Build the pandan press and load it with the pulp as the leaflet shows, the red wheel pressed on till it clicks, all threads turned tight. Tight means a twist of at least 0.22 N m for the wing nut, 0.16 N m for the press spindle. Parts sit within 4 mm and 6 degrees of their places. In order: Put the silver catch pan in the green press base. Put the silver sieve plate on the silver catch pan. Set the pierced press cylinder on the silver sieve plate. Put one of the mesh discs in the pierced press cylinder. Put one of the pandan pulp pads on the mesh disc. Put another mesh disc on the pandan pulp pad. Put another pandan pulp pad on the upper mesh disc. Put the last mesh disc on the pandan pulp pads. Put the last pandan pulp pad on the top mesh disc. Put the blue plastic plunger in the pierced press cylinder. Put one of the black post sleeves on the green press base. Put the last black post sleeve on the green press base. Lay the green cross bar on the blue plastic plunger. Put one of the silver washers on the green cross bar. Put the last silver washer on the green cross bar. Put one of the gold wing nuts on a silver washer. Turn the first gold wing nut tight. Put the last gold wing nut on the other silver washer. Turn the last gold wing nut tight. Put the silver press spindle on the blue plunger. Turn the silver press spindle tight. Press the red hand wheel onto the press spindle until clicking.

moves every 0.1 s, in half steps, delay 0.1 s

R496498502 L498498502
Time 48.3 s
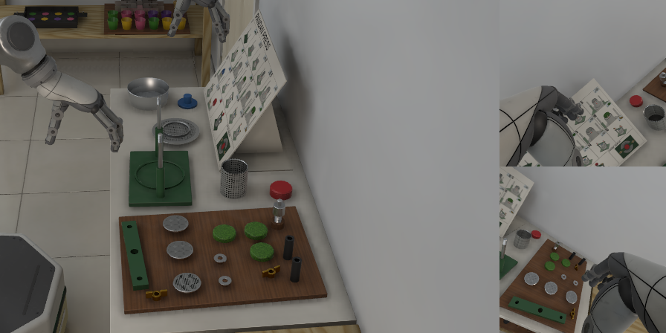C535 R433701556500600500600500502104t509490633i525612635m507613635r489613631e331607542 L480698671500600500400500498104t509510633i525388635m506387635r489387631e424646753

B501496501
B502487505
B504474510
B505461515
B507451519
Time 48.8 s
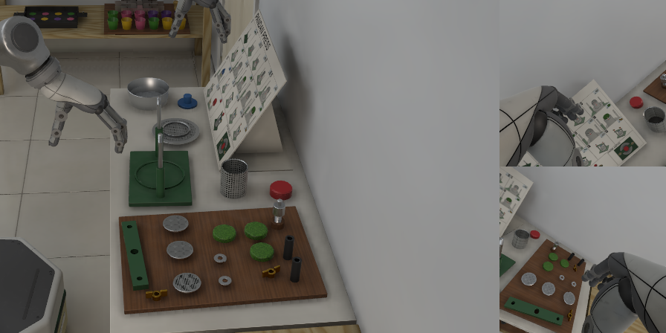C535 R436700553500600500600500504104t509490633i525612635m507613635r489613631e334607538 L481698668500600500400500496104t509510633i525388635m506387635r489387631e424646749

B508446521
B509443521
B509445521
B508450519
B506459516
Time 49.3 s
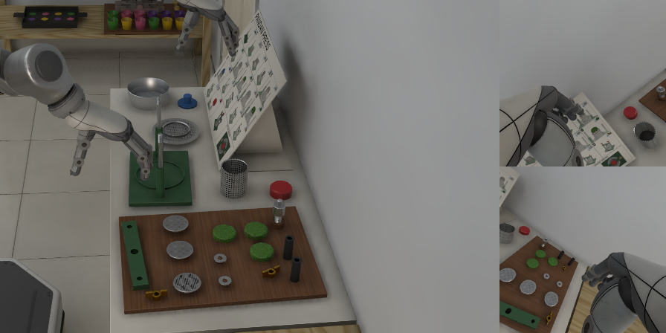C535 R451701533500600501599500512104t509490633i525612635m507613635r489613631e349607512 L487698651500600500401500488104t509510633i525388635m506387635r489387631e423646730

B504471511
B503483507
hold
hold
L496498504
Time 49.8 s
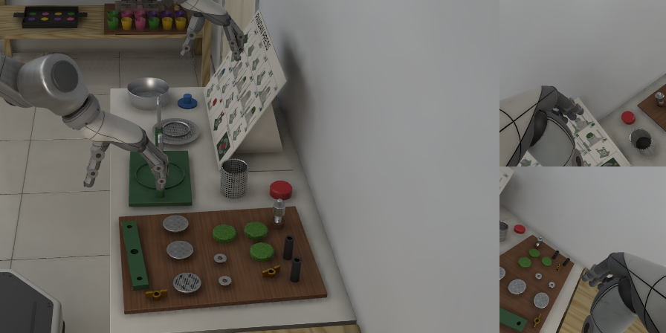C535 R457700527500600500599500515104t509490633i525612635m507613635r489613631e357607501 L489698646500600500401500485104t509510633i525388635m506387635r489387631e423646722

hold
hold
hold
hold
hold
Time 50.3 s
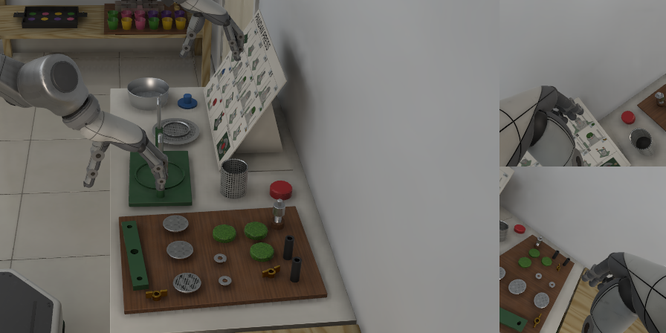C535 R457701527500600501599500515104t509490633i525612635m507613635r489613631e357607501 L489698646500600500401500485104t509510633i525388635m506387635r489387631e424646721

hold
hold
hold
Lt499504499i500495498m500498499
Lt498513494i500486493m500489494r500494497
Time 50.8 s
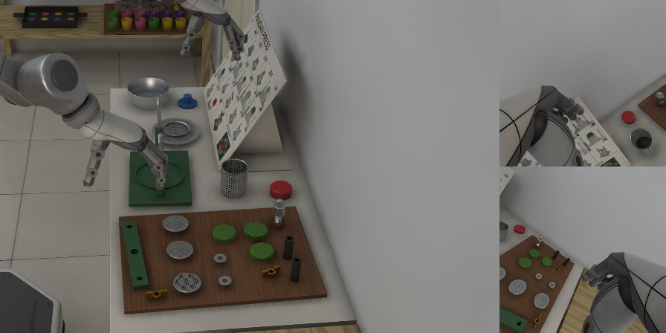C535 R457701527500600500599500515104t509490633i525612635m507613635r489613631e357607501 L489698646500600500401500485104t509510633i525387635m506387635r489387631e424646721

Lt498522488i500475483m500480487r500486492
Lt498523485i500473479m500473480r500479485
Lt498517488i500482483m500483485r500479483
Lt499509492i500492490
Lm500496495r500493493
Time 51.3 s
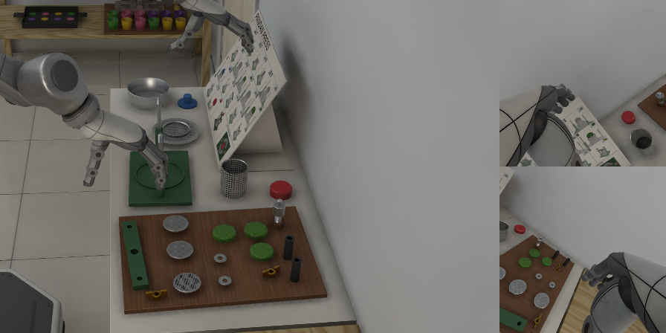C535 R457701527500600500599500515104t509490633i525612635m507613635r489613631e357607501 L489698647500600500401500485104t506537617i525359614m507361616r489364615e424646721

Lr500495495
L496500506i500503503m500501502r500502502
L490510527500498500500t500496503i500506506m500507507r500506506
L483522553t501492506i500509509m500510510r500511510
L477534578500496500500t501490509i500506505m500505504r500505504
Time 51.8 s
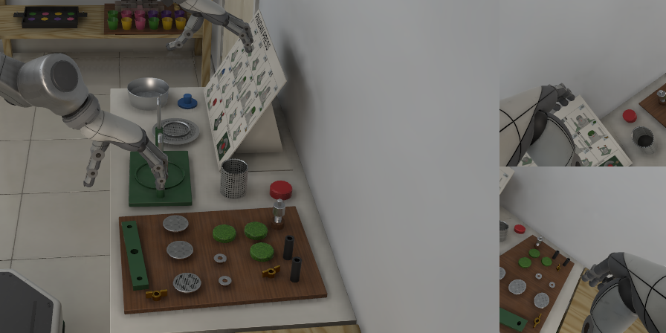C535 R457701527500600500599500515104t509490633i525612635m507613635r489613631e357607501 L488699650500600500401500485104t506537616i525362616m507362618r489363615e423646723

L472542590t500495505i500506505m500505505r500505504
L466546594500496500500t500498504i500505504m500504503
L462548595500496500500t500497503i500502501m500501501
L460548593500496500500t499487507i500507503m500504501
L458548591500496500500t500501499i500501501m500501501
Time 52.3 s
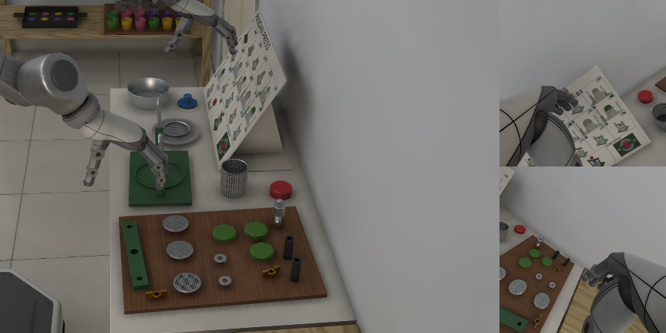C535 R457701527500600500599500515104t509490633i525612635m507613635r489613631e357607501 L481711673500600500402500482104t507527626i525370623m507369623r489370620e414651742

L456550589500496502500t500498500i500505505m500506505r500505504
L454552589500496502500t500504497i500499500m500501501r500501501
L452552587t500503498i500499499m500499499r500499499
L450552588500496500500r500497498
L448554586500496500500t500503499i500498499
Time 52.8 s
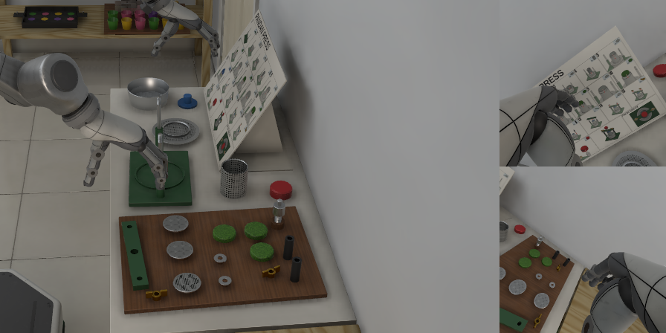C535 R457701527500600500599500515104t509490633i525612635m507613635r489613631e357607501 L470724695500600500402500479104t507526626i525372624m507371625r489371621e399656760

L445556582500496500500
L445558578500496500500
L445558576500496500500
L445560574500496502500
L443562572500496502500
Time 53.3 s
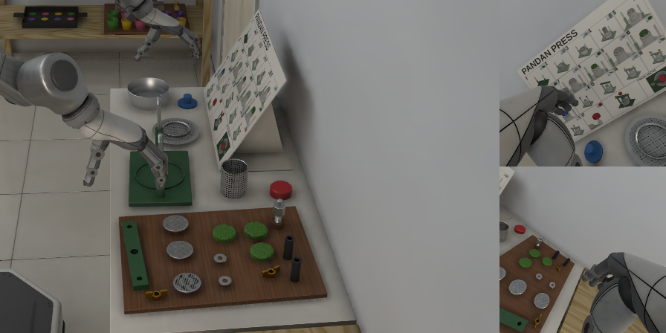C535 R457701527500600500599500515104t509490633i525612635m507613635r489613631e357607501 L457739716501600500403500475104t507528625i525371624m507370624r489370620e381661773

L444568568500496500500
L448568560
L459566543500496500500
L470558528
L485538513
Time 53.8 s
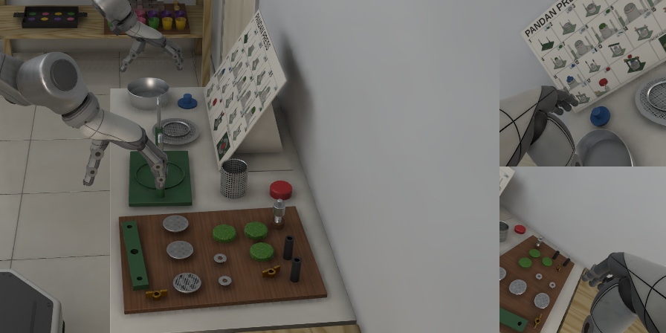C535 R456700527500600500599500515104t509490633i525612635m507613635r489613631e357607501 L445757731500600500404500472104t507528625i525371624m507370624r489370620e367665780

hold
hold
L498496498
L498500498
L498522498
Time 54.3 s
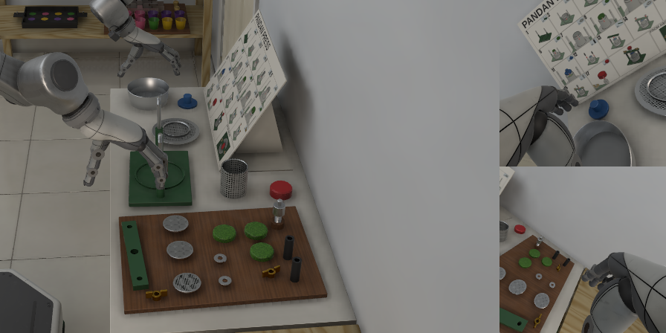C535 R457700527500600500599500515104t509490633i525612635m507613635r489613631e357607501 L444760732500600500404500472104t507528625i525371624m507370624r489370620e366667780

L498544496
L498552498
L498548498
L498538500e514520495
L496526500
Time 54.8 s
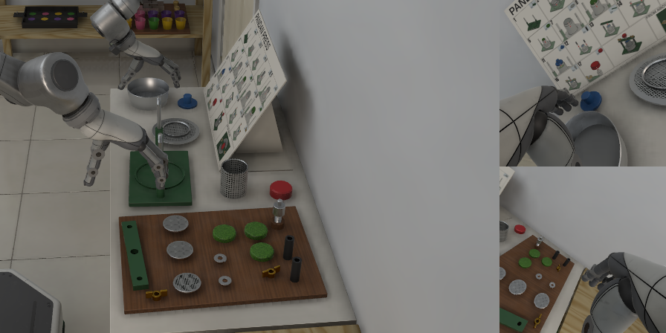C535 R457701527500600500599500515104t509490633i525612635m507613635r489613631e357607500 L444771732500600500404500472104t507528625i525371624m507370624r489370620e368673779

L498512500
L498504500
hold
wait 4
L498496498
hold
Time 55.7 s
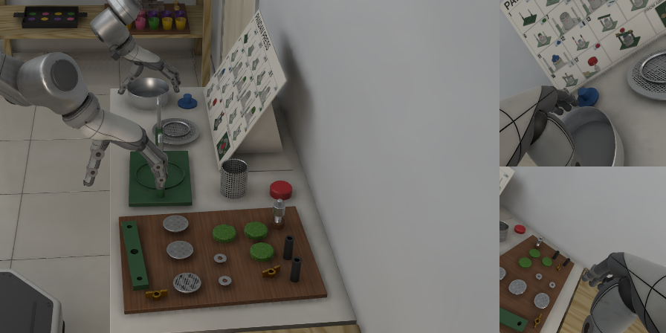C535 R457700527500600500599500515104t509490633i525612635m507613635r489613631e357607500 L444774732500600500404500472104t507528625i525371624m507370624r489370620e369675779

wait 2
Lt501496501i500504503m500503503r500504503
Lt501494502i500505504m500505504r500506504
Li500505504m500505504
Lt501495502i500506504m500506504r500505504
Lt501495502i500506504m500505504r500505503
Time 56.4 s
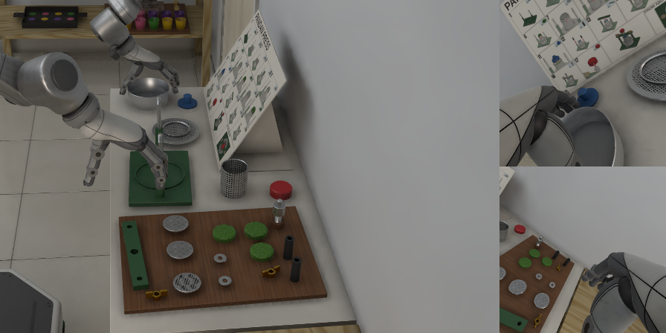C535 R457700527500600500599500515104t509490633i525612635m507613635r489613631e357607500 L444774732500600500404500472104t507523626i525375628m506374628r489375624e369675779

Li500506504m500505504r500505503
Li500506503m500506503r500506503
Li500507504m500507503
Lt500504498i500507503m500506503r500504503
Li500501500m500505502r500504502
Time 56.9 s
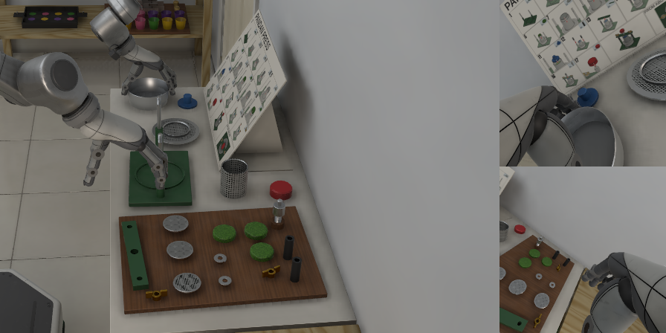C535 R457700527500600500599500515104t509490633i525612635m507613635r489613631e357607500 L444774732500600500404500472104t508519628i525383633m506383633r489382629e369675779

L496500500m500505501r500504502
Lm500505500r500505501
Lm500505500r500504501
Lt500497501i500501500m500501500r500504500
Lt500490504i500505502m500502501
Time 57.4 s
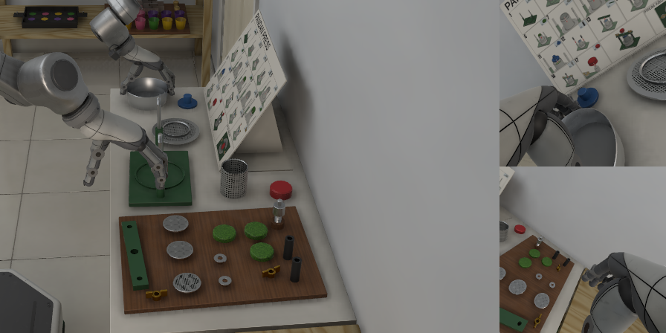C535 R457700527500600500599500515104t509490633i525612635m507613635r489613631e357607500 L443774732500600500404500472104t507522627i525384633m506390635r489389631e369675779

Lt500484505i500508503m500504501
L500488500t499485504i500508502m500507501r500504501
L500470500t499489502i499509502m500509500r500506501
L506444498500504498500t498491502m500511501
L513422491500506500500t498492501
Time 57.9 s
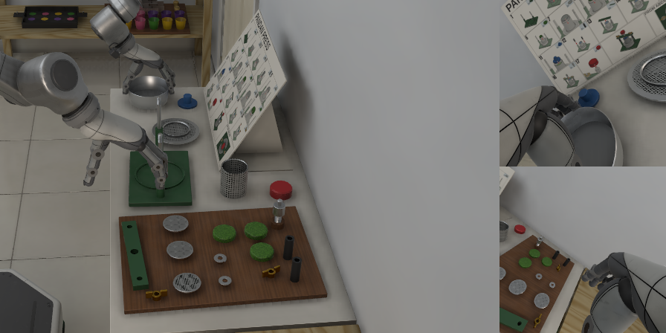C535 R457701527500600500599500515104t509490633i525612635m507613635r489613631e357607500 L444771732500600500404500472104t508515630i525386633m506387635r488389631e369673779

L525410484500506500500t497492501
L536404476500506500500t497491501
L548406465500508500500t497492501
L555410458500508500500t497492501
L557416450500508500500t497492501
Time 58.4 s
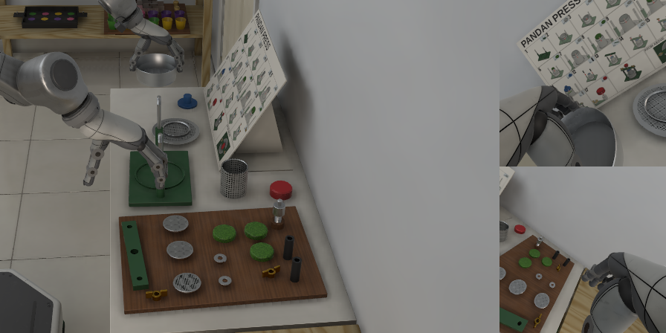C535 R457700527500600500599500515104t509490633i525612635m507613635r489613631e357607500 L451750727500600500403500478104t508515629i525387633m506387635r488389631e370663778

L558418444500506500500t496492501r501507501
L556424438500506500500t496492501e564476466
L554428434500508498500t496493501
L551432426500508498500t496493501
L549436421500506498500t495493501
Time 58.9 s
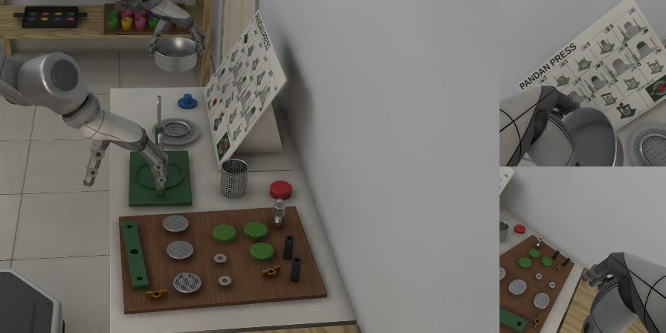C535 R457701527500600500599500515104t509490633i525612635m507613635r489613631e357607501 L466730712500600500401500484104t508516629i525387633m506388635r489390631e384657771

L542440413500506500500t495492501
L534444408500508500500t495492501
L526450404500508498500t495492501
L517456401500508498500t495493501r501507502
L507464395500506498500t495493501
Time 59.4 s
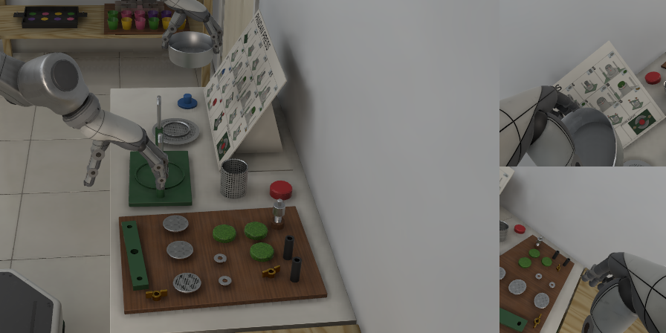C535 R457701527500600500599500515104t509490633i525612635m507613635r489613631e357607501 L477715689500600500401500490104t508516629i525388634m506388635r489390631e401653758

L497470394500506500500t494493501m501510501
L485480393500508500500t494492501r501505501
L475488393500508500500t494492501
L465500396498506498500t494492501
L457510399498506498500t494492501
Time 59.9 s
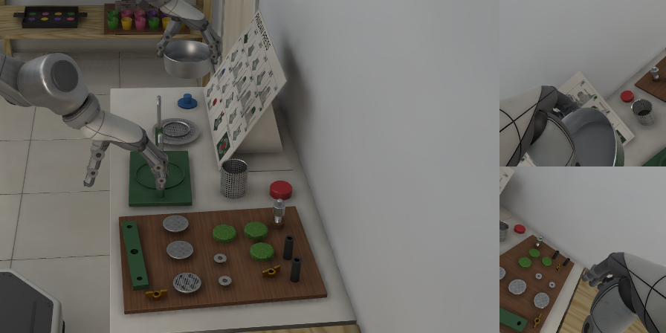C535 R457701527500600500599500515104t509490633i525612635m507613635r489613631e357607501 L475709661500600500400500496104t508517629i525388634m507389636r489390632e415650740

L452526407500508500500t494492501
L449542419500508500500t494492501
L454556435498508500500t494492501
L463568454498508500500t494492501
L476582476500506500500t494492501
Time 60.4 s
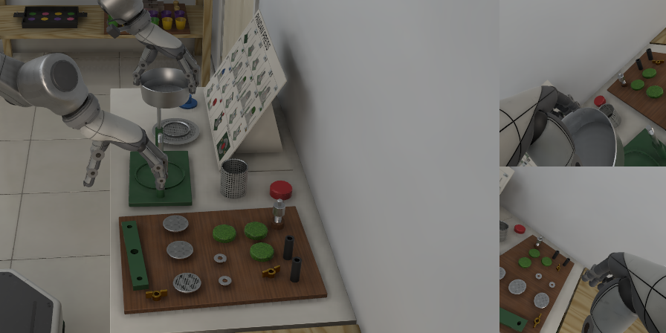C535 R457701527500600500599500515104t509490633i525612635m507613635r489613631e357607501 L464718638500600500400500502104t508517629i525388634m507389636r489390632e424653725

L487594493500506500500t494492501
L494602500500508500500t494492501r501505501
L498606502500508500500t494492501
L498604502500506500500t494492501
L496598502498506500500t494492501
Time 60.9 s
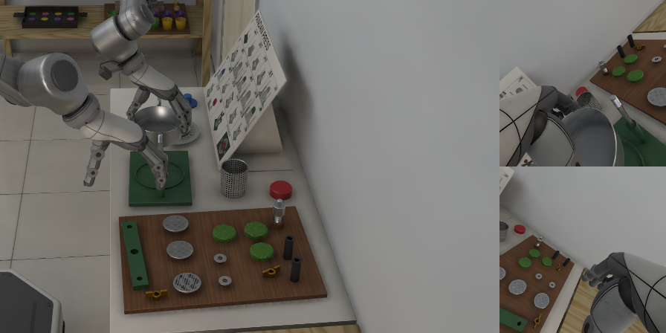C535 R457701527500600500599500515104t509490633i525612635m507613635r489613631e357607501 L461743635500600500400500509104t508517629i525388634m507389636r489390632e426668721

L496586502498506500500t495492501
L498572502500506498500t495492501
L498548502500506498500t495492501
L498522502t495492501i499507502
Lt495493501
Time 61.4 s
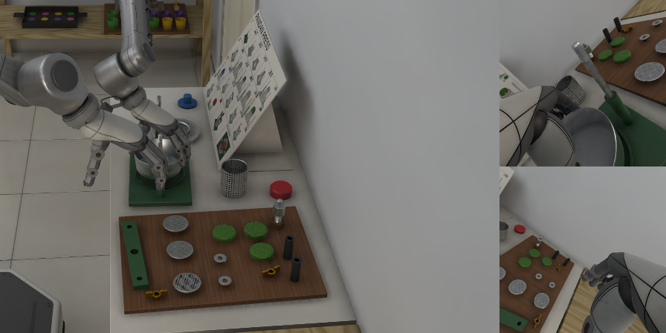C535 R457701527500600500599500515104t509490633i525612635m507613635r489613631e357607501 L461764635500600500401500514104t508516629i525388634m507388636r489390632e425681720

Lt495493501
Lt495492501
Lt495492501
Lt495492501
L498496502t495492501
Lt495492501
Lt495492501
Lt495493501
Lt495493501
Lt495492501
L500502502t495492501r501505501
L502508502t495492501
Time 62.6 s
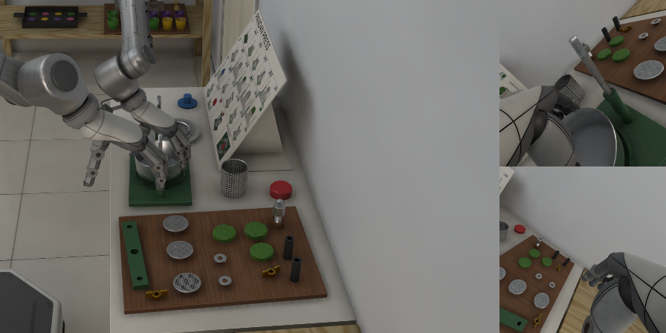C535 R457701527500600500599500515104t509490633i525612635m507613635r489613631e357607501 L461765635500600500401500515104t508517629i525388634m507389636r489391632e425682720

L502512502t495492501
L500514502t495492501
L498514502t495492501
L498514500t495492501
Lt495492501
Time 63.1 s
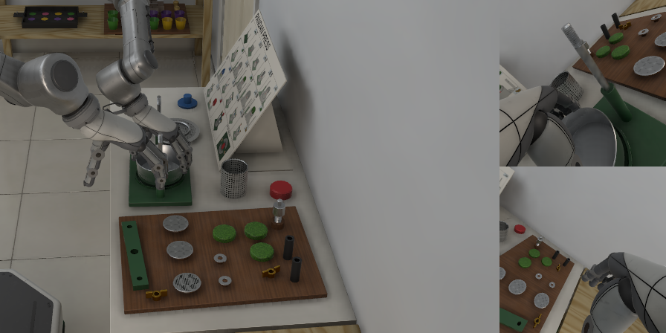C535 R457701527500600500599500515104t509490633i525612635m507613635r489613631e357607501 L462768635500600500401500515104t508516629i525388634m507389636r489390632e425684719

Lt495492501
Lt495492501
Lt495492501
L498500502t496494501i499506501m500507500r501504501
Lt499498500i500502500m500502500r500501500
Lt500501500i500499500m500499500r500499500
hold
Li500499501m500499500r500499500
Lt500500499i500499500m500499499r500499500
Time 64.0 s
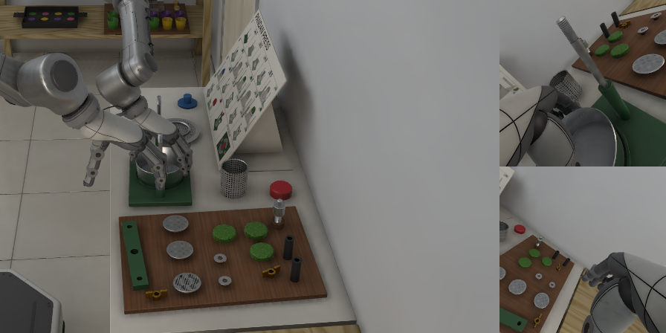C535 R457701527500600500599500515104t509490633i525612635m507613635r489613631e357607501 L462770635500600500401500515104t508519628i526386633m507387636r489389632e425685719

Lt500502499i500498500m500497498r500497499
Lt499508498i499495498m500491495r500491495
Lt498513494i499489493m500487492r500487492
Lt499512491i499484487m500487491r500485491
Lt499507493i500487489r500489493
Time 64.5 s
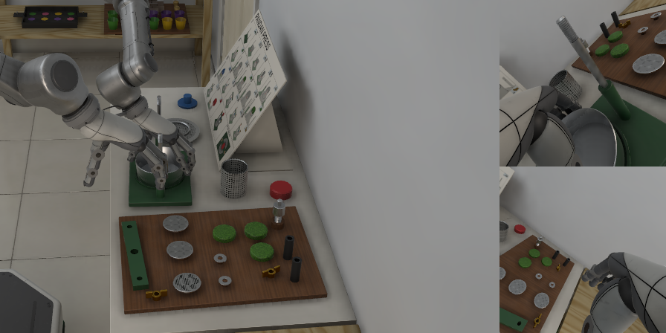C535 R457701527500600500599500515104t509490633i525612635m507613635r489613631e357607501 L462770635500600500401500515104t507525626i525378630m507377629r489379626e425685719

Lt499508494i500495495
Lt499512494i500501501
Lt499512493i500503502
Lt499507496m499499500
Lt500501500
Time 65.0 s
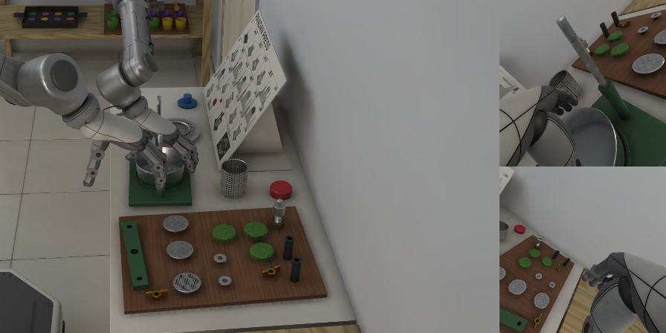C535 R457701527500600500599500515104t509490633i525612635m507613635r489613631e357607501 L462770635500600500401500515104t506531621i525370623m507371624r489370621e425685719

L496492502
L496470502t500499502
L498442502500498500500
L498416500t500498501
L498400502
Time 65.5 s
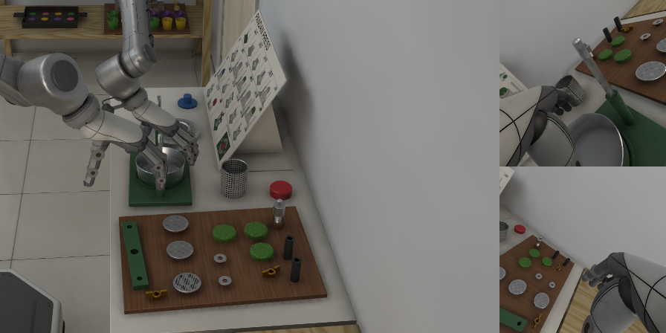C535 R457701527500600500599500515104t509490633i525612635m507613635r489613631e357607501 L462762635500600500401500514104t506529624i525371623m506370625r489370621e425681720

L499398510
L499406522500500500500
L501422542500498500500
L502438562t500502499
L504456584
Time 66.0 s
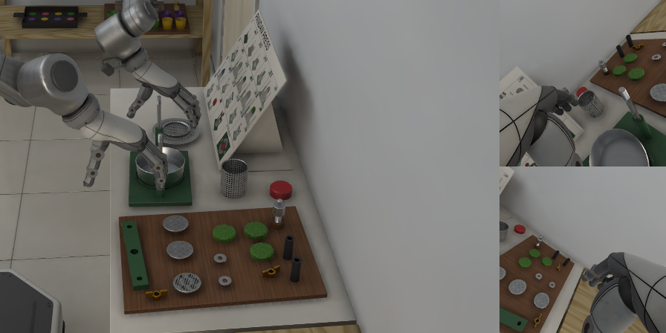C535 R457701527500600500599500515104t509490633i525612635m507613635r489613631e357607501 L462739640501600500401501513104t507526626i525371623m506370625r489370621e424665726

L505476598500498500500
L503498606
L503514608
L505530606500500498500
L505544600500498498500
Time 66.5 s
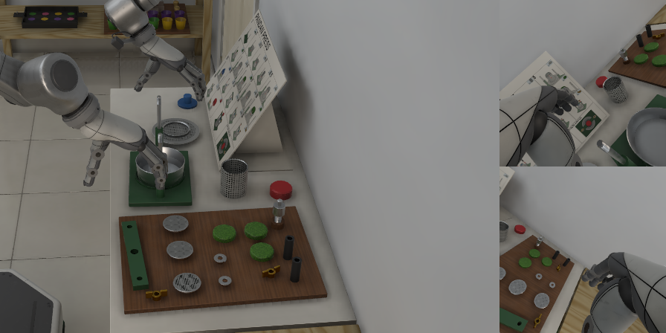C535 R457700527500600500599500515104t509490633i525612635m507613635r489613631e357607501 L464737666501600499401501512104t507528625i525371623m506370625r489370621e412660747

L504558594
L504568584
L503580570
L502586554500498498500
L498580534
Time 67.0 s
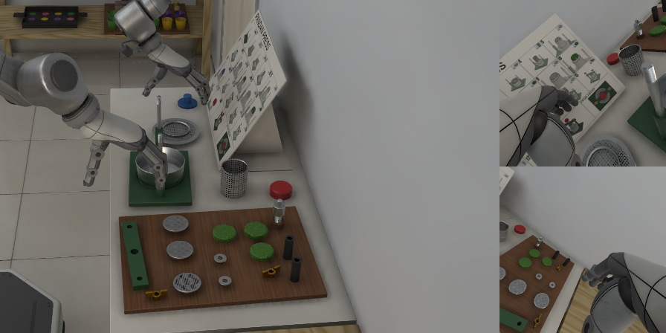C535 R457700527500600500599500515104t509490633i525612635m507613635r489613631e357607501 L466756688502600499401502511104t507528625i525371623m506370625r489370621e400669760

L497568518
L499540508
L498514504
hold
hold
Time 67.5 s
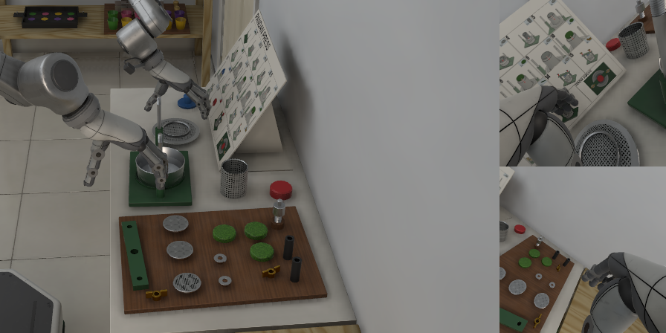C535 R457701527500600500599500515104t509490633i525612635m507613635r489613631e357607501 L466766691502600499401502511104t507528625i525371623m506370625r489370621e399675761

hold
hold
L498524498
L498548498
L496558498
L498550502
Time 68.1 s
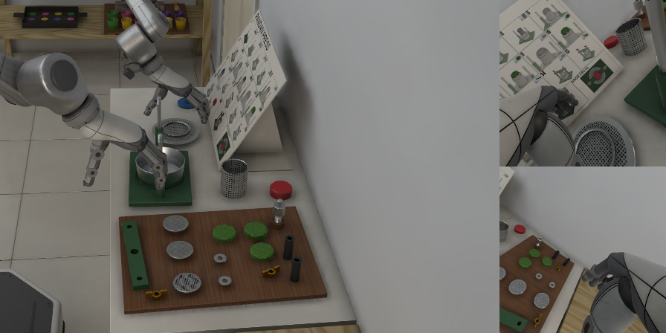C535 R457701527500600500599500515104t509490633i525612635m507613635r489613631e357607501 L466771690502600499401502511104t507528625i525371623m506370625r489370621e400679759

L498540500
L498528502
L496514500
hold
hold
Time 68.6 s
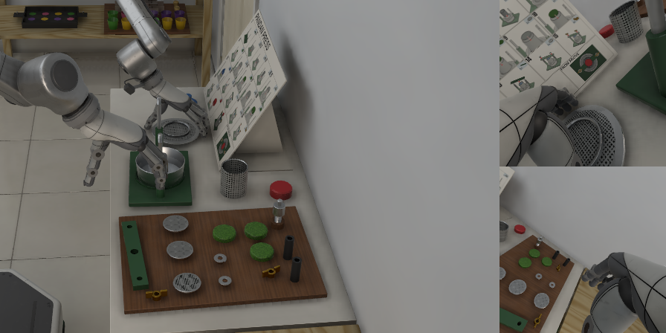C535 R457701527500600500599500515104t509490633i525612635m507613635r489613631e357607501 L466780690502600499401502511104t507528625i525371623m506370625r489370621e400685758

Lt500498501i500501501m500502502r500502501
Lt501494502i500504504m500506504r500505504
hold
Li500506504m500506504r500505504
Lt501496501i500507504m500505503r500505504
Lt501496502i500507504m500505503r499506503
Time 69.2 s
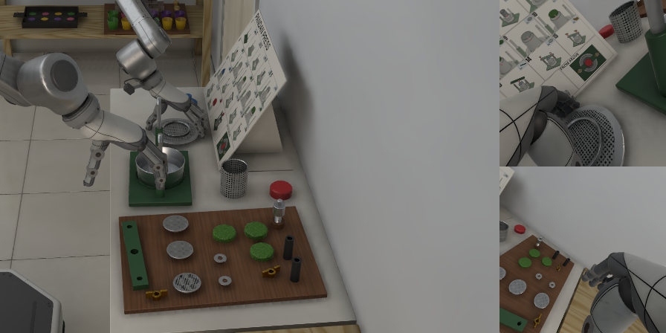C535 R457701527500600500599500515104t509490633i525612635m507613635r489613631e357607501 L466780690502600499401502511104t507523627i525375627m506376629r489375624e400685758

Lt501496502m500506503r499506503
Lt500501499i500501500m500506503r500506503
Lt500502499i500499499m500506503
Lm500507503r500499500
Lm500507503r500498499
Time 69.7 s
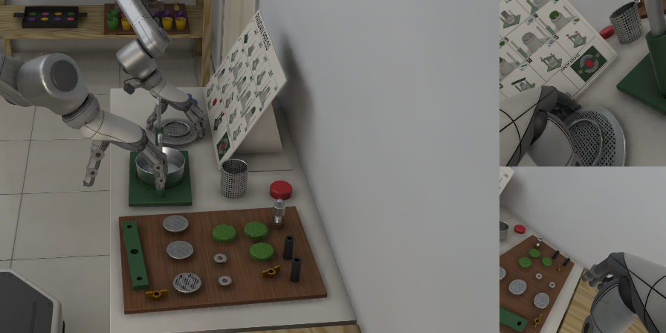C535 R457701527500600500599500515104t509490633i525612635m507613635r489613631e357607501 L466780690503600499401503511104t507522626i525380630m506379632r489382629e400685758

Lm500508503
Lm500509503
hold
Lt500498501i500501500m500505500r500501500
Lt500494502i500503501m500506500r500502501
Lt500490504i500505502m500507501
Lt499490503i500505502m500509502
Lt499490503i499506503m500511503r500503501
L496500500t499490503m500512503
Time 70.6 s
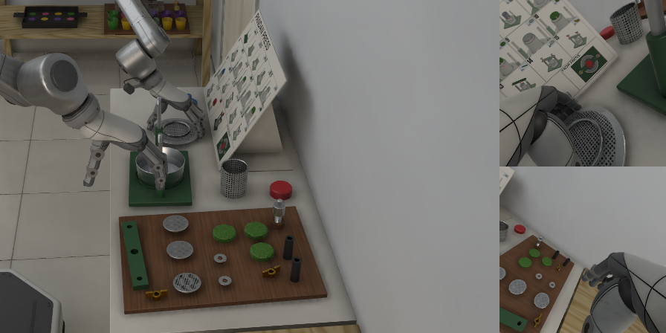C535 R457701527500600500599500515104t509490633i525612635m507613635r489613631e357607501 L466780690503600499401503511104t508520628i525381630m506380632r489381629e400685758

L498496500t499491503i499507503
L498486502t499491502
L496476502t499490502i500505501
L498466500t499490503
L498464500t499491502
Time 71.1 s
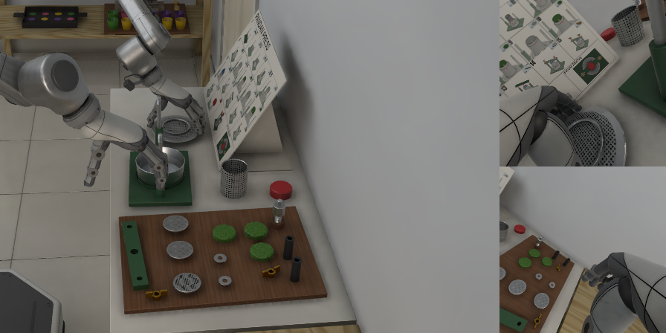C535 R457701527500600500599500515104t509490633i525612635m507613635r489613631e357607501 L466777690503600499401503511104t508519628i525381631m506380634r488382629e400684759

L498474500t498491502i499506502
Lt498491502
Lt498491502
Lt498491502r501502501
Lt498492502
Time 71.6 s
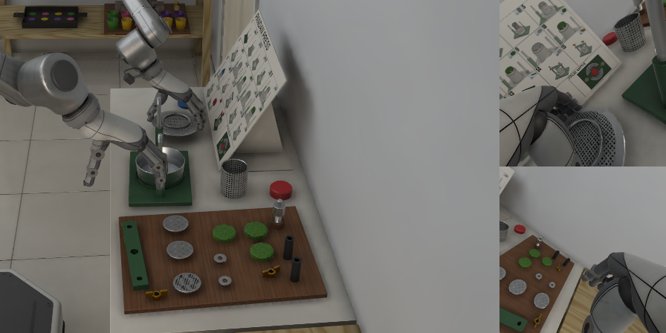C535 R457701527500600500599500515104t509490633i525612635m507613635r489613631e357607501 L466773690502600499401502511104t508519628i525381631m506380634r488382629e400681759

Lt498492502r501503501
Lt498492502
Lt498491502
Lt498491502
Lt498491502
Lt498492502
Lt498492502
L496488500t498492502
L496468500t498492502
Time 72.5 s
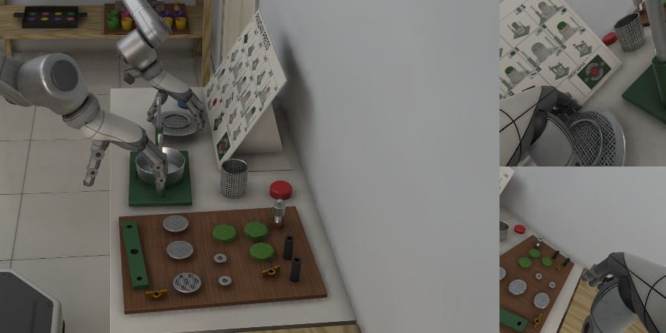C535 R457701527500600500599500515104t509490633i525612635m507613635r489613631e357607501 L466773690502600499401502511104t508520628i525381631m506380634r489383629e400681759

L502444500t498492502
L508426497t497492502i499505502
L519420489t497492502m501512502
L535422478500502500500t497492502
L548430469t497491502
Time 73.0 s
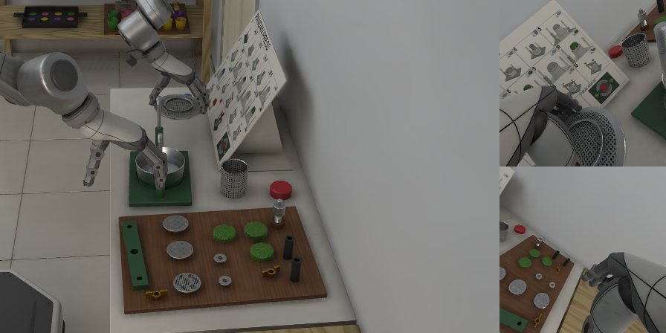C535 R457700527500600500599500515104t509490633i525612635m507613635r489613631e357607501 L469757689503600499401503511104t508520628i525382631m507381634r489383629e400672760

L556438462t497491502m500511502e543468459
L559448454t497491502
L561456446t497492502
L556466438500502500500t497492502
L549474431t497492502
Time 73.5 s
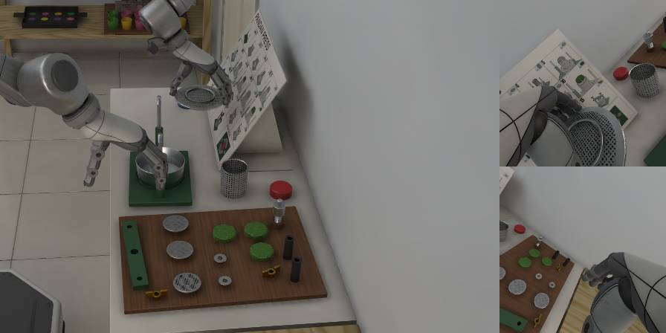C535 R457701527500600500599500515104t509490633i525612635m507613635r489613631e357607500 L484744677502600499401502512104t508520628i525382631m507381634r489383629e410665750

L535486422500502498500t497492502
L517496417t497492502
L494506416t497492502
L473512420t497492502
L455520427500502498500t497492502
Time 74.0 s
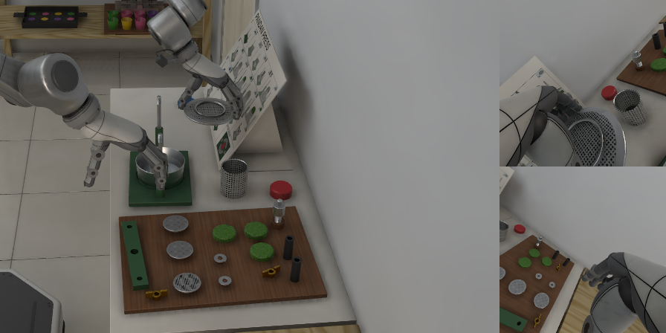C535 R457701527500600500599500515104t509490633i525612635m507613635r489613631e357607501 L489743656502600499401502513104t508520628i525382631m507381634r489383629e421666733

L442526436t497492502
L432530446t497492502
L427532453t497492501
L425536461500502500500t497492501
L426540467t497492502
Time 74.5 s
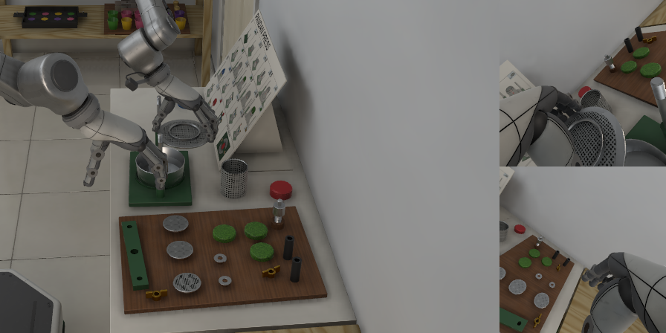C535 R457701527500600500599500515104t509490633i525612635m507613635r489613631e357607501 L473751640503600499401503513104t508520628i525382631m507381634r489383629e425670725

L434542474t497492502m500512502
L451544483t497492502
L469534492t497492502
L484516497t497492501
Lt497492501
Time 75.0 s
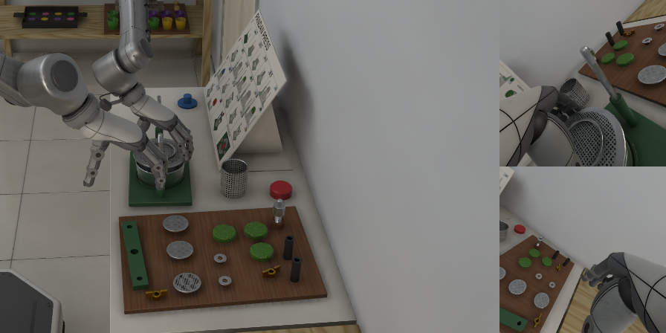C535 R457701527500600500599500515104t509490633i525612635m507613635r489613631e357607501 L461761635503600499401503514104t508520628i525382631m507381634r489383629e426678721

Lt497492501
Lt497492502
Lt497492502
Lt497492502
L500498504t497492502
Lt497492502
Lt497492502r501503501
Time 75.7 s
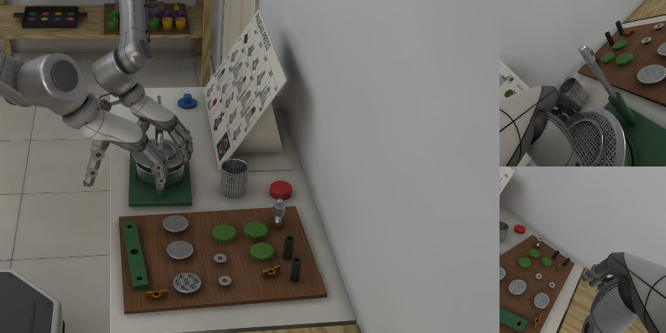C535 R457701527500600500599500515104t509490633i525612635m507613635r489613631e357607501 L461761636503600500401503514104t508520628i525382631m507381634r489383629e426678721

Lt497492501i499504501
Lt497492501
Lt497492501
L498500500t497493502r500503501
L498506500t497493502
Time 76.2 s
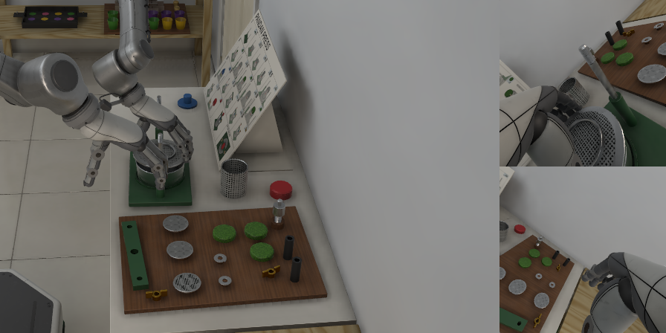C535 R457701527500600500599500515104t509490633i525612635m507613635r489613631e357607501 L461761636503600499401503514104t508520628i525381631m507381634r489383630e426678721

L498510502t497493502
L498512502t497492502
L496514502t497492502m499512502
L496514502t497492502
L498508502t497492502
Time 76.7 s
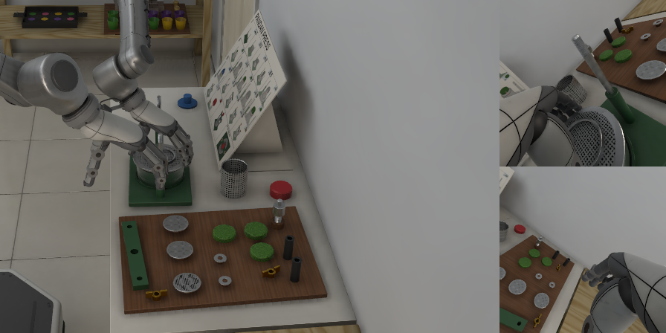C535 R457701527500600500599500515104t509490633i525612635m507613635r489613631e357607501 L461765635502600499401502514104t508520628i525382631m506381634r489383630e425680720

Lt497492502m500512502r501503501
Lt497492502
Lt497492502
Lt497492502
Rr500499500 Lt497492502
Rr499479500 Lt497492502
Ri501500500r499445485 Lt497492502
Rr500436458 Lt497492502
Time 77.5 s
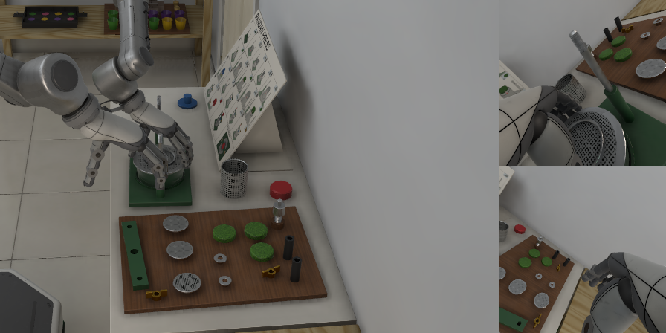C535 R457701527500600500599500515104t509490633i525612635m507613635r488608632e357607501 L461766636503600500401503514104t508520628i525382631m506381634r489383630e425681720

Rr501454443 Lt497492502
Rr502483456 Lt497492502
Lt497492502
Rr501500494 Lt497492502
Rr500500498 Lt497492502
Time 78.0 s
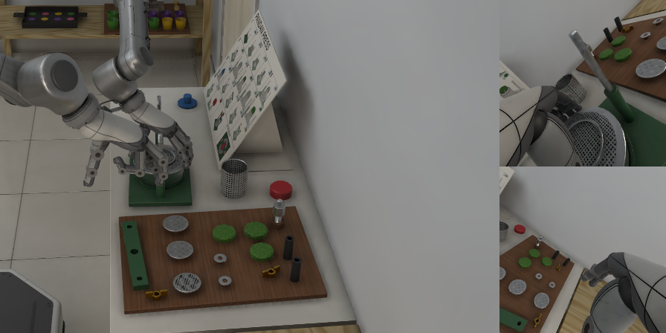C535 R457701527500600500599500515104t509490633i526612635m507613635r489543574e357607501 L461766636503600500401503514104t508520628i525382631m506381634r489383630e425681720

Re501516486 Lt497492502
Re498528476 Lt497492502
Re496534472 Lt497492502
R503504514500496500500t501505501i500496501m500497500 Lt499496501i500502501m500506501r500502500
R515510539500490500500t501507501i500493501m500493500e532554464 Lt500500499i501500500m500500501r500500501
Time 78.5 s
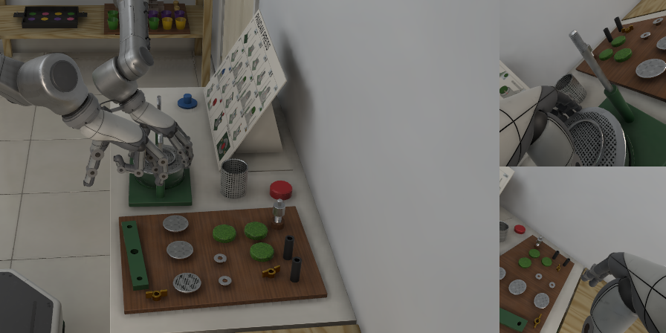C535 R457701527500600500599500515104t509490633i526612635m507613635r489543572e356611497 L461766636503600500401503514104t508521628i525382631m506381634r489383630e425681720

R526518564500484500500i500495500m500490500e552590444 L498500502t500501500i500499500m500499500r500499500
R533526580500482500500t501504500i500497500m500495500e571654423 Lt500501499i500499499m500499499r500499499
R538530586500482500500t501503500i500497500m500495500e589714422 L498486500i499499499r500499499
R540528588500482498500t501503500i500496500e605730453 L498460500t500501499i500498499m500499499r500498499
R540528594500482498500t500510501i500495501m500494500r500500499 L498432504500502500500t499505498i500495497m500496497r500495497
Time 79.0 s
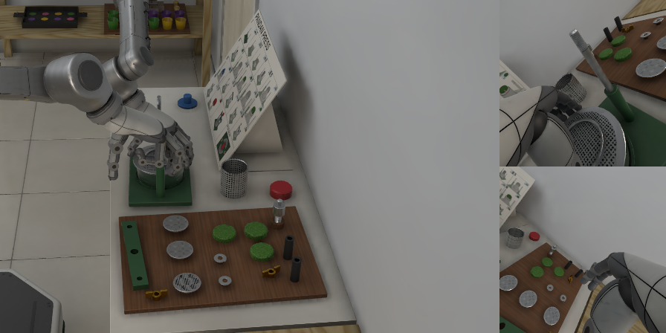C535 R464706542499600500596501527090t510498634i526605636m506604635r489543572e369640483 L461765636503600499401503514104t507522627i525380630m506379634r489382629e425681720

R539532600500482500500t500501500i500501500m500499500 L499410514t499507497i500491493m500491492r500491493
R539532604500480500500t500502500i500499500m500499500 L504396526500502502500t499505498m500492492
R541534602500480498500t499496499i500500499m500503500 L507396542t500503499i500495497r500493495
R541534598500482498500m500502500r500500501 L512404555500502502500t500502499i500499500m500499498
R540536596500482498500 L517418571500502502500
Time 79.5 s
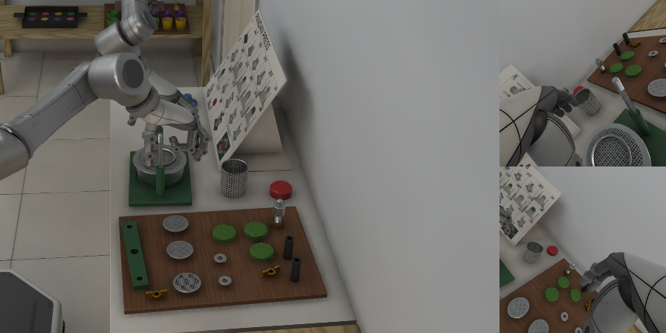C535 R476715567499600500590501543082t511502634i526601636m506600635r489543571e397678488 L462743640502600500401502516104t507527625i525371624m506371625r489372622e424665727

R541536598500482498500 L522432587500502502500
R540538596500482498500 L523454599500502502500
R540538596500482498500 L523472607500502502500
R540540594502480498500 L525494611500502502500
R540542592502482500500 L525514607
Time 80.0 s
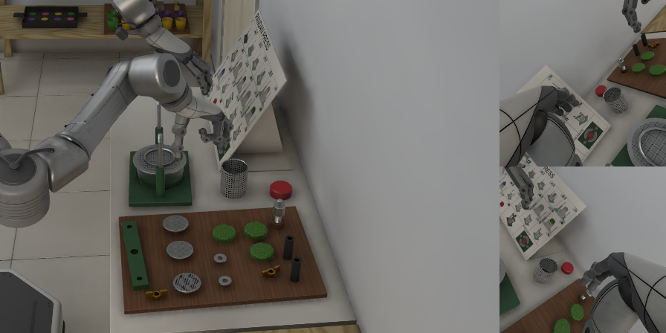C535 R488725591499600499582501557085t510500634i526601635m506602635r489543572e417693506 L468728662501600500402501518104t507527625i525372624m506371625r488370621e412654746

R540544592502482500500 L522534595500502500500
R540546590500482498500 L517548575500502500500
R540550588500482498500 L511558549500502500500
R538552584502482498500 L504552528
R537556578502482498500 L501530510
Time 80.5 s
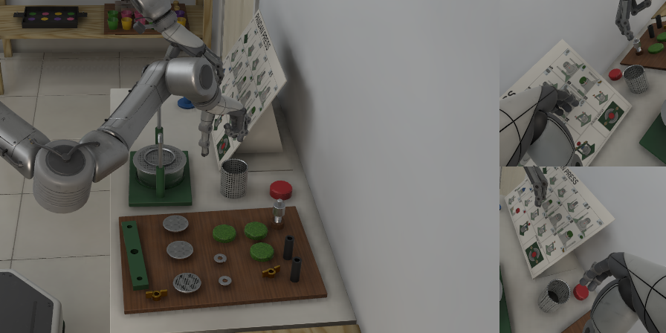C535 R499736615499600499571501570085t510500634i526601635m506602635r489543572e430701527 L474737684500600500402500520104t507527625i525372624m506371625r488370621e402659757

R530558566502482498500 L498506500500500500500
R521560547502484498500
R514548525502488498500
R505528508502494498500
hold
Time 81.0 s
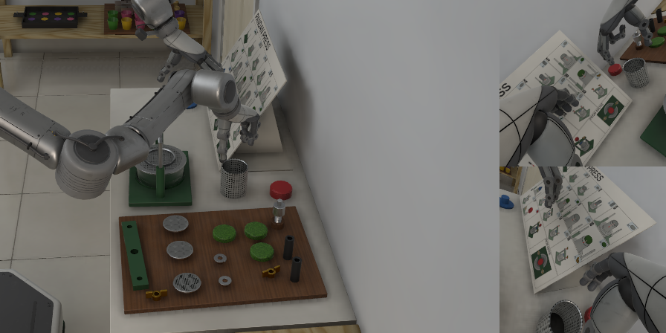C535 R506751631499600499559501581085t510500634i526601635m506602635r489543572e436707543 L475741685500600500402500520104t507527625i525372624m506371625r488370621e402661758

hold
hold
hold
hold
L498500496
R498496498
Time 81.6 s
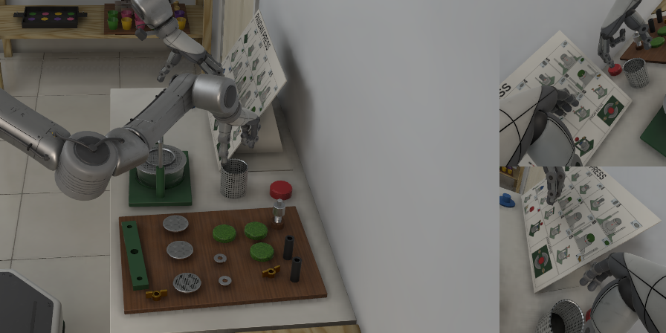C535 R507752631500600500559500581085t510500634i526601635m506602635r489543572e435707543 L475741685500600500402500520104t507527625i525372624m506371625r488370621e402661758

hold
hold
hold
R498524496
R498548494
R498558494
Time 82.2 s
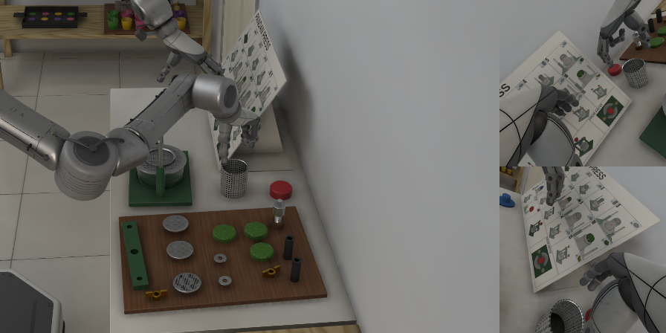C535 R507753631500600500559500581085t510500634i526601635m506602635r489543572e435708543 L475741685500600500402500520104t507527625i525372624m506371625r488370621e402661758

R498550498
R498538498
R498528498
R496514498
R496504500
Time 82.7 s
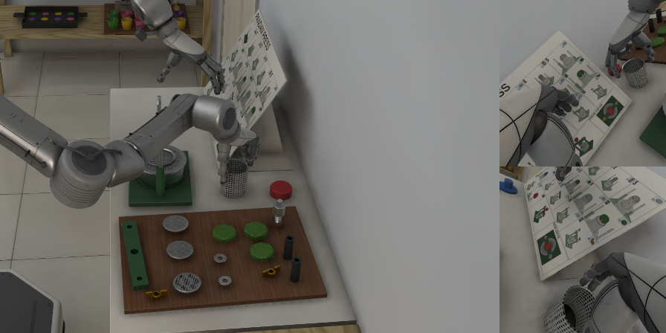C535 R507765630500600500559500581085t510500634i526601635m506602635r489543572e433714544 L475742685500600500402500520104t507527625i525372624m506371625r488370621e402661758

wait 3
Rt500502500i500498500m500498500
Rt501505500i500495500m500495500
Ri500495500
Rt501505500i500495500m500495500
Rt501505500i500495500m500495500
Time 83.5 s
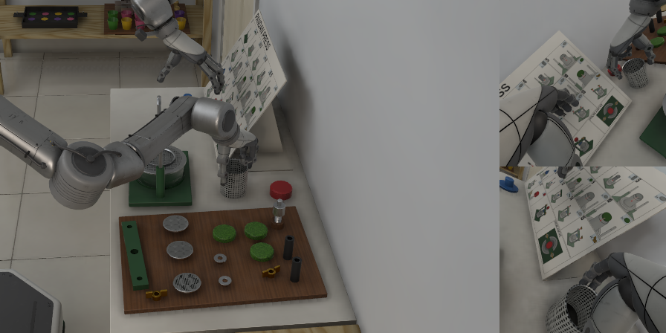C535 R507766630500600500559500581077t511504634i526597635m506598635r489543572e432714545 L475742685500600500402500520104t507527625i525372624m506371625r488370621e402661758

Rt501505500i500495500m500495500
Rt501505500i500495500m500495500
Rt501505500i500495500m500495500
Rt501505500i500495500m500495500
Rt501505500i500495500m500495500
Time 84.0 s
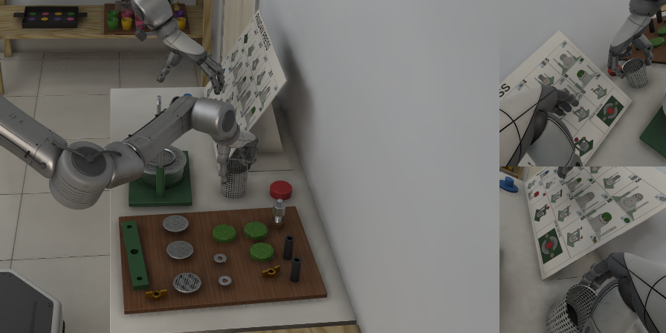C535 R507766630500600500559500581063t512511634i526590635m506591635r489543572e432714545 L475742685500600500402500520104t507527625i525372624m506371625r488370621e402661758

Rt500501500i500499500m501500500
Rt500507500i500498500m500498500r500500498
Rt501513499i499495500m500495499r500500497
Rt501516499i499493500m500493499r500500497
R498496500t501515499r500500497
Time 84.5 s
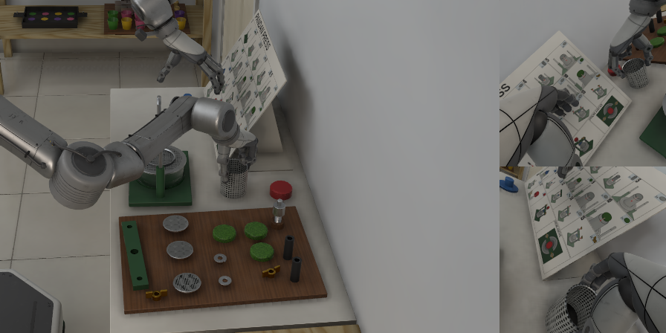C535 R507766630500600500559500581060t512513634i526589636m507589635r489543570e432714545 L475742685500600500402500520104t507527625i525372624m506371625r488370621e402661758

R498480500t501515498i499491499m500492498r500500497
R496458500t501515498r500500497e512476497
R488432501t501515498r500500497
R478416501500502500500t501516499i499492499m500493499r500501497
R462406505t501516499r500501497
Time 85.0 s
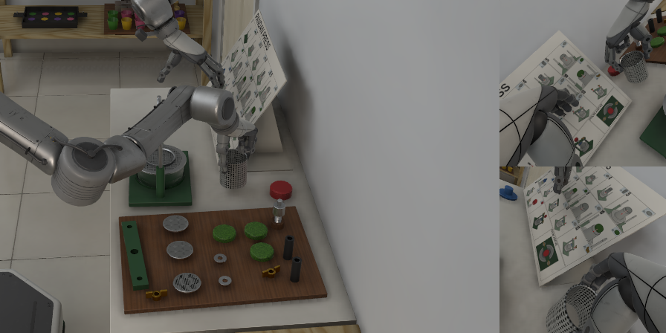C535 R506757630500600500559500581059t512512634i526588635m507588635r489543565e434710543 L475742685500600500402500520104t507527625i525372624m506371625r488370621e402661758

R444408506t501516498r500501497
R426418509t501516499
R415428512500502502500t501516499r500501498
R403446512t501516499
R397460513t501516499r500501499
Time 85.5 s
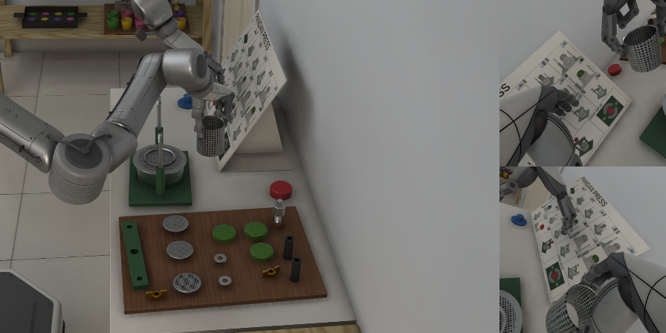C535 R489736633501600500561499580059t512513634i526588635m507588635r489545561e434704536 L475742685500600500402500520104t507527625i525372624m506371625r488370621e402661758

R395484515t501516498r500501499
R399504515500502502500t501516498
R413526512t501516498
R432542509t501516499
R458550505t501516499
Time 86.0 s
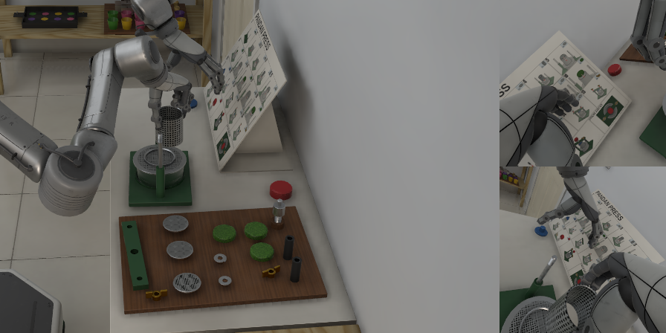C535 R465736637501600500562499579059t512513634i526588635m507588635r489546560e430709533 L475742685500600500402500520104t507527625i525372624m506371625r488370621e402661757

R476548504t501516499
R490532501t501516498
R496512500t501516498
Rt501516498
Rt501516498
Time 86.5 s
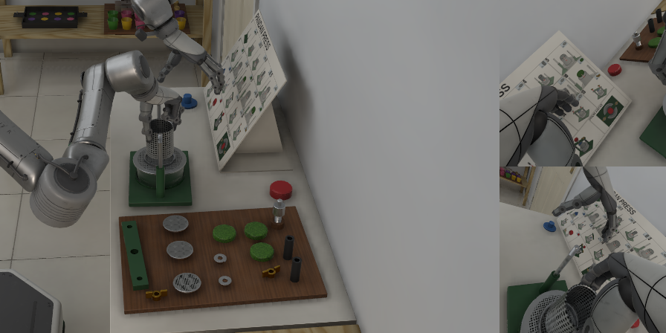C535 R461745637500600500561500579059t512513634i526588635m507588635r489546560e426716533 L475742685500600500402500520104t507527625i525372624m506371625r488370621e402661757

R498498498t501516498
R498502498t501516498
R498508496t501516498
R498514498t500516498
R498516498t500516499
R496514500t500516499e498504500
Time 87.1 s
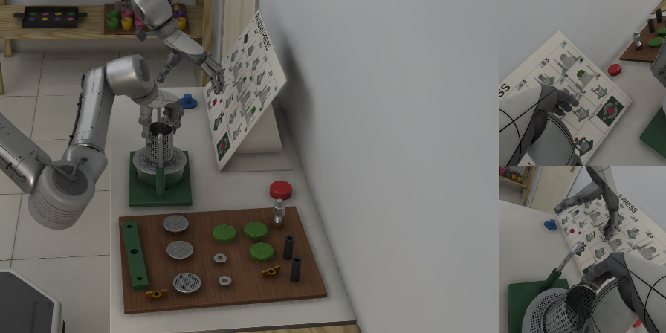C535 R461747637500600500561500579059t512513634i526588635m507588635r489546560e425717533 L475742685500600500402500520104t507527625i525372624m506371625r488370621e402661757

R496512498t500516498e498502500
R498506498t500516498e498502502
R498502498500502500500t500516498e500500502
Rt500516498
R498498500t500516498
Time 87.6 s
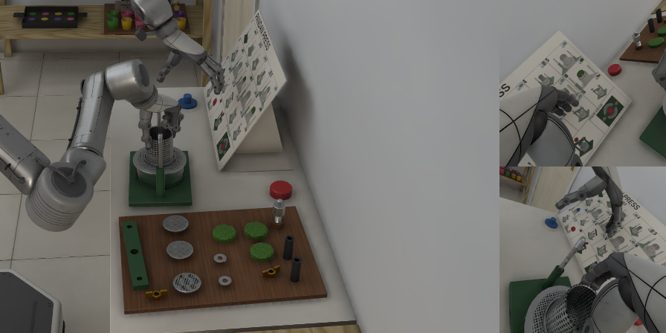C535 R461750637500600500562500578059t512513634i526588635m507588635r489546560e425718532 L475742685500600500402500520104t507527625i525372624m506371625r488370621e402661757

Rt500515498
Rt500516498
Rt500516498
R500498498t500516499
Rt500516498
Rt500516498
Rt500516498
Rt500515498
Rt500515498
Rt500508500i500496500m500496500
Rt500501500i500501500m500500501
Rt500499500m500501500
hold
Rt500499500i500501500m500501499
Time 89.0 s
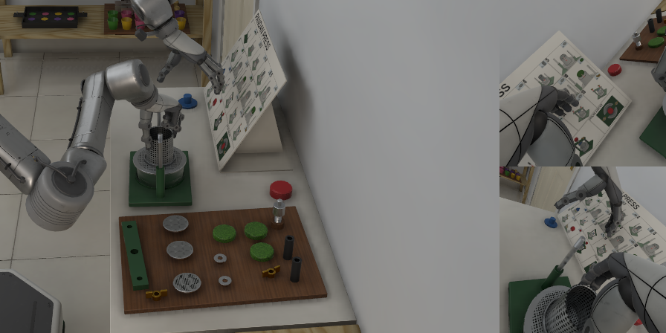C535 R461750637500600500562500578063t512511634i526590635m507590635r489546560e425718532 L475742685500600500402500520104t507527625i525372624m506371625r488370621e402661757

Ri500501500m500501500
Rt499495500i500505500m500505500r500500501
Rt499494500i500507500m500507500r500498505
Rt499495500m500505500r500499506
Rr500499506
Rr500499506
Rr500499505
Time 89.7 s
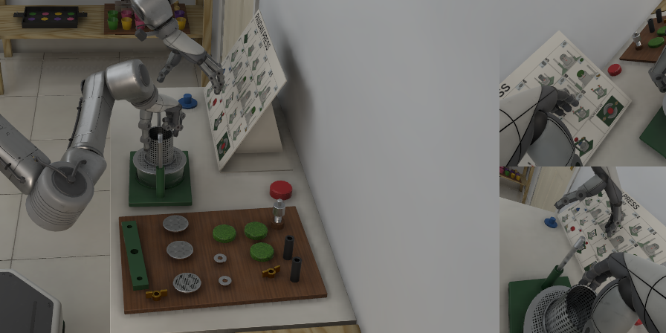C535 R461750637500600500562500578075t511505634i526597635m507596635r489545567e425718532 L475742685500600500402500520104t507527625i525372624m506371625r488370621e402661757

R498484500
R498456500t500501500
R502426494
R503406484500498498500
R508406469
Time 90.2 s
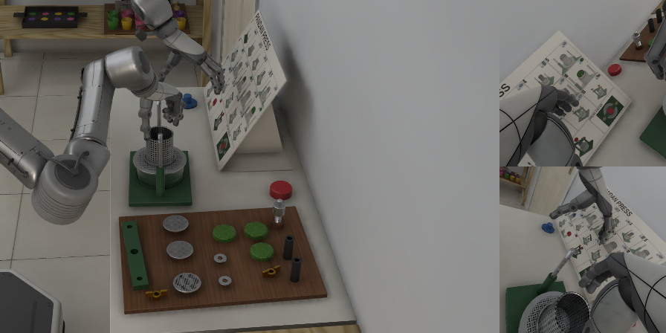C535 R461740636500600500562500579075t511505634i526597635m507596635r489544571e427714532 L475742685500600500402500520104t507527625i525372624m506371625r488370621e402661757

R511418453
R518440433
R522460414500498500500
R528486404
R529510400
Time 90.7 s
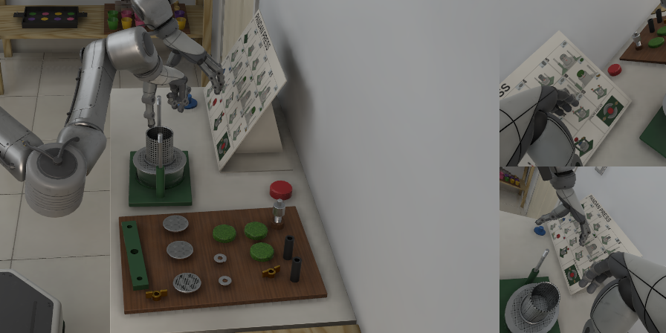C535 R466724620501600500561499580075t511505634i526597635m507596635r489544571e427700520 L475742685500600500402500520104t507527625i525372624m506371625r488370621e402661757

R527534400
R526554406502498500500
R523570418
R519582429
R514590443
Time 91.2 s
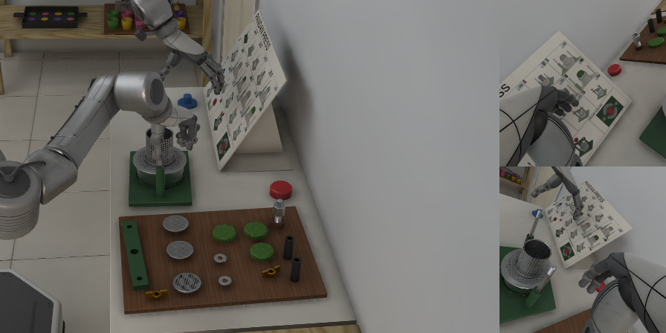C535 R472736597501600502560498580075t511505634i526597635m507596635r489544571e411698503 L475741685500600500402500520104t507527625i525372624m506371625r488370621e402661757

R511598457
R506594474500498498500
R501584486
R498558494
R498526498
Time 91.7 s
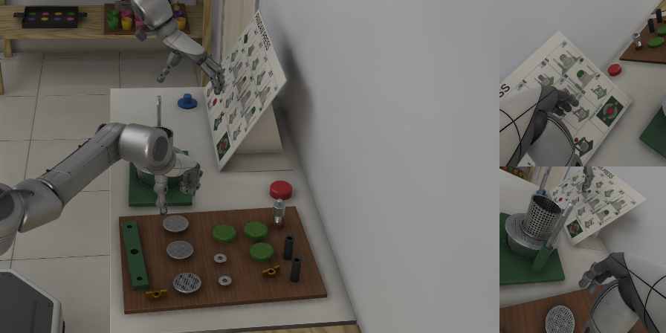C535 R475760588501600502559498581075t511505634i526597635m507596635r489544571e403707499 L475742685500600500402500520104t507527625i525372624m506371625r488370621e402661757

hold
hold
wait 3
R496496504
hold
hold
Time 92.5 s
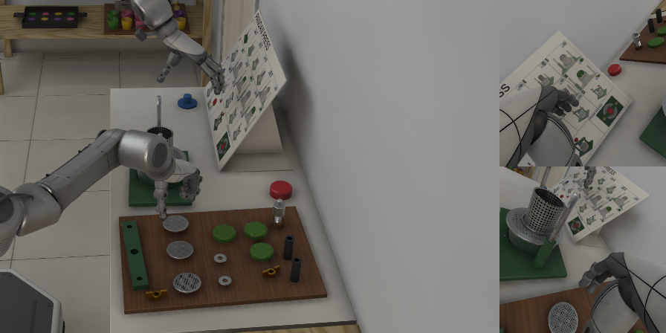C535 R475761588501600502559498581075t511505634i526597635m507596635r489544571e402709500 L475742685500600500402500520104t507527625i525372624m506371625r488370621e402661757

hold
R500522500t500501500i500499500m500499500
R500546500t500506500i499497500m500497500
R500556500t500501500i500498500m500499500
R498548502t500504500i500498500m500498500
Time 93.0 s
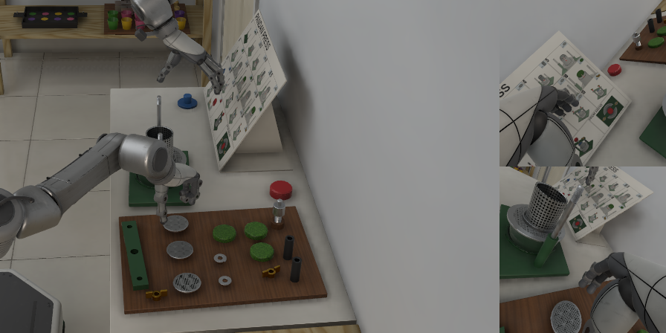C535 R475766588501600502559498581073t511507634i526596635m507595635r489544571e402711501 L475741685500600500402500520104t507527625i525372624m506371625r488370621e402661757

R498536500t500499500m500501500
R496526502t500499500
R496514500
hold
hold
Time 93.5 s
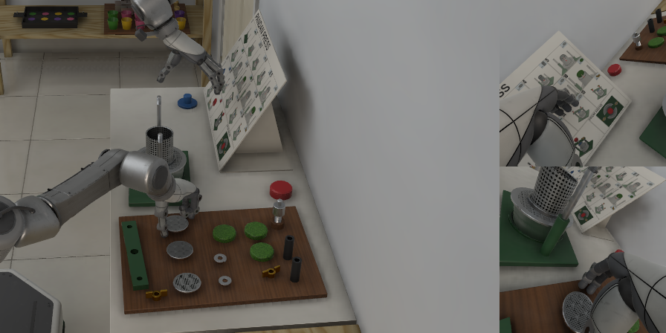C535 R475775589501600502559498581071t512508634i526594635m507595635r489544571e400716503 L475742685500600500402500520104t507527625i525372624m506371625r488370621e402661757

hold
Rt501503500i500496500m500497500
Rt501505500i500495500m500495500
Ri500495500m500495500
Rt501504500i500495500m500495500
Rt501504500i500495500m500495500
Rt501504500i500495500m500495500
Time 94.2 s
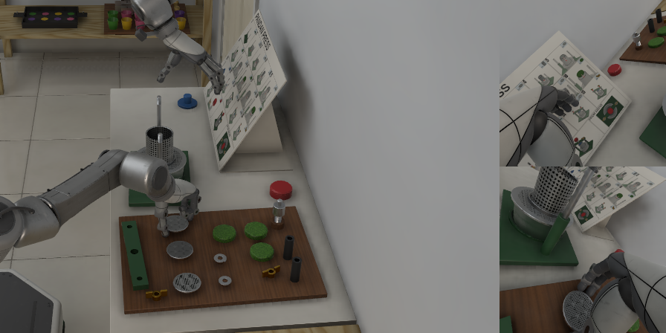C535 R475775588501600502559498581059t512513634i526588635m507589635r489544571e400716503 L475742685500600500402500520104t507527625i525372624m506371625r488370621e402661757

Rt501504500i500495500m500495500
Rt501504500i500495500m500495500
Rt500499500i500501500m500495500
Rt500503500i500499500m500499500
Rt501508499i499497499m500498499r500500499
Rt501514499i499494500m500497499r500500497
R498486502t501513499m500495499
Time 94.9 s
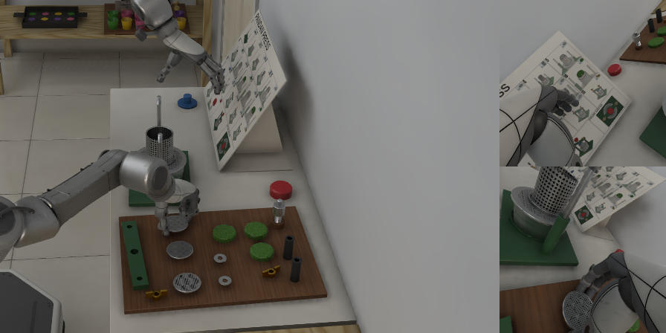C535 R475775588501600502559498581053t513515634i526584635m507584636r489544571e400716503 L475742685500600500402500520104t507527625i525372624m506371625r488370621e402661757

R498466502500498500500t501512499i500493500m500494499r500500497
R500440502t500511499r500500497
R500420506500498500500t500511499i499492499r500500497
R499404510500498500500t500512499r500500497
R497392516t500512499i499493499r500501497
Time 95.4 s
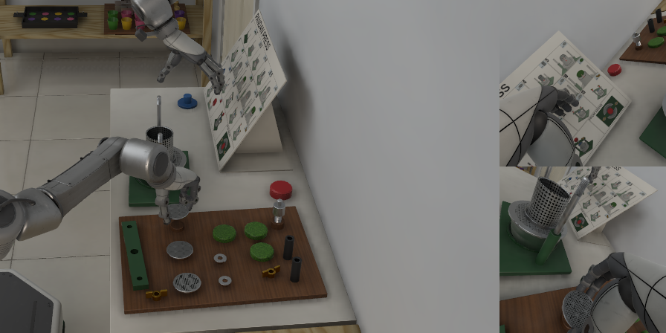C535 R475765589502600502558498581051t513516634i526583636m507584636r489544566e402710501 L475742685500600500402500520104t507527625i525372624m506371625r488370621e402661757

R496388524500496502500t500512499r500501497
R494388536t500512499r500501497
R493394547500496500500t500512499r500501498
R490400559t500513498r500501498
R485410571500498500500t500513498r500501499
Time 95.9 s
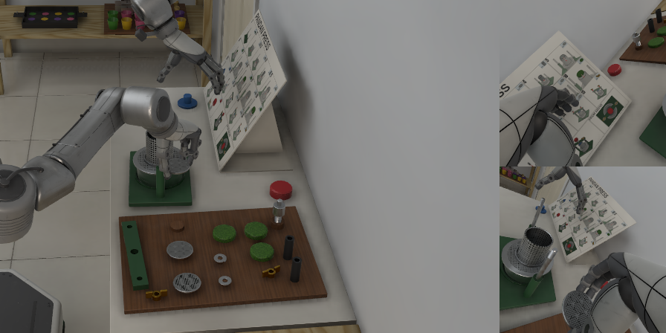C535 R475737596501600502556498583051t513516634i526583636m507583636r489545561e411698502 L475742685500600500402500520104t507527625i525372624m506371625r488370621e402661757

R480426584500496500500t500513498
R472446594t500512499
R467472600t500512499
R462498599500498500500t500512499
R460526591500496500500t500512499
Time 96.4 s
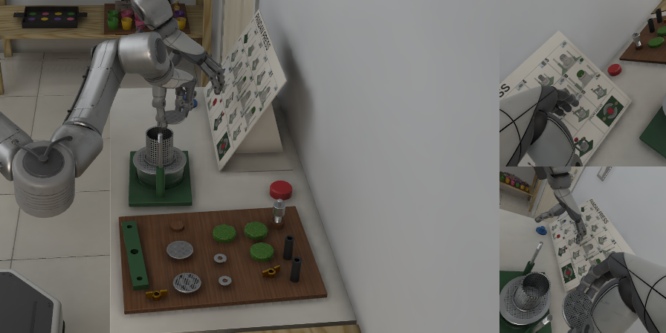C535 R470721618501600501554498584051t513516634i526583636m507583636r489546560e425695516 L475742685500600500402500520104t507527625i525372624m506371625r488370621e402661757

R463550579502496500500t500512498
R468570560502496500500t500512498
R475576540t500512498
R483570519500498500500t500512499
R490548507t500512499
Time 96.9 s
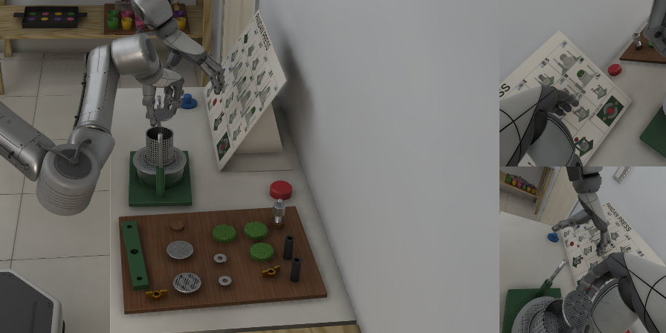C535 R462734636501600501552498586051t513516634i526583636m507583636r489546560e429708530 L475742685500600500402500520104t507527625i525372624m506371625r488370621e402661757

Rt500512499
R498504498t500512499
Rt500512499
Rt500512499
Rt500512499
Rt500512498
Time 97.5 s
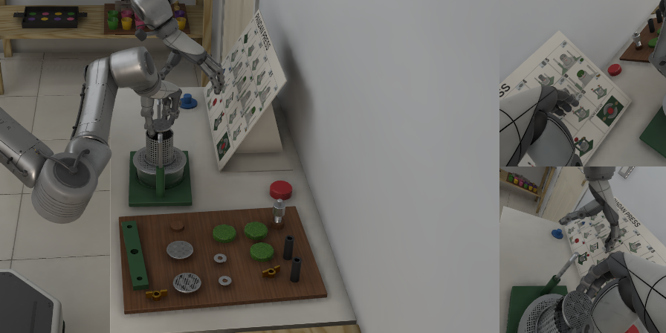C535 R461741637501600501551498586051t513516634i526583636m507583636r489546560e428712531 L475742685500600500402500520104t507527625i525372624m506371625r488370621e402661757

R498498498t500512498
Rt500512498
Rt500512499
Rt500512499
Rt500512499
Rt500512499
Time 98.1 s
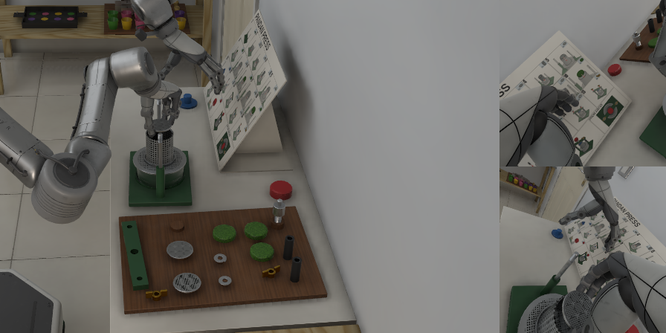C535 R461741637501600501551498586051t513516634i526583636m507583636r489546560e427712531 L475742685500600500402500520104t507527625i525372624m506371625r488370621e402661757

R498504498t500512499
R498508498t500512499
R498512498t500512499
R498510498t500512498
R498506498t500512498
Rt500512498
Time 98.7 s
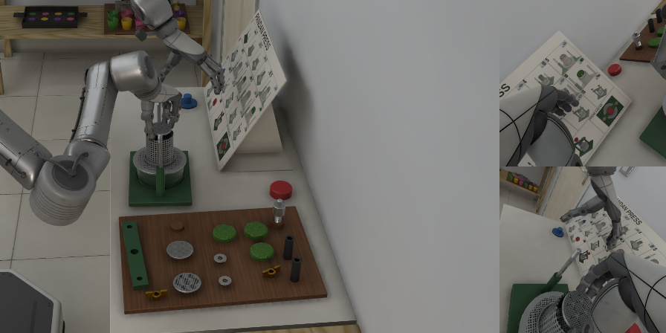C535 R461743637501600501551498586051t513516634i526583636m507583635r489546560e427713531 L475742685500600500402500520104t507527625i525372624m506371625r488370621e402661757

Rt500512499
Rt500512499
Rt500509499i500495499m500496499
Rt500503500i500498500m500499500
Rt500500499i500501500m500501500
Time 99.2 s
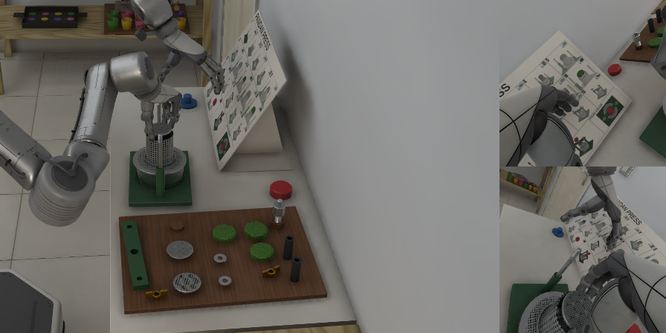C535 R461743637501600502551498586051t513516634i526583636m507583635r489546560e426713531 L475742685500600500402500520104t507527625i525372624m506371625r488370621e402661757

Rt500499500
Ri500501500m500501500
R498500500i500501500m500502500
Rt500498500i500503500m500504501
Rt499494500i500508500m500509501r500499503
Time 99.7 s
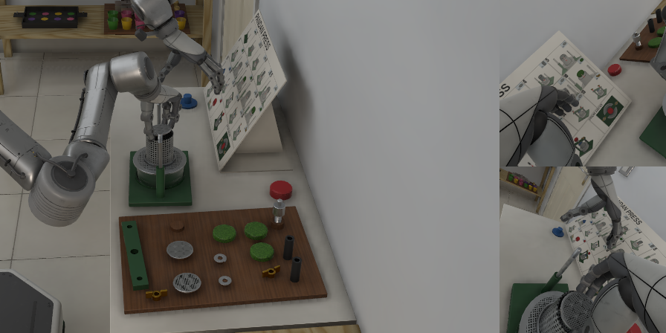C535 R461743637501600502551498586054t513514634i526584636m507584635r489546560e426713530 L475742685500600500402500520104t507527625i525372624m506371625r488370621e402661757

Rt499492500i500510500m500514501r500498506
Rt499495500m500514500r500498508
Rm500511500r500498507
Rm500501500r500499505
R498496500m500496500
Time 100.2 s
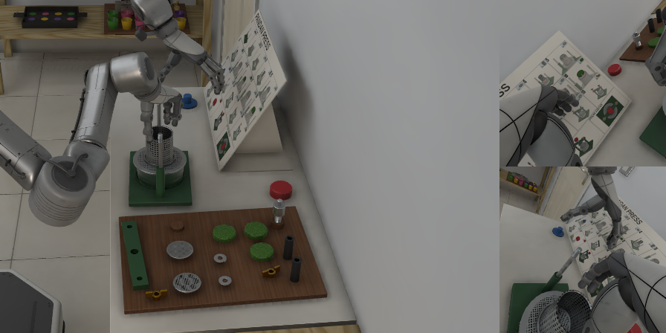C535 R461744637501600501551498586074t511507634i526595636m507599635r489544568e426713531 L475742685500600500402500520104t507527625i525372624m506371625r488370621e402661757

R504484502500498500500
R514470501m500497500r500500501
R538466501
R562474502m500499500
R584482500
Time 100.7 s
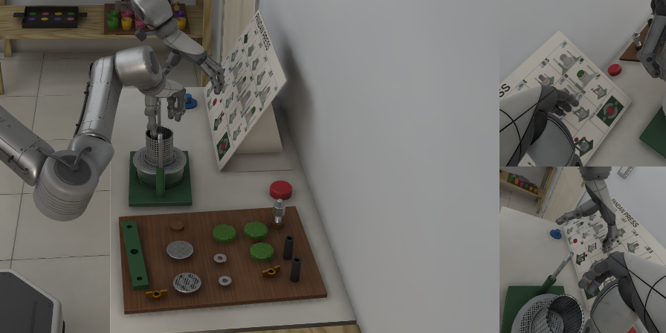C535 R465739637501600501550498586072t511507634i526595636m507595635r489543571e429710532 L475741685500600500402500520104t507527625i525372624m506371625r488370621e402661757

R598488491500498500500
R603496479
R602504467
R595512452500500498500
R584516436
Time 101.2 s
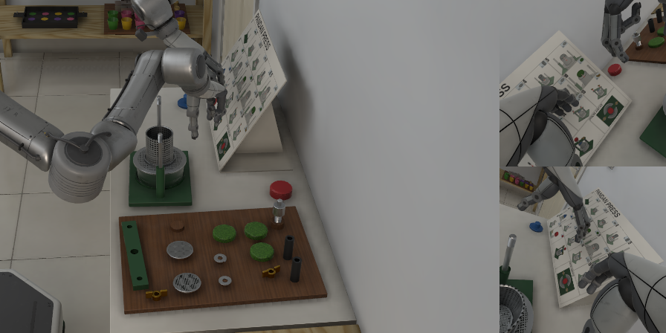C535 R490738634500600501549499587072t511507634i526595636m507595635r489543571e434702535 L475742685500600500402500520104t507527625i525372624m506371625r488370621e402661757

R569522421500500498500
R554528410
R536534403
R519536398498500500500
R503538398
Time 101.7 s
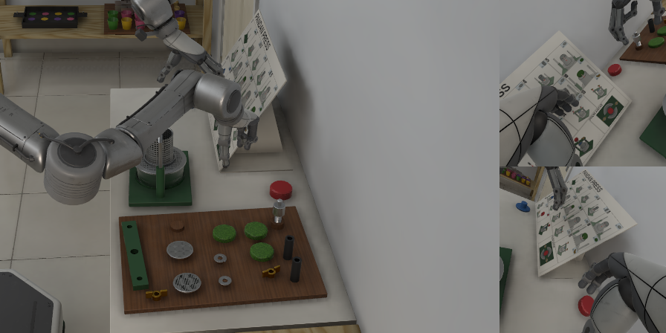C535 R507744613500600501549499587072t511507634i526595636m507595635r489543571e432700529 L475742685500600500402500520104t507527625i525372624m506371625r488370621e402661758

R493540398e468500448
R484544405500498500500
R480546417
R482546439
R485542459498500500500
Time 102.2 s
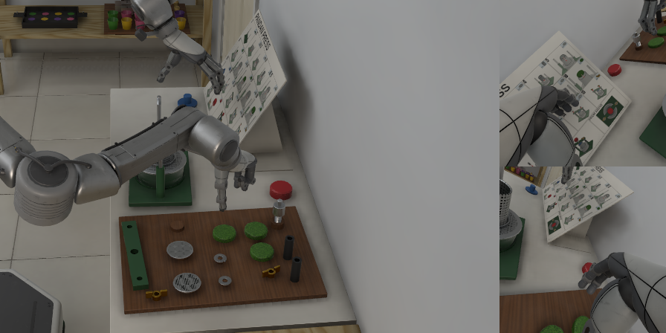C535 R505756589500600501548499588072t511507634i526595636m507595635r489543571e422702515 L475741685500600500402500520104t507527625i525372624m506371625r488370621e402661758

R491528483
R494510494
hold
hold
hold
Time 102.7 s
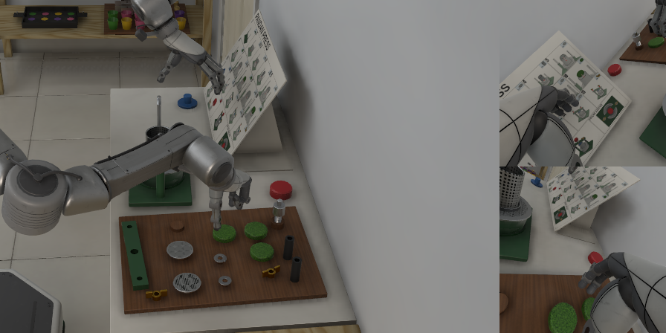C535 R503762583500600500548500588072t511507634i526595636m507595635r489543571e419704512 L475742685500600500402500520104t507527625i525372624m506371625r488370621e402661757

hold
R498498502
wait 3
R496520504t500502500i499498500m500498500
R496544504t500504500i499499500
R496554504t500501500i499500500m500499500
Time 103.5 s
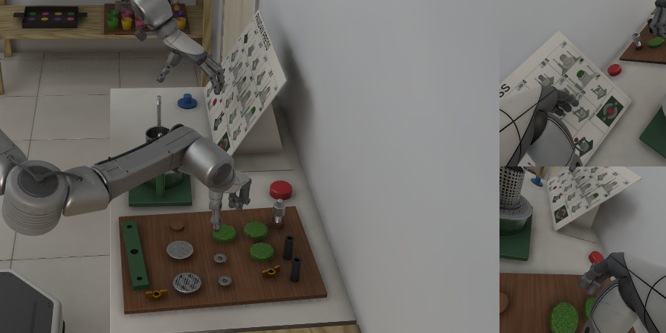C535 R503765583500600500548500588070t512507634i526594636m507594635r489543571e419704513 L475741685500600500402500520104t507527625i525372624m506371625r488370621e402661757

R498546502t500501500i500501500m500499500
R498536500i500499500
R498526500
R498512500
hold
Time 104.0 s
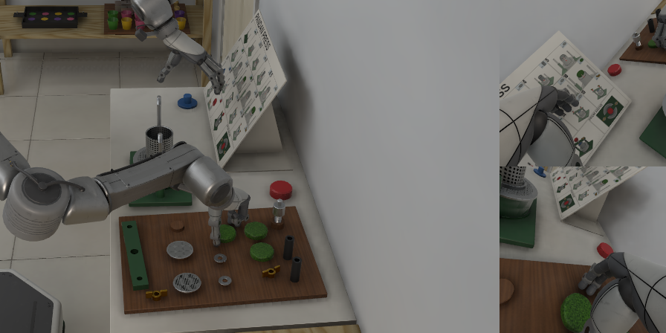C535 R503775584500600500548500588067t512509634i525593636m507593635r489543571e418710516 L475741685500600500402500520104t507527625i525372624m506371625r488370621e402661757

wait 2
Rt500501500m500498500
Rt501505500i500496500m500495500
hold
Rt501505500m500495500
Rt501504500i500496500m500495500
Rt501504500m500495500
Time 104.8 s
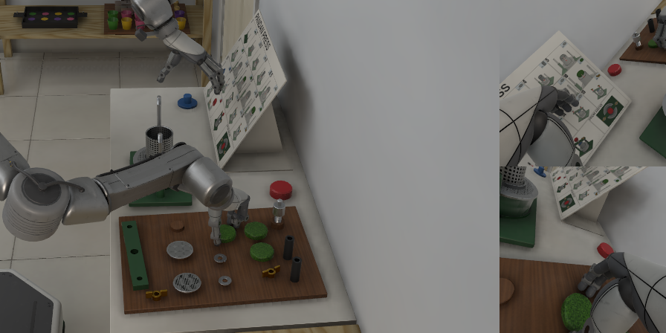C535 R503775584500600500548500588059t513514634i525591636m506588635r489543571e418710516 L475742685500600500402500520104t507527625i525372624m506371625r488370621e402661757

Rt501504500i500496500m500495500
Rt501504500i500496500m500495500
Rt500499500i500496500m501500500
Ri500495500
Ri500495500m500501500
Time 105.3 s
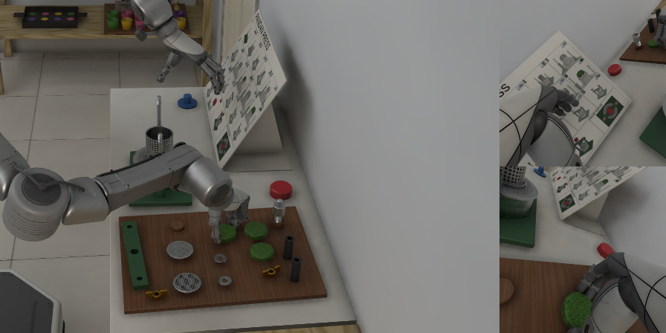C535 R503775584500600500548500588052t513517634i525586636m507583635r489543571e418710516 L475742685500600500402500520104t507527625i525372624m506371625r488370621e402661757

Ri500495500
Ri500494500
Ri500494500
Ri500494500
Rt500502500i500498499m500499500
Rt501508499i500497499m500497499r500500499
Rt501514499i499494499m500494499r500500497
R498496500t501516498i499492499m500493499
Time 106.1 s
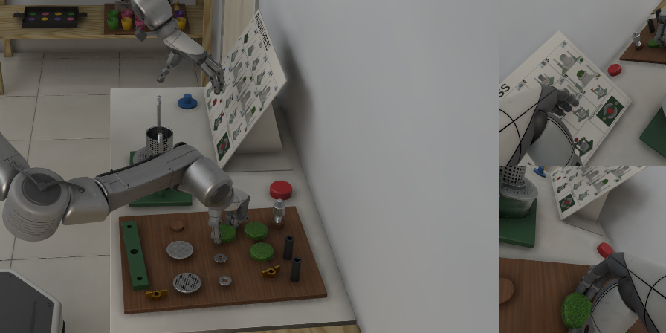C535 R503775584500600500548500588048t513517634i526581635m507582635r489543571e418710516 L475742685500600500402500520104t507527625i525372624m506371625r488370621e402661757

R498480502t501513498i499491499m500494499r500500497
R501460510t501514498i499489498m500493498r500500497
R504440528t501514498r500500497
R505430548t500514498r500500497
R503428570t500514498i499491499m500494499r500501497
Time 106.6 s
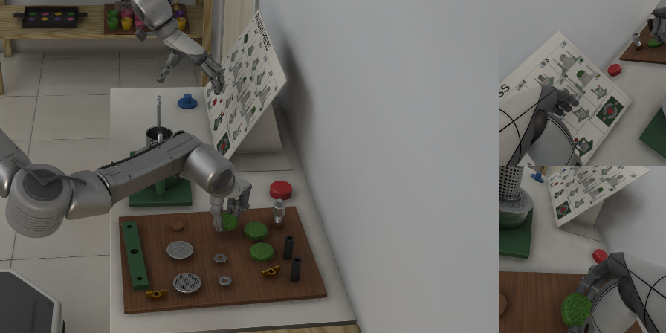C535 R504767587500600500548500588045t513519634i526580635m507580635r489543566e420708516 L475741685500600500402500520104t507527625i525372624m506371625r488370621e402661757

R500430584500502500500t500514498r500501497
R492434593t500515498r500501497
R482436593t500515498e535482544
R470440592t500515498r500501498
R460442589t500515497
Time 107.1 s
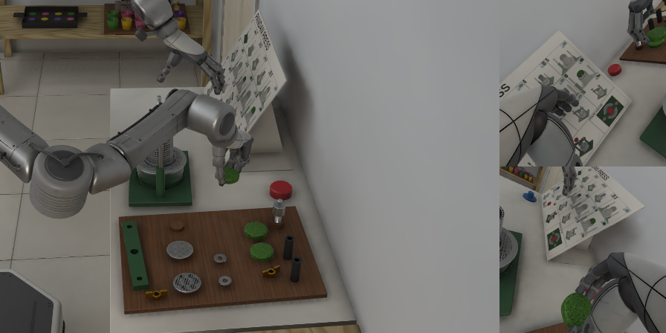C535 R502750609500600500549500587045t513519634i526580636m507580635r489544562e428703524 L475741685500600500402500520104t507527625i525372624m506371625r488370621e402661757

R447448584502502500500t500515497r500502499
R437452578t500514497
R424458569t500514498
R414462562500500500500t500514498
R405472548t500514498
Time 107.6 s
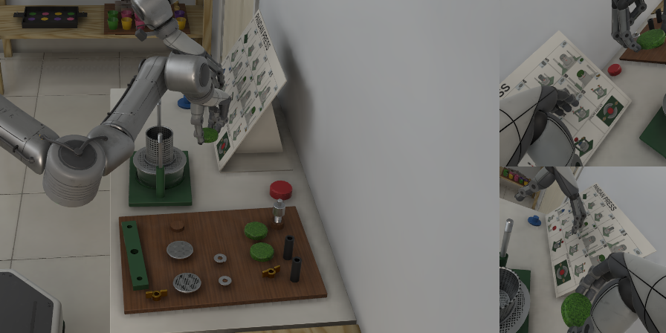C535 R487738630500600500550500587045t513519634i526580636m507580635r489546560e432702531 L475742685500600500402500520104t507527625i525372624m506371625r488370621e402661757

R398482539t500515498
R401496525500502502500t500515498
R413508514t500515498
R436522506t500514498
R460528503t500514497
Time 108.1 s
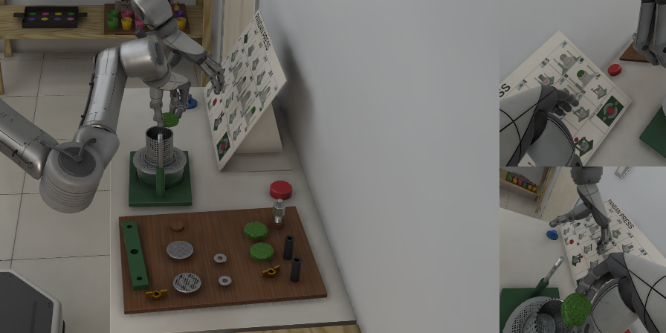C535 R463737638500600500551500586045t513519634i526580636m507580635r489546560e430708532 L475741685500600500402500520104t507527625i525372624m506371625r488370621e402661757

R480520499t500515497
Rt500515498
Rt500514498
Rt500514498
Rt500515498
Rt500515498
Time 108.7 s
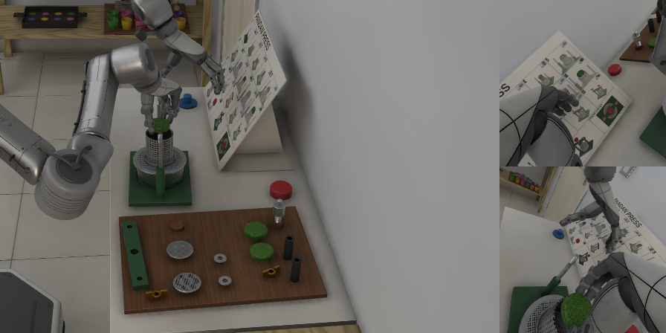C535 R461740638500600500551500586044t513519634i526580636m507580635r489546560e429710532 L475742685500600500402500520104t507527625i525372624m506371625r488370621e402661757

Rt500515498
R500498498t500514497
Rt500514497
Rt500514497
Rt500514498
Rt499514498
R498502498t499514498
R496508498t499515498
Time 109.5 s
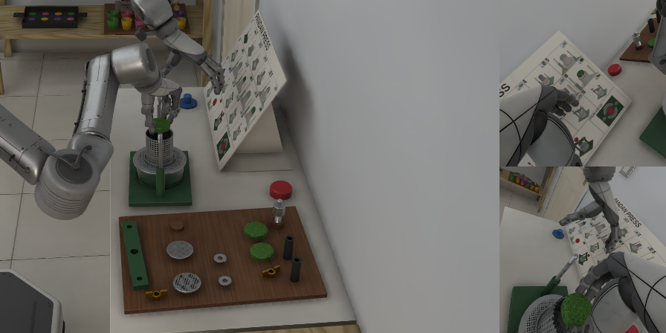C535 R461740638500600500551500586045t513519634i526579636m507580635r489546560e429710532 L475742685500600500402500520104t507527625i525372624m506371625r488370621e402661757

R496512498t499515498
R496516498t499515498
R498512498t499515498
R498506498t499515498
Rt499515497
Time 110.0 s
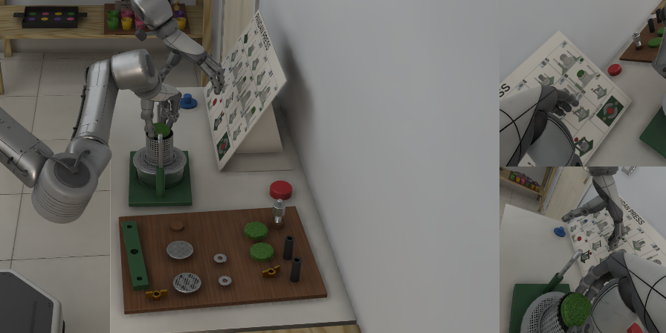C535 R461743637500600500551500586044t513519634i526579636m507580635r489546560e427712532 L475742685500600500402500520104t507527625i525372624m506371625r488370621e402661757

Rt499515497
Rt499515497
Rt500507499i500496499m500497499
Rt500500501i500500501m500499500
Rt500499500i500501500m500501500
hold
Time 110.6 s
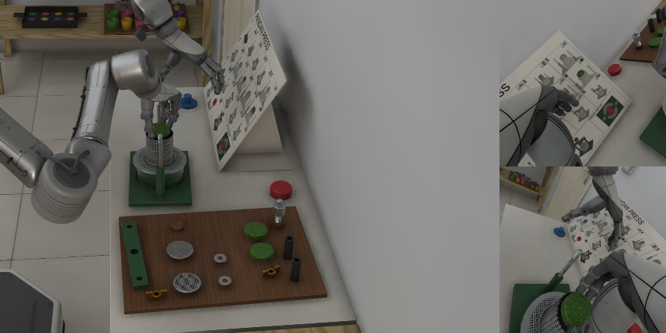C535 R461743637500600500551500586046t513518634i526580636m507580635r489546560e427712531 L475742685500600500402500520104t507527625i525372624m506371625r488370621e402661757

Rt500501500i500502500m500502500
Rt500500499i500502500
Rt499496500i500506500m500505500
Rt499493499i499512499m500508500r500498505
Rt498490500i499517499m500511500r500499506
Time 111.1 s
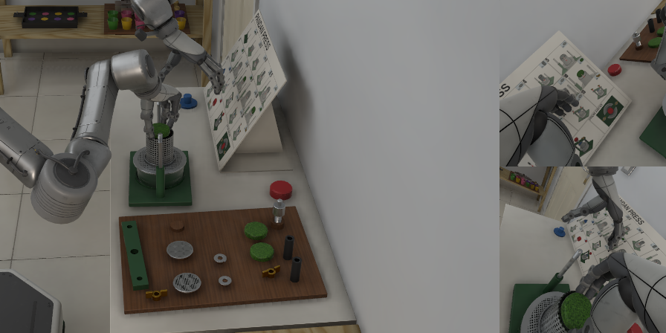C535 R461743637500600500551500586051t513515634i526582636m507583635r489546560e427712531 L475742685500600500402500520104t507527625i525372624m506371625r488370621e402661757

Rt499493500i500510499m500509500r500499506
Rt500497500i500503500r500499506
hold
R498482500t500501500r500499504
R498456500500502500500i500499500
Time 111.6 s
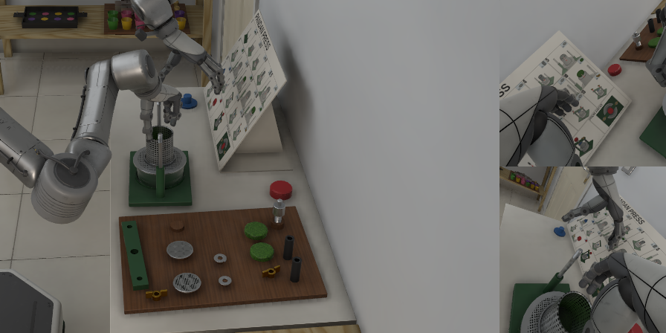C535 R461743637500600500551500586072t511507634i525596635m507594635r489544569e427712531 L475742685500600500402500520104t507527625i525372624m506371625r488370621e402661757

R498432498
R498420498500502500500
R503424490500502500500
R509438477500502500500
R517458457500502500500
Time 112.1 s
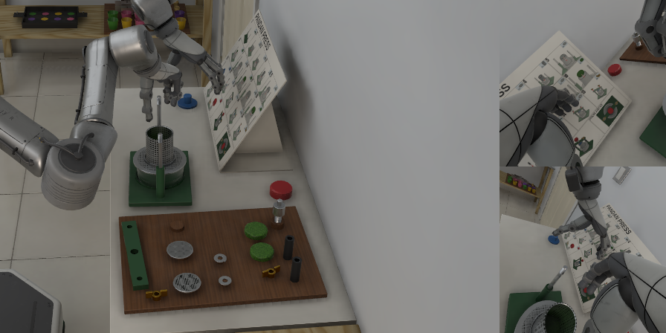C535 R461728637500600500552500585071t511507634i525595635m507595635r489544571e432703532 L475742685500600500402500520104t507527625i525372624m506371625r488370621e402661757

R526474434500504500500
R532492416
R536508403502502500500
R533522398502502500500
R531532398
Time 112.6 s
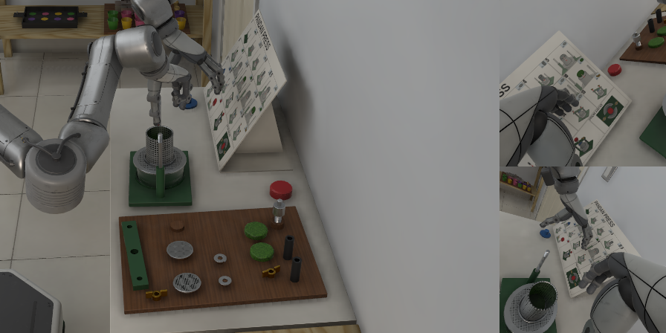C535 R468723620500600501554499584071t511507634i525595635m507595635r489544571e426697517 L475742685500600500402500520104t507527625i525372624m506371625r488370621e402661757

R527538400500504498500
R526544404
R522550404
R520552406498502500500
R518556409498504500500
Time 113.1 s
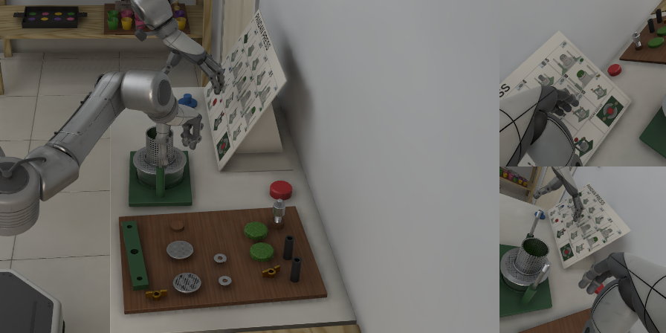C535 R475733594501600502556498583071t511507634i525595635m507595635r489544571e410695501 L475741685500600500402500520104t507527625i525372624m506371625r488370621e402661757

R514562413500504500500
R511568419
R507574425500502500500
R504574442
R501570460498504498500
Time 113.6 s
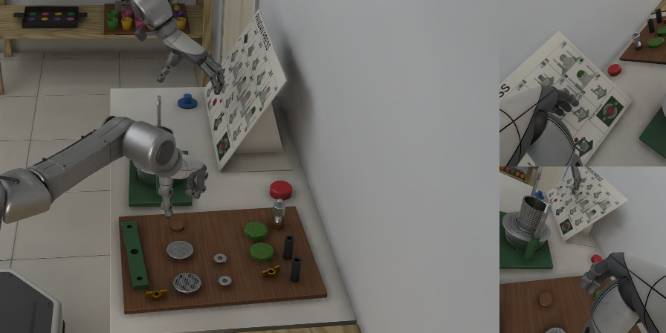C535 R479750572501600502557498582071t511507634i525595635m507595635r489544571e398696492 L475741685500600500402500520104t507527625i525372624m506371625r488370621e402661757

R499552478
R497526492
R498504500500500500500
hold
hold
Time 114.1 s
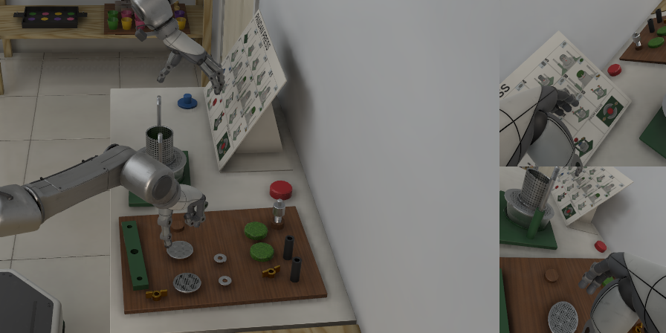C535 R479762566501600502559498581071t511507634i525595635m507595635r489544571e395700492 L475741685500600500402500520104t507527625i525372624m506371625r488370621e403661757

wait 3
R496496504
hold
hold
R498498502
hold
R498502502
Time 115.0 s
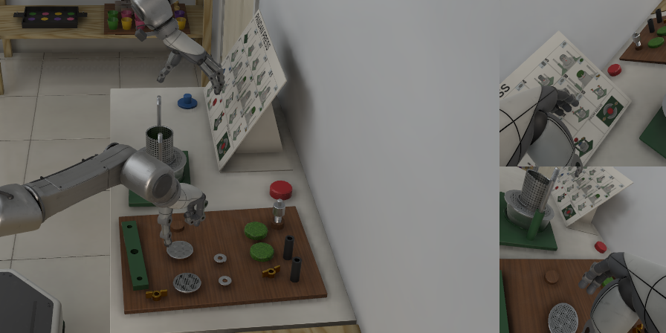C535 R479761566501600502559498581071t511507634i525595635m507595635r489544571e395700492 L475741685500600500402500520104t507527625i525372624m506371625r488370621e403661757

R498522502e504510506
R498544502
R498550502
R498546500
R496536500
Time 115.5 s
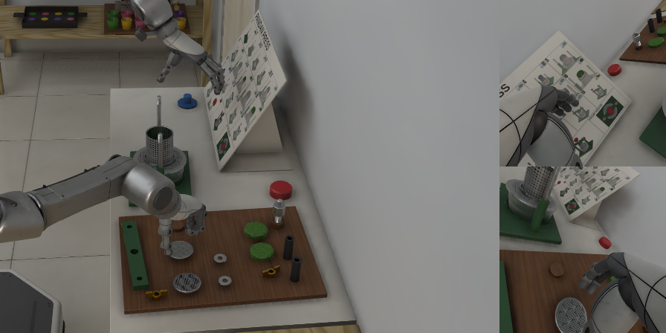C535 R479770567501600502559498581071t511507634i525595635m507595635r489544571e395703493 L475742685500600500402500520104t507527625i525372624m506371625r488370621e402661757

R498526500
R498512502
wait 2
Rt500502500i500497500m500498500
Rt501505500i500494500m500495500
Rt501505500
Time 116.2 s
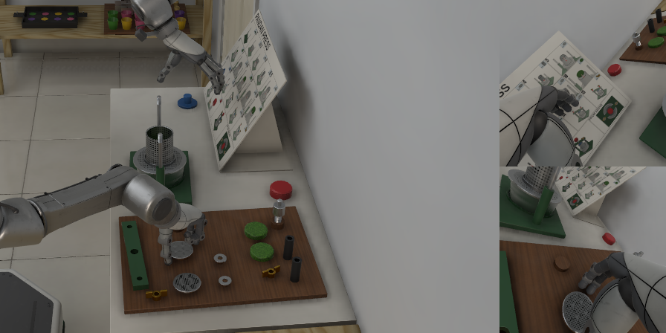C535 R479775566501600502559498581069t512508634i525593635m507594635r489544571e395707495 L475741685500600500402500520104t507527625i525372624m506371625r488370621e402661757

Rt501505500i500494500m500495500
Rt501505500i500495500m500495500
Ri500495500m500495500
Rt501504500i500495500m500495500
Rt501504500i500495500m500495500
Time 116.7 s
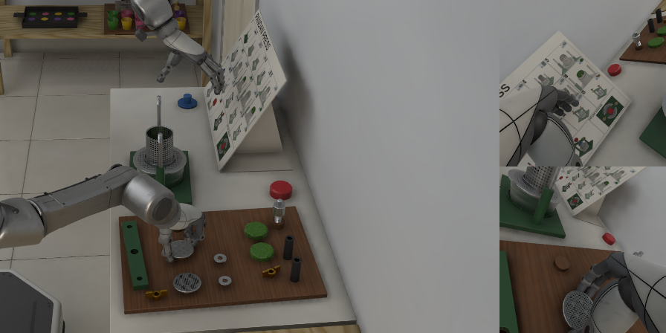C535 R479775566501600502559498581054t513515634i525585635m507585635r489544571e395707495 L475742685500600500402500520104t507527625i525372624m506371625r488370621e402661757

Rt500499500i500501500m500499500
Rt500504500i500499500m500499500r500500499
Rt501510499i500497499m500498499r500500497
Rt501513499i500494500m500495499
R498496502t501512499r500500497
R500480504t501512499i499493500m500494499r500500497
R507460510t501512499m500493499r500500497
R522446525500498500500t501511499i499493499r500500497
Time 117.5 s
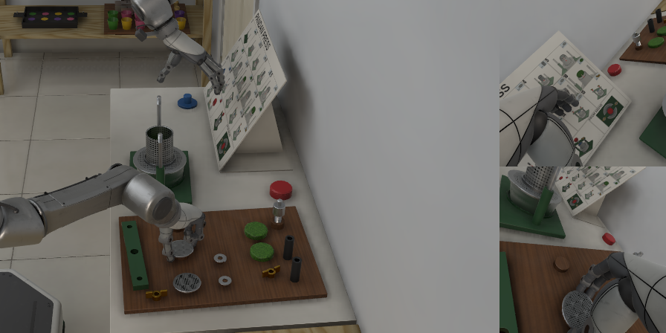C535 R479774567501600502559498581051t513516634i526584636m507584635r489544567e395706494 L475742685500600500402500520104t507527625i525372624m506371625r488370621e402661757

R535438544500496500500t501512499m500494499r500501497
R546434563t501512499r500501497
R551432577500498500500t501513499r500501497
R550432585500498498500t501513499r500501497
R542434589500498498500t501513499
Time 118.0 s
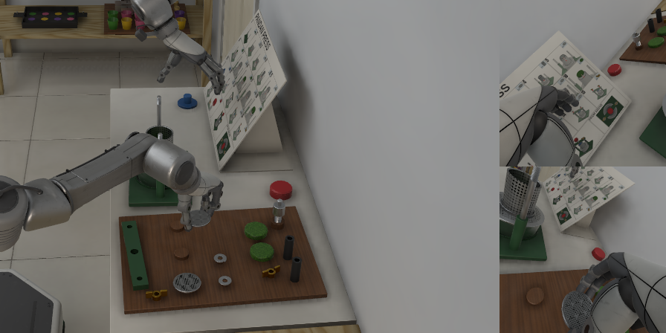C535 R489759579500600502557498582051t513516634i526583636m507583635r489545563e407703501 L475742685500600500402500520104t507527625i525372624m506371625r488370621e403661757

R530436594500498498500t501513498r500501499
R518436597500496500500t501513498
R505438598t501513498
R489440601500498498500t501512499
R468446598502498498500t501512499
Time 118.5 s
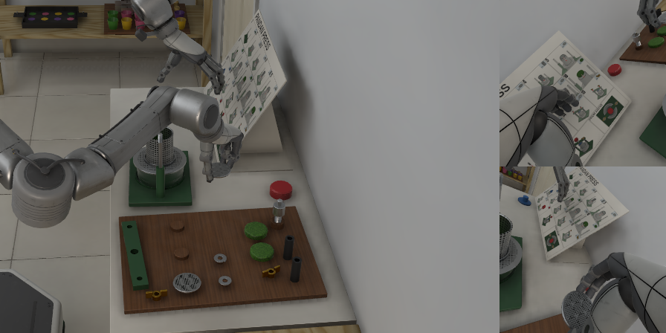C535 R497743603500600501555499583051t513516634i526583636m507584635r489546561e423701517 L475742685500600500402500520104t507527625i525372624m506371625r488370621e402661757

R450450596t501512499
R432460587500498500500t501513499
R419470578500496500500t501513498
R406484566t501513498
R402496557502496500500t501512498
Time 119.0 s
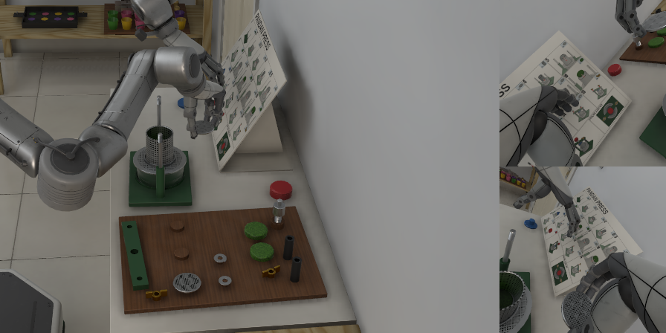C535 R484732626501600501554498584051t513516634i526583636m507584635r489546561e431702528 L475742685500600500402500520104t507527625i525372624m506371625r488370621e402661757

R403516545t501512499
R414532532500496502500t501512499
R437542520t501512499
R465546510t501513499
R484532503500498500500t501513499
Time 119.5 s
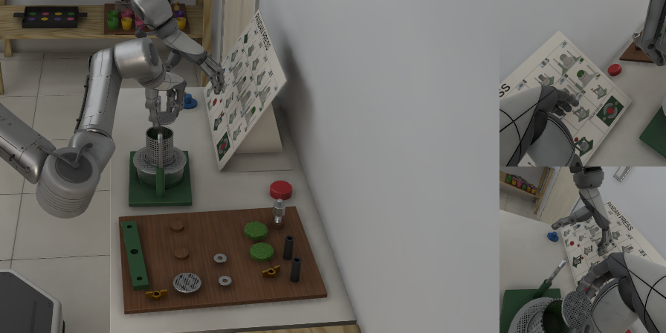C535 R463736638501600502551498586051t513516634i526583636m507583635r489546561e429710532 L475741685500600500402500520104t507527625i525372624m506371625r488370621e402661757

Rt501513499
Rt501512498
Rt501512498
Rt501512498
Rt501512499
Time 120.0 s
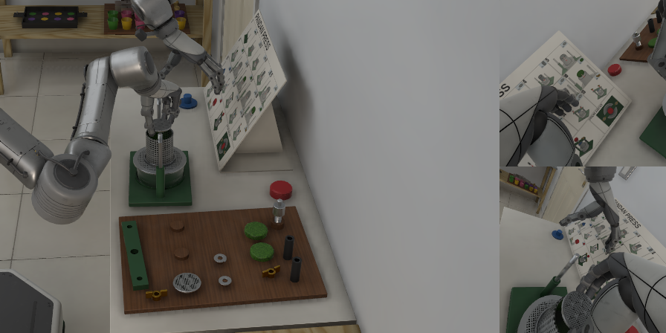C535 R461741638501600502551498586051t513516634i526583636m507583635r489546561e427713532 L475742685500600500402500520104t507527625i525372624m506371625r488370621e402661757

R498498498t501512499
R498498496t501512499
Rt501513499
Rt501513499
Rt501513499
Rt501512498
R498502500t501512498
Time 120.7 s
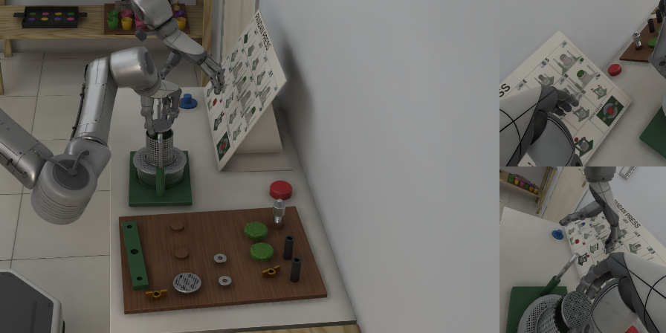C535 R461741638501600502551498586051t513516634i526583636m507583635r489546561e427713532 L475742685500600500402500520104t507527625i525372624m506371625r488370621e402661757

R500506498t501512498
R500510498t501512499
R498510498t501512499
R496508498t501512499
R498504498t501513499
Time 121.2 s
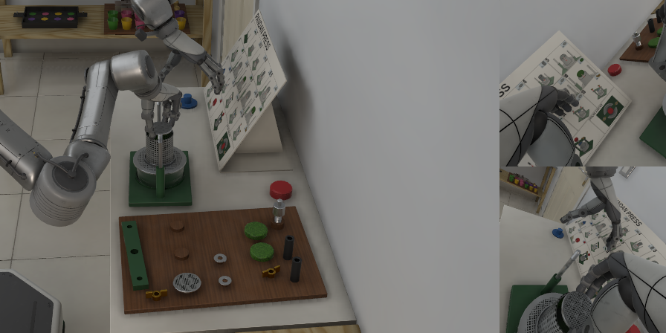C535 R461743638501600502551498586051t513516634i526583636m507583635r489546561e426714532 L475742685500600500402500520104t507527625i525372624m506371625r488370621e402661757

Rt501513499
Rt501513499
Rt501513498
Rt500506499i500497499m500497499
Rt500500499i500499500m500499500
Rt500499500i500501500m500501500
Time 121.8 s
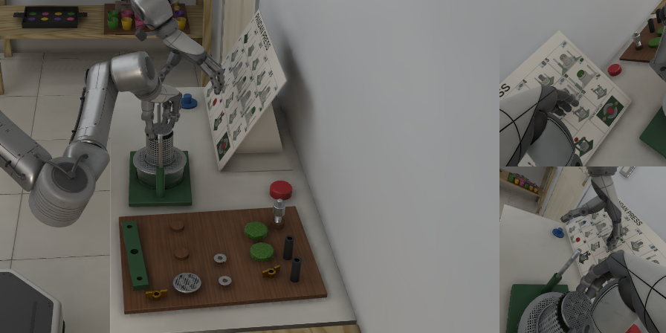C535 R461743637501600502551498586052t513515634i526583635m507584635r489546561e426714531 L475742685500600500402500520104t507527625i525372624m506371625r488370621e402661757

hold
Rt500500501i500502500m500502500
Rm500502500
Rt499496500i500505500m500505500
Rt499493499i500508500m500508500r500498505
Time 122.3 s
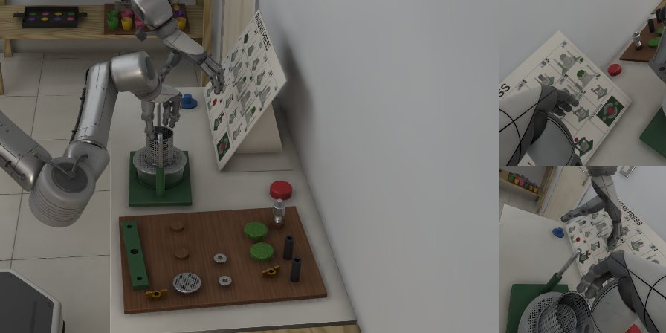C535 R461743637501600502551498586056t512514634i526585635m507586635r489546561e426715531 L475742685500600500402500520104t507527625i525372624m506371625r488370621e402661757

Ri500509500m500508500r500497507
Rr500497507
Rt500499500r500499506
hold
R500488500500506500500
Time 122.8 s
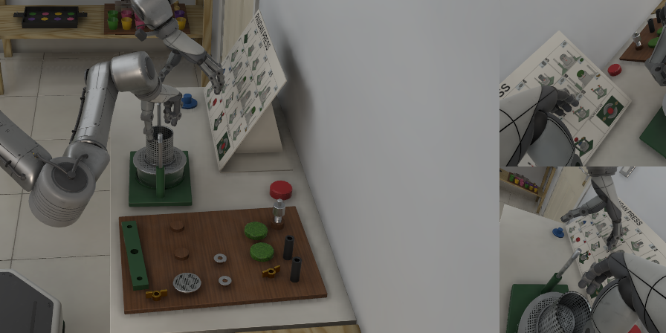C535 R461743637501600502551498586071t511507634i526595636m507594635r489543569e426714531 L475742685500600500402500520104t507527625i525372624m506371625r488370621e402661757

R506472502500518500500
R524462500500528500500
R548462499500532500500e522480523
R572470493498536500500r500500501
R591480486498538500500
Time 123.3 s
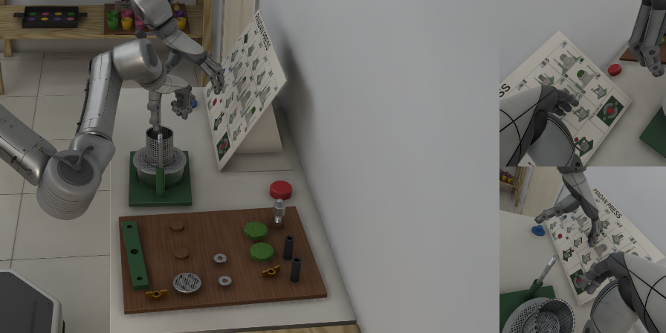C535 R468736637501600502567498574071t511507634i526595636m507594635r489543571e429712534 L475741685500600500402500520104t507527625i525372624m506371625r488370621e402661757

R599490475500536500500
R598496465500536498500
R595504456500538498500
R591510448500538498500
R586516440500536498500
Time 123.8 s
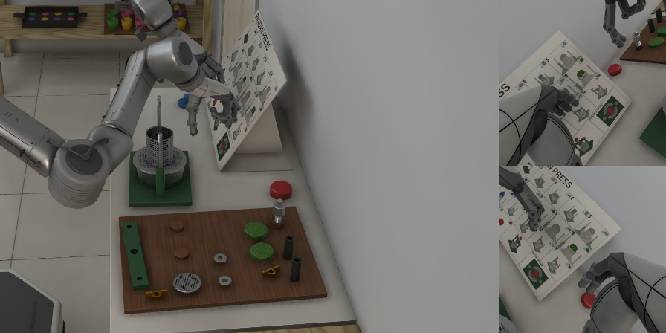C535 R493736629500600501588500548071t511507634i526595636m507594635r489543572e433709539 L475742685500600500402500520104t507527625i525372624m506371625r488370621e402661757

R580518433498536498500
R571524425498538498500
R565528420500538498500e495504492
R556532414500536498500e493504486
R548534409498536498500
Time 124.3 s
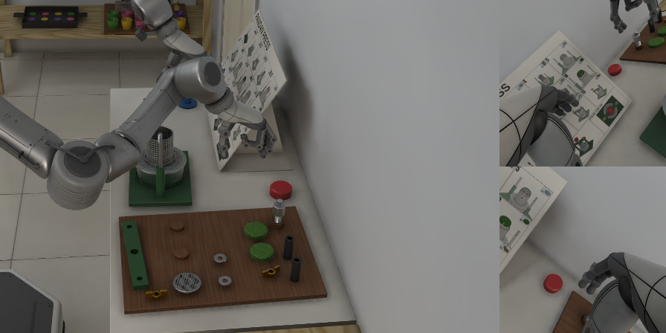C535 R513741611500600501598500518071t511507634i526595636m507594635r489543572e432710538 L475742685500600500402500520104t507527625i525372624m506371625r488370621e402661757

R538538409498538498500
R530542416500538500500
R519544431500536500500
R511544449498536498500
R502548470498536498500
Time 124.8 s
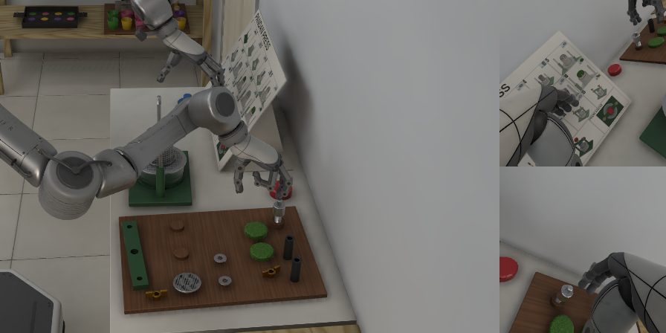C535 R521752590500600501599500485071t511507634i526595636m507594635r489543572e429713535 L475741685500600500402500520104t507527625i525372624m506371625r488370621e402661758

R499552488500534500500
R496544498500526500500
R496522500
hold
hold
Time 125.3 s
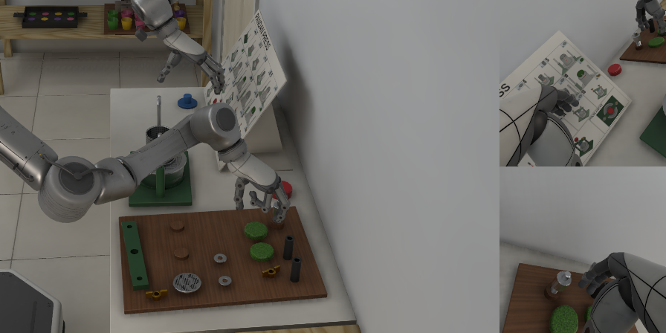C535 R521762588500600500593500464071t511507634i526595636m507594635r489543572e427719540 L475742685500600500402500520104t507527625i525372624m506371625r488370621e402661757

R498498500
R498512500t500502500
R496534498t500506500i499498500m500497500r500501499e498508506
R494548496t500502500i500499500m500499500r500501500e494512506
R496548496t500503500i500499500m500498500
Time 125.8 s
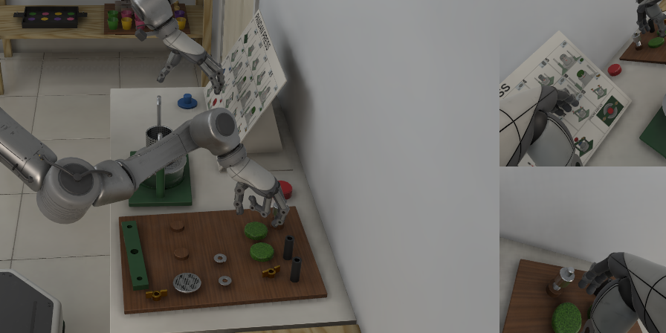C535 R521766587500600500593500464067t512510634i526594636m507593635r489544571e427720540 L475742685500600500402500520104t507527625i525372624m506371625r488370621e402661757

R496542500t500498500i500499500
R496532500
R498518500r500499500
hold
hold
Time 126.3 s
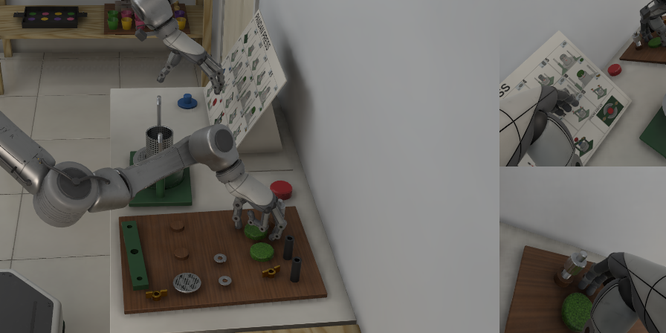C535 R521775587500600500593500464067t512509634i526593636m507592635r489544572e425724542 L475742685500600500402500520104t507527625i525372624m506371625r488370621e402661757

Rm500501500
hold
Rt501504500i500497500m500496500
Rt501505500i500495500m500495500
Rt501505500
Rt501505500i500495500m500495500
Rt501504500i500495500m500495500
Rt501504500i500495500m500495500
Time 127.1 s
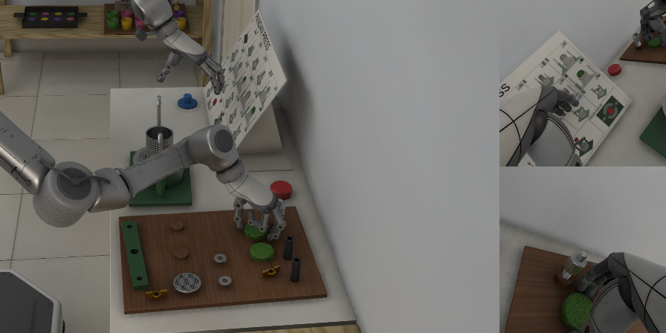C535 R521775587500600500593500464057t513514634i526588636m507587635r489543571e425724542 L475742685500600500402500520104t507527625i525372624m506371625r488370621e402661757

Rt501504500i500495500m500495500
Ri500495500m500495500
Rt500499500i500495500m499500500
Rt500503500i500499500m500499500
Rt501509499i500498499m500497499r500501498
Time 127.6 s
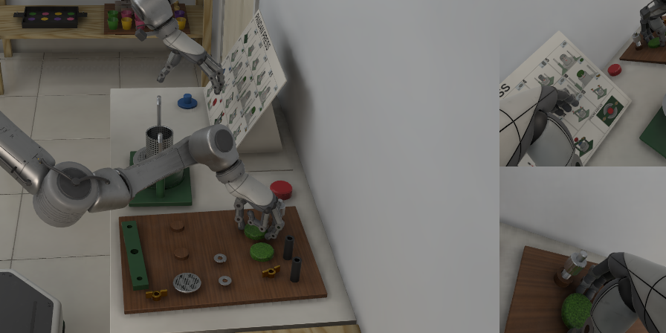C535 R521775587500600500593500464049t513516634i526581636m507582636r489543571e425724542 L475742685500600500402500520104t507527625i525372624m506371625r488370621e402661757

Rt501516498i499495499m500493498r500500497
R498488500t501515498i499494499r500500497
R498470500500498500500t501515498i499492499m500492498r500500497
R494446502t501514498m500492498r500500497
R488426507500496500500t501514498i499492499r500500497
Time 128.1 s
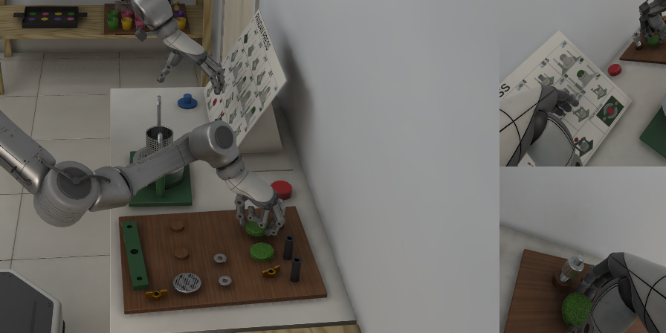C535 R521771587500600500594500465045t514520634i526581635m507581635r489544568e425723541 L475742685500600500402500520104t507527625i525372624m506371625r488370621e402661757

R479414515500494500500t501514498r500500497e515470487
R468406524500492500500t501514498r500501497e515470487
R454408535498494502500t501514498r500501497e516474495
R445412544500494502500t501514498r500501497e514480503
R437422550500494502500t500514498e513486509
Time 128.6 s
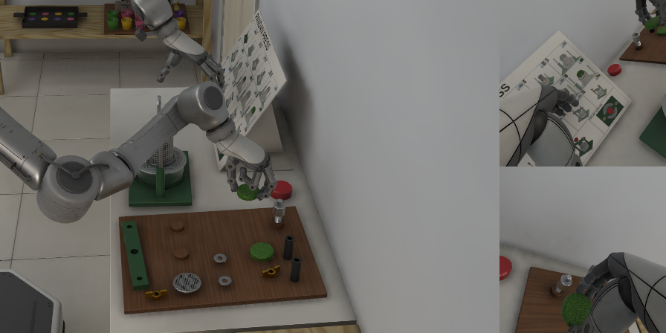C535 R514750594501600500595499470045t513519634i525580635m507581635r489544563e428717537 L475742685500600500402500520104t507527625i525372624m506371625r488370621e402661758

R431430555500494502500t500514498r500501498e511490515
R426440559500494502500t500514498e512494523
R422450561500494502500t500514498r500502499
R418458566498494502500t500514498
R416466568498492502500t500514498
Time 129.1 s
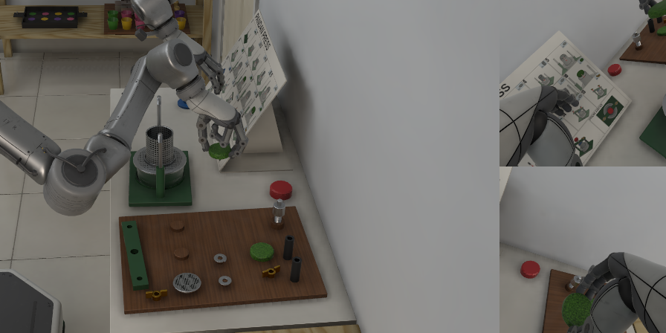C535 R496734608501600500597499475045t513519634i525580635m507581635r489546560e430715540 L475742685500600500402500520104t507527625i525372624m506371625r488370621e402661757

R414472568500494502500t500514498e517494539
R414480570500494502500t500514498e526470526
R412490570500494502500t500514498e534450522
R412502568500492502500t500514498e532450528
R418516564500494502500t500514498e524466532
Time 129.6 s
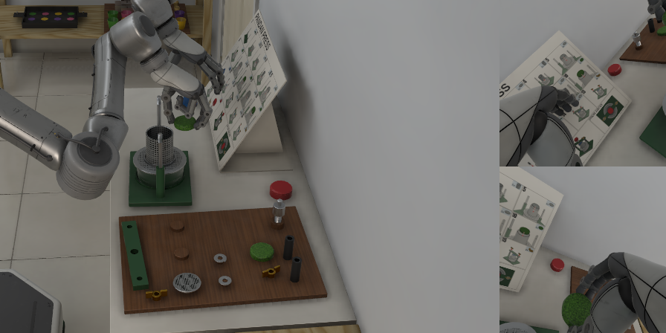C535 R473729628501600500598499481045t513519634i525580635m507581635r489547560e437709549 L475742685500600500402500520104t507527625i525372624m506371625r488370621e402661757

R429530555500494502500t500514498e514486535
R447542542500494502500t500514498e506498528
R468546524500494502500t500514498e505494508
R481538511t500514498e504490496
R492520501502498502500t500514498
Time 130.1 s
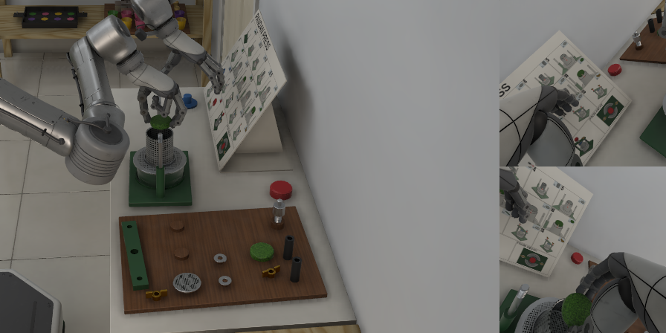C535 R461738637501600499599499485045t513519634i525580635m507581635r489547560e439706554 L475742685500600500402500520104t507527625i525372624m506371625r488370621e402661757

Rt500514498
R498498498t500514498m500493499
Rt500514498
R498500500t500514498i500493499
R498506500t500514497e504490498
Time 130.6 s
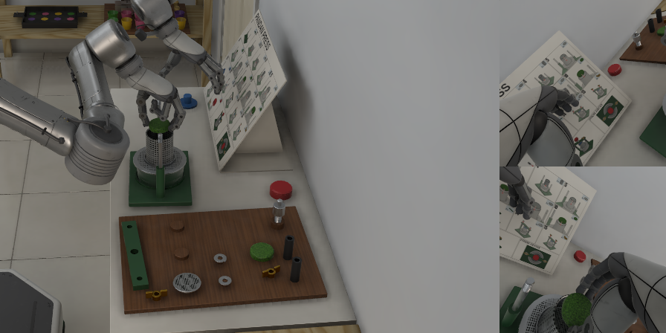C535 R461740638500600500599500486045t513519634i525580635m507581635r489547560e439706554 L475742685500600500402500520104t507527625i525372624m506371625r488370621e402661757

R498512498t500514497e506482496
R500514498t500514497e506482496
R500510498t500514498e504488496
R498504498t500514498
Rt500514498
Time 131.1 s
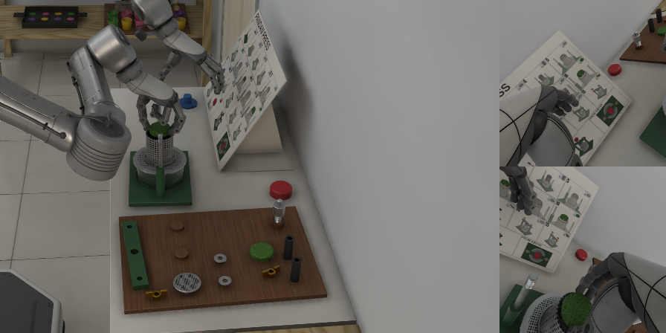C535 R461743638500600500599500486044t514520634i526580635m507581636r489547560e440703553 L475742685500600500402500520104t507527625i525372624m506371625r488370621e402661757

Rt500514498
Rt500514498
Rt500507499i499497499m500497499
Rt500500499i500499500m500499500
Rt500499500i500501500m500501500
hold
Rt500500501i500501500m500501500
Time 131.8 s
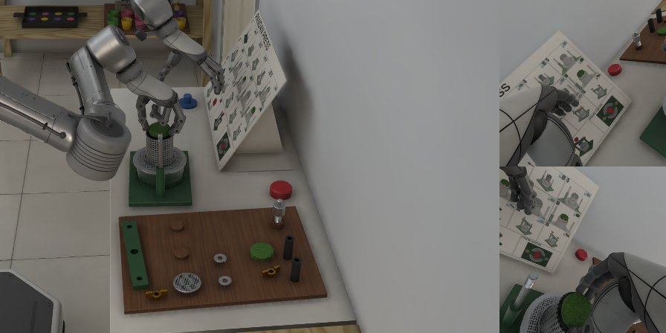C535 R461743638500600500599500486047t513517634i526581635m507581636r489547560e440703553 L475742685500600500402500520104t507527625i525372624m506371625r488370621e402661757

Ri500502500m500501500
Rt499496500i500506500m500506500
Rt499492499i500509500m500510499r500498505
Rt498490499i499510500m500511499
Rt499493500i499508500r500499506
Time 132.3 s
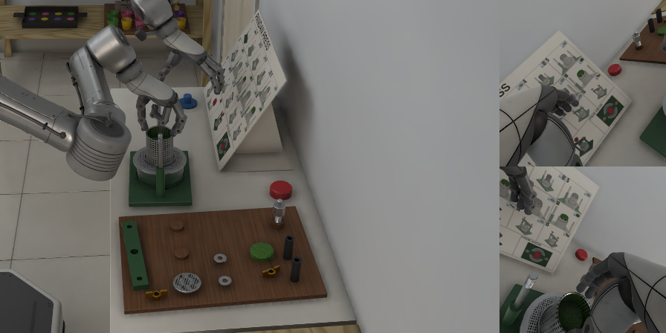C535 R461743638500600500599500486057t512513634i526587635m507587636r489546561e440703553 L475742685500600500402500520104t507527625i525372624m506371625r488370621e402661757

Rr500499506
Rr500499505
R498484498t500501500r500499504e508478501
R498458500t500501500e522438501
R500440498e526414500
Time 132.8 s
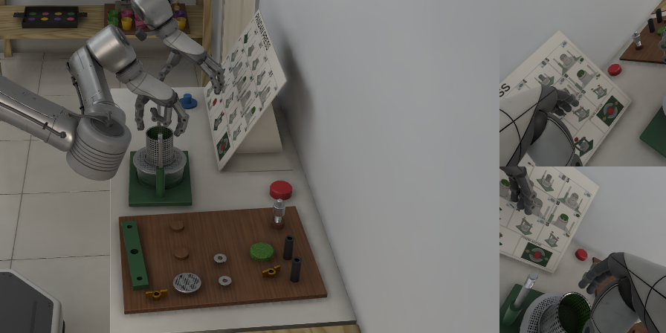C535 R461742638500600500599500486072t511507634i525595635m507595635r489544570e440701553 L475742685500600500402500520104t507527625i525372624m506371625r488370621e402661757

R504438496500502500500e522412501
R515448491e516414493
R535460482500502500500e509414481
R556472468500502500500e502424470
R573482455500502500500e493454454
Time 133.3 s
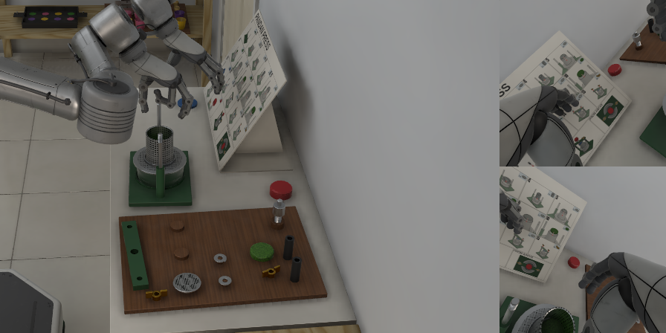C535 R465729636501600500599499484071t511507634i525595635m507595635r489544571e445679551 L475741685500600500402500520104t507527625i525372624m506371625r488370621e402661757

R582492442500502500500e486478445
R584496432
R579506425500502498500
R575510419e476516441
R564516414500502498500
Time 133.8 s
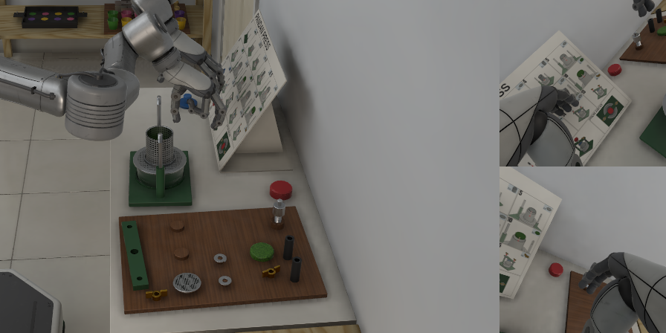C535 R485727621500600500599500483071t511507634i525595635m507595635r489544571e442672537 L475742685500600500402500520104t507527625i525372624m506371625r488370621e402661758

R556520408
R546524403500502498500
R535526399
R525528398500502498500e462500438
R515530397500504498500
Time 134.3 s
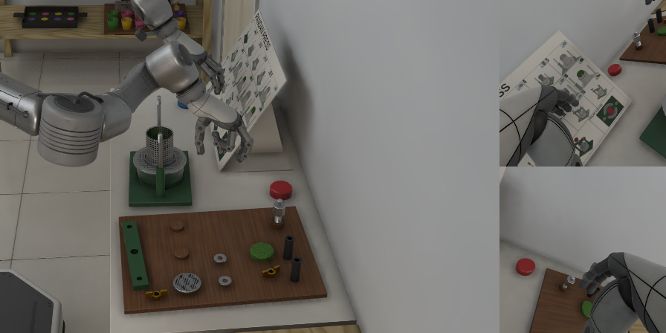C535 R499733597501600499598499481071t511507634i525595635m507595635r489544571e433675521 L475742685500600500402500520104t507527625i525372624m506371625r488370621e402661757

R503532396
R491534396
R481538397500502500500
R475538401e446500445
R468540404500502500500e447494449
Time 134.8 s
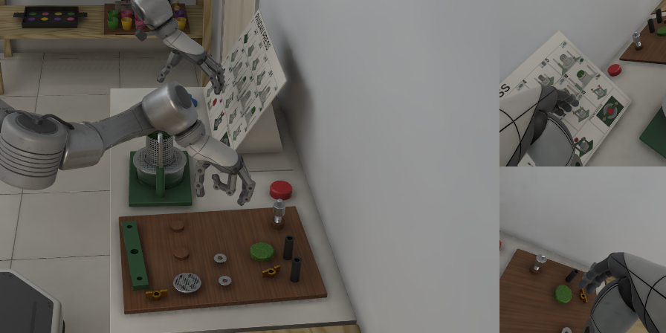C535 R499743568501600499598499479071t511507634i525595635m507595635r489544571e417675502 L475741685500600500402500520104t507527625i525372624m506371625r488370621e402661758

R460542406500502498500e445494452
R454544413
R455544421500502500500
R458546437
R467546458500504500500
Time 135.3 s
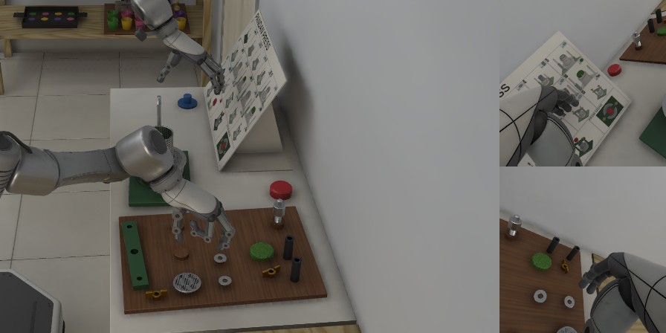C535 R490754547502600499598498478071t511507634i525595635m507595635r489544571e404673492 L475741685500600500402500520104t507527625i525372624m506371625r488370621e402662758

R478536477
R491516493
R496502498
hold
hold
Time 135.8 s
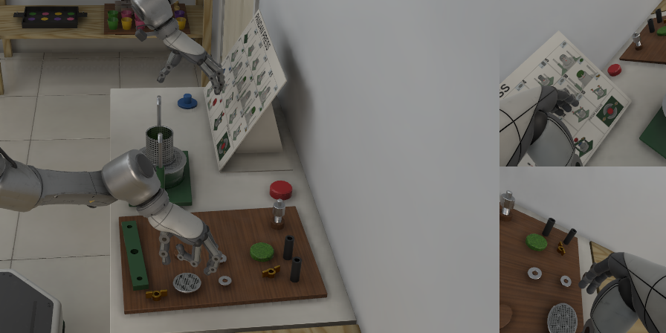C535 R485761541502600500597498476071t511507634i525595635m507595635r489544571e400675489 L475742685500600500402500520104t507527625i525372624m506371625r488370621e402662757

hold
hold
R498496504
hold
hold
hold
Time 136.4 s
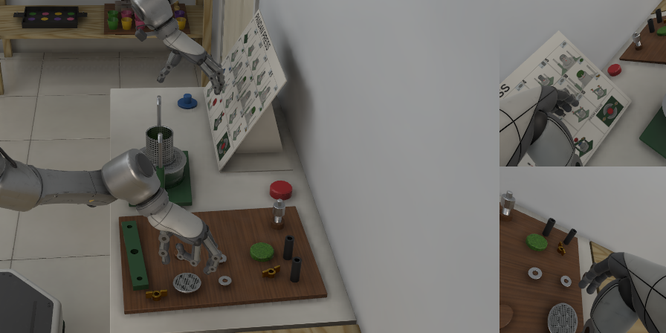C535 R485761541502600500597498476071t511507634i525595635m507595635r489544571e400675489 L475742685500600500402500520104t507527625i525372624m506371625r488370621e402662757

R498522502
R500546502
R498556502
R498546502
R496536500
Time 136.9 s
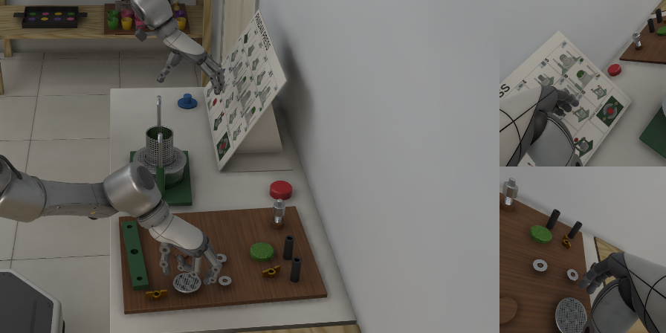C535 R485770541502600499597498476071t511507634i525595635m507595635r489544571e401681490 L475742685500600500402500520104t507527625i525372624m506371625r488370621e402662757

R498524500e509518509
R496514502e509508507
R498502502
hold
hold
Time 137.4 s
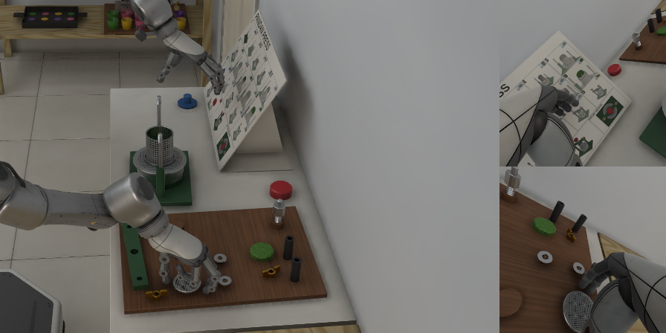C535 R485775541502600499597498476071t511507634i525595635m507595635r489544571e402684492 L475742685500600500402500520104t507527625i525372624m506371625r488370621e402661757

Rt500501500i500498500m500498501
Rt501504500i500495500m500495501
hold
Rt501504500i500495500m500495500
Rt501504500i500495500m500495500
Rt501504500i500495500m500494500
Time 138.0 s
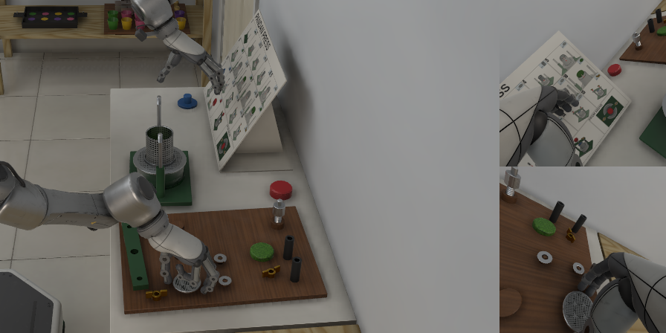C535 R485775541502600500597498476060t512512634i525588635m507588636r489544571e402684491 L475741685500600500402500520104t507527625i525372624m506371625r488370621e402661757

Rt501504500i500495500m500494500
Rt501504500i500495500m500494500
Rt500499500i500495500m500499500
Ri500499500
Rt500505500i500499500m500497499
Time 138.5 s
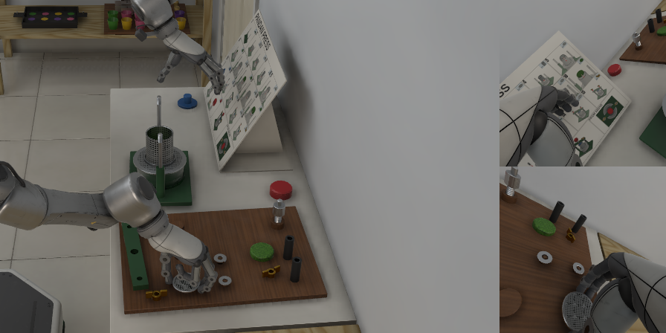C535 R485775541502600500597498476054t512513634i526583636m507584636r489544571e402684491 L475741685500600500402500520104t507527625i525372624m506371625r488370621e402661757

Rt501511499i500498499m499495498r500500498
R498494502t501514499i500496499m499493498r500500497
R498478502t501513499r500500497
R498456504500498500500t501512499i499494500m500493499r500500497
R499430508t501512499r500500497
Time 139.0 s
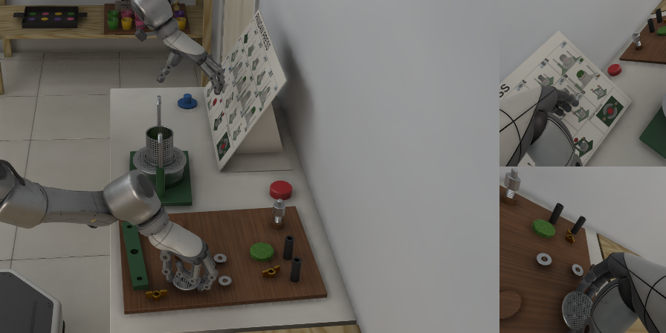C535 R485772541502600500597498476051t513515634i526583635m506583635r489544568e402683491 L475742684500600500402500520104t507527625i525372624m506371625r488370621e402661757

R497412518500498500500t501512499r500500497
R494402534500498500500t500512498r500500497
R491400549t500512498r500501497e512456505
R490404563500498500500t500512498r500501497e525460512
R487412575t500512499r500501497
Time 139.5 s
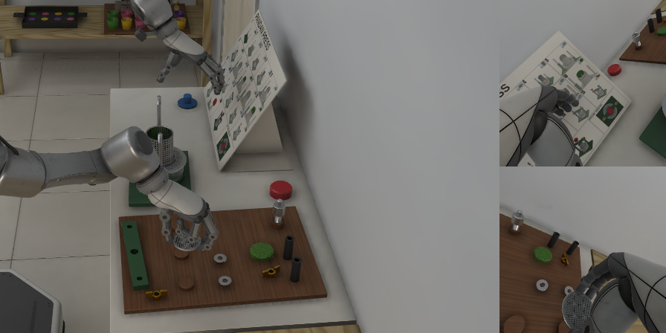C535 R484750549502600500598498478051t513515634i525583636m507583636r489544563e401672490 L475742684500600500402500520104t507527625i525372624m506371625r488370621e402661757

R483420583500496500500t500512499r500501498
R482430589t500512499
R480436596t500513499r499501499
R479444600500498502500t500513499e561498550 Le502500498
R475452602t500513499e566500556
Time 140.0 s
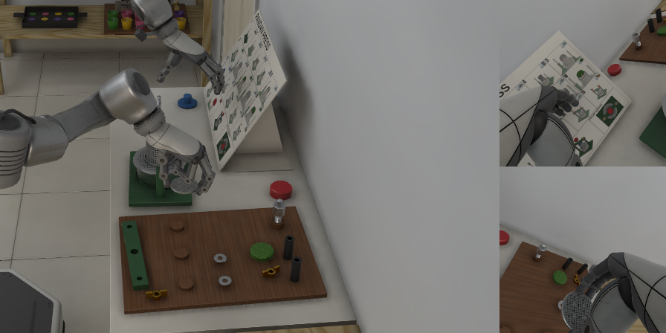C535 R481731571502600500598498480051t513515634i525582636m507582636r489546560e410668496 L475742685500600500402500520104t507527625i525372624m506371625r488370621e403661757

R473458604500498500500t500512499e569502566 Le504498496
R471466608500498500500t500512499e571504573
R469474608498496500500t500512499
R467480608t500513499
R465488609500498500500t500513499
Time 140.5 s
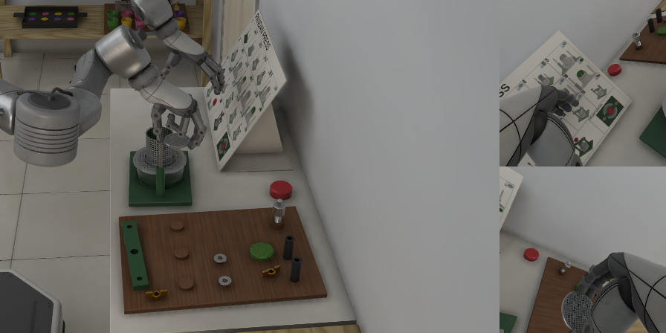C535 R474723598502600499598498482051t513515634i525582636m507582636r488546560e428668513 L475742685500600500402500520104t507527625i525372624m506371625r488370621e403661757

R465498607t500513499
R463506607500496500500t500512498e551518603
R461522603t500512498e543522603
R462534597t499512498e535530598
R465552580502498502500t499512499
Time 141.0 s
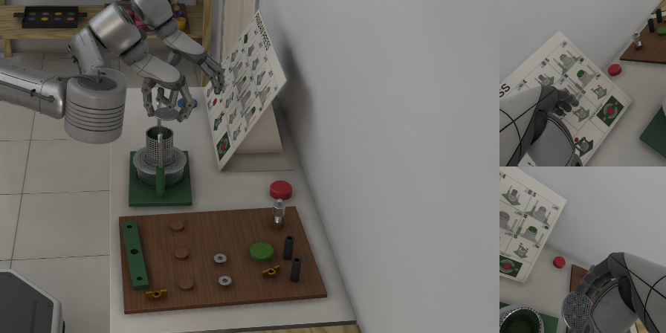C535 R466725626502600499599498484051t513515634i525582636m507582636r488546560e442673538 L475742685500600500402500520104t507527625i525372624m506371625r488370621e403660757

R472562562t499512499
R482564537502498500500t499512499
R489556517t499513499
R494532502502498500500t499513499
R496512498t499513499
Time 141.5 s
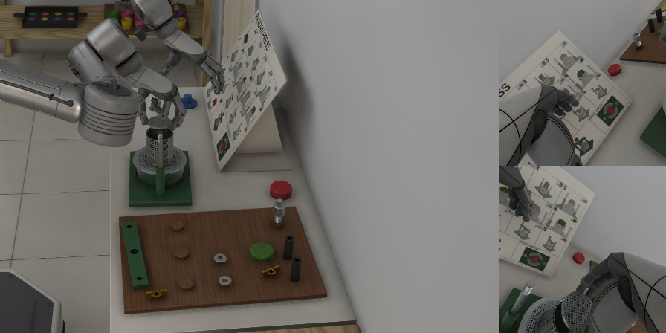C535 R461740638502600499599498485051t513515634i525582636m507582636r488546560e445685553 L475742685500600500402500520104t507527625i525372624m506371625r488370621e402661757

Rt499513499
Rt499513498
Rt499513498
Rt499513498
Rt499512499
R500498496t499512499
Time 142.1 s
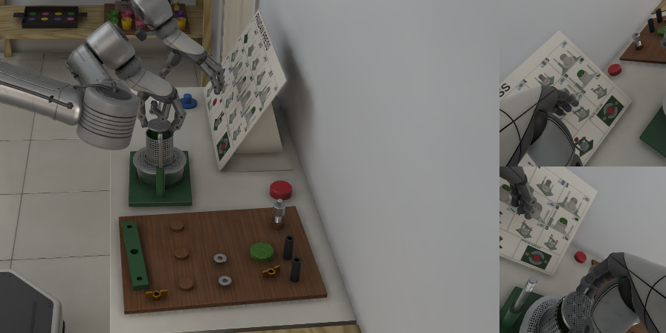C535 R461741638501600500599499486051t513515634i525582636m507582636r488546560e445686553 L475742685500600500402500520104t507527625i525372624m506371625r488370621e402661757

Rt499512499
R498498496t499513499m501494499
Rt499513499
Rt498513498
R500500498t498512498
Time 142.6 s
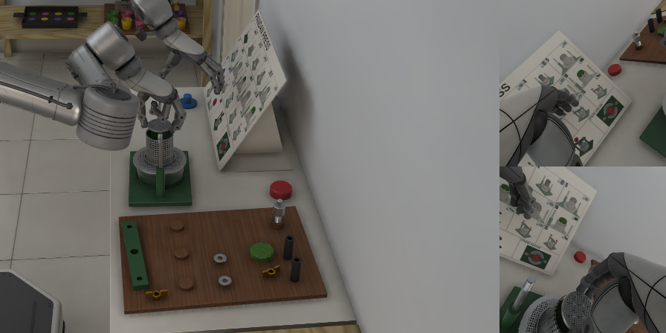C535 R461741638502600500599499486051t513515634i525582636m508583636r488546560e445686553 L475742685500600500402500520104t507527625i525372624m506371625r488370621e402661757

R500504498t498512498
R500510496t498512499
R500512496t498512499
R498510498t498512499
Rt498512498
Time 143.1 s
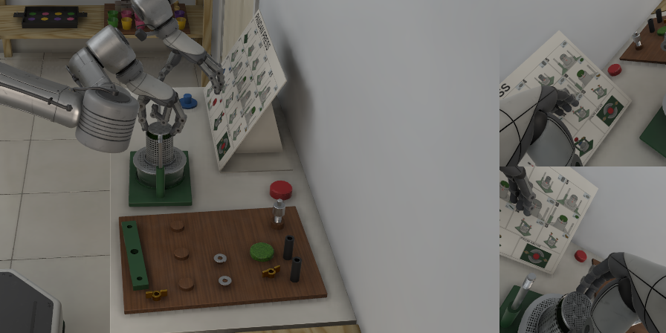C535 R462743637501600500599499486051t513515634i525582636m508583636r488546560e445687552 L475742685500600500402500520104t507527625i525372624m506371625r488370621e402661757

R498500498t498512498
Rt498512499
Rt498512499
Rt498512499
Rt499513499
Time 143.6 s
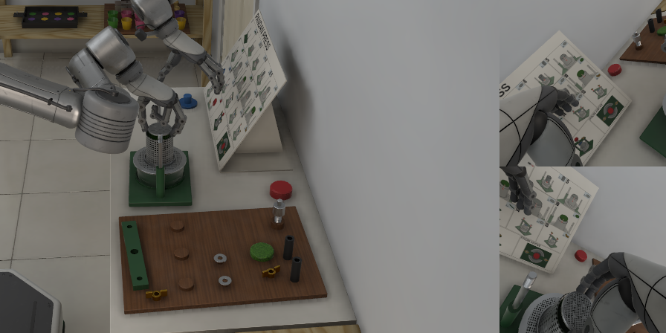C535 R461743637502600500599498486051t513515634i525582636m508582636r488546560e444688552 L475742685500600500402500520104t507527625i525372624m506371625r488370621e402661757

R498500498t499513499
Rt499513499
Rt499512498
Rt499512498
Rt499512498m499494499
Rt499509499i500496499m499495499
Rt500503500i500499500m500498500
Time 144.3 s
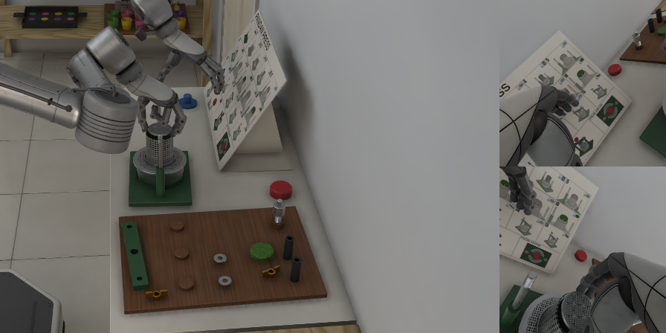C535 R461743637502600500599498486051t513515634i525582636m507582636r488546560e444688552 L475742685500600500402500520104t507527625i525372624m506371625r488370621e402661757

Rt500500501i500501500m501500500
Rt500499500m501501500
Ri500501500m500502500
Rt500500499i500502500m500502500
Rt500498500i500504500m500504500
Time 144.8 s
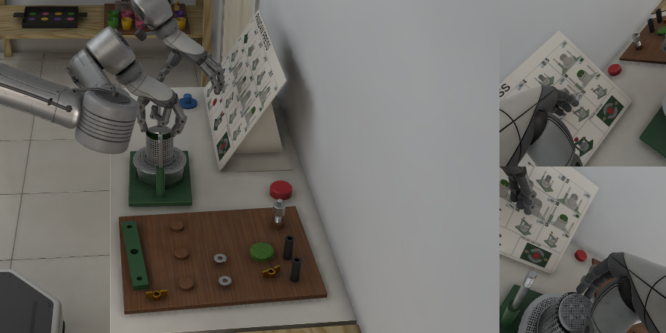C535 R461743637502600500599498486054t512513634i526584636m508583635r488546560e444688552 L475742685500600500402500520104t507527625i525372624m506371625r488370621e402661757

Rt499494500i500508500m500509500r500499504
Rt499492500i500510500m499510500r501499506
Rt499495500r500499507
Rt500499500r500499506
Rr500499505
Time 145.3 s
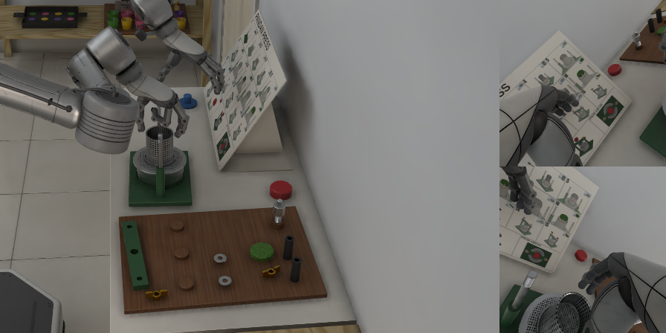C535 R461743637501600500599499486072t511506634i526594636m507594636r489545567e444688552 L475742685500600500402500520104t507527625i525372624m506371625r488370621e402661757

R498494498
R499472492498506498500e504476502
R501444482498512500500r500499501e508444497
R509428459500516500500e505416478
R516426435500516500500e499394450 Le504510498
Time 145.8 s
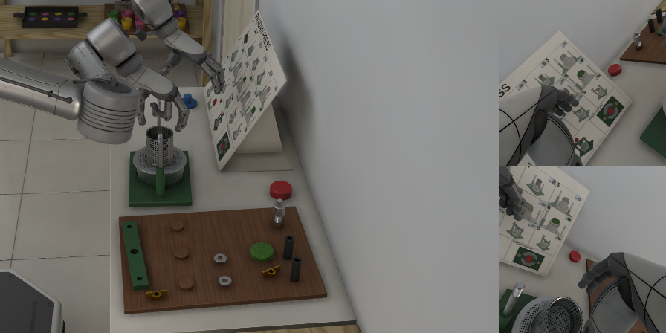C535 R462736635502600499598498481071t511507634i526595636m507595636r489544571e445682552 L475741685500600500402500520104t507527625i525372624m506371625r488370621e403660757

R528434416500518500500e487408431
R536446405500518502500e475444422
R546456403500518502500e469464420
R554466402500518500500e467468424
R560476404498518500500e468482434
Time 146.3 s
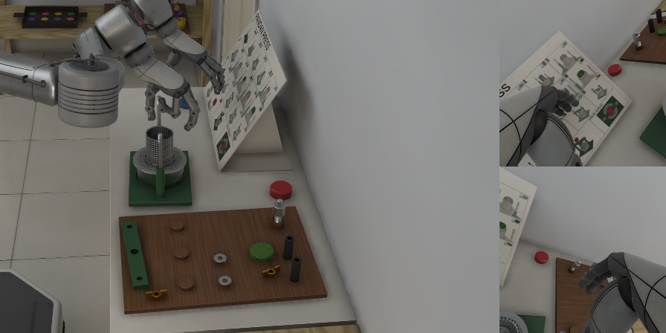C535 R471722613501600500594499466071t511507634i526595636m507595636r489543571e440663535 L475741685500600500402500520104t507527625i525372624m506371625r488370621e402661757

R566484407498518500500e468486440
R570496411500518500500e473498456
R577498419500518500500e480498467
R581506422500518498500e486504477
R585518428500518498500e495522490
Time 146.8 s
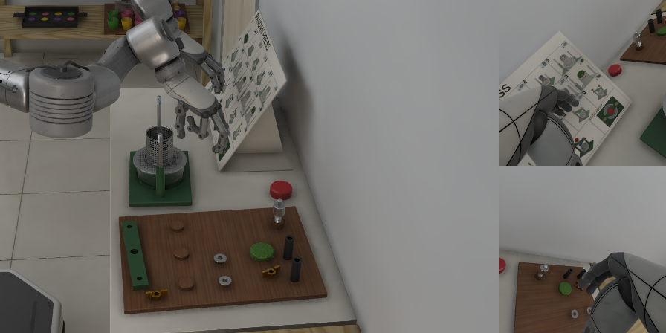C535 R489720589500600500587500451071t511507634i526595636m507595636r489543571e432659520 L475741685500600500402500520104t507527625i525372624m506371625r488370621e402661757

R588526434500518498500e504532504
R588538442500518498500
R587550450500518498500
R584562460498518498500
R574574471498518498500
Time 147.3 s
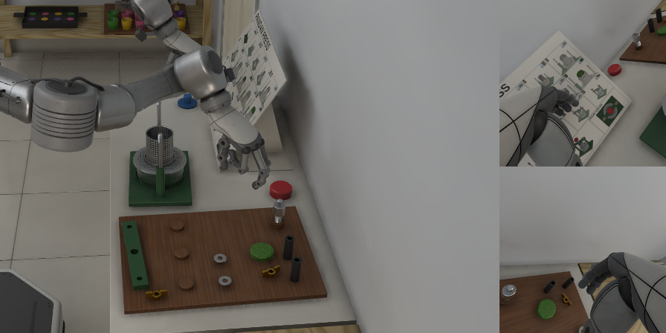C535 R512730573499600500578501437071t511507634i526595636m507595636r489543571e433666520 L475742685500600500402500520104t507527625i525372624m506371625r488370621e403661757

R561588480500518498500
R539600487500518496500e521564551
R522604495500516496500e517560547
R508596501500516498500
R500578504500514498500
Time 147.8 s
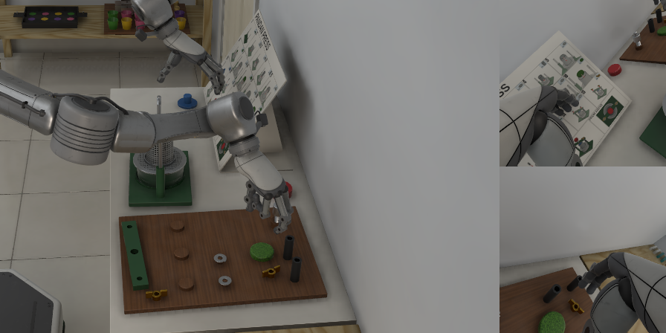C535 R525754568499600500567501426071t511507634i526595636m507595636r489543571e438679531 L475742685500600500402500520104t507527625i525372624m506371625r488370621e402661757

R496544504500510498500
R496516502
hold
hold
hold
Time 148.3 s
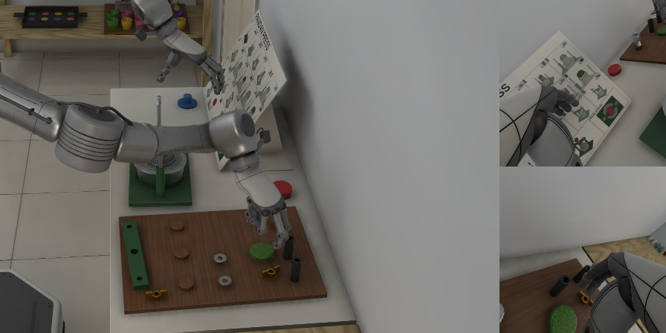C535 R525762569500600500563500422071t511507634i526595636m507595636r489543571e439686535 L475741685500600500402500520104t507527625i525372624m506371625r488370621e402661758

hold
hold
R496496502
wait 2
R498498500
hold
R498512500t500502500i500498500m500498500
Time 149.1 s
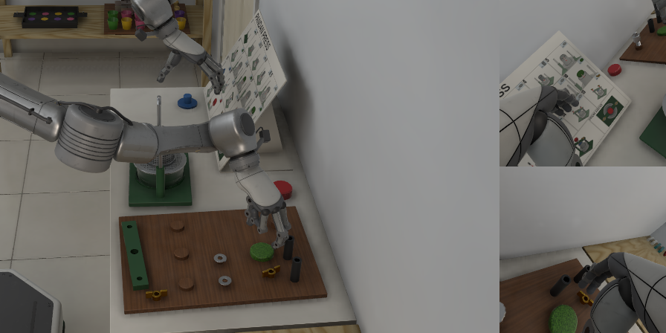C535 R525762569500600500563500422071t511507634i526595636m507595636r489543571e439686535 L475742685500600500402500520104t507527625i525372624m506371625r488370621e402661757

R496534500t500504500i500499500
R494550498t500501500
R496550500t500501500
R498540500i500499500
R498530500e501514518
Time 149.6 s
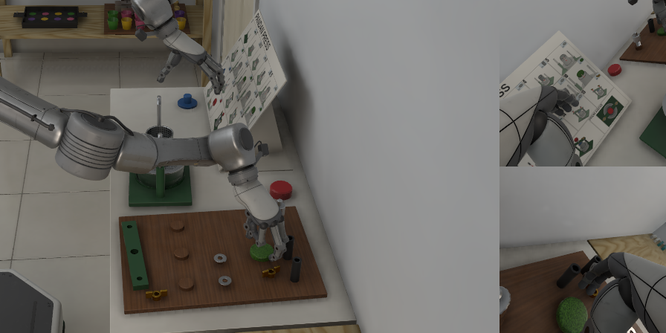C535 R524772569500600500563500422068t512509634i526594636m507593636r489543571e439692538 L475742685500600500402500520104t507527625i525372624m506371625r488370621e402661757

R496520500e503510516
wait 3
Rt500501500i500499500m500498500
Rt501504500i500496500m500495500
hold
Rt501504500i500496500m500495500
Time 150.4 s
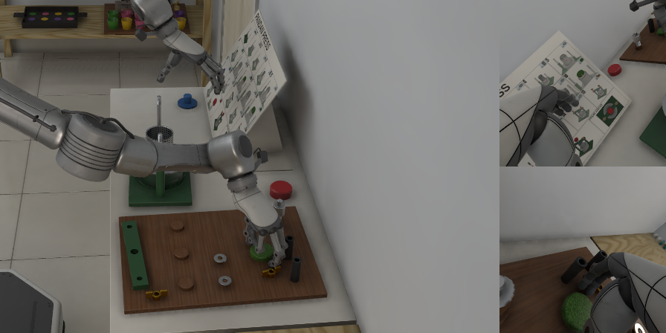C535 R524775569500600500563500422065t512511634i526592636m507592635r489543571e439694539 L475742685500600500402500520104t507527625i525372624m506371625r488370621e402661757

Rt501504500i500495500m500495500
Rt501504500m500495500
Rt501504500i500495500m500495500
Rt501504500i500495500m500495500
Rt501504500i500495500m500495500
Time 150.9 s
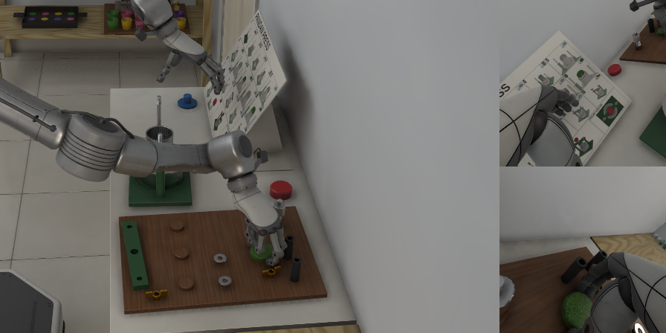C535 R524775569500600500563500422052t513517634i526586636m507585635r489543571e439694539 L475742685500600500402500520104t507527625i525372624m506371625r488370621e402661757

Rt500499500i500494500m500499500
Ri500498500
Rt500506499i500497499m500497499
Rt501513499i499496499m500494499r500500497
Rt501517498i499494499m500493498
R498496500t501515498i499493499r500500497
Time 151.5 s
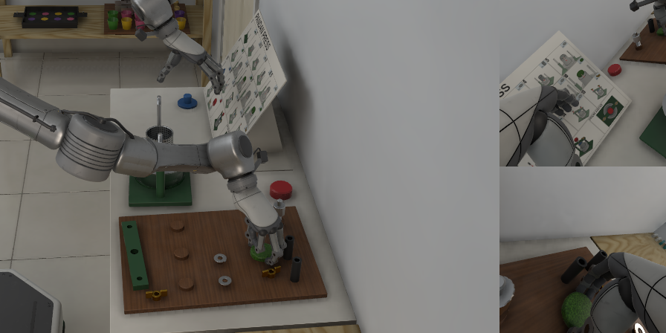C535 R524775569500600500563500422046t513519634i526582635m507582635r489543569e439694539 L475742685500600500402500520104t507527625i525372624m506371625r488370621e402661757

R498478500500496500500t501514498i499491499m500492498r500500497
R496456500500492500500t501514498r500500497
R492432503500488500500t501514498r500500497
R484416505500486500500t501514498i500493499r500501497
R475402514500484500500t501514498r500501497e496442466
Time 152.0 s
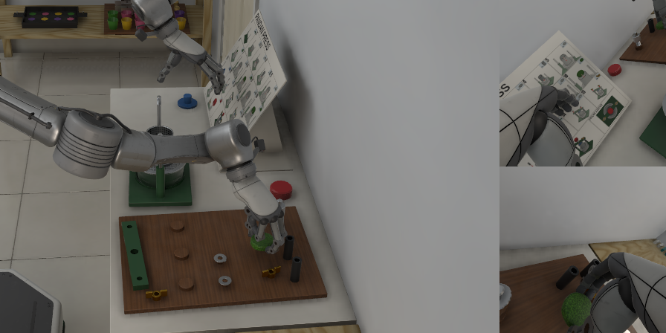C535 R523766570500600500568500426044t513520634i525580635m507581635r489543565e438689535 L475742685500600500402500520104t507527625i525372624m506371625r488370621e402661757

R463400520500484500500t501514498r500501497e496438468
R454400529500482500500t501514498
R444408536500482502500t501514498r500501498
R439416544500484502500t501514498
R433422551500484502500t501514498r500502499
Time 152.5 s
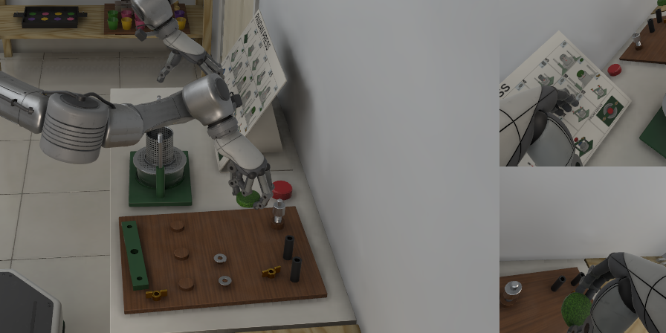C535 R513741577501600500578499437044t513520634i526580635m507581635r489545561e435675525 L475742685500600500402500520104t507527625i525372624m506371625r488370621e402661757

R428432557500482502500t501514498e500464496
R424438561500482502500t501514498e502464504 Le504500496
R422448567500484502500t501514498e507470512
R423456571500484502500t501514498
R423462575500484502500t501514498
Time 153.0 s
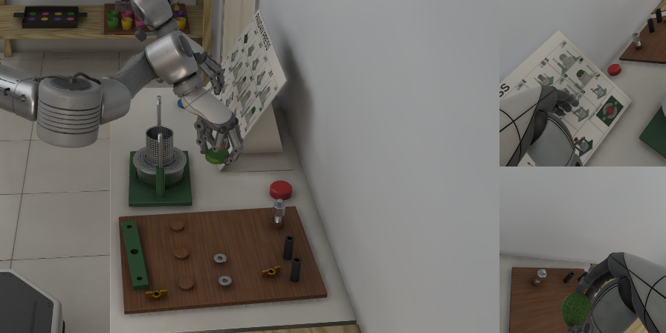C535 R495726592501600500586499450044t514520634i526580635m507581635r489546561e434666523 L475742685500600500402500520104t507527625i525372624m506371625r488370621e402661757

R423470579500482502500t501514498
R423480583500482502500t501514498
R425490585500482502500t501514498
R428500589500484502500t501514498e530506564
R432510591500484502500t501514498e529510574 Le504502498
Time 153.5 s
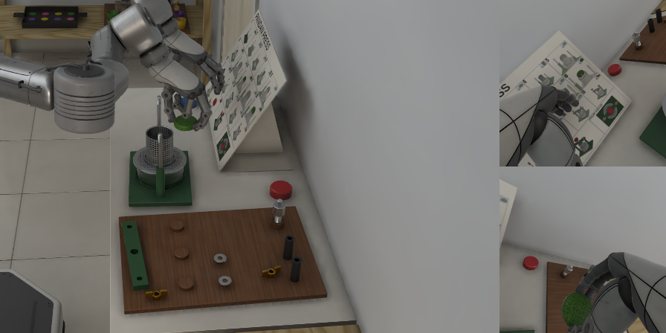C535 R476720613501600500593499464044t514520634i526580635m507581635r489546561e439664532 L475742685500600500402500520104t507527625i525372624m506371625r488370621e402661757

R436524588500482502500t501514498e527520574
R441542582500482502500t501514498e523536575
R454552569500484500500t501514498e516540563
R466564554500484500500t501514498e509548549
R478566534502484502500t501514498e502548524
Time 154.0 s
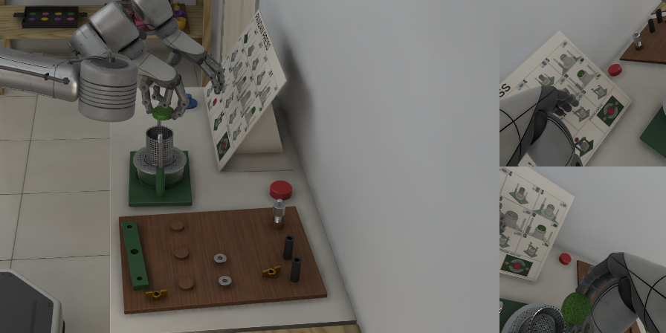C535 R463730634501600499597499478044t514520634i526580635m507581635r489546561e446670550 L475742685500600500402500520104t507527625i525372624m506371625r488370621e403661757

R489554515502486500500t501514498e498536506
R494534502502490500500t501514498i499493499e498522496
Rt501514498
R498498498t501514498
Rt501514497
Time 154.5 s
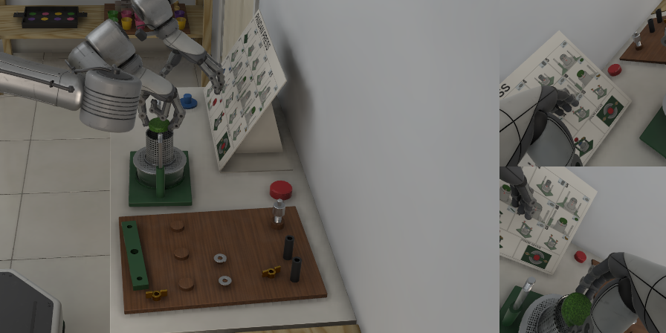C535 R461740638500600500599500486044t514520634i526580635m507581635r489546561e446677553 L475741685500600500402500520104t507527625i525372624m506371625r488370621e403661757

Rt501514497
Rt501514498
R500500496t500514498
Rt500514498
Rt500514498
Rt500514498
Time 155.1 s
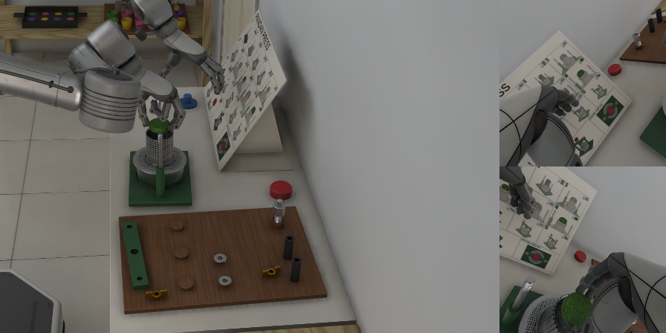C535 R461740637500600500599500486044t514520634i526580635m507581635r489546561e446677553 L475742685500600500402500520104t507527625i525372624m506371625r488370621e403661757

Rt500514498
Rt500514498
R498500498t500514498
R500506498t500514498
R500510498t500514497
R498512500t500514497
R498510500t500514497
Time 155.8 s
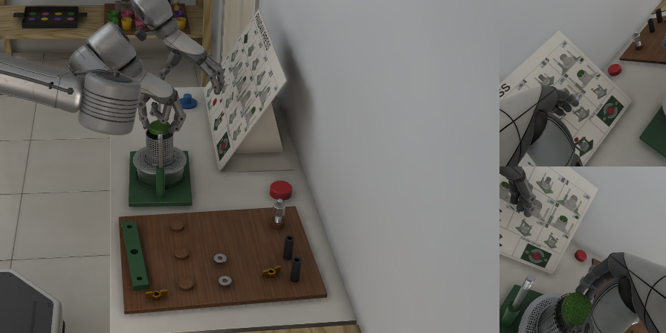C535 R461742637500600500599500486044t514520634i526580635m507581635r489546561e446678553 L475742685500600500402500520104t507527625i525372624m506371625r488370621e403661757

Rt500514498
R498500498t500514498
Rt500514498
Rt500514498
Rt500507499i500497499m500497499
Rt500500499i500499500m500499500
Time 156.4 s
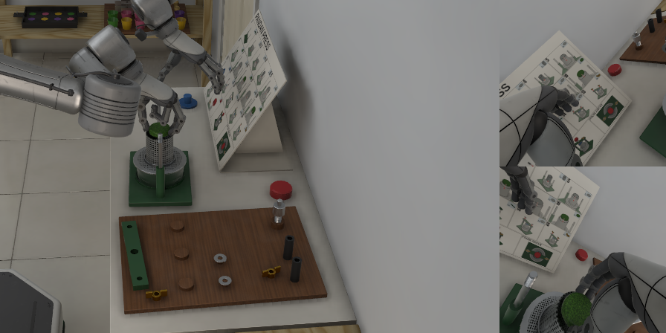C535 R461743637500600500599500486044t514520634i526580635m507581635r489546561e446680553 L475742685500600500402500520104t507527625i525372624m506371625r488370621e403661757

Rt500499500i500501500m500501500
hold
Rt500500501i500501500m500501500
Ri500502500m500501500
Rt499496500i500506500m500505500
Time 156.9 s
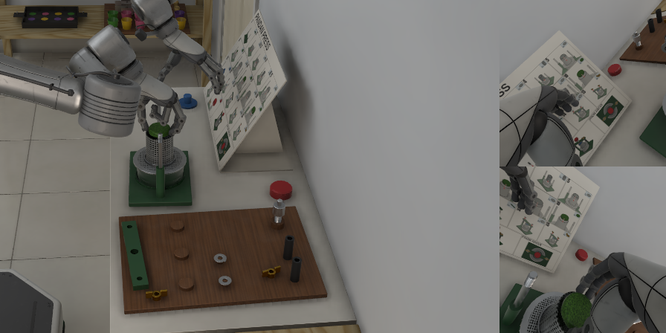C535 R461743637500600500599500486049t513517634i526582636m507582635r489546561e446680553 L475742685500600500402500520104t507527625i525372624m506371625r488370621e403661757

Rt499492499i500509500m500509500r500498505
Rt498490499i500510500m500511500r500499506
Rt499491500i500510500m500510500r500499506
Rr500499506
hold
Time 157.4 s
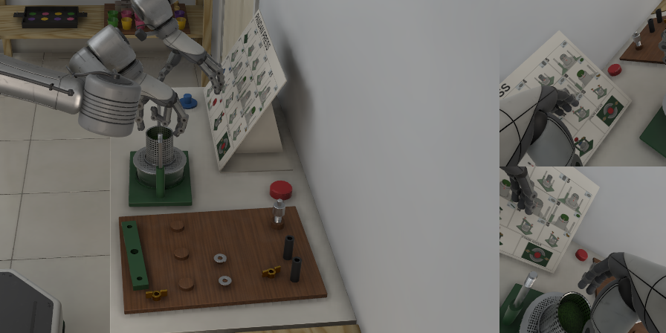C535 R461743637500600500599500486072t511506634i526595636m507595635r489545567e446680553 L475742685500600500402500520104t507527625i525372624m506371625r488370621e403661757

Rr500499503
Rr500499502
Rm499500500
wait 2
R498518498
R498538498
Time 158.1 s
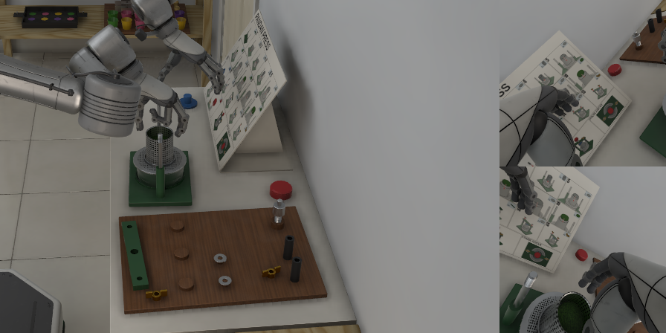C535 R461743637500600500599500486076t511505634i526597636m506596635r489543571e446680553 L475742685500600500402500520104t507527625i525372624m506371625r488370621e403661757

R500550498
R500546496e496524504
R498528498
hold
hold
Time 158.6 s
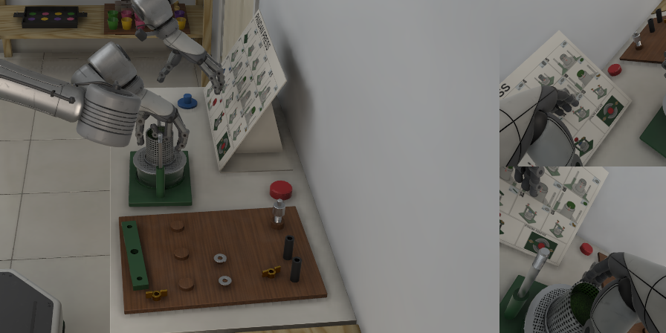C535 R461753637500600500599500486076t511505634i526597636m506596635r489543571e445685554 L475742685500600500402500520104t507527625i525372624m506371625r488370621e403661757

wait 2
Rt500501500i499499500m500498500
Rt501504500i499496500m500495500
hold
Rt501504500i500496500m500495500
Rt501504500i500496500m500495500
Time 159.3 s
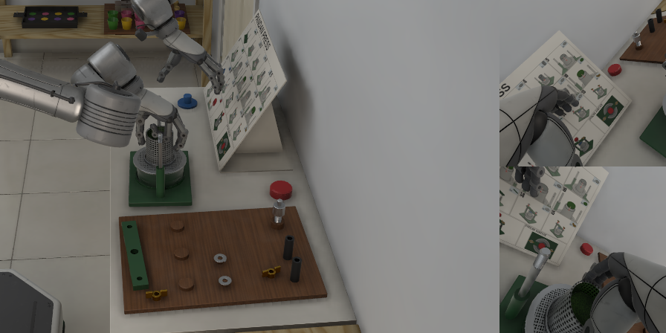C535 R461753637500600500599500486068t512508634i525594636m506592635r489543571e445685554 L475742685500600500402500520104t507527625i525372624m506371625r488370621e403661757

Rt501504500i500496500m500495500
Rt501504500i500495500m500495500
Rt500499500i500495500m501500500
Ri500495500
Rt500505500i500499500m500498500
Rt501515499i500496500m500493499r500501497
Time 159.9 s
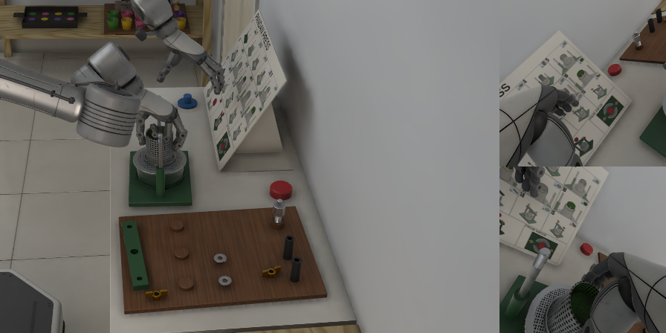C535 R461753637500600500599500486062t512509634i525588636m507588635r489543571e445685554 L475742685500600500402500520104t507527625i525372624m506371625r488370621e403661757

Rt502524497i499493499m499489498r500500497
Rt502523497i499490499r500500497
Rt502523497i499488498m500487497r500500497
R500498498t501523497r500500497
Rt501523497r500500497
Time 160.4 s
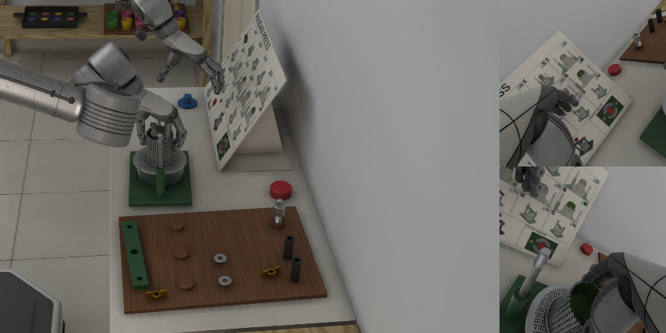C535 R461753637500600500599500486058t512512634i526587635m507587635r489543567e445686554 L475742685500600500402500520104t507527625i525372624m506371625r488370621e403661757

Rt501523497i499489499r500501497
R498498498t501523497r500501497
Rt501523497r500501497
Rt501523497r500501497
R498498496t501523497
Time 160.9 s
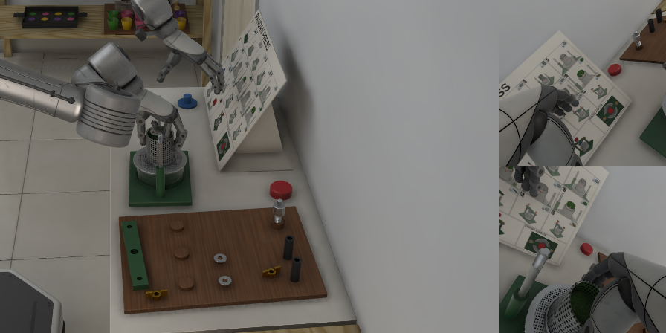C535 R461753637500600500599500486058t512512634i526587635m507587635r489544563e445686554 L475742685500600500402500520104t507527625i525372624m506371625r488370621e403661757

Rt501523497r500501498
R498498496t501523497r500502499
Rt501523497
Rt501523497
Rt501523497
Rt501523497
Rt501523497
R498498500t501523497
Rt501523497
Rt502523497
Rt502523497
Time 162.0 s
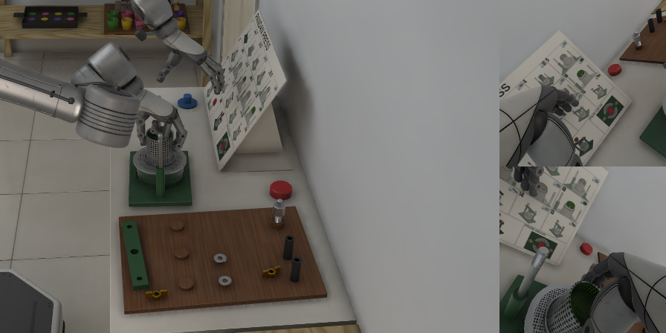C535 R461753637500600500599500486058t512512634i526587635m507587635r489547560e445686553 L475742685500600500402500520104t507527625i525372624m506371625r488370621e403661757

Rt502523497
Rt502523497 L496494498
Rt502523497 L490472497
Rt502523497 L480446495
Rt502523497 L472424494
Rt502523497 L467414492
Rt502523497 L467418492
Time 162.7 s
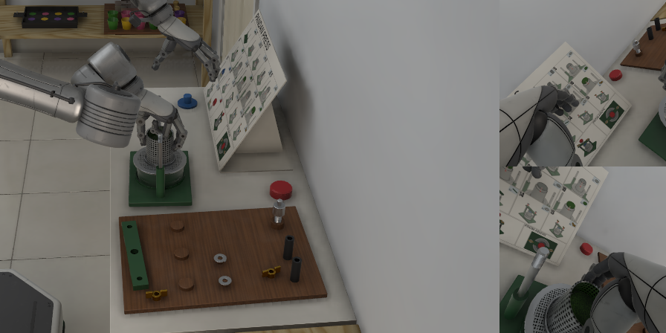C535 R461753637500600500599500486058t512512634i526587635m507587635r489547560e445686553 L470728684500600500402500520104t507527625i525372624m506371625r488370621e399653760

Rt502523497 L472430494
Rt502523497 L478450495
Rt502523497 L482468495
Rt502523497 L490486497
Rt502523497
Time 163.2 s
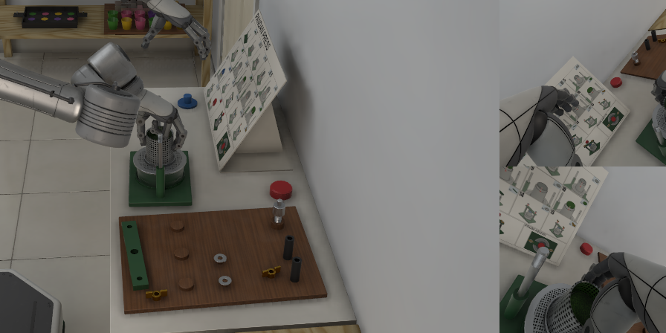C535 R461753637500600500599500486058t512512634i526587635m507587635r489547560e445686553 L465717683500600500402500520104t507527625i525372624m506371625r488370621e395647761

Rt502523497 L498498498
Rt502523497
Rt502523497
Rt502523497
Rt502523497
Rt502523497 L492500495494498502500
Rt502523497 L479504487487494509500
Rt502523497 L465506482477486514500e491506509
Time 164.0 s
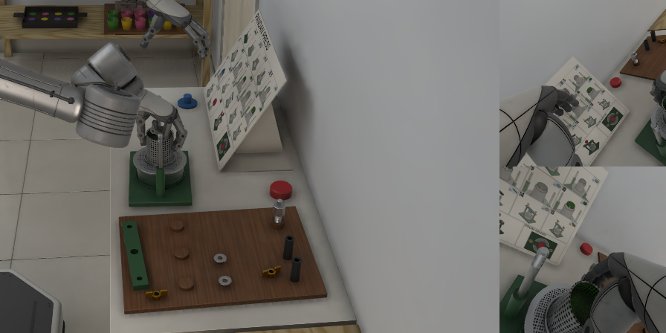C535 R461753637500600500599500486058t512512634i526587635m507587635r489547560e445686553 L464717683499600498402499519104t507527625i525372624m506371625r488370621e395647762

Rt502523497 L452508475467480520500e487508511
Rt502523497 L440506468458474529500e481510515
Rt502523497 L431502462450466537500e475516522
Rt502523497 L427492459443458544500e470522526
Rt502523497 L423484455435448550500e464520526
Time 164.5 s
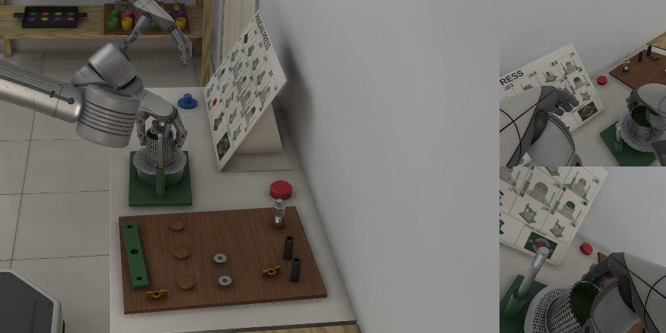C535 R461753637500600500599500486058t512512634i526587635m507587635r489547560e445686553 L451718675482592466402481502104t507527625i525372624m506371625r488370621e390649766

Rt502523497 L425470457430440561500e456522531
Rt502523497 L431458460427432571500e450524533
Rt502523497 L446446470425424579500e448522530
Rt502523497 L461442481422416587500e440518530
Rt502523497 L480440497422410595500
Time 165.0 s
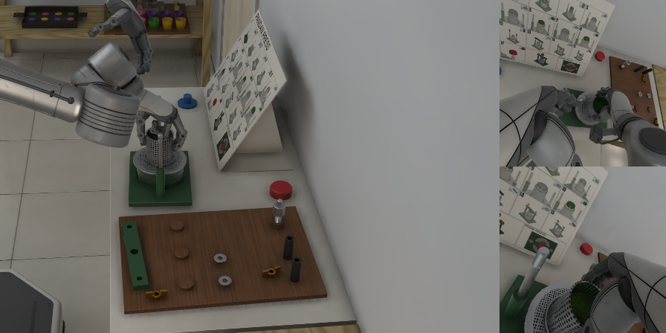C535 R461753637500600500599500486058t512512634i526587635m507587635r489547560e445686553 L433708663479540411435426482104t507527625i525372625m506371625r488370621e378653774

Rt502523497i498488499 L497448518423404605500
Rt502523497 L528448526421402607500
Rt502523497 L575436515418402598500
Rt502523497 L613430507416402592500
Rt502523497 L625442512414404592500
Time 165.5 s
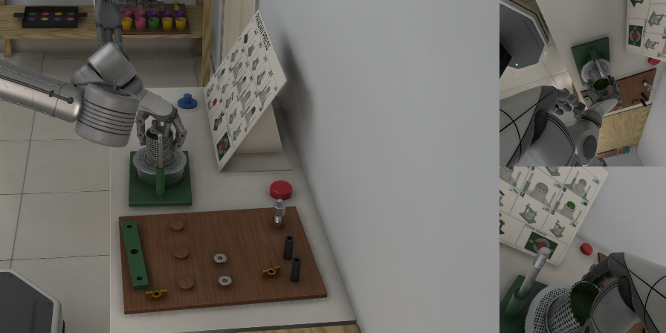C535 R461753637500600500599500486058t512512634i525587635m507587635r489547560e445686553 L441691667552487416520406527104t507527625i525372625m506371625r488370621e365656779

Rt502523497 L616466524414406592500
Rt502524497 L596488534416410592500
Rt502524497 L576510535416412592500
Rt502523497 L560528532418414590500e545514483
Rt502523497 L544542527422416587500e545510481
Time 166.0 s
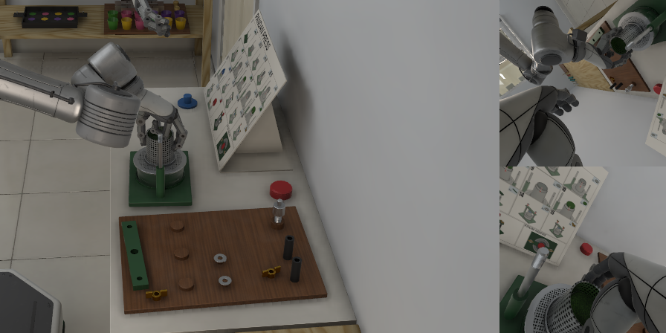C535 R461753637500600500599500486058t512512634i525587635m507587635r489547560e445686553 L471685676597520485519479596104t507527625i525372625m506371625r488370621e376658775

Rt502523497 L526550522427420581500e541506479
Rt502524497 L509556515435422576500e541506477
Rt502524497 L497556510445426570500
Rt502523497 L488554507452430563500
Rt502523497 L480550503462434557500
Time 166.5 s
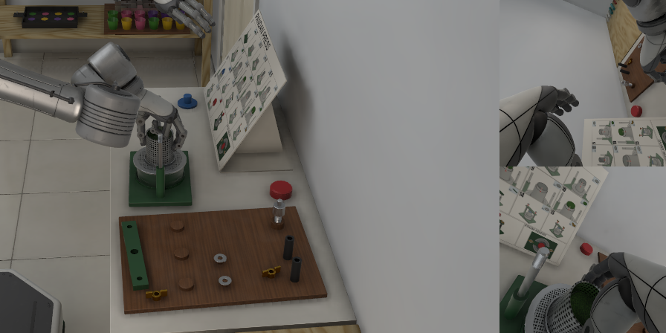C535 R461753637500600500599500486058t512512634i525587635m507587635r489547560e445686553 L476701683556582511446526580104t507527625i525372625m506371625r488370621e385659771

Rt502524497 L476544500467440550500
Rt502524497 L474536498475448542500
Rt502524497i499489499 L474530498482454535500
Rt502523497 L476524498488462529500
Rt501523497 L480518497491472521500
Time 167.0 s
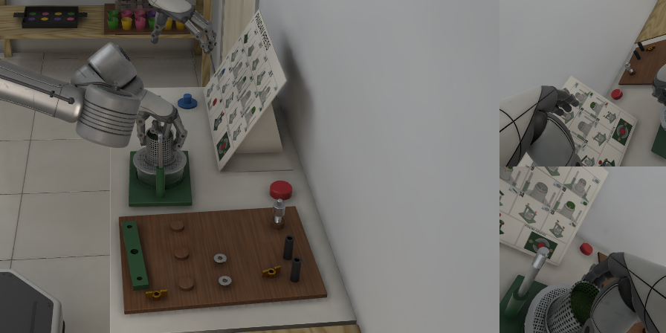C535 R461753637500600500599500486058t512512634i525587635m507587635r489547560e445686553 L469714683512599504407510535104t507527625i525372625m506371625r488370621e391661767

Rt501523497 L486510499495482514500e510494493
Rt501524497 L490504499499490508500
Rt501523497 L496500498
Rt501523497
Rt501523497 L498498498500500500500
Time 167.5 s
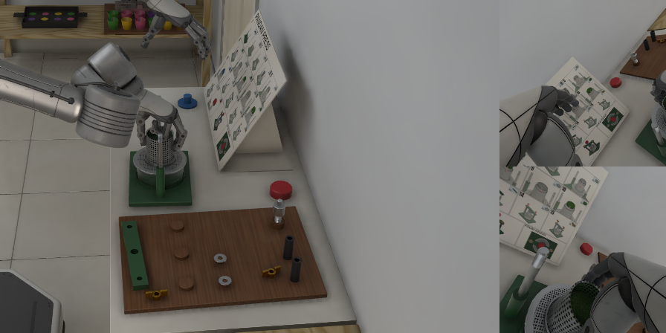C535 R461753637500600500599500486058t512512634i525587635m507587635r489547560e445686553 L465717683500600500402500520104t507527625i525372625m506371625r488370621e393660765

Rt501523497
Rt501524497
Rt501523497 Lt500498501i500503502m500501501r500503501
Rt501523497 Lt501493504i500508506m500505504r499525505
Rt501523497m500488498 Lt502487507i500512509m501511508r499569490
Rt501523497 Lt502485507i501511508m501514509r500579462
Rt501523497 Li500510505m500512506r501555450
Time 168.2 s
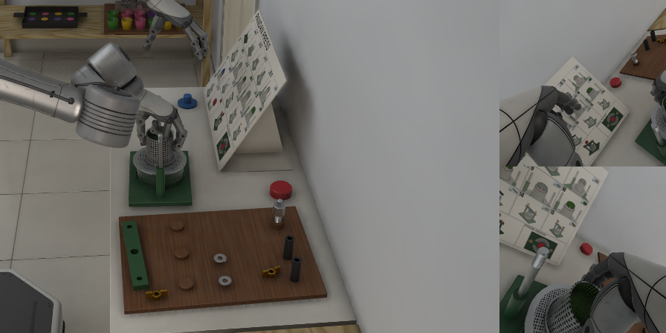C535 R461753637500600500599500486058t512512634i525587635m507587635r489547560e445686553 L465717683500600500402500520104t508518630i525379631m507378631r487419622e393660765

Rt501523497 Lr502521460
Rt501523497 Lm500502501
Rt501523497 Lr501501493
Rt501517498i499492499m500492498 L498502504t501496501i500502501m500503501r500500497
Rt500505500i500498500m500497500 L501514522t501493500i500506500m500507500
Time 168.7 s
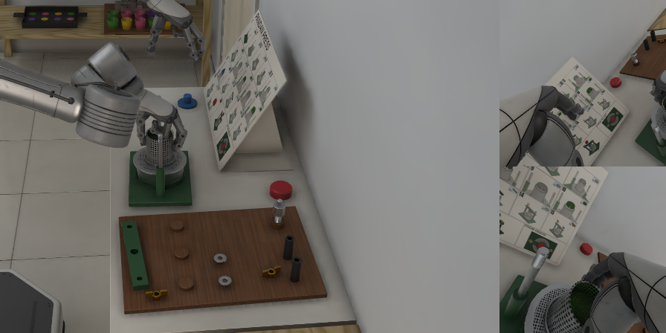C535 R461753637500600500599500486058t512512634i526587635m507587635r489547560e445686553 L465717683500600500402500520104t509510633i525388635m507387635r489456572e393660765

Rt500499500i500501500m500501500 L503530546t502490501i500509501m500510500
L504544566500502500500t502490500i500510500m500511500
R498492500i500501500m500501500 L505552576t502490500i500509500m500511500
R498466498t500499500i500501500m500501500 L507556582t502489500i500510500m500511500
R500442498t500497500i500504500m500503500 L507560582t502489500i500510500m500511500e461516523
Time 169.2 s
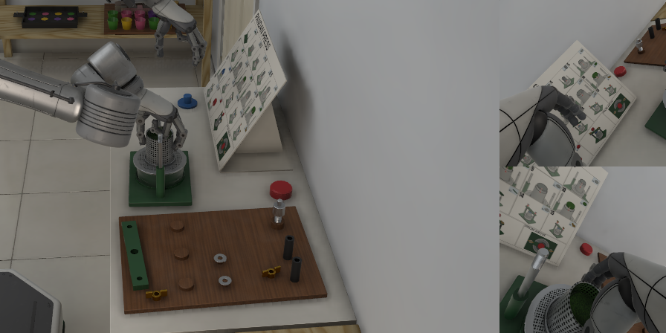C535 R461752637500600500599500486062t512510634i526589636m507589636r489547560e445685553 L467727698500600500402500521077t511495634i525401636m507402635r489456571e386664771

R506434496t499494500i500507500m500508500r500498503 L505562582500502498500t502489500i500510500m500511500
R517438491500498500500t499494500i500507500r500499505 L505562580t502490500i500510500m500511500
R541448479498496500500t500497500r500499506 L505566580t502491500i500510500m500511500
R564456470500496500500r500499506e496454464 L507568576t500498500i500505500m500505500
R585470456500496500500t500501500m499500500r500499505 L507570570500502500500t500498500i500505500m500504500
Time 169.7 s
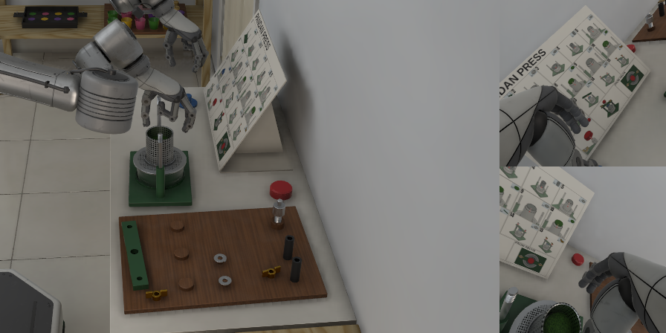C535 R467737635500600499599500488076t511504634i526597636m507597636r489546566e445676550 L469744719500600500402500522046t514480634i525417636m507419635r489456571e376669776

R595478448500496500500r500498504 L506570562t500502500i500501500m500501500
R596486439500496500500r500499503 L505564546t500497499i500504499m500503499r500500499
R594494436502496500500 L500556528t500499500i500502500m500501500r501500500
R592502432502496498500e487492461 L499532512r500501500
R591506428500496498500 Lt500496500i500503500m500502500r500500499
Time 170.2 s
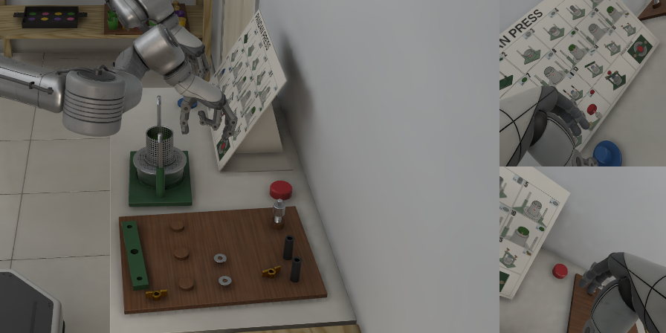C535 R491734621499600500600501492075t511505634i526597636m507597636r489544571e442670538 L471761732500600499403500523041t514479634i525421635m507422635r490456571e373677777

R587508426500494498500 Lt500499500i501500500m500499500r499500500
R585512422 Lt500499500
R583514420502496498500 Lr500500501
R579518419502496498500e491510481 Li500499500
R577522417500496498500e491506487
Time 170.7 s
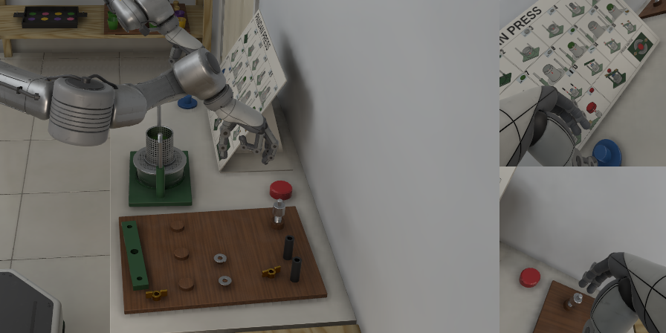C535 R514736601499600500600501496075t511505634i526597636m507597636r489544571e438669529 L471761732500600500403500523040t514477634i526422636m507421635r489457571e373678777

R572524413500496498500
R568530411500496498500
R562534412500496498500
R557538416500496498500
R547542423500496498500
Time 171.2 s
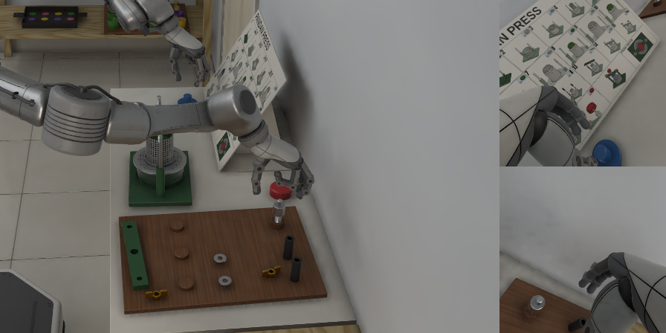C535 R532743579499600500600501500075t511505634i526597636m507597636r489544571e436672526 L471761732500600500403500523040t514477634i526421636m507421635r489457571e373678777

R532544440
R517542461500498498500e507522514
R507526482e505514512
hold
R496498500
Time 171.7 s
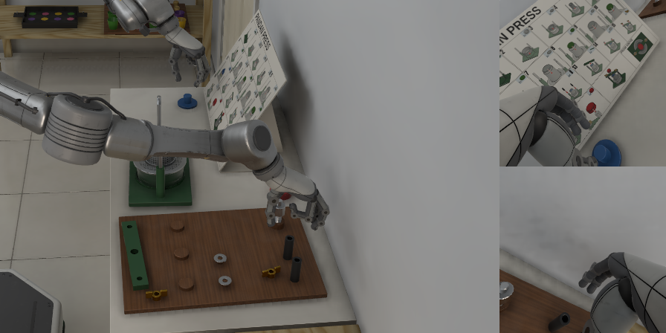C535 R539752568500600500600500502075t511505634i526597636m507597636r489544571e436677527 L471761732500600500403500523040t514477634i526421636m507421635r489457571e373678777

hold
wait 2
R496500500
R496500502
hold
hold
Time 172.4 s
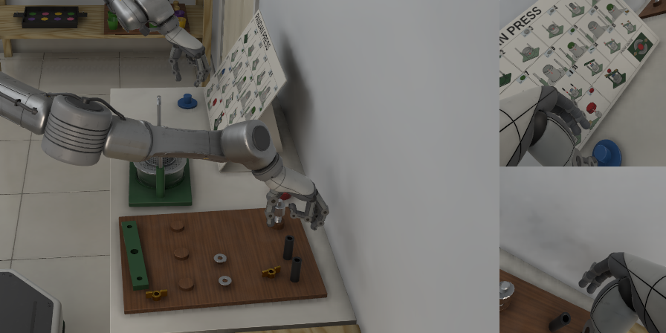C535 R538753568500600500600500502075t511505634i526597636m507597636r489544571e436677526 L471761732500600500403500523040t514477634i526421636m507421635r489457571e373678777

hold
L496522498
L496546498
L496556498
L498546500
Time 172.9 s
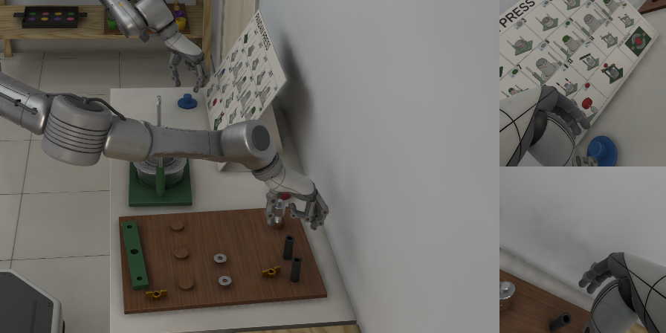C535 R538753568500600500600500502075t511505634i526597636m507597636r489544571e436677527 L471767732500600500403500523040t514477634i526421636m507421635r489457571e373681776

L498536500
L498526498
L498512498
L498502498
hold
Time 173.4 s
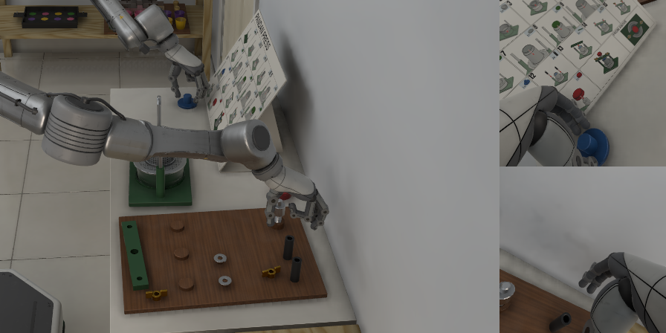C535 R538753568500600500600500502075t511505634i526597636m507597636r489544571e436677526 L471775732500600500403500523040t514477634i526421636m507421635r489457571e374688775

hold
Lt500497500i500504500m500503500
Lt501496500i500506500m500505500
Li500506500m500505500
Lt501497500i500506500m500505500
Lt500497500i500506500m500505500
Li500506500m500505500
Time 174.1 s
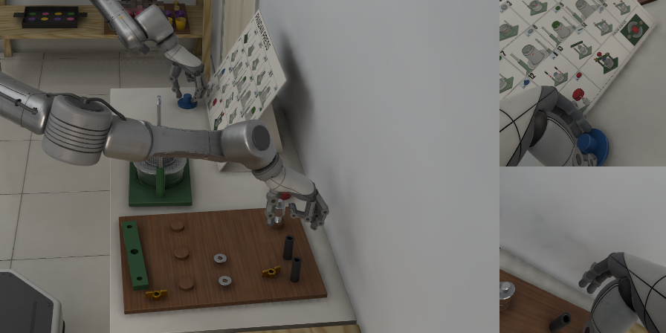C535 R538753568500600500600500502075t511505634i526597636m507597636r489544571e436677527 L471775732500600500403500523030t515473634i526428636m507426635r489457571e374688775

Lt500497501i500506500m500505500
Lt501497501i500506500m500505500
Lt501496500i500506500m500505500
Lt501494500i500507500m500505500
Lt500497499i499502499m500501499
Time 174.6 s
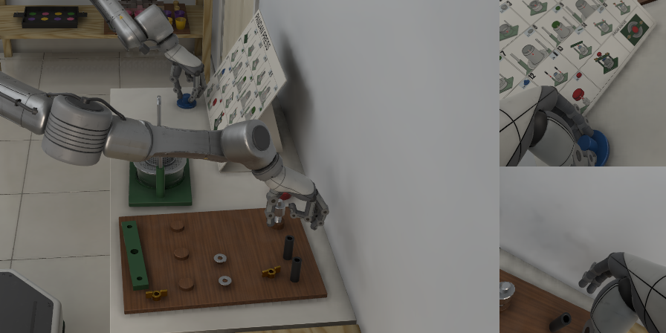C535 R538753568500600500600500502075t511505634i526597636m507597636r489544571e436677527 L471775732500600500403500523019t515470635i526436636m507434636r489457571e374688775

Lt501491498i499504498m500502498r500500499
Lt501486496i498505497m500505497r500500497
Lt502483495i498508497m500507497
L500488498t501484495r500500497e512488497
L502470496t501485496r500500497
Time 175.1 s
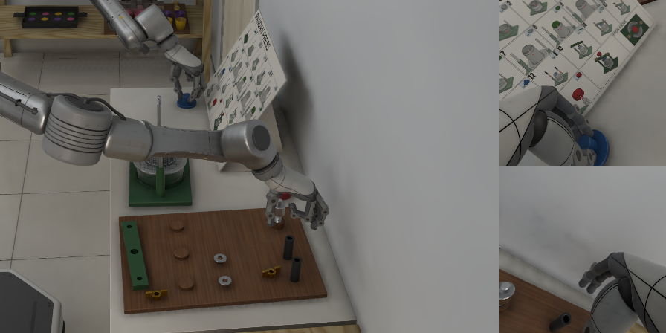C535 R538753568500600500600500502075t511505634i526597636m507597636r489544571e436677527 L471775732500600500403500523016t515468634i526437636m507434635r489457569e374688775

L511450483500502500500t501485496r500500497
L524440466t501485496r500500497
L536434445t501485496r500499497
L543434429t501485496r500499497
L545438419t501485496r500499497
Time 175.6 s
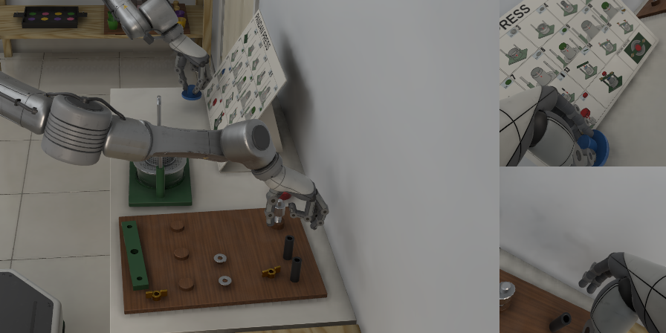C535 R538752568500600500600500502075t511505634i526597636m507597636r489544571e436677527 L476763725500600499403500524016t516468634i526437636m507434635r489456565e379681774

L542440409502502500500t501485496
L536444403t501485496r500499498e563488460
L528446402t501485496e561488458
L519450398t501485496r500498499e561492454
L511452397500502498500t501485496e559494452
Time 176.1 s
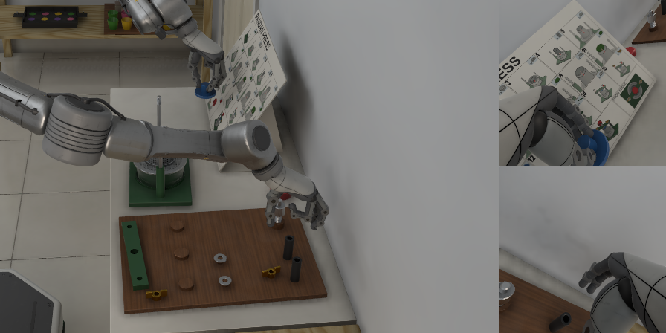C535 R538753568500600500600500502075t511505634i526597636m507597636r489544571e436677526 L486749702500600500403500525016t516468634i526437636m507434635r489455561e394678765

L503456396t501485496e557494450
L493458394t501485496
L483462393t500485496
L475464393498502500500t500485496
L465468398t500485496
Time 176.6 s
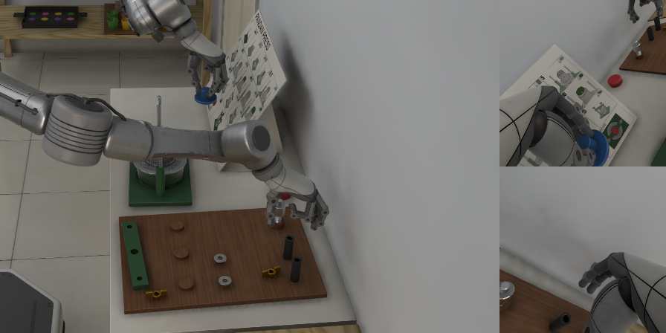C535 R538753568500600500600500502075t511505634i526597636m507597636r489544571e436677526 L486738675500600500403500525016t516468634i526437636m507434635r489453560e407676753

L455472401t500485496e541496449
L445478403t500485496e539494449
L438484406t500485496
L432494414t500485496
L433502426500502500500t500485496
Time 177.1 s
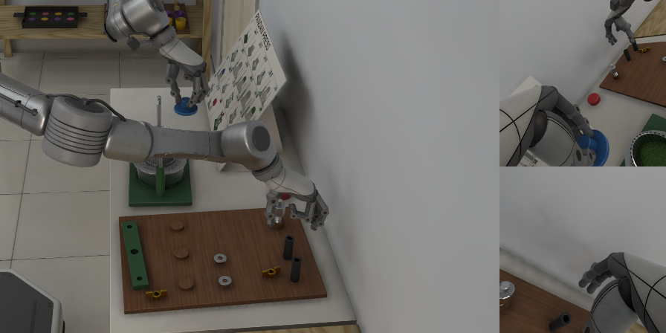C535 R538753568500600500600500502075t511505634i526597636m507597636r489544571e436677526 L474732649500600500403501526016t516468634i526437636m507434635r489453560e416676740

L442516446t500485496
L458526467t500485496
L475524484t500485496
L488512495t500485496
Lt500485496
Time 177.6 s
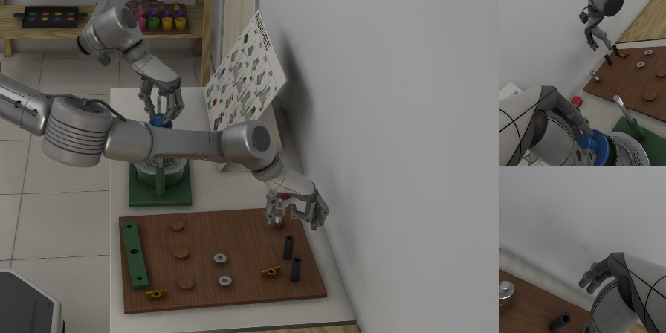C535 R538753568500600500600500502075t511505634i526597636m507597636r489544571e436677526 L461736636501600500404501527016t516468634i526437636m507434635r489453560e420682732

Lt500485496
Lt500485496
Lt500485496
Lt500485496
L498498504t500485496
Lt500485496
Lt500485496
L496498502t500485496
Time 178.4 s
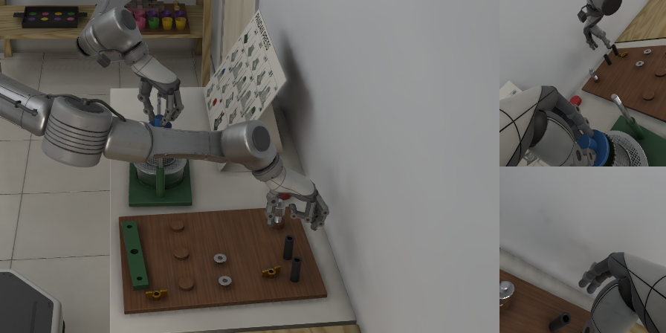C535 R538753568500600500600500502075t511505634i526597636m507597636r489544571e436677526 L461736637500600500404500527016t516468634i526437636m507434635r489453560e420682732

Lt499485496
Lt499485496
L498504502t499485496
L500510502t499485496
L500516502t499485496
L498518502t499485496
L498522502t499485496e498512498
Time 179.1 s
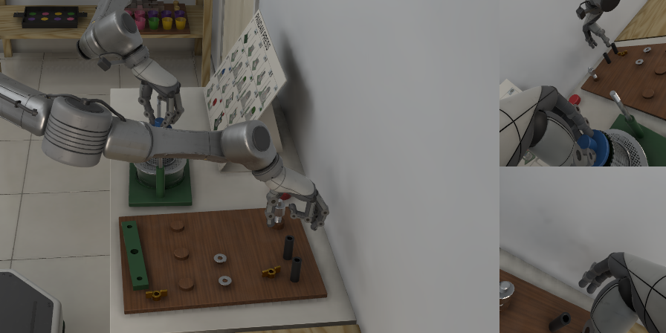C535 R538753568500600500600500502075t511505634i526597636m507597636r489544571e436677526 L461739637500600500404500527016t516468634i526437636m507434635r489453560e420683732

L498524502t499485496e498512498
L496524500t499485496
L496522502t499485496
L498514502t499485496
Lt499485496
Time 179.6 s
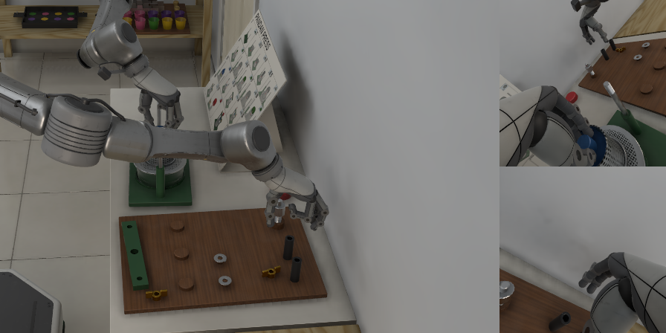C535 R538753568500600500600500502075t511505634i526597636m507597636r489544571e436677527 L461745637500600500404500527016t516468634i526437636m507435635r489453560e419687732

Lt499485496
Lt499485496
Rt500501500i500499500m500498500 Lt499489497i499506498m500505498
Rt501505500i500495500m500495500 Lt500496499i500502499m500502499
R496500502t501508500i500492500m500492500 Lt500501500i500499500m500499500
R496502502t502510500i500490500m500490500
Rt502511500i500489500m500489500 L498494502t500501500i499499500m500499500
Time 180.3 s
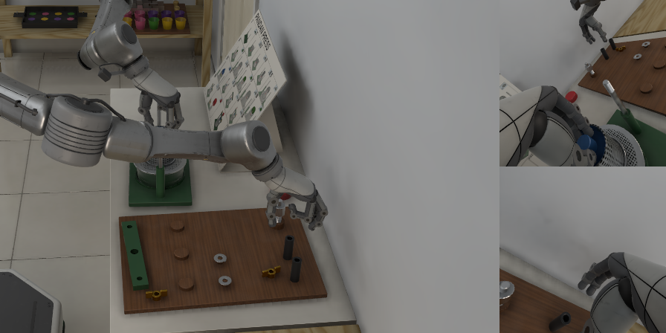C535 R538753568500600500600500502064t512510634i526591636m506591636r489544571e436677526 L461745637500600500404500527018t515469634i526436636m507434635r489453560e419687732

Rt502510500i500489500m500488500 L498474504500502500500i500499500m500499500
R498498500t502510500i500495500m500494500 L501452508500504500500t500503500i500497500m500497500
Rt500502500i500495500m500495500 L507436522500506500500t499505499i500493499m500495500r500501503
Rt500502500i500497500 L515434539500508500500t500503500i500492500r500501506
Ri500498500 L524436561500510500500t500499500e477440550
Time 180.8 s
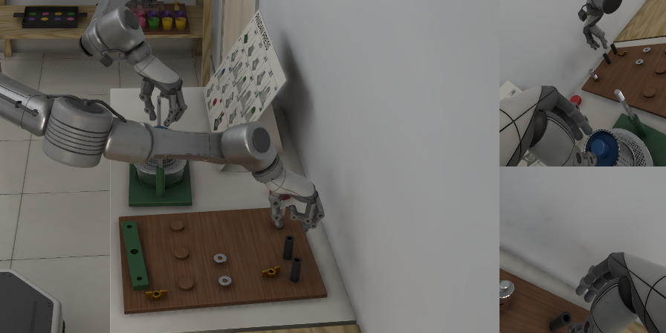C535 R539753568500600500600500502040t514523634i526579636m506578636r489544571e436678527 L463736639500600500405500530027t515473634i526431635m507429635r489454562e419682734

Rt501509498i499495499m500495498r500500498 L531442576500510500500i500498500r500501506e466440560
Rt500502500i500499500m500500499r501500500 L536448586500510500500r500502505
Rt500504499i500497499m500498499 L536456590500510500500r500502504
Rt499497501i500502500m500502501r500500501 L538460592500508500500
Ri500501500 L540464594500508500500
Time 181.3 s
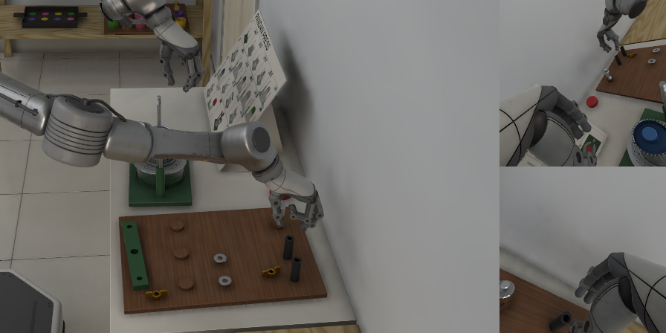C535 R538753568500600500600500502032t515527633i526575635m506575634r490544571e436678527 L472722660500600500408500538028t515471634i526427635m507428635r489456570e410668749

L540470594500510500500r500500501
L538474594500510500500
L538476596500510500500e470474526
L538480594500508500500e475478520
L536488584500508500500e479484515
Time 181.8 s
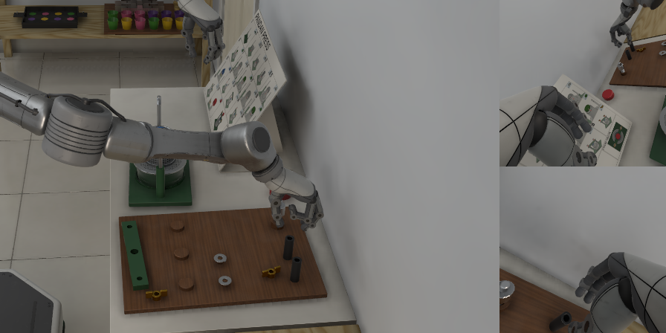C535 R539753568500600500600500502035t514525634i525576635m506576635r489544571e436677527 L483715684500600500411500546028t515471634i526427635m507428635r489456571e400660760

R496498500 L529498570500508500500e490494507
L521504551500508498500
L512510533500508498500
L505508518
L500502506
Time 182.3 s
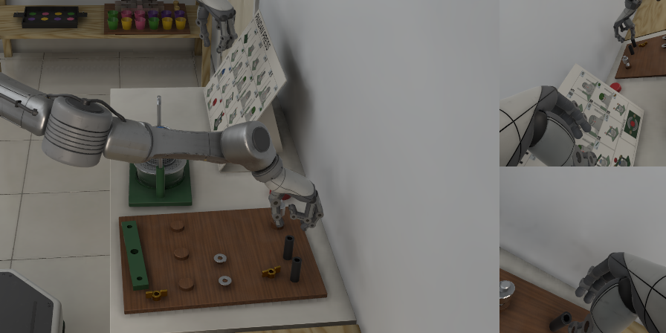C535 R538753568500600500600500502035t514525634i525576635m506576635r489544571e436678526 L490716698500600499415501553028t515471634i526427635m507428635r489456571e396659763

hold
hold
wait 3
L496498498
R496496500
hold
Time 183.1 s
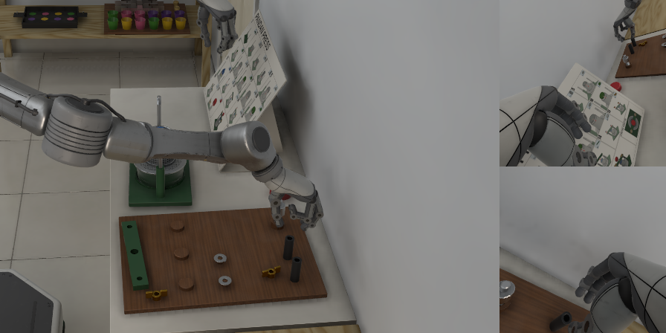C535 R538753568500600500600500502035t514525634i525576635m506576635r489544571e436678526 L490717698500600499415501552028t515471634i526427635m507428635r489456571e396659763

hold
hold
R498520502
R498544502
R498552500
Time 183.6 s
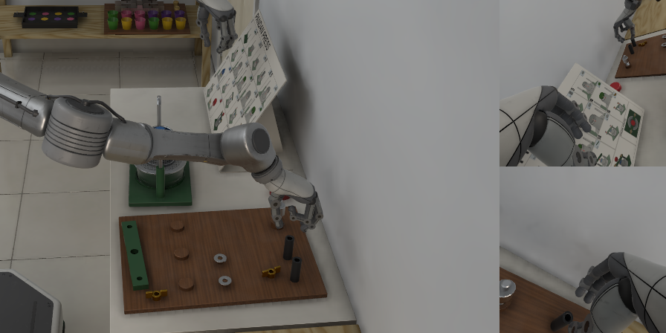C535 R538756568500600500600500502035t514525634i525576635m506576635r489544571e436678527 L490717698500600499415501552028t515471634i526427635m507428635r489456571e396659763

R498544500
R496534500 L498498498
R496524500
R496512500
hold
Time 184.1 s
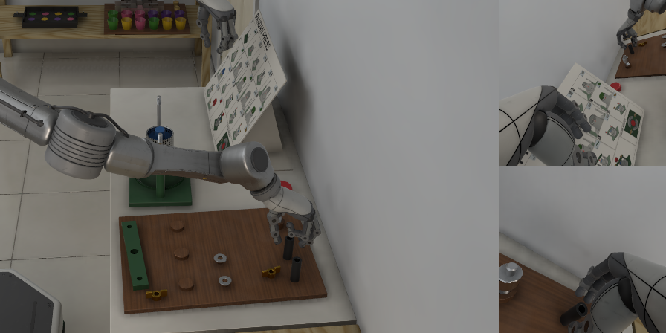C535 R538766568500600500600500502035t514525634i525576635m506576635r489544571e436686529 L490717698500600499415501552028t515471634i526427635m507428635r489456571e396659763

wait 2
Rt501504500i500497500m500496500
Rt501505500i500496500m500495500
Rt501505500i500496500m500495500
Rt501504500i500496500m500495500
Rt501504500i500496500m500495500
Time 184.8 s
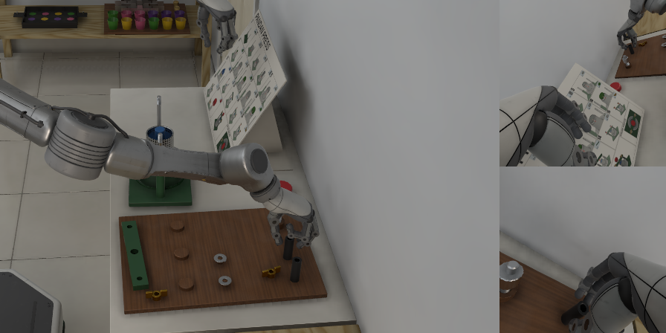C535 R538766568500600500600500502027t515529634i525573635m506572635r489544571e436686529 L490717698500600499415501552028t515471634i526427635m507428635r489456571e396659763

Ri500496500m500495500
Rt501504500i500496500m500495500
Rt501504500i500496500m500495500
Ri500496500m500495500
Rt500499500i500496500m500500499
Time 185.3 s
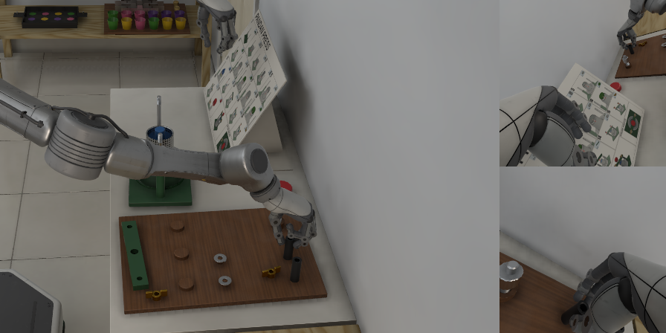C535 R538766568500600500600500502016t516534634i525567635m506565636r489544571e436686529 L490717698500600499415501552028t515471634i526427635m507428635r489456571e396659763

Ri500495500m500500499
R498498500i500495500
Rt500502500i500499500
Rt501507498i500500499m500498499r500500499
Rr500500497
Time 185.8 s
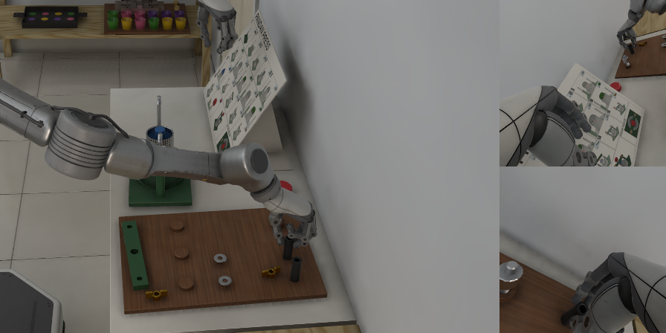C535 R539766568500600500600500502015t515532635i526562636m506564635r489544571e436686530 L490717698500600499415501552028t515471634i526427635m507428635r489456571e396659763

Ri499498499
R496488500t500504499i499496499m500497499r500500497
R496468500t500505499r500500497
R494450504500498500500t500505499r500500497e504468498
R485440513500494500500t500506499m500497499r500501497e506460494
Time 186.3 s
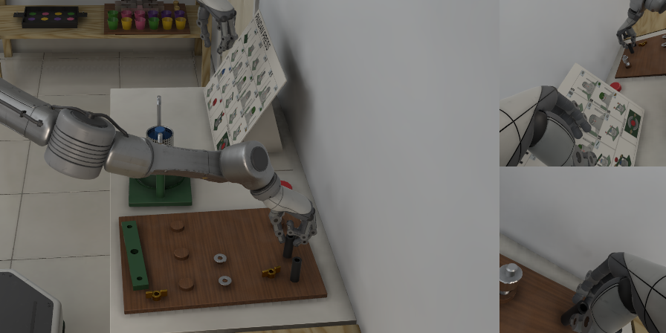C535 R538764568500600500600500502013t516534634i526563635m507564635r489544567e436685529 L490717698500600499415500552028t515471634i526427635m507428635r489456571e396659763

R472436528500492500500t500507499
R455436545500492500500t500507499i499496499r500501498
R444438560500492500500t500508498m500496499r500501498
R434444569500492502500t500509498i499495499r500501498
R431448575500492502500t500509498r500501498
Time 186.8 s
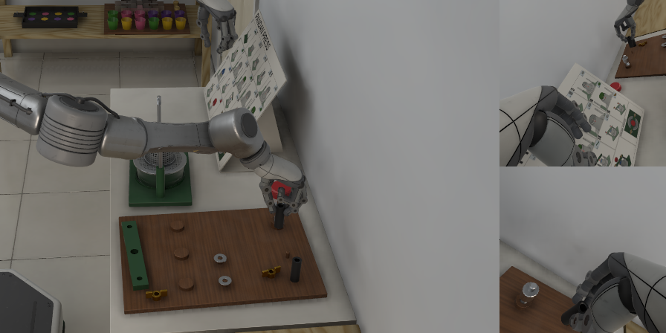C535 R531749577501600500600499508012t516534634i526563635m507564635r489545563e434675523 L490717698500600499415500552028t515471634i526427635m507428635r489456571e396659763

R431452575500492502500t500508497m500496498r500501498e504474504
R429456577500492502500t500508498e509474509
R427458577500492502500t500508498e509478511
R425460577500492502500t500508498r500500499e509486515
R427462579500492502500t500509497e513486519
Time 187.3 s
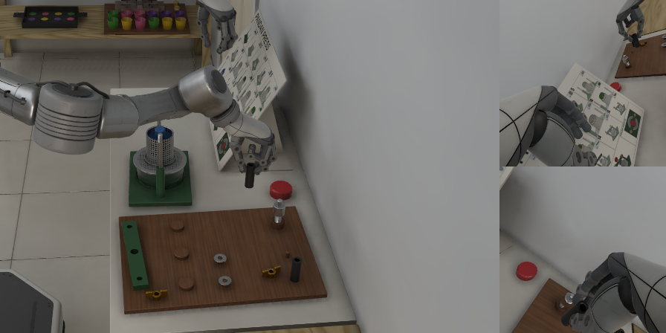C535 R513737596501600500599499515012t516534634i526562636m507563635r489546561e434668522 L490717698500600499415500552028t515471634i526427635m507428635r489456571e396659763

R427464579500492502500t500509497e516484529
R427466581500492500500t500509498e518486533
R425466581500492500500t500508498e518486535
R427466579500492502500t500508498
R425470579500492502500t500509498
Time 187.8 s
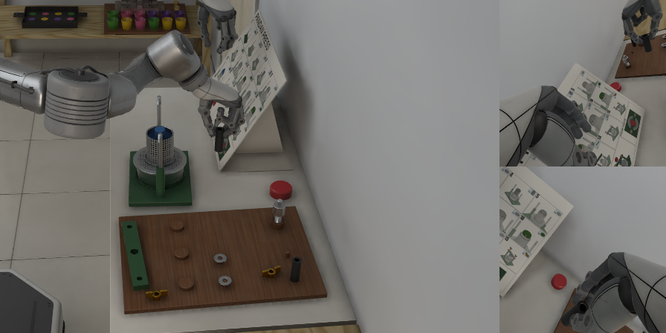C535 R495728617501600500598499522012t516534634i526562636m507563635r489546560e437664528 L490717698500600499415501552028t515471634i526427635m507428635r489456571e396659763

R427470579500492502500t500509498
R425474579500490502500t500509498
R425474577500492500500t500509497e522486563
R425476577500492500500t500509497
R425478579500492500500t500508497
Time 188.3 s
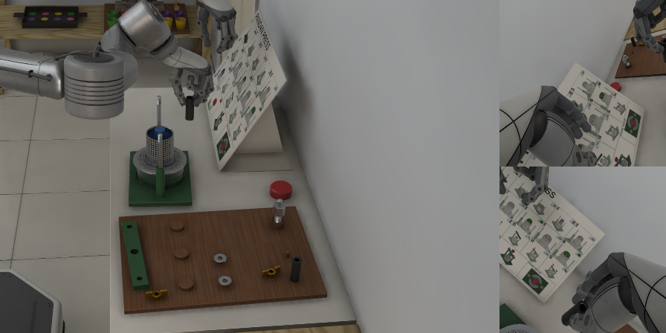C535 R475720640501600500596499529012t516535634i526562636m507563635r489546560e444660544 L490717698500600499415500552028t515471634i526427635m507428635r489456571e396659763

R431484573500492502500t500508498
R440486564500492502500t500508498
R449494551500492500500t500508498
R462502537502492500500t500509498
R477506520t500509498e503502520
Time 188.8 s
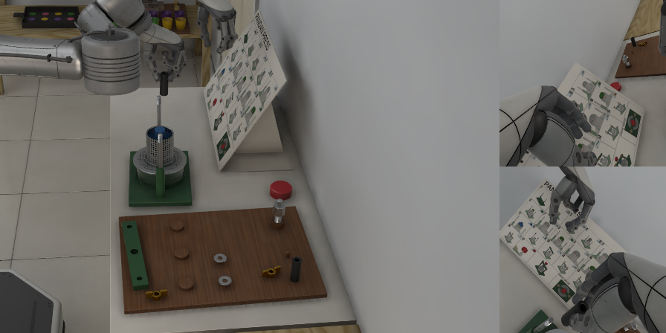C535 R461717656500600500594500535012t516534634i526562636m507563635r489546560e447660557 L490717698500600499415501552028t515471634i526427635m507428635r489456571e396659763

Rt500508498e501500510
Rt500508498
Rt500508498
Rt500508498
Rt500508498
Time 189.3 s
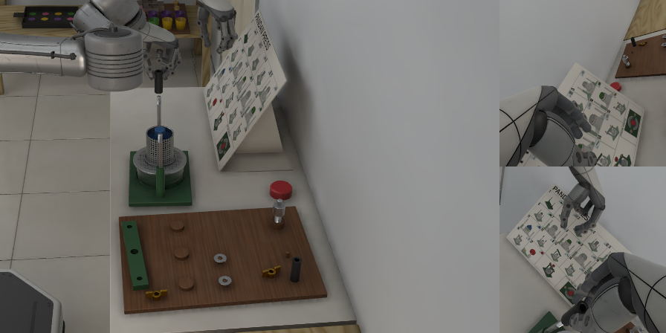C535 R458718659500600500593500537012t516534634i526562636m507563635r489546560e448660560 L490717698500600499415501552028t515471634i526427635m507428635r489456571e396659763

Rt500508498
R498498494t500508498
Rt500508498
Rt500508498
Rt500508498
Rt500508498
R500500498t500508498
R500504500t500508498
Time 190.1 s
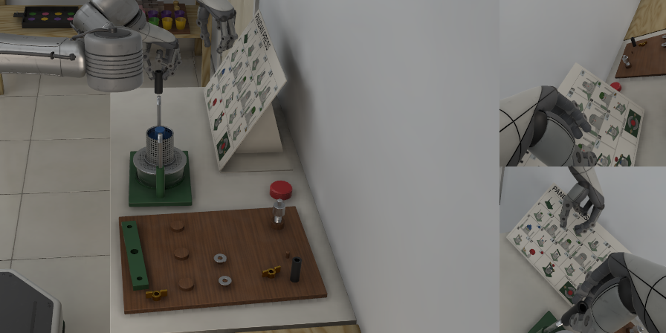C535 R458718658500600500593500537012t516534634i526562636m507563635r489546560e447660560 L490717698500600499415501552028t515471634i526427635m507428635r489456571e396659763

R500510502t500508498
R498514502t500508498
R498516498t500508498
R498518498t500508498
R498516498t500508498
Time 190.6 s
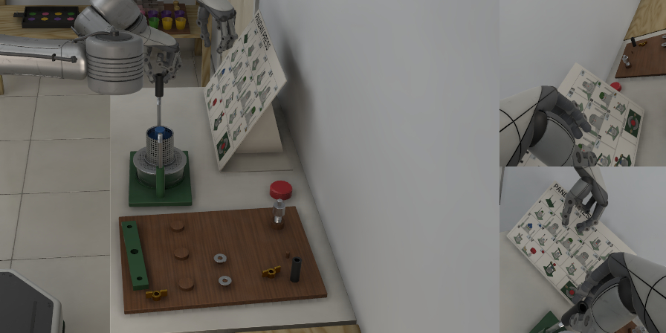C535 R459721659500600500593500537012t516534634i526562636m507563635r489546560e448662560 L490717698500600499415501552028t515471634i526427635m507428635r489456571e396659763

R498510498t500508498
Rt500508498
Rt500508498
Rt500508498
R498502498t500508498
R498526498t500508498
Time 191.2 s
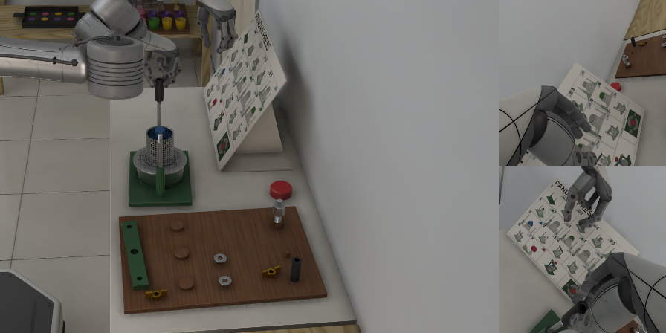C535 R459724659500600500593500537012t516534634i526562636m507563635r489546560e448664560 L490717698500600499415501552028t515471634i526427635m507428635r489456571e396659763

R498552496t500508498
R498564496t500508498e500542504
R498562498t500508498
R500552500t500509498
R498542500t500509498
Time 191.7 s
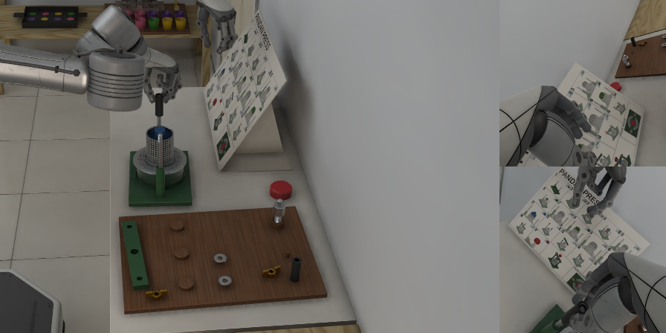C535 R459736659500600500593500537012t516534634i525562636m507563635r489546560e448672561 L490717698500600499415501552028t515471634i526427635m507428635r489456571e396659763

R498534498t500509497m500498499
R498528498t500510497
R498516498t500510497
Rt500509498
Rt500509498
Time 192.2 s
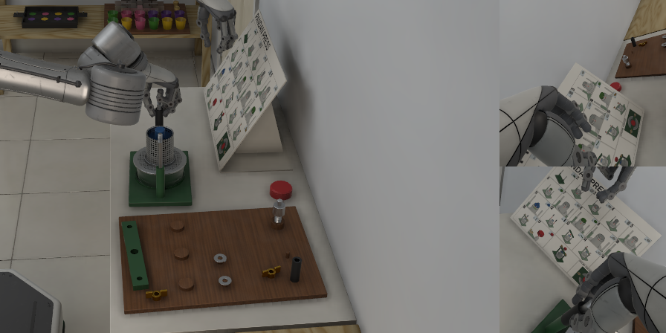C535 R459744659500600500593500537012t516534634i525561635m507563635r489546560e447679561 L490717698500600499415501552028t515471634i526427635m507428635r489456571e396659763

Rt500509498
Rt500507499i500498499
Rt500502500i500499500m500499500
Rt500500499i500501500m500501500
Rt500499499
Ri500501500m500501500
Rt500499500i500501500m500501500
Rt500497500i500503500m500504500
Rt499493500i500509500m500509500r500499503
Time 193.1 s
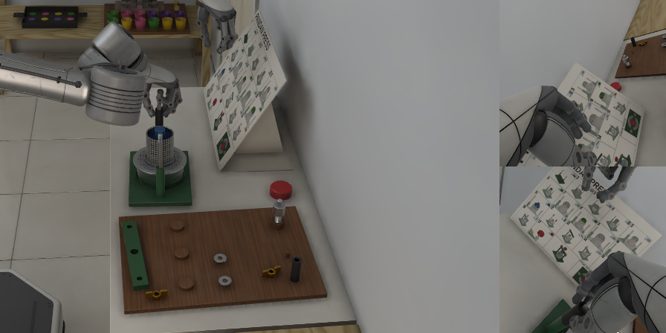C535 R459745659500600500593500537016t515532634i526563636m507565635r489546560e447679561 L490717698500600499415501552028t515471634i526427635m507428635r489456571e396659763

Rt499491500i500513500m500511500r500498506
Rt499494500r500497507
Rt500499500r500498507
Rt500501500r500499505
R500494498r500500504
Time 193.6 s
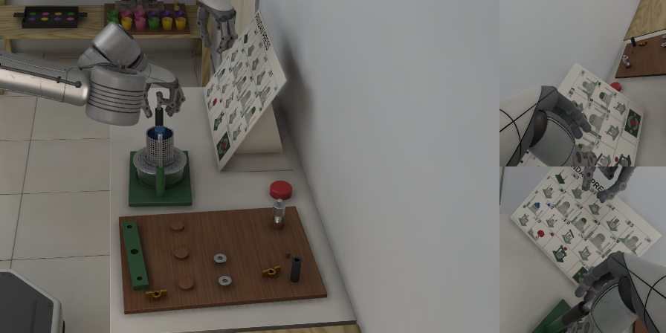C535 R459745659500600500593500537036t514524634i526576636m507576635r489543567e447679561 L490717698500600499415501552028t515471634i526427635m507428635r489456571e396659763

R500468498
R500440498e502458500
R498424498e504444498
R500426494500502500500e504446498
R511440481500506500500
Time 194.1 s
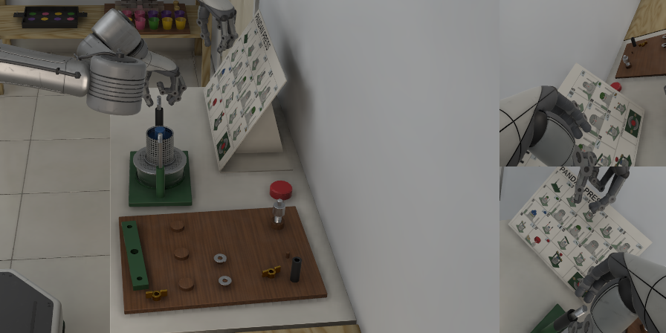C535 R459735659500600501593499537035t514525634i526577636m507576635r489543571e448671561 L490716698500600499415501552028t515471634i526427635m507428635r489456571e396658763

R528448464500508500500
R542470441500510500500
R557478422500510500500
R566486411500510500500e481484421
R570494407498510500500e477484425
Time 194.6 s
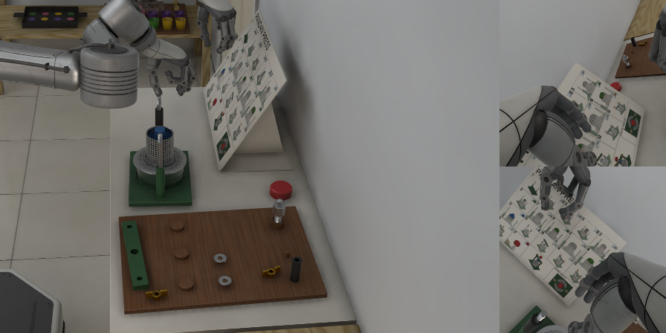C535 R467724648500600501595500531035t514525634i526577636m507576635r489543571e446664550 L490717698500600499415501552028t515471634i526427635m507428635r489456571e396659763

R570502407498512500500e477494427
R570506409500512500500e476504433
R572506409500510498500e474498438
R568514405500510498500
R570510407500510498500
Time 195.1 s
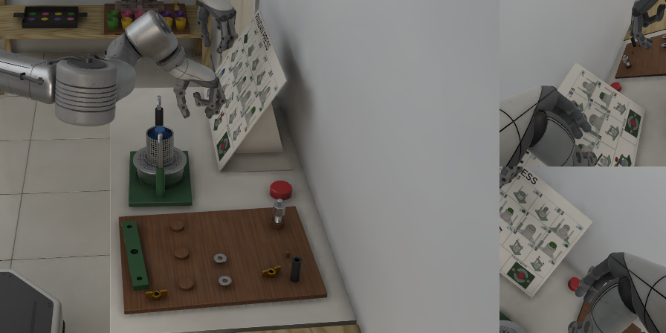C535 R485725624500600500598500522035t514525634i526577636m507576635r489543571e439662531 L490717698500600499415501552028t515471634i526427635m507428635r489456571e396659763

R570512409500512500500
R568518409500510500500e482506467
R568520409500510498500e484506473
R568522409500510498500e486510477
R568524411500512498500e491516485
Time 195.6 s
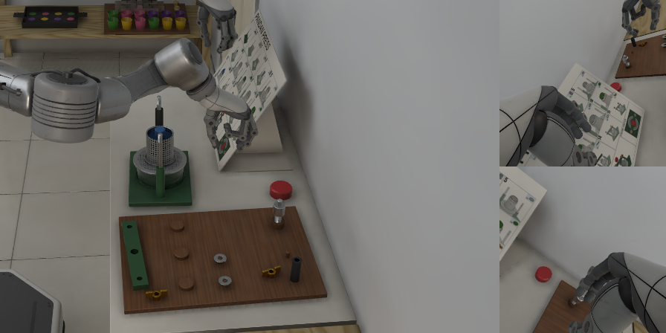C535 R504729600500600500599500513035t514525634i526577636m507576635r489543571e433663520 L490716698500600499415501552028t515471634i526427635m507428635r489456571e396659763

R568524411500512498500e493516488
R568526411500510498500e498514496
R566528411498510498500
R566530413498510498500
R567534415500512498500
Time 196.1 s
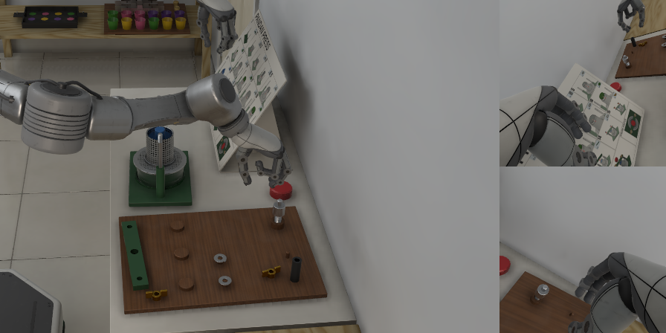C535 R522736577500600500600500503035t514525634i526577636m507576635r489543571e430666517 L490717698500600499415501552028t515471634i526427635m507428635r489456571e396658763

R565536416500512498500
R561542422500510498500
R555544428500510498500
R540548445498510498500
R526542466498510498500e518532535
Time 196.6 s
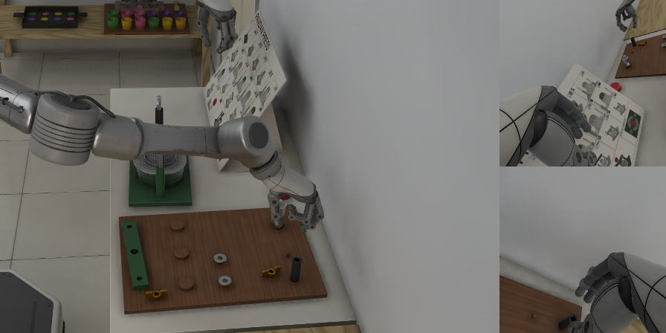C535 R538746555500600501600500494035t514525634i526577636m507576635r489543571e433673521 L490717698500600499415501552028t515471634i526427635m507428635r489456571e396658763

R511528487
R502508498
hold
hold
hold
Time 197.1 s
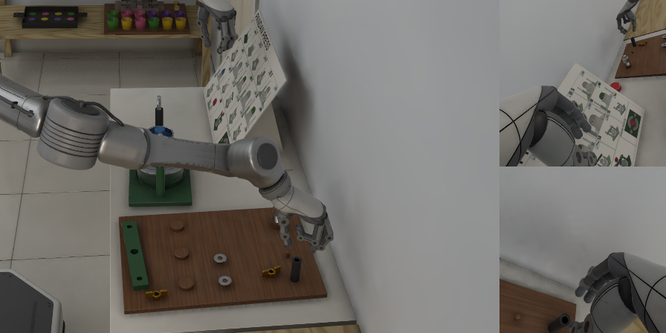C535 R542753550500600500599500490035t514525634i526577636m507576635r489543571e435677524 L490717698500600499415501552028t515471634i526427635m507428635r489456571e396659763

hold
R496498504
hold
R496498504
R496498502
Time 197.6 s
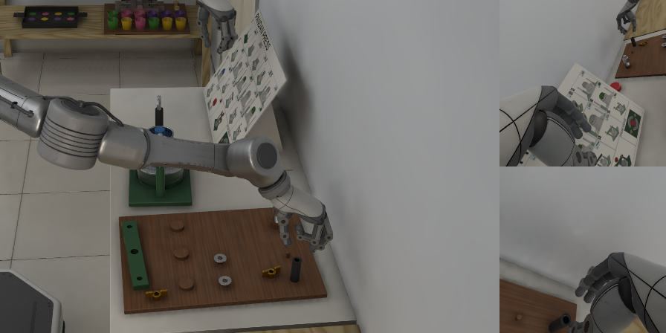C535 R542753551500600500599500490035t514525634i526577636m507576635r489543571e435677524 L490717698500600499415500552028t515471634i526427635m507428635r489456571e396659763

hold
hold
R494520498
R494544498
R494554498
R496546500
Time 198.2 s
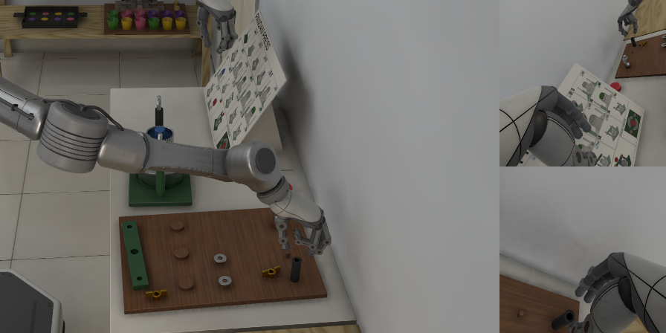C535 R542757551500600500599500490035t514525634i526577636m507576635r489543571e435680525 L490717698500600499415501552028t515471634i526427635m507428635r489456571e396659763

R496534500
R496524502
R496512502
hold
hold
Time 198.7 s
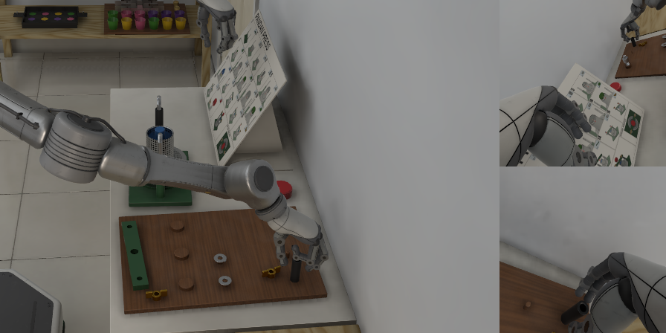C535 R541766551500600500599500490035t514525634i526577636m507576635r489543571e435686527 L490717698500600499415501552028t515471634i526427635m507428635r489456571e396659763

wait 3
R498496500
hold
R496496500
hold
hold
Rt500501500i500498500m500499501
Rt501504501i500495500m500496501
Rt501504500i500495500
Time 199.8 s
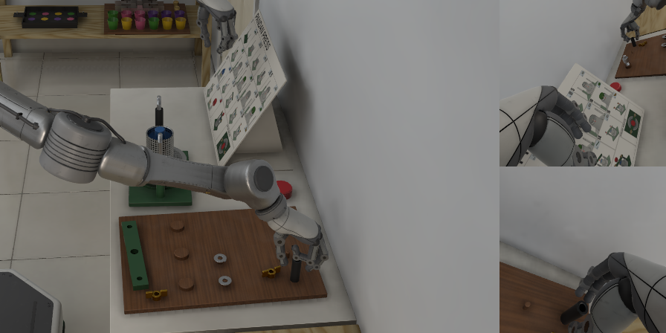C535 R541766551500600500599500490035t514525634i526576636m507576635r489543571e435686527 L490717698500600499415501552028t515471634i526427635m507428635r489456571e396659763

Rt501505500i500494500m500494500
Rt501505500i500494500m500494500
Ri500494500m500494500
Rt501504500i500494500m500494500
Rt501505500i500494500m500494500
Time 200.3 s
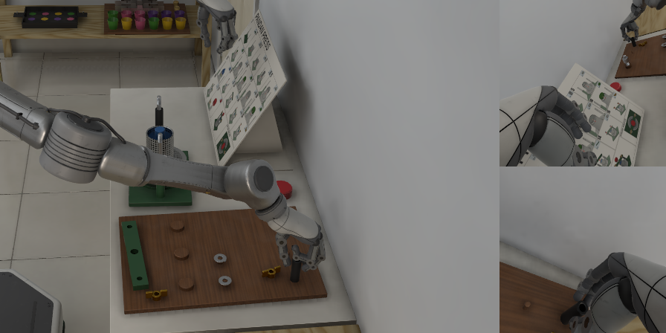C535 R541766551500600500599500490020t515532634i526567636m507568636r489543571e435686527 L490717698500600499415501552028t515471634i526427635m507428635r489456571e396659763

Rt501505500i500494500m500494500
Rt500500499i500498500m500494500
Rt500505499i499497499m500498499
Rt501510497i499496498m500497497r500500497
R498494500t501510498i499497499m500498498
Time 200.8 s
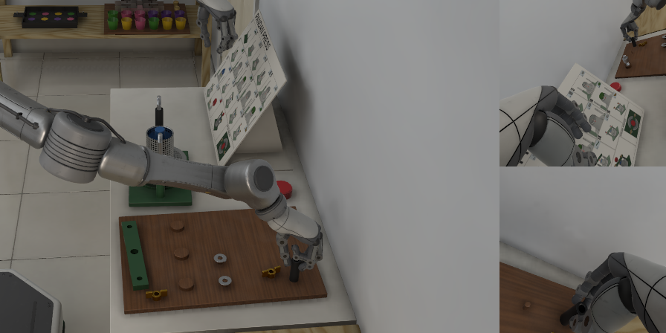C535 R541766551500600500599500490014t516532635i526562636m507562637r489543571e435686527 L490717698500600499415501552028t515471634i526427635m507428635r489456571e396659763

R496478500t501510498i499496499m500496498r500500497
R494456502500498500500t501509498i499495499r500500497e502472496
R487438509500488500500t501509498i499494498m499495498r500500497e497460484
R473432518500476500500e490452473
R454430533500468500500t501510497r500501497
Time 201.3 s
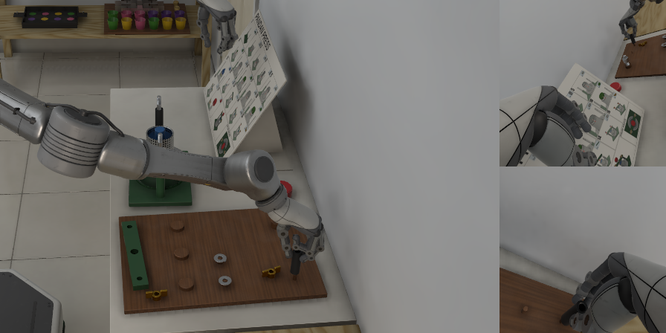C535 R541759551500600500600500493012t516534635i526563636m507563636r489543567e434681524 L490717698500600499415500552028t515471634i526427635m507428635r489456571e396659763

R437430548500466502500t501510497r500501497
R428434559502466502500t501510497
R420440561502466502500t501510497r500501497
R418444564500466502500
R416448566500466502500e483458481
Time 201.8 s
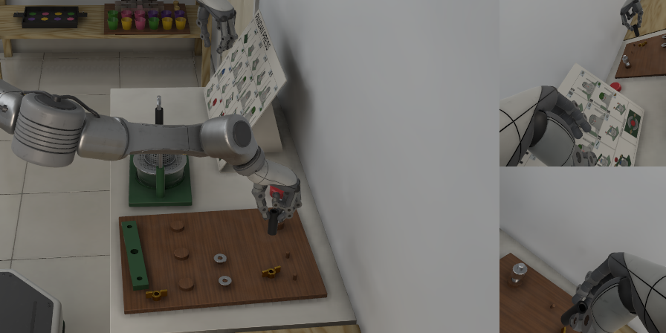C535 R526742563501600500598499522012t516534634i526562636m506563636r489544563e427668512 L490717698500600499415500552028t515471634i526427635m507428635r489456571e396659763

R414454568500468502500t501510497r500502499
R414456570502466502500t501510497
R414456570502466502500t501510497
R412458570500466502500t500510498
R410460570500466502500t500510498
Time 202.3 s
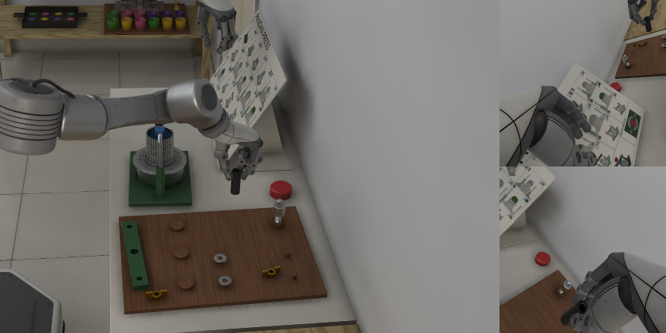C535 R503729583501600500586499552012t516535634i526562636m506563636r489547560e420658506 L490717698500600499415500552028t515471634i526427635m507428635r489456571e396659763

R410464570500466502500t500510498
R412466570500466502500t500510497e502474506
R413468572500466502500t500510497
R411470572502466504500t500510497
R410474570502466504500t500510497
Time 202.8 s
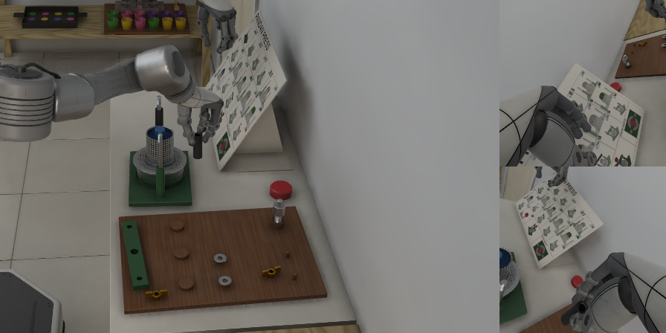C535 R484721599501600499569499572012t516534634i526562636m506563636r489547560e420653506 L490716698500600499415501552028t515471634i526427635m507428635r489456571e396659763

R420480563500466502500t500510497
R431488555500466500500t500510497
R447498542500470502500t500510497
R464504528502476502500t500510497
R479504515502484502500t500510497
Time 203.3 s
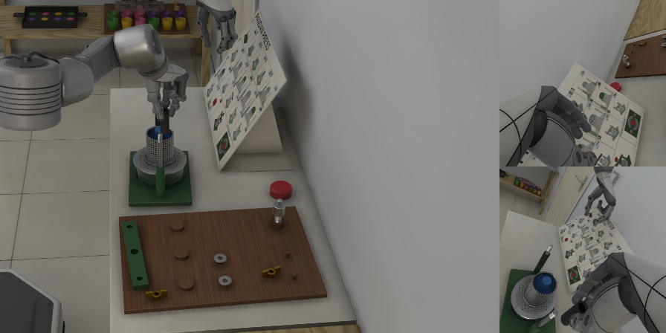C535 R465717614501600500545500589012t516534634i526562636m506563636r489547560e423650510 L490717698500600499415501552028t515471634i526427635m507428635r489456571e396659763

Rt500510497
Rt500510497
Rt500510497
Rt500510497
Rt500510498
R498500500t500510498
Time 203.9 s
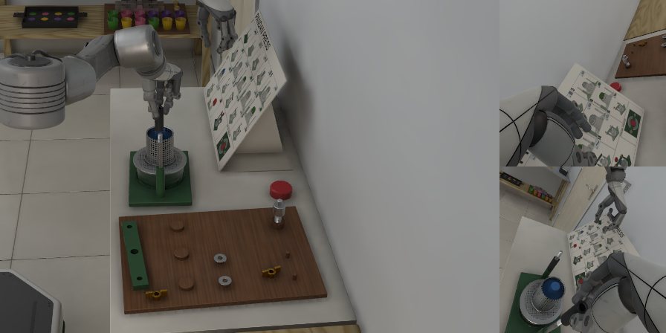C535 R463718616500600501539499592012t516534634i526562636m506563636r489547560e423651510 L490717698500600499415501552028t515471634i526427635m507428635r489456571e396659763

Rt500510498
R498500500t500510497
Rt500510497
Rt499510497
Rt499510497
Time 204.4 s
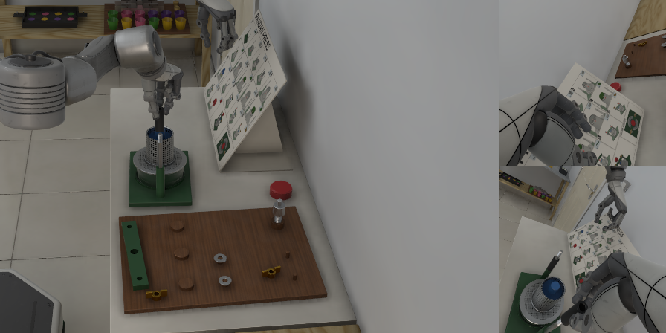C535 R463718616500600501539500592012t516534634i526562636m506563636r489547560e423651511 L490717698500600499415501552028t515471634i526427635m507428635r489456571e396659763

R498500500t499510497
R500506502t499510497
R500512502t499510497
R498514502t499510497e506504506
R498516500t499510497
R496516500t499510497
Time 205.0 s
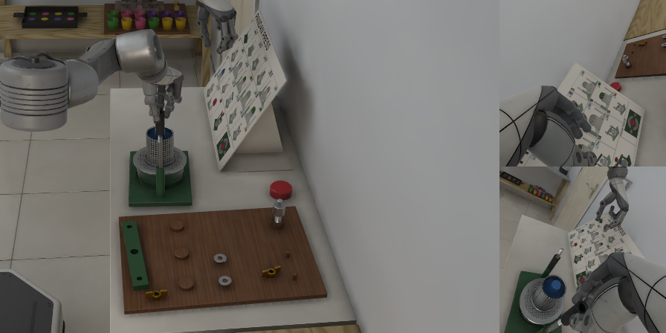C535 R463721616500600501539499592012t516534634i526562636m506563636r489547560e424652511 L490717698500600499415501552028t515471634i526427635m507428635r489456571e396659763

R496514500t499510497
Rt499510497
Rt499510497
Rt499510497i499494498
Rt499510497
R498514498t499510497
R498542498t499510497
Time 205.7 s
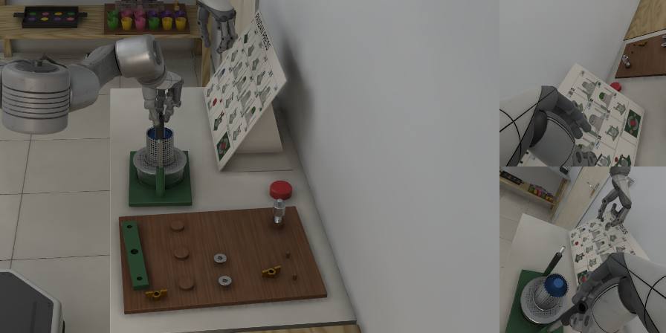C535 R463723616500600501539500592012t516534634i526562636m506563636r489547560e425653511 L490717698500600499415501552028t515471634i526427635m507428635r489456571e396659763

R498560500t499510498
R498562500t499510498
R498556500t499510497
R496548498t499510497
R496540500t499510497
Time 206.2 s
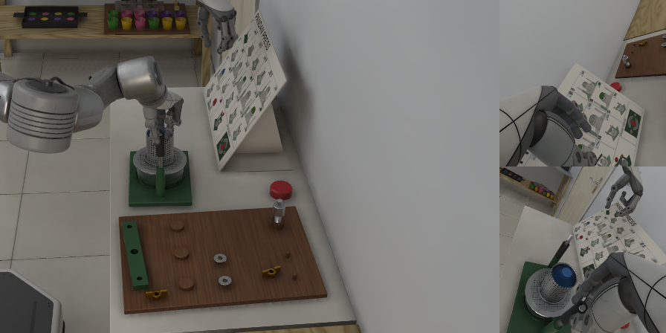C535 R464737616500600501539500592012t516534635i526562636m506563636r489547560e426663512 L490717698500600499415500552028t515471634i526427635m507428635r489456571e396659763

R496532500t499510497
R498522500t498510497
R498510500t498510497
Rt498510497
Rt498510498m500496499
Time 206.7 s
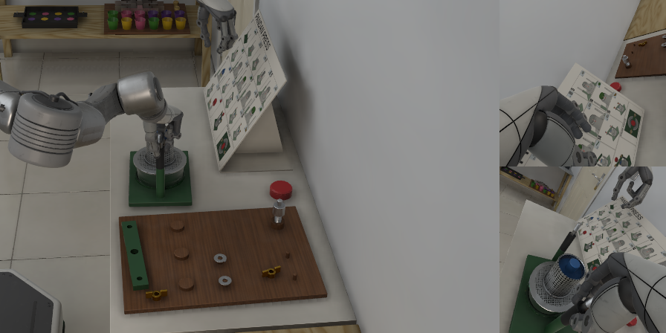C535 R463744616500600501539500592012t516534634i526562636m506562635r489547560e427669512 L490717698500600499415501552028t515471634i526427635m507428635r489456571e396659763

Rt498510498
Rt499505499i499497499m500498499
Rt500500499i500501500m500500499
Rm500501500
Rt500500499i500501500m500501500
Rt500499500i500501500m500501500
Ri500502500m500502500
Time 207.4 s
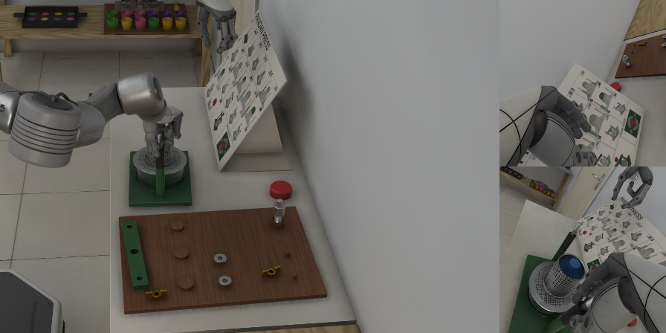C535 R463744616500600501539500592015t516532634i526564636m507564636r489547560e427669512 L490717698500600499415501552028t515471634i526427635m507428635r489456571e396659763

Rt499495500i500505500m500506500
Rt499493500i500510500m500510500r500498505
Rt498490500i500512500m500512500
Rt498490500i500513500m500512500r500499506
Rt498490500i500511500m500510500r500499506
Rt499494500m500507500r500499505
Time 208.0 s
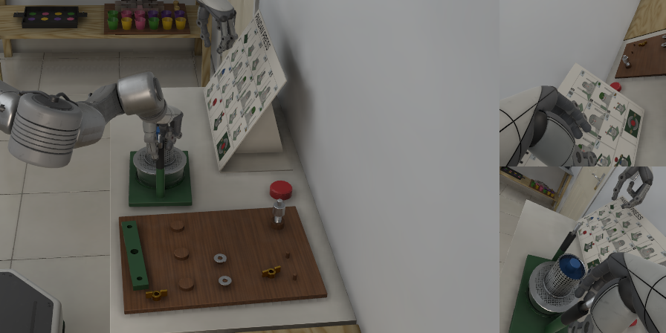C535 R463744616500600501539500592038t514522634i526577636m507577636r489545565e427669512 L490717698500600499415501552028t515471634i526427635m507428635r489456571e396659763

Rt500498500r500499504
Rt500501500r500499502
hold
hold
R498484500
R498458500e502462506
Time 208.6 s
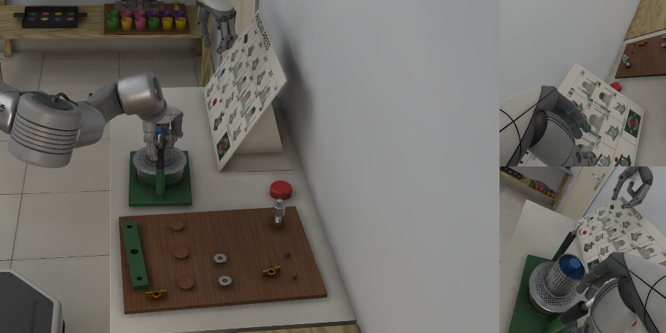C535 R463744616500600501539500592049t513518634i526584636m507584636r489543571e427669512 L490717698500600499415501552028t515471634i526427635m507428635r489456571e396659763

R498434498500502500500e498448500
R496422498498504500500
R502426494500512500500
R507440484500522500500
R516460465500528500500
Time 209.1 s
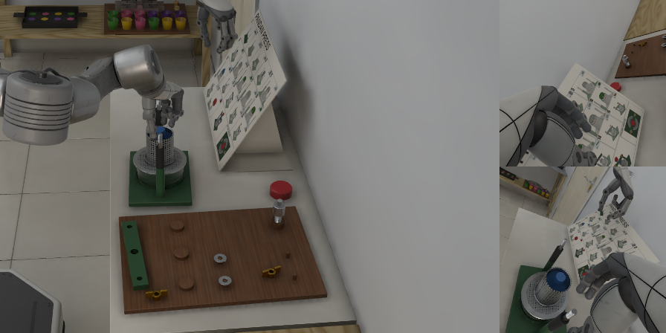C535 R464728615500600501545499590049t513518634i526584636m507584636r489543571e425658511 L490717698500600499415501552028t515471634i526427635m507428635r489456571e396658763

R520478445500530500500
R521500424500532500500
R518518411500532500500
R510536403498532500500
R500546404498530500500e449514455
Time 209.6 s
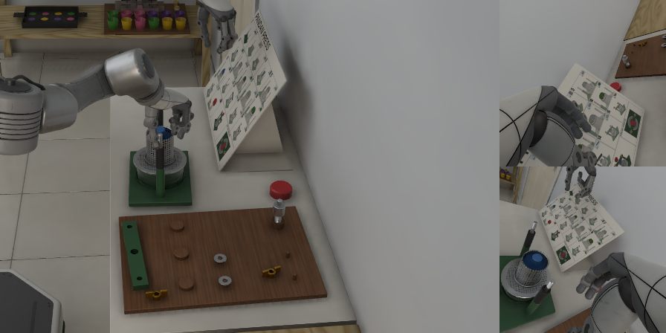C535 R469727598500600501567500574049t513518634i526584636m507584636r489543571e416656501 L490717698500600499415501552028t515471634i526427635m507428635r489456571e396659763

R488552411500530500500e449518461
R478558415500532498500e449520463
R471564420498532498500e452528465
R465566424498530500500
R459572433500530500500
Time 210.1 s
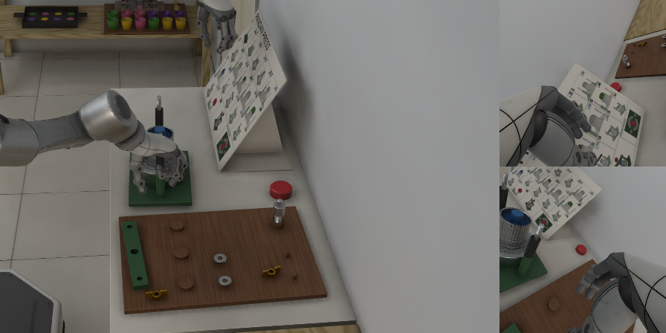C535 R465742575500600500585500552049t513518634i526584636m507584636r489543571e401661490 L490716698500600499415501552028t515471634i526427635m507428635r489456571e396659763

R458572441500530500500
R461572454500530500500
R470566470500528500500
R481548485500522500500
R492524495
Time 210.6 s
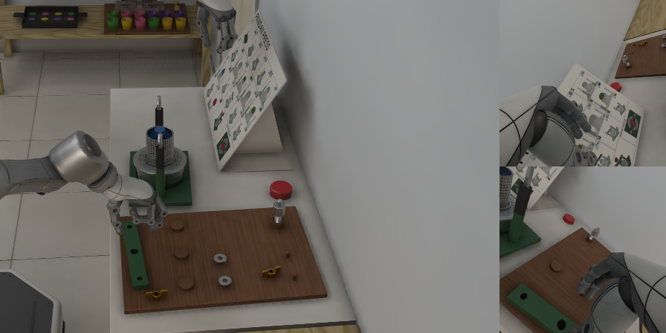C535 R456760563500600501596500528049t513518634i526584636m507584636r489543571e392671485 L490717698500600499415501552028t515471634i526427635m507428635r489456571e396659763

hold
hold
hold
hold
R498522500
R498544500
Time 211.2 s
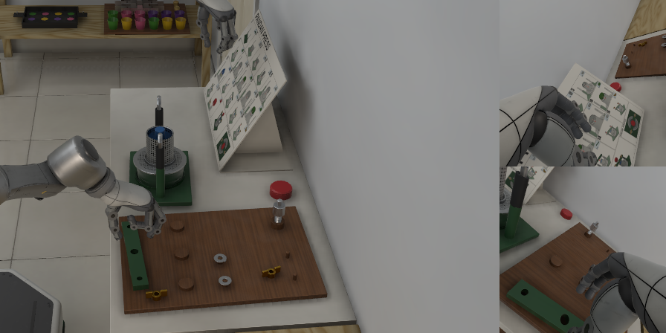C535 R455762563500600500597500526049t513518634i526584636m507584636r489543571e391673485 L490717698500600499415500552028t515471634i526427635m507428635r489456571e396659763

R496552502
R498546500
R498536500e511526509
R498526500
R498512502
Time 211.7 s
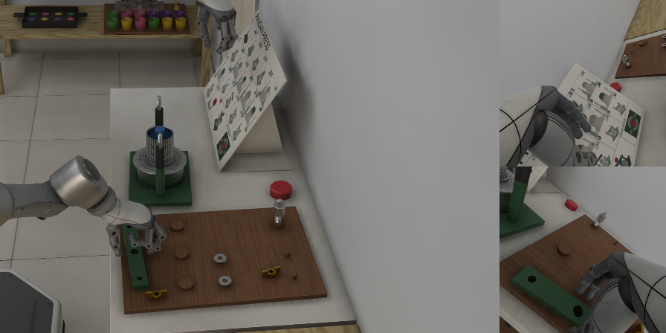C535 R455774563500600500597500526049t513518634i526584636m507584636r489543571e393682486 L490717697500600499415500552028t515471634i526427635m507428635r489456571e396659763

hold
R498498500
hold
Rt500502500i500498500m500498500
Rt501505500i500494500m500495500
Rt501505500m500495500
Rt501505500i500494500m500495500
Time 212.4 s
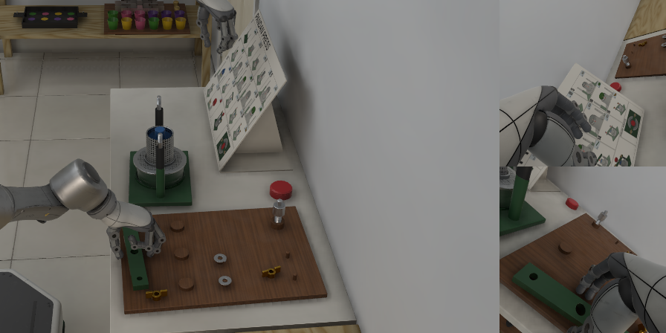C535 R455775563500600500597500526046t513520634i526582636m507582636r489543571e393683487 L490717698500600499415500552028t515471634i526427635m507428635r489456571e396659763

Rt501504500i500494500m500494500
Rt501504500i500494500m500494500
Rt501504500i500494500m500494500
Rt501504500i500493500m500494500
Rt500501500i500499500m500494500
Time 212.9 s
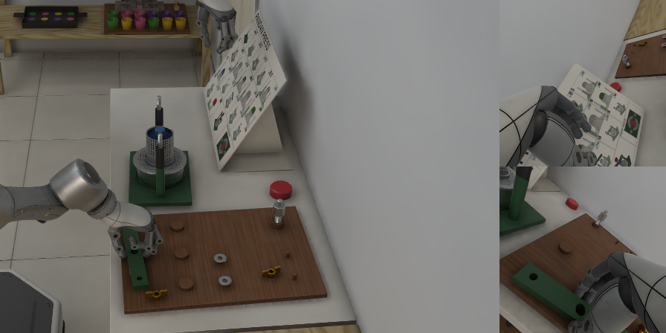C535 R455775563500600500597500526031t515526634i526573636m507573636r489543571e393683487 L490717698500600499415500552028t515471634i526427635m507428635r489456571e396659763

Rt500504499i499497499m500498499
Rt501512497i499494498m500497498r500500498
Rt502518495i499491497m500494496r500500497
R498496502t502518495m500493497r500500497
R502482502t501518495i498490497m500492497r500500497
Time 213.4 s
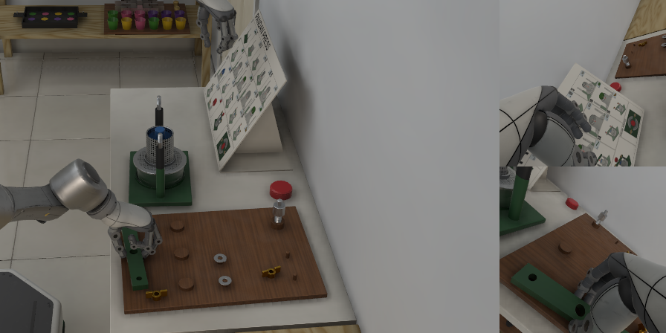C535 R455775563500600500597500526027t515527634i526571636m507571635r489543569e393683487 L490717698500600499415500552028t515471634i526427635m507428635r489456571e396659763

R508468505500502500500t501517496r500500497
R525456514t501517496r500500497
R544450525498504500500t501517496r500500497
R563444536t501518495r500501497
R573442545500504498500t501518495r500501497
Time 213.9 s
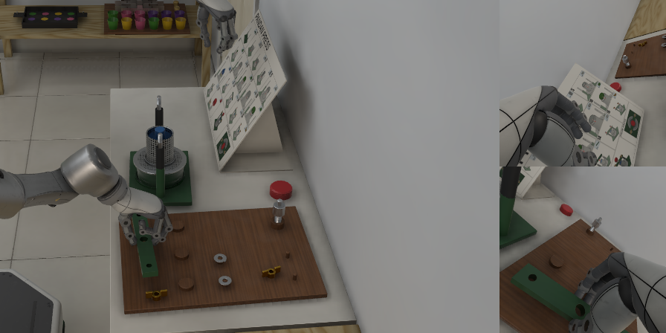C535 R462767566500600500597500524027t515527634i525571635m507571635r489543565e397680488 L490716697500600499415500552028t515471634i526427635m507428635r489456571e396659763

R578440557t501518495r500501497e567490544
R574438563500504500500t501518496r500501498e571486549
R567436570t501518496e572486555
R559436574500504498500t501518496r500502499e570490561
R549436581t501518495
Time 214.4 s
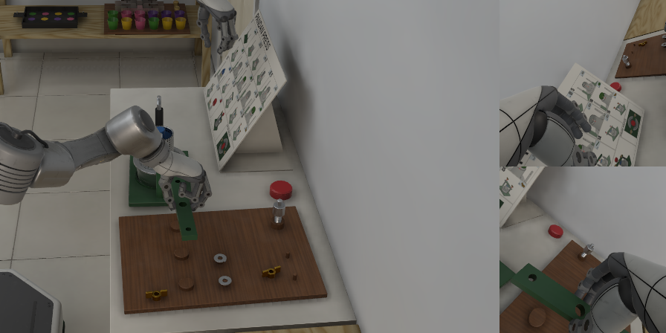C535 R482752581499600500598501521027t515528634i525571635m507571635r489545561e413677498 L490717698500600499415500552028t515471634i526427635m507428635r489456571e396659763

R538436586500504498500t501518495
R520434591t501518495
R504434594500504500500t501518495
R484440597t501518495e553484571
R470444594500502498500t501518495e549486573
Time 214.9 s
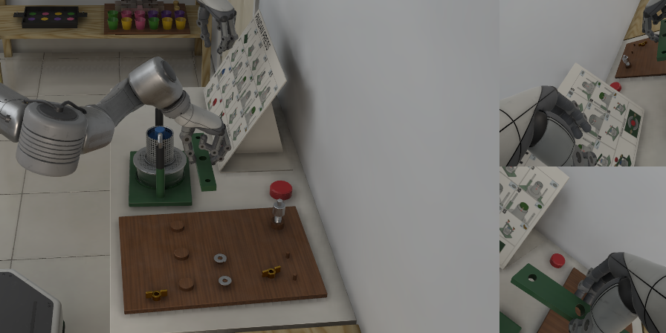C535 R489737604500600500598500518027t515528634i525571635m507571635r489547560e428674514 L490717698500600499415500552028t515471634i526427635m507428635r489456571e396658763

R454450591500504498500t501518495e543486569
R442454588t501518495
R429464581500502500500t501518495
R423470575500502500500t501518495
R420482565500504500500t501518495
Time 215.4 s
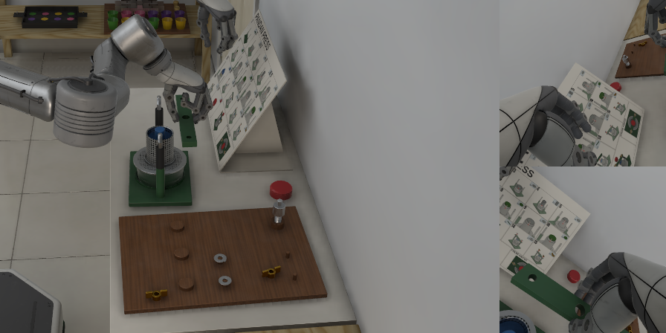C535 R476726627501600500599499515027t515528634i525571635m507571635r489547560e439671531 L490717698500600499415500552028t515471634i526427635m507428635r489456571e396659763

R427492553t501518495e522506561
R444506536500502502500t501518495e515508547
R461514523500502502500t501518495e510510535
R479512509t501518495
Rt501518495
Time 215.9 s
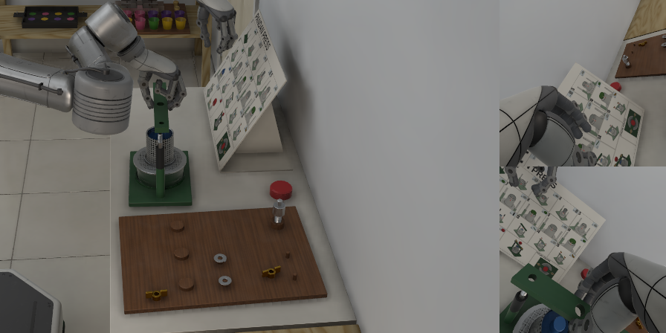C535 R461727638500600500599500512027t515528634i525571635m507571635r489547560e444673545 L490717698500600499415501552028t515471634i526427635m507428635r489456571e396659763

Rt501518495
Rt501518495
Rt501518495
R498496498t501518495
Rt501518495
R498496496t501518495i499491498
Rt501518495
Rt500518495
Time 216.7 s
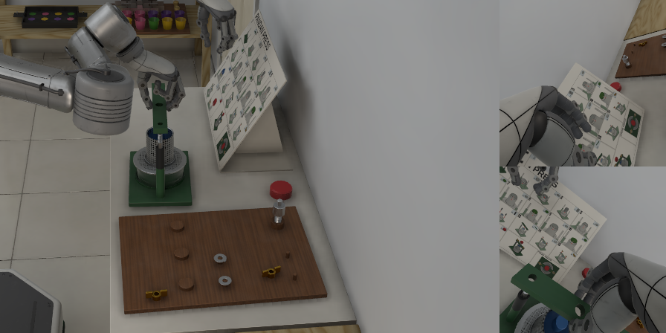C535 R461727638500600500599500513027t515528634i526571636m507571635r489547560e444673545 L490717698500600499415501552028t515471634i526427635m507428635r489456571e396659763

Rt500517495m499492497
Rt500517495
R498498498500502500500t500517495
R498504498t500518495
R500508498t500518495
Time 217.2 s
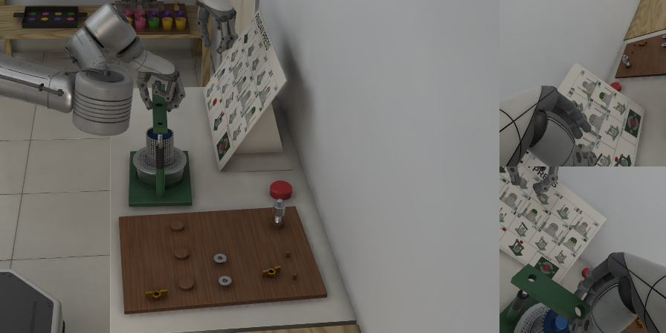C535 R461727638500600500599500512027t515528634i526571636m507571635r489547560e444673545 L490717698500600499415501552028t515471634i526427635m507428635r489456571e396659763

R500512498t500517495
R498512498t500517495
R496512498t500517495
R496508498t500517495
Rt500517495
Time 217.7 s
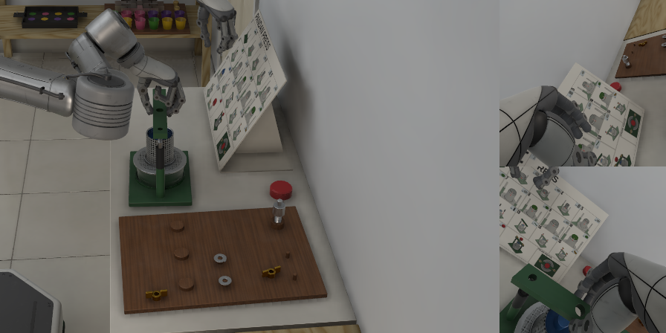C535 R461731637500600500599500512027t515528634i526571636m506571635r489547560e444676545 L490717698500600499415501552028t515471634i526427635m507428635r489456571e396659763

Rt500517495
Rt500517495
Rt500517495
R500498498t500517496
R500504498t500517496
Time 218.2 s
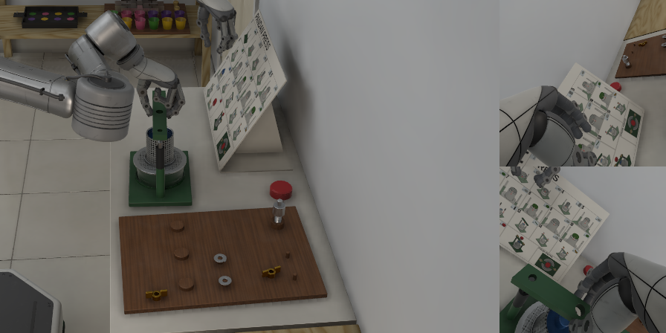C535 R461732637500600500599500512027t515528634i526571636m506571635r489547560e444676545 L490717698500600499415501552028t515471634i526427635m507428635r489456571e396659763

R498514498t500517496
R498524500t500518495
R498530498t500518495
R498524498t500518495
R498514498t500518495
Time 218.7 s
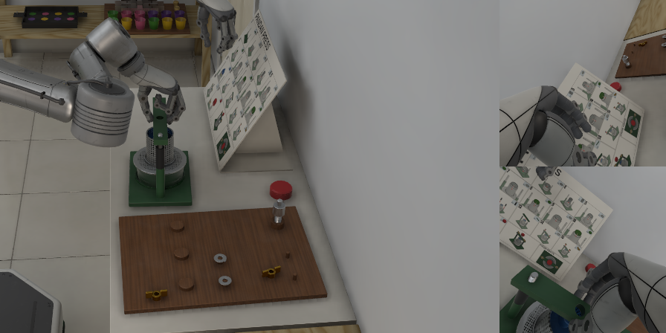C535 R461737637500600500599500512027t515528634i526571636m506571635r489547560e444680545 L490717698500600499415501552028t515471634i526427635m507428635r489456571e396659763

R498504498t500518495
Rt500518495i499491497
Rt499518495
Rt499518496
R498500498t500509498i500495499m500496499
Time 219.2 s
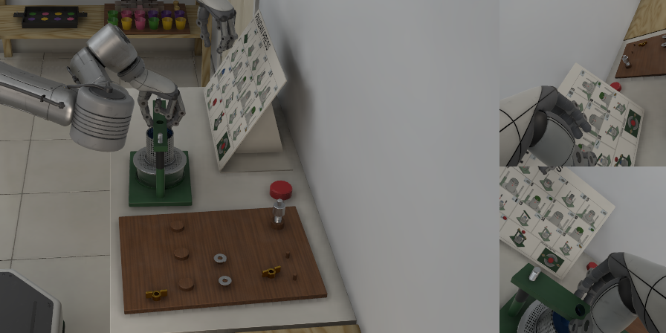C535 R461739637500600500599500512027t515528634i526571636m506571635r489547560e443682545 L490717698500600499415501552028t515471634i526427635m507428635r489456571e396659763

Rt500500499i500500501m500500501
Rt500499500i500501500m500501500
hold
Rt500499500i499501499m500501499
Ri500502500m500502500
Rt499496500i500505500m500505500
Ri500507500m500506500r500498505
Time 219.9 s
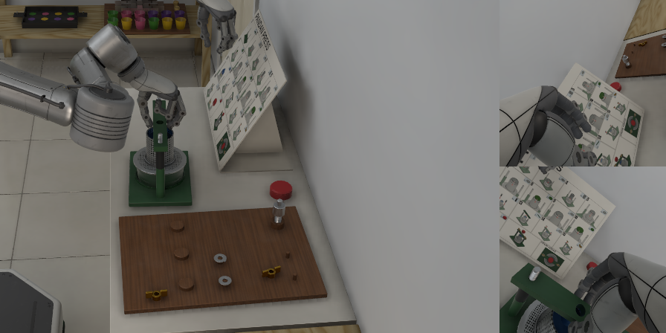C535 R462739637500600500599500512032t514525634i526573635m507573635r489547560e443682545 L490717698500600499415501552028t515471634i526427635m507428635r489456571e396659763

Ri500505500r500497507
Rt500500501r500497507
R500486498t500501500r500499506
R502468498r500500504e502476498
R513458491e501462492
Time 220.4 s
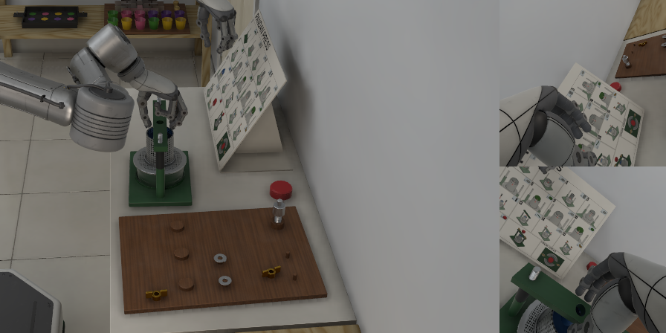C535 R462738637500600500599500512041t514522635i526579636m507579635r489543568e444682545 L490717698500600499415501552028t515471634i526427635m507428635r489456571e396659763

R533460482e496468476
R554472468500498500500r500500501e492474466
R571482455
R580494441
R580500431502500498500
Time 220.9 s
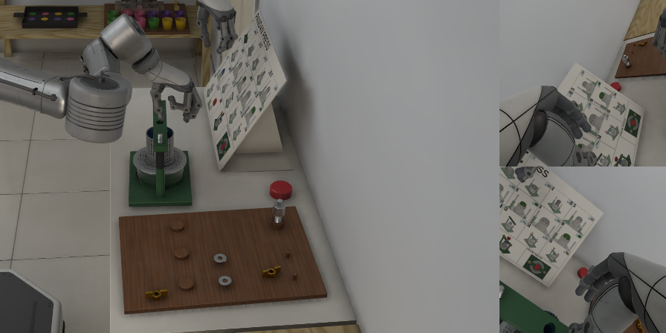C535 R472731632500600500599500513040t514523634i526579636m507579635r489544571e442674538 L490717698500600499415501552028t515471634i526427635m507428635r489456571e396659763

R573510425
R569516419500498498500e472500446
R563520416500498498500e470496446
R554524410e468500446
R546532407e469508450
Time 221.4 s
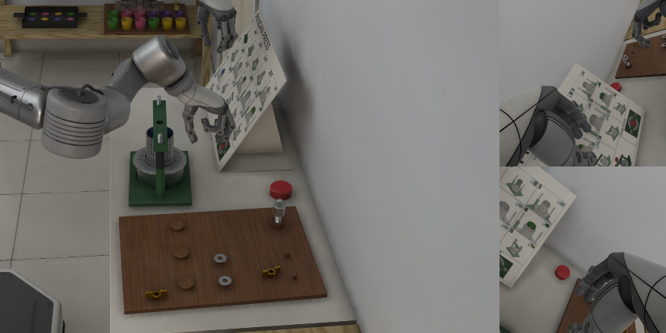C535 R491733612500600500599500514040t514523634i526579636m507579635r489544571e435672524 L490716698500600499415501552028t515471634i526427635m507428635r489456571e396658763

R540530405500500498500e469506454
R532532406e465506452
R526536402e465512456
R518542403500498498500e463514456
R512542403e463508458
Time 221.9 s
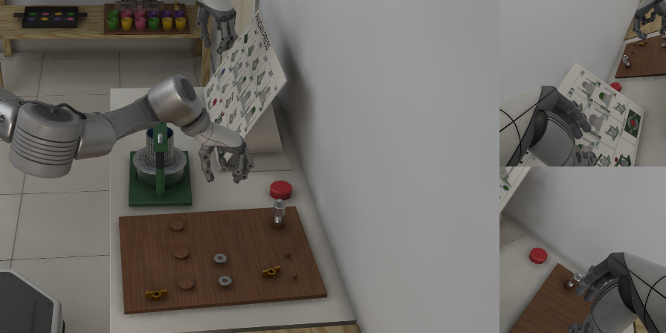C535 R501743587501600500599499514040t514523634i526579636m507579635r489544571e425674511 L490717698500600499415500552028t515471634i526427635m507428635r489456571e396659763

R502550406e463512462
R498550412e468514468
R491554428
R491554451
R494538472
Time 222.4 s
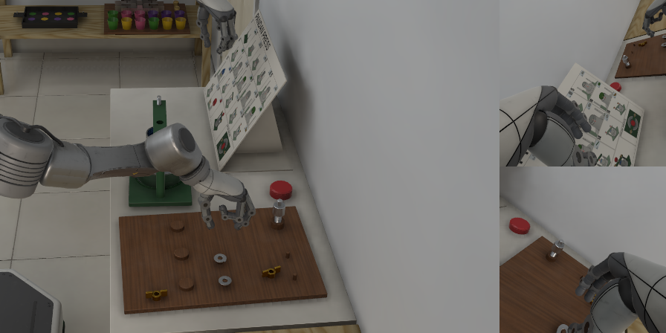C535 R502756564501600500599499515040t514523634i526579636m507579635r489544571e415676501 L490717698500600499415500552028t515471634i526427635m507428635r489456571e396659763

R495520490
hold
hold
R498496502500498500500
R498498500
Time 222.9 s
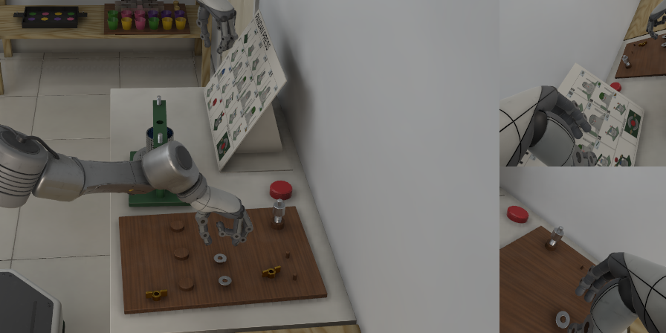C535 R501761561502600500599498515040t514523634i526579636m507579635r489544571e414679499 L490717698500600499415501552028t515471634i526427635m507428635r489456571e396659763

hold
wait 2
R498496502
R498496504
hold
hold
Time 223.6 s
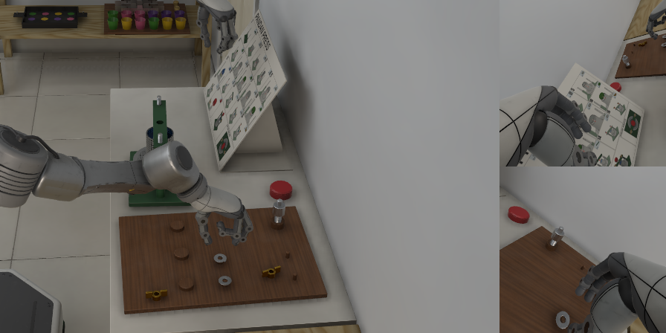C535 R501761561502600500599498516040t514523634i526579636m507579635r489544571e414679500 L490717698500600499415500552028t515471634i526427635m507428635r489456571e396659763

hold
R496522502
R496546502
R496556502
R498546502
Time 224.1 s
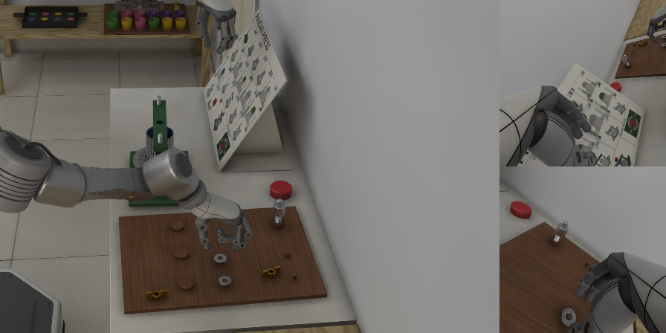C535 R501767561501600500599499516040t514523634i526579636m507579635r489544571e414682500 L490717698500600499415501552028t515471634i526427635m507428635r489456571e396659763

R498536500
R496526500
R496514500
hold
hold
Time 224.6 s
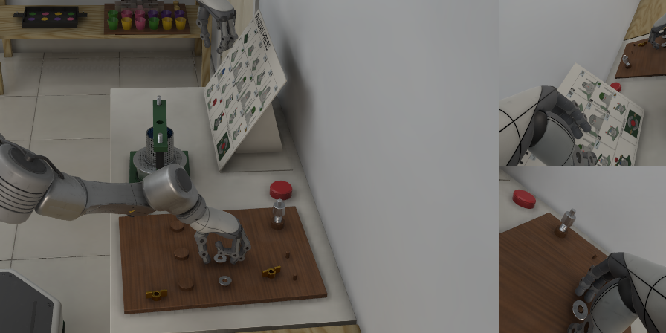C535 R501775561502600500599498516040t514523634i526579636m507579635r489544571e414689502 L490717698500600499415501552028t515471634i526427635m507428635r489456571e396659763

hold
Rt501503500i500496500m500497500
Rt501505500i500494500m500495500
Ri500494500
Rt501504500i500494500m500495500
Rt501504500i500494500m500495500
Ri500494500m500495500
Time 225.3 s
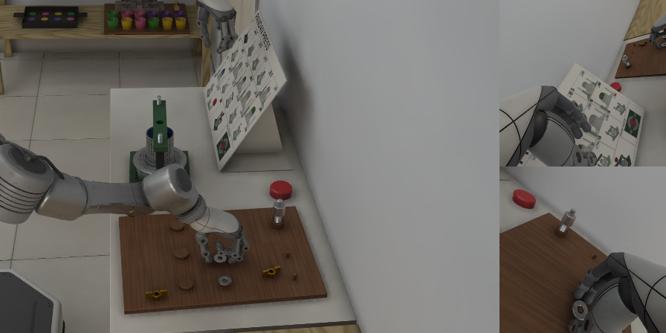C535 R501775561502600500599498516029t515527634i526572636m507574635r489544571e414689502 L490717698500600499415500552028t515471634i526427635m507428635r489456571e396659763

Rt501504500i500494500m500495500
Rt501504500i500494500m500495500
Rt500501500i499498500m500499500
Rt500505499i499497499m500499499r500500499
Rt501510497i499496498m500497498r500500497
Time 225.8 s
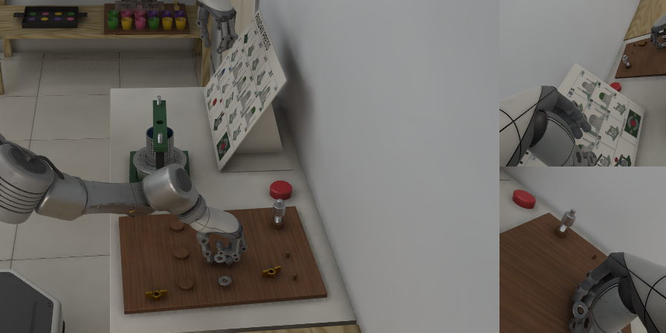C535 R501775561502600500599498516021t515530635i526566636m507568636r489544571e414689502 L490717698500600499415500552028t515471634i526427635m507428635r489456571e396659763

Rt501513497i499494498m500495498
R498486500t501511497i499495498r500500497
R498468500t501511497i499494498m500493498r500500497e504476500
R496444506t500510497i500497499m500491497r500500497e506460498
R491424517500496500500t500506499i500501501m500492497r500500497e506450496
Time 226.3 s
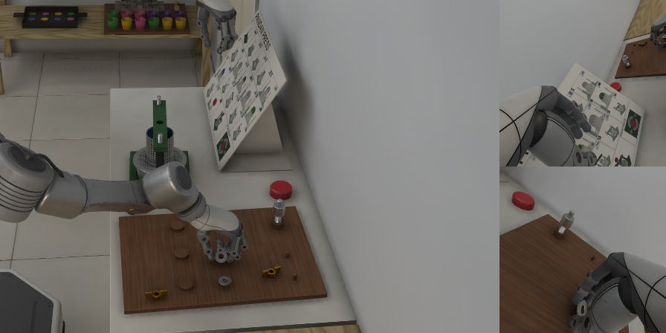C535 R501772561502600500599498516016t516533634i525561634m507570636r489544567e414687501 L490717698500600499415500552028t515471634i526427635m507428635r489456571e396659763

R484414531500494500500t500506499i500503501r500501497e504454496
R477408546500494500500t500506499i500502501m499491497r500501497e506454500
R470412560500496500500t500508498i500497499m499493497r500501497e513456507
R465418571500496500500t500510497m499492497r500501497
R461426581500494502500t500510497
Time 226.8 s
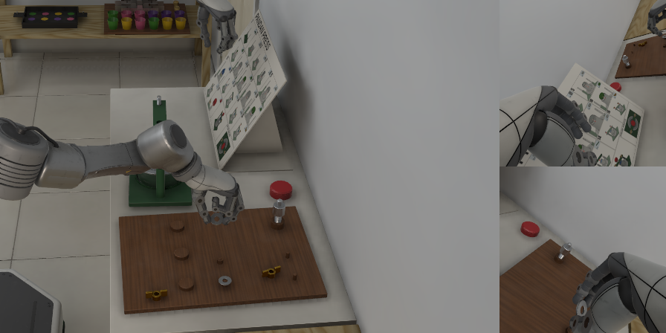C535 R497751570502600500598498520017t516532634i525562635m506569636r489545563e415674500 L490717698500600499415500552028t515471634i526427635m507428635r489456571e396659763

R460434585500494502500t500510497m500492497r500501499
R460440589500494500500t500510498r500501499
R458446591500494500500t500510498e541486539
R454452593500494500500t500510498e545488545
R454454595500494500500t500510497e548492553
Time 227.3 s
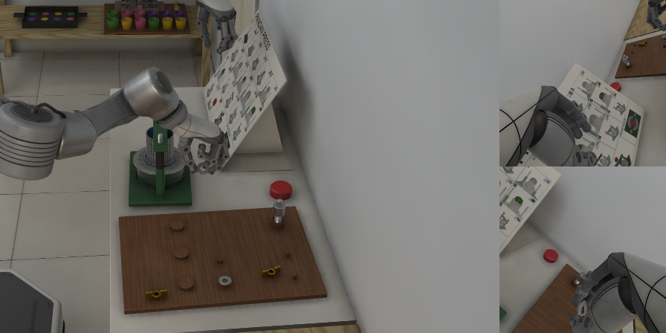C535 R488735592502600500597498524015t516533634i525560634m506569636r489546560e422669506 L490717698500600499415500552028t515471634i526427635m507428635r489456571e396659763

R454460595500494502500t500510497e548496559
R452464597500494502500t500510497e549496567 Le506504496
R452468599t499510497i499500500e551498575
R452470599500496500500t499510497m500491496e547500581
R452476599500494500500t499509497e548498583
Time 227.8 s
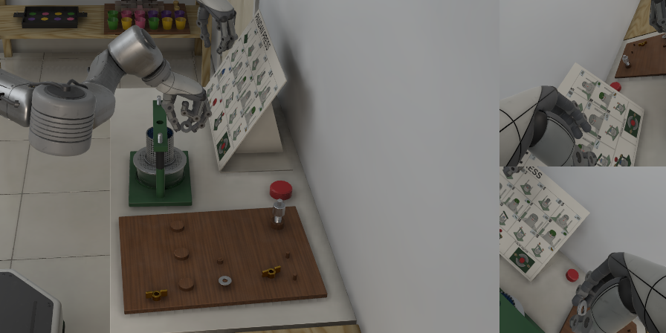C535 R477725617502600500596498529015t516533634i525560634m506569636r489546560e434668521 L490717698500600499415500552028t515471634i526427635m507428635r489456571e396659763

R451482600500494500500t499509497e544498589
R451488600500494500500t499510498
R451494602500494500500t499510498i501500500
R454506595500494500500t499510498
R460518585502494500500t499510497
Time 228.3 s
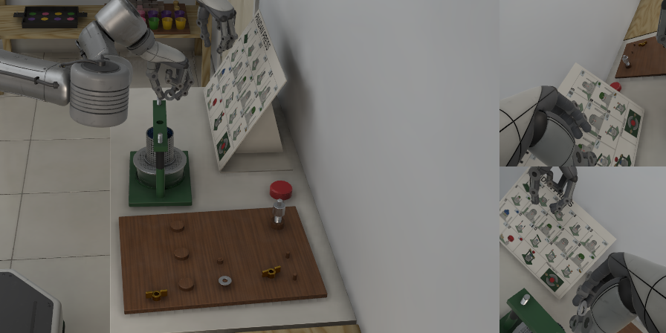C535 R465722644502600500594498533016t516532634i525560634m507569635r489546560e444668545 L490717698500600499415501552028t515471634i526427635m507428635r489456571e396659763

R468530562502494500500t499509497i499499499m500492497e511526567
R478538538t498506498i499500500m500494498e505528544
R487532517502496500500t498505499i500501500r500500501e501522520
R494520504t498506499m500493498
Rt498507498i501500500
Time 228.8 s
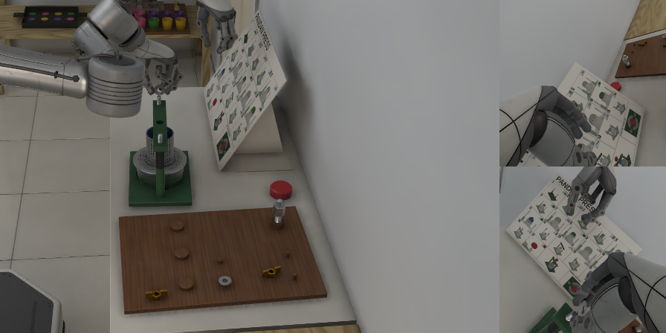C535 R458729659502600500593498537016t516532634i525560634m507569635r489546560e448674560 L490717698500600499415500552028t515471634i526427635m507428635r489456571e396659763

Rt499504499i500501501m500496499
Rt499504499r500499502
Rt499504499
R498498496t499504499r500499502
R500498494t499505499
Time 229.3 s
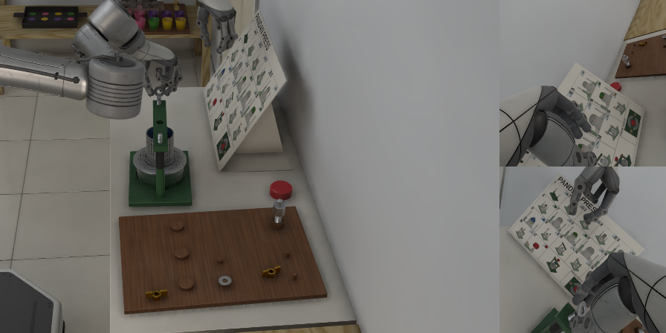C535 R458730659502600501592498538018t515531634i525562635m507569636r489546562e448674560 L490717698500600499415501552028t515471634i526427635m507428635r489456571e396658763

Rt499505499r500500501
Rt499505499
Rt499505499
Rt499505499
R498498498498500498500t499505499
R496498498487492493500t499505499
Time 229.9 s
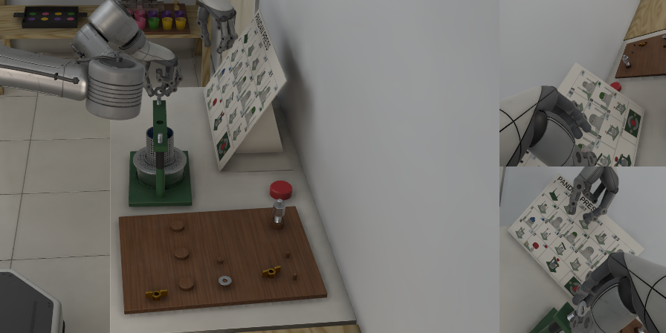C535 R458730659502600501593498538018t515531634i525562635m507569636r489545564e447674560 L490717698500600499415501552028t515471634i526427635m507428635r489456571e396658763

R494498502475484488500t499504499
R492498505469480486500t499504499
R494498504469480484500t499505499
R494498502469480484500t499505499
R494498502469480484500t499505499
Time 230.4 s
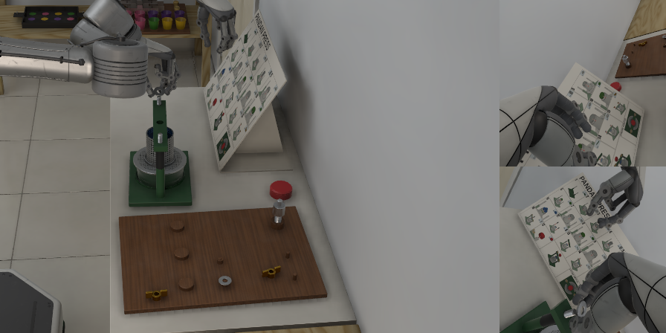C535 R458730659514597479586498551018t515531634i525562635m507569636r489545564e449668568 L490717698500600499415501552028t515471634i526427635m507428635r489456571e396658763

R492500503469478484500t499505499
R492500503469478484500t499505499e497472546
R494500500471480484500t499504499e495468546
R494500500473482486500t499504499
R494498500481488491500t499505499
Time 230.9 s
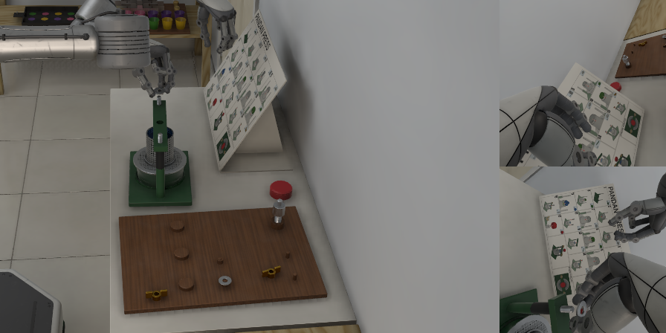C535 R458730659534583457574504567018t515531634i525562635m507569636r489545564e448659582 L490716698500600499415501552028t515471634i526427635m507428635r489456571e396658763

R496498498t499505499
Rt499505499
Rt499504499
R498500498t499504499
R498504498t499505499
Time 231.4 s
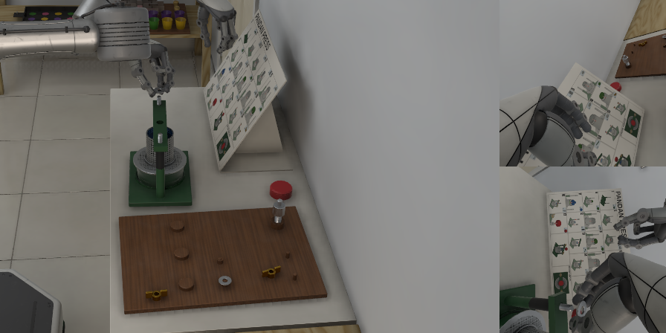C535 R458729659536581454573506569018t515531634i525562635m507569636r489545564e448659584 L490717698500600499415501552028t515471634i526427635m507428635r489456571e396658763

R498510498t499505499
R498512498t499505499
R498514498t499504499m500495498
R498512498t499504499
R498510498t499505499
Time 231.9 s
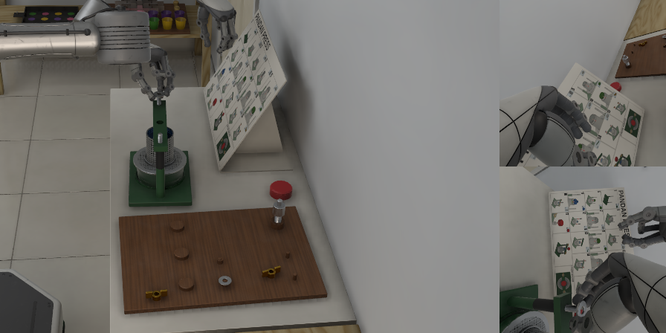C535 R458733659536581455573506568018t515531634i525562635m507569636r489545564e448661584 L490717698500600499415501552028t515471634i526427635m507428635r489456571e396658763

R498506498t499505499
Rt500505499
Rt500505499
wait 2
R500500496
hold
R498500498
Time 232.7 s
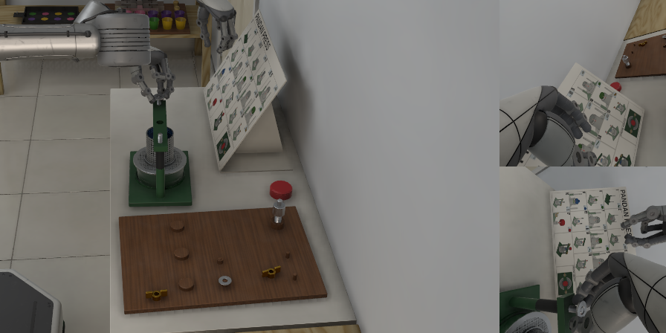C535 R458734659536581455573506569018t515531634i525562635m507569635r489545564e448662584 L490717698500600499415501552028t515471634i526427635m507428635r489456571e396658763

R498500498
hold
hold
Rt500504499m499496499
Rt500501500m500499500
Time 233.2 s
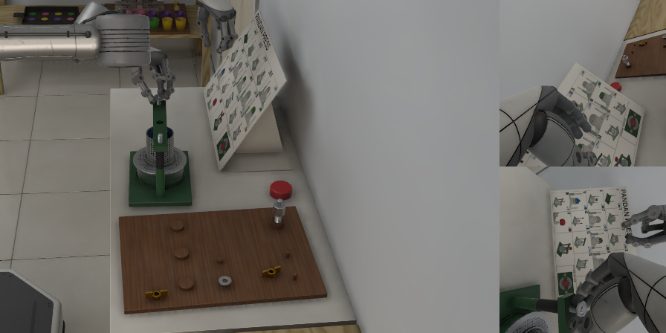C535 R458734659536581455573506569018t515531634i525562635m507569635r489545564e448662584 L490717698500600499415501552028t515471634i526427635m507428635r489456571e396658763

Rt500499500m500501500
Ri500501500
Rt500499500i500502500m500501500
Rt500499500m500501500
Rt500497500i500504500m500503500
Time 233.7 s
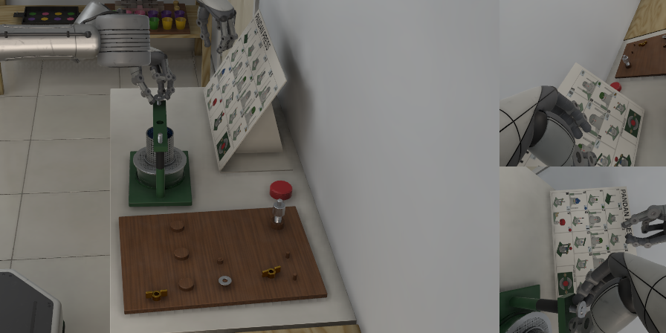C535 R458734659536581455573506569021t515529634i525562635m507570636r489545564e448662584 L490717698500600499415501552028t515471634i526427635m507428635r489456571e396658763

Rt499494499i500511500m500506499r500499502
Rt499493500i500518500m500507500r500499505
Rt499496500i500518500m500505500r500499505
Rt500499500i501514500r500499505
Ri501505500
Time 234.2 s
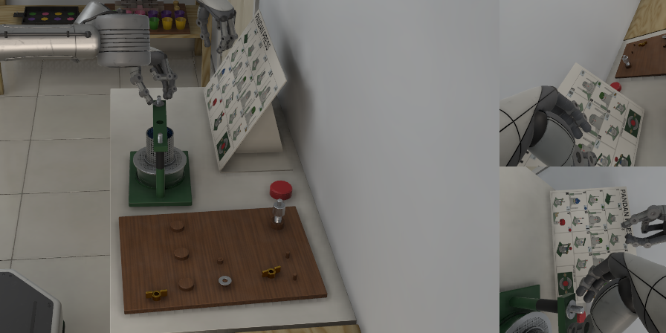C535 R458734659536581455573506569040t514523634i525581635m507578636r489544568e448662584 L490717698500600499415501552028t515471634i526427635m507428635r489456571e396658763

Rt500501500i501496501
Ri500494501r500500501
Ri500495500
Ri500497500
hold
R498494498t500499500i500501500m500501500
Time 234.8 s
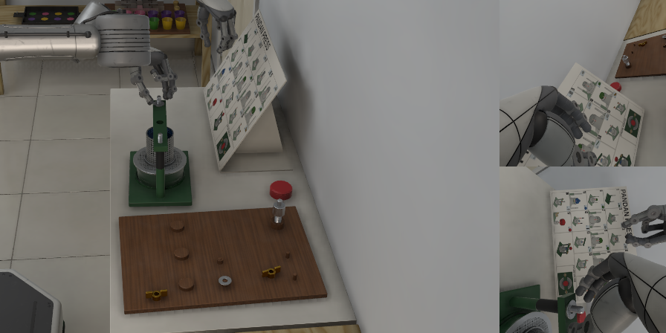C535 R458734659536581455573506569038t514524634i526578635m507578636r489544571e448662584 L490717698500600499415501552028t515471634i526427635m507428635r489456571e396658763

R498472498i500501500
R498448496
R501442488504500502500
R506452476508500505500
R519464451509500507500e503478422
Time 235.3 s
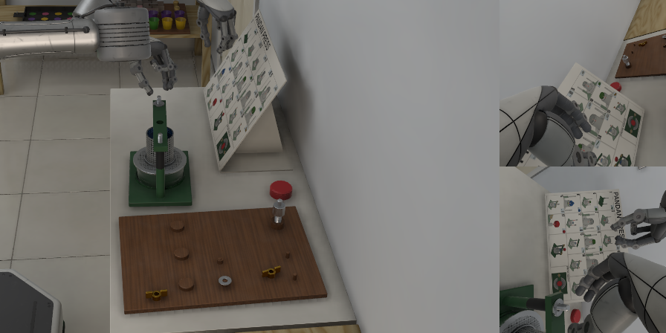C535 R458727658536582455572505569040t514523634i526579636m507579636r489544571e448658582 L490717698500600499415501552028t515471634i526427635m507428635r489456571e396658763

R529474428511498507500e497480400
R538482407511498509500
R541490395511500509500
R543498391511500509500
R543502391511500507500e463504366
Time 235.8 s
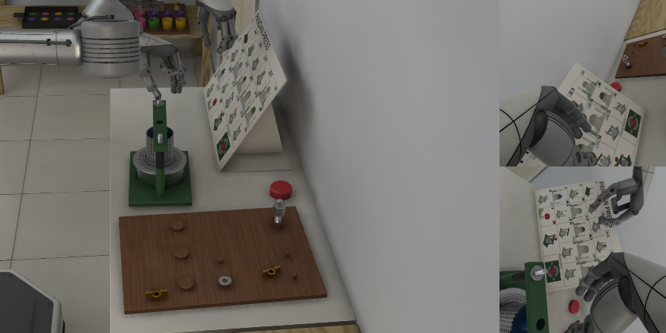C535 R465721640530588464571504570040t514523634i526579636m507579636r489544571e446654554 L490717698500600499415501552028t515471634i526427635m507428635r489456571e396659763

R545506391511500507500e453500373
R545508391511500507500
R545514391511500509500
R545514391511500509500
R543518393511498509500
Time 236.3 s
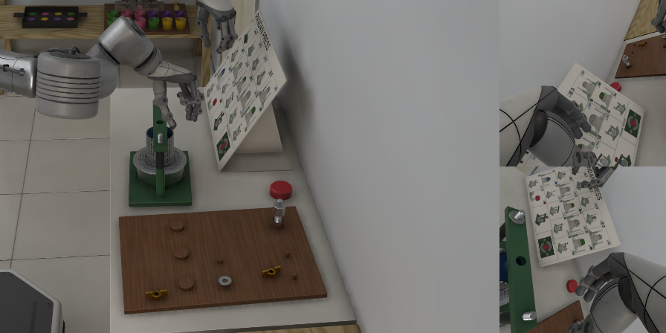C535 R477723612524593473571503571040t514523634i526579636m507579636r489544571e433655522 L490717698500600499415501552028t515471634i526427635m507428635r489456571e396659763

R543520393511498507500e439496424
R543524395511500507500e446494439
R543526395511500507500e453496453
R543530395511500509500
R541534397511500507500
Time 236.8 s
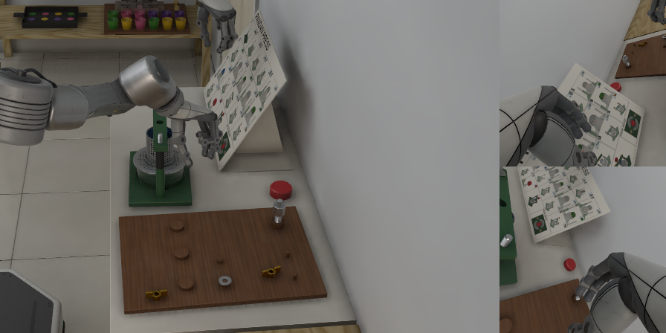C535 R488729585517597482570501572040t514523634i526579636m507579636r489544571e417654503 L490717698500600499415501552028t515471634i526427635m507428635r489456571e396658763

R541538399511500507500
R542542401509500507500
R540548405509500509500
R536556409511500509500
R533566418511500507500
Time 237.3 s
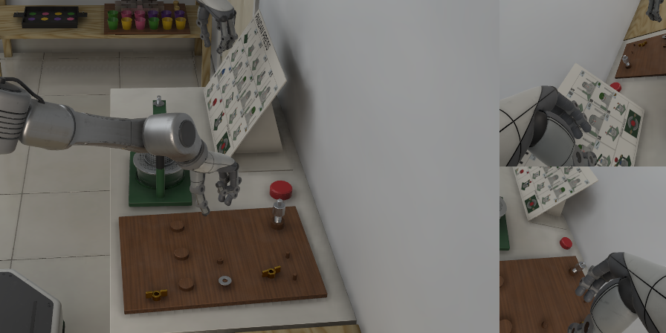C535 R498741559509599491569500572040t514523634i526579636m507579636r489544571e411654498 L490717698500600499415501552028t515471634i526427635m507428635r489456571e396659763

R529574430509498507500
R519576451509498507500
R508568473509500507500
R499540490
R498512500
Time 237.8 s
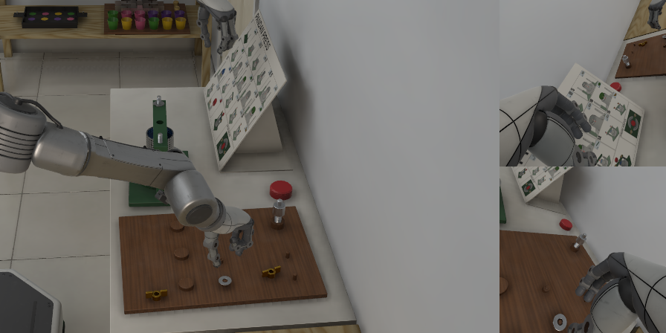C535 R504759544502600501569498572040t514523634i526579636m507579636r489544571e415665500 L490717697500600499415500552028t515471634i526427635m507428635r489456571e396659763

R498496502
hold
R498500502
R498520504e515512513
R497542508
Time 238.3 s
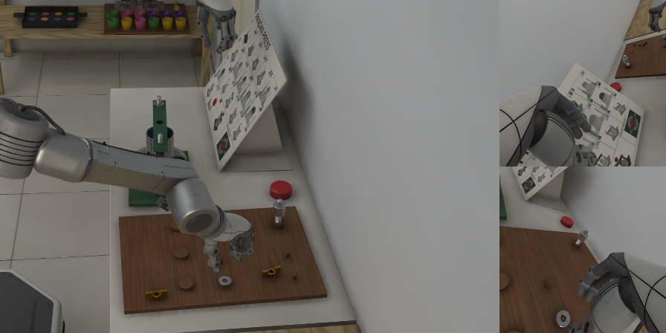C535 R504761543502600501569498572040t514523634i526579636m507579636r489544571e416666500 L490717698500600499415501552028t515471634i526427635m507428635r489456571e396658763

R497550508
R496546502
R496536500
R498524500
R498512502
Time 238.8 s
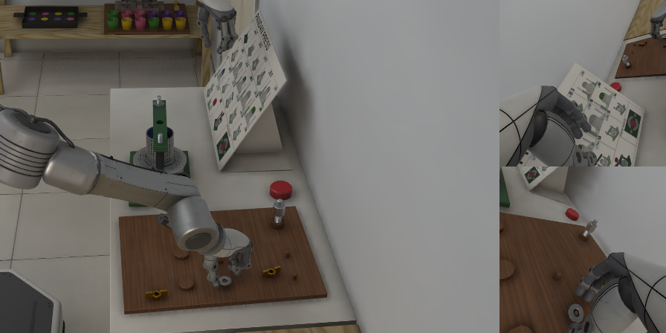C535 R504773544501600502569498572040t514523634i526579636m507579636r489544571e418673503 L490717698500600499415500552028t515471634i526427635m507428635r489456571e396659763

hold
hold
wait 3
R496496504
hold
hold
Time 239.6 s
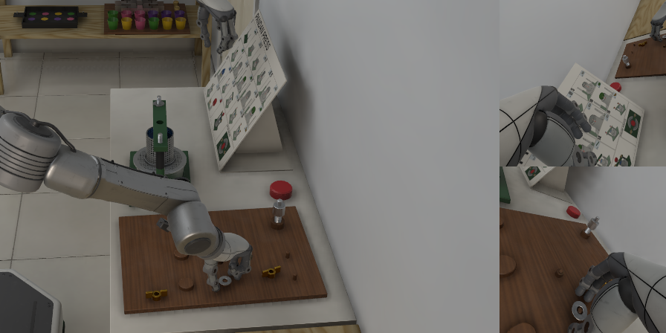C535 R504775544502600501569498572040t514523634i526579636m507579636r489544571e419674503 L490717698500600499415500552028t515471634i526427635m507428635r489456571e396659763

hold
R498498500
hold
R498498500
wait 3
Rt501504500i500496500m500496500
Rt501505500i500494500m500494500
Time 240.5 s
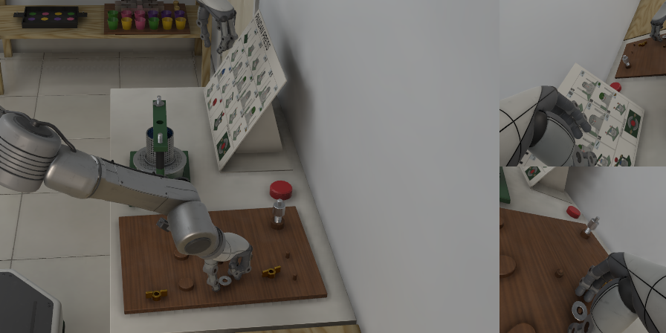C535 R505775544501600501569498572040t514523634i526579636m507579636r489544571e419674503 L490717698500600499415500552028t515471634i526427635m507428635r489456571e396659763

Rt501505500
Rt501504500i500494500m500494500
Rt501504500i500494500m500494500
Rt501504500i500494500m500494500
Rt501504500i500494500m500494500
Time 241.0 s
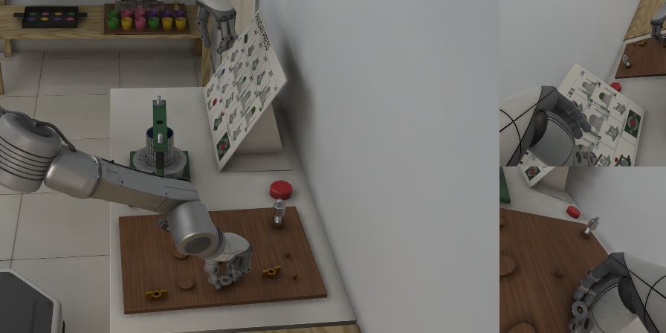C535 R505775544502600501569498572023t515530634i526569636m507569636r489544571e419674503 L490717698500600499415500552028t515471634i526427635m507428635r489456571e396659763

Rt500499500i500494500m500499500
Rt500502500i500498500m499498499
Rt501507498i499498499m499496498r500500499
Rt501513497i499497498m499495498r500500497
Rt501510497
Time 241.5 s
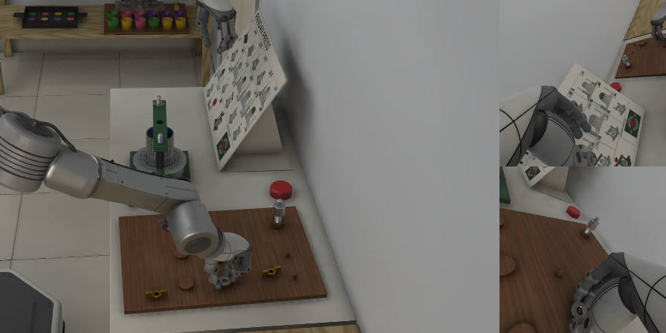C535 R505775544502600501569498572020t515530634i526566636m507567636r489544571e419674503 L490717698500600499415500552028t515471634i526427635m507428635r489456571e396659763

R496488502500498500500t501509498r500500497
R496470502t501508498i499495499m500495498r500500497
R493448509500494500500t500508498r500500497e500470498
R485432523500490500500t500508498r500500497e498460496
R475422542500488500500t500509498r500501497
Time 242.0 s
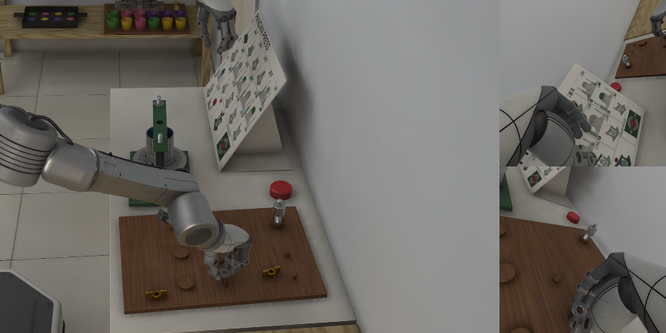C535 R504768545502600501567498574019t515531634i526566636m506567635r489544566e418671502 L490717697500600499415500552028t515471634i526427635m507428635r489456571e396659763

R464422559500488500500t500510498r500501497
R458424569500486500500t500511497i499494498m500494498r500501497
R455430573500486500500t500512497
R451436577500486502500t500512497r500501498e500460506
R451438581500486502500t500512497e503460510
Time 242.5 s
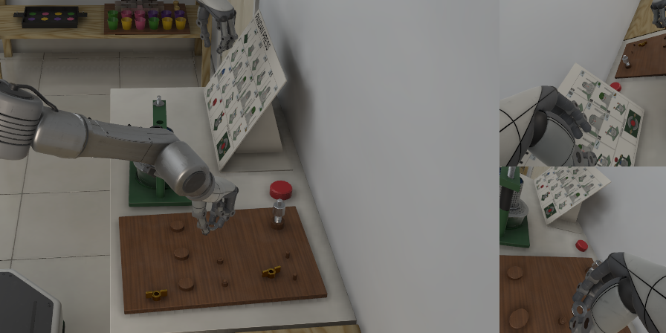C535 R495749561502600501558498582019t515531634i526566636m506567636r489545562e414658500 L490717698500600499415500552028t515471634i526427635m507428635r489456571e396659763

R449442584500486502500t500512497r500502499e505466512
R447446584502486500500t500512497e507476512
R447448584502486500500t500512497e509478513
R448452586500486500500t500512497
R446456588500486502500t500512497
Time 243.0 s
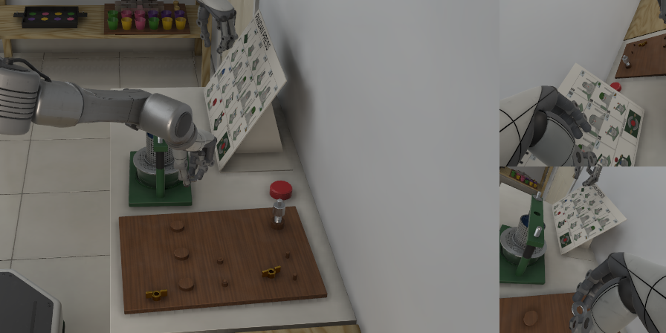C535 R482735583502600501547498588019t515531634i526566636m506567636r489547560e414648502 L490717698500600499415500552028t515471634i526427635m507428635r489456571e396658763

R446460588502488502500t500512497
R446464590502488500500t500512497
R444470590500486500500t500512497e532490536
R445480584500486500500t500512497
R453492573502486502500t500512497
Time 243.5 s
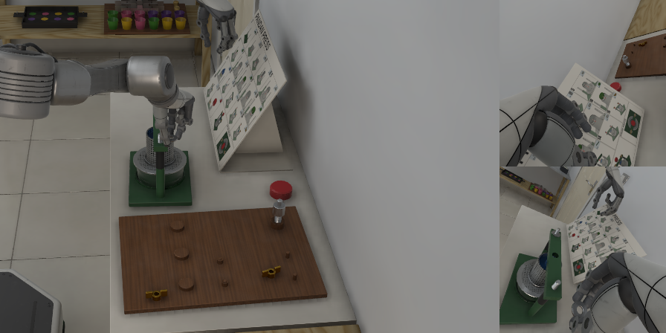C535 R469726606501600501536499593019t515531634i526566636m506567636r489547560e419645508 L490717698500600499415500552028t515471634i526427635m507428635r489456571e396659763

R464508557502486502500t499512497
R476522538502488500500t499512497
R487524519500492500500t499512497
R494514504500496500500t499512497
R496502500t499512497
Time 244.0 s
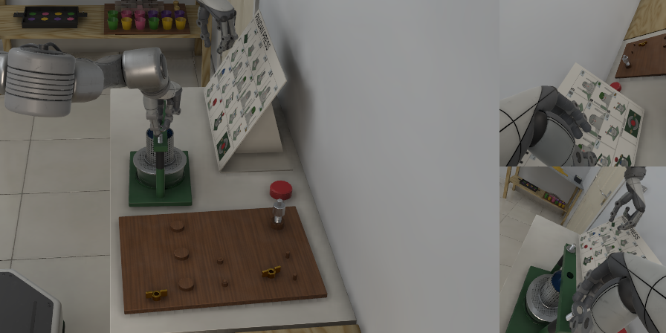C535 R463729617500600501527499596019t515531634i526566636m506567636r489547560e426648514 L490717698500600499415500552028t515471634i526427635m507428635r489456571e396659763

Rt499512497
Rt499512497
R498500500t499512497
R500506500t499512497
R500510500t499512497
R498514500t499512497
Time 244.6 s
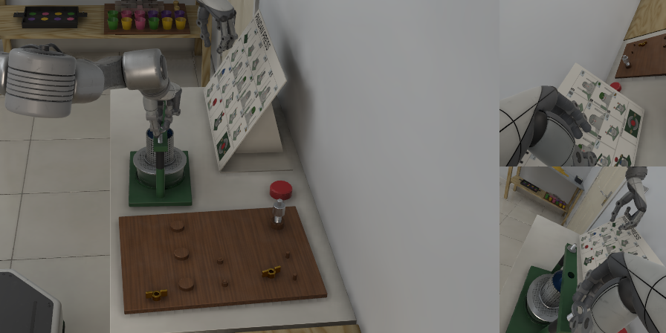C535 R463730617501600502527498596019t515531634i526566636m506567636r489547560e426649514 L490717698500600499415501552028t515471634i526427635m507428635r489456571e396658763

R496510500t499512497
Rt499512497
Rt499512497
R498500500t498512497
Rt498512497
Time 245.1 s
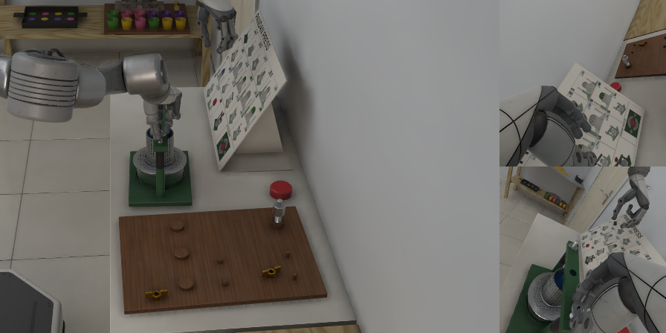C535 R463732617501600502527498596019t515531634i526566636m506567636r489547560e427650515 L490717698500600499415501552028t515471634i526427635m507428635r489456571e396658763

Rt499506499i499497499m500497499
Rt500501500i500501500m500501500
Rt500499500
Ri500501500m500501500
Ri500501500m500501500
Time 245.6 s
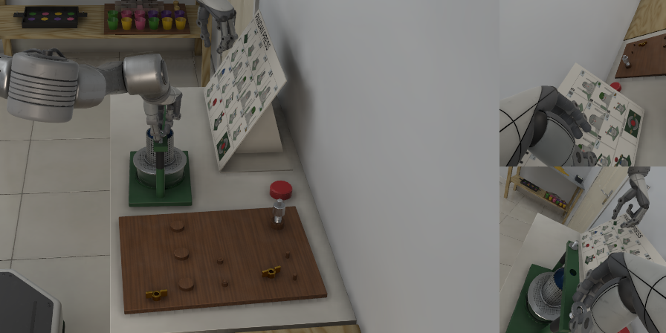C535 R463733617501600502527498596021t515529634i526567636m506568636r489547560e427651515 L490717698500600499415501552028t515471634i526427635m507428635r489456571e396658763

Rt500499500i500501500m500502500
Rt499496500i500505500m500505500
Rt499492500i500509500m500508500r500498505
Rt499494500
Rt500498500r500499506
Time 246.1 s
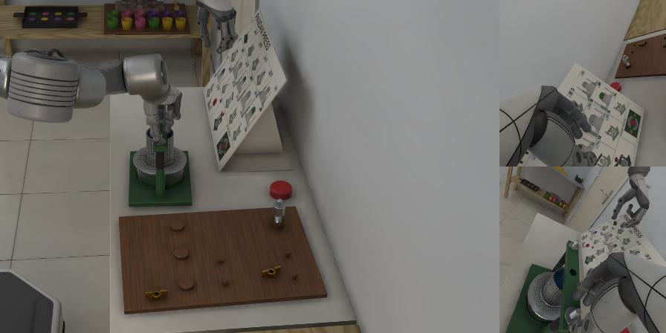C535 R463733617501600502527498596030t514525634i526571636m507573636r489546561e427651515 L490717698500600499415501552028t515471634i526427635m507428635r489456571e396658763

Rt500502500r500499506
Rr500499505
Rr500499504
Rr500499502
hold
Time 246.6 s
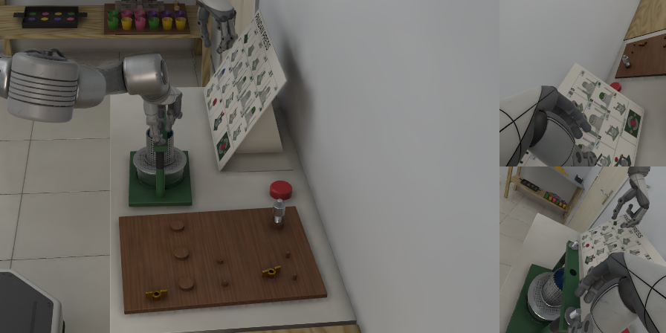C535 R463733617501600502527498596036t514524634i526576636m507577636r489544571e427651515 L490717698500600499415501552028t515471634i526427635m507428635r489456571e396658763

hold
hold
hold
R498500498
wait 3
R498478496500496500500t500501500i500499500m500499500
R503458488500492500500
R512454465500488500500
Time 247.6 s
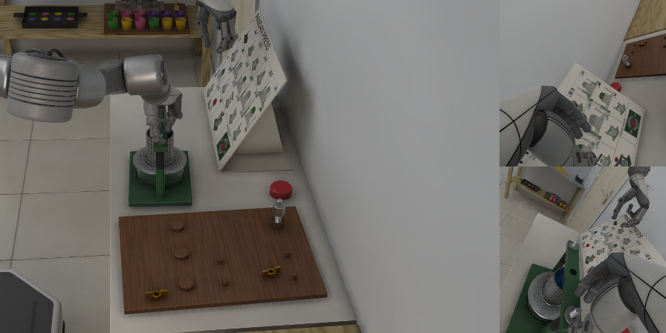C535 R464732616500600502526498597035t514525634i526576636m507577636r489543571e427649514 L490717698500600499415500552028t515471634i526427635m507428635r489456571e396659763

R518466443500486500500
R524480416500486500500
R527494400498484500500e465504460
R527506390498484500500e467514462
R523514388498484500500e470522464
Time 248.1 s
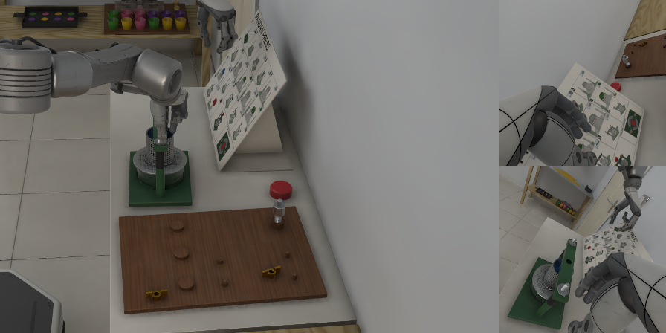C535 R469725597501600502512498599034t514525634i526575636m507576636r489543571e416644505 L490717698500600499415501552028t515471634i526427635m507428635r489456571e396658763

R517522387498486502500e472524468
R513528387498486502500
R509534387498484500500
R507540389498484500500
R503544392498486500500
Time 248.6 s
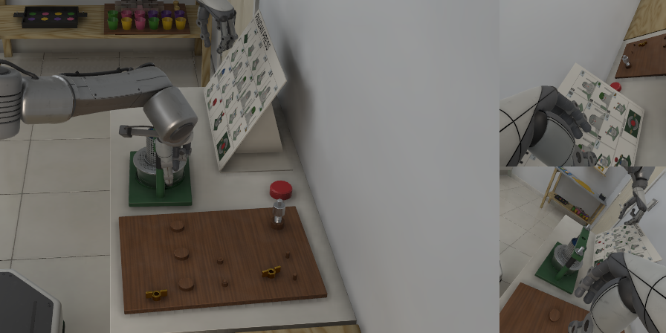C535 R473731571500600502500498600034t514525634i526575636m507576636r489543571e409649498 L490717698500600499415501552028t515471634i526427635m507428635r489456571e396659763

R497548394496486500500e491522489
R493554398496484500500e495524492
R492560404498484500500e502530496
R488572413498484500500e506536500
R487576425498486500500
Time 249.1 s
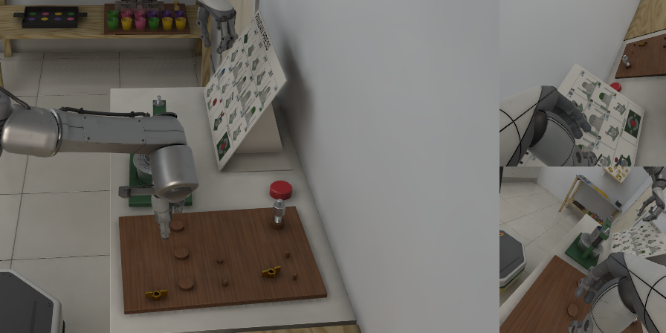C535 R472744544500600501487499599034t514525634i526575636m507576636r489543571e405656493 L490717698500600499415501552028t515471634i526427635m507428635r489456571e396659763

R489576449498486500500
R490566471498486500500
R493540488
R496514498
R498498502
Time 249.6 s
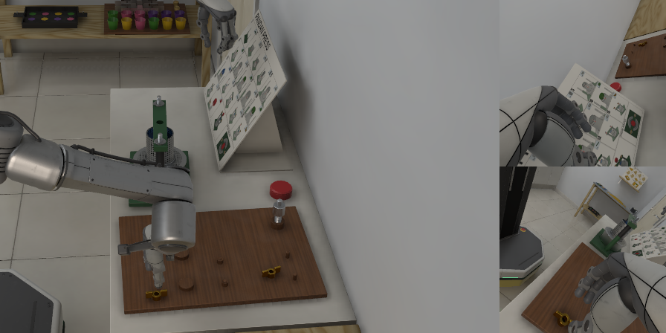C535 R470762531499600501476499597034t514525634i526575636m507576636r489543571e408665494 L490717697500600499415500552028t515471634i526427635m507428635r489456571e396659763

hold
hold
hold
hold
R498496504
hold
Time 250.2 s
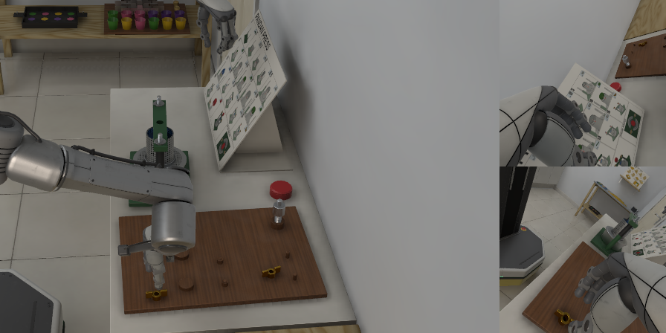C535 R470762531500600501476499597034t514525634i526575636m507576636r489543571e408665494 L490717697500600499415500552028t515471634i526427635m507428635r489456571e396659763

R498496502
hold
hold
R498522502
R498544502
R498554502e521532515
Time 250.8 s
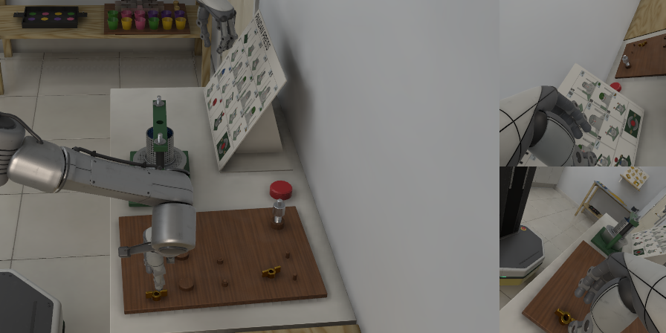C535 R470765532500600501476499597034t514525634i526575636m507576636r489543571e408666494 L490717698500600499415501552028t515471634i526427635m507428635r489456571e396659763

R498546502e519524515
R498534502
R496524502
R496512500
hold
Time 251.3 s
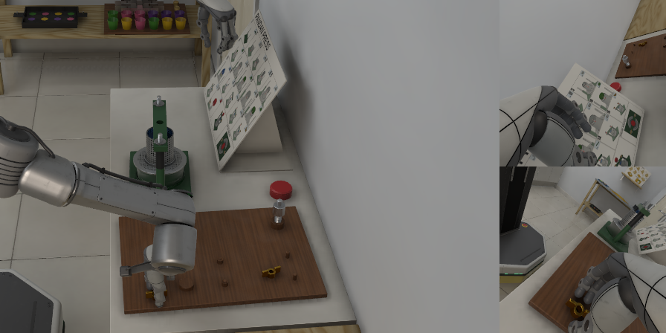C535 R470775532500600501476499597034t514525634i526575636m507576636r489543571e411672497 L490717697500600499415500552028t515471634i526427635m507428635r489456571e396659763

hold
R498498502
Rt500502500i500497500m500497500
Rt501505500i500494500m500494500
Rt501505500
Rt501506500i500494500m500494500
Rt501506500i500494500m500494500
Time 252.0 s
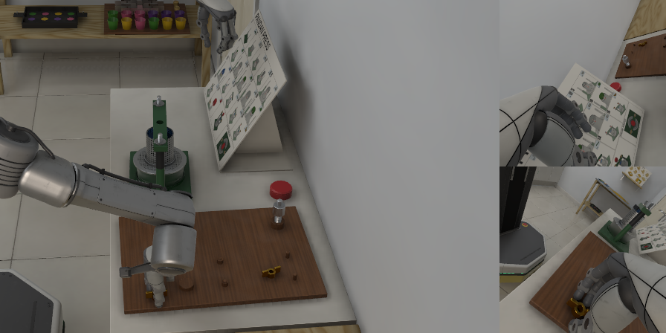C535 R470775532500600500476500597026t515528635i526570636m507570636r489543571e411673497 L490717697500600499415500552028t515471634i526427635m507428635r489456571e396659763

Rt501507500i500494500m500494500
Rt501508499i500494499m500494499
Rt502509499i500494499m500494499
Rt501508499i500494500m500494500
Rt500504499i499500500m500499500
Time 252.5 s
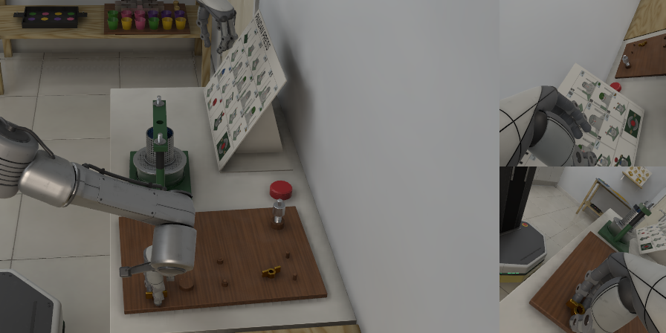C535 R470775532500600500476500597013t516533635i526562635m507562635r489543571e411673497 L490717698500600499415500552028t515471634i526427635m507428635r489456571e396659763

Rt501509497i499498499m500498498r500500499
Rt501514496i498496498m500496497r500500497
R498496500t501515496i499494498m500495497
R498478502500496500500t501514496i498493497m500494497r500500497
R498458506500494500500t501512496i498492497m500493497r500500497
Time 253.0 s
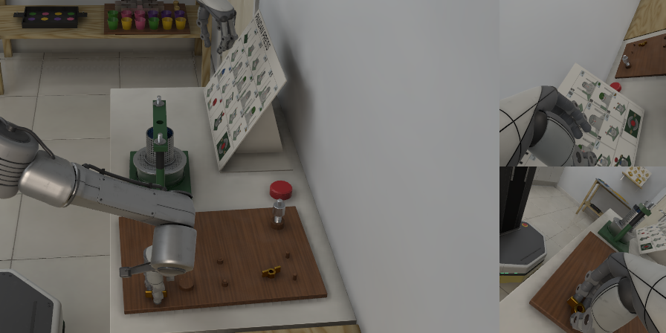C535 R470775532500600500476499597010t516536634i526563636m507562635r489543569e411673497 L490717697500600499415500552028t515471634i526427635m507428635r489456571e396659763

R503436516500492498500t501512496r500500497
R508422530500490498500t501512496r500500497
R511414549500486500500t501513497m499494498r500501497e513462513
R514414567500486502500t501513497r500501497
R515422579500488502500t501513497r500501497
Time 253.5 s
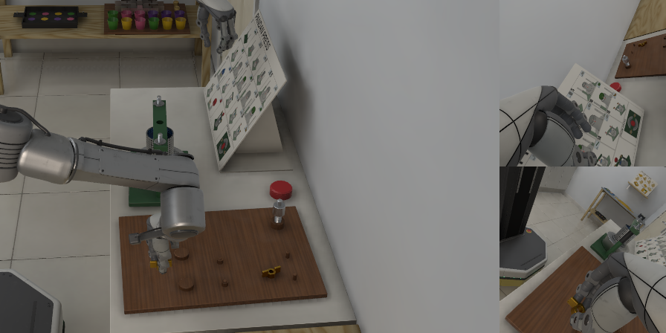C535 R472757539501600501466500594010t516536634i525562635m507562635r489544564e411665497 L490716697500600499415500552028t515471634i526427635m507428635r489456571e396659763

R514430585500488500500t501513496
R512436591500488500500t500513496r500501498e538482536
R510440594500486500500t500513496e541480541
R507444600500486500500t500513496m500494497r500502499
R505448600500488500500t500512496
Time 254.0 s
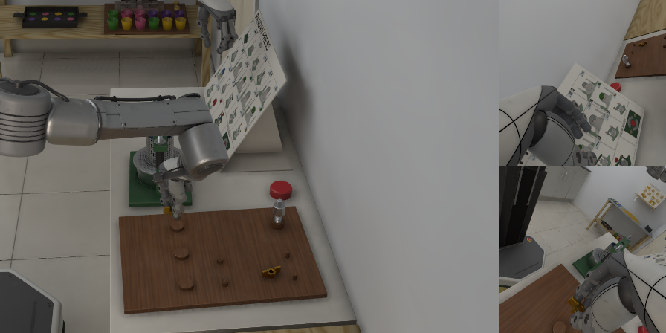C535 R476740562500600500456500590010t516536635i525562635m506562635r489545561e418658503 L490717697500600499415500552028t515471634i526427635m507428635r489456571e396658763

R501452602502488500500t500512496
R499456602502488500500t500513496e544492553
R495460603500488500500t500513496e544486559
R493462605500488500500t500513496i499493498e544490563
R487466605500486500500t500513496e545494567
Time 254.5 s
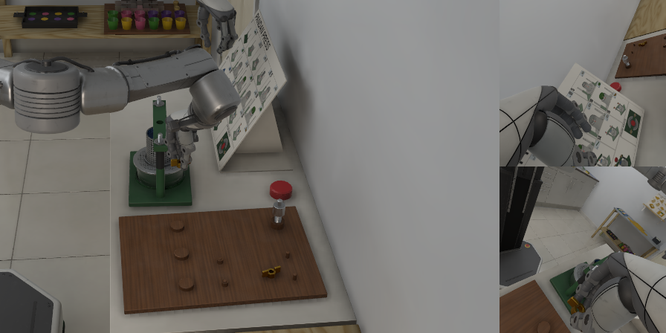C535 R477729588500600500446500584010t516536634i525562635m506561635r489547560e428655515 L490717698500600499415500552028t515471634i526427635m507428635r489456571e396658763

R485468605502486500500t500513496e541494567
R481472605502488500500t499513496e539496570
R479474606502488500500t499513496e537496574
R475478606500488500500t499513496
R473480606500488500500t499513496
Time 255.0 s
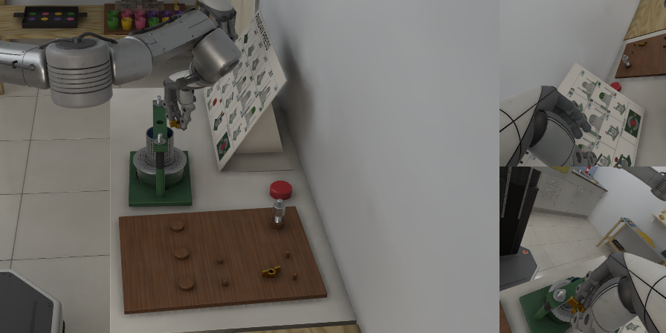C535 R474722616500600500436500577010t516536634i526562636m506561635r489547560e438652532 L490717698500600499415500552028t515471634i526427635m507428635r489456571e396658763

R467484604502488500500t499513496e529504580
R465488605502488498500t499513496e526502582
R461496601502488498500t499513496e522502583
R456502599502486500500t499513496e520510587
R456512589502486500500t499512496e515516579
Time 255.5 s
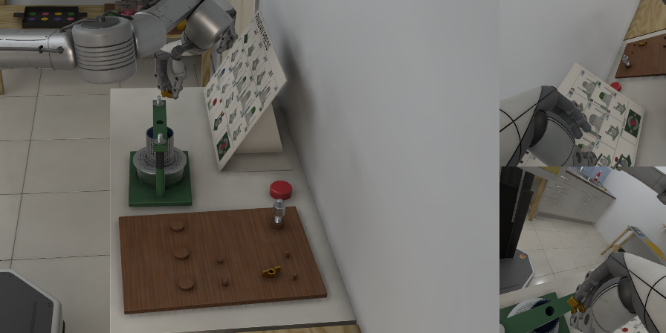C535 R466720643500600500428500570010t516536634i526562636m506561635r489547560e445651552 L490717698500600499415501552028t515471634i526427635m507428635r489456571e396658763

R459522575502488500500t499512496e513520573
R469532552500490500500t499512496
R480534529500490500500t499513496
R491524511t499513497m500495498
Rt499512497
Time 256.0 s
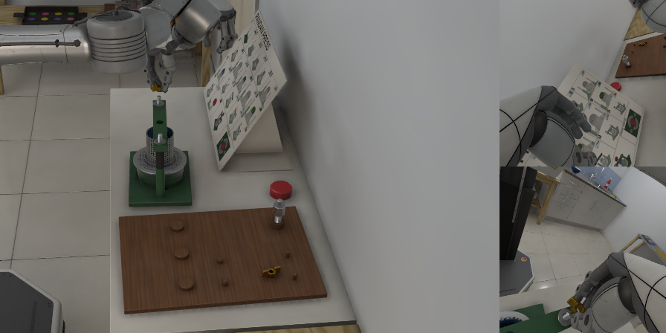C535 R458727659499600499421500562010t516536634i526562636m506561635r489547560e448655568 L490717698500600499415501552028t515471634i526427635m507428635r489456571e396658763

Rt498512496
Rt498513496
Rt498513496
Rt498512496
R498498496t498512496
R498498494t498512496
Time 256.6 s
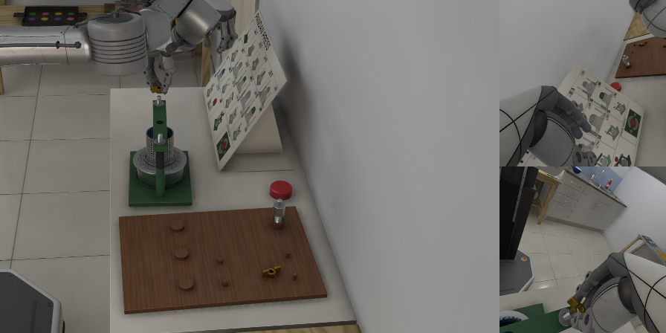C535 R458727659500600500421500562010t516536634i526562636m507561635r489547560e448656568 L490717698500600499415501552028t515471634i526427635m507428635r489456571e396658763

Rt498512496
Rt498512496
Rt498512496
Rt498512496
R496502498t498512497
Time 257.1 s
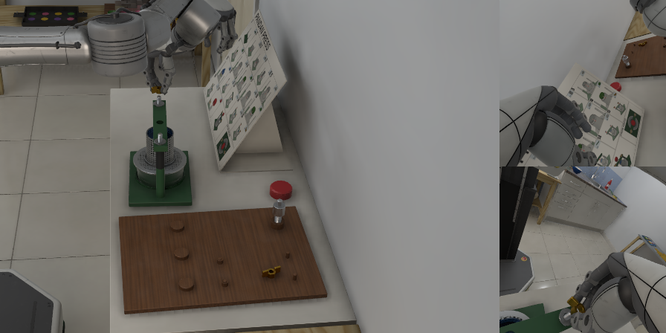C535 R458727658500600500421500562010t516536634i526562636m507561635r489547560e448656568 L490717698500600499415501552028t515471634i526427635m507428635r489456571e396658763

R494506498t498512497
R494510498t498512497
R496512496t498512496
R496516496t498512496
R498518498t498512496
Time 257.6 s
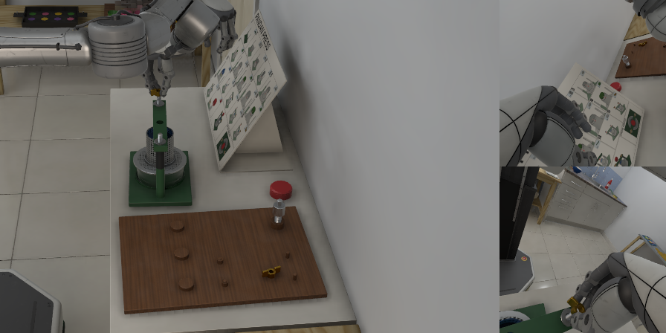C535 R458730658499600500421500562010t516535634i526562636m507561635r489547560e448658568 L490717698500600499415501552028t515471634i526427635m507428635r489456571e396658763

R498518498t497512496
R498516498t497512497
R496508498502522500500t497512497e499496486
R496502498502564498500t497513497e495466458
R498500496500592498500t498514496i499495498
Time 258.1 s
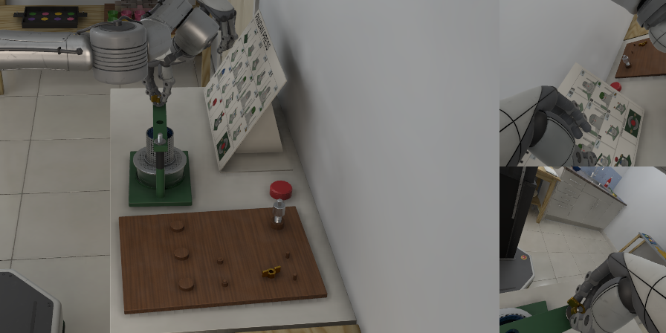C535 R458734658499600500425500566010t516534635i526560635m507560635r489547560e448659567 L490717698500600499415501552028t515471634i526427635m507428635r489456571e396659763

R498500498500596498500t498514496e482408473
R498502500502588500500t497513496e473372518
R496500498504566500500t497513496
R492500501502544500500t497513496
R488504501500534502500t497514496m500496498
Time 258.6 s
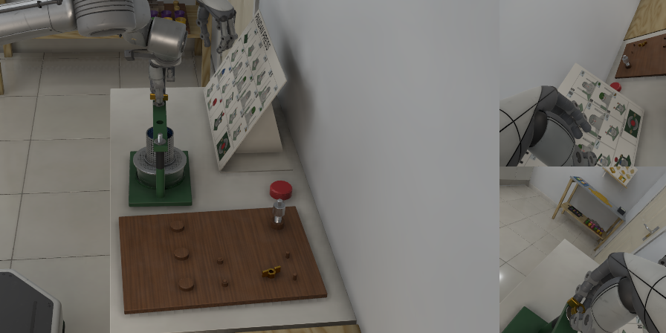C535 R458734659500600500489500599010t516534635i526560635m507561635r489547560e442632565 L490716698500600499415501552028t515471634i526427635m507428635r489456571e396658763

R492500499500534502500t497514496
R496496496500534498500t497515496i499498499e419424662
R498496496500534498500t497515496
R500496496500526498500t497514496m500494498
Rt497513496
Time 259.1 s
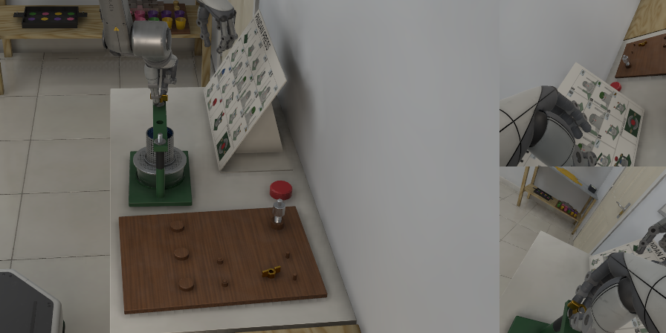C535 R458734659500600500518500598010t516535635i525559634m507562635r489547560e425608601 L490717698500600499415501552028t515471634i526427635m507428635r489456571e396658763

Rt497513496
Rt497509498i500499500m499494498
R498498498t497508498
Rt499504499i500499500m500497499
Rt500500499i500500499m501500500
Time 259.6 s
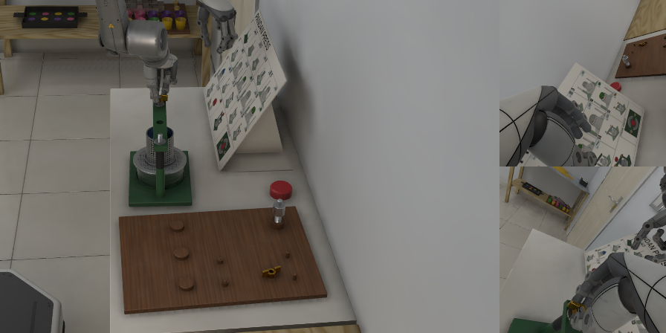C535 R458734659500600501524500597010t516535635i526560635m506563636r489547560e422607606 L490717698500600499415501552028t515471634i526427635m507428635r489456571e396658763

Ri500501500m501501500
Rt500500499m500501500
Rt500499500i500501500m500501500
Ri500502500m500502500
Rt499495500i500507500m500506499r500499501
Rt499493500i500511500m500509499r500498505
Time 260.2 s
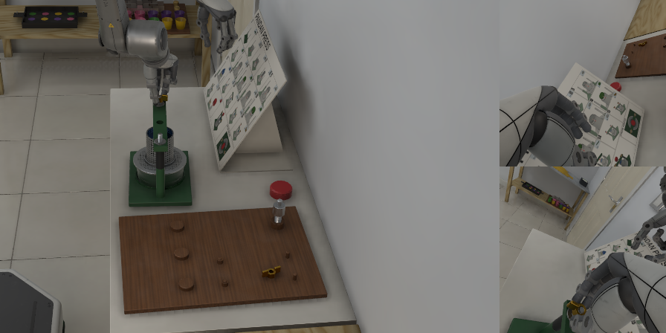C535 R458734659500600500524500597015t516532634i526563635m507566636r489547560e422607606 L490717698500600499415501552028t515471634i526427635m507428635r489456571e396658763

Rt499491500i500513501m500511500r500499506
Ri500510501m500509500r500499506
Rr500499506
hold
Ri500501500r500499503
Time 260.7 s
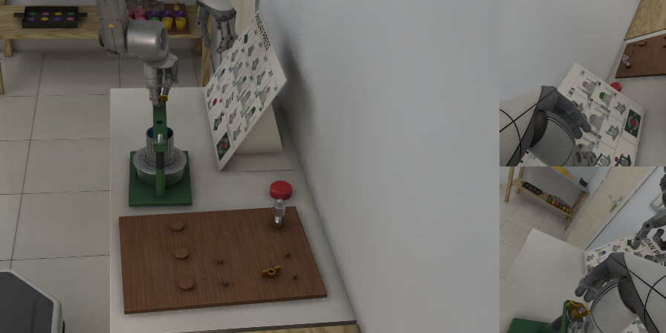C535 R458734659500600500524500597038t514523634i526577636m507578635r489544569e422607606 L490717698500600499415501552028t515471634i526427635m507428635r489456571e396658763

hold
R487494511r500500501
R468488530e484496523
R471488548e484500529
R494492557e499514522
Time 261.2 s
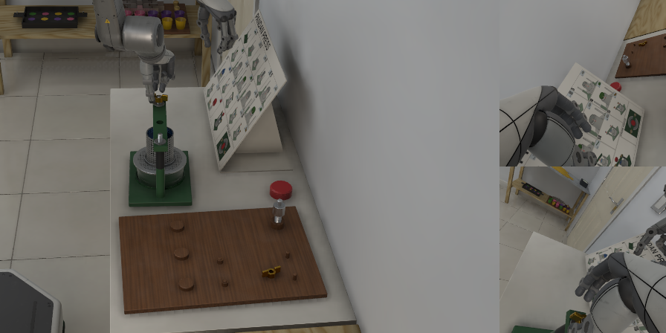C535 R454733663500600500524500597039t514523634i526578636m507579635r489544571e420606609 L490717698500600499415500552028t515471634i526427635m507428635r489456571e396658763

R523496547e522526499
R548498525t501504499e544534469
R554500494t501505499e551532447
R548498465e546524435
R520498445e526508444
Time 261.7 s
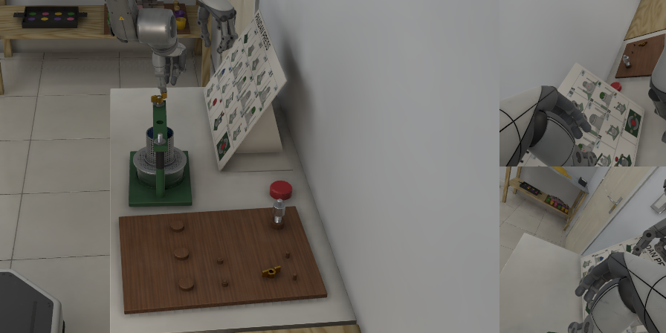C535 R463732670500600500524500597037t514525634i526578636m507579635r489544571e425610607 L490717698500600499415501552028t515471634i526427635m507428635r489456571e396658763

R490498439e506490468
R461500454t499497501e486480503
R443500480t499495501e472480532
R443502512t499494501e469488548
R456500539e473500552
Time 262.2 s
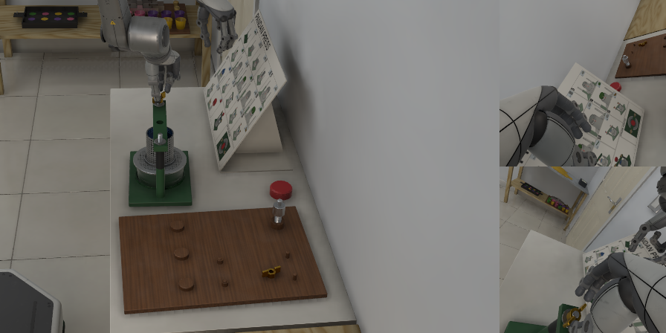C535 R457732660500600501524499597038t514524634i526578636m507579635r489544571e423606604 L490717698500600499415501552028t515471634i526427635m507428635r489456571e396658763

R485500551t500499500e492512537
R515498551e515526511
R542498531t501503500e537532480
R554500504t501505500e551536451
R550498473t501506500e548526437
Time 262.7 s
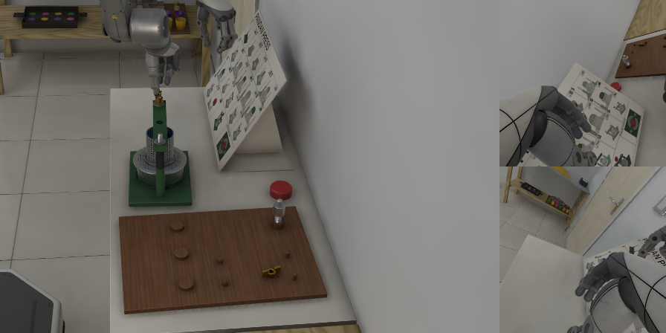C535 R459733671500600500524500597042t513520634i526578636m507579635r489544571e422609610 L490717698500600499415501552028t515471634i526427635m507428635r489456571e396659763

R531498450t501504500e536512437
R498498442e511494461
R466500448t500498500e489482493
R446500472t499495500e476480524
R440500502t499494500e467484546
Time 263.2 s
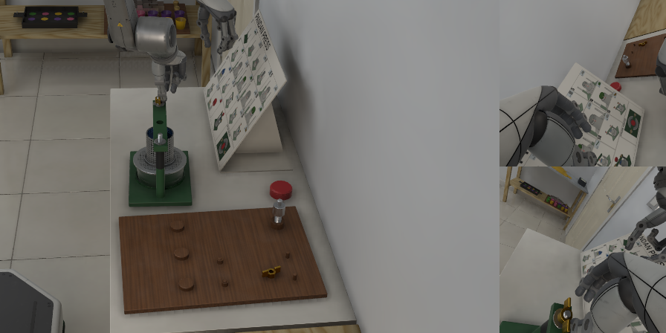C535 R461733660500600501524499597034t515528634i526578636m507579635r489544571e425608601 L490717698500600499415500552028t515471634i526427635m507428635r489456571e396659763

R454500531t499495500e473496552
R475500552e485510543
R508498554e509522517
R537498540e531532488
R551498513t501504500e547532459
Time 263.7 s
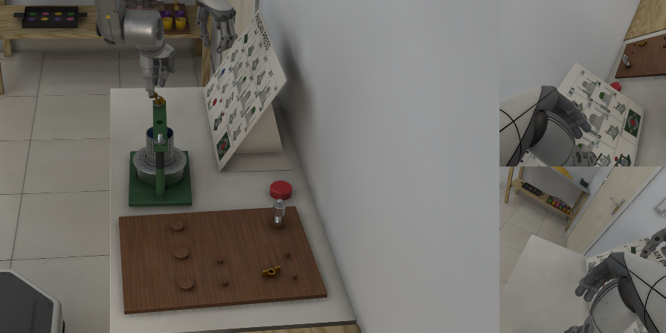C535 R456733670500600500524500597043t513519634i526578636m507579635r489544571e419607612 L490717698500600499415501552028t515471634i526427635m507428635r489456571e396659763

R553498480t501505500e552530438
R535498456t501504500e538516439
R510500439e519502453
R476500447e497486482
R450500465e479478515
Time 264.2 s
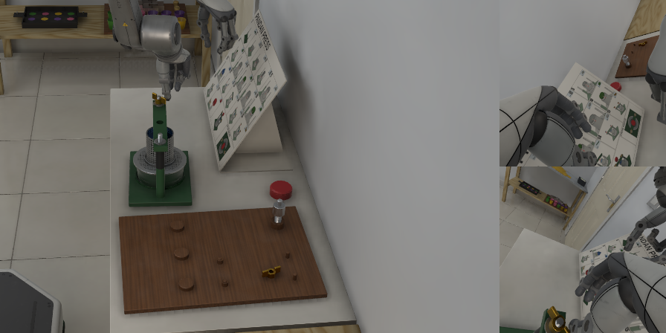C535 R464733662500600500524500597034t515528634i526578636m507579635r489544571e427611601 L490717698500600499415501552028t515471634i526427635m507428635r489456571e396658763

R439500494t499495501e469482540
R445500524e467492552
R469498546t500497500e481506545
R498498556e502518528
R529500544t500502499e526528498
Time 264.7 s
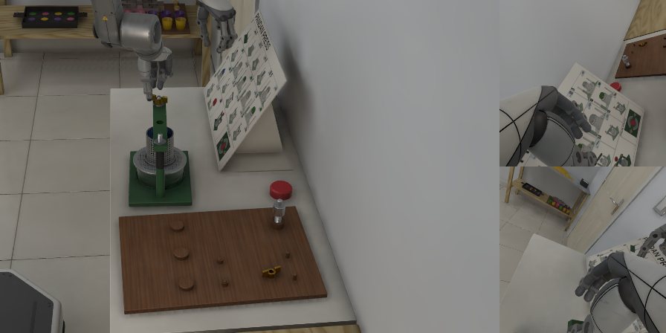C535 R454733666500600500524500597043t513519635i526578636m507579635r489544571e419606610 L490716698500600499415501552028t515471634i526427635m507428635r489456571e396659763

R549500521t501505499e544536467
R553498488t501506499e548532445
R544498461t501505500e544522435
R516498445e525504448
R486498441e504488472
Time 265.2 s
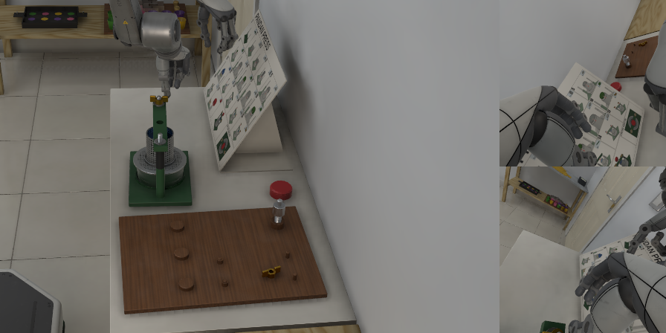C535 R465733666500600500524500597035t515527633i526578636m507579635r489544571e427612603 L490717698500600499415501552028t515471634i526427635m507428635r489456571e396659763

R459500461t499496501e484482505
R445500492t499494501e474484534
R452500507t499494501e478492536
Rt499496500e491498519
hold
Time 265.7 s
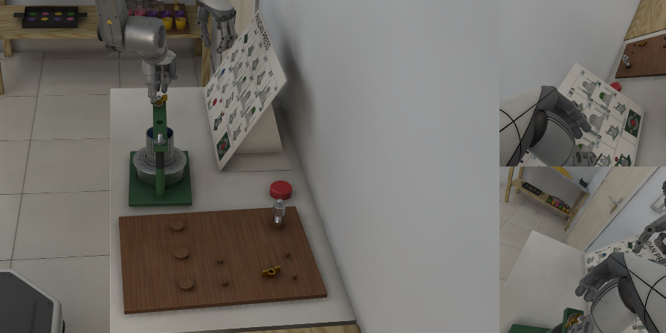C535 R456733661500600500524500597041t514521635i526578636m507579635r489544571e422607606 L490717698500600499415501552028t515471634i526427635m507428635r489456571e396658763

Rt500502500
hold
Rt501503500e513508487
Rt501503499e520510475
Rt501504499e524514468
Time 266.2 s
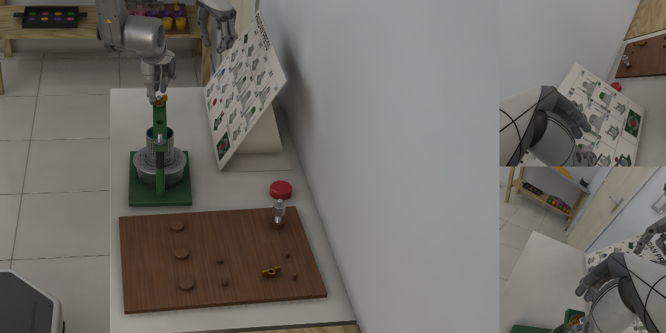C535 R456733661500600500524500597042t514520635i526578636m507579635r489544571e422606606 L490717698500600499415501552028t515471634i526427635m507428635r489456571e396658763

R498500498500504500500t501503499i500498500m500499500e520512473
R501502490500516500500t500502500i500494500m500495500e500504504
R505502482500530500500t500501500i500494500m500492500e478494538
R503502486500538500500i500494500m500490500e466492558
R502500494500538498500i500494500m500495500e464496563
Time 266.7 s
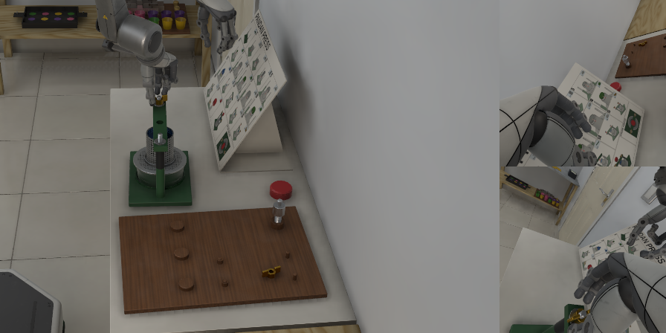C535 R457734659500600500537500593034t514522634i526572636m507573635r489544571e422606606 L490717698500600499415501552028t515471634i526427635m507428635r489456571e396659763

R500498498500526498500t500501500i500498500m499500500
Rt501514498i499493498m499496498r500500499
Rt503533491i498485495m499486494r500500497
Rt504540485i497481493m499481492
Rt503536484i497484493m499482491r500500497
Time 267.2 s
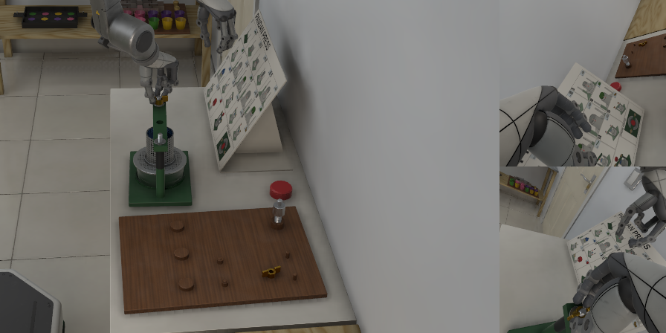C535 R457734659500600500551499586010t516535632i525559633m506565633r489544569e416605614 L490717698500600499415501552028t515471634i526427635m507428635r489456571e396658763

Rt502528487i498492496m499483491r500500497
Rt502529487i498489496m499480491r500500497
Rt501522491i499492497m500485494
Rt500509497i500497499m499495498r500500501
Rt500501499i500502500m496502500r500500502
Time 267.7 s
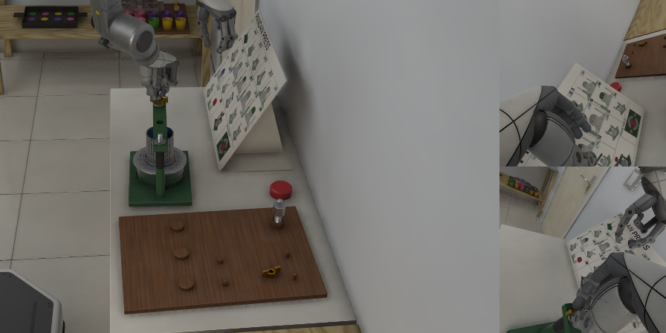C535 R457734659501600501550499586004t516537632i523553631m509562633r489544565e416605614 L490717698500600499415501552028t515471634i526427635m507428635r489456571e396658763

Rt500501499
Rt500501499i500504500m499503500
Rt500501499i500503500m499503501
Rt500499500i500504501m499504501
R498498498t499493500i501511502m500509501r500500501
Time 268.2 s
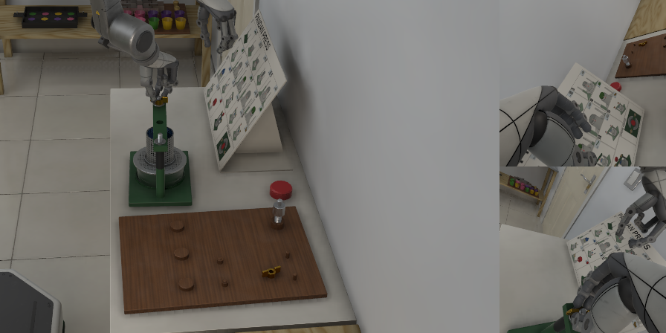C535 R457734659501600500550499586009t516536632i523557631m505565633r489544567e416605614 L490717698500600499415501552028t515471634i526427635m507428635r489456571e396659763

Rt498487502i502516503m501511502r500500502
Rt498487502i502515503m501509502r500500503
Rt499493502i501510502
Rt500499501i501505501m501502501r500500502
Ri500503500m501502500
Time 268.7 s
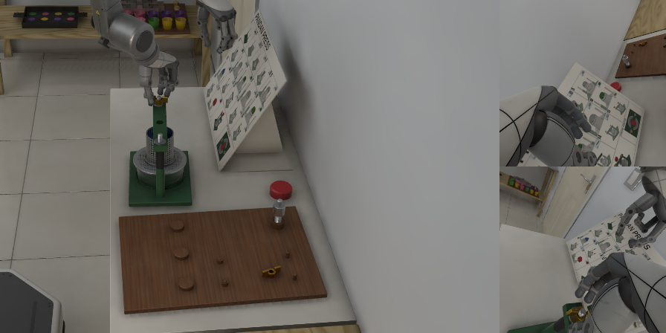C535 R457734659501600500550499586037t514523634i525576635m506577635r489544571e416605614 L490717698500600499415501552028t515471634i526427635m507428635r489456571e396658763

Rt500501500
R498496498m500501500
R498482498
R498462498e484478493
R498440496e469462490
R496426496e466456478
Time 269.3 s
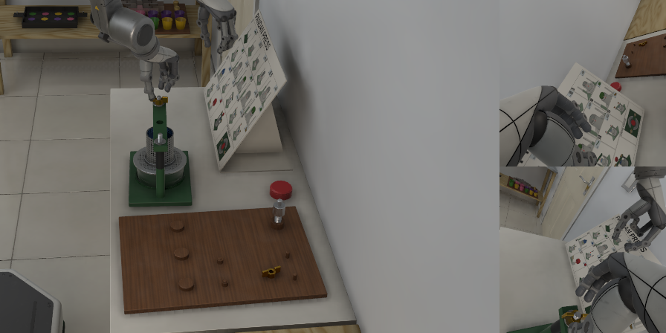C535 R457727659501600500551499586038t514524634i525578635m507578635r489544571e412600613 L490717698500600499415501552028t515471634i526427635m507428635r489456571e396658763

R496422498e472456466
R498428498e476462466
R500454496e489478479
hold
hold
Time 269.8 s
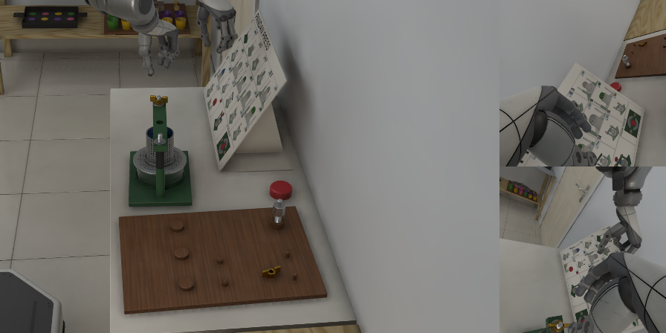C535 R457713659501600500551499586038t514524634i525578635m507578635r489544571e405591608 L490716698500600499415501552028t515471634i526427635m507428635r489456571e396658763

hold
hold
R492500499498500502500
R482508499499498508500
R468520502495494516500
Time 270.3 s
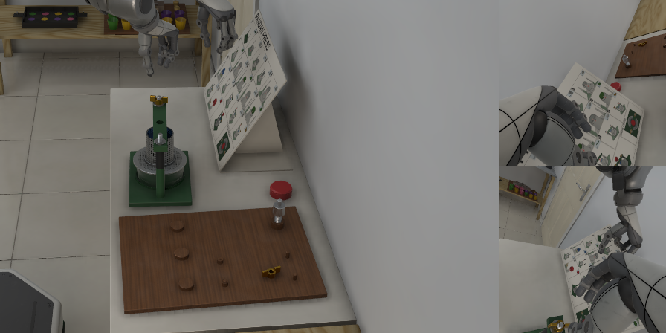C535 R456714659499600500550501586038t514524634i525578635m507578635r489544571e406591608 L490717698500600499415501552028t515471634i526427635m507428635r489456571e396658763

R456532501493492522500e544524471
R444538500490490527500e552532464
R434540498488488529500
R436534496486488529500e574550437
R443528494485490523500e579558427
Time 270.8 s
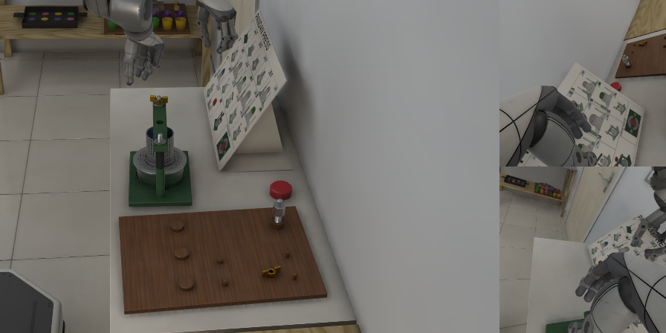C535 R441724660476596489539521590038t514524634i525578635m507578635r489544571e418599598 L490717698500600499415501552028t515471634i526427635m507428635r489456571e396659763

R459520493485492515500e581568416
R477512491488498505500e576576413
R500502494494504496500e572582407
R520494497499510486500e562584410
R538486497505516480500e550582414
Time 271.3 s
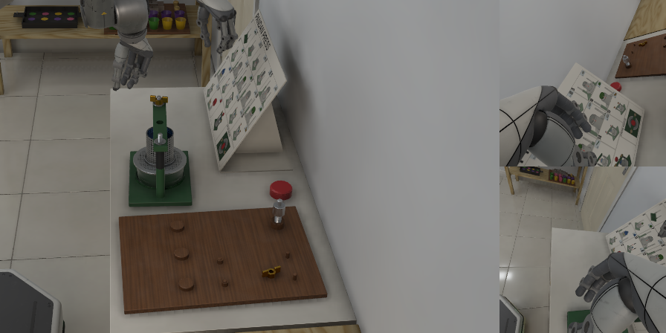C535 R437726658472594479538530588038t514524634i525578635m507578635r489544571e432612581 L490717698500600499415501552028t515471634i526427635m507428635r489456571e396659763

R552476499510522475500e539578419
R558468498514526473500e527568430
R560464496516528473500e520560439
R554466494516526475500e515552447
R546468493515522479500e509542459
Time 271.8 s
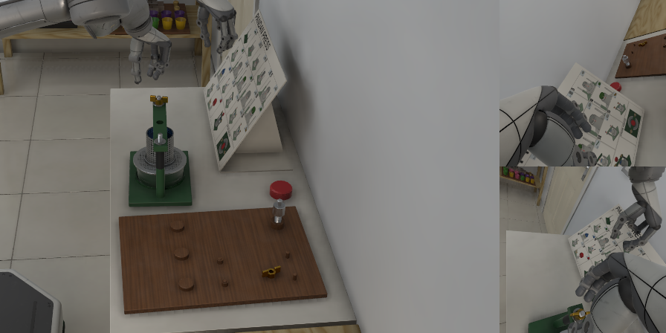C535 R452719659491599493561511579038t514524634i525578635m507578635r489544571e441629561 L490717698500600499415501552028t515471634i526427635m507428635r489456571e396658763

R532476494511516485500e504526476
R516486497507508491500e503516488
R504494498e502510496
hold
R496498498500500500500
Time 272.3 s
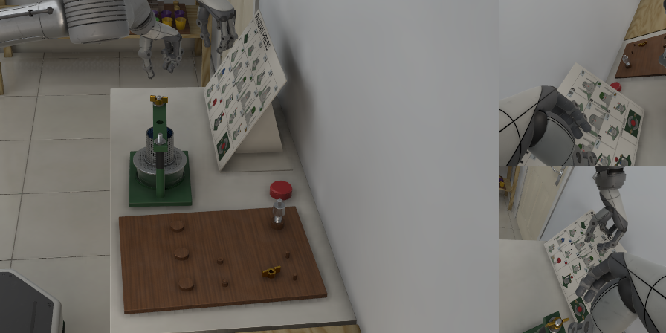C535 R459715658500600500569500572038t514524634i525578635m507578635r489544571e442635554 L490717698500600499415501552028t515471634i526427635m507428635r489456571e396658763

hold
R498504498500502500500
R496526500500508500500
R494550502500514500500
R494562504500518500500
R496560504500516498500
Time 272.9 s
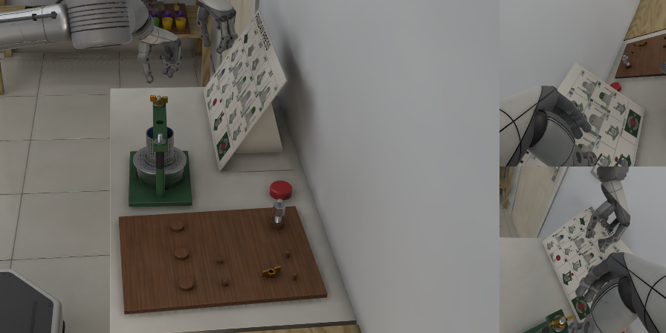C535 R458720658500600500573500569038t514524634i525578635m507578635r489544571e443640556 L490717698500600499415501552028t515471634i526427635m507428635r489456571e396659763

R496548502500510498500
R496538498e507530514
R498528496
R498522496500500500500
R498512498
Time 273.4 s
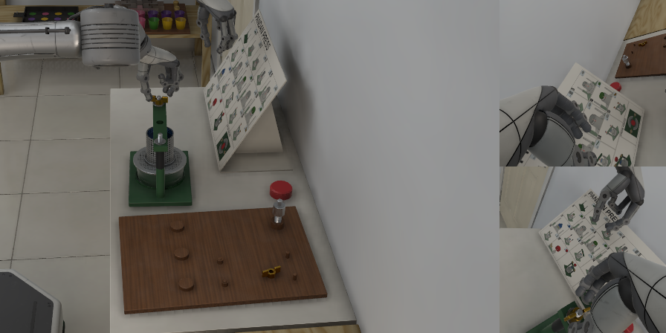C535 R458733659500600500578500563038t514524634i525578635m507578635r489544571e446650559 L490717698500600499415501552028t515471634i526427635m507428635r489456571e396659763

hold
hold
R498498498500502500500
R498496498500516500500t501504500i500497500m500496500
R500496498500530500500t501507500i500494500m500493500
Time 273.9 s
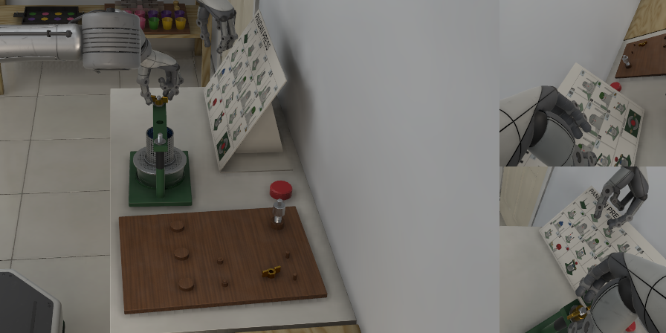C535 R458734659500600500579500561038t514524634i525578635m507578635r489544571e446651560 L490717698500600499415501552028t515471634i526427635m507428635r489456571e396659763

R500498500500536500500t502510500i500491500m500490500
R498500500500538500500t501504500i500496500m500495500
R498500498500540498500t500499500i500496500m500500499
R498500498500540498500t501511497i500497499m499494497e503502540
R498500500500540500500t503531489i498487496m499483493r500500497
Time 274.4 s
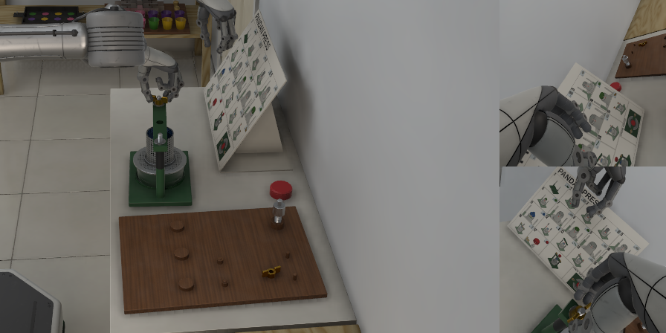C535 R458734659500600500595500532028t515527635i525570635m508574636r489544571e447653566 L490717698500600499415501552028t515471634i526427635m507428635r489456571e396659763

R498500500500540500500t506547478i497479492m498474489
R500498500500540500500t507551472i497479490m498472486r500500497
R504498500498540498500t506546475i498486494m498475488r500500497
R506496498498542498500t504539480i499491497m499478490r500500497e499500540
R506496498500542500500t503534484i499495498m499482492r500500497
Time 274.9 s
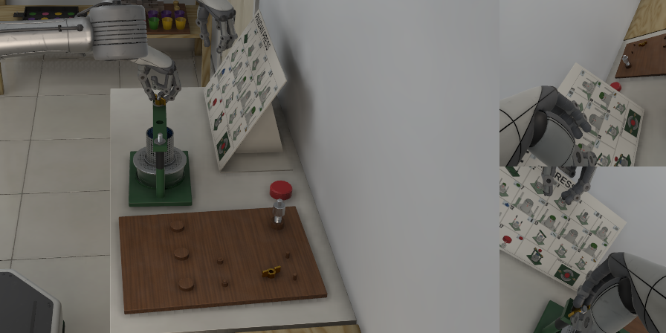C535 R458734660500600500600500500009t516537633i524557631m507568634r489544567e448654575 L490717698500600499415501552028t515471634i526427635m507428635r489456571e396659763

R506498498500542500500t502528488i500498499m498486494r500500497
R506498498500540500500t501521492i500504501m496490496r500501497
R506498498500528500500t500514496i500507503m497493498r500501497
Rt499510497i501509503m497494498r500501497
Rt499508498i501509503m497495498
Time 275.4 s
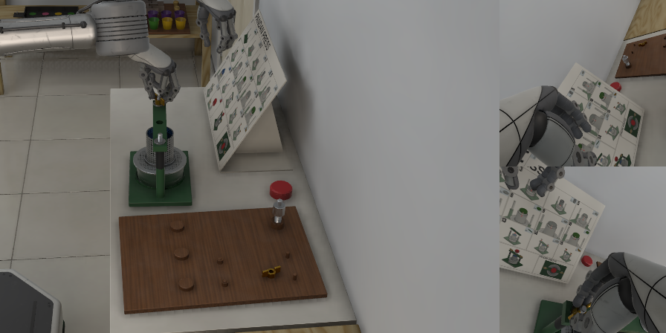C535 R458734659500600500596500473014t516533634i524559632m509568635r489545562e448655582 L490717698500600499415501552028t515471634i526427635m507428635r489456571e396659763

Rt499506498i501504501m497497498r500501499
Rt500505499m499498499
Rt500502500i500498500m500499500
Rt500501500m501500500r500499501
Ri499499500
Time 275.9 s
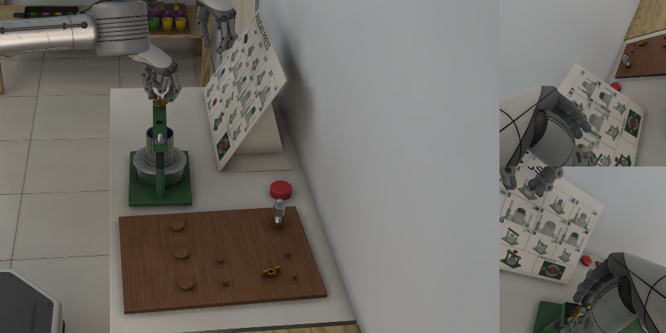C535 R459734659500600500596500472020t515530634i525565634m509569635r489546561e448655583 L490717698500600499415501552028t515471634i526427635m507428635r489456571e396659763

Rt500501500i500501500m500501500
Rt500500499m500501500
Rt500498499i500504500m500503500
Rt499495499i500508500m499507500r500500503
Ri500508501m499508500r500499506
Ri501507501m498504500r500499506
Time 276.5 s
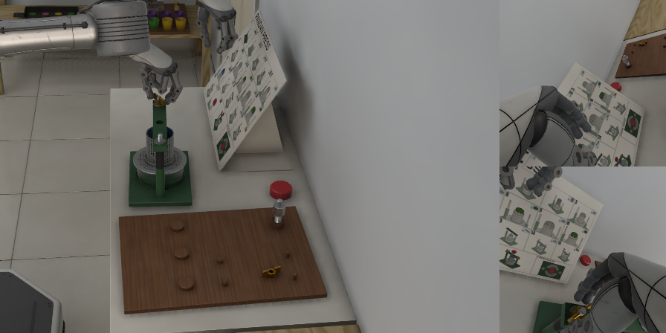C535 R459734659500600500596500471030t515526634i525570634m509574635r489545563e448655583 L490717698500600499415501552028t515471634i526427635m507428635r489456571e396659763

R498494498m498500500r500499506
R498478496500502500500t500501500
R501462492500506500500i500501500r500500503
R511460479500510500500e497472488
R524470462500512500500
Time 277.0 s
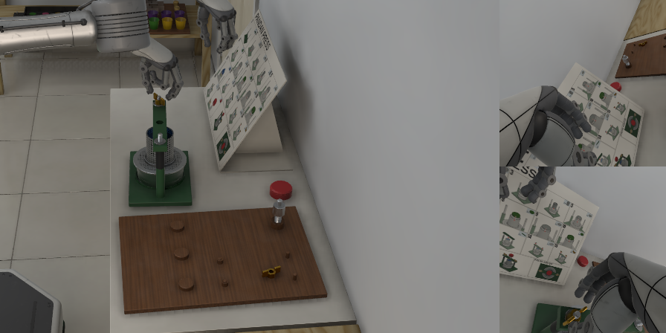C535 R460729658500600500595500467034t514525634i526575635m507576635r489543571e447651582 L490717698500600499415501552028t515471634i526427635m507428635r489456571e396658763

R538482439500514500500
R549490423500516500500
R556498412500516500500
R558504408498516500500e497500428
R560508408498514498500e493498432
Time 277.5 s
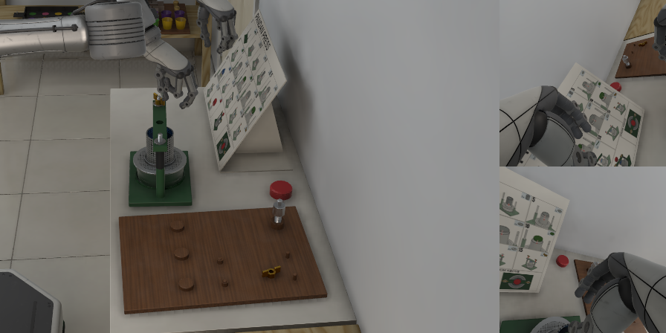C535 R471727641499600500590501456034t514525634i526575635m507576635r489544571e447650568 L490717698500600499415501552028t515471634i526427635m507428635r489456571e396658763

R560510408500516498500
R560512408500516500500
R560514408500516500500
R558518408500514498500e490514447
R558520408500514498500e489510449
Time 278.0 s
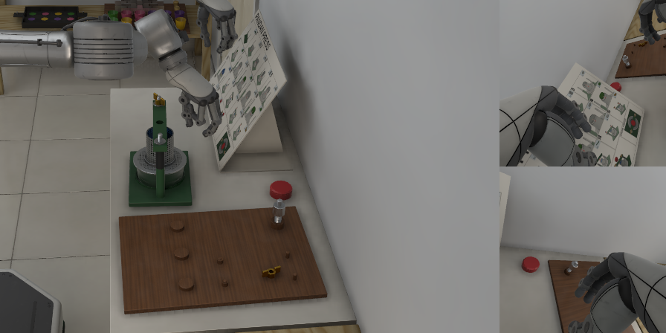C535 R487730618499600500583501444034t514525634i526575635m507576635r489544571e445651551 L490717698500600499415501552028t515471634i526427635m507428635r489456571e396659763

R558520410500514498500
R558524410500516500500
R558524410500516500500
R558526410500516498500e492520472
R556526412500516498500e495520480
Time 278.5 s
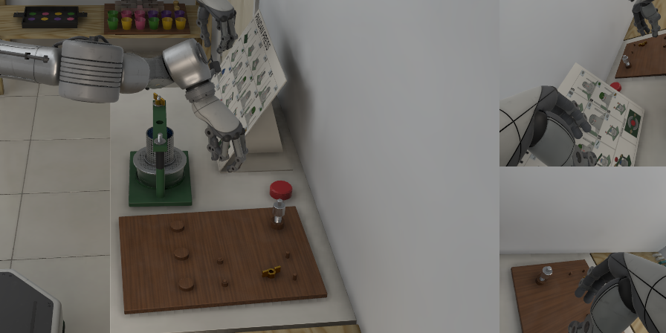C535 R502736594499600500575501434034t514525634i526575635m507576635r489544571e441655538 L490717698500600499415501552028t515471634i526427635m507428635r489456571e396658763

R556528412500516498500e497522486
R556532414500514498500
R556534414500514498500
R556538414500516498500
R555542416498516498500
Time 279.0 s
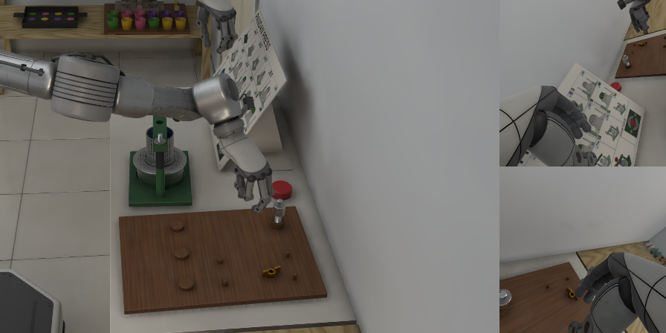C535 R517745571499600500565501424034t514525634i526575635m507576635r489544571e439660532 L490717698500600499415501552028t515471634i526427635m507428635r489456571e396659763

R551548422498514498500e511542517
R546554431500514498500
R533554450500514498500
R520552469500514498500
R507532487
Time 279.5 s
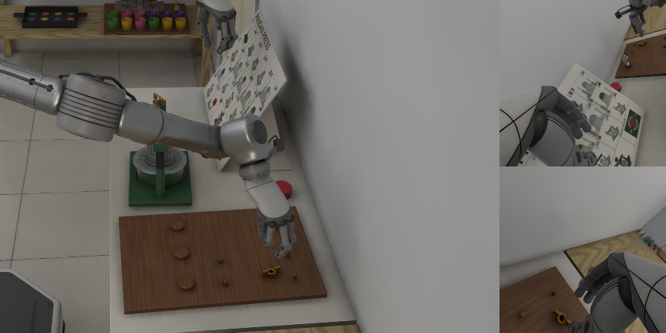C535 R529759554499600500554501416034t514525634i526575635m507576635r489544571e441671535 L490717698500600499415501552028t515471634i526427635m507428635r489456571e396658763

R500512498
hold
hold
hold
hold
R498498502
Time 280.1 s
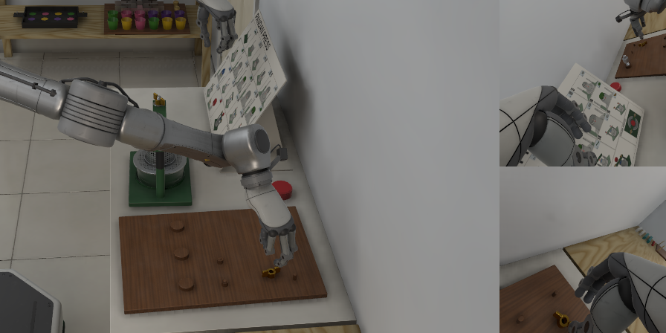C535 R529762553500600500552500415034t514525634i526575635m507576635r489544571e441675537 L490717698500600499415501552028t515471634i526427635m507428635r489456571e396658763

hold
hold
hold
R494520500
R494544500
R494554500
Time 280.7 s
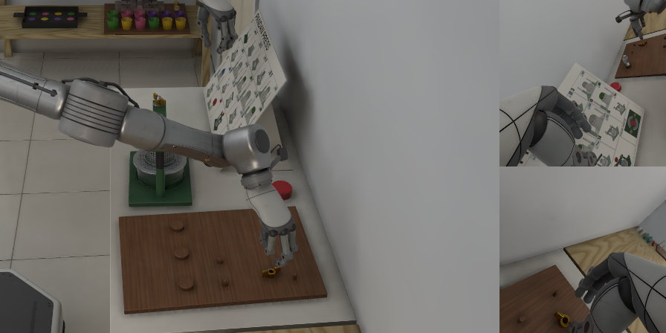C535 R529763553500600500553500415034t514525634i526575635m507576635r489544571e441676537 L490717698500600499415501552028t515471634i526427635m507428635r489456571e396658763

R496546500e504534524
R496534500e503524522
R496524500
R496512500
R498504498
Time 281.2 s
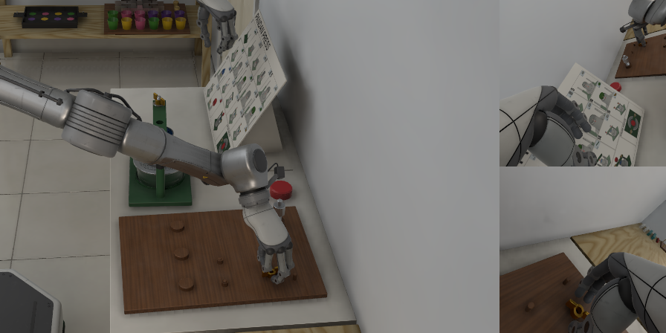C535 R529774553499600500552500415034t514525634i526575635m507576635r489544571e442682540 L490717698500600499415501552028t515471634i526427635m507428635r489456571e396658763

hold
hold
Ri500499500m500498500
Rt501503501i500495500m500495500
Rm500495500
Rt501504500i500495500m500495500
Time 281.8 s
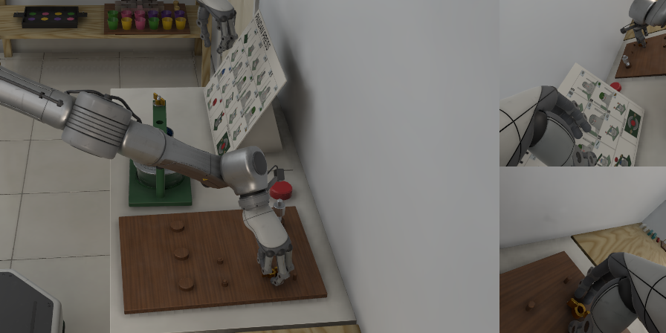C535 R529775553500600500552500415030t515526634i526573635m507573635r489544571e442683541 L490717698500600499415501552028t515471634i526427635m507428635r489456571e396658763

Rt501505500i500495500m500495500
Rt501505500i500495500m500495500
Rt501504500i500495500m500495500
Rt501505500i500495500m500495500
Rt501505500i500495500m500495500
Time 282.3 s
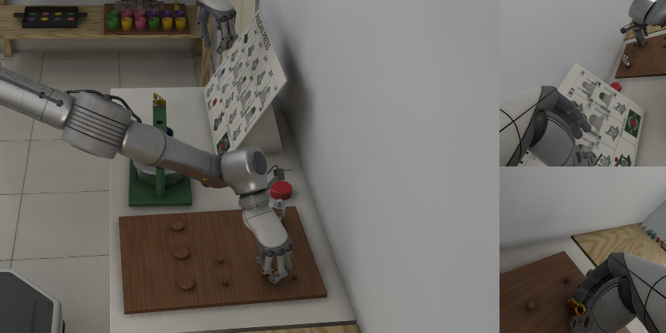C535 R529775553500600500553500415017t516532634i526565635m507565635r489544571e442683541 L490717698500600499415501552028t515471634i526427635m507428635r489456571e396658763

Rt501505500i500495500m500495500
Rt500500499m500500499
Rt501506498i499498499m500497498
Rt501511496i499496498m500496497r500500497
R496498500t502515496i498495498m500494498
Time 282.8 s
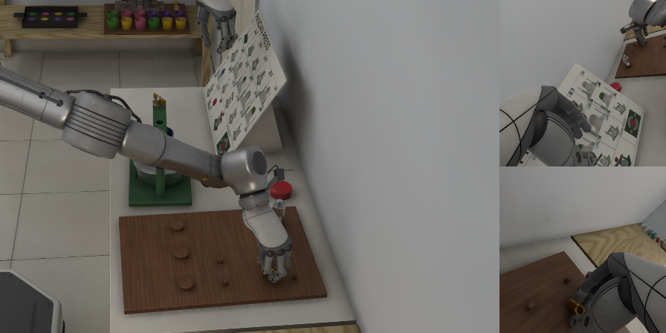C535 R529775553500600500552500415012t516534634i526562636m507563635r489544571e442683541 L490717698500600499415501552028t515471634i526427635m507428635r489456571e396658763

R496494500t501514497r500500497
R496484500500492500500t501513497i499494498m499494498r500500497
R496472502500484500500t501511497i499493497r500500497
R492466505500474500500t501511496m499493497r500500497
R487466509500466500500t501511496r500500497
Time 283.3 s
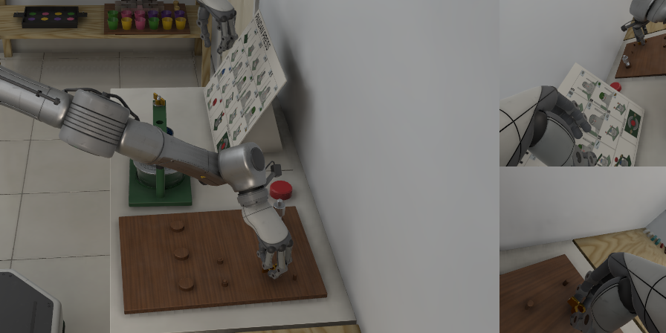C535 R529772553500600500559500419010t516536634i526562635m506562635r489544566e441681538 L490717698500600499415501552028t515471634i526427635m507428635r489456571e396658763

R481466513500462500500t501512496m500494497r500501497
R477464518502460500500t500511497i499495498m500495498r500501497
R473462522502460500500t500509498m500496498e488466465
R470462524502462500500t500511497m500495498r500501498e488462469
R466462528500462500500t500512496i498494498
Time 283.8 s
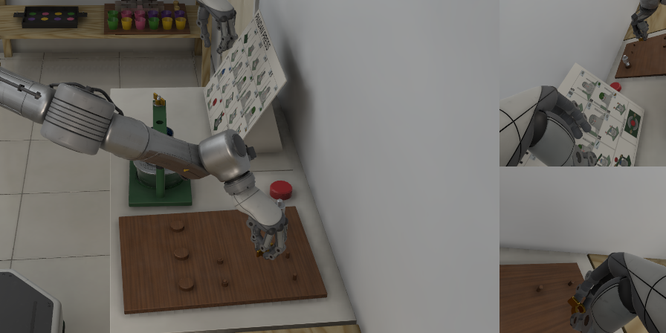C535 R524763558500600500583500444010t516535634i526562635m506562635r489545562e437672527 L490717698500600499415500552028t515471634i526427635m507428635r489456571e396659763

R466462530500462500500t500512496r499501499
R466464530502460502500t500512496r499501499
R466464530502462502500t500512497
R464466530502462500500t500512497m500494497
R464466530500462500500t500511497
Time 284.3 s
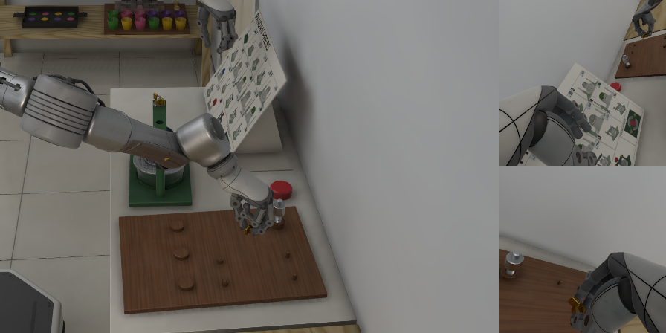C535 R516754566500600499597500475010t516536634i525562635m507562635r488546560e431663518 L490717698500600499415500552028t515471634i526427635m507428635r489456571e396659763

R464468530500462502500t500512496
R464468532500460502500t500512496e487470487
R464470532502460500500t500512496
R464468530502462500500t500512497
R462470531500462502500t500512497
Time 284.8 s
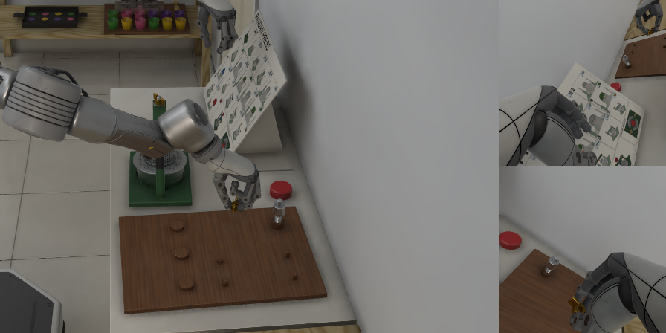C535 R507746574501600499599499510010t516536634i525562635m507562635r488546560e426657513 L490717698500600499415500552028t515471634i526427635m507428635r489456571e396658763

R462470533500462502500t499512497
R462470535502462500500t499512496i499494498
R462472533502462500500t499512496
R462472533500462502500t499512496e499466508
R462472533500462502500t499512496e501458514
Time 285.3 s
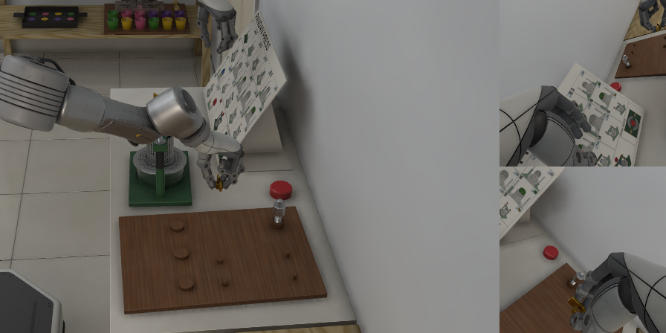C535 R498739582501600500590499543010t516536634i525562635m507562635r488546560e423651510 L490717698500600499415500552028t515471634i526427635m507428635r489456571e396659763

R462472535500462500500t499512497
R462474535500462500500t499512497
R460476535500462502500t499510497i499495498m500495498
R460474535500460502500t499511497
R460476535500462502500t499512496i499494498e508450534
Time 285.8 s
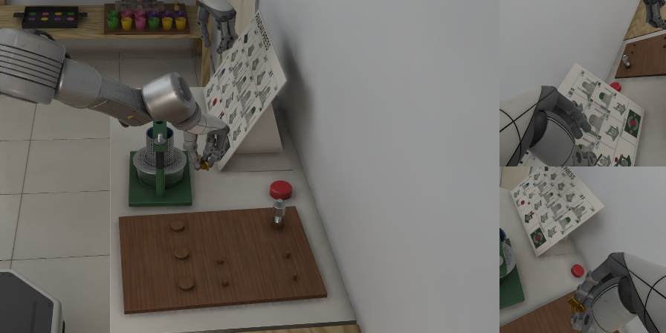C535 R488733591500600500570500571010t516535634i525562635m507562635r488546560e422641512 L490717698500600499415500552028t515471634i526427635m507428635r489456571e396659763

R460476535500462500500t499512496e508456534
R460478535500462500500t499512496m499494497e508462534
R458478535500462500500t499511496e510470533
R458480537500462500500t499511496e512486525
R456482539498460500500t499511497
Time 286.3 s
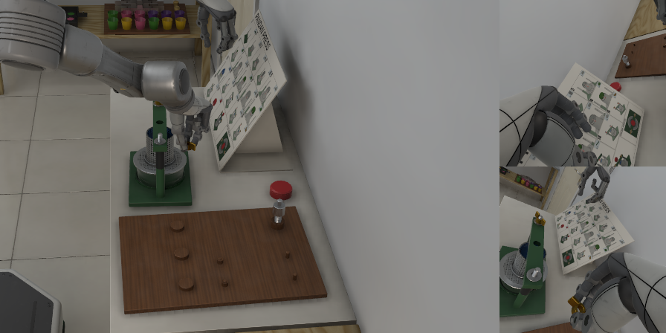C535 R479727600501600500542499591010t516536634i526562635m506562635r488546560e422630518 L490717698500600499415500552028t515471634i526427635m507428635r489456571e396659763

R456484537498460502500t499512497
R456484535500460502500t498512497
R460488533500462502500t498512497m500495498
R464492530500462502500t498512496
R468496528500460500500t498512496e523530515
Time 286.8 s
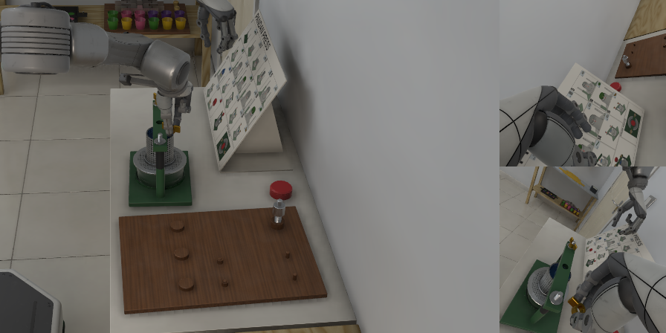C535 R469724610500600500509500600010t516536634i526562635m506562635r488546560e425633519 L490717698500600499415501552028t515471634i526427635m507428635r489456571e396658763

R472500524500460500500t498512496
R475504520500460502500t498509497i499495498m500495498
R481510515500462502500t498508498i499496499m500496499
R487514511500464500500t498508498
R490516507500470500500t498509497m500496498
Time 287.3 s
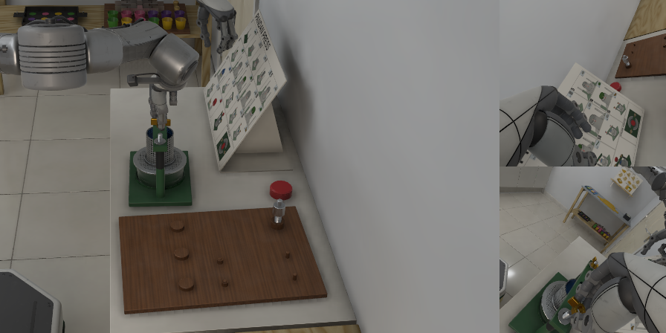C535 R463726615500600500471500596011t516535634i526562635m507562636r488546560e431643523 L490717698500600499415501552028t515471634i526427635m507428635r489456571e396658763

R494510502500482500500t498511497i499494498m500495497
R496504500t498511497
Rt497508498i499496498m500496498
Rt497508498i499496499
Rt497508498
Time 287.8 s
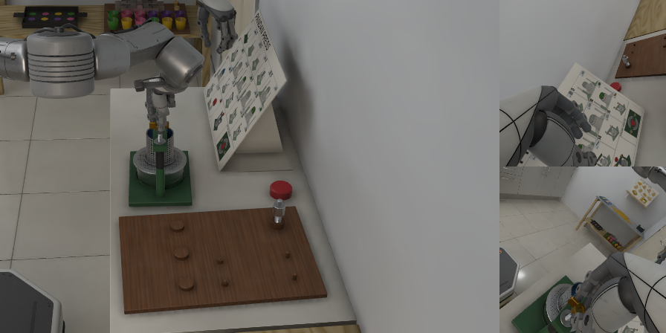C535 R463727616500600500463500593010t516535634i526562635m507562635r488546560e432645524 L490717698500600499415501552028t515471634i526427635m507428635r489456571e396658763

Rt497508498
Rt497508498
R498500498t497508498
Rt497509498
Rt497509498
Rt497509497
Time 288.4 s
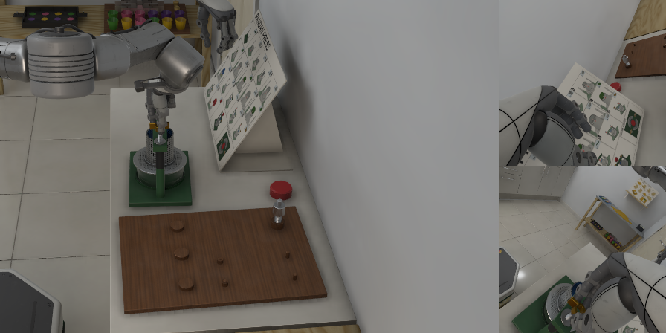C535 R463727616500600500463500593011t516535634i526562635m507562635r488546560e432645524 L490717698500600499415501552028t515471634i526427635m507428635r489456571e396658763

Rt497508497
R498500500t497508497
R498506504t497508498e507502512
R498510506t497508498
R498514504t497508498m500497499
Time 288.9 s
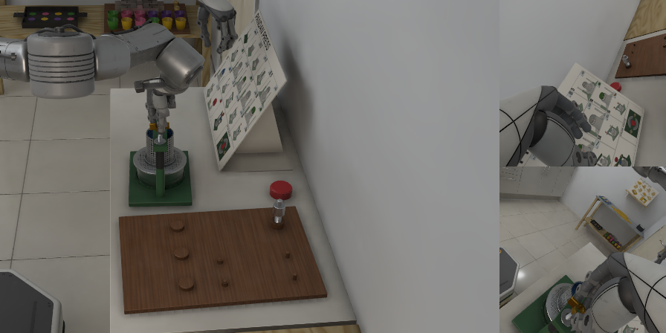C535 R463728616500600500463500593011t516535634i526562636m507562635r488546560e433645525 L490717698500600499415501552028t515471634i526427635m507428635r489456571e396658763

R498516500t497509497
R498518498t497509497
R498516498t497508498
R496516500t497509497i499495498m499496498
R496510500500518500500t497510497
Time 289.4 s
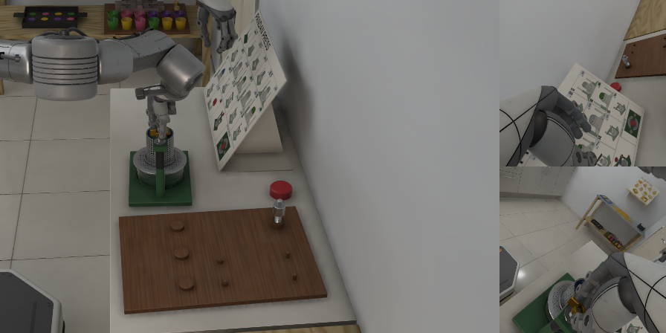C535 R463733616500600500463500593011t516535634i526562636m507562635r488546560e434647526 L490717698500600499415501552028t515471634i526427635m507428635r489456571e396659763

R498504500500552498500t497510497e486456495
R498500500500574498500t497512496i499497499m500497499
R498498500502562500500t497513496i499496498m500496499
R498500502502542500500t497513496e492430535
R500500500500532498500t497513496e496446536
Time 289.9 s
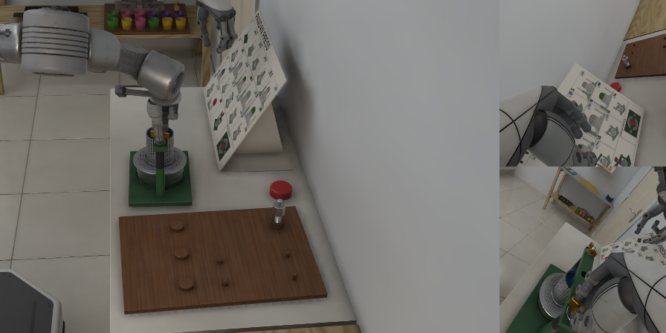C535 R463734616500600500502500600010t516535634i526561635m506562635r488546560e430636526 L490716698500600499415501552028t515471634i526427635m507428635r489456571e396658763

R494498502500528500500t497513496i499496499
R492500503502528500500t497513497i499495499
R494500500502528500500t497513496
R496500498502528500500t497514496i499497499m500497499
R494500500500544500500t497513496m500496498
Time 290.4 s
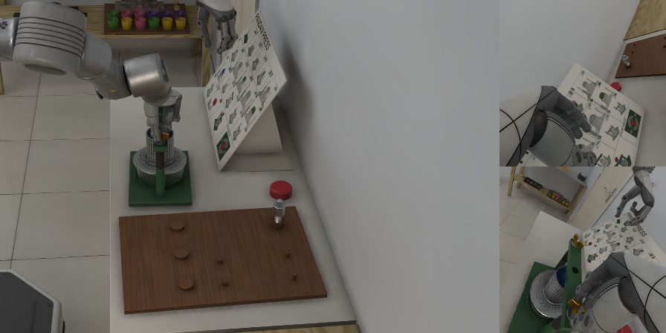C535 R463734616500600499528501596010t516535634i526561635m506562635r488546560e429636523 L490717698500600499415500552028t515471634i526427635m507428635r489456571e396659763

R494502502500576500500t497513496
R498498500502578498500t497512497m500495498
R498498500504546498500t497512496m500494498
Rt496511496
Rt496510497i500497499
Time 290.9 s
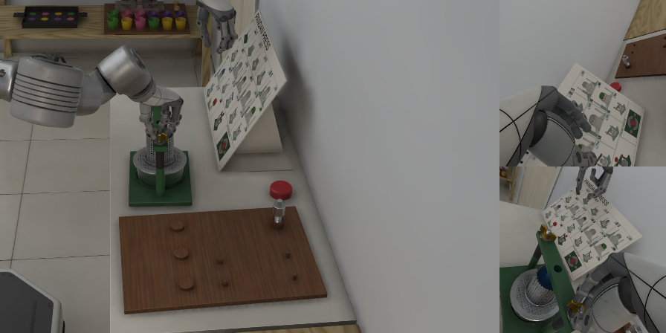C535 R463734616500600500569500572010t516536634i525561635m507563636r488546560e428654515 L490717698500600499415501552028t515471634i526427635m507428635r489456571e396659763

Rt496508498i500498500m500495498
R498498500t496508498
Rt497506499i499499500m500496499
Rt499502499i500500499m500499499
Rt500500499m499500500
Ri500501500m500501500
Rt500499500i500501500m500501500
Ri500502500m500501500
Rt500497500i500503500m500503500
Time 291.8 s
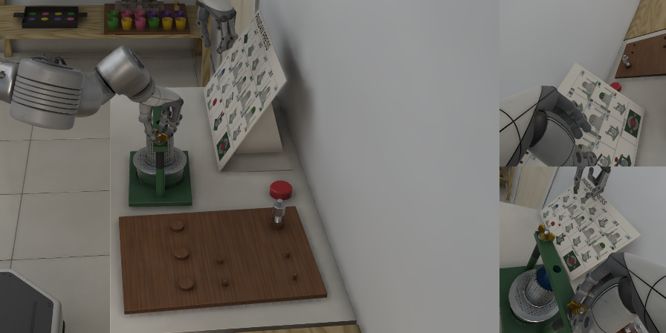C535 R463734617500600500570500572014t516533634i526562635m507565636r488546560e428654515 L490717698500600499415501552028t515471634i526427635m507428635r489456571e396659763

Rt499494500i500509500m500508500r500499503
Rt499491500i500512501m500511500r500499506
Rt499491500i500513500m500511499r500499507
Rt499495500r501499506
Ri500504500m500503500r501499505
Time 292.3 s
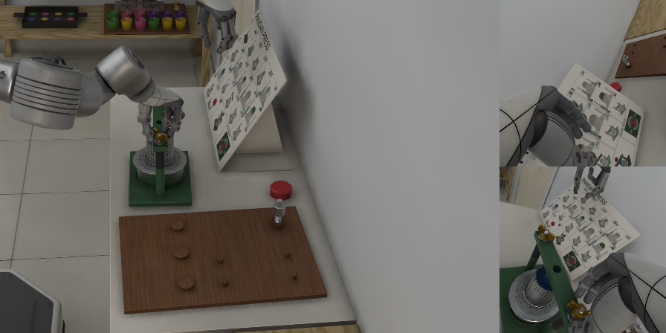C535 R463734617500600500570500572036t514524634i526576635m507577635r489545566e428654515 L490717698500600499415501552028t515471634i526427635m507428635r489456571e396659763

R496498504r501499504e507492512
R492492527e518490527
R491486551498500500500e531494546
R510488557e536498556
R533494546e529498548
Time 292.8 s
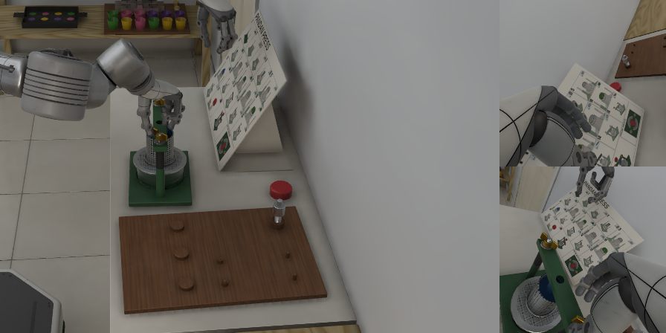C535 R462732623500600500570500572040t514522634i526578635m507578635r490544571e431653520 L490717698500600499415500552028t515471634i526427635m507428635r489456571e396659763

R549496517t500503500e514494525
R551498487e500494502
R537498459502498498500t501505500e487492479
R514498443t501504500
R480500443
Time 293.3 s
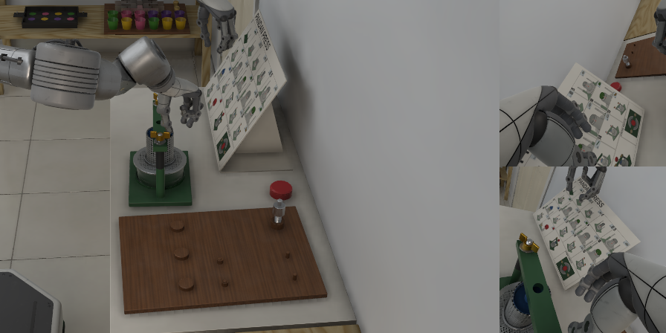C535 R473732623500600500569500572036t514526634i526578635m507578635r490544571e434651524 L490717698500600499415501552028t515471634i526427635m507428635r489456571e396658763

R455500459t500498500
R443500490t499496500
R445502520t499493500
R465500546t499494500
R492500559t499496500
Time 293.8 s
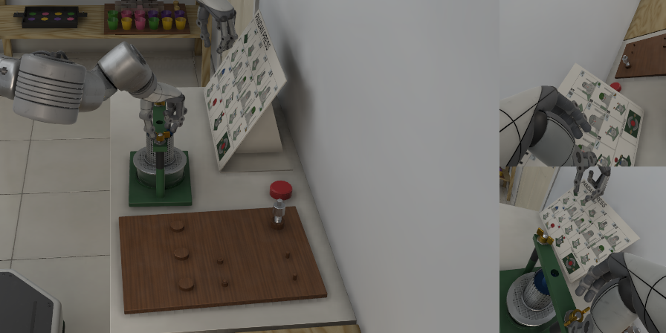C535 R463732619501600500569499572038t514523634i526578635m507578635r490544571e429652517 L490717697500600499415500552028t515471634i526427635m507428635r489456571e396658763

R523498551
R544500531500498500500t500502500e523492543
R552498499t501504500
R546498469t501506500
R520498447t501506500
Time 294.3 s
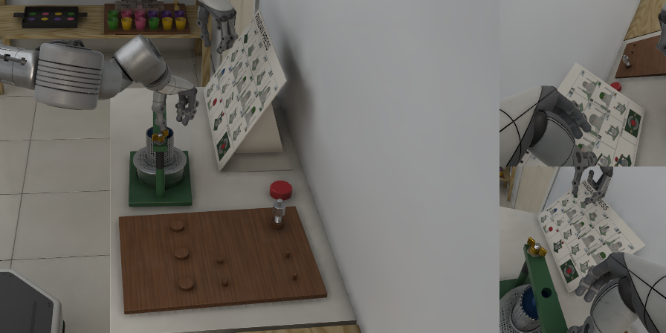C535 R471732626500600500568500573041t514521634i526578635m507578635r490544571e435652526 L490717698500600499415501552028t515471634i526427635m507428635r489456571e396658763

R492500440500500500500
R463500454
R444500478
R445500512t499494501
R456500539t499494501
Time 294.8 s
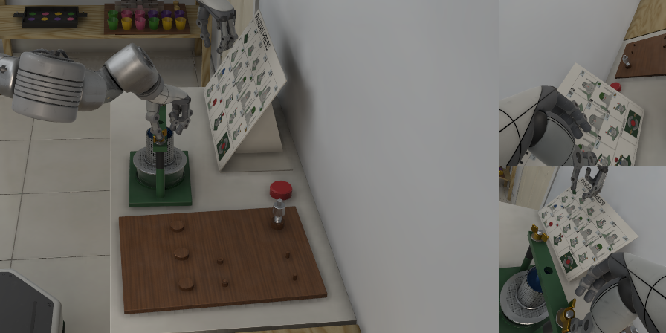C535 R466732616500600500569500573034t515527634i526578635m507578635r490544571e429651517 L490717698500600499415501552028t515471634i526427635m507428635r489456571e396658763

R484500555500498500500t499495500e531504544
R512498557
R539498538t500501500
R553498511t501504500
R549498477t501506500
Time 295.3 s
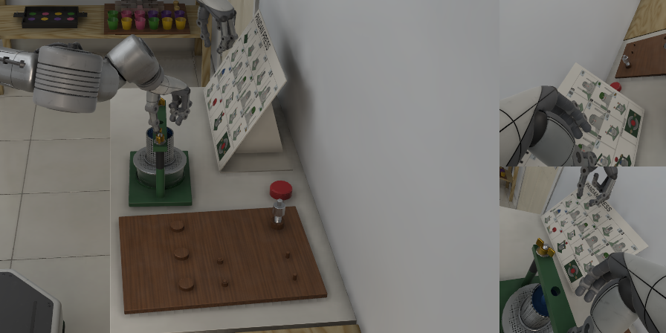C535 R468733627500600500568500573044t513517635i526578635m507578635r490544571e434652525 L490717698500600499415501552028t515471634i526427635m507428635r489456571e396659763

R531498452t501507499
R500498442
R472500446500498500500
R450500471e480500469
R442500500t499495501e495504490
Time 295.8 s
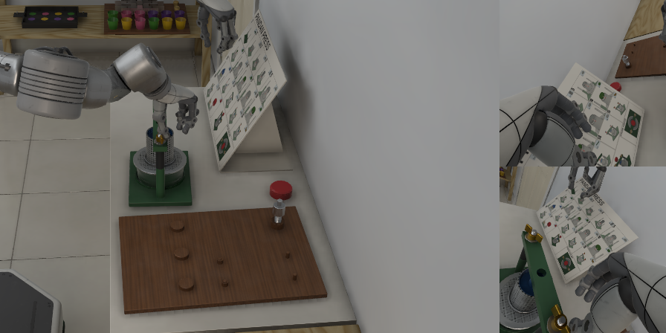C535 R470733617500600500568500574033t515529633i526578635m507578635r490544571e430651518 L490717698500600499415501552028t515471634i526427635m507428635r489456571e396659763

R452500531t499494501e515510519
R471500552t499494501e531510542
R504500558
R531498548
R549498519t501503500
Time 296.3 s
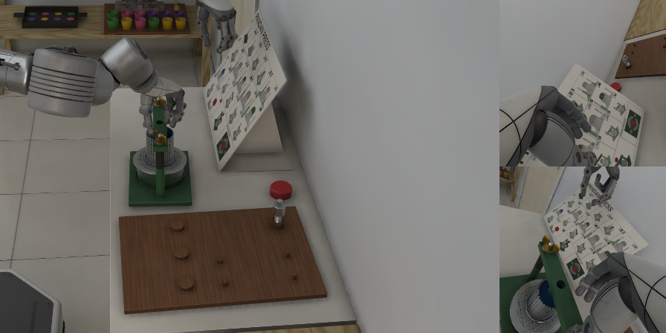C535 R464733626500600499567501574043t513518635i526578635m507578635r490544571e433653522 L490717698500600499415501552028t515471634i526427635m507428635r489456571e396658763

R553498488t501505500
R535498460t501506499
R512498443t501505499
R480498443500498498500
R457500459
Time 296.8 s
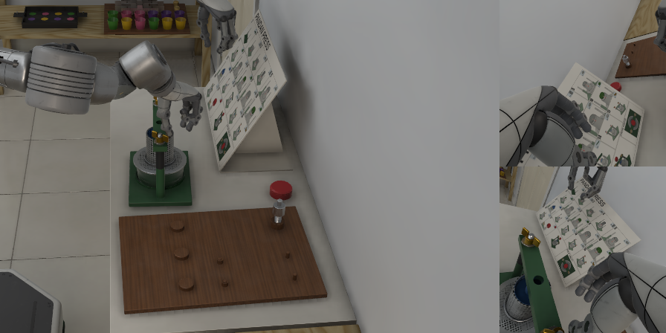C535 R472733619500600500567500574033t515528633i526578635m507578635r490544571e431651519 L490717698500600499415501552028t515471634i526427635m507428635r489456571e396658763

R447502491t499496501e491504487
R453502519t499493501
R470500524t499493501
Rt499496500
R494498504t500499500
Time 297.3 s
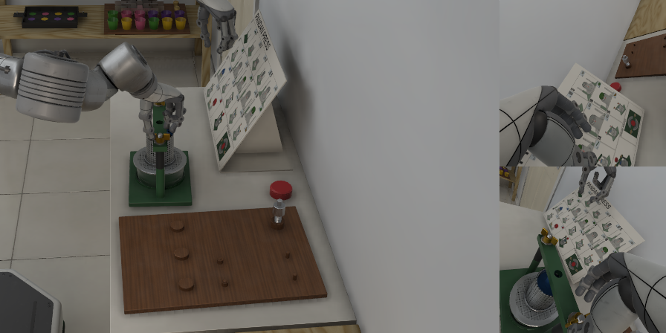C535 R463733619501600499567500575041t514521634i526578635m507578635r490544571e430652518 L490717698500600499415501552028t515471634i526427635m507428635r489456571e396659763

hold
R496498500502502500500i500499500m500498500
R497500492502516500500i500495500m500494500
R497504484500530500500i500492500m500491500
R497504486500538500500m500495500
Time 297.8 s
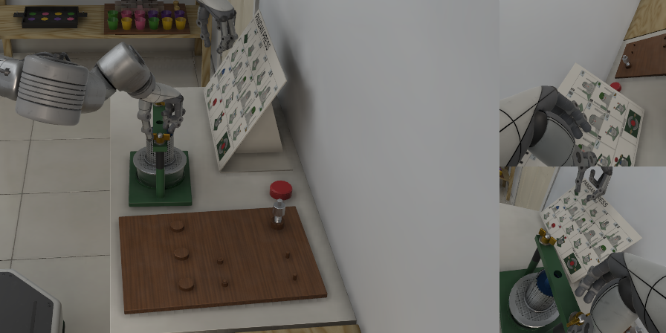C535 R463733619500600500572500570038t514520634i526575635m507575636r490544571e430653517 L490717698500600499415501552028t515471634i526427635m507428635r489456571e396658763

R498500494500540500500t500501500i500495500m500494500
R500498500500540500500t500502500i499500500m500499500e518510525
R500498500498540500500t501515497i499495498m500492497r500500499
R498500500498538500500t503533490i498486495m499484492r500500497
R498500498500538500500t506547480i497478491m498476488
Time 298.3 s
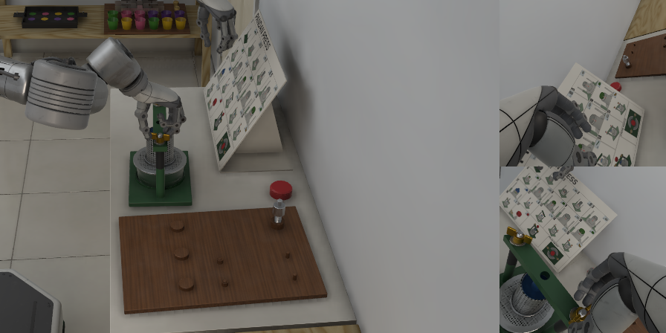C535 R463734618500600500591500540026t515526633i525567634m507569635r490544571e432657520 L490717698500600499415501552028t515471634i526427635m507428635r489456571e396658763

R500498500500538498500t503533487i498485495m499483492r500500497
R500496502498540498500t502529487i499492497m500482491r500500497
R502496500498540500500t501529486i499492496m501481490r500500497e521502543
R502498502500540500500t502531486i498489496m499477490r500500497
R502498500500540500500t500525490i498492498m500482494r499500497
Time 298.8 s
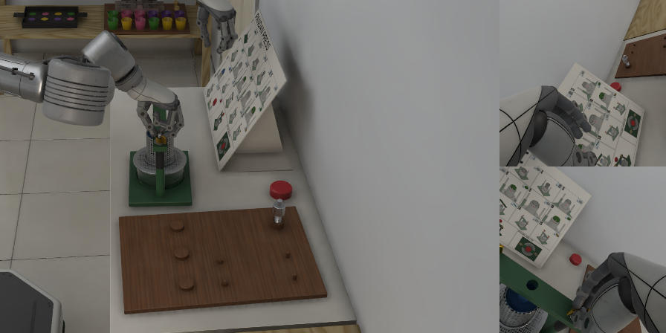C535 R463734618500600500600500507003t517539631i524553630m503564633r490544566e437660528 L490717698500600499415501552028t515471634i526427635m507428635r489456571e396658763

R500498498500540500500t498518494i499497501m503487496r499501497e519498539
R500500500500540502500t497510497i500502501m501490497r500501497
R500502500498542502500t496506499i501505502m501493498
R500502498498542502500t496503499i501508503m501494498r500501498
R500502498500540500500t496502499i502509503m500495498
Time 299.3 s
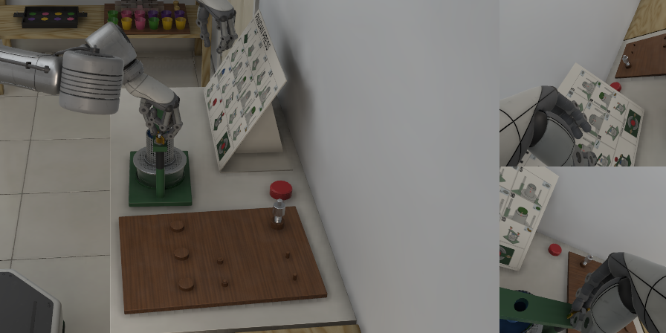C535 R464733618500600500595500469008t516534634i524552631m507565636r489545561e442660539 L490717698500600499415501552028t515471634i526427635m507428635r489456571e396658763

R500502498500540500500t497501500i502510504m500495499r500501499
R498502500500542500500t497502500m499496499r500500501
R498502500500542502500t498502500r500500503e511508539
R498504498500540502500t499503499i500501500r500499504e509492540
R498504498500526500500t499504499i500501500r500499504
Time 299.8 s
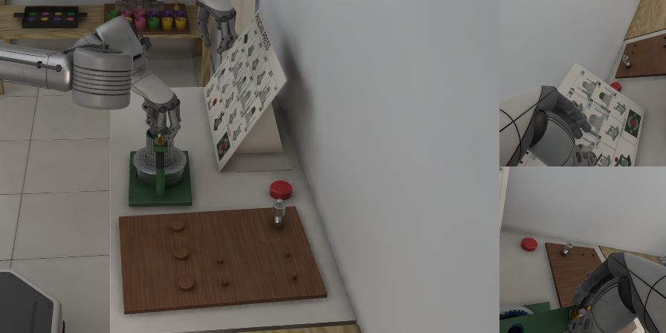C535 R464733617500600500581500441021t515527635i525562635m509567636r489546562e444662546 L490717698500600499415501552028t515471634i526427635m507428635r489456571e396658763

R496502496r500499504
R494502494500504502500t501506499
Rt501507499r500499502
hold
Rt501508498
Rt501506499i500504501m499498499r500500501
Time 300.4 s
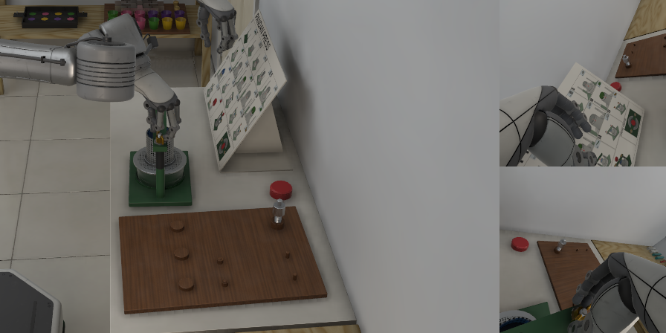C535 R465733618500600500576500435024t514525635i525562635m508567637r489544567e445660549 L490717698500600499415501552028t515471634i526427635m507428635r489456571e396659763

Rt500502499i500511501m499505499r500500503
Rt500499500i500515501m499510499r500500504
Rt500498499i500512500m499510499
Rm499509499
R498500496m498505499
hold
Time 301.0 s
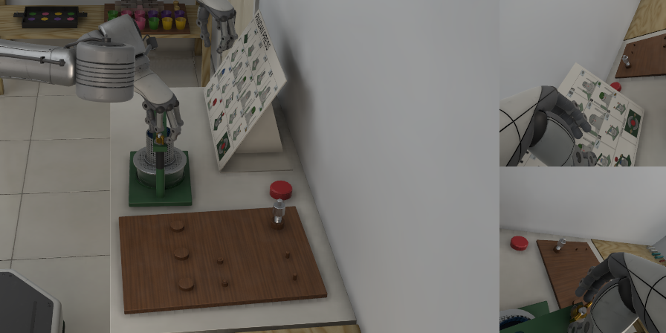C535 R464734617500600500576500435038t514523634i526578636m508579635r489544571e445660549 L490717698500600499415501552028t515471634i526427635m507428635r489456571e396659763

R498496500m499499500
R498478500m501498501e498466504
R498460498e495438508
R498464498m501498500
Rm500499500
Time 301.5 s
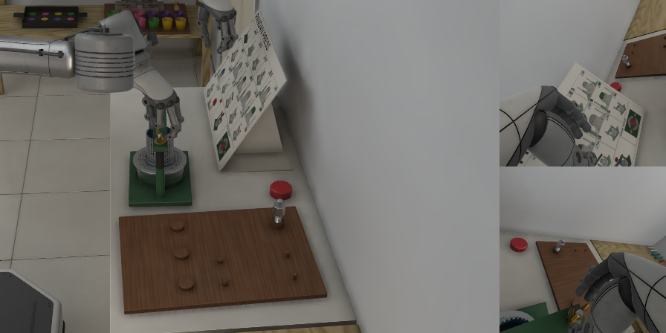C535 R464730617500600500576500435039t514523634i526578636m507579636r489544571e445654549 L490717698500600499415501552028t515471634i526427635m507428635r489456571e396659763

hold
hold
hold
R498498498500468500500
R498498498500442500500
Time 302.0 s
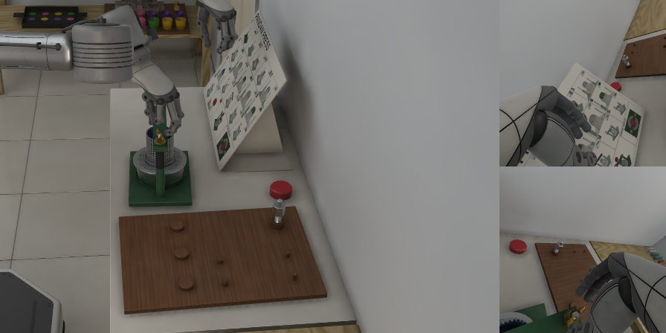C535 R464728617500600500576500435039t514523634i526578636m507578635r489544571e444652549 L490717698500600499415501552028t515471634i526427635m507428635r489456571e396659763

R498502494500454500500
R497506492
R498510496502496500500
R498512500
R498522500e504512502
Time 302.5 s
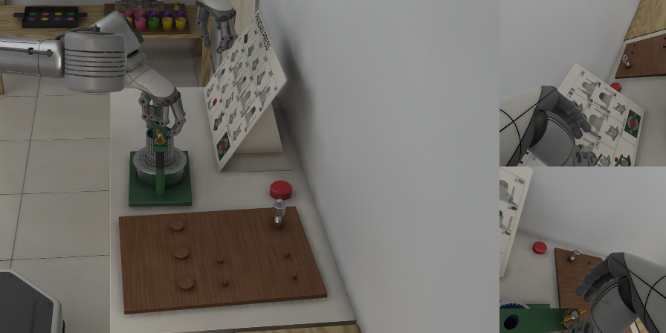C535 R464729617499600500591500458039t514523634i526578636m507578635r489544571e442653542 L490717698500600499415501552028t515471634i526427635m507428635r489456571e396659763

R498528498e505516508
R498520498
hold
hold
hold
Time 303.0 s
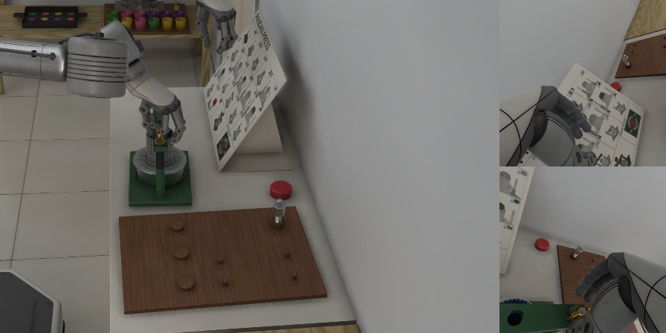C535 R464734617499600500591501458039t514523634i526578636m507578635r489544571e443655543 L490717698500600499415501552028t515471634i526427635m507428635r489456571e396658763

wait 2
R498498498500512498500t500502501i500496500m500496500
R498498498500522498500t501506501i500492500m500493500
R498498498500528500500t501509501i500490500m500490500
R500498498500528500500t501505500i500494500m500494500
R498500498500518500500t500502499i500499499m500499499
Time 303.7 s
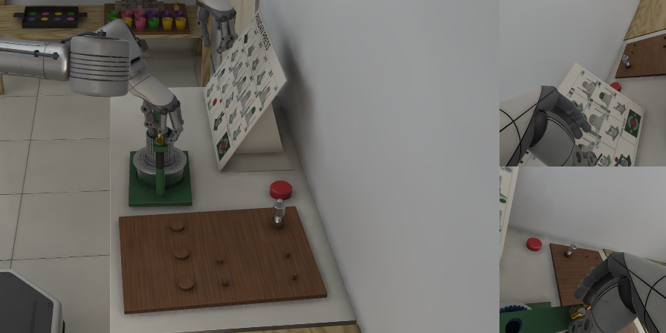C535 R464734617500600500585500447028t515527635i526571636m507573636r489544571e444656546 L490717698500600499415501552028t515471634i526427635m507428635r489456571e396658763

Rt502521493i499492497m499490495r500500498
Rt504538485i498484494m498481492r500500497
Rt507550475i497478491m498474488r500500497
R500498498500504500500t507549474i497483492m498473487r500500497
R502498498500516500500t506546476i498489496m498472487r500500497
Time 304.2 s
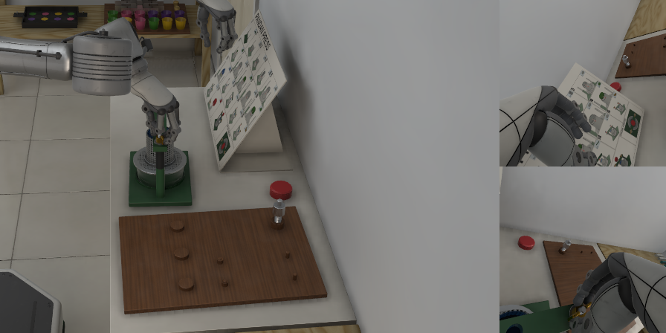C535 R464734617500600500581500442016t516532633i524557631m508572635r489544569e445657547 L490717698500600499415501552028t515471634i526427635m507428635r489456571e396658763

R504498496500530500500t504538481m497481491r500500497
R504498496500536500500t503531486i499493498m497486494r500500497e506496530
R501498492498536500500t501523491i500501501m501489496r500501497e506486528
R502498494500524500500t500516495i500505502m500493498r500501497e503488520
Rt499510497i501508503m499495499r500501497
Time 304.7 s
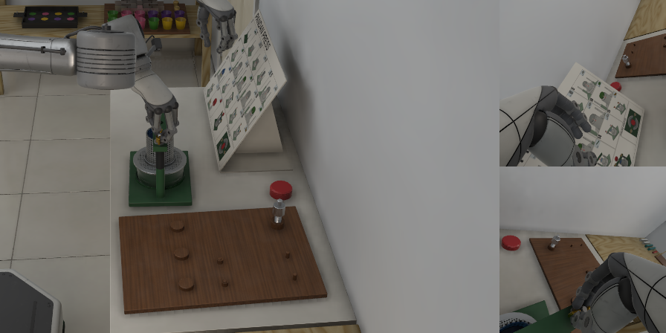C535 R464734617500600500568500427008t516536633i524554631m507567634r489544564e446656552 L490717698500600499415501552028t515471634i526427635m507428635r489456571e396658763

R502500494500506500500t498507498i501509503m499497499r500501497
Rt498505498i501508502m499498499
Rt498503499m499500500r500501499
R500500496500504500500t498502499i500503501m499501500r500500501
R500498496500516500500t498507498i500500501m499499499r500500502e501486516
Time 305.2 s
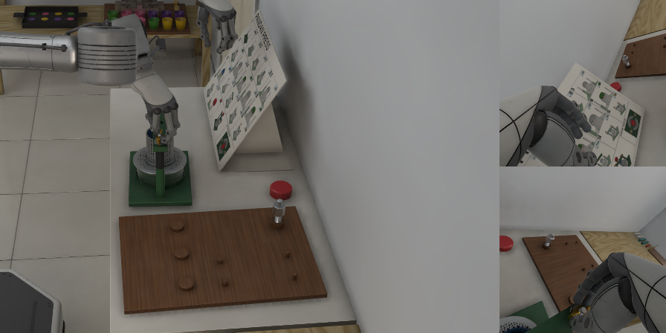C535 R464734617500600500564500424016t516533634i525564634m507567635r489546560e446655553 L490717698500600499415501552028t515471634i526427635m507428635r489456571e396658763

R500498496500528500500t499513496i500497499m499495498e502476526
R500498498500534500500t500521494i499492498m499491497e502480530
R500498498500534500500t500523493i499492497m499489496r500501499e502484528
R502500496500524500500t500524492
Rt500522493i500498499
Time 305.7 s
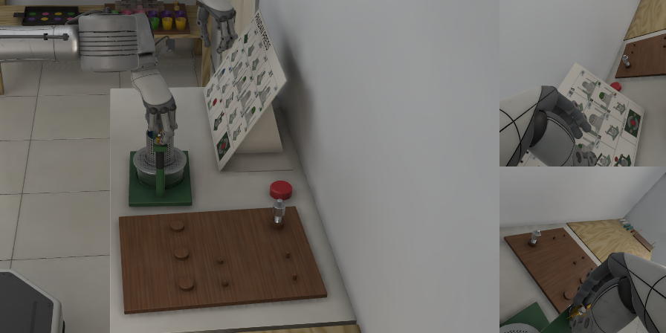C535 R464734616500600500548500412016t516532634i525560633m508570636r489546562e446650558 L490717698500600499415501552028t515471634i526427635m507428635r489456571e396659763

Rt499519494i499500500m498490496r500500499
Rt499516495i500501501m499491497
Rt499518494m499490496
Rt500528489i499494498m499485494
Rt501530488i499493497m499485493e499490508
Rt501531488i499492497m499483493e495466520
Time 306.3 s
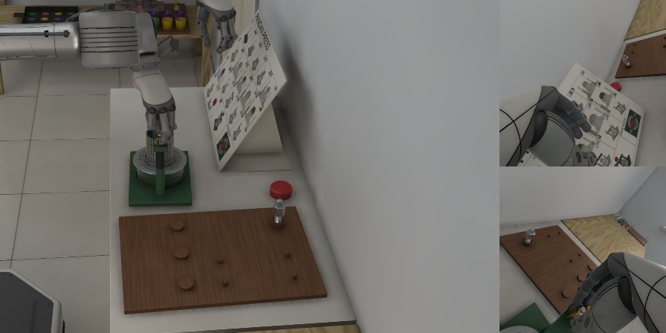C535 R464734616500600500544500410014t516533634i524559633m507569635r489546560e446650559 L490717698500600499415501552028t515471634i526427635m507428635r489456571e396658763

Rt501530488i499494498m498484493e490440535
Rt500529489i499496498m498485494e487430543
Rt500526490i500498499m498486494e483430547
Rt499523492i500500499m499488495e480432553
R498502498500512502500t498521493i500501500e459400603
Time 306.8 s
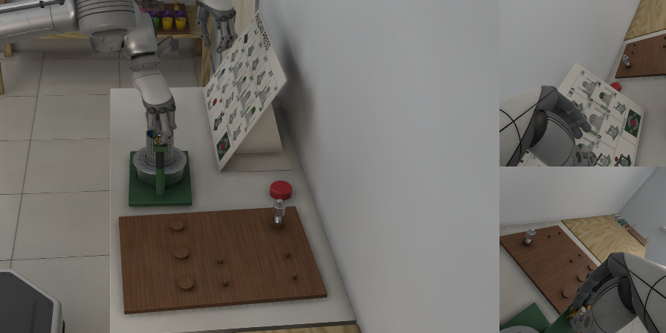C535 R464734616500600500545500410012t516534634i524557632m508568635r489546560e443635567 L490717698500600499415501552028t515471634i526427635m507428635r489456571e396658763

R498502496500528502500t498519494i500501501m498489496e429378661
R502498496500530500500t498519494e431408645
R502498496500518498500t498521493m497487495
R504500494t498521493
Rt498519494i500501500m497487495
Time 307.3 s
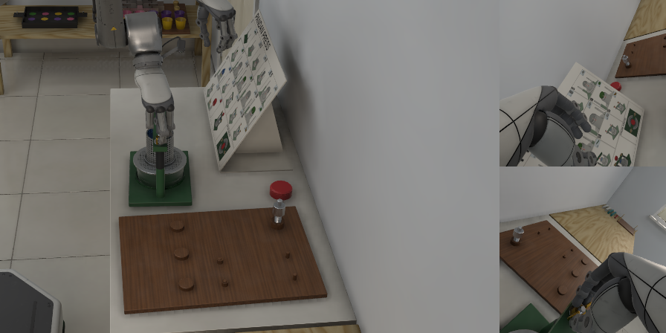C535 R464734617500600500532500405015t516533634i525558633m509571636r489546560e431613593 L490717699500600499415501552028t515471634i526427635m507428635r489456571e396658763

Rt498518495i500503501m498489496
Rt499509497i500502500m499495498
Rt500501500i500499500m500501500
Ri500499500
Rt500501500m500502500
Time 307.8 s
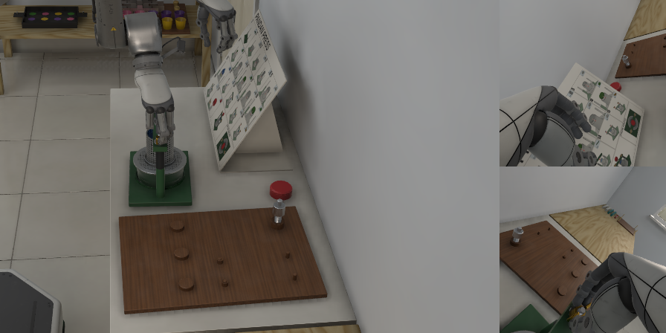C535 R464734616500600500532500405017t515531635i525559633m509570636r489546560e431613593 L490717698500600499415501552028t515471634i526427635m507428635r489456571e396658763

Rt500501499i500502500m500502500
Rt500501499m500502500
Rt500497499i500508501m499506500r500499501
Rt499494499i501514501m499509499r500498505
Rt499491499i501517502m498511499r500497507
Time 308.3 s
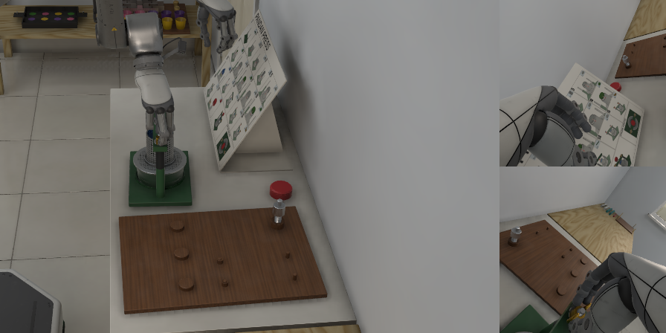C535 R464734616500600500531500405023t515528634i525561633m509574636r489546561e431613593 L490717698500600499415501552028t515471634i526427635m507428635r489456571e396658763

Rt499492499i501514501m498505499r500498507
Rt499495500m499501500r500499506
Rt500500501i500504500m500498500r500500504
R498484496500496500500t500502501
R500464498500492500500m500499500
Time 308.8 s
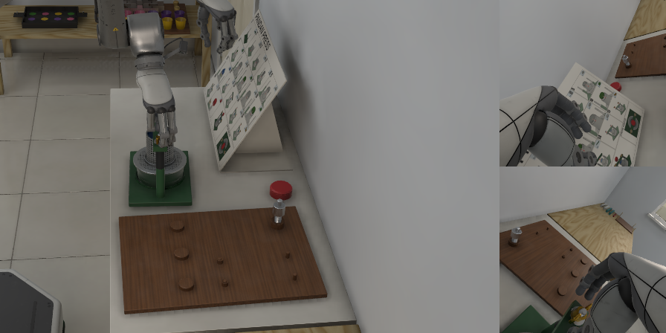C535 R465734616500600500530500405046t513518634i526579635m507582635r489543570e431613593 L490717698500600499415501552028t515471634i526427635m507428635r489456571e396658763

R506454496500482500500e483470485
R517458491500470500500t500501500
R533470486500462500500e503490454
R551480483500462500500e523516424
R567490478500462500500e536540407
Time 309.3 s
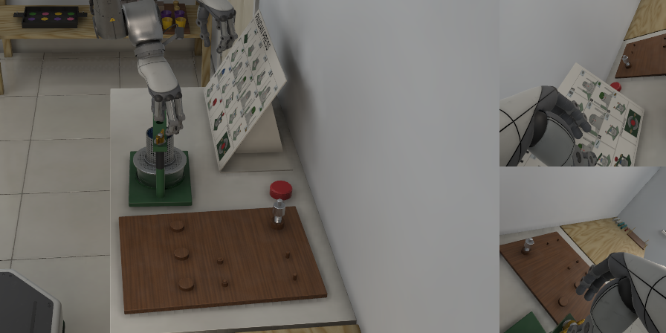C535 R469725615500600500548500413044t514521634i526580635m507581635r489543571e428607587 L490717698500600499415501552028t515471634i526427635m507428635r489456571e396658763

R578500473502462500500e540554401
R582508472502462498500e540564403
R582512472502462498500e536574409
R582516472502460498500e528576416
R582522472502462498500e522568434
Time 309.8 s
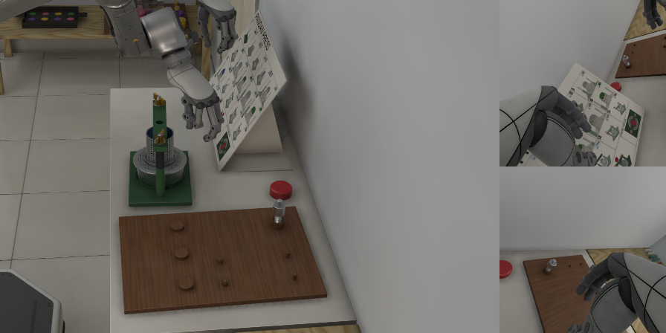C535 R488725609499600499575500434043t514521634i526580635m507581635r489543571e436620563 L490717698500600499415501552028t515471634i526427635m507428635r489456571e396658763

R580526473502462498500e515554455
R580528475502462498500e514554463
R578530475502460498500e515566459
R578532475502460498500e516570463
R578538473502462498500e513560477
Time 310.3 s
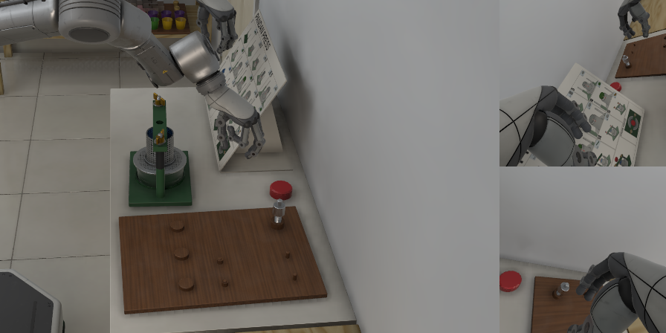C535 R510732602499600499593501463043t514521634i526580635m507581635r489543571e440634550 L490717698500600499415501552028t515471634i526427635m507428635r489456571e396658763

R575542475502462498500
R569544477502462498500
R561548482502462498500
R549550485502462498500
R533550490502464498500
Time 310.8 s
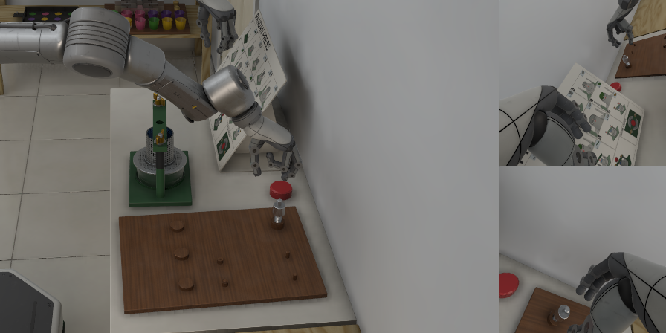C535 R528743596499600499600501497043t514521634i526580635m507581635r489543571e443647547 L490717698500600499415501552028t515471634i526427635m507428635r489456571e396658763

R518534495502474498500
R504516498
R498502500502498498500
hold
hold
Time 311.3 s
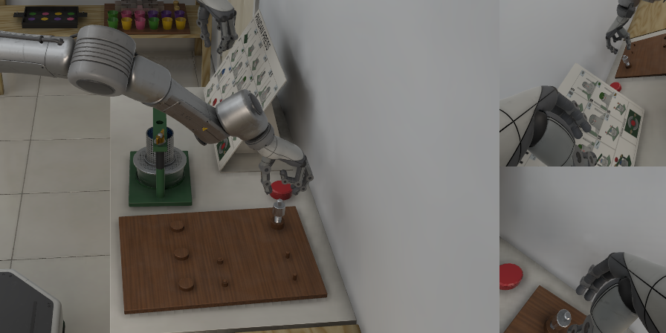C535 R533751595500600499599500515043t514521634i526580635m507581635r489543571e444654547 L490717698500600499415501552028t515471634i526427635m507428635r489456571e396658763

Re500520494
Re499538482
R496502498e499550478
Re496556476
Re497556478
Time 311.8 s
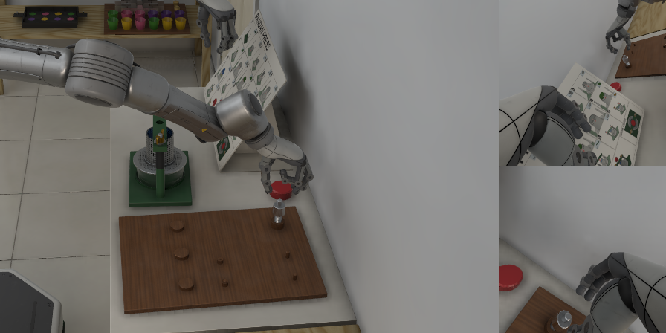C535 R534751595500600500599500515043t514521634i526580635m507581635r489543571e443660542 L490717698500600499415501552028t515471634i526427635m507428635r489456571e396658763

Re495556482 Le506500496
Re495562486
Re495550492
hold
R498496500
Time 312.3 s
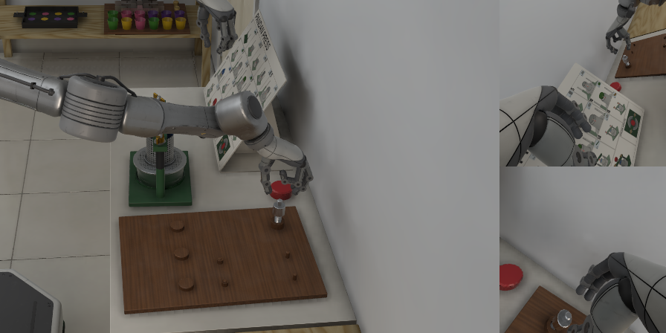C535 R533751595500600500599500515043t514521634i526580635m507581635r489543571e441673536 L490717698500600499415500552028t515471634i526427635m507428635r489456571e396658763

hold
hold
R496502500
R496522502
R496544504
R498552502
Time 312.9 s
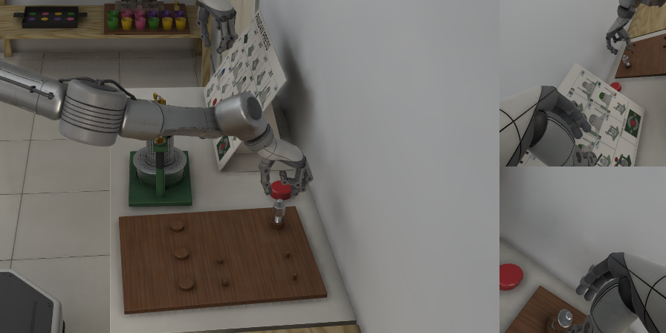C535 R533752595500600500599500515043t514521634i526580635m507581635r489543571e441675537 L490717698500600499415501552028t515471634i526427635m507428635r489456571e396658763

R498546500
R496536500
R496526498
R498512500
hold
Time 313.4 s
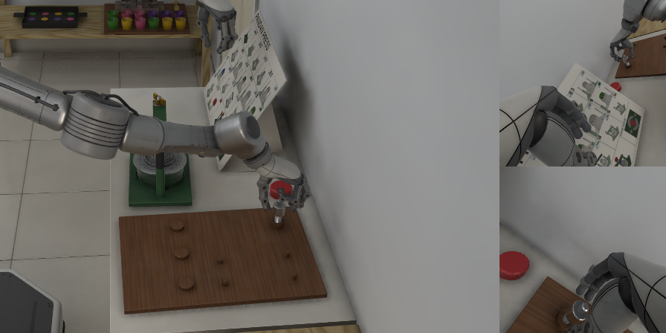C535 R533764595500600500599500515043t514521634i526580635m507581635r489543571e441682539 L490717698500600499415501552028t515471634i526427635m507428635r489456571e396658763

hold
R496498498
Rt500502500m500499500
Rt501506500i500496501m500495500
hold
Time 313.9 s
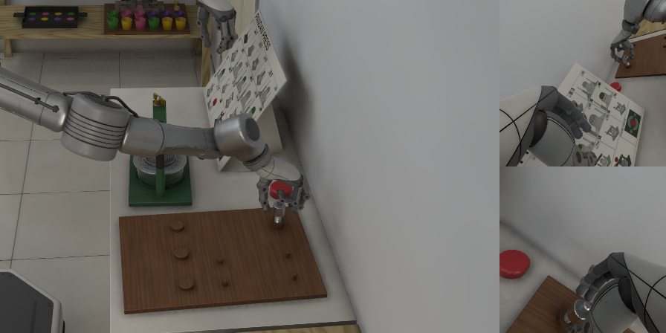C535 R533764595500600500599500515041t514522634i526580635m507579635r489543571e441683539 L490717698500600499415501552028t515471634i526427635m507428635r489456571e396658763

Rt501505500i500496500m500495500
Rt501505500i500495500m500495500
Ri500494500m500495500
Rt501505500m500495500
Rt501505500i500494500m500495500
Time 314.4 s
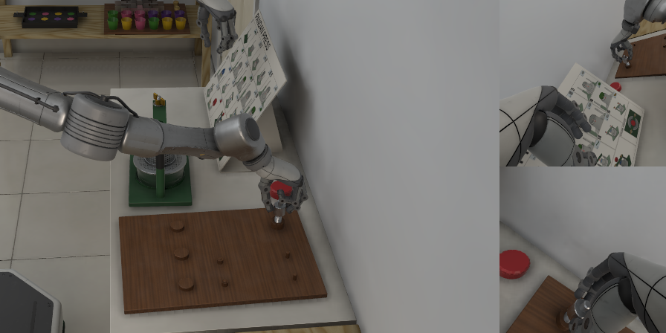C535 R533764595500600500599500515027t515529634i526572636m507572635r489543571e441683539 L490717698500600499415501552028t515471634i526427635m507428635r489456571e396658763

Rt501505500i500494500m500495500
Rt500499500i500494500m499500500
Rt501506498i499497499m500498499
Rt502515496i499495498m500495498r500500498
Rt502520494i499494497m500493497r500500497
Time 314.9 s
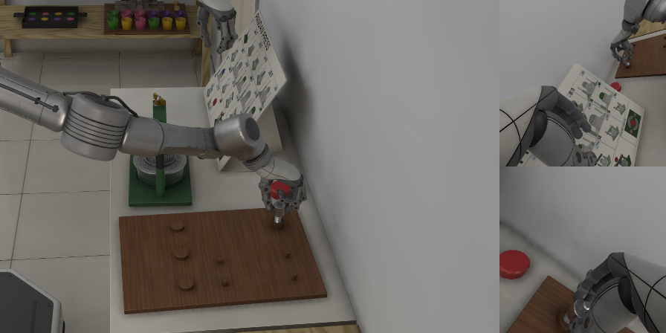C535 R533764595500600500599500515022t515530635i526568636m507569635r489543571e441683539 L490717698500600499415501552028t515471634i526427635m507428635r489456571e396658763

Rt502517495r500500497
R498494500t501516496i499492498m499492497r500500497
R498478500t501515496i498492498r500500497
R498458500500498500500t501515496r500500497
R494450500500486500500t501516495i498491497r500501497
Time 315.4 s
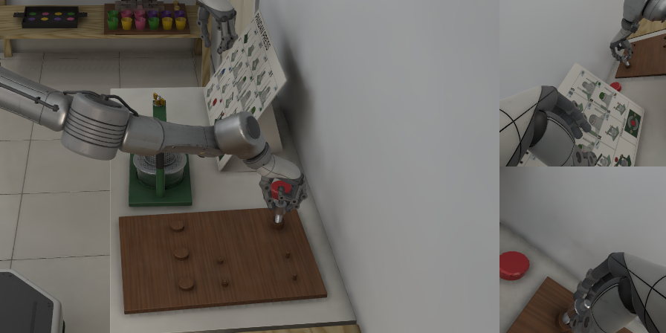C535 R534762595500600500599500515020t516532634i526568636m506569635r489543566e441682539 L490717698500600499415500552028t515471634i526427635m507428635r489456571e396658763

R488452505500472500500t501516495r500501497e499458492
R480454507500464500500t502519495i499490497m500491497r500501497
R473454512500462500500t502521493m500490496r500501497
R465458516500462500500t502522493i498489497
R461454521500462500500t502522493r500501499
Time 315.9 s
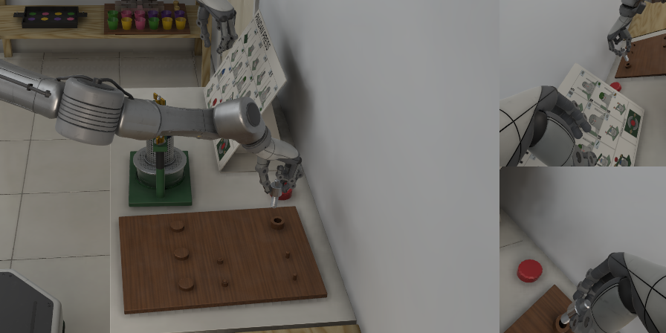C535 R529751597500600499591500541020t516533634i526568636m507569635r489545561e440672534 L490717698500600499415500552028t515471634i526427635m507428635r489456571e396658763

R455456523500460502500t502521493i498489496m500489496r500502499
R454456525500460502500t502521493
R450460525500462502500t502521493
R450460525500462500500t502521493
R448462528500462500500t502521493
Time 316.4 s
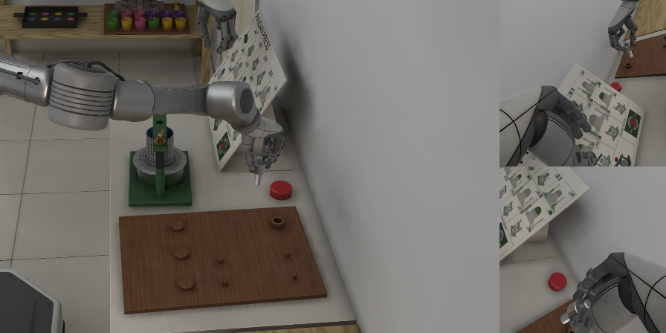C535 R519741604500600499572500569019t516533634i526568635m507569635r489547560e438662530 L490717698500600499415501552028t515471634i526427635m507428635r489456571e396658763

R450462527500462502500t502521493
R448466528500462502500t502521493e500484504
R448466528500460502500t502521493e500488504
R446468528500460502500t502521493
R446468530500460502500t502521493
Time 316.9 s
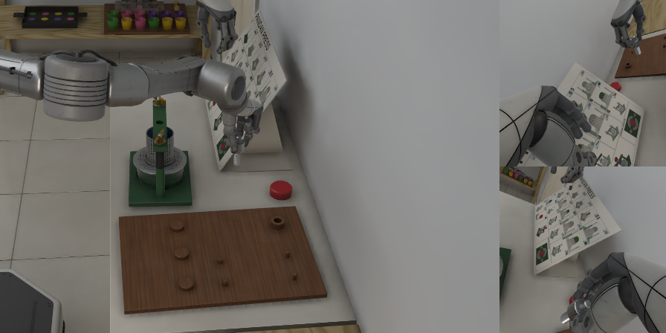C535 R506732611501600500544500590019t516532634i526568635m507569635r489547560e436657528 L490717698500600499415500552028t515471634i526427635m507428635r489456571e396658763

R446470530500462502500t502521493
R446470530500462502500t502521493
R444472530500462502500t502521493
R444474530500460502500t502521493
R444474530500460502500t502521493e509500519
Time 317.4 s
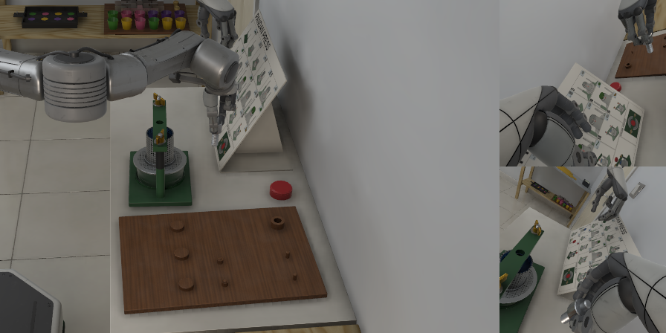C535 R493725618501600500511500599019t516532634i526568635m507569635r489547560e436656527 L490717698500600499415501552028t515471634i526427635m507428635r489456571e396658763

R444474530500460502500t502521493
R444474530500462502500t502521493
R444478530500462502500t502521493m499489495
R442482530500462500500t502521493
R442484530500462500500t502521493
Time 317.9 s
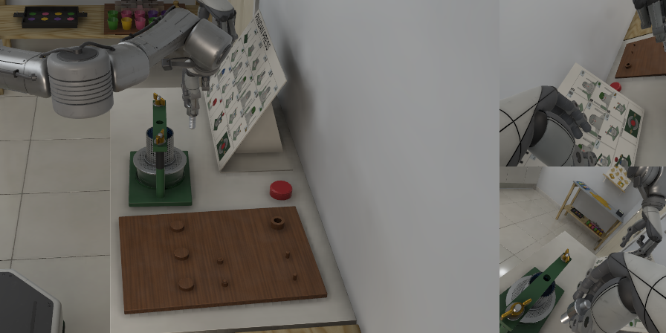C535 R479720627501600500477500597019t516532634i526568635m507569635r489547560e438656531 L490717698500600499415501552028t515471634i526427635m507428635r489456571e396658763

R444486530500462502500t502521493
R446488528500460502500t502521493e516506537
R452494525498462500500t502522493e517508539
R457498523500462500500t502522493e517510541
R463506518500462502500t502522493e517514543
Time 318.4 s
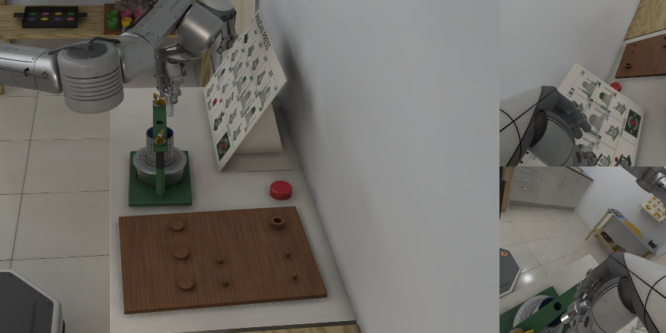C535 R466718634501600500445501584019t516532634i526568635m506569635r489547560e441657537 L490717698500600499415501552028t515471634i526427635m507428635r489456571e396658763

R471510514500462502500t502522493
R481516509500464500500t502522493
R486520505500470500500t502522493
R492514501500482500500t502522493
Rt502522493
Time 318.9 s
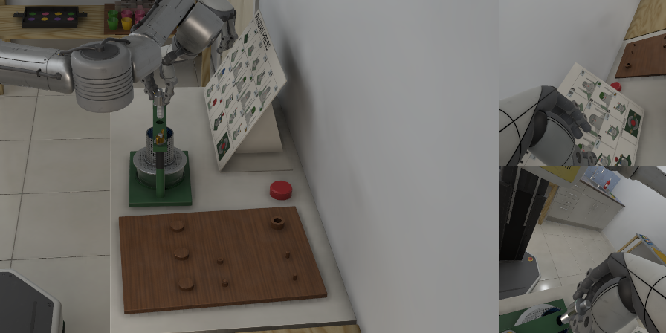C535 R461722637500600500422500563019t516532634i526568635m506569635r489547560e445661546 L490717698500600499415501552028t515471634i526427635m507428635r489456571e396658763

Rt502522493
Rt502522493
Rt502522493
Rt501522493
R498500498t501522493
R498504498t501522493
R498510498t501522493
R498512498t501522493
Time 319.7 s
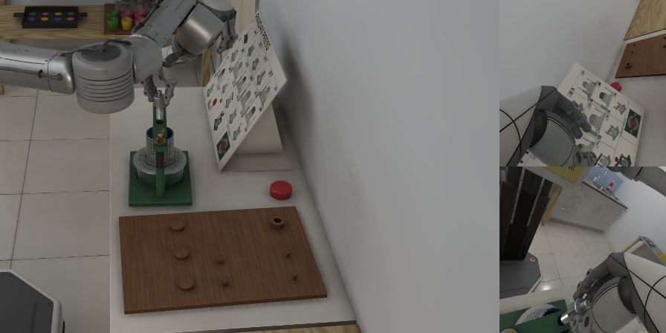C535 R461723637500600500422500562019t516532634i526568635m506569635r489547560e445662547 L490717698500600499415501552028t515471634i526427635m507428635r489456571e396658763

R498512498t501522493
R498510498t501522493
Rt501522493
Rt501522493m500490496
R498500500t501522493i498490497
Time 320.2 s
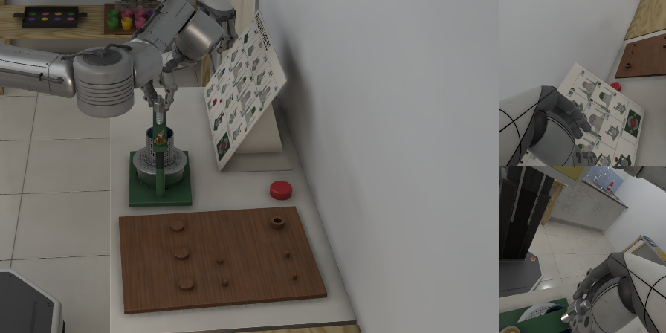C535 R461726637500600500422500562019t516532634i526568635m506568635r489547560e445664547 L490717698500600499415501552028t515471634i526427635m507428635r489456571e396658763

Rt501522493
Rt501522493
Rt501522493
R498498502t501522493
R498500502500524500500t501522493
R498500502500566500500t501522493e485478453
R498500502500598498500t501522493
R500500500500606498500t501522493
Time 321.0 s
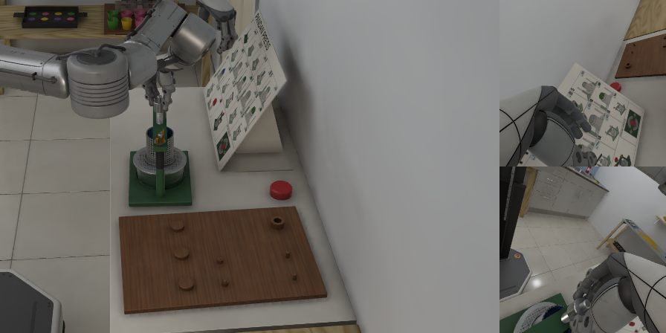C535 R461726637500600500443500582019t516532634i526568635m507568635r489547560e443662542 L490717698500600499415501553028t515471634i526427635m507428635r489456571e396658763

R500500500502602498500t501522493e473434456
R500498502502590500500t501522493
R498498502502580500500t501522493e487468483
R498500502502578500500t501522493
R498500502502586498500t501523492
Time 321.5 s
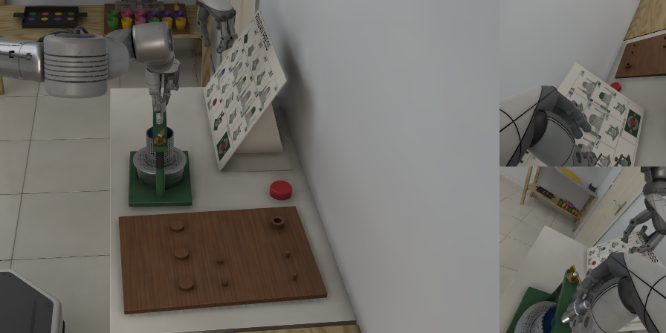C535 R461726637500600499522501598019t515532635i526567635m507568635r489547560e437649531 L490717698500600499415501552028t515471634i526427635m507428635r489456571e396658763

R498498500502596498500t501523492
R498498502502606498500t501523492e520554535
R500498502500612498500t501523492
R500496502500616498500t501523492
R500496502498616500500t502523492e537516604
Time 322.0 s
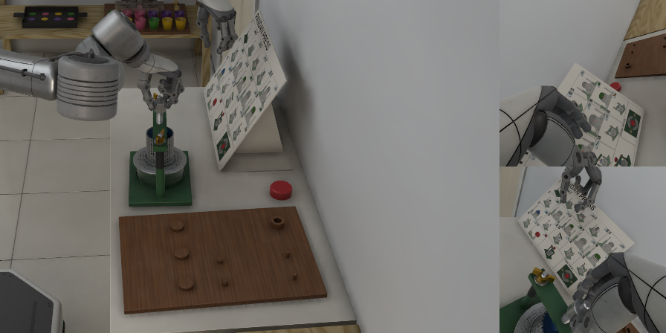C535 R461726637499600500590500544019t515532634i526567635m507568635r489547560e440661535 L490717698500600499415501552028t515471634i526427635m507428635r489456571e396659763

R500496502498614500500t502523492e532506616
R498496502496614500500t502523492e524470623
R498496502496614498500t502524492e512426627
R498496502496608498500t502523492e498398624
R498494500496570498500t501523492e493428581
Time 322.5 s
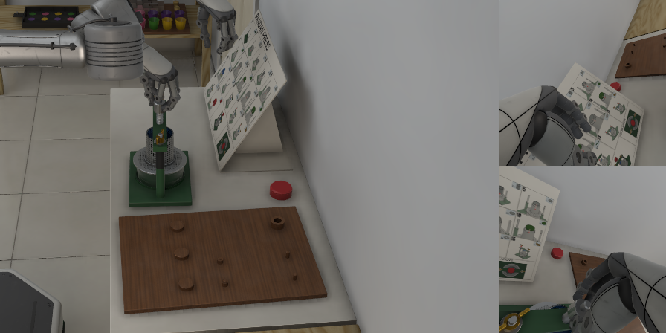C535 R461726637500600501585501447019t515532634i526567635m507568635r489547560e447656562 L490717698500600499415500552028t515471634i526427635m507428635r489456571e396658763

R498494500496530500500t501523492
Rt501522493
Rt501522493
Rt501517495i498493498m500492497
R498496500t500506498i499498499m500497499
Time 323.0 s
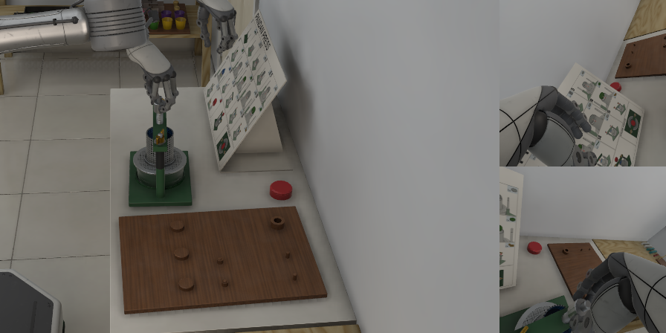C535 R461726637500600500571500430020t516532634i526568635m507569635r489547560e447647572 L490717698500600499415501552028t515471634i526427635m507428635r489456571e396658763

R498498500t500500499i500501500m500501500
Rt500499500
Ri500501500m500501500
R498498498t500499500
Rt500497500i500503500m500502500
Ri500503500m500503500
Rm500503499
Ri500502500r500499502
R498498496500492500500m501500500r500498505
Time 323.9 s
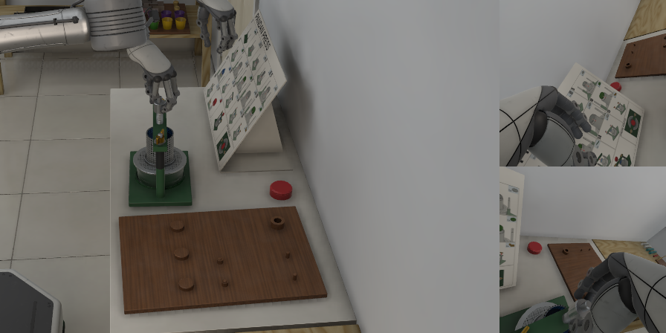C535 R461726638500600499572500430029t515528634i526572635m506574635r489547560e447647573 L490717698500600499415501552028t515471634i526427635m507428635r489456571e396658763

R498498496502454500500m500499501r500499506e498494466
R498498496502412500500r500499506
R498498496500386500500r500499505
R498498494500382500500r500498504e485502391
R498498496502382500500r500499503
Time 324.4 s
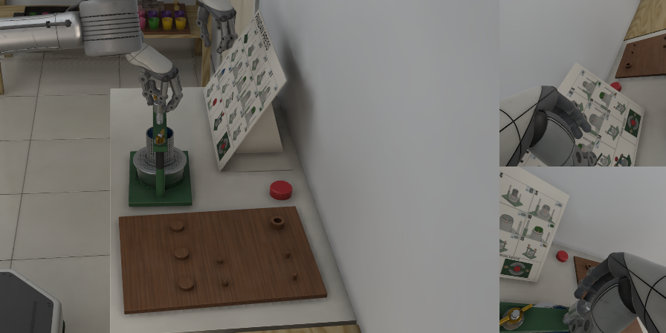C535 R461726638500600499597500475029t515528634i526573635m507573636r489545568e446646561 L490717698500600499415501552028t515471634i526427635m507428635r489456571e396658763

R496500498502382502500r500499502e471500390
R498500496502382502500
R498498496502382500500e469482426
R498498496504388500500
R498498498504396502500e479416515
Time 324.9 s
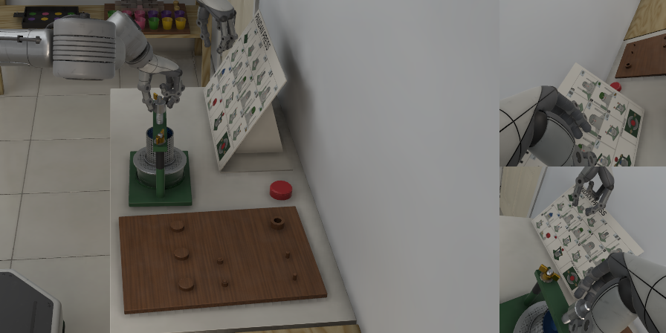C535 R461727638500600498570502571029t515528634i526573635m506573636r489543571e438644537 L490717698500600499415501552028t515471634i526427635m507428635r489456571e396658763

R500496500504418502500
R498494504504448502500
R490500507502466504500
R504494502502478498500e472384644
R514486497500480494500e480436592
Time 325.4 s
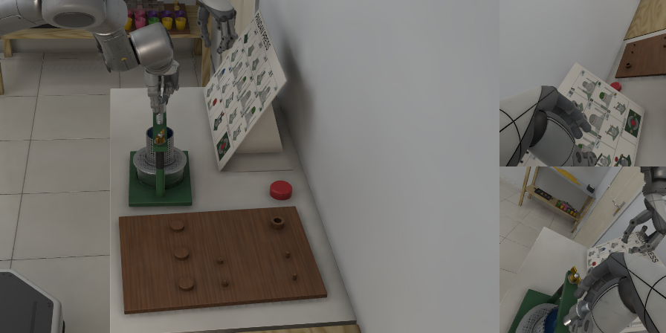C535 R459728638498600500513500599030t515527634i526573635m506573636r489543571e434619551 L490717698500600499415500552028t515471634i526427635m507428635r489456571e396658763

R500496496498476498500t500502500e497486544
R491506491498474502500t501504500e506504530
R496502494500476502500e509510517
R496500498500476502500e511514513
R496498500500462500500t500500499e515522517
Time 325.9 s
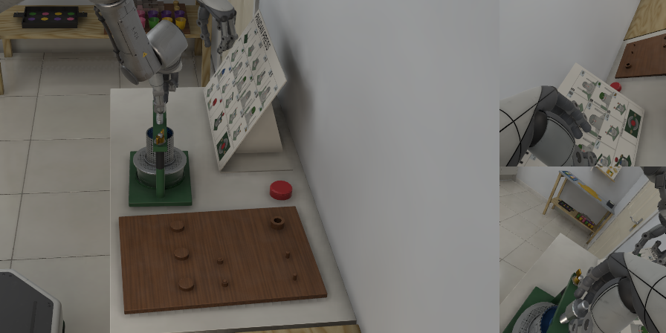C535 R461726638500600500493500600029t515528634i526573635m506573636r489543571e432612563 L490717698500600499415501552028t515471634i526427635m507428635r489456571e396658763

R496498500500428500500t500500499e524536534
R498500498500398500500t500501500e537560540
R500500498500384502500e547582537
R500502498498382502500e548598535
R500500498498382500500e543602541
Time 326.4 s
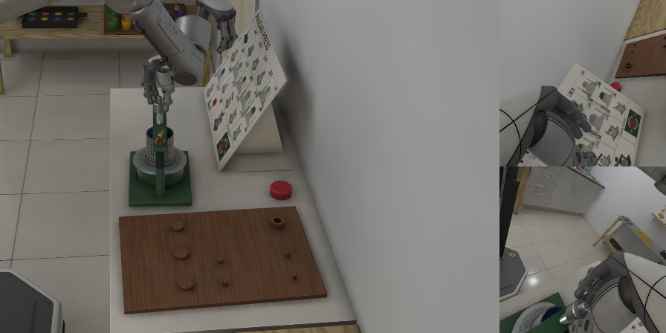C535 R461726638500600501424500565029t515527634i526573635m506573636r489543571e440626570 L490717698500600499415501552028t515471634i526427635m507428635r489456571e396658763

R500500498500400500500e533592540
R498498500500444502500t500499500
hold
hold
R498498498500500500500
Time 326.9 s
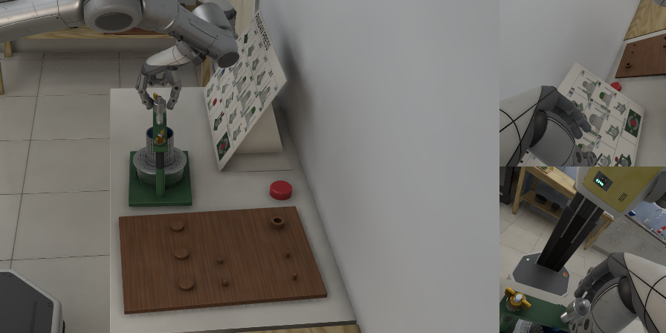C535 R461726638500600500401500515029t515528634i526573635m506573636r489543571e444637575 L490717698500600499415501552028t515471634i526427635m507428635r489456571e396658763

Rt501503500i500497500m500497500
Rt501506500i500495500m500494500
Ri500495500
R498500498t501505500i500495500m500494500
Rt500503499i499498499m500498499
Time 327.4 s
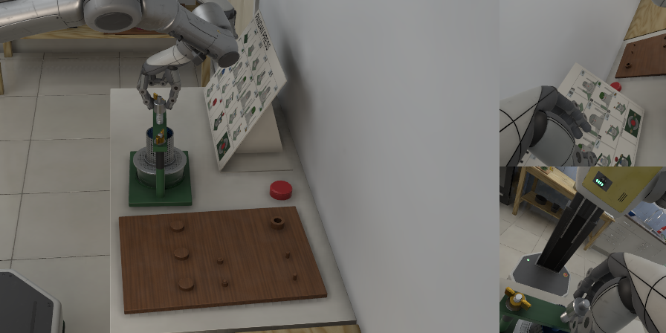C535 R461726638500600500401500514022t515531635i526570636m506569636r489543571e444637575 L490717698500600499415501552028t515471634i526427635m507428635r489456571e396658763

Rt501512496i499495498m500495497r500500498
Rt502520494i498491497m500492496r500500497
Rt502522493i498489497m500490496r500500497
R496498498500516500500t502521493r500500497
R496498498500560500500t502520493r500500497
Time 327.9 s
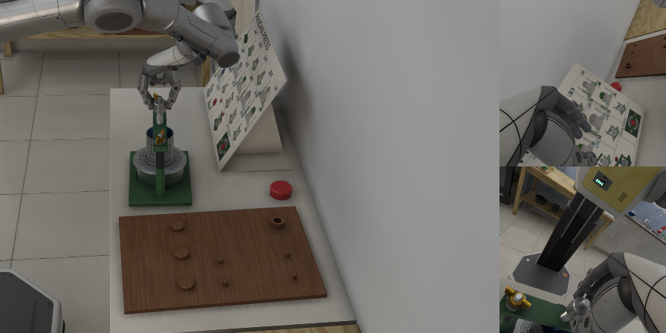C535 R461727638500600500402500518019t516532634i526569635m507567635r489543568e444637574 L490717698500600499415501552028t515471634i526427635m507428635r489456571e396658763

R496498496502598500500t502521493r500500497
R496498496502616500500t502521493r500501497
R496498498502616500500t502521493r500501497
R496498498500616500500t502522493r500501497
R496498500502618498500t502521493r500501497
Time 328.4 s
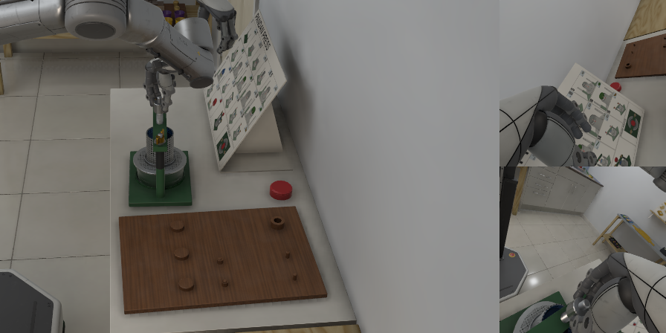C535 R461727637500600499449500586019t515532634i526568635m507567635r489544563e441632556 L490717698500600499415501552028t515471634i526427635m507428635r489456571e396658763

R496496500502618498500t502522493
R494496500502618500500t502522493r500501499
R494496502500616500500t502522493r500502499
R494496506500618498500t502522493e484444559
R496494506500618498500t502522493m500492497e498474558
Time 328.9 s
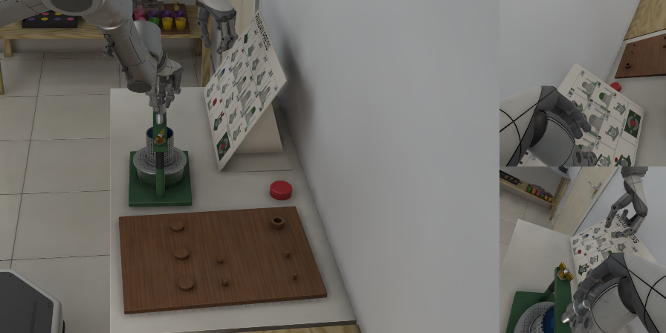C535 R461727637499600500549500587019t515531634i526568635m507566635r489546560e433618551 L490717697500600499415500552028t515471634i526427635m507428635r489456571e396658763

R496494504500618498500t502523493i499493498m500494497e515508549
R496496502498616498500t502523493e528534552
R496496502496616498500t502524493
R496496504496616498500t502524492i499492497
R498494506498618498500t502523493
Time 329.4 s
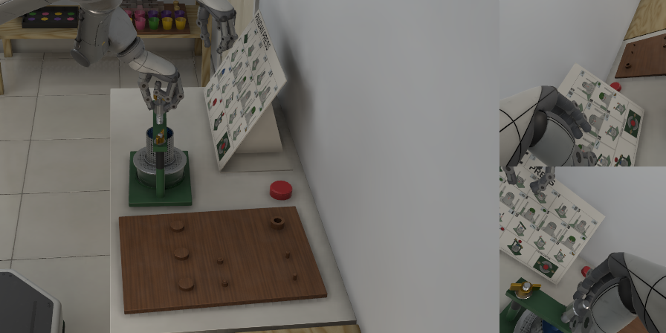C535 R461727637499600501600501500019t515531634i526568635m507566635r489547560e436619565 L490717698500600499415500552028t515471634i526427635m507428635r489456571e396658763

R498494506498616498500t502522493e493502613
R498494506498600498500t502523493m499492497
R498494506498556498500t502523493
R500494504t502522492i498491497
R500494502500502500500t501521493i498490497m500491496
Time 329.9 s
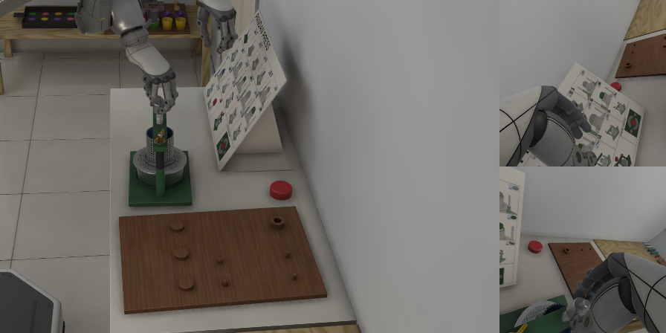C535 R461727637500600500572500430019t516533634i526569635m506567635r489547560e436619587 L490717698500600499415501552028t515471634i526427635m507428635r489456571e396658763

Rt501521493
Rt501521493
Rt501513496i499494498m500495498
R502496504t500502500i500499500m500499500
Rt500499500i500501500m500501500
hold
Rt500500499i500501500m500501500
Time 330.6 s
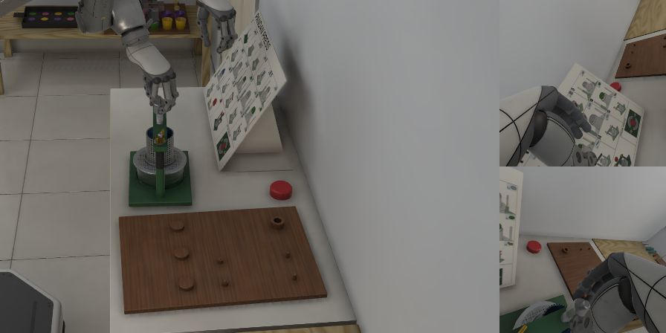C535 R461727637500600499571500430022t515530635i526570635m506568636r489547560e436619588 L490717698500600499415501552028t515471634i526427635m507428635r489456571e396658763

Ri500502500m500501500
Rt500497500i500505500m500503500
Rt499496500i500503500m500503499
Rt500497500m500503499
Rt500499500r500499502
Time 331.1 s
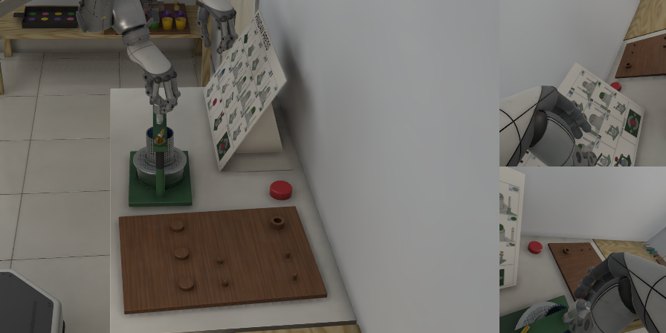C535 R461727638500600500572500430029t515527634i526573635m506572635r489547560e436619588 L490717698500600499415501552028t515471634i526427635m507428635r489456571e396658763

R498498496500482500500t500501500r500498505
R498498496500440500500i499500500r500499506e503494460
R498498496500402500500r500499506
R498498496502386500500m501500500r500499505e509504397
R498500494502382500500r500498505
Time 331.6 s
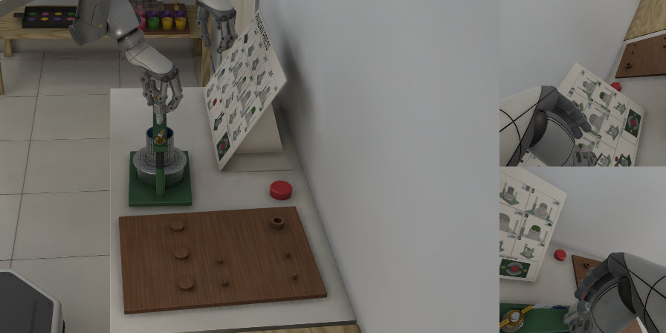C535 R461727638500600499596500471030t515527634i526573635m506574635r489545567e436618580 L490717698500600499415501552028t515471634i526427635m507428635r489456571e396658763

R498500496502382500500e504524375
R498500496502382500500
R498498496502382502500e491522396
R498498496502382502500
R498498496502382502500
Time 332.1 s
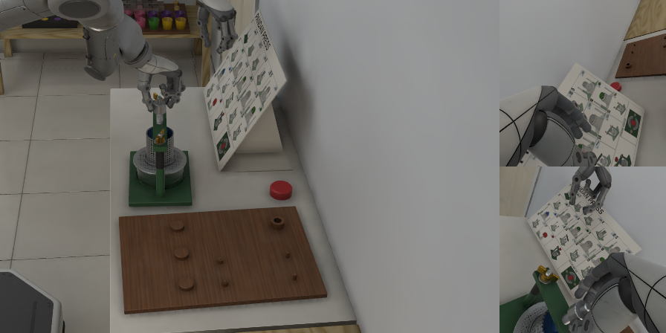C535 R461727638500600498573501568030t515527634i525573635m507574635r489543571e435622552 L490717698500600499415501552028t515471634i526427635m507428635r489456571e396658763

R500498496504382502500
R500496498504382502500e507492542
R500496500502382502500
R500496498500382500500e530534558
R498498500500382502500e541572543
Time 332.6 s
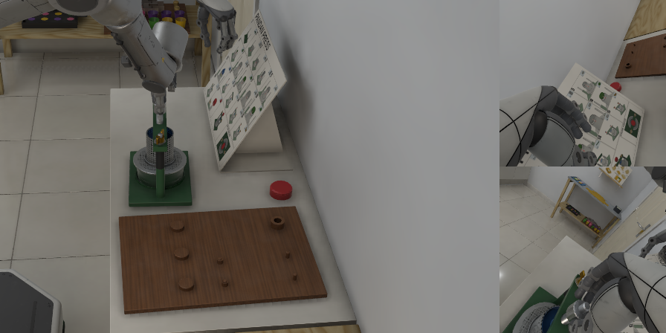C535 R461727638501600500477500597030t515527634i525573635m507574635r489543571e435620555 L490717698500600499415501552028t515471634i526427635m507428635r489456571e396658763

R500500496498382502500e547598539
R502502494498382502500t500502500e540590559
R502500496498384500500
R498498500498400500500
R496496502498442502500
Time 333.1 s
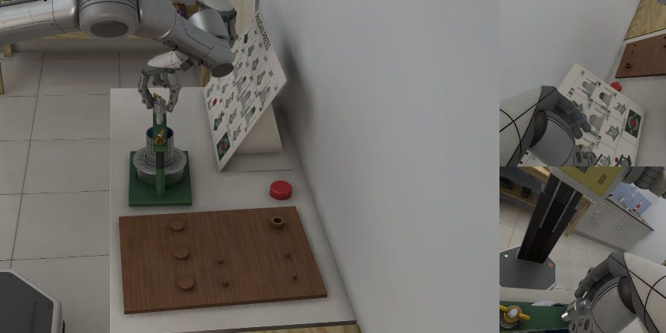C535 R461727637501600501405500530029t515528634i525573635m507574635r489543571e444637567 L490717698500600499415500552028t515471634i526427635m507428635r489456571e396658763

hold
R498498496498498500500
hold
Rt501503500i500498500m500498500
R498500498t501505500i500495500m500495500
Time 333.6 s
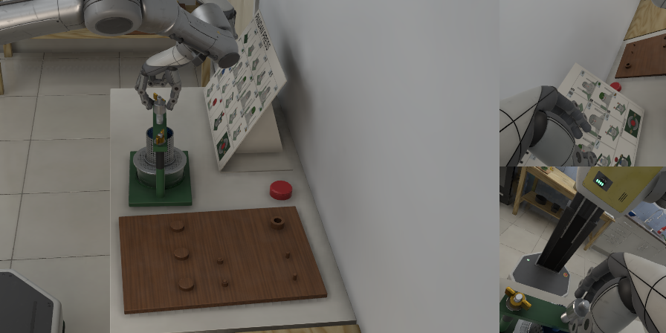C535 R461727637500600500401500514029t515528634i525573635m507574635r489543571e445639574 L490717698500600499415501552028t515471634i526427635m507428635r489456571e396658763

R498500498t501505500
Rt500500499i500495500m500495500
Rt500499500i500500499m500495500
Rt500501500i500499500m499500500
Rt501510498i499496499m500498499r500500499
Rt502517495i499492498m499495497r500500497
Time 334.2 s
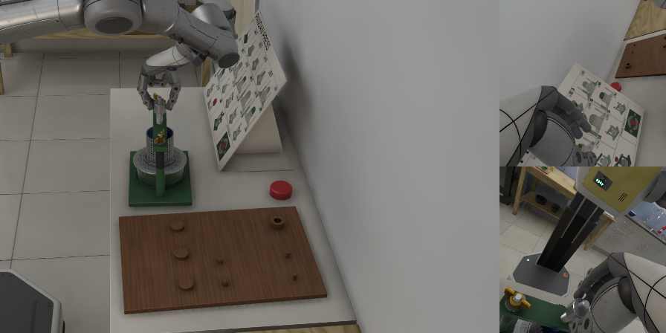C535 R461727638500600500401500514024t515529634i526570635m507568636r489543571e445639575 L490717698500600499415501552028t515471634i526427635m507428635r489456571e396658763

R498500498500516500500t502517495m500494497
R498500498500560500500t501515496i499491498m500493498r500500497
R496498496500598500500t501515496m500494498r500500497
R496498496502614498500t501517495i498490497r500500497e484474405
R496498496502618498500t502520494m499493497r500500497
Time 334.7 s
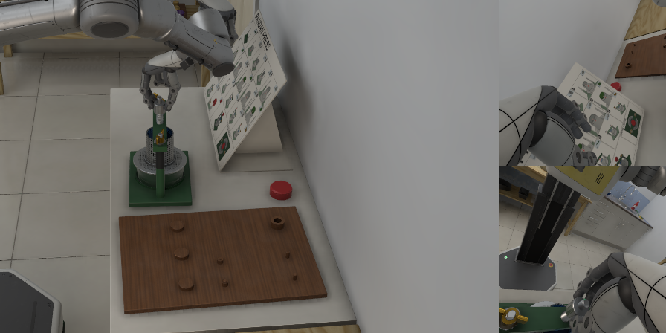C535 R461727638500600499413500550020t515532634i526569636m507567635r489543567e444637565 L490717698500600499415501552028t515471634i526427635m507428635r489456571e396658763

R496498498502618500500t502522493i498489497r500501497
R496498498502618500500t502522493m500493497r500501497
R496498500502618500500t502522493r500501497
R494496502502618498500t502522493
R494496502500616498500t502522493r500501498
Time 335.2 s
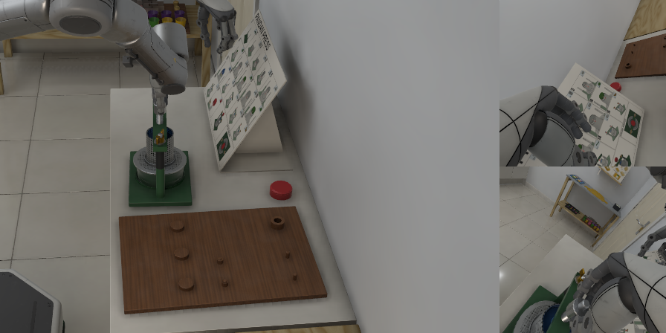C535 R462727637499600500510500599019t515531634i526568636m507566634r489544562e435622549 L490717698500600499415500552028t515471634i526427635m507428635r489456571e396658763

R494496504500616498500t502522493e482442563
R496494506500618498500t502522493r500502499e496472560
R496496504500618498500t502523493i499491497e514506553
R496496502498616498500t502524493m500495498e526530554
R496496504498616498500t502523493
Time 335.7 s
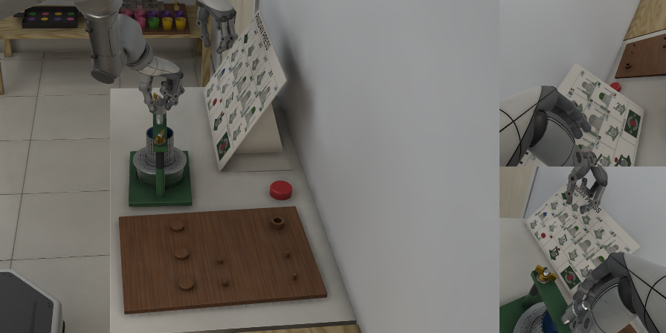C535 R462727637499600501587500550020t515530634i526567636m507565634r489546560e433616559 L490716698500600499415500552028t515471634i526427635m507428635r489456571e396658763

R496496504496618498500t502523493
R496496506496618498500t502523493
R498496506498618498500t502523493i498491497e492500615
R498494506498600498500t502524493
R498494506498556498500t502523493
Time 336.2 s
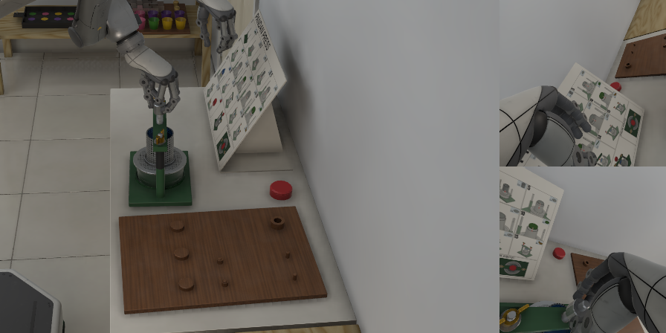C535 R461727637499600500587501450020t515531634i526568636m507566635r489547560e436618582 L490717698500600499415501552028t515471634i526427635m507428635r489456571e396658763

Rt502523492
Rt501521493i498488496m500492497
R500494504502500500500t501521493
Rt501521493
Rt501521493
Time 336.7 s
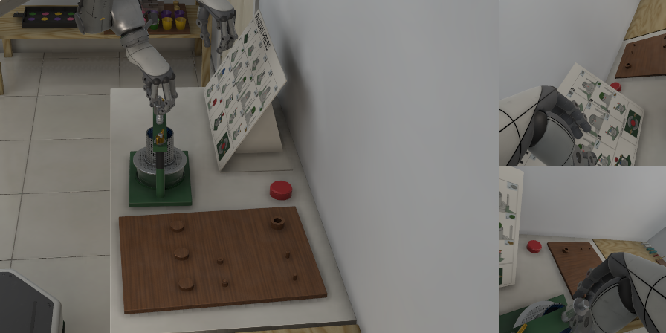C535 R461727637500600499571500430019t516532634i526569636m507567635r489547560e435618589 L490717698500600499415501552028t515471634i526427635m507428635r489456571e396658763

Rt501513496i499493498m500495498
R502496504t500502500i500499500m500499500
Rt500499500i500501500m500501500
hold
R500498504t500500499i500501500m500501500
Ri500502500m500501500
Rt500497500i500504500m500503500
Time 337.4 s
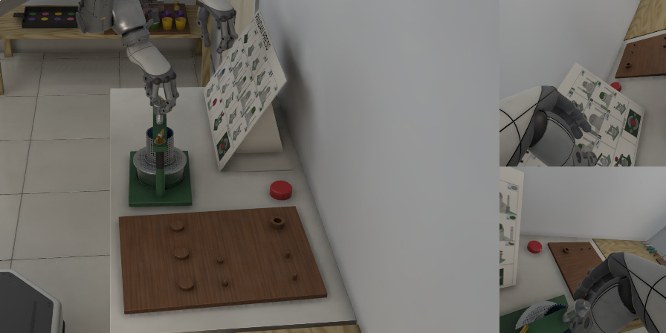C535 R461727637500600500571500430024t515530634i526570636m507570635r489547560e435618589 L490717698500600499415501552028t515471634i526427635m507428635r489456571e396658763

Rt499496500i500504500m500504499
Rt499497500
hold
R498498498500482500500t500501500r500498505
R500498496500440500500m500500501
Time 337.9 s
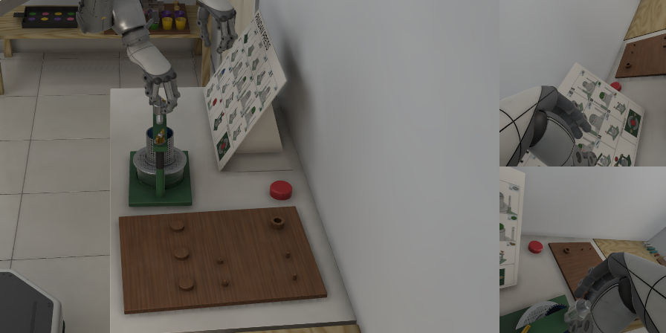C535 R461727638500600500572500431031t515526634i526574636m507574635r489547560e435618589 L490717698500600499415501552028t515471634i526427635m507428635r489456571e396658763

R500498496500402500500i499499500r500499506e509496423
R496498494502384500500r500499506
R494500496502382500500r500499505e510516383
R496500496502382500500r500499504
R498500498502382500500
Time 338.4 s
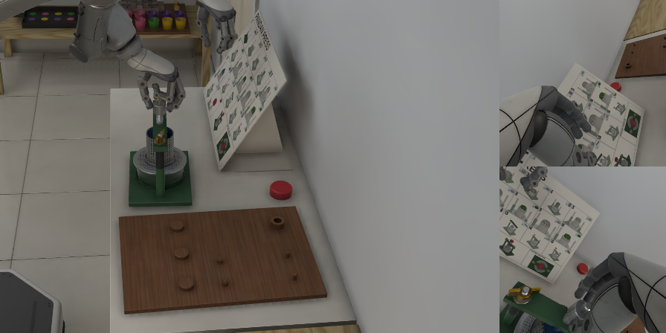C535 R461727638500600499599500512030t515527634i525574636m507574636r489544570e436618569 L490717698500600499415501552028t515471634i526427635m507428635r489456571e396658763

R498500496502382502500
R498498496502382502500
R500498496502382502500
R500498498504382500500
R500496500504382502500e505486546
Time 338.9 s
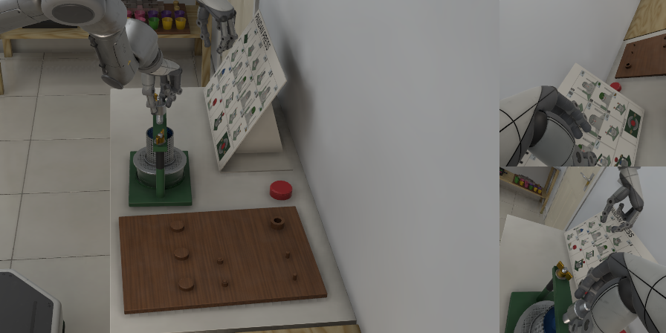C535 R461728638500600499539501592030t515527634i525573636m507574636r489544571e434622548 L490717698500600499415501552028t515471634i526427635m507428635r489456571e396658763

R500496500502382502500
R498498498500382502500e528532562
R498498498500382502500t500501500e541572543
R500500494498382502500e545592541
R502500494498382500500t500503500
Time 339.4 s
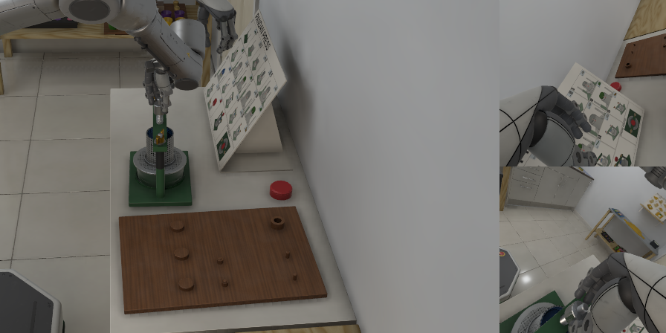C535 R461727638501600501440500580031t515526634i525573636m507574636r489544571e439626559 L490717698500600499415501552028t515471634i526427635m507428635r489456571e396658763

R500500496498382500500t500501500
R496498502498400502500
R496498502496444502500
R498498500498480500500
hold
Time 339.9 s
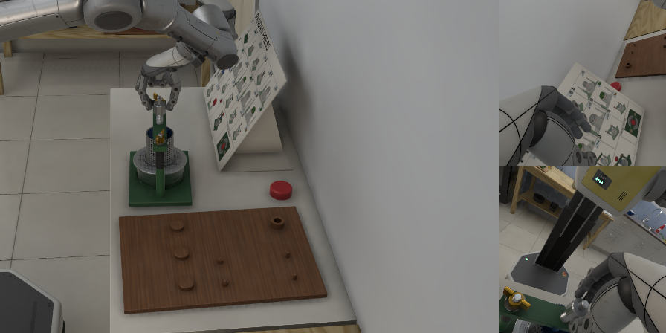C535 R461727638500600500401500515029t515528634i525573636m507574636r489544571e444637575 L490717698500600499415501552028t515471634i526427635m507428635r489456571e396658763

hold
hold
Rt500502500i500498500m500498500
Rt501505500i500494500m500495500
R498500498t501505500i500494500m500494500
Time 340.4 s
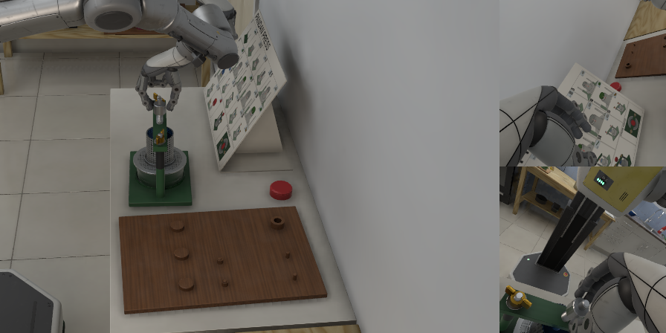C535 R461727638500600500401500514028t515529634i525573636m507573636r489544571e444637576 L490717698500600499415501552028t515471634i526427635m507428635r489456571e396658763

Rt501505500i500493500m500494500
Rt500500499i500499499m500494499
Rt501507498i500494498m500497498
Rt502516496i499491497m500494497r500500497
Rt502521494i498489497m499493496
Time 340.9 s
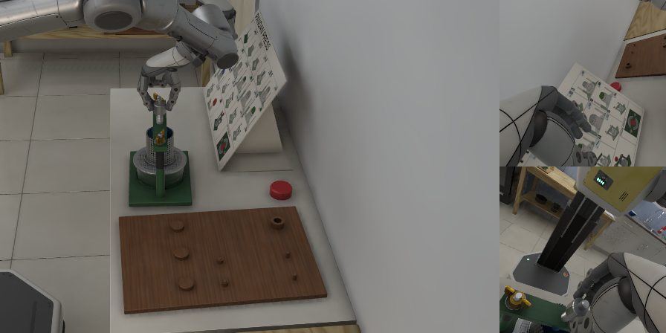C535 R461727638500600500401500514021t515531634i526569636m507568635r489544571e444637576 L490717698500600499415501552028t515471634i526427635m507428635r489456571e396658763

R498498496500502500500t501516496i498490498m499494498r500500497
R496498496500538500500t501515495i498490497r500500497e505516458
R496498496500582500500t501515496m500494498r500500497
R498500496502610500500t501517495i498490497r500500497
R498498496502618500500t502520494i498489497m500495498r500501497
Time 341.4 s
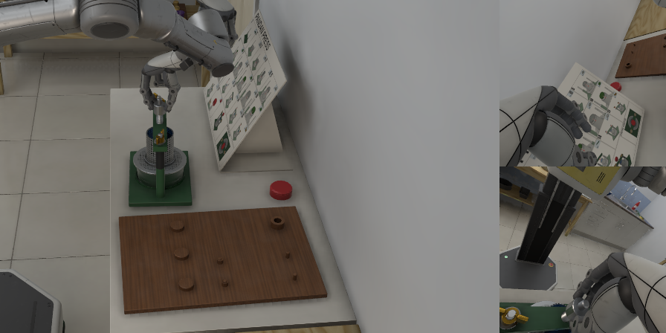C535 R461728638500600499413500549019t515532634i526568636m506566635r489544566e444638568 L490717698500600499415501552028t515471634i526427635m507428635r489456571e396658763

R496498496502618500500t502522493i498488496m500494497r500501497
R496498498502618500500t502523493m500493497r500501497
R496498498502618500500t502523493
R494496500502618500500t502523492r500501498
R494496502500618500500t502523492
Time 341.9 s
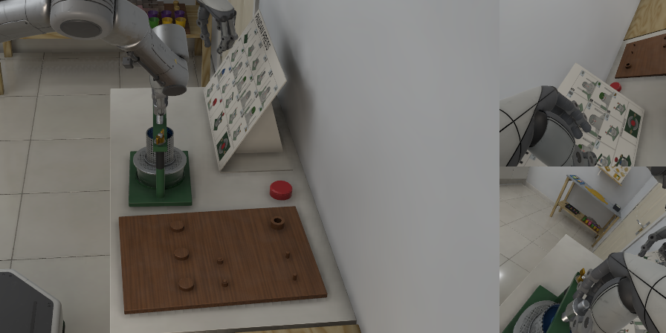C535 R462728637500600500500500600019t515532634i526568636m506566634r489545562e437628548 L490717698500600499415500552028t515471634i526427635m507428635r489456571e396658763

R494496504500616500500t502522492r500501499e480432557
R494494506500618498500t502523493e488454565
R496494504500618496500t502523493m500495498e504488556
R494496502498618498500t502524493m500494497e520520553
R494496502498618498500t502524493e521518575
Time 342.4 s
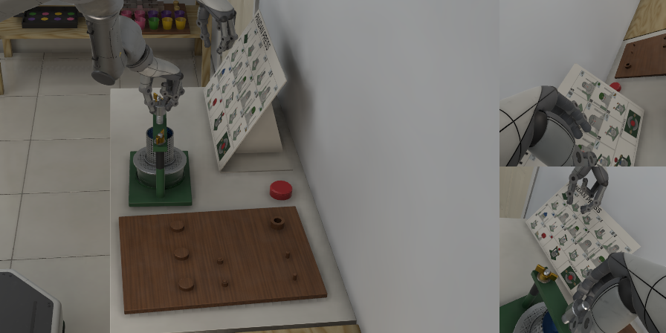C535 R462728637499600501586500551019t515530634i526567635m506565634r489546560e433616558 L490717697500600499415500552028t515471634i526427635m507428635r489456571e396658763

R494496504496618500500t502524493m500493497
R496496506496618498500t502523493e496490627
R496494506498618498500t502523493
R498494506498614498500t502523493e489504607
R498494506498578498500t502523492m500492496
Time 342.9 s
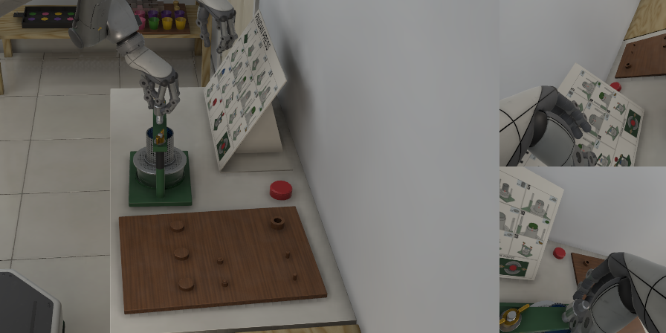C535 R461728637499600501581501442019t515531634i526567635m506566635r489546560e435617586 L490717698500600499415501552028t515471634i526427635m507428635r489456571e396658763

R498494506498534498500t502522493i498488496
Rt502522493
Rt502521493
R500494504500500500500t502518495i498489497m500492497
Rt501508498i499495499m500497499
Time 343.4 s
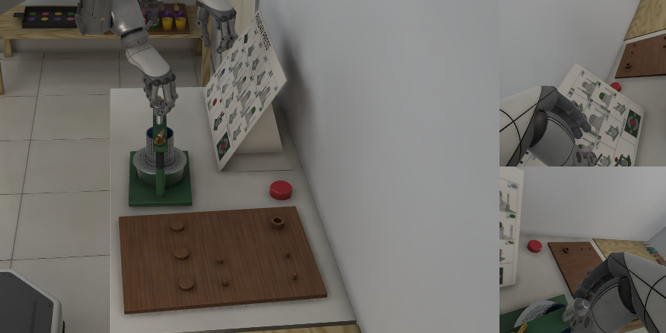C535 R461728637500600500572500430019t515532634i526568636m507566635r489546560e434618590 L490717698500600499415501552028t515471634i526427635m507428635r489456571e396658763

R500496504t500499500i500501500m500501500
hold
Rt500499500
R500498502t500499500i500501500m500500499
Rt500498500i500502500m500501500
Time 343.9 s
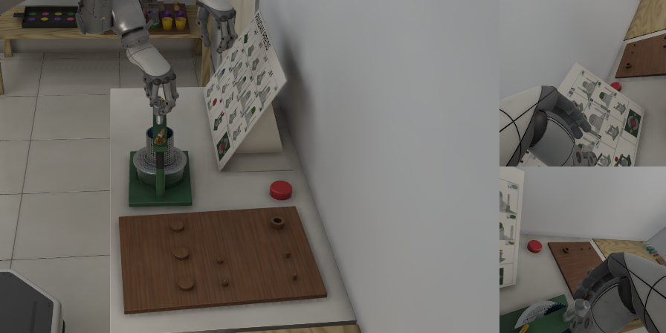C535 R461728637500600500571500430023t515530634i526570636m506569635r489546560e434618590 L490717698500600499415501552028t515471634i526427635m507428635r489456571e396658763

Rt499496500i500504500m500503499
Rm500503499
Rt500498500
R498498498500496500500
R498498496500462500500t500501500m500500501r500498505
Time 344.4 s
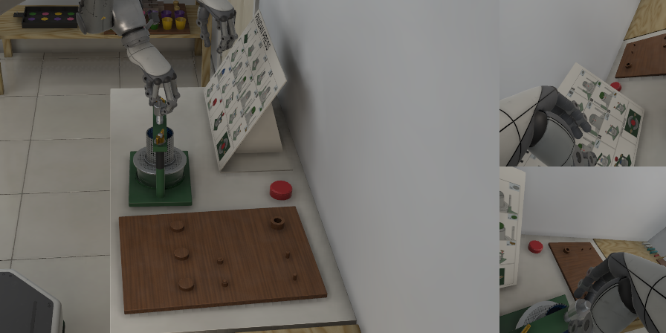C535 R461728638500600500572500430031t515526634i526574636m506573634r489546560e434618590 L490717698500600499415501552028t515471634i526427635m507428635r489456571e396658763

R500498496502418500500i499500500m500500501r500499506e506494439
R498500494502392500500r500499507
R496498494502384500500r500499506
R496500496502382500500r500499505e512522377
R498500498502380500500e511542363
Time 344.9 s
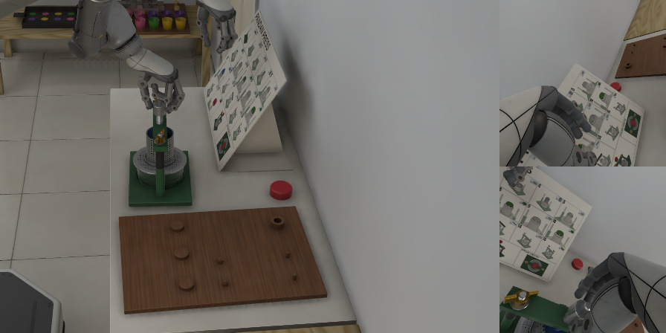C535 R461728638500600499600500501030t515527634i525574636m506573635r489544569e436617574 L490717698500600499415501552028t515471634i526427635m507428635r489456571e396658763

R498500496502380500500
R500498494502382500500
R500498494502382502500
R498498498502382502500
R498496500502382502500
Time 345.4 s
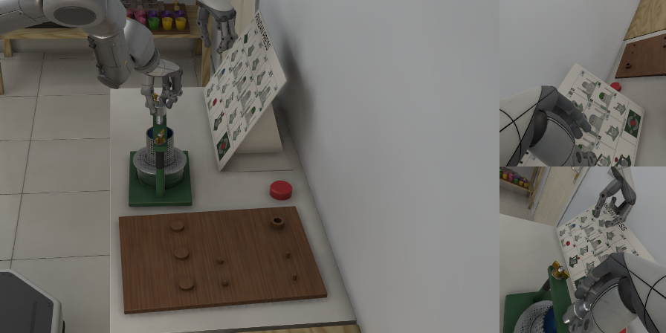C535 R461728637500600499549501587030t515527634i525574636m506573635r489544571e435623548 L490717698500600499415501552028t515471634i526427635m507428635r489456571e396658763

R500496500502382502500e511496551
R500496498502382502500e524524555
R498500496500380502500m500501500e537560544
R498500496500380502500t500502499e545588541
R500502494498382502500e542590553
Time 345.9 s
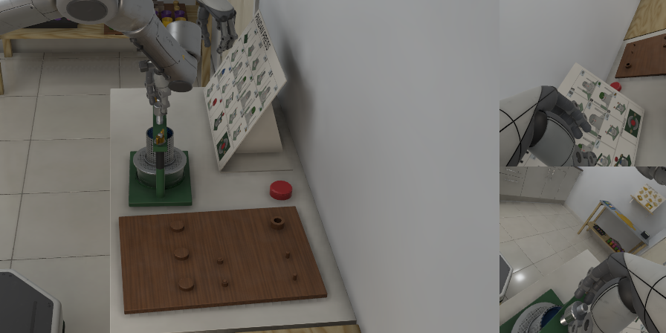C535 R461727638501600501448500585031t514526635i525574636m506574635r489544571e438625557 L490717698500600499415501552028t515471634i526427635m507428635r489456571e396658763

R502500494498384500500t500503499
R500498498498386500500t500501500
R496498500498420502500t500500501
R496498500496464502500
Rt500499500
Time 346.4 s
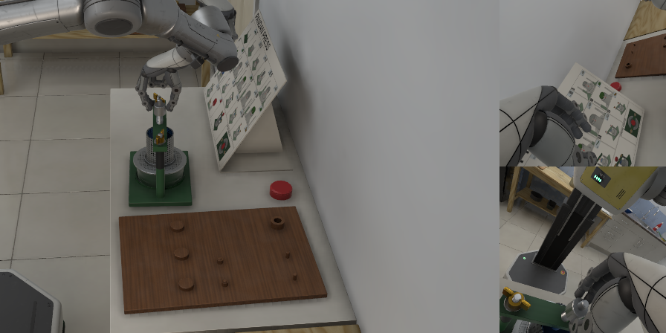C535 R461728638500600501401500516029t515528634i525574636m506574635r489544571e445639573 L490717698500600499415501552028t515471634i526427635m507428635r489456571e396658763

hold
hold
hold
Rt500503500i500496500m500497500
Rt501505500i500494500m500495500
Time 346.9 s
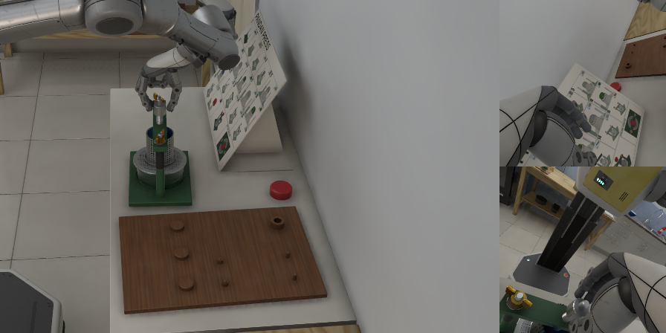C535 R461728638500600500401500514030t515527634i525574636m506574635r489544571e445639575 L490717698500600499415501552028t515471634i526427635m507428635r489456571e396658763

R498500498i500494500
Rt501504500m500495500
Rt500499500i500499499m500495500
Rm500495500
Rt500504499i500495499m500499499
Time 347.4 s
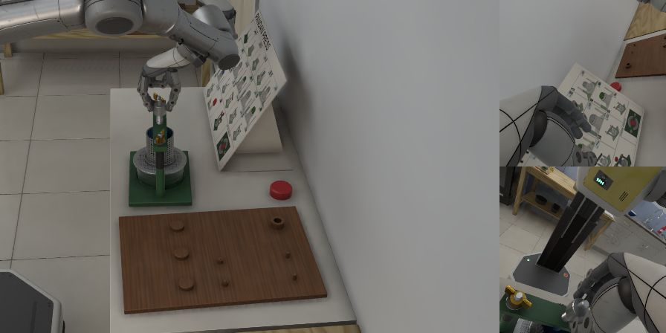C535 R461728638500600500401500514023t515530634i526570636m506568636r489544571e445639575 L490717698500600499415501552028t515471634i526427635m507428635r489456571e396658763

Rt501514497i499491498m500496498r500500498
Rt502521494i498487497m500492496r500500497
Rt502522493i498487496m500490495r500500497
R498498496502518498500t502521494i498486496r500500497
R498500496502560498500t502521494r500500497
R498498496500598500500t502521493m499491496r500500497e493484420
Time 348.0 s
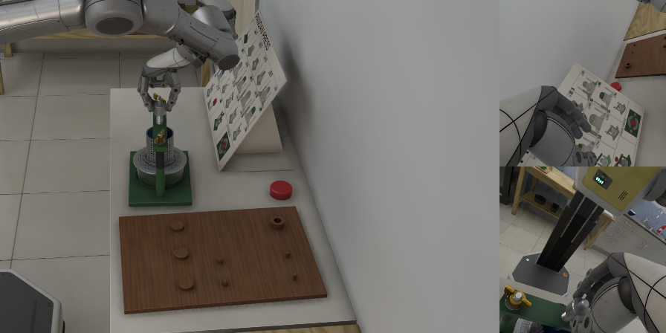C535 R461728638500600500402500518019t516532634i527568636m507566635r489544568e445639574 L490717698500600499415501552028t515471634i526427635m507428635r489456571e396658763

R498498496500614500500t502522493r500500497
R498498496502618500500t502522493m500492497r500501497
R496498496502620500500t502522493m500492497r500501497
R496498498502618500500t502522493r500501497
R494498498502618500500t502522493r500501498
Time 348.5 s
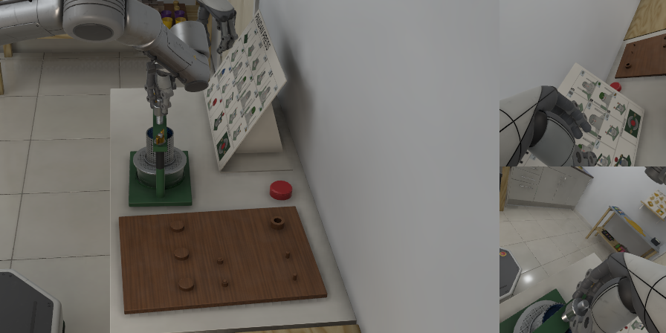C535 R461728638500600499458501591019t515531634i527568636m507566635r489545563e440631553 L490717698500600499415501552028t515471634i526427635m507428635r489456571e396658763

R494498500502618498500t502522493
R494496502502618498500t502522493r500502499
R494496504502618500500t502523493e486448557
R496496504500618500500t502523493i497488496m500494498e498476556
R494496502498618498500t502524492e515510549
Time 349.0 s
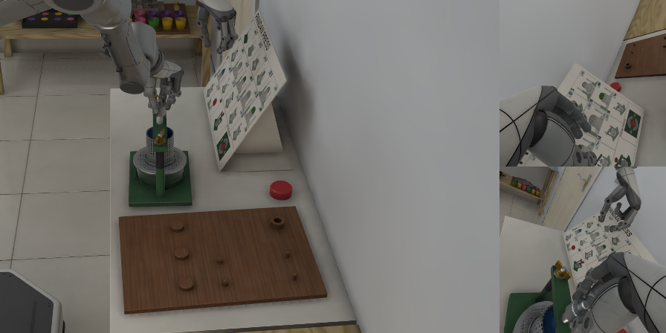C535 R462728637499600501566500575019t515530635i527566636m506565634r489547560e433616556 L490717697500600499415500552028t515471634i526427635m507428635r489456571e396658763

R494496502496618498500t503525492i498490496e520518567
R494496502498618498500t503525492
R496496504498618498500t503524492e511512604
R496496506498618498500t502524492
R496496506498618500500t502524492
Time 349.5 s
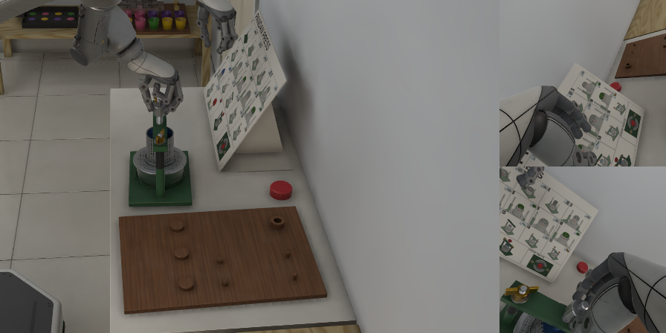C535 R461728637499600501600501490019t515530634i526566635m506565635r489547560e437619571 L490717698500600499415500552028t515471634i526427635m507428635r489456571e396658763

R496496506498600498500t502524492i497488496e496508590
R498496506498556498500t502523492
Rt502523493
R500494504500502500500t502522493
Rt502522493
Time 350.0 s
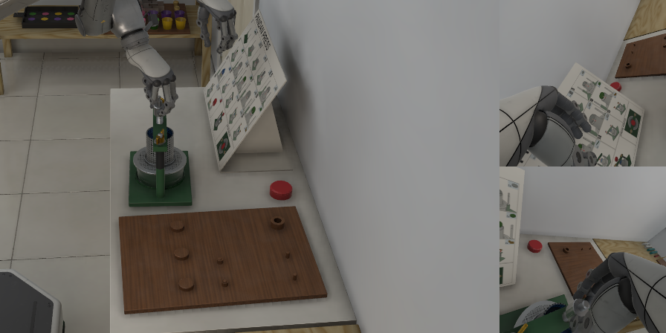C535 R461728637500600499572500430019t515531634i526568636m506566635r489547560e437621587 L490717698500600499415501552028t515471634i526427635m507428635r489456571e396658763

Rt502522493
Rt501514496i499492497m500496498
R500496504502500500500t500502500i500499500m500499500
Rt500499500i500501500m500501500
hold
Rt500500499i500501500m500501500
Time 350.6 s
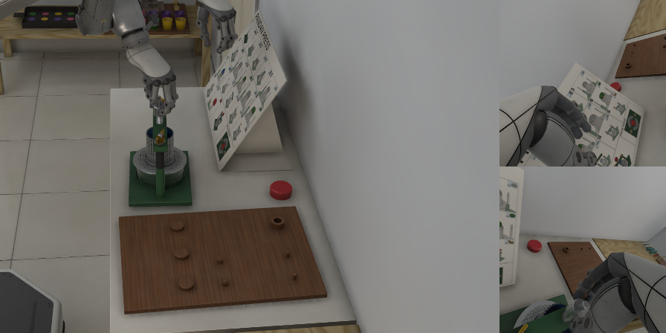C535 R461728637500600499572500430022t515530635i526569636m506567636r489547560e437621587 L490717698500600499415501552028t515471634i526427635m507428635r489456571e396658763

Rt500499500
Rt499496500i500504500m500503499
Ri500505500m500505499r500498504
Rt500499500m501505499r500499505
R498500498i500501500r500499506
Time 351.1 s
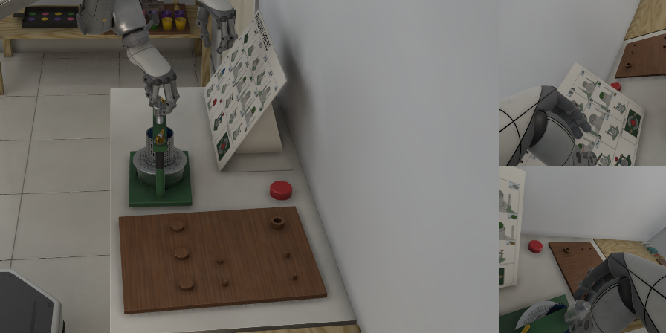C535 R461728638500600500572500430029t515526634i526572636m506572635r489547561e437621588 L490717698500600499415501552028t515471634i526427635m507428635r489456571e396658763

R498500498500482500500m500501501r500499506
R498500496500440500500t500501500
R498498496502402500500m500499500r500498504e507498421
R498498494502386500500
R496498496502382500500r500499502e506514383
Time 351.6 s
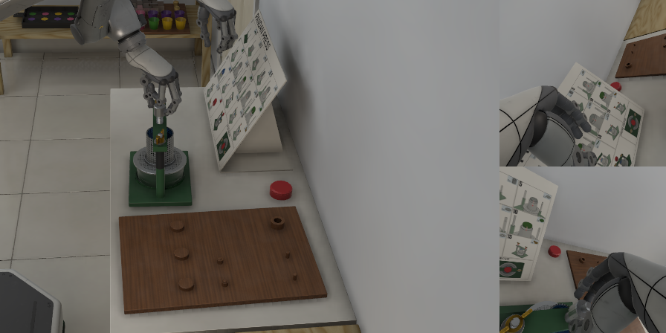C535 R461728638500600499592500461030t515527634i526574636m506575636r489544569e437620580 L490717698500600499415501552028t515471634i526427635m507428635r489456571e396658763

R498500496502382500500
R498498498502382500500e496522382
R498498496502382500500
R498498496502382502500e487508429
R500500496502382502500
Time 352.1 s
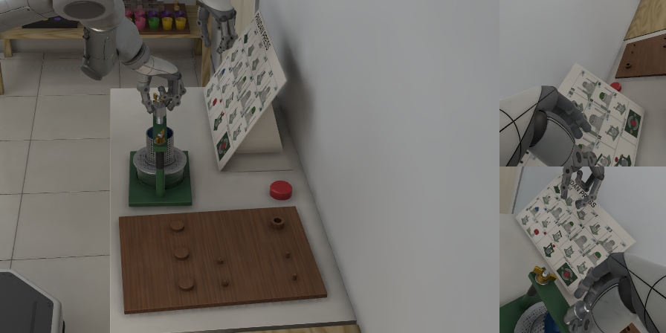C535 R461728638500600499580501560030t515527634i526573636m507574635r489543571e436623552 L490717698500600499415501552028t515471634i526427635m507428635r489456571e396658763

R500498498502382502500
R500496498502382502500
R500496500502382502500e516504559
R498496500502382502500e529540550
R498498496500382502500e541574541
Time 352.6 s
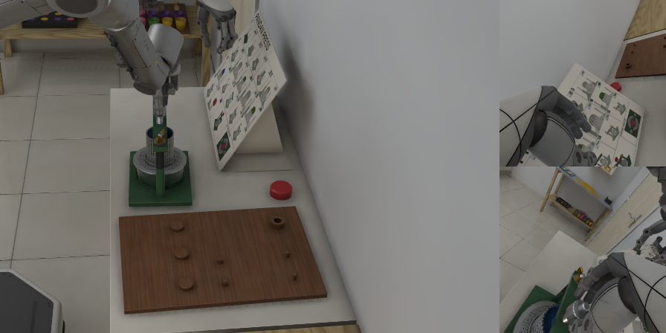C535 R461728638501600500488500599031t515527634i526573636m507574635r489543571e436621555 L490717698500600499415501552028t515471634i526427635m507428635r489456571e396658763

R500500496498382502500e545594541
R502502494498382502500t500502499e540590561
R500500496498382502500t500501500
R498498500498400502500
R496496502498444500500
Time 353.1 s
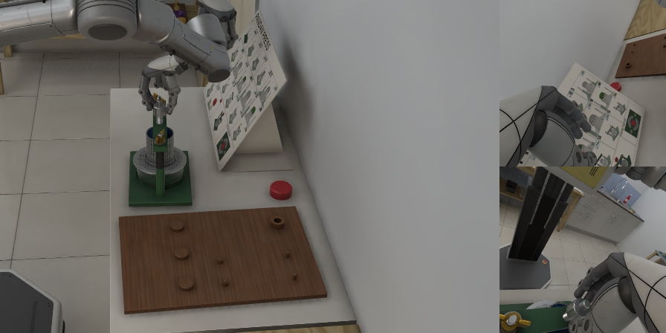C535 R461729637500600501408500539030t515528634i526573636m507574635r489543571e444638568 L490717698500600499415500552028t515471634i526427635m507428635r489456571e396658763

R498498500498482500500
hold
hold
R498498496
Rt500502500i500497500
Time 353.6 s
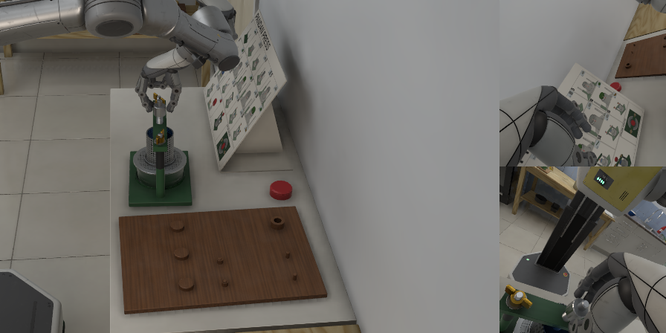C535 R461728638500600500401500515030t515528634i526573636m507574635r489543571e445640574 L490717698500600499415501552028t515471634i526427635m507428635r489456571e396658763

Rt501505500i500494500m500496501
R498500498t501506500i500493499m500496500
R498500498t501505500i499493500m500495500
Rt500500499i499498500m500494500
Rm500495500
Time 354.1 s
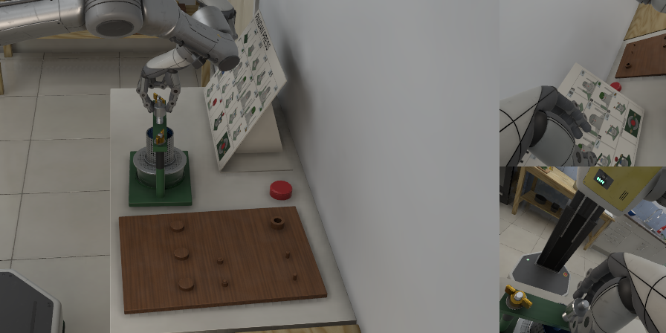C535 R461728638500600500401500515022t515531635i526569636m507569635r489543571e445640574 L490717698500600499415501552028t515471634i526427635m507428635r489456571e396658763

Rt501504499i499495498m500499499
Rt501514497i499491497m500497497r500500498
Rt502522494i499488496m499493496r500500497
Rt503524493i498486496m499491496r500500497
R498498498500502500500t502523493r500500497
R498498498500536498500t502523493r500500497
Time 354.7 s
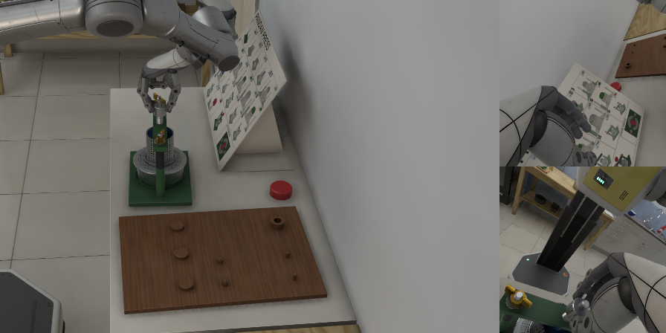C535 R461728638500600500401500515019t516532634i527568636m506567634r489543568e445640574 L490717698500600499415501552028t515471634i526427635m507428635r489456571e396658763

R498500498500582498500t501517495i497488496m500495498r500500497
R498500496502610500500t501516496m500496499r500500497e488480409
R496500496502616500500t501517495r500501497
R496498498502616500500t502520494i498487496m500495498r500501497
R496498498502616500500t502523493m500494498r500501497
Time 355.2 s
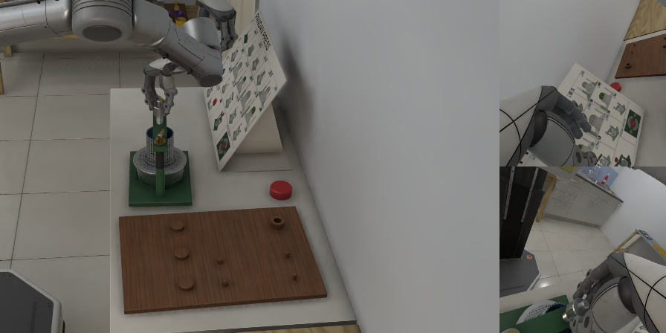C535 R461728638500600499433501574019t515531634i526568636m506566634r489544564e442635558 L490717698500600499415501552028t515471634i526427635m507428635r489456571e396658763

R496498500502618500500t502524492i498486495r500501498
R496498500502618498500t502524493i497487496r500501498
R494498502500616498500t502523493r500501499
R494498504500616500500t502523493r500502499
R496496506502616500500t502523492e492458563
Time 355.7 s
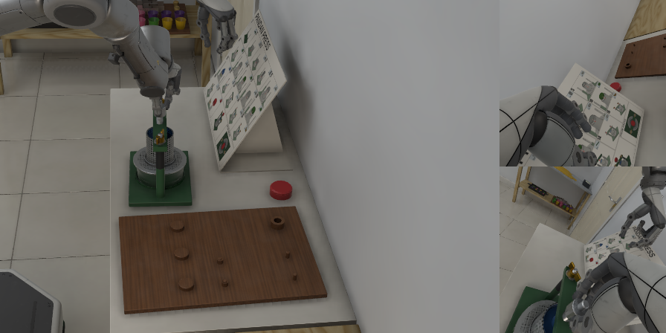C535 R461729637500600500531500595019t515531635i527567636m506566635r489545561e435622550 L490717697500600499415500552028t515471634i526427635m507428635r489456571e396658763

R496496504500616498500t502524492e508492554
R496496504498618498500t502525492e523528547
R496498502496618498500t502525492e526534564
R494496504496616498500t502525492
R496496504498616498500t502525492e502498618
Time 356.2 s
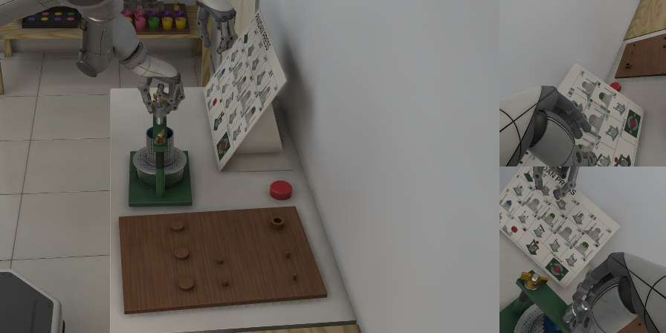C535 R461729637499600501598501521019t515530635i526566636m506565634r489547560e437620563 L490717698500600499415500552028t515471634i526427635m507428635r489456571e396658763

R496496506498618498500t502525492
R498496506498614498500t502525492e493504607
R498496506498578500500t502525492
R498496506498534500500t501524492
R500496504500508500500t501524492i497486495
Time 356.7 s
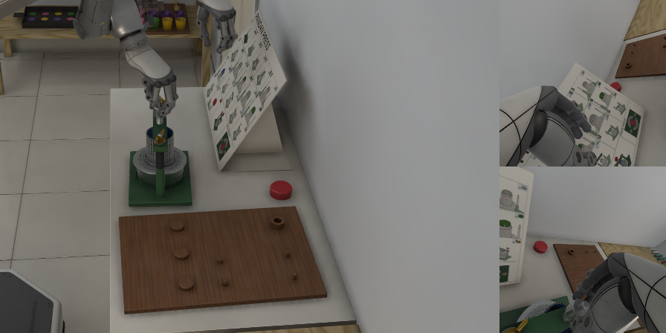C535 R461729637500600500574500433019t515532635i526567636m506566635r489547560e436621587 L490717698500600499415501552028t515471634i526427635m507428635r489456571e396658763

Rt501524492
Rt501520494i498488496m501495498
Rt500509498i499495499m500498499
R500498504t500499500i501500500m499500500
Ri500501500m500501500
Rt500499500m500501500
Ri499501500m500501500
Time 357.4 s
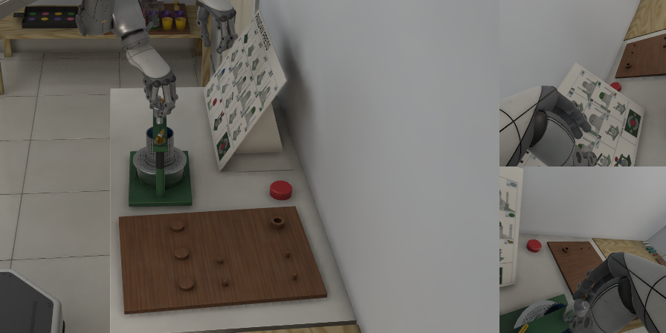C535 R461729637500600499571500430022t515530635i527569636m505567635r489547560e436621588 L490717698500600499415501552028t515471634i526427635m507428635r489456571e396658763

Rt500498500i500502500m500502500
Rt499495499i500506499m500505499r500499502
Rt500497499i500505499m501506499r500497506
Rt500499500m501505500r500497507
R498498498500496500500t500501500i499501500m501501501r500498507
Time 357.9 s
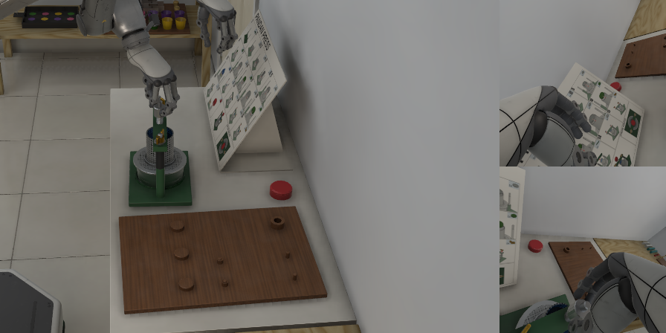C535 R461729638500600500572500430031t515526634i526573636m506573634r489546562e436621588 L490717698500600499415501552028t515471634i526427635m507428635r489456571e396658763

R498498498500462500500t500502500r500499505
R500498496500418500500i500499500r500500504
R498498494502390500500i500499500e508498407
R496500494502382500500
R496500496502382500500e506518381
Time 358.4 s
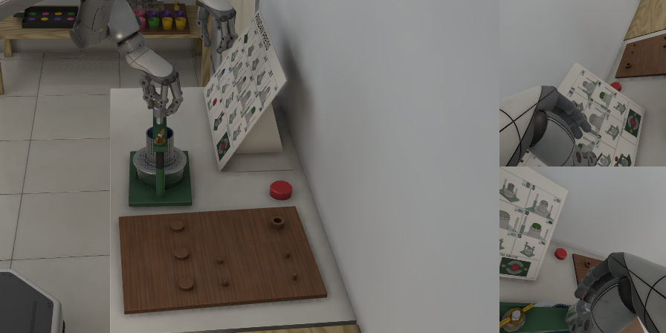C535 R461729638500600499596500471030t515528634i526574635m507574635r489544571e437620578 L490717698500600499415501552028t515471634i526427635m507428635r489456571e396658763

R498500496502382500500
R498498498502382502500e493522388
R498500496502382502500
R498498496502380500500
R500498496504382500500
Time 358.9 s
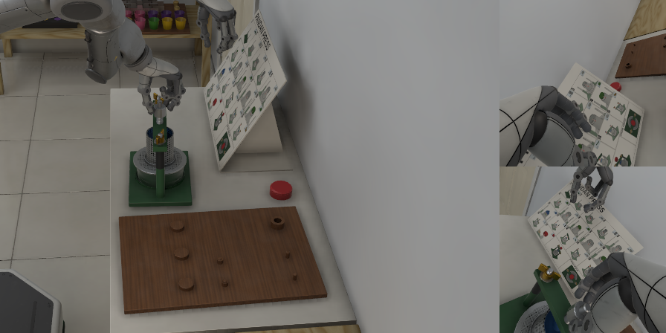C535 R461729638500600499573501568030t515527634i526574635m507574635r489544571e436623551 L490717698500600499415501552028t515471634i526427635m507428635r489456571e396658763

R500498496502382502500
R500498498502382502500e512496553
R498496500502382502500e524522557
R498500498500382502500e537560546
R498500496498380502500e543584543
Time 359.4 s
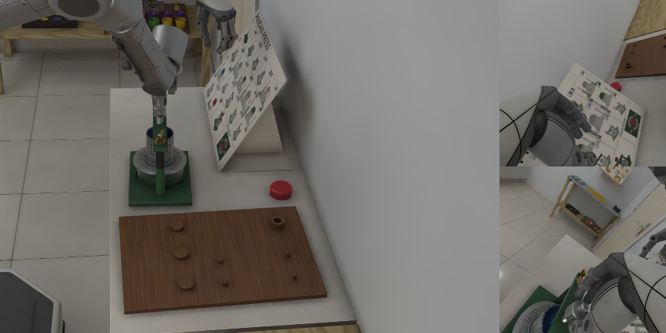C535 R461728638501600501478500598031t515527634i526574635m507574635r489544571e437623555 L490717698500600499415501552028t515471634i526427635m507428635r489456571e396658763

R500502494498382500500
R500502494498382500500t500502500
R498500500498386502500
R498498500496420502500
R498498500496464500500t500499500
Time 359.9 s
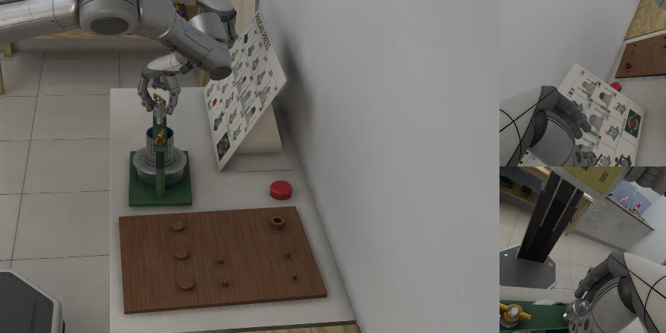C535 R461729637501600501405500530029t515528634i526574635m507574635r489544571e444637571 L490717698500600499415500552028t515471634i526427635m507428635r489456571e396658763

R498498496498492500500t500499500
hold
Rt500501500i500499500m500499500
Rt501505500i500495500m500495500
R496500500
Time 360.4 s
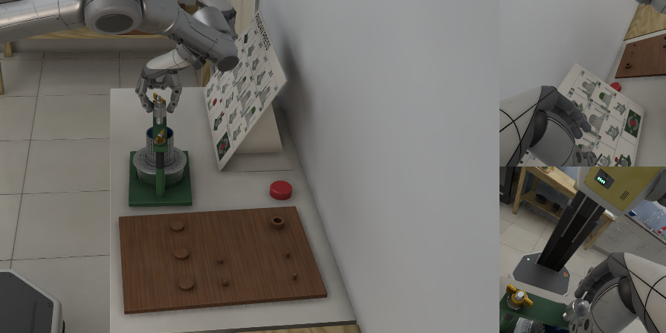C535 R461729637500600500401500514030t515528634i526573635m507574635r489544571e445638576 L490717698500600499415501552028t515471634i526427635m507428635r489456571e396658763

Rt501505500i500495500m500495500
R498500498t500499500i500499500m500495500
Rm500495500
Rt500504499i499497499m500498499
Rt502517496i499491498m500494497r500500498
Rt503528491i498486496m499489494r500500497
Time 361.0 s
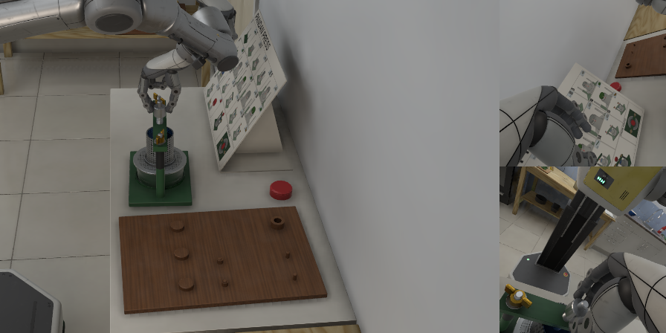C535 R461729638500600500401500514023t515529634i526570636m507567636r489544571e445638576 L490717698500600499415501552028t515471634i526427635m507428635r489456571e396658763

Rt502523492i498487496m499490495r500500497
R498498496500502500500t502522493i498487496m499489496r500500497
R496498496500538500500t502521493m500490496r500500497
R496500496500582498500t502522493r500500497
R498500496502610498500t502525491i497486495m500490495r500500497
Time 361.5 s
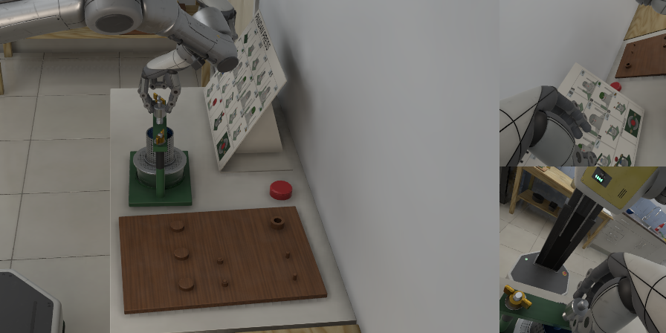C535 R461729638500600500403500523019t515532634i526569636m506566635r489544567e445638574 L490717698500600499415501552028t515471634i526427635m507428635r489456571e396658763

R498498496502618500500t503529490i497485495m499489495r500501497
R496498496502620500500t503532488i497483494m499487494r500501497
R496498498502618500500t503532487r500501497
R496498498502618500500t503532487
R494498500502618500500t503532488m500488495r500501498
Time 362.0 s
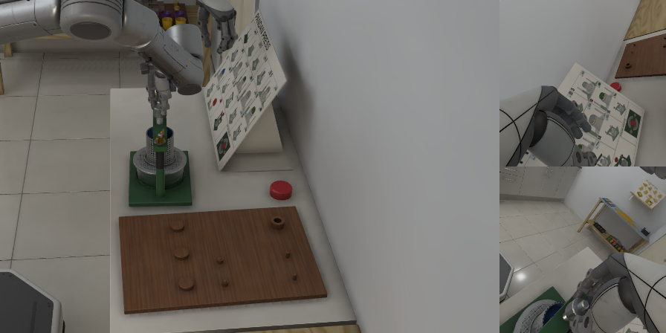C535 R461729638500600499468501595018t515532634i526568635m506565634r489545562e439630552 L490717698500600499415501552028t515471634i526427635m507428635r489456571e396658763

R494496500502618500500t503532488
R494496502500618498500t503532487m500489495r499501499
R494496504500618498500t503532487e495468552
R496496506500618498500t503532487e513506543
R496496502500618498500t504533487i497485495m500488494e525530544
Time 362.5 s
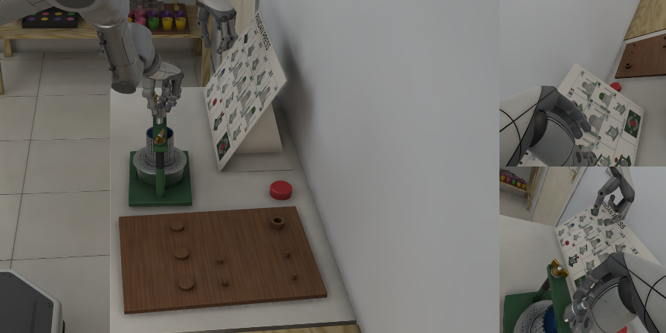C535 R462729637500600501567500575018t515531634i526567635m506564635r489546560e434618555 L490717697500600499415500552028t515471634i526427635m507428635r489456571e396658763

R494496502498618498500t504533487
R496496504498618500500t504533488
R496496506498616500500t504532488i497484494e498490622
R496494506498618498500t504533488
R498494506498616498500t504533487
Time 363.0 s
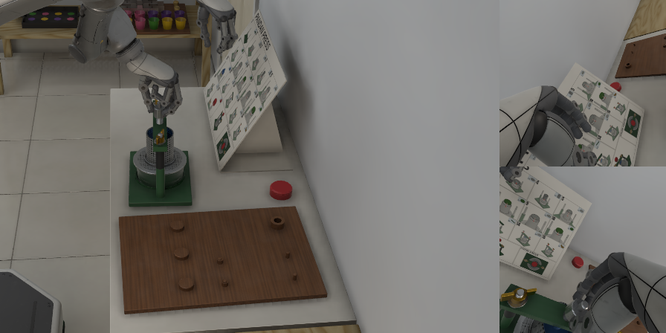C535 R461729637499600501598501480019t515531634i526567636m506565635r488546560e437620574 L490717698500600499415500552028t515471634i526427635m507428635r489456571e396658763

R499494508498582498500t504533488e493508575
R498496504t504532488i497486495m499485493
Rt503531488m499483492
R498496498500502500500t503530488
Rt503530488
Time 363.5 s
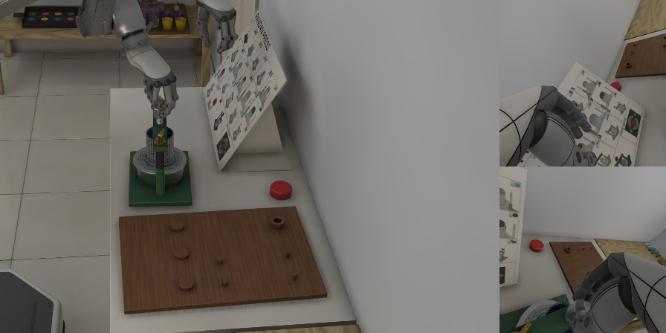C535 R461729638500600500572500431018t516533634i526566635m506568636r488546560e436621588 L490717698500600499415501552028t515471634i526427635m507428635r489456571e396658763

Rt503530489
Rt503530489
Rt503530488m500482491
Rt505539482i496481492m500478488
Rt506543478i496479491m500475487
R498496500500506500500t506544478i496478491
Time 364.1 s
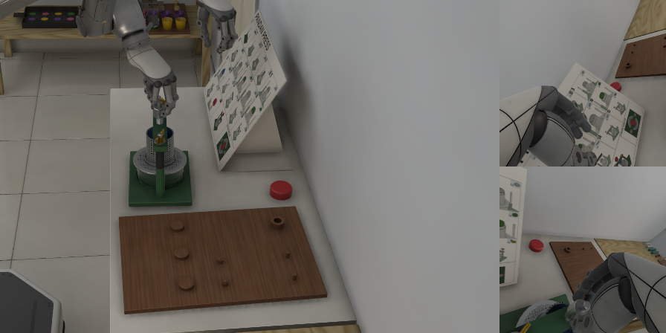C535 R461729637499600500572500431018t516533634i526566635m507568635r488546560e436621588 L490717698500600499415501552028t515471634i526427635m507428635r489456571e396658763

R498496500500520500500t506544478
R500496498500526498500t505543478i494478490m503478488
R500496500t505543478
Rt505543478
R504496502502502500500t505542478i493475489m500479488
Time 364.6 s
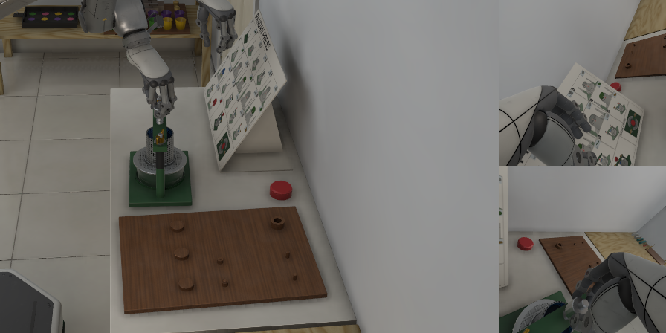C535 R460729637500600499563499422017t516534634i528568636m507566635r488546560e436621591 L490716698500600499415501552028t515471634i526427635m507428635r489456571e396658763

Rt505543478i494474489
Rt505543478
Rt503528489i499484494m496486493
Rt500505499i501497499m499498499
Rt500500499i501500500m500501500
Rt500499500i501501500
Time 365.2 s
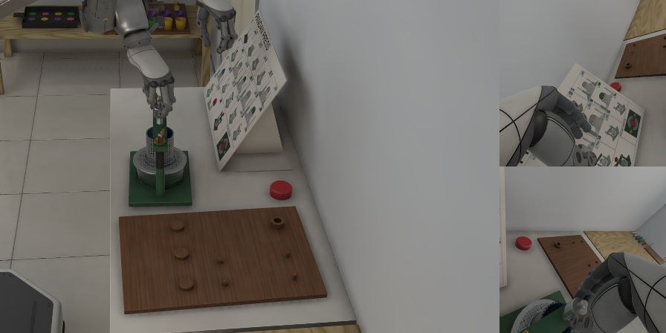C535 R460729637499600499562500422019t516532634i524569636m508566635r488546560e436622591 L490717698500600499415501552028t515471634i526427635m507428635r489456571e396658763

Rm501501500
Ri501501500
Rt500498500i500504500m501502500
Rt499495500i500505500m499504499r500498504
Rt499496500i500503500m499504499r501497507
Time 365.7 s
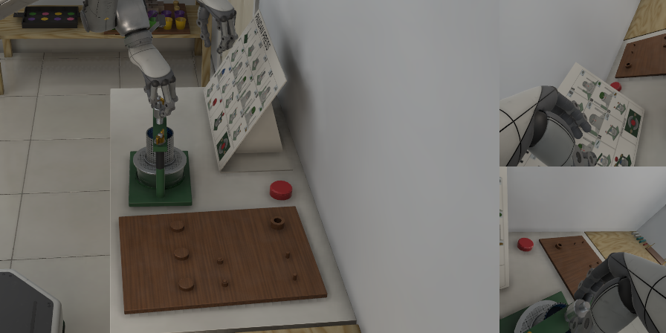C535 R461729638499600499563500422025t515530634i525572636m509571636r488546560e436621591 L490717698500600499415501552028t515471634i526427635m507428635r489456571e396658763

Rt500499500i501500500m498503499r501497507
R498498496500486500500m498500500r501499506
R500498496500452500500r500500505
R500498496502422500500
R496498496502408500500e507496429
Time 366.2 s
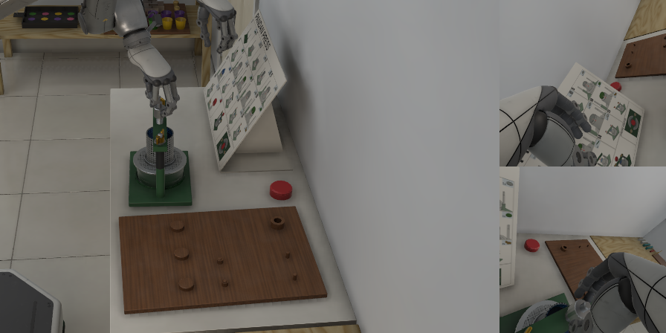C535 R461729638500600499573500432031t515527634i526574636m507574635r489543569e436621588 L490717698500600499415501552028t515471634i526427635m507428635r489456571e396658763

R496500496502406500500
R496500498502404500500e506506411
R498500496502406500500
R498498496502404500500
R498498496502406500500e499522402
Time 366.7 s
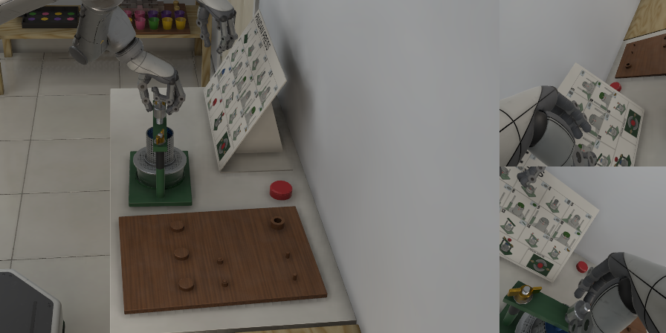C535 R461729638500600499600500507030t515527634i526574636m507574635r489543571e437621568 L490717698500600499415501552028t515471634i526427635m507428635r489456571e396658763

R498500494502406500500
R498500496502420502500
R498500496502452502500
hold
hold
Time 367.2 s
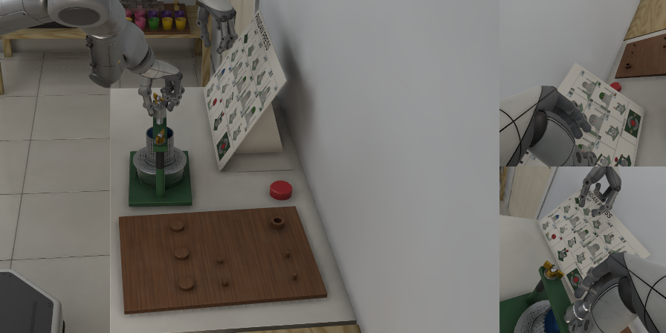C535 R461729637500600499572500570030t515527634i526574636m507574635r489543571e436624550 L490717698500600499415501552028t515471634i526427635m507428635r489456571e396658763

hold
R498498498t500503500i500496500m500498500
Rt501505500i500493500m500495500
hold
Rt500499500i500493500m500495500
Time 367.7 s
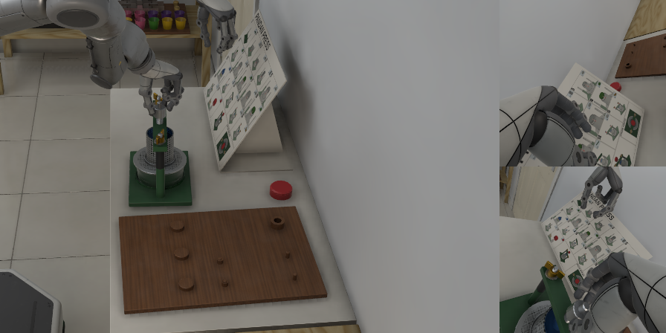C535 R461729637500600500571500570026t515529634i526571636m507572635r489543571e436624549 L490717698500600499415501552028t515471634i526427635m507428635r489456571e396658763

Rt500499500i500498500m500495500
Rt500505499i499496499m500499500
Rt502518495i498492497m500495497r500501498
Rt503530490i498487495m500490495r500500497
R498498498500512500500t504533488i497485494m499487494r500500497e501494514
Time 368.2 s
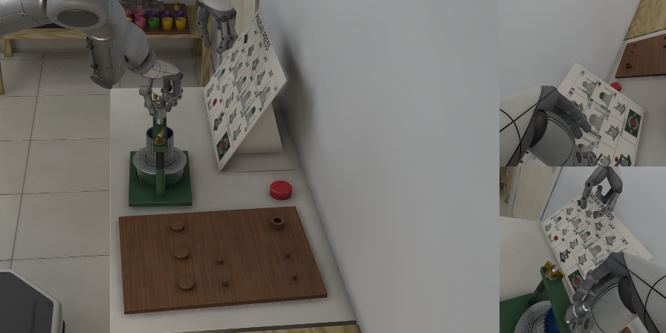C535 R461729638500600500571500570021t515530634i526566636m507568635r489544570e436624549 L490717698500600499415501552028t515471634i526427635m507428635r489456571e396658763

R498498500500546500500t503532488i497484494m499487494r500500497
R498498500500574500500t503531488m499486494r500500497
R500498500500588498500t503531488r500500497e509488578
R500498498498590498500t503530488r500501497
R500496498498588498500t503531488i497486495r500501497
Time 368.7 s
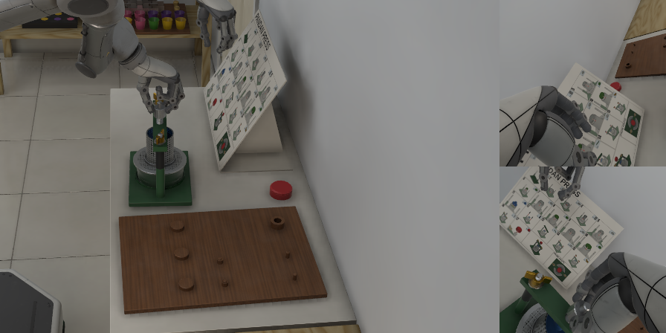C535 R461729638500600501596500527018t515532634i526564635m507568635r489544565e437623558 L490717698500600499415501552028t515471634i526427635m507428635r489456571e396658763

R502498494498590500500t503530488i497488495m499484493r500501497e498488596
R501498492498590500500t503529489i498490496r500501497
R497498488498578500500t502528489i498493497m499482492
R495498486498546500500t502528489m499480491r500501498
Rt502527490i499494498m499478491r500501499
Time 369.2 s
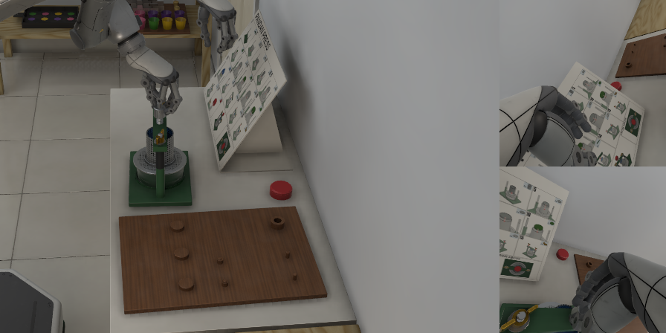C535 R461729639500600501590500457013t516536633i525558633m507571636r489545561e437620580 L490717699500600499415501552028t515471634i526427635m507428635r489456571e396658763

Rt502526490 L495494492502500500500
Rt503528489i498491496m499481493
Rt503528489
Rt501517494i498494498m499488496
Rt500503499i500499499m499498499
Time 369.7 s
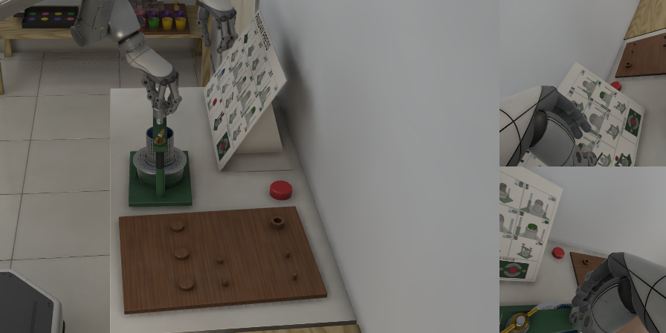C535 R461729639500600500589500455012t516536633i525558634m509572636r489546560e437620582 L490717698500600500415500552028t515471634i526427635m507428635r489456571e396658763

R495498484t500499500i500501500m499500500
Rt500499500i500501500m499500500
Ri500501500m500500499
Rt500500499m500500499
Rt500497499i499503499m500503499
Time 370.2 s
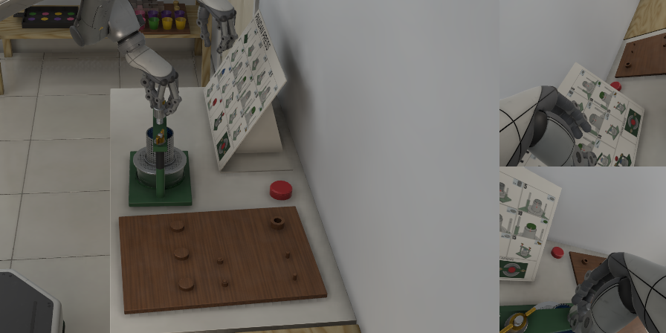C535 R461729639500600500589500454018t516533634i527561634m508574636r489546560e437620582 L490717698500600500415500552028t515471634i526427635m507428635r489456571e396658762

Rt499492500i499512500m499507499r500498504
Rt498488500i500519500m499509499r500499506
Rt497485501i499522500m499510500r500499506
Ri499517500m500509500r500499506
Rt498490500i499511500m500510500r500499505
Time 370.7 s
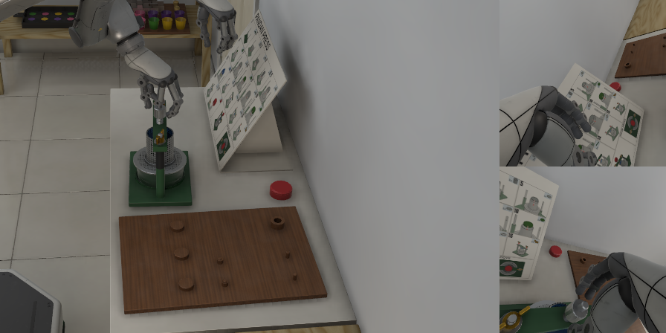C535 R461729637500600500589500454048t513519634i526583634m507584635r489545566e437620581 L490716697500600500415500553028t515471634i526427635m507428635r489456571e397658762

Rt499491500i500507501m500510500r500499504
Rt499491500i500507501m500510500 L498498498
Rm500505500
hold
Rm500499500
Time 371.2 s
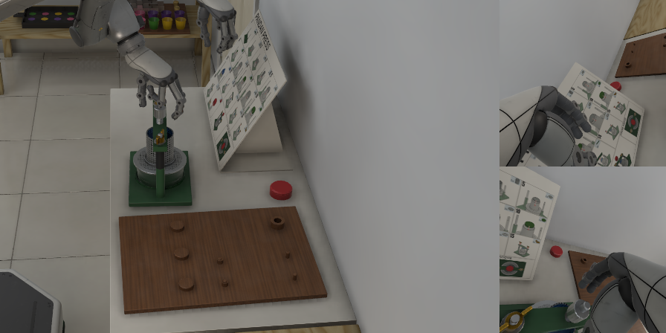C535 R461729638500600500589500454073t511507634i525595635m507597635r489544571e437620582 L490717698500600500415500552028t515471634i526427635m507428635r489456571e396658763

Rm500498500
R498488498
R498462498m500499500e486474495
R504440498500496500500e479460485
R512434497500488500500e480462471
R532442494500482500500e487476461
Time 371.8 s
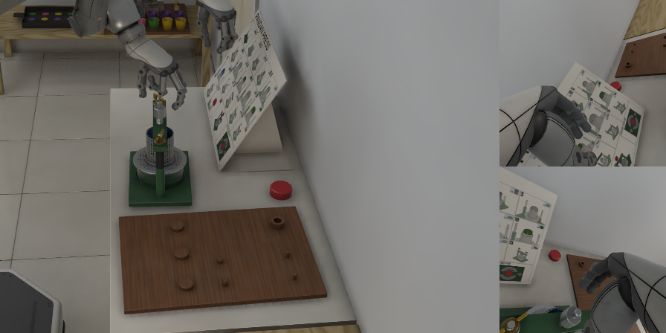C535 R462721638500600500590500456073t511506634i525595635m507596635r489544571e434615580 L490717698500600500415500552028t515471634i526427635m507428635r489456571e396658763

R558456492500478500500e495492458
R581472489500478500500e505508460
R598490489500478500500e516524467
R605504489502480498500e522536474
R605518487502480498500e527548480
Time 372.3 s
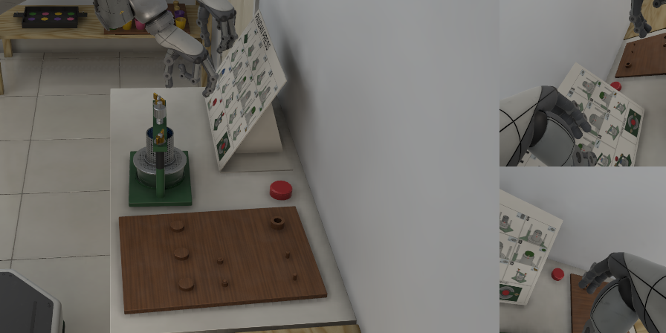C535 R481713636499600499597501474073t511506634i525595635m507596635r489544571e433613570 L490717698500600500415500552028t515471634i526427635m507428635r489456571e396658763

R603530487502478498500e529556486
R601540487502478498500e530560494
R599548487502480498500
R594556490502480498500
R588562490502478498500
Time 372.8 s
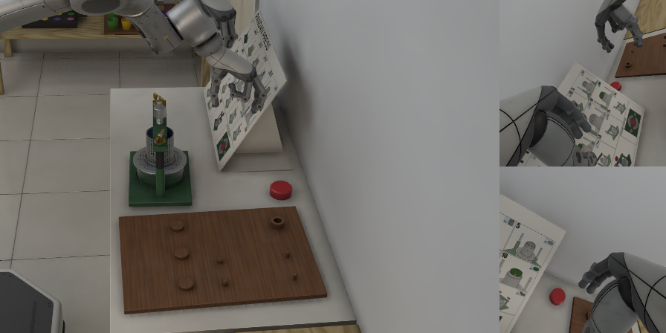C535 R507723633499600500600501492073t511506634i525595635m507596635r489544571e440626567 L490717698500600500415500552028t515471634i526427635m507428635r489456571e396658763

R584570490502478498500e529584516
R576580491502478498500e526586522
R566588494502480496500e524594526
R556594494502480496500
R544598495500480498500
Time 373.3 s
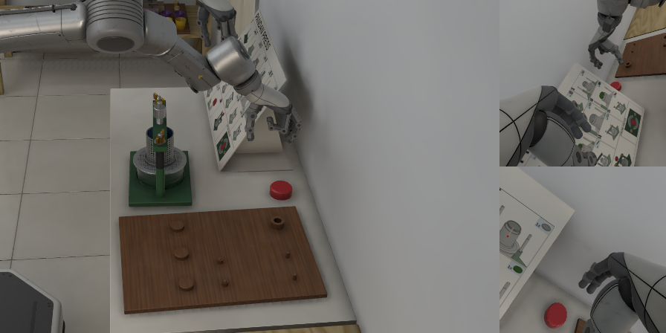C535 R528742631499600499599501511073t511506634i525595635m507596635r489544571e446645571 L490717698500600500415500552028t515471634i526427635m507428635r489456571e396658763

R530598496502478498500
R514588499502480498500e505600510 Le506502496
R504568498502484498500e502582504
R498536498
hold
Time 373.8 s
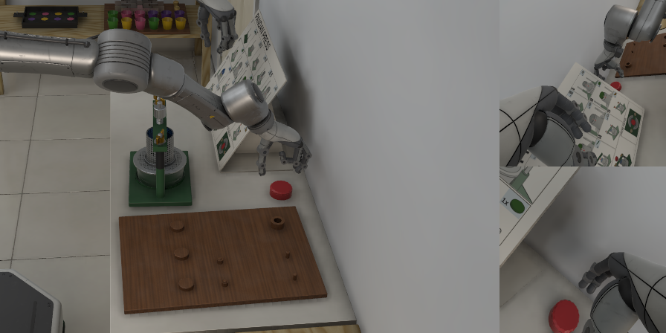C535 R534764630499600499596501528073t511506634i525595635m507596635r489544571e449668573 L490717698500600500415500552028t515471634i526427635m507428635r489456571e396658763

hold
hold
hold
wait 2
R494498496
hold
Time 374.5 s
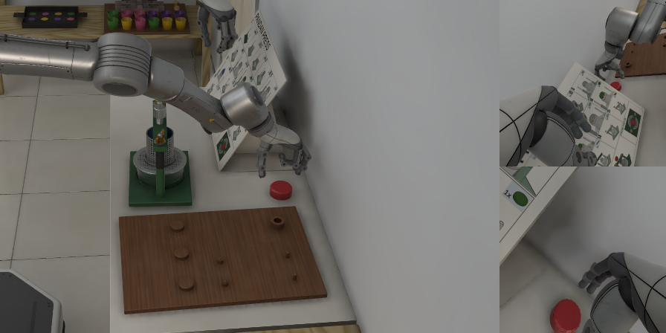C535 R534764630500600500596500528073t511506634i525595635m507596635r489544571e449670573 L490717698500600500415500552028t515471634i526427635m507428635r489456571e396658763

hold
hold
R502522498
R506546500
R508556499
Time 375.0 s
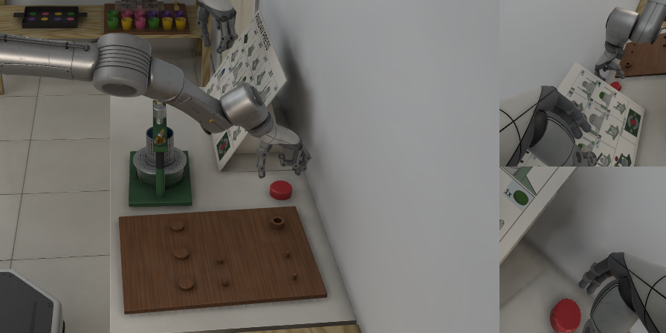C535 R534765630500600500596500528073t511506634i525595635m507596635r489544571e449671573 L490717698500600500415500552028t515471634i526427635m507428635r489456571e396658763

R510546499
R504536500
R496526498
R496512496
hold
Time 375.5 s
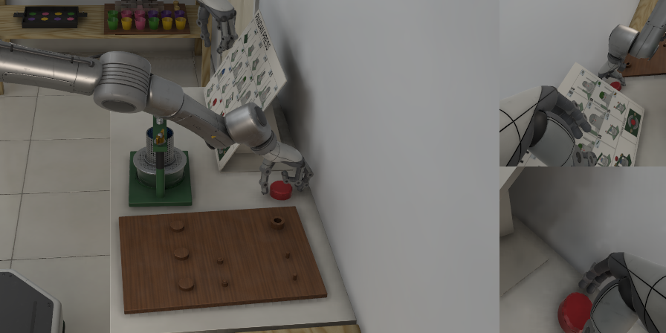C535 R537777630500600500596500528073t511506634i525595635m507596635r489544571e447683579 L490717698500600500415500552028t515471634i526427635m507428635r489456571e396658763

hold
hold
hold
R494496496
hold
R494494496
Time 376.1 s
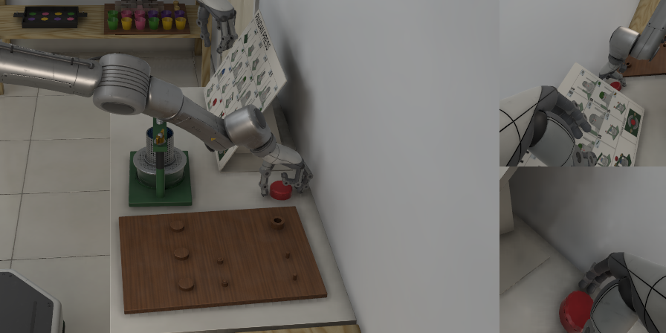C535 R537778630500600500596500528073t511506634i525595635m507596635r489544571e447683579 L490717698500600500415500552028t515471634i526427635m507428635r489456571e396658763

hold
hold
hold
Rt501503500i500497500m500496500
Rt501505500i500495500m500495500
Rm500495500
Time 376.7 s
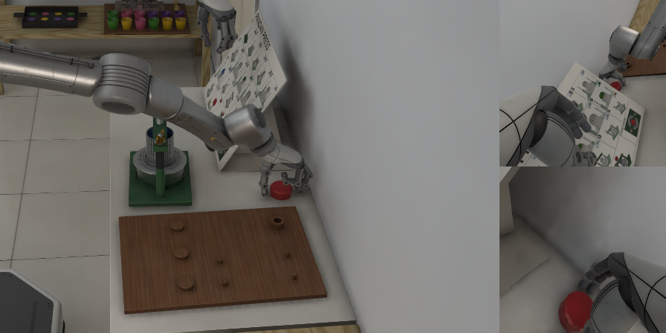C535 R537777630500600500596500528068t512508634i525593635m507593635r489544571e447683579 L490717698500600500415500552028t515471634i526427635m507428635r489456571e396658763

Rt501505500i500495500m500495500
Rt501504500i500495500m500495500
Rt501504500i500495500m500495500
Rt501504500i500495500m500495500
Rt501504500i500495500m500495500
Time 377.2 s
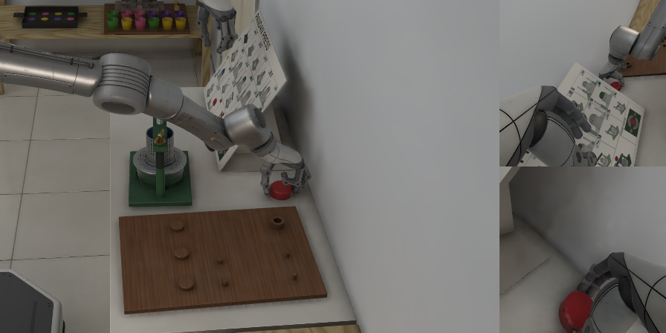C535 R537777630500600500596500528056t513514634i525586635m507586635r489544571e447683579 L490717698500600500415500552028t515471634i526427635m507428635r489456571e396658763

Rt501504500i500495500m500495500
Rt500499500i500495500m500499500
Rt501510499m500496499
Rt503532493i499486497m499486496r500500498
Rt506551482i498477494m499477492r500500497
Rt506554478i497473492m499474490r500500497
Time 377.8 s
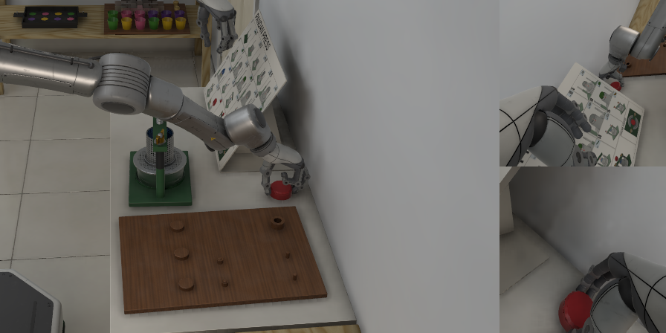C535 R537777630500600500596500528049t513517634i526582636m507582635r489544571e447683579 L490717698500600500415500552028t515471634i526427635m507428635r489456571e396658763

R494488496500496500500t507554477i497471491m499471489r500500497e499492508
R492468497500492500500t506553478i496470491r500500497
R486444499500486500500t506553478r500500497
R474426498500482500500t506553477r500501497
R458412499500478500500t507554477r500501497
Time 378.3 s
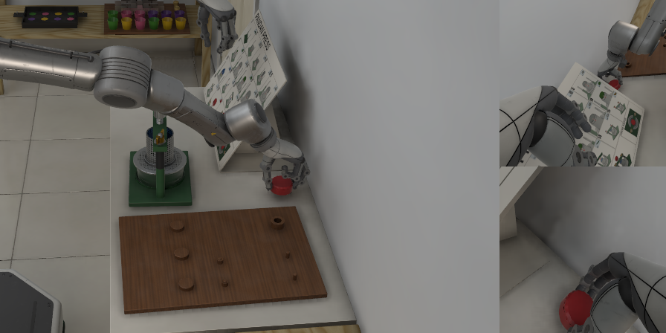C535 R536772631500600500594500533046t513519634i526581635m505581635r489544565e448677576 L490717698500600500415500552028t515471634i526427635m507428635r489456571e396658763

R442408500500476500500t506554477m501472489r500501497e499408448
R430408501500476502500t506554477r500501497e495410450
R422412503500476502500t506554477e489414453
R416418504500476502500t506554477r500501499e485420455
R412424504500476502500t506554477r500501499e481424459
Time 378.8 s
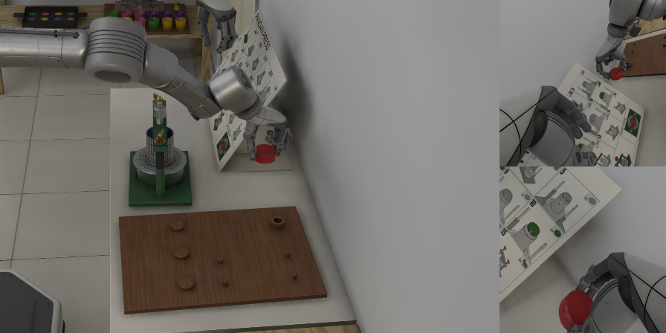C535 R522750632501600499586499551046t513519634i527581635m507581635r489545561e447655561 L490717698500600500415500552028t515471634i526427635m507428635r489456571e396658763

R412426504500476504500t506554477e478426465
R408430504500476504500t506554477e476430470
R406432504500476502500t506554477e474432474
R404434504500476502500t506554477e472434476
R402438505500476504500t506554477e471436480
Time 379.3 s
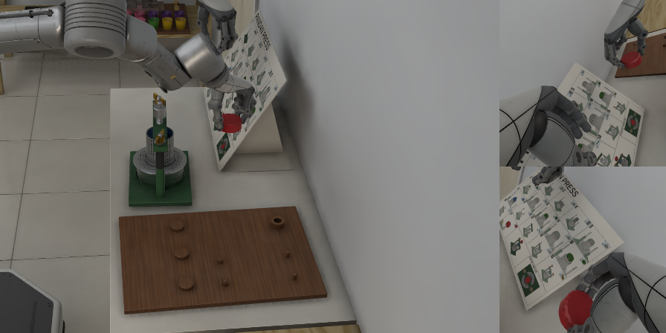C535 R500731633501600500573499568046t513519634i527581635m507581635r489546560e441637549 L490717698500600500415500552028t515471634i526427635m507428635r489456571e396658763

R400442507500476504500t506554477e471440484
R398448507500476502500t506554477e471446484
R396456507500476502500t506554477e471452486
R402468507500476502500t506554477
R414482504500476502500t506554477
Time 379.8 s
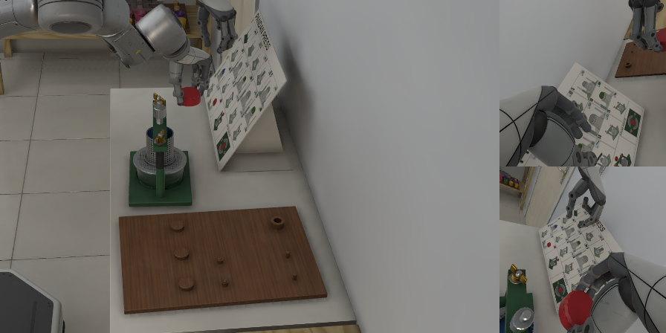C535 R475717636501600500557499582046t513519634i527581635m507581635r489546560e433624541 L490717698500600500415500552028t515471634i526427635m507428635r489456571e396658763

R434498502500476502500t506554477
R456518501498478502500t506554477
R476524502498484502500t506554477
R488514501500492502500t506554477
Rt506554477
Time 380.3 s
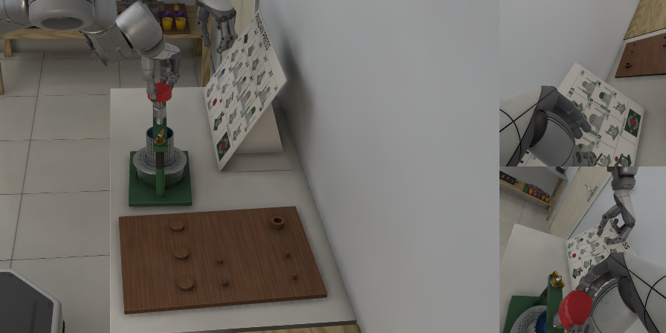C535 R461718637501600499541500591046t513519634i527581635m507581635r489546560e431622540 L490717698500600500415500552028t515471634i526427635m507428635r489456571e396658763

Rt506554477
Rt506554477
Rt506554477
Rt506554477
R500500500t506554477
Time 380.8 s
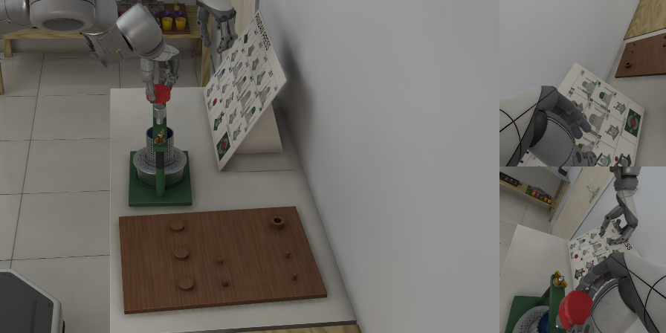C535 R460718637500600500540500592046t513519634i527581635m507581635r489546560e431622540 L490717698500600500415500552028t515471634i526427635m507428635r489456571e396658763

R500500500t506554477
Rt506554477
Rt506554477
Rt506554477
R498500500t506554477
R500504500t506554477
R500510502t506554477
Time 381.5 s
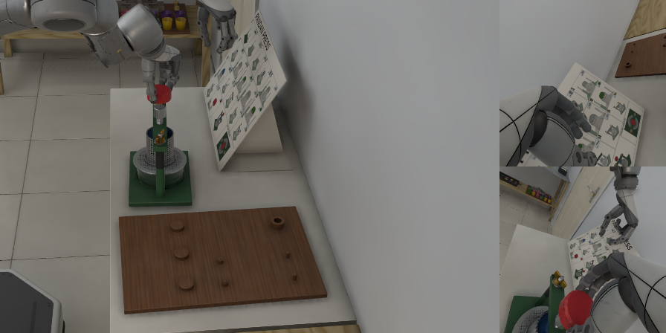C535 R461718637500600500540500592046t513519634i527581635m507581635r489546560e431623540 L490717698500600500415500552028t515471634i526427635m507428635r489456571e396658763

R500514502t506554477
R498516500t506554477
R498516498t506554477
R496514498t506554477
R498514498t506554477
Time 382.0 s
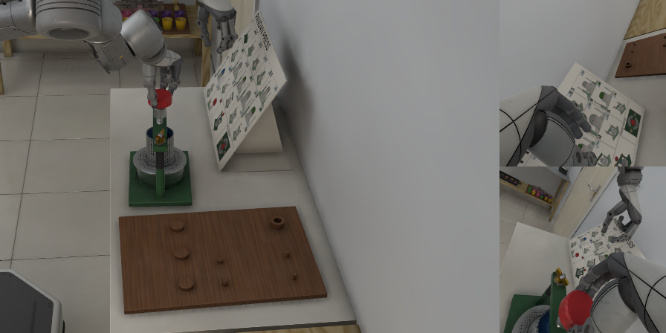C535 R461722637500600500540500592046t513519634i527581635m507581635r489546560e434627540 L490716698500600500415500552028t515471634i526427635m507428635r489456571e396658763

R498516500t506554477
Rt506554477
Rt506554477m499473490
Rt506554477
Rt506554477
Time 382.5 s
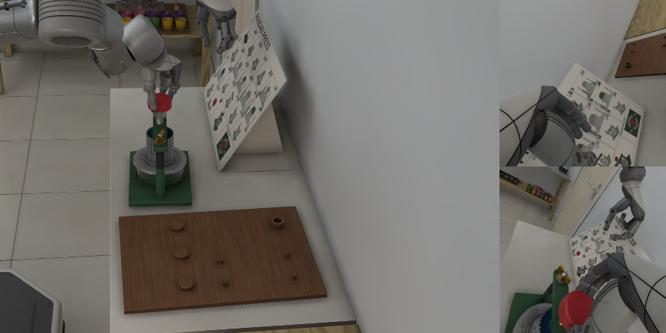C535 R461724637500600500540500592046t513519634i527581635m506581635r489546560e434629539 L490717698500600500415500552028t515471634i526427635m507428635r489456571e396658763

R498500500t506554477
R498506500t506554477
R498512500t506554477
R498518500t506554477
R498526500t506554477m500473490
R498530500t507555476m500473489
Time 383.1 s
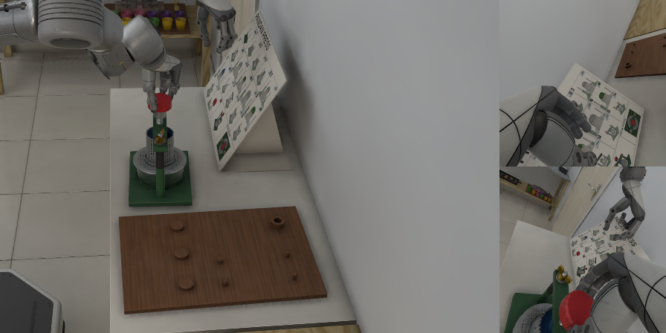C535 R461725637501600500540500592046t513518634i526580635m506581635r489546560e435630539 L490716698500600500415500552028t515471634i526427635m507428635r489456571e396658763

R498534498t507555477i497472492
R498538498t507555477
R498540498t507556476
Rt507556476m500475491
R498534496t507557477
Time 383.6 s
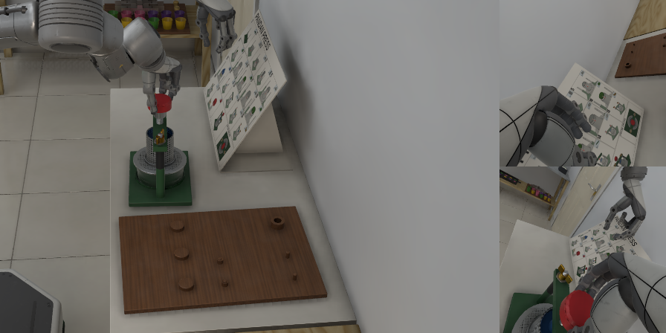C535 R461726638501600501540499592045t513516634i528578635m506579633r489546560e436632539 L490716698500600500415500552028t515471634i526427635m507428635r489456571e397658762

R498524496t507557476i495475492
R498514496t507557476
R498504496t507557477
R498496496t507557477
R498496496t507557476
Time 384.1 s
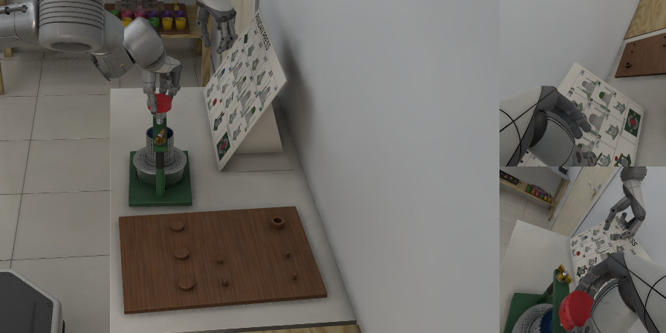C535 R461725638501600500540499592046t513516634i527578635m507579633r489546560e435631539 L490717698500600500415500552028t515471634i526427635m507428635r489456571e397658762

Rt507557476m499475491
R496496498t507557476
Rt507556477
R498496498t507554479i496476493m500476492
Rt505547485i496480495m500480494r500501499
Rt504539489i497484496m500483495
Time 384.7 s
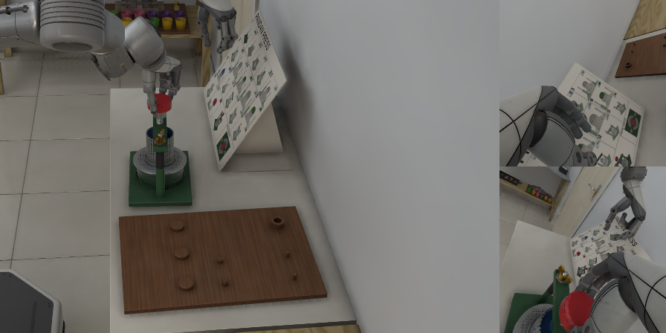C535 R461725638500600501540499592046t513517634i527578635m506579634r489546560e435631538 L490717698500600500415500552028t515471634i526427635m507428635r489456571e396658763

R498494498t503531493i497488497m500487497r500501498
R498490498t502522496i498491498m500491498
R498486498t501515498i498495499m500494499r499500500
R498484498t501513498i498495499m500494499r500500501
R498484498t501511499i498496500m500495500
Rt500509499i499496499m500495499r500500501
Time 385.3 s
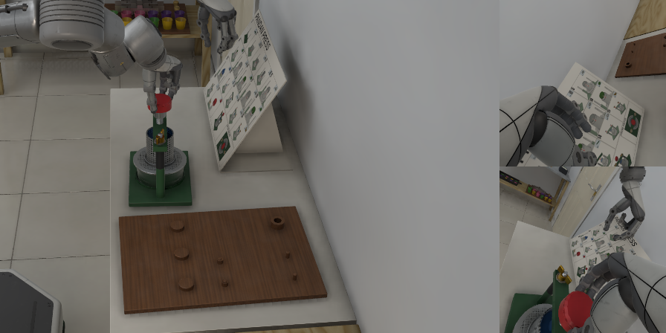C535 R461724638500600500540500592048t513516634i527581635m506581635r489547559e434630538 L490717698500600500415500552028t515471634i526427635m507428635r489456571e396658763

Rt500508499i499496499r500499502
Rt500508499i499496499
Rt500506500i499497500m500496499
Rt500502500i500499500m500499500r500500499
Rt500501500i501500500m500501500r500501499
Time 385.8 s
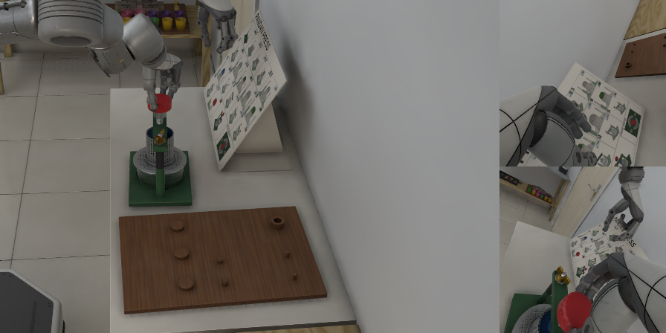C535 R461723638500600500540500592050t513515634i526582635m506581636r489546561e434629539 L490717698500600500415500552028t515471634i526427635m507428635r489456571e396658763

Rt500500499i500501500
Rt500499500m500501500
Ri499501500m500502500
Rt500497500i500503500m500503500
Rt499495500i500507500m500508500r500498503
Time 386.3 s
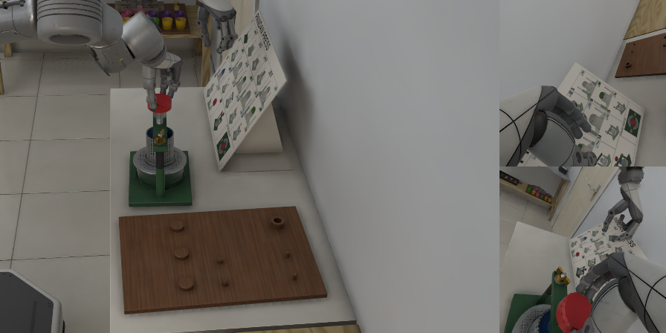C535 R461723638500600500540500592054t512513634i526583636m506583636r489547560e434628539 L490717698500600500415500552028t515471634i526427635m507428635r489456571e396658763

Rt499493500i500510500m500510500r500497507
Rt499496500i499508500r500497507
Rr500498507
Rr500499505
R498494498e499486512
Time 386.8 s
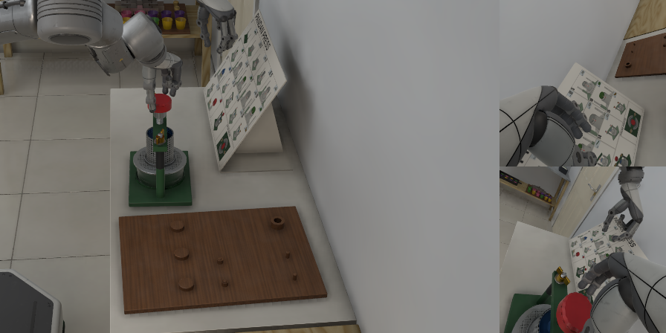C535 R461723638500600500540500592070t512508634i526593636m506594636r489543568e434628539 L490717698500600500415500552028t515471634i526427635m507428635r489456571e396658763

R498472496e487460513
R499444488t500501500e471434512
R500430466e452416499
R504426442e439418482
R507436419r500500501e435438462
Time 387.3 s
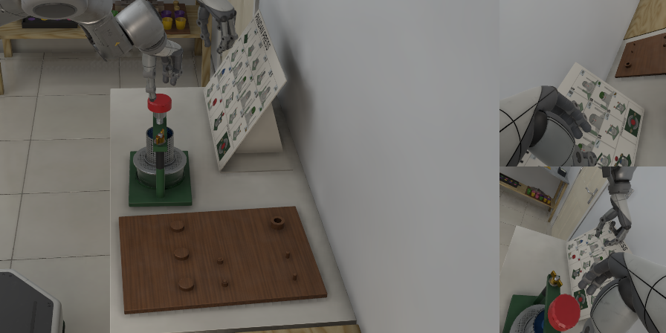C535 R462712633500600500540500592069t512508634i526594636m506594636r489543571e428617539 L490717698500600500415500552028t515471634i526427635m507428635r489456571e396658763

R510450405e442468440
R510470405e457508423
R506486413e469528426
R504506436
R501516460
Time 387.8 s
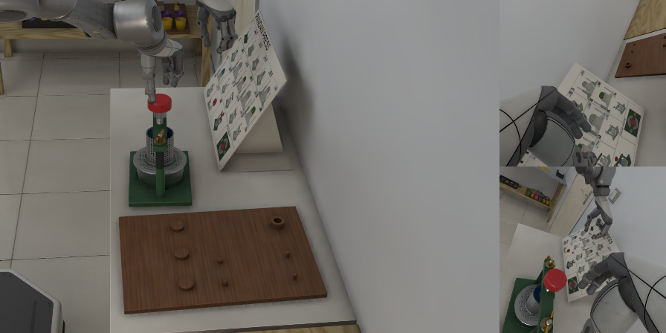C535 R464703611500600501540499592069t512508634i526594636m506594636r489543572e413612522 L490717698500600500415500552028t515471634i526427635m507428635r489456571e396658763

R499516482
hold
hold
hold
hold
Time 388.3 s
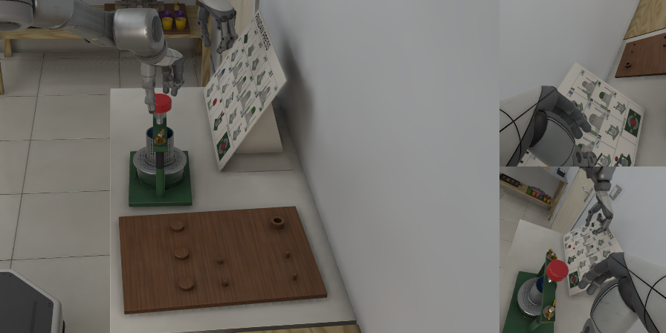C535 R464705608500600500540500592069t512508634i526594636m506594636r489543572e412614518 L490717698500600500415500552028t515471634i526427635m507428635r489456571e396658763

hold
hold
hold
hold
hold
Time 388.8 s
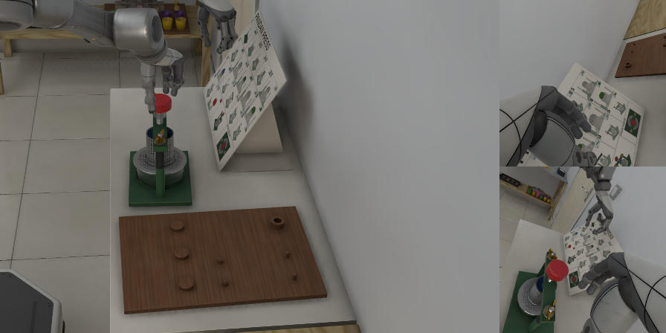C535 R464705607500600500540500592069t512508634i526594636m506594636r489543572e412614518 L490717698500600500415500552028t515471634i526427635m507428635r489456571e396658763

hold
hold
hold
hold
hold
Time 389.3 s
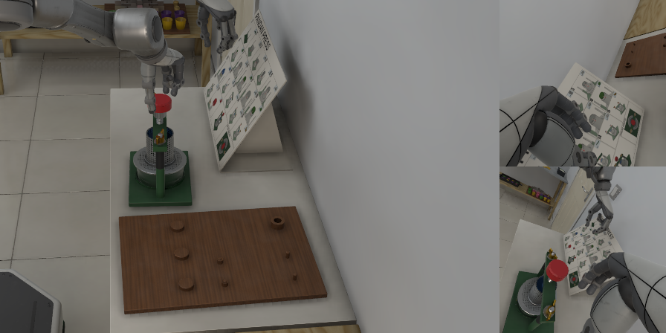C535 R464705607500600500540500592069t512508634i526594636m506594636r489543572e412614518 L490717698500600500415500552028t515471634i526427635m507428635r489456571e396658763

done
